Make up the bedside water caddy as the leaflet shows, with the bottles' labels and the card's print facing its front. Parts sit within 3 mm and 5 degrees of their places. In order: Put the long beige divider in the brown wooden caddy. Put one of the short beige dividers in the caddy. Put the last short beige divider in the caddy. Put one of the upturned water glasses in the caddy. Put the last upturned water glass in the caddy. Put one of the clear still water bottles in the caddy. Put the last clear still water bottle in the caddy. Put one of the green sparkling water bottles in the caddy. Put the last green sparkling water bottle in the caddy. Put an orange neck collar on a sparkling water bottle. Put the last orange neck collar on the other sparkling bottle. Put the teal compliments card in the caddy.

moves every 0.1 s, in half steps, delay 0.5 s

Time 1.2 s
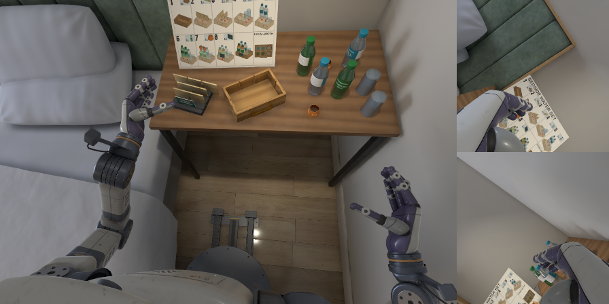C566 R566640287434490575575495565096t515488623i521606624m504606625r487607622l472604602e537692179 L443624349578495563562490422096t515512623i521394624m504394625r487393622l472396602e389696272

hold
B502500504
B506500515
B511500530
B516500544
B521499556
B525498565
B527497572
B528495574
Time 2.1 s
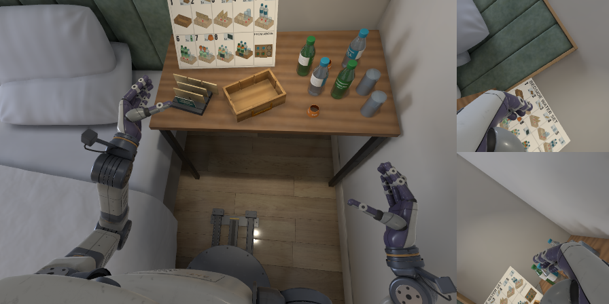C566 R565640290433489574574495567096t515488623i521606624m504606625r487607622l472604602e538692182 L441624349577495564563490423096t515512623i521394624m504394625r487393622l472396602e388696272

B527493573
B525492569
B522493562
B518493552
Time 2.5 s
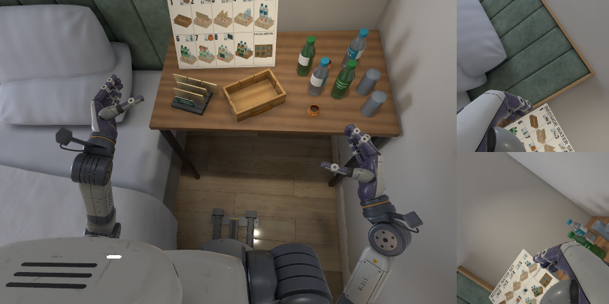C566 R550640318421489560561495579096t515488623i521606624m504606625r487607622l472604602e542692202 L417624353564495577576490436096t515512623i521394624m504394625r487393622l472396602e380696268

B513493540
B508496525
hold
hold
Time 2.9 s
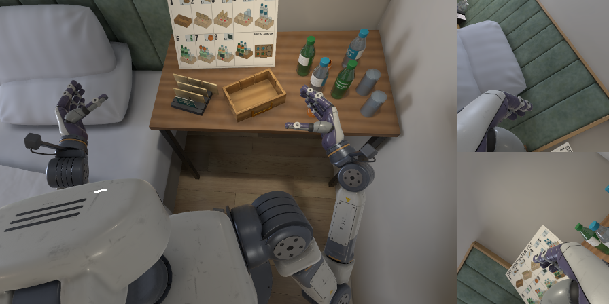C566 R529640346410489542543495590096t515488623i521606624m504606625r487607622l472604602e545692232 L391624352546496589588490454096t515512623i521394624m504394625r487393622l472396602e373695261

hold
hold
hold
hold
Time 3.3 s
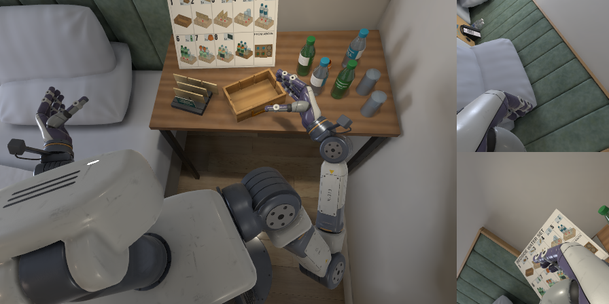C566 R517640357406489533533495594096t515488623i521606624m504606625r487607622l472604602e545692249 L380624350537496593592490463096t515512623i521394624m504394625r487393622l472396602e370695256

hold
hold
hold
hold
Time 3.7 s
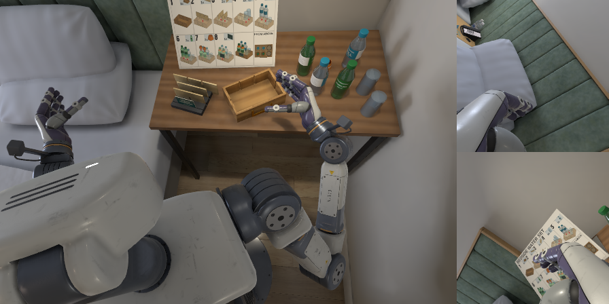C566 R517640357406490533533495594096t515488623i521606624m504606625r487607622l472604602e545692249 L380624349537495593592490463096t515512623i521394624m504394625r487393622l472396602e370696256

Rr500499500
Ri501500500m501500500r500480501l501492504
Ri502500500m502500500r501448487l503463506
Ri502500500r502439457l507440486
Rr502461448l506449460
Rr502489463l506477456
Rr501499489l501496476
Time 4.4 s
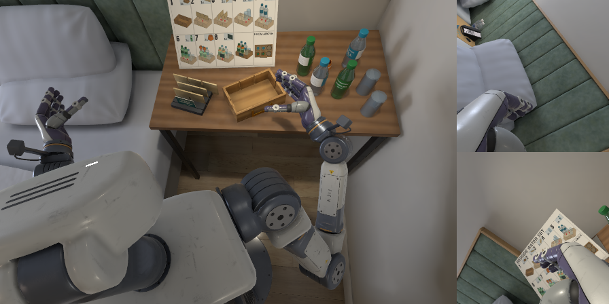C566 R517640357406490533533495594096t515488623i521606624m504606625r487606622l472604602e545692249 L380624350537495593592490463096t515512623i521394624m504394625r487393622l472396602e370696256

Rr500500498l500500492
R499500502r500500498
R496502507499500497500r500501497l500500498 L501502498499502502500
R493504514497500492500t500505501i500493501m500494500r500500498l500501497 L504502497497506505500
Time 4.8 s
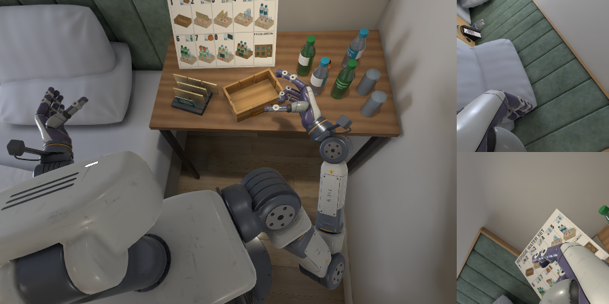C566 R517640357406490533533495594096t515488623i523605624m506606625r489540581l479542587e545692249 L380624350537495593592490463096t515512623i521394624m504394625r487393622l472396602e370696256

R485506526496500487500t500512501i500485501m500488500 L506504496495510511500
R478508538492502480500t500514501i500486501m500488500 L509506496493514514500
R470512554489502474500t500513500i501489500m500488500 L513510493493518519500
R463516564488502467500t500512500i501489500m500488500 L514512489490522524500
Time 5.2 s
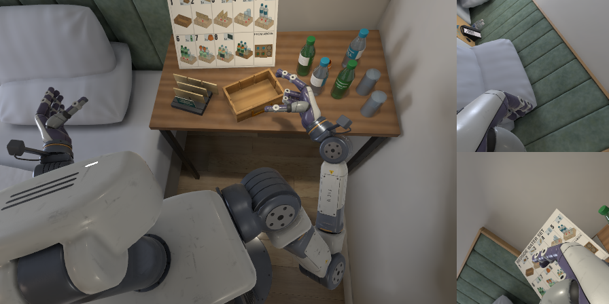C566 R517640357406490533533495594096t515488623i523606624m506606625r490540568l479538563e545692249 L380624350537495593592490463096t515512623i521394624m504394625r487393622l472396602e370696256

R459518571487502464500t500513500i500490500m500488500 L516514490487526525500
R457518575485502463500t500512500i500489500m500488500 L516512490486526527500
R457518575485502463500t500511500i500488500m501488500 L516512490486526527500
R457518575486502461500t500509500i500487500m501488500 L519512489488526528500e439452475
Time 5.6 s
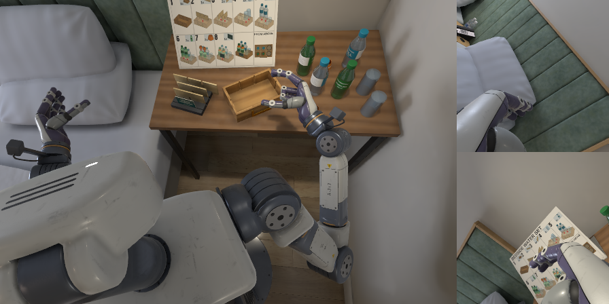C566 R515641361406497533533495594084t515497624i523593626m506597625r490540566l479539560e552689253 L381625349541500591591493459096t515512623i521394624m504394625r487393622l472396602e366694254

R456518572485502463500t500509500i500488500m500488500 L518514491489528526500
R455518571485502463500t500510500i500493500m500493500 L518514491487526525500
R450520567486502461500t500506500i500496500m500494500 L518512491486526527500
R447524560487502464500t500504500 L518512491488526528500
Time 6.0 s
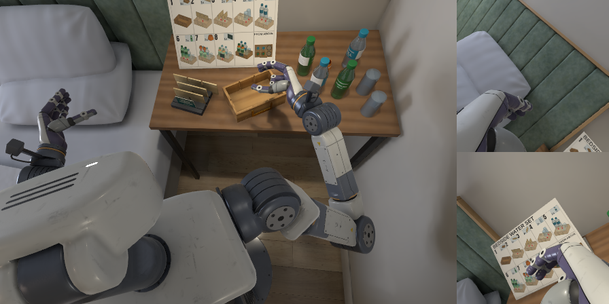C566 R507646374408521533533496594053t515513624i524580626m506582625r490540566l479539560e566682272 L385628347554514583583504445096t515512623i521394624m504394625r487393622l472396602e354688248

R447526547488502467500t500502499i499497499m500498499e502406606 L516512490490524524500
R454526533489504469500t501510497i499494498m499495498r500500498l500500498e484438588 L515510492493520519500
R452526527490504472500t500502500i500501500m500499500r500500499l500500499e451494583 L515510492494520520500
R441534528487502469500m500501501e414538589 L517512493497522523500
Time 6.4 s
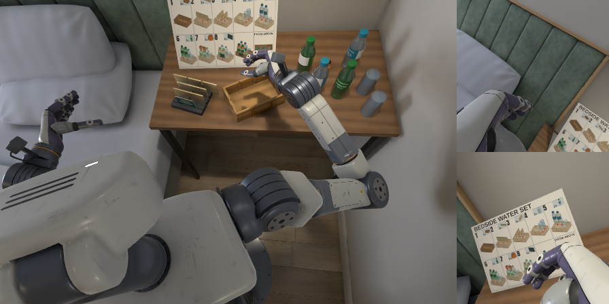C566 R497651391419550529533498595023t515526625i524563626m506565626r490540566l479539560e574670298 L389631344565534568568514428096t515512623i521394624m504394625r487393622l472396602e343678244

R424540526486500466500r500500501l500500501e396542593 L518516491502524526500
R417540527485500463500i500501500 L517516493507526526500
R417540525485500463500t500499500 L519518489511526526500
R419538526485500463500 L519518489514526525500
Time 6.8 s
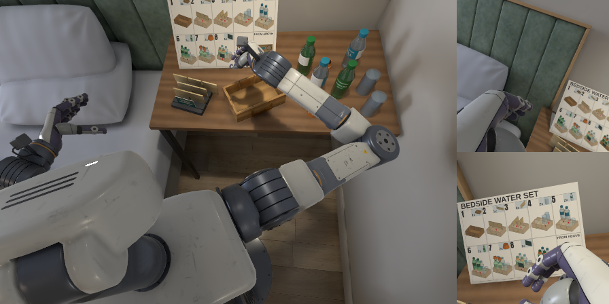C566 R488657401434570525534498594012t516533623i523559625m506561625r490540566l479539559e575652320 L393634342568550554552519417096t515512623i521394624m504394625r487393622l472396602e336670244

R421540527485500463500e390490565 L519520489514526525500
R421542527485502463500e396468562 L518520491514526525500
R424542526487502464500e403456554 L518520491514524525500
R430542523490502468500e407454545 L519520489514524525500
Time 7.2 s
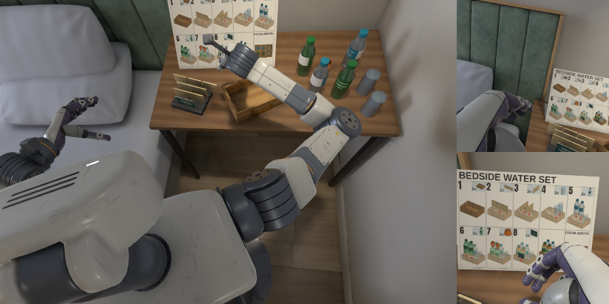C566 R475665407452586519535499594015t515532624i524562626m506562625r490540566l478539560e556659338 L397638340566562543534527410096t515512623i521394624m504394625r487393622l472396602e333666243

R443540520491500473500e422456534 L520518488514526525500
R459536515493500478500e439464523 L519518489513526527500
R472530510494500486500e457474514 L521518490513526527500
R484522505e478482509 L522520489514526525500
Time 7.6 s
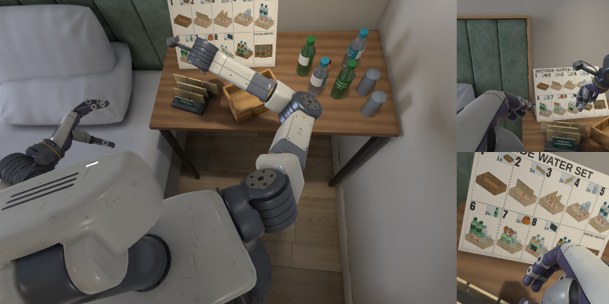C566 R459674412476597508535501594015t515532624i524562625m506562625r490540566l478539560e533657352 L400642338561569538511540409096t515512623i521394624m504394625r487393622l472396602e332664241

R495514502e495490504 L519520489514526525500
R500506500500500500500 L519518489514524525500
L518516491513522522500
L516516490511520519500
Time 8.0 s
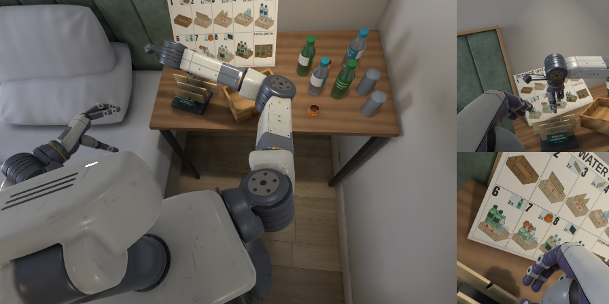C566 R448682416497600501536500593015t515532624i524562625m506562625r490540566l478539560e517648359 L404646335554577535486549414096t515512623i521394624m504394625r487393622l472396602e331663240

L512512495508516515500
L508508497504510509500
L504504497502506505500
L501502498501502503500
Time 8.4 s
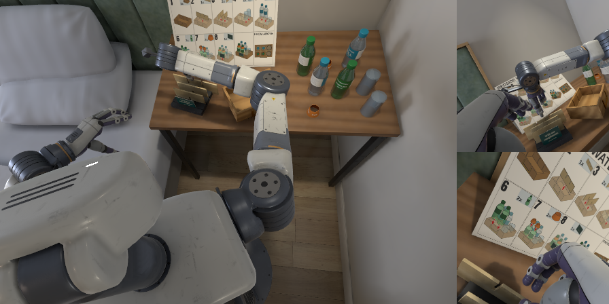C566 R446685417500600500536500593015t515532624i524562625m506562625r490540566l478539560e514646360 L408651333545583534462552424096t515512623i521394624m504394625r487393622l472396602e330661241

hold
hold
R499506502
R498514504m500499500e499494502
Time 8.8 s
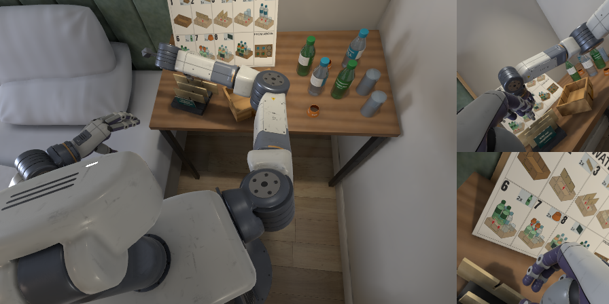C566 R446685417500600500536500593015t515532624i524562625m506562625r490540566l478539560e514646360 L410653332540585534448552432096t515512623i521394624m504394625r487393622l472396602e330661243

R496526503t500503499i500499499m500498499r500500499l501500499
R496530503t499500500i501500500m500499500r500501500l501500500
R498532499t500502500i500499500m500499500r500500499l500500499
R500526500r500500498l500500498
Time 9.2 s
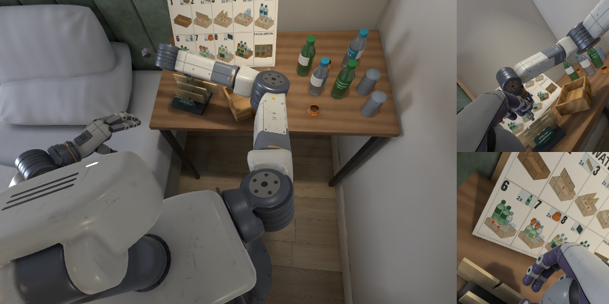C566 R446685417500600500536500593015t515532624i524562625m506562625r490540566l478539560e514646360 L410654332539585534447551433096t515512623i521394624m504394625r487393622l472396602e330661243

R498518499
R498512499t500499500i500501500r500500501l500500501
Rt500499500i500499500
hold
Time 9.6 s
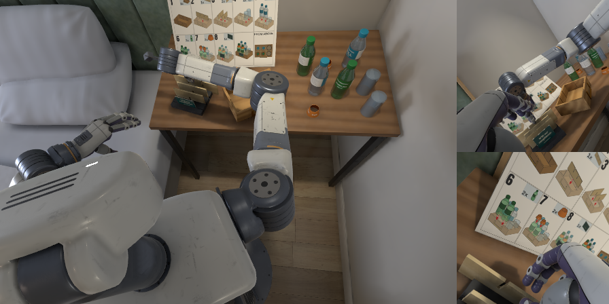C566 R445690417500600500536500593013t515533624i524561625m506561625r490540565l479539559e513646360 L410654332539585534447551433096t515512623i521394624m504394625r487393622l472396602e330661243

Rt500504500i500496500m500495500
Ri500496500
Ri500496500m500495500
Rt500503500i500496500m500495500
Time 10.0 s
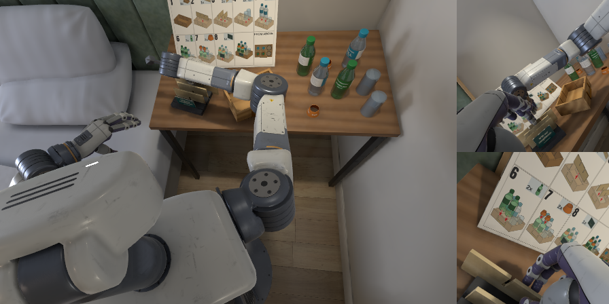C566 R445694417500600500536500593012t515533624i524561625m506560625r490540565l479539559e513648360 L410654332539585534447551433096t515512623i521394624m504394625r487393622l472396602e330661243

Rt500504500i500496500m500497500
Rt500499500i500495500m500500499
Rt500503499i500499500m500497499
Rm500497499r500500499l501500499
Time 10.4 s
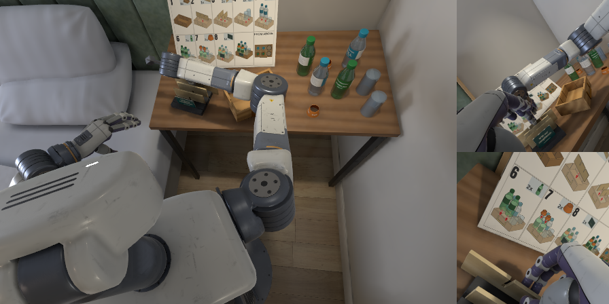C566 R445694417500600500536500593005t515536624i524557625m506556625r490540566l478539559e513648359 L410654332539585534447551433096t515512623i521394624m504394625r487393622l472396602e330661243

Ri499501499r500500498l501500498
hold
Rr500501498l500500498
hold
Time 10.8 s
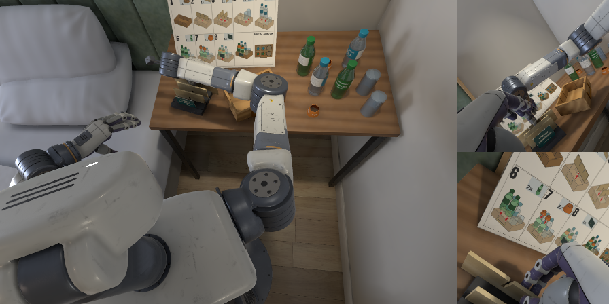C566 R445694417500600500536500593003t515536625i524553626m506554625r490540566l478539559e513648359 L410654332539585534447551433096t515512623i521394624m504394625r487393622l472396602e330661243

hold
R500494500
R500486500
R500468500500498500500
R501454498500494500500
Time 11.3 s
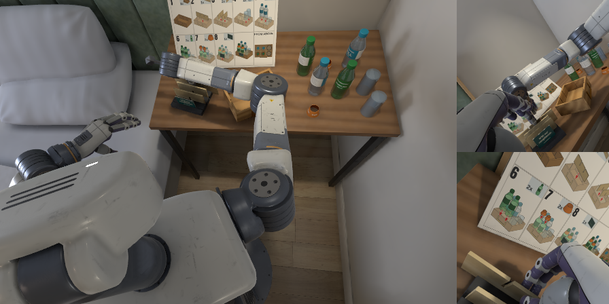C566 R445694417500600500536500593003t515536625i523555625m507553626r490541563l479539557e513648359 L410654332539585534447551433096t515512623i521394624m504394625r487393622l472396602e330661243

R505438498500488500500
R513430497500482500500
R522434496500476500500
R534446491500472500500
R547464488500466500500
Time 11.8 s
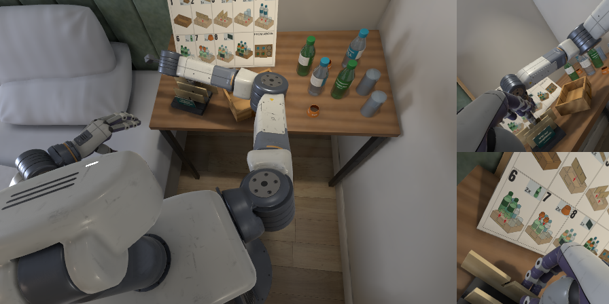C566 R445692417500600500536500593003t515536625i523555625m507554626r490541563l479539557e513647360 L410654332539585534447551433096t515512623i521394624m504394625r487393622l472396602e330661243

R557478484499462502500
R563488483497462501500
R563490483498462499500
R563490483500462500500
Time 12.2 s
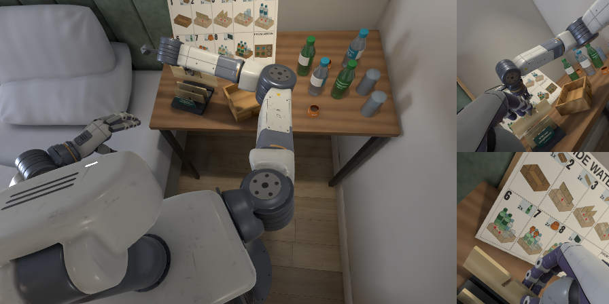C566 R448678416500600500524500597003t515537624i523555625m507553626r490541563l479539557e519641361 L410654332539585534447551433096t515512623i521394624m504394625r487393622l472396602e330661243

R567492483499462502500
R574498479499468502500
R581502478499474502500
R589508476500480500500
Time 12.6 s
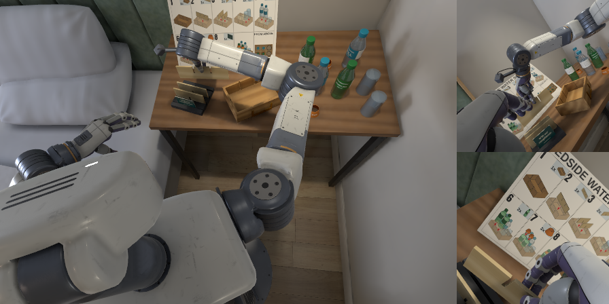C566 R459673413500600500499500600003t515537624i523555625m507553626r490541563l479539557e536638357 L410654332539585534447551433096t515512623i521394624m504394625r487393622l472396602e330661243

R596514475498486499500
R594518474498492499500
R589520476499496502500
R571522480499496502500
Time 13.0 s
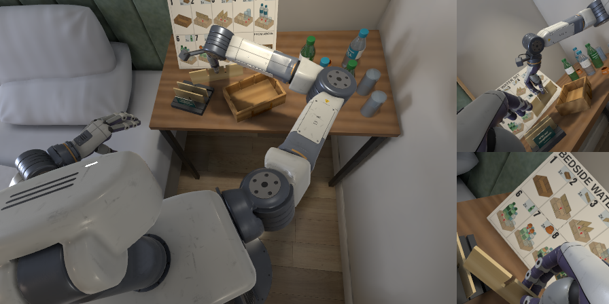C566 R472671409500600500473500596003t515537624i523555625m507553626r490541563l479539557e553635349 L410654332539585534447551433096t515512623i521394624m504394625r487393622l472396602e330661243

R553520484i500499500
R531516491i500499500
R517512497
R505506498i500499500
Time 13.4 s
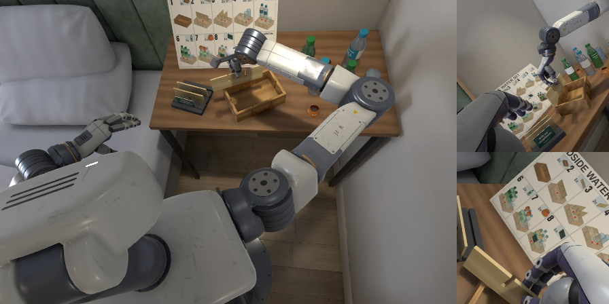C566 R491674404501600500462501593003t515537624i523555625m507553626r490541563l479539557e570631336 L410654332539585534447551433096t515512623i521394624m504394625r487393622l472396602e330661243

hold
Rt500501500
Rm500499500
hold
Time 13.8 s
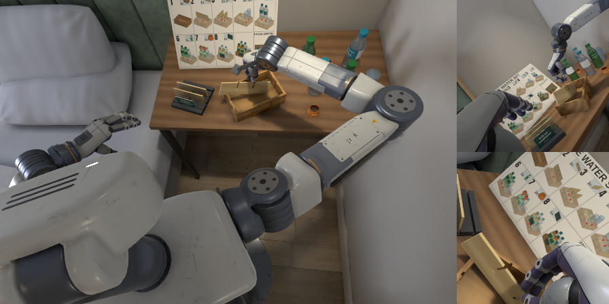C566 R502677401500600499461501592000t515539624i523554625m506552625r490541563l479539557e577627326 L410653332539585534447551433096t515512623i521394624m504394625r487393622l472396602e330661243

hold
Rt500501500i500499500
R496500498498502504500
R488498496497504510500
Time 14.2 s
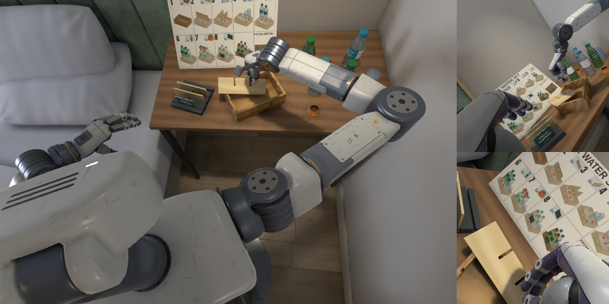C566 R504678401500600499461501592000t515540624i523553625m506552625r490541563l479539557e578626326 L410654332539585534447551433096t515512623i521394624m504394625r487393622l472396602e330661243

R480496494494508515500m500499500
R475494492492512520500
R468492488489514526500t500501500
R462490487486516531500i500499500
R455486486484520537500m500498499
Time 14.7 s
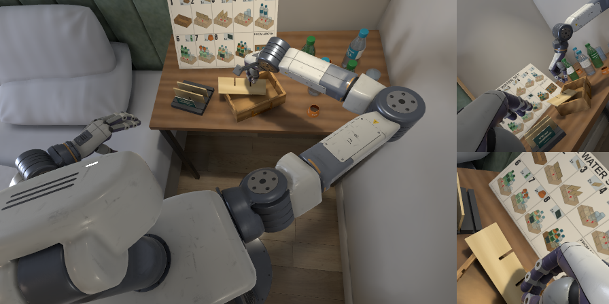C566 R503678401499600499461501592000t515540624i523553625m506551625r490541563l479539557e578626326 L410654332539585534447551433096t515512623i521394624m504394625r487393622l472396602e330661243

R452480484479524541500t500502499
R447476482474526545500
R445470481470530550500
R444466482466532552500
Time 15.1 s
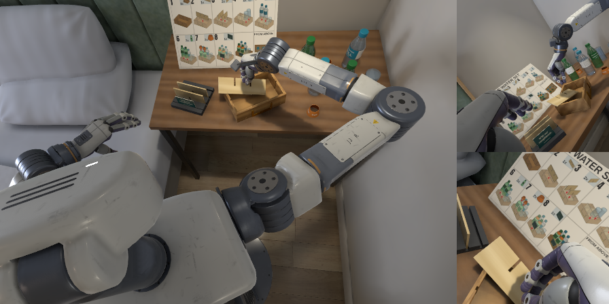C566 R497677398482598493469501595000t515540624i523552625m506551625r490541563l479539557e578627326 L410654332539585534447551433096t515512623i521394624m504394625r487393622l472396602e330661243

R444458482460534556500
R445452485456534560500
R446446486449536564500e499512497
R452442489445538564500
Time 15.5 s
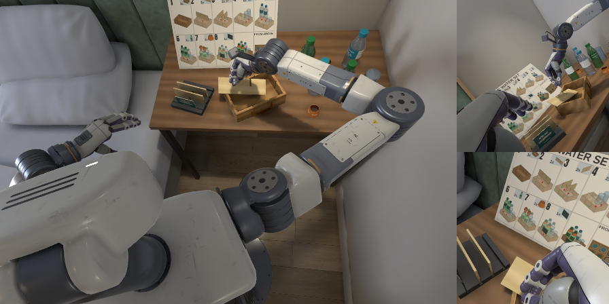C566 R485672395452586484485510598000t515540624i523552625m507550625r490541563l479539557e578627326 L410654332539585534447551433096t515512623i521394624m504394625r487393622l472396602e330661243

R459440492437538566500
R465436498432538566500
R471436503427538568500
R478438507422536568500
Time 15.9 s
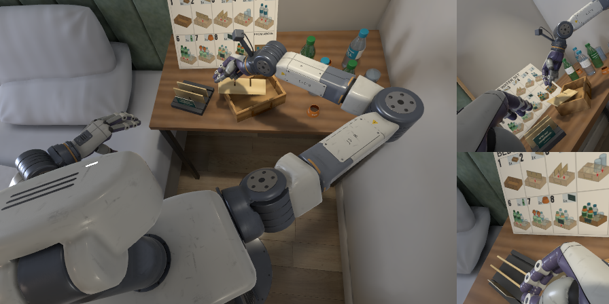C566 R472662391418554479499535594000t515540624i523552625m507550625r490541563l479539557e577627326 L410654332539585534447551433096t515512623i521394624m504394625r487393622l472396602e330661243

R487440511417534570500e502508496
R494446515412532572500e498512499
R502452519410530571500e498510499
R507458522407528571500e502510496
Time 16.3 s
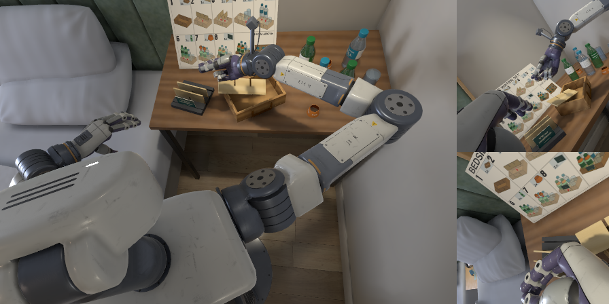C566 R463647390400503492496573569000t515540624i523552625m507550625r490541563l479539557e578629326 L410654332539585534447551433096t515512623i521394624m504394625r487393622l472396602e330661243

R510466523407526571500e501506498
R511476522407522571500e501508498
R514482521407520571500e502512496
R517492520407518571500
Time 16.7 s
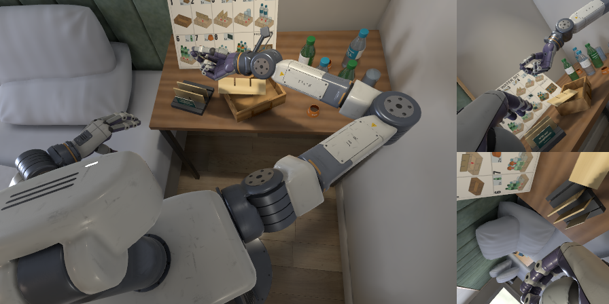C566 R461634394413460528465591521000t515540624i523552625m507550625r490541563l479539557e578630326 L410654332539585534447551433096t515512623i521394624m504394625r487393622l472396602e330661243

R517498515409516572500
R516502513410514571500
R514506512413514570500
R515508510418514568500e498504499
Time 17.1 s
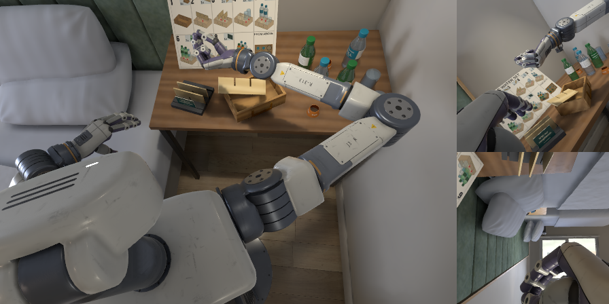C566 R465627400444457571424561478000t515540624i523552625m507550625r490541563l479539557e578631325 L410654332539585534447551433096t515512623i521394624m504394625r487393622l472396602e330661243

R512514506421512565500e502504496
R512514504424512565500e502504496
R510514503430512563500e502508496
R511516501433514560500e502506496
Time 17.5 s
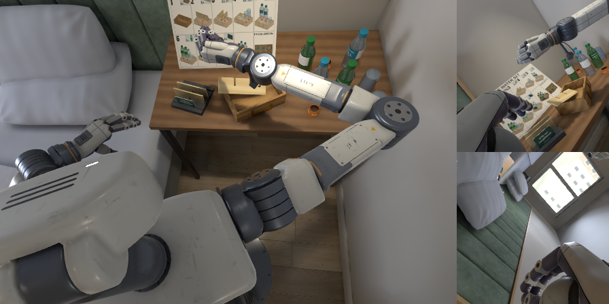C566 R470628405468491594405496468000t515540624i523552625m507550625r490541563l479539557e578634324 L410654332539585534447551433096t515512623i521394624m504394625r487393622l472396602e330661243

R511514501438512556500e499506497
R509514500444512552500e502504496
R507514499449512548500
R508512497452512545500
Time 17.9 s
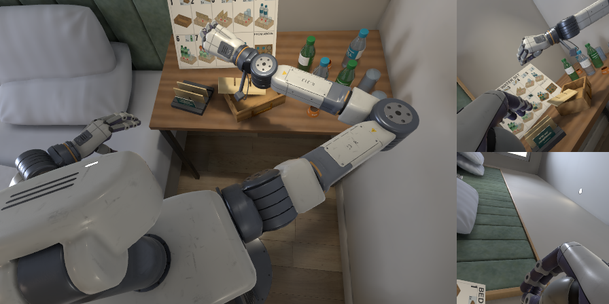C566 R472632406471531591419442494000t515540624i523552625m507550625r490541563l479539557e578634324 L410654332539585534447551433096t515512623i521394624m504394625r487393622l472396602e330661243

R507512499458512539500
R505510498464510535500
R505508498469510529500e501502498
R505508498474508525500e501498498
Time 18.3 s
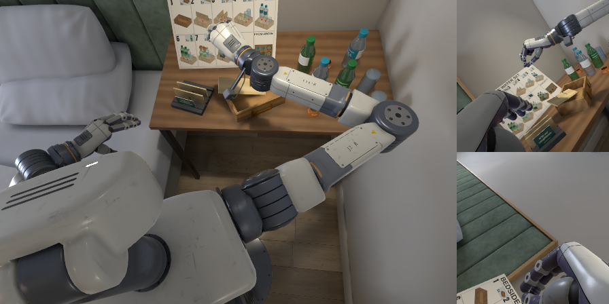C566 R474636405461554575448420530000t515540624i523552625m507550625r490541563l479539557e578635323 L410653332539585534447551433096t515512623i521394624m504394625r487393622l472396602e330661243

R504506497481506519500e501498498
R503506499486506515500
R503504499491504509500
R502502501495502504500
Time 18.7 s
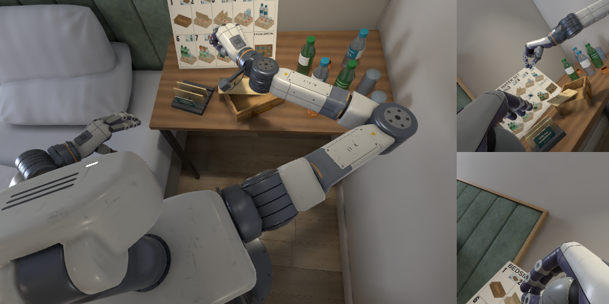C566 R475639405450561561474422557000t515540624i523552625m507550625r490541563l479539557e578637322 L410654332539585534447551433096t515512623i521394624m504394625r487393622l472396602e330661243

R500500500497500501500
hold
hold
hold
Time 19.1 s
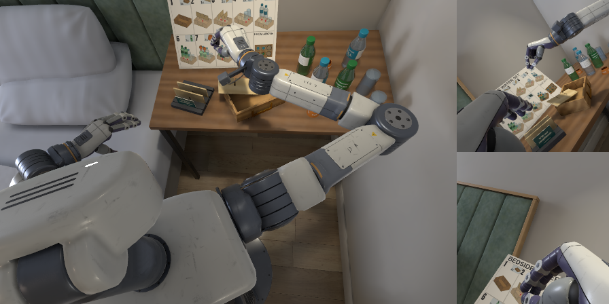C566 R475640404445562556486427567000t515540624i523552625m507550625r490541563l479539557e579637322 L410654332539585534447551433096t515512623i521394624m504394625r487393622l472396602e330661243

R504508500t500503499i500498499
R510520498i500499499r500500499
R519538498t500493501i501509501m500508501r499500500
R527556500498502499500t500476502i502524503m501524502r500500502l500500502e515486480
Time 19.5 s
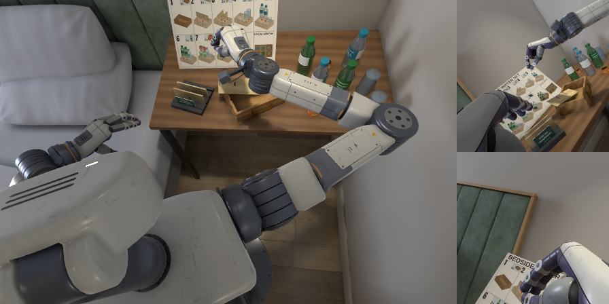C566 R476640404444563554488429569000t515540624i523552625m507550625r490541563l479539557e579637322 L410654332539585534447551433096t515512623i521394624m504394625r487393622l472396602e330661243

R536574500496504498500t500465501i501530502m500532501r500499503e515494476
R540584500492506498500t500471499i499527499m499530499r500500502
R543590500487510495500i498517498r500500502l500500502
R540588500483514494500
R538582501478518491500e503494499
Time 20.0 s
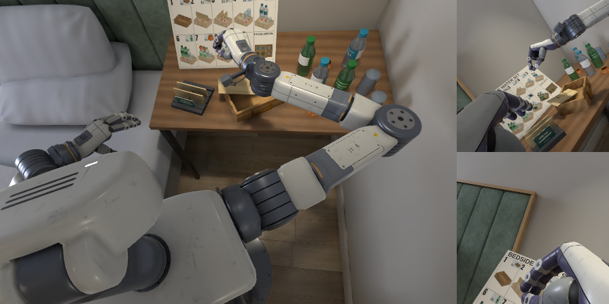C566 R477643404444563554487429569000t515540624i524552625m507551625r490541562l479539556e580636320 L410654332539585534447551433096t515512623i521394624m504394625r487393622l472396602e330661243

R535582502473520491500e497488510
R530576502473520491500
R525572499475518492500
R519560498480514492500
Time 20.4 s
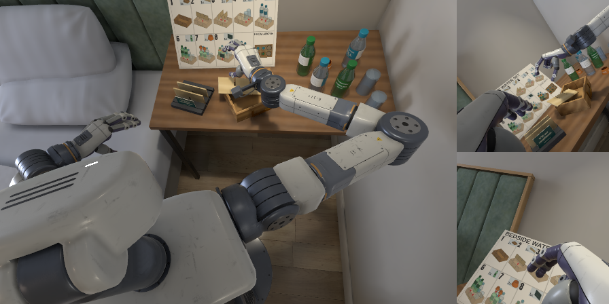C566 R485661404448567553489433573068t515505624i524588626m506588626r490541565l479539559e582637315 L410653332539585534447551433096t515512623i521394624m504394625r487393622l472396602e330661243

R513548500486510493500
R508532502493506496500
R504520500496504498500
hold
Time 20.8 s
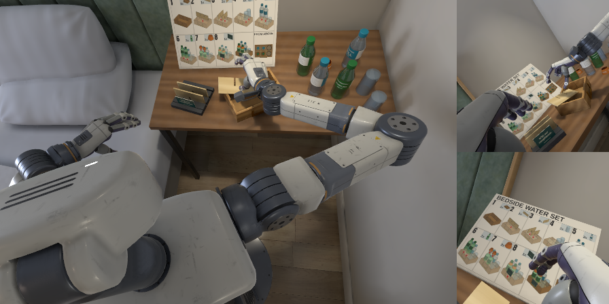C566 R493678404458578547496447584073t515503624i523590625m506590625r490541566l478539560e582637316 L410653332539585534447551433096t515512623i521394624m504394625r487393622l472396602e330661243

hold
hold
R496504503
R495510506
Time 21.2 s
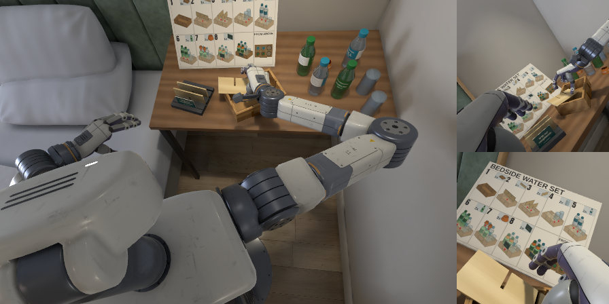C566 R496688404465584542501456590073t515503624i523590625m506590625r490541566l478539560e581642316 L410654332539586534447551433096t515512623i521394624m504394625r487393622l472396602e330661243

R493518510
R492520512t500503501
R490522511t500507501i500498500m500498500r500500499l501500499
R491520509t500502500r500499500
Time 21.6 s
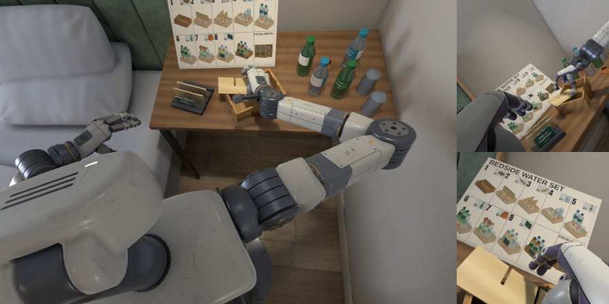C566 R496689404466584541502457590073t515503624i523590625m506590625r490541566l478539560e580643316 L410654332539585534447551433096t515512623i521394624m504394625r487393622l472396602e330661243

R493516505t500504500m500498500r500500499l500500499
R498508504t500498500r500500501l500500501
R499502502l500500501
hold
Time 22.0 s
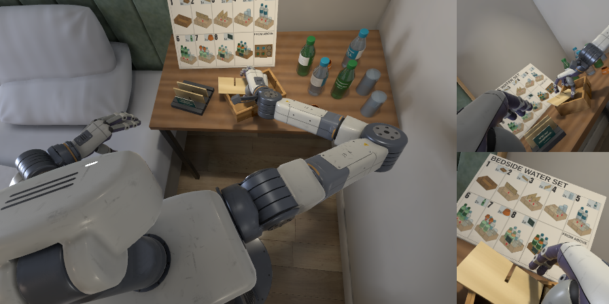C566 R495693406466584541502457590071t515504624i523590625m506590625r490541566l478539560e579648316 L410654332539586534447551433096t515512623i521394624m504394625r487393622l472396602e330661243

Rt500503500i500495500m500495500
Rr500500499
Ri500495500m500495500
Rt500503500i501495500m501500500
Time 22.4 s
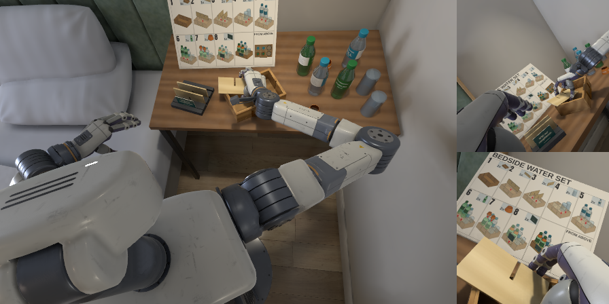C566 R494696407466584541502457590066t515507625i523589625m506588625r490540566l479539560e577653316 L410654332539586534447551433096t515512623i521394624m504394625r487393622l472396602e330661243

Rt500501500i500499500m500499500
Rt500507500i500498500m500496499r500500499l500500498
Rt500513499i499495500m500493499r500500497
Rt501514499i499493500l501500497
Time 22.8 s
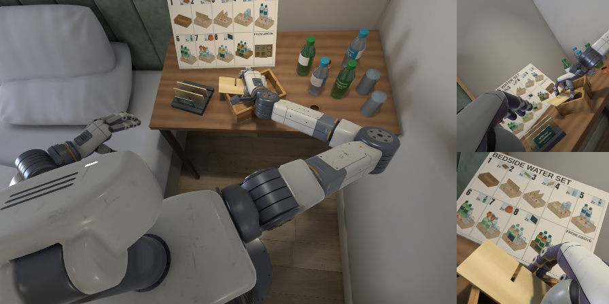C566 R494696407466584541502457590062t515508625i523585625m506585625r490540566l479539560e577653316 L410654332539585534447551433096t515512623i521394624m504394625r487393622l472396602e330661243

Rt501513498i499491499m500491498r500500497
Rt501513499i500490499m499490498r500500497l501501497
Rr500500497
Rr500500497l500500498
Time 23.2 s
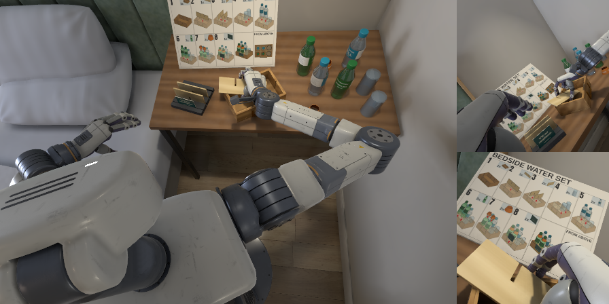C566 R494696407466584541502457590060t515510625i524584626m506585625r490540565l479539559e577653316 L410654332539585534447551433096t515512623i521394624m504394625r487393622l472396602e330661243

Rt502513499m500491499r500500497l500500498
hold
Rr499501498l500501498
hold
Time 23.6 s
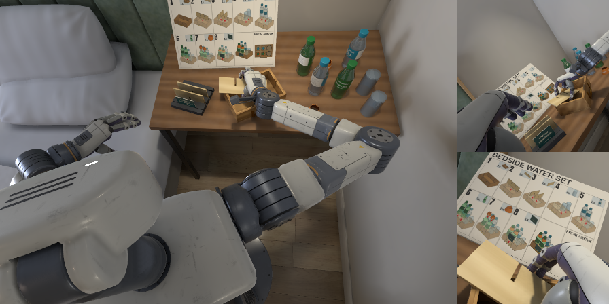C566 R494696407466584541502457590058t515511624i524584625m507584625r490540561l479540555e576653316 L410654332539585534447551433096t515512623i521394624m504394625r487393622l472396602e330661243

hold
R499496497r500501499l500501499
R499490497
R496476498502500501500
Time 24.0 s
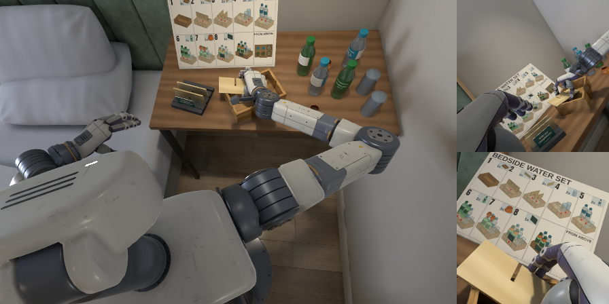C566 R494696407466584541502456590058t515511624i524583625m507583626r491540558l479540553e576653316 L410654332539585534447551433096t515512623i521394624m504394625r487393622l472396602e330661243

R494464499505502503500i499491500m499493499r500502499
R487454495510502503500
R477448493516504504500e496508503
R465440489521506506500e487532500
R455436486527508509500e475556496
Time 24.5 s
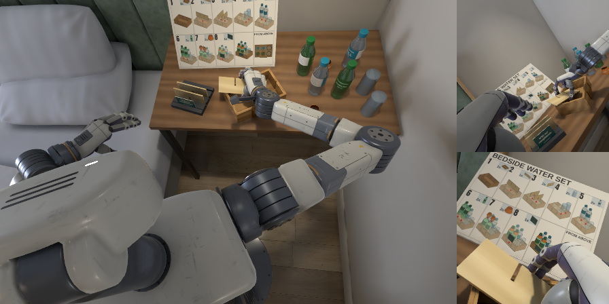C566 R494694407466584541502457590057t516510624i524583625m507582626r490541556l478542551e577653317 L410654332539586534447551433096t515512623i521394624m504394625r487393622l472396602e330661243

R449436485533508510500e462574494
R445438485536508509500e450582497
R443440484537508508500e437584499
R440440485536510505500e431580503
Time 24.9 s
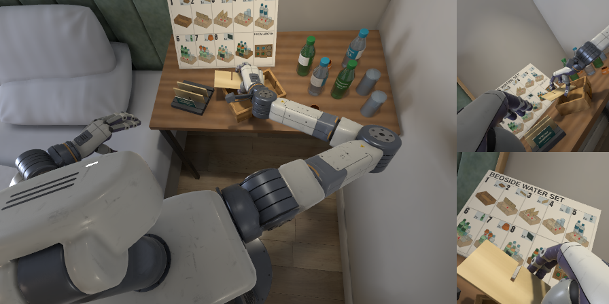C566 R490685406465580549505449586057t516510624i524583626m506582626r490543556l478542551e577652317 L410654332539586534447551433096t515512623i521394624m504394625r487393622l472396602e330661243

R440444485536510505500e426574505
R442450486534508504500e427562507
R453460487528506503500
R463468490521506502500
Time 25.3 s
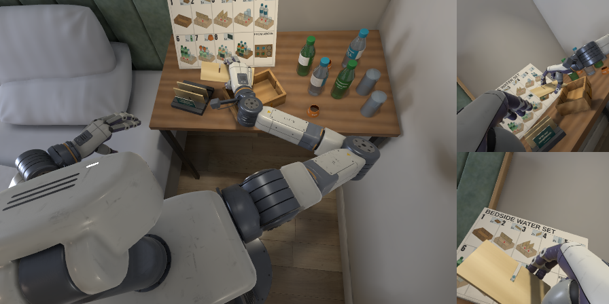C566 R480671404463564568513432572057t516510624i524583626m506582626r490543556l478542551e570665316 L410653332539586534447551433096t515512623i521394624m504394625r487393622l472396602e330661243

R476478494515504501500
R484488496509502500500
R492494498504500500500
hold
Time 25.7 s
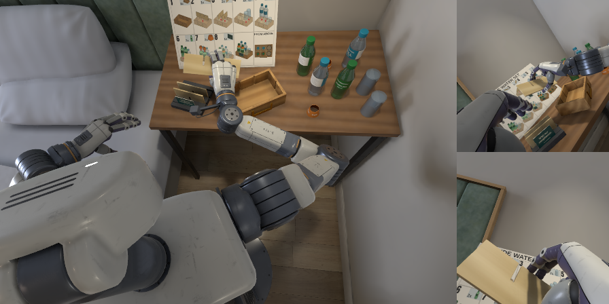C566 R469660402466547582519418555057t516510624i524583626m506582626r490543556l478542551e555680317 L410654332539586534447551433096t515512623i521394624m504394625r487393622l472396602e330661243

hold
hold
hold
Li501500500r500508501l500501501
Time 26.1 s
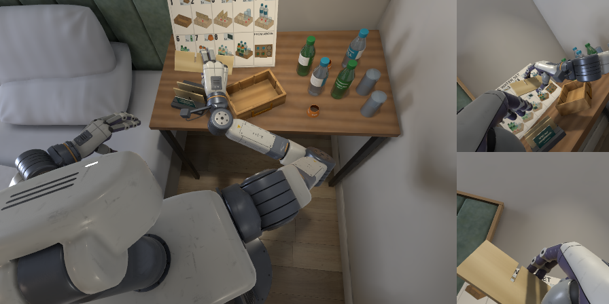C566 R464655400469537588521413544057t516510624i524582626m506582626r490543556l478542551e547686318 L410654332539586534447551433096t515512623i521394624m504394625r487393622l472396602e330661243

Li502500500m501500500r500538496l502520507
Rt500515498i500491499m500492498 Lm502500500r502562471l505552498
Rt500511498i500492499m500492499 Li502500500r503551451l507561471
Rt500509499i500493499m500492499 Lr503523453l505538452
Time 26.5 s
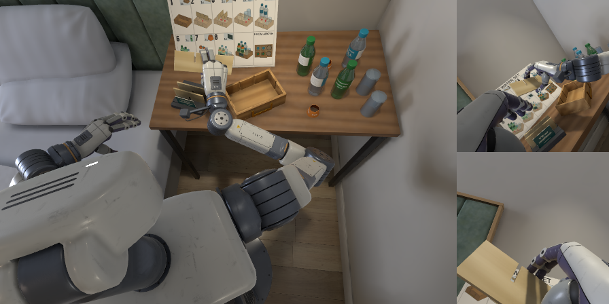C566 R463654400469536588521412544056t516510624i524582626m506581626r490543556l478542551e547686318 L410654332539585534447551433096t515512623i521394624m504394625r487393622l472396602e330661243

Rt500507499i500494499m500494499 Ll502511465
Rt500505499i500495499m500495499 Ll500499484
Rt500505499i500495500m500495500 Lr500500498
Rm500496500 L501500503498500499500r500500499
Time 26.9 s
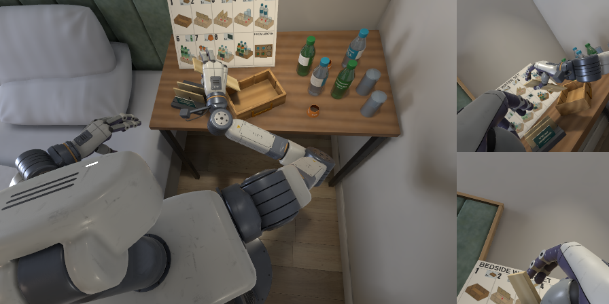C566 R463654400469536588521412544036t516524623i523574625m506575624r490543556l478542551e547686318 L410654332539585534447551433096t515512623i523395624m505394625r487437614l474423609e330661243

Rt499495503i500501501m500500502r500497510l501497508 L502498505496498498500l500500499
Rt498495503i500499501m500499502 L502498505
Rt499498502
Rt500503501i500497501m500496501l500500502
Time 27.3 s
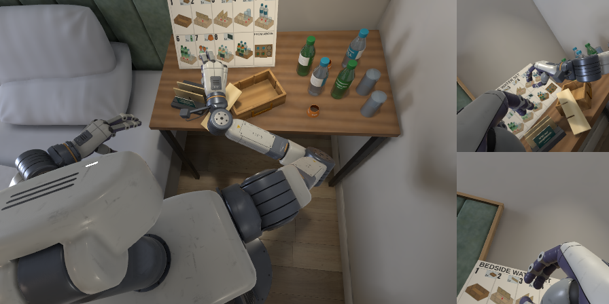C566 R463654400469536588521412544017t516534622i523565624m506566623r490543556l478542551e547686318 L410654332539585534447551433096t515512623i524395624m506394625r490460567l479461562e330661243

Rt500504500i500496500m500495500r500500501
Rt500505500i500495500m500495500
Rt500505500i500495500m500495500
Rt500504500i500495500m500495500
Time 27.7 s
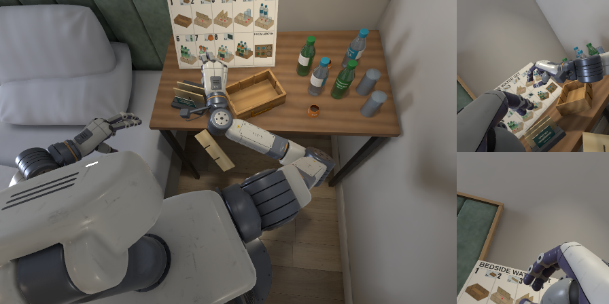C566 R463655400469536588521413544017t515531624i523563625m506563625r490540565l479539558e547686318 L411653333539586533448551431096t515512623i524395624m506394625r490460566l478461560e330661244

Rt500504500i500495500m500495500
Rt500505500i500495500m500496500
Rt500504499i500498499m500498499
Rt500510497i499494498m500495498r500500498l500500498
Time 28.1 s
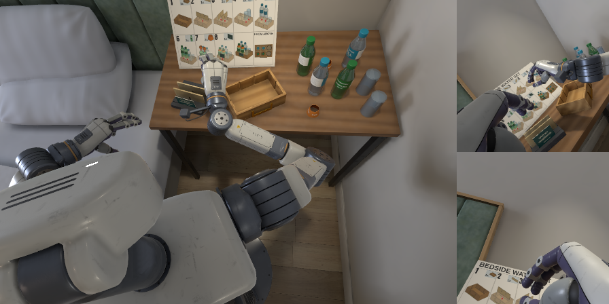C566 R463654400469536588521412544006t515536624i523558625m506557625r490540566l479539559e547686318 L411653332539586533448551431096t515512623i524395624m506394625r490460566l478461560e330661244

Rt501512496i499494498m500494497r500500497l501500497 B500500496
Rt500503499i500497499m500498499r500500497 B500500487
Rt500503499i499498499m500498499r500500497l501500497 B500500475
Rr500500497 B500500464
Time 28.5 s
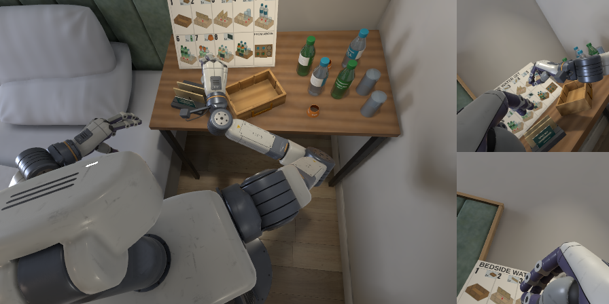C566 R463654400469536588521412544000t515541625i524552626m506552626r490540566l479539559e547686318 L411653332539586533448551431096t515512623i524395624m506394625r490460566l478461560e330661244

Rr500501498l500501499 B500500453
B500500444
B500500437
B500500431
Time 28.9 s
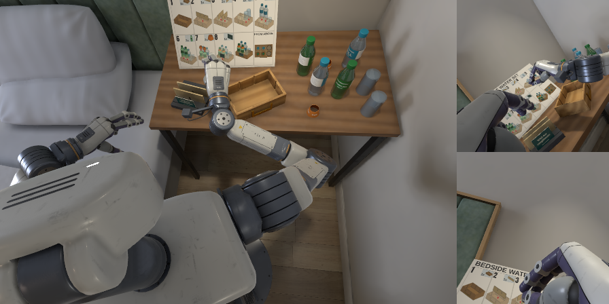C566 R467654400471536589522412543000t515543624i524551625m506551625r490540563l479539557e548686317 L413653334540586532446551433096t515512623i524395624m506394625r490460566l478461560e331661246

B500500426
B500500422
B500500420
B500500420
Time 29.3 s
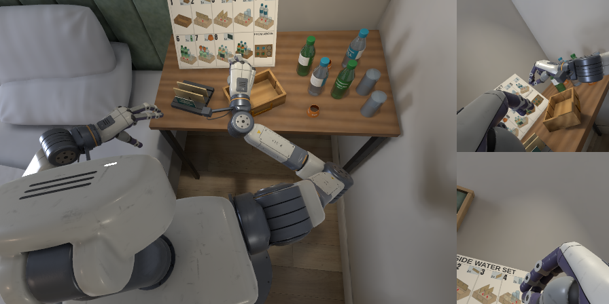C566 R491654398484536592528413539000t515542624i523551625m506551625r490541561l479540555e558686305 L427653340545586526437551441096t515512623i524395624m506394625r490460566l478461560e333661264

B500500421
B500500424
B500500429
B500500436
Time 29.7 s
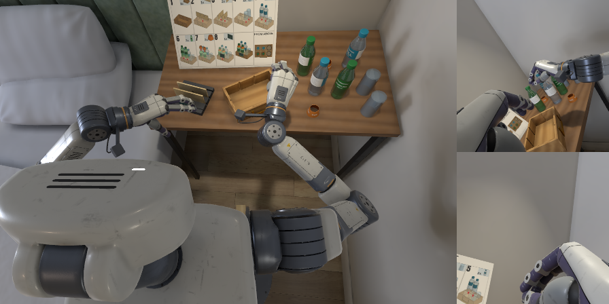C566 R521654390502536593535413533000t515542624i523551625m506551625r490541561l479540555e570686283 L447653345549586517427551455096t515512623i524395624m506394625r490460566l478461560e341661292

B500500445
B500500453
B500500462
B500500473
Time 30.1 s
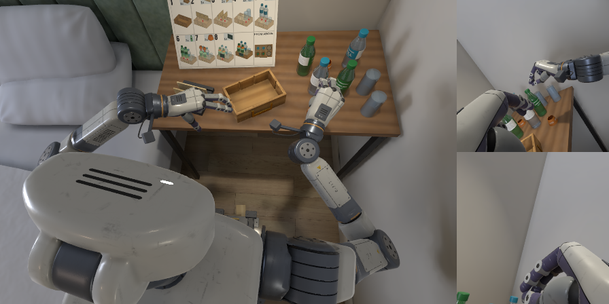C566 R558654369526536589543413523000t515542624i523551625m506551625r490541561l479540555e577686257 L476653346551586503417550475096t515512623i524395624m506394625r490460566l478461560e357661319

B500500484
hold
hold
hold
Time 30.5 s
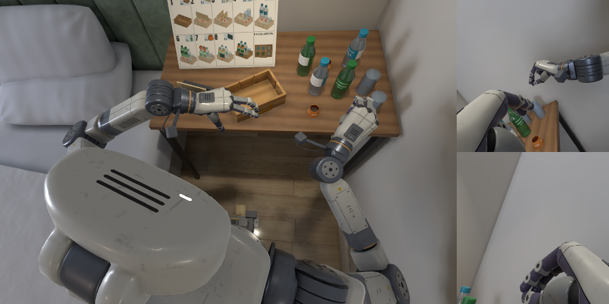C566 R577654353540536584546413516000t515542624i523551625m506551625r490541561l479540555e579686237 L492653342551586495414550489096t515512623i524395624m506394625r490460566l478461560e372661336

hold
hold
Rt500503499i500499500
Rt499493502i501510503m499494494
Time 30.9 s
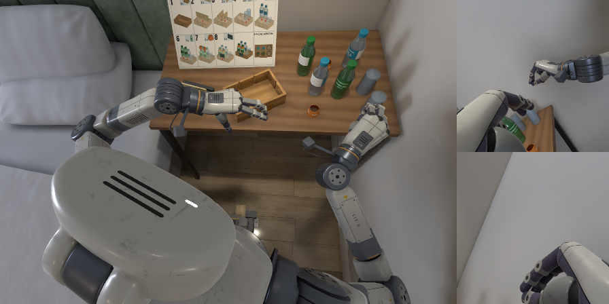C566 R582654348543536583546413514000t515542624i523551625m506551625r490541561l479540555e578686231 L496653341551586493414551492096t515512623i524395624m506394625r490460566l478461560e377661341

Rt499474504i501527504m498487479r500500501
Rt498464502i496540501m499489463r500500502l500500502
Rt501461498i494539496m500498462r499501503
Rt501473496i492526494m501505476r499501503
Rt501481496i494513496m501504490r500500502l500500502
Rm501502497r500500502
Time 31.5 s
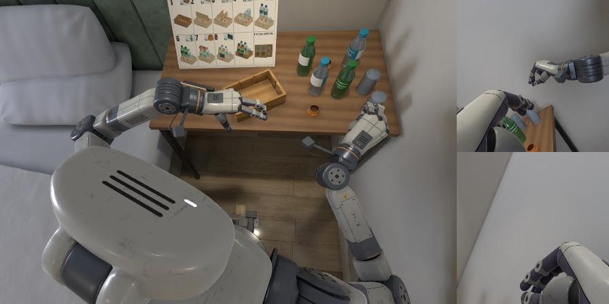C566 R582654348543536582546412514000t515541625i524554627m506549624r490541561l479540555e578686231 L496653341551586493414551492096t515512623i524395624m506394625r490460566l478461560e377661340

Rm501501497r500499501
Rm500501498r500499501l500499501
Ri500501500 Le506510496
Le522538489
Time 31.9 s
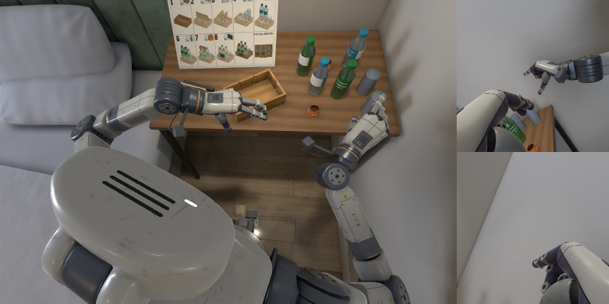C566 R582654348543536582546412514061t515495625i517600626m505542578r490541564l479540557e578686231 L496653341551586493414551492096t515512623i524395624m506394625r490460566l478461560e377661340

Le539562482
Le550572476
Le558572471
Le563568469
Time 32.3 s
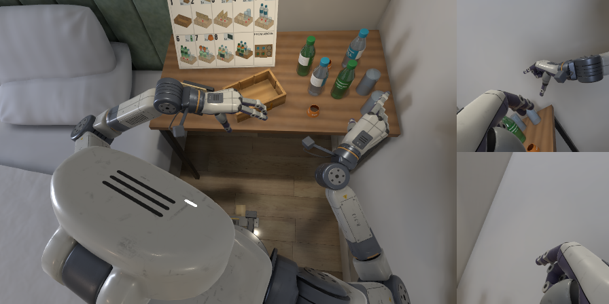C566 R582654348543536582546413514071t515488623i515605624m506543575r490541565l478540559e578686231 L496653341551586493414551492096t515512623i524395624m506394625r490460566l478461560e377661340

Le569564466
Le576560465
Le582556463
Le585550461
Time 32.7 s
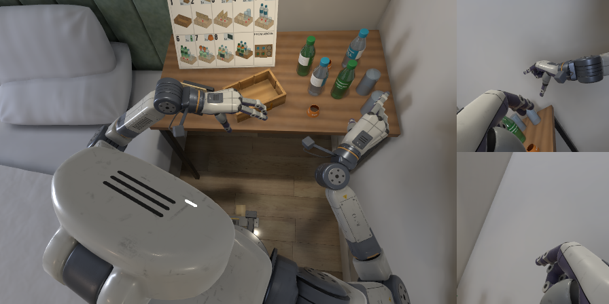C566 R582655348543536582546413514071t515488623i515604624m506543574r490540566l478539559e578686231 L496653341551586493414551492096t515512623i524395624m506394625r490460566l478461560e384671337

Le578538466
hold
hold
hold
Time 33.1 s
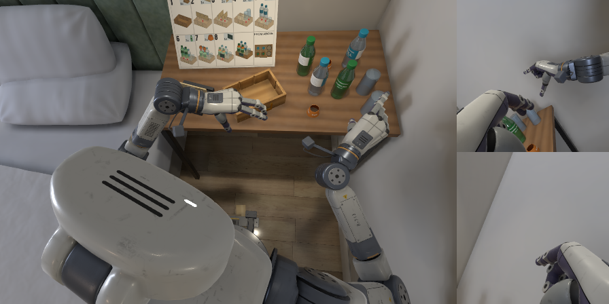C566 R582654348543536582546412514071t515488623i515604624m506543574r490540566l478539559e578686231 L496653341551586493414551492096t515512623i524395624m506394625r490460566l478461560e397685330

hold
hold
R499504497497498501500 L498506499500496500500
R497510496494498504500t500505501i500495501 L496516498499492502500t500495501i500507501m500506500
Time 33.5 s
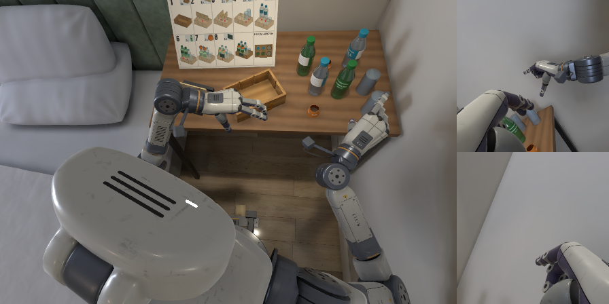C566 R582655348543536582546413514071t515488623i515604624m506543574r490540566l478539559e578686231 L496653341551586493414551492096t515512623i524395624m506394625r490460566l478461560e412693323

R496518495487496507500t500511501i500488501 L492532498498486504500t500488501i500515501m500512500e487520464
R495524493482494509500t500511501i500491501 L488548496497480505500t500486501i500514500m500512500
R492534489474492511500t500512502i500492501m500500499r500500499 L484566496497472505500t500487500i500511500m500512500
R491540486469490516500t500504500i500500499m501500500r500500501 L482578495496466507500t500488500i500512500m500512500
R489544487467488517500t500512500i500490500m500500499r500500499 L479584496495462509500t500487500i500513500m500512500
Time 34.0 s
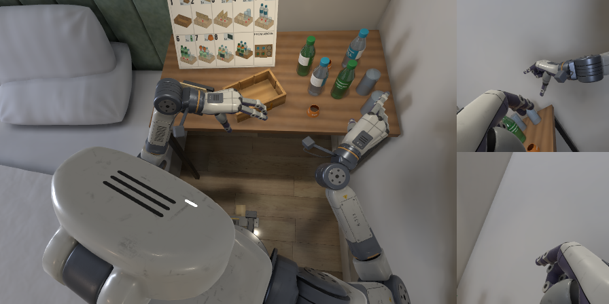C566 R582655348543537582546413515071t515488623i515604624m506543574r490540566l478539559e578686231 L496654341551586494414551491096t515512623i524395624m506394625r490460566l478461560e411693323

R489546487464488518500t501527498i502473498m500500497r500500497l501501498 L479584496495462509500t500488500i500512500m500512500e475530395
R489548487464488518500t500503500i500497500m499500500r501500500l501500500 L481588497495460509500t500489500i500512500m500512500
R491548486464488518500t499488499i499513499m500500501r500500502e530464498 L481588497496460507500t500491500i500505500m500512500
R491548486464488518500m500500502e530464499 L479586496496460507500t500492500i500505500m500505500
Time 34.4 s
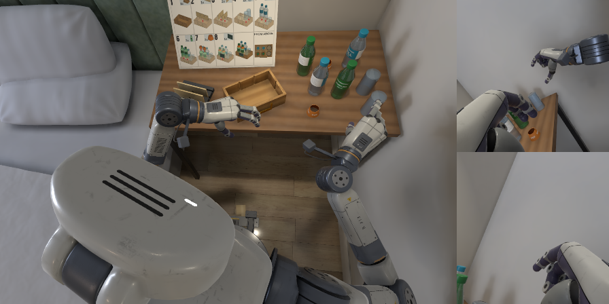C566 R580660347537549579551418527052t515501625i515592626m506543574r490540566l478539559e581683228 L494663341549587499415548478072t515497624i524411625m506408625r490460566l478461560e407698313

R490546488464488518500t500491499e525468504 L479586496495460509500t500497500m500505500e488500397
R490548488466490518500e520474506 L479586496496462512500i500501500m500501500e478492421
R490548488467490517500 L481586497497462510500t500493499i499504499m500505499r500500499l501500499e473488439
R490548488465488516500 L479586498495462509500t500499500i500501500m500501500r499500500l501500500e476488445
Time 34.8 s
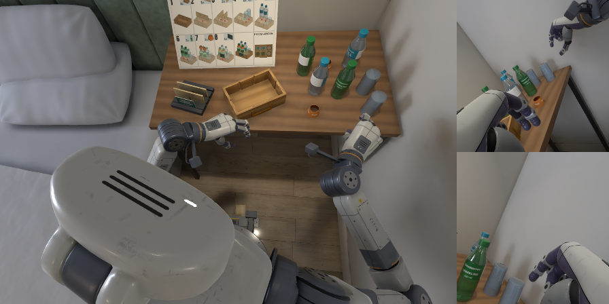C566 R578670344524571567557434549024t516520625i516574626m506543572r490540564l479539558e586677226 L490681341543590508421542454041t515482624i524428626m506424625r490460566l478461560e401704292

R489548490464488518500 L474582498496462507500t500493498i499504499m500504499r500500499l500500499e482490452
R489550490464488518500 L464576495495460506500t500502500i500499500m500499500r500500501l500500501e488488449
R489550490466488518500 L454568497495460506500l500500501e489488452
R489548490466488518500 L443558498493460505500t500503501l501500500e488484453
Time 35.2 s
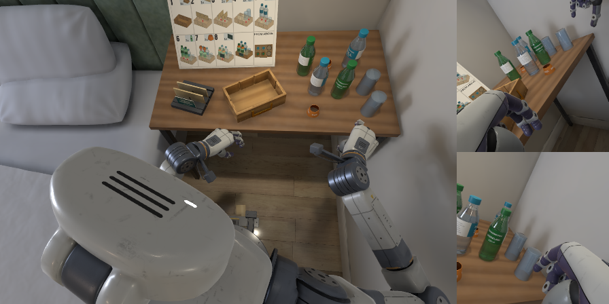C566 R575680341511585551559453566049t515503624i515591625m506543574r490540566l479539559e591671227 L486696340535592515433536435029t515476625i524432626m506431625r490460566l478461560e398704272

R489550490467488517500 L433550499492462503500e481484463
R485548490468486515500 L424546499490460502500r500500499e477482466
R480546492473482513500 L421542500490460502500e484482465
R471538494482478509500 L422540498492462503500e482482473
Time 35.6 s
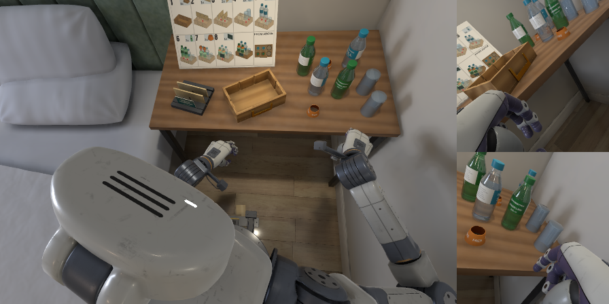C566 R572692337495597526556481580050t515503624i515592625m506543574r490540566l479539559e593668230 L479715340524595521454530416021t515471623i523435625m506435625r490460566l479461559e394702261

R462534494488474505500 L422542498492462503500e485486477
R453528496494468504500 L421542500492460503500e496488473
R445526497499464502500 L420542499490460502500e495488479
R443522498504462500500 L424540499490462502500e487490491
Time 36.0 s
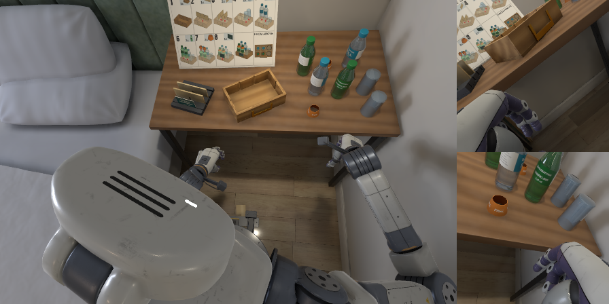C566 R569702334482598501549508587050t515503624i515592625m506543574r490540566l479539559e594668234 L466727340516597521479524405026t515474624i523433625m506433625r490460566l479461560e390698253

R439522496507460499500 L427540498490464502500e493494492
R440520498507460499500 L435534500492468503500e504498488
R438520498506460501500 L446528499495474502500e508498488
R440520498506462501500 L464518500496482503500e502498496
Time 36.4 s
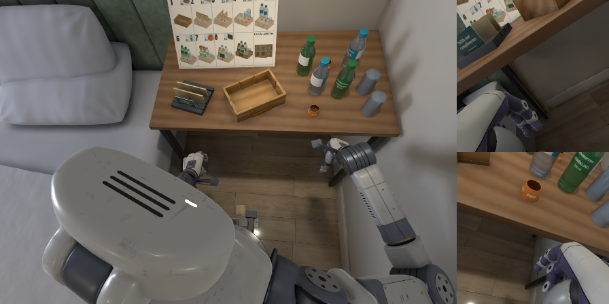C566 R562709332479597487532519593050t515503624i515592625m506543574r490540566l479539559e592670238 L449735339510598518506518402026t515474624i523433625m506433625r490460566l479461559e387695247

R440520498506462501500 L478512500497488501500e495500506
R439522496506460501500 L488506501e494500508
R440520498506460501500 Le498500504
R441520497506462501500
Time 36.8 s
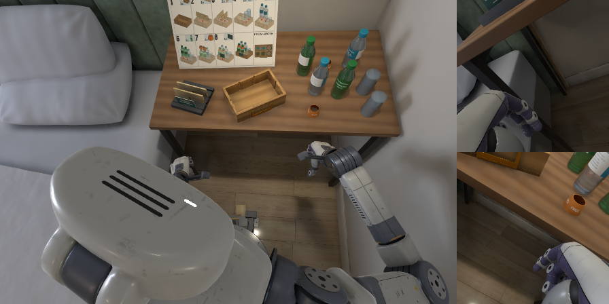C566 R550714332483598486505515599050t515503624i515592625m506543574r490540566l479539559e591672239 L434743339505599514531511406026t515474624i523433625m506433625r490460566l479461559e385694244

R439522496507462499500
R439522496507460499500
R440520498506460501500
R440520498506460501500
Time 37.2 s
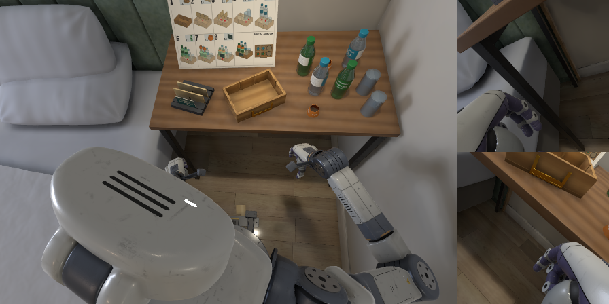C566 R537718331487598486477511597050t515503624i515592625m506543574r490540566l479539559e588675242 L428746339503599512540510409026t515474624i523433625m506433625r490460566l479461559e385693245

R439520496506460501500
R439520496506460501500
R441520497507462499500
R440522498507462499500
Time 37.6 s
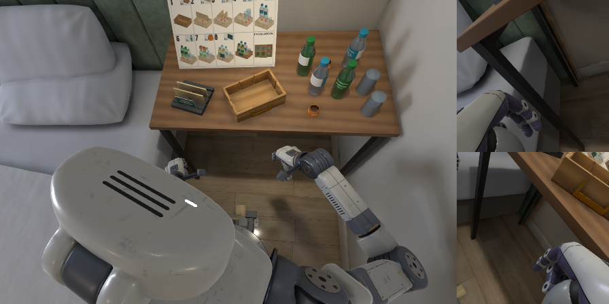C566 R525723331491599487451507587050t515503624i515592625m506543574r490540566l479539559e585678246 L428746339503599512539510409026t515474624i523433625m506433625r490460566l479461559e385693244

R439522496504460500500
R439520496504460500500
R441520497506462501500
R441520497506462501500
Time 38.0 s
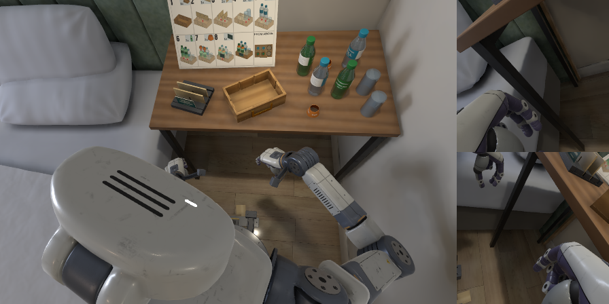C566 R513727330495599489429504570050t515503624i515592625m506543574r490540566l479539559e581681253 L428746339503599512539510409026t515474624i523433625m506433625r490460566l479461559e385693244

R441520497506460501500
R441520497507460499500
R443520498507462499500
R452516498504468500500
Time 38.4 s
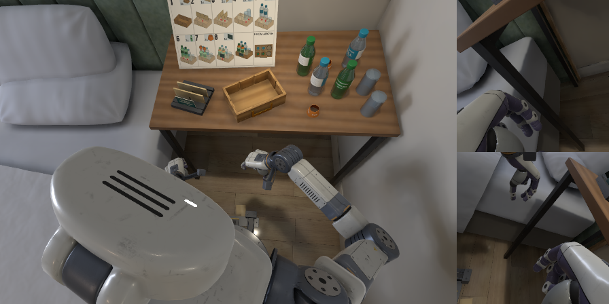C566 R501731330498600492412502547050t515503624i515592625m506543574r490540566l479539559e575683261 L428746339503599512539510409026t515474624i523433625m506433625r490460566l479461559e385693244

R461514498504474500500
R472510497502482501500
R483506498502490501500
R493502501
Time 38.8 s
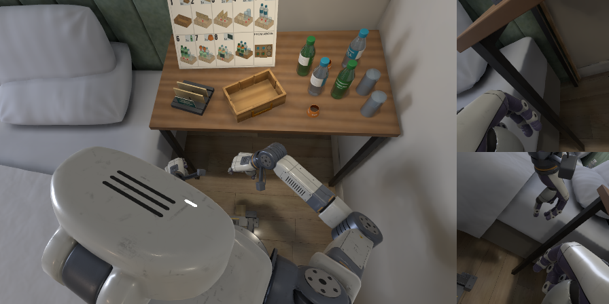C566 R488736329499600497402500521050t515503624i515592625m506543574r490540566l479539559e568685268 L428746339503599512539510409026t515474624i523433625m506433625r490460566l479461559e385693244

R497502501500498500500
R500500500
hold
hold
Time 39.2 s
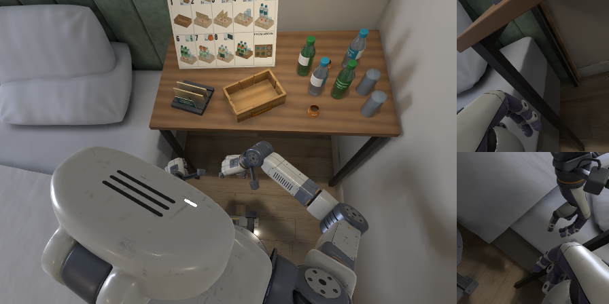C566 R480739329500600500400500502050t515503624i515592625m506543574r490540566l479539559e561686274 L428746339503599512539510409026t515474624i523433625m506433625r490460566l479461559e385693244

L502506505
L504514513
L509528527
L512540538
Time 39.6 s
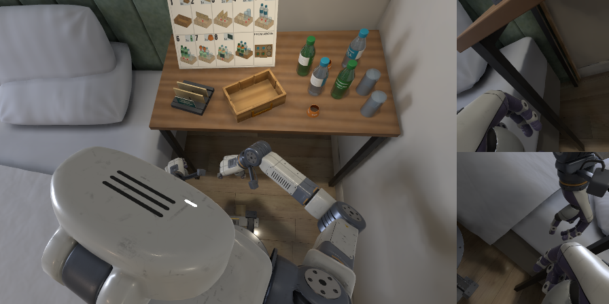C566 R479739329500600500400500499050t515503624i515592625m506543574r490540566l479539559e560686275 L428746339503599512539510409026t515474624i523433625m506433625r490460566l479461559e385693244

L516554551500502500500
L521562560500504500500e523528561
L521568565500504500500
L522572567500504500500
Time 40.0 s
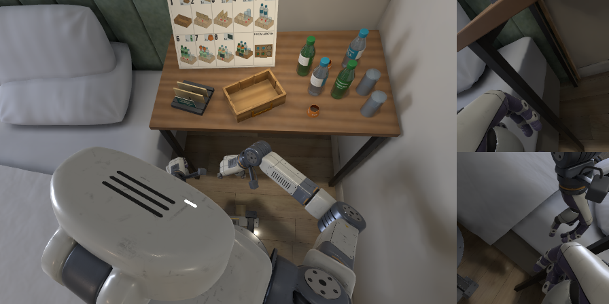C566 R479739329500600500400500499050t515503624i515592625m506543574r490540566l479539559e560686275 L429748341503599512539510409026t515474624i523433625m506433625r490460566l479461559e385694245

L523572566500504500500
L524572566500504500500e525516578
L523570566e518510588
L517566563500502500500e526508581
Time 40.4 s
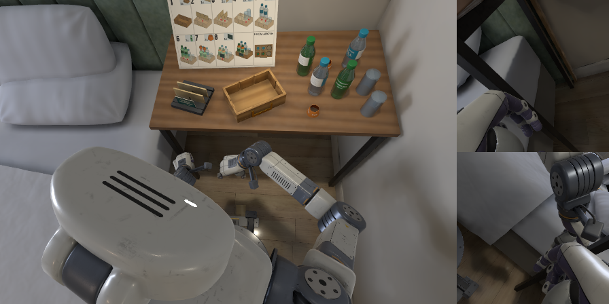C566 R479739329500600500400500499050t515503624i515592625m506543574r490540566l479539559e560686275 L432760352503599512538510408026t515474624i523433625m506433625r490460566l479461559e390699255

L516558553500504500500e535508563
L516548544e534504551
L511532531e523502539
L508520520e510498530
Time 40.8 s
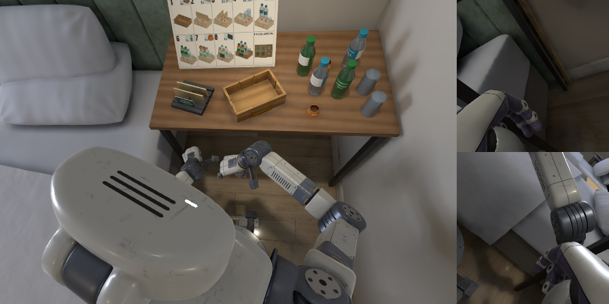C566 R479739329500600500400500499050t515503624i515592625m506543574r490540566l479539559e560686275 L437775365504599511535510407026t515474624i523433625m506433625r490460566l479461559e397704269

hold
L500502504
L500500500
hold
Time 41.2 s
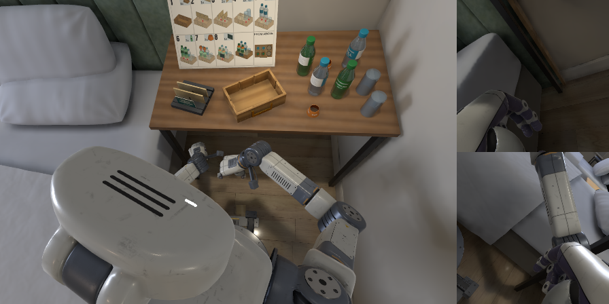C566 R479739329500600500400500499050t515503624i515592625m506543574r490540566l479539559e560686275 L441786376504599511534509406026t515474624i523433625m506433625r490460566l479461559e403705284

hold
R500502500 L500502500
R500508500e502506501 L500508500e498508499
R500516500e502516501 L500516500e498516499
R500524500e502526501 L500524500e496526498
R500532500e500534500 L500532500e499534497
R500542500e500542500 L500540500e499542497
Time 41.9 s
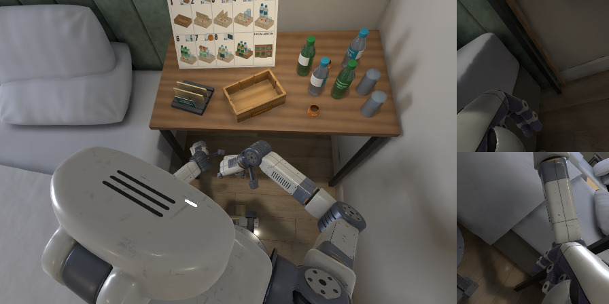C566 R479739329500600500400500499050t515503624i515592625m506543574r490540566l479539559e560686275 L441788378504599511534510406026t515474624i523433625m506433625r490460566l479461559e404705288

R500548500e500546500 L501548498e500546500
R500554500e498548499 L500556500e504546502
R500556500e497548496 L500556500e505546503
R500550500e499546497 L500548500e502544501
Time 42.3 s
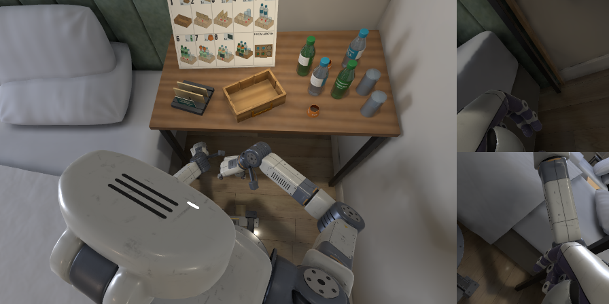C566 R479742329500600500400500500050t515503624i515592625m506543574r490540566l479539559e560689275 L441791378504599512534510406026t515474624i523433625m506433625r490460566l479461559e404708288

R500548500e498544499 L500546500e500544500
R500542500e500544500 L500544500e498544499
R498542499e500544500 L500544500e498544499
R500544500e500544500 L500544500e498544499
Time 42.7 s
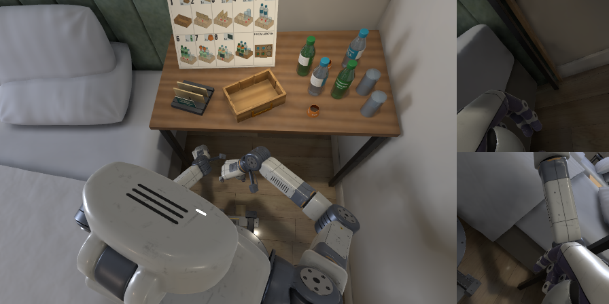C566 R479752329500600500400500500050t515503624i515592625m506543574r490540566l479539559e560698275 L441801378504599511534510406026t515474624i523433625m506433625r490460566l479461559e405717288

R500548500e500546500 L500546500e501546498
R500544500e500546500 L500544500e499546497
R500544500e500546500 L500544500e500546500
R500542500e500544500 L500544500e498544499
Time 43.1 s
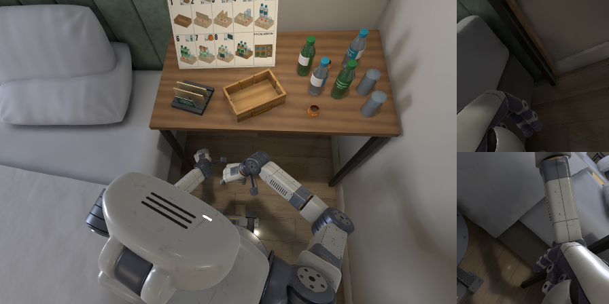C566 R479762329500600500400500499050t515503624i515592625m506543574r490540566l479539559e560707275 L441811378504599511534510406026t515474624i523433625m506433625r490460566l479461559e405726288

R500546500e500544500 L500546500e500544500
R500544500e500544500 L500544500e498544499
R500546500e500544500 L500544500e500544500
R500544500e500544500 L500542500e498544499
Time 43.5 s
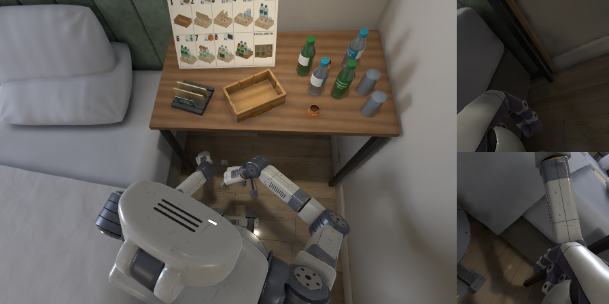C566 R479771329500600500400500499050t515503624i515592625m506543574r490540566l479539559e560717275 L441820378504599511534510406026t515474624i523433625m506433625r490460566l479461559e405736288

R500544500e500544500 L500544500e500544500
R500544500e500544500 L500546500e500544500
R500546500e500544500 L500546500e500544500
R500544500e500544500 L500544500e501544498
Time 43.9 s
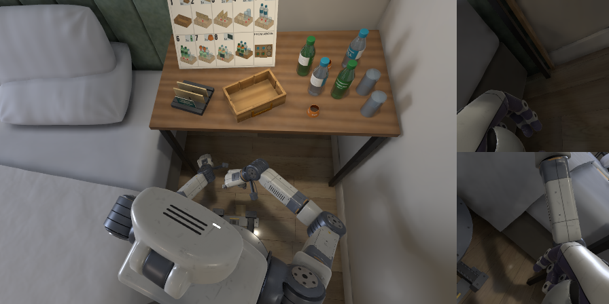C566 R479780329500600500400500499050t515503624i515592625m506543574r490540566l479539559e560726275 L441829378504599511534510406026t515474624i523433625m506433625r490460566l479461559e405745288

R500542500e500544500 L500542500e499544497
R500544500e500544500 L500544500e500544500
R500544500e500544500 L500544500e500544500
R500544500e500544500 L500544500e498544499
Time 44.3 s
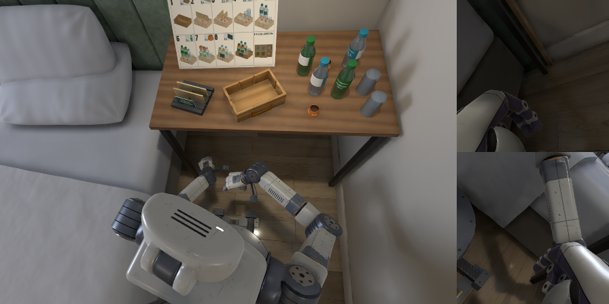C566 R479789329500600500400500499050t515503624i515592625m506543574r490540566l479539559e560735275 L441838378504599511534510406026t515474624i523433625m506433625r490460566l479461559e405754288

R500544500e500544500 L500544500e498544499
R500544500e500544500 L500544500e498544499
R500542500e502544501 L500542500e498544499
R500536500e502542501 L500536500e495544497
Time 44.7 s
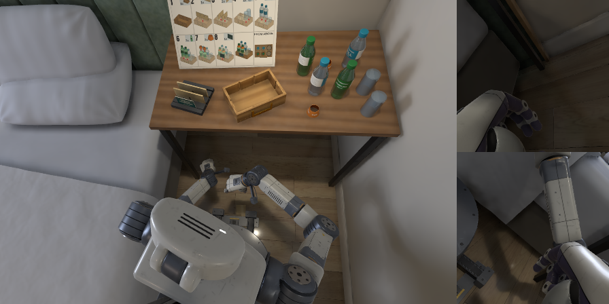C566 R479798329500600500400500499050t515503624i515592625m506543574r490540566l479539559e560744275 L441847378504599511534510406026t515474624i523433625m506433625r490460566l479461559e405763288

R500526500e504536502 L500528500e493538496
R500518500e502524501 L500520500e497526496
R500510500e500512500 Le499512497
hold
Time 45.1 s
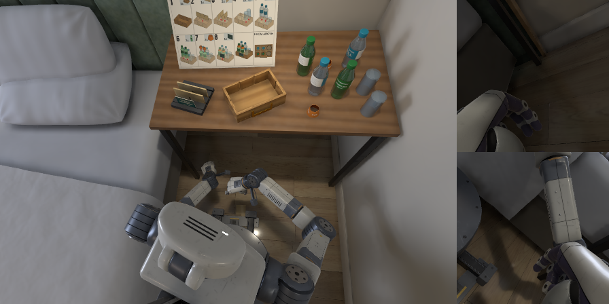C566 R479808329500600500400500499050t515503624i515592625m506543574r490540566l479539559e560753275 L441857378504599511534510406026t515474624i523433625m506433625r490460566l479461559e405772288

hold
hold
L504494502
L507484504498500499500
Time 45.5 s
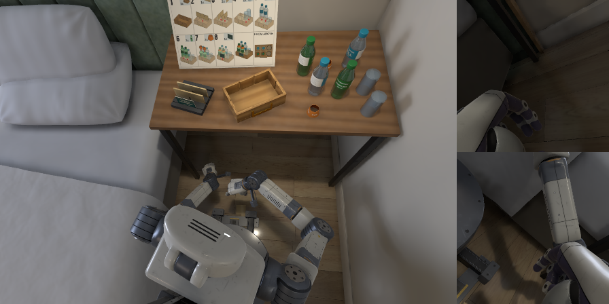C566 R479813329500600500400500499050t515503624i515592625m506543574r490540566l479539559e560760275 L441863378504599511533510406026t515474624i523433625m506433625r490460566l479461559e404780288

L512468508496500498500
L518454514495500497500
L525436517493498496500
L530422520489498495500
L536412523488498496500
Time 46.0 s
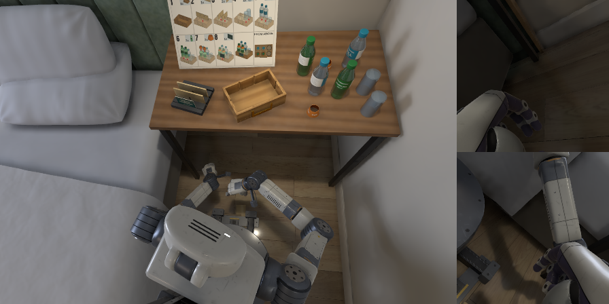C566 R479814329500600500400500499050t515503624i515592625m506543574r490540566l479539559e560761275 L441862378504599511534510406026t515474624i523433625m506433625r490460566l479461559e404780288

L537408524488498496500e509496534
L537406524487498495500
L536406523488498494500
L537408524488498494500
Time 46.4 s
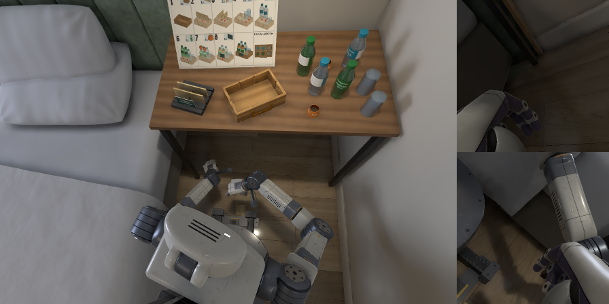C566 R479814329500600500400500499050t515503624i515592625m506543574r490540566l479539559e560761275 L445853380505600508534506406026t515474624i523433625m506433625r490460566l479461559e404780289

L537408524488498496500
L537410524488498496500e523482561
L534416522488498496500e511476566
L527428518491498495500e513478558
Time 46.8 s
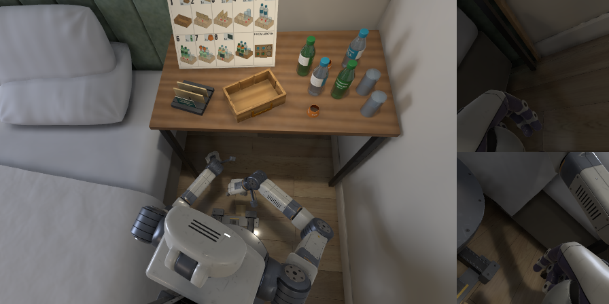C566 R479814329500600500400500499050t515503624i515592625m506543574r490540566l479539559e560761275 L452834384509600500536497407026t515474624i523433625m506433625r490460566l479461559e405779295

L522442514491498495500
L515460510
L510474507
L505488503498500499500
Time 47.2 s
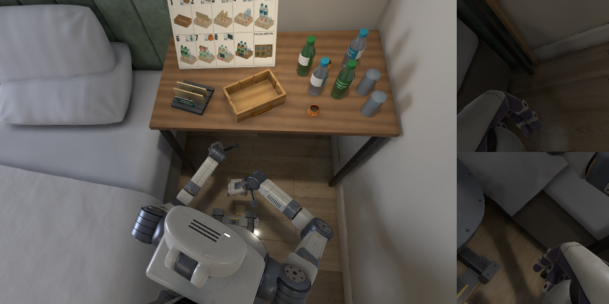C566 R479814329500600500400500499050t515503624i515592625m506543574r490540566l479539559e560761275 L460816388513599492537488408026t515474624i523433625m506433625r490460566l479461559e411777304

hold
hold
hold
R500502500 L500504500
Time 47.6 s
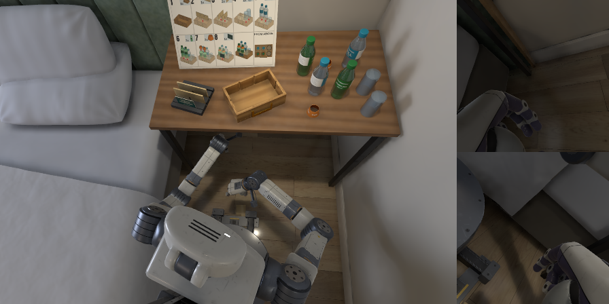C566 R479814329500600500400500499050t515503624i515592625m506543574r490540566l479539559e560761275 L465803391515598487538482409026t515474624i523433625m506433625r490460566l479461559e414774313

R500508500e500508500 L500510500e500508500
R500518500e500518500 L500518500e502518501
R500528500e502530501 L500528500e502530501
R500538500e502538501 L500536500e501538503
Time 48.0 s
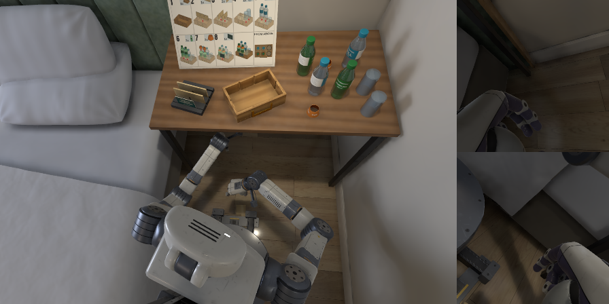C566 R479814329500600500400500499050t515503624i515592625m506543574r490540566l479539559e560761275 L466801392516598486538481409026t515474624i523433625m506433625r490460566l479461559e415773314

R500546500e500544500 L500546500e500544500
R500552500e499546497 L500552500e501544498
R500554500e497546496 L500556500e499544497
R500550500e498546499 L500550500e500544500
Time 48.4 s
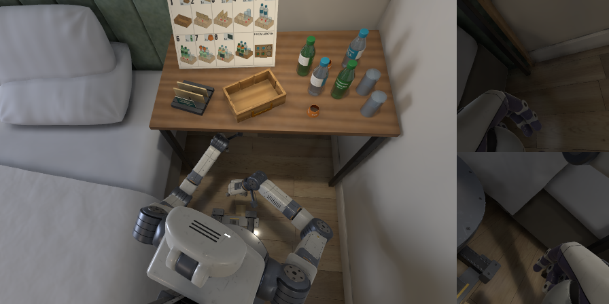C566 R479816329500600500400500500050t515503624i515592625m506543574r490540566l479539559e560762275 L466803392515598486538481409026t515474624i523433625m506433625r490460566l479461559e415775314

R500544500e500544500 L500542500e500544500
R500542500e500544500 L500542500e502544501
R500544500e500544500 L500544500e500544500
R500546500e500544500 L500546500e500544500
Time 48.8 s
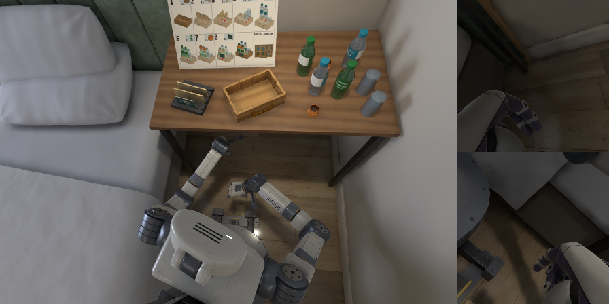C566 R479826329500600500400500500050t515503624i515592625m506543574r490540566l479539559e560771275 L466814392515598486538481409026t515474624i523433625m506433625r490460566l479461559e415783314

R500544500e500544500 L500544500e500544500
R500544500e500544500 L500544500e500544500
R500542500e500544500 L500542500e500544500
R500544500e500544500 L500544500e500544500
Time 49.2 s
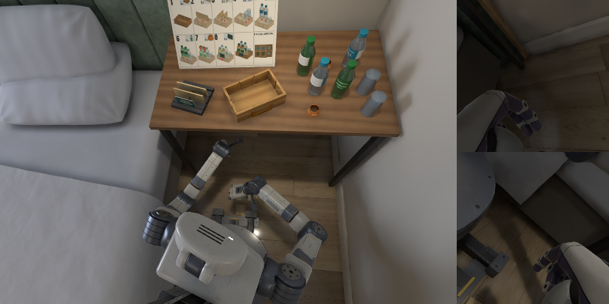C566 R479835329500600500400500499050t515503624i515592625m506543574r490540566l479539559e560780275 L466822392516598486538481409026t515474624i523433625m506433625r490460566l479461559e415792314

R500542500e500544500 L500542500e499544502
R500544500e500544500 L500544500e500544500
R500542500e500542500 L500542500e502544501
R500542500e500542500 L500542500e500542500
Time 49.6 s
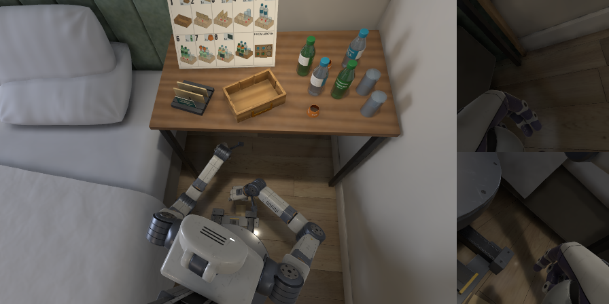C566 R479845329500600500400500499050t515503624i515592625m506543574r490540566l479539559e560789275 L466833392516598486538481409026t515474624i523433625m506433625r490460566l479461559e415802314

R500544500e500542500 L500544500e500542500
R500542500e500542500 L500542500e500542500
R500540500e500542500 L500542500e500542500
R500542500e500542500 L500542500e500542500
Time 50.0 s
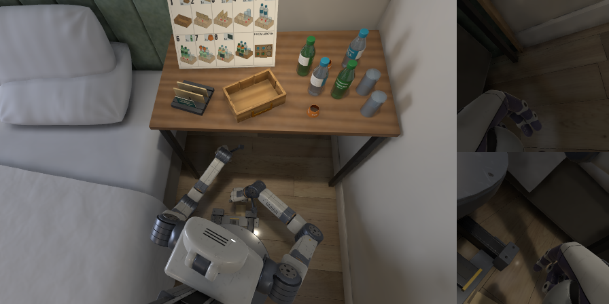C566 R479853329500600500400500499050t515503624i515592625m506543574r490540566l479539559e560798275 L466840392516598486538481409026t515474624i523433625m506433625r490460566l479461559e415811314

R500542500e500542500 L500542500e500542500
R500542500e500542500 L500540500e500542500
R500540500e500542500 L500540500e500542500
R500540500e502542501 L500540500e501542503
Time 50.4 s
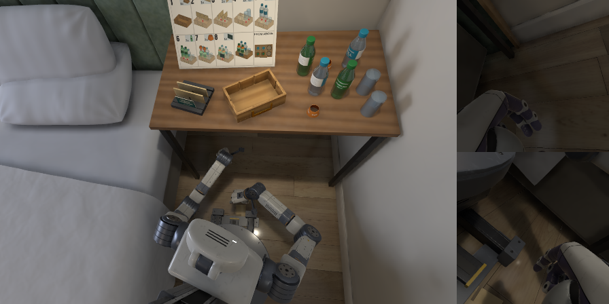C566 R479863329500600500400500499050t515503624i515592625m506543574r490540566l479539559e560807275 L466850392516598486538481409026t515474624i523433625m506433625r490460566l479461559e415819314

R500534500e504540502 L500534500e500542504
R500526500e504534502 L500526500e500536504
R500514500e502520501 L500514500e501520503
hold
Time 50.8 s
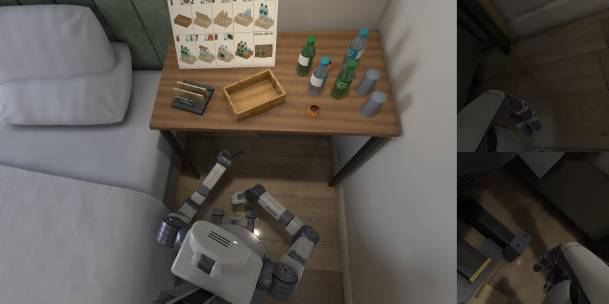C566 R479871329500600500400500499050t515503624i515592625m506543574r490540566l479539559e560816275 L466859392516598486538481409026t515474624i523433625m506433625r490460566l479461559e415828314

hold
hold
hold
hold
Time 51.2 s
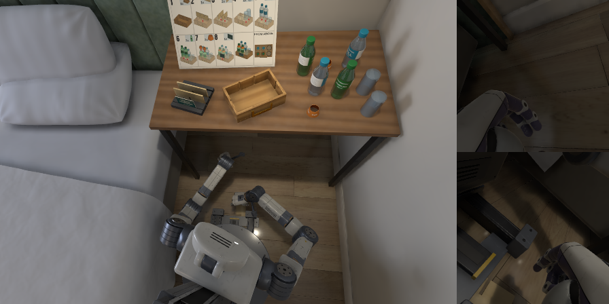C566 R479878329500600500400500499050t515503624i515592625m506543574r490540566l479539559e560824275 L466865392516598486538481409026t515474624i523433625m506433625r490460566l479461559e415836314

R500508500
R499516502i500499500
R501532503
R503546504
R503558504
R501562503
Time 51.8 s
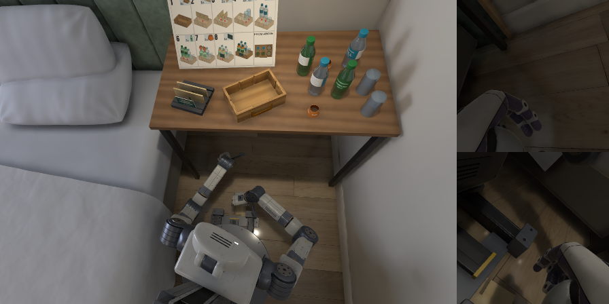C566 R479878329500600500400500499050t515503624i515592625m506543574r490540566l479539559e560824275 L466865392515598486538481409026t515474624i523433625m506433625r490460566l479461559e415837314

R503560504
R503554504
R500538504503498499500
R501524503
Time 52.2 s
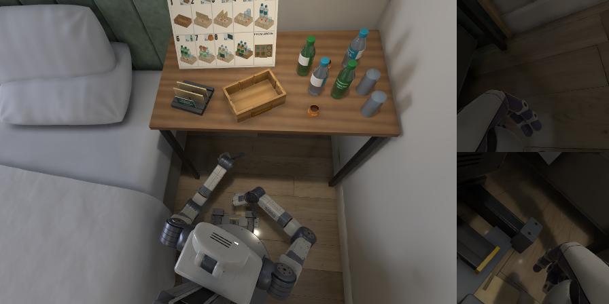C566 R479885329500600499400500499050t515502624i515591625m506543574r490540566l479539559e559826274 L466865392516598486538481409026t515474624i523433625m506433625r490460566l479461559e415837314

hold
R500504500
hold
hold
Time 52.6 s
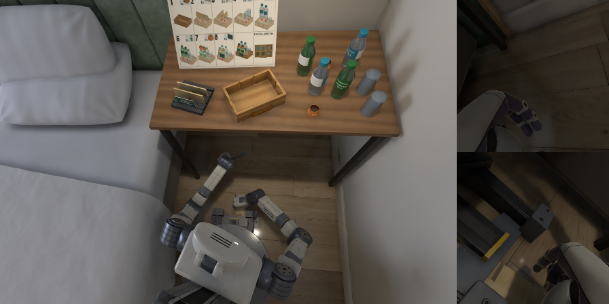C566 R480897330500600499400500499050t515502624i515591625m506543574r490540566l479539559e555829273 L466865392515598486538481409026t515474624i523433625m506433625r490460566l479461559e415837314

hold
R500504500t500503498i500497496
R501508498t500506499i500496500r500500499
R501512498t500513500i501488501m500500498r500500498l500500498
R501514498t500501498i500500499m501500500r500500499l500500501
R500512500t500504501i500495498m500500499l500501500
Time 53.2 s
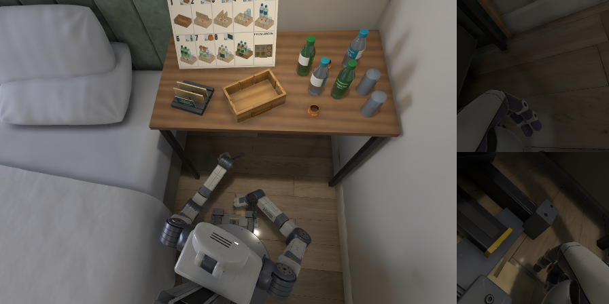C566 R480899331500600500400500499050t515502624i515591625m506543574r490540566l479539559e553829273 L466865392516598486538481409026t515474624i523433625m506433625r490460566l479461559e415837314

R500510500t501510501i501489498m500500497r500500497l500501498
Rt500495500i500504499m500500501r500500501l500500501
R502506501t500496500i500505500m500500502l500499501
Rt499500500i500502500m500501500r500501500l501500500
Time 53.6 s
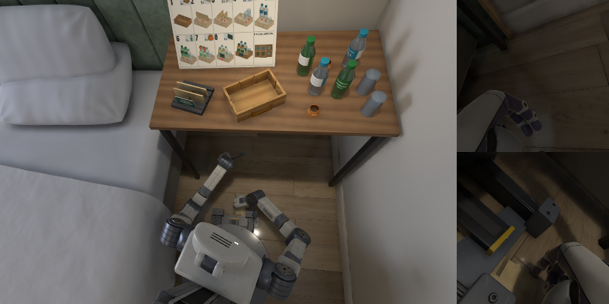C566 R480901330500600500400500498036t515512623i515582625m506543573r490540565l479539558e553830273 L466865392516598486538481409026t515474624i523433625m506433625r490460566l479461559e415837314

Ri500496500m500500497r500500497l501500498
Rt499504500i500495500m500500497r500500497l501500497
Rt499502500i500499500m500500497r500500497
Rm500500497l500501498
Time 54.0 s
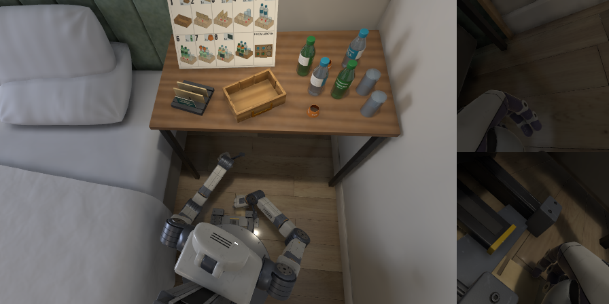C566 R480902330500600500400500498038t516510624i515582623m506543573r490540565l479539559e552830273 L466865392516598486538481409026t515474624i523433625m506433625r490460566l479461559e415837314

Rr500501499
hold
hold
R501500498
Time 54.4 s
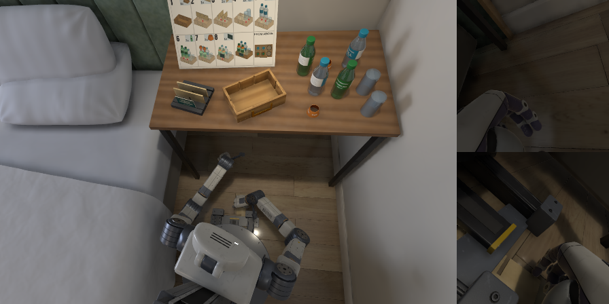C566 R480902330501600500400501499038t516510624i515582623m506544571r490540563l479539557e552830273 L466865392516598486538481409026t515474624i523433625m506433625r490460566l479461559e415837314

R501498498m500500501
R500494500i500499500l500500501
R500492500m500500502r500500501
Rt500502500
Rt500502500i500498500
Rt500494499i500504496m500500504r500499504l500499504
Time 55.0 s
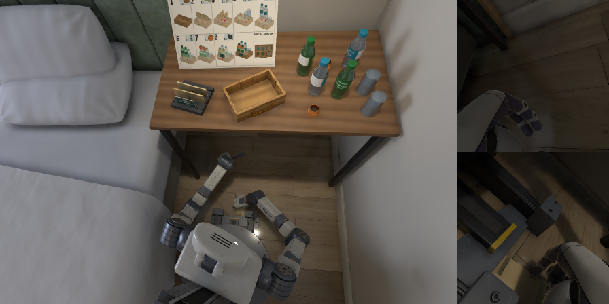C566 R480902330501600500400501499038t516510624i515582623m506544568r490541561l479540555e552830273 L466865392516598486538481409026t515474624i523433625m506433625r490460566l479461559e415837314

Rt500496493i500503493m500500504
hold
Rt500500494
Rt499500499
Rt498501498
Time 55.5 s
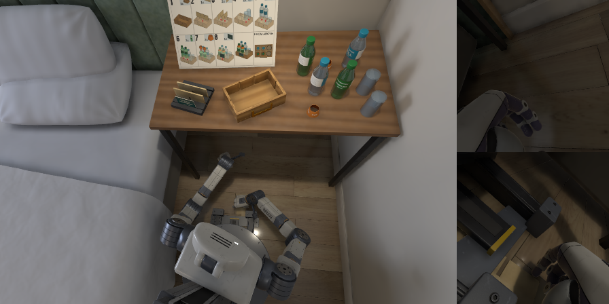C566 R480901330500600500400500498036t515512624i515581623m506544570r490541562l479540556e553830273 L466865392516598486538481409026t515474624i523433625m506433625r490460566l479461559e415837314

Rt499501498
R500498500t501501498
hold
hold
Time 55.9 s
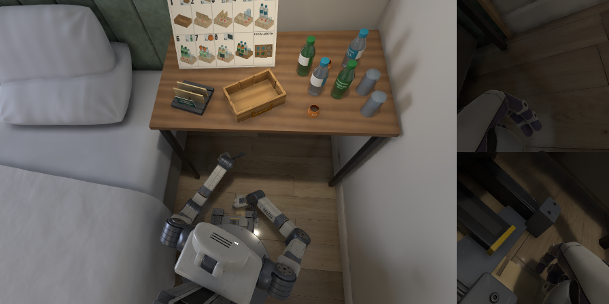C566 R480901330500600500400500499040t516509617i515584616m506544574r490540566l478539560e553830273 L466865392516598486538481409026t515474624i523433625m506433625r490460566l479461559e415837314

R499498502
hold
hold
hold
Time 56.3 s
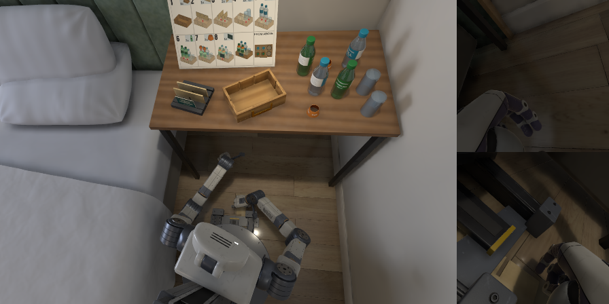C566 R480901330500600500400500498039t515510615i515584616m506544574r490540566l478539560e553830273 L466865392516598486538481409026t515474624i523433625m506433625r490460566l479461559e415837314

Rt500504494i500495493
R503502499t500504500i500496500l500500499
Rt500513498i501487498m500500498r500501498l501500498
R503502499500502500500t500502499i500498499m499500500r499500500l501500500
R501502498t501509497i502491495m500500498r500500499l500500499
R501504498t502515495i503486493m500500497r500500497l500500497
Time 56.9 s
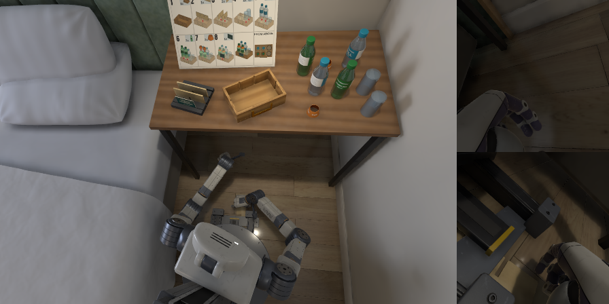C566 R480900330500600500400500499039t515510615i515584616m506544574r490540566l478539560e553830273 L466865392516598486538481409026t515474624i523433625m506433625r490460566l479461559e415837314

R501506498t500495497i500505497m500500501r500500501l500500501
R500510500m500500503l500500502
R500510500r500500502l500500502
Rr500500501
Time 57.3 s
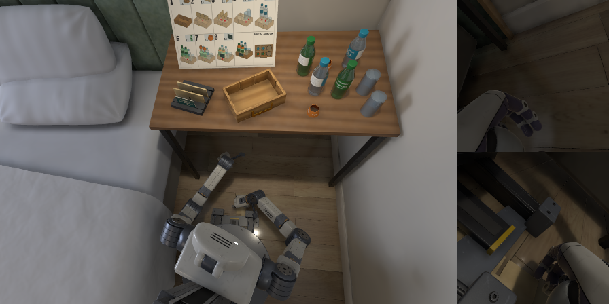C566 R480901330500600500400500499024t515520612i516573612m506544573r490540565l479539559e553830273 L466865392516598486538481409026t515474624i523433625m506433625r490460566l479461559e415837314

R500502500t500499500
hold
hold
Rt499498502i499502503
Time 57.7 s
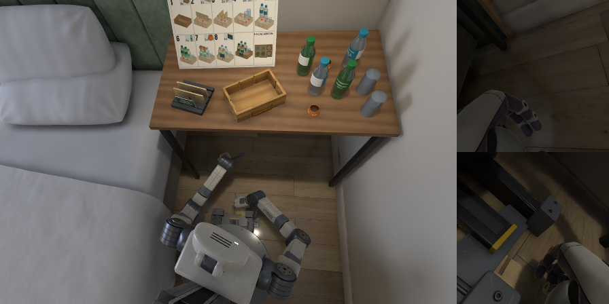C566 R480902330500600501400500499020t516523608i517571608m506543573r490540565l479539558e553830272 L466865392516598486538481409026t515474624i523433625m506433625r490460566l479461559e415837314

R500502500
hold
R500504500t500499500
R500506500
R500508500
R500508500
R502508501
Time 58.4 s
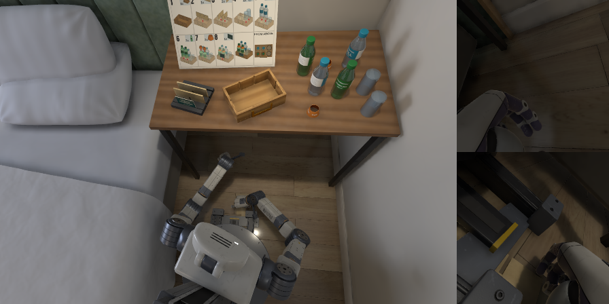C566 R480903330500600501400500499033t515514609i515580610m506544574r490540566l478539559e552830272 L466865392516598486538481409026t515474624i523433625m506433625r490460566l479461559e415837314

R503508499
hold
Ri500501501
hold
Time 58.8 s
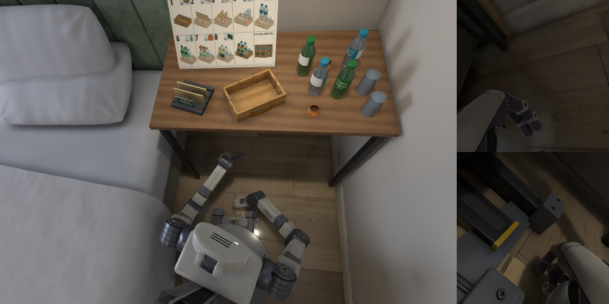C566 R480904330500600501400500499034t515513609i515580611m506544574r490540566l478539559e552831272 L466865392516598486538481409026t515474624i523433625m506433625r490460566l479461559e415837314

hold
R503502499t500499503i499503504
R501500498i499504505
R501498498t500499502
R501498498i499505503
hold
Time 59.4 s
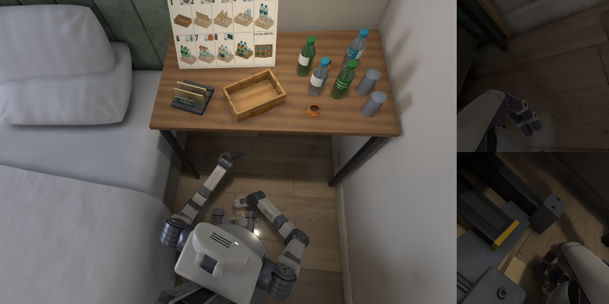C566 R480904330499600501400499499034t515513609i516580610m506544574r490540566l478539559e551831272 L466865392516598486538481409026t515474624i523433625m506433625r490460566l479461559e415837314

R500500500i500500499
R500504500i501498498
R500506500
R500508500
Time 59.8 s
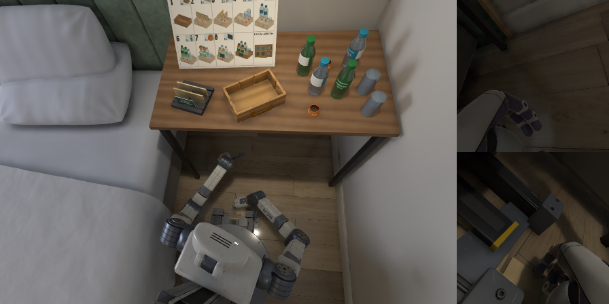C566 R480904330500600501400500499036t515512612i515582614m506544574r490540566l478539559e552831272 L466865392516598486538481409026t515474624i523433625m506433625r490460566l479461559e415837314

R502508501
Ri500499500
hold
hold
Rt501505495
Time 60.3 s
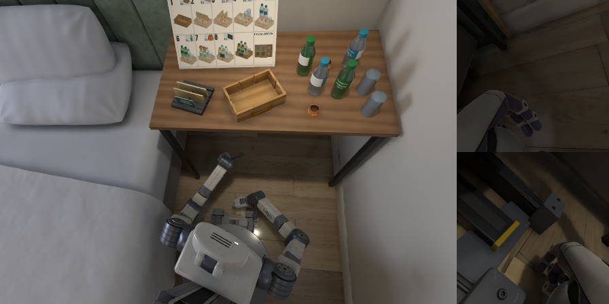C566 R480904330500600501400500499037t515511612i515583613m506544574r490540566l478539559e551831272 L466865392516598486538481409026t515474624i523433625m506433625r490460566l479461559e415837314

R501506498
Rt500501500i500498500
R500506500t499501503i500494500m500500499r500500499
R500506500t499503502i500492499m500500497r500500497l501500497
Ri500494500
Rm500500497r500500497
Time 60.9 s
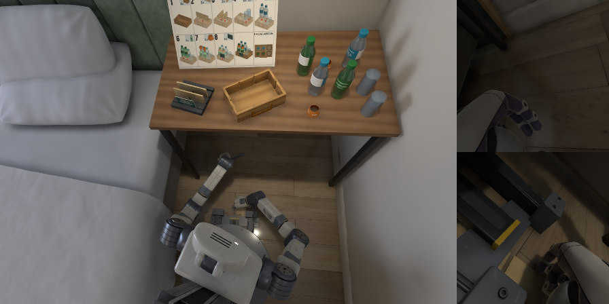C566 R480905330500600501400500499036t515513611i515583613m506544574r490540566l478539559e551831272 L466865392516598486538481409026t515474624i523433625m506433625r490460566l479461559e415837314

Ri501495500m500500497r500500497l500500498
Rm500500497
R503508499
Rm500500498r500501498l500501499
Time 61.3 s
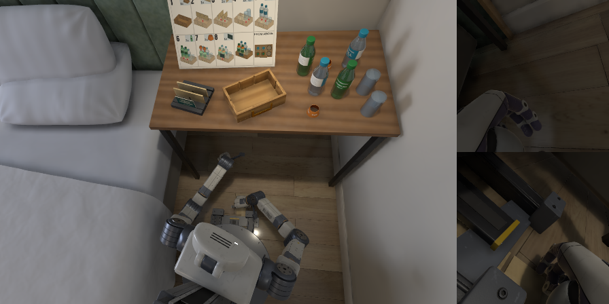C566 R480905330500600501400500499035t516513611i515582613m506544573r490540565l479539559e551831272 L466865392516598486538481409026t515474624i523433625m506433625r490460566l479461559e415837314

hold
hold
R503506499
R502506501
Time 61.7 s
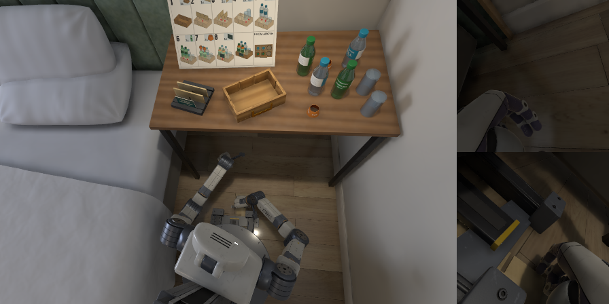C566 R480905330500600501400500499035t516513611i515582613m506544569r490540561l479539555e551831272 L466865392516598486538481409026t515474624i523433625m506433625r490460566l479461559e415837314

R501504507
R501504516
R501502530
R500504540
R499504549
R499504554t499506499i500495500m500501498r499501499l500501499
R497500555t500504499i500497499r499501498l500501498
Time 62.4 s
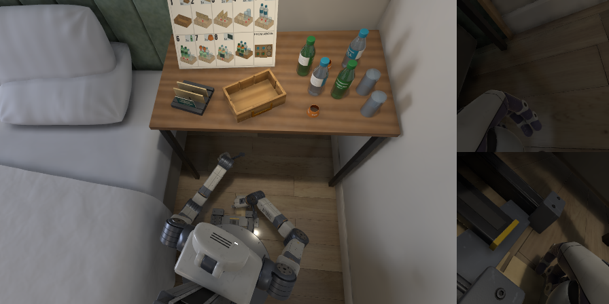C566 R480905331500600500400500499035t516513611i515581613m506544567r490541560l478540554e551831273 L466865392516598486538481409026t515474624i523433625m506433625r490460566l479461559e415837314

R498500553t500503499i500498499m500500497r500501498l500501498
R499500551m500500498r500501498l500500498
R498500544t500495499i499505499m500500501r500500501l501499500e469478538
R499500524t501499496i500502496m500499510r500498509l501498507e484486523
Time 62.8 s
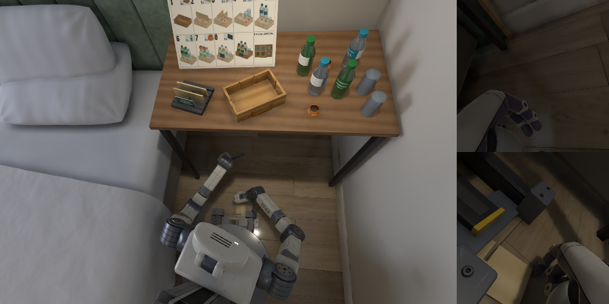C566 R480905339500600500400500499030t515516611i516577612m506544567r490541560l478540554e546829278 L466865392515598486538481409026t515474624i523433625m506433625r490460566l479461559e415837314

Rm500499510
Rt500499500i500501500l500499505
R500500500t500501500i500499500 L500500500
R500496500
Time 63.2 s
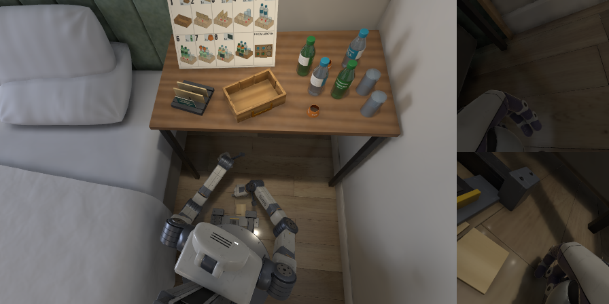C566 R479905350500600500400500499026t515519610i516575611m506544564r490542557l478541552e538826286 L466865392515598486538481409026t515474624i523433625m506433625r490460566l479461559e415837314

R500490500
R501480494
R501472485
R501472471
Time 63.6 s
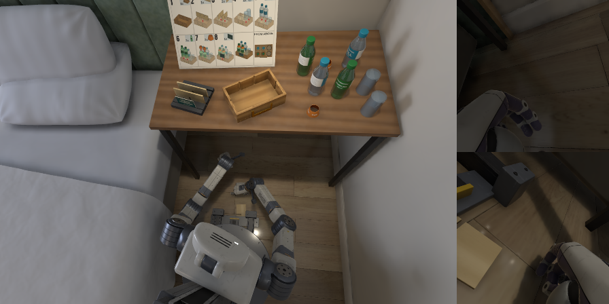C566 R479905352500600500400500499029t516517608i516578609m506543574r490540566l479539559e536824289 L466865392516598486538481409026t515474624i523433625m506433625r490460566l479461559e415837314

R501476458
R502484447
R503488441
R502494443
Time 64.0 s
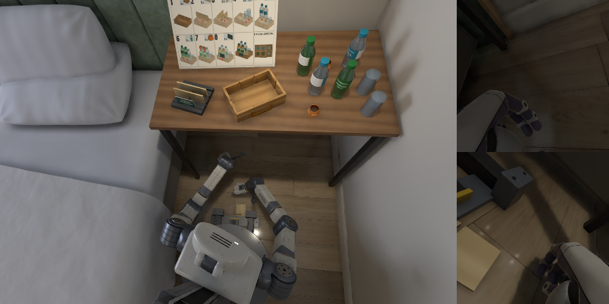C566 R479902351500600501400500499026t516518607i516576608m506543574r490540566l478539559e538824288 L466865392516598486538481409026t515474624i523433625m506433625r490460566l479461559e415837314

R502498443497498501500
R501498454
R500498469
R501500485500500500500
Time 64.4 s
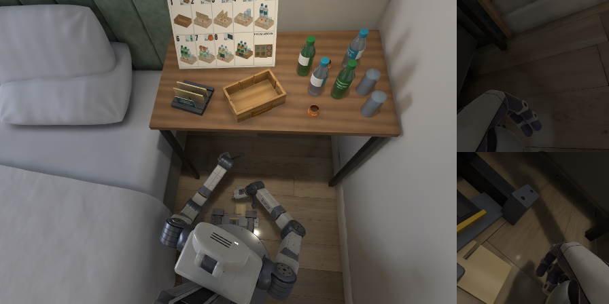C566 R480898342500600501400500499026t516518607i516576608m506543574r490540566l479539559e547826282 L466865392516598486538481409026t515474624i523433625m506433625r490460566l479461559e415837314

R501500494
hold
R500500500
hold
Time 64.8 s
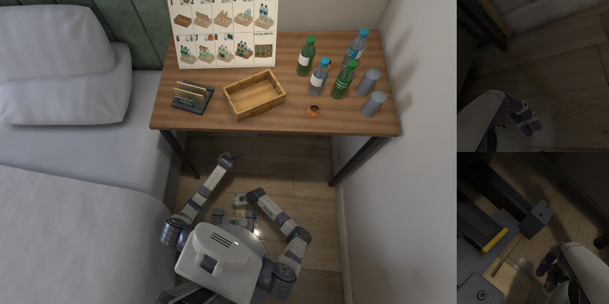C566 R480897332500600500400500499026t516518607i516576608m506543574r490540566l479539559e554828275 L466865392516598486538481409026t515474624i523433625m506433625r490460566l479461559e415837314

hold
Rt501497505i500504507m500500506
Rt502489513i501515515m499504524
Rt499479516i504525515m499528545
Rt498475510i505524507m500552541
Rt499482502i506511501m501550522
Rt500491499i504503500
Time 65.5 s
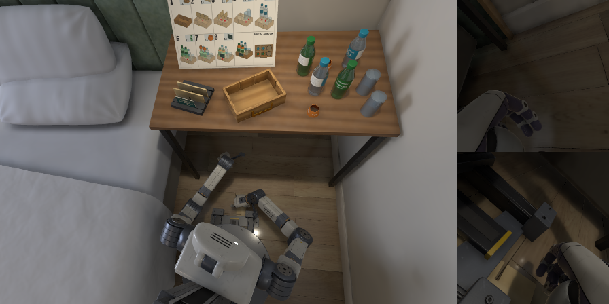C566 R480897330500600500400500499026t516518607i516576608m506543575r490540566l479539559e555829273 L466865392516598486538481409026t515474624i523433625m506433625r490460566l479461559e415837314

Rt499497499m501515500
Rt499499500m501509500
hold
hold
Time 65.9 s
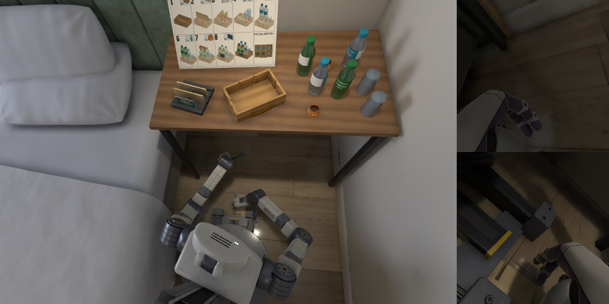C566 R480897330500600500400500499085t516493624i520605624m505582624r490540566l479539559e555829273 L466865392516598486538481409026t515474624i523433625m506433625r490460566l479461559e415837314

hold
Rt500511502i501490501m500491500
Ri501488501m500488500
Rt500513501i500489500m500489500
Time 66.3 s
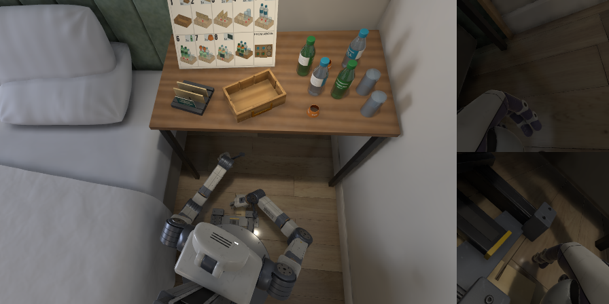C566 R480897330500600500400500499096t515488623i523604625m507605626r490540566l479539559e555829273 L466865392516598486538481409026t515474624i523433625m506433625r490460566l479461559e415837314

Rt500501500i500502500m499500500
Rt500514501i499496501m500494500r500501498l500500499
Rt500502499i500497499m500496499r500501500l501500500
Rt500499499i500499499
Rt500496499i500500499m500499500r500500501l500500501
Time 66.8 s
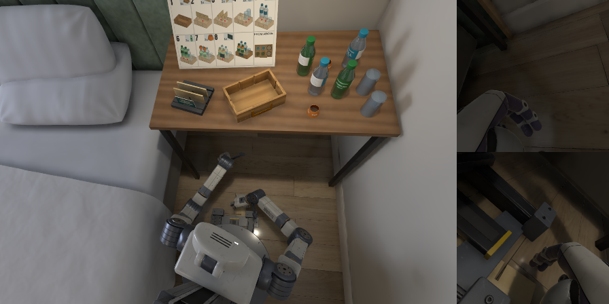C566 R480897330500600500400500499082t515498625i524593626m507596626r490540566l479539559e555829273 L466865392516598486538481409026t515474624i523433625m506433625r490460566l479461559e415837314

R500502500
R500504500i500499500
R500508500
R500514500
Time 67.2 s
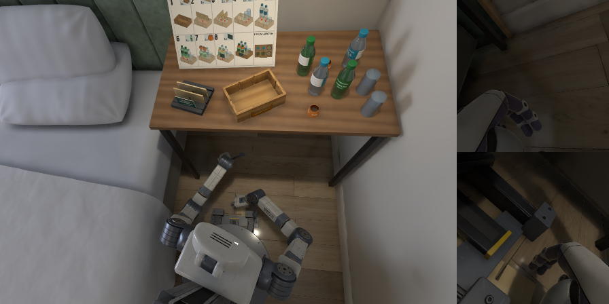C566 R480897330500600500400500499069t515506625i523590626m506591625r490541566l479539559e555829273 L466865392516598486538481409026t515474624i523433625m506433625r490460566l479461559e415837314

R500516500
R498514499
R498508499
R500504500
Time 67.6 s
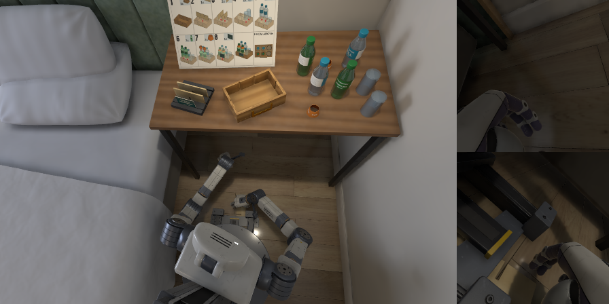C566 R480897330500600500400500499072t515504625i523590625m506590625r490541566l478539560e555829273 L466865392516598486538481409026t515474624i523433625m506433625r490460566l479461559e415837314

hold
R500500500
hold
hold
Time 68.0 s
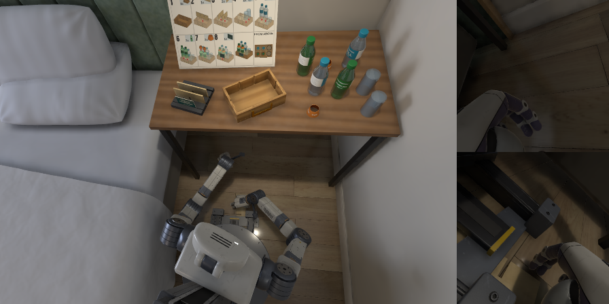C566 R480900330500600500400500499072t515504625i523590625m506590625r490541566l478539560e553829273 L466865392516598486538481409026t515474624i523433625m506433625r490460566l479461559e415837314

R500502500
R500504500
R500506500
R500506500
R500506500
R500506500
hold
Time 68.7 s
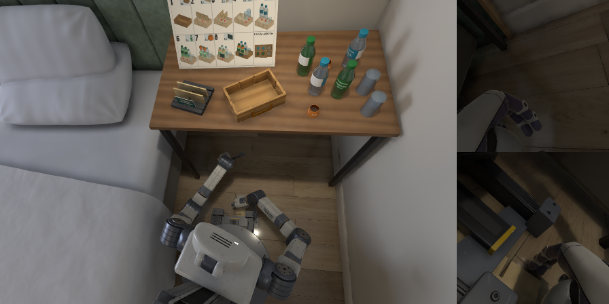C566 R480901330500600500400500499072t515504625i523590625m506590625r490541566l478539560e553830273 L466865392516598486538481409026t515474624i523433625m506433625r490460566l479461559e415837314

hold
Rt500503500i500496500m500496500
Rt500504500i500495500m500495500
Rt500504500i500495500
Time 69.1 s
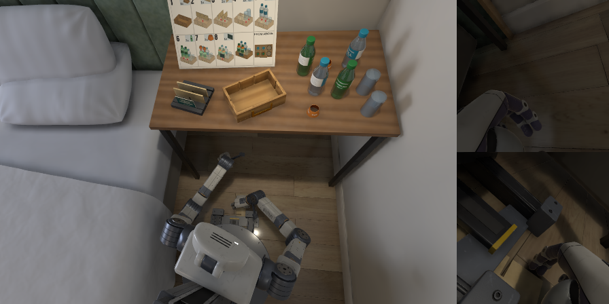C566 R480902330500600500400500499071t515504625i523590625m506590625r490541566l478539560e553830273 L466865392516598486538481409026t515474624i523433625m506433625r490460566l479461559e415837314

Rt500504500i500495500m500495500
Rt500504500m500495500
Rt500504500m500495500
Rt500505500
Rt500502500i500498500m500499500
Rt500505500i500496500m500498500r500500498l501500498
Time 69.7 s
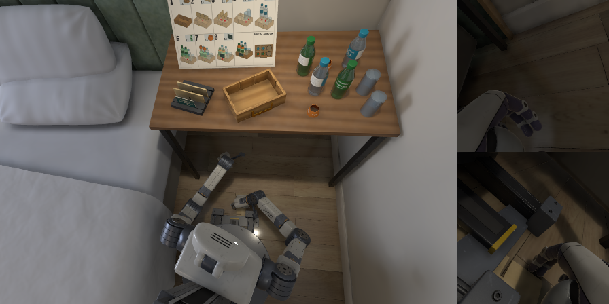C566 R480902330500600500400500499067t515505625i523586625m507588625r490541566l478539560e553830273 L466865392516598486538481409026t515474624i523433625m506433625r490460566l479461559e415837314

Rr500500497
Rt500505500m500497500r500500497l501500497
Rr500500497
Rt500505500i500496500r500500497l500500498
Rl500501498
hold
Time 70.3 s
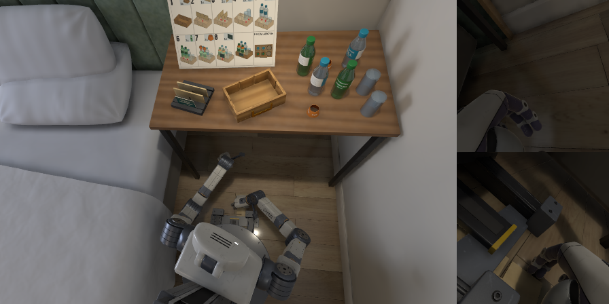C566 R480902330500600500400500499060t515509624i524582625m507584625r490541566l479539559e553830273 L466865392516598486538481409026t515474624i523433625m506433625r490460566l479461559e415837314

Rt500505500r500501499l500501499
R502504501
R501504503
R502504510500502500500
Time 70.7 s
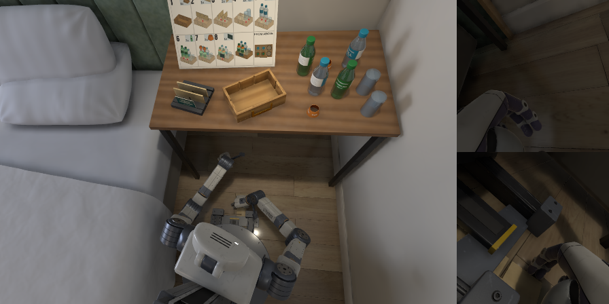C566 R480902330500600500400500499057t515510624i524581625m507582625r490540561l479539556e553830273 L466865392516598486538481409026t515474624i523433625m506433625r490460566l479461559e415837314

R502504519500504500500
R501504528500506500500
R502504535501506498500
R502504539501508498500
R507504544500510500500
R511504548502514501500
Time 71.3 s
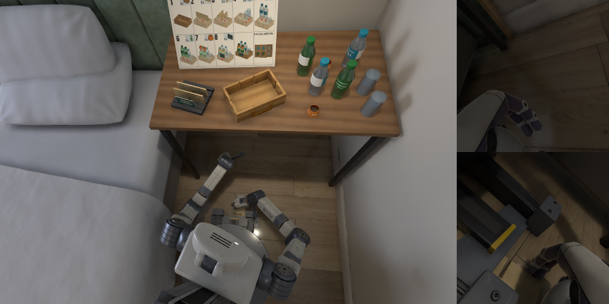C566 R480902330500600500400500499057t515510625i524581626m507582625r490541560l479540554e552830273 L466865392516598486538481409026t515474624i523433625m506433625r490460566l479461559e415837314

R514504552503518499500e488488523
R517504554501522498500e491488522
R525504556501524498500t497504500i499496500m500498500
R533504553500526500500
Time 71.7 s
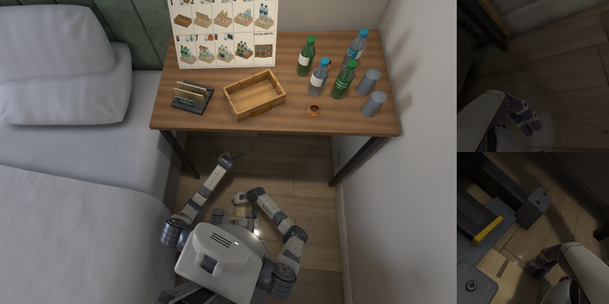C566 R480902337500600499400500503056t516510625i524581626m507582625r490541560l479540554e549829277 L466865392515598486538481409026t515474624i523433625m506433625r490460566l479461559e415837314

R541504548501528498500t499501500i500501500
R546504542501528498500t499498500i500503500m500501500r500500502l500499502
R552504535503528499500r500499503l500499503
R556504531500530500500r500499503
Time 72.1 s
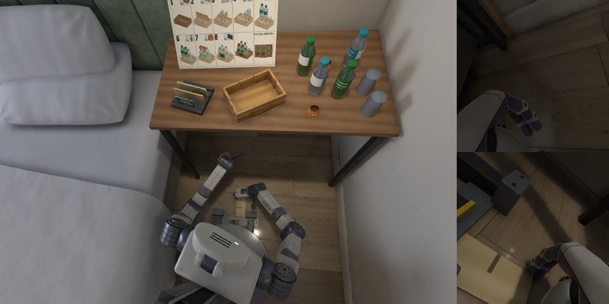C566 R482902347500600500401500515055t516511625i524581626m507582625r490541560l479540554e547827281 L466865392515598486538481409026t515474624i523433625m506433625r490460566l479461559e415837314

R559504526500530500500
R560504519501530498500r500500501l501500501
R562504514501530498500r500500501
R563504508501530498500
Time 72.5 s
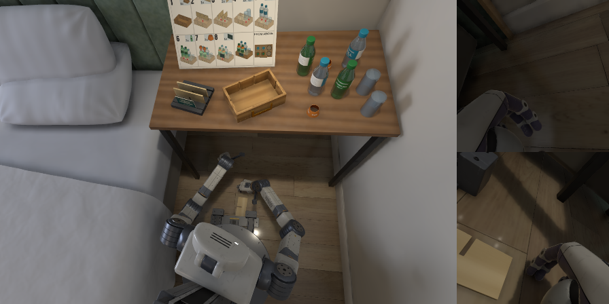C566 R489902356500600499406500533051t516515625i524580626m507581625r490541561l479540555e546826283 L466865392516598486538481409026t515474624i523433625m506433625r490460566l479461559e415837314

R564504502500530500500l500500501
R564504497500530500500
R564504493501530498500
R565504491501530498500
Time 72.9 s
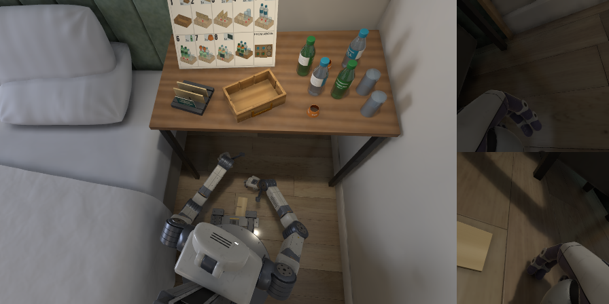C566 R500902362500600500414500552052t517514624i524581626m507582625r490540564l479539557e551826281 L466865392516598486538481409026t515474624i523433625m506433625r490460566l479461559e415837314

R565504486500530500500
R565504484500530500500
R564504481498532499500e532500460
R563504478498534499500t499497500r500500502l500500501
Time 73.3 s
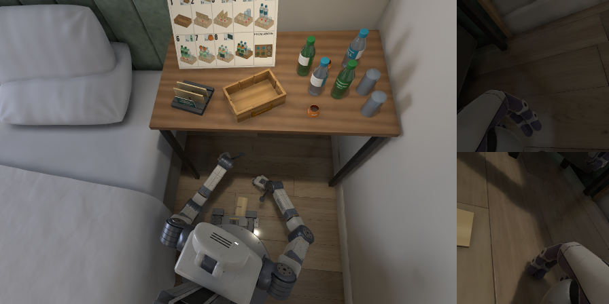C566 R512902363499600500427500568052t516514624i524582626m507582625r490540564l479539559e557826276 L466865392516598486538481409026t515474624i523433625m506433625r490460566l479461559e415837314

R562504476501536498500t498496500
R544504480501526498500t499498500
hold
hold
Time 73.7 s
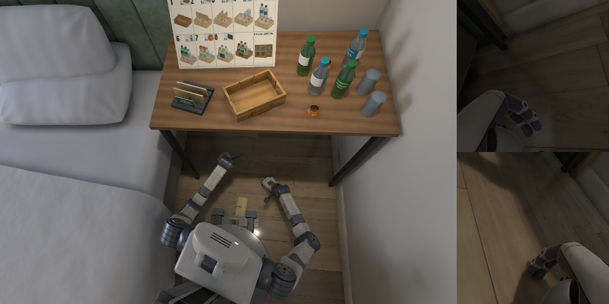C566 R524902361500600500443499582052t516515624i524581626m507582625r490540564l479539559e563827268 L466865392516598486538481409026t515474624i523433625m506433625r490460566l479461559e415837314

hold
R500500500500500500500
hold
hold
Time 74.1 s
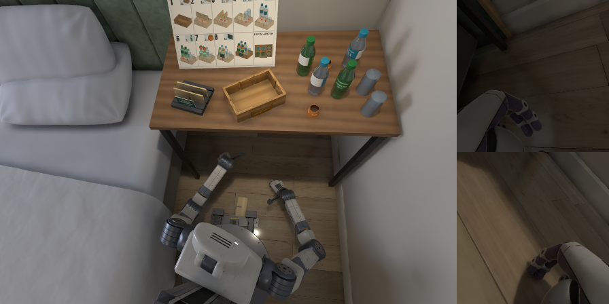C566 R535902356500600501462499593054t516513624i524582626m507582625r490540566l479539560e568828260 L466865392516598486538481409026t515474624i523433625m506433625r490460566l479461559e415837314

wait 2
R500496500
R498488499500498500500
R493476496500492500500
R486468493500484500500
R477466488500474500500
R472468485500470500500
R477474488500474500500
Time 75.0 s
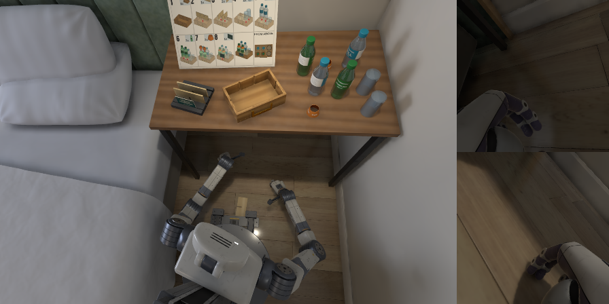C566 R536901356500600500463500593055t515511625i524581626m507582625r490540566l479539560e568828259 L466865392516598486538481409026t515474624i523433625m506433625r490460566l479461559e415837314

R484482492499482502500
hold
R496498498
R500500500500500500500
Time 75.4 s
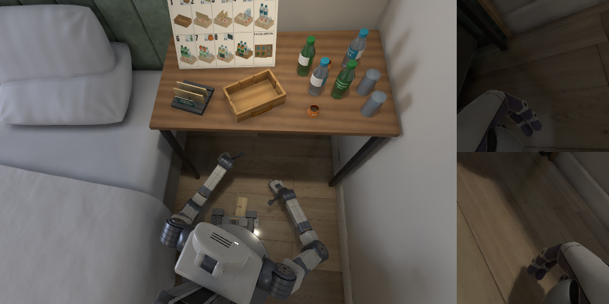C566 R533896355500600501453500588055t515511625i524581626m507582625r490540566l479539560e571826259 L466865392516598486538481409026t515474624i523433625m506433625r490460566l479461559e415837314

hold
hold
Rt505503500i500504500m499501501
Rt530518498i501519498m499510501r500499505l500500501
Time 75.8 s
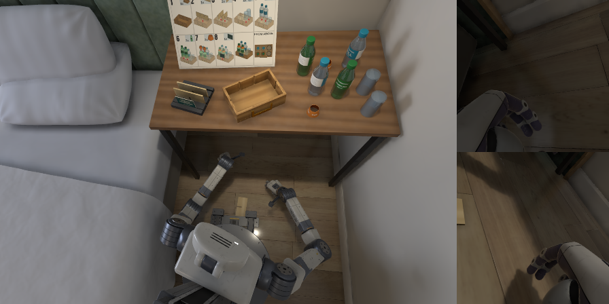C566 R529892353500600501442499582055t515511625i524581626m507582625r490540566l479539560e573824260 L466865392516598486538481409026t515474624i523433625m506433625r490460566l479461559e415837314

Rt550541486i502538489m499531501r498507532l499500516
Rt547561468i502546480m499552490r494547553l492522540
Rt517568456i501534481m499551481r491592532l483566535
Rt486554463i501522483m499535478r493588499l481579506
Rt486526481i501511490m499517486r499550481l486554485
Rt493506497i501504496m499505496
Rt499495507i501493507m500481514r502493505l499502498
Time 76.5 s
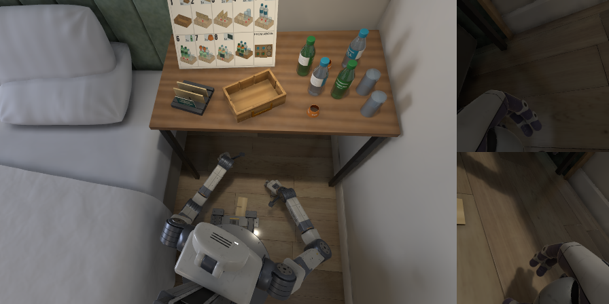C566 R529892353500600501442499581055t547530622i525603623m506596627r491539578l478538565e573824260 L466865392516598486538481409026t515474624i523433625m506433625r490460566l479461559e415837314

Rt492488514i502485513m500423519r504446517l504477514
Rt483484516i502475518m501395480r506406490l514435509
Rt477484511m501421443r506418449l519423473
Rt482492504m501469449r502460444l512450452
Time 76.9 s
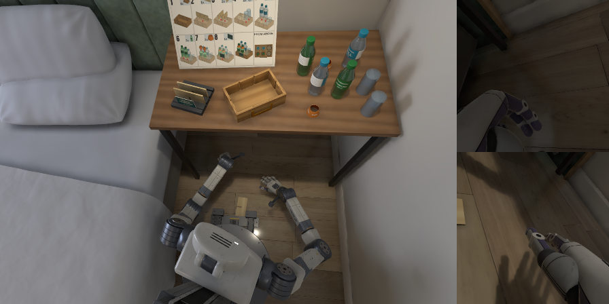C566 R529892353500600501442499581030t560601576i527641599m505650605r481636606l459616592e573824260 L466865392516598486538481409026t515474624i523433625m506433625r490460566l479461559e415837314

Rt490497498i500492504l507487463
Rt497498500m500500493l502501486
Rt500496501m500501495r500501494l501501495
R496500498500498500500l501500497
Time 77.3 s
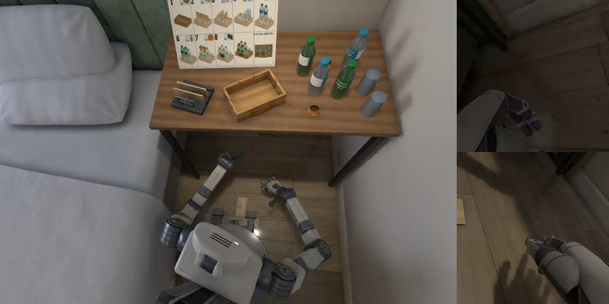C566 R529892353500600501442499581000t551589590i529626613m505570619r488577619l465587604e573824260 L466865392516598486538481409026t515474624i523433625m506433625r490460566l479461559e415837314

R493502496502494501500m500501498
R484502492503486504500t499499500
R476506485504478506500t499500500
R469508482506470510500
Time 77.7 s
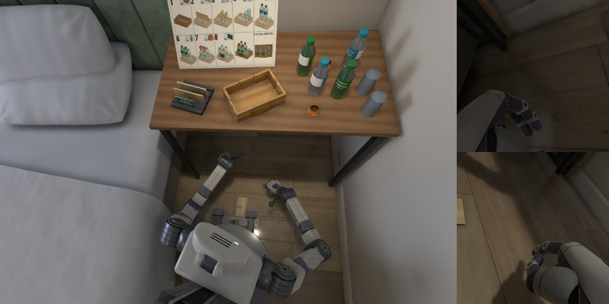C566 R529892353500600501442499581000t533581593i529611621m505539568r490537563l477538557e573824260 L466865392516598486538481409026t515474624i523433625m506433625r490460566l479461559e415837314

R464510477508466511500
R459510475508462511500
R457510474507462513500
R458510476507462513500
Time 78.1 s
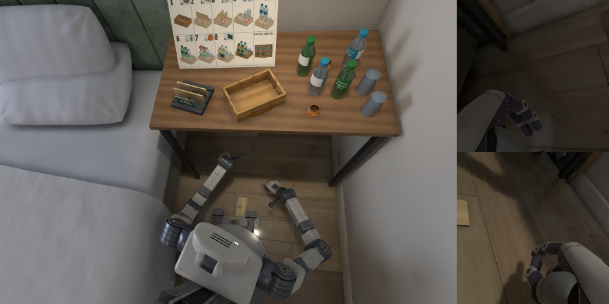C566 R528892353499600501440498580000t533578594i529610621m505540564r490538559l478538554e573824260 L466865392516598486538481409026t515474624i523433625m506433625r490460566l479461559e415837314

R458510476508462511500
R457510474508462511500
R457512474507462513500
R456518473505462512500
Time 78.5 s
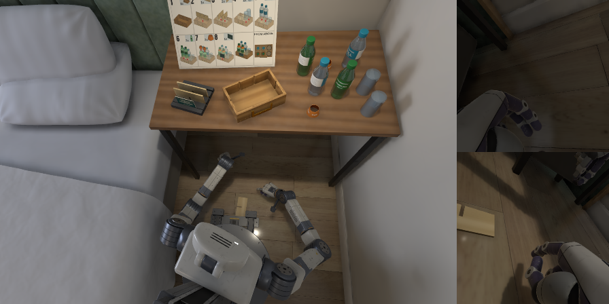C566 R520894348491599505422490562000t532578594i529610621m505540564r490538558l478538554e573824260 L466865392516598486538481409026t515474624i523433625m506433625r490460566l479461559e415837314

R451522473504462513500
R450526470503464513500
R454526472503468513500
R463524476502476510500
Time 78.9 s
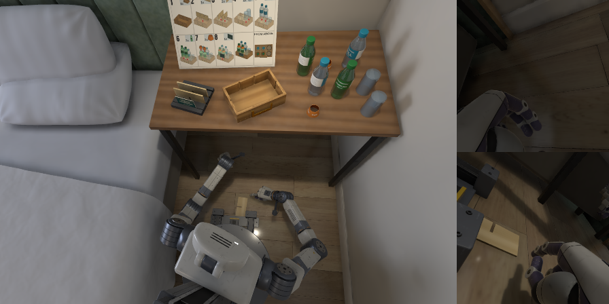C566 R512896344483598507411482541000t532578594i529610621m505540564r490538558l478538554e569827261 L466865392515598486538481409026t515474624i523433625m506433625r490460566l479461559e415837314

R475516483501484507500
R487510491498490504500
hold
hold
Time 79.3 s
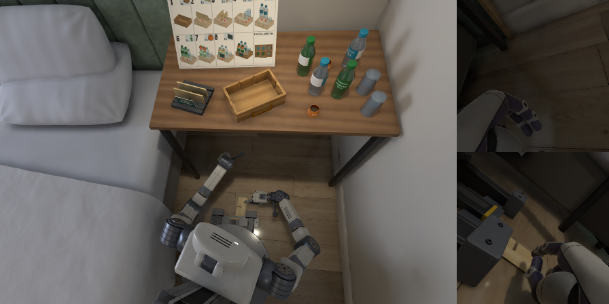C566 R501900337471596504405471513000t532578594i529610621m505540564r490538558l478538554e561830265 L466865392515598486538481409026t515474624i523433625m506433625r490460566l479461559e415837314

R500500500
hold
hold
R502504501
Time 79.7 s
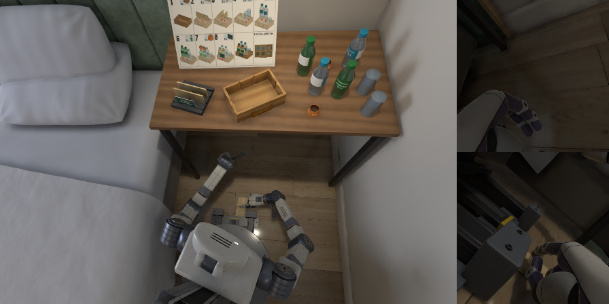C566 R495904333466594500406466500000t532578594i529610621m505540564r490538558l478538554e556831267 L466865392515598486538481409026t515474624i523433625m506433625r490460566l479461559e415837314

R503508504
R504512506
R504514506
R503514504
R502512501
R500510500
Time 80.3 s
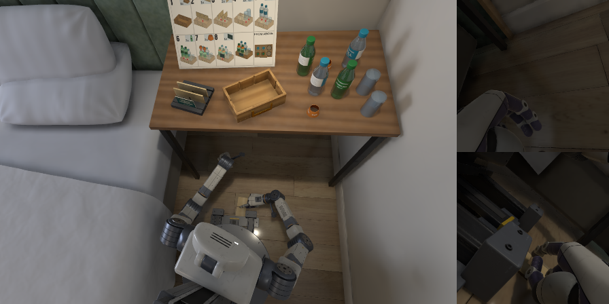C566 R495904333466594500406466500000t532578594i529610621m505540564r490538558l478538554e555831268 L466865392516598486538481409026t515474624i523433625m506433625r490460566l479461559e415837314

R500508500
hold
hold
hold
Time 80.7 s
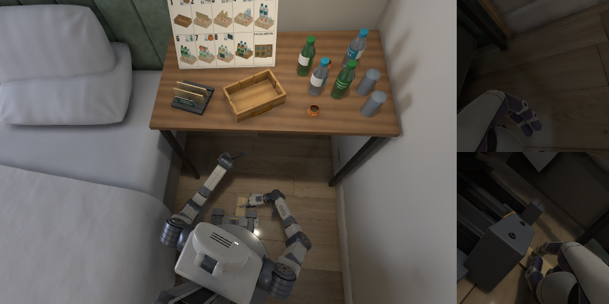C566 R495907334466594500406466500000t532578594i529610621m505540564r490538558l478538554e553832270 L466865392515598486538481409026t515474624i523433625m506433625r490460566l479461559e415837314

R501502503i499498501
R500502504501502498500
R502502510501504498500i499497501
R503502515501506498500
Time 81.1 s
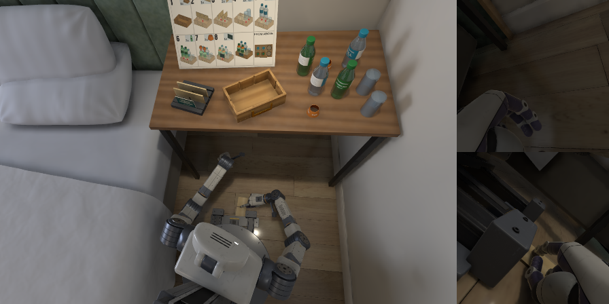C566 R495908334465594500406465500000t532578594i529611621m505540564r490538558l478538554e552832270 L466865392516598486538481409026t515474624i523433625m506433625r490460566l479461559e415837314

R504502522500508500500
R504502527500512500500i498496501
R504502531501516498500
R505502534501518498500i499495502
R506502537501520498500i499495502e498496508
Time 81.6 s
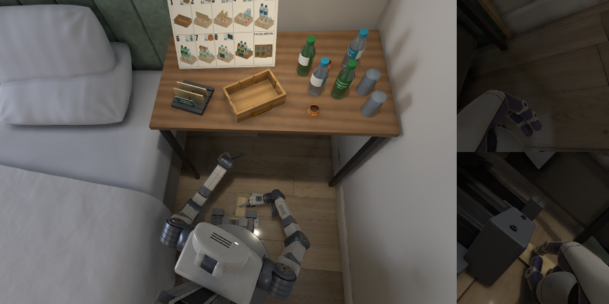C566 R496908335466594500406466501000t532578594i529612621m505540564r490538558l478538554e552832270 L466865392516598486538481409026t515474624i523433625m506433625r490460566l479461559e415837314

R506502537501524498500
R507502535501526498500
R507504535501528498500
R509502534501528498500
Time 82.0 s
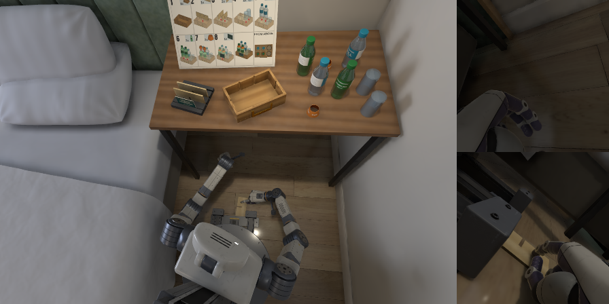C566 R496908341466594503407465509000t532578594i529611621m505540564r490538558l478538554e550831272 L466865392516598486538481409026t515474624i523433625m506433625r490460566l479461559e415837314

R509500531501524498500i500501500
R508500524500518500500
R503500515500512500500
R501500507i500501500
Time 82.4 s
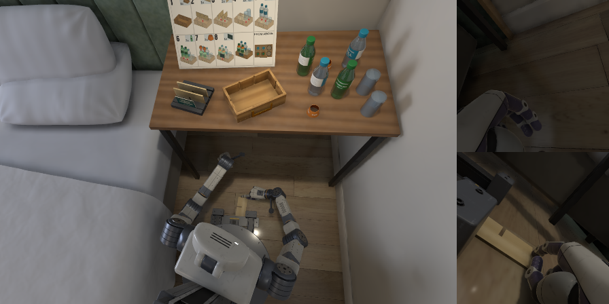C566 R498908348467594509409465524000t532578594i528608622m505540564r490538558l478538554e550831273 L466865392516598486538481409026t515474624i523433625m506433625r490460566l479461559e415837314

hold
R500500500500502500500i500501499
R500500500
hold
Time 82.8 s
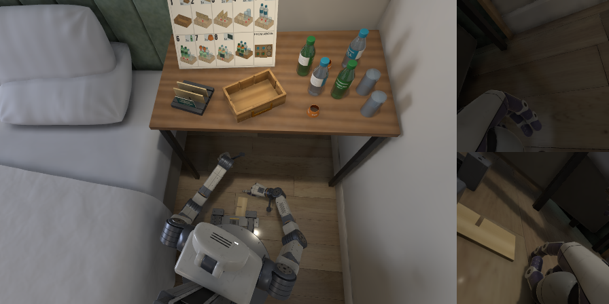C566 R499908354468594514414466537000t532578594i528608622m505540564r490538558l478538554e549832272 L466865392516598486538481409026t515474624i523433625m506433625r490460566l479461559e415837314

R498498499
R495496497499500497500
R487492491498502495500
R476484485496502491500
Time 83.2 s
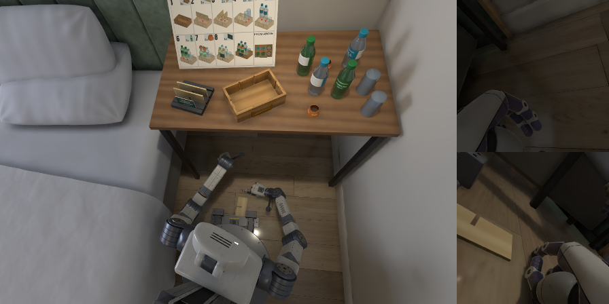C566 R499908355469594514415466539000t532578594i528609621m505540564r490538558l478538554e549832272 L466865392516598486538481409026t515474624i523433625m506433625r490460566l479461559e415837314

R467482476496502491500
R465486473496502491500e524494488
R463492467496504491500
R467494467496504491500
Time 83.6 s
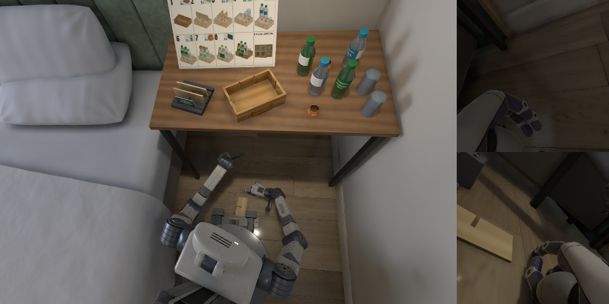C566 R498908354470594514414467539000t532578594i528610621m505540564r490538558l478538554e549832271 L466865392516598486538481409026t515474624i523433625m506433625r490460566l479461559e415837314

R474500467496502494500
R490506468497500496500
R497508471
R501508480498500499500
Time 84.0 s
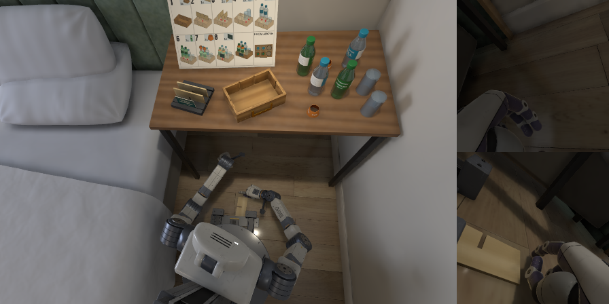C566 R493905350476596512413473542000t532578594i528610621m505540564r490538558l478538554e554832268 L466865392516598486538481409026t515474624i523433625m506433625r490460566l479461559e415837314

R501504489
hold
hold
hold
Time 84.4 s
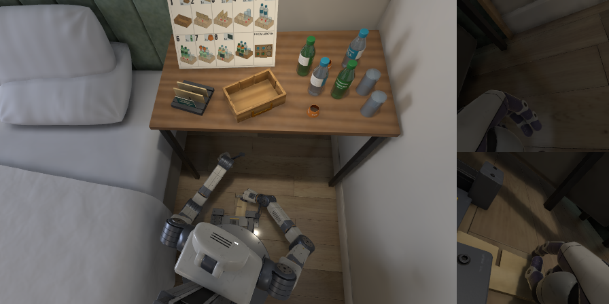C566 R488905343481598510413479544000t532578594i528610621m505540564r490538558l478538554e557832265 L466865392516598486538481409026t515474624i523433625m506433625r490460566l479461559e415837314

R503500499
R505500498
R509502500
R510500503501502498500
R512500504
R512500504500504500500i500499501
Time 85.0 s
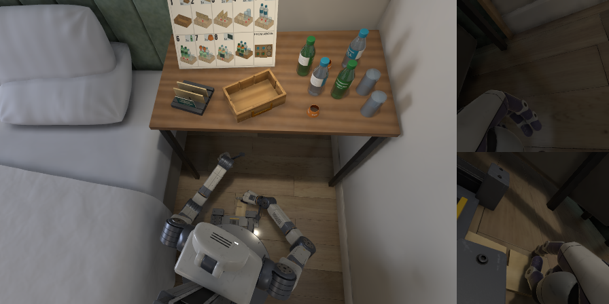C566 R488906341481598509413479544000t532578594i528610621m505540564r490538558l478538554e558832264 L466865392516598486538481409026t515474624i523433625m506433625r490460566l479461559e415837314

R512500504i500500501
R512500504500504500500
R511500505
R509500505500502500500i500499500
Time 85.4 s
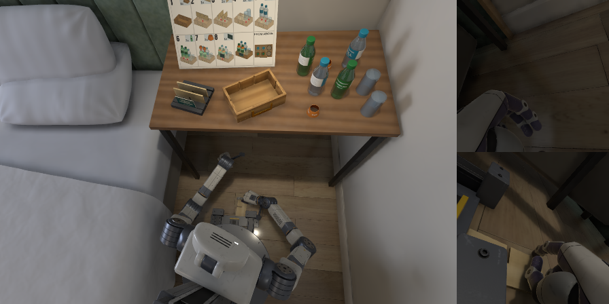C566 R490906341482598509413479544000t532578594i528610621m505540564r490538558l478538554e558832263 L466865392516598486538481409026t515474624i523433625m506433625r490460566l479461559e415837314

R505500503500502500500
hold
hold
R500496500
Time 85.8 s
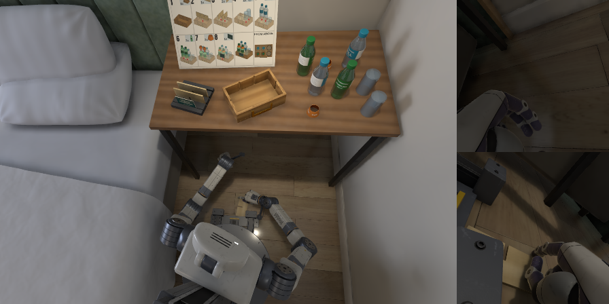C566 R492906341482598510414479546000t532578594i529610622m505540564r490538558l478538554e559832263 L466865392516598486538481409026t515474624i523433625m506433625r490460566l479461559e415837314

R498490499
R493482496499496497500
R485476494496492494500
R479472489493486487500
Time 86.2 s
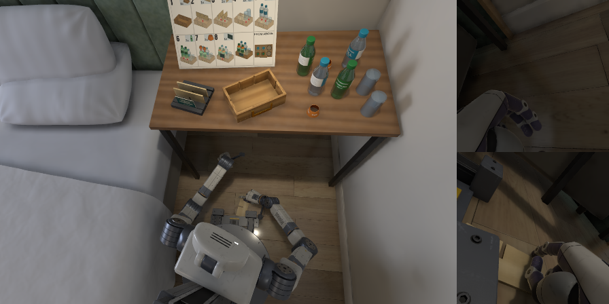C566 R493906342482598510414479547000t532578594i528610622m505540564r490538558l478538554e560832262 L466865392516598486538481409026t515474624i523433625m506433625r490460566l479461559e415837314

R474474485493482483500
R471476483492480480500
R472480484492480480500
R480486487492484485500
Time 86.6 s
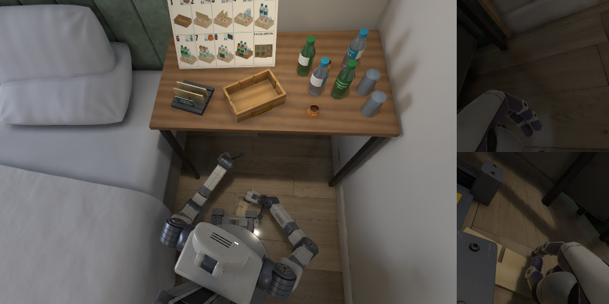C566 R493904342483598510414480547000t532578594i528610622m505540564r490538558l478538554e561831262 L466865392516598486538481409026t515474624i523433625m506433625r490460566l479461559e415837314

R487490491496490491500
R494494495497496496500
hold
hold
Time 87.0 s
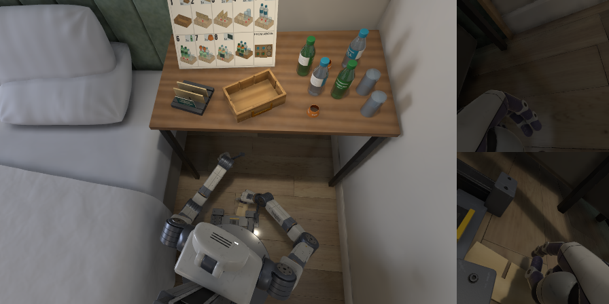C566 R488898338494600503407494535000t532578594i528610622m505540564r490538558l478538554e561828268 L466865392515598486538481409026t515474624i523433625m506433625r490460566l479461559e415837314

hold
Rt500498502
Rt499486516i496499501m500500502r500500501
Rt495463529i493498502m500501505r500500502l500500501
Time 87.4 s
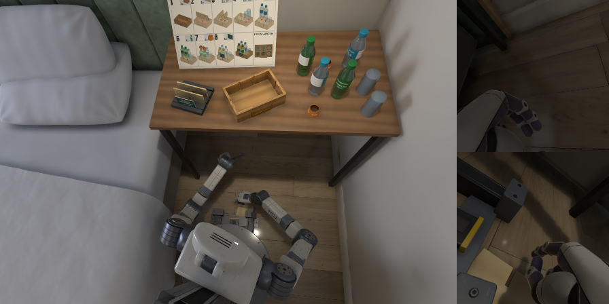C566 R486897336500600500405500530000t532578594i528610622m505540564r490538558l478538554e560827272 L466865392515598486538481409026t515474624i523433625m506433625r490460566l479461559e415837314

Rt489428527i490497502m501502507r500501505l501500502
Rt487434514i491496502m501501506l501501504
Rt488454500m500502505
Rt493478496m500502504
Rt496488497i499501500r500501501l500500501
Ri499500500r500501501l500500501
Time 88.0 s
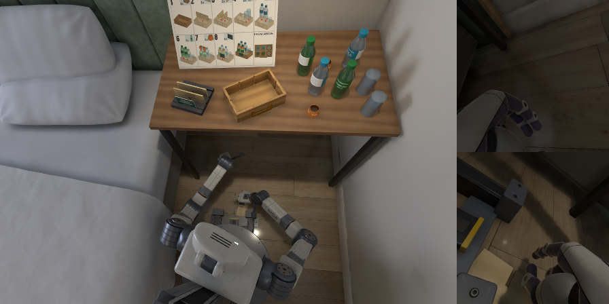C566 R486897336500600500405500530000t531562612i524609623m505540566r490538559l478538554e560827272 L466865392516598486538481409026t515474624i523433625m506433625r490460566l479461559e415837314

Rr500501501
Rr500501501
Rt500499500i500501500r500501501
hold
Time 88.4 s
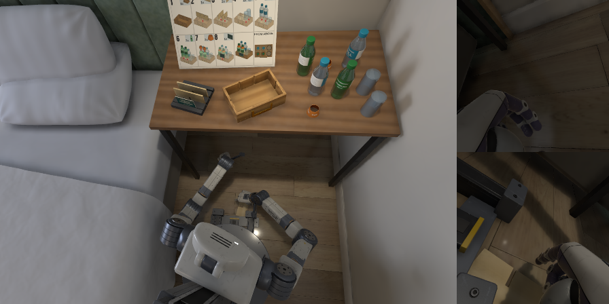C566 R486897336500600500405500530064t517495625i516605624m506543573r490539564l479538558e560827272 L466865392516598486538481409026t515474624i523433625m506433625r490460566l479461559e415837314

Rr500500501
Rt500505501i500496501
Rt500514502i500488502
Rt500515501i500487501
Ri500494500
Ri500495500
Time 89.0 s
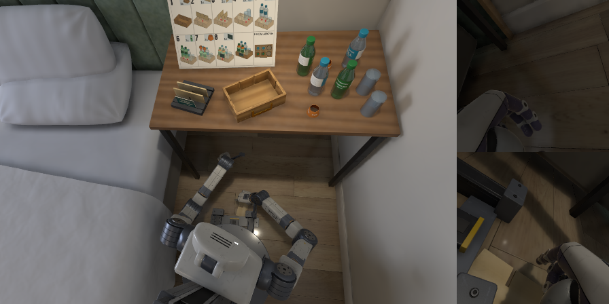C566 R486897336500600500405500530072t515488623i515606624m506544575r490540566l478538559e560827272 L466865392516598486538481409026t515474624i523433625m506433625r490460566l479461559e415837314

Rt500505498i500504501
Rt500516498i500497503m500500498r500501498l501501499
Rt500499500i500497500m500500499r500501500l500501501
Ri500494499r500500501l500500501
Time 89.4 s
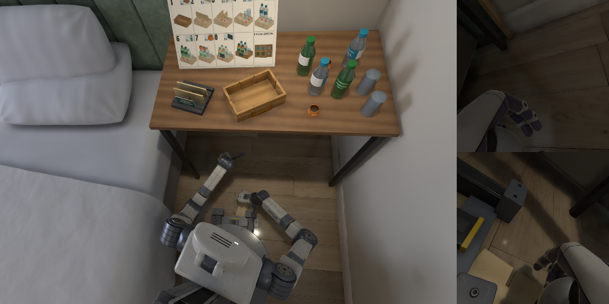C566 R486897336500600500405500530053t515501625i515593625m506544575r490540566l478538559e560827272 L466865392516598486538481409026t515474624i523433625m506433625r490460566l479461559e415837314

Rt500506499i500493500r500499500l500500499
Rt500497499i500507499m500500501r500499500l501500500
Rt500505500i500495500
Rt500492500i500501499l500500501
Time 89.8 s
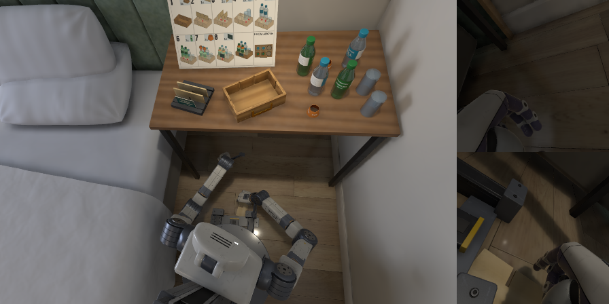C566 R486897336500600500405500530044t515510625i515594627m506544574r490540566l479539559e560827272 L466865392516598486538481409026t515474624i523433625m506433625r490460566l479461559e415837314

R499504502t500495500
R499506502
R499512502
R500516500
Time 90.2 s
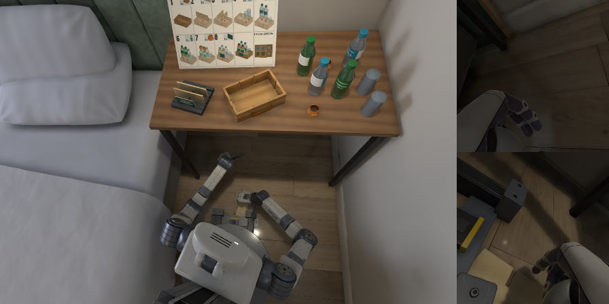C566 R486897336500600500405500530042t515510624i515590626m506544574r490540566l479539559e560827272 L466865392516598486538481409026t515474624i523433625m506433625r490460566l479461559e415837314

R497516501
R497510501
hold
R500502500
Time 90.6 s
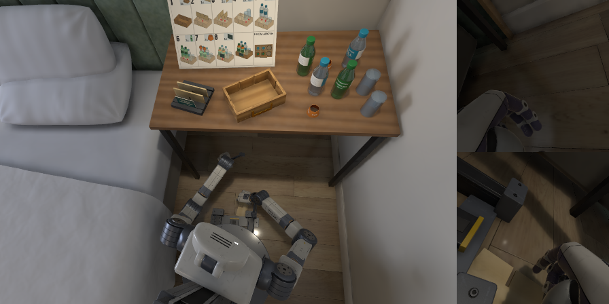C566 R485897337500600500405500530046t515505624i515589626m506544574r490540566l479539560e560827272 L466865392516598486538481409026t515474624i523433625m506433625r490460566l479461559e415837314

hold
hold
hold
R500502500
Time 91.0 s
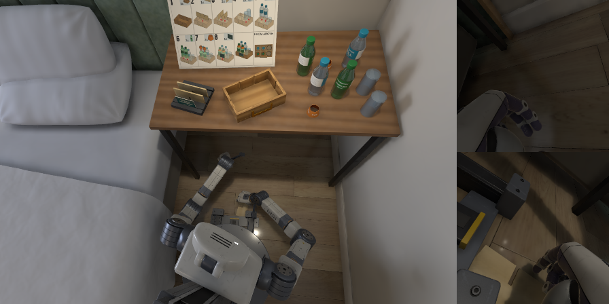C566 R485900337500600500405500530046t515505624i515589626m506544574r490540566l479539560e558828272 L466865392516598486538481409026t515474624i523433625m506433625r490460566l479461559e415837314

R502504501
R503506499501500503500
R503506499
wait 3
Rt500504500i500497500
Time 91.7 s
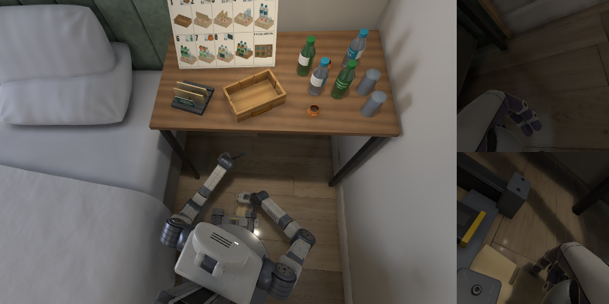C566 R485901337500600500405500530046t515505624i515589626m506544574r490540566l479539560e558828272 L466865392516598486538481409026t515474624i523433625m506433625r490460566l479461559e415837314

hold
Ri500496500
Rt500502500i500499500r500501500
Rt500504500i500497500m500500498r500501498l500500498
Ri500497500m500500497r500500497l501500497
Rt500503500i500496500m500500497r500500497
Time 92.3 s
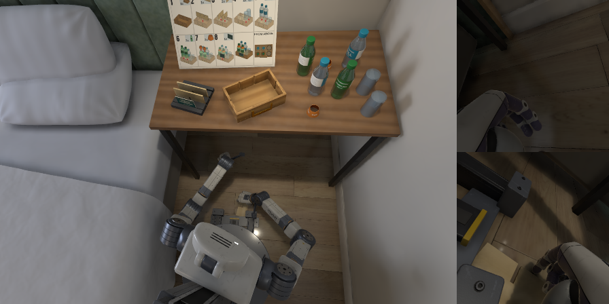C566 R486902337499600500405499530043t515507624i515587626m506544574r490540566l479539560e558828271 L466865392516598486538481409026t515474624i523433625m506433625r490460566l479461559e415837314

Rt500498500i500500499m500500502r500500502l500500502
R500502500r500500502l500500502
R500504500i500501500r500500502
R500506500l500500501
R500508500
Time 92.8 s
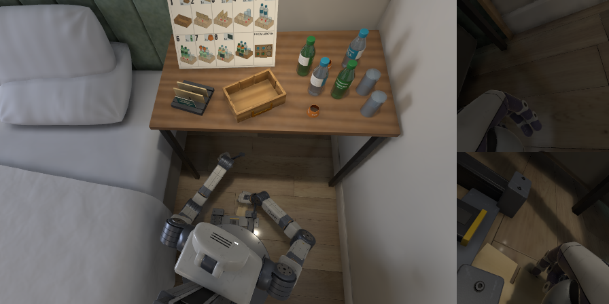C566 R486902337499600500405499530037t515512624i515584626m506544572r490540564l479539557e558828271 L466865392516598486538481409026t515474624i523433625m506433625r490460566l479461559e415837314

R501510498
R501512498t499500500
hold
R504514497
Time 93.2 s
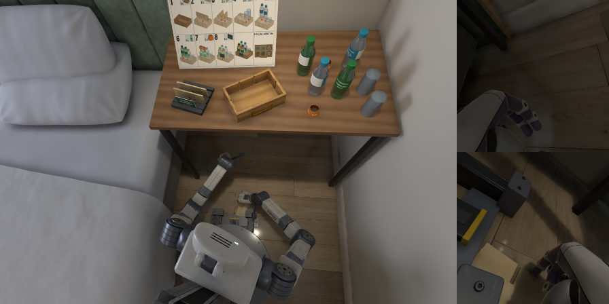C566 R485902337499600500405499530039t515510624i515584625m506544574r490540565l479539559e558828272 L466865392516598486538481409026t515474624i523433625m506433625r490460566l479461559e415837314

Rt498502500
hold
hold
R504510497
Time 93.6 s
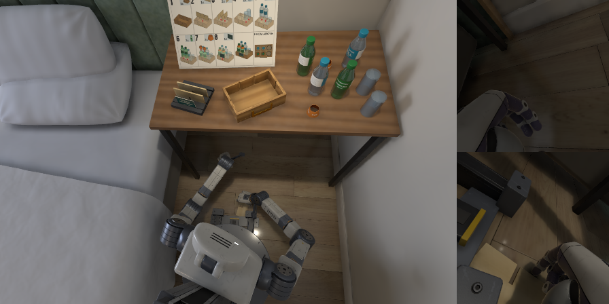C566 R485902337499600500405499530041t516508624i515584625m506544574r490540566l478539560e557828272 L466865392516598486538481409026t515474624i523433625m506433625r490460566l479461559e415837314

R504508497t497503500
R502504496
R502502496t498502500i500499500
Rt500505500i501495500m500500499r500500499l500500499
R501502503m500500497r500500498l501500497
R503502513i500495500r500500497
R504500527t500505500m500500497r500500497l501500497
R509500548502504501500t498505500m500500497r500501498l500501498
R515500564502508501500t498505500e481488537
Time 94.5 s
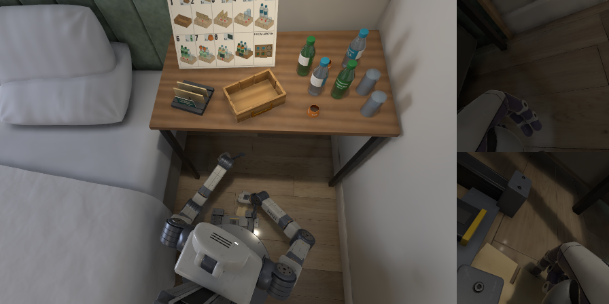C566 R485902337499600500405499530040t515510624i515585625m506544574r490540566l478539560e558828272 L466865392516598486538481409026t515474624i523433625m506433625r490460566l479461559e415837314

R521500565500512500500m500500498r499501499
R530500565500516500500
R541500555500520500500t499505500i500496500
R547498549502524501500t500498500i500501500m500500506r500499505l500499504
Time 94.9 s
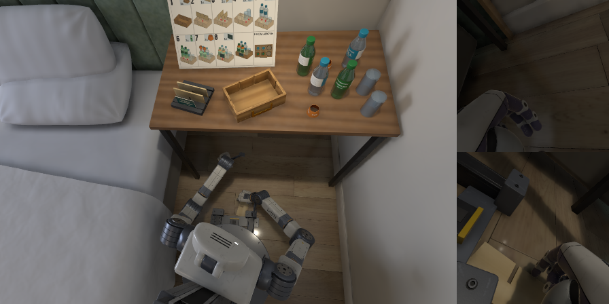C566 R486902338499600500405499530037t517510624i515581625m506544572r490540563l479539557e557828273 L466865392516598486538481409026t515474624i523433625m506433625r490460566l479461559e415837314

R542500533500524500500
R528500519500516500500i500503500r500499503
R512500508t500499500r500500501
hold
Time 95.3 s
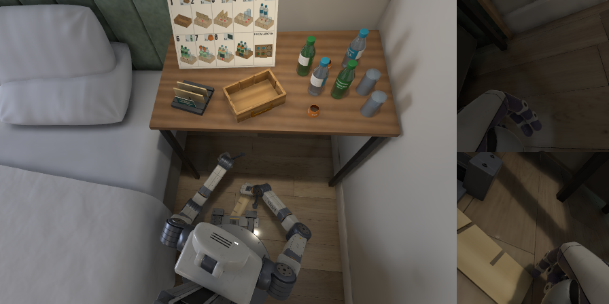C566 R489901350499600500407499536033t515513624i515580625m506544568r490541561l479540555e553825280 L466865392515598486538481409026t515474624i523433625m506433625r490460566l479461559e415837314

hold
R500496500 L500500500
R499492497500502500500t500494500i500506500
R496488495500506500500t500483500i500518500
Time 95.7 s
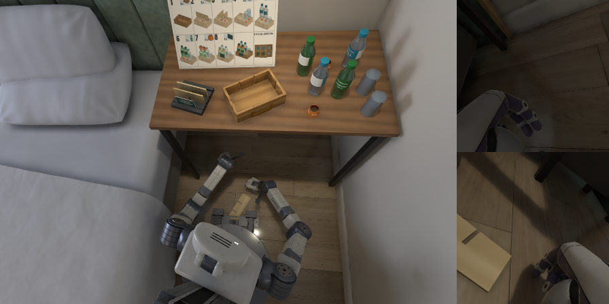C566 R498901359499600500414499551034t515513624i515580625m506544574r490540566l478539559e554824281 L466865392516598486538481409026t515474624i523433625m506433625r490460566l479461559e415837314

R488488489500512500500t500476499i500523499
R480488483498520499500i501517498
R474490476498528499500
R469490473500534500500
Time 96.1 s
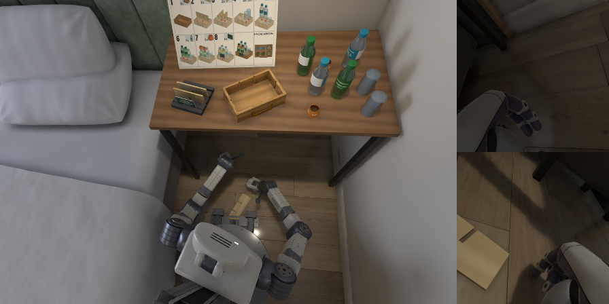C566 R498901359499600501414499551035t515513624i515581625m506544574r490540566l478539559e554824281 L466865392516598486538481409026t515474624i523433625m506433625r490460566l479461559e415837314

R468494470500536500500
R466496469500534500500
R468498466498534499500
R472500463501534498500
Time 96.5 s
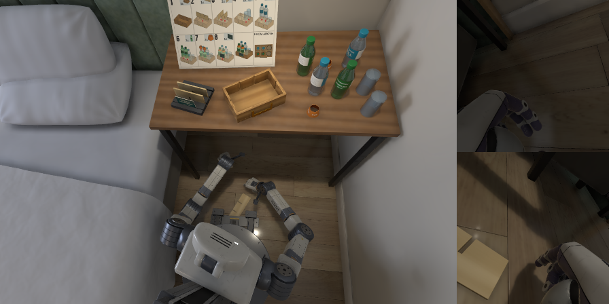C566 R496899357499600500418499558069t515490623i515604624m506544574r490540566l478539559e556825278 L466865392516598486538481409026t515474624i523433625m506433625r490460566l479461559e415837314

R476504459501532498500
R478508455500530500500
R480508456498530499500
R483508460498528499500
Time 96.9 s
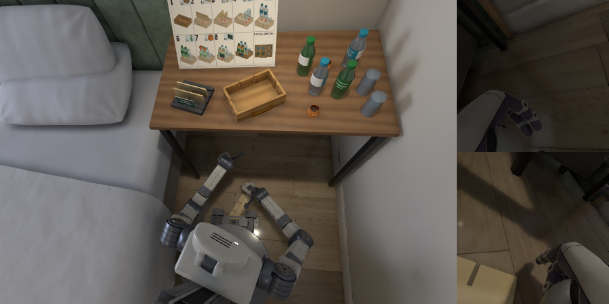C566 R490897351499600500435499576072t515488623i516606624m506544574r490540566l478539559e555830270 L466865392516598486538481409026t515474624i523433625m506433625r490460566l479461559e415837314

R486506466501522498500
R490506477501516498500e487508478
R492504485500510500500e499502493
R497502492
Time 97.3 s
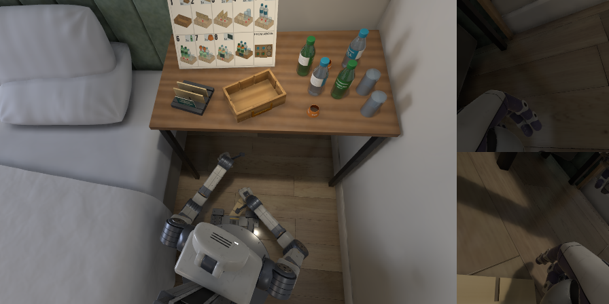C566 R485898343499600500454499589072t515488623i516606624m506544574r490540566l478539559e549838259 L466865392516598486538481409026t515474624i523433625m506433625r490460566l479461559e415837314

hold
hold
hold
Re513494514
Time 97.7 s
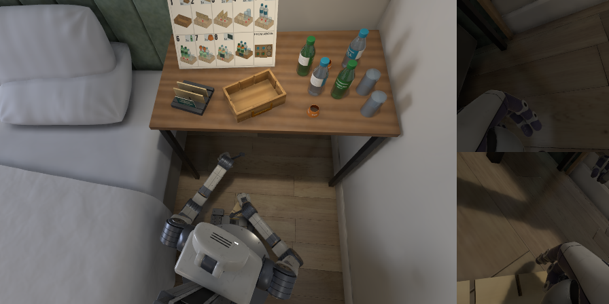C566 R482899337500600500468500595072t515488623i516606624m506544574r490540566l478539559e543842250 L466865392516598486538481409026t515474624i523433625m506433625r490460566l479461559e415837314

Re532482534
Re546472551
Re547466558
Re542464558
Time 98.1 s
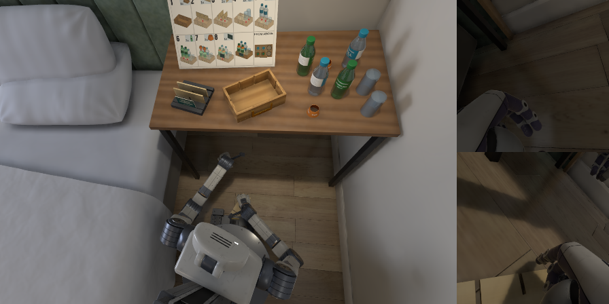C566 R481899335499600500471500596072t515488623i516606624m506544574r490540566l478539559e543842250 L466865392516598486538481409026t515474624i523433625m506433625r490460566l479461559e415837314

Re537462559
Re533458562
R500500500e526456563
Re522454563
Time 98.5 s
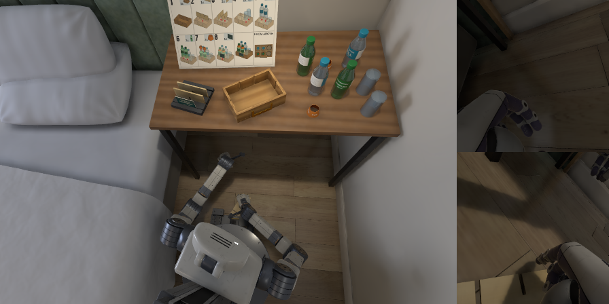C566 R481899335500600500471500596072t515488623i516606624m506544574r490540566l478539559e549839255 L466865392515598486538481409026t515474624i523433625m506433625r490460566l479461559e415837314

R502500501498500499500e515462550
Re506478528
hold
hold
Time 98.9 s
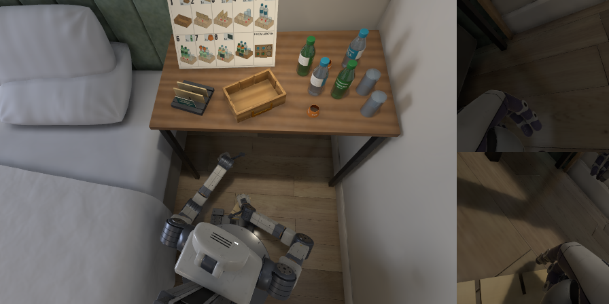C566 R481899335500600500471500596072t515488623i516606624m506544574r490540566l478539559e557831267 L466865392515598486538481409026t515474624i523433625m506433625r490460566l479461559e415837314

hold
R500502500
R498506499502502501500
R499512497502504501500
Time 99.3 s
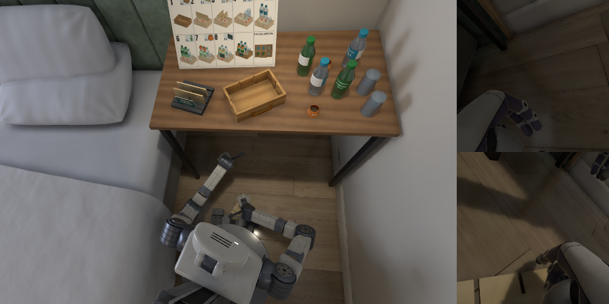C566 R481899335500600500471500596072t515488623i516606624m506544574r490540566l478539559e560824277 L466865392515598486538481409026t515474624i523433625m506433625r490460566l479461559e415837314

R499514497500506500500
R501512498500510500500
R501510498502514501500
R501506498503520499500
R503502499501524498500
R506500496500524500500
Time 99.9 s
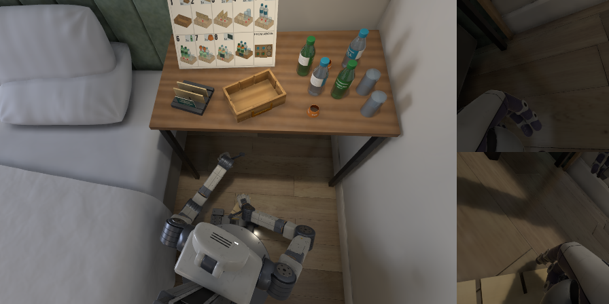C566 R481900335499600500472500596072t515488623i516606624m506544574r490540566l478539559e559825276 L466865392516598486538481409026t515474624i523433625m506433625r490460566l479461559e415837314

R512500495500524500500t501500500e492510489
R513502493500524500500e494510490
R513500493500524500500
R510500494500524500500
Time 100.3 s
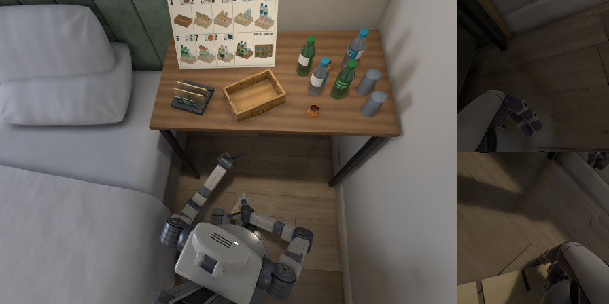C566 R481902335499600501479499598072t515488623i516606624m506544574r490540566l478539559e557828273 L466865392516598486538481409026t515474624i523433625m506433625r490460566l479461559e415837314

R509500496500524500500i499499500
R508502497501524498500
R507502499501524498500
R506500501500524500500
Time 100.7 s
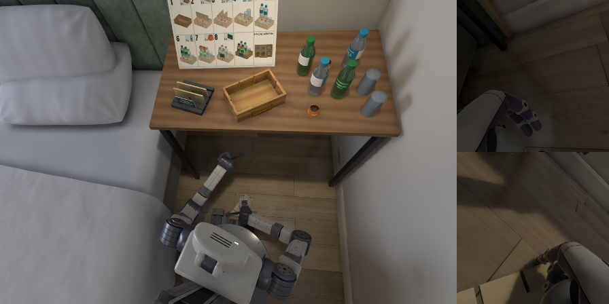C566 R483902334500600501497499600072t515488623i516606624m506544574r490540566l478539559e555830271 L466865392516598486538481409026t515474624i523433625m506433625r490460566l479461559e415837314

R504500500500524500500
R505500503500526500500
R504502505500524500500e479506502
R505500507500524500500
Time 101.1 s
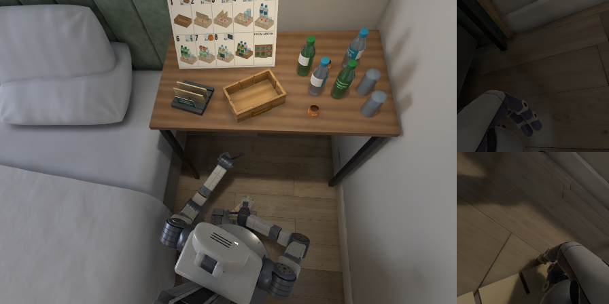C566 R485902333500600501516499599072t515488623i515605624m506544574r490540566l478539559e552833268 L466865392516598486538481409026t515474624i523433625m506433625r490460566l479461559e415837314

R503500508501524498500t501501500
R502500510501524498500t501502500
R503500513500524500500
R501500516500524500500
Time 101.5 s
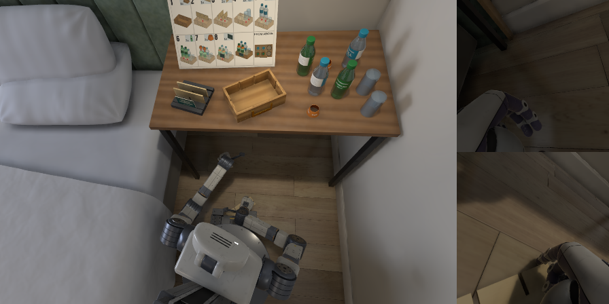C566 R486902333500600501533499594073t515487623i515605624m506544574r490540566l478539559e548835266 L466865392516598486538481409026t515474624i523433625m506433625r490460566l479461559e415837314

R502500519500522500500
R500500522500520500500t501502500
R502500523500518500500
R500500518501514498500t501504501
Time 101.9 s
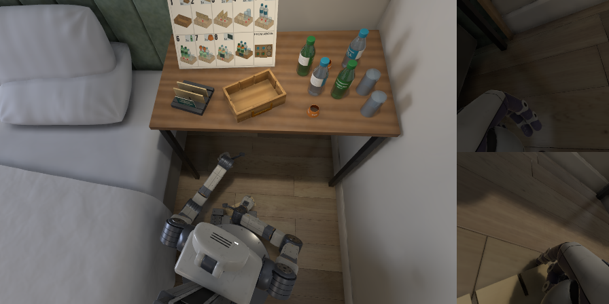C566 R487903334500600501546499589073t515487622i515605624m506544574r490540566l478539559e544836267 L466865392516598486538481409026t515474624i523433625m506433625r490460566l479461559e415837314

R501500512501508498500t500501501
Rt500502501
R499500502
R499500502
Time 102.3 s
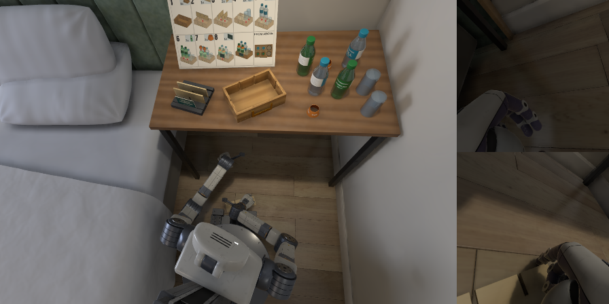C566 R488902338500600501560499580071t515488622i515605624m506544574r490540566l478539559e538837268 L466865392515598486538481409026t515474624i523433625m506433625r490460566l479461559e415837314

Rt501502500
hold
hold
Rt501501500
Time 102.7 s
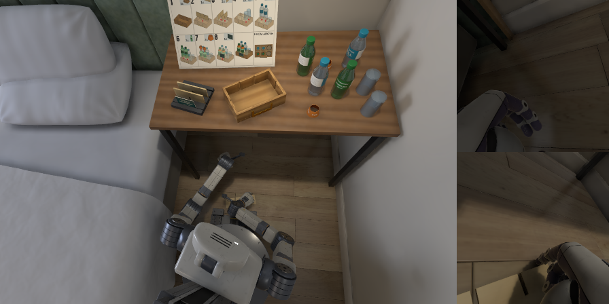C566 R488902341500600501567499575070t515490623i515605624m506544574r490540566l478539559e535837270 L466865392515598486538481409026t515474624i523433625m506433625r490460566l479461559e415837314

hold
hold
hold
hold
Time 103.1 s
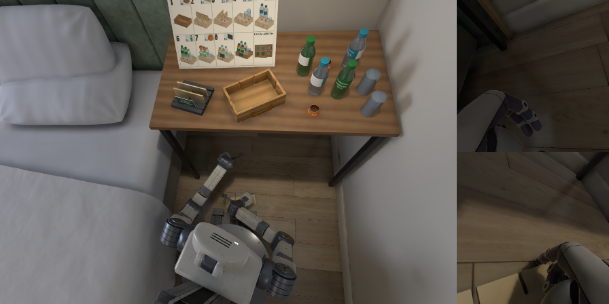C566 R488902341500600501567499575069t515491623i515605624m506544574r490540566l478539559e534837270 L466865392516598486538481409026t515474624i523433625m506433625r490460566l479461559e415837314

hold
Rt501500500
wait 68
R500494500
R498488499e507496508
R495482502500494500500t500499501e511494510
R488482505500484500500t499497501
R480488508500472500500t499497500
R473494509500464500500
R470498510500460500500
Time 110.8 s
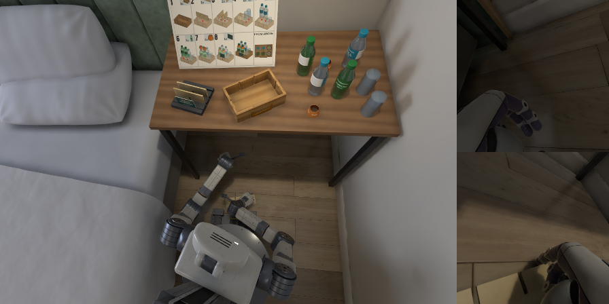C566 R488902341500600501567499575068t516492623i515605624m506544574r490540566l478539559e534837270 L466865392516598486538481409026t515474624i523433625m506433625r490460566l479461559e415837314

R469498511500460500500
R468498510500460500500
R468496510502460501500e514484521
R468498510502460501500
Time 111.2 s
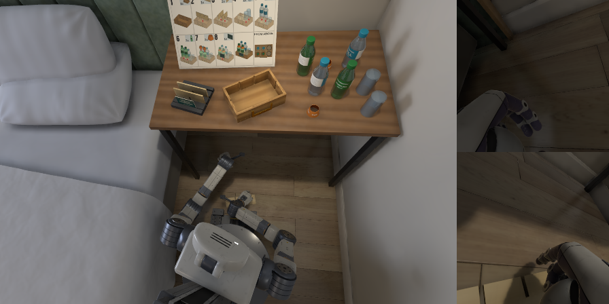C566 R485899342501600501556499583072t515488623i515605624m506544574r490540566l478539559e537836272 L466865392516598486538481409026t515474624i523433625m506433625r490460566l479461559e415837314

R469498511502460501500
R465498511499462502500
R461498509499466502500
R452498509500472500500
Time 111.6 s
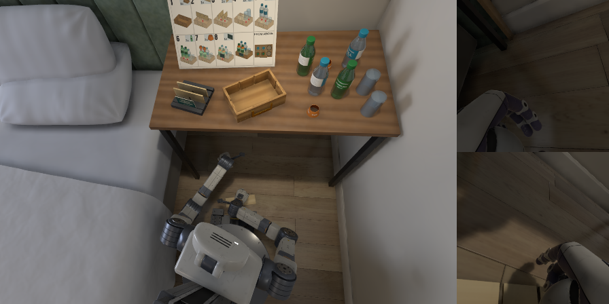C566 R478898344501600501530499595072t515488623i515605624m506544574r490540566l478539559e539834274 L466865392515598486538481409026t515474624i523433625m506433625r490460566l479461559e415837314

R448500509500478500500e472490524
R444500507500480500500
R444500507502480501500e463500510
R442500508502480501500e459506501
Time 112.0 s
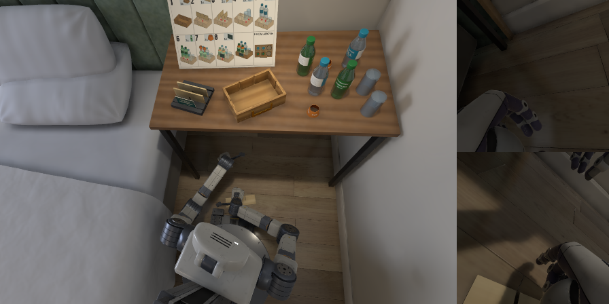C566 R472898346500600502505498600072t515488623i515605624m506544574r490540566l478539559e541831279 L466865392515598486538481409026t515474624i523433625m506433625r490460566l479461559e415837314

R444500507500480500500e459502506
R449500508500482500500
R456504507502484501500
R470512505
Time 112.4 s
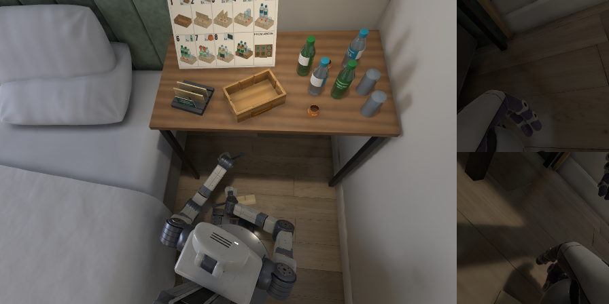C566 R460898348500600502486498599072t515488623i515605624m506544574r490540566l478539559e536829283 L466865392515598486538481409026t515474624i523433625m506433625r490460566l479461559e415837314

R486518502500496500500
R500518500
R508514502
R519508503
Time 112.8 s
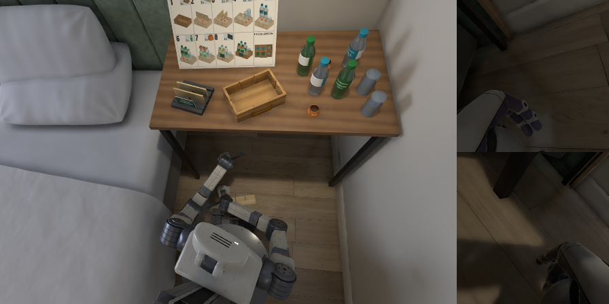C566 R450898350500600502474498597072t515488623i515605624m506544574r490540566l478539559e527829285 L466865392515598486538481409026t515474624i523433625m506433625r490460566l479461559e415837314

R527504505
R537500508500504500500
R543500508500506500500
R547500509500506500500
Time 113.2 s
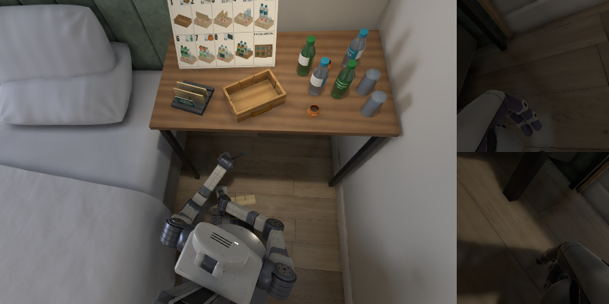C566 R447901350500600502470498595072t515488623i515605624m506544574r490540566l478539559e523829285 L466865392516598486538481409026t515474624i523433625m506433625r490460566l479461559e415837314

R547502509500506500500e537496499
R547502509500508500500e534494499
R546500510500508500500
R548500511500508500500
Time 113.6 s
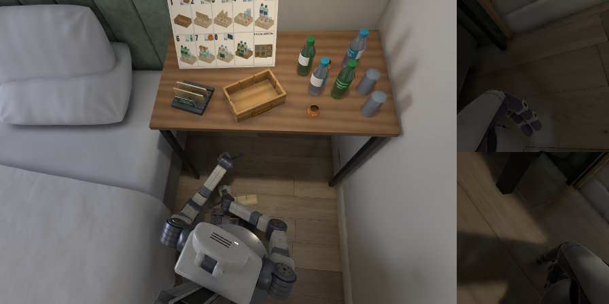C566 R453902351500600502471498596072t516488623i515605624m506544574r490540566l478539559e527829285 L466865392516598486538481409026t515474624i523433625m506433625r490460566l479461559e415837314

R546500510500506500500
R547500509500506500500
R547500509500506500500t499500500
R547502509500508500500
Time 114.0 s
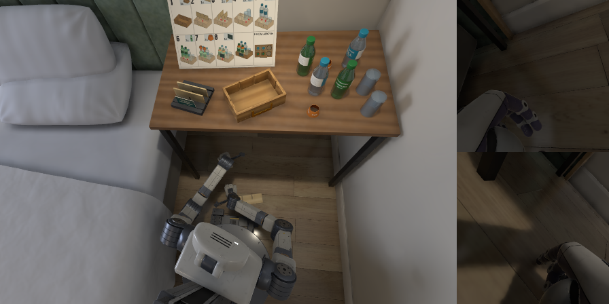C566 R462902353499600502476498597072t516488623i515605624m506544574r490540566l478539559e534829284 L466865392516598486538481409026t515474624i523433625m506433625r490460566l479461559e415837314

R546500510500508500500
R546500510500508500500
R546500510500506500500
R547500509500506500500e528492499
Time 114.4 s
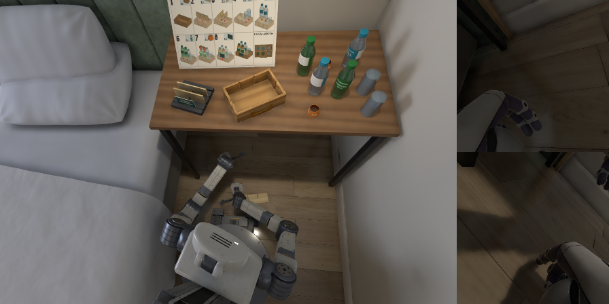C566 R472902355500600503481497598072t516488623i515605624m506544574r490540566l478539559e540828283 L466865392516598486538481409026t515474624i523433625m506433625r490460566l479461559e415837314

R549500509500506500500e528490499
R546500510500508500500e526492498
R546500510500508500500
R546500510500508500500
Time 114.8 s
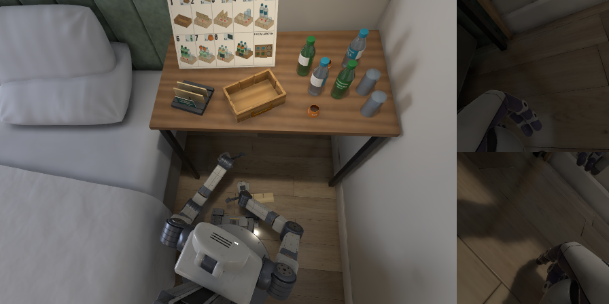C566 R482902357500600502486498599072t515488623i515605624m506544574r490540566l478539559e546828281 L466865392516598486538481409026t515474624i523433625m506433625r490460566l479461559e415837314

R549500509500506500500
R546500510500506500500
R546502508500506500500
R535500507500506500500
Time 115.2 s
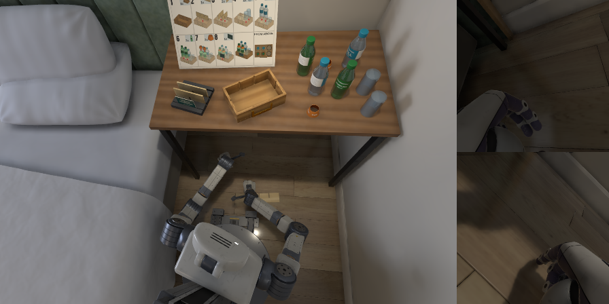C566 R491902359500600502491498600072t515488623i515605624m506544574r490540566l478539559e551826280 L466865392516598486538481409026t515474624i523433625m506433625r490460566l479461559e415837314

R527500505
R514500503500502500500
hold
hold
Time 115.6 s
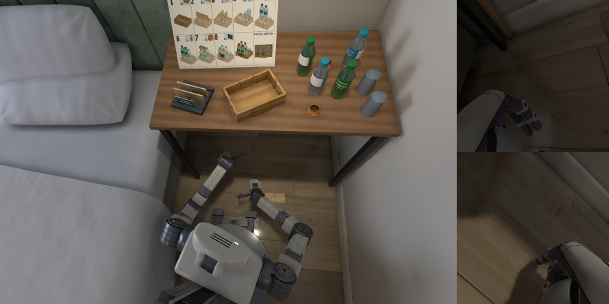C566 R501902361500600502496498600072t515488623i515605624m506544574r490540566l478539559e556825279 L466865392516598486538481409026t515474624i523433625m506433625r490460566l479461559e415837314

hold
hold
hold
hold
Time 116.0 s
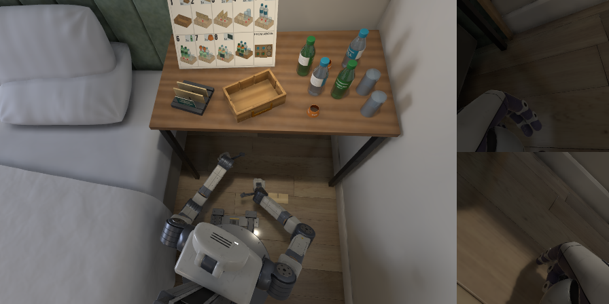C566 R506902362500600502498498600072t515488623i515605624m506544574r490540566l478539559e558824278 L466865392516598486538481409026t515474624i523433625m506433625r490460566l479461559e415837314

hold
hold
hold
hold
hold
hold
hold
Rt500499500
hold
hold
hold
hold
Rt500501500
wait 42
R499496502
R500492500
R505484496500502500500
R514482489500504500500
R531480480499508502500e533490483
R548482468497510501500 L503500499500502500500t500506500i500493500m500494500
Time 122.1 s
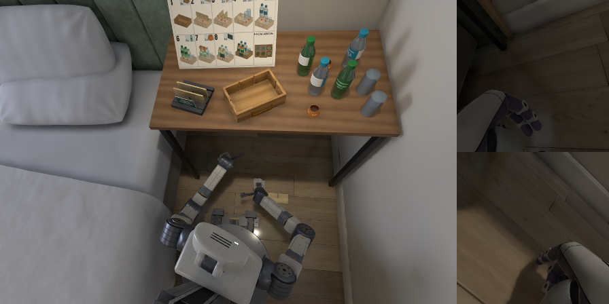C566 R506902362500600502498498600072t515488623i515605624m506544574r490540566l478539559e558824278 L466865392516598486538481409026t515474624i523433625m506433625r490460566l479461559e415837314

R566482460496514503500 L507502495502506501500t500518500i500481500m500482500
R574488452496516503500 L513502493502512501500t500529500i500471500m500471500
R577490450498516504500e558484444 L520502488504520500500t500531499i500470499m500469500
R576492449498516504500 L526504484506528501500t500521498
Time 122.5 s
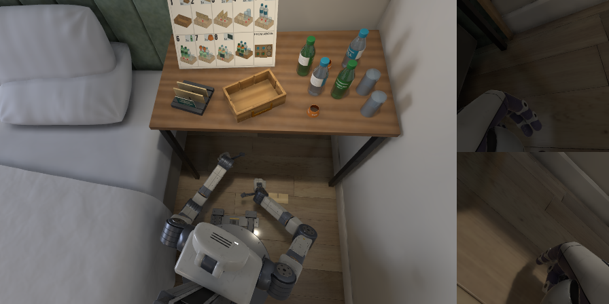C566 R507899361500600502500498600071t515488623i515605624m506544574r490540566l478539559e560824277 L466865392516598486538481409026t515474624i523433625m506433625r490460566l479461559e415837314

R577494452498516504500 L533506479506534501500
R570502455496516503500 L535506480507536499500
R566508455496514503500 L536506478507536499500
R564510459498514504500e534482457 L537506476509538500500
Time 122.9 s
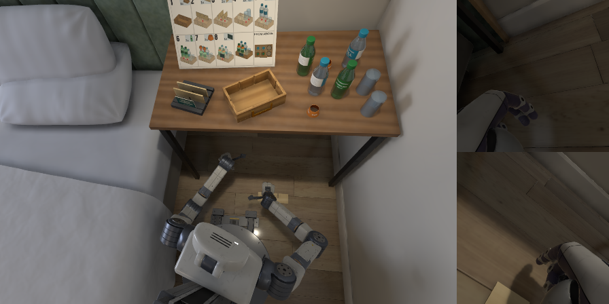C566 R521896352498600501510500599071t515488623i515605624m506544574r490540566l478539559e570822269 L467866391514598486532482407074t515497625i524408626m506408626r490460566l479461559e415837314

R564512459498514504500 L540506475509538500500
R563510460498514504500 L540508475509540500500
R559510460496512503500 L539506477507538499500
R551510466496510503500 L537506476506538501500
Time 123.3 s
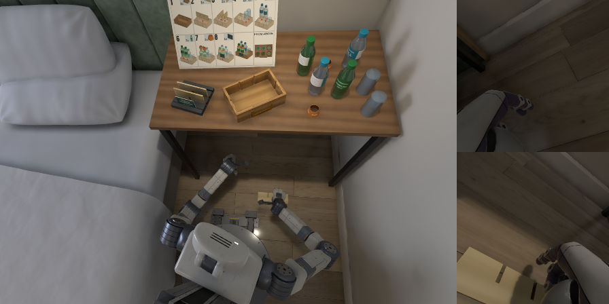C566 R536895342496600500521501598071t515488623i515605624m506544574r490540566l478539559e580818257 L474867387511599488509487401096t515512623i524395624m506394625r490460566l479461559e413838312

R537506476499508502500 L539506477506538501500
R522504484499506502500 L538506479509538500500
R511502492 L537508476507538499500
L536510474507538499500
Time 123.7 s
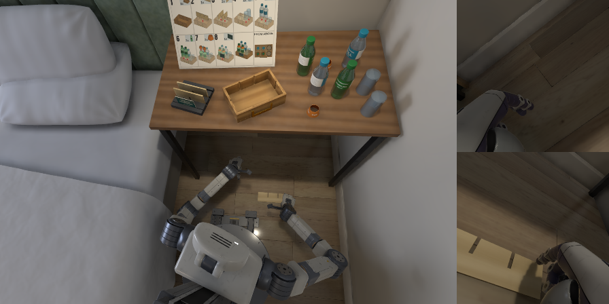C566 R549897334493600499531503595071t515488623i515605624m506544574r490540566l478539559e586815248 L482868382507599492482493402096t515512623i524395624m506394625r490460566l479461559e410838312

L537514472506538496500
L539520468506540496500
L540524466505538494500
L538528466505538494500
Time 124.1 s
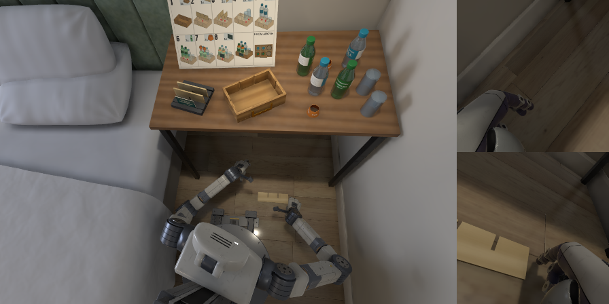C566 R555898329492600498535505593071t515488623i515605624m506544574r490540566l478539559e589813242 L489869378505600495459497409096t515512623i524395624m506394625r490460566l479461559e408838313

L539532464504538493500
L539532464504538493500
L540530462504538493500
L540532462506538492500
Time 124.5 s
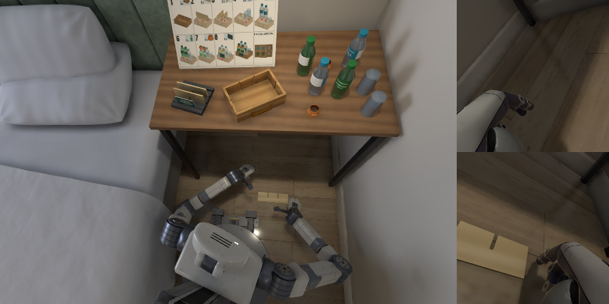C566 R556898329492600498536505593071t515488623i515605624m506544574r490540566l478539559e589812242 L497873371505600499433503426096t515512623i524395624m506394625r490460566l479461559e407837314

L539532464506538492500
L539532464504538493500
L541530465504538493500
L542532463504538493500
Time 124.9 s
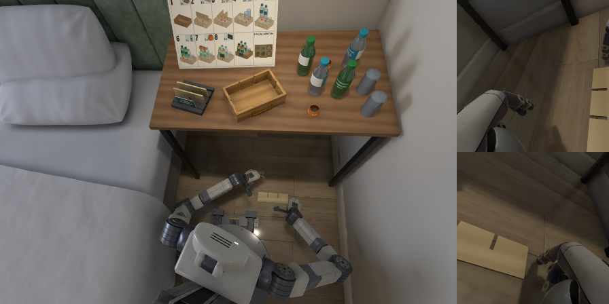C566 R556898329492600498536505593071t515488623i515605624m506544574r490540566l478539559e589812242 L506879364510600500416508447096t515512623i524395624m506394625r490460566l479461559e406836315

L539530464504538493500
L535528466504536493500
L532526472504532493500
L525520477503524495500
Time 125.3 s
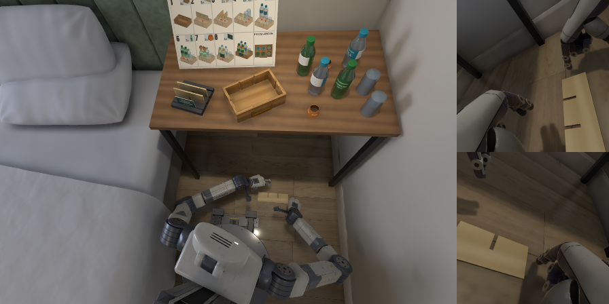C566 R556898329492600498536505593071t515488623i515605624m506544574r490540566l478539559e589812242 L514886356514599500405514472096t515512623i524395624m506394625r490460566l479461559e408835318

L517514484502518496500
L511510488501512498500
L506504496
hold
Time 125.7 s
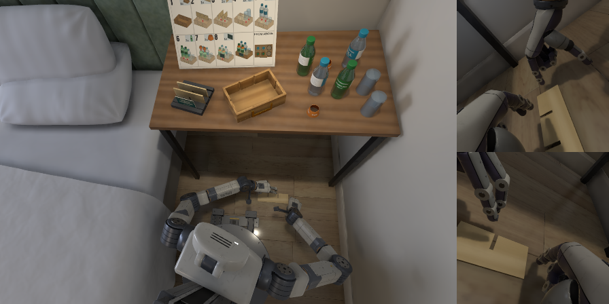C566 R556898329492600498536505593071t515488623i515605624m506544574r490540566l478539559e589812242 L522892349519598499402519498096t515512623i524395624m506394625r490460566l479461559e414833323

hold
hold
hold
hold
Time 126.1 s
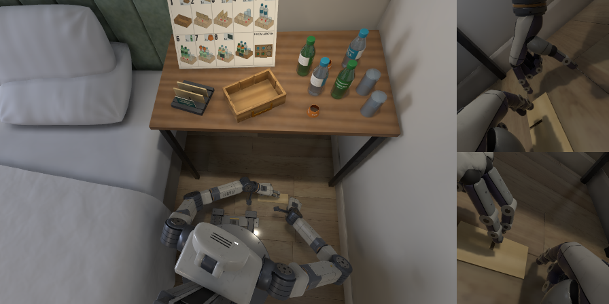C566 R556898329492600498536505593071t515488623i515605624m506544574r490540566l478539559e589812242 L525895346521598498403521509096t515512623i524395624m506394625r490460566l479461559e418832324

Li500499500
Lt500505499i500494498m500497499r500500503
Lt500513494i499486492m500489494r499498517l500501510
Lt499518489i498482488m499486491r496468545l498489534
Lt501518487i498482487m498481486r494428541l493452543
Lt500512489i499488489r497415515l489418514
Lt501506494i499494493m499491492r501443492l490432491
Lt498502498m500497497l498467482
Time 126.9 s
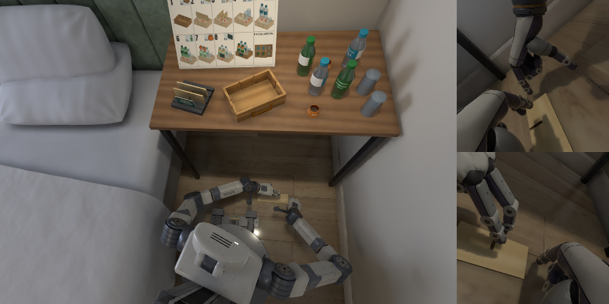C566 R556898329492600498536505593071t515488623i515605624m506544574r490540566l478539559e589812242 L526894346521598498403521509096t515514623i524392623m506393625r490460567l479461559e419832324

Lt500500499i500500499r502494496l501491490
Ll501495494
Lr500499499
Ll500498498
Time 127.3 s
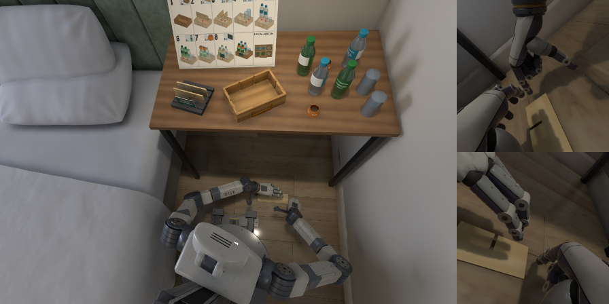C566 R556898329492600498536505593071t515488623i515605624m506544574r490540566l478539559e589812242 L526894346521598498403521509096t515535608i521371609m504372610r485381612l470395601e419832324

hold
hold
hold
hold
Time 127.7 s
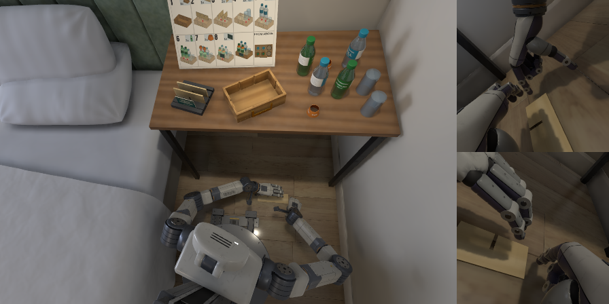C566 R556898329492600498536505593071t515488623i515605624m506544574r490540566l478539559e589812242 L526894346521598498403521509096t515536606i521370607m504370608r488370605l469377585e419832324

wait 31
R496502500 L498502499t500496504i500506505m500506505r500506505l502505506
R494506499 L494504499t500488510i500512510m500512510r500512510l503510511
R491510500 L491506500501500503500i500511509m500511509r500511509l502511511
R489512499 L488508501t500492506i500510507m500510507r500510507l501505505
R489512499 L488508501501500503500t500495503m500505503r500505503l500504503
R494510499 L487510500501500503500t500496502m500503502r500503502
R497510501 L487508500t500500501i500502501
R498508499 L487508500499500502500t500492503i500509504m500506502
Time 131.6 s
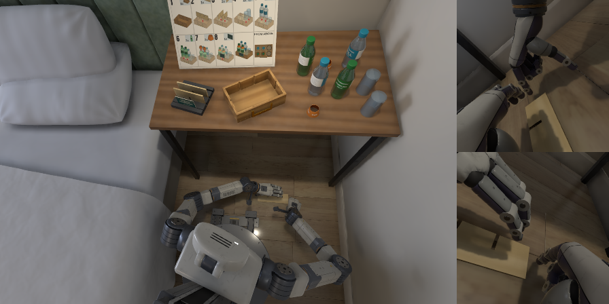C566 R555899329492600498536505593071t515488623i515605624m506544574r490540566l478539559e589813242 L525895346521598498403521509096t515531611i521376612m504376613r487375610l471380589e418832324

R500506500 L491506500499500502500t500503499i500500501m500500501
R500504500 L494506499t500496501i500501500m500501500
R500504500i501500500 Lt500502499i500496498m500497499
hold
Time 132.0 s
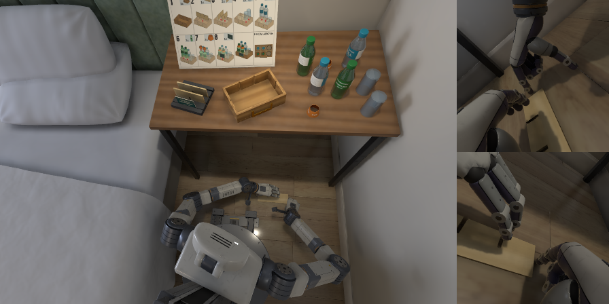C566 R553901329492600498536505593071t515488623i515605624m506544574r490540566l478539559e588815243 L523896346519598499402519509096t515521618i521386619m504385620r488385616l472388596e417832324

hold
hold
hold
hold
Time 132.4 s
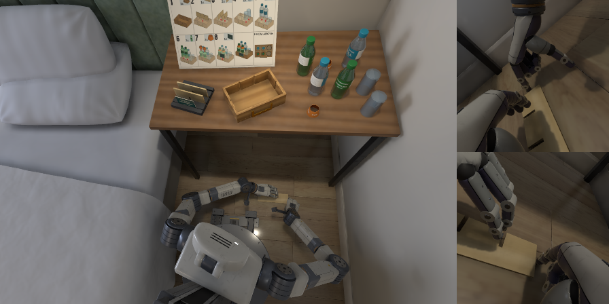C566 R553902329492600498536505593072t515488623i515606623m506544574r490540566l478539559e587815243 L521898346518598498402518509096t515520619i521389621m504387621r488385617l472388597e416832324

Ri501499500
Ri501498500
Ri501496501
Ri501495502
Ri501493503
Ri501491503
Ri501490503
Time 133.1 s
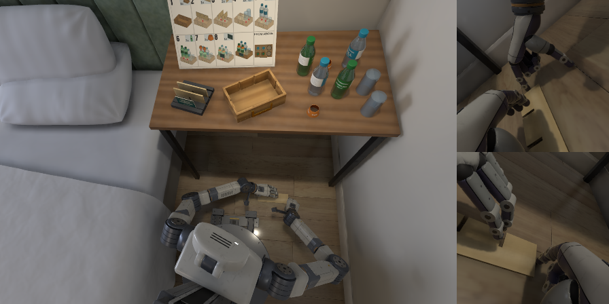C566 R553902329492600499536504593072t515488623i515606623m506544574r490540566l478539559e587815243 L521898346518598498402518509096t515520619i521387620m504386621r488385617l472388597e416832323

Ri501490502
Ri500490502
hold
Ri500491502
hold
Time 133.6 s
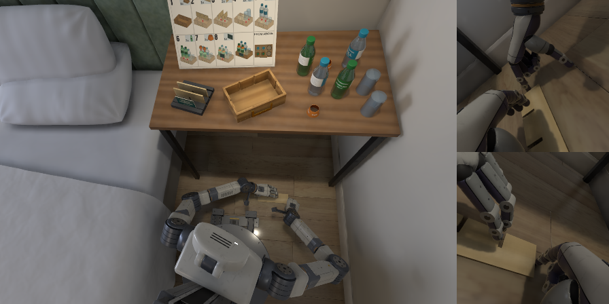C566 R553902329492600499536504593071t515488623i516604624m506544574r490540566l478539559e587815243 L521898346518598498402518509096t515520619i521387620m504386621r488385617l472388597e416832323

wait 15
L503506499502500505500
L504510500502500510500
L507514499500500513500
L506516501500500513500
L507514499502500510500
L506512501502500505500
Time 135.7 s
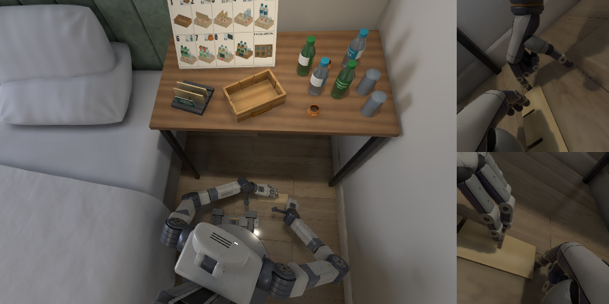C566 R553902329492600499536504593068t515488623i515599625m506544574r490540566l478539559e587815243 L521898346518598498402518509096t515520619i521387620m504386621r488385617l472388597e416832323

L504510500
L507506499
L508502497
L507502499
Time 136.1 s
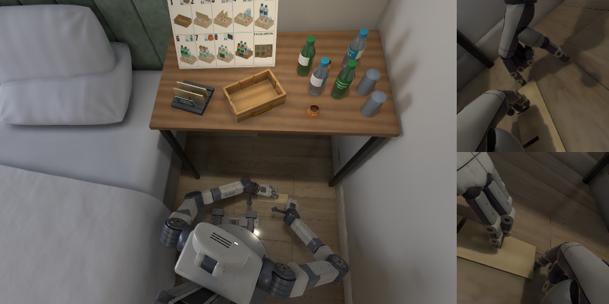C566 R553902329492600499536504593068t515488623i515599625m506544574r490540566l478539559e587815243 L522901346509600499401509510096t515520619i521387620m504386621r488385617l472388597e420832324

hold
hold
hold
Lt500498501
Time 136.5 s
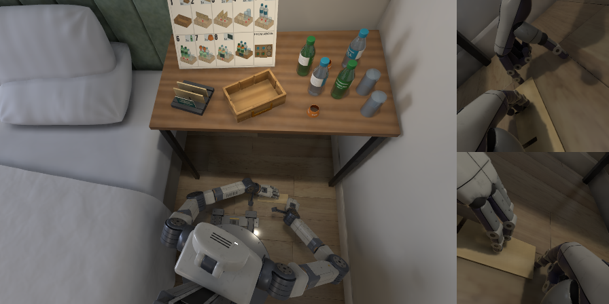C566 R553902329492600499536504593068t515488623i515599625m506544574r490540566l478539559e587815243 L523902346507600499401507510096t515521618i521387620m504386621r488385617l472388597e422832324

hold
hold
Lt500497501
hold
hold
Lt500497501
hold
Lt499497501
hold
Lt499496501
hold
hold
Lt500497501
L503500499
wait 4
Lt500498501
hold
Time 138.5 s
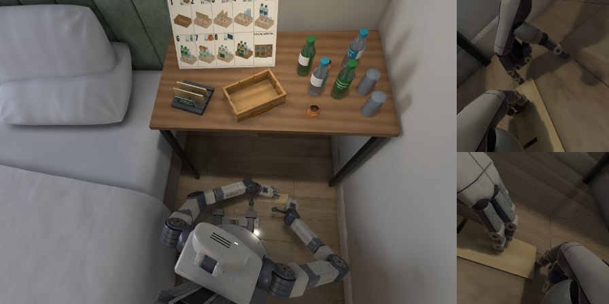C566 R553902329492600499536504593068t515488623i515599625m506544574r490540566l478539559e587815243 L523903346507600499401507509096t515520618i521387620m504386621r488385617l472388597e423832324

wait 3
L500494500498500495500
L498488499499500488500e480498503
L496478500498500479500e467500499
L494472499497502471500
L490468502497500467500
L490466502497500467500t500501500
L491468500496500469500t500502499
L490470502497500467500
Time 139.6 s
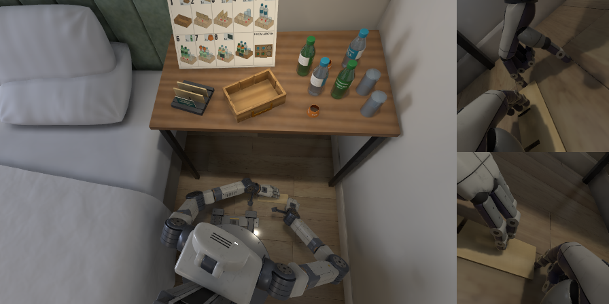C566 R553902329492600499536504593068t515488623i515599625m506544574r490540566l478539559e587815243 L524901346511599499401511509096t515520618i521387620m504386621r488385617l472388597e422831324

L488470501497500467500
L488470501497500467500
L490470502497500467500
L490472502497500467500
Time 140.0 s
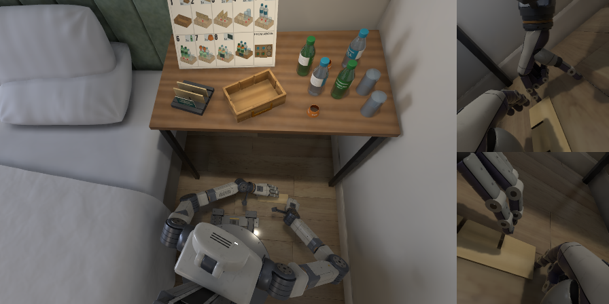C566 R553902329492600499536504593068t515488623i515599625m506544574r490540566l478539559e587815243 L523893346535594497407535509096t515519619i521387620m504385621r488385617l472388597e413833322

L488474501496500469500
L487476500496500469500
L488474501497500467500
L488476501497500467500
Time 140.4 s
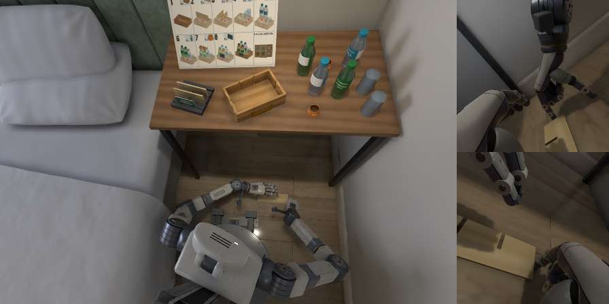C566 R553902329492600499536503593068t515488623i515599625m506544574r490540566l478539559e587815243 L521886346556583495417556508096t515520618i521387620m504385621r488385617l472388597e409837314

L488476501497500467500
L487480503496500469500
Ri501493501 L490484502498500474500
L496488500498500481500
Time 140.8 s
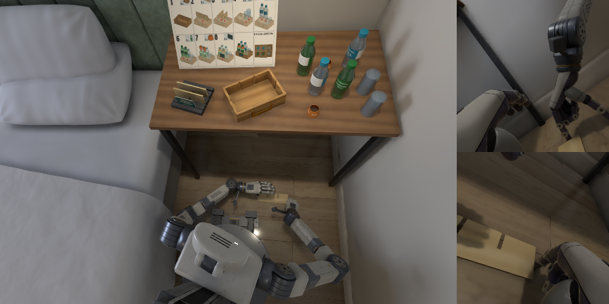C566 R553902329492600499536503593068t515488623i515599625m506544574r490540566l478539559e587815243 L519880346573568493432573507096t515520618i521387620m504385621r488385617l472388597e409840305

Ri501493502 L497494501
hold
hold
hold
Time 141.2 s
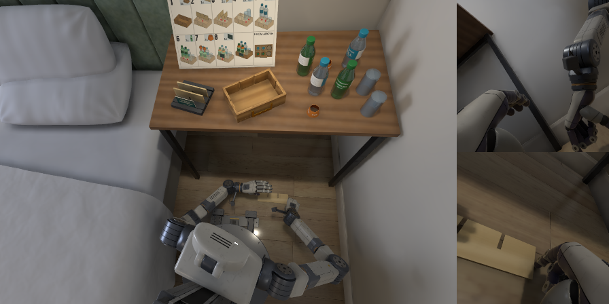C566 R553902329492600499536503593068t515488623i515599625m506544574r490540566l478539559e587815243 L517875346587549492451587505096t515520618i521387620m504385621r488385617l472388597e413842300

hold
Ri501494501
Ri501495501
hold
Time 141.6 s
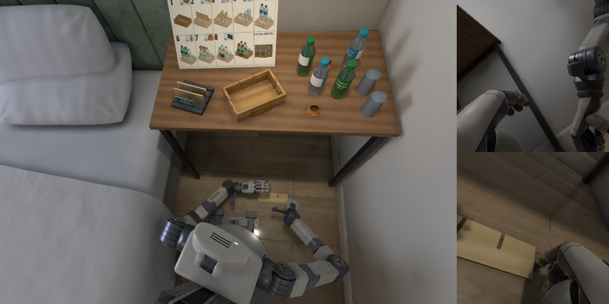C566 R553902329492600499536503593068t515488623i516598626m506544574r490540566l478539559e587815243 L517873346589544492456590505096t515520618i521387620m504385621r488385617l472388597e415843299

R498506495497500501500i501496501
hold
hold
Ri500495501
hold
Ri500496501
R499506497
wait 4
Ri500497500
hold
hold
hold
Ri500496501
Ri500495501
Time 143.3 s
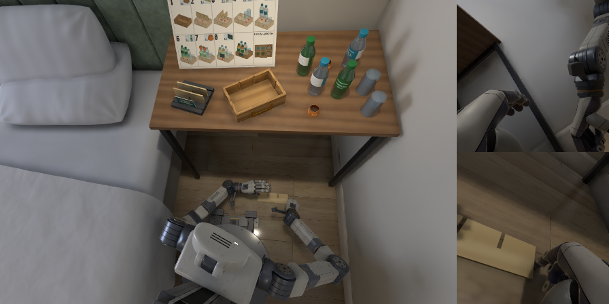C566 R553902329492600499536503593068t515488623i516599626m506544574r490540566l478539559e587815242 L517873346589544492456590505096t515520618i521387620m504385621r488385617l472388597e415843299

R499506497i500494501
Ri500493502
Ri500492502
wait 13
L498506499501502507500e486498509
L498510499501502516500
L500516500502502526500
L503520499503502533500
L504526500503502538500
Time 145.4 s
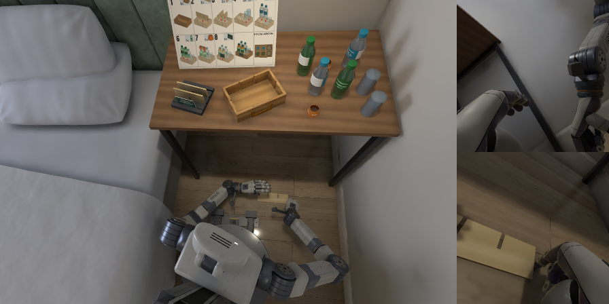C566 R553902329492600500536503593068t515488623i515598626m506544574r490540566l478539559e587815242 L517873346589544492456590505096t515520618i521387620m504385621r488385617l472388597e415843299

L509528500503500538500
L512530499504500536500
L513532497504500536500
L514534498505500539500e495474554
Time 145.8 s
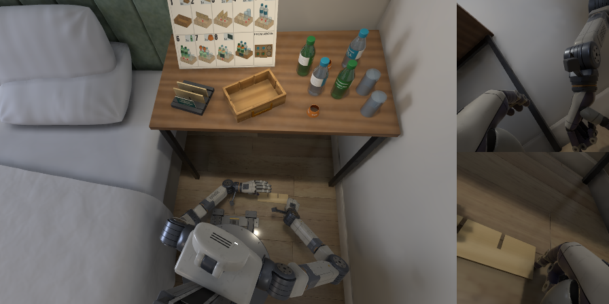C566 R553902329492600500536503593068t515488623i515598626m506544574r490540566l478539559e587815242 L517875346586551491450586505096t515520618i521387620m504385621r488385617l472388597e411842301

L512534499505500539500e499470558
L512534499504500536500e508472558
L510536498504500536500e518474552
L510538498503500538500
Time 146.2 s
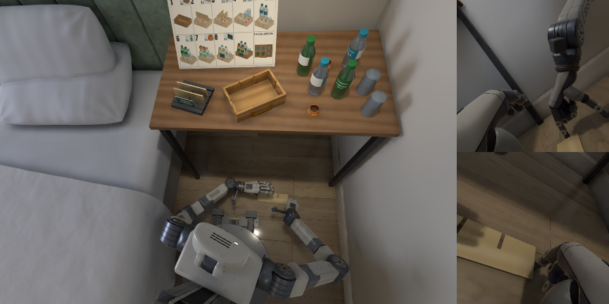C566 R553902329492600500536503593068t515488623i515598626m506544574r490540566l478539559e587815242 L518882346567573492427568508096t515520618i521387620m504385621r488385617l472388597e407840307

L510538498503500538500
L510538498504500536500
L509536500505500534500
L507528499502498526500
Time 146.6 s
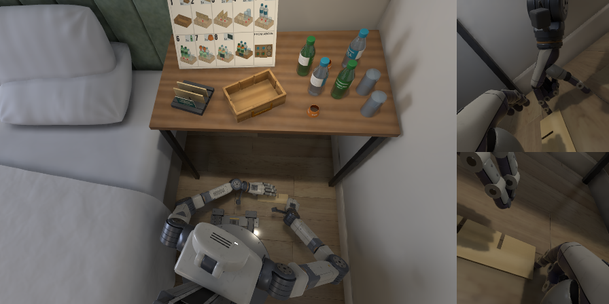C566 R553902329492600500536503593068t515488623i515598626m506544574r490540566l478539559e587815243 L520889346546589495412546510096t515520618i521387620m504385621r488385617l472388597e408834318

L507518499503498517500
L509510500
L512506499501500503500
L513504497
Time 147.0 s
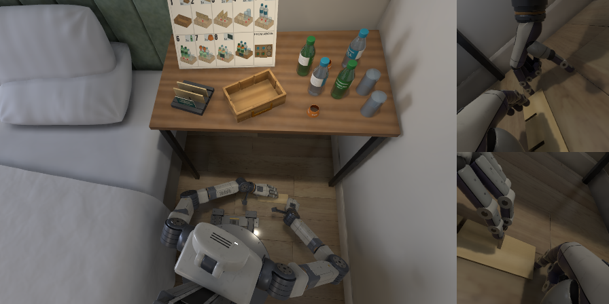C566 R553902329492600500536503593068t515488623i515598626m506544574r490540566l478539559e587815243 L521898346521598497403521511096t515520618i521387620m504385621r488385617l472388597e415830326

L513502497
L512500499
L510500498t500499501
Ri501493501 L508500497500502500500t500498501
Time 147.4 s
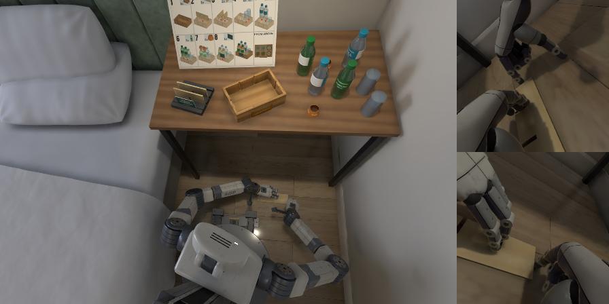C566 R553902329492600500536503593068t515488623i515598626m506544574r490540566l478539559e587815242 L522902346508600499401508511096t515520618i521387620m504385621r488385617l472388597e421829328

Lt499497502
Lt499495502
Ri501493502
Lt500493502
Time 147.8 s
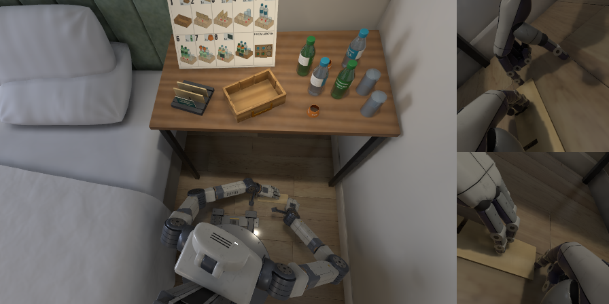C566 R553902329492600500536503593068t515488623i515598626m506544574r490540566l478539559e587815243 L524903346507600499401507511096t515522617i521387620m504385621r488385617l472388597e424829327

hold
Lt499493502
Ri501494501 Lt499493503
Ri501495501 L504498497499500497500t499493503
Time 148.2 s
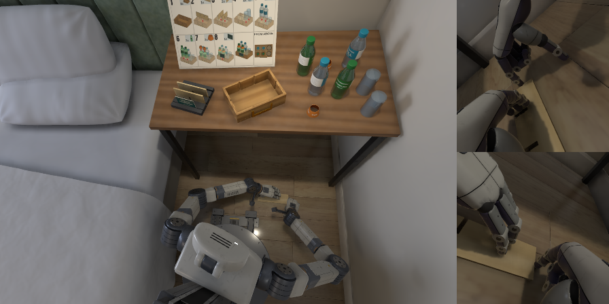C566 R553902329492600500536503593068t515488623i515598625m506544574r490540566l478539559e587815242 L525903346507600499401507512096t515524617i521387620m504385621r488385617l472388597e425829328

L504496497498500495500t499492503
L503494499498500490500
Ri501495501 L500490500499500488500t500491503
L501488498498500486500
Ri501496501 L501488498497500485500
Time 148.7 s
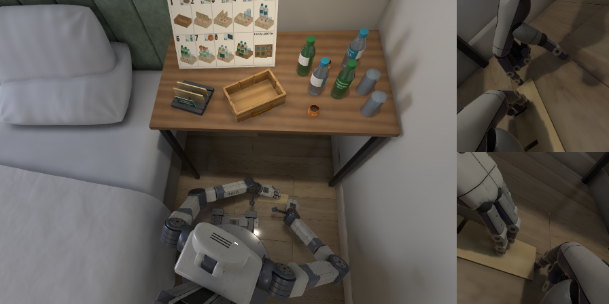C566 R553902329492600500536503593068t515488623i515598626m506544574r490540566l478539559e587815242 L524903346506600499401506512096t515522617i521387620m504385621r488385617l472388597e425829328

L496490498497500485500t500494502
L496490500498500486500t500497501
L496488500499500484500
Ri500496501 L497486501498500486500t501499500
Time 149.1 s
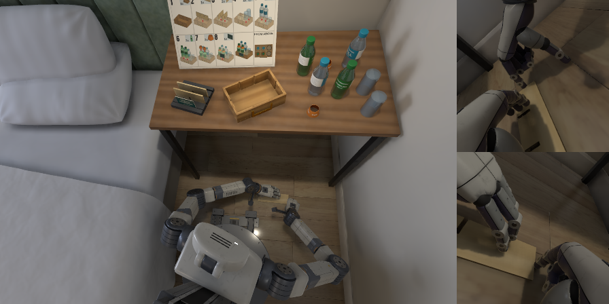C566 R553902329492600500536503593068t515488623i516598626m506544574r490540566l478539559e587815242 L524901346511599499401511511096t515521618i521387620m504385621r488385617l472388597e423829327

L496488500498500486500t501499500
L497488501498500486500t501500500
L496490500498500486500t500501500
Ri501497500 L496488500498500486500t500501500
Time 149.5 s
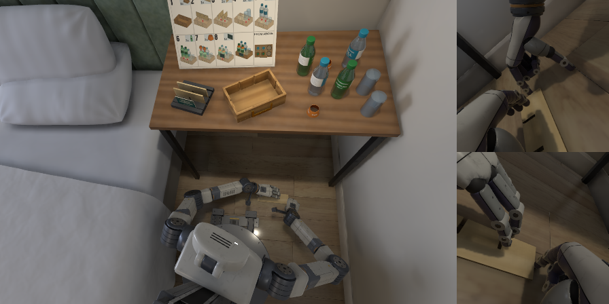C566 R553902329492600500536503593068t515488623i516598626m506544574r490540566l478539559e587815242 L524899345521598497403521511096t514516620i521387620m504385621r488385617l472388597e419830326

L496490500497500487500t500501500
L495490502497498487500t500502500
L496490500497500487500t500502499
Ri501496501 L496490500498500486500
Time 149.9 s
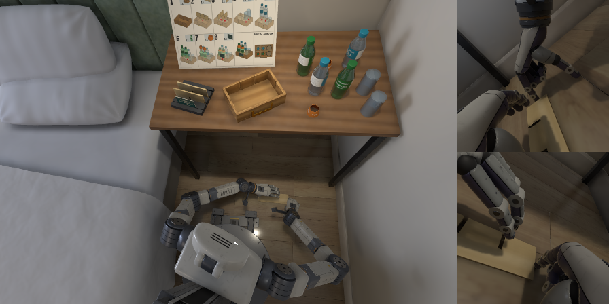C566 R553902329492600500536503593068t515488623i515598626m506544574r490540566l478539559e587815242 L524896346532595497406532511096t515517619i521387620m504385621r488385617l472388597e415832324

Ri501495501 L497494501498500490500
Ri501494502 L497496501498500495500
Ri501493502 L500498500499500497500
Ri501493502
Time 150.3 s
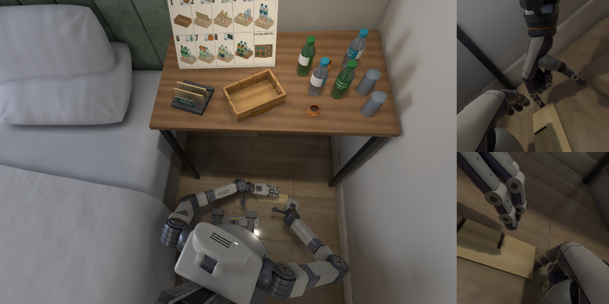C566 R553902329492600499536503593068t515488623i515599625m506544574r490540566l478539559e587815242 L523893345540592495409540510096t515519619i521387620m504385621r488385617l472388597e413833321

hold
hold
hold
hold
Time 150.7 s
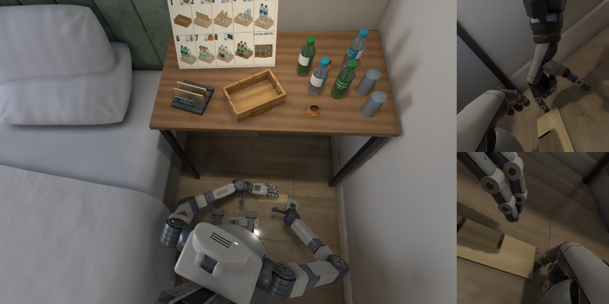C566 R553902329492600500536503593068t515488623i515598625m506544574r490540566l478539559e587815242 L523891346546588494412547510096t515520618i521387620m504385621r488385617l472388597e411835318

Ri501494501
Ri501495501
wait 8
Ri501496501
hold
hold
hold
L503506499501500507500
L508512497502500514500e508484529
L514516498503500524500
L516522499503500529500
L519522498503500533500
Ri501496501 L518524496503500533500
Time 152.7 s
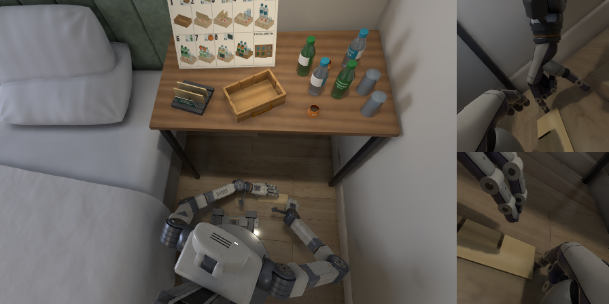C566 R553902329492600500536503593068t515488623i515598626m506544574r490540566l478539559e587815242 L523891346547588494412547510096t515520618i521387620m504385621r488385617l472388597e411835318

L519522498504500531500
L516522499504500527500
L511518501502500519500
L504516500502500510500
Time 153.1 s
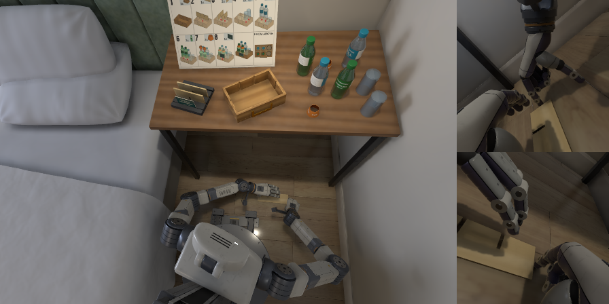C566 R553902329492600500536503593068t515488623i515598626m506544574r490540566l478539559e587815242 L525895345533594496406533510096t515520618i521387620m504385621r488385617l472388597e415831325

L501512498
Ri501497500 L501508498
L498508499
Ri501497501
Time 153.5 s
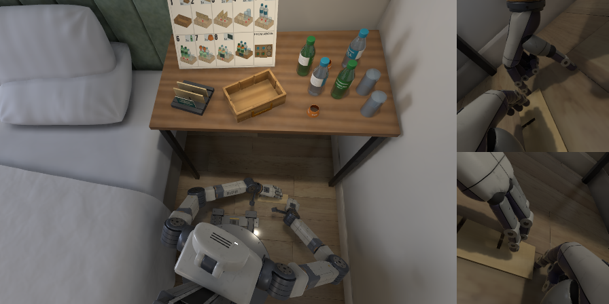C566 R553902329492600499536503593068t515488623i515598626m506544574r490540566l478539559e587815242 L528900345512599499401512511096t515520618i521387620m504385621r488385617l472388597e425828329

Ri501496501 Lt499499501
Ri501495501
Lt499498501
Ri501494501
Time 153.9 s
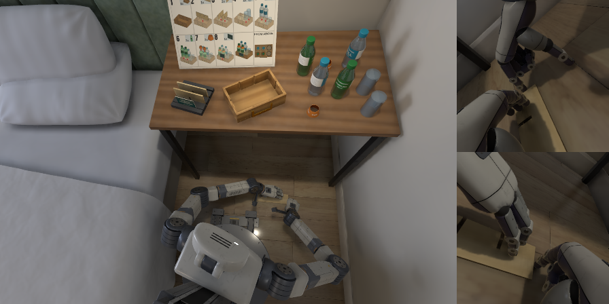C566 R553902329492600499536503593068t515488623i516598626m506544574r490540566l478539559e587815242 L528901345507600499401507511096t515521618i521387620m504385621r488385617l472388597e428827329

hold
Ri501493502 L498506499
Ri500493502 L501506498
L505506498t499497501
L510506498
L513506497
Ri501494501 L513506497t499495502
L512504495
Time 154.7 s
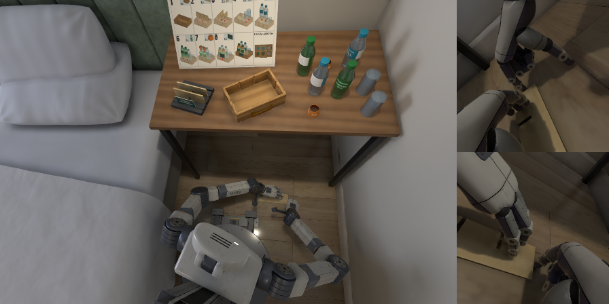C566 R553902329492600500536503593068t515488623i516598625m506544574r490540566l478539559e587815242 L529902345506600500401506511096t515521618i521387620m504385621r488385617l472388597e428827329

L511504497t499494502
L508506497t500493502
L505506498
hold
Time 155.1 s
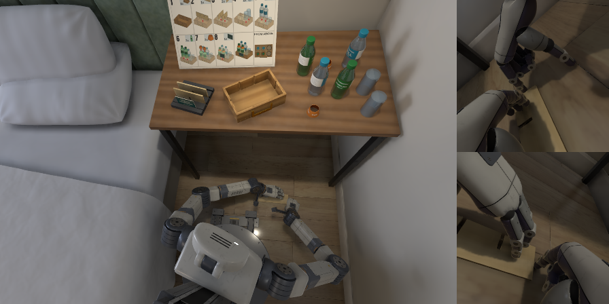C566 R553902329492600500536503593068t515488623i515598626m506544574r490540566l478539559e587815242 L530902345506600500401506511096t515523617i521387620m504385621r488385617l472388597e430827329

Lt500493503
hold
L500506496
hold
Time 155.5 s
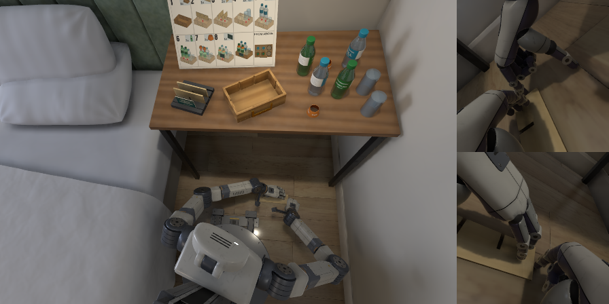C566 R553902329492600500536503593068t515488623i515598626m506544574r490540566l478539559e587815242 L532902345506600500401506511096t515522618i521387620m504385621r488385617l472388597e432827329

Lt501492503
hold
hold
hold
Lt501491503
hold
hold
Lt501491503
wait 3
Lt501492503
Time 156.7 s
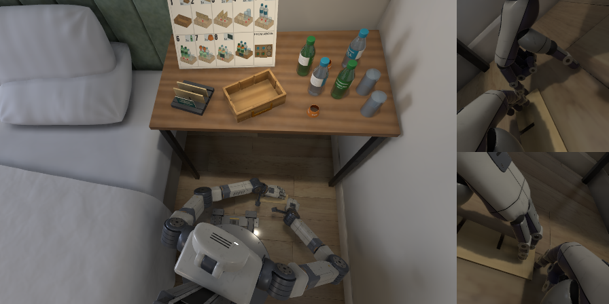C566 R553902329492600500536503593068t515488623i515598626m506544574r490540566l478539559e587815242 L533902345506600500401506511096t515520618i521387620m504385621r488385617l472388597e433827329

Lt502492503
hold
hold
Lt503492503
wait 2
Lt503492503
hold
Lt504492503
Lt504496503i500493496m500494496r500493496l500494495
L500506496t504501501
L500504496t505503499i500495496
L497502496t507504498
L497500496t501503498m500499499
L499498497t499502498
L501496498t496501498
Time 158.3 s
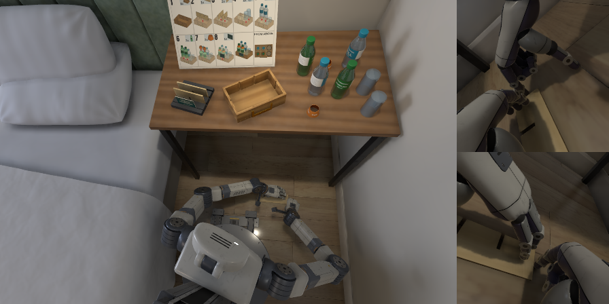C566 R553902329492600500536503593068t515488623i515598626m506544574r490540566l478539559e587815242 L533902345506600500401506511096t516520619i521383617m504382618r487381615l472385594e433827329

L500498500t495502498
Lt497502498
hold
hold
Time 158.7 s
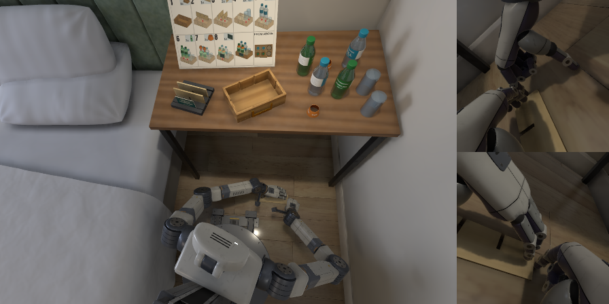C566 R553902329492600500536503593068t515488623i515598626m506544574r490540566l478539559e587815242 L533901344507600499401507511096t520525617i521380615m504379616r487378613l472382592e432827329

hold
hold
hold
L500504500
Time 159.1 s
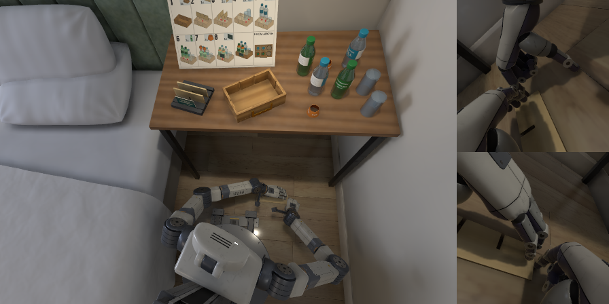C566 R553902329492600500536503593068t515488623i515598626m506544574r490540566l478539559e587815242 L533901344508600499401508511096t515527614i521380615m504379616r487378613l472382592e432827329

L500508500
L500512500
L498512499
L494508499
L487506500
L484506501
L484506501
L484506501
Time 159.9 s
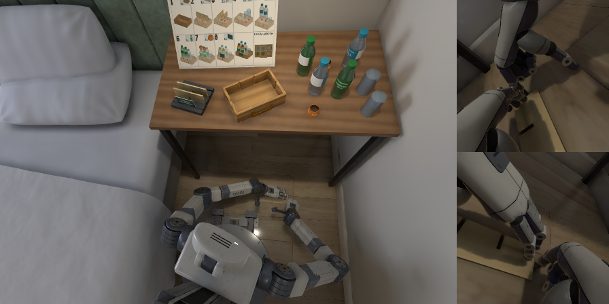C566 R553902329492600500536503593068t515488623i515598626m506544574r490540566l478539559e587815242 L533902345508600499401508511096t515527614i521380615m504379616r487378613l472382592e432827328

L484506501
Lt499499500
Lt499499501
hold
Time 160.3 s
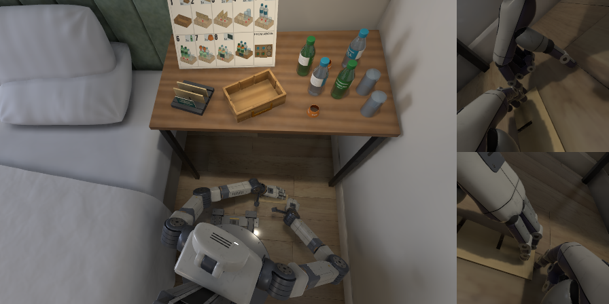C566 R553902329492600500536503593068t515488623i515598626m506544574r490540566l478539559e587815242 L531902345507600500401507511096t515527614i521380615m504379616r487378613l472382592e431827328

hold
hold
hold
hold
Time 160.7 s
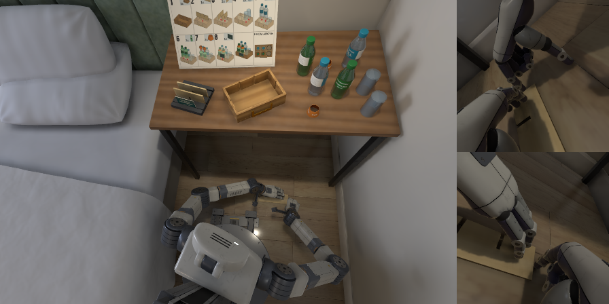C566 R553902329492600500536503593068t515488623i515598626m506544574r490540566l478539559e587815242 L529902345507600500401507511096t515527614i521380615m504379616r487378613l472382592e429828328

hold
hold
Lt500499500
hold
hold
hold
Lt500501500
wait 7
Lt500499500
hold
hold
hold
hold
hold
hold
Lt500501500
hold
hold
hold
hold
hold
L496502500t500496503i500504503m500505504r500507504l500504504
L496496500t500495503
L494494499t500495503i500504503m500505504l500504504
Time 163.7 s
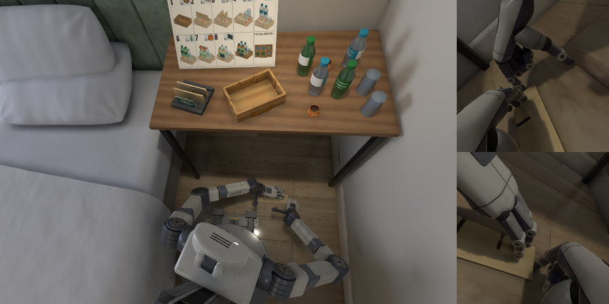C566 R553902329492600500536503593068t515488623i515598626m506544574r490540566l478539559e587815242 L529902345507600500401507511096t515527614i521380615m504379616r487378613l472382592e429828329

Ri501494501 L493492501i500504503m500503502l500503502
L488494501t500497501
L483496503t500498501i500501500
L479498502t500497501i500503501m500502500
L478500504t500501500i500499500m499500500
L479502501t501500500i500499500
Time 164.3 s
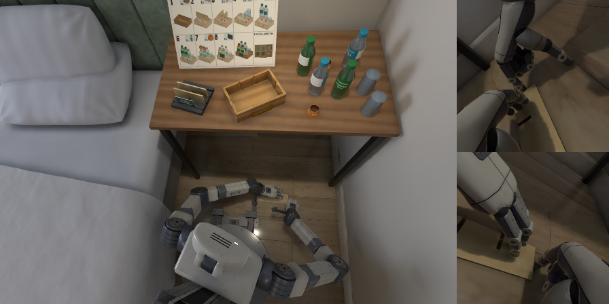C566 R553902329492600500536503593068t515488623i515598626m506544574r490540566l478539559e587815242 L528901345507600499401507511096t515523617i521384618m504384620r488385617l472387596e428827329

L483504503499500502500t500501500i500499500m500499500
L490506502
L497506501
hold
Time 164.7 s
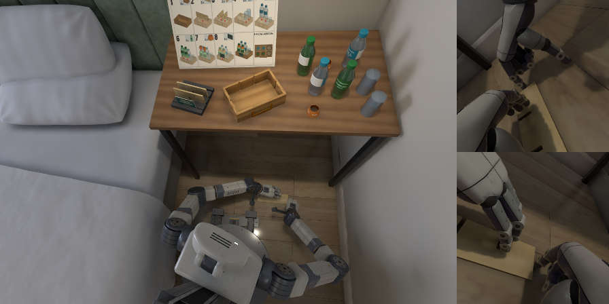C566 R553902329492600500536503593068t515488623i515598626m506544574r490540566l478539559e587815242 L525900345508600499401508511096t515519619i521387620m504386621r488385617l472388597e424827329

hold
L500502500
hold
hold
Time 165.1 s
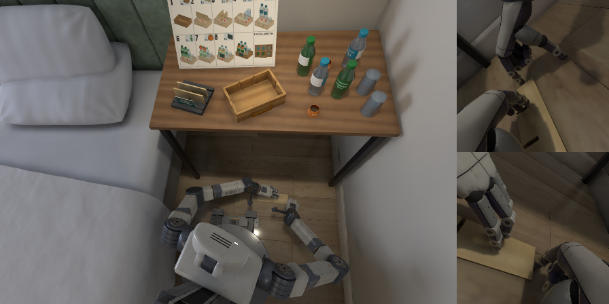C566 R553902329492600500536503593068t515488623i516598626m506544574r490540566l478539559e587815242 L522901346507600499401507511096t515521619i521386620m504385621r488385617l472388597e421828330

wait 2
L501504498
L503506499
L505508498
L507506499
L507504499t500499500
L507504499
L507504499
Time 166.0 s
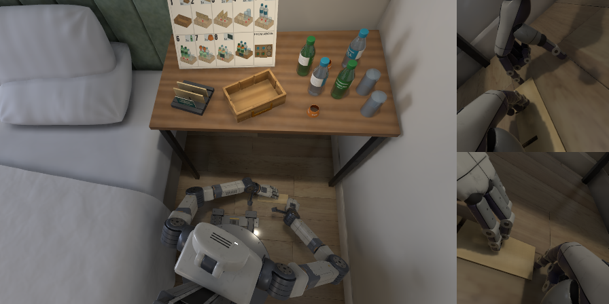C566 R553902329492600500536503593068t515488623i516598626m506544574r490540566l478539559e587815242 L522902346507600499401507511096t515521619i521386620m504385621r488385617l472388597e421828329

L508504497t500497501
hold
Lt500496501
Lm500501500
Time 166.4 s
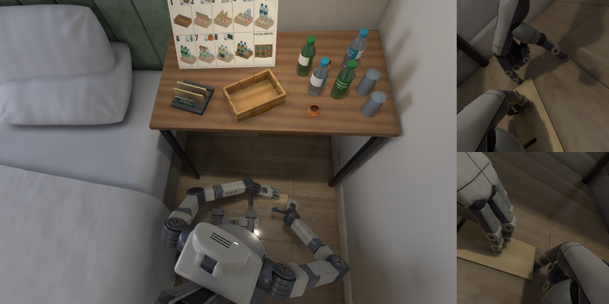C566 R553902329492600500536503593068t515488623i516598626m506544574r490540566l478539559e587815242 L523903345507600499401507511096t515522618i521386620m504385621r488385617l472388597e423828329

Lt500495502
Lt500495502
Lt500494502
hold
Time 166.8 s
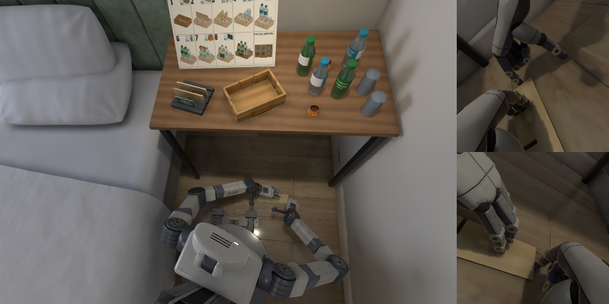C566 R553902329492600500536503593068t515488623i516598626m506544574r490540566l478539559e587815242 L524903345507600499401507511096t515522617i521386620m504385621r488385617l472388597e424828329

L504502497
L504500497t500493503
L504498497m500502501
L504496497
L505494498t500492502m500501500
L504492500m500499500
L504492500
L503494499t500494502
L501496498t500498501
Lt500500501
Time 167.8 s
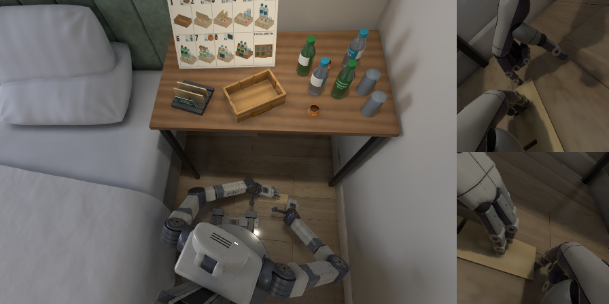C566 R553902329492600500536503593068t515488623i516598626m506544574r490540566l478539559e587815242 L524903345507600499401507511096t515522618i521386620m504387621r488385617l472388597e424828329

Lt500504500
Lt500505499
hold
Lt500502499
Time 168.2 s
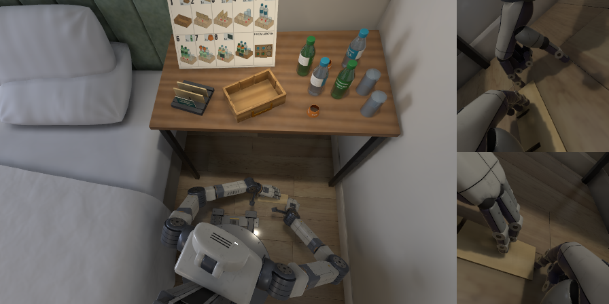C566 R553902329492600500536503593068t515488623i516598626m506544574r490540566l478539559e587815242 L525901345507600499401507511096t515515620i521386620m504386621r488385617l472388597e424828329

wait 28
Ri500494501
hold
hold
hold
hold
hold
hold
hold
hold
hold
hold
hold
Ri501494501
hold
Ri501494502
hold
hold
hold
hold
Ri502496500
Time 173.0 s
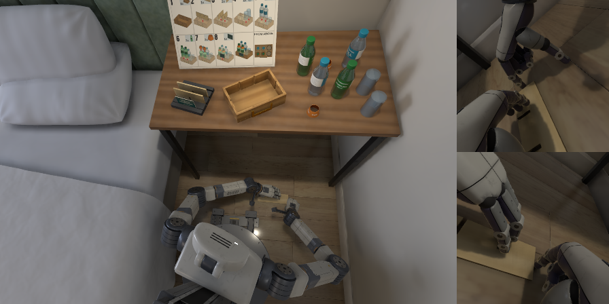C566 R553902329492600500536503593068t515488623i515598625m506544574r490540566l478539559e587815242 L525901345507600499401507511096t515520619i521386620m504386621r488385617l472388597e424828329

hold
Ri501497500
hold
Ri501496501
Ri501495501
Ri501494502
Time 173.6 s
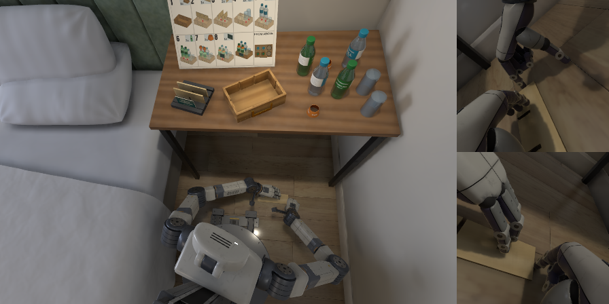C566 R553902329492600500536503593068t515488623i515597626m506544574r490540566l478539559e587815242 L525901345507600499401507511096t515520619i521386620m504386621r488385617l472388597e424828329

Ri501493502
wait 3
Ri501494501
hold
hold
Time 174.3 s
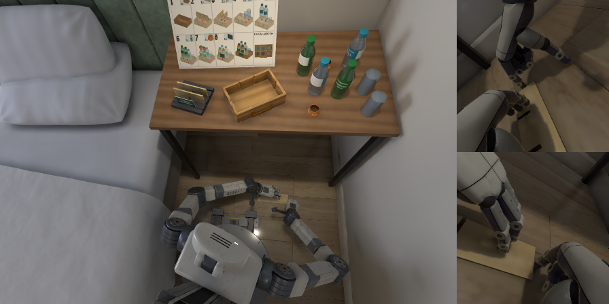C566 R553902329492600500536503593068t515488623i516598626m506544574r490540566l478539559e587815242 L525901345507600499401507511096t515520619i521386620m504386621r488385617l472388597e424828329

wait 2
L497498501
L493494501
L485488503500502500500
L474484507499504497500
L462482512497510496500
L450486519497516496500e458482521
L441490528496522495500
L432496532495526493500
Ri500494501 L428498535493528492500
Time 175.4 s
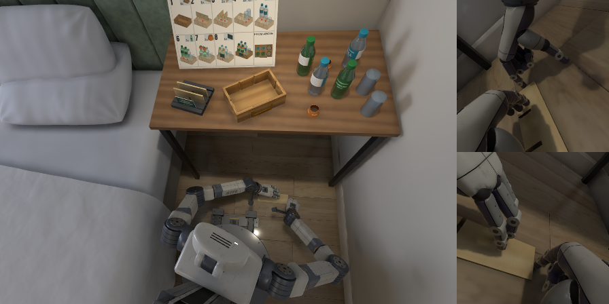C566 R553902329492600500536503593068t515488623i516597626m506544574r490540566l478539559e587815242 L523899346507600499401507512096t515520619i521386620m504386621r488385617l472388597e422827330

L428500535493530492500
L436500532495528493500
L446500526496522494500
L459500519497516496500
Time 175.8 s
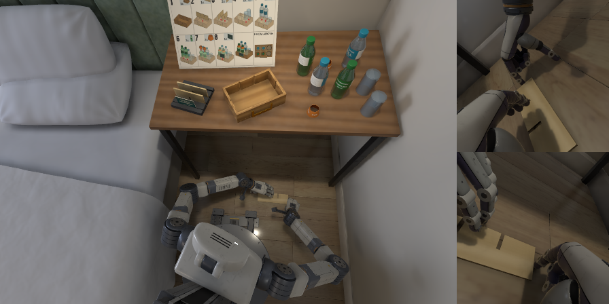C566 R553902329492600500536503593068t515488623i516597626m506544574r490540566l478539559e587815242 L514896349510599497403510522096t515520619i521386620m504386621r488385617l472388597e414824333

L473500513497510496500
hold
L496502503500502500500
Ri501494501
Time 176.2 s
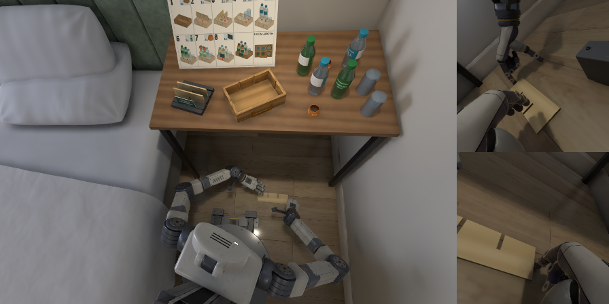C566 R553902329492600500536503593068t515488623i515597626m506544574r490540566l478539559e587815242 L498896356515598490411518542096t515520619i521386620m504386621r487385617l472388597e408823334

hold
hold
hold
hold
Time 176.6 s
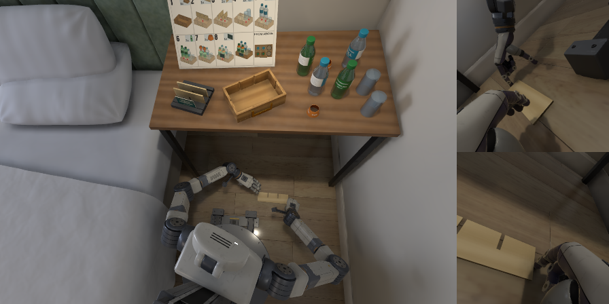C566 R553902329492600500536503593068t515488623i515597626m506544574r490540566l478539559e587815242 L494895359517598488414521547096t515520619i521386620m504386621r487385617l472388597e407822335

hold
Lt503498501i500499499
Lt528482504i501493496m500494499r500498500
Lt555449495i503481487m500481495r499490496l498498499
Lt556419476i505477484m500473490r497482491l494494495
Lt521407457m500475487r496480488l492494494
L500500500t484426460i502493494m500481486r497485489l492493492
Lt475459477i501497496r498490491
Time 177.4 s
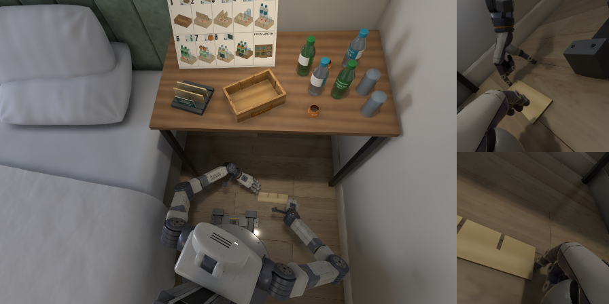C566 R553902329492600500536503593068t515488623i515598625m506544574r490540566l478539559e587815242 L494896359516598488414520547096t518518620i521385619m504385621r487385617l472388597e407822335

Lt490488493i501497496m500498498r499493493l497498498
Lt496502504i501504504m500519514r500503503l499501501
Lt493511513i502512510m501575520r502548522l501517512
Lt484516516i502523516m501605483r506595503l510561513
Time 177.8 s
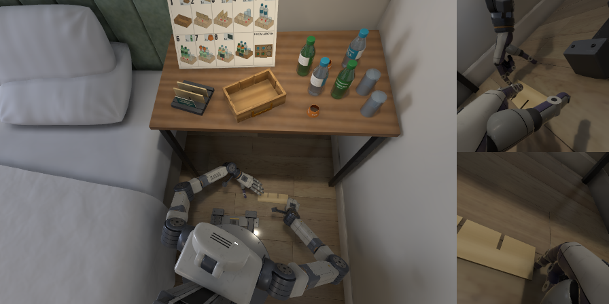C566 R553902329492600500536503593068t515488623i515598625m506544574r490540566l478539559e587815242 L494896359516598488414520547051t578423590i526361603m504354609r484364606l464382591e407822335

Lt476517512i502517511m501580445r507592454l516580480
Lt481510505i501510505m500533449r504549439l513557454
Ri502494501 Lt491506502i501503501l508519460
Li500501500m500500493r500499489l503501484
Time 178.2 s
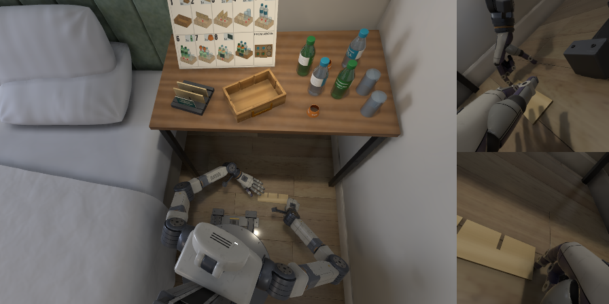C566 R553902329492600500536503593068t515488623i515598625m506544574r490540566l478539559e587815242 L494895359516598488414520547023t559401579i527364605m504363615r483361604l461381589e407822335

Ri502494502 Lt500503501m500499494r500500497l501499495
Ri501494502 Lt500502501i500498498l500499496
Lt499501500
hold
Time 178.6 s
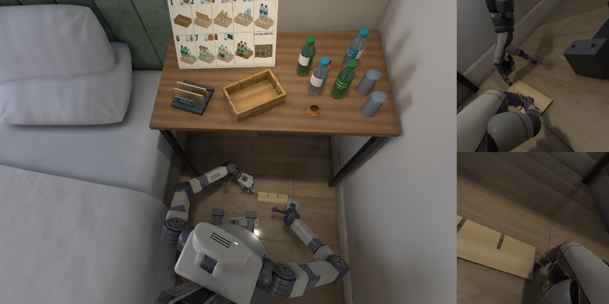C566 R553902329492600500536503593068t515488623i515598625m506544574r490540566l478539559e587815242 L494895359516598488414520547000t534419594i529389622m505460571r490463565l477464565e407822335

L500506500499500497500
Ri501495501 L498514499498500495500
Ri501496500 L495526497497500492500
L491536495497500487500
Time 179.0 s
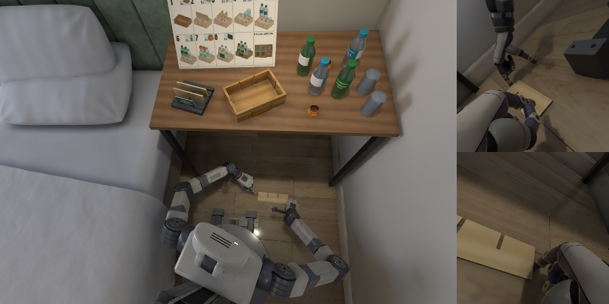C566 R553902329492600500536503593068t515488623i516597626m506544574r490540566l478539559e587815242 L494895359516598488414520547000t533422595i528393624m505460564r490463559l478463555e407822335

Ri501497500 L491538495498500486500
Ri500496501 L493538496498500486500
L496532498500500491500
Ri500494501 L501524498500500496500
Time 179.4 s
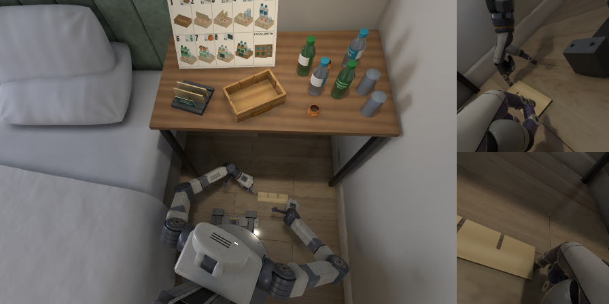C566 R553902329492600500536503593067t515488623i516597626m506544574r490540566l478539559e587815242 L494897359518598487415522547000t533422595i528394624m505460564r490463559l478462555e407823334

Ri501494501 L503516499
L502510501
Ri501493502 L502504501
L500502500
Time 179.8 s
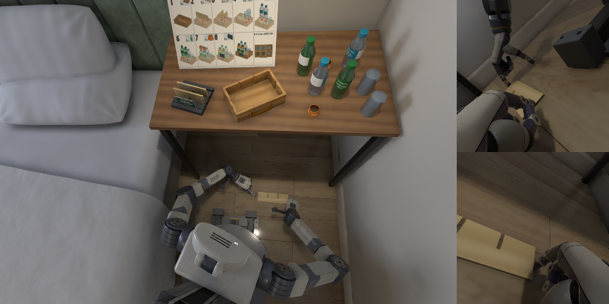C566 R553902329492600500536503593068t515488623i516598625m506544574r490540566l478539559e587815242 L492904358527595486417530547000t533422595i528394624m505460564r490463559l478462555e410827330

Li501496497
Ri501494501 Li501496497
Li501495496
hold
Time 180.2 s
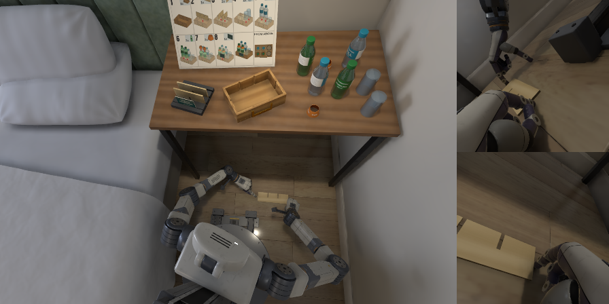C566 R553902329492600500536503593068t515488623i515598625m506544574r490540566l478539559e587815242 L493907358529595486418532547000t533422595i528394624m505460564r490463559l478462555e413828329

Ri501495501
Li500500499
Li500501501
Ri501494501
hold
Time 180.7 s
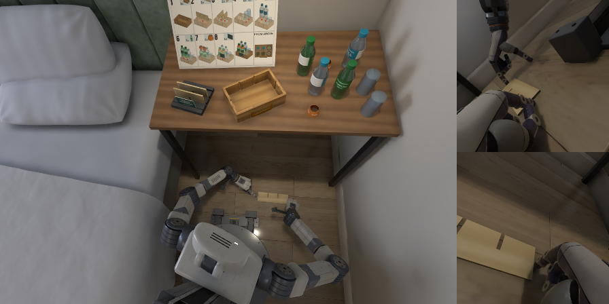C566 R553902329492600500536503593068t515488623i515597626m506544574r490540566l478539559e587815242 L493907358529595486418532547000t533422595i529391623m505460564r490463559l478462555e414828329

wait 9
Ri500494501
hold
hold
hold
hold
hold
hold
hold
hold
L502502501
L503502499
Ri501494501 L504502500
L503502499
L503502499
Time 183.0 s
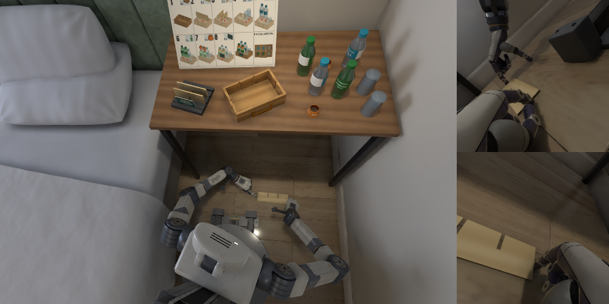C566 R553902329492600500536503593068t515488623i515597626m506544574r490540566l478539559e587815242 L493908358529595486418532547000t533422595i529390621m505460564r490463559l478462555e414828329

hold
Ri501494502
hold
hold
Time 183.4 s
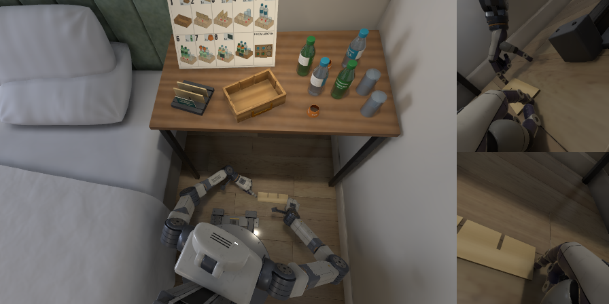C566 R553902329492600500536503593068t515488623i515597625m506544574r490540566l478539559e587815242 L493908358529595486418532547000t533422595i529390621m505460564r490463559l478462555e414828329

hold
Ri501495501
Ri501496500
Ri501497500
hold
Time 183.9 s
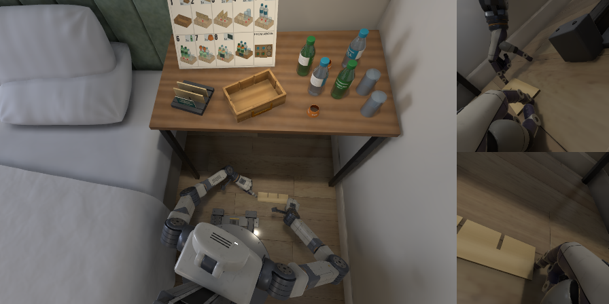C566 R553902329492600500536503593067t515488623i515597626m506544574r490540566l478539559e587815242 L494908358529595486418532547000t533422595i529390621m505460564r490463559l478462555e415828329

hold
Ri501496501
hold
Ri501495501
hold
Ri501494501
hold
Ri501494502
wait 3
Ri501495501
Ri501496500
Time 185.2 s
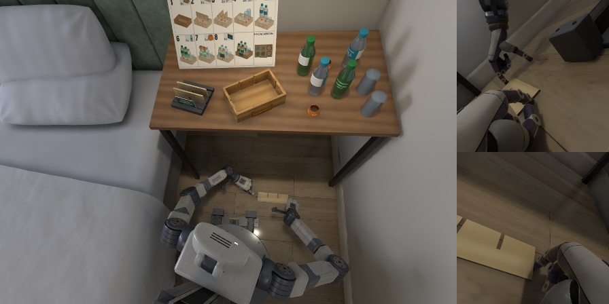C566 R553902329492600500536503593068t515488623i516598625m506544574r490540566l478539559e587815242 L494908358529595486418532547000t533422595i529390621m505460564r490463559l478462555e415828329

Ri501497500
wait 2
Ri501496501
Ri501495501
hold
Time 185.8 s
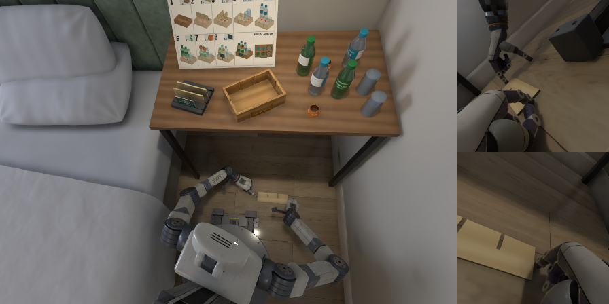C566 R553902329492600500536503593068t515488623i516597626m506544574r490540566l478539559e587815242 L494908358529595486418532547000t533422595i529390621m505460564r490463559l478462555e415828329

Ri501494501
hold
Ri501494502
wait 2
L500502500
L503504499
Ri500496500 L504502500
L504502500
Ri500497500 L504502500
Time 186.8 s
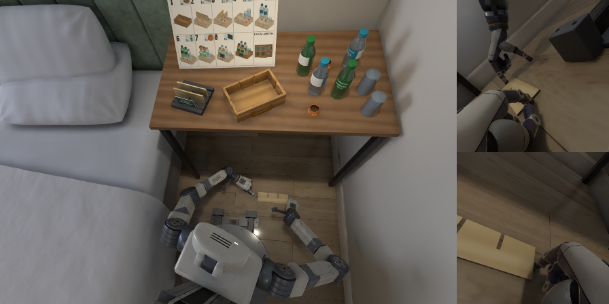C566 R553902329492600500536503593067t515488623i516597626m506544574r490540566l478539559e587815242 L494908358529595486418532547000t533422595i529390621m505460564r490463559l478462555e415828329

Li499500500
Ri501496501 L503500499
Ri501495501
hold
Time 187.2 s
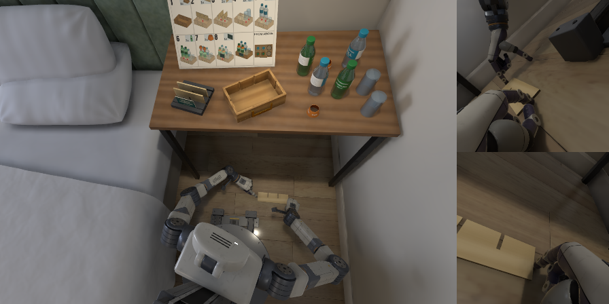C566 R553902329492600500536503593067t515488623i516597626m506544574r490540566l478539559e587815242 L494908358529595486418532547000t533422595i529390621m505460564r490463559l478462555e415828329

Ri501494501
Ri501493502
hold
hold
Ri501494501 Li499499500
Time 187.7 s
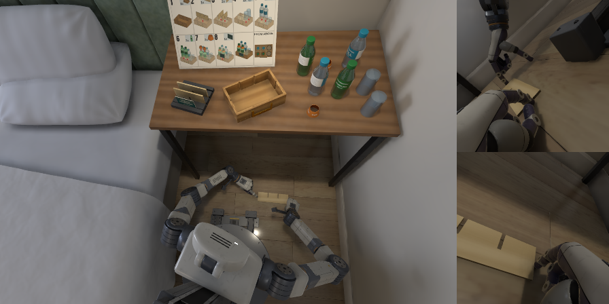C566 R553902329492600500536503593068t515488623i515598625m506544574r490540566l478539559e587815242 L495908357529595486418532547000t533422595i529391622m505460564r490463559l478462555e416828329

hold
Ri501495501
Li499498499
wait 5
Ri501495501
hold
hold
hold
Ri501496501
hold
Ri500496501 Li500498499
hold
hold
hold
Ri501497500
Li499498500
hold
hold
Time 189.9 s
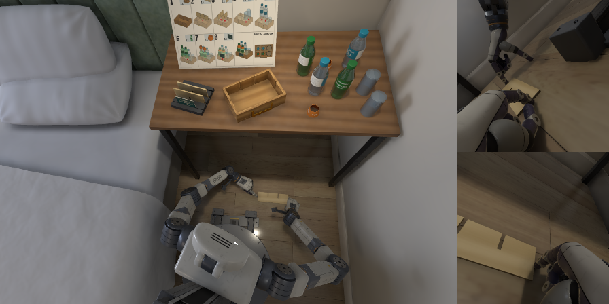C566 R553902329492600500536503593068t515488623i515597626m506544574r490540566l478539559e587815242 L495908357529595486418532547000t533422595i529390621m505460564r490463559l478462555e416828329

Ri501496501
Ri501495501 Li500497499
Ri501494502
hold
Ri501493501
Ri501494501 L503502499
L505502498
L507500499i499497498
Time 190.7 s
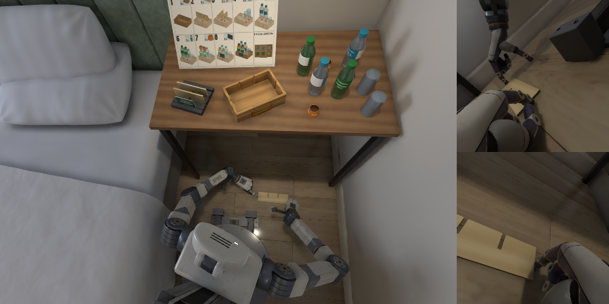C566 R553902329492600500536503593068t515488623i515598625m506544574r490540566l478539559e587815242 L495908357529595486418532547000t533422595i529390622m505460564r490463559l478462555e416828329

L507500499
L507500499
L507500499
hold
L505500498500498500500i498495498
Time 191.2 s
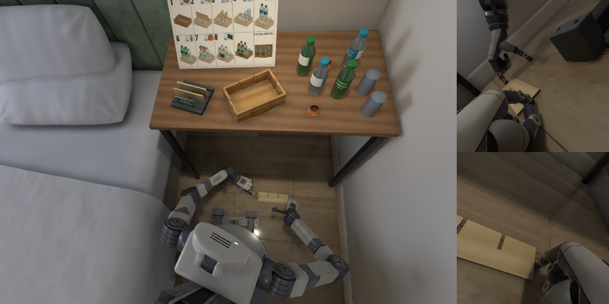C566 R553902329492600500536503593068t515488623i516597626m506544574r490540566l478539559e587815242 L495908357529595486418532547000t533422595i529390622m505460564r490463559l478462555e416828329

hold
L504502500i498493498
hold
hold
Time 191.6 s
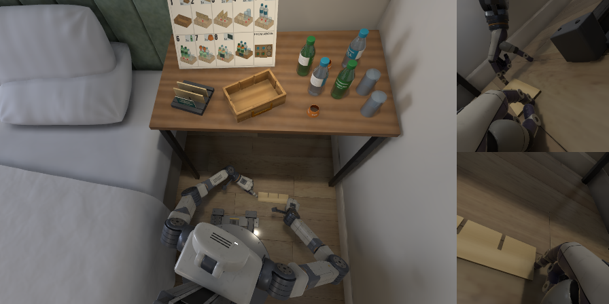C566 R553902329492600500536503593068t515488623i516597626m506544574r490540566l478539559e587815242 L495908357529595485418532547000t533422595i529392622m505460564r490463559l478462555e417828329

Li497493497
hold
Li497492497
hold
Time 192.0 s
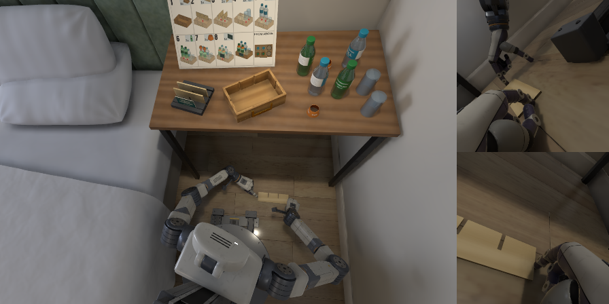C566 R553902329492600500536503593068t515488623i516597626m506544574r490540566l478539559e587815242 L495908357529595485418533547000t533422595i529392622m505460564r490463559l478462555e416828329

hold
Li498492497
hold
hold
hold
Li498492496
Li498491496
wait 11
Ri502494501
hold
hold
hold
Ri502494502
hold
hold
Li499492497
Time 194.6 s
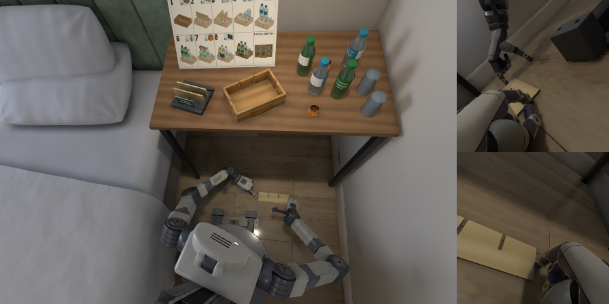C566 R554902329492600500536503593067t515488623i515597625m506544574r490540566l478539559e587815242 L495908357529595486418532547000t533422595i529390621m505460564r490463559l478462555e417828329

Ri503495501
Ri503496501
hold
Ri502497500 L505498498i498492497
L507496499
Ri502497501 L507494499i498491496
L507490499
Ri502496501 L505490498
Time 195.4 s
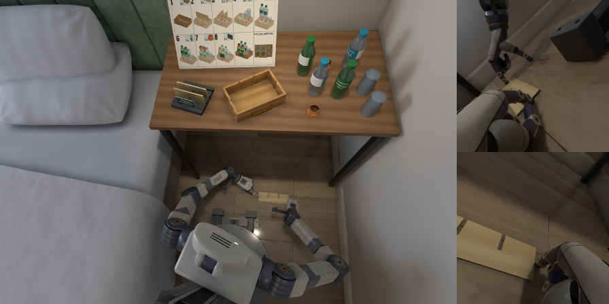C566 R554902329493600500537503593067t515488623i516597626m506544574r490540566l478539559e587815242 L495908357529595486418532547000t533422595i529390622m505460564r490463559l478462555e417828329

Ri502496501 L505490498
L507492499i498490495
L506494501e495494506
L506496501i498491496
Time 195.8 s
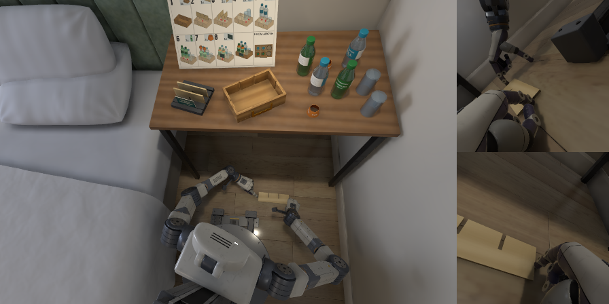C566 R554902329493600500537503593068t515488623i515598626m506544574r490540566l478539559e587815242 L495907357529595486418532547000t533422595i529390622m505460564r490463559l478462555e416828329

Li498492496
Li497493497
hold
Li497493497
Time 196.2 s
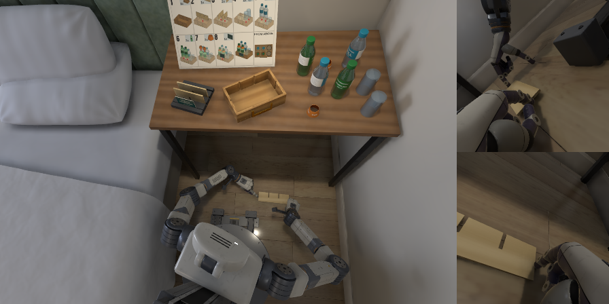C566 R554902329493600500537503593068t515488623i515598626m506544574r490540566l478539559e587815242 L495906357529595486418532547000t533422595i529390621m505460564r490463559l478462555e414828329

hold
Li498493497
Ri502495501 Li498493497
L505500498
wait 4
Li499493497
Ri503494501
hold
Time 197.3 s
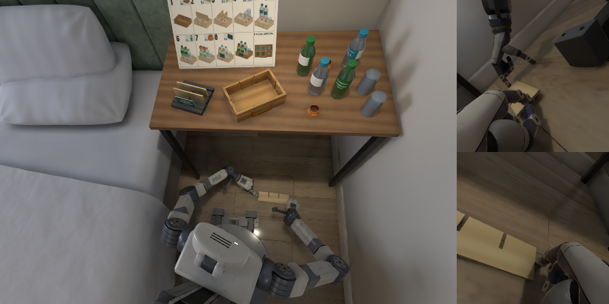C566 R554902329493600500537503593068t515488623i516597625m506544574r490540566l478539559e587815242 L496905357529595486418533547000t533422595i529390621m505460564r490463559l478462555e414827330

hold
Ri502494502
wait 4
Ri502495501
Ri502496501
hold
hold
Ri502496501
Ri503497501
hold
Li498493497
hold
Ri502498500
hold
hold
hold
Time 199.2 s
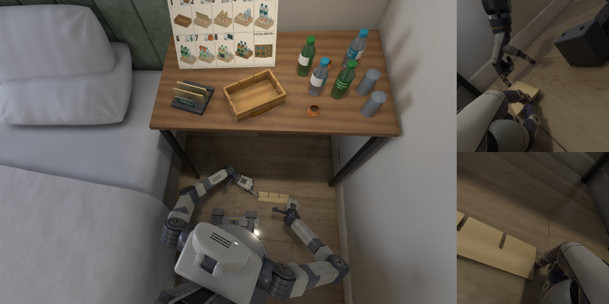C566 R554902329493600500537503593068t515488623i515597626m506544574r490540566l478539559e587815242 L496905357529595486418533547000t533422595i529390621m505460564r490463559l478462555e414827330

Ri502497501
Ri502496501
hold
Ri503495502
Ri503494502 L504498500
L505492498
L507486499500498504500
L507480499501498507500
Ri502495501 L509474500501500507500
L509472500501500507500
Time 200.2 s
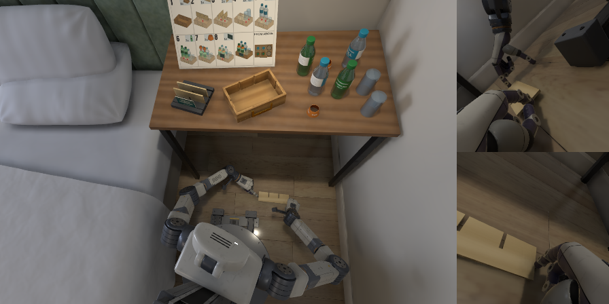C566 R554902329493600500537503593068t515488623i515598625m506544574r490540566l478539559e587815242 L496905357529595486418533547000t533422595i529390621m505460564r490463559l478462555e414827330

L510472498501498507500
L510472498501498507500
L512472499502498510500
L513472497502498510500
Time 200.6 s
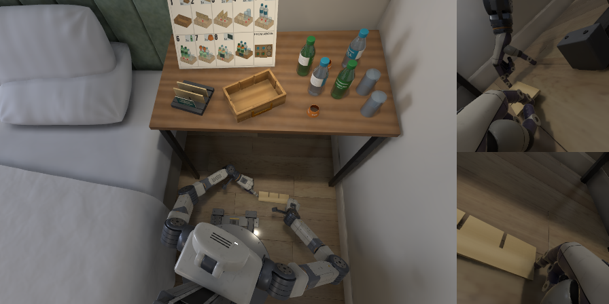C566 R554902329493600500537503593068t515488623i516597626m506544574r490540566l478539559e587815242 L496903357527595486417530547000t533422595i529391621m505460564r490463559l478462555e412826331

L513472497501498507500
L513474497501498507500
L514474498500498509500i498492497
L514476498500498509500
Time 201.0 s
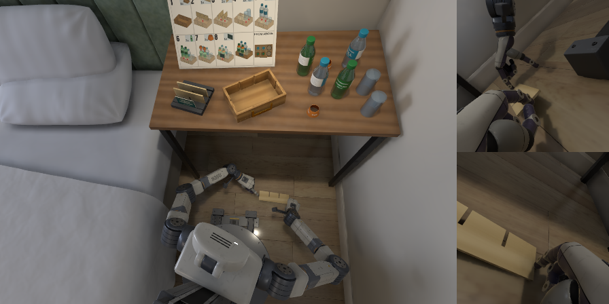C566 R554902329493600500537503593068t515488623i515597626m506544574r490540566l478539559e587815242 L496898357523596486416527548000t533422595i529390621m505460564r490463559l478462555e409824333

L513478497501498507500
Ri503495501 L511484497502498505500
L510492498
L507498499501498503500
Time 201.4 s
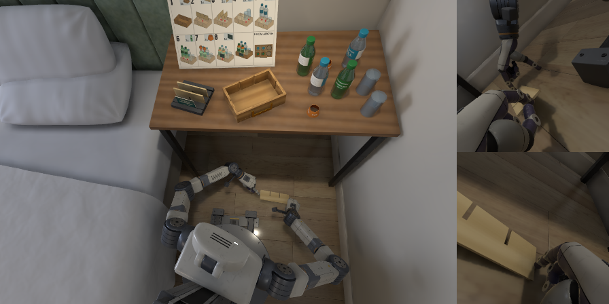C566 R554902329493600500537503593068t515488623i515597626m506544574r490540566l478539559e587815242 L498891357517598487415521548000t533422595i529391621m505460564r490463559l478462555e408821336

hold
Ri503494502
hold
hold
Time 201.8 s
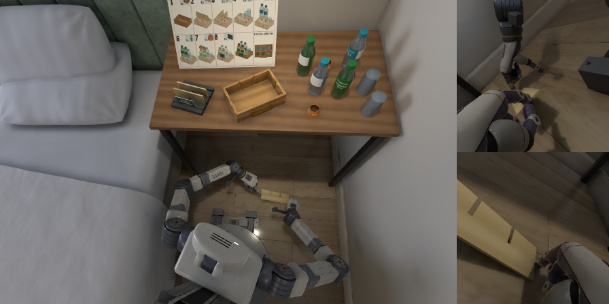C566 R554902329493600500537503593068t515488623i515597626m506544574r490540566l478539559e587815242 L499886357513598487414518548000t533422595i529390621m505460564r490463559l478462555e408819338

hold
Ri504495501
Li497494497
hold
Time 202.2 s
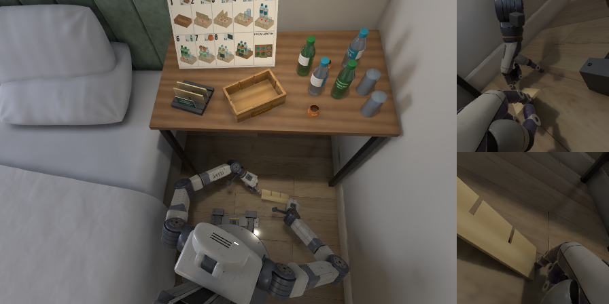C566 R554902329493600500537503593068t515488623i515598626m506544574r490540566l478539559e587815242 L500886357512598487414517548000t533422595i529390621m505460564r490463559l478462555e408819338

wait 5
Li498494497
hold
Li498494498
Li498493498
Li498494498
hold
hold
Ri503494501
hold
Ri503494502
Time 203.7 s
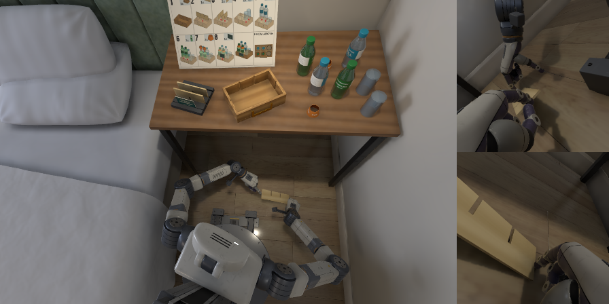C566 R554902329493600500537503593068t515488623i515598626m506544574r490540566l478539559e587815242 L500886357512598488414517548000t533422595i529390621m505460564r490463559l478462555e408819338

Li499494498
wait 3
Ri504496501
hold
Ri504497501
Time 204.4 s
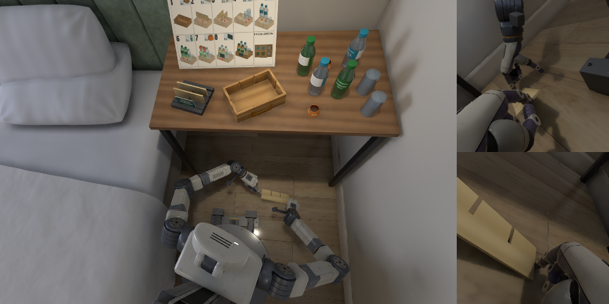C566 R554902329493600500537503593068t515488623i515597626m506544574r490540566l478539559e587815242 L500886357512598488414517548000t533422595i529390622m505460564r490463559l478462555e408819338

Li498494497
hold
Ri503497500
Ri503498500
Li497494498
L505500498
Ri503496501 L507494499501498503500
Ri504495502 L512486499501498507500e506486514
L516478499502498510500
Ri503494502 L519474498502498510500i498493497
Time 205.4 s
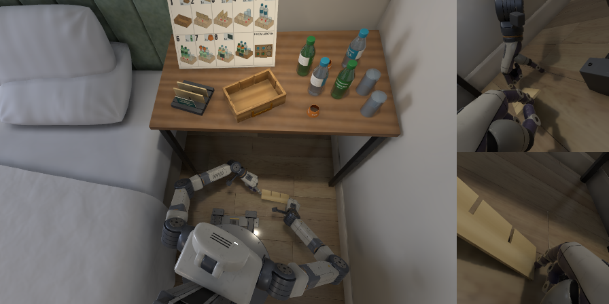C566 R554902329493600499537503593068t515488623i515598625m506544574r490540566l478539559e587815242 L500886357512598488414517548000t533422595i529390621m505460564r490463559l478462555e408819338

L520474497502500510500
L522474496502500510500
L524472497503498511500
L524474497503498513500
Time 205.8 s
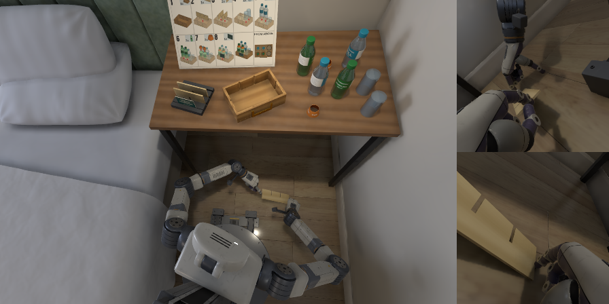C566 R554902329493600499537503593068t515488623i515598625m506544574r490540566l478539559e587815242 L501883357510599488413515548000t533422595i529391622m505460564r490463559l478462555e408818339

L524476497501498512500
L524478497501498512500i498494498
L524478497503498511500
Ri504495501 L527478496503498511500
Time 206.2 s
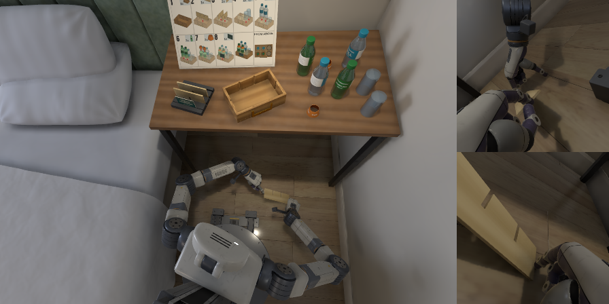C566 R554902329493600499537503593068t515488623i515598626m506544574r490540566l478539559e587815242 L503878357505599488413510548000t533422595i529390621m505460564r490463559l478462555e411815342

L527480496503498513500
L524484497503498513500
L517492497
L510498498
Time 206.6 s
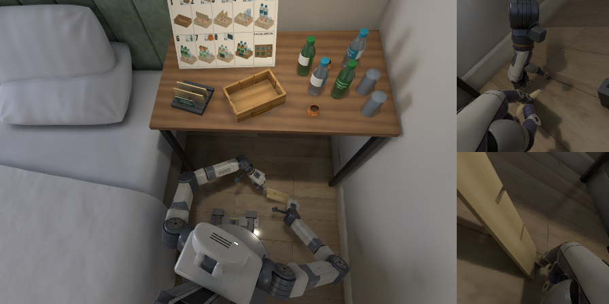C566 R554902329493600499537503593068t515488623i515598626m506544574r490540566l478539559e587815242 L508871356498599489412504548000t533422595i529389621m505460564r490463559l478462555e415811345

L505502498502498505500
Ri504494502 L503506499
Li498497499
Ri504493502 Li498498499
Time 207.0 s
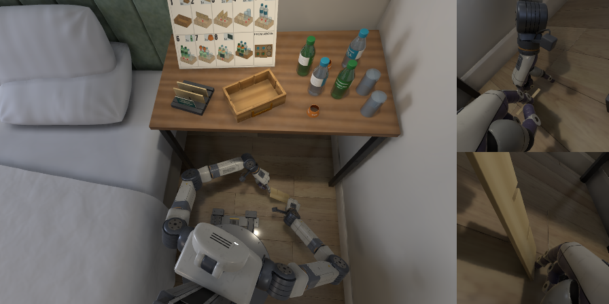C566 R554902329493600499537503593068t515488623i515598625m506544574r490540566l478539559e587815242 L512866356492599490412498548000t533422595i529388621m505460564r490463559l478462555e420808347

hold
Ri504494501
Li498499499
Ri504495501 Li498499499
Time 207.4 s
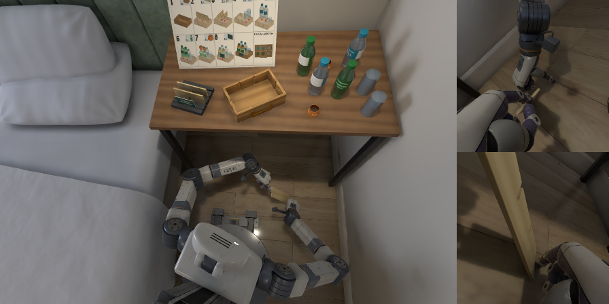C566 R554902329493600499537503593068t515488623i515598626m506544574r490540566l478539559e587815242 L513865355491599490412497548000t533422595i529387620m505460564r490463559l478462555e422807348

Li498499500
Ri504494502 Li498499500
hold
hold
Li498497499
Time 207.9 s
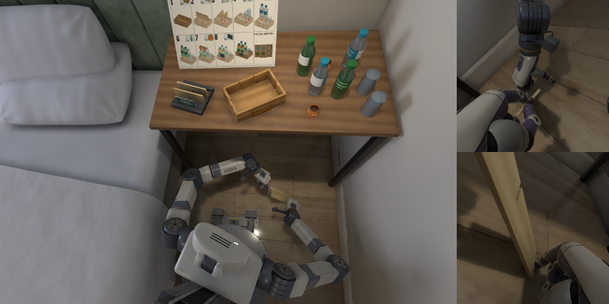C566 R554902329493600499537503593068t515488623i516598626m506544574r490540566l478539559e587815242 L513865355491599490412497548000t533422595i529389621m505460564r490463559l478462555e422808348

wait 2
Li498496498
Ri504495501
hold
Ri504496501 Li498497499
Li498498500
hold
Li498497499
Ri503495501
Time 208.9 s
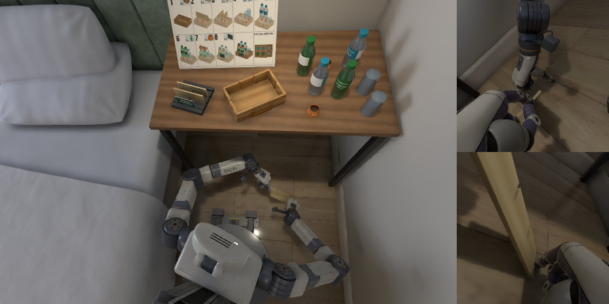C566 R554902329493600499537503593068t515488623i515598626m506544574r490540566l478539559e587815242 L513865355491599490412497548000t533422595i529390621m505460564r490463559l478462555e422807348

Li498496499
Li498496499
Ri504494502
Li498496498
Ri504493502
hold
hold
Ri504494501
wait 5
Li498497499
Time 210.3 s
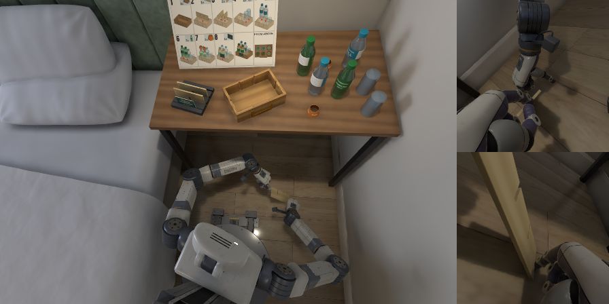C566 R554902329493600499537503593068t515488623i515598626m506544574r490540566l478539559e587815242 L513865355491599490412497548000t533422595i529390621m505460564r490463559l478462555e422807348

hold
L503506499
L507502499
L512498499502500505500
L517492497502498510500
L522488496503498511500
R492506498 L526488498503498511500
L524490497503500511500
R495506497 L526490498503500513500
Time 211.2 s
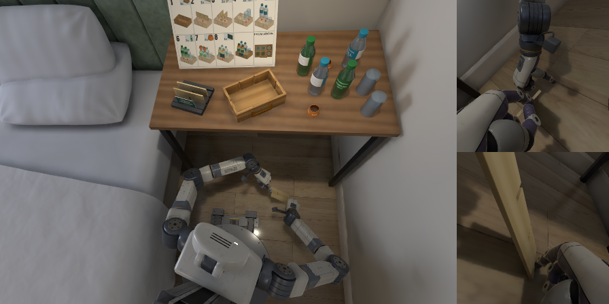C566 R554902329493600499537503593068t515488623i515598625m506544574r490540566l478539559e587815242 L514865355491599490412497548000t533422595i529390621m505460564r490463559l478462555e422807348

Ri503494502 L526490498503498513500
R495504497 L529490497503498513500e541476503
R496504498 L531490496503498511500
R497504496 L530492498503500511500i498498500
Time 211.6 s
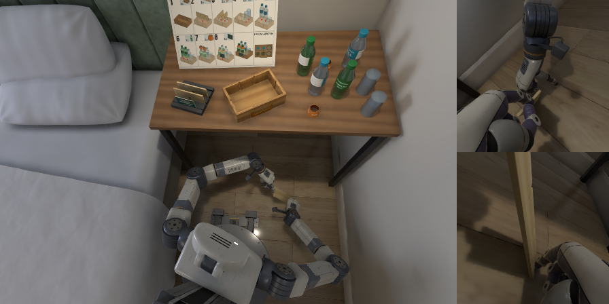C566 R554902329493600499537503593068t515488623i516598625m506544574r490540566l478539559e587815242 L518861355485598490413492548000t533422595i529390621m505460564r490463559l478462555e428805349

R499502497 L526494498503500511500
Ri502495501 L521496498503500511500
L513500497503498508500
Ri501496500 Li499500500
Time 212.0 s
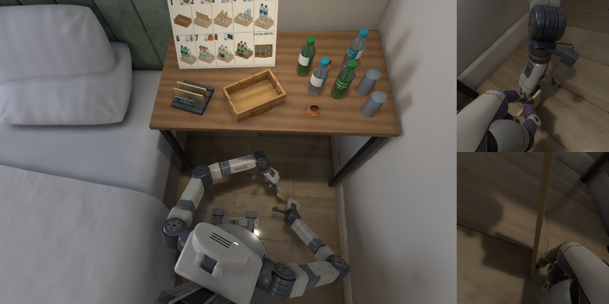C566 R555902329493600499537503593068t515488623i516598626m506544574r490540566l478539559e587815242 L523858354480598491413487548000t533422595i529389621m505460564r490463559l478462555e435801350

L500508500
hold
Ri500496501 L500508500
hold
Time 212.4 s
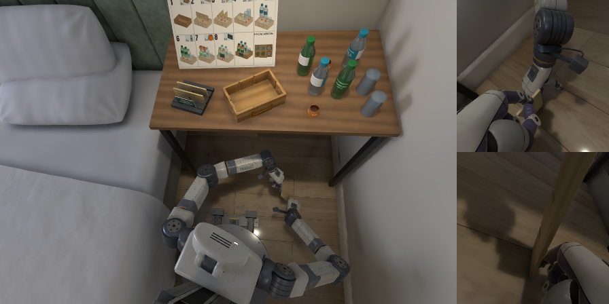C566 R555901329492600499536504593067t515488623i517597626m506544574r490540566l478539559e588815242 L528855354474596492414481548000t533422595i528388621m505460564r490463559l478462555e443798349

Ri500495501
Li499500499
Ri501494501
hold
Li499500500
hold
Li499501501
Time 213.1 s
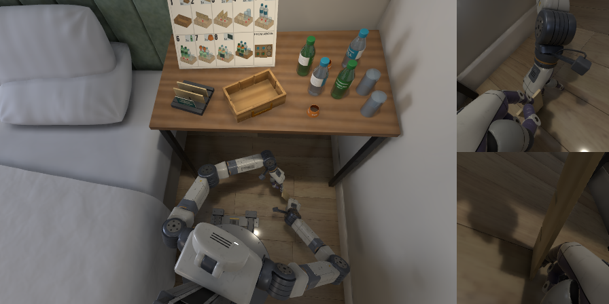C566 R555901329492600499536504593067t515488623i516597626m506544574r490540566l478539559e588815242 L529854353474596491414481547000t533422595i529388621m505460564r490463559l478462555e445797349

hold
Li498500500
hold
hold
Li498498500
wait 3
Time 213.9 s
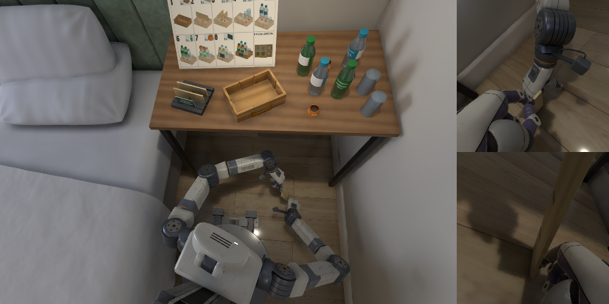C566 R555901329492600499536504593067t515488623i515596626m506544574r490540566l478539559e588815242 L529855353474596491414481547000t533422595i529391622m505460564r490463559l478462555e445797349

Li498498499
hold
Li498499499
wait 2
Li499500500
hold
Li499501501
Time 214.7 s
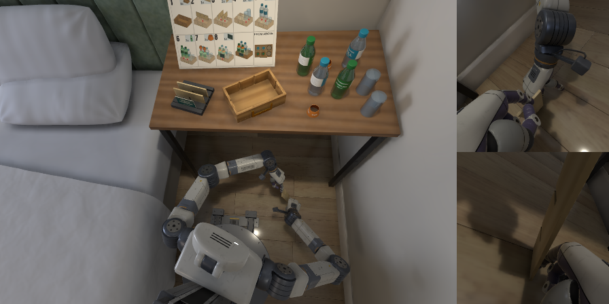C566 R555901329492600499536504593067t515488623i515596626m506544574r490540566l478539559e588815242 L529854353474596491414481547000t533422595i529389621m505460564r490463559l478462555e445797349

hold
hold
Li498499500
hold
hold
Li498499499
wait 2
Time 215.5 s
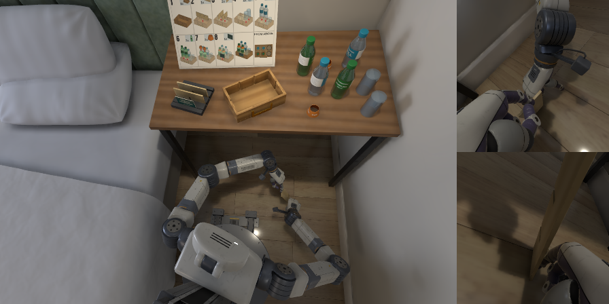C566 R555901329492600499536504593067t515488623i515596626m506544574r490540566l478539559e588815242 L529854353474596491414481547000t533422595i529391622m505460564r490463559l478462555e445797349

Li498498500
Li498499500
Li498499500
hold
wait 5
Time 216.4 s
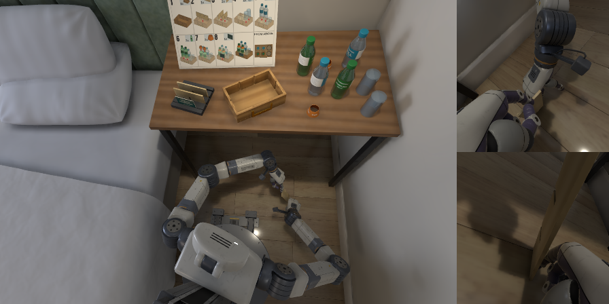C566 R555901329492600499536504593067t515488623i515596626m506544574r490540566l478539559e588815242 L529854353474596491414481547000t533422595i529390621m505460564r490463559l478462555e445797349

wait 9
Li499500499
hold
hold
Li498501500
hold
hold
Li499500501
hold
hold
Li498498500
Li498497499
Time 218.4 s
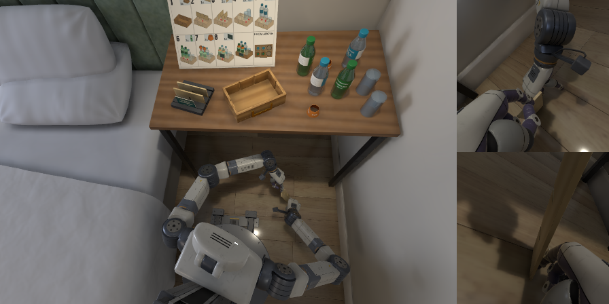C566 R555901329492600499536504593067t515488623i516596626m506544574r490540566l478539559e588815242 L529855353474596492414481547000t533422595i529392621m505460564r490463559l478462555e445797349

Li498496499
Li499496499
Li499496499
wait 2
Li499498499
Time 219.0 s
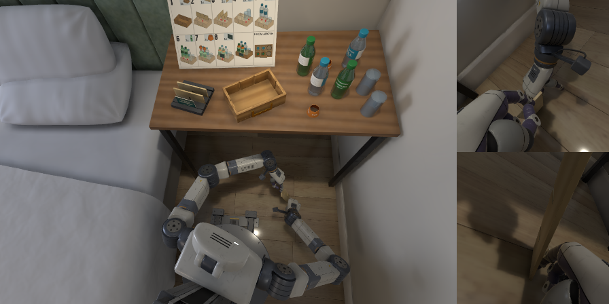C566 R555901329492600499536504593067t515488623i516596626m506544574r490540566l478539559e588815242 L529854353474596492414481547000t533422595i529392622m505460564r490463559l478462555e445797349

hold
hold
Li499500500
Li499501500
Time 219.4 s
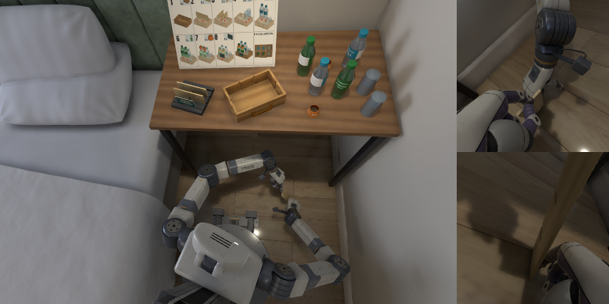C566 R555901329492600499536504593067t515488623i516596626m506544574r490540566l478539559e588815242 L529854353474596491414481547000t533422595i529388621m505460564r490463559l478462555e445797349

Li499502501
hold
hold
Li498500500
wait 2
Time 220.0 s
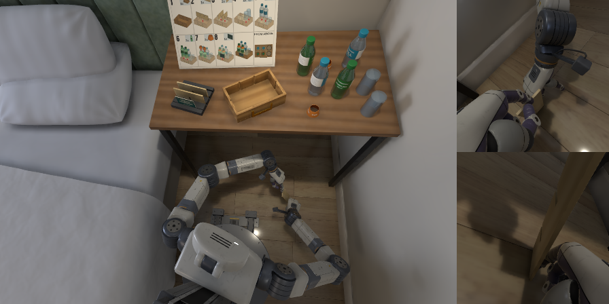C566 R555901329492600499536504593067t515488623i516596626m506544574r490540566l478539559e588815242 L529854353474596491414481547000t533422595i529388621m505460564r490463559l478462555e445797349

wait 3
Li498498499
hold
R501502498
R504500497
R509494496i501496501
R512488495i501497501
R514478489i500504500e518478491
R513468480i499511498e523472482
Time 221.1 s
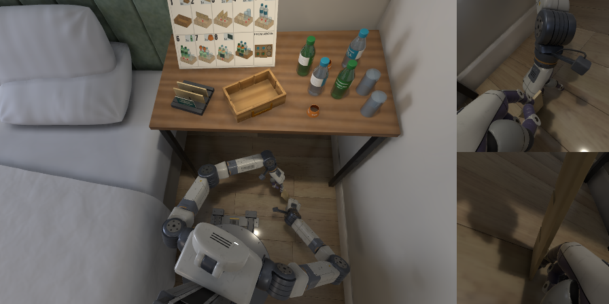C566 R555901329492600499536504593067t515488623i516596626m506544574r490540566l478539559e588815242 L529854353474596491414481547000t533422595i529390621m505460564r490463559l478462555e445797349

R513462471i499512497e524468474
R509460464 Li498500500
R506466467
R503476477
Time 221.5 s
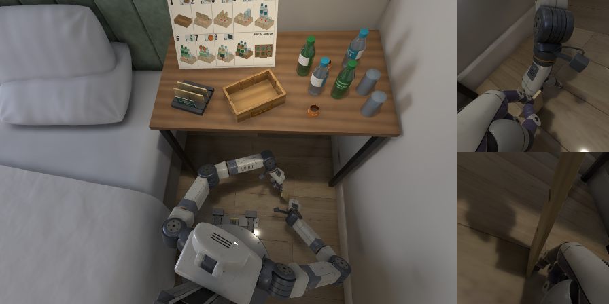C566 R556900328492600498536505593065t515488623i517592627m506544574r490540566l478539559e589813241 L529854353474596491414481547000t533422595i529390621m505460564r490463559l478462555e445797349

R502486487
hold
Li498500501
hold
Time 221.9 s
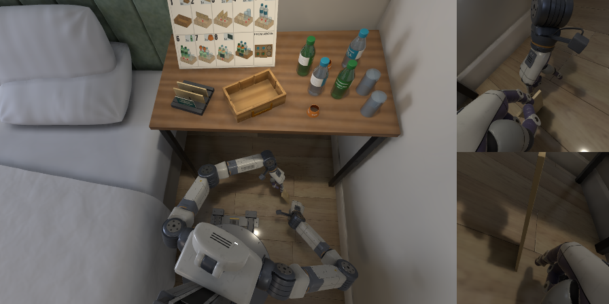C566 R559893323492600498536504593071t515488623i516603625m506544574r490540566l478539559e593807236 L529854353474596491414481547000t533422595i529390621m505460564r490463559l478462555e445797349

hold
Li499498499
hold
hold
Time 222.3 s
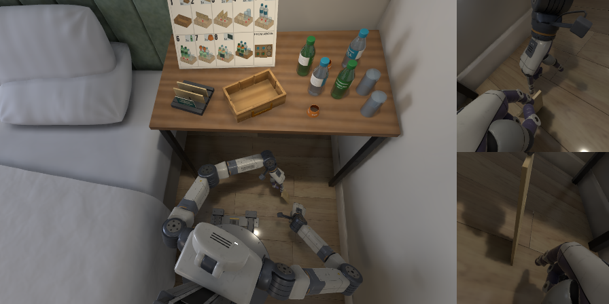C566 R559889319492600498536504593070t515488623i516603625m506544574r490540566l478539559e595804233 L529854353474596491414481547000t533422595i529390621m505460564r490463559l478462555e445797349

Rm500500501 Li499499500
Ri502502499m499501511
Ri505502500m499509532
Ri507503500m499537546 Li499498499
Rm501559535
Rm501544515
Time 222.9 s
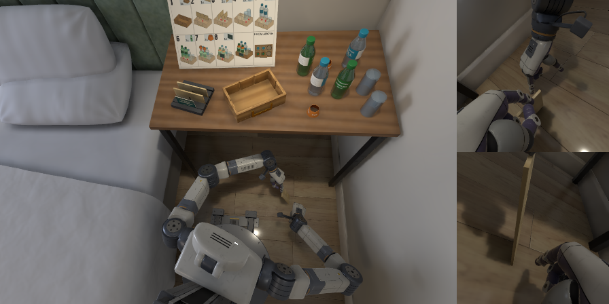C566 R559889319492600498536505593070t515488623i516603625m506544574r490540566l478539559e595804233 L529854353474596491414481547000t533422595i529389621m505460564r490463559l478462555e445797349

Rm501526501 Li498500500
Rm500510500
hold
Rm500502500 Li499501500
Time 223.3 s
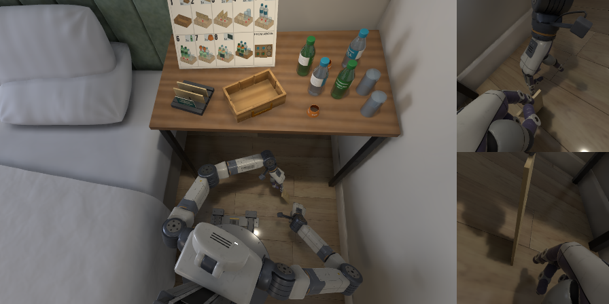C566 R559889319492600498536505593083t515488623i522605625m505567619r490540566l478539559e595804233 L529854353474596491414481547000t533422595i529389621m505460564r490463559l478462555e445797349

hold
hold
R498500499501498498500 Li498500500
R498500499502494496500t500508502i500494502m500495500
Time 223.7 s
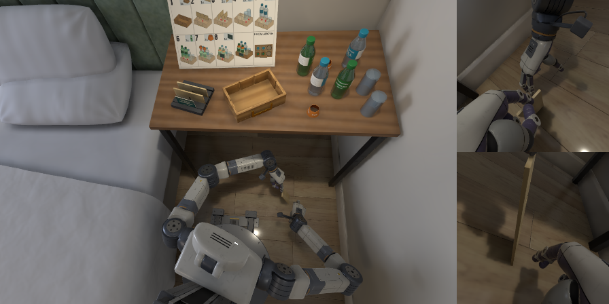C566 R559889319492600498536505593096t515488623i523606624m506606625r490540566l478539559e595804233 L529854353474596491414481547000t533422595i529389621m505460564r490463559l478462555e445797349

R496498498502488492500t500518501i500484501m500488500
R496494498504484488500t500516501m500488500
R494492499505478482500t500511500i501491499m500488500
R493492496506472480500t500513500i501489500m500488500
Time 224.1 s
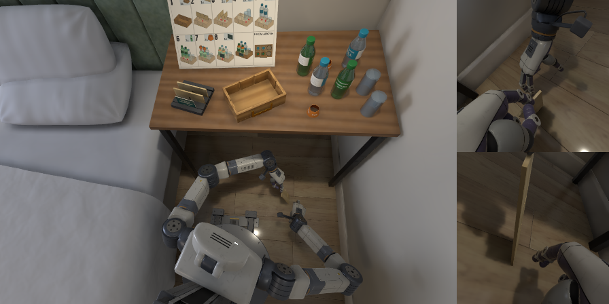C566 R559889319492600498536504593096t515488623i523606624m506607625r490540566l478539559e595804233 L529855353474596491414481547000t533422595i529391621m505460564r490463559l478462555e445797349

R492492498506470479500t500514500i500487500m500488500
R495492497506468479500t500512500i500488500m500488500 Li498499499
R493492496507468477500t500510500i500488500m500488500
R493490496509468478500t500509500i500489500m500488500 Li498499500
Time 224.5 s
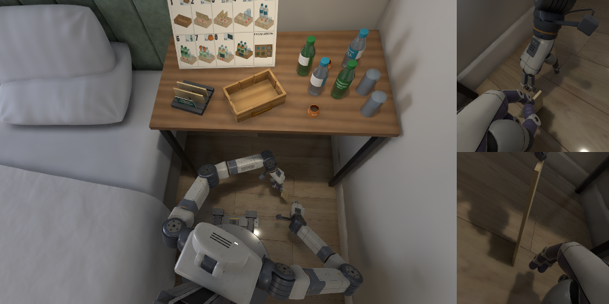C566 R559888319499600500527500596072t515505624i523590625m506594625r490540566l478539559e595804233 L529854353474596491414481547000t533422595i529391621m505460564r490463559l478462555e445797349

R490490497508468480500t500502500i500495500m500493500 Li498498500
R491492495506468479500t500503500i500497500m500495500e507488499 Li498499500
R493492496507468477500t500503499i500497499m500498499 Li498499500
R496492495507468477500t501513497i499492498m500494498r500501498l501500498
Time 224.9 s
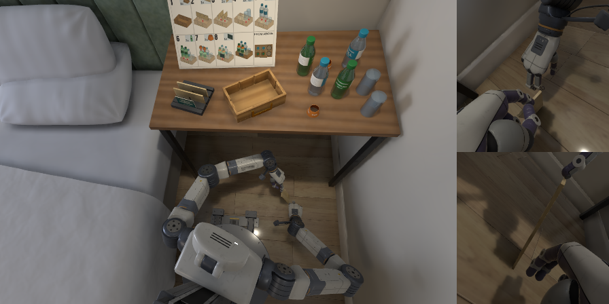C566 R558887319512599505508494599045t515519624i524577625m506581625r490540566l478539559e596803232 L529855353474596491414481547000t533422595i529391621m505460564r490463559l478462555e445797349

R494492495506468479500t500504499i500498499m500498499r500501500l501500500
R493492496506468479500t501509498i499496500m500495499r500500498l500500499
R492492498506468479500t499494501i500504501m500501501r500500501l500500501
R491494500507468477500
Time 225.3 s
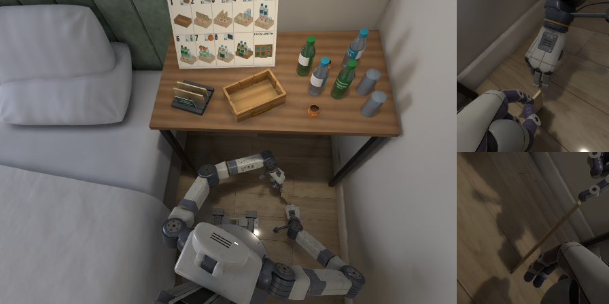C566 R556884318527595516481489598027t515526625i524567625m506568625r490540566l478539559e597802231 L529854353474596491414481547000t533422595i529390621m505460564r490463559l478462555e445797349

R490492502507468477500t499493502
R487492504506468479500
R486494506506468479500
R484494510506466479500
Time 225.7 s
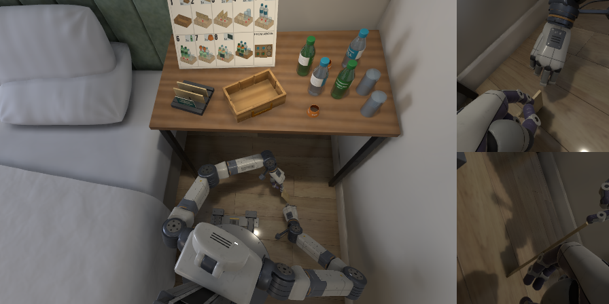C566 R555882318537589528458489590013t516535622i523562624m506564624r490540565l479539558e598800230 L529854353474596491414481547000t533422595i529390621m505460564r490463559l478462555e445797349

R484494510506466479500
R486494511509468478500e503492515
R485494508507468477500e503492515 Li499500500
R486494511506468479500e503492515
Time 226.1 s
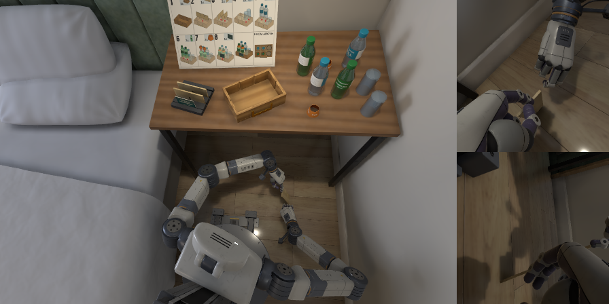C566 R553880319543580541437494577024t515527624i523566625m506566625r490541566l479539559e598799230 L529854353474596491414481547000t533422595i529390621m505460564r490463559l478462555e445797349

R486494511506468479500
R486494511506468479500
R486494509506468479500
R489496508506468479500
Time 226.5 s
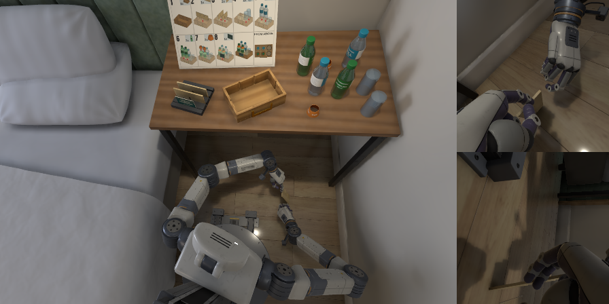C566 R550878322544571556420502560024t515527625i523566625m506566625r490541566l479539559e599798232 L529854353474596491414481547000t533422595i529390621m505460564r490463559l478462555e445797349

R494498508506468479500
R495498509506470479500 Li498499500
R497500505506474483500
R500502504505480487500
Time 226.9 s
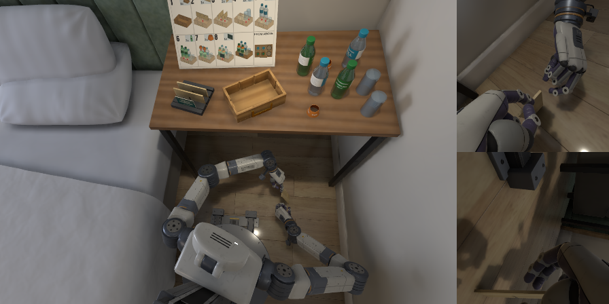C566 R547877324541562567411511543024t515527625i523566625m506566625r490541566l479539559e599796235 L529854353474596491414481547000t533422595i529390621m505460564r490463559l478462555e445797349

R501502503503486490500
R501500503501490494500
hold
R500502500501498498500
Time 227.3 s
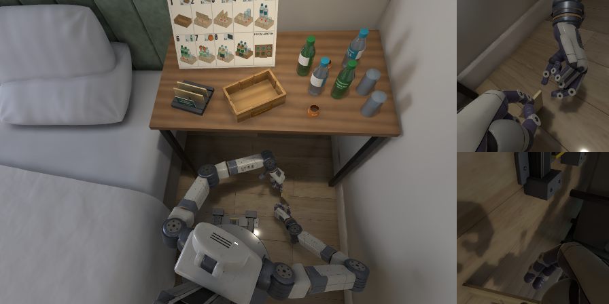C566 R545875326532552579406526522024t515527625i523566625m506566625r490541566l479539559e600794238 L529854353474596491414481547000t533422595i529390621m505460564r490463559l478462555e445797349

R500502500
R500500500500500500500
R500500500
hold
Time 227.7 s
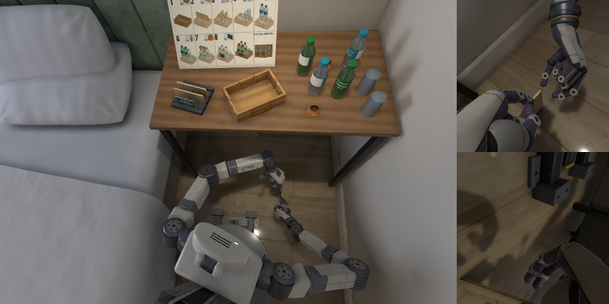C566 R545875327528548583406531513024t515527625i523566625m506566625r490541566l479539559e601793239 L529854353474596491414481547000t533422595i529390622m505460564r490463559l478462555e445797349

hold
R502504505t500502499i500501500m500501500
R504506509t500501500i500499501m500500501
R507510517498498499500i500499500m500499500
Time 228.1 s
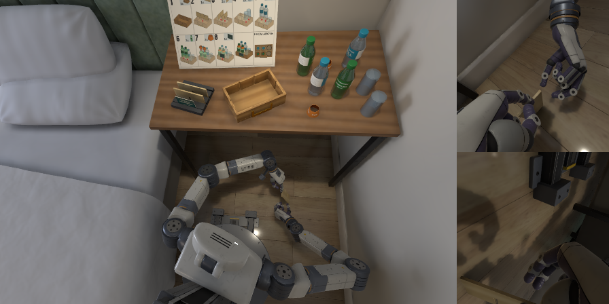C566 R545875327528548583406532513024t515527625i523566625m506566625r490541566l479539559e601793239 L529854353474596491414481547000t533422595i529390622m505460564r490463559l478462555e445797349

R510512521i501500500m501500500
R510514523t501506499i500498499m500497499
R510514523t500501500i500501500m500500501 Li498500499
R508514524t501505499i500498500m500498500
R509512522t500501500i500496500m500497500
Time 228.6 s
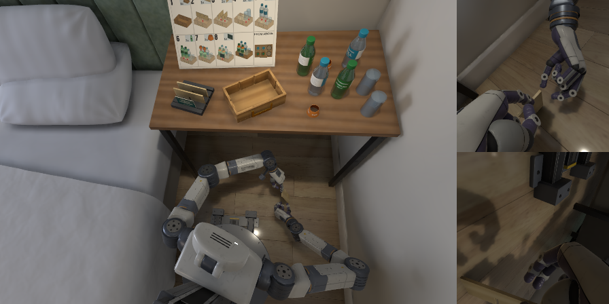C566 R545876328528548583406532513023t515528624i523567625m506566625r490541566l479539559e600794239 L529854353474596491414481547000t533422595i529390622m505460564r490463559l478462555e445797349

R505512516t500504499i500498500m500497499 Li498501500
R503508511t500499500i500498500m500498500
R502504505t500506499i500498500m500497499r500500499l500500499
Rt500497501i500501500m500501500r500499500l501500500 Li498500501
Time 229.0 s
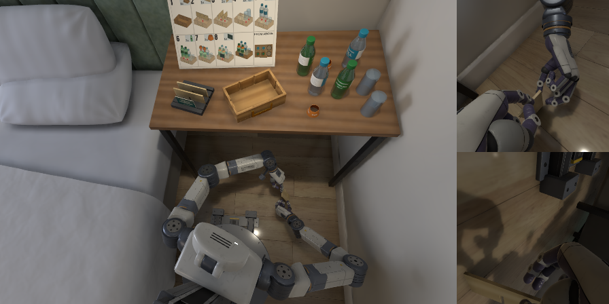C566 R547879332527548583406532512019t515531624i524565625m506565625r490541566l479539559e599795243 L529854353474596491414481547000t533422595i529390621m505460564r490463559l478462555e445797349

Rt500505499i499497499m500497499r500500499l500500499
Rt500502501i500496500m500496501r500500501l500500501
Ri500497501m500496501 Li498498500
Rt500502501i500497501m500496501 Li498497499
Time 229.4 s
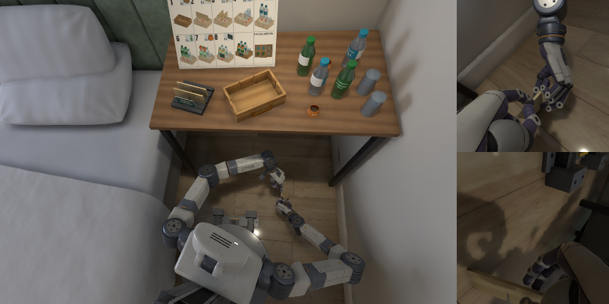C566 R549881336527548583406532512014t515534624i524563625m506562625r490541566l479539559e598797245 L529855353474596492414481547000t533422595i529392621m505460564r490463559l478462555e445797349

Rt500504500i500495500m500494500 Li498497499
Rt500505500i500494500m500494500
Rt499500500i500494500m500500499 Li498499500
Rt500507498i500498499m499496498r500500499
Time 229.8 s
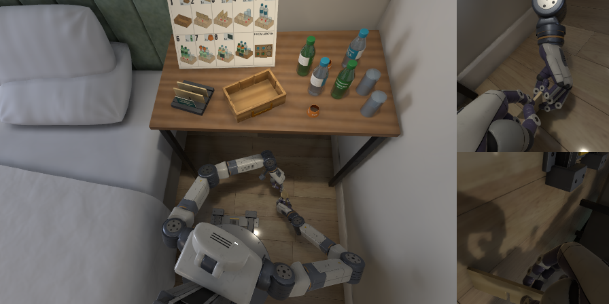C566 R549881336527548583406532512008t515537624i523560625m506559625r490540565l478539559e598797245 L529855353474596491414481548000t533422595i529392622m505460564r490463559l478462555e445797349

Rt501516494i498494497m499492496r500500497l501500498
Rt502524490i497491495m499489494 Li498501501
Rt503524490i498489495m499488494r500500497l501500497
Ri498489495r500500497 Li499500500
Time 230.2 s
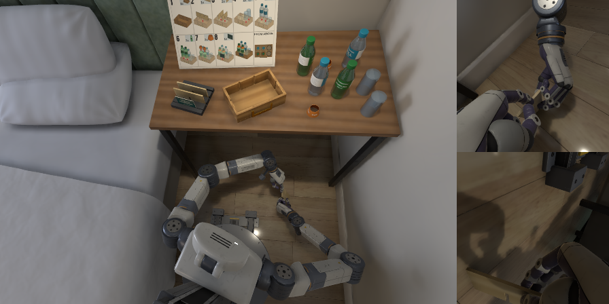C566 R549881336527548583406532512003t515538625i524556626m507555626r490540566l478539560e598797245 L529854353474596491414481548000t533422595i529389621m505460564r490463559l478462555e445797349

Rr500500497l501500497 Li499501500
Rm500488494r500500497
hold
Rr500501497l500500498
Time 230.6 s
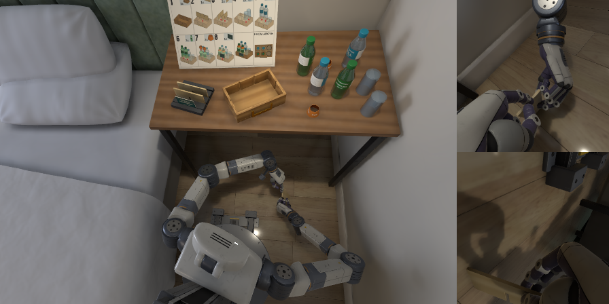C566 R549881336527548583406532512000t515539625i523555626m506554626r490540564l479539559e598797245 L529854353474596491414481547000t533422595i529388621m505460564r490463559l478462555e445797349

Li498501500
hold
Rr499501498l500501499
hold
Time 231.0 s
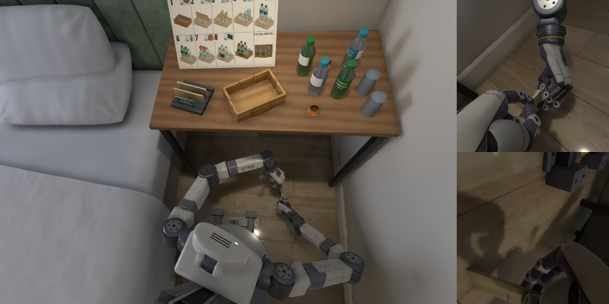C566 R549881336527548583406532512000t515540624i523554625m505554626r490540561l479539555e598797245 L529854353474596491414481547000t533422595i529389621m505460564r490463559l478462555e445797349

Li498501501
Rr500502499l500501499 L497506501
L496502503
L495498502i498502500
L494490504i498501500
L489480499i501500500
L484470496
L473466491
L466462483497500501500i501500500
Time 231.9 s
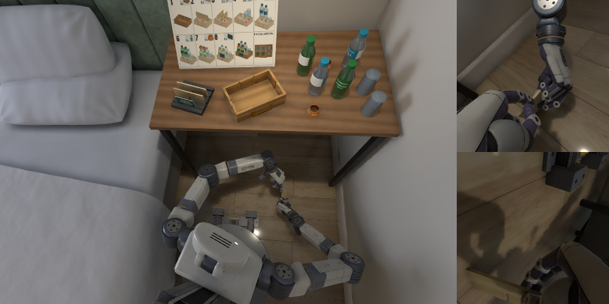C566 R549881336527548583406532512000t515540625i523554625m507554626r490543556l478541551e598797245 L529854353474596491414481547000t533422595i529390621m505460564r490463559l478462555e445797349

L460460473496500500500
L457456462492500498500
R500498500 L457456453486500497500
R500496500 L459456443481500497500e452502507
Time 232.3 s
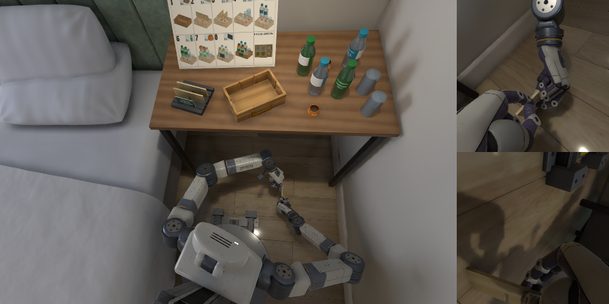C566 R549881336527548583406532512000t515540625i523554625m507554626r490543556l478541551e598797245 L527851353473596492414480547000t533422595i528391622m505460564r490463559l478462555e442796350

R500490500 L462456438479500498500
R498484499 L464454434477500497500
R495476497 L465454433475500496500
R488472494 L465456433476502494500
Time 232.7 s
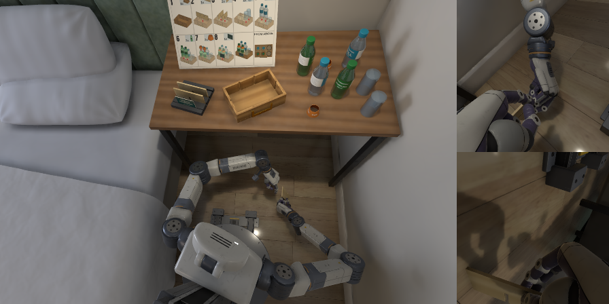C566 R549881336527548583406532512000t515540625i523554625m507554626r490543556l478541551e598797245 L520844349473596491414481547000t533422595i529391622m505460564r490463559l478462555e432795353

R476468490 L465456433476502494500
R469470486e508476515 L465456433475500496500
R466472483 L466456435475500496500
R465474484 L467458438477500497500e465508493
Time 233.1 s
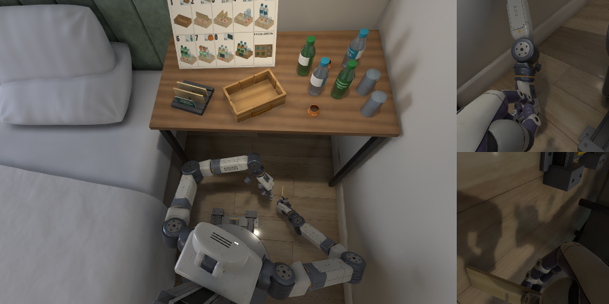C566 R549879336527548583406532512000t516540625i523554625m507554626r490543556l478541551e599795245 L511833335476594477414490549000t533422595i529391622m505460564r490463559l478462555e423797354

R471480487 L469460442479500496500
R480486492 L474468451481500497500
R489494495 L481476463486500497500
L488484476490500497500
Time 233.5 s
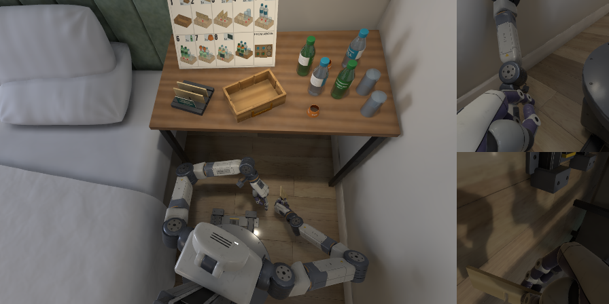C566 R545874334527548583406532512000t516540625i523554625m507554626r490543556l478541551e601791247 L505825322479591464414501551000t533422595i529391622m505460564r490463559l478462555e415800352

L493492487
R500500500 L498498495497500501500
hold
L500500500
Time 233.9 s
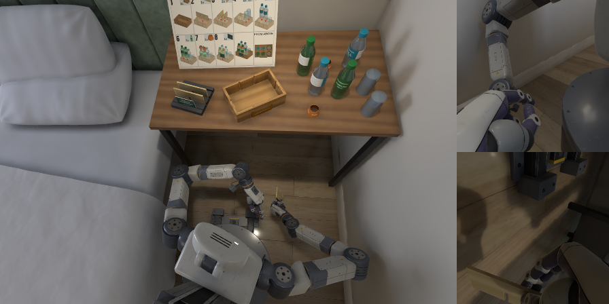C566 R539869331527548583406532512000t516540625i523554625m507554626r490543556l478541551e601789249 L498815308482584449414512550000t533422595i529391622m505460564r490463559l478462555e409802351

hold
hold
Re498514481
R498500499e494532463
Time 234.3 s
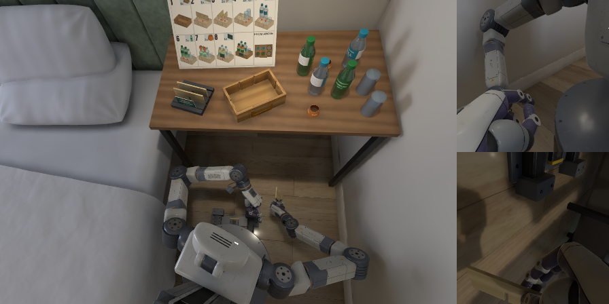C566 R538868331527548583406532512000t516540625i523554625m507554626r490543556l478541551e601789249 L496813304483582445414515549000t533422595i529391622m505460564r490463559l478462555e407803350

Re492538455
Re489538456
Re486536457
Re485536459
Re483536462
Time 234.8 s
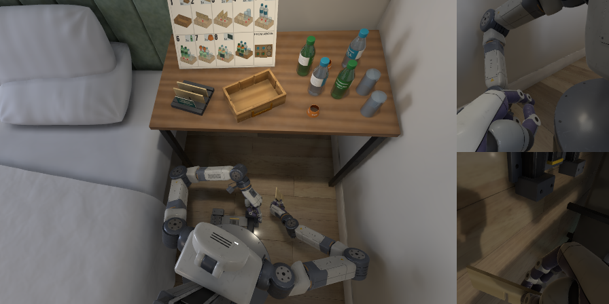C566 R538868331527548583406532512000t516540625i523554625m507554626r490543556l478541551e601790248 L496813304483582445414515549000t533422595i529391622m505460564r490463559l478462555e407803350

Re481536463
Re478536464
Re476536463
Re474538464
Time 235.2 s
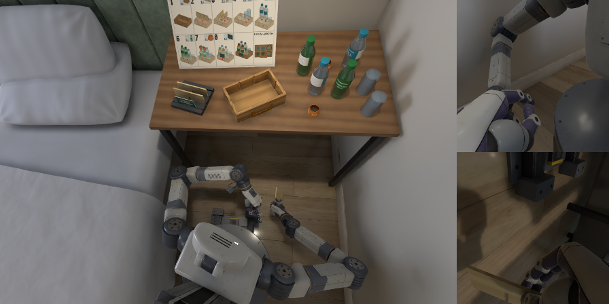C566 R538868331527548583406532512000t516540625i523554625m507554626r490543556l478541551e599797239 L496813304483582445414515549000t533422595i529391622m505460564r490463559l478462555e407803350

R500500500e469540464
Re466540465
Re462542465
Rt503524490l500501499e456546464
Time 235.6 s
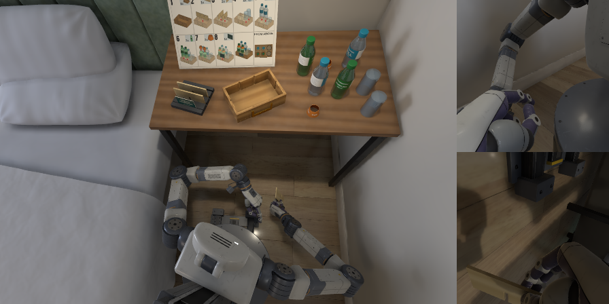C566 R538868331527548583406532512000t516540625i523554625m507554626r490543556l478541551e595804231 L496813304483582445414515549000t533422595i529391622m505460564r490463559l478462555e407803350

Re449548463
R497500501e440550464
Re431552464
Re421554466
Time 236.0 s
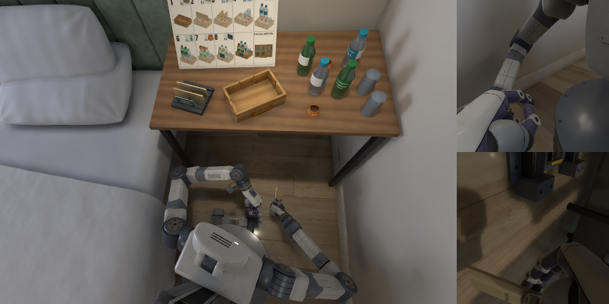C566 R538868331527548583406532512000t516540625i523554625m507554626r490543556l478541551e589812224 L496813304483582445414515549000t533422595i529391622m505460564r490463559l478462555e407803350

Re424548472
Re449530485
hold
hold
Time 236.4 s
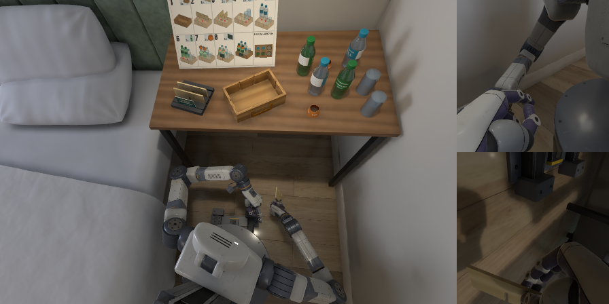C566 R538868331527548583406532512000t516540625i524554625m507554626r490543556l478542551e579821217 L496813304483582445414515549000t533422595i529391622m505460564r490463559l478462555e407803350

hold
R500496500 L500498500
R500492500500498500500e500492500 L500492500e500492500
R500484500e500486500 L500486500e500484500
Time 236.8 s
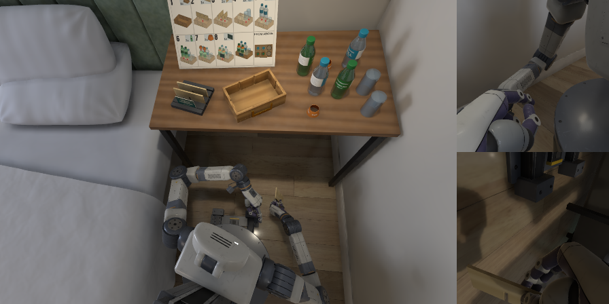C566 R538869331527548583406532512000t516540625i524555625m507554626r490543556l478542550e566830211 L496813304483582445414515549000t533422595i529391622m505460564r490463559l478462555e407803350

R500478500e500478500 L500478500e500478500
R500474500e500472500 L500474500e500472500
R502466501e500464500 L500466500e500464500
R500460500e500458500 L500460500e500458500
R500452500e500454500 L500452500e500456500
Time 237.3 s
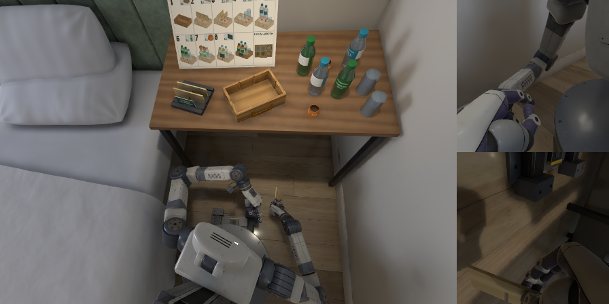C566 R538868331527548583406532512000t516540625i524555625m507554626r490543556l478542550e566830211 L496812304483582445414515549000t533422595i529391622m505460564r490463559l478462555e407802350

R500446500e503452499 L500446500e502452501
R500444500e503452499 L500444500e503450504
R500448500e502454501 L500448500e501452503
R500456500e500456500 L500456500e500456500
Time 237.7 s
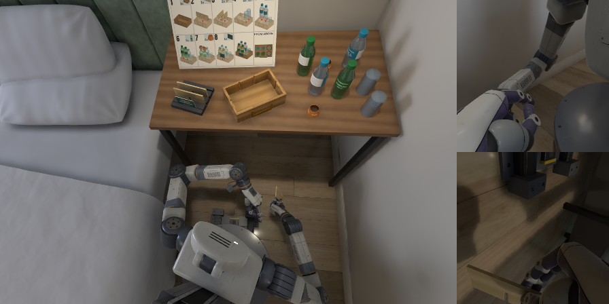C566 R538862331527548583406532511000t516540625i524555625m507554626r490543556l478542550e566824211 L496807304483582445414515549000t533422595i529391622m505460564r490463559l478462555e407796350

R500456500e500456500 L500456500e500456500
R500454500e500456500 L500456500e500456500
R500456500e500456500 L500458500e500456500
R500458500e500456500 L500458500e500458500
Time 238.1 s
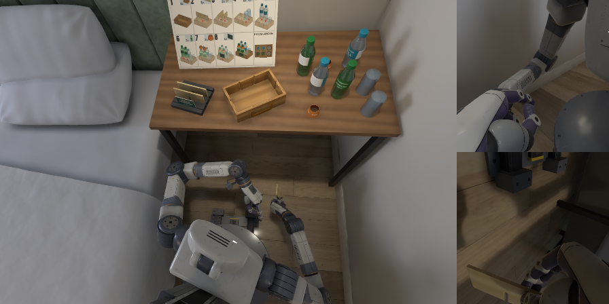C566 R538852331527548583406532511000t516540625i524555625m507554626r490543556l478542550e566815211 L496796304483582445414515549000t533422595i529391622m505460564r490463559l478462555e407787350

R500456500e500456500 L500456500e500456500
R500456500e500456500 L500456500e500456500
R500456500e500456500 L500454500e500454500
R500458500e500456500 L500458500e500456500
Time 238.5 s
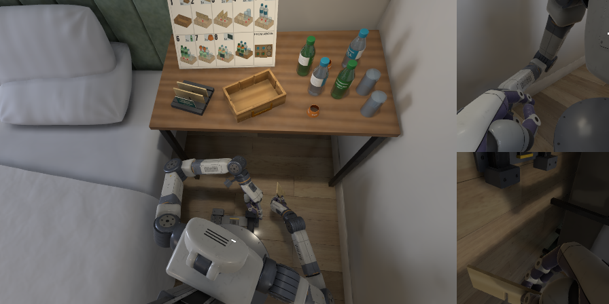C566 R538842331527548583406532511000t516540625i524555625m507554626r490543556l478542550e566806211 L496787304483582445414515549000t533422595i529391622m505460564r490463559l478462555e407777351

R500458500e498456499 L500458500e500458500
R500456500e500456500 L500456500e500456500
R500454500e500456500 L500454500e500456500
R500456500e500456500 L500456500e500456500
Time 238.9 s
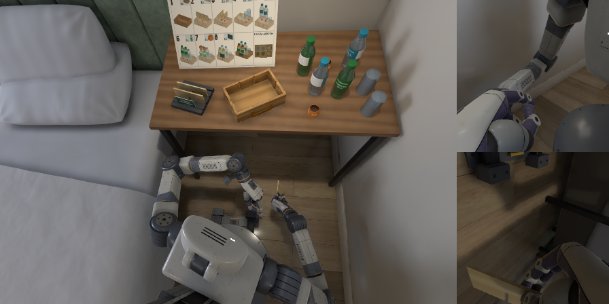C566 R538833331527548583406532511000t516540624i524555625m507554626r490543556l478542550e566797211 L496778304483582445414515549000t533422595i529391622m505460564r490463559l478462555e407768351

R500458500e498456499 L500458500e500458500
R500454500e500456500 L500454500e500456500
R500454500e500456500 L500456500e500456500
R500456500e500456500 L500456500e500456500
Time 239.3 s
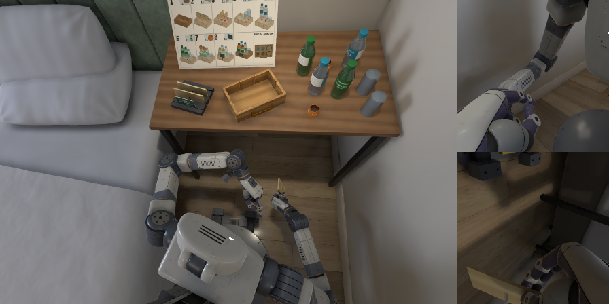C566 R538825331527548583406532511000t516540625i524555625m507554626r490543556l478542550e566788211 L496770304483582445414514549000t533422595i529391622m505460564r490463559l478462555e407759351

R500460500e500456500 L500460500e500458500
R500456500e500456500 L500456500e500456500
R500456500e500456500 L500456500e500456500
R500454500e500456500 L500454500e500454500
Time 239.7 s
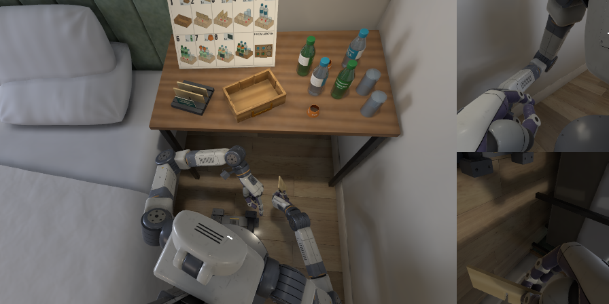C566 R538816331527548583406532511000t516540625i524555625m507554626r490543556l478542550e566779211 L496761304483582445414515549000t533422595i529391622m505460564r490463559l478462555e407750351

R500458500t502524489i498489496m499489495e500456500 L500458500e500456500
R500458500e500456500 L500458500e500456500
R500456500e500456500 L500456500e500456500
R500456500e500456500 L500456500e500456500
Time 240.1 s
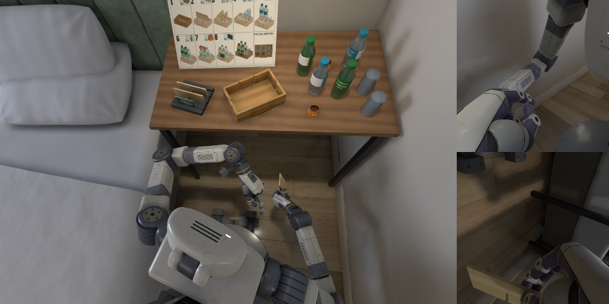C566 R538806331527548583406532511000t516540625i524555625m507554626r490543556l478542550e566770211 L496751304483582445414515549000t533422595i529391622m505460564r490463559l478462555e407741350

R500458500t502523490m497487493e500456500 L500458500e500458500
R500456500e500456500 L500456500e500456500
R500454500e500456500 L500454500e500456500
R500454500e500456500 L500456500e500456500
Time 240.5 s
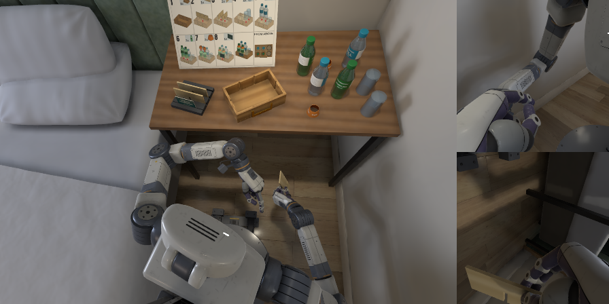C566 R538797331527548583406532511000t516540624i524555626m508555626r490543556l478542550e566760211 L496742304483582445414515549000t533422595i529391622m505460564r490463559l478462555e407732351

R500456500i497488495m500488494e500456500 L500458500e500458500
R500458500e500456500 L500458500e500456500
R500456500e501456498 L500454500e500456500
R500458500e501456498 L500456500e500456500
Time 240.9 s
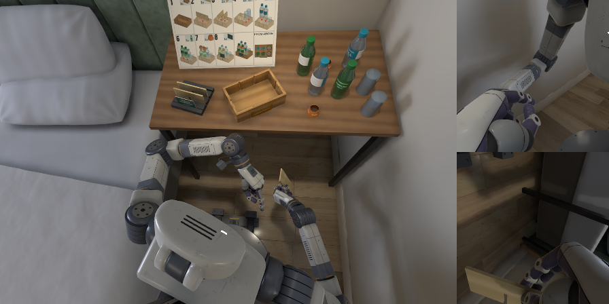C566 R538788331527548583406532511000t516541624i524555626m506555626r490543556l478542550e566751211 L496733304483582445414515549000t533422595i529391622m505460564r490463559l478462555e407723351

R500460500e498456499 L500460500e498458499
R500468500e496458498 L500468500e497460496
R500474500e496466498 L500476500e499468497
R500482500e500478500 L500484500e498480499
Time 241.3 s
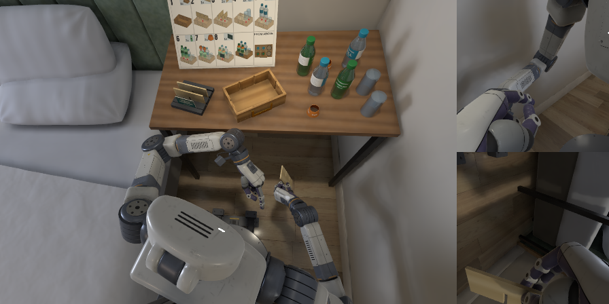C566 R538779331527548583406532511000t516541624i524555626m506555626r490543556l478542550e566742211 L496724304483582445414515549000t533422595i529391622m505460564r490463559l478462555e407714351

R500488500e501490498 L500490500e500490500
R500494500e501496498 L500494500
hold
hold
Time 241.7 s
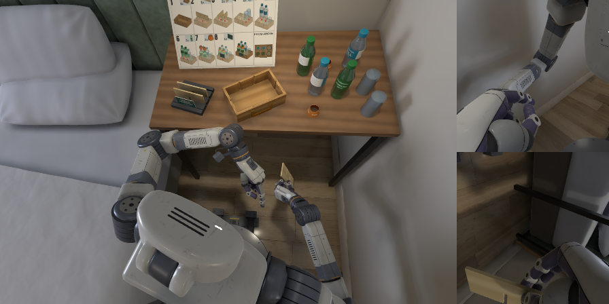C566 R538771331527548583406532511000t516541624i524555626m506555626r490543556l478542550e566733211 L496715304483582445414515549000t533422595i529391622m505460564r490463559l478462555e407705350

hold
R500494500 L500494500
R500484500e500486500 L500484500e500486500
R500472500e500470500 L500472500e500470500
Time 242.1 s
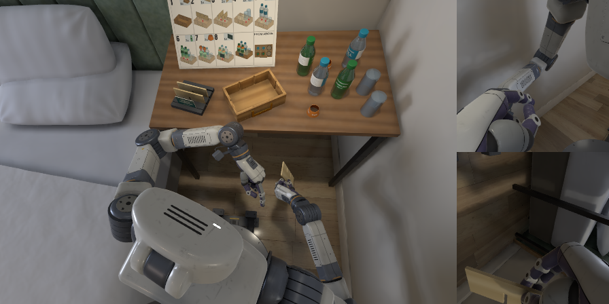C566 R538769331527548583406532511000t516541624i524555626m506555626r490543556l478542550e566730211 L496713304483582445414515549000t533422595i529391622m505460564r490463559l478462555e407703350

R500458500e500458500 L500458500e500458500
R500448500e503454499 L500450500e502454501
R500446500e503454499 L500446500e501452503
R500448500t502522490i497487494e503454499 L500448500e501452503
R500452500e500456500 L500452500e502454501
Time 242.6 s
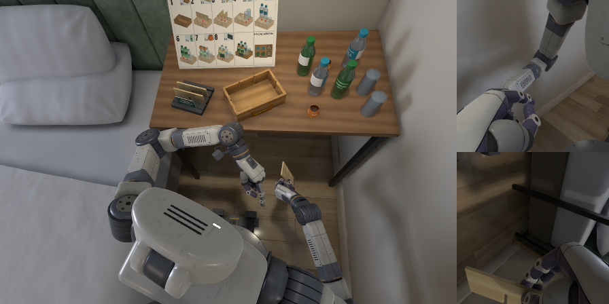C566 R538768331527548583406532511000t516541624i524555626m506555626r490543556l478542550e566730211 L496713304483582445414515549000t533422595i529391622m505460564r490463559l478462555e407702350

R500458500e498456499 L500458500e500458500
R500456500e500456500 L500454500e500456500
R500458500e500456500 L500458500e500458500
R500458500e500456500 L500458500e500458500
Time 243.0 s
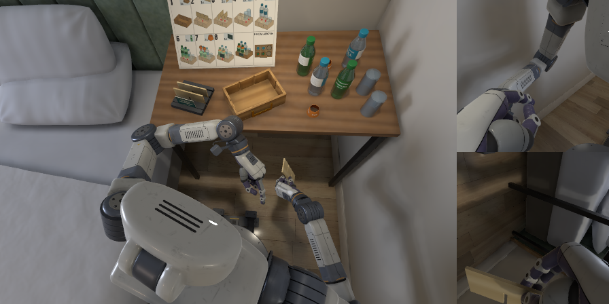C566 R538758331527548583406532511000t516541624i524555626m506555626r490543556l478542550e566721211 L496702304483582445414515549000t533422595i529391622m505460564r490463559l478462555e407693350

R500456500e500456500 L500456500e500456500
R500456500e500456500 L500456500e500456500
R500456500e500456500 L500456500e500456500
R500456500e500456500 L500458500e500456500
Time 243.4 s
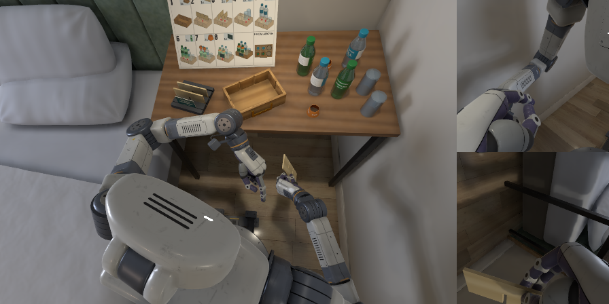C566 R538749331527548583406532511000t516540624i525554625m506555626r490543556l478542550e566712211 L496694304483582445414515549000t533422595i529391622m505460564r490463559l478462555e407683351

R500458500e498456499 L500458500e500456500
R500464500e498456499 L500464500e499460497
R500476500e498464499 L500476500e497468496
R500488500 L500490500
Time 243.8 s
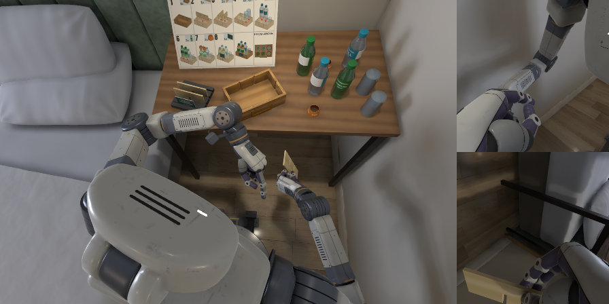C566 R538739331527548583406532511000t516540624i525554625m506555626r490543556l478542550e566703211 L496684304483582445414515549000t533422595i529391622m505460564r490463559l478462555e407674351

hold
R500500500
hold
hold
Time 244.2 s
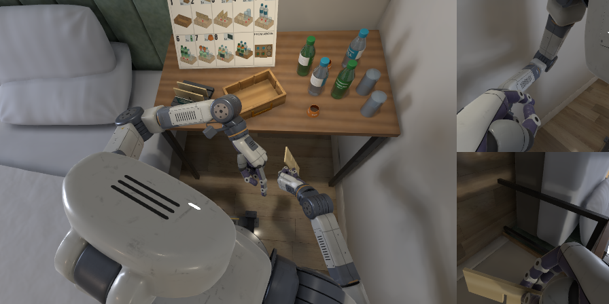C566 R538731331527548583406532511000t516540624i525554625m506555626r490543556l478542550e566694211 L496675304483582445414515549000t533422595i529391622m505460564r490463559l478462555e407666350

hold
Lt500507507i499500500m500501504
Lt497528523i497501501m500501522r500499501
Lt490561531i496503502m500474553r500500502l501500501
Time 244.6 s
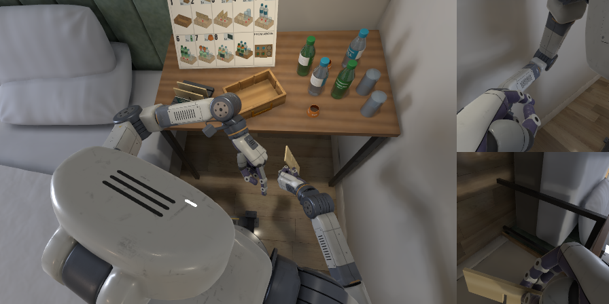C566 R538730331527548583406532511000t516540624i525554625m506555626r490543556l478542550e566691211 L496674304483582445414515549000t533422595i529391622m505460564r490463559l478462555e407664350

Lt487574520i496504502m501441554r500499505l501500502
Lt486559505i498502502m501443533r500499504l501499504
Lt491533496i499501501m501465507
Lt495514496m501483499r500499501
Lr500499501
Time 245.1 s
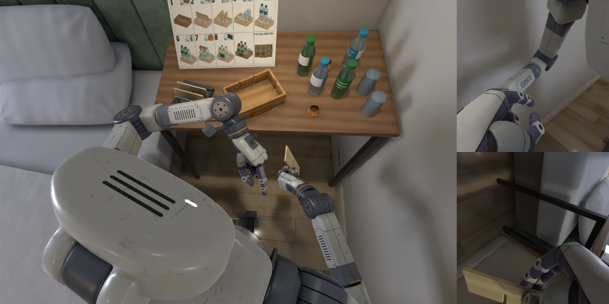C566 R538730331527548583406532511000t516540624i525554625m506555626r490543556l478542550e566691211 L496674304483582445414515549000t532431605i528391622m505462572r490462559l478462555e407664350

Rt503523490i495487495 Lr500499501l500499501
Lt500501500m500498500r500499501
Lr500499501
R500496500 L499498502r500500501
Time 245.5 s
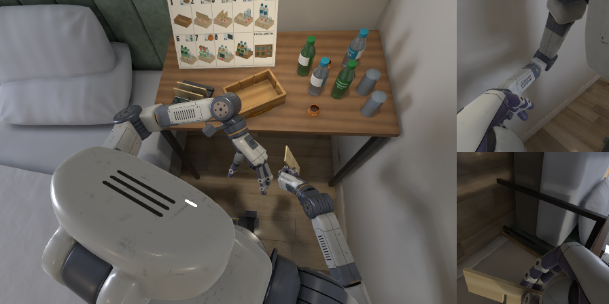C566 R538730331527548583406532511000t516540624i525554625m506555626r490543556l478542550e566691211 L496674304483582445414515549096t516509624i524394624m506401626r490461564l479462558e407664350

R501488498501498503500 L495494509497498501500
R502476496502494505500 L487486520495494502500t500492501i500508501m500509500
R502460492504488509500 L479474536490488502500t500488501i500512501m500512500
R503442490506484514500 L470464550485484503500t500488501i500513500m500512500
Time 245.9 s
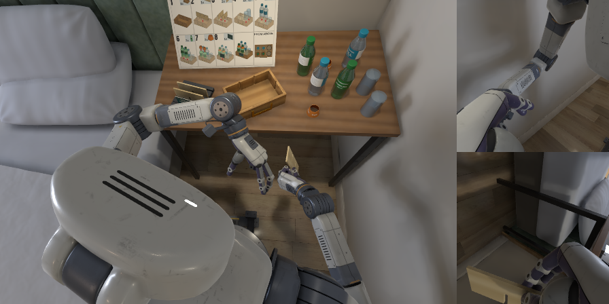C566 R538729331527548583406532511000t515540624i522555626m506554626r490543556l478542550e566691211 L496674304483582445414515549096t515513623i524394624m507394625r490460565l478461559e407664350

R505424487509478518500e572436496 L460454565481480506500t500491501i500511500m500512500
R506408485511474522500e572430496 L452446576478476507500i500512500m500512500
R506400485510472523500e559434494 L448440584476474508500i500512500m500512500
R505398487510472525500 L448440584476474508500t500496499i500512500m500512500
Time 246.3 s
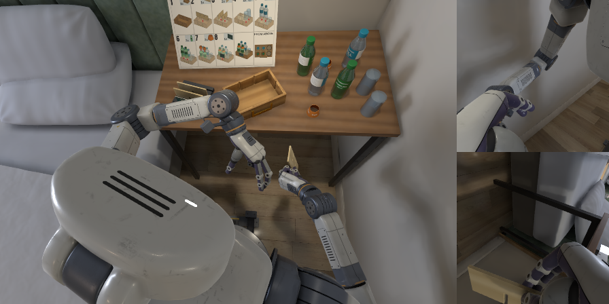C566 R538726331523548584405530509000t515540624i522555626m506554626r490543556l478542550e568690211 L494672307484580443413515546094t515508624i524400626m506399625r490460566l478461560e405663350

R505396487511472526500 L447438585476474508500t500492499i500512500m500512500
R505398487512472524500 L448442584476474508500t500491499i500512500m500512500
R504400488512472524500t502523490i499487494 L450440584476474508500t500490500i500506500m500507500
R500406496511472522500 L455444583476472508500t500488500i500504500m500505500
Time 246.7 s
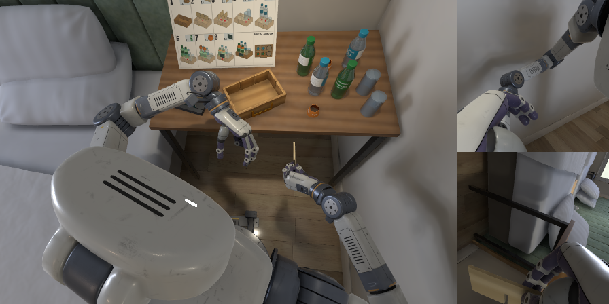C566 R538710328503545589402517495000t515540624i522555626m506554626r490543556l478542550e582678210 L486662320491571430406517530066t515496625i524417626m506415625r490460566l478461560e394659349

R493414510510476521500 L464452583476472508500t500488500i500502500m500503500
R483424525509480518500e503520555 L479462579476474508500m500501500e487478503
R475436541508482515500e501524572 L499474580474474507500t501489498i499507498m500507498r500500499l501500499e503484508
R468444553507484513500e496526586 L520486580474472507500t500496500i500501500m500501500r499500500l501500500
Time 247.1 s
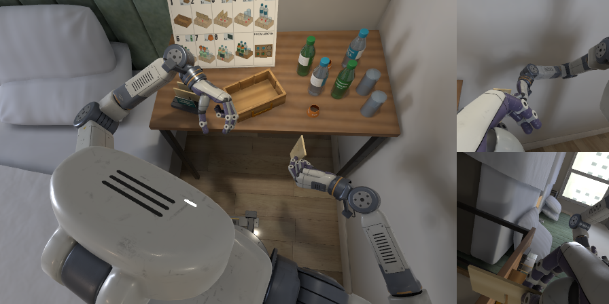C566 R538691325482538591402503479000t515540624i522555626m506554626r490543556l478542550e588670209 L477650335500559420402516511045t515489624i524430626m506429625r490460566l478461560e383654347

R464452562505488512500 L537500577474470507500t501489497i499505498m500506498r500500499l500500499
R461454568504490509500 L547506576476470508500t500501501i500497501m500497501
R458456568504490509500 L551510576476470508500r500500501l500500501
R458456568504490509500 L552508574476470508500i501496501
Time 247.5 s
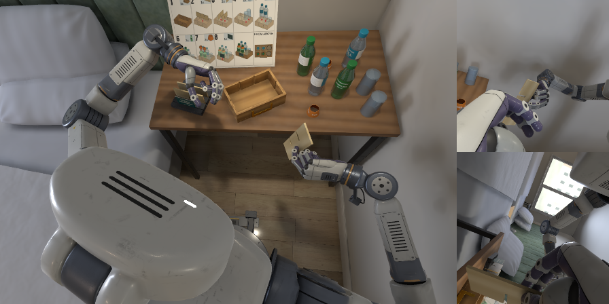C566 R535671327460527588408490461000t515540624i523555625m506554626r490543556l478542550e588672216 L470639354516543411401510487026t515475624i524435625m506434625r490460566l478461560e378649347

R458456568504490509500 L551508571473470509500
R459456567504490509500e477496594 L550508564476472508500e531496514
R460456565504490509500 L545508548478474507500
R463460560503492508500 L538504531481476506500
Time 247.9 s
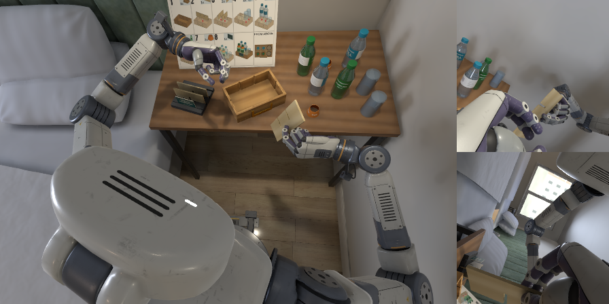C566 R528662338451521585413486453000t515540624i523555625m506554626r490543556l478542550e587677235 L477638368531530410405502468014t516467623i523439624m506438624r490460565l479461559e383648349

R466466552504492506500 L529504513485480503500
R475472541502494505500 L522504500489486503500
R484480528503496504500 L514504494
R490488515 L508502493497496501500
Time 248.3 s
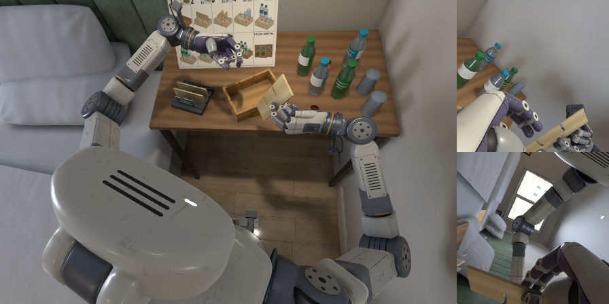C566 R519653352444515581418482446000t515540624i523555625m506554626r490543556l478542550e581679255 L488639383547516413414489451022t515471624i524435625m506435625r490460566l479461560e391649353

R496496507t501522490i497487494 L503500495
hold
hold
hold
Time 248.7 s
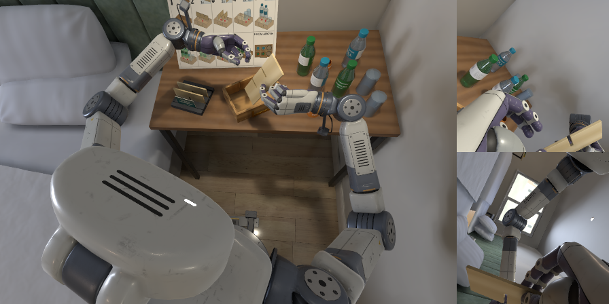C566 R512646363438511578422479441000t515540624i523555625m506554626r490543556l478542550e576677270 L495639387558508419421480441022t515471625i524435625m506435625r490460566l479461560e392649353

L506502496497502501500t500499500i500501500m500501500
L512504490495504502500
L520506483493508501500
L524506479493510501500
L526506475493510501500
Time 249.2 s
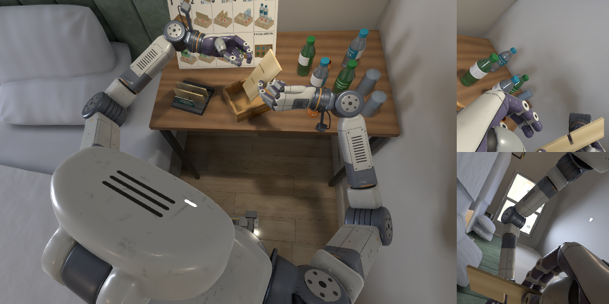C566 R511644365437510577423479440000t515540624i523555625m506554626r490543556l478542550e574676273 L496639386560507420423479440022t515471625i524435625m506435625r490460566l479461560e391649353

L524506474493508501500
L520504474
L517502475t500497500i500504500m500504500
L513500480t500495499i500502500m500502500r500500499l500500499
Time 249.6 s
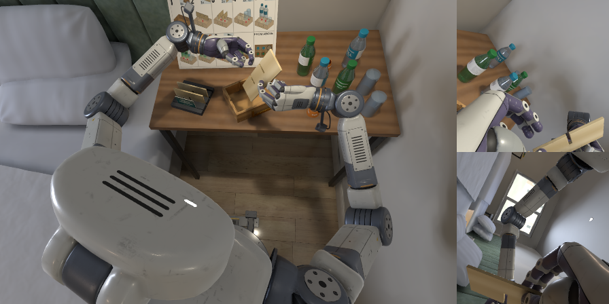C566 R511644365438510577423479440000t515540624i522555625m506554626r490543556l478542550e574676273 L498640384558505418421477443020t515471625i524436625m506435625r490460566l479461560e393650353

L507500486t500497500i500503500m500503500r500499500
L504500493t500496499m500502499r500500499
Lt500501500i499500500m500501500r500500501
Li499500500l501500500
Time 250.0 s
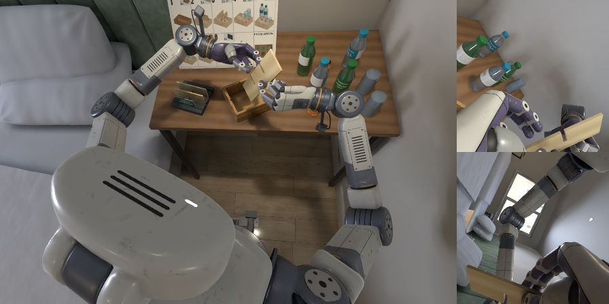C566 R511644365438510577423479440000t515540624i522555625m506554626r490543556l478542550e574676273 L503641379553501415418474449020t515471625i524436625m506435625r490460566l479461560e396652354

Lt499498501i500505500m500504501
Lm500505500
Lt500495500i500505500m500506500
Lt500494500i500505500m500506500
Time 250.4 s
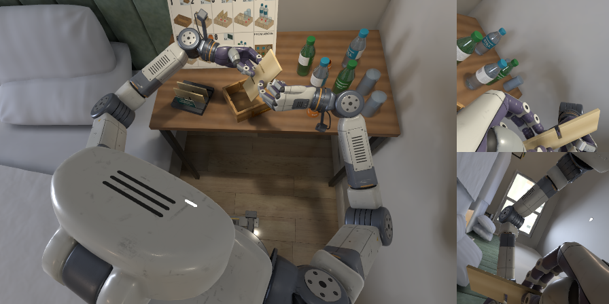C566 R511644365438510577423479440000t515540624i522555625m506554626r490543556l478542550e574676273 L505641376553501415418474449012t516466624i524439625m506439625r490460566l478461559e396652353

Lt500495500i500506500m500506500
Lt500498499i500502499m500502499r500500499
Lt501493497i499502498m499503497r500500498l500500499
Lt501491496i499502498r500500497l500500497
Lt501491497i499504499m499505498r500500497
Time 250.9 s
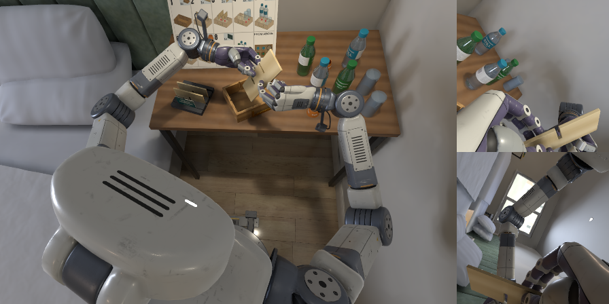C566 R511644365438510577423479440000t515540624i522554625m506554626r490543556l478542550e574676273 L505641376553501415418474448005t515464625i524444626m506444626r490460567l479461559e396652353

Lr500500497l501500497
Rt500522491i498488495m500488494 Lr500500497
Lm500505498r500500497l500500498
hold
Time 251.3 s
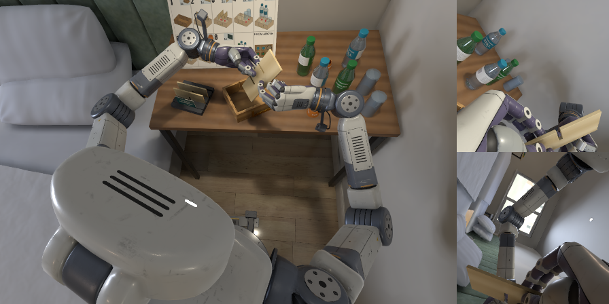C566 R511644365438510577423479440000t515540624i522554625m506554626r490543556l478542550e574676273 L505641376553502415418474449002t515463625i524446625m507446626r490460566l479461559e396652353

Rm498490494 Lr500499498l500499498
hold
hold
Rt501520492i499489496m498490495 Lt501488496i499506498m500507497r500499498l500499499
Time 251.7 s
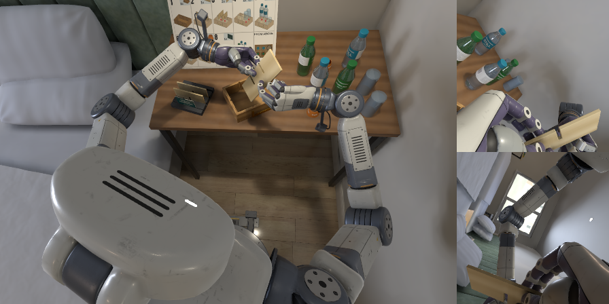C566 R511644365438510577423479440000t515540624i522554625m506554626r490543556l478542550e574676273 L505641376553501415418474448001t515462624i524446626m506446626r490460562l479461555e396652353

Rt500514495i499492497m498493497 Lt502486495
Rt500505499i499497499m500497499 Lm499507496l500499499
Rt500499500i499501500m501501500 Lr499499499
Rt500497500i500503500m501503500 Li498506497l500500499
Rt500496499i500505499m500505499
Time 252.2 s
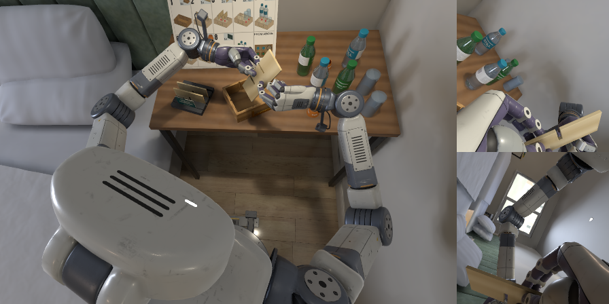C566 R511644365438510577423479440000t515540624i522554625m508554626r490543556l478542550e574676273 L505641376553501415418474448001t515462624i524446626m506446626r490459559l479460553e396652353

Rt500489500i500511500m500511499r500498503l501498504 Lm500507497r500499499
Rt500492500i501509500m499509499l501497504
Ri501504500m499505500r500498507l500499504
Ri501500500r500500504l500500502
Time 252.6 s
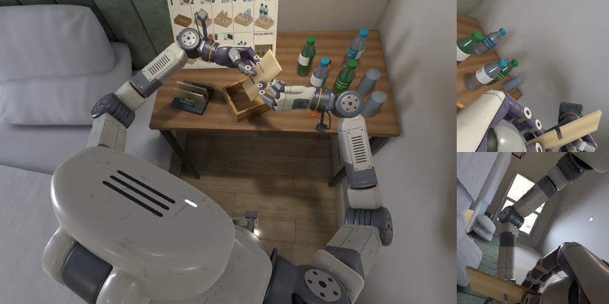C566 R511644365438510577423479440002t515538625i522556626m508555626r490543556l478542550e574676273 L505641376553502415418474448000t515462624i524447626m506446625r490458557l478458552e396652353

Rm499499500r500500503
Rr500500502l501500502
R502500496r500500502
R506498492r500500502l500500502
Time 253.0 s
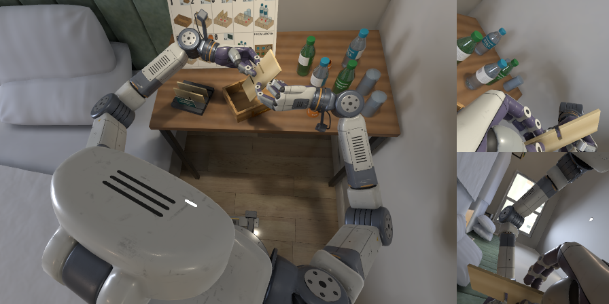C566 R511644365438510578423479440021t515529624i523565625m508565625r490541558l478540554e574676273 L505641376553502415418474448000t515462624i523446625m507446625r490457556l478458551e396652353

R512498486r500500502l500500502
R515498480
R520498474497500501500r500499501
R524498470497502501500l500499501
R524498470493506501500e527494460 L497502501502498501500
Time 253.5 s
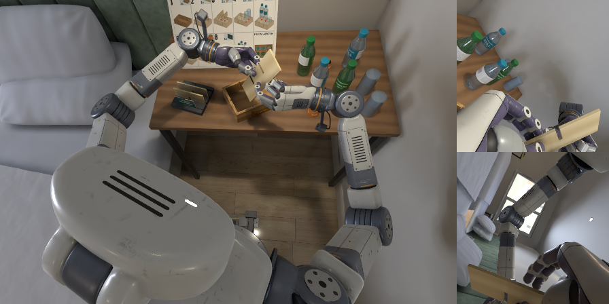C566 R511644365438510577423479440022t515528624i524566625m506565625r490541564l479540557e575676273 L505641376553502415418474448000t515462624i523446625m507446626r490457556l478459551e396652353

R524498472489512499500e531490457 L494504504504496505500
R522500475482518500500l501500500 L486508506508490506500
R518502478478520500500 L481510511512484511500e460478495
R515504480474524498500 L474514511515480514500
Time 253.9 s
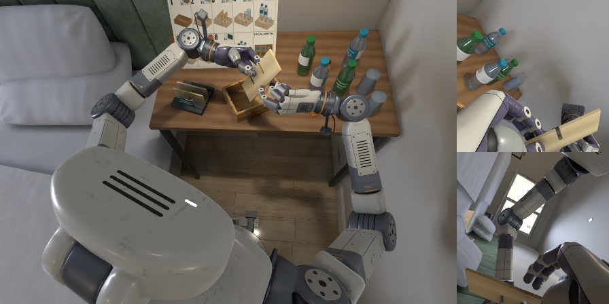C566 R513644362438510578423479440022t515528624i524566625m506565625r490541566l478540559e577677269 L505641376553502415418474448000t515462624i523446625m507446626r490457556l478459551e396652353

R514506482471526496500 L470514514519476516500
R515506483470528498500 L468518515520472517500
R515504483471528499500 L468520515522472518500
R515504483471528499500 L468520515522472518500
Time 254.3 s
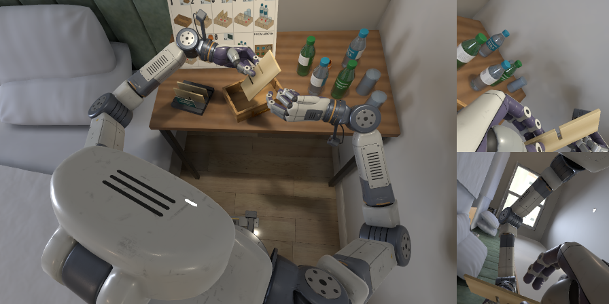C566 R519644356444516581418474449022t515528624i524566625m506565625r490540566l478539560e582675261 L503642377556505417421474445000t515462624i523446625m507446626r490457556l478459551e393651353

R515504483471526499500 L468518515522472518500
R514504485470528498500 L468520515522472518500
R514506485471528499500 L470520514521472520500
R514506485471526503500 L477522515519472521500
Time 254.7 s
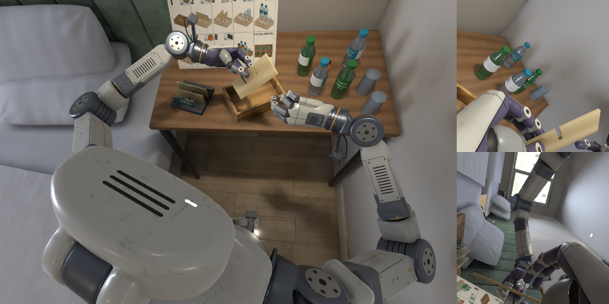C566 R522645353457532585411468467022t515528624i524566625m506565625r490540566l479539559e590670252 L499645379565519427432473432000t515462624i523446625m507446626r490457556l478459551e383646350

R516508486474526507500 L484522514518472523500
R515510488476526512500 L497522514515474523500
R515510488478528516500 L505522516511472526500
R515512488478528520500 L516524517509472527500
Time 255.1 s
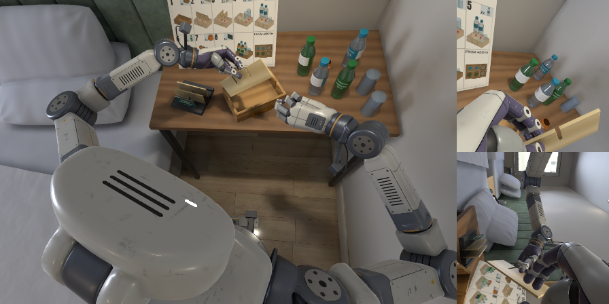C566 R526647349477551582407465495022t515528624i524566625m506565625r490540566l479539559e597659246 L492651384575541448453479414000t515462624i523446625m507446626r490457556l478459551e372639347

R515512488478526520500 L525524517506472528500e549492532
R517514489480526521500 L529524517506472528500
R518514487480528521500 L530524520505470530500
R516512486479528523500 L529524517505470530500
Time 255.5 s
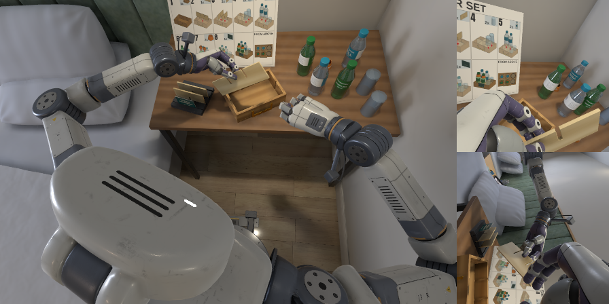C566 R530649346489565575410462520022t515528624i524566625m506565625r490540566l479539559e601653243 L488656388576558469473484405000t515462624i523446625m507446626r490457556l478459551e369634346

R515512488480528521500 L529524517505472530500
R515514488482528522500 L529526517505472530500
R517514489482526522500 L529528517503472529500
R517512489480526521500 L530528516504474527500
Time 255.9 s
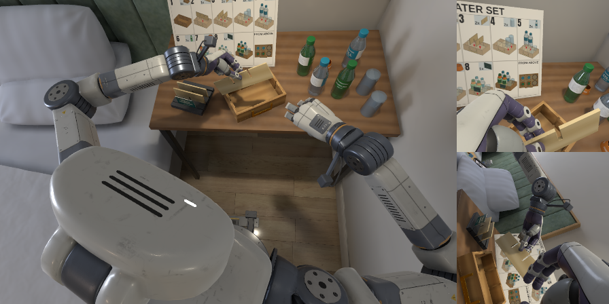C566 R533652343492575566421455542022t515528624i524566625m506565625r490540566l479539559e601652239 L492661392568573487495486401000t515462624i523446625m507446626r490457556l478459551e378632351

R516512490481526519500 L528528515505476525500
R512510490485522517500 L520526513503480520500e571492510
R509508491488516514500 L515522510502484514500
R507504495491512509500 L509516505502490510500
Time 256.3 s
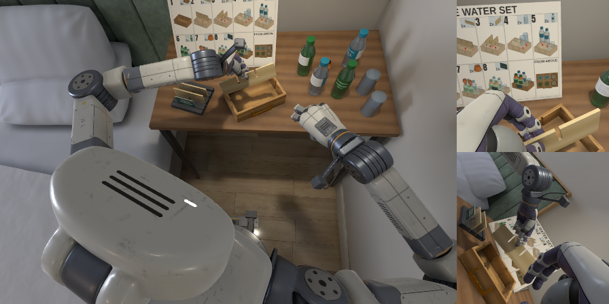C566 R536654340492581558437451560022t515528624i524566625m506565625r490540566l479539559e601653235 L497666396555584500515490402000t515462624i523446625m507446626r490457556l478459551e394632358

R504504497495508504500 L504512500
L500508500
R500500500499500502500
L500500500
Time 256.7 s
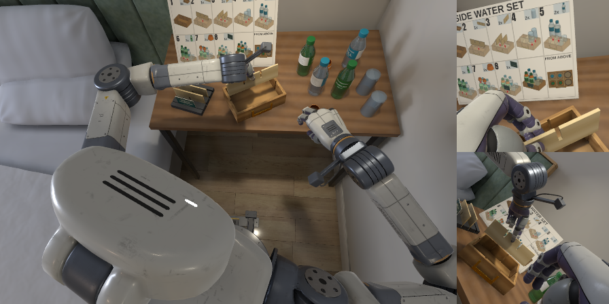C566 R540658337489587548459452578022t515528624i524566625m506565625r490540566l479539559e601654232 L502673400536592512535498406000t515462624i523446625m507446626r490457556l478459551e411631361

hold
hold
L502504501501500503500t501489497i499505499
L501508503t501490497m499506497
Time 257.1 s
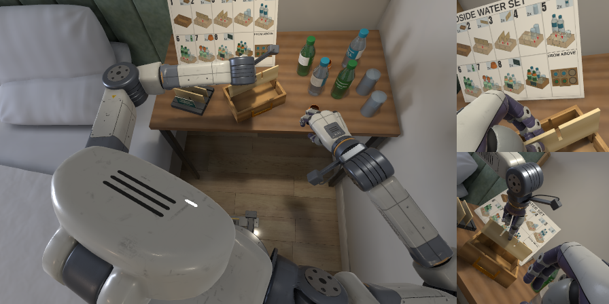C566 R541658336488588545466454582022t515528624i524566625m506565625r490540566l479539559e601654232 L503675400532594514540500408000t515462624i523446625m507446626r490457556l478459551e415631361

L502514501500500504500t501491497i499504498
L502518501501500507500t501492497i499504498m499505497
L502518501t501492498m500505498
L501514503500500504500m500504498r500500501l501500501
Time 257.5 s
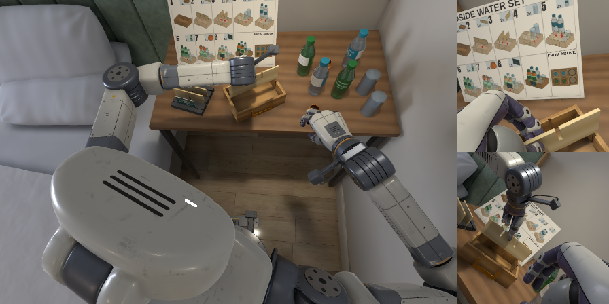C566 R541658337487589545466454582022t515528624i524566625m506565625r490540566l479539559e601654232 L503676400532594514540500408000t515462624i523446625m507446626r490457556l478459551e415631361

Lt500493498
Li500503499
L500500500r500500501
Ll500501501
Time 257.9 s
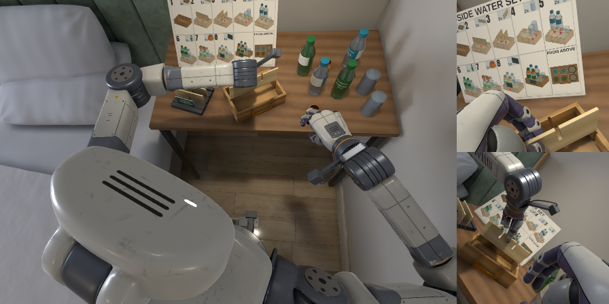C566 R541658337487589545466454582022t515528624i524566625m506565625r490540566l479539559e601654232 L504679401528595515539503408001t515462624i523446625m506447625r490457556l478459551e417632361

hold
hold
hold
L498500499501502498500r500501500
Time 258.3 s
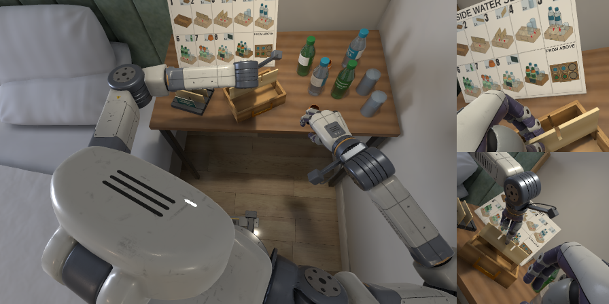C566 R541658337487589545466454582022t515528624i524566625m506565625r490540566l479539559e601654232 L504680401527595514539503408001t515462625i524446625m507446626r490457557l479458552e418632361

hold
L497502501499502497500
L499504502498502499500
L500506500
L500508500
L502508501
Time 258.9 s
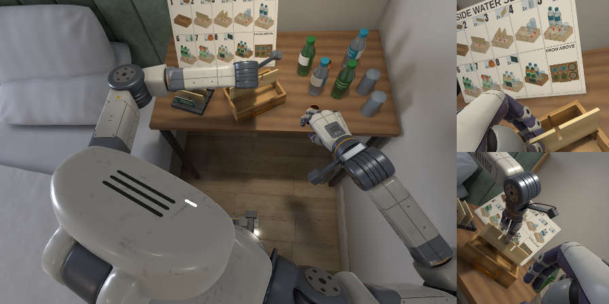C566 R541658337487589545466454582022t515528624i524566625m506565625r490540566l479539559e601654232 L504680401527595514539503408001t515462625i524446625m507446626r490458558l478459553e418633361

L502508501
L502508501
L500510500501500498500
L498512499502500496500
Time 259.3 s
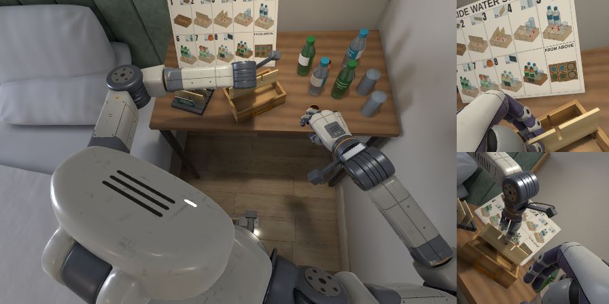C566 R541658337487589545466454582022t515528624i524566625m506565625r490540566l479539559e601654232 L503681401528595514538502407001t515462625i524446625m507446626r490458558l478459553e417633361

L496510498503500495500
L496506498
hold
hold
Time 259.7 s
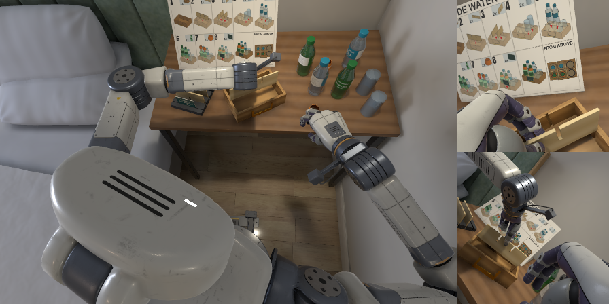C566 R541658337487589545466454582022t515528624i524566625m506565625r490540566l479539559e601654232 L504683401528595513538502407001t515462625i524446625m507446626r490458558l478459553e417634361

hold
L500508500
L500516500
L500528500
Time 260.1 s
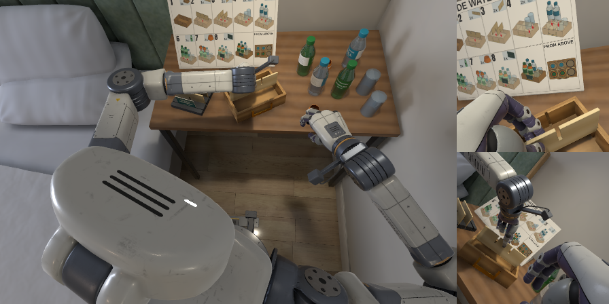C566 R541658337487589545466454582022t515528624i524566625m506565625r490540566l479539559e601654232 L503684401530594515538502407001t515462625i524446625m507446626r490458558l478459553e416636361

L500534500501500498500e501510498
L500534500
L498530499
L500522500
L500512500t501495499m500503499
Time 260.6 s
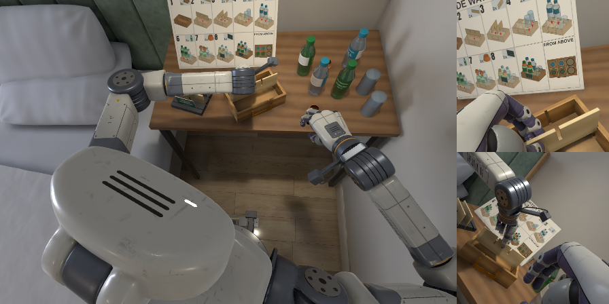C566 R541658337487589545466454582022t515528624i524566625m506565625r490540566l479539559e601654232 L503686401530594515538502407001t515462625i524446625m507446626r490458558l478459553e416636361

Lt500498500i500501500m500501500
Lt500501500i500499500m500499500
Lt500503500i500497500m500497500
Lt500505500i500495500m500495500
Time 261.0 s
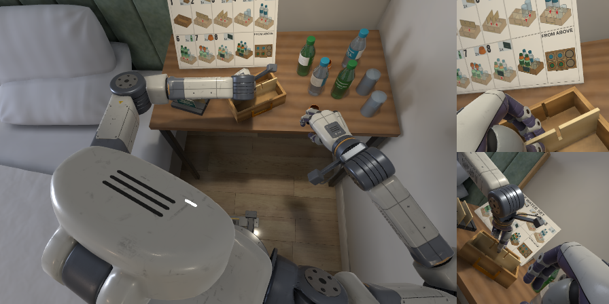C566 R541658337487589545466454582022t515528624i524566625m506565625r490540566l479539559e601654232 L503693401531594515538502407001t515462625i524446625m507446626r490458558l478459553e416639360

Li500495500m500494500r500501503l500500502
Lt500502500r500501504
Lr500500504l501502503
Lr500499503l501502503
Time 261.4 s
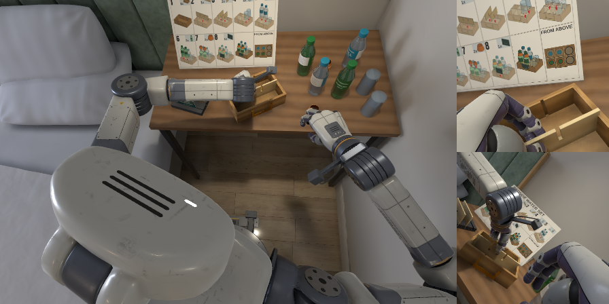C566 R541658336487589545466454582022t515528624i524566625m506565625r490540566l479539559e601654232 L503694401531594515538502407003t515463625i524445626m507446626r490458558l478459553e416640360

Lr500500502l501501503
Lr500500502l500500502
hold
Lr500500502l500500501
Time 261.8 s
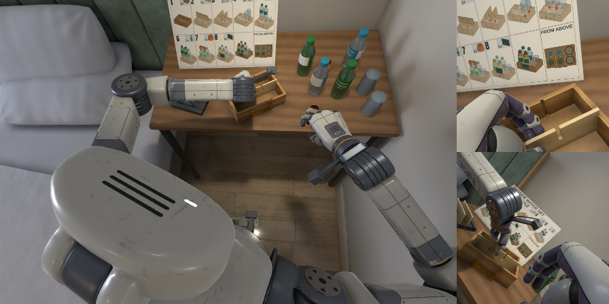C566 R541658337487589545466454582022t515528624i524566625m506565625r490540566l479539559e601654232 L503694401531594515538502407013t515468625i524440626m507440626r490459560l478460554e416640360

Lr500501501l500500501
Lr500501501
hold
L500498500
L500492500
L500482500
L497468501
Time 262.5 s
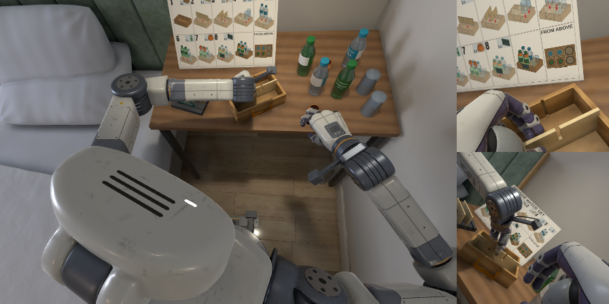C566 R541658337487589545466454582022t515528624i524566625m506565625r490540566l479539559e601654232 L503694401531594515538502407014t515468625i524439626m507439626r490460566l479461559e416640360

L492458503499504502500i500499500
L480452503498508504500
L464456504499514506500e456466502
L449458508498520508500
R498500499 L435470509496526512500
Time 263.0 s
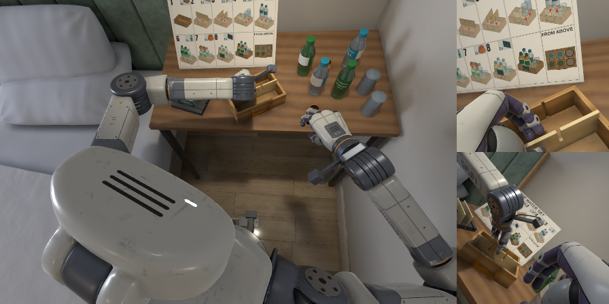C566 R541658337487589545466454582022t515528624i524566625m506565625r490540566l479539559e601654232 L503693401531594515538502408014t515468625i524439626m507439626r490460566l479461559e416639360

L422480512495530513500
L418488512496532516500
L415492513496534516500e413480476
L416498511497534514500e422480473
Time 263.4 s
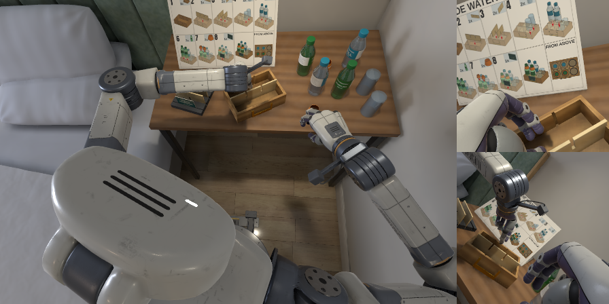C566 R541658337487589545466454582022t515528624i524566625m506565625r490540566l479539559e601654232 L499684401530595513533503406014t515468625i524439626m507439626r490460566l479461559e411634361

L413504512499534515500e420484468
L411510511501534516500e428492465
L413514512501534516500e432492465
Re504496502 L418518510501532516500
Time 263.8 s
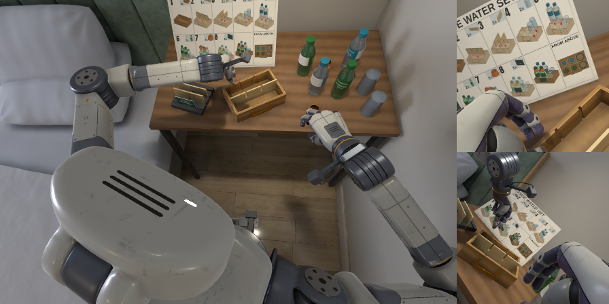C566 R541658336487589545466454582022t515528624i524566625m506565625r490540566l479539559e601654231 L482679404521598505510503401014t515468625i524438626m507439626r490460566l479461559e395629358

L430522509500528513500
L444520507502522510500
L457524505501516507500
L472518501500510504500
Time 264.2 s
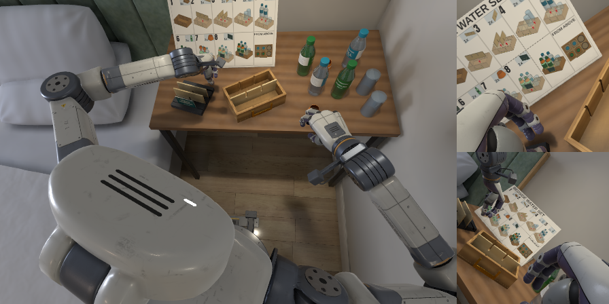C566 R541658336487588545466454582022t515528624i524566625m506565625r490540566l479539559e601654231 L464680406511599500485502401014t515468625i524438626m507439626r490460566l479461559e379626352

L486514502501506503500
L496510500
hold
hold
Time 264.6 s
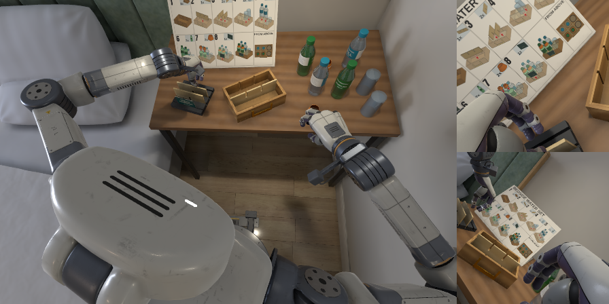C566 R541658336487589545466454582022t515528624i524566625m506565625r490540566l479539559e601653231 L451684407502600500469501405014t515468625i524438626m507439626r490460566l479461559e368625346

hold
L502508501
L503518504t500499500i499501500m499501500
L503530504
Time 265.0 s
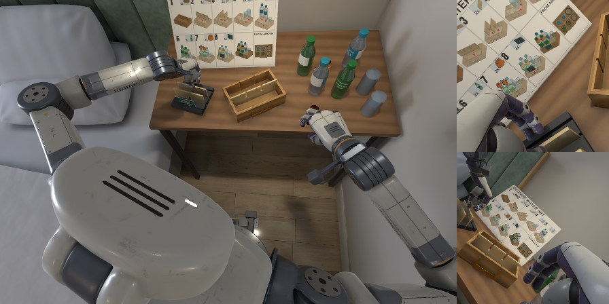C566 R541658336487589545466454582022t515528624i524566625m506565625r490540566l479539559e601653231 L447687408500600500464500407014t515468625i524438626m507439626r490460566l479461559e366626344

L501534503i500501500
L500528500
L498516499
L498506499
hold
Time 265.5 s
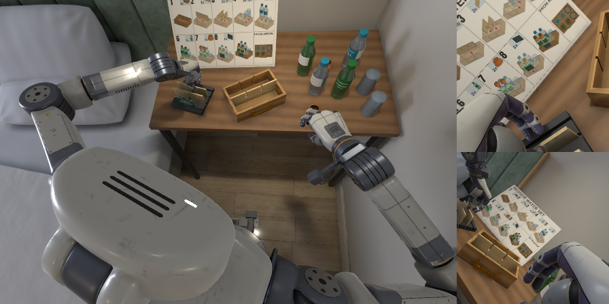C566 R541658336487589545466454582022t515528624i524566625m506565625r490540566l479539559e601653231 L448689408500600500464500407013t515467625i524439626m506439626r490460566l479461559e366626344

hold
Lt500493500i500506500m500506500
hold
Lt500493499i500506499m500506499
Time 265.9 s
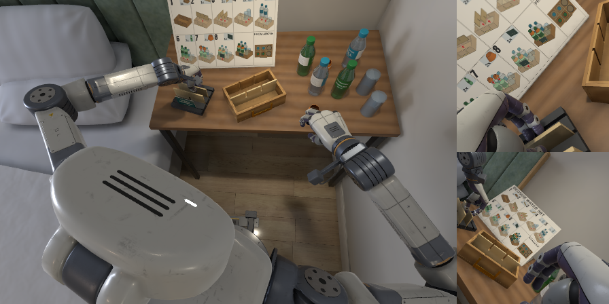C566 R541658336487589545466454582022t515528624i524566625m506565625r490540566l479539559e601653231 L448694408500600500464500407012t515467625i524440626m506440626r490460566l479461559e367628345

Lm500502499
Lt500493498i499503499m500503498r500500498l500499499
Li499502499r500500497l501499498
Lr500500497l501499498
Lr500500497l500500498
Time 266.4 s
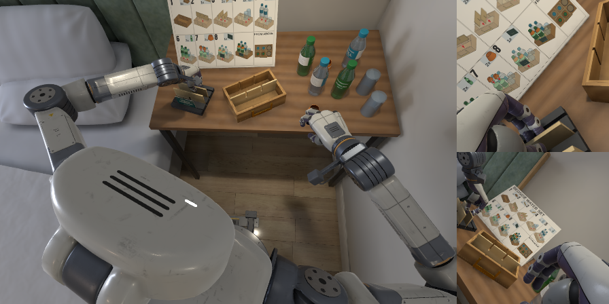C566 R541658336487589545466454582022t515528624i524566625m506565625r490540566l479539559e601653231 L447694408500600500464500407006t515463625i524443626m506443626r490460566l479461559e367629345

hold
hold
L500494500r500499499l500499499
L501486498
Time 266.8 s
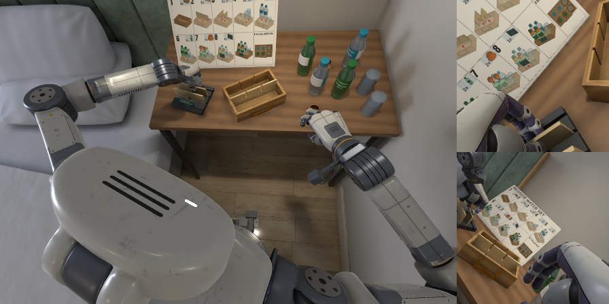C566 R541658336487589545466454582022t515528624i524566625m506565625r490540566l479539559e601653231 L447694408500600500464500407002t515461625i524445626m506445626r490460565l478461558e367629345

L503472499
L507458499
L521444498
L536436496499502502500
L556432493
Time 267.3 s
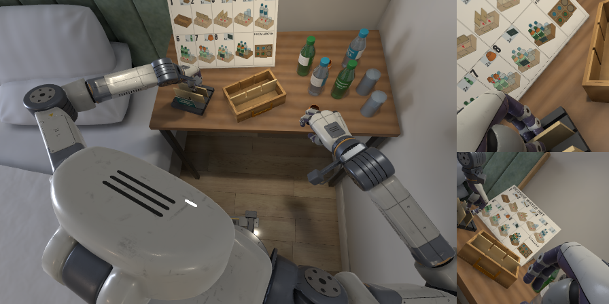C566 R541658336487589545466454582022t515528624i524566625m506565625r490540566l479539559e601653231 L447694408500600500464500407002t515461625i524444625m506445626r490460561l478460556e367628345

L572432492500504500500e544472532
L584438489498504499500
L589442489500504500500
L591450488500508500500
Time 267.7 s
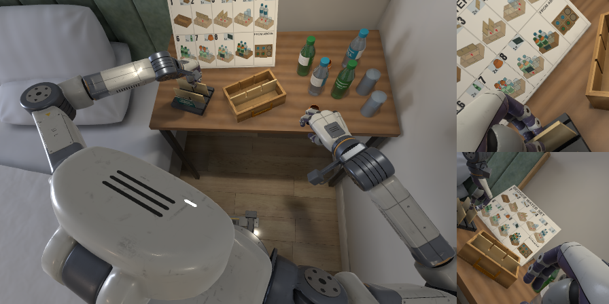C566 R541658336487589545466454582022t515528624i524566625m506565625r490540566l479539559e601653231 L449686408500600501464501407002t515461625i524444625m506445626r490459561l478459555e367626345

L587458488500514500500
L580474489500520500500
L574490491500526500500e555492519
L569506493500532500500
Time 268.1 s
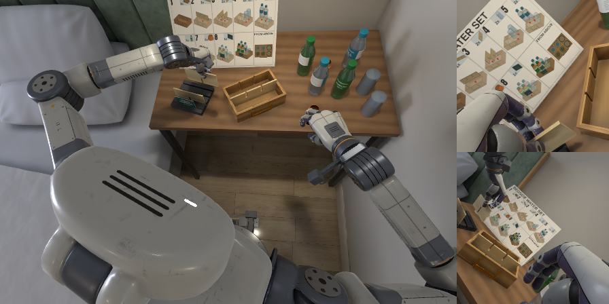C566 R541658336487589545466454582022t515528624i524566625m506565625r490540566l479539559e601653231 L463672406500600500462500408002t515461625i524444625m506445626r490459561l478459555e376621351

L564514493500536500500
L560522493500538500500
L560522493501538498500
L560522493501538498500
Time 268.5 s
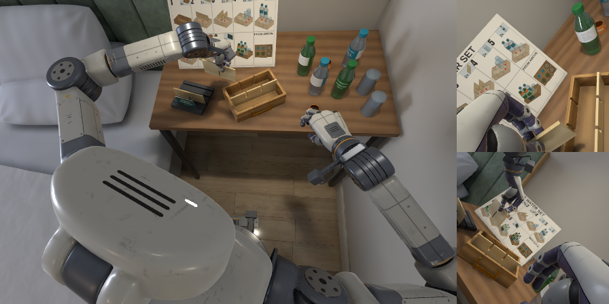C566 R541658336487589545466454582022t515528624i524566625m506565625r490540566l479539559e601653231 L478664404500600500455500411002t515461625i524444625m506445626r490459561l478459555e389619357

L560522493501538498500
L556526493500536500500
L551526492500534500500e545516505
L540522496500526500500e537512503
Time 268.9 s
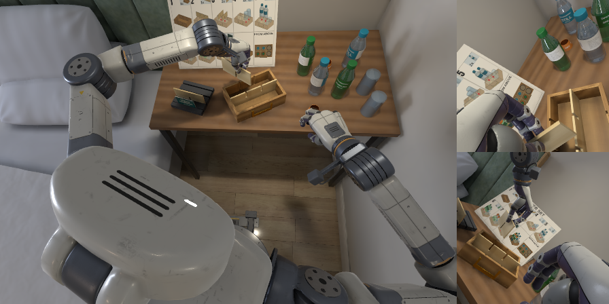C566 R541658336487589545466454582022t515528624i524566625m506565625r490540566l479539559e601653231 L494666402499600500433499425002t515461625i524444625m506445626r490459561l478459555e398620360

L529518497501520498500e526510502
L517516497501512498500
R500498500 L510510498500506500500
L504506497
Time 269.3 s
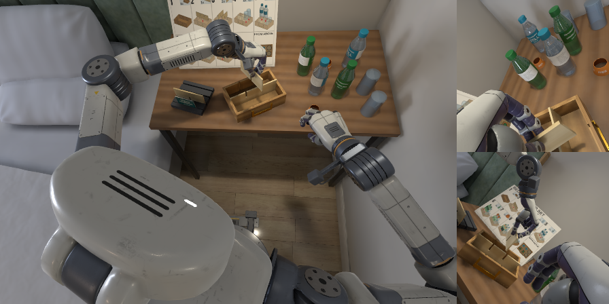C566 R541658336487589545466454582022t515528624i524566625m506565625r490540566l479539559e601653231 L505670401500600500418500443002t515461625i524444625m506445626r490459561l478459555e408624361

L500502500
Lt501494498
hold
hold
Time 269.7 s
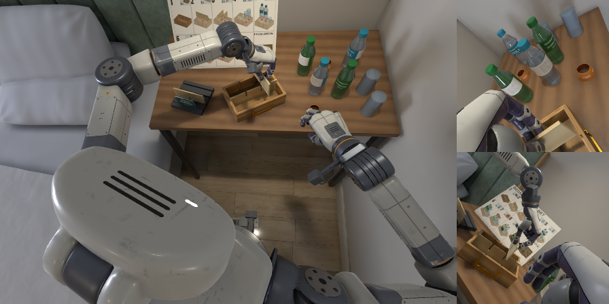C566 R541658336487589545466454582022t515528624i524566625m506565625r490540566l479539559e601653231 L513675400500600500409500459002t515461625i524444625m506445626r490459561l478459555e413626362

L501502498
L501502498503500499500
L502504496506502501500
L500506496
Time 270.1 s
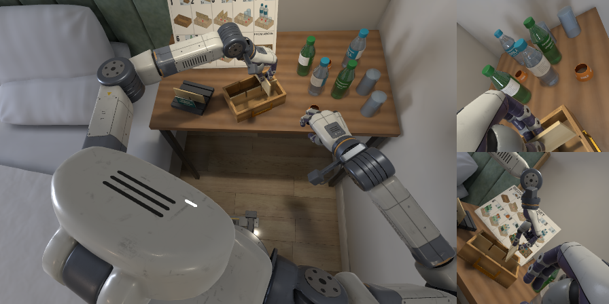C566 R541658336487589545466454582022t515528624i524566625m506565625r490540566l479539559e601653231 L514676399500600500408500460002t515461625i524444625m506445626r490459561l478459555e414627362

L502506496505502503500
L501508498505500503500
L501510498
L500512500
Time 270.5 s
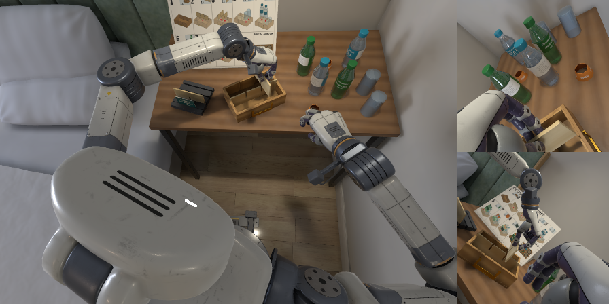C566 R541658336487589545466454582022t515528624i524566625m506565625r490540566l479539559e601653231 L514676399500600500408500460002t515461625i524444625m506445626r490459561l478459555e414627362

L500510500
L500506500
L500504500
hold
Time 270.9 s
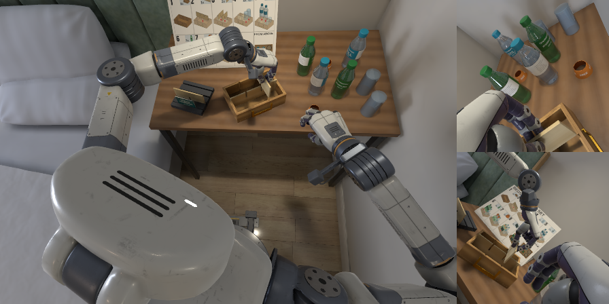C566 R541658336487589545466454582022t515528624i524566625m506565625r490540566l479539559e601653231 L514678399498600505408500461002t515461625i524444625m506445626r490459561l478459555e414627362

hold
hold
hold
L500502500501502498500
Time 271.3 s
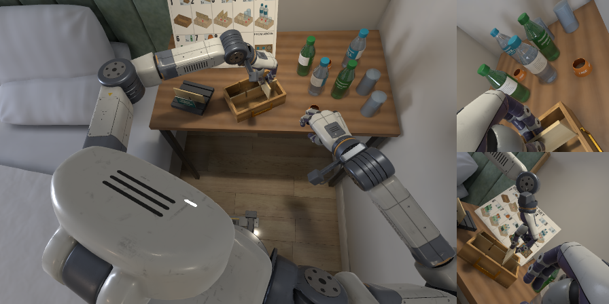C566 R541658336487589545466454582022t515528624i524566625m506565625r490540566l479539559e601653231 L514679399498600505408500461002t515461625i524444625m506445626r490459561l478459555e414628362

L498504499
L497506501
L500506500
L501506498
L501506498
L501508498
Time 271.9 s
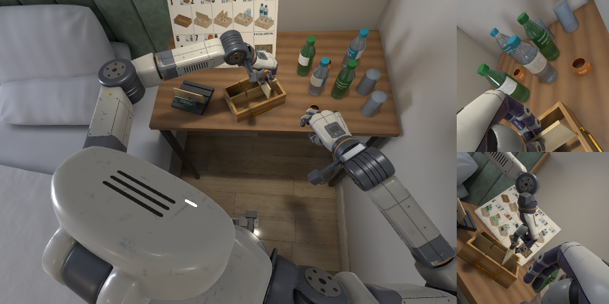C566 R541658336487589545466454582022t515528624i524566625m506565625r490540566l479539559e601653231 L514680399498600505408501461002t515461625i524444625m506445626r490459561l478459555e414628362

L501508498
L501510498498500499500
L499510502496500498500
L497510505495500497500
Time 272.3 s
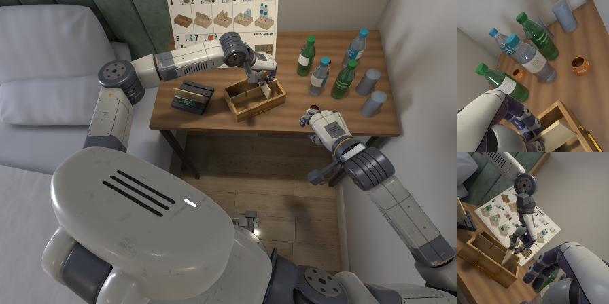C566 R541658336487589545466454582022t515528624i524566625m506565625r490540566l479539559e601653231 L514681399499600506408501462002t515461625i524444625m506445626r490459561l478459555e414629362

L497510505495500497500
L498512504
L499512502498500499500
L502512501
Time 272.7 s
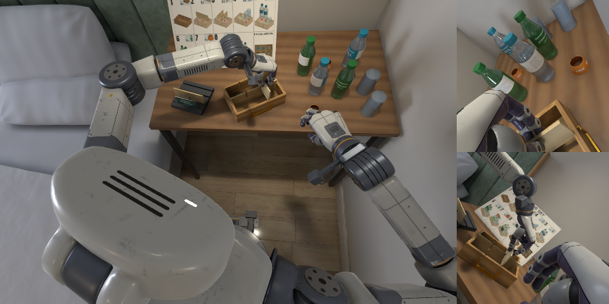C566 R541658336487589545466454582022t515528624i524566625m506565625r490540566l479539559e601653231 L514683398499600505408501462002t515461625i524444625m506445626r490459561l478459555e414630361

L500510500
L500508500
hold
hold
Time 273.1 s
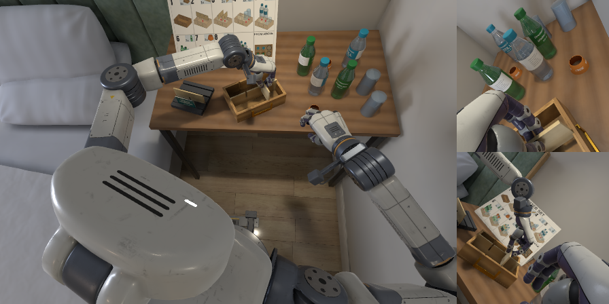C566 R541658336487589545466454582022t515528624i524566625m506565625r490540566l479539559e601653231 L513685399501600502408501462002t515461625i524444625m506445626r490459561l478459555e413632361

hold
L500508500
L500518500
L500526500
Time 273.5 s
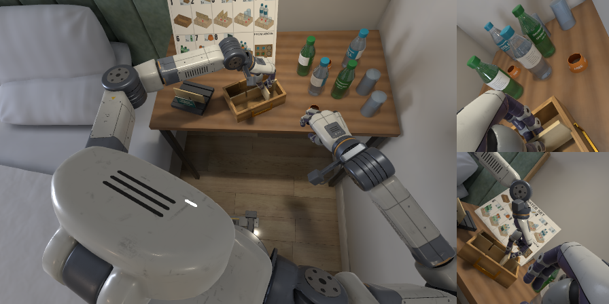C566 R541658336487589545466454582022t515528624i524566625m506565625r490540566l479539559e601653231 L513687399501600502408501462002t515461625i524444625m506445626r490459561l478459555e414633361

L500530500500502500500
L500522500
L500514500t501495499i500502500m500502500
Lt500498500i500501500m500501500
Lt500501500i500499500m500499500
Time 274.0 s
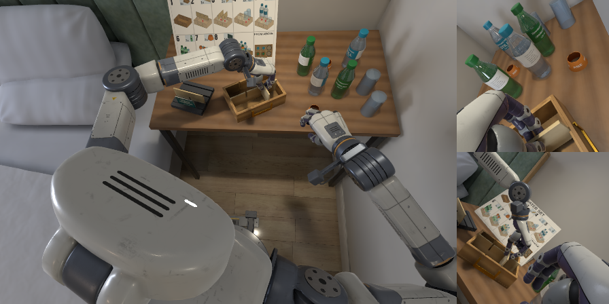C566 R541658336487589545466454582022t515528624i524566625m506565625r490540566l479539559e601653231 L513689399501600502408501462002t515461625i524444625m506445626r490459561l478459555e414634361

Lt500503499i500497499m500497499
Lt500505499i500495499m500495499
Lt500506500i500495500m500495500r500500502l500500502
Lt500504500i500498500m500498500
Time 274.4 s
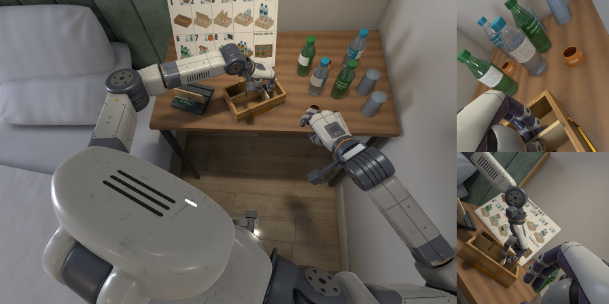C566 R541658336487589545466454582022t515528624i524566625m506565625r490540566l479539559e601653231 L513694399501600502407501463002t516461625i524444626m506444626r490459561l478459555e414636361

Lt500501500r500500502
Lr500500502l500500501
hold
Lr500500502l500500501
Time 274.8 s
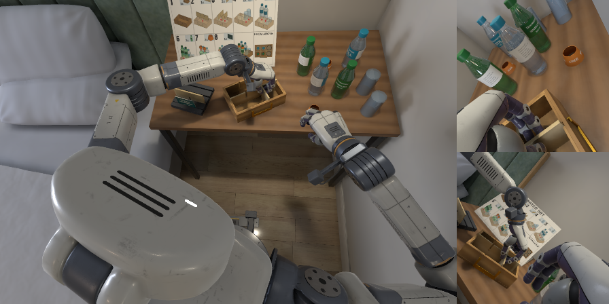C566 R541658336487589545466454582022t515528624i524566625m506565625r490540566l479539559e601653231 L513694399501600502407501463006t515463625i524442625m506442625r490459561l478459555e414636361

Lr500501502l501501502
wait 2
L500494500e499488502
L500488500
L498474499
L494464499t500501500i499499500m500499500
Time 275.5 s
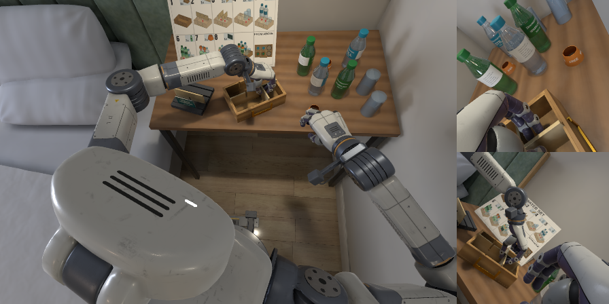C566 R541658336487589545466454582022t515528624i524566625m506565625r490540566l479539559e601653231 L513694399501600502407501463013t515467624i524439625m506439625r490460566l479460559e414636361

L478452500500498500500
L462452500
L438456502500498500500
L420464502498496499500
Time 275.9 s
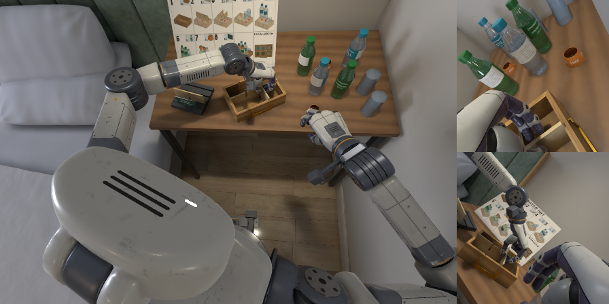C566 R541658336487589545466454582022t515528624i524566625m506565625r490540566l479539559e601653231 L513692399501600502407501463013t515467624i524439625m506439625r490460566l479461559e414635361

L402476502497494501500
L396482501499494502500e411486477
L398490502500490500500e411484472
L405494501500484500500
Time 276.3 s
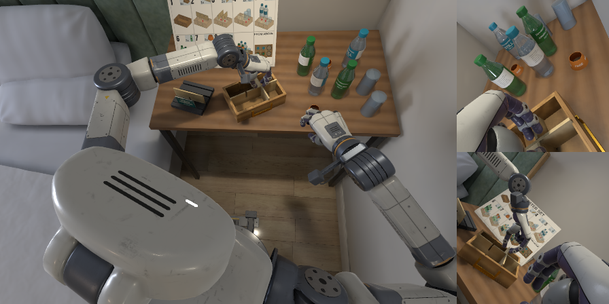C566 R541658336487589545466454582022t515528624i524566625m506565625r490540566l479539559e601653231 L508683399501600502408502462015t515468624i523438625m506438625r490460566l479461559e409631361

L416502502497476501500
L425504502497470501500
L432508501497464501500
L436510501499462502500
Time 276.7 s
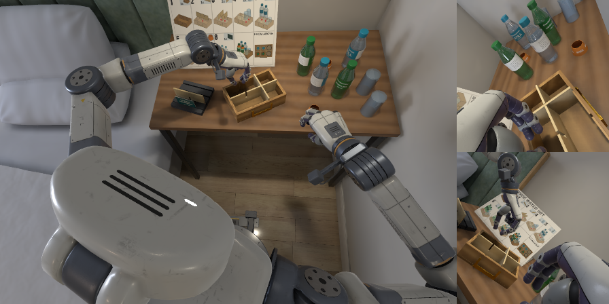C566 R541658336487589545466454582022t515528624i524566625m506565625r490540566l479539559e601653231 L491678400501600502409501458015t515468624i523438625m506438625r490460566l479461559e392628358

L439512500500462500500
L439512500500460500500
L438512502500460500500
L440512503499462502500
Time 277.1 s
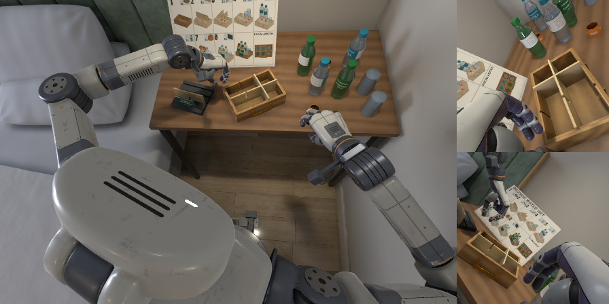C566 R541658336487589545466454582022t515528624i524566625m506565625r490540566l479539559e601653231 L471678400501600501419501442015t515468624i523438625m506438625r490460566l479461559e377627351

L445516501497464501500
L453518500498468499500
L462520500500476500500e486494488
L472518501499484502500e489498490
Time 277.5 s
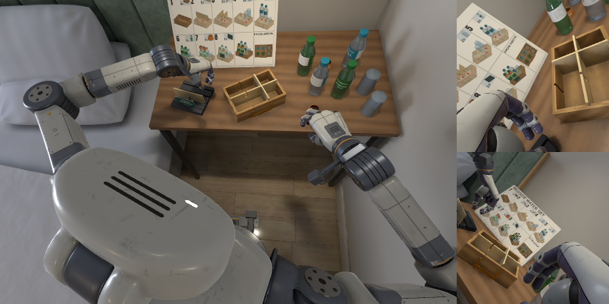C566 R541658336487589545466454582022t515528624i524566625m506565625r490540566l479539559e601653231 L458680400501600501438501422015t515468624i523438625m506438625r490460566l479461559e368627346

Re498498499 L487514500499492502500e497502496
L494514499500496500500
hold
hold
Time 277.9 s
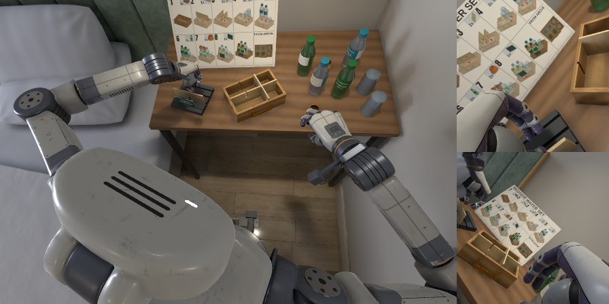C566 R541658336487589545466454582022t515528624i524566625m506565625r490540566l479539559e601653231 L449683400501600500457500410015t515468624i523438625m506438625r490460566l479461559e363628341

hold
L500510500
L500520500t500499500
L500530500t500495499i500501500m500502499r500499499l500500499
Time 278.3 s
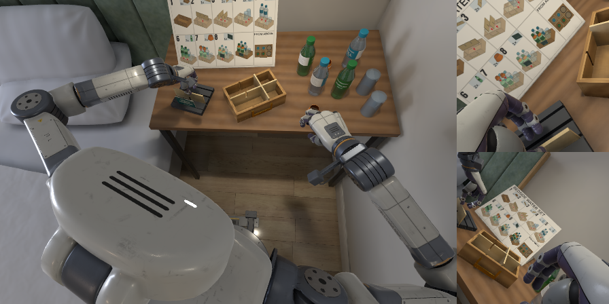C566 R541659336487589545466454582022t515528624i524566625m506565625r490540566l479539559e601654231 L445687400500600500464500407015t515468624i523438625m506438625r490460566l479461559e361628340

L502532501t500499500i500502500m500501500r499500500l500501500
L500528500t500496499i500501500m500502500r500500499l500500499
L500516500t500501500i500499500m500499500r500500501l500500501
L499506497i501500500m500500501
Li500501500m500500501
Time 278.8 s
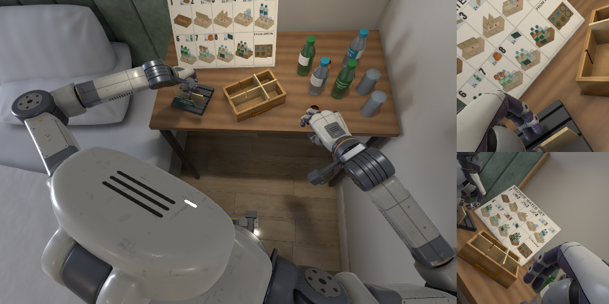C566 R541658336487589545466454582022t515528624i524566625m506565625r490540566l479539559e601653231 L445689400500600500464500407015t515468624i523438625m506438625r490460566l479461559e361628340

hold
Lt500496500i500504500m500506499
Lm500506499
Lt500496500i500504500m500506499
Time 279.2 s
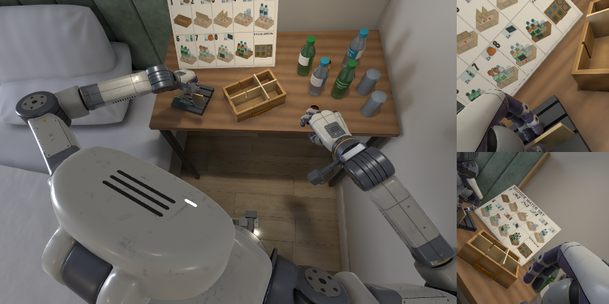C566 R541658336487589545466454582022t515528624i524566625m506565625r490540566l479539559e601653231 L445694401500600500464500407010t515465624i523439625m506440625r490460565l479461559e362630340

Lt500496500i500504500m500505500
Lt500501500i500504500m500499500
Li500505500m500499500
L500502500t500496499i499500500m500503499r500500499l500500499
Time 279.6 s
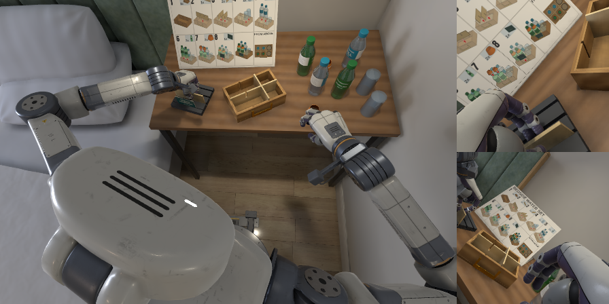C566 R541658336487589545466454582022t515528624i524566625m506565625r490540566l479539559e601653231 L445694400500600500464500407011t515466624i523440625m506440626r490460567l479461560e362630340

Lt500492498i499500499m500505499r500500497l500500498
Ll501500497
Lt500495499r500500497
Lr500500497l500500498
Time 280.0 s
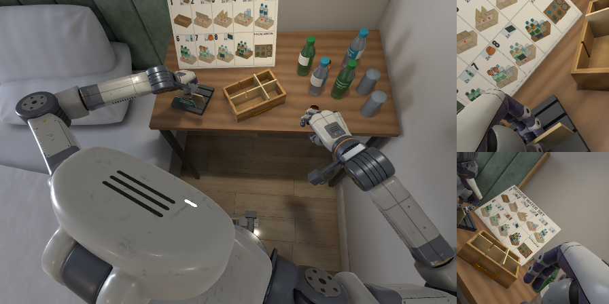C566 R541658336487589545466454582022t515528624i524566625m506565625r490540566l479539559e601653231 L445694400500600500464500407003t515463625i524445625m506446626r490460567l479461560e362630340

Li500502500r500499498l500499498
hold
hold
hold
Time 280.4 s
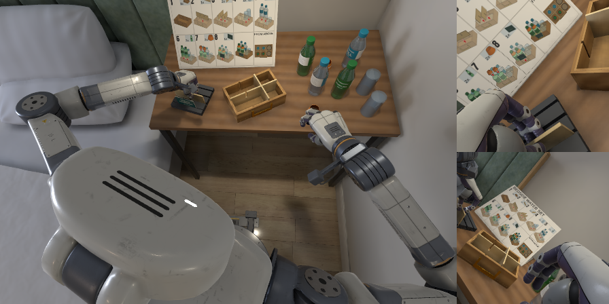C566 R541658336487589545466454582022t515528624i524566625m506565625r490540566l479539559e601653231 L445694400501600500464500407002t515463624i523445625m507446626r490460565l478461558e362630340

L500496500
L500488500
L502474501
L506460501
L517446497
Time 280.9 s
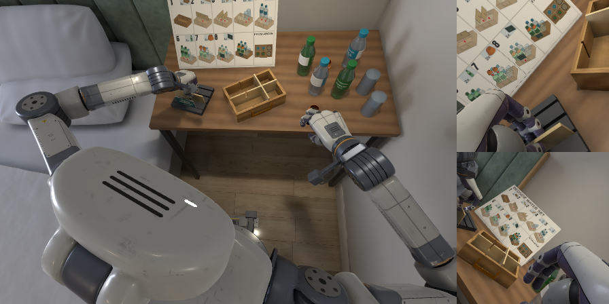C566 R541658336487589545466454582022t515528624i524566625m506565625r490540566l479539559e601653231 L445694400500600500464500407002t515463625i524446626m507446626r490459561l479460555e362630340

L530438495499502502500
L547436492e527476525
L562434493500504500500
L574438491500506500500
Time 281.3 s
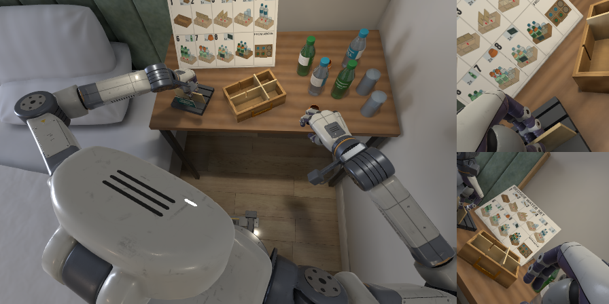C566 R541658336487589545466454582022t515528624i524566625m506565625r490540566l479539559e601653231 L445691400501600500464500407002t515463625i524446626m507446626r490459561l479460555e362630340

L582444490500508500500
L580456489500510500500
L575466489500516500500
L565482491500522500500
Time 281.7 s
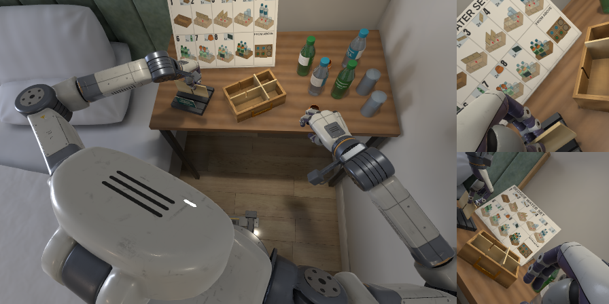C566 R541658336487589545466454582022t515528624i524566625m506565625r490540566l479539559e601653231 L452678399500600500463500407002t515463625i524446626m507446626r490459561l479460555e365626343

L558494492500528500500
L553506493500532500500
L550512494501536498500e528504512
L548516493501538498500e524504510
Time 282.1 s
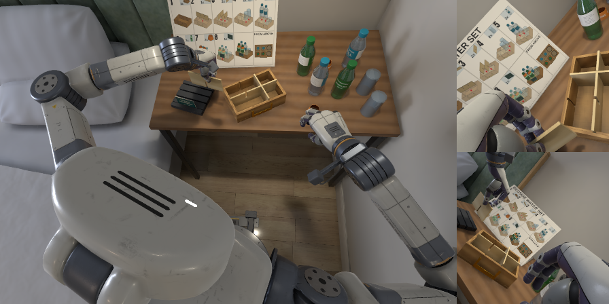C566 R541658336487589545466454582022t515528624i524566625m506565625r490540566l479539559e601654231 L466668397500600500458500409002t515463625i524446626m507446626r490459561l479460555e375623350

L547516492501538498500e524504510
L547518492500538500500
L547516495500538500500
L545518496499534497500
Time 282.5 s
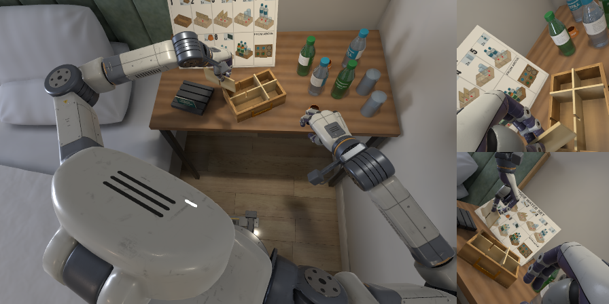C566 R541658336487589545466454582022t515528624i524566625m506565625r490540566l479539559e601654231 L480667395500600500439500420002t515463625i524446626m507446626r490459561l479460555e384623355

L539520495499530497500
L530518495500524500500
L522516496500518500500
L514514498500510500500
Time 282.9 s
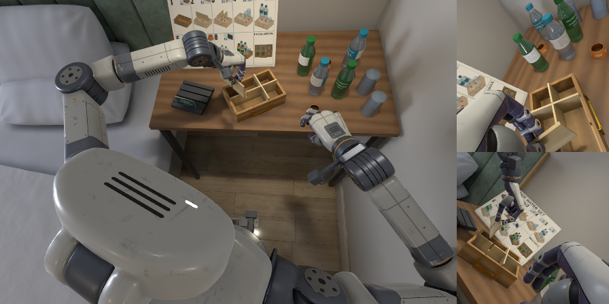C566 R541658336487589545466454582022t515528624i524566625m506565625r490540566l479539559e601654232 L490670394500600500420500440002t515463625i524446626m507446626r490459561l479460555e389624357

L507510499501506498500
hold
hold
hold
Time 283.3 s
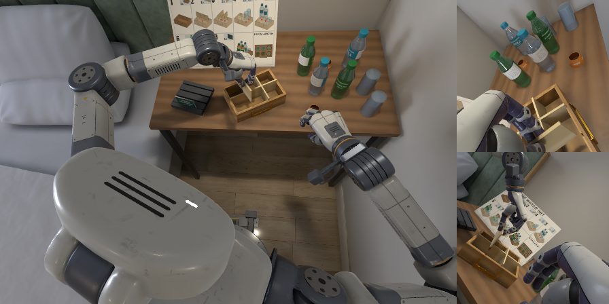C566 R541658336487589545466454582022t515528624i524566625m506565625r490540566l479539559e601654232 L497674393500600500410500457002t515463625i524446626m507446626r490459561l479460555e396627359

L500502500502500501500
L501504498504502502500
L502504496505504503500
L502504496506504501500
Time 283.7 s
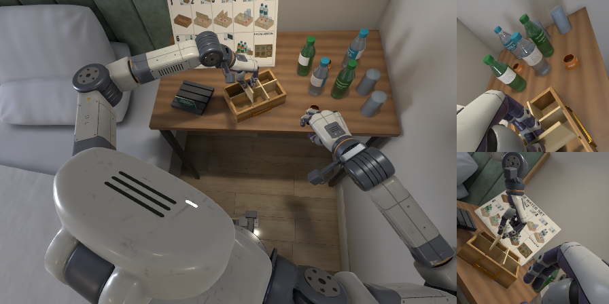C566 R541658336487589545466454582022t515528624i524566625m506565625r490540566l479539559e601654232 L499676393501600500408501461002t515463625i524446626m507446626r490459561l479460555e397628359

L504506497506504501500
L501508498505504503500t501495499i500501499m499504498r500500499
L501510498504502502500
L500512500
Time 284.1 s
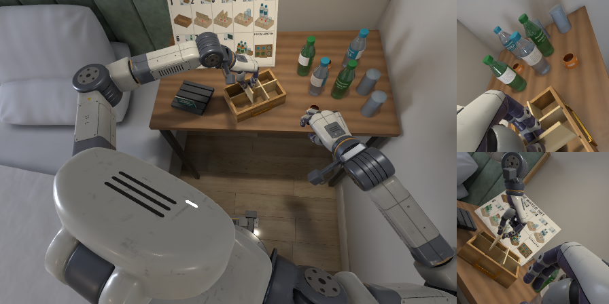C566 R541658336487589545466454582022t515528624i524566625m506565625r490540566l479539559e601654232 L499676393500600502408501461002t515463625i524446626m507446626r490459561l479460555e397628359

L500510500
L499506502
hold
L500502500
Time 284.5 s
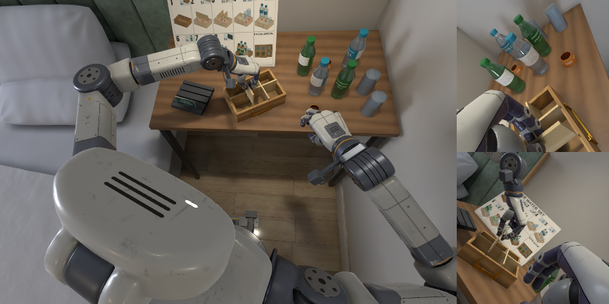C566 R541658336487589545466454582022t515528624i524566625m506565625r490540566l479539559e601654232 L499677392499600506407501464002t516463625i524445625m506447626r490459561l479460555e397628359

hold
hold
hold
L502500501502502501500
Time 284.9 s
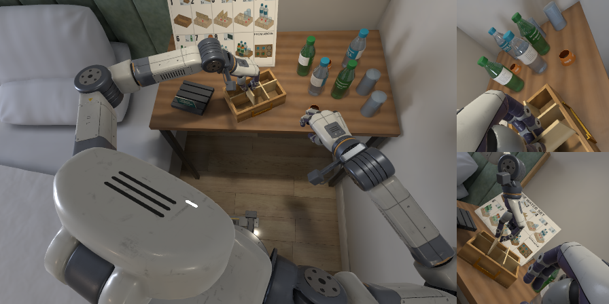C566 R541658336487589545466454582022t515528624i524566625m506565625r490540566l479539559e601654232 L499679392499600506407501464002t516463625i524445625m506447626r490459561l479460555e397629359

L502500501501504503500
L500500500500504504500
L500500500501506507500
L500502500501506507500
L500504500502506505500
L500506500501504503500
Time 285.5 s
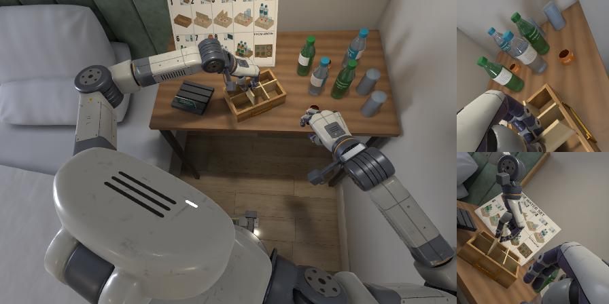C566 R541658336487589545466454582022t515528624i524566625m506565625r490540566l479539559e601654232 L499680393499600507406501465002t516463625i524445625m506447626r490459561l479460555e397630359

L500506500
L501508498t499496498m500503498
L502508496
L502508496
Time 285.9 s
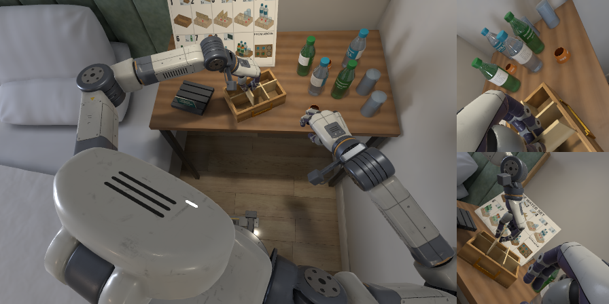C566 R541658336487589545466454582022t515528624i524566625m506565625r490540566l479539559e601654232 L499680393495600507405497468002t516463625i524445625m506447626r490459561l479460555e399629360

L500508500498500499500
L500510504496500498500
L499510506495500497500
L500500500500500500500
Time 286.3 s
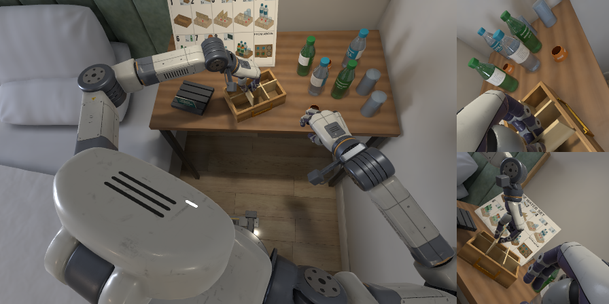C566 R541658336487589545466454582022t515528624i524566625m506565625r490540566l479539559e601654232 L499681393494600507405497470002t516463625i524445625m506447626r490459561l479460555e400629360

L497498501500500500500
L499498502
L499500502498500499500
hold
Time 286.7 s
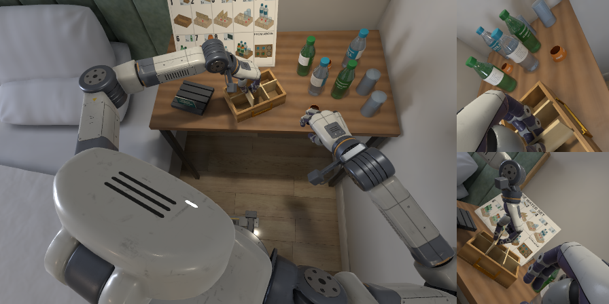C566 R541658336487589545466454582022t515528624i524566625m506565625r490540566l479539559e601654232 L499683393495600506405497470002t516463624i524445625m506447625r490459561l479460555e400630360

hold
L499500502498500499500
L498496504496500498500
L498494504496502498500
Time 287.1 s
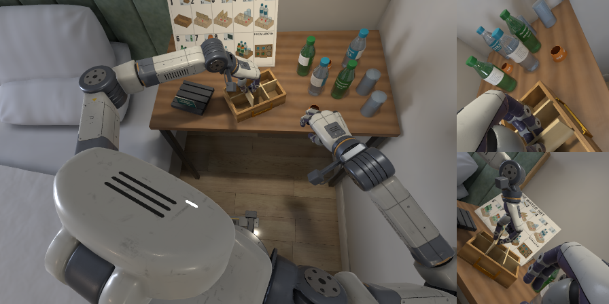C566 R541658336487589545466454582022t515528624i524566625m506565625r490540566l479539559e601654232 L499683393495600505405497470002t516463624i524445625m506447625r490459561l479460555e400631359

L499490502496502498500
L500490500497502496500
L500488500
L500492500499502497500
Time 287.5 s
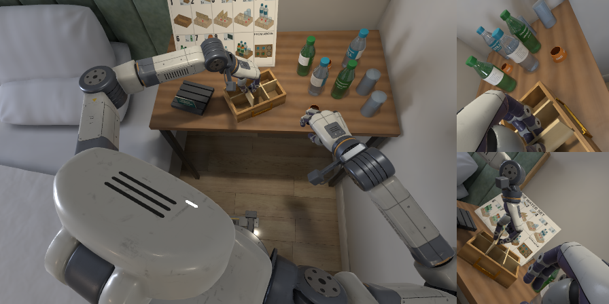C566 R541658336487589545466454582022t515528624i524566625m506565625r490540566l479539559e601654232 L499683393496600505405497470002t515463624i524445625m506447625r490459561l479460555e400631359

hold
hold
hold
hold
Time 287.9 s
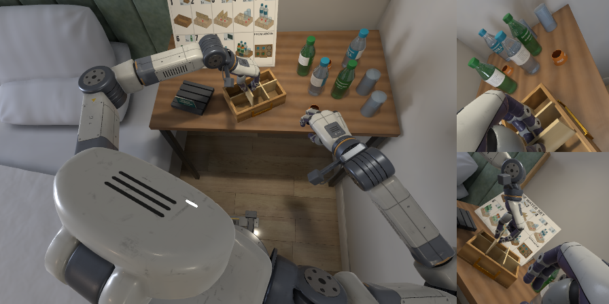C566 R541658336487589545466454582022t515528624i524566625m506565625r490540566l479539559e601654232 L499681393497600502404498471002t515463624i524445625m506447625r490459561l479460555e399631359

L500500500503500499500
L500502500
L498506499503498499500m500501499
L500506500
L501506498
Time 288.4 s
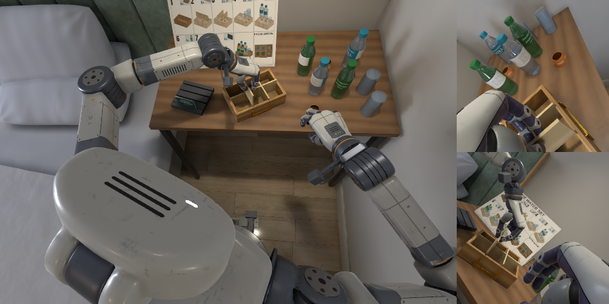C566 R541658336487589545466454582022t515528624i524566625m506565625r490540566l479539559e601654232 L499680393499600502404499472002t515463624i524445625m506447625r490459561l479460555e399631359

L501506498
L502508496
L501508498
L500500500
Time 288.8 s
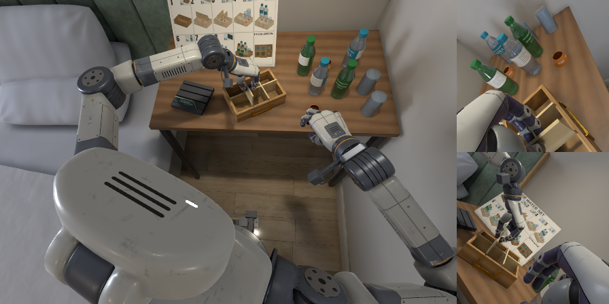C566 R541658336487589545466454582022t515528624i524566625m506565625r490540566l479539559e601654232 L499681393499600504404500471002t515463624i524445625m506447625r490459561l479460555e398631359

L500498500
hold
hold
hold
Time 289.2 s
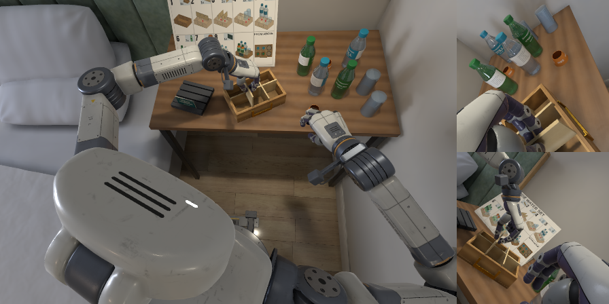C566 R541658336487589545466454582022t515528624i524566625m506565625r490540566l479539559e601654232 L499682393499600504404500471002t515463624i524445625m506446625r490459561l479460555e398632359

hold
L501500498
L501498498503500499500
L501498498504498500500
L498496499504496500500
L499494497507494499500
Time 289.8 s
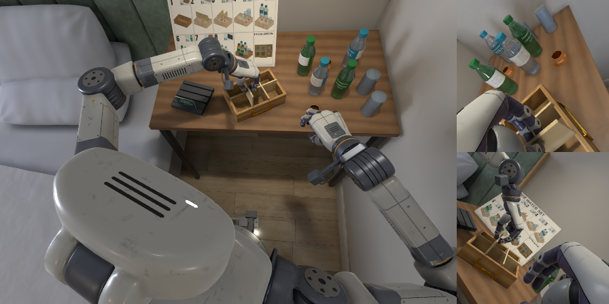C566 R541658336487589545466454582022t515528624i524566625m506565625r490540566l479539559e601654232 L499682393499600504404500471002t515463624i524445625m506446625r490459561l479460555e398632359

L498494499
L501496498504498500500
hold
hold
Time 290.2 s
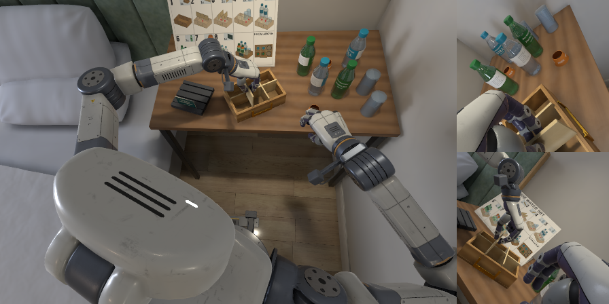C566 R541658336487589545466454582022t515528624i524566625m506565625r490540566l479539559e601654232 L499681392499600506405501470002t515463624i524445625m506446625r490459561l479460555e398632359

hold
hold
L500502500502498501500t501496499i499503499
L500504500504498502500
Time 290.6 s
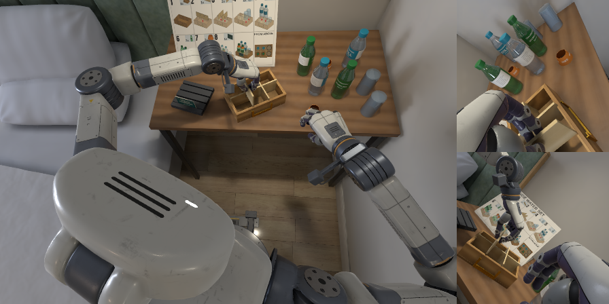C566 R541658336487589545466454582022t515528624i524566625m506565625r490540566l479539559e601654232 L499680392500600509405503468002t515463624i524445625m506446625r490459561l479460555e397631359

L498504499
L498506499503500499500
L500508500
L501508498
L502506496
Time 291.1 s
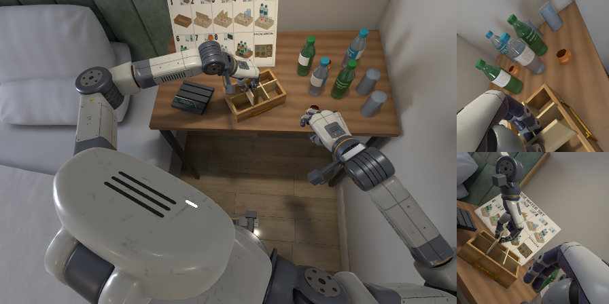C566 R541658336487589545466454582022t515528624i524566625m506565625r490540566l479539559e601654232 L499681392499599510406502467002t515463624i524445625m506446625r490459561l479460555e397631359

L502508496
L500510500498500499500
L500510504496500498500
L499510506495500497500
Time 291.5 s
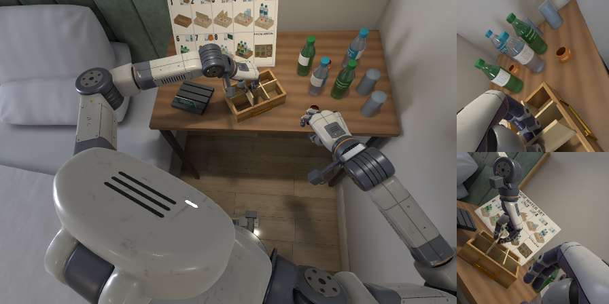C566 R541658336487589545466454582022t515528624i524566625m506565625r490540566l479539559e601654232 L499682392499599512406503467002t515463624i524446625m506446625r490459561l479460555e397631359

L497510505494500499500
L498512504496500500500
L499512502498500499500
L500512500
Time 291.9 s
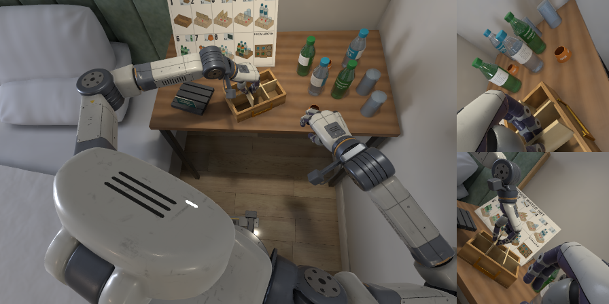C566 R541658336487589545466454582022t515528624i524566625m506565625r490540566l479539559e601654232 L499684392499599511406503467002t515463624i524446625m506446625r490459561l479460555e397632359

L500510500
L500508500
hold
hold
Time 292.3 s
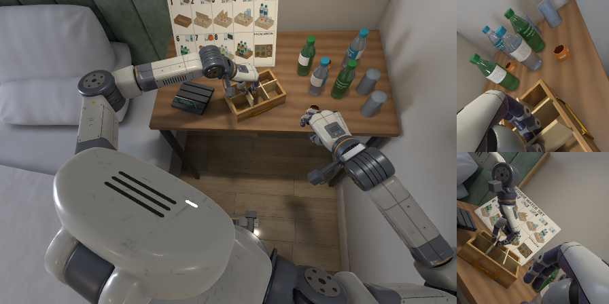C566 R541658336487589545466454582022t515528624i524566625m506565625r490540566l479539559e601654232 L499686393500600507406503467002t515463624i524446625m506446625r490459561l479460555e397634359

hold
L500508500
L501518498
L501526498
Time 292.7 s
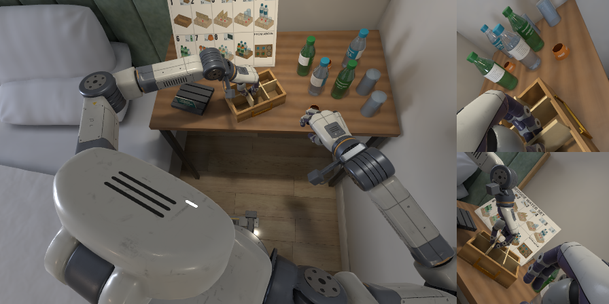C566 R541658336487589545466454582022t515528624i524566625m506565625r490540566l479539559e601654232 L499688393501600508406503467002t515463624i524446625m506446625r490459561l479460555e397635358

L500528500
L500524500
L500514500i500502500m500502500
Lt500499500i500501500m500501500
L500502500t500501500i500499500m500499500
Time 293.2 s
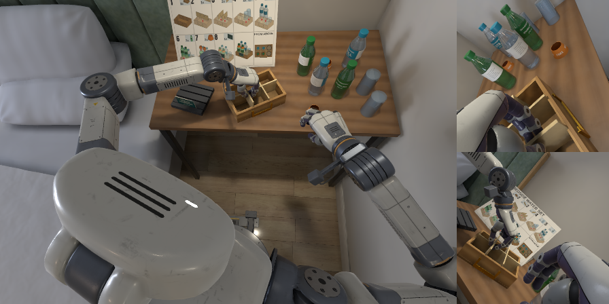C566 R541658336487589545466454582022t515528624i524566625m506565625r490540566l479539559e601654232 L499690393501600507406503467002t515463624i524446625m506446625r490459561l479460555e397636358

Lt500503500i500497500m500496500
Lt500504500i500495500m500495500
Lt500503500m500495500
Lt500501500r500500502l500500502
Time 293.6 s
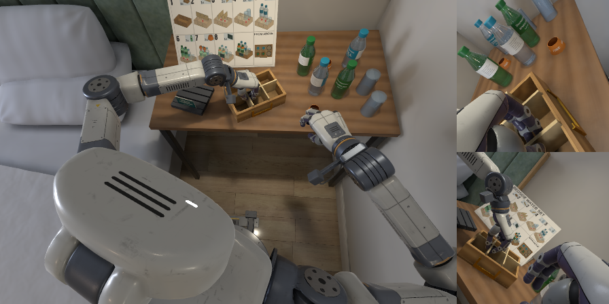C566 R541658336487589545466454582022t515528624i524566625m506565625r490540566l479539559e601654232 L499694393501600508406503467002t515463624i524445625m506446625r490459561l479460555e398638358

Li500499500m500498500r500500503l500501503
Li500499500r499500503
Ll500501502
Lr500500502
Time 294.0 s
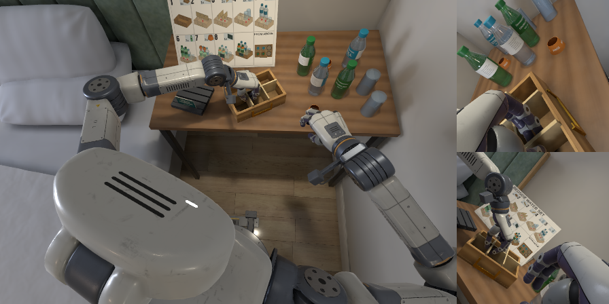C566 R541658336487589545466454582022t515528624i524566625m506565625r490540566l479539559e601654232 L499695393501600508406503467010t515467624i524442625m506442625r490459561l479460555e398638358

Ll500500501
hold
Lr500500501
L500496500
L500492500
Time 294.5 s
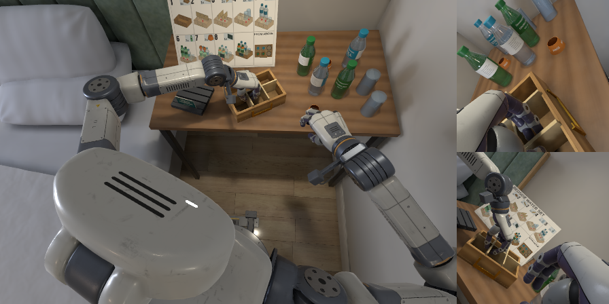C566 R541658336487589545466454582022t515528624i524566625m506565625r490540566l479539559e601654232 L499695393501600508406503467013t515467624i524440625m507440625r490459564l479461558e398638358

L500482500
L499468497e496480503
L499452493e492470503
L499436488
L500422487
L499408484
L498402481
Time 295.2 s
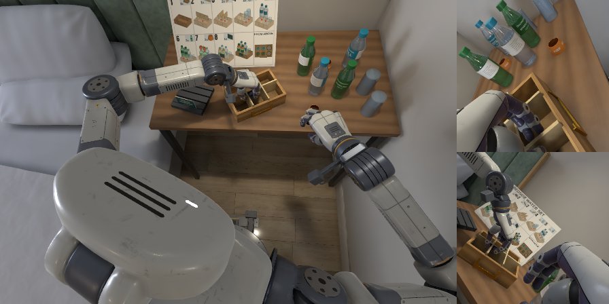C566 R541658336487589545466454582022t515528624i524566625m506565625r490540566l479539559e601654232 L499693393501600508406503467013t515467624i524440625m507439625r490460566l478461559e397637358

L498402477
Re501500498 L498404477e497452501
L499410479e498452499
L497420483
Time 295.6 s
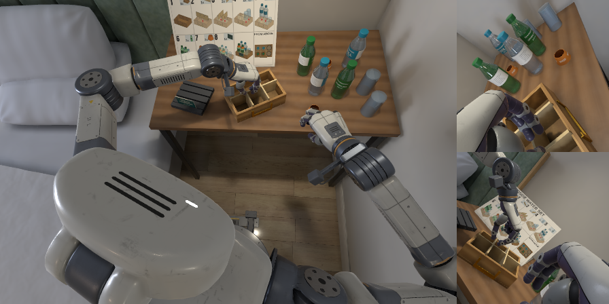C566 R541658336487589545466454582022t515528624i524566625m506565625r490540566l479539559e601654232 L499681391501600508406503467013t515467624i524440625m507439625r490460566l478461559e396631359

L499436484
L501452489
L501472494
L499486497
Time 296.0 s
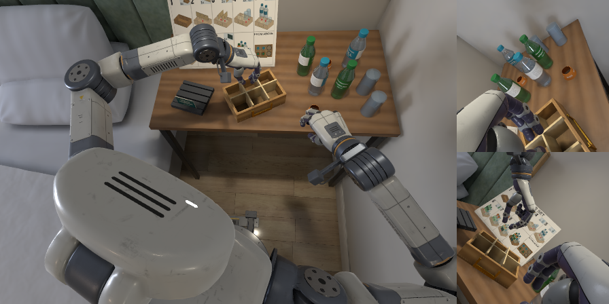C566 R541658336487589545466454582022t515528624i524566625m506565625r490540566l479539559e601654232 L499663387501600508406503467013t515467624i524440625m507439625r490460566l478461559e395622359

hold
L500498500
hold
L500500500
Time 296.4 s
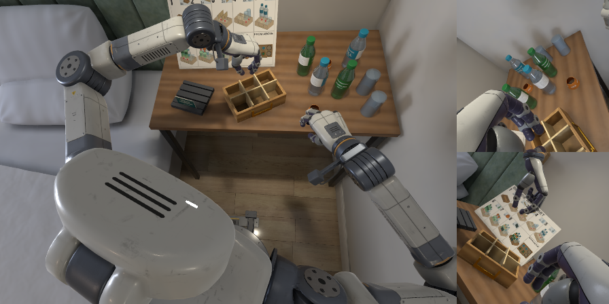C566 R541658336487589545466454582022t515528624i524566625m506565625r490540566l479539559e601654232 L498647383501600508406503467013t515467624i524440625m507439625r490460566l478461559e395616359

hold
B500500506
B500500515
B500500527
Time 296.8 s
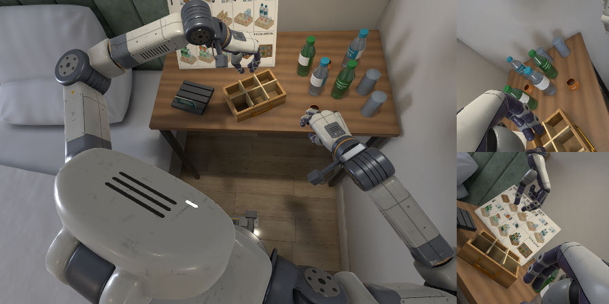C566 R541658336487589545466454582022t515528624i524566625m506565625r490540566l479539559e601654232 L498645383501600508406503467013t515467624i524440625m507439625r490460566l478461559e396615359

B500500537
B500500547
B501500556
B501500565
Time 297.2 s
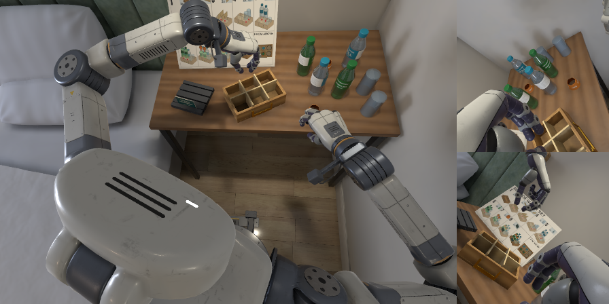C566 R540658337486589545465454581022t515528624i524566625m506565625r490540566l479539559e601654232 L497645383500600508406503466013t515467624i524440625m507439625r490460566l478461559e395615358

B500500570
B500500575
B501500578
B501500580
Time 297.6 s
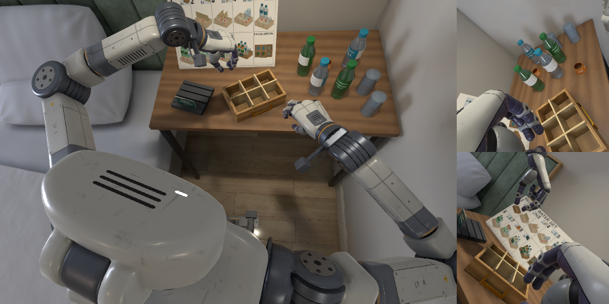C566 R528658346481589543456454577022t515528624i524566625m506565625r490540566l479539559e601654247 L479645386500600508411503455013t515467624i524440625m507439625r490460566l478461559e383615350

B500500580
B500500579
B500500576
B501500571
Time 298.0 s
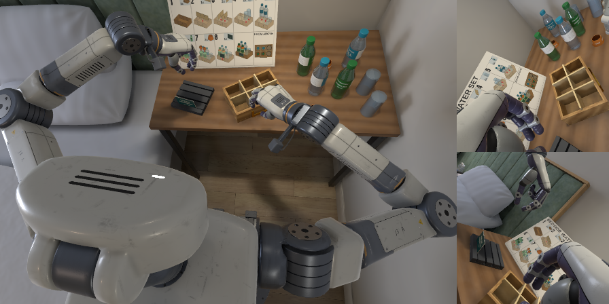C566 R503658357473589538440454566022t515528624i524566625m506565625r490540566l479539559e597654275 L448645386498600507422503437013t515467624i524440625m507439625r490460566l478461559e362615332

B501500565
B500500557
B500500548
B500500539
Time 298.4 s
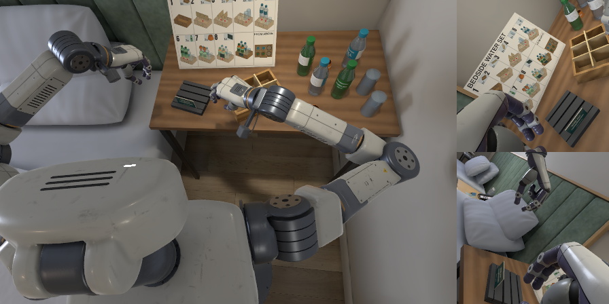C566 R475658363465589530426454550022t515528624i524566625m506565625r490540566l479539559e585654306 L414645379497600507439503421013t515467624i524440625m507439625r490460566l478461559e343615305

B500500528
B500500517
B500500507
hold
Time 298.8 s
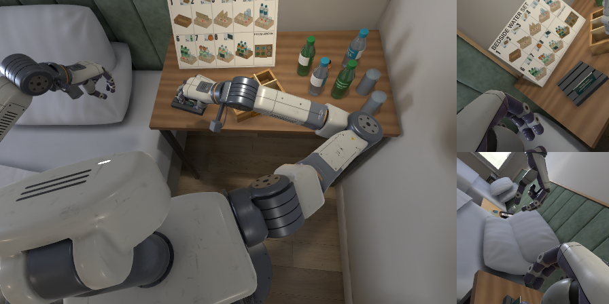C566 R454658364460589524419454537022t515528624i524566625m506565625r490540566l479539559e569654328 L391645369496600506454503411013t515467624i524440625m507439625r490460566l478461559e332615281

hold
hold
hold
hold
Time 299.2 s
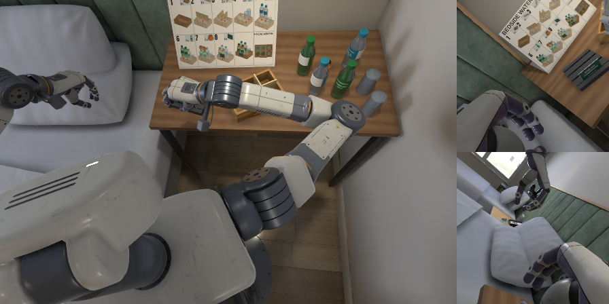C566 R442658362458589520416454529022t515528624i524566625m506565625r490540566l479539559e561654338 L379645362495600506462503408013t515467624i524440625m507439625r490460566l478461559e329615269

Re487530495
Re474558489
Re463574484
Re455576482
R498500499e447576480
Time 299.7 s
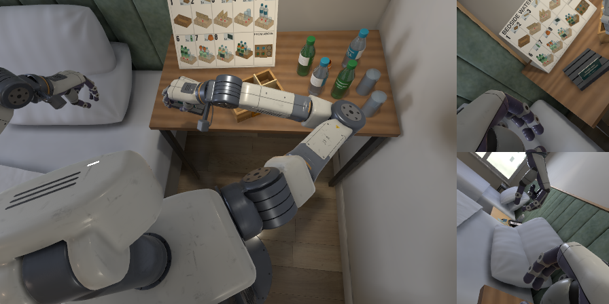C566 R442658362458589520416454529022t515528624i524566625m506565625r490540566l479539559e561654338 L379645361495600505462503408013t515467624i524440625m507439625r490460566l478461559e329615269

Re441576479
Re435572478
Re429570477
Re422566473
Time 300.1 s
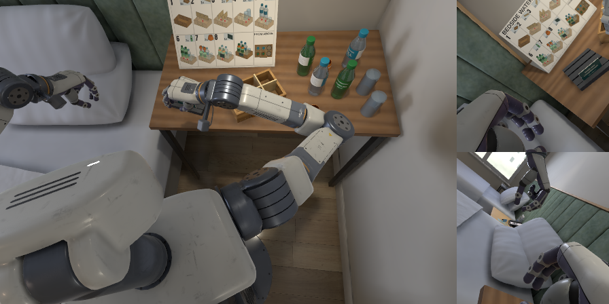C566 R442658362458589520416454529022t515528624i524566625m506565625r490540566l479539559e556663336 L379645362495600506462503408013t515467624i524440625m507439625r490460566l478461559e329615269

Re415560472
Re417550473
Re444530482
hold
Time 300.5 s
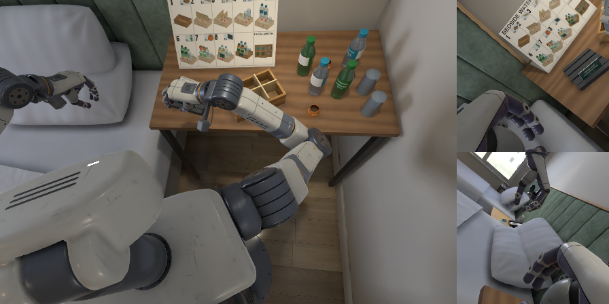C566 R442658362458588520416454529022t515528624i524566625m506565625r490540566l479539559e545679331 L379645361495600505462503408013t515467624i524440625m507439625r490460566l478461559e329615269

hold
R502498501
R508498502 L502500496501502498500
R520496506501502498500t500494500i500506500m500506500 L505500494505504496500
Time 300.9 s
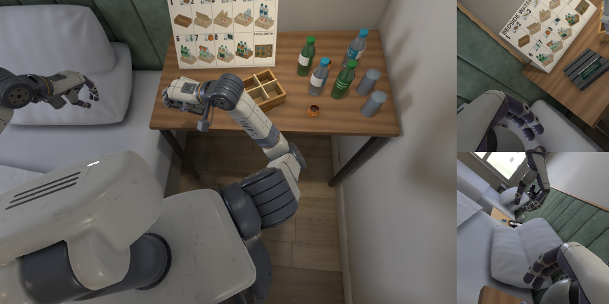C566 R442658362458588520416454529022t515528624i524566625m506565625r490540566l479539559e528691325 L379645361495600505462503408013t515467624i524440625m507439625r490460566l478461559e329615269

R538494508502506496500t500482500i500518500m500518500 L512500486509506491500
R556490513500508496500t500481500i500518500m500519500 L517502480511510488500
R576488519500510496500e544490493 L523502473515514483500
R589486523501512494500e550488490 L527504469520518479500
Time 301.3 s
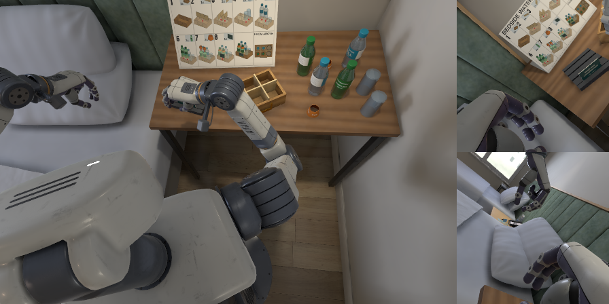C566 R443658362458589520416454529022t515528624i524566625m506565625r490540566l479539559e526693325 L379645361495600506462503408013t515467624i524440625m507439625r490460566l478461559e329615269

R598486523501512494500m500501500e554484487 L529504465521518477500
R602484525500514491500e556480486 L530504464521520477500
R605484527500514491500e552480486 L533504463521520477500
R605484527500514491500e548480486 L535506462521518477500
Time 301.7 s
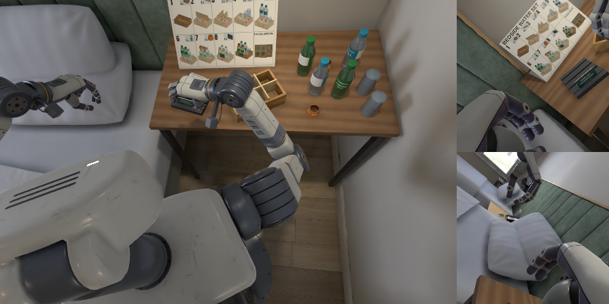C566 R452657365461589522417456533057t515511625i524583625m506583625r490540566l479539559e531691324 L382645358502599512457512410013t515467624i524440625m507439625r490460566l478461559e327618265

R603484526500514491500e543482486 L541514456517514480500
R603484526500514491500e538482488 L547518452513512484500
R603484526500514491500 L554524447508510488500
R603484528502514492500 L557526446506508492500
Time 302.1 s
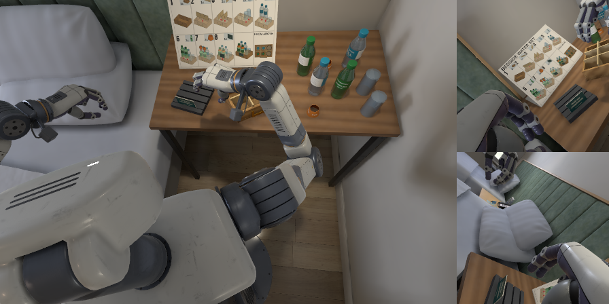C566 R472654370468591526418459540062t514508624i524585625m506585625r490540566l479539559e542688322 L389645352520595525449532420013t515467624i524440625m507439625r490460566l478461559e323625255

R603484528502514492500 L551526452504504493500
R603486526500514491500 L542522458502502496500
R603488526500516491500 L528514472501502498500
R603494528500516491500e544472480 L517508484
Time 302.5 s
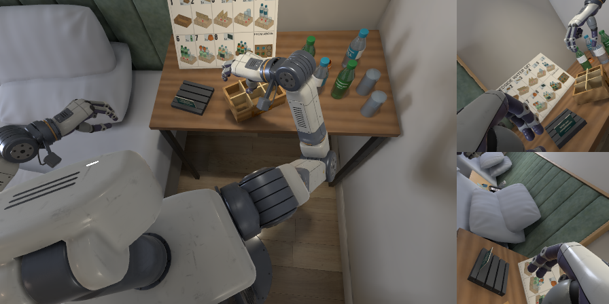C566 R491651375474592529420463547062t514508624i524585625m506585625r490540566l479539559e550685319 L397647344533588533447546429013t515467624i524440625m507439625r490460566l478461559e322631246

R604500529500514491500e543474477 L508504493
R605506527500514491500e530480482 L504502497
R603510526499514493500
R603516528497516492500
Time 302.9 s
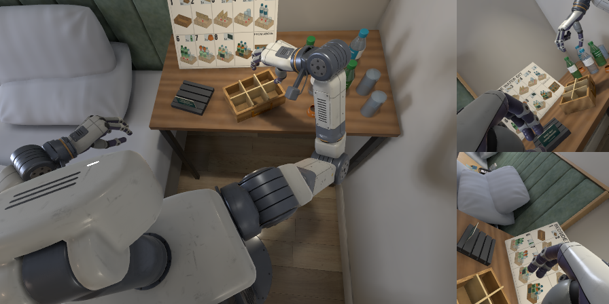C566 R516647381483593532423467555062t514508624i524585625m506585625r490540566l479539559e557681317 L408653333538586535447551433013t515467624i524440625m507439625r490460566l478461559e321634241

R603518528497516492500
R603520528498514490500
R605520527498514490500
R605518527500514491500
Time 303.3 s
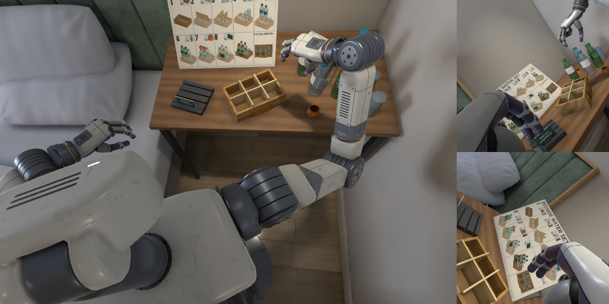C566 R537648386491594533428471563062t514508624i524585625m506585625r490540566l479539559e564676313 L410653332539586534446551433013t515467624i524440625m507439625r490460566l478461559e321635241

R605518527499516493500
R603518528497516492500
R603518528498514490500
R603518528500514491500
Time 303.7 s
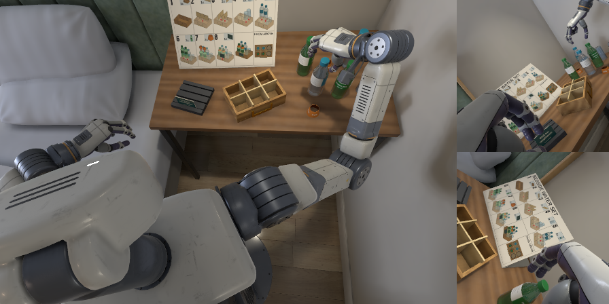C566 R559651392500595532433476570062t515508624i524585625m506585625r490540566l479539559e567673311 L410654332539586534446551433013t515467624i524440625m507439625r490460566l478461559e321635241

R601522527500516491500
R596524527498516490500
R582536524498514490500
R567548519499514493500
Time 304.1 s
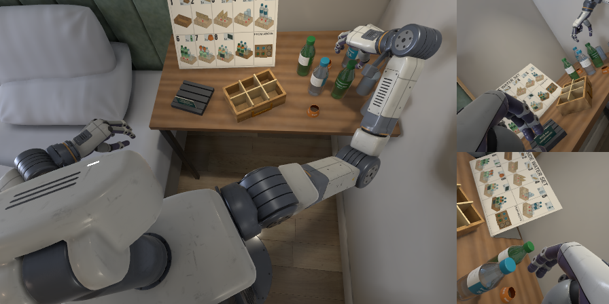C566 R581655397508595530440480577062t515508624i524585625m506585625r490540566l479539559e571669311 L410653332539586534446551433013t515467624i524440625m507439625r490460566l478461559e321635241

R546562515499514493500
R529566510499512493500
R513564505498508495500
R504554502500506496500
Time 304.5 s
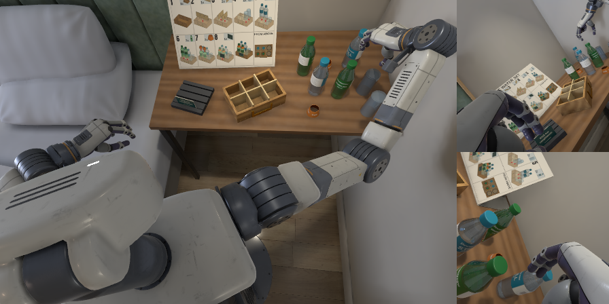C566 R601660403516595528447485583062t515508624i524585625m506585625r490540566l479539559e574662313 L410653332539586534446551433013t515467624i524440625m507439625r490460566l478461559e321635241

R499536502
R497522501
hold
hold
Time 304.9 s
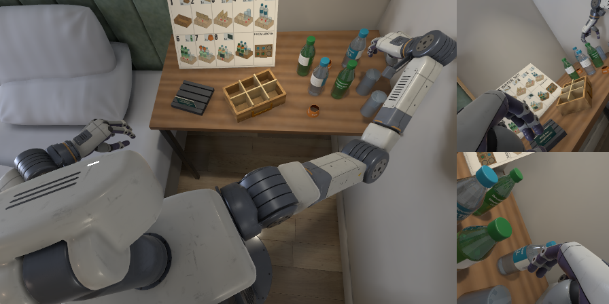C566 R610673405522594525454488588062t515508624i524585625m506585625r490540566l479539559e574663313 L410653332539586534446551433013t515467624i524440625m507439625r490460566l478461559e321635241

R500500500
hold
hold
R500506500
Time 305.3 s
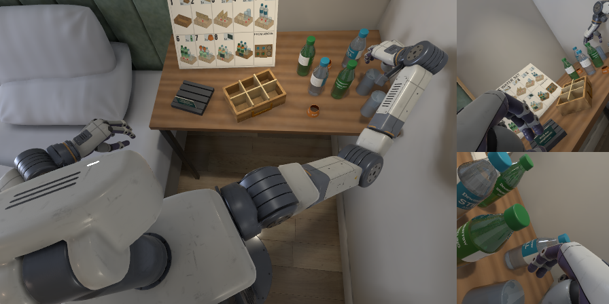C566 R611679405524594525455488589062t515508624i524585625m506585625r490540566l479539559e572667311 L410653332539586534446551433013t515467624i524440625m507439625r490460566l478461559e321635241

R501514498t500505500i500496500m500495500
R501526498t501505500i500498500m500498500r500500499l500500499
R500532500i500497500m500497500r500501500l500500501
R500534500t500503500i500498500m500498500r500500499l500501500
R498532499t500499500i500499500m500499500r500500501l500500501
R500522500t500499500m500499500
R500512500t500499500
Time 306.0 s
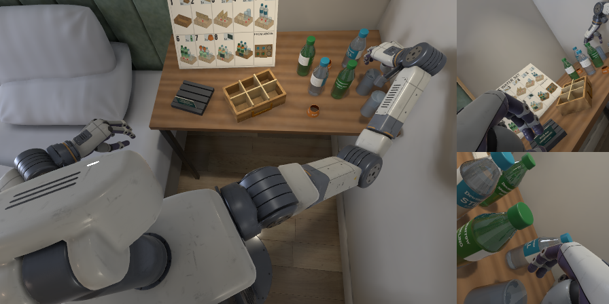C566 R611681405524594525455488589060t515509624i524584625m506584625r490540566l479539559e571668311 L410653332539586534446551433013t515467624i524440625m507439625r490460566l478461559e321635241

hold
hold
R500500500t500501500
Rt500505500i500495500m500495500
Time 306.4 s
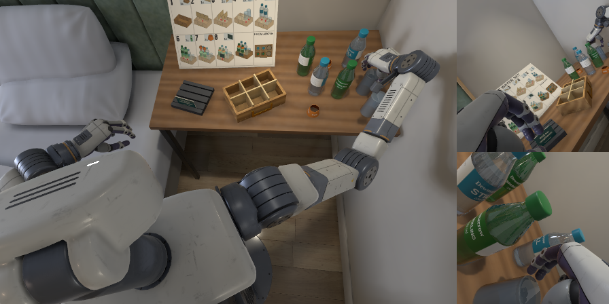C566 R611687405524594525455488589053t515513624i524581625m506581625r490540566l479539559e570671310 L410653332539586534446551433013t515467624i524440625m507439625r490460566l478461559e321635241

hold
Rt500505500i500495500m500495500
Rt500499500i500495500m501500500
Rt500502500i500499500m500499500r500500499l500500499
Rt500506499i500499499m500497499r500500497l500500498
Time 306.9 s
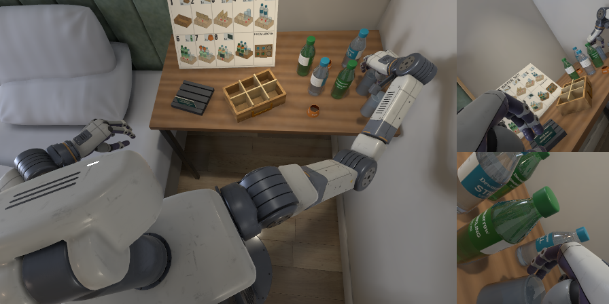C566 R611689405524594525455488589054t515512624i524581625m506581625r490540567l479539560e570671310 L410653332539586534446551433013t515467624i524440625m507439625r490460566l478461559e321635241

Rl501500497
Ri500498500r500500497
R500500500r500500497l501500497
hold
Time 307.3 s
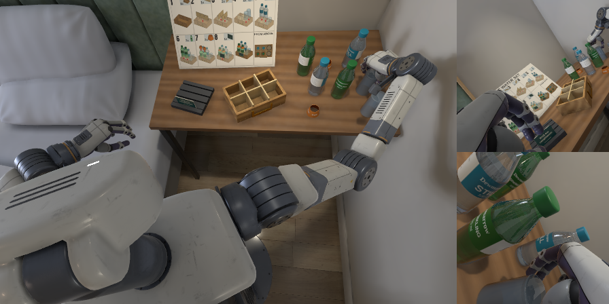C566 R611689405524594525455488589047t515515625i524576625m506577626r490540567l479539560e570671310 L410653332539586534446551433013t515467624i524440625m507439625r490460566l478461559e321635241

Rr500501498l500501498
hold
hold
R500492500
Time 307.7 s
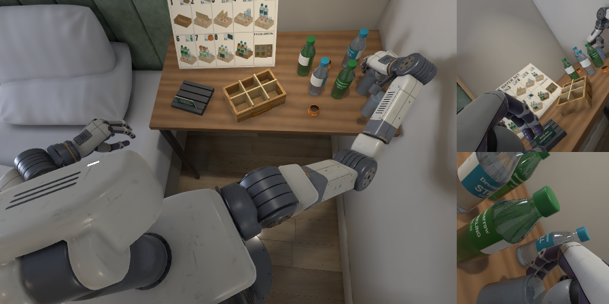C566 R611689405524594525455488589046t515515624i524577625m506577625r490540564l479539558e570671310 L410653332539586534446551433013t515467624i524440625m507439625r490460566l478461559e321635241

R500482500500498500500
R500462500500494500500
R500442500500490500500
R501418498500486500500
R501404498500484500500
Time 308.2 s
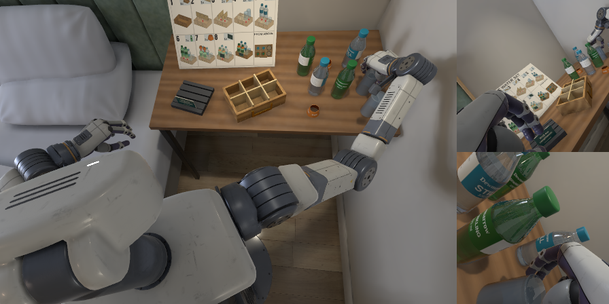C566 R611689405524594525455488589046t515515624i524576625m506577625r490541561l479540555e570671310 L410653332539586534446551433013t515467624i524440625m507439625r490460566l478461559e321635241

R501392498500480500500
R500388500500478500500
R490392502500478500500
R479404502500478500500
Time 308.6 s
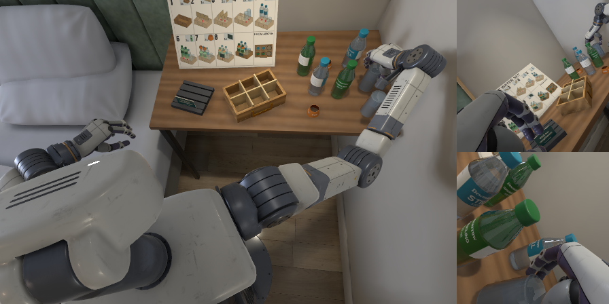C566 R611680405523594526451488586046t515515624i524576625m506577625r490541561l479540555e572668311 L410653332539586534446551433013t515467624i524440625m507439625r490460566l478461559e321635241

R458420503499478502500
R439434505499478502500
R418450507500478500500
R403464509500478500500e500496500 L500500500
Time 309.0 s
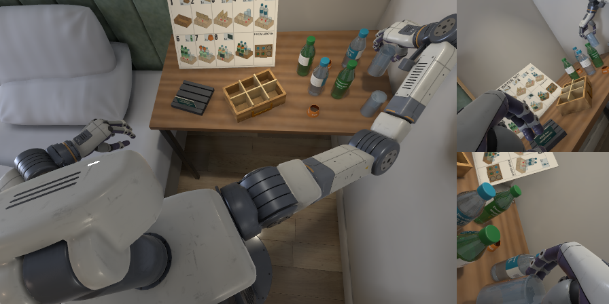C566 R611661405519594528441488580046t515515624i524576625m506577625r490541561l479540555e577655316 L410653332539586534446551433013t515467624i524440625m507439625r490460566l478461559e321635241

R394472509500478500500e502496501
R392476510500478500500
R392480510499478502500
R393486511499476502500
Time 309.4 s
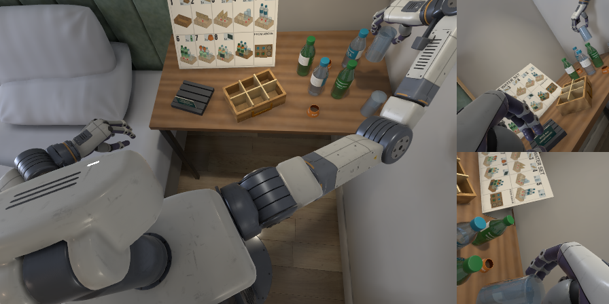C566 R603644406514594531429488569046t515515624i524576625m506577625r490541561l479540555e579644319 L410653332539586534446551433013t515467624i524440625m507439625r490460566l478461559e321635241

R396502510501476503500
R398518511501478503500
R401540510501478503500
R405552510501478503500
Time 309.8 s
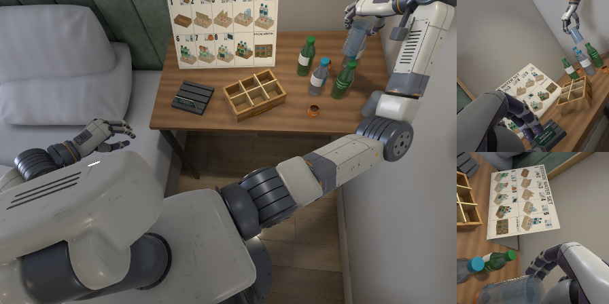C566 R579637408510594533418489556046t515515624i524576625m506577625r490541561l479540555e579643320 L410653332539586534446551433013t515467624i524440625m507439625r490460566l478461559e321635241

R407562511501478503500e494520499
R410564510502478501500
R408568509500478500500
R408566509501478503500t501505500i499497500r499501499
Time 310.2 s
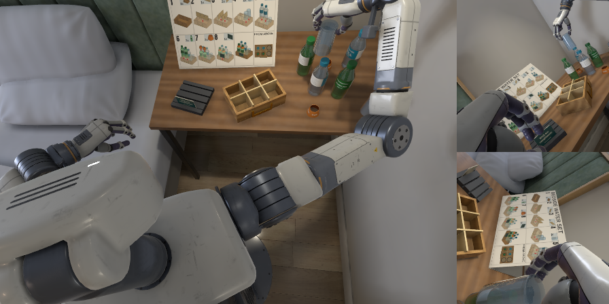C566 R557638410504594533410489542046t515515624i524576625m506577625r490541561l479540555e579642321 L410653332539586534446551433013t515467624i524440625m507439625r490460566l478461559e321635241

R414564510501478503500
R421562509502480501500
R436552507502484501500
R453542505502488501500
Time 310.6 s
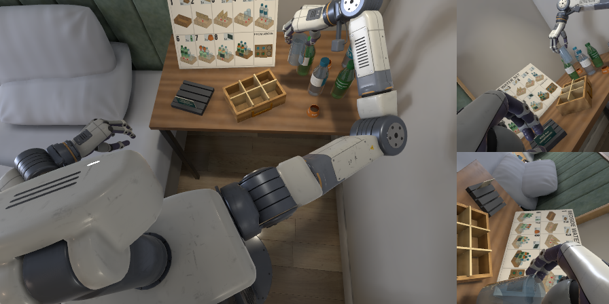C566 R541649412500594534405489529046t515515624i524576625m506577625r490541561l479540555e577645322 L410653332539586534446551433013t515467624i524440625m507439625r490460566l478461559e321635241

R471528503
R486518502500496500500
R496508500
Rt499505499
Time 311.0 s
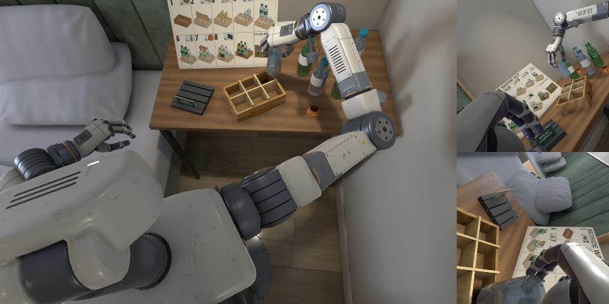C566 R521664414494594533401489513046t516515624i523576626m506577625r490542560l479540555e574648326 L410654332539586534446551433013t515467624i524440625m507439625r490460566l478461559e321635241

hold
hold
hold
R502500501497500501500
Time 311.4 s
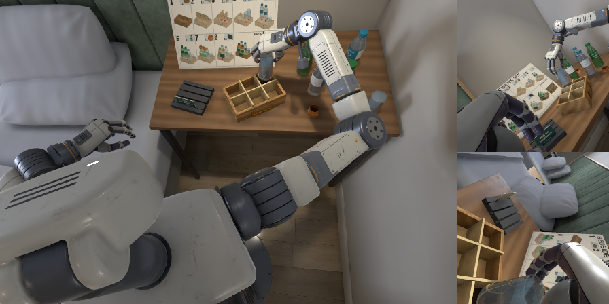C566 R516669414492594533401489508046t516515624i523576626m506577625r490542560l479540555e570652328 L410653332539586534446551433013t515467624i524440625m507439625r490460566l478461559e321635241

R501504503496500500500
R500506504496500500500
R499508502
R500508500
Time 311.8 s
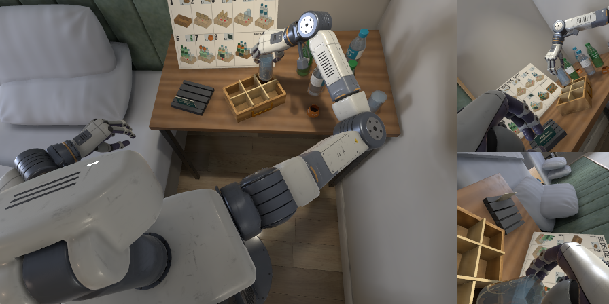C566 R516670414492594533401489508046t515515624i523576626m506577625r490542560l479540555e570652328 L410653332539586534446551433013t515467624i524440625m507439625r490460566l478461559e321635241

R499510497
R499510497
R498512495
R499510497
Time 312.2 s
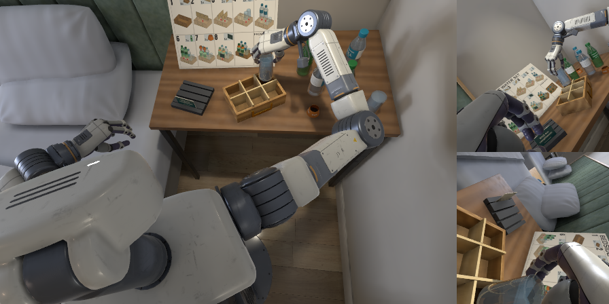C566 R516671415492595531401489509046t515515624i523576626m506577625r490542560l479540555e570652329 L410654332539586534446551433013t515467624i524440625m507439625r490460566l478461559e321635241

R499510497
R500510500
R500508500
R500504500
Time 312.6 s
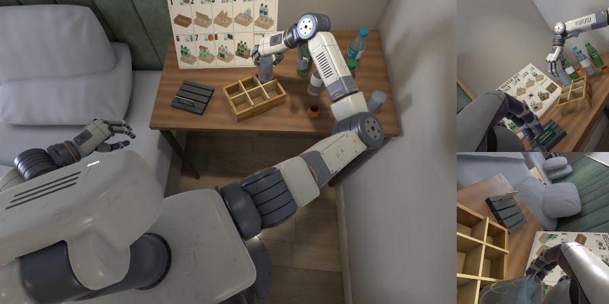C566 R516673414492595531401489509046t515515624i523576626m506577625r490542560l479540555e570653328 L410653332539586534446551433013t515467624i524440625m507439625r490460566l478461559e321635241

hold
hold
R500508500
R499518502
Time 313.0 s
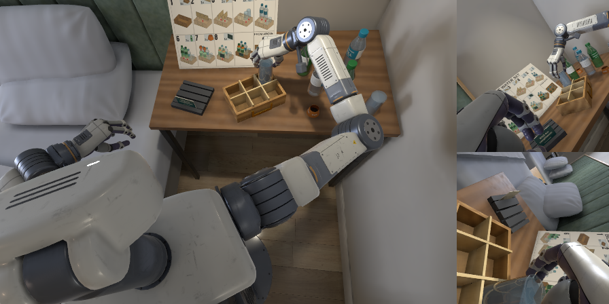C566 R515675414492595531401489509046t515515624i523576626m506577625r490542560l479540555e570654327 L410653332539586534446551433013t515467624i524440625m507439625r490460566l478461559e321635241

R499530502
R500538500
R498540499
R500534500
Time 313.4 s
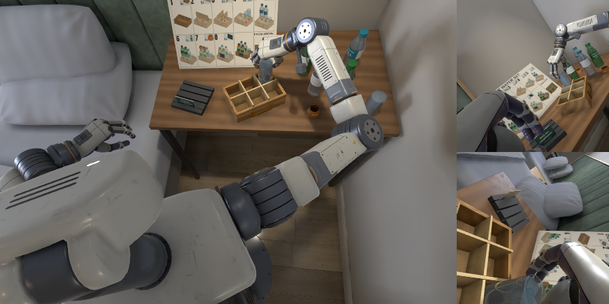C566 R515676414492595531401489509046t515515624i523576626m506577625r490542560l479540555e570655327 L410653332539586534446551433013t515467624i524440625m507439625r490460566l478461559e321635241

R500522500
R501514498t499504500i500498500m500498500
Rt500501500i500499500m500499500
Rt500499500i500501500m500501500
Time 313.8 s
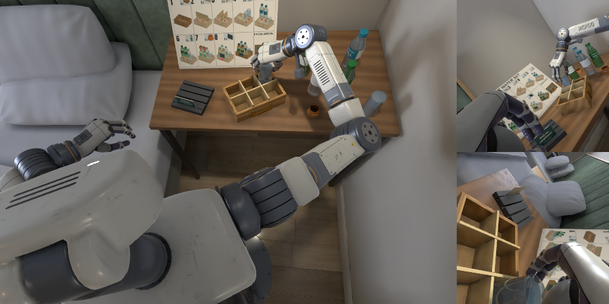C566 R515682414492595531401489509046t515515624i523576626m506577625r490542560l479540555e569657326 L410654332539586534446551433013t515467624i524440625m507439625r490460566l478461559e321635241

Rt500497500i500504500m500504500
Rt500496500i500505500m500505500
Ri500504500
Rt500499500i500504500m500502500r500500502l500500502
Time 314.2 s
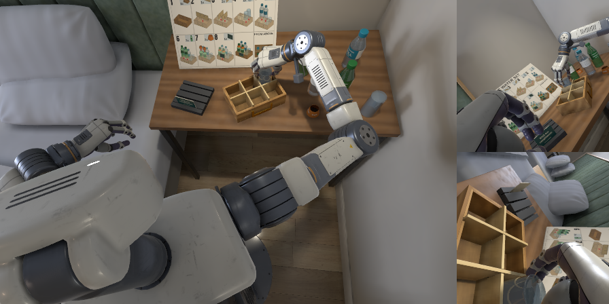C566 R515687414492595531401489509047t515515624i523576626m506577625r490542560l479540555e568659326 L410653332539586534446551433013t515467624i524440625m507439625r490460566l478461559e321635241

Rm500501500l500499502
Ri500501500r500500503l500499504
hold
Rr500500502
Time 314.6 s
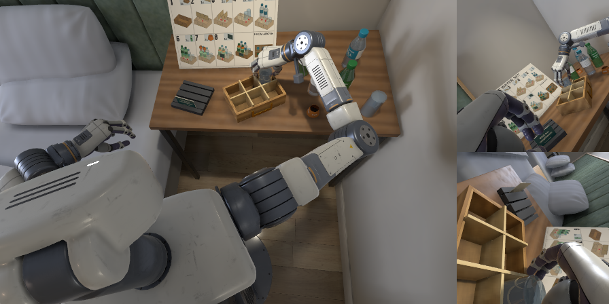C566 R515687414492595531401489509055t515511624i524580626m506581625r490542560l479540555e568659325 L410653332539586534446551433013t515467624i524440625m507439625r490460566l478461559e321635241

Rr500500502
Rl501500501
Rr500499501
R500496500r500499501
R500492500
R500480500
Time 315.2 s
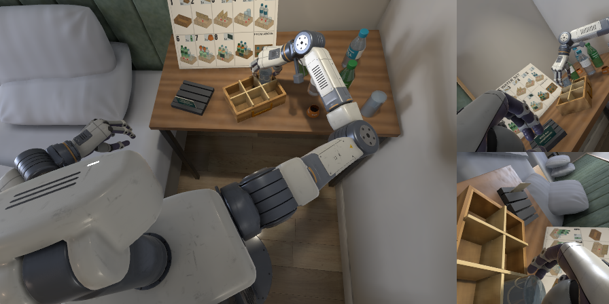C566 R515687414492595531401489509057t515511624i524583626m506582625r490541564l478539559e569659325 L410653332539586534446551433013t515467624i524440625m507439625r490460566l478461559e321635241

R500468500500504500500
R507454495500508500500t500498500i500502500m500503500
R516448486499512497500
R532450472499518497500
R548456459499524497500
R563466447499526497500
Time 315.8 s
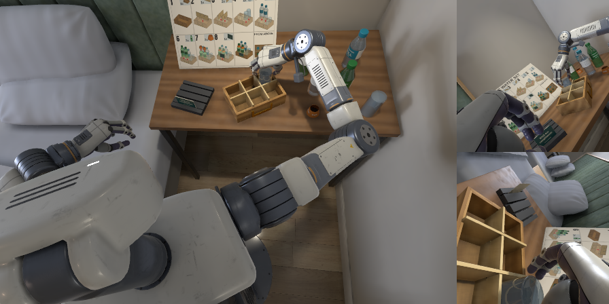C566 R515685414492595531401489508057t515511624i524583626m506582625r490540566l479539560e569659326 L410653332539586534446551433013t515467624i524440625m507439625r490460566l478461559e321635241

R574476439499528497500
R582484432499528497500
R587486430497530496500
R589488431497530496500
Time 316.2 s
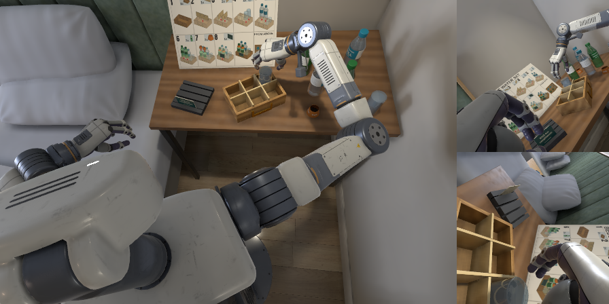C566 R519675411496595531402490517061t514509624i524585626m507585625r490540566l479539560e573653323 L410654332539586534446551433013t515467624i524440625m507439625r490460566l478461559e321635241

R590490434498530495500
R590494443498530495500
R595500454497530496500
R599508470496530498500
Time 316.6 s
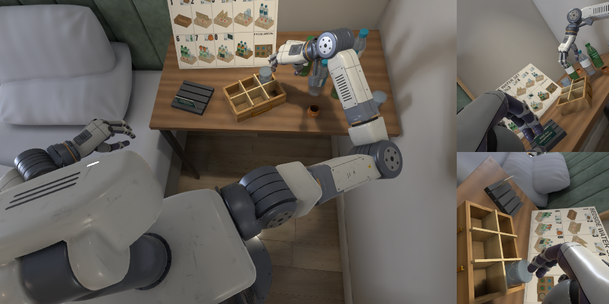C566 R533669399503595532407491536061t514509624i524585626m507585625r490540566l479539560e578659308 L410653332539586534446551433013t515467624i524440625m507439625r490460566l478461559e321635241

R603514483495530497500
R606518491496528495500
R609520498497528496500
R608520499497530496500
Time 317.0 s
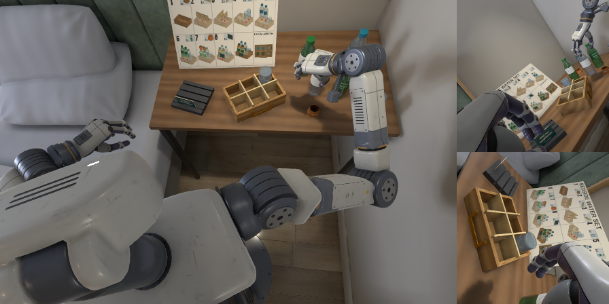C566 R552667386512595530417494555061t514509624i524585626m507585625r490540566l479539560e577668295 L410653332539586534446551433013t515467624i524440625m507439625r490460566l478461559e321635241

R609520502497530496500
R605522502497528496500
R595526504499526497500
R575526503499520497500
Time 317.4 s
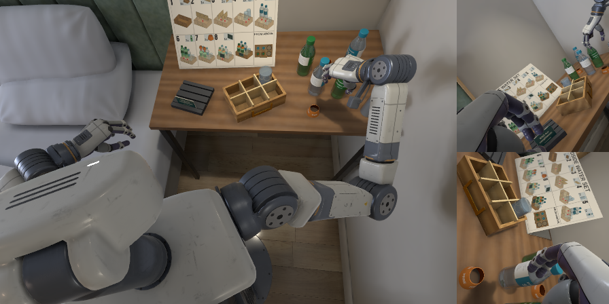C566 R574669381519595524430496571061t514509624i524585626m507585625r490540566l479539560e576670289 L410653332539586534446551433013t515467624i524440625m507439625r490460566l478461559e321635241

R557524502499516497500
R536520500499510497500
R518516500
R506510501501502498500
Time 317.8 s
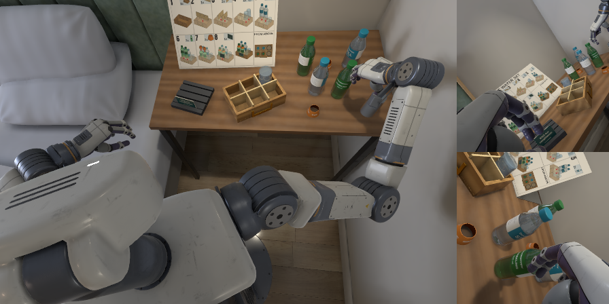C566 R596673381525595518446499584061t514509624i524585626m507585625r490540566l479539560e577669289 L410653332539586534446551433013t515467624i524440625m507439625r490460566l478461559e321635241

R502504501
hold
hold
R498506499
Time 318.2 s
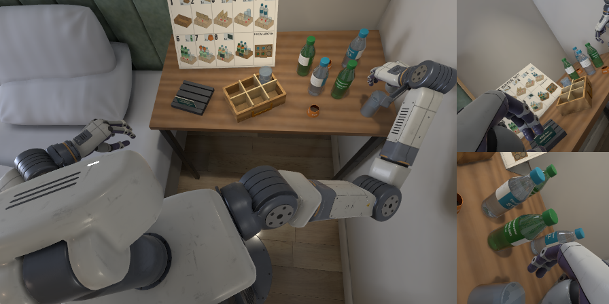C566 R609678381528595514456500590061t514509624i524585626m507585625r490540566l479539560e578668289 L410653332539586534446551433013t515467624i524440625m507439625r490460566l478461559e321635241

R498514499t501504500i500496499m500496500
R500524500e498504490
R500530500i500500499m500499500
R501532498t500506500i500499501m500498500r500500498l500500498
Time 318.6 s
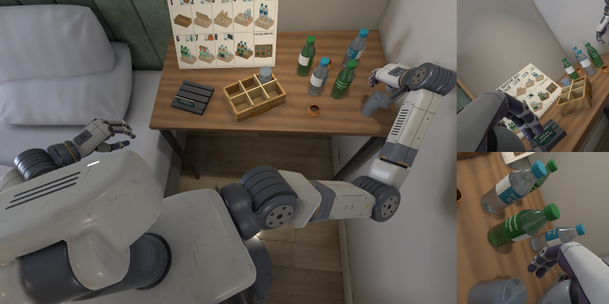C566 R610679381529595514457500590061t514509624i524585626m507585625r490540566l479539560e577669289 L410653332539586534446551433013t515467624i524440625m507439625r490460566l478461559e321635241

R498530499t500501500i500499501m500499500r500500501l500501500
R500520500t500499500r500500501l500500501
R500512500l500500501
hold
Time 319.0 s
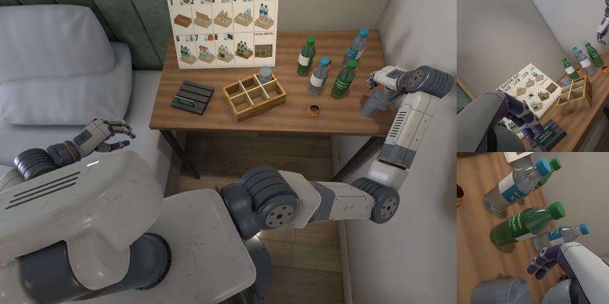C566 R610682381529595514457500590055t515512624i524581625m506582625r490540566l479539560e577670288 L410653332539586534446551433013t515467624i524440625m507439625r490460566l478461559e321635241

hold
Rt500505500i500495500m500495500
hold
Rt500505500i500495500m500495500
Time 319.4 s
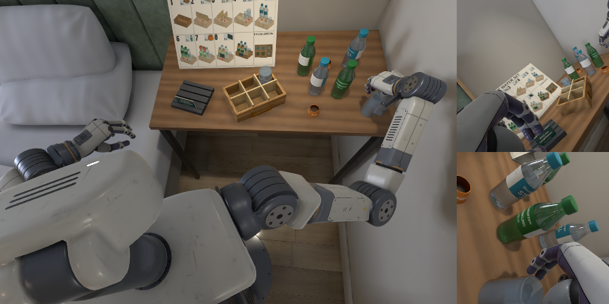C566 R610688381529595514457500590053t515513624i523581626m506581625r490540566l479539560e576672286 L410653332539586534446551433013t515467624i524440625m507439625r490460566l478461559e321635241

Rt500499500i500494500m500499500
Rt500503500i500498500m500499500
Rt500506499i500498499m500498499r500500497l501500498
hold
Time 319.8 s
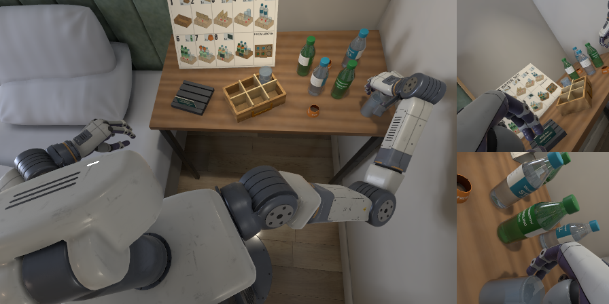C566 R610688381529595514457500590051t515514624i524579626m506580625r490540566l478539560e576672286 L410653332539586534446551433013t515467624i524440625m507439625r490460566l478461559e321635241

Rt500506499i500497499m500497499r500500497l501500497
Rr500500497
Rl500500498
Rr500501498l500501498
hold
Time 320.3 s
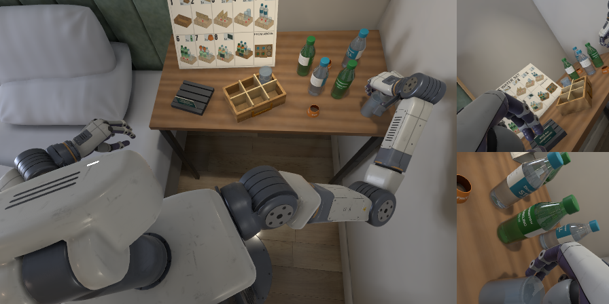C566 R610688381529595514457500590046t515515624i524575626m506577626r490540566l478539560e576672286 L410653332539586534446551433013t515467624i524440625m507439625r490460566l478461559e321635241

hold
R500492500
R498484499500498500500
R492474498500494500500
R484464496500490500500
R467456494500486500500
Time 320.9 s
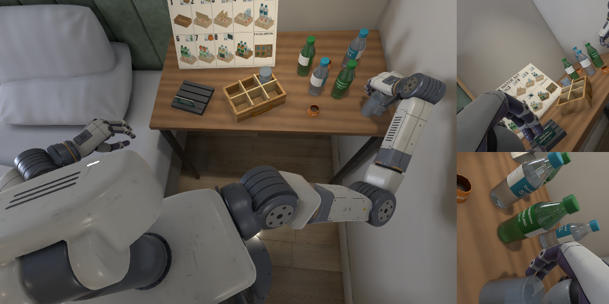C566 R610688381529595514457500590045t515516624i524575625m507577625r490541561l479540555e576672286 L410653332539586534446551433013t515467624i524440625m507439625r490460566l478461559e321635241

R450452492500482500500
R429456489498478499500
R415460486500476500500
R405468483499476502500
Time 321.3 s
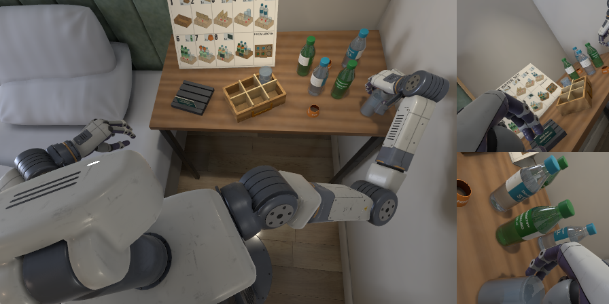C566 R609685380528595515455500589045t515516624i524575625m507577625r490541561l479540555e576671287 L410653332539586534446551433013t515467624i524440625m507439625r490460566l478461559e321635241

R401470483499476502500
R396472483499474502500t501506500i499497500r500501499
R397472486500474500500
R399476495499476502500
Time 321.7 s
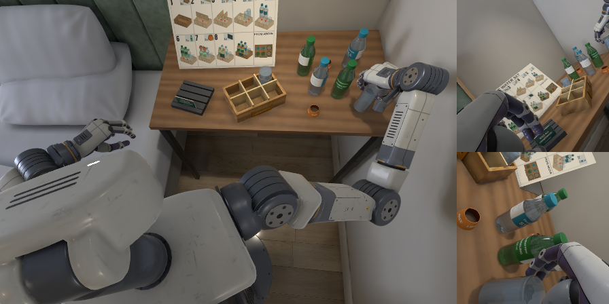C566 R599676379527595518445500584045t515516624i524575625m507577625r490541561l479540555e577670287 L410653332539586534446551433013t515467624i524440625m507439625r490460566l478461559e321635241

R402482506499476502500
R404488520499474502500
R408492534500476500500e512474538
R409496546499476502500
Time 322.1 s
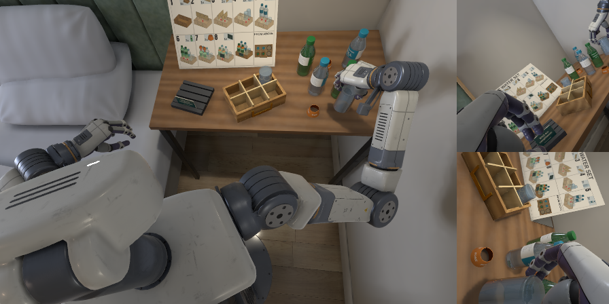C566 R577669375523595522430500571045t515516624i524576625m507577625r490541560l479540555e576671286 L410653332539586534446551433013t515467624i524440625m507439625r490460566l478461559e321635241

R410500553499476502500
R412500558501476503500
R414502557502476501500
R421504554502478501500
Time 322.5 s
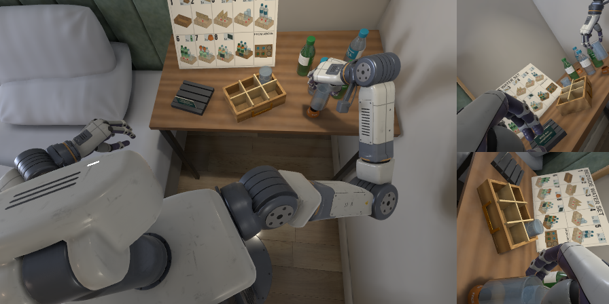C566 R556666378519595526418501558045t516516624i524576626m507577625r490542560l479540555e577670290 L410653332539586534446551433013t515467624i524440625m507439625r490460566l478461559e321635241

R428506548502480501500
R441508540502484501500
R459510528502488501500
R476508517501492503500e503472515
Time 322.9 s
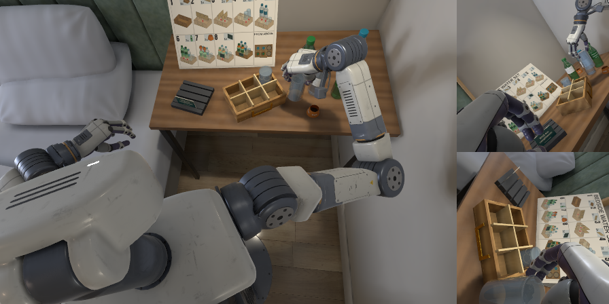C566 R538666389514595528410501543045t516516624i524576626m507577625r490542560l479540555e579662301 L410653332539586534446551433013t515467624i524440625m507439625r490460566l478461559e321635241

R488506510
R495504504
hold
hold
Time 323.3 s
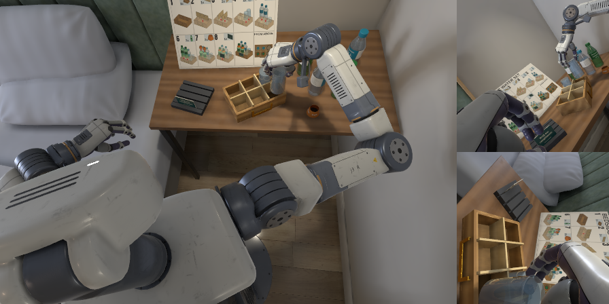C566 R524668398511595530405501531045t516516624i524576626m507577625r490542560l479540555e580650312 L410654332539586534446551433013t515467624i524440625m507439625r490460566l478461559e321635241

hold
hold
R501500498
R503502499
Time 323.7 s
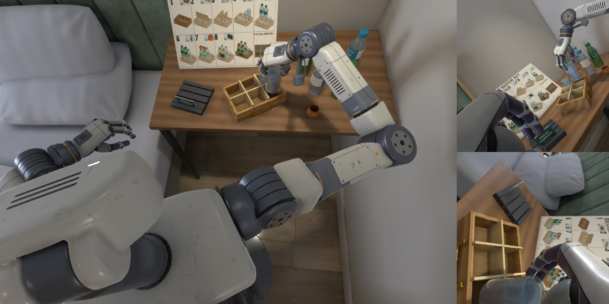C566 R522669399509595530404500528045t516516624i524576626m507577625r490542560l479540555e581646314 L410653332539586534446551433013t515467624i524440625m507439625r490460566l478461559e321635241

R503506499498500499500t499505499m500497500
R503508499
R500508500
R499510502
R497510501
R497510501
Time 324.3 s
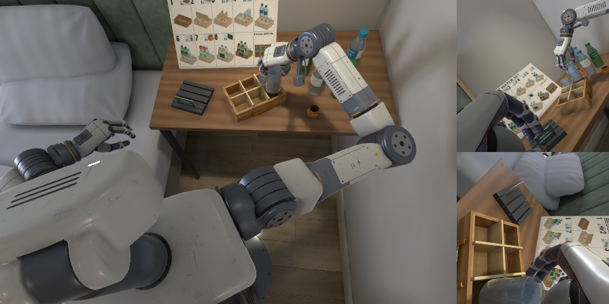C566 R522669399509595530404500528045t516516624i524576626m507577625r490542560l479540555e581647314 L410653332539586534446551433013t515467624i524440625m507439625r490460566l478461559e321635241

R497510501
R497512501
R500512500
R500510500
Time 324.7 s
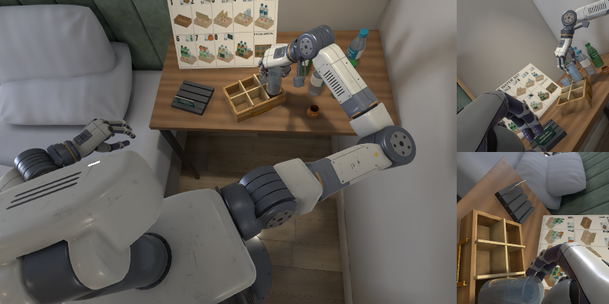C566 R522671399509595530404500528045t515516624i524575626m507577626r490542560l479540555e581647314 L410653332539586534446551433013t515467624i524440625m507439625r490460566l478461559e321635241

R500506500
hold
hold
R500500500
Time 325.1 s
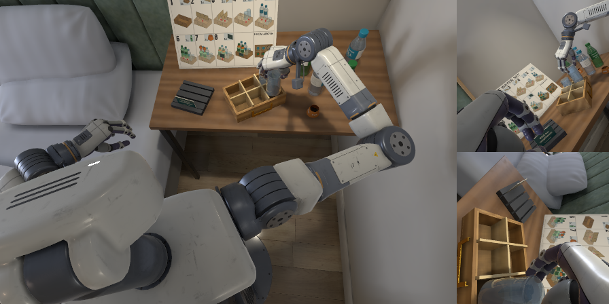C566 R521673400509595530404501529045t515516624i524575626m507577626r490542560l479540555e581648314 L410653332539586534446551433013t515467624i524440625m507439625r490460566l478461559e321635241

R501506498502500501500
R501516498504500502500
R501530498
R501540498504500502500
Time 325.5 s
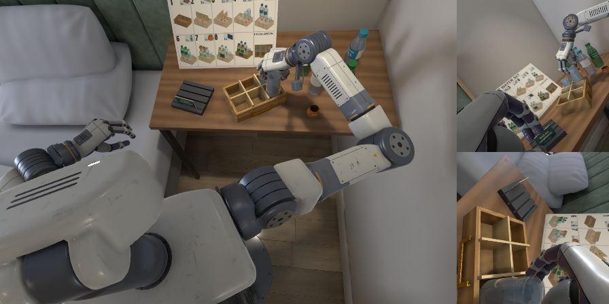C566 R521675400509595530404501529045t515516624i524575626m507577626r490542560l479540555e580648313 L410653332539586534446551433013t515467624i524440625m507439625r490460566l478461559e321635241

R501540498
R499534497
R500520500
R498514499t501504500i500498500m500498500
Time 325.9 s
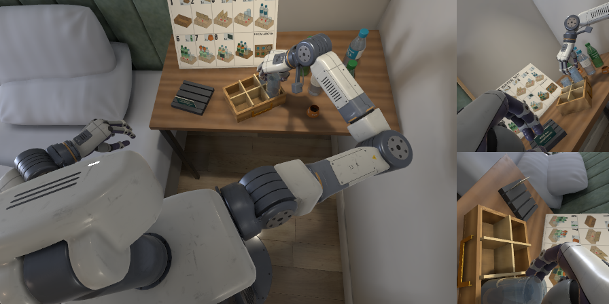C566 R522677400509595531404499529045t515516624i524575626m507577626r490542560l479540555e580650312 L410653332539586534446551433013t515467624i524440625m507439625r490460566l478461559e321635241

Rt500501500i500499500m500499500
R500500500t500499500i500501500m500501500
Rt500497500i500504500m500504500
Rt500495500i500506500m500506500
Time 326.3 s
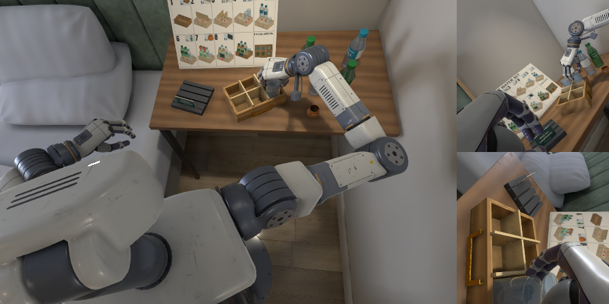C566 R522685399508594532404498528045t515516624i524575626m507577626r490542560l479540555e580655310 L410653332539586534446551433013t515467624i524440625m507439625r490460566l478461559e321635241

Rt500495500i500506500r500500502l500500502
Rt500498500r500500503l500499503
Rr500500503
Rl500499503
Rr500500502
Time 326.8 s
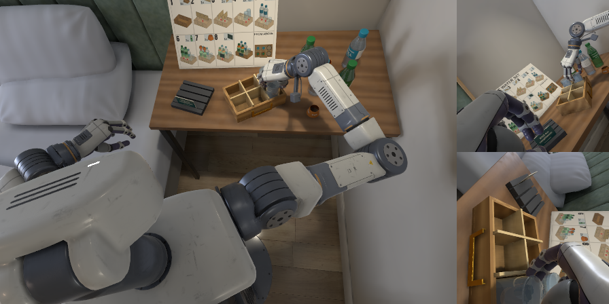C566 R522686399508594532404498529048t515514624i524576626m507578626r490542560l479540555e579655310 L410653332539586534446551433013t515467624i524440625m507439625r490460566l478461559e321635241

hold
hold
Rr500499501e495510502
Re479538501
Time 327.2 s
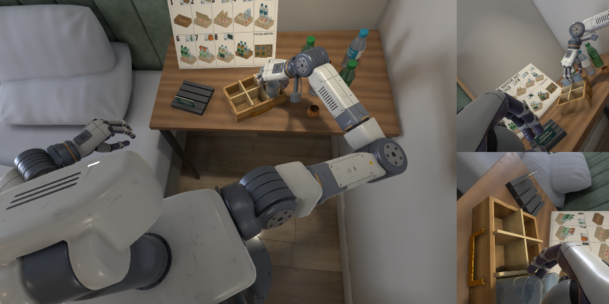C566 R522686399508594532404498529058t515510624i524583626m507583626r490542563l478539558e579655310 L410653332539586534446551433013t515467624i524440625m507439625r490460566l478461559e321635241

Rr500499501e464564504
Re454572506
Re451570508
Re444566512
Re444560514
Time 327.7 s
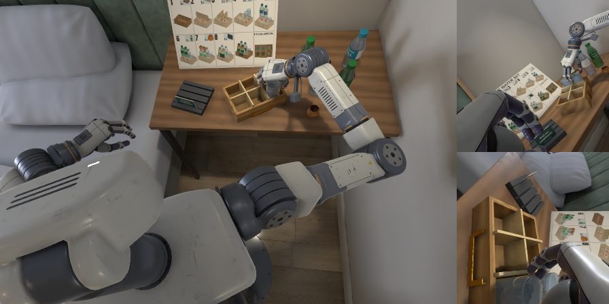C566 R522686399508594532404498528058t515510624i524583626m507583626r490541565l478539559e579656310 L410653332539586534446551433013t515467624i524440625m507439625r490460566l478461559e321635241

hold
hold
R500500500
hold
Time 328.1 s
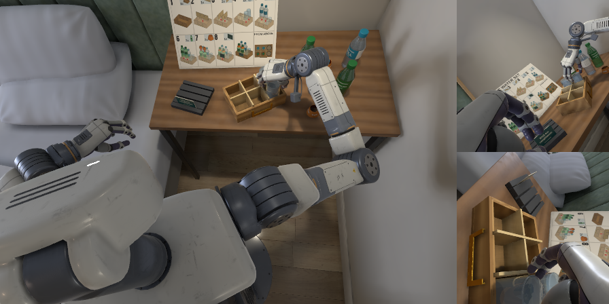C566 R522686399508594532404498529058t515510624i524583626m507583626r490540566l478539559e571670310 L410654332539586534446551433013t515467624i524440625m507439625r490460566l478461559e321635241

hold
R500494500
R500488500
R500472500500502500500
R500458500500506500500t500506500i500495499m500494499e501488516
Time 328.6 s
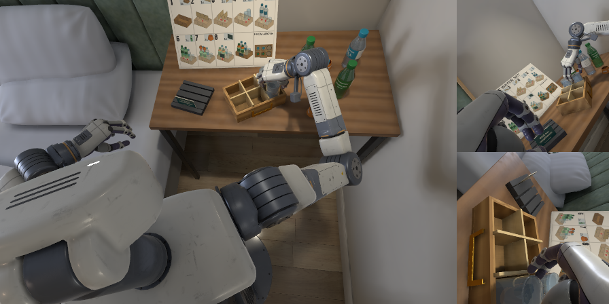C566 R522686399508594532404498529058t515510624i524583626m507583626r490540566l478539559e564677312 L410653332539586534446551433013t515467624i524440625m507439625r490460566l478461559e321635241

R500438500500512500500
R499424502499516502500i500495500m500495500
R507414504501522503500t500504500i500496500m500496500
R516410508502528501500t500501500i500500501m499500500
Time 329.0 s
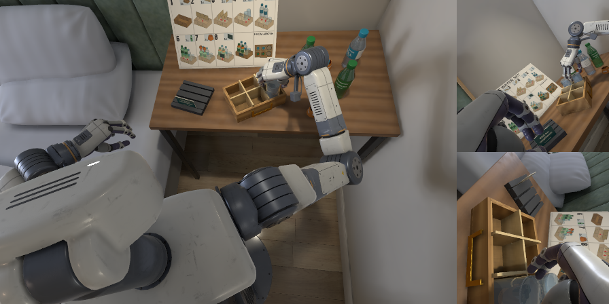C566 R522685399508594532404498529058t515510624i524583626m507583626r490540566l478539559e564677312 L410653332539586534446551433013t515467624i524440625m507439625r490460566l478461559e321635241

R530416516502532501500t501511499i500495500m500495499r500500499l501500499
R543424522501532503500t500502500i500498500m500499500r500500501l501500500
R561436529501532503500t500510498i499494499m500494499r500500499l500500499
R574444536502530501500t499497501i500501500m500501501r500500501l500500501
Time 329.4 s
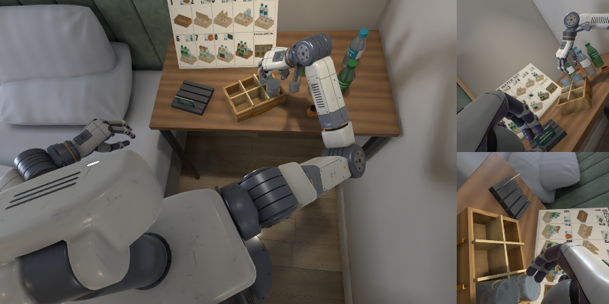C566 R522671399510595531407498537046t515516624i524577625m507577625r490540566l478539559e565673317 L410653332539586534446551433013t515467624i524440625m507439625r490460566l478461559e321635241

R584448538502530501500
R585450539502532501500
R586454542504532500500t500498500m500501500
R585460541504532500500
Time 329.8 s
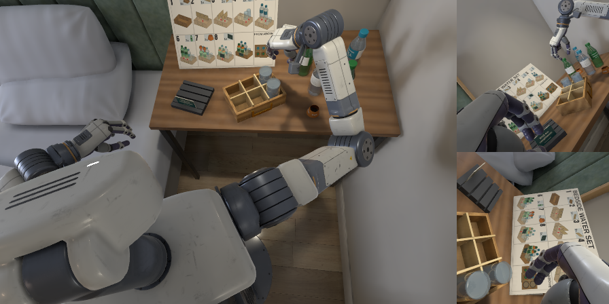C566 R527656402515594529416496554036t516523624i524574625m506573625r490540565l479539559e568664322 L410653332539586534446551433013t515467624i524440625m507439625r490460566l478461559e321635241

R586472542503532499500
R586486542502532501500
R589506541503532499500
R587522540504532500500
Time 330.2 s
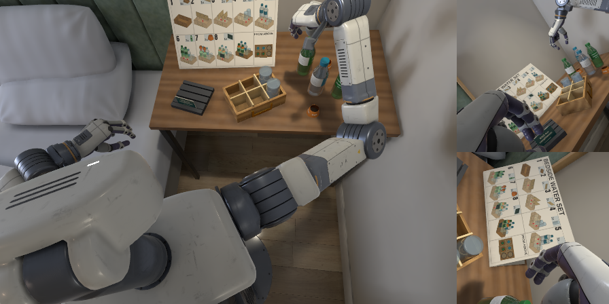C566 R546644411520594526432494574039t515520625i524574625m506574626r490540566l479539560e572654325 L410653332539586534446551433013t515467624i524440625m507439625r490460566l478461559e321635241

R586538542503532499500
R588546543503532499500
R588550543503532499500
R586550542504532500500
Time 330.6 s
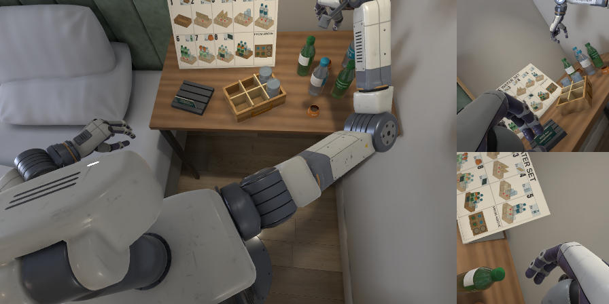C566 R564639419525594522451493587040t515520625i524575625m506574625r490540566l479539560e574646326 L410653332539586534446551433013t515467624i524440625m507439625r490460566l478461559e321635241

R577550539504530497500
R564546533504524497500
R548542525503518499500
R533534519503512499500
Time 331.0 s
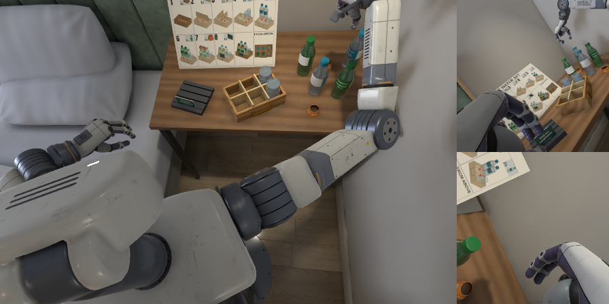C566 R583646427529594517472491596040t515520625i524575625m506574625r490540566l479539560e574644327 L410653332539586534446551433013t515467624i524440625m507439625r490460566l478461559e321635241

R519526512501508498500
R508516506
hold
hold
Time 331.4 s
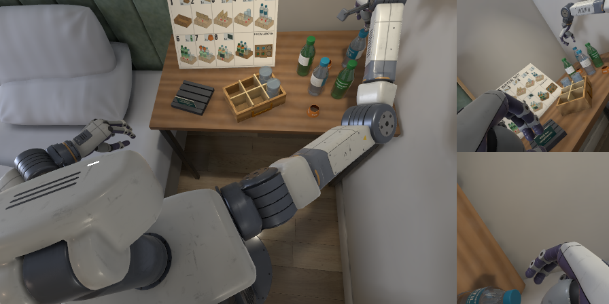C566 R597655433532594513489490599040t515520625i524575625m506574625r490540566l479539560e573643330 L410653332539586534446551433013t515467624i524440625m507439625r490460566l478461559e321635241

hold
R499506502
R499514502t500505500i500495500m500495500
R499524502
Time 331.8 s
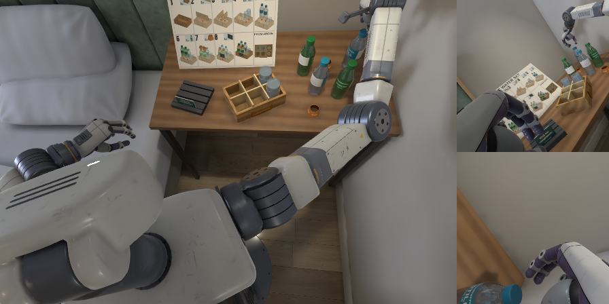C566 R602660436533594511496489599040t515520625i524575625m506574625r490540566l479539560e571643332 L410653332539586534446551433013t515467624i524440625m507439625r490460566l478461559e321635241

R499528502t500502500i500499500m500499500
R500530500t501506499i500498500m500497499r500500499l500500499
R500526500t500501500i500499500m500499500r499500500l500501500
R500518500
R500510500t500498500
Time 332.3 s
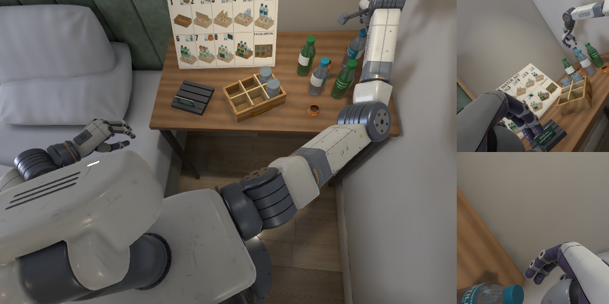C566 R602662436533594512495489599038t515521625i524573625m506573625r490540566l479539560e571644332 L410653332539586534446551433013t515467624i524440625m507439625r490460566l478461559e321635241

hold
Rr501500500l501499500
Rt500504500i500495500m500495500
hold
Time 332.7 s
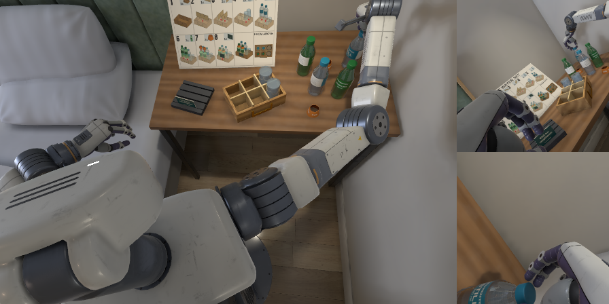C566 R602667436533594512495489599028t515526624i524570625m506569625r490540566l479539559e571647331 L410653332539586534446551433013t515467624i524440625m507439625r490460566l478461559e321635241

Rt500504500i500495500m500495500
Rt500499500i500495500m500500499
Rt500503500i500499500m500498499
Rt501508498i499498499m500496498r500500498l500501498
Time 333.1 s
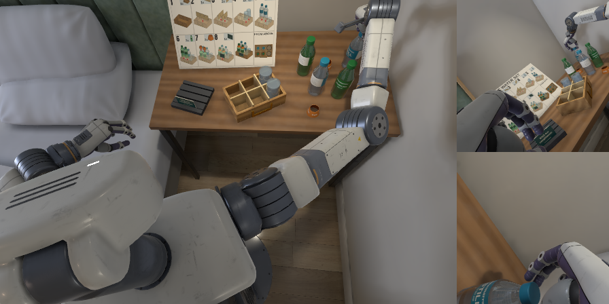C566 R602669436533594512495489599030t515524624i524570625m506569625r490540566l479539560e571647330 L410653332539586534446551433013t515467624i524440625m507439625r490460566l478461559e321635241

Rt501510498i499498499m500495499r500500497l500500497
Ri499497499
Ri500495499m500494498r500500497l501500497
Rr500500497
Rl501501498
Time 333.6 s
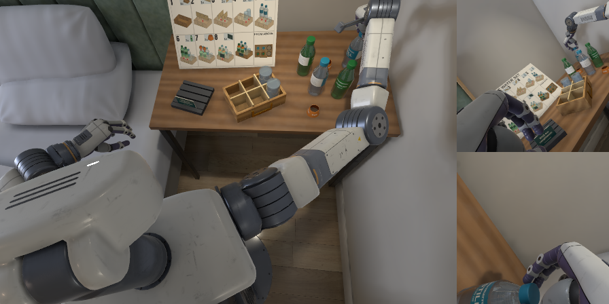C566 R601669436533594512495489599025t515526625i524565626m506567625r490540566l479539560e571647330 L410653332539586534446551433013t515467624i524440625m507439625r490460566l478461559e321635241

Ri499496499r499500497l500500498
hold
Rr500501497l500501498
R500496500
R500490500500498500500
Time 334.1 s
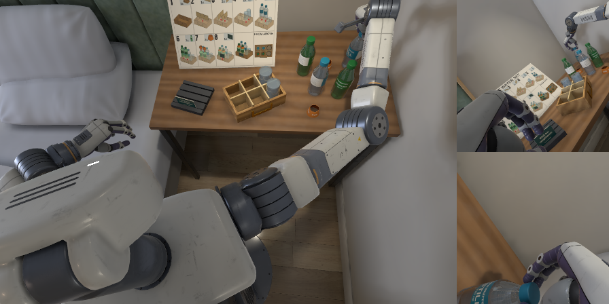C566 R602669436533594512495489599023t515527624i524564626m507566625r491540562l479539555e571647330 L410653332539586534446551433013t515467624i524440625m507439625r490460566l478461559e321635241

R496476503500494500500r499501499l500501499
R487460503502488501500t500510498
R470448507503480499500t500511497i499495498r500501499
R451442513500472500500t500512497m499494498r500501499
R432444519500466500500
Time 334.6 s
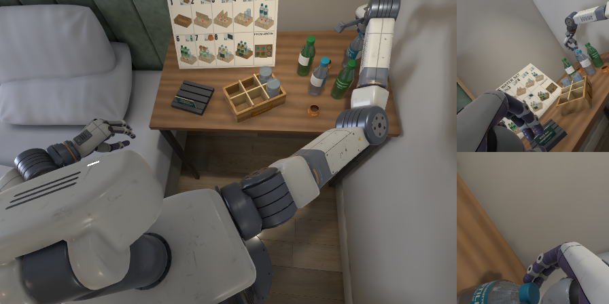C566 R602669436533594511495489599023t515527624i524564626m507566625r490541558l479540552e571647330 L410653332539586534446551433013t515467624i524440625m507439625r490460566l478461559e321635241

R415450526500462500500
R402456528500462500500r500501499l500500499
R399456531500462500500
R397458530500462500500
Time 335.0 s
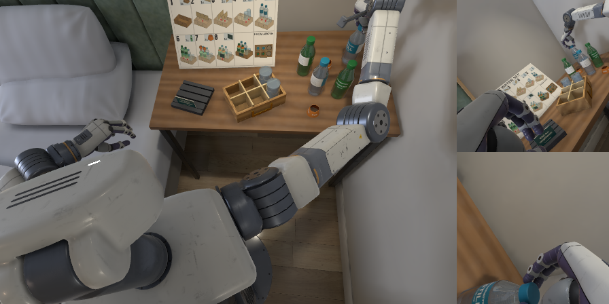C566 R599662437532594515487489599023t516527625i524564625m507566625r490542557l479541552e571645332 L410653332539586534446551433013t515467624i524440625m507439625r490460566l478461559e321635241

R396458532501460503500
R397460530501460503500
R398460528500460500500
R401462519500462500500
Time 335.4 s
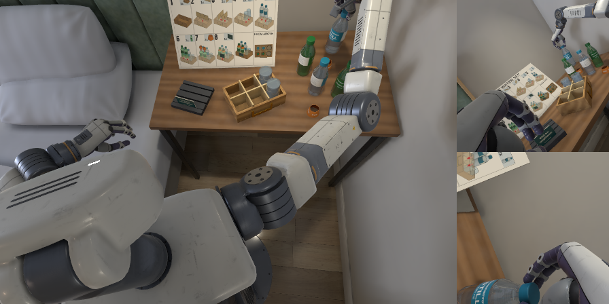C566 R580651444527593523460489591023t516527624i523564625m506566625r490543556l478541551e566642338 L410654332539586534446551433013t515467624i524440625m507439625r490460566l478461559e321635241

R404464503500462500500
R410472478502462501500
R417478455502460501500t499512497
R423482436499460502500
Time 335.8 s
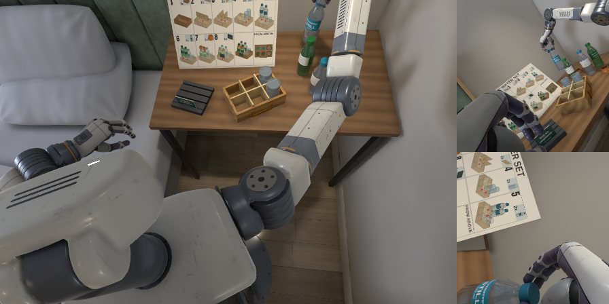C566 R558643450519594530436489576023t516527624i523564625m506566625r490543556l478541551e555638348 L410654332539586534446551433013t515467624i524440625m507439625r490460566l478461559e321635241

R427484420497460501500
R427488411499462502500
R428488409499462502500
R428490409497460501500
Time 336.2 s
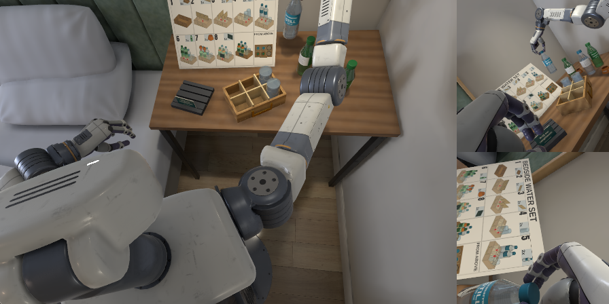C566 R539637450511593534418489556023t516527624i523564625m506566625r490543556l478541551e547635354 L410654332539586534446551433013t515467624i524440625m507439625r490460566l478461559e321635241

R429488410497460501500
R431496415497460501500e518514482
R438508423499462502500e523510481
R451526437499462502500e527508478
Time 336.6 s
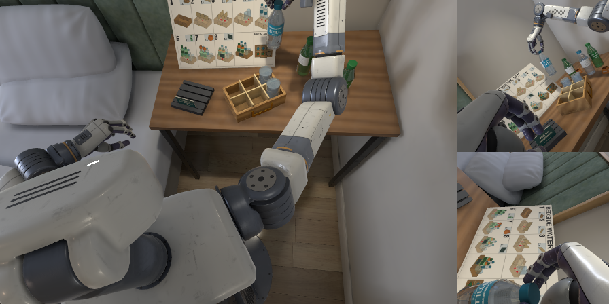C566 R523635434501593536406489531023t515527624i523564625m506566626r490543556l478541551e549642351 L410654332539586534446551433013t515467624i524440625m507439625r490460566l478461559e321635241

R466546453497464501500e519516481
R481556472497470501500
R491560486497476501500
R497548496499484502500
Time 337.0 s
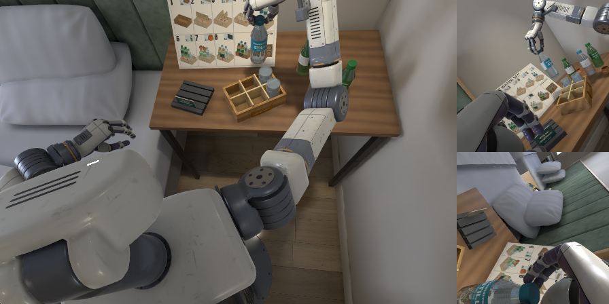C566 R508633417492593535401490504023t515527624i523564625m506566626r490543556l478541551e551647348 L410654332539586534446551433013t515467624i524440625m507439625r490460566l478461559e321635241

R499534497
R501516498500496500500
hold
R500498500
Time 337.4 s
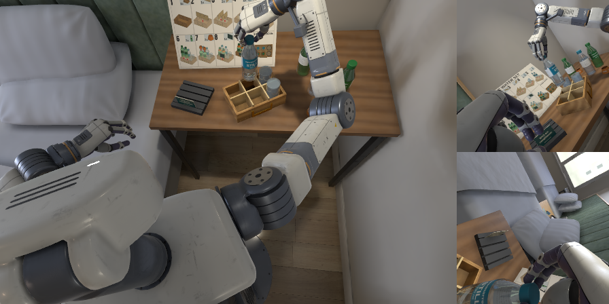C566 R501643408484593532403490480023t515527624i523564625m506566626r490543556l478541551e555650344 L410654332539586534446551433013t515467624i524440625m507439625r490460566l478461559e321635241

hold
hold
hold
R499500497501502498500
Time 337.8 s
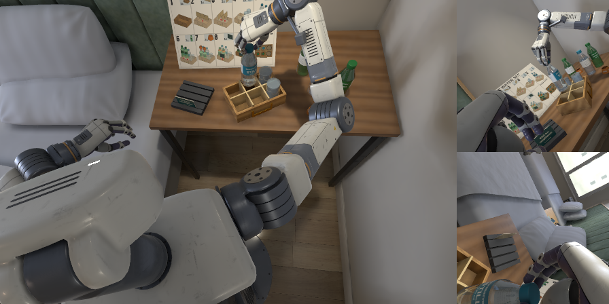C566 R501649408481593530404489474023t515527624i523564625m506566626r490543556l478541551e556653342 L410653332539586534446551433013t515467624i524440625m507439625r490460566l478461559e321635241

R498502499
R498504499504502497500
R498506499504502497500
R501508498
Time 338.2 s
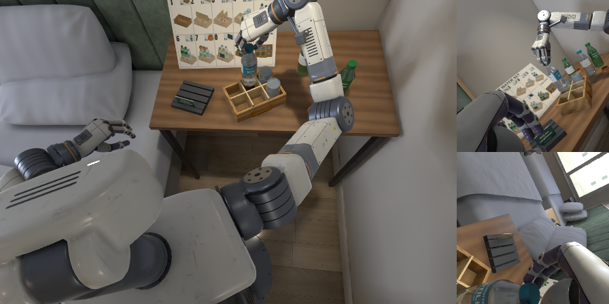C566 R501649408482594530404489474023t515527624i523564625m506566626r490543556l478541551e555653343 L410654332539586534446551433013t515467624i524440625m507439625r490460566l478461559e321635241

R501510498
R502510496
R500508496
R502508496
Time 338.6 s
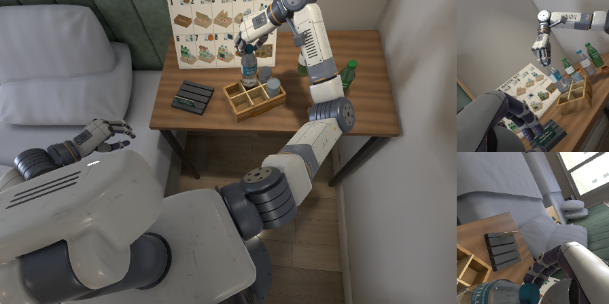C566 R501650408483593531404491475023t515527624i523564625m506566626r490543556l478541551e556654342 L410654332539586534446551433013t515467624i524440625m507439625r490460566l478461559e321635241

R501508498
R500510500
R498508499
R499506497
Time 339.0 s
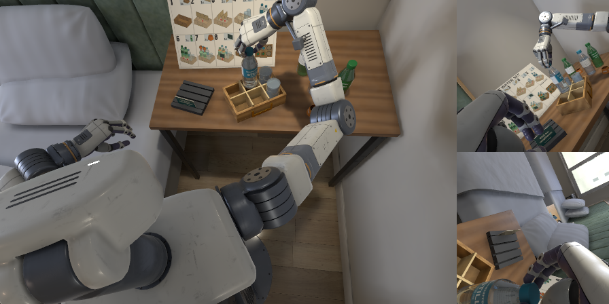C566 R501653408484593532403492476023t515527624i523564625m506566626r490543556l478541551e557655341 L410654332539586534446551433013t515467624i524440625m507439625r490460566l478461559e321635241

hold
hold
R500496500
hold
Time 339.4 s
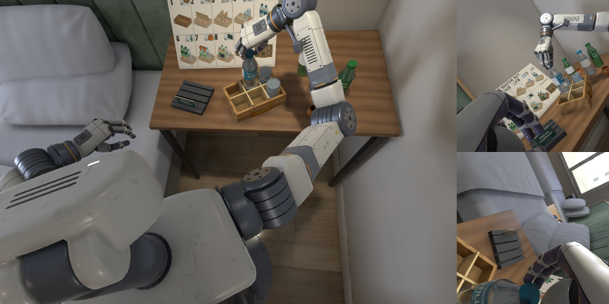C566 R501655408484593532403492476023t515527624i523564625m506566626r490543556l478541551e557656340 L410654332539586534446551433013t515467624i524440625m507439625r490460566l478461559e321635241

R500500500
R500506500
R500516500500502500500
R500528500
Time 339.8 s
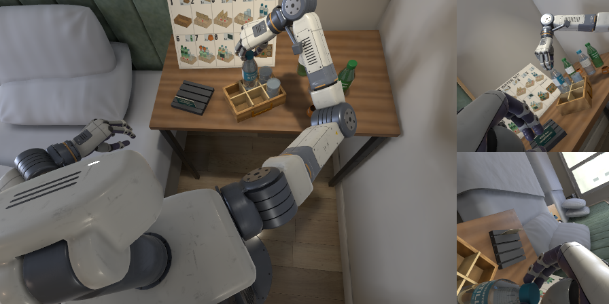C566 R501656407484593532403492476023t515527624i523564625m506566626r490543556l478541551e557656339 L410654332539586534446551433013t515467624i524440625m507439625r490460566l478461559e321635241

R500536500
R500536500
R500530500
R500520500
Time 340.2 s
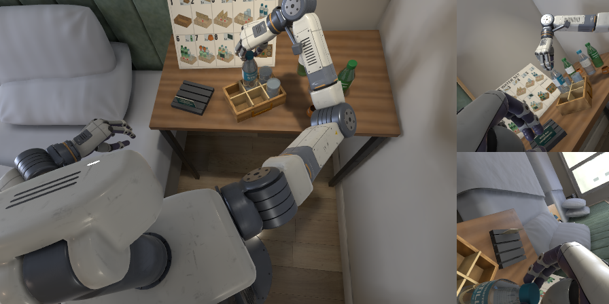C566 R501657408484593532403492476023t515527624i523564625m506566626r490543556l478541551e557657339 L410654332539586534446551433013t515467624i524440625m507439625r490460566l478461559e321635241

R500510500t499509498i500497500m500496499
Rt500503500i500499500m500499500
Rt500499500i500501500m500501500
Rt500497500i500503500m500503500
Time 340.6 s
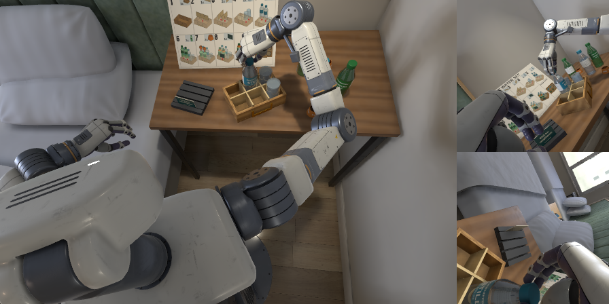C566 R501664408484593532403492477023t515527624i523564625m506566626r490543556l478541551e558660337 L410654332539586534446551433013t515467624i524440625m507439625r490460566l478461559e321635241

Rt500495500i500505500m500505500
Ri500505500m500505500r500499502l500499501
Ri500504500r500498506l500498505
R500502500m500501499r500499504l500499504
Rr500497504l501499506
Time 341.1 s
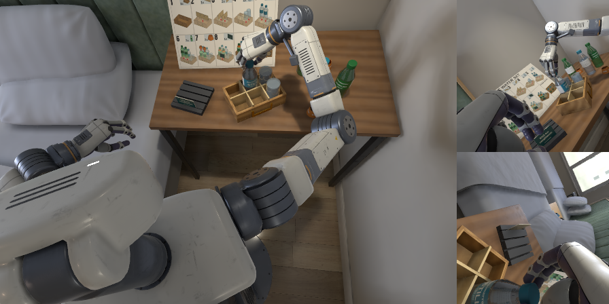C566 R501666408484593532403492477024t515526625i524565625m506566626r490543556l478541551e558661336 L410653332539586534446551433013t515467624i524440625m507439625r490460566l478461559e321635241

Rr500498504
Rl501500504
Rr500500502l500500502
Rr500500502
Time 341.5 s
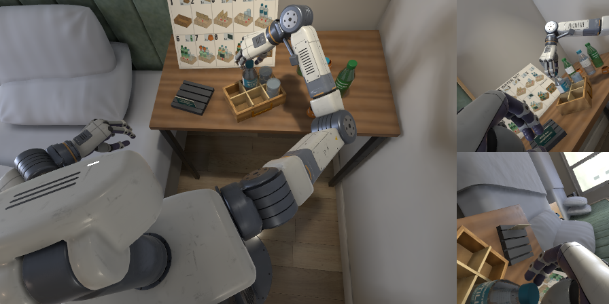C566 R501666408484593532403492477035t515522625i524571625m506572626r490542558l478540552e558661336 L410654332539586534446551433013t515467624i524440625m507439625r490460566l478461559e321635241

Rr500501501
Rr500501501
hold
R500496500
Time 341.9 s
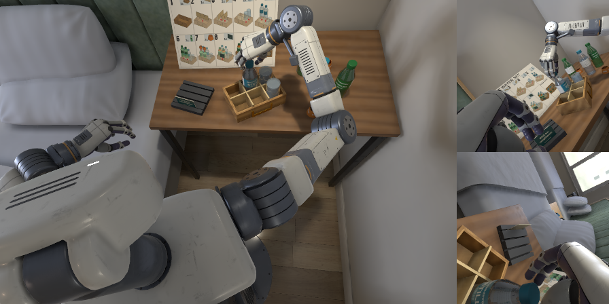C566 R501667408484593532403492477036t515521625i524572625m506572625r490539564l479539559e558661336 L410654332539586534446551433013t515467624i524440625m507439625r490460566l478461559e321635241

R500490500
R503478499500502500500
R504466500i500501500
R516454499500504500500t500498499i500503500m500502500
R532450499497506501500
R557454498497510501500t500498500
R577462499497512501500
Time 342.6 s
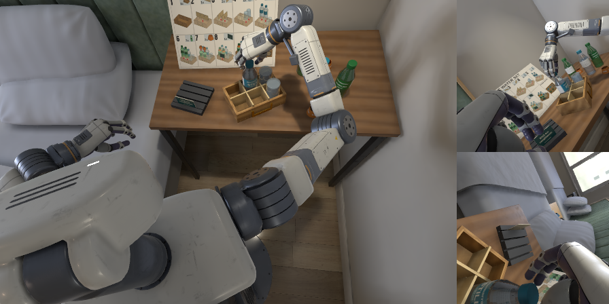C566 R501666408484593532403492477036t515521625i524572625m506572625r490540566l478539560e558661336 L410653332539586534446551433013t515467624i524440625m507439625r490460566l478461559e321635241

R596474497498512499500
R605484498498512499500
R612494497497512501500
R612502497497512501500
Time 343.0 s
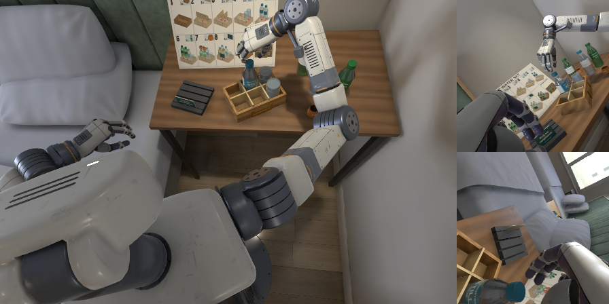C566 R504657408485594532402491480039t515520624i524574625m506574625r490540566l478539560e559657338 L410654332539586534446551433013t515467624i524440625m507439625r490460566l478461559e321635241

R614510498496514498500
R611516498496514498500
R605520498498512499500
R593526498498510499500
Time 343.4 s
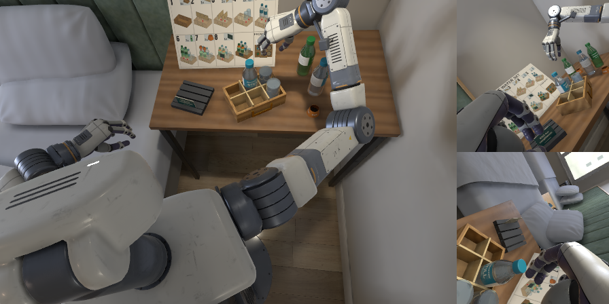C566 R520652407487594532401491487040t514519625i524575625m506574625r490540566l478539560e567651333 L410653332539586534446551433013t515467624i524440625m507439625r490460566l478461559e321635241

R575528498498508499500
R557526498498506499500
R535522498498504499500
R518516500
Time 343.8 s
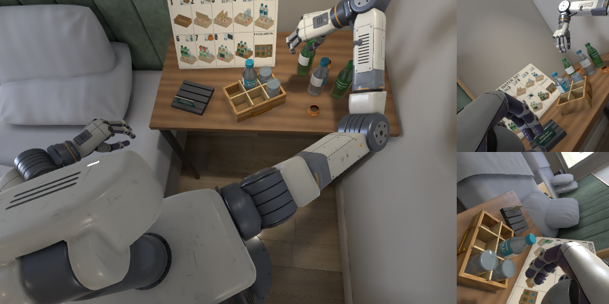C566 R546653407490595531401490498040t514519625i524575625m506574625r490540566l478539560e572649327 L410653332539586534446551433013t515467624i524440625m507439625r490460566l478461559e321635241

R506510501
hold
hold
R498502499
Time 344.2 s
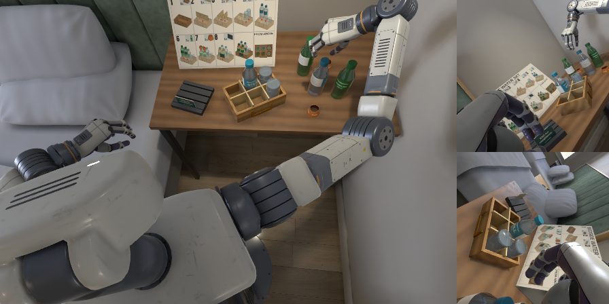C566 R562658406491595531401490503040t514519625i524575625m506574625r490540566l478539560e574649325 L410653332539586534446551433013t515467624i524440625m507439625r490460566l478461559e321635241

R500506500
R499512502t501505500i500495500m500495500
R501522503i500498500m500499500
R499528502t500504500i500496500m500497500
R500528500t500504499
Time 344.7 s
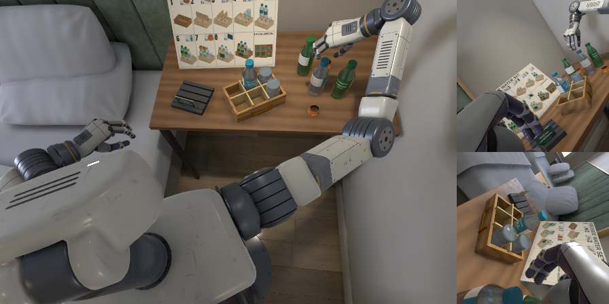C566 R565660406492595530401490504040t514519625i524575625m506574625r490540566l478539560e574650324 L410653332539586534446551433013t515467624i524440625m507439625r490460566l478461559e321635241

R500524500t500501500
R500518500
R500510500
R500504500
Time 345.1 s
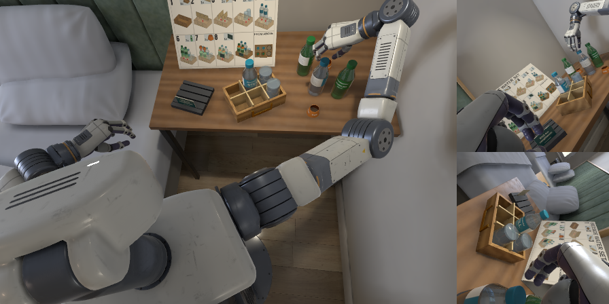C566 R565663406492595530401490504034t515522625i524572625m506571625r490540566l478539560e574651324 L410653332539586534446551433013t515467624i524440625m507439625r490460566l478461559e321635241

hold
Rt500505500i500495500m500495500
hold
Rt500501500i500494500m500495500
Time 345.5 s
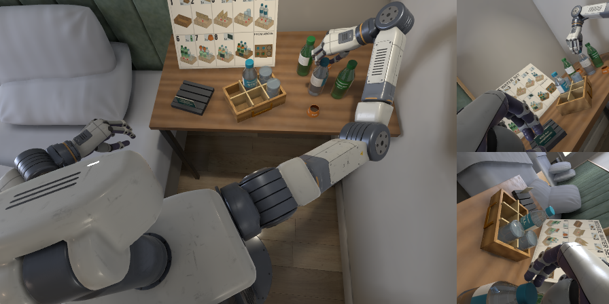C566 R565668406492595530401490504030t515524624i524569625m506570625r490540566l478539560e573654323 L410653332539586534446551433013t515467624i524440625m507439625r490460566l478461559e321635241

Rt500499500i500497500m501501500
Rt500507498m500499499
Rt501512497i499498499m500497499r500500498l501500498
Ri499497499m500496499r500500497
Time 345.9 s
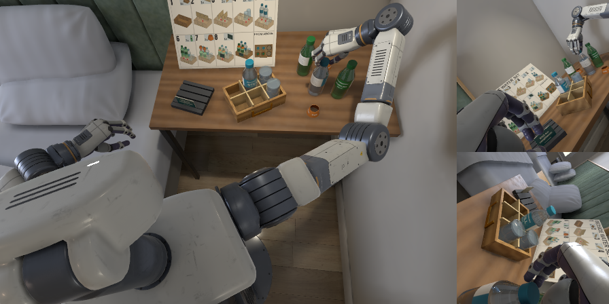C566 R565669406492595530401490504026t515526625i524567626m506567625r490540566l478539560e573654323 L410653332539586534446551433013t515467624i524440625m507439625r490460566l478461559e321635241

Rr500500497l501500497
Rt501509498i499495498r500500497
Rr500500497l500500497
Rr500500497
hold
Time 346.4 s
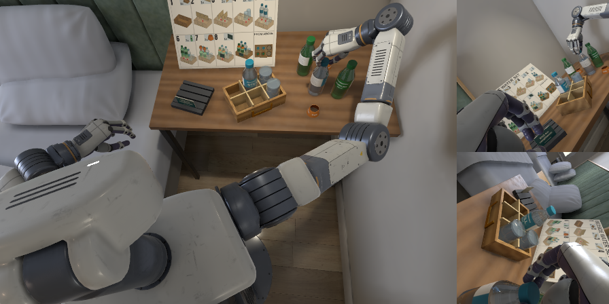C566 R565669406492595530401490504024t515527624i524565626m506567625r490540565l479539559e573654323 L410653332539586534446551433013t515467624i524440625m507439625r490460566l478461559e321635241

Ri500496499r500501497l500501498
hold
R497496501
R495490502r499501499l500501499
R487478504500504500500
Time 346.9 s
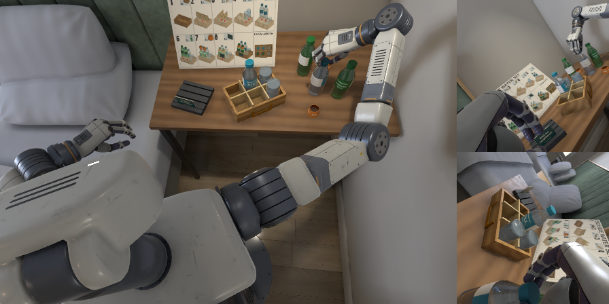C566 R565669406492595530401490504023t515527624i523565625m506566625r490540560l479539555e573654323 L410653332539586534446551433013t515467624i524440625m507439625r490460566l478461559e321635241

R475460510500510500500
R459444515500514500500t500511498i499495499m500494498r500501499l500501499
R443426518500518500500
R434418523500522500500t500512497i499494499r500501499
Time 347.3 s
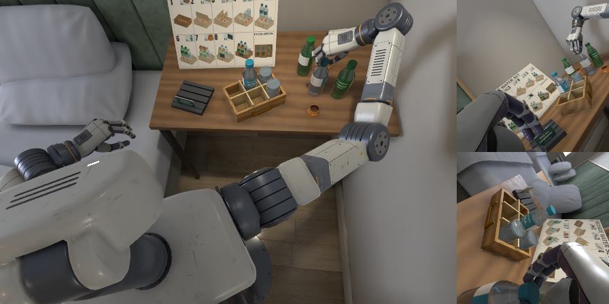C566 R564668406492595530401490504023t515527624i524565625m506567625r491541558l479540553e573654323 L410653332539586534446551433013t515467624i524440625m507439625r490460566l478461559e321635241

R429414524502526501500e503464517
R425414527502528501500e504452518
R424414526502526501500e500448522
R425414524502526501500e490450533
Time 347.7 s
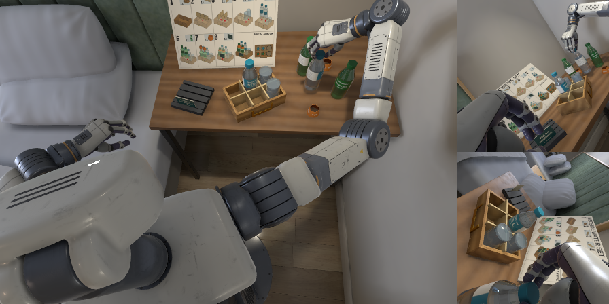C566 R560662408494595530401490510023t515527624i524565625m506566625r490542557l478541552e573652325 L410653332539586534446551433013t515467624i524440625m507439625r490460566l478461559e321635241

R426418525502526501500
R425422520502526501500
R418428510502526501500
R412440496502526501500
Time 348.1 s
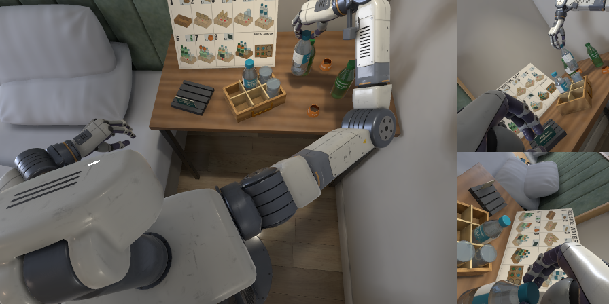C566 R544643414500595531405491529023t515528625i524565626m507566625r490543556l478542551e573645328 L410653332539586534446551433013t515467624i524440625m507439625r490460566l478461559e321635241

R409452480500526500500
R405464467500526500500
R401472456502526501500
R399482451502526501500
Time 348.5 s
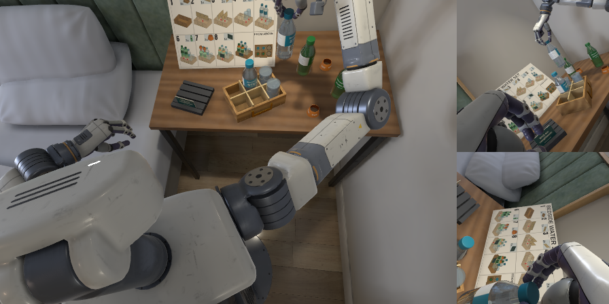C566 R531629418505595530411491544023t515528625i524565626m507566625r490543556l478542551e568637337 L410654332539586534446551433013t515467624i524440625m507439625r490460566l478461559e321635241

R404488451500526500500
R415500456500526500500e464486526
R427520463500526500500e476490517
R449546472500526500500e485508508
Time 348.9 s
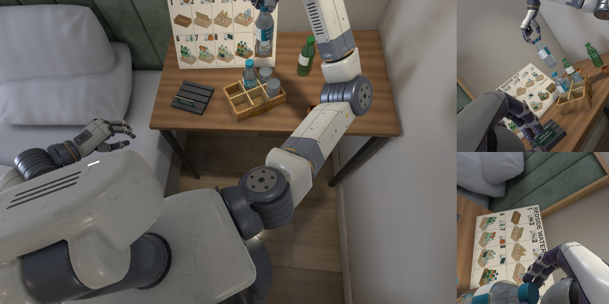C566 R513619415511595529421491560023t515528625i524565626m507566625r490543556l478542551e560635345 L410654332539586534446551433013t515467624i524440625m507439625r490460566l478461559e321635241

R470570484499526502500e497526496
R484590492497524501500
R493598496498524499500
R498592499500520500500
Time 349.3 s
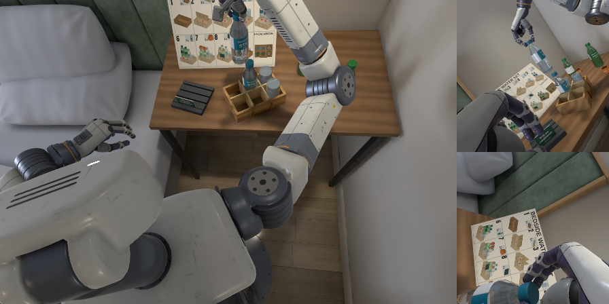C566 R491618405517595527435490575023t515528625i524565626m507566626r490543556l478542551e551634352 L410654332539586534446551433013t515467624i524440625m507439625r490460566l478461559e321635241

R500576500500516500500
R500554500500510500500
R499534497500506500500
R499518497
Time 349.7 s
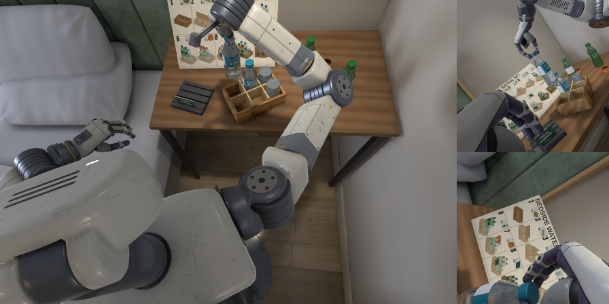C566 R485633402521595523449490586023t515528625i524565626m507566626r490543556l478542551e550638351 L410653332539586534446551433013t515467624i524440625m507439625r490460566l478461559e321635241

hold
R500498500
hold
hold
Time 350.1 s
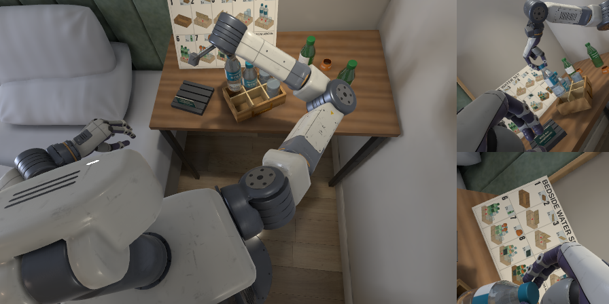C566 R485648402523595521458490590023t515528625i524565626m507566626r490543556l478542551e553644348 L410654332539586534446551433013t515467624i524440625m507439625r490460566l478461559e321635241

Rm499493497
R498498499
R498500499502500501500
R496502500
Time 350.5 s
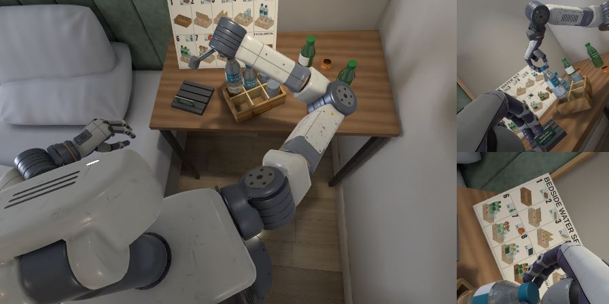C566 R485650402523595520459490591023t515528625i524565626m507566626r490543556l478542551e554645347 L410654332539586534446551433013t515467624i524440625m507439625r490460566l478461559e321635241

R496504500
R496506498
R501508498
R504510497
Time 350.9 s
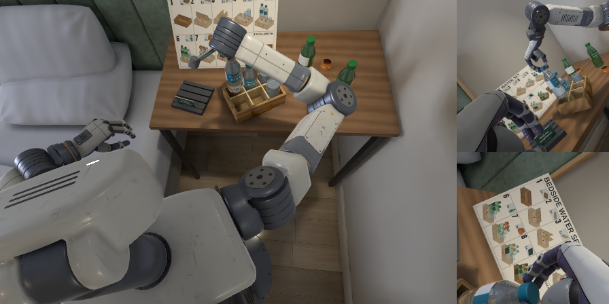C566 R485650402523595521459490591023t515528625i524564626m506566625r490543556l478542551e554645347 L410654332539586534446551433013t515467624i524440625m507439625r490460566l478461559e321635241

R504510497
R504508497
R503508499
R501508498
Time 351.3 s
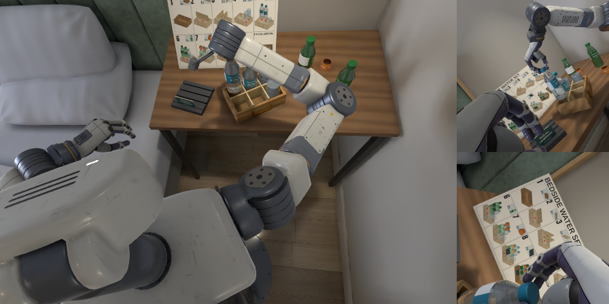C566 R485651402523595521459490591023t515528625i524564626m506566625r490543556l478542551e554646347 L410654332539586534446551433013t515467624i524440625m507439625r490460566l478461559e321635241

R500508500
R500506500
hold
hold
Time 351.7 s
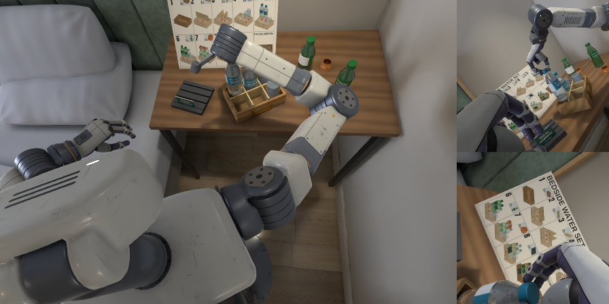C566 R485653401523595521459490591023t515527625i524564626m506566625r490543556l478542551e555646346 L410654332539586534446551433013t515467624i524440625m507439625r490460566l478461559e321635241

hold
R499504497
R497514496500498500500
R497528496
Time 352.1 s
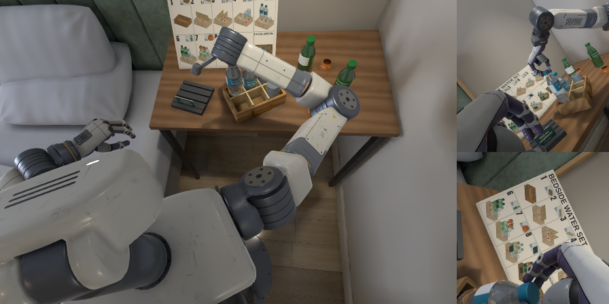C566 R486655402523595521459490591023t515527625i524564626m506566625r490543556l478542551e556647345 L410654332539586534446551433013t515467624i524440625m507439625r490460566l478461559e321635241

R498538499
R498538499
R500532500
R499520497
R501512498t500509498i499496498m500495498
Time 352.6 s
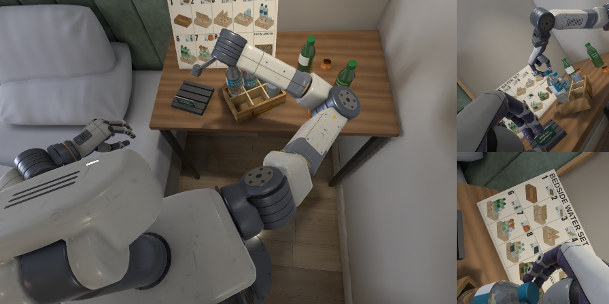C566 R485657401523595521459490590023t515527625i524564626m506566625r490543556l478542551e556647344 L410654332539586534446551433013t515467624i524440625m507439625r490460566l478461559e321635241

Rt500503499i500499499m500498499
R500500500t500499500i500501500m500501500
Rt500497500i500503501m500503500
Rt500495500i500505500m500505500
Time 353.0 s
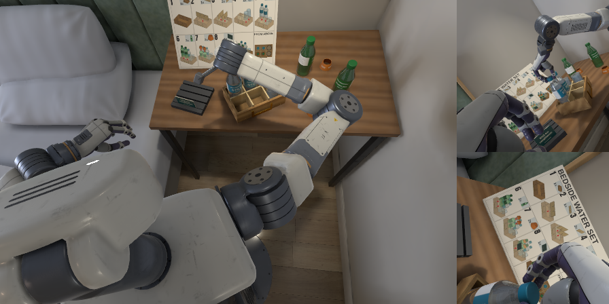C566 R485664401522595521458490590023t515527625i524564626m506566625r490543556l478542551e558649342 L410654332539586534446551433013t515467624i524440625m507439625r490460566l478461559e321635241

Rt500495500i500507500m500506500r500500503l501498502
Rt500497500i500505500m500504500r500499504l500499503
Ri500502500m500501500r500498507l500498505
Rm500499500l500499503
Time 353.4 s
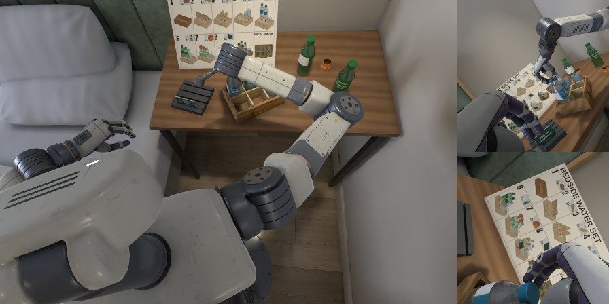C566 R485666401522595521458489590026t515526625i524566625m506567625r490543556l478542551e558650342 L410653332539586534446551433013t515467624i524440625m507439625r490460566l478461559e321635241

Rt500501500r500501503
Rr500500502l501500502
Rr500500502
hold
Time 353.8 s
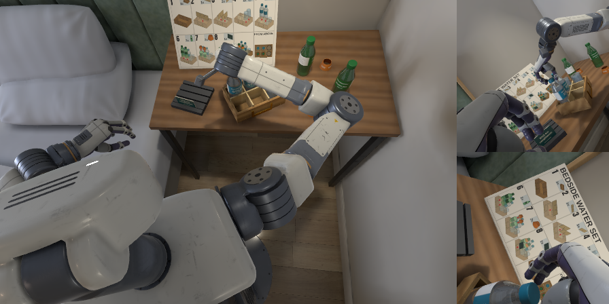C566 R485666401522595521458490590036t515521625i524572626m506573625r490542559l478541553e558650342 L410653332539586534446551433013t515467624i524440625m507439625r490460566l478461559e321635241

Rr500499501l500500502
R500498500
R500492500
R500480500500496500500
R500464500498492499500
R504446502498486499500t500497500i500502500m500502500
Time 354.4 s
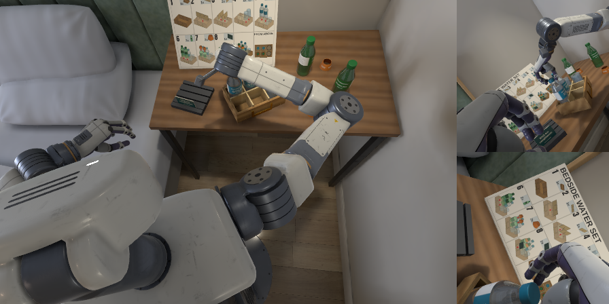C566 R485666401522595521458490590035t515522625i524572625m506572625r490541565l479539558e558650342 L410653332539586534446551433013t515467624i524440625m507439625r490460566l478461559e321635241

R511434505498480499500
R526434511497474496500
R541440517496466495500
R561454525494462495500
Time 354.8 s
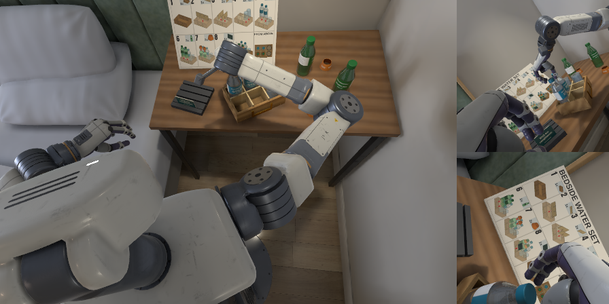C566 R485663401522595522457490590035t515522625i524572625m506572625r490540566l478539560e558649342 L410654332539586534446551433013t515467624i524440625m507439625r490460566l478461559e321635241

R581470535496462495500
R594486539496462495500
R600494542496460495500
R603500544496460494500
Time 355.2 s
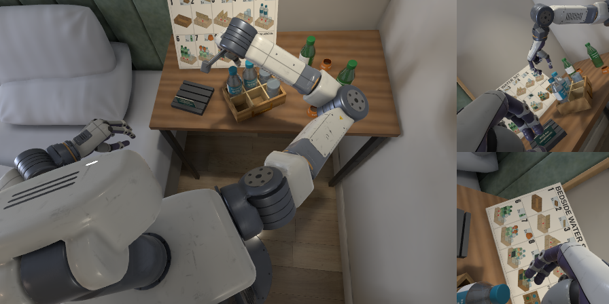C566 R488651403521595523443492582040t515519625i524574626m506574625r490540566l478539560e560644343 L410653332539586534446551433013t515467624i524440625m507439625r490460566l478461559e321635241

R602506546498460495500
R602514543499460493500
R603520544499460493500
R602526543499462493500
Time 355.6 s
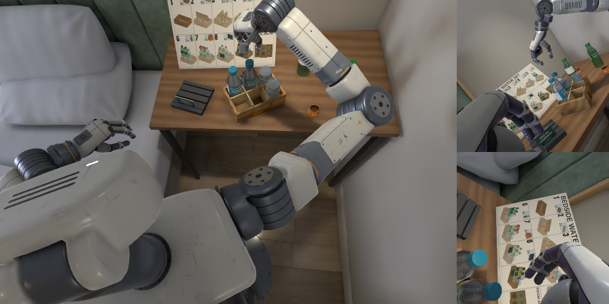C566 R505645410518595525423498563040t515519625i524574626m506574625r490540566l478539560e569636336 L410653332539586534446551433013t515467624i524440625m507439625r490460566l478461559e321635241

R599528544500462491500
R595532542500462491500
R585534537500466491500
R569534528499472493500
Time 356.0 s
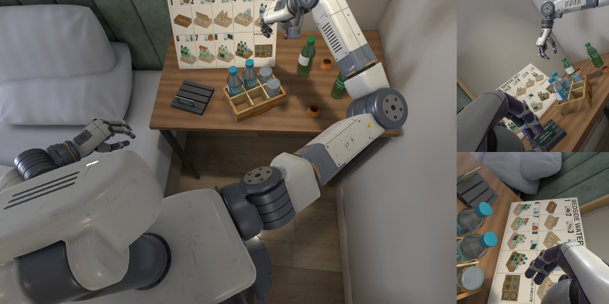C566 R526647419514595528408502539040t515519625i524574626m506574625r490540566l478539560e573633331 L410653332539586534446551433013t515467624i524440625m507439625r490460566l478461559e321635241

R552530522499478493500
R533524515500486496500
R517516506500494496500
R508510502
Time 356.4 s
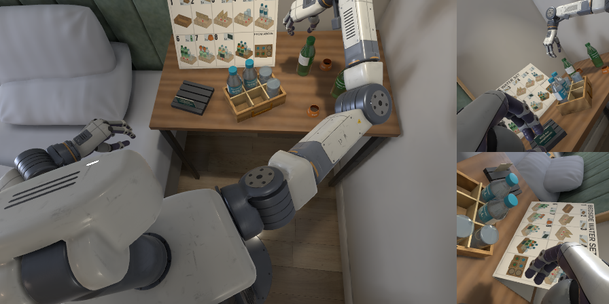C566 R546653428511595531401507514040t515519625i524574626m506574625r490540566l478539560e568635337 L410653332539586534446551433013t515467624i524440625m507439625r490460566l478461559e321635241

hold
R499500502500500500500
R499500502
hold
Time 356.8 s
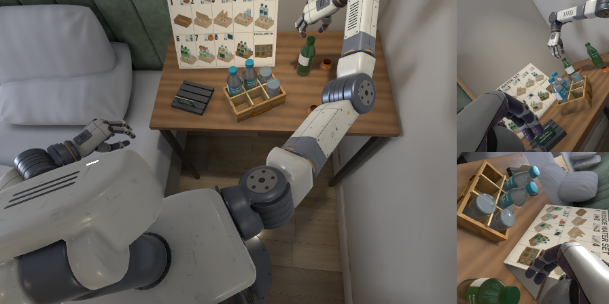C566 R555659432508594532400509500040t515519625i524574626m506574625r490540566l478539560e561633345 L410654332539586534446551433013t515467624i524440625m507439625r490460566l478461559e321635241

hold
R500506500
R500512500500498500500t500505500i500495500m500495500
R501522503t500506499i499497499m500498499
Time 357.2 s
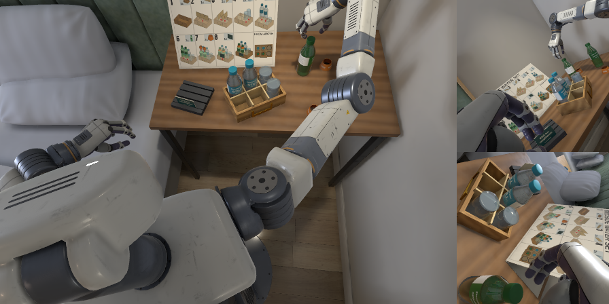C566 R556660432509594532401510499040t515519625i524574626m506574625r490540566l478539560e560633345 L410653332539586534446551433013t515467624i524440625m507439625r490460566l478461559e321635241

R501528503t500504500i500497500m500496500
R499530502t500504500i500498500m500499500
R500526500t500500501i500499500m500499500
R500518500t500499500
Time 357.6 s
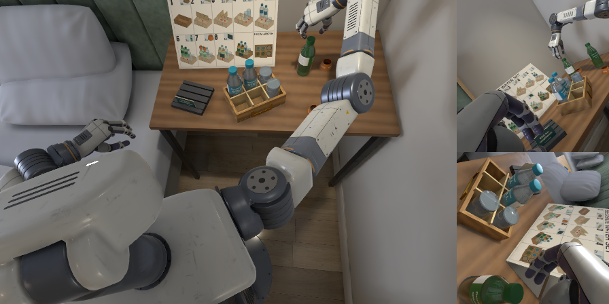C566 R556660432509594532401510499040t515519625i524574626m506574625r490540566l478539560e560634345 L410653332539586534446551433013t515467624i524440625m507439625r490460566l478461559e321635241

R500510500t500499500
R500506500
hold
R500500500
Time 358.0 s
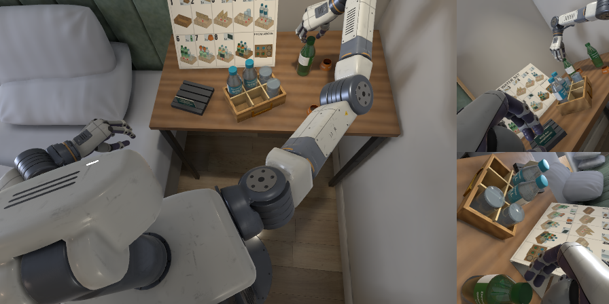C566 R556666432509594532401510499029t515525624i524569625m506570625r490540566l478539560e560635345 L410653332539586534446551433013t515467624i524440625m507439625r490460566l478461559e321635241

Rt500506500i500496501m500496501
hold
Rt500501500i500495500m500495500
Ri500498499m500494499
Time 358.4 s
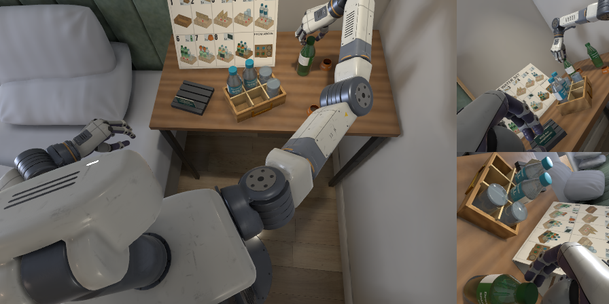C566 R556668432509594532401510499030t515524625i524569625m506570625r490540566l478539560e560637345 L410653332539586534446551433013t515467624i524440625m507439625r490460566l478461559e321635241

Rt500506499i500496499m500498499
Rt501512497i499495499m500498499r500501498l500500498
Rt501516496i499494499m500497498r500500497
Ri499493498m500495498r500500497l501500497
Rt501513497r500500497
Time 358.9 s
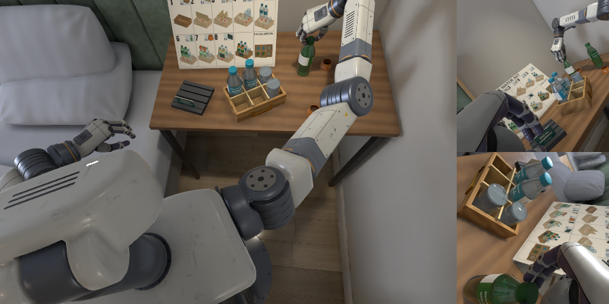C566 R556668432509594532401510499025t515527625i524567626m506567626r490540566l478539560e560637344 L410653332539586534446551433013t515467624i524440625m507439625r490460566l478461559e321635241

Rr500500497l501501498
Rr500500497l501501498
hold
Rr500501497l500500498
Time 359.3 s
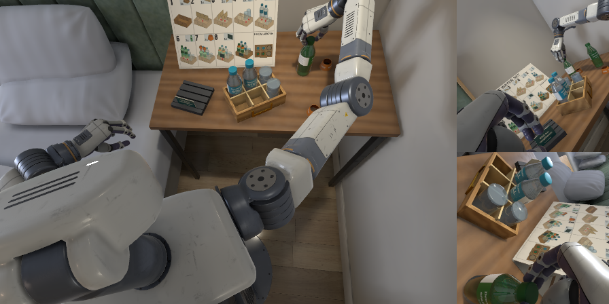C566 R556668432509594532401510499023t515528625i524566626m506566625r490540564l478540558e560637345 L410653332539586534446551433013t515467624i524440625m507439625r490460566l478461559e321635241

hold
Rr500501498l500500498
hold
R498496499r499501498l500501498
R496490495500502500500
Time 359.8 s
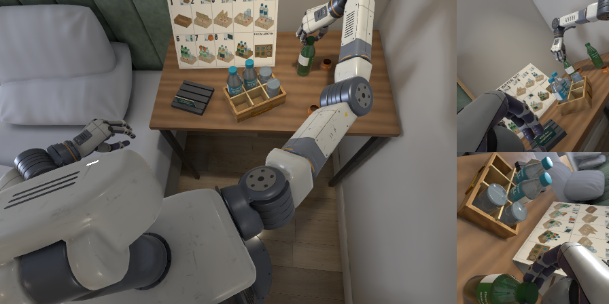C566 R556668432509594532401510499023t515528625i524565626m506565625r490540560l479540554e560637345 L410653332539586534446551433013t515467624i524440625m507439625r490460566l478461559e321635241

R489476490500506500500
R481460484500510500500e529492474
R470442476500516500500e535488471
R457426466500524500500
R447416459500528500500
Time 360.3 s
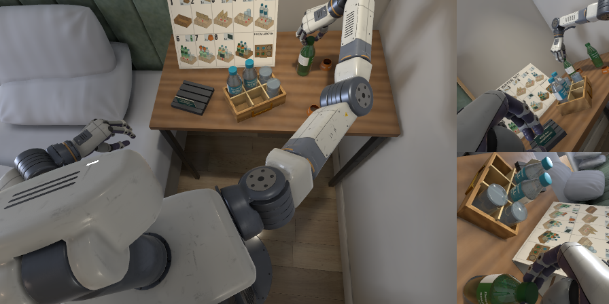C566 R556668432509594532401510499023t515528625i524566626m506565625r490542556l478541551e560637345 L410654332539586534446551433013t515467624i524440625m507439625r490460566l478461559e321635241

R442414455500530500500
R441414454502532501500
R441414454502532501500
R437420452499532502500
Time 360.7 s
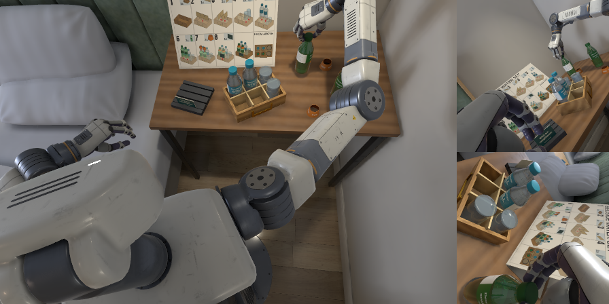C566 R552661429512594531401510506022t515528625i524566626m506565625r490542556l478541551e565636340 L410654332539586534446551433013t515467624i524440625m507439625r490460566l478461559e321635241

R432432449499532502500
R426446446499532502500
R423458440500532500500
R419470438500534500500
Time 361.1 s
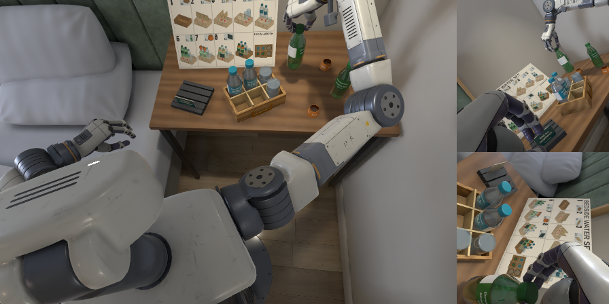C566 R540642419519594528405511529022t515528625i524566626m506566625r490542556l478541551e572632334 L410653332539586534446551433013t515467624i524440625m507439625r490460566l478461559e321635241

R419484438500534500500
R428504447499532502500
R443528457499532502500
R461552471497532501500
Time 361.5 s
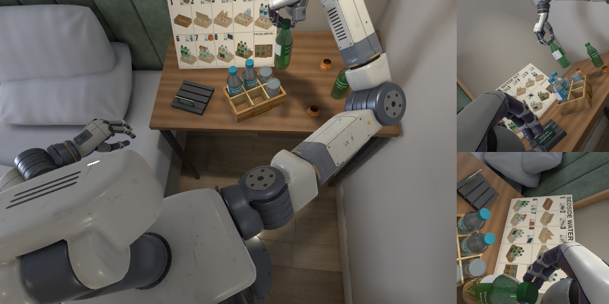C566 R526629409524594523414510550022t515528625i524566626m506566625r490542556l478541551e572629334 L410654332539586534446551433013t515467624i524440625m507439625r490460566l478461559e321635241

R480572483498530499500
R490576493500524500500
R497570496500518500500
R498552499499512502500
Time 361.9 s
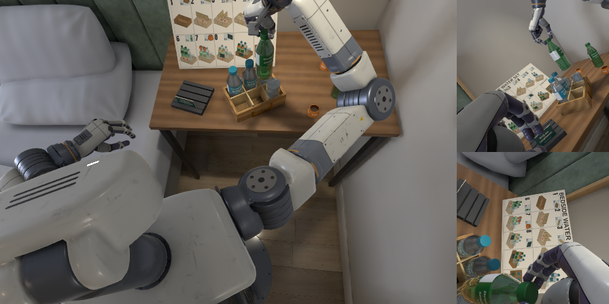C566 R512627398529594518426510567022t515528625i524566626m506566625r490542556l478541551e568630338 L410654332539586534446551433013t515467624i524440625m507439625r490460566l478461559e321635241

R500532500499508502500
R500514500500504500500
R500504500
hold
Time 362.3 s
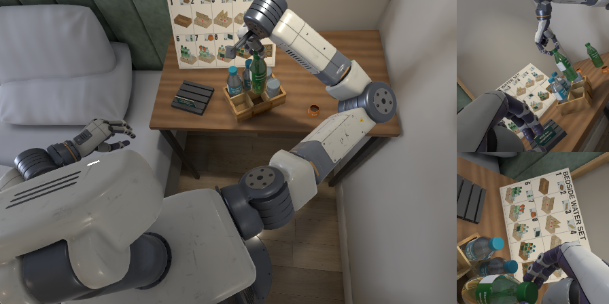C566 R507642394532594511443510581022t515528625i524566626m506566625r490542556l478541551e569633337 L410654332539586534446551433013t515467624i524440625m507439625r490460566l478461559e321635241

hold
hold
R499498497
R500500496501500503500
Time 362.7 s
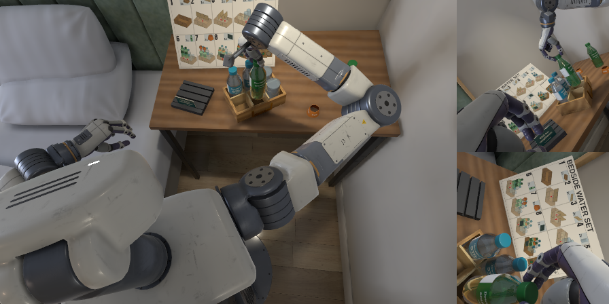C566 R507649394532594509447510584022t515528625i524566626m506566625r490542556l478541551e571634334 L410654332539586534446551433013t515467624i524440625m507439625r490460566l478461559e321635241

R500502496503500504500
R502502496
R502506496501500503500
R498508499
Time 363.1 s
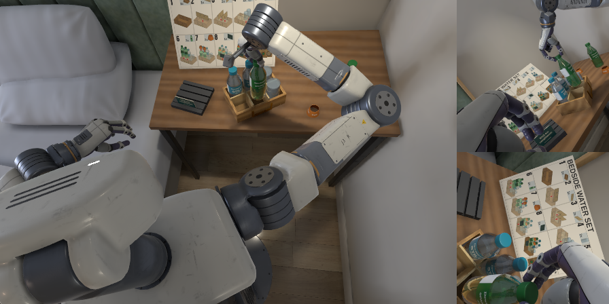C566 R507649394532594509447510584022t515528625i524566626m506566625r490542556l478541551e571634334 L410654332539586534446551433013t515467624i524440625m507439625r490460566l478461559e321635241

R500510500
R499510502
R499510502
R497510501
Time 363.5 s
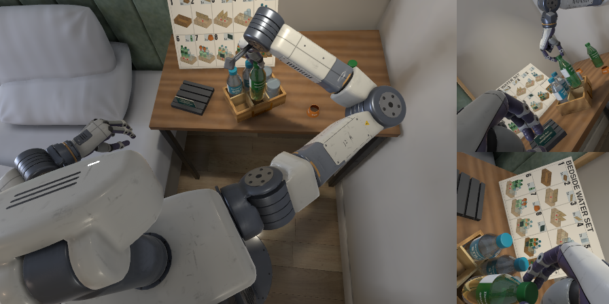C566 R507650393530595510446508584022t515528625i524566626m506566625r490542556l478541551e573633333 L410653332539586534446551433013t515467624i524440625m507439625r490460566l478461559e321635241

R498510499
R500508500
R500506500
hold
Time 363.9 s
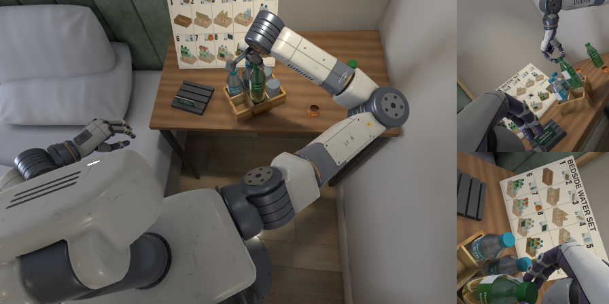C566 R507652393530595510446508584022t515528625i524566626m506566625r490542556l478541551e574632331 L410654332539586534446551433013t515467624i524440625m507439625r490460566l478461559e321635241

hold
hold
R500504500
R500514500
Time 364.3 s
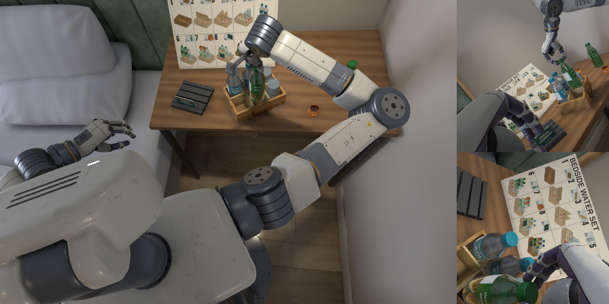C566 R506655393530595510446508584022t515528625i524566626m506566625r490542556l478541551e574632331 L410654332539586534446551433013t515467624i524440625m507439625r490460566l478461559e321635241

R500528500
R500536500
R498538499
R498532499
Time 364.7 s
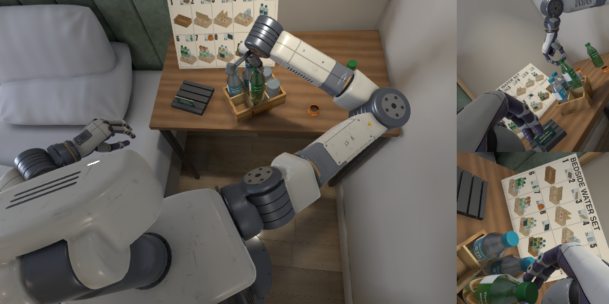C566 R506655394530595510446508584022t515528625i524566626m506566625r490542556l478541551e574632331 L410654332539586534446551433013t515467624i524440625m507439625r490460566l478461559e321635241

R501520498
R501512498t501510498i499494499m500496499r500501500
Rt500503499i500498499m500499499
Rt500499500i500501500m500501500r500499500
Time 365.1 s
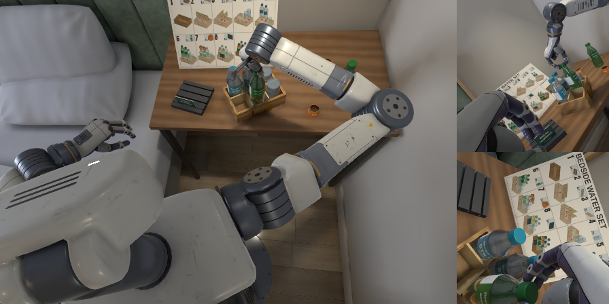C566 R507661394530595510446508584022t515528625i524566626m506566625r490542556l478541551e575632329 L410654332539586534446551433013t515467624i524440625m507439625r490460566l478461559e321635241

Rt500497500i500503500m500503500r500499500
Rt500495500i500505500m500505500
Rt500494500i500505500m500505500r500500503l500500503
Rr500499504l500499503
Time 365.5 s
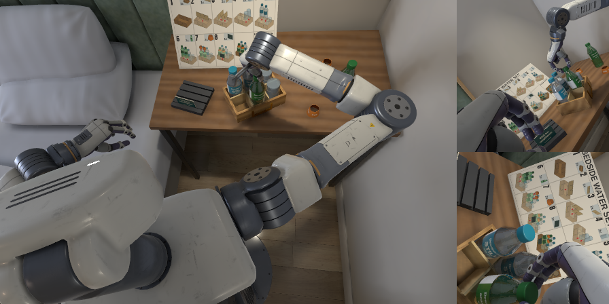C566 R506666394530595510446508584023t515528625i524566626m506566626r490542556l478541551e576631328 L410653332539586534446551433013t515467624i524440625m507439625r490460566l478461559e321635241

Rt500499500i499501500r500499507l501498506
hold
Rr500499503l500500503
Rr500500502l500500502
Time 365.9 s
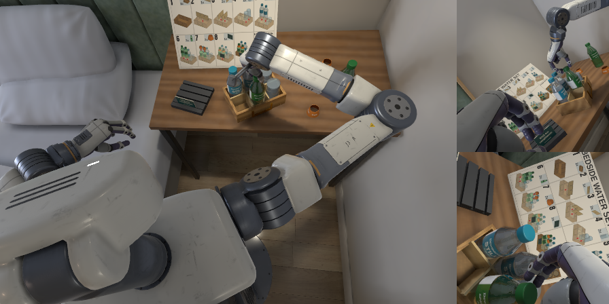C566 R506666394530595510446508584032t515523625i524570626m506570626r490541556l478541551e576631328 L410653332539586534446551433013t515467624i524440625m507439625r490460566l478461559e321635241

Rr500500502
hold
Rr500500501l500500501
R500498500
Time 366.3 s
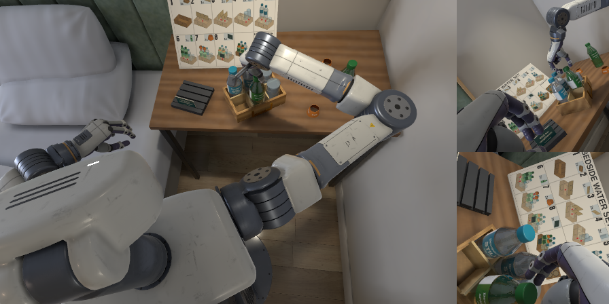C566 R506666394530595510446508584036t515521625i524572626m506572626r490540564l479539558e576631328 L410654332539586534446551433013t515467624i524440625m507439625r490460566l478461559e321635241

R500492500
R502480501
R504464502
R513450502t500498500i500502500m500502500
R528440503
R549438505
R569440506
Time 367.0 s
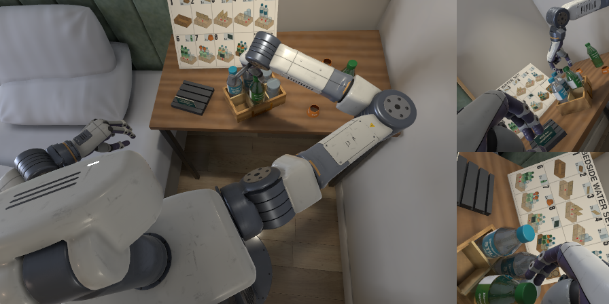C566 R506665394530595510446508584036t515521625i524572626m506572626r490540566l478539560e576631328 L410653332539586534446551433013t515467624i524440625m507439625r490460566l478461559e321635241

R586444508500502500500
R597448509e536420426
R601456509502502501500e528424424
R603462510e521438428
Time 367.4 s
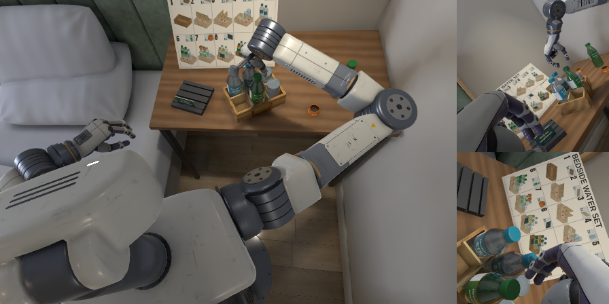C566 R509656394530595510446508584039t515520625i524574626m506574626r490540566l478539560e576630328 L410654332539586534446551433013t515467624i524440625m507439625r490460566l478461559e321635241

R605474509504502502500e515448431
R605492511505504503500e513462435
R603514510507508504500
R604532508509510505500
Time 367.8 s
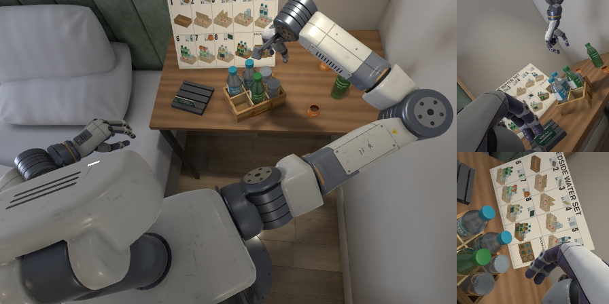C566 R523645395530595510447508584040t515520625i524574626m506574626r490540566l478539560e583616317 L410653332539586534446551433013t515467624i524440625m507439625r490460566l478461559e321635241

R604546508511510505500
R601552509511510505500
R597556509511510505500
R588556507512510504500
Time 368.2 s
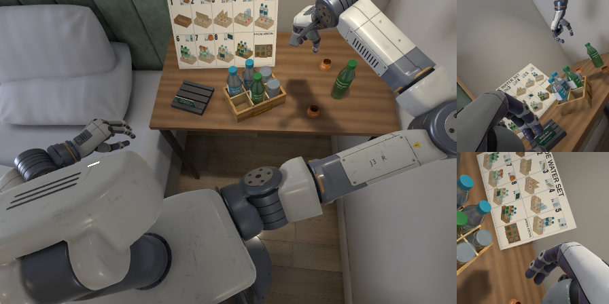C566 R544639397529595511448506585040t515519625i524574626m506574626r490540566l478539560e587605302 L410654332539586534446551433013t515467624i524440625m507439625r490460566l478461559e321635241

R573552506510508503500
R555542503
R535532502504504502500
R517522502
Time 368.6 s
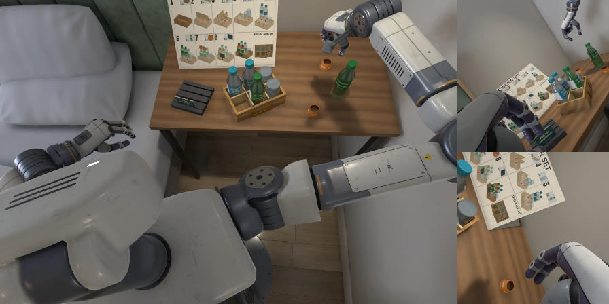C566 R568647400526595516454498589040t515519625i524574626m506574626r490540566l478539560e588602292 L410653332539586534446551433013t515467624i524440625m507439625r490460566l478461559e321635241

R504514500
R500504500
hold
hold
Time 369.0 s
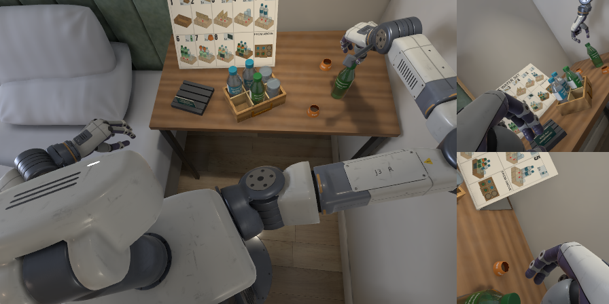C566 R583658401524595520459491591040t515519625i524574626m506574626r490540566l478539560e589604289 L410653332539586534446551433013t515467624i524440625m507439625r490460566l478461559e321635241

R500506500
R499512502500498500500t500505500i500495500m500495500
R499522502t500506499i500497499m500497499
R501528503t500504500i500496500m500496500
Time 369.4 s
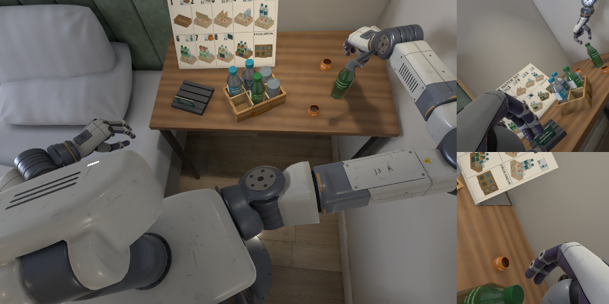C566 R585661401524595521460490591040t515519625i524574626m506574626r490540566l478539560e589605289 L410653332539586534446551433013t515467624i524440625m507439625r490460566l478461559e321635241

R501530503t500505499i500497499m500498499
R500526500t500499500i500501500m501500500
R500518500t500499500i500501500m501500500
R500510500i500500501
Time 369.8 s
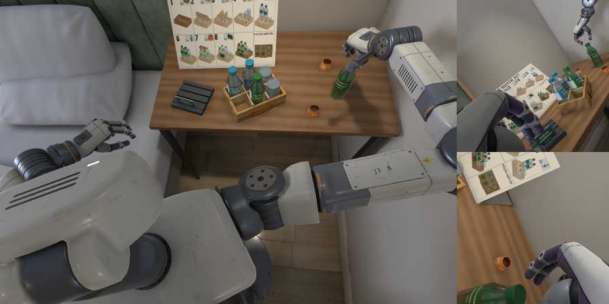C566 R585662401524595521459490591035t515522625i524571626m506571626r490540566l478539560e589605290 L410653332539586534446551433013t515467624i524440625m507439625r490460566l478461559e321635241

Ri500499500m499500500
Rm499500500
Rt500505500i500494500m500495500
Ri500495500
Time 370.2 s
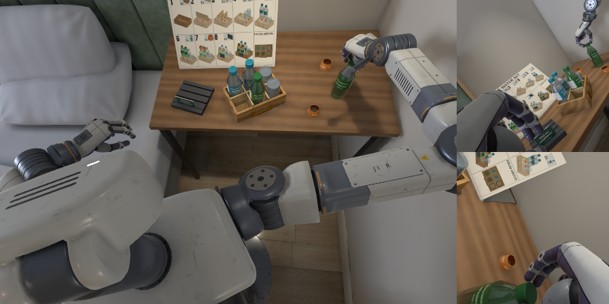C566 R585668402524595521459490591030t515525624i524570625m507570625r490540566l478539560e589606291 L410653332539586534446551433013t515467624i524440625m507439625r490460566l478461559e321635241

Rt500505500i500495500m500495500
Rt500502499i500498499m500499499
Rt501507498i500497499m500497499r500500499l501500499
Rt501511497i499495498m500496498r500500497l501500497
Rt501512497i499494498m499495498
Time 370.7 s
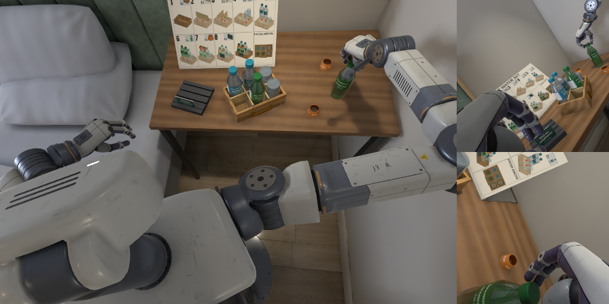C566 R585669402524595521459490591028t515525624i524568625m506568625r490540566l478539560e589606291 L410653332539586534446551433013t515467624i524440625m507439625r490460566l478461559e321635241

Rr500500497l501500497
Ri499494499r500500497
Rl500500498
Rr500500497l500500498
hold
Rr500501497l500501498
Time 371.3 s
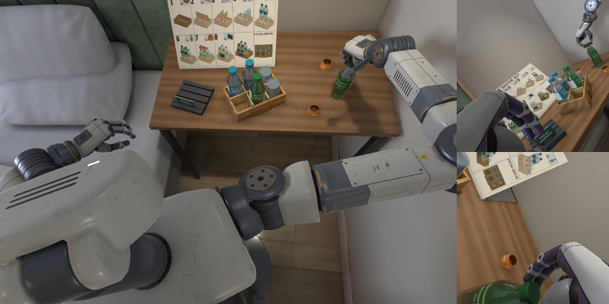C566 R585669402524595521459490591023t515528624i524565625m506566625r490540563l479539557e589606291 L410653332539586534446551433013t515467624i524440625m507439625r490460566l478461559e321635241

hold
R500496500
R500488500500498500500r500501499l500501498
R500470500500496500500
R500448500501492498500
R496426498500488500500r499501499
R491410495500484500500
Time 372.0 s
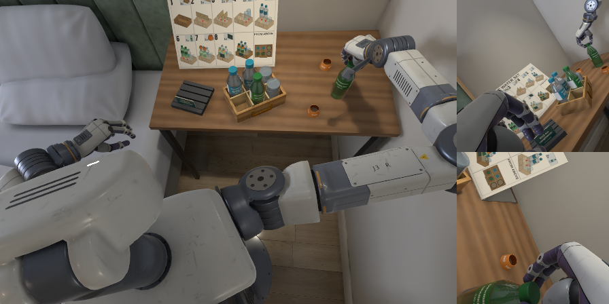C566 R585669402524595521459490591023t515528624i524565626m506566625r490540558l479540553e589606291 L410653332539586534446551433013t515467624i524440625m507439625r490460566l478461559e321635241

R480400494500482500500
R467402494500480500500
R448410491500478500500
R431418489500478500500
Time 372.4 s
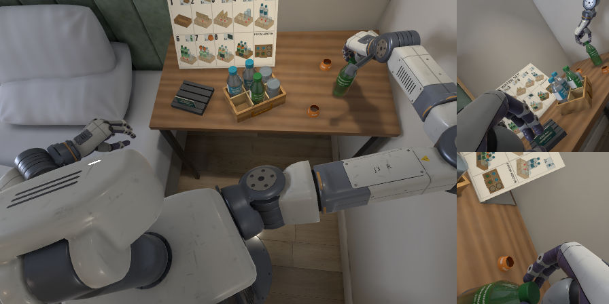C566 R586664402524595522457490590023t515528624i524565626m506566625r490541557l478541551e589606290 L410654332539586534446551433013t515467624i524440625m507439625r490460566l478461559e321635241

R420422486500480500500
R415426486499480502500
R413428485499480502500
R412428484500478500500
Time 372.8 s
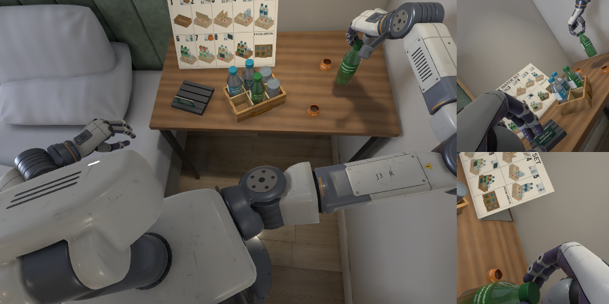C566 R582645401521595524446490584023t515528624i524565626m506566625r490542556l478541551e589607289 L410653332539586534446551433013t515467624i524440625m507439625r490460566l478461559e321635241

R413430485500478500500
R411432486500478500500
R406442486499480502500t500511497r500501500
R404458485499480502500
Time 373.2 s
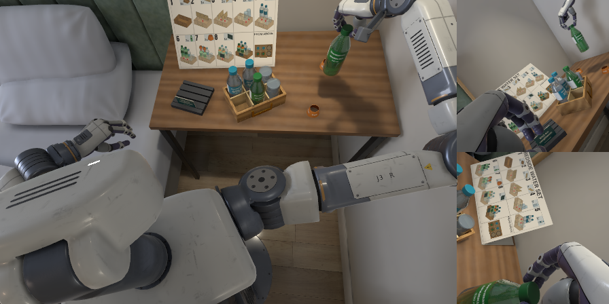C566 R567629399517595527434490575023t515528624i524565626m506566625r490542556l478541551e589606292 L410654332539586534446551433013t515467624i524440625m507439625r490460566l478461559e321635241

R399474482500478500500
R395490482500478500500
R393504481500478500500
R390514482500478500500e444566595
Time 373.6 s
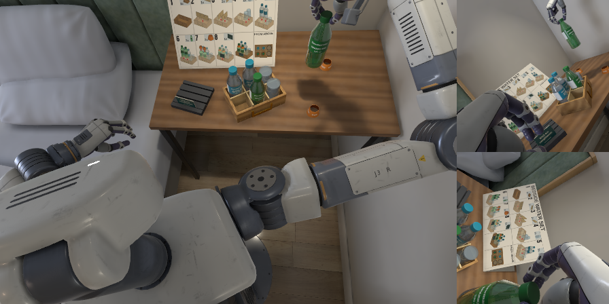C566 R548615396513595530423491564023t515528624i524565626m506566625r490542556l478541551e588608301 L410653332539586534446551433013t515467624i524440625m507439625r490460566l478461559e321635241

R390518482500478500500
R393520481500478500500
R406530481499478502500
R422546485499478502500
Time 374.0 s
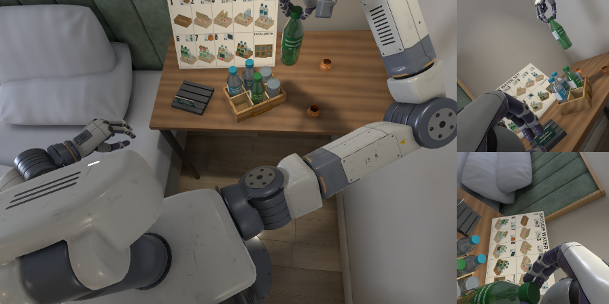C566 R528609392508595531415491552023t515528624i524565626m506566625r490543556l478541551e582618318 L410653332539586534446551433013t515467624i524440625m507439625r490460566l478461559e321635241

R448566491500480500500
R470584493500480500500
R487594495499480502500
R497598496499480502500
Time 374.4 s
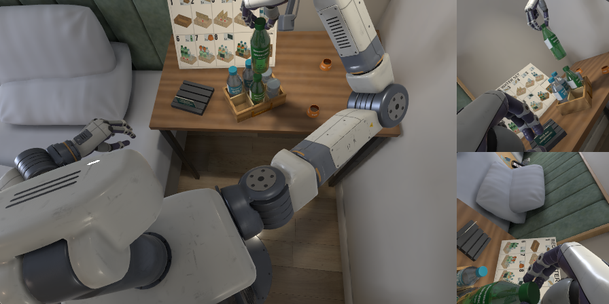C566 R508612389504595532409490540023t515528624i524565626m506566625r490543556l478541551e571629335 L410654332539586534446551433013t515467624i524440625m507439625r490460566l478461559e321635241

R501590498502484501500
R500576500502488501500e537440449
R500552500500492500500e525438464
R500530500500496500500e514452478
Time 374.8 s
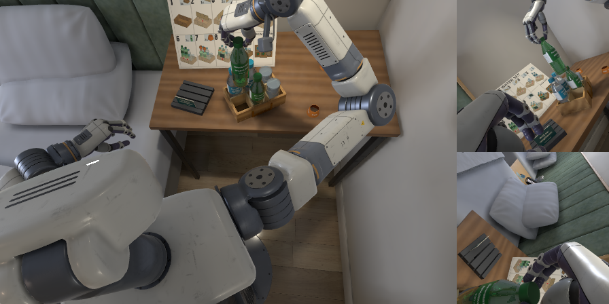C566 R493623387499595532404491526023t515528624i524565626m506566625r490543556l478541551e570633335 L410654332539586534446551433013t515467624i524440625m507439625r490460566l478461559e321635241

R500514500e506472488
Re503488495
hold
hold
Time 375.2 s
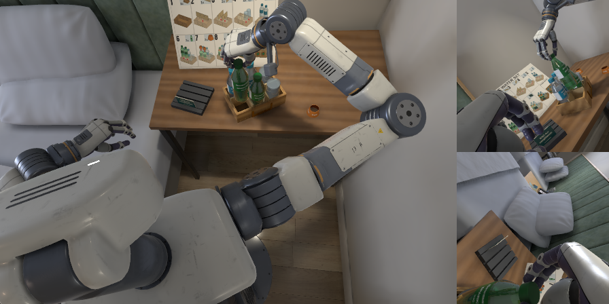C566 R492645387495595531401490513023t515528624i524565626m506566625r490543556l478541551e579627324 L410654332539586534446551433013t515467624i524440625m507439625r490460566l478461559e321635241

R501498498
hold
hold
hold
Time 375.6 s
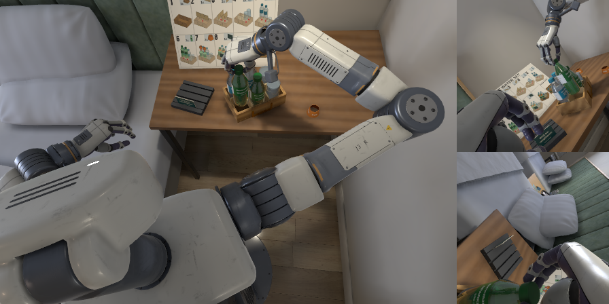C566 R492649387494595531401490511023t515528624i524565626m506566625r490543556l478541551e581620321 L410654332539586534446551433013t515467624i524440625m507439625r490460566l478461559e321635241

hold
hold
R499500497
R499504497499500502500e501494498
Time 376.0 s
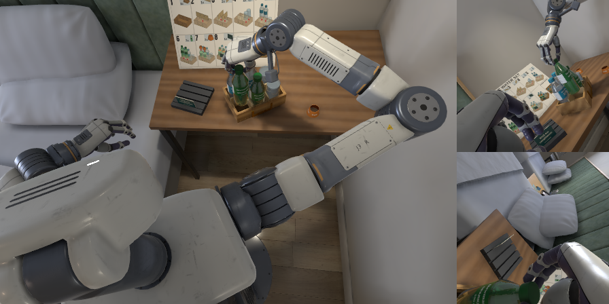C566 R492649387494595531401490511023t515528624i524565626m506566625r490543556l478541551e581619321 L410654332539586534446551433013t515467624i524440625m507439625r490460566l478461559e321635241

R499506497
R499506497
R501508498t499511498i499493498m501495499
R500510500
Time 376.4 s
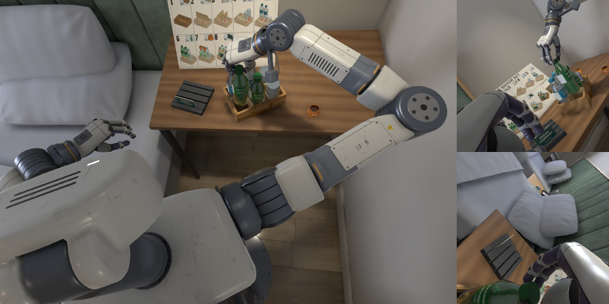C566 R492649387494595531401490511023t515528624i524565626m506566625r490543556l478541551e581619321 L410654332539586534446551433013t515467624i524440625m507439625r490460566l478461559e321635241

R501510503
R501510503
R502510501
R500508500t502511497
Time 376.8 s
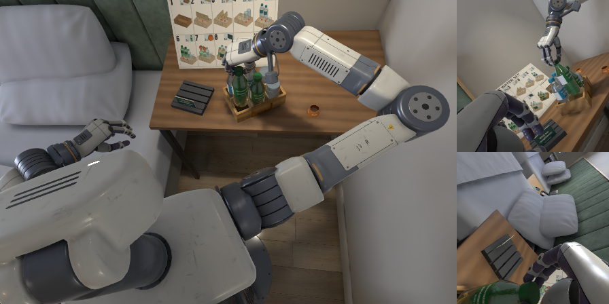C566 R492651386493595531401490511023t515528624i524565626m506566625r490543556l478541551e581618320 L410654332539586534446551433013t515467624i524440625m507439625r490460566l478461559e321635241

R500508500
R500508500
R501504498
hold
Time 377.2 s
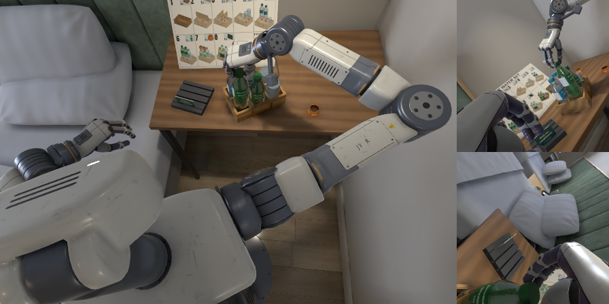C566 R492653387494595531401490511023t513527625i524564625m507566626r490543556l478541551e582617320 L410654332539586534446551433013t515467624i524440625m507439625r490460566l478461559e321635241

hold
hold
R498504499500504500500
R499514497500506500500
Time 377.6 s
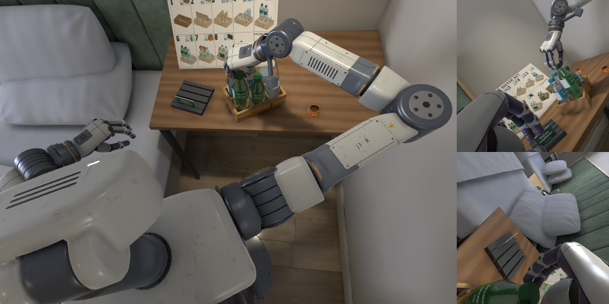C566 R492656387494595531401490511023t514527625i524564625m507566626r490543556l478541551e582617320 L410654332539586534446551433013t515467624i524440625m507439625r490460566l478461559e321635241

R499528497
R501536498500504500500
R500538500
R500532500
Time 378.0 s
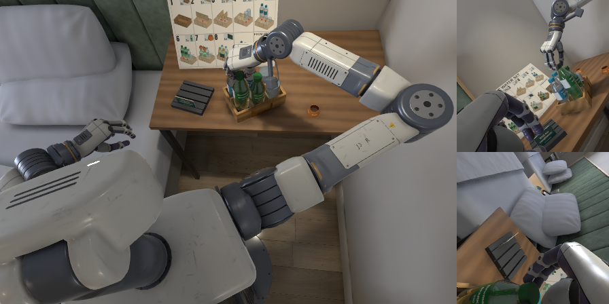C566 R492656387493595531401490511023t514527625i524564625m507566626r490543556l478541551e582616319 L410654332539586534446551433013t515467624i524440625m507439625r490460566l478461559e321635241

R498520499t502512497
R499510497t502509498i499496499m500497499
R499504497t500503500i500498500m500499500
Rt499499500i500501500m500501500
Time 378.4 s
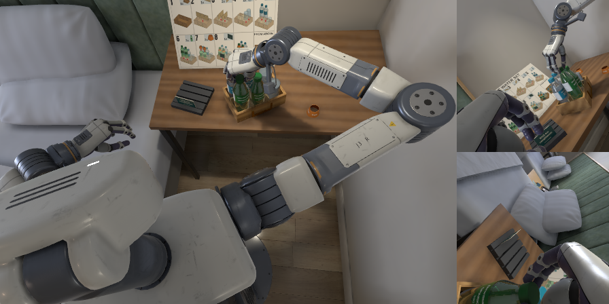C566 R492661387494595531402490514023t514527624i524564625m507566625r490543556l478541551e582615319 L410654332539586534446551433013t515467624i524440625m507439625r490460566l478461559e321635241

R500500500t499497500i500503500m500503500
Rt500495500i500505500m500505500
Rt500495500i500507500m500506500r500499502l500500503
Rt501497500i500505500m500503500r500498506l500499503
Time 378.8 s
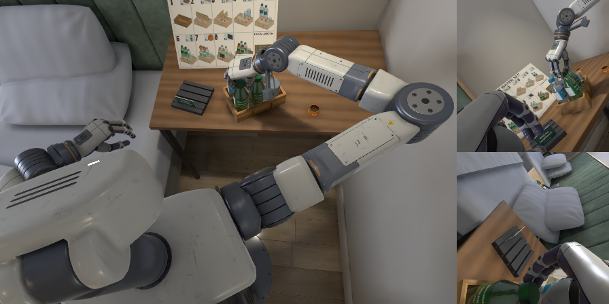C566 R492666387495595531402490515023t515527625i524564625m507566626r490543556l478541551e582615319 L410654332539586534446551433013t515467624i524440625m507439625r490460566l478461559e321635241

Ri500502500r500498506l501498506
Rr500500502l500499503
Rt500501500i500499500r500500502l500500502
Rr500500502l500500502
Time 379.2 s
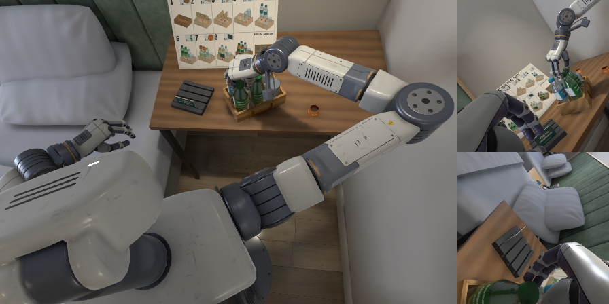C566 R492666387495595531402490515030t514524625i524568626m507569626r490543556l478541551e582615319 L410653332539586534446551433013t515467624i524440625m507439625r490460566l478461559e321635241

hold
Rr500500502
Rr500500502l501500501
R500496500l501500501
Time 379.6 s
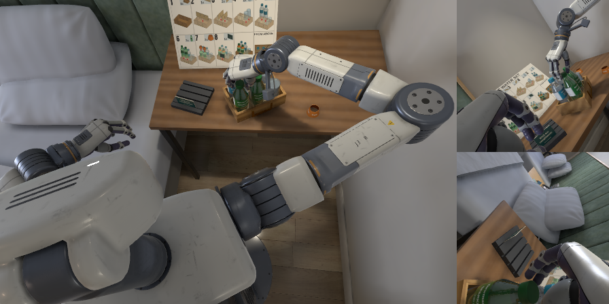C566 R492666387495595531402490515036t515521625i524572626m507572626r490541562l478540556e582615319 L410654332539586534446551433013t515467624i524440625m507439625r490460566l478461559e321635241

R500492500
R502482501
R504468502500504500500
R508460511501508498500t500491500i500508500m499508500
R516458522500510496500
R530466538500514496500
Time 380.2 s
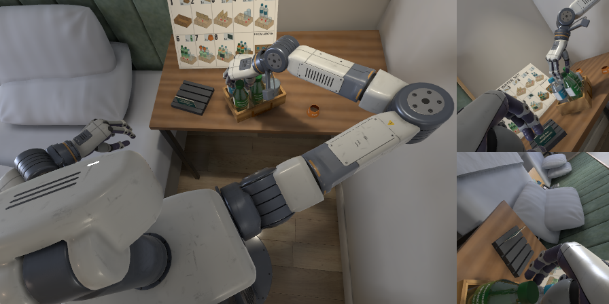C566 R492666387495595531402490515035t515522625i524572626m507572626r490541565l479540559e582615319 L410653332539586534446551433013t515467624i524440625m507439625r490460566l478461559e321635241

R546478555500518496500
R557494568498520495500
R565506579498520495500
R569514585498520495500
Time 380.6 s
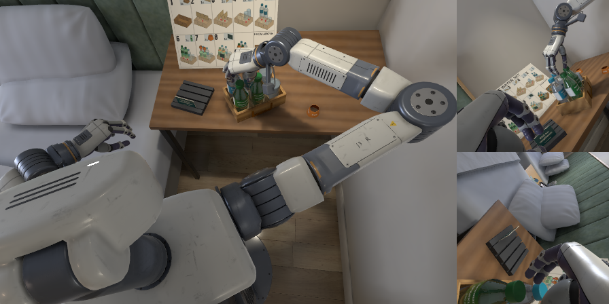C566 R493660388496595531402490518044t515518625i524576626m506577626r490541566l479540559e582614319 L410653332539586534446551433013t515467624i524440625m507439625r490460566l478461559e321635241

R571518586499522493500
R572518584499522493500
R573518580501522494500
R576520571501520494500
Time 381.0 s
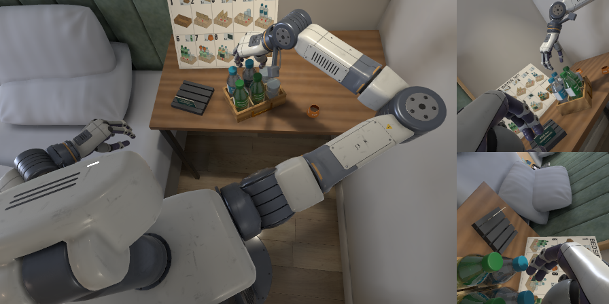C566 R503656399503595531405494530052t515513625i524580626m506580626r490541566l479540559e581620321 L410653332539586534446551433013t515467624i524440625m507439625r490460566l478461559e321635241

R583526561499520493500
R590532548499522493500
R594538537498522495500
R597542530498522495500
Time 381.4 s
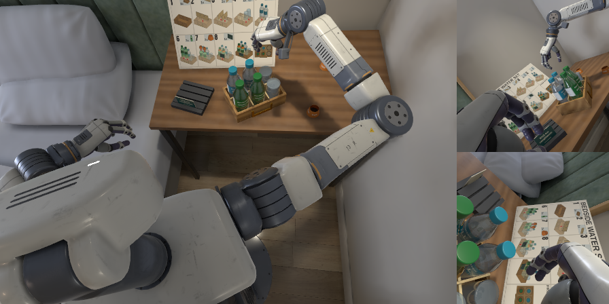C566 R519659417511595528410498544052t515513625i524580626m506580626r490541566l479540559e576635327 L410653332539586534446551433013t515467624i524440625m507439625r490460566l478461559e321635241

R598544523498522495500
R599544522499520493500
R600544520497520492500
R597546521496522494500
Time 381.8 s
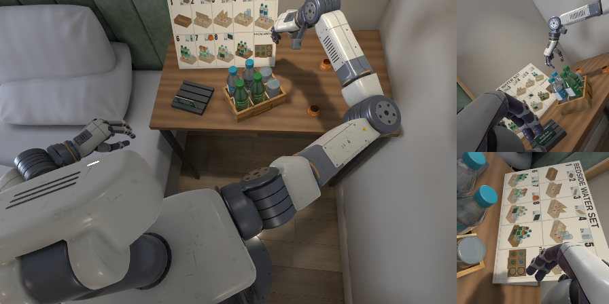C566 R536665428519595525418501557052t515513625i524580626m506580626r490541566l479540559e573639331 L410654332539586534446551433013t515467624i524440625m507439625r490460566l478461559e321635241

R591550520498522495500
R579554518498520495500
R562556514498516495500
R542556510497514496500
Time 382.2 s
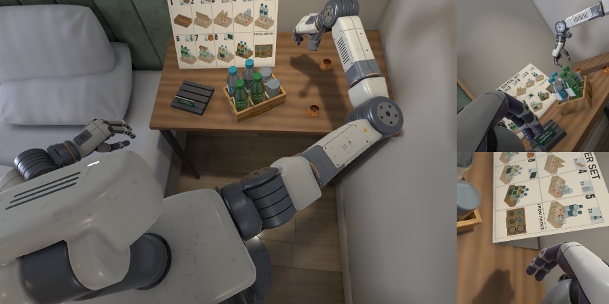C566 R554673432524595520426505567052t515513625i524580626m506580626r490541566l479540559e574639329 L410653332539586534446551433013t515467624i524440625m507439625r490460566l478461559e321635241

R523552507499510497500
R510540503499508497500
R502528501
R500514500
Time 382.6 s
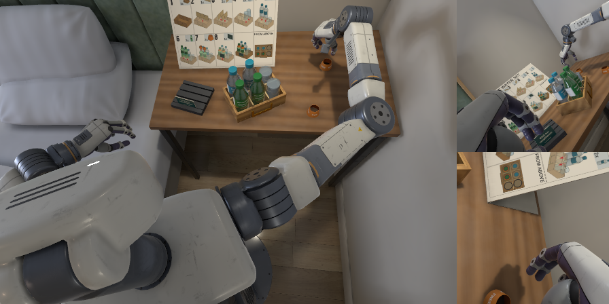C566 R573683436530594514437508577052t515513625i524580626m506580626r490541566l479540559e571642332 L410653332539586534446551433013t515467624i524440625m507439625r490460566l478461559e321635241

hold
hold
hold
R502506501
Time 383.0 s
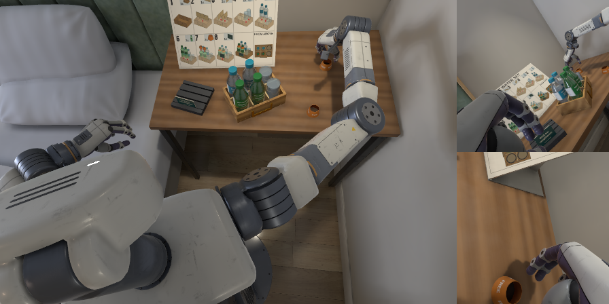C566 R579694437533594510443511582052t515513625i524580626m506580626r490541566l479540559e568646334 L410654332539586534446551433013t515467624i524440625m507439625r490460566l478461559e321635241

R501514503
R499524502
R499532502t500503500i500499500m500499500
R500534500t500506499i500498499m500498499r500500499
R500530500t500504500i500496500m500496500r500500501
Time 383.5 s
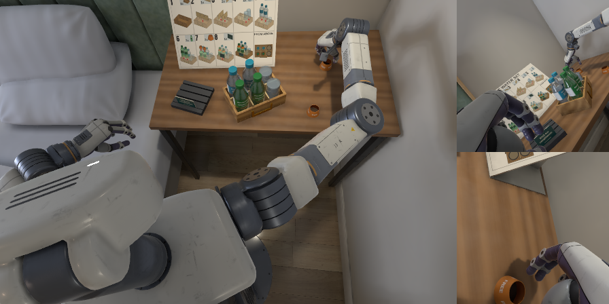C566 R579695437533594510444511582052t515513625i524580626m506580626r490541566l479540559e568647334 L410653332539586534446551433013t515467624i524440625m507439625r490460566l478461559e321635241

R500522500t500503500i500499500m500498500r500500499
R500514500t500501500i500498500m500498500r500500501
Rt500499500
Rt500499500
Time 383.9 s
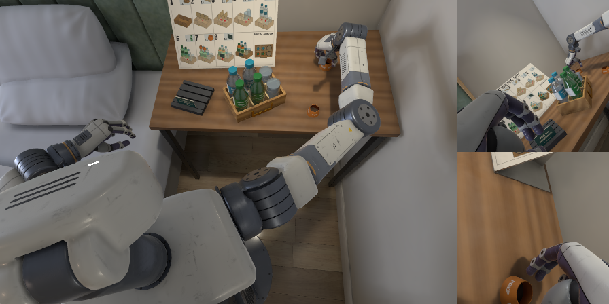C566 R579701438533594510444511582050t515515625i524579626m506580626r490541566l479540559e567649334 L410653332539586534446551433013t515467624i524440625m507439625r490460566l478461559e321635241

Rt500504500i500495500m500495500
Rt500505500
Rt500505500i500495500m500495500
Rt500499500i499500500m500495500
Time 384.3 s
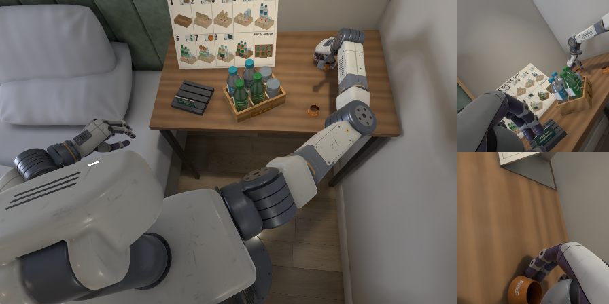C566 R579705438533594510444511582043t515519625i524577625m506577626r490541565l479540559e565651335 L410653332539586534446551433013t515467624i524440625m507439625r490460566l478461559e321635241

Rt500502500i499499500m500499500
Rt500505499i500498499r500500498l500500499
Rm500500499
Ri500498500r500500497l500500498
Rm500498499
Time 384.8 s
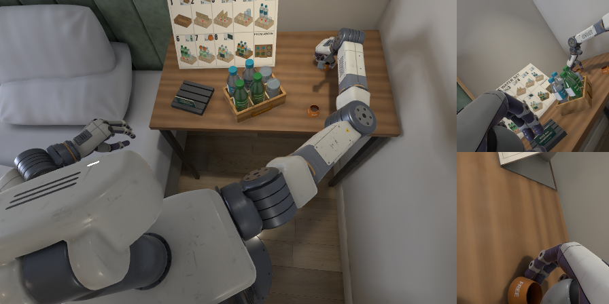C566 R579705438533594510444511582037t515520625i524573625m506572625r490541566l479540559e565651335 L410653332539586534446551433013t515467624i524440625m507439625r490460566l478461559e321635241

hold
hold
R500494500
R500484500500498500500
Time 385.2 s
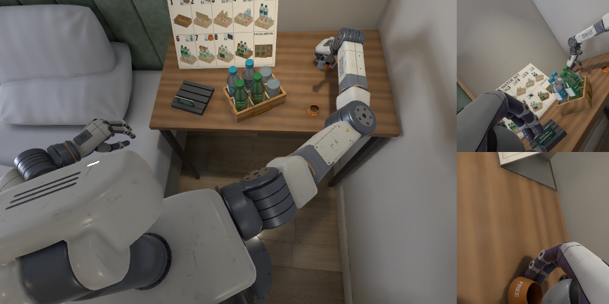C566 R579705438533594510444511582036t515521624i524572625m506572625r490541565l479540558e565651335 L410653332539586534446551433013t515467624i524440625m507439625r490460566l478461559e321635241

R492466498500494500500
R481452497500490500500
R465438493500486500500e522470489
R452428489500484500500
R434424484500480500500
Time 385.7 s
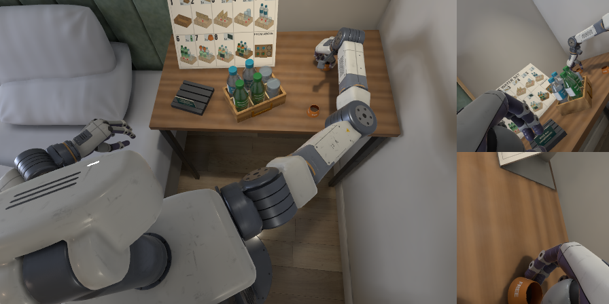C566 R579704438533594510444511582036t515521624i524572626m506572625r490540563l479540557e565650335 L410653332539586534446551433013t515467624i524440625m507439625r490460566l478461559e321635241

R421426482499478502500
R414428483499478502500
R413426482499478502500
R411428481499478502500
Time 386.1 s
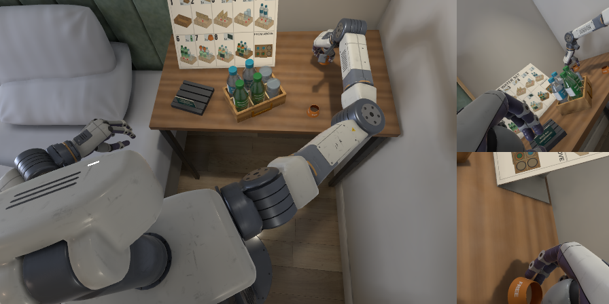C566 R574693437533594513438511577036t515521624i524572626m506572625r490540563l479540557e568647333 L410654332539586534446551433013t515467624i524440625m507439625r490460566l478461559e321635241

R411428481500478500500t501503500
R411428481500478500500
R412432479499480502500
R414440471499480502500
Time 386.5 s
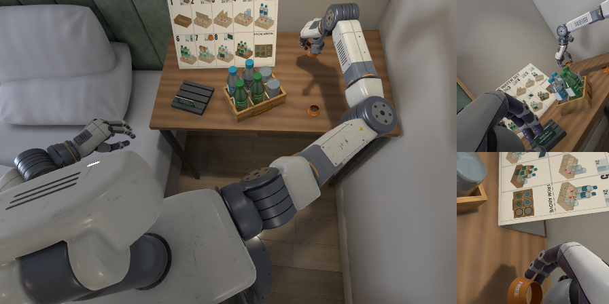C566 R560680434531594517428511569036t515521624i524572626m506572625r490540563l479540557e572641331 L410653332539586534446551433013t515467624i524440625m507439625r490460566l478461559e321635241

R416450462500478500500
R419466447500478500500
R421480435497478501500
R425494423497478501500
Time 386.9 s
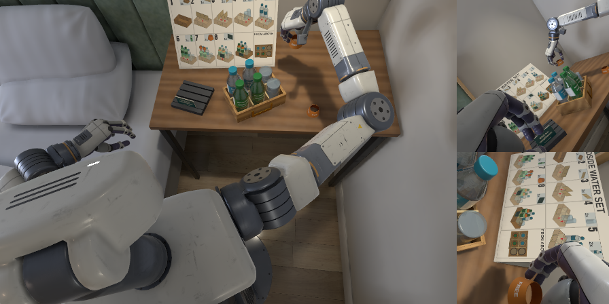C566 R540663430527594523417511555036t515521625i524572626m506571625r490540563l479540557e570640334 L410653332539586534446551433013t515467624i524440625m507439625r490460566l478461559e321635241

R428502418499478502500
R426506412499478502500
R427506411499478502500
R429510414497480501500
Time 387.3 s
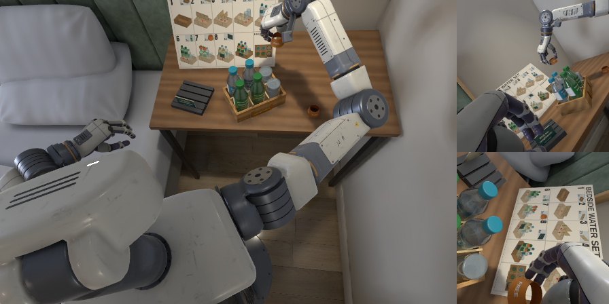C566 R522654421524593527410511542036t515521625i524572626m506571625r490540563l479540557e568640336 L410654332539586534446551433013t515467624i524440625m507439625r490460566l478461559e321635241

R437510425497482501500
R448512440499486502500
R460512455500488500500
R476512472
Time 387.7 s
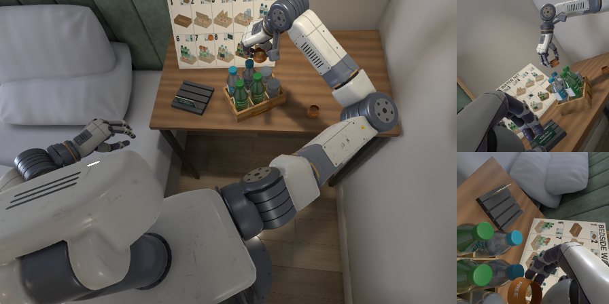C566 R507654404519594529404511527036t515521625i524572626m506571625r490540563l479540557e572638333 L410653332539586534446551433013t515467624i524440625m507439625r490460566l478461559e321635241

R489508487499496502500
R497506496
hold
hold
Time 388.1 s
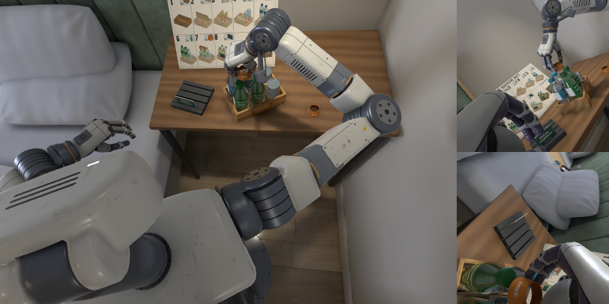C566 R494656389516594531402511516036t515521625i524572626m506571625r490540563l479540557e573638331 L410654332539586534446551433013t515467624i524440625m507439625r490460566l478461559e321635241

hold
R498504499496500500500
R496508498493500501500
R496518500490500502500
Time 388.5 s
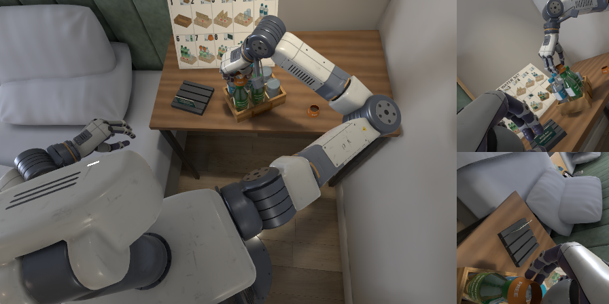C566 R492658387514594532401511513036t515521625i524572626m506571625r490540563l479540557e573639331 L410653332539586534446551433013t515467624i524440625m507439625r490460566l478461559e321635241

R497526501491500500500
R498534499
R500536500e510494489
R501532498e510492489
R501528498
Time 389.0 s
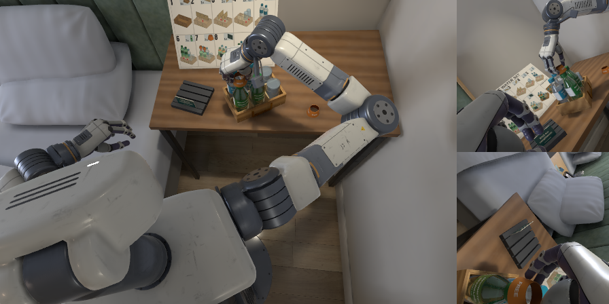C566 R492659386514595529401511513036t515521625i524572626m506571625r490540563l479540557e572640331 L410653332539586534446551433013t515467624i524440625m507439625r490460566l478461559e321635241

R500526500
R499524502
R500516500
R500510500
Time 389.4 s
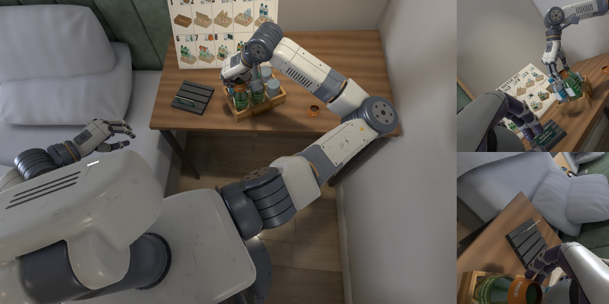C566 R491665386514596525401511512036t515521625i524572626m506571625r490540563l479540557e572641331 L410653332539586534446551433013t515467624i524440625m507439625r490460566l478461559e321635241

R500504500
R500502500
hold
hold
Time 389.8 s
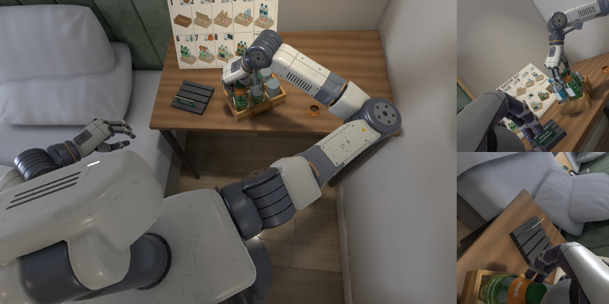C566 R491671386514596525401511512036t515521625i524572626m506571625r490540563l479540557e573641329 L410653332539586534446551433013t515467624i524440625m507439625r490460566l478461559e321635241

R500500500499500502500
hold
hold
R500502500m500499500
Rt500501500i500499500
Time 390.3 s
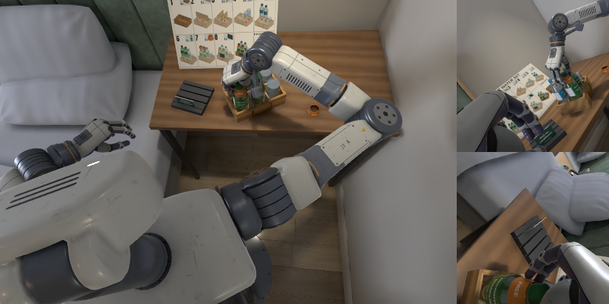C566 R491672386514596525401511512036t515520625i524572626m506571625r490540563l479540557e574641329 L410653332539586534446551433013t515467624i524440625m507439625r490460566l478461559e321635241

Rt500499500i500501500m500501500
Rt500497500i500503500m500503500
Rt500495500i500506500m500506500
Rr500500501l500500501
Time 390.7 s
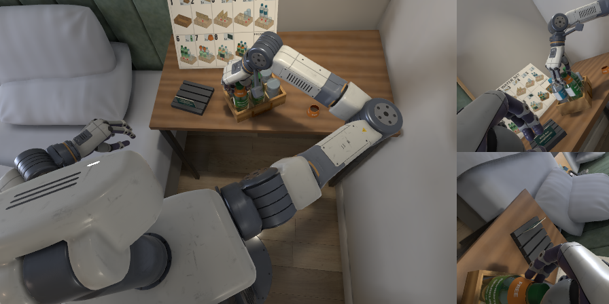C566 R491672386513596525401510512036t515520625i524572626m506571625r490540563l479540557e574640329 L410653332539586534446551433013t515467624i524440625m507439625r490460566l478461559e321635241

Rt500498500i500502500r500500502l500500502
Rr500500502
Rr500500502
Rl501500501
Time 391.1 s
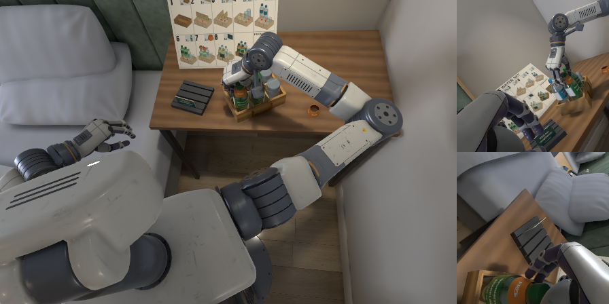C566 R491672386513596525401510512041t515518625i524575626m506574625r490540563l479540557e574640329 L410653332539586534446551433013t515467624i524440625m507439625r490460566l478461559e321635241

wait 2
Re495512502
Re488538501
Re479560501
R500500500e470572502
Re460580504
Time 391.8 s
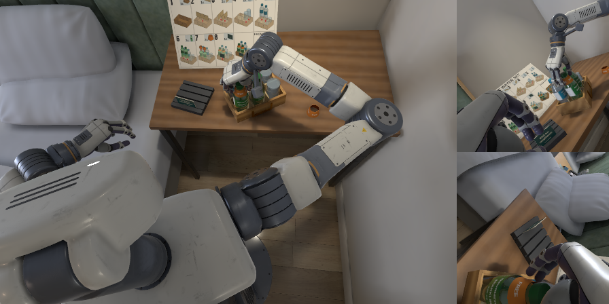C566 R491672386513596525401511512048t515515625i524578626m506578625r490540566l479539559e574640329 L410653332539586534446551433013t515467624i524440625m507439625r490460566l478461559e321635241

Re454578506
Re448576505
Re441572506
Re436570506
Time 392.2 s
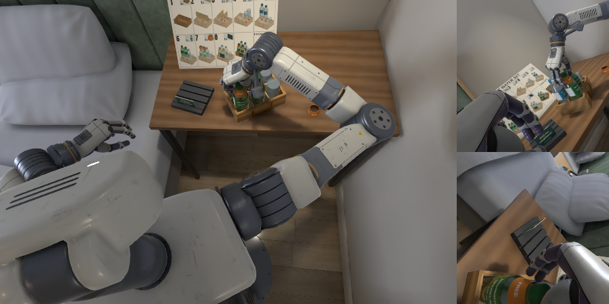C566 R491672386513596525401510512048t515515625i524578626m506578625r490540566l479539559e572647329 L410653332539586534446551433013t515467624i524440625m507439625r490460566l478461559e321635241

Re450548506
hold
hold
hold
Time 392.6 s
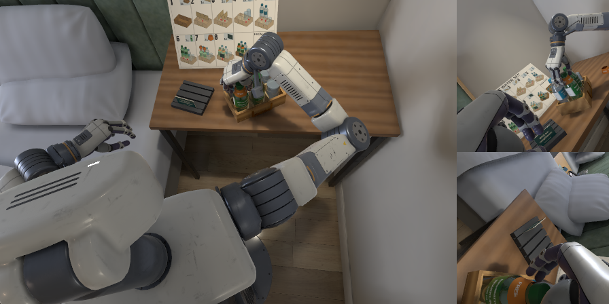C566 R491672386513596525401510512048t515515625i524578626m506578625r490540566l479539559e563663329 L410654332539586534446551433013t515467624i524440625m507439625r490460566l478461559e321635241

R500494500
R499488502e511482505
R500476500e520468510
R501466498e514466516
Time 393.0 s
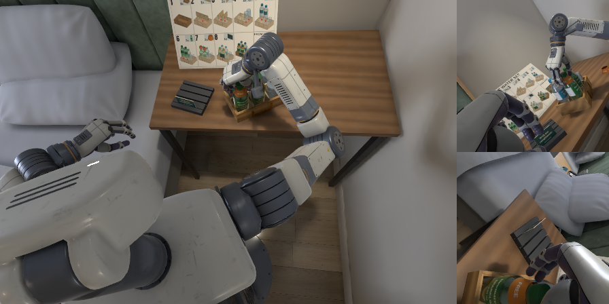C566 R491672386513596525401510513048t515515625i524578626m506578625r490540566l479539559e554673330 L410653332539586534446551433013t515467624i524440625m507439625r490460566l478461559e321635241

R503452499500502500500e512464520
R506444501499504502500t500498500i500502500m500503500e522450518
R522444500501510503500e529450508
R539454498501514503500
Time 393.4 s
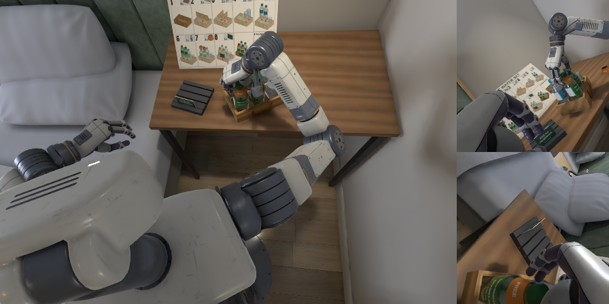C566 R491671386513596525401510513048t515515625i524578626m506578625r490540566l479539559e554672331 L410653332539586534446551433013t515467624i524440625m507439625r490460566l478461559e321635241

R561466495503518504500
R579480495503520504500
R593498494501522503500
R602510494501522503500e536522435
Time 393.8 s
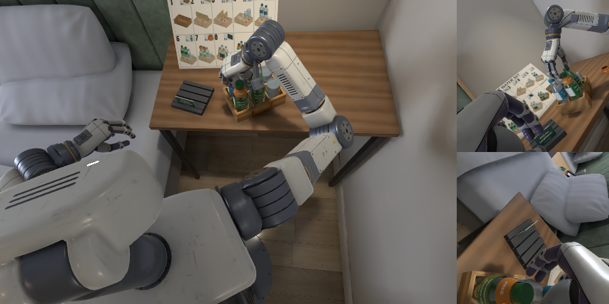C566 R492662386514596525402510514048t515515625i524578626m506579625r490540566l479539559e558663334 L410653332539586534446551433013t515467624i524440625m507439625r490460566l478461559e321635241

R602522494502522501500e525534434
R598534494502522501500e511546436
R591550493502522501500e511546427
R586562495502522501500e505546424
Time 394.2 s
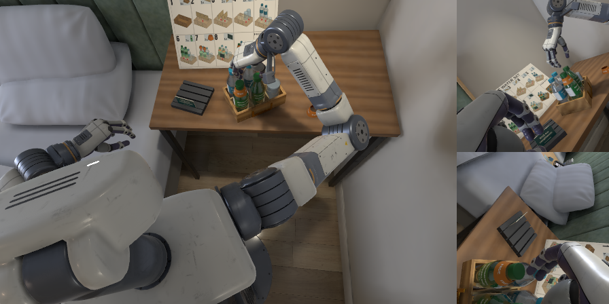C566 R503654386514596525404508526052t515514625i524580626m506581625r490540566l479539559e565659330 L410653332539586534446551433013t515467624i524440625m507439625r490460566l478461559e321635241

R581574495504524500500
R577580495504524500500
R574584495503524499500
R573582497502522501500
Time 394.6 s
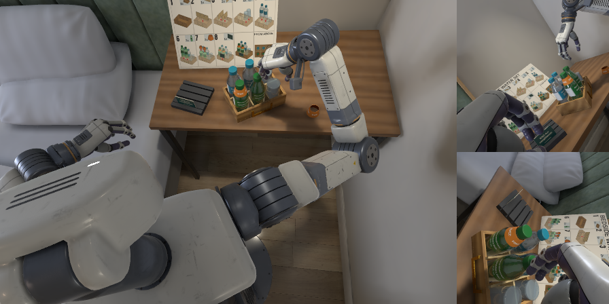C566 R524658384516596524409505540052t515514625i524580626m506581625r490540566l479539559e570666317 L410653332539586534446551433013t515467624i524440625m507439625r490460566l478461559e321635241

R567578496504520502500
R558572496504518502500
R545562496503514499500
R531548496501510498500
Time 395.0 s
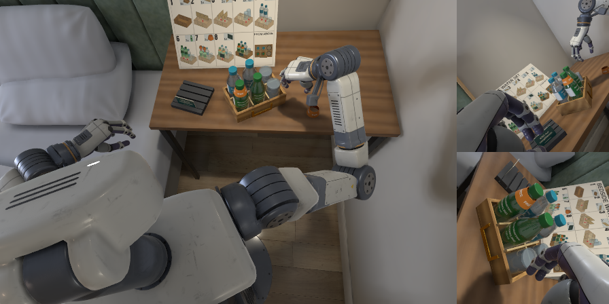C566 R539670383518596523415503553052t515514625i524580626m506581625r490540566l479539559e569677301 L410653332539586534446551433013t515467624i524440625m507439625r490460566l478461559e321635241

R517532497
R506520501500502500500
hold
R500502500
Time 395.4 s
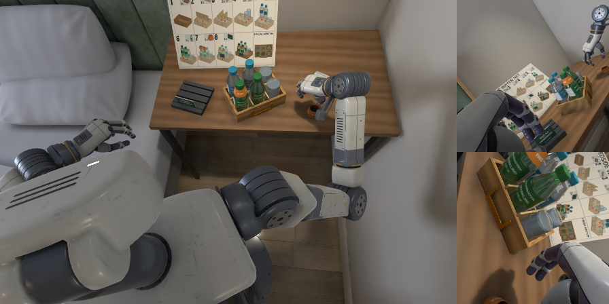C566 R555688382520596522425500567052t515514625i524580626m506581625r490540566l479539559e564685290 L410653332539586534446551433013t515467624i524440625m507439625r490460566l478461559e321635241

hold
hold
hold
R499506502
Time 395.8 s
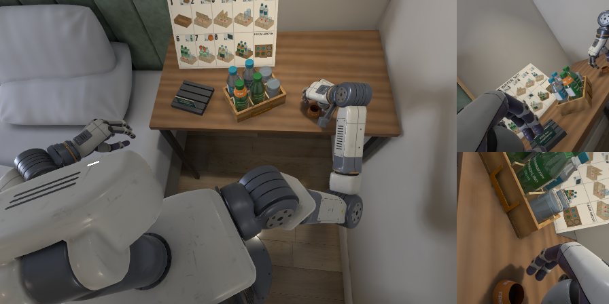C566 R560696382521595521429500570052t515514625i524580626m506581625r490540566l479539559e562687286 L410653332539586534446551433013t515467624i524440625m507439625r490460566l478461559e321635241

R501514503
R501524503
R501530503t500504500i500496500m500495500
R500532500i500498500m500499500r500500499l500500499
R500530500i500497500m500496500r500499500l500499500
R498520499t500503499i500497499m500498499r500500499
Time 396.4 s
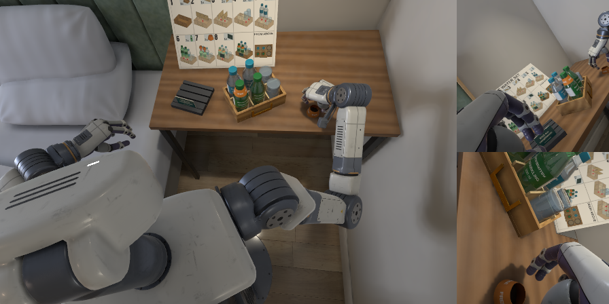C566 R560697382521595521429500570052t515514625i524580626m506581625r490540566l479539559e562687286 L410653332539586534446551433013t515467624i524440625m507439625r490460566l478461559e321635241

R500512500t500500499i500499500m501500500r500500501l500500501
Rt499500500m500499500
Rt500499500
Rm500499500
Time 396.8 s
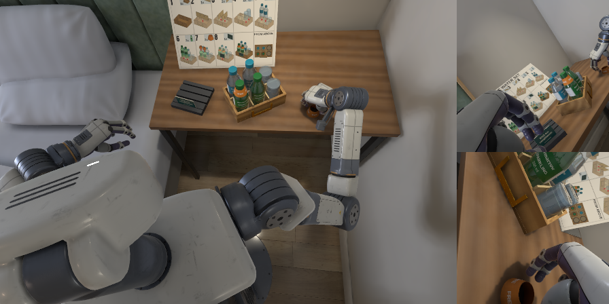C566 R560701382521595521429500570048t515515625i524578626m506578625r490540566l479539559e560689284 L410653332539586534446551433013t515467624i524440625m507439625r490460566l478461559e321635241

Rt500505500i500494500m500495500
hold
Ri500494499m500495500
Rt500499500i500499499m500498500
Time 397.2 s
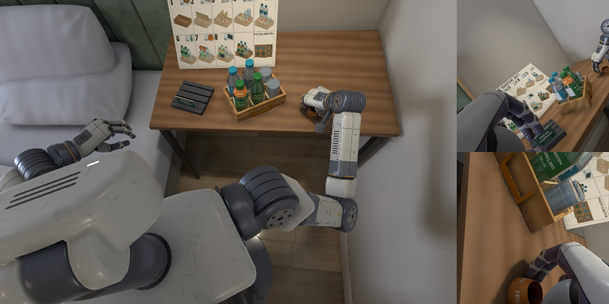C566 R560705382521595521429500570044t515518624i524576626m506577625r490540566l479539560e559689283 L410653332539586534446551433013t515467624i524440625m507439625r490460566l478461559e321635241

Rt501503500i499497500m500499500r500500499l500500499
Ri499498500r500500497l500500498
Rl500500498
Rr500501498l501500498
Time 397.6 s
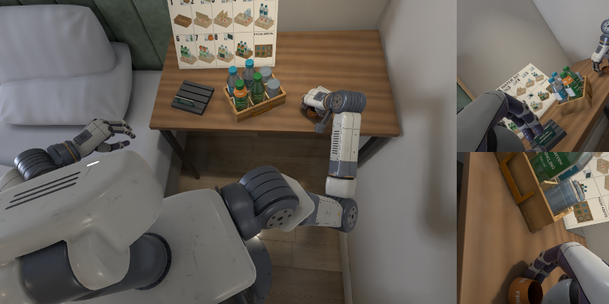C566 R560705382521595521429500570038t515520624i524572626m506572625r490540567l479539560e559689283 L410653332539586534446551433013t515467624i524440625m507439625r490460566l478461559e321635241

hold
Rr500500499
hold
hold
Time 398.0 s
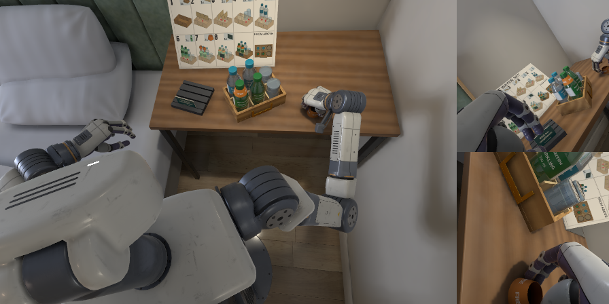C566 R560705382521595521429500570037t515519625i524571626m506571625r490540565l478539558e559689283 L410653332539586534446551433013t515467624i524440625m507439625r490460566l478461559e321635241

R500494500
R500484500
R500464500
R500446500500498500500
R496426500500496500500
R492414503500496500500t500504499
R479406505500494500500
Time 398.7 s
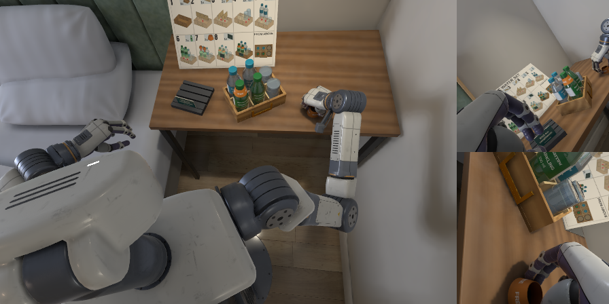C566 R560704382521595521429500570037t515519625i524572626m506571625r490540563l479539557e560689283 L410653332539586534446551433013t515467624i524440625m507439625r490460566l478461559e321635241

R470406507500494500500
R452412509500494500500
R440418512
R432424514500496500500
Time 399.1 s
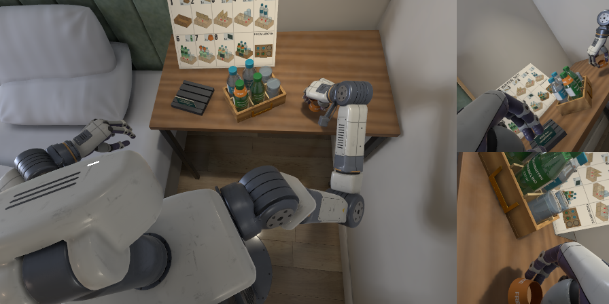C566 R559692382521595522427500569037t515519625i524572626m506571625r490540563l479539557e563686287 L410653332539586534446551433013t515467624i524440625m507439625r490460566l478461559e321635241

R424428517500494500500
R419438517499494502500
R415446517499494502500e509450561
R409464519500494500500
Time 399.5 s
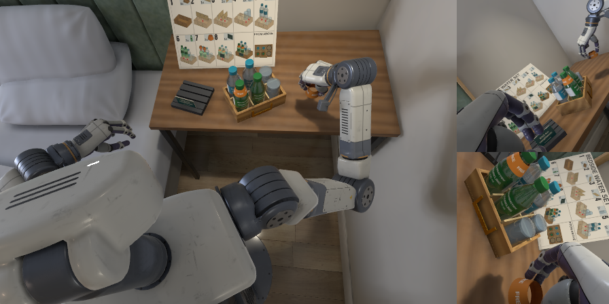C566 R552673384520595523425500566037t515520624i524572626m506572625r490540563l479539557e568679296 L410653332539586534446551433013t515467624i524440625m507439625r490460566l478461559e321635241

R406478521
R407492520500496500500
R412504518501496503500
R427510514501496503500
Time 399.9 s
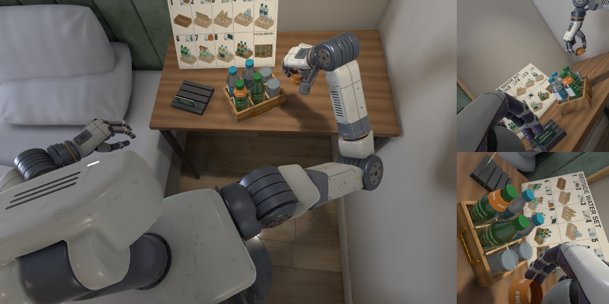C566 R536659387519595523423500563037t515520624i524572626m506572625r490540563l479539557e572669308 L410653332539586534446551433013t515467624i524440625m507439625r490460566l478461559e321635241

R447512511501496503500
R470510507
R485510503
R495506502
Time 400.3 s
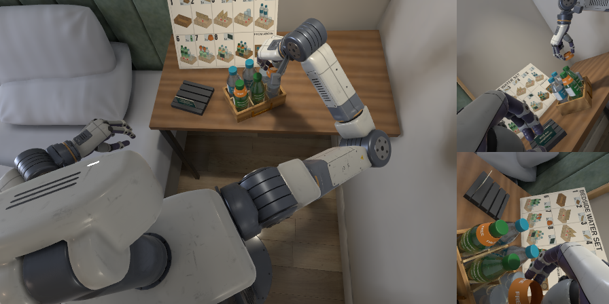C566 R517655391520595523421501561037t515520624i524572626m506572625r490540563l479539557e574657319 L410653332539586534446551433013t515467624i524440625m507439625r490460566l478461559e321635241

R497502501
hold
hold
hold
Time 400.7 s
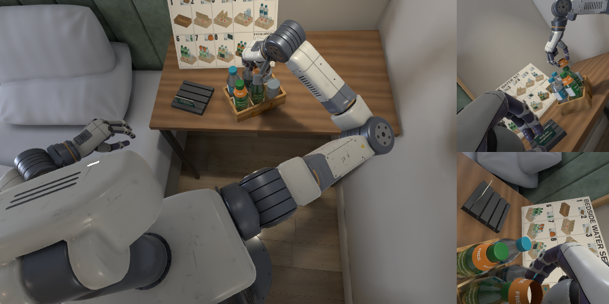C566 R507657393518595524419501559037t515520624i524572626m506572625r490540563l479539557e574651324 L410654332539586534446551433013t515467624i524440625m507439625r490460566l478461559e321635241

R498506499
R498512499499500502500
R498522499t499503499m500499499
R498530499499500502500
R499534497499500502500
R501532498
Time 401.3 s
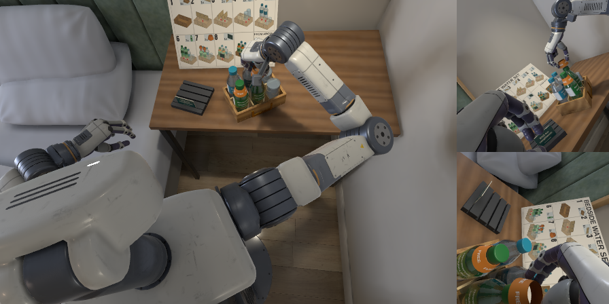C566 R507658393518595524419500559037t515520624i524572626m506572625r490540563l479539557e573652324 L410653332539586534446551433013t515467624i524440625m507439625r490460566l478461559e321635241

R500528500
R500524500
R500524500
R500522500
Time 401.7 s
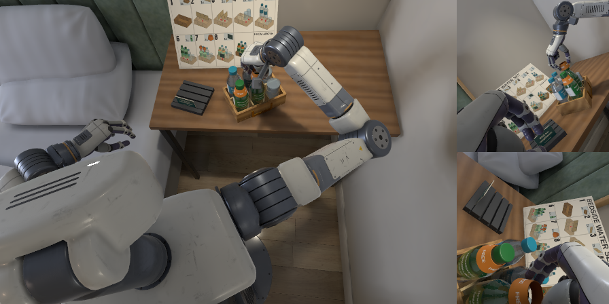C566 R506661393517596524419500559037t514520624i524572626m506572625r490540563l479539557e573655323 L410653332539586534446551433013t515467624i524440625m507439625r490460566l478461559e321635241

R500518500
R500512500
Rt501504500
hold
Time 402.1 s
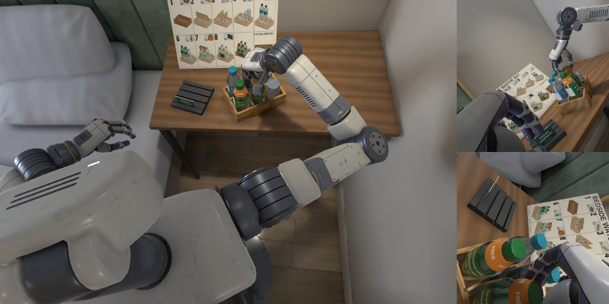C566 R506667393516596524419499559037t514520624i524572626m506572625r490540563l479539557e573659320 L410653332539586534446551433013t515467624i524440625m507439625r490460566l478461559e321635241

hold
R500500500499500502500
R500502500
R500502500498500504500
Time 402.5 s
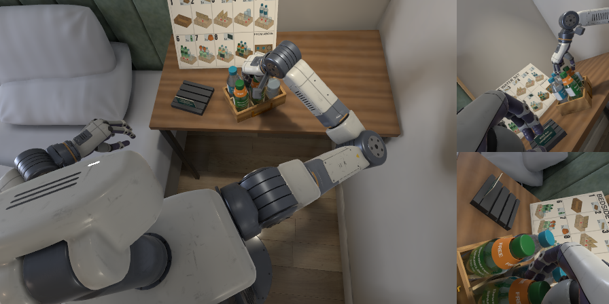C566 R507672393516596523419499559037t514520624i524572626m506572625r490540563l479539557e572661318 L410653332539586534446551433013t515467624i524440625m507439625r490460566l478461559e321635241

Rt501502500i500498500m500499500
R500500500499500502500t500501500i500499500
Rt500499500i500501500m500501500
Rt500497500i500504500m500504500
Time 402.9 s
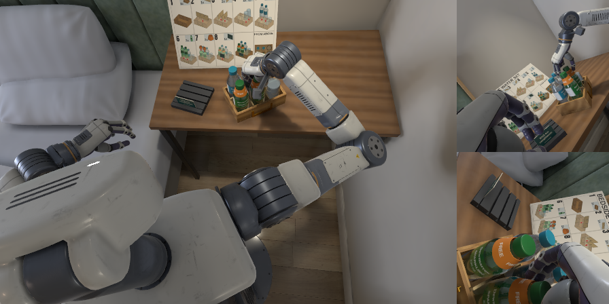C566 R506672393516596523419499559037t514520624i524572626m506572625r490540563l479539557e572661318 L410653332539586534446551433013t515467624i524440625m507439625r490460566l478461559e321635241

Rt500496500i500505500m500505500
hold
Rt501499500i500503500m500502500r500500501l500500501
Rm500501500r500500502l500500502
hold
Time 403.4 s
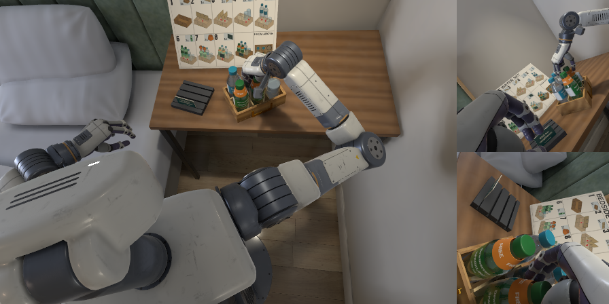C566 R506672393514596522419498559038t514519624i524572626m506572625r490540563l479539557e572661318 L410653332539586534446551433013t515467624i524440625m507439625r490460566l478461559e321635241

Rr500500502
Rl500500501
hold
hold
R500496500
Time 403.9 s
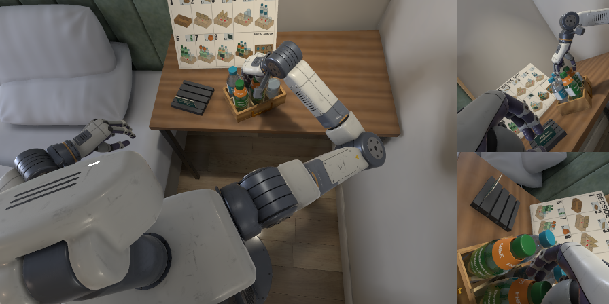C566 R506672393514596522419498559047t515516624i524578626m506577625r490540564l479539558e572661318 L410653332539586534446551433013t515467624i524440625m507439625r490460566l478461559e321635241

R500488500
R500476500
R500466500
R497454501501498498500
R491444500504498497500t500494500i500505499m500506500
R476446499506496496500t500482500i500517499m500518500
R461458498507494495500t501474499i500526499m500527500
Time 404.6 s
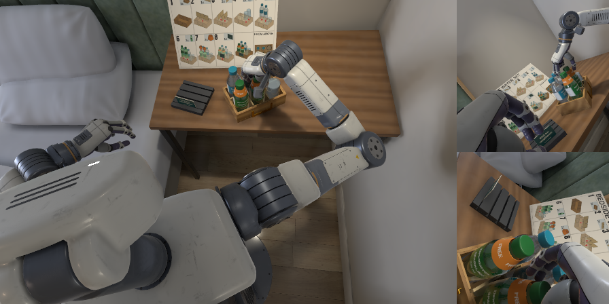C566 R506671393514596522419498559047t515516624i524578626m506577625r490540566l479539559e572661318 L410653332539586534446551433013t515467624i524440625m507439625r490460566l478461559e321635241

R442472499510492494500m500521500
R424486499511492492500t500490498e459500553
R408500500514492491500e434528563
R397510499514490491500
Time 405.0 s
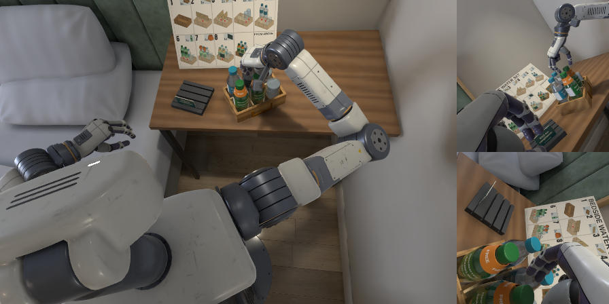C566 R506664393515596523419498559048t515515624i524578626m506578625r490540566l479539559e573655322 L410653332539586534446551433013t515467624i524440625m507439625r490460566l478461559e321635241

R393518499514490491500
R394522497513490493500
R395528498514490494500
R397534499515490492500
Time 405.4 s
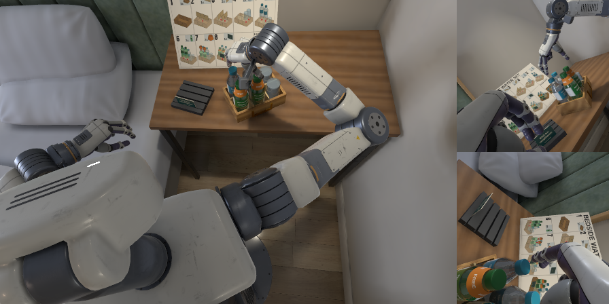C566 R495656393518593531416499555096t515489623i524605624m506606625r490540566l479539559e569650331 L410653332539586534446551433013t515467624i524440625m507439625r490460566l478461559e321635241

R400540498515490492500
R403544497515490492500
R407548497514490494500
R418552498514492494500
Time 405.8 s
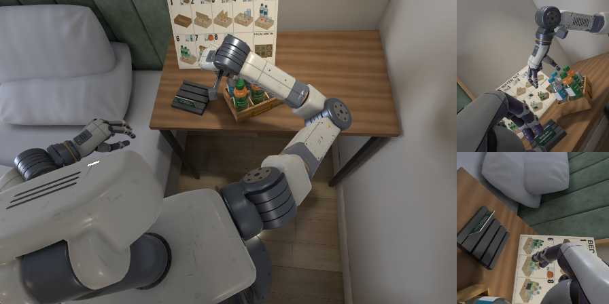C566 R476658393522589539413499550096t515488623i524605624m506606625r490540566l479539559e552658343 L410654332539586534446551433013t515467624i524440625m507439625r490460566l478461559e321635241

R434558498513492496500
R449560499512492495500
R471554499509494496500
R485546499505496498500
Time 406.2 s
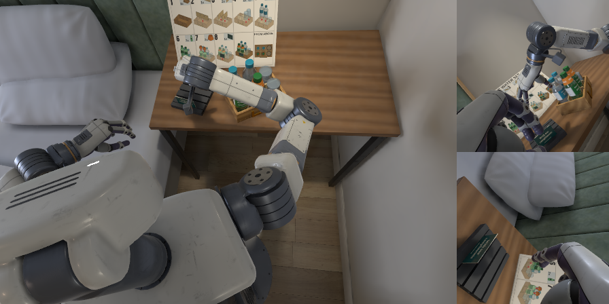C566 R453666393524583551410500543096t515488623i524605624m506606625r490540566l479539559e534665349 L410653332539586534446551433013t515467624i524440625m507439625r490460566l478461559e321635241

R496532500503498499500
R498518499
R500508500
hold
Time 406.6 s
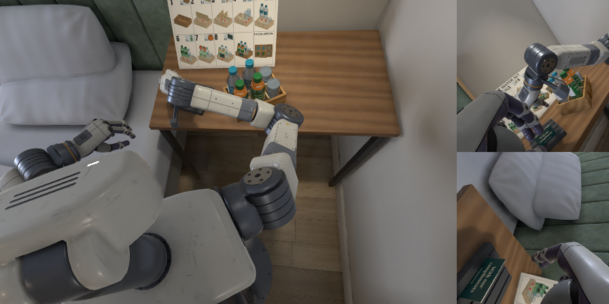C566 R440676393524577558408500538096t515488623i524605624m506606625r490540566l479539559e525671348 L410654332539586534446551433013t515467624i524440625m507439625r490460566l478461559e321635241

hold
hold
hold
hold
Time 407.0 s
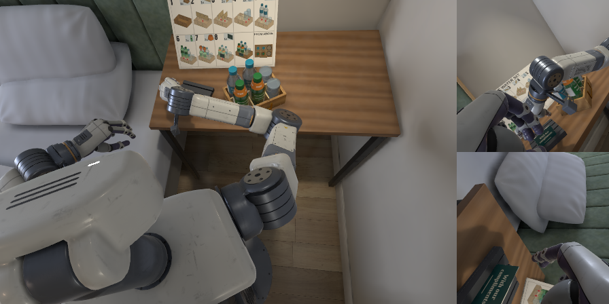C566 R437684393524575562407500536096t515488623i524605624m506606625r490540566l479539559e524673346 L410653332539586534446551433013t515467624i524440625m507439625r490460566l478461559e321635241

hold
Ri498500500m499491500
Ri495500499m498465493
Ri493500499m499445471
Ri494501499m501454454
Rm501477463
Rm501494483
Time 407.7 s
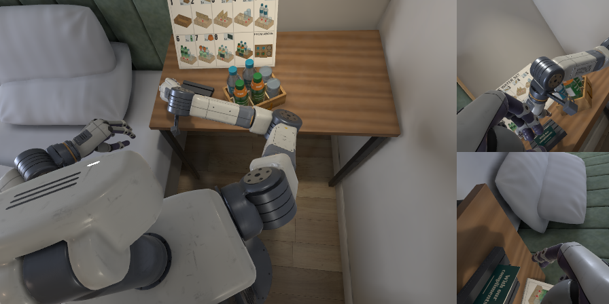C566 R436685393524575562407500536096t515488623i524605624m506606625r490540566l479539559e525673346 L410653332539586534446551433013t515467624i524440625m507439625r490460566l478461559e321635241

Rm501498493
Rm500499495
Rm500500497
hold
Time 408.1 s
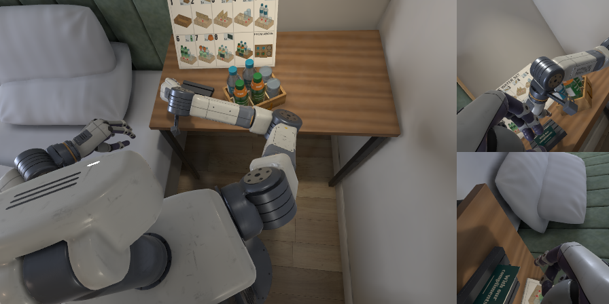C566 R437684393524575562407500536073t515488623i517602625m505550595r490540566l479539559e525673346 L410653332539586534446551433013t515467624i524440625m507439625r490460566l478461559e321635241

hold
hold
hold
hold
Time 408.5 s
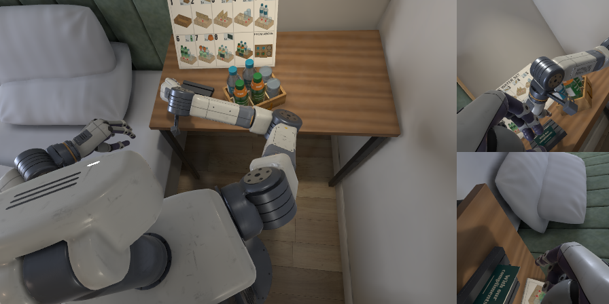C566 R437684393524575562407500536070t515488623i515603624m506543574r490540566l479539559e525673346 L410653332539586534446551433013t515467624i524440625m507439625r490460566l478461559e321635241

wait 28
R500508500t500505501i499496501
R499516502502500501500t500510502i500495501m500500499r500500499l500500499
R500528504t500504501i500498500m500500499r499500500l501500500
R500534504t500504500i500499499m501500500l500500501
R501536503501500498500t500502500i500501499m500500501r500500501l500500501
R499532502i500502499
R499522502i500504498
R500514500i500505498
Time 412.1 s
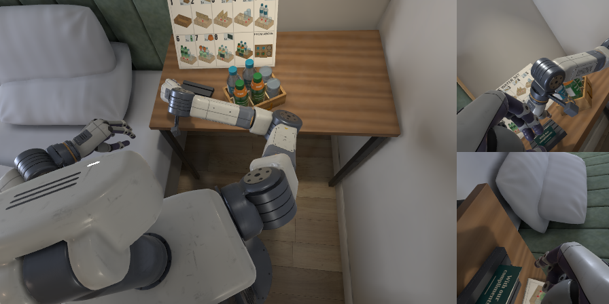C566 R436686393524575562407500536063t515493624i515598626m506544574r490540566l479539559e525674346 L410653332539586534446551433013t515467624i524440625m507439625r490460566l478461559e321635241

Rt500505501i500504499m500500499r500500499l500500499
Rt500507501i500502500m500500497r500500497l501500497
hold
Rm500500497r500500497l501500497
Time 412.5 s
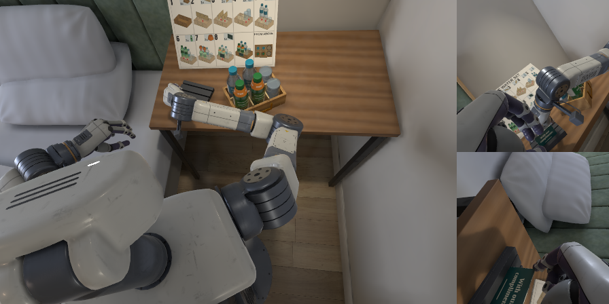C566 R436693394525574563407500536057t515497624i515593627m506544575r490540566l478539560e526676344 L410653332539586534446551433013t515467624i524440625m507439625r490460566l478461559e321635241

Ri500498500m500500497r500500497
Rm500500497r500500497l500501498
Rt500502500i500497501m500500497l500501498
Rt500503500m500500497r500501498
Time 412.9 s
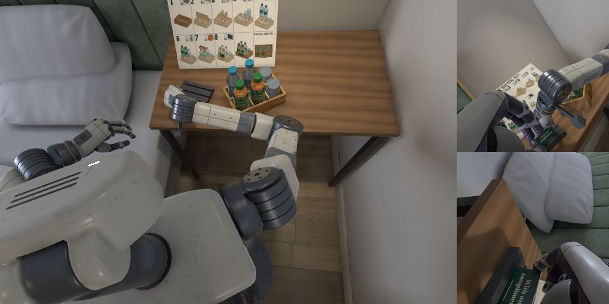C566 R436695394525574563407500536055t515499625i515594627m506544574r490540566l478539559e526677343 L410653332539586534446551433013t515467624i524440625m507439625r490460566l478461559e321635241

Rl500501499
hold
Rr500501499
hold
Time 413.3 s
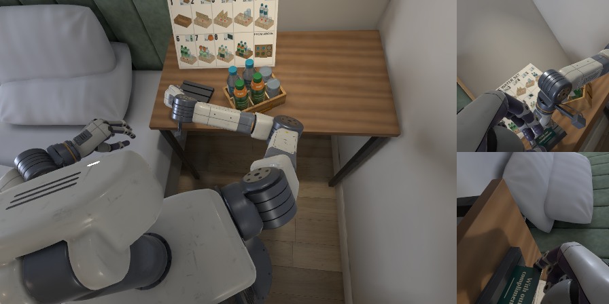C566 R436694394525574563407500536053t515502625i515595627m506544570r490540562l479539556e526677343 L410653332539586534446551433013t515467624i524440625m507439625r490460566l478461559e321635241

Rt500502500
Rt500501500i500499500
Rt500499500i500501500r500499500
Rt500498500i500502499
hold
Rt500498500i500501500r500500501
Rt500494500i500501500m500500504r500500503l500500502
Ri500501500m500500506r500500504
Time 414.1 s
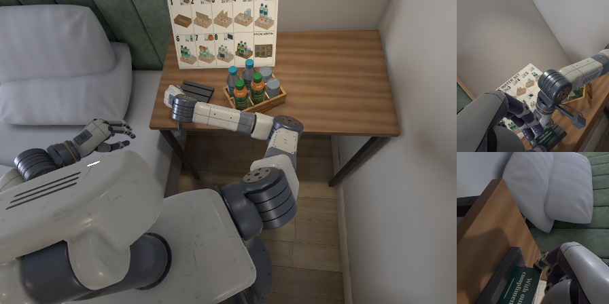C566 R436694394524574563407500536053t515502625i515595627m506544566r490542559l479541554e526677343 L410653332539586534446551433013t515467624i524440625m507439625r490460566l478461559e321635241

Rt500496500i500501500m500500506
Ri500503499r500500502l500500502
Rm500500502r500500502
Rl500500502
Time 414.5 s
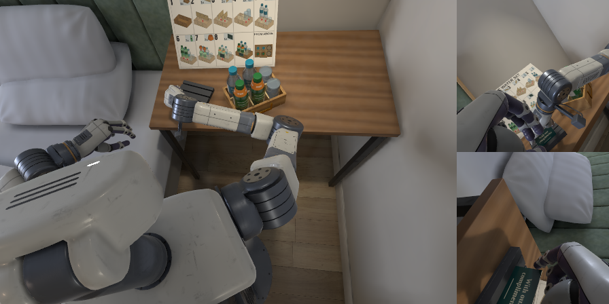C566 R437694394525574563407500536057t515499625i515598626m506544567r490541560l479541554e526677343 L410653332539586534446551433013t515467624i524440625m507439625r490460566l478461559e321635241

Rr500500502
Ri500504499l500499501
Rl501498502
R499500497
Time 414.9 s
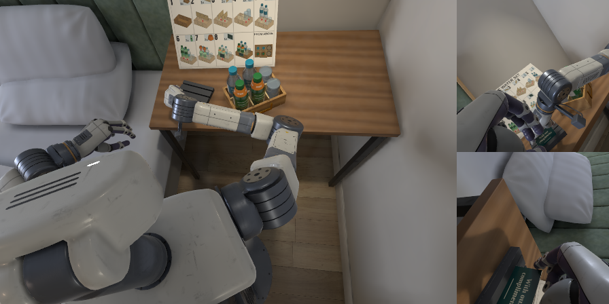C566 R436694394525574563407500536062t514493625i515598626m506543573r490541563l478541556e526677343 L410653332539586534446551433013t515467624i524440625m507439625r490460566l478461559e321635241

Rt501503500i500498500
R499502497
Rt500503500i500497500
Rt500503499i500497499
hold
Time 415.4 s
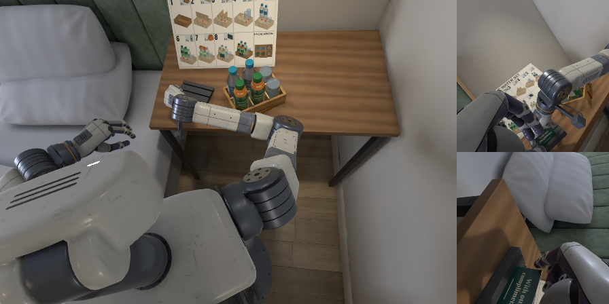C566 R436694394525574563407500536063t515494625i515600626m506543574r491541566l479539559e526677343 L410653332539586534446551433013t515467624i524440625m507439625r490460566l478461559e321635241

Rt500503500i500496500
Rt500505500i500494500
Rt500506500i500494500
Rt500503500i500497500
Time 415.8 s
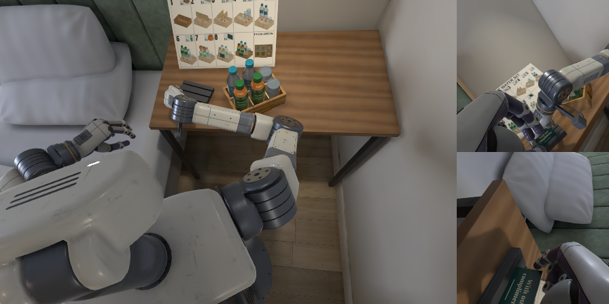C566 R436695394525574563407500536057t515497625i515596626m506543574r491541566l479539560e526677343 L410653332539586534446551433013t515467624i524440625m507439625r490460566l478461559e321635241

Rt500505501i500496501m500500497r499500497l500500498
Rl500500497
Rt500507500i500493500m500500497r500500497
Rm500500497r500500497l501500497
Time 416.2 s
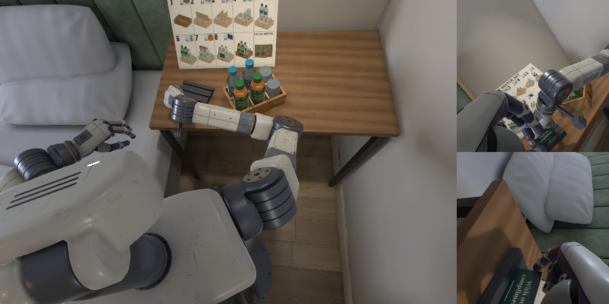C566 R436695394525574563407500536053t515500624i515592625m506543574r491541566l479539560e526677343 L410653332539586534446551433013t515467624i524440625m507439625r490460566l478461559e321635241

Rm500500497
Rt499505500i500495500m500500497r500501497l500501498
hold
Rm500501498l500501499
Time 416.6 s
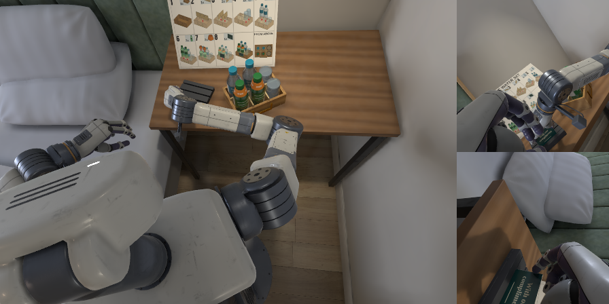C566 R436695394524574563407500536045t516505625i515588626m506544571r490541563l479539557e526677343 L410653332539586534446551433013t515467624i524440625m507439625r490460566l478461559e321635241

Ri500496500
Rt500500501i500501501m500500501r500500501l500500501
Rt500491501i500510501m500499505r500498503
Rt500485500i500516500m500499508r500497504l501498503
R500500500t500486499i500515499l501498503
Ri500506499r500500502
Rt500498499l500500502
Rr500501501
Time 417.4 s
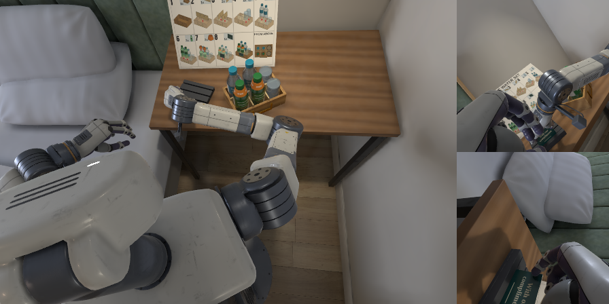C566 R436695394524574563407500536040t515509625i515584626m506544566r490541560l478540554e526677343 L410653332539586534446551433013t515467624i524440625m507439625r490460566l478461559e321635241

Rr500501501
Rr500501501l500501501
Rr500501501
hold
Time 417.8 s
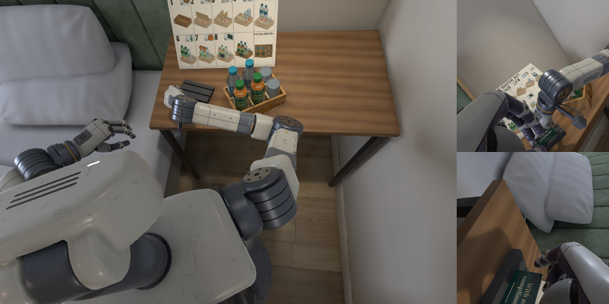C566 R436695394525574563407500536063t516494625i515601625m506543574r490539564l479538558e526677343 L410653332539586534446551433013t515467624i524440625m507439625r490460566l478461559e321635241

hold
R503500504
R504500506
R505500507
R504500506
R505500507
R504500509
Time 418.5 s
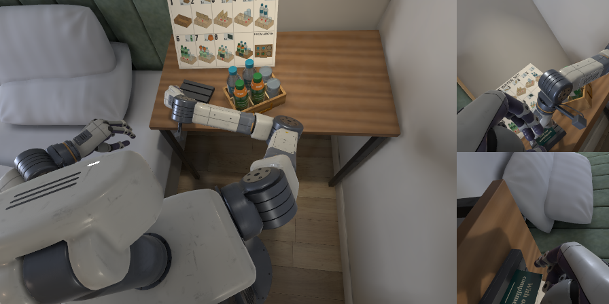C566 R436695394525574563407500536064t516493624i515600625m506543574r490540566l479539560e526677343 L410653332539586534446551433013t515467624i524440625m507439625r490460566l478461559e321635241

R504500506
R502500505
hold
Rt500506500i500497500
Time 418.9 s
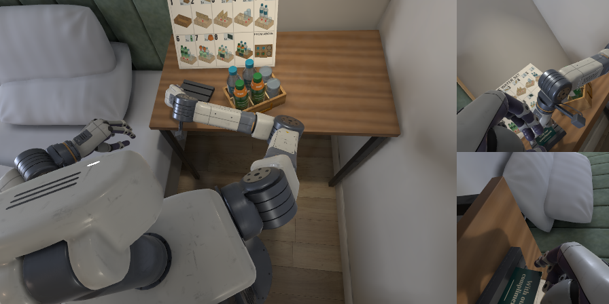C566 R437695395525574563407500536064t516493624i515600625m506543574r490540566l479539560e527677343 L410653332539586534446551433013t515467624i524440625m507439625r490460566l478461559e321635241

hold
Rt500505500i500496500
Rt500505500i500496500
Rt499506500i499496500
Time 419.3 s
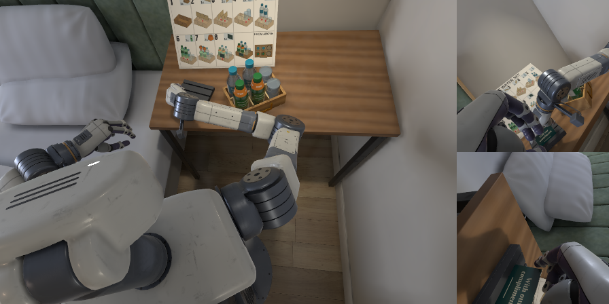C566 R438695396525574563407500536064t516493624i515600625m506543574r490540566l479539560e527676343 L410653332539586534446551433013t515467624i524440625m507439625r490460566l478461559e321635241

Ri500497500
Rt500502500i500498500
Rt501505501i501495501m500500497r500500498l500500498
Ri500495501r500500497l501500497
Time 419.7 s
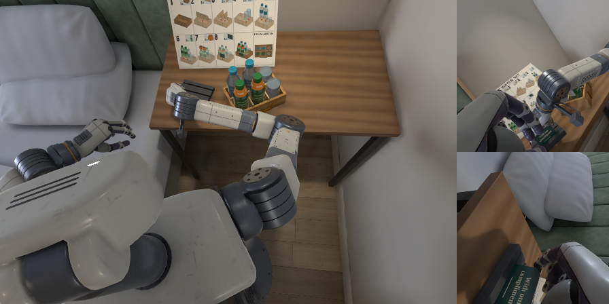C566 R438695396525574563407500536055t516500624i515596626m506543574r490540566l479539560e527676343 L410653332539586534446551433013t515467624i524440625m507439625r490460566l478461559e321635241

Rt500507500i500494500m500500497
Ri500494500m500500497r500500497l501500497
Rm500500497r500500497
Rm500500497l500501498
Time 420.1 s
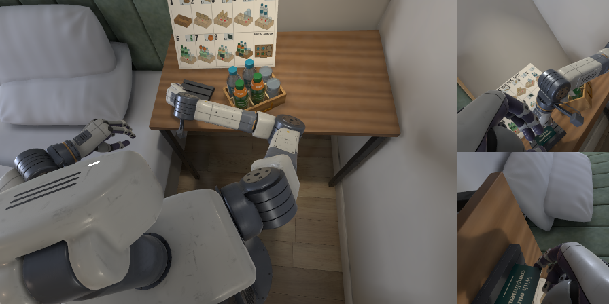C566 R438695396525574563407500536051t515503624i515594625m506543574r490540566l479539559e527676343 L410653332539586534446551433013t515467624i524440625m507439625r490460566l478461559e321635241

hold
Rm500501498r499501499l500501499
R500498500
R500494500
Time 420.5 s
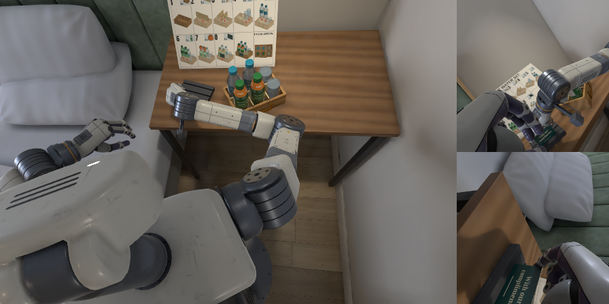C566 R438695396525574563407500536049t515504624i515593625m506543570r490540562l479539556e527676343 L410653332539586534446551433013t515467624i524440625m507439625r490460566l478461559e321635241

R500490500
R500482500
R500474500
R500468500
R500470500
R500476500
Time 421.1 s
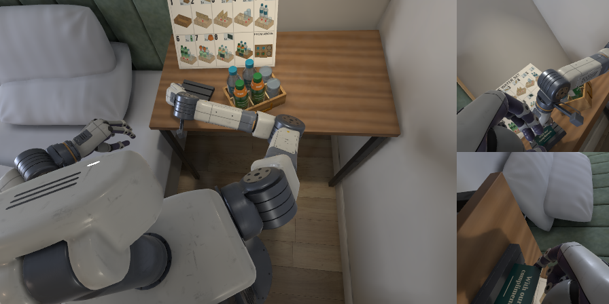C566 R438694396525574563407500536050t515504624i515593625m506544566r490541560l479541554e527676343 L410653332539586534446551433013t515467624i524440625m507439625r490460566l478461559e321635241

R500486500
R500492500
hold
hold
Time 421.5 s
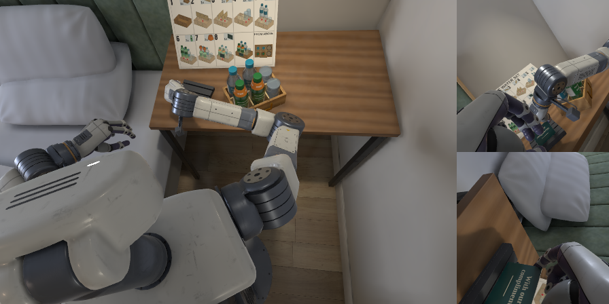C566 R438690396525574563407500536050t515504624i515593625m506544566r490541560l479541554e526675345 L410653332539586534446551433013t515467624i524440625m507439625r490460566l478461559e321635241

hold
R500492500
R503482499
R510466498
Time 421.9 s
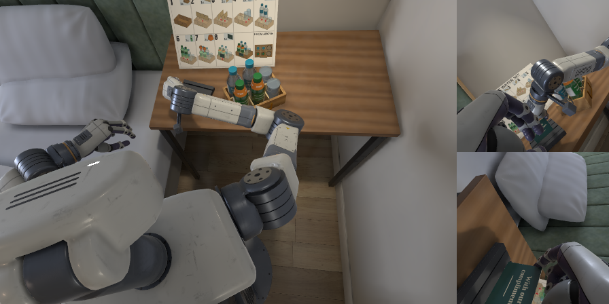C566 R438686396524574563407500536050t515504624i515593625m506544566r490541560l479541554e526673346 L410653332539586534446551433013t515467624i524440625m507439625r490460566l478461559e321635241

R520454497
R535438493
R548426491500498500500
R561420491
R569422488500498500500e560452506
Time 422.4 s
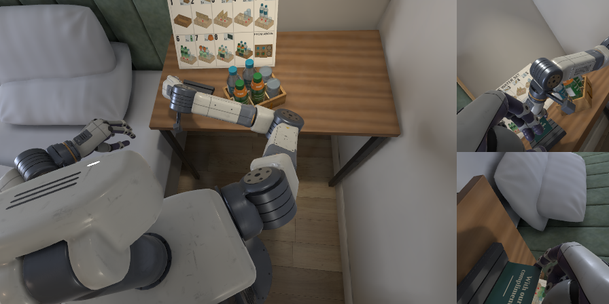C566 R438684396524574563407500536050t515504624i515593625m506544566r490541560l479541554e526673346 L410653332539586534446551433013t515467624i524440625m507439625r490460566l478461559e321635241

R573422488500498500500
R574422486500496500500
R576420487
R576426487498496499500
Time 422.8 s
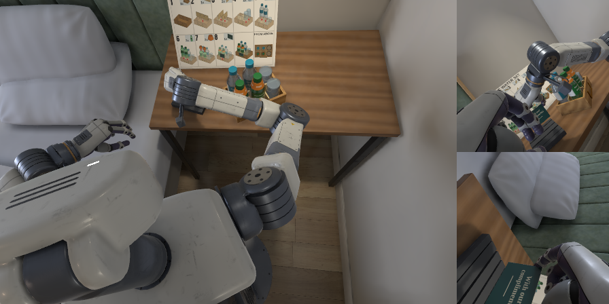C566 R444672395524574563407500535050t515504624i515593625m506544566r490541560l479541554e530668348 L410653332539586534446551433013t515467624i524440625m507439625r490460566l478461559e321635241

R581436487500492500500
R583448487500486500500
R579464487500482500500
R574478486500478500500
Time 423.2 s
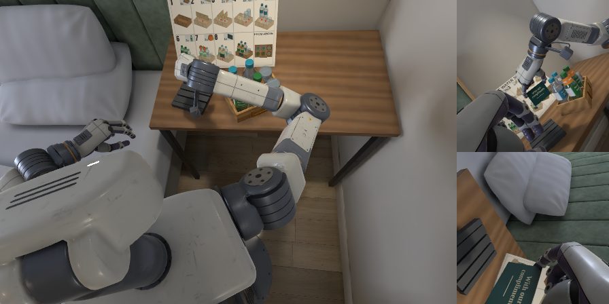C566 R459656393522574564406500533050t515504624i515593625m506544566r490541560l479541554e543658349 L410653332539586534446551433013t515467624i524440625m507439625r490460566l478461559e321635241

R565488488502480501500e601414404
R548492493502486501500e571430422
R525496495500488500500e534458455
R514498498500490500500e510512480
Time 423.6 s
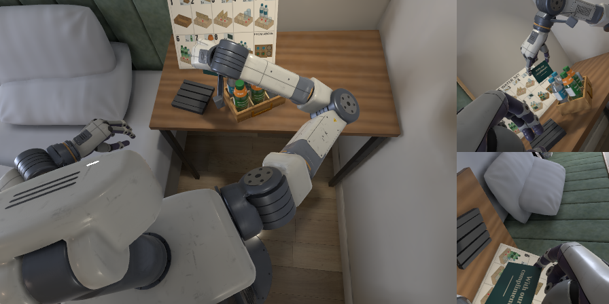C566 R473644390519573565404499529050t515504624i515593625m506544566r490541560l479541554e559647342 L410654332539586534446551433013t515467624i524440625m507439625r490460566l478461559e321635241

R519498498500490500500e495560493
R524500497500492500500e488576496
R524500497500492500500
R522500496501492498500
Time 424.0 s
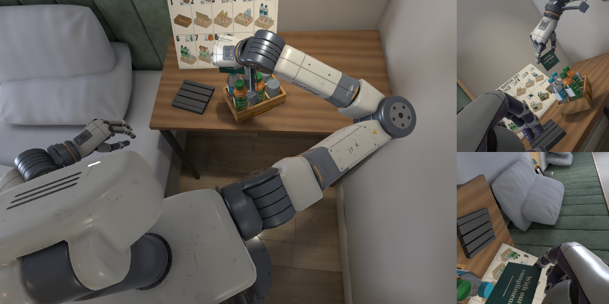C566 R488639387510573568401499515050t515504624i515593625m506544566r490541560l479541554e578632325 L410653332539586534446551433013t515467624i524440625m507439625r490460566l478461559e321635241

R522500496501492498500
R531502496501488498500
R556504491500478500500
R573514488502470501500t501505501i500494501r500501499
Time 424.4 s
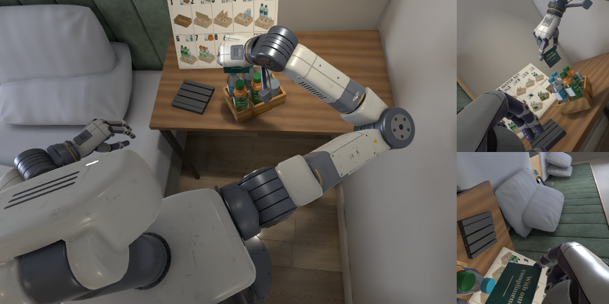C566 R491639387505573569400499508050t515504624i515593625m506544566r490541560l479541554e578641323 L410654332539586534446551433013t515467624i524440625m507439625r490460566l478461559e321635241

R572530487502470501500
R554550492503472499500
R534572495501476498500
R519590498501482498500
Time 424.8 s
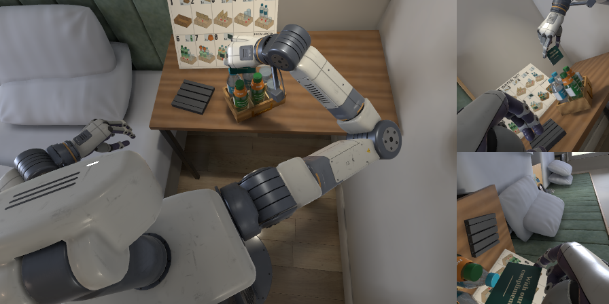C566 R497638386500572570400500500050t515504624i515593625m506544566r490541560l479541554e576650321 L410653332539586534446551433013t515467624i524440625m507439625r490460566l478461559e321635241

R507602499500484500500
R503606499500486500500
R502604501500488500500
R502594501501488498500
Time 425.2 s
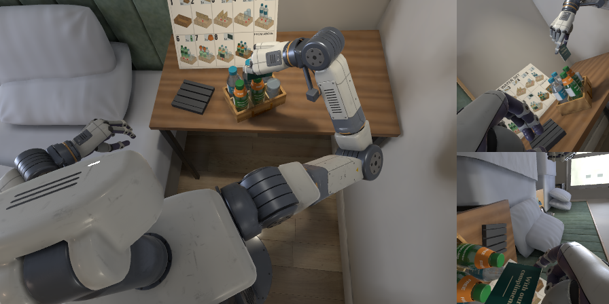C566 R509643384487571569402499482050t516503625i515592625m506544566r490542559l479541554e571667313 L410653332539586534446551433013t515467624i524440625m507439625r490460566l478461559e321635241

R500578500500490500500
R500556500500494500500
R500534500
R500518500
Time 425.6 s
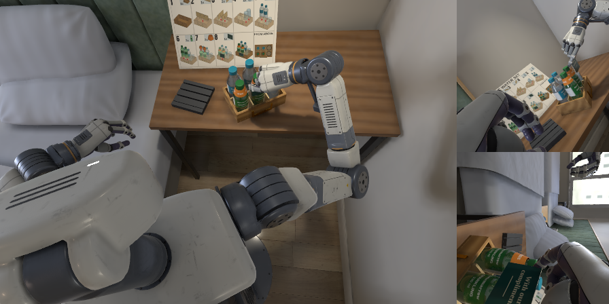C566 R512664383477570567405499468050t516503625i515592626m506544566r490542559l479541554e566679303 L410653332539586534446551433013t515467624i524440625m507439625r490460566l478461559e321635241

R500508500
hold
hold
hold
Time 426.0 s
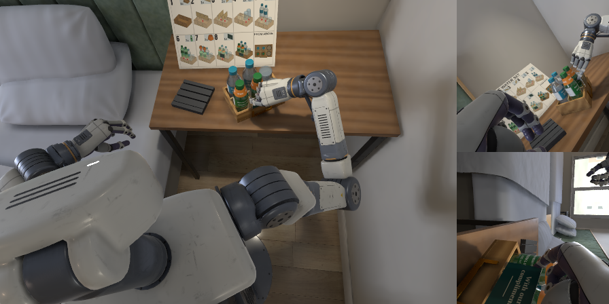C566 R512679383472570566408500462050t516503625i515592626m506544566r490542559l479541554e562685296 L410653332539586534446551433013t515467624i524440625m507439625r490460566l478461559e321635241

R503500504502498510500t499506500
R504500509503496517500
R503502511500496513500
R501504507499498506500
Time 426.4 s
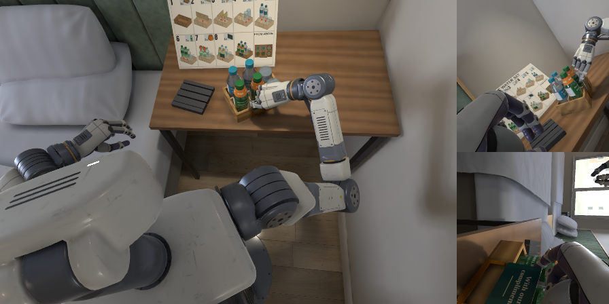C566 R512683383472570566408500461050t516503625i515592626m506544566r490542559l479541554e562686295 L410653332539586534446551433013t515467624i524440625m507439625r490460566l478461559e321635241

R500506504
R499506502
R500506500
R502508501500502500500
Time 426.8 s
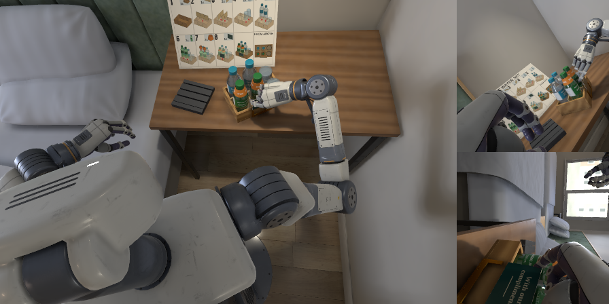C566 R512683384466567566409494460050t515503624i515593626m506544566r490542559l479541554e560687295 L410653332539586534446551433013t515467624i524440625m507439625r490460566l478461559e321635241

R503506504500506500500
R503504504498508499500
R503502504
R502502501
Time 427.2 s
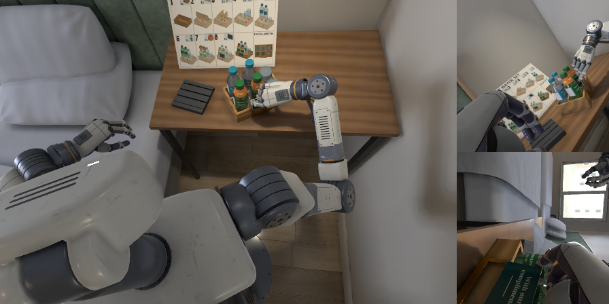C566 R512684385465567566409492459050t515503624i515593626m506544566r490542559l479541554e560687295 L410653332539586534446551433013t515467624i524440625m507439625r490460566l478461559e321635241

R502504501
R500508500499500497500
R497510501498500495500
R496510500497498492500
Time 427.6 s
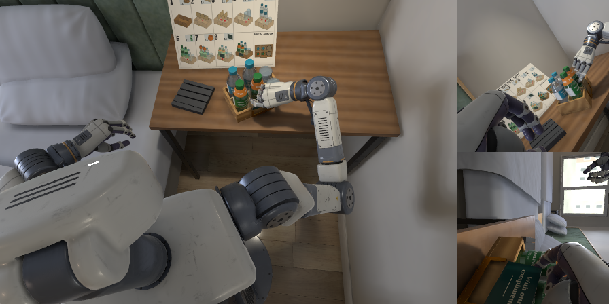C566 R513685386467567566408492462050t515503624i515593626m506544566r490542559l479541554e559688294 L410653332539586534446551433013t515467624i524440625m507439625r490460566l478461559e321635241

R494512499499496488500
R490512497501496485500
R493506496502498487500
hold
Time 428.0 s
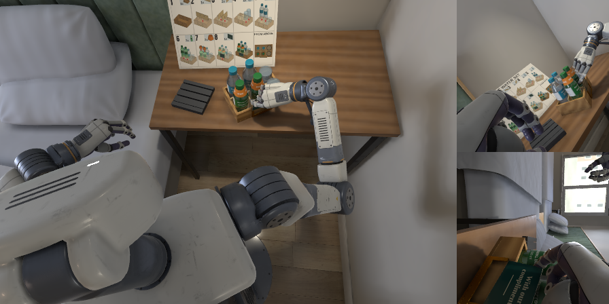C566 R513686386468568566407492463050t515504624i515593625m506544566r490542559l479541554e559688294 L410653332539586534446551433013t515467624i524440625m507439625r490460566l478461559e321635241

hold
hold
R500506500
R500512500501500503500
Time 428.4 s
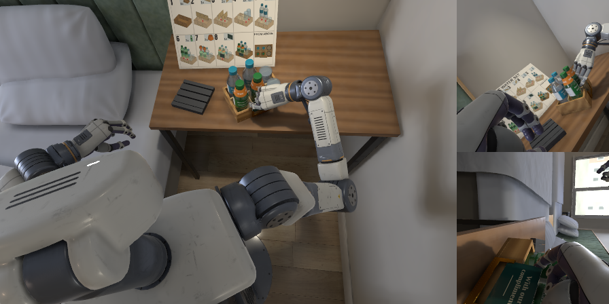C566 R511689385473571565408501461050t515504624i515593625m506544566r490542559l479541554e561687295 L410654332539586534446551433013t515467624i524440625m507439625r490460566l478461559e321635241

R499518502501498503500
R501520503499498502500
R500516500499498502500
R500510500t500504500i500496500
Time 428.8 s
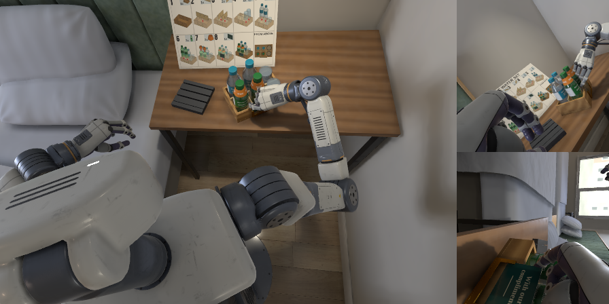C566 R511689385474571565408502461050t515504624i515593625m506544566r490542559l479541554e561686295 L410653332539586534446551433013t515467624i524440625m507439625r490460566l478461559e321635241

Rt500501500i500499500
Rt500499500i500501500
Rt500497500i500503500
Rt500495500i500505500
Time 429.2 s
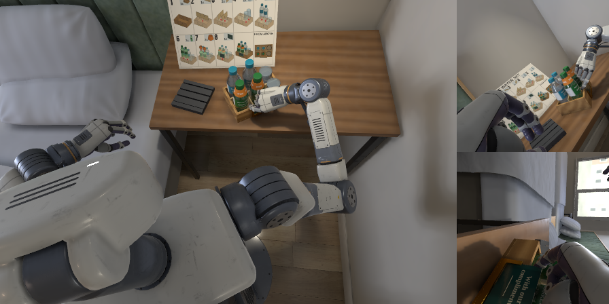C566 R511692385472571565408501460050t515504624i515592626m506544566r490542559l479541554e560687294 L410653332539586534446551433013t515467624i524440625m507439625r490460566l478461559e321635241

Rt500493500i500505500m500499503r500499503l500500502
Ri500502500m500499505r500498503l500500503
Rt500496500m500500506r500498503
Rm500500504r500499503l500500502
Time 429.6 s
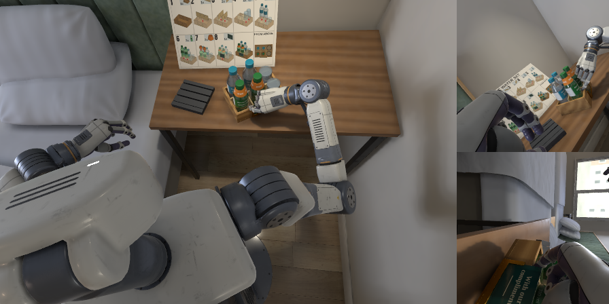C566 R511693385472570565408500460052t515503624i515594625m506544566r490542559l479541554e560688294 L410653332539586534446551433013t515467624i524440625m507439625r490460566l478461559e321635241

Rl500500502
Rm500500501r500500502
Ri500501500m500500501
Rr500501501l500499501
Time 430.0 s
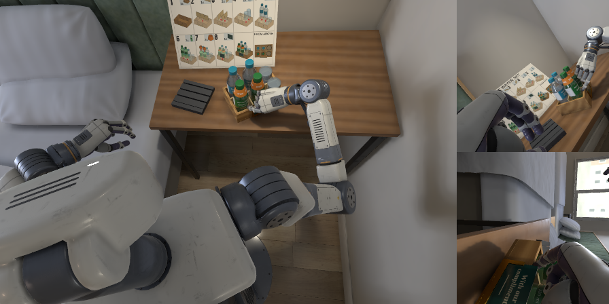C566 R511693385472570565408500460060t515496624i515598626m506543570r490540562l478540556e560688294 L410653332539586534446551433013t515467624i524440625m507439625r490460566l478461559e321635241

Rr500501501
R500498500l501499501
R500494500
R500482500
R500466500
R500446500t499492498i500508498
R499430502t499490497
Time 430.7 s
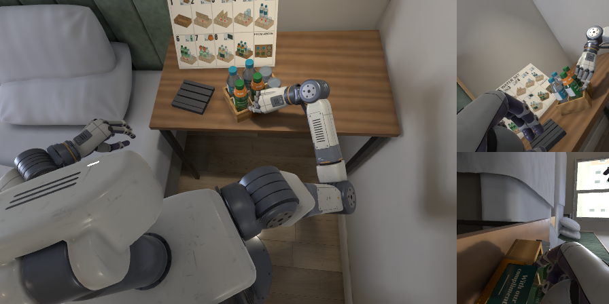C566 R511693385472570565408500460061t515495624i515598626m506543574r490540565l478540559e560688294 L410653332539586534446551433013t515467624i524440625m507439625r490460566l478461559e321635241

R499420497t500494498
R500414487t500499500
R499418472
R498426456
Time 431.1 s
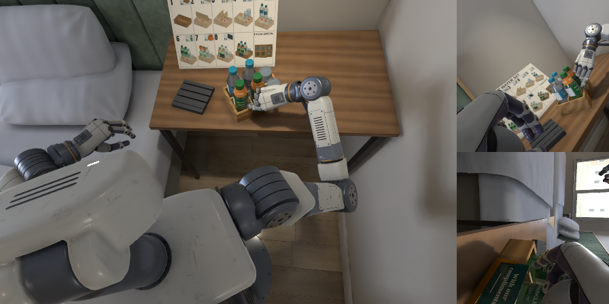C566 R511689385472570565408500460062t515494624i515598626m506543574r490540566l479539560e561687295 L410653332539586534446551433013t515467624i524440625m507439625r490460566l478461559e321635241

R496442437
R496458419t501501500
R497472409
R496482408
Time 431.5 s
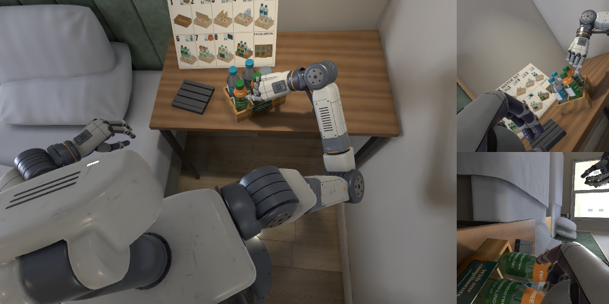C566 R511672384472570565408500460074t515486622i515606624m506543574r490540566l479539560e564681301 L410654332539586534446551433013t515467624i524440625m507439625r490460566l478461559e321635241

R496488417
R495494430
R497498449
R499500468
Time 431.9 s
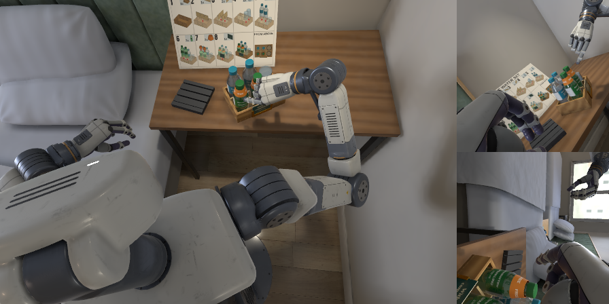C566 R511660370472570565408500460072t515488623i515606624m506543574r490540566l479539560e566680299 L410654332539586534446551433013t515467624i524440625m507439625r490460566l478461559e321635241

R500502482
hold
hold
hold
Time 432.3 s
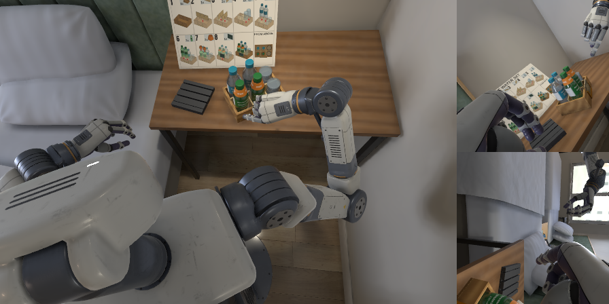C566 R510658355472570566408501460072t515488623i515606624m506543574r490540566l479539560e564684290 L410653332539586534446551433013t515467624i524440625m507439625r490460566l478461559e321635241

hold
hold
hold
hold
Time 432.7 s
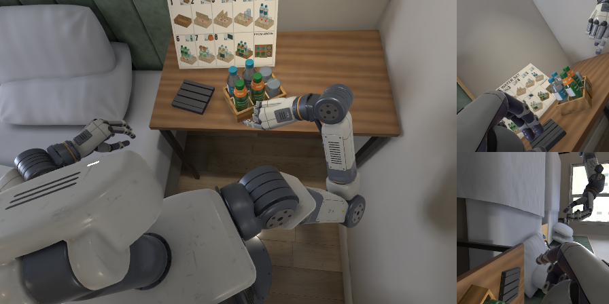C566 R510658350472570565408500460072t515488623i515606624m506543574r490540566l479539560e563686287 L410653332539586534446551433013t515467624i524440625m507439625r490460566l478461559e321635241

hold
hold
hold
hold
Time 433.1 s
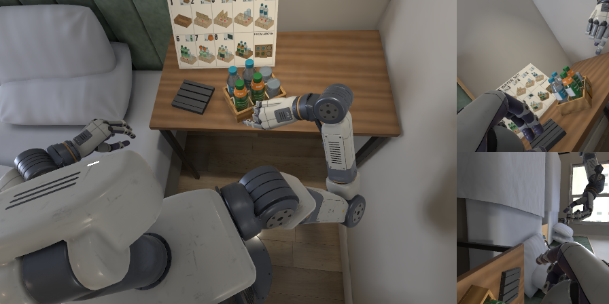C566 R510658350472570565408500460072t515488623i515606624m506543574r490540566l479539560e563686287 L410653332539586534446551433013t515467624i524440625m507439625r490460566l478461559e321635241

hold
hold
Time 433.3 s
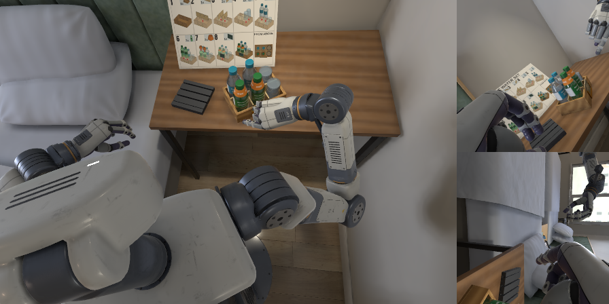C566 R510658350472570565408500460072t515488623i515606624m506543574r490540566l479539560e563686287 L410653332539586534446551433013t515467624i524440625m507439625r490460566l478461559e321635241

hold
hold
hold
hold
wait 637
done
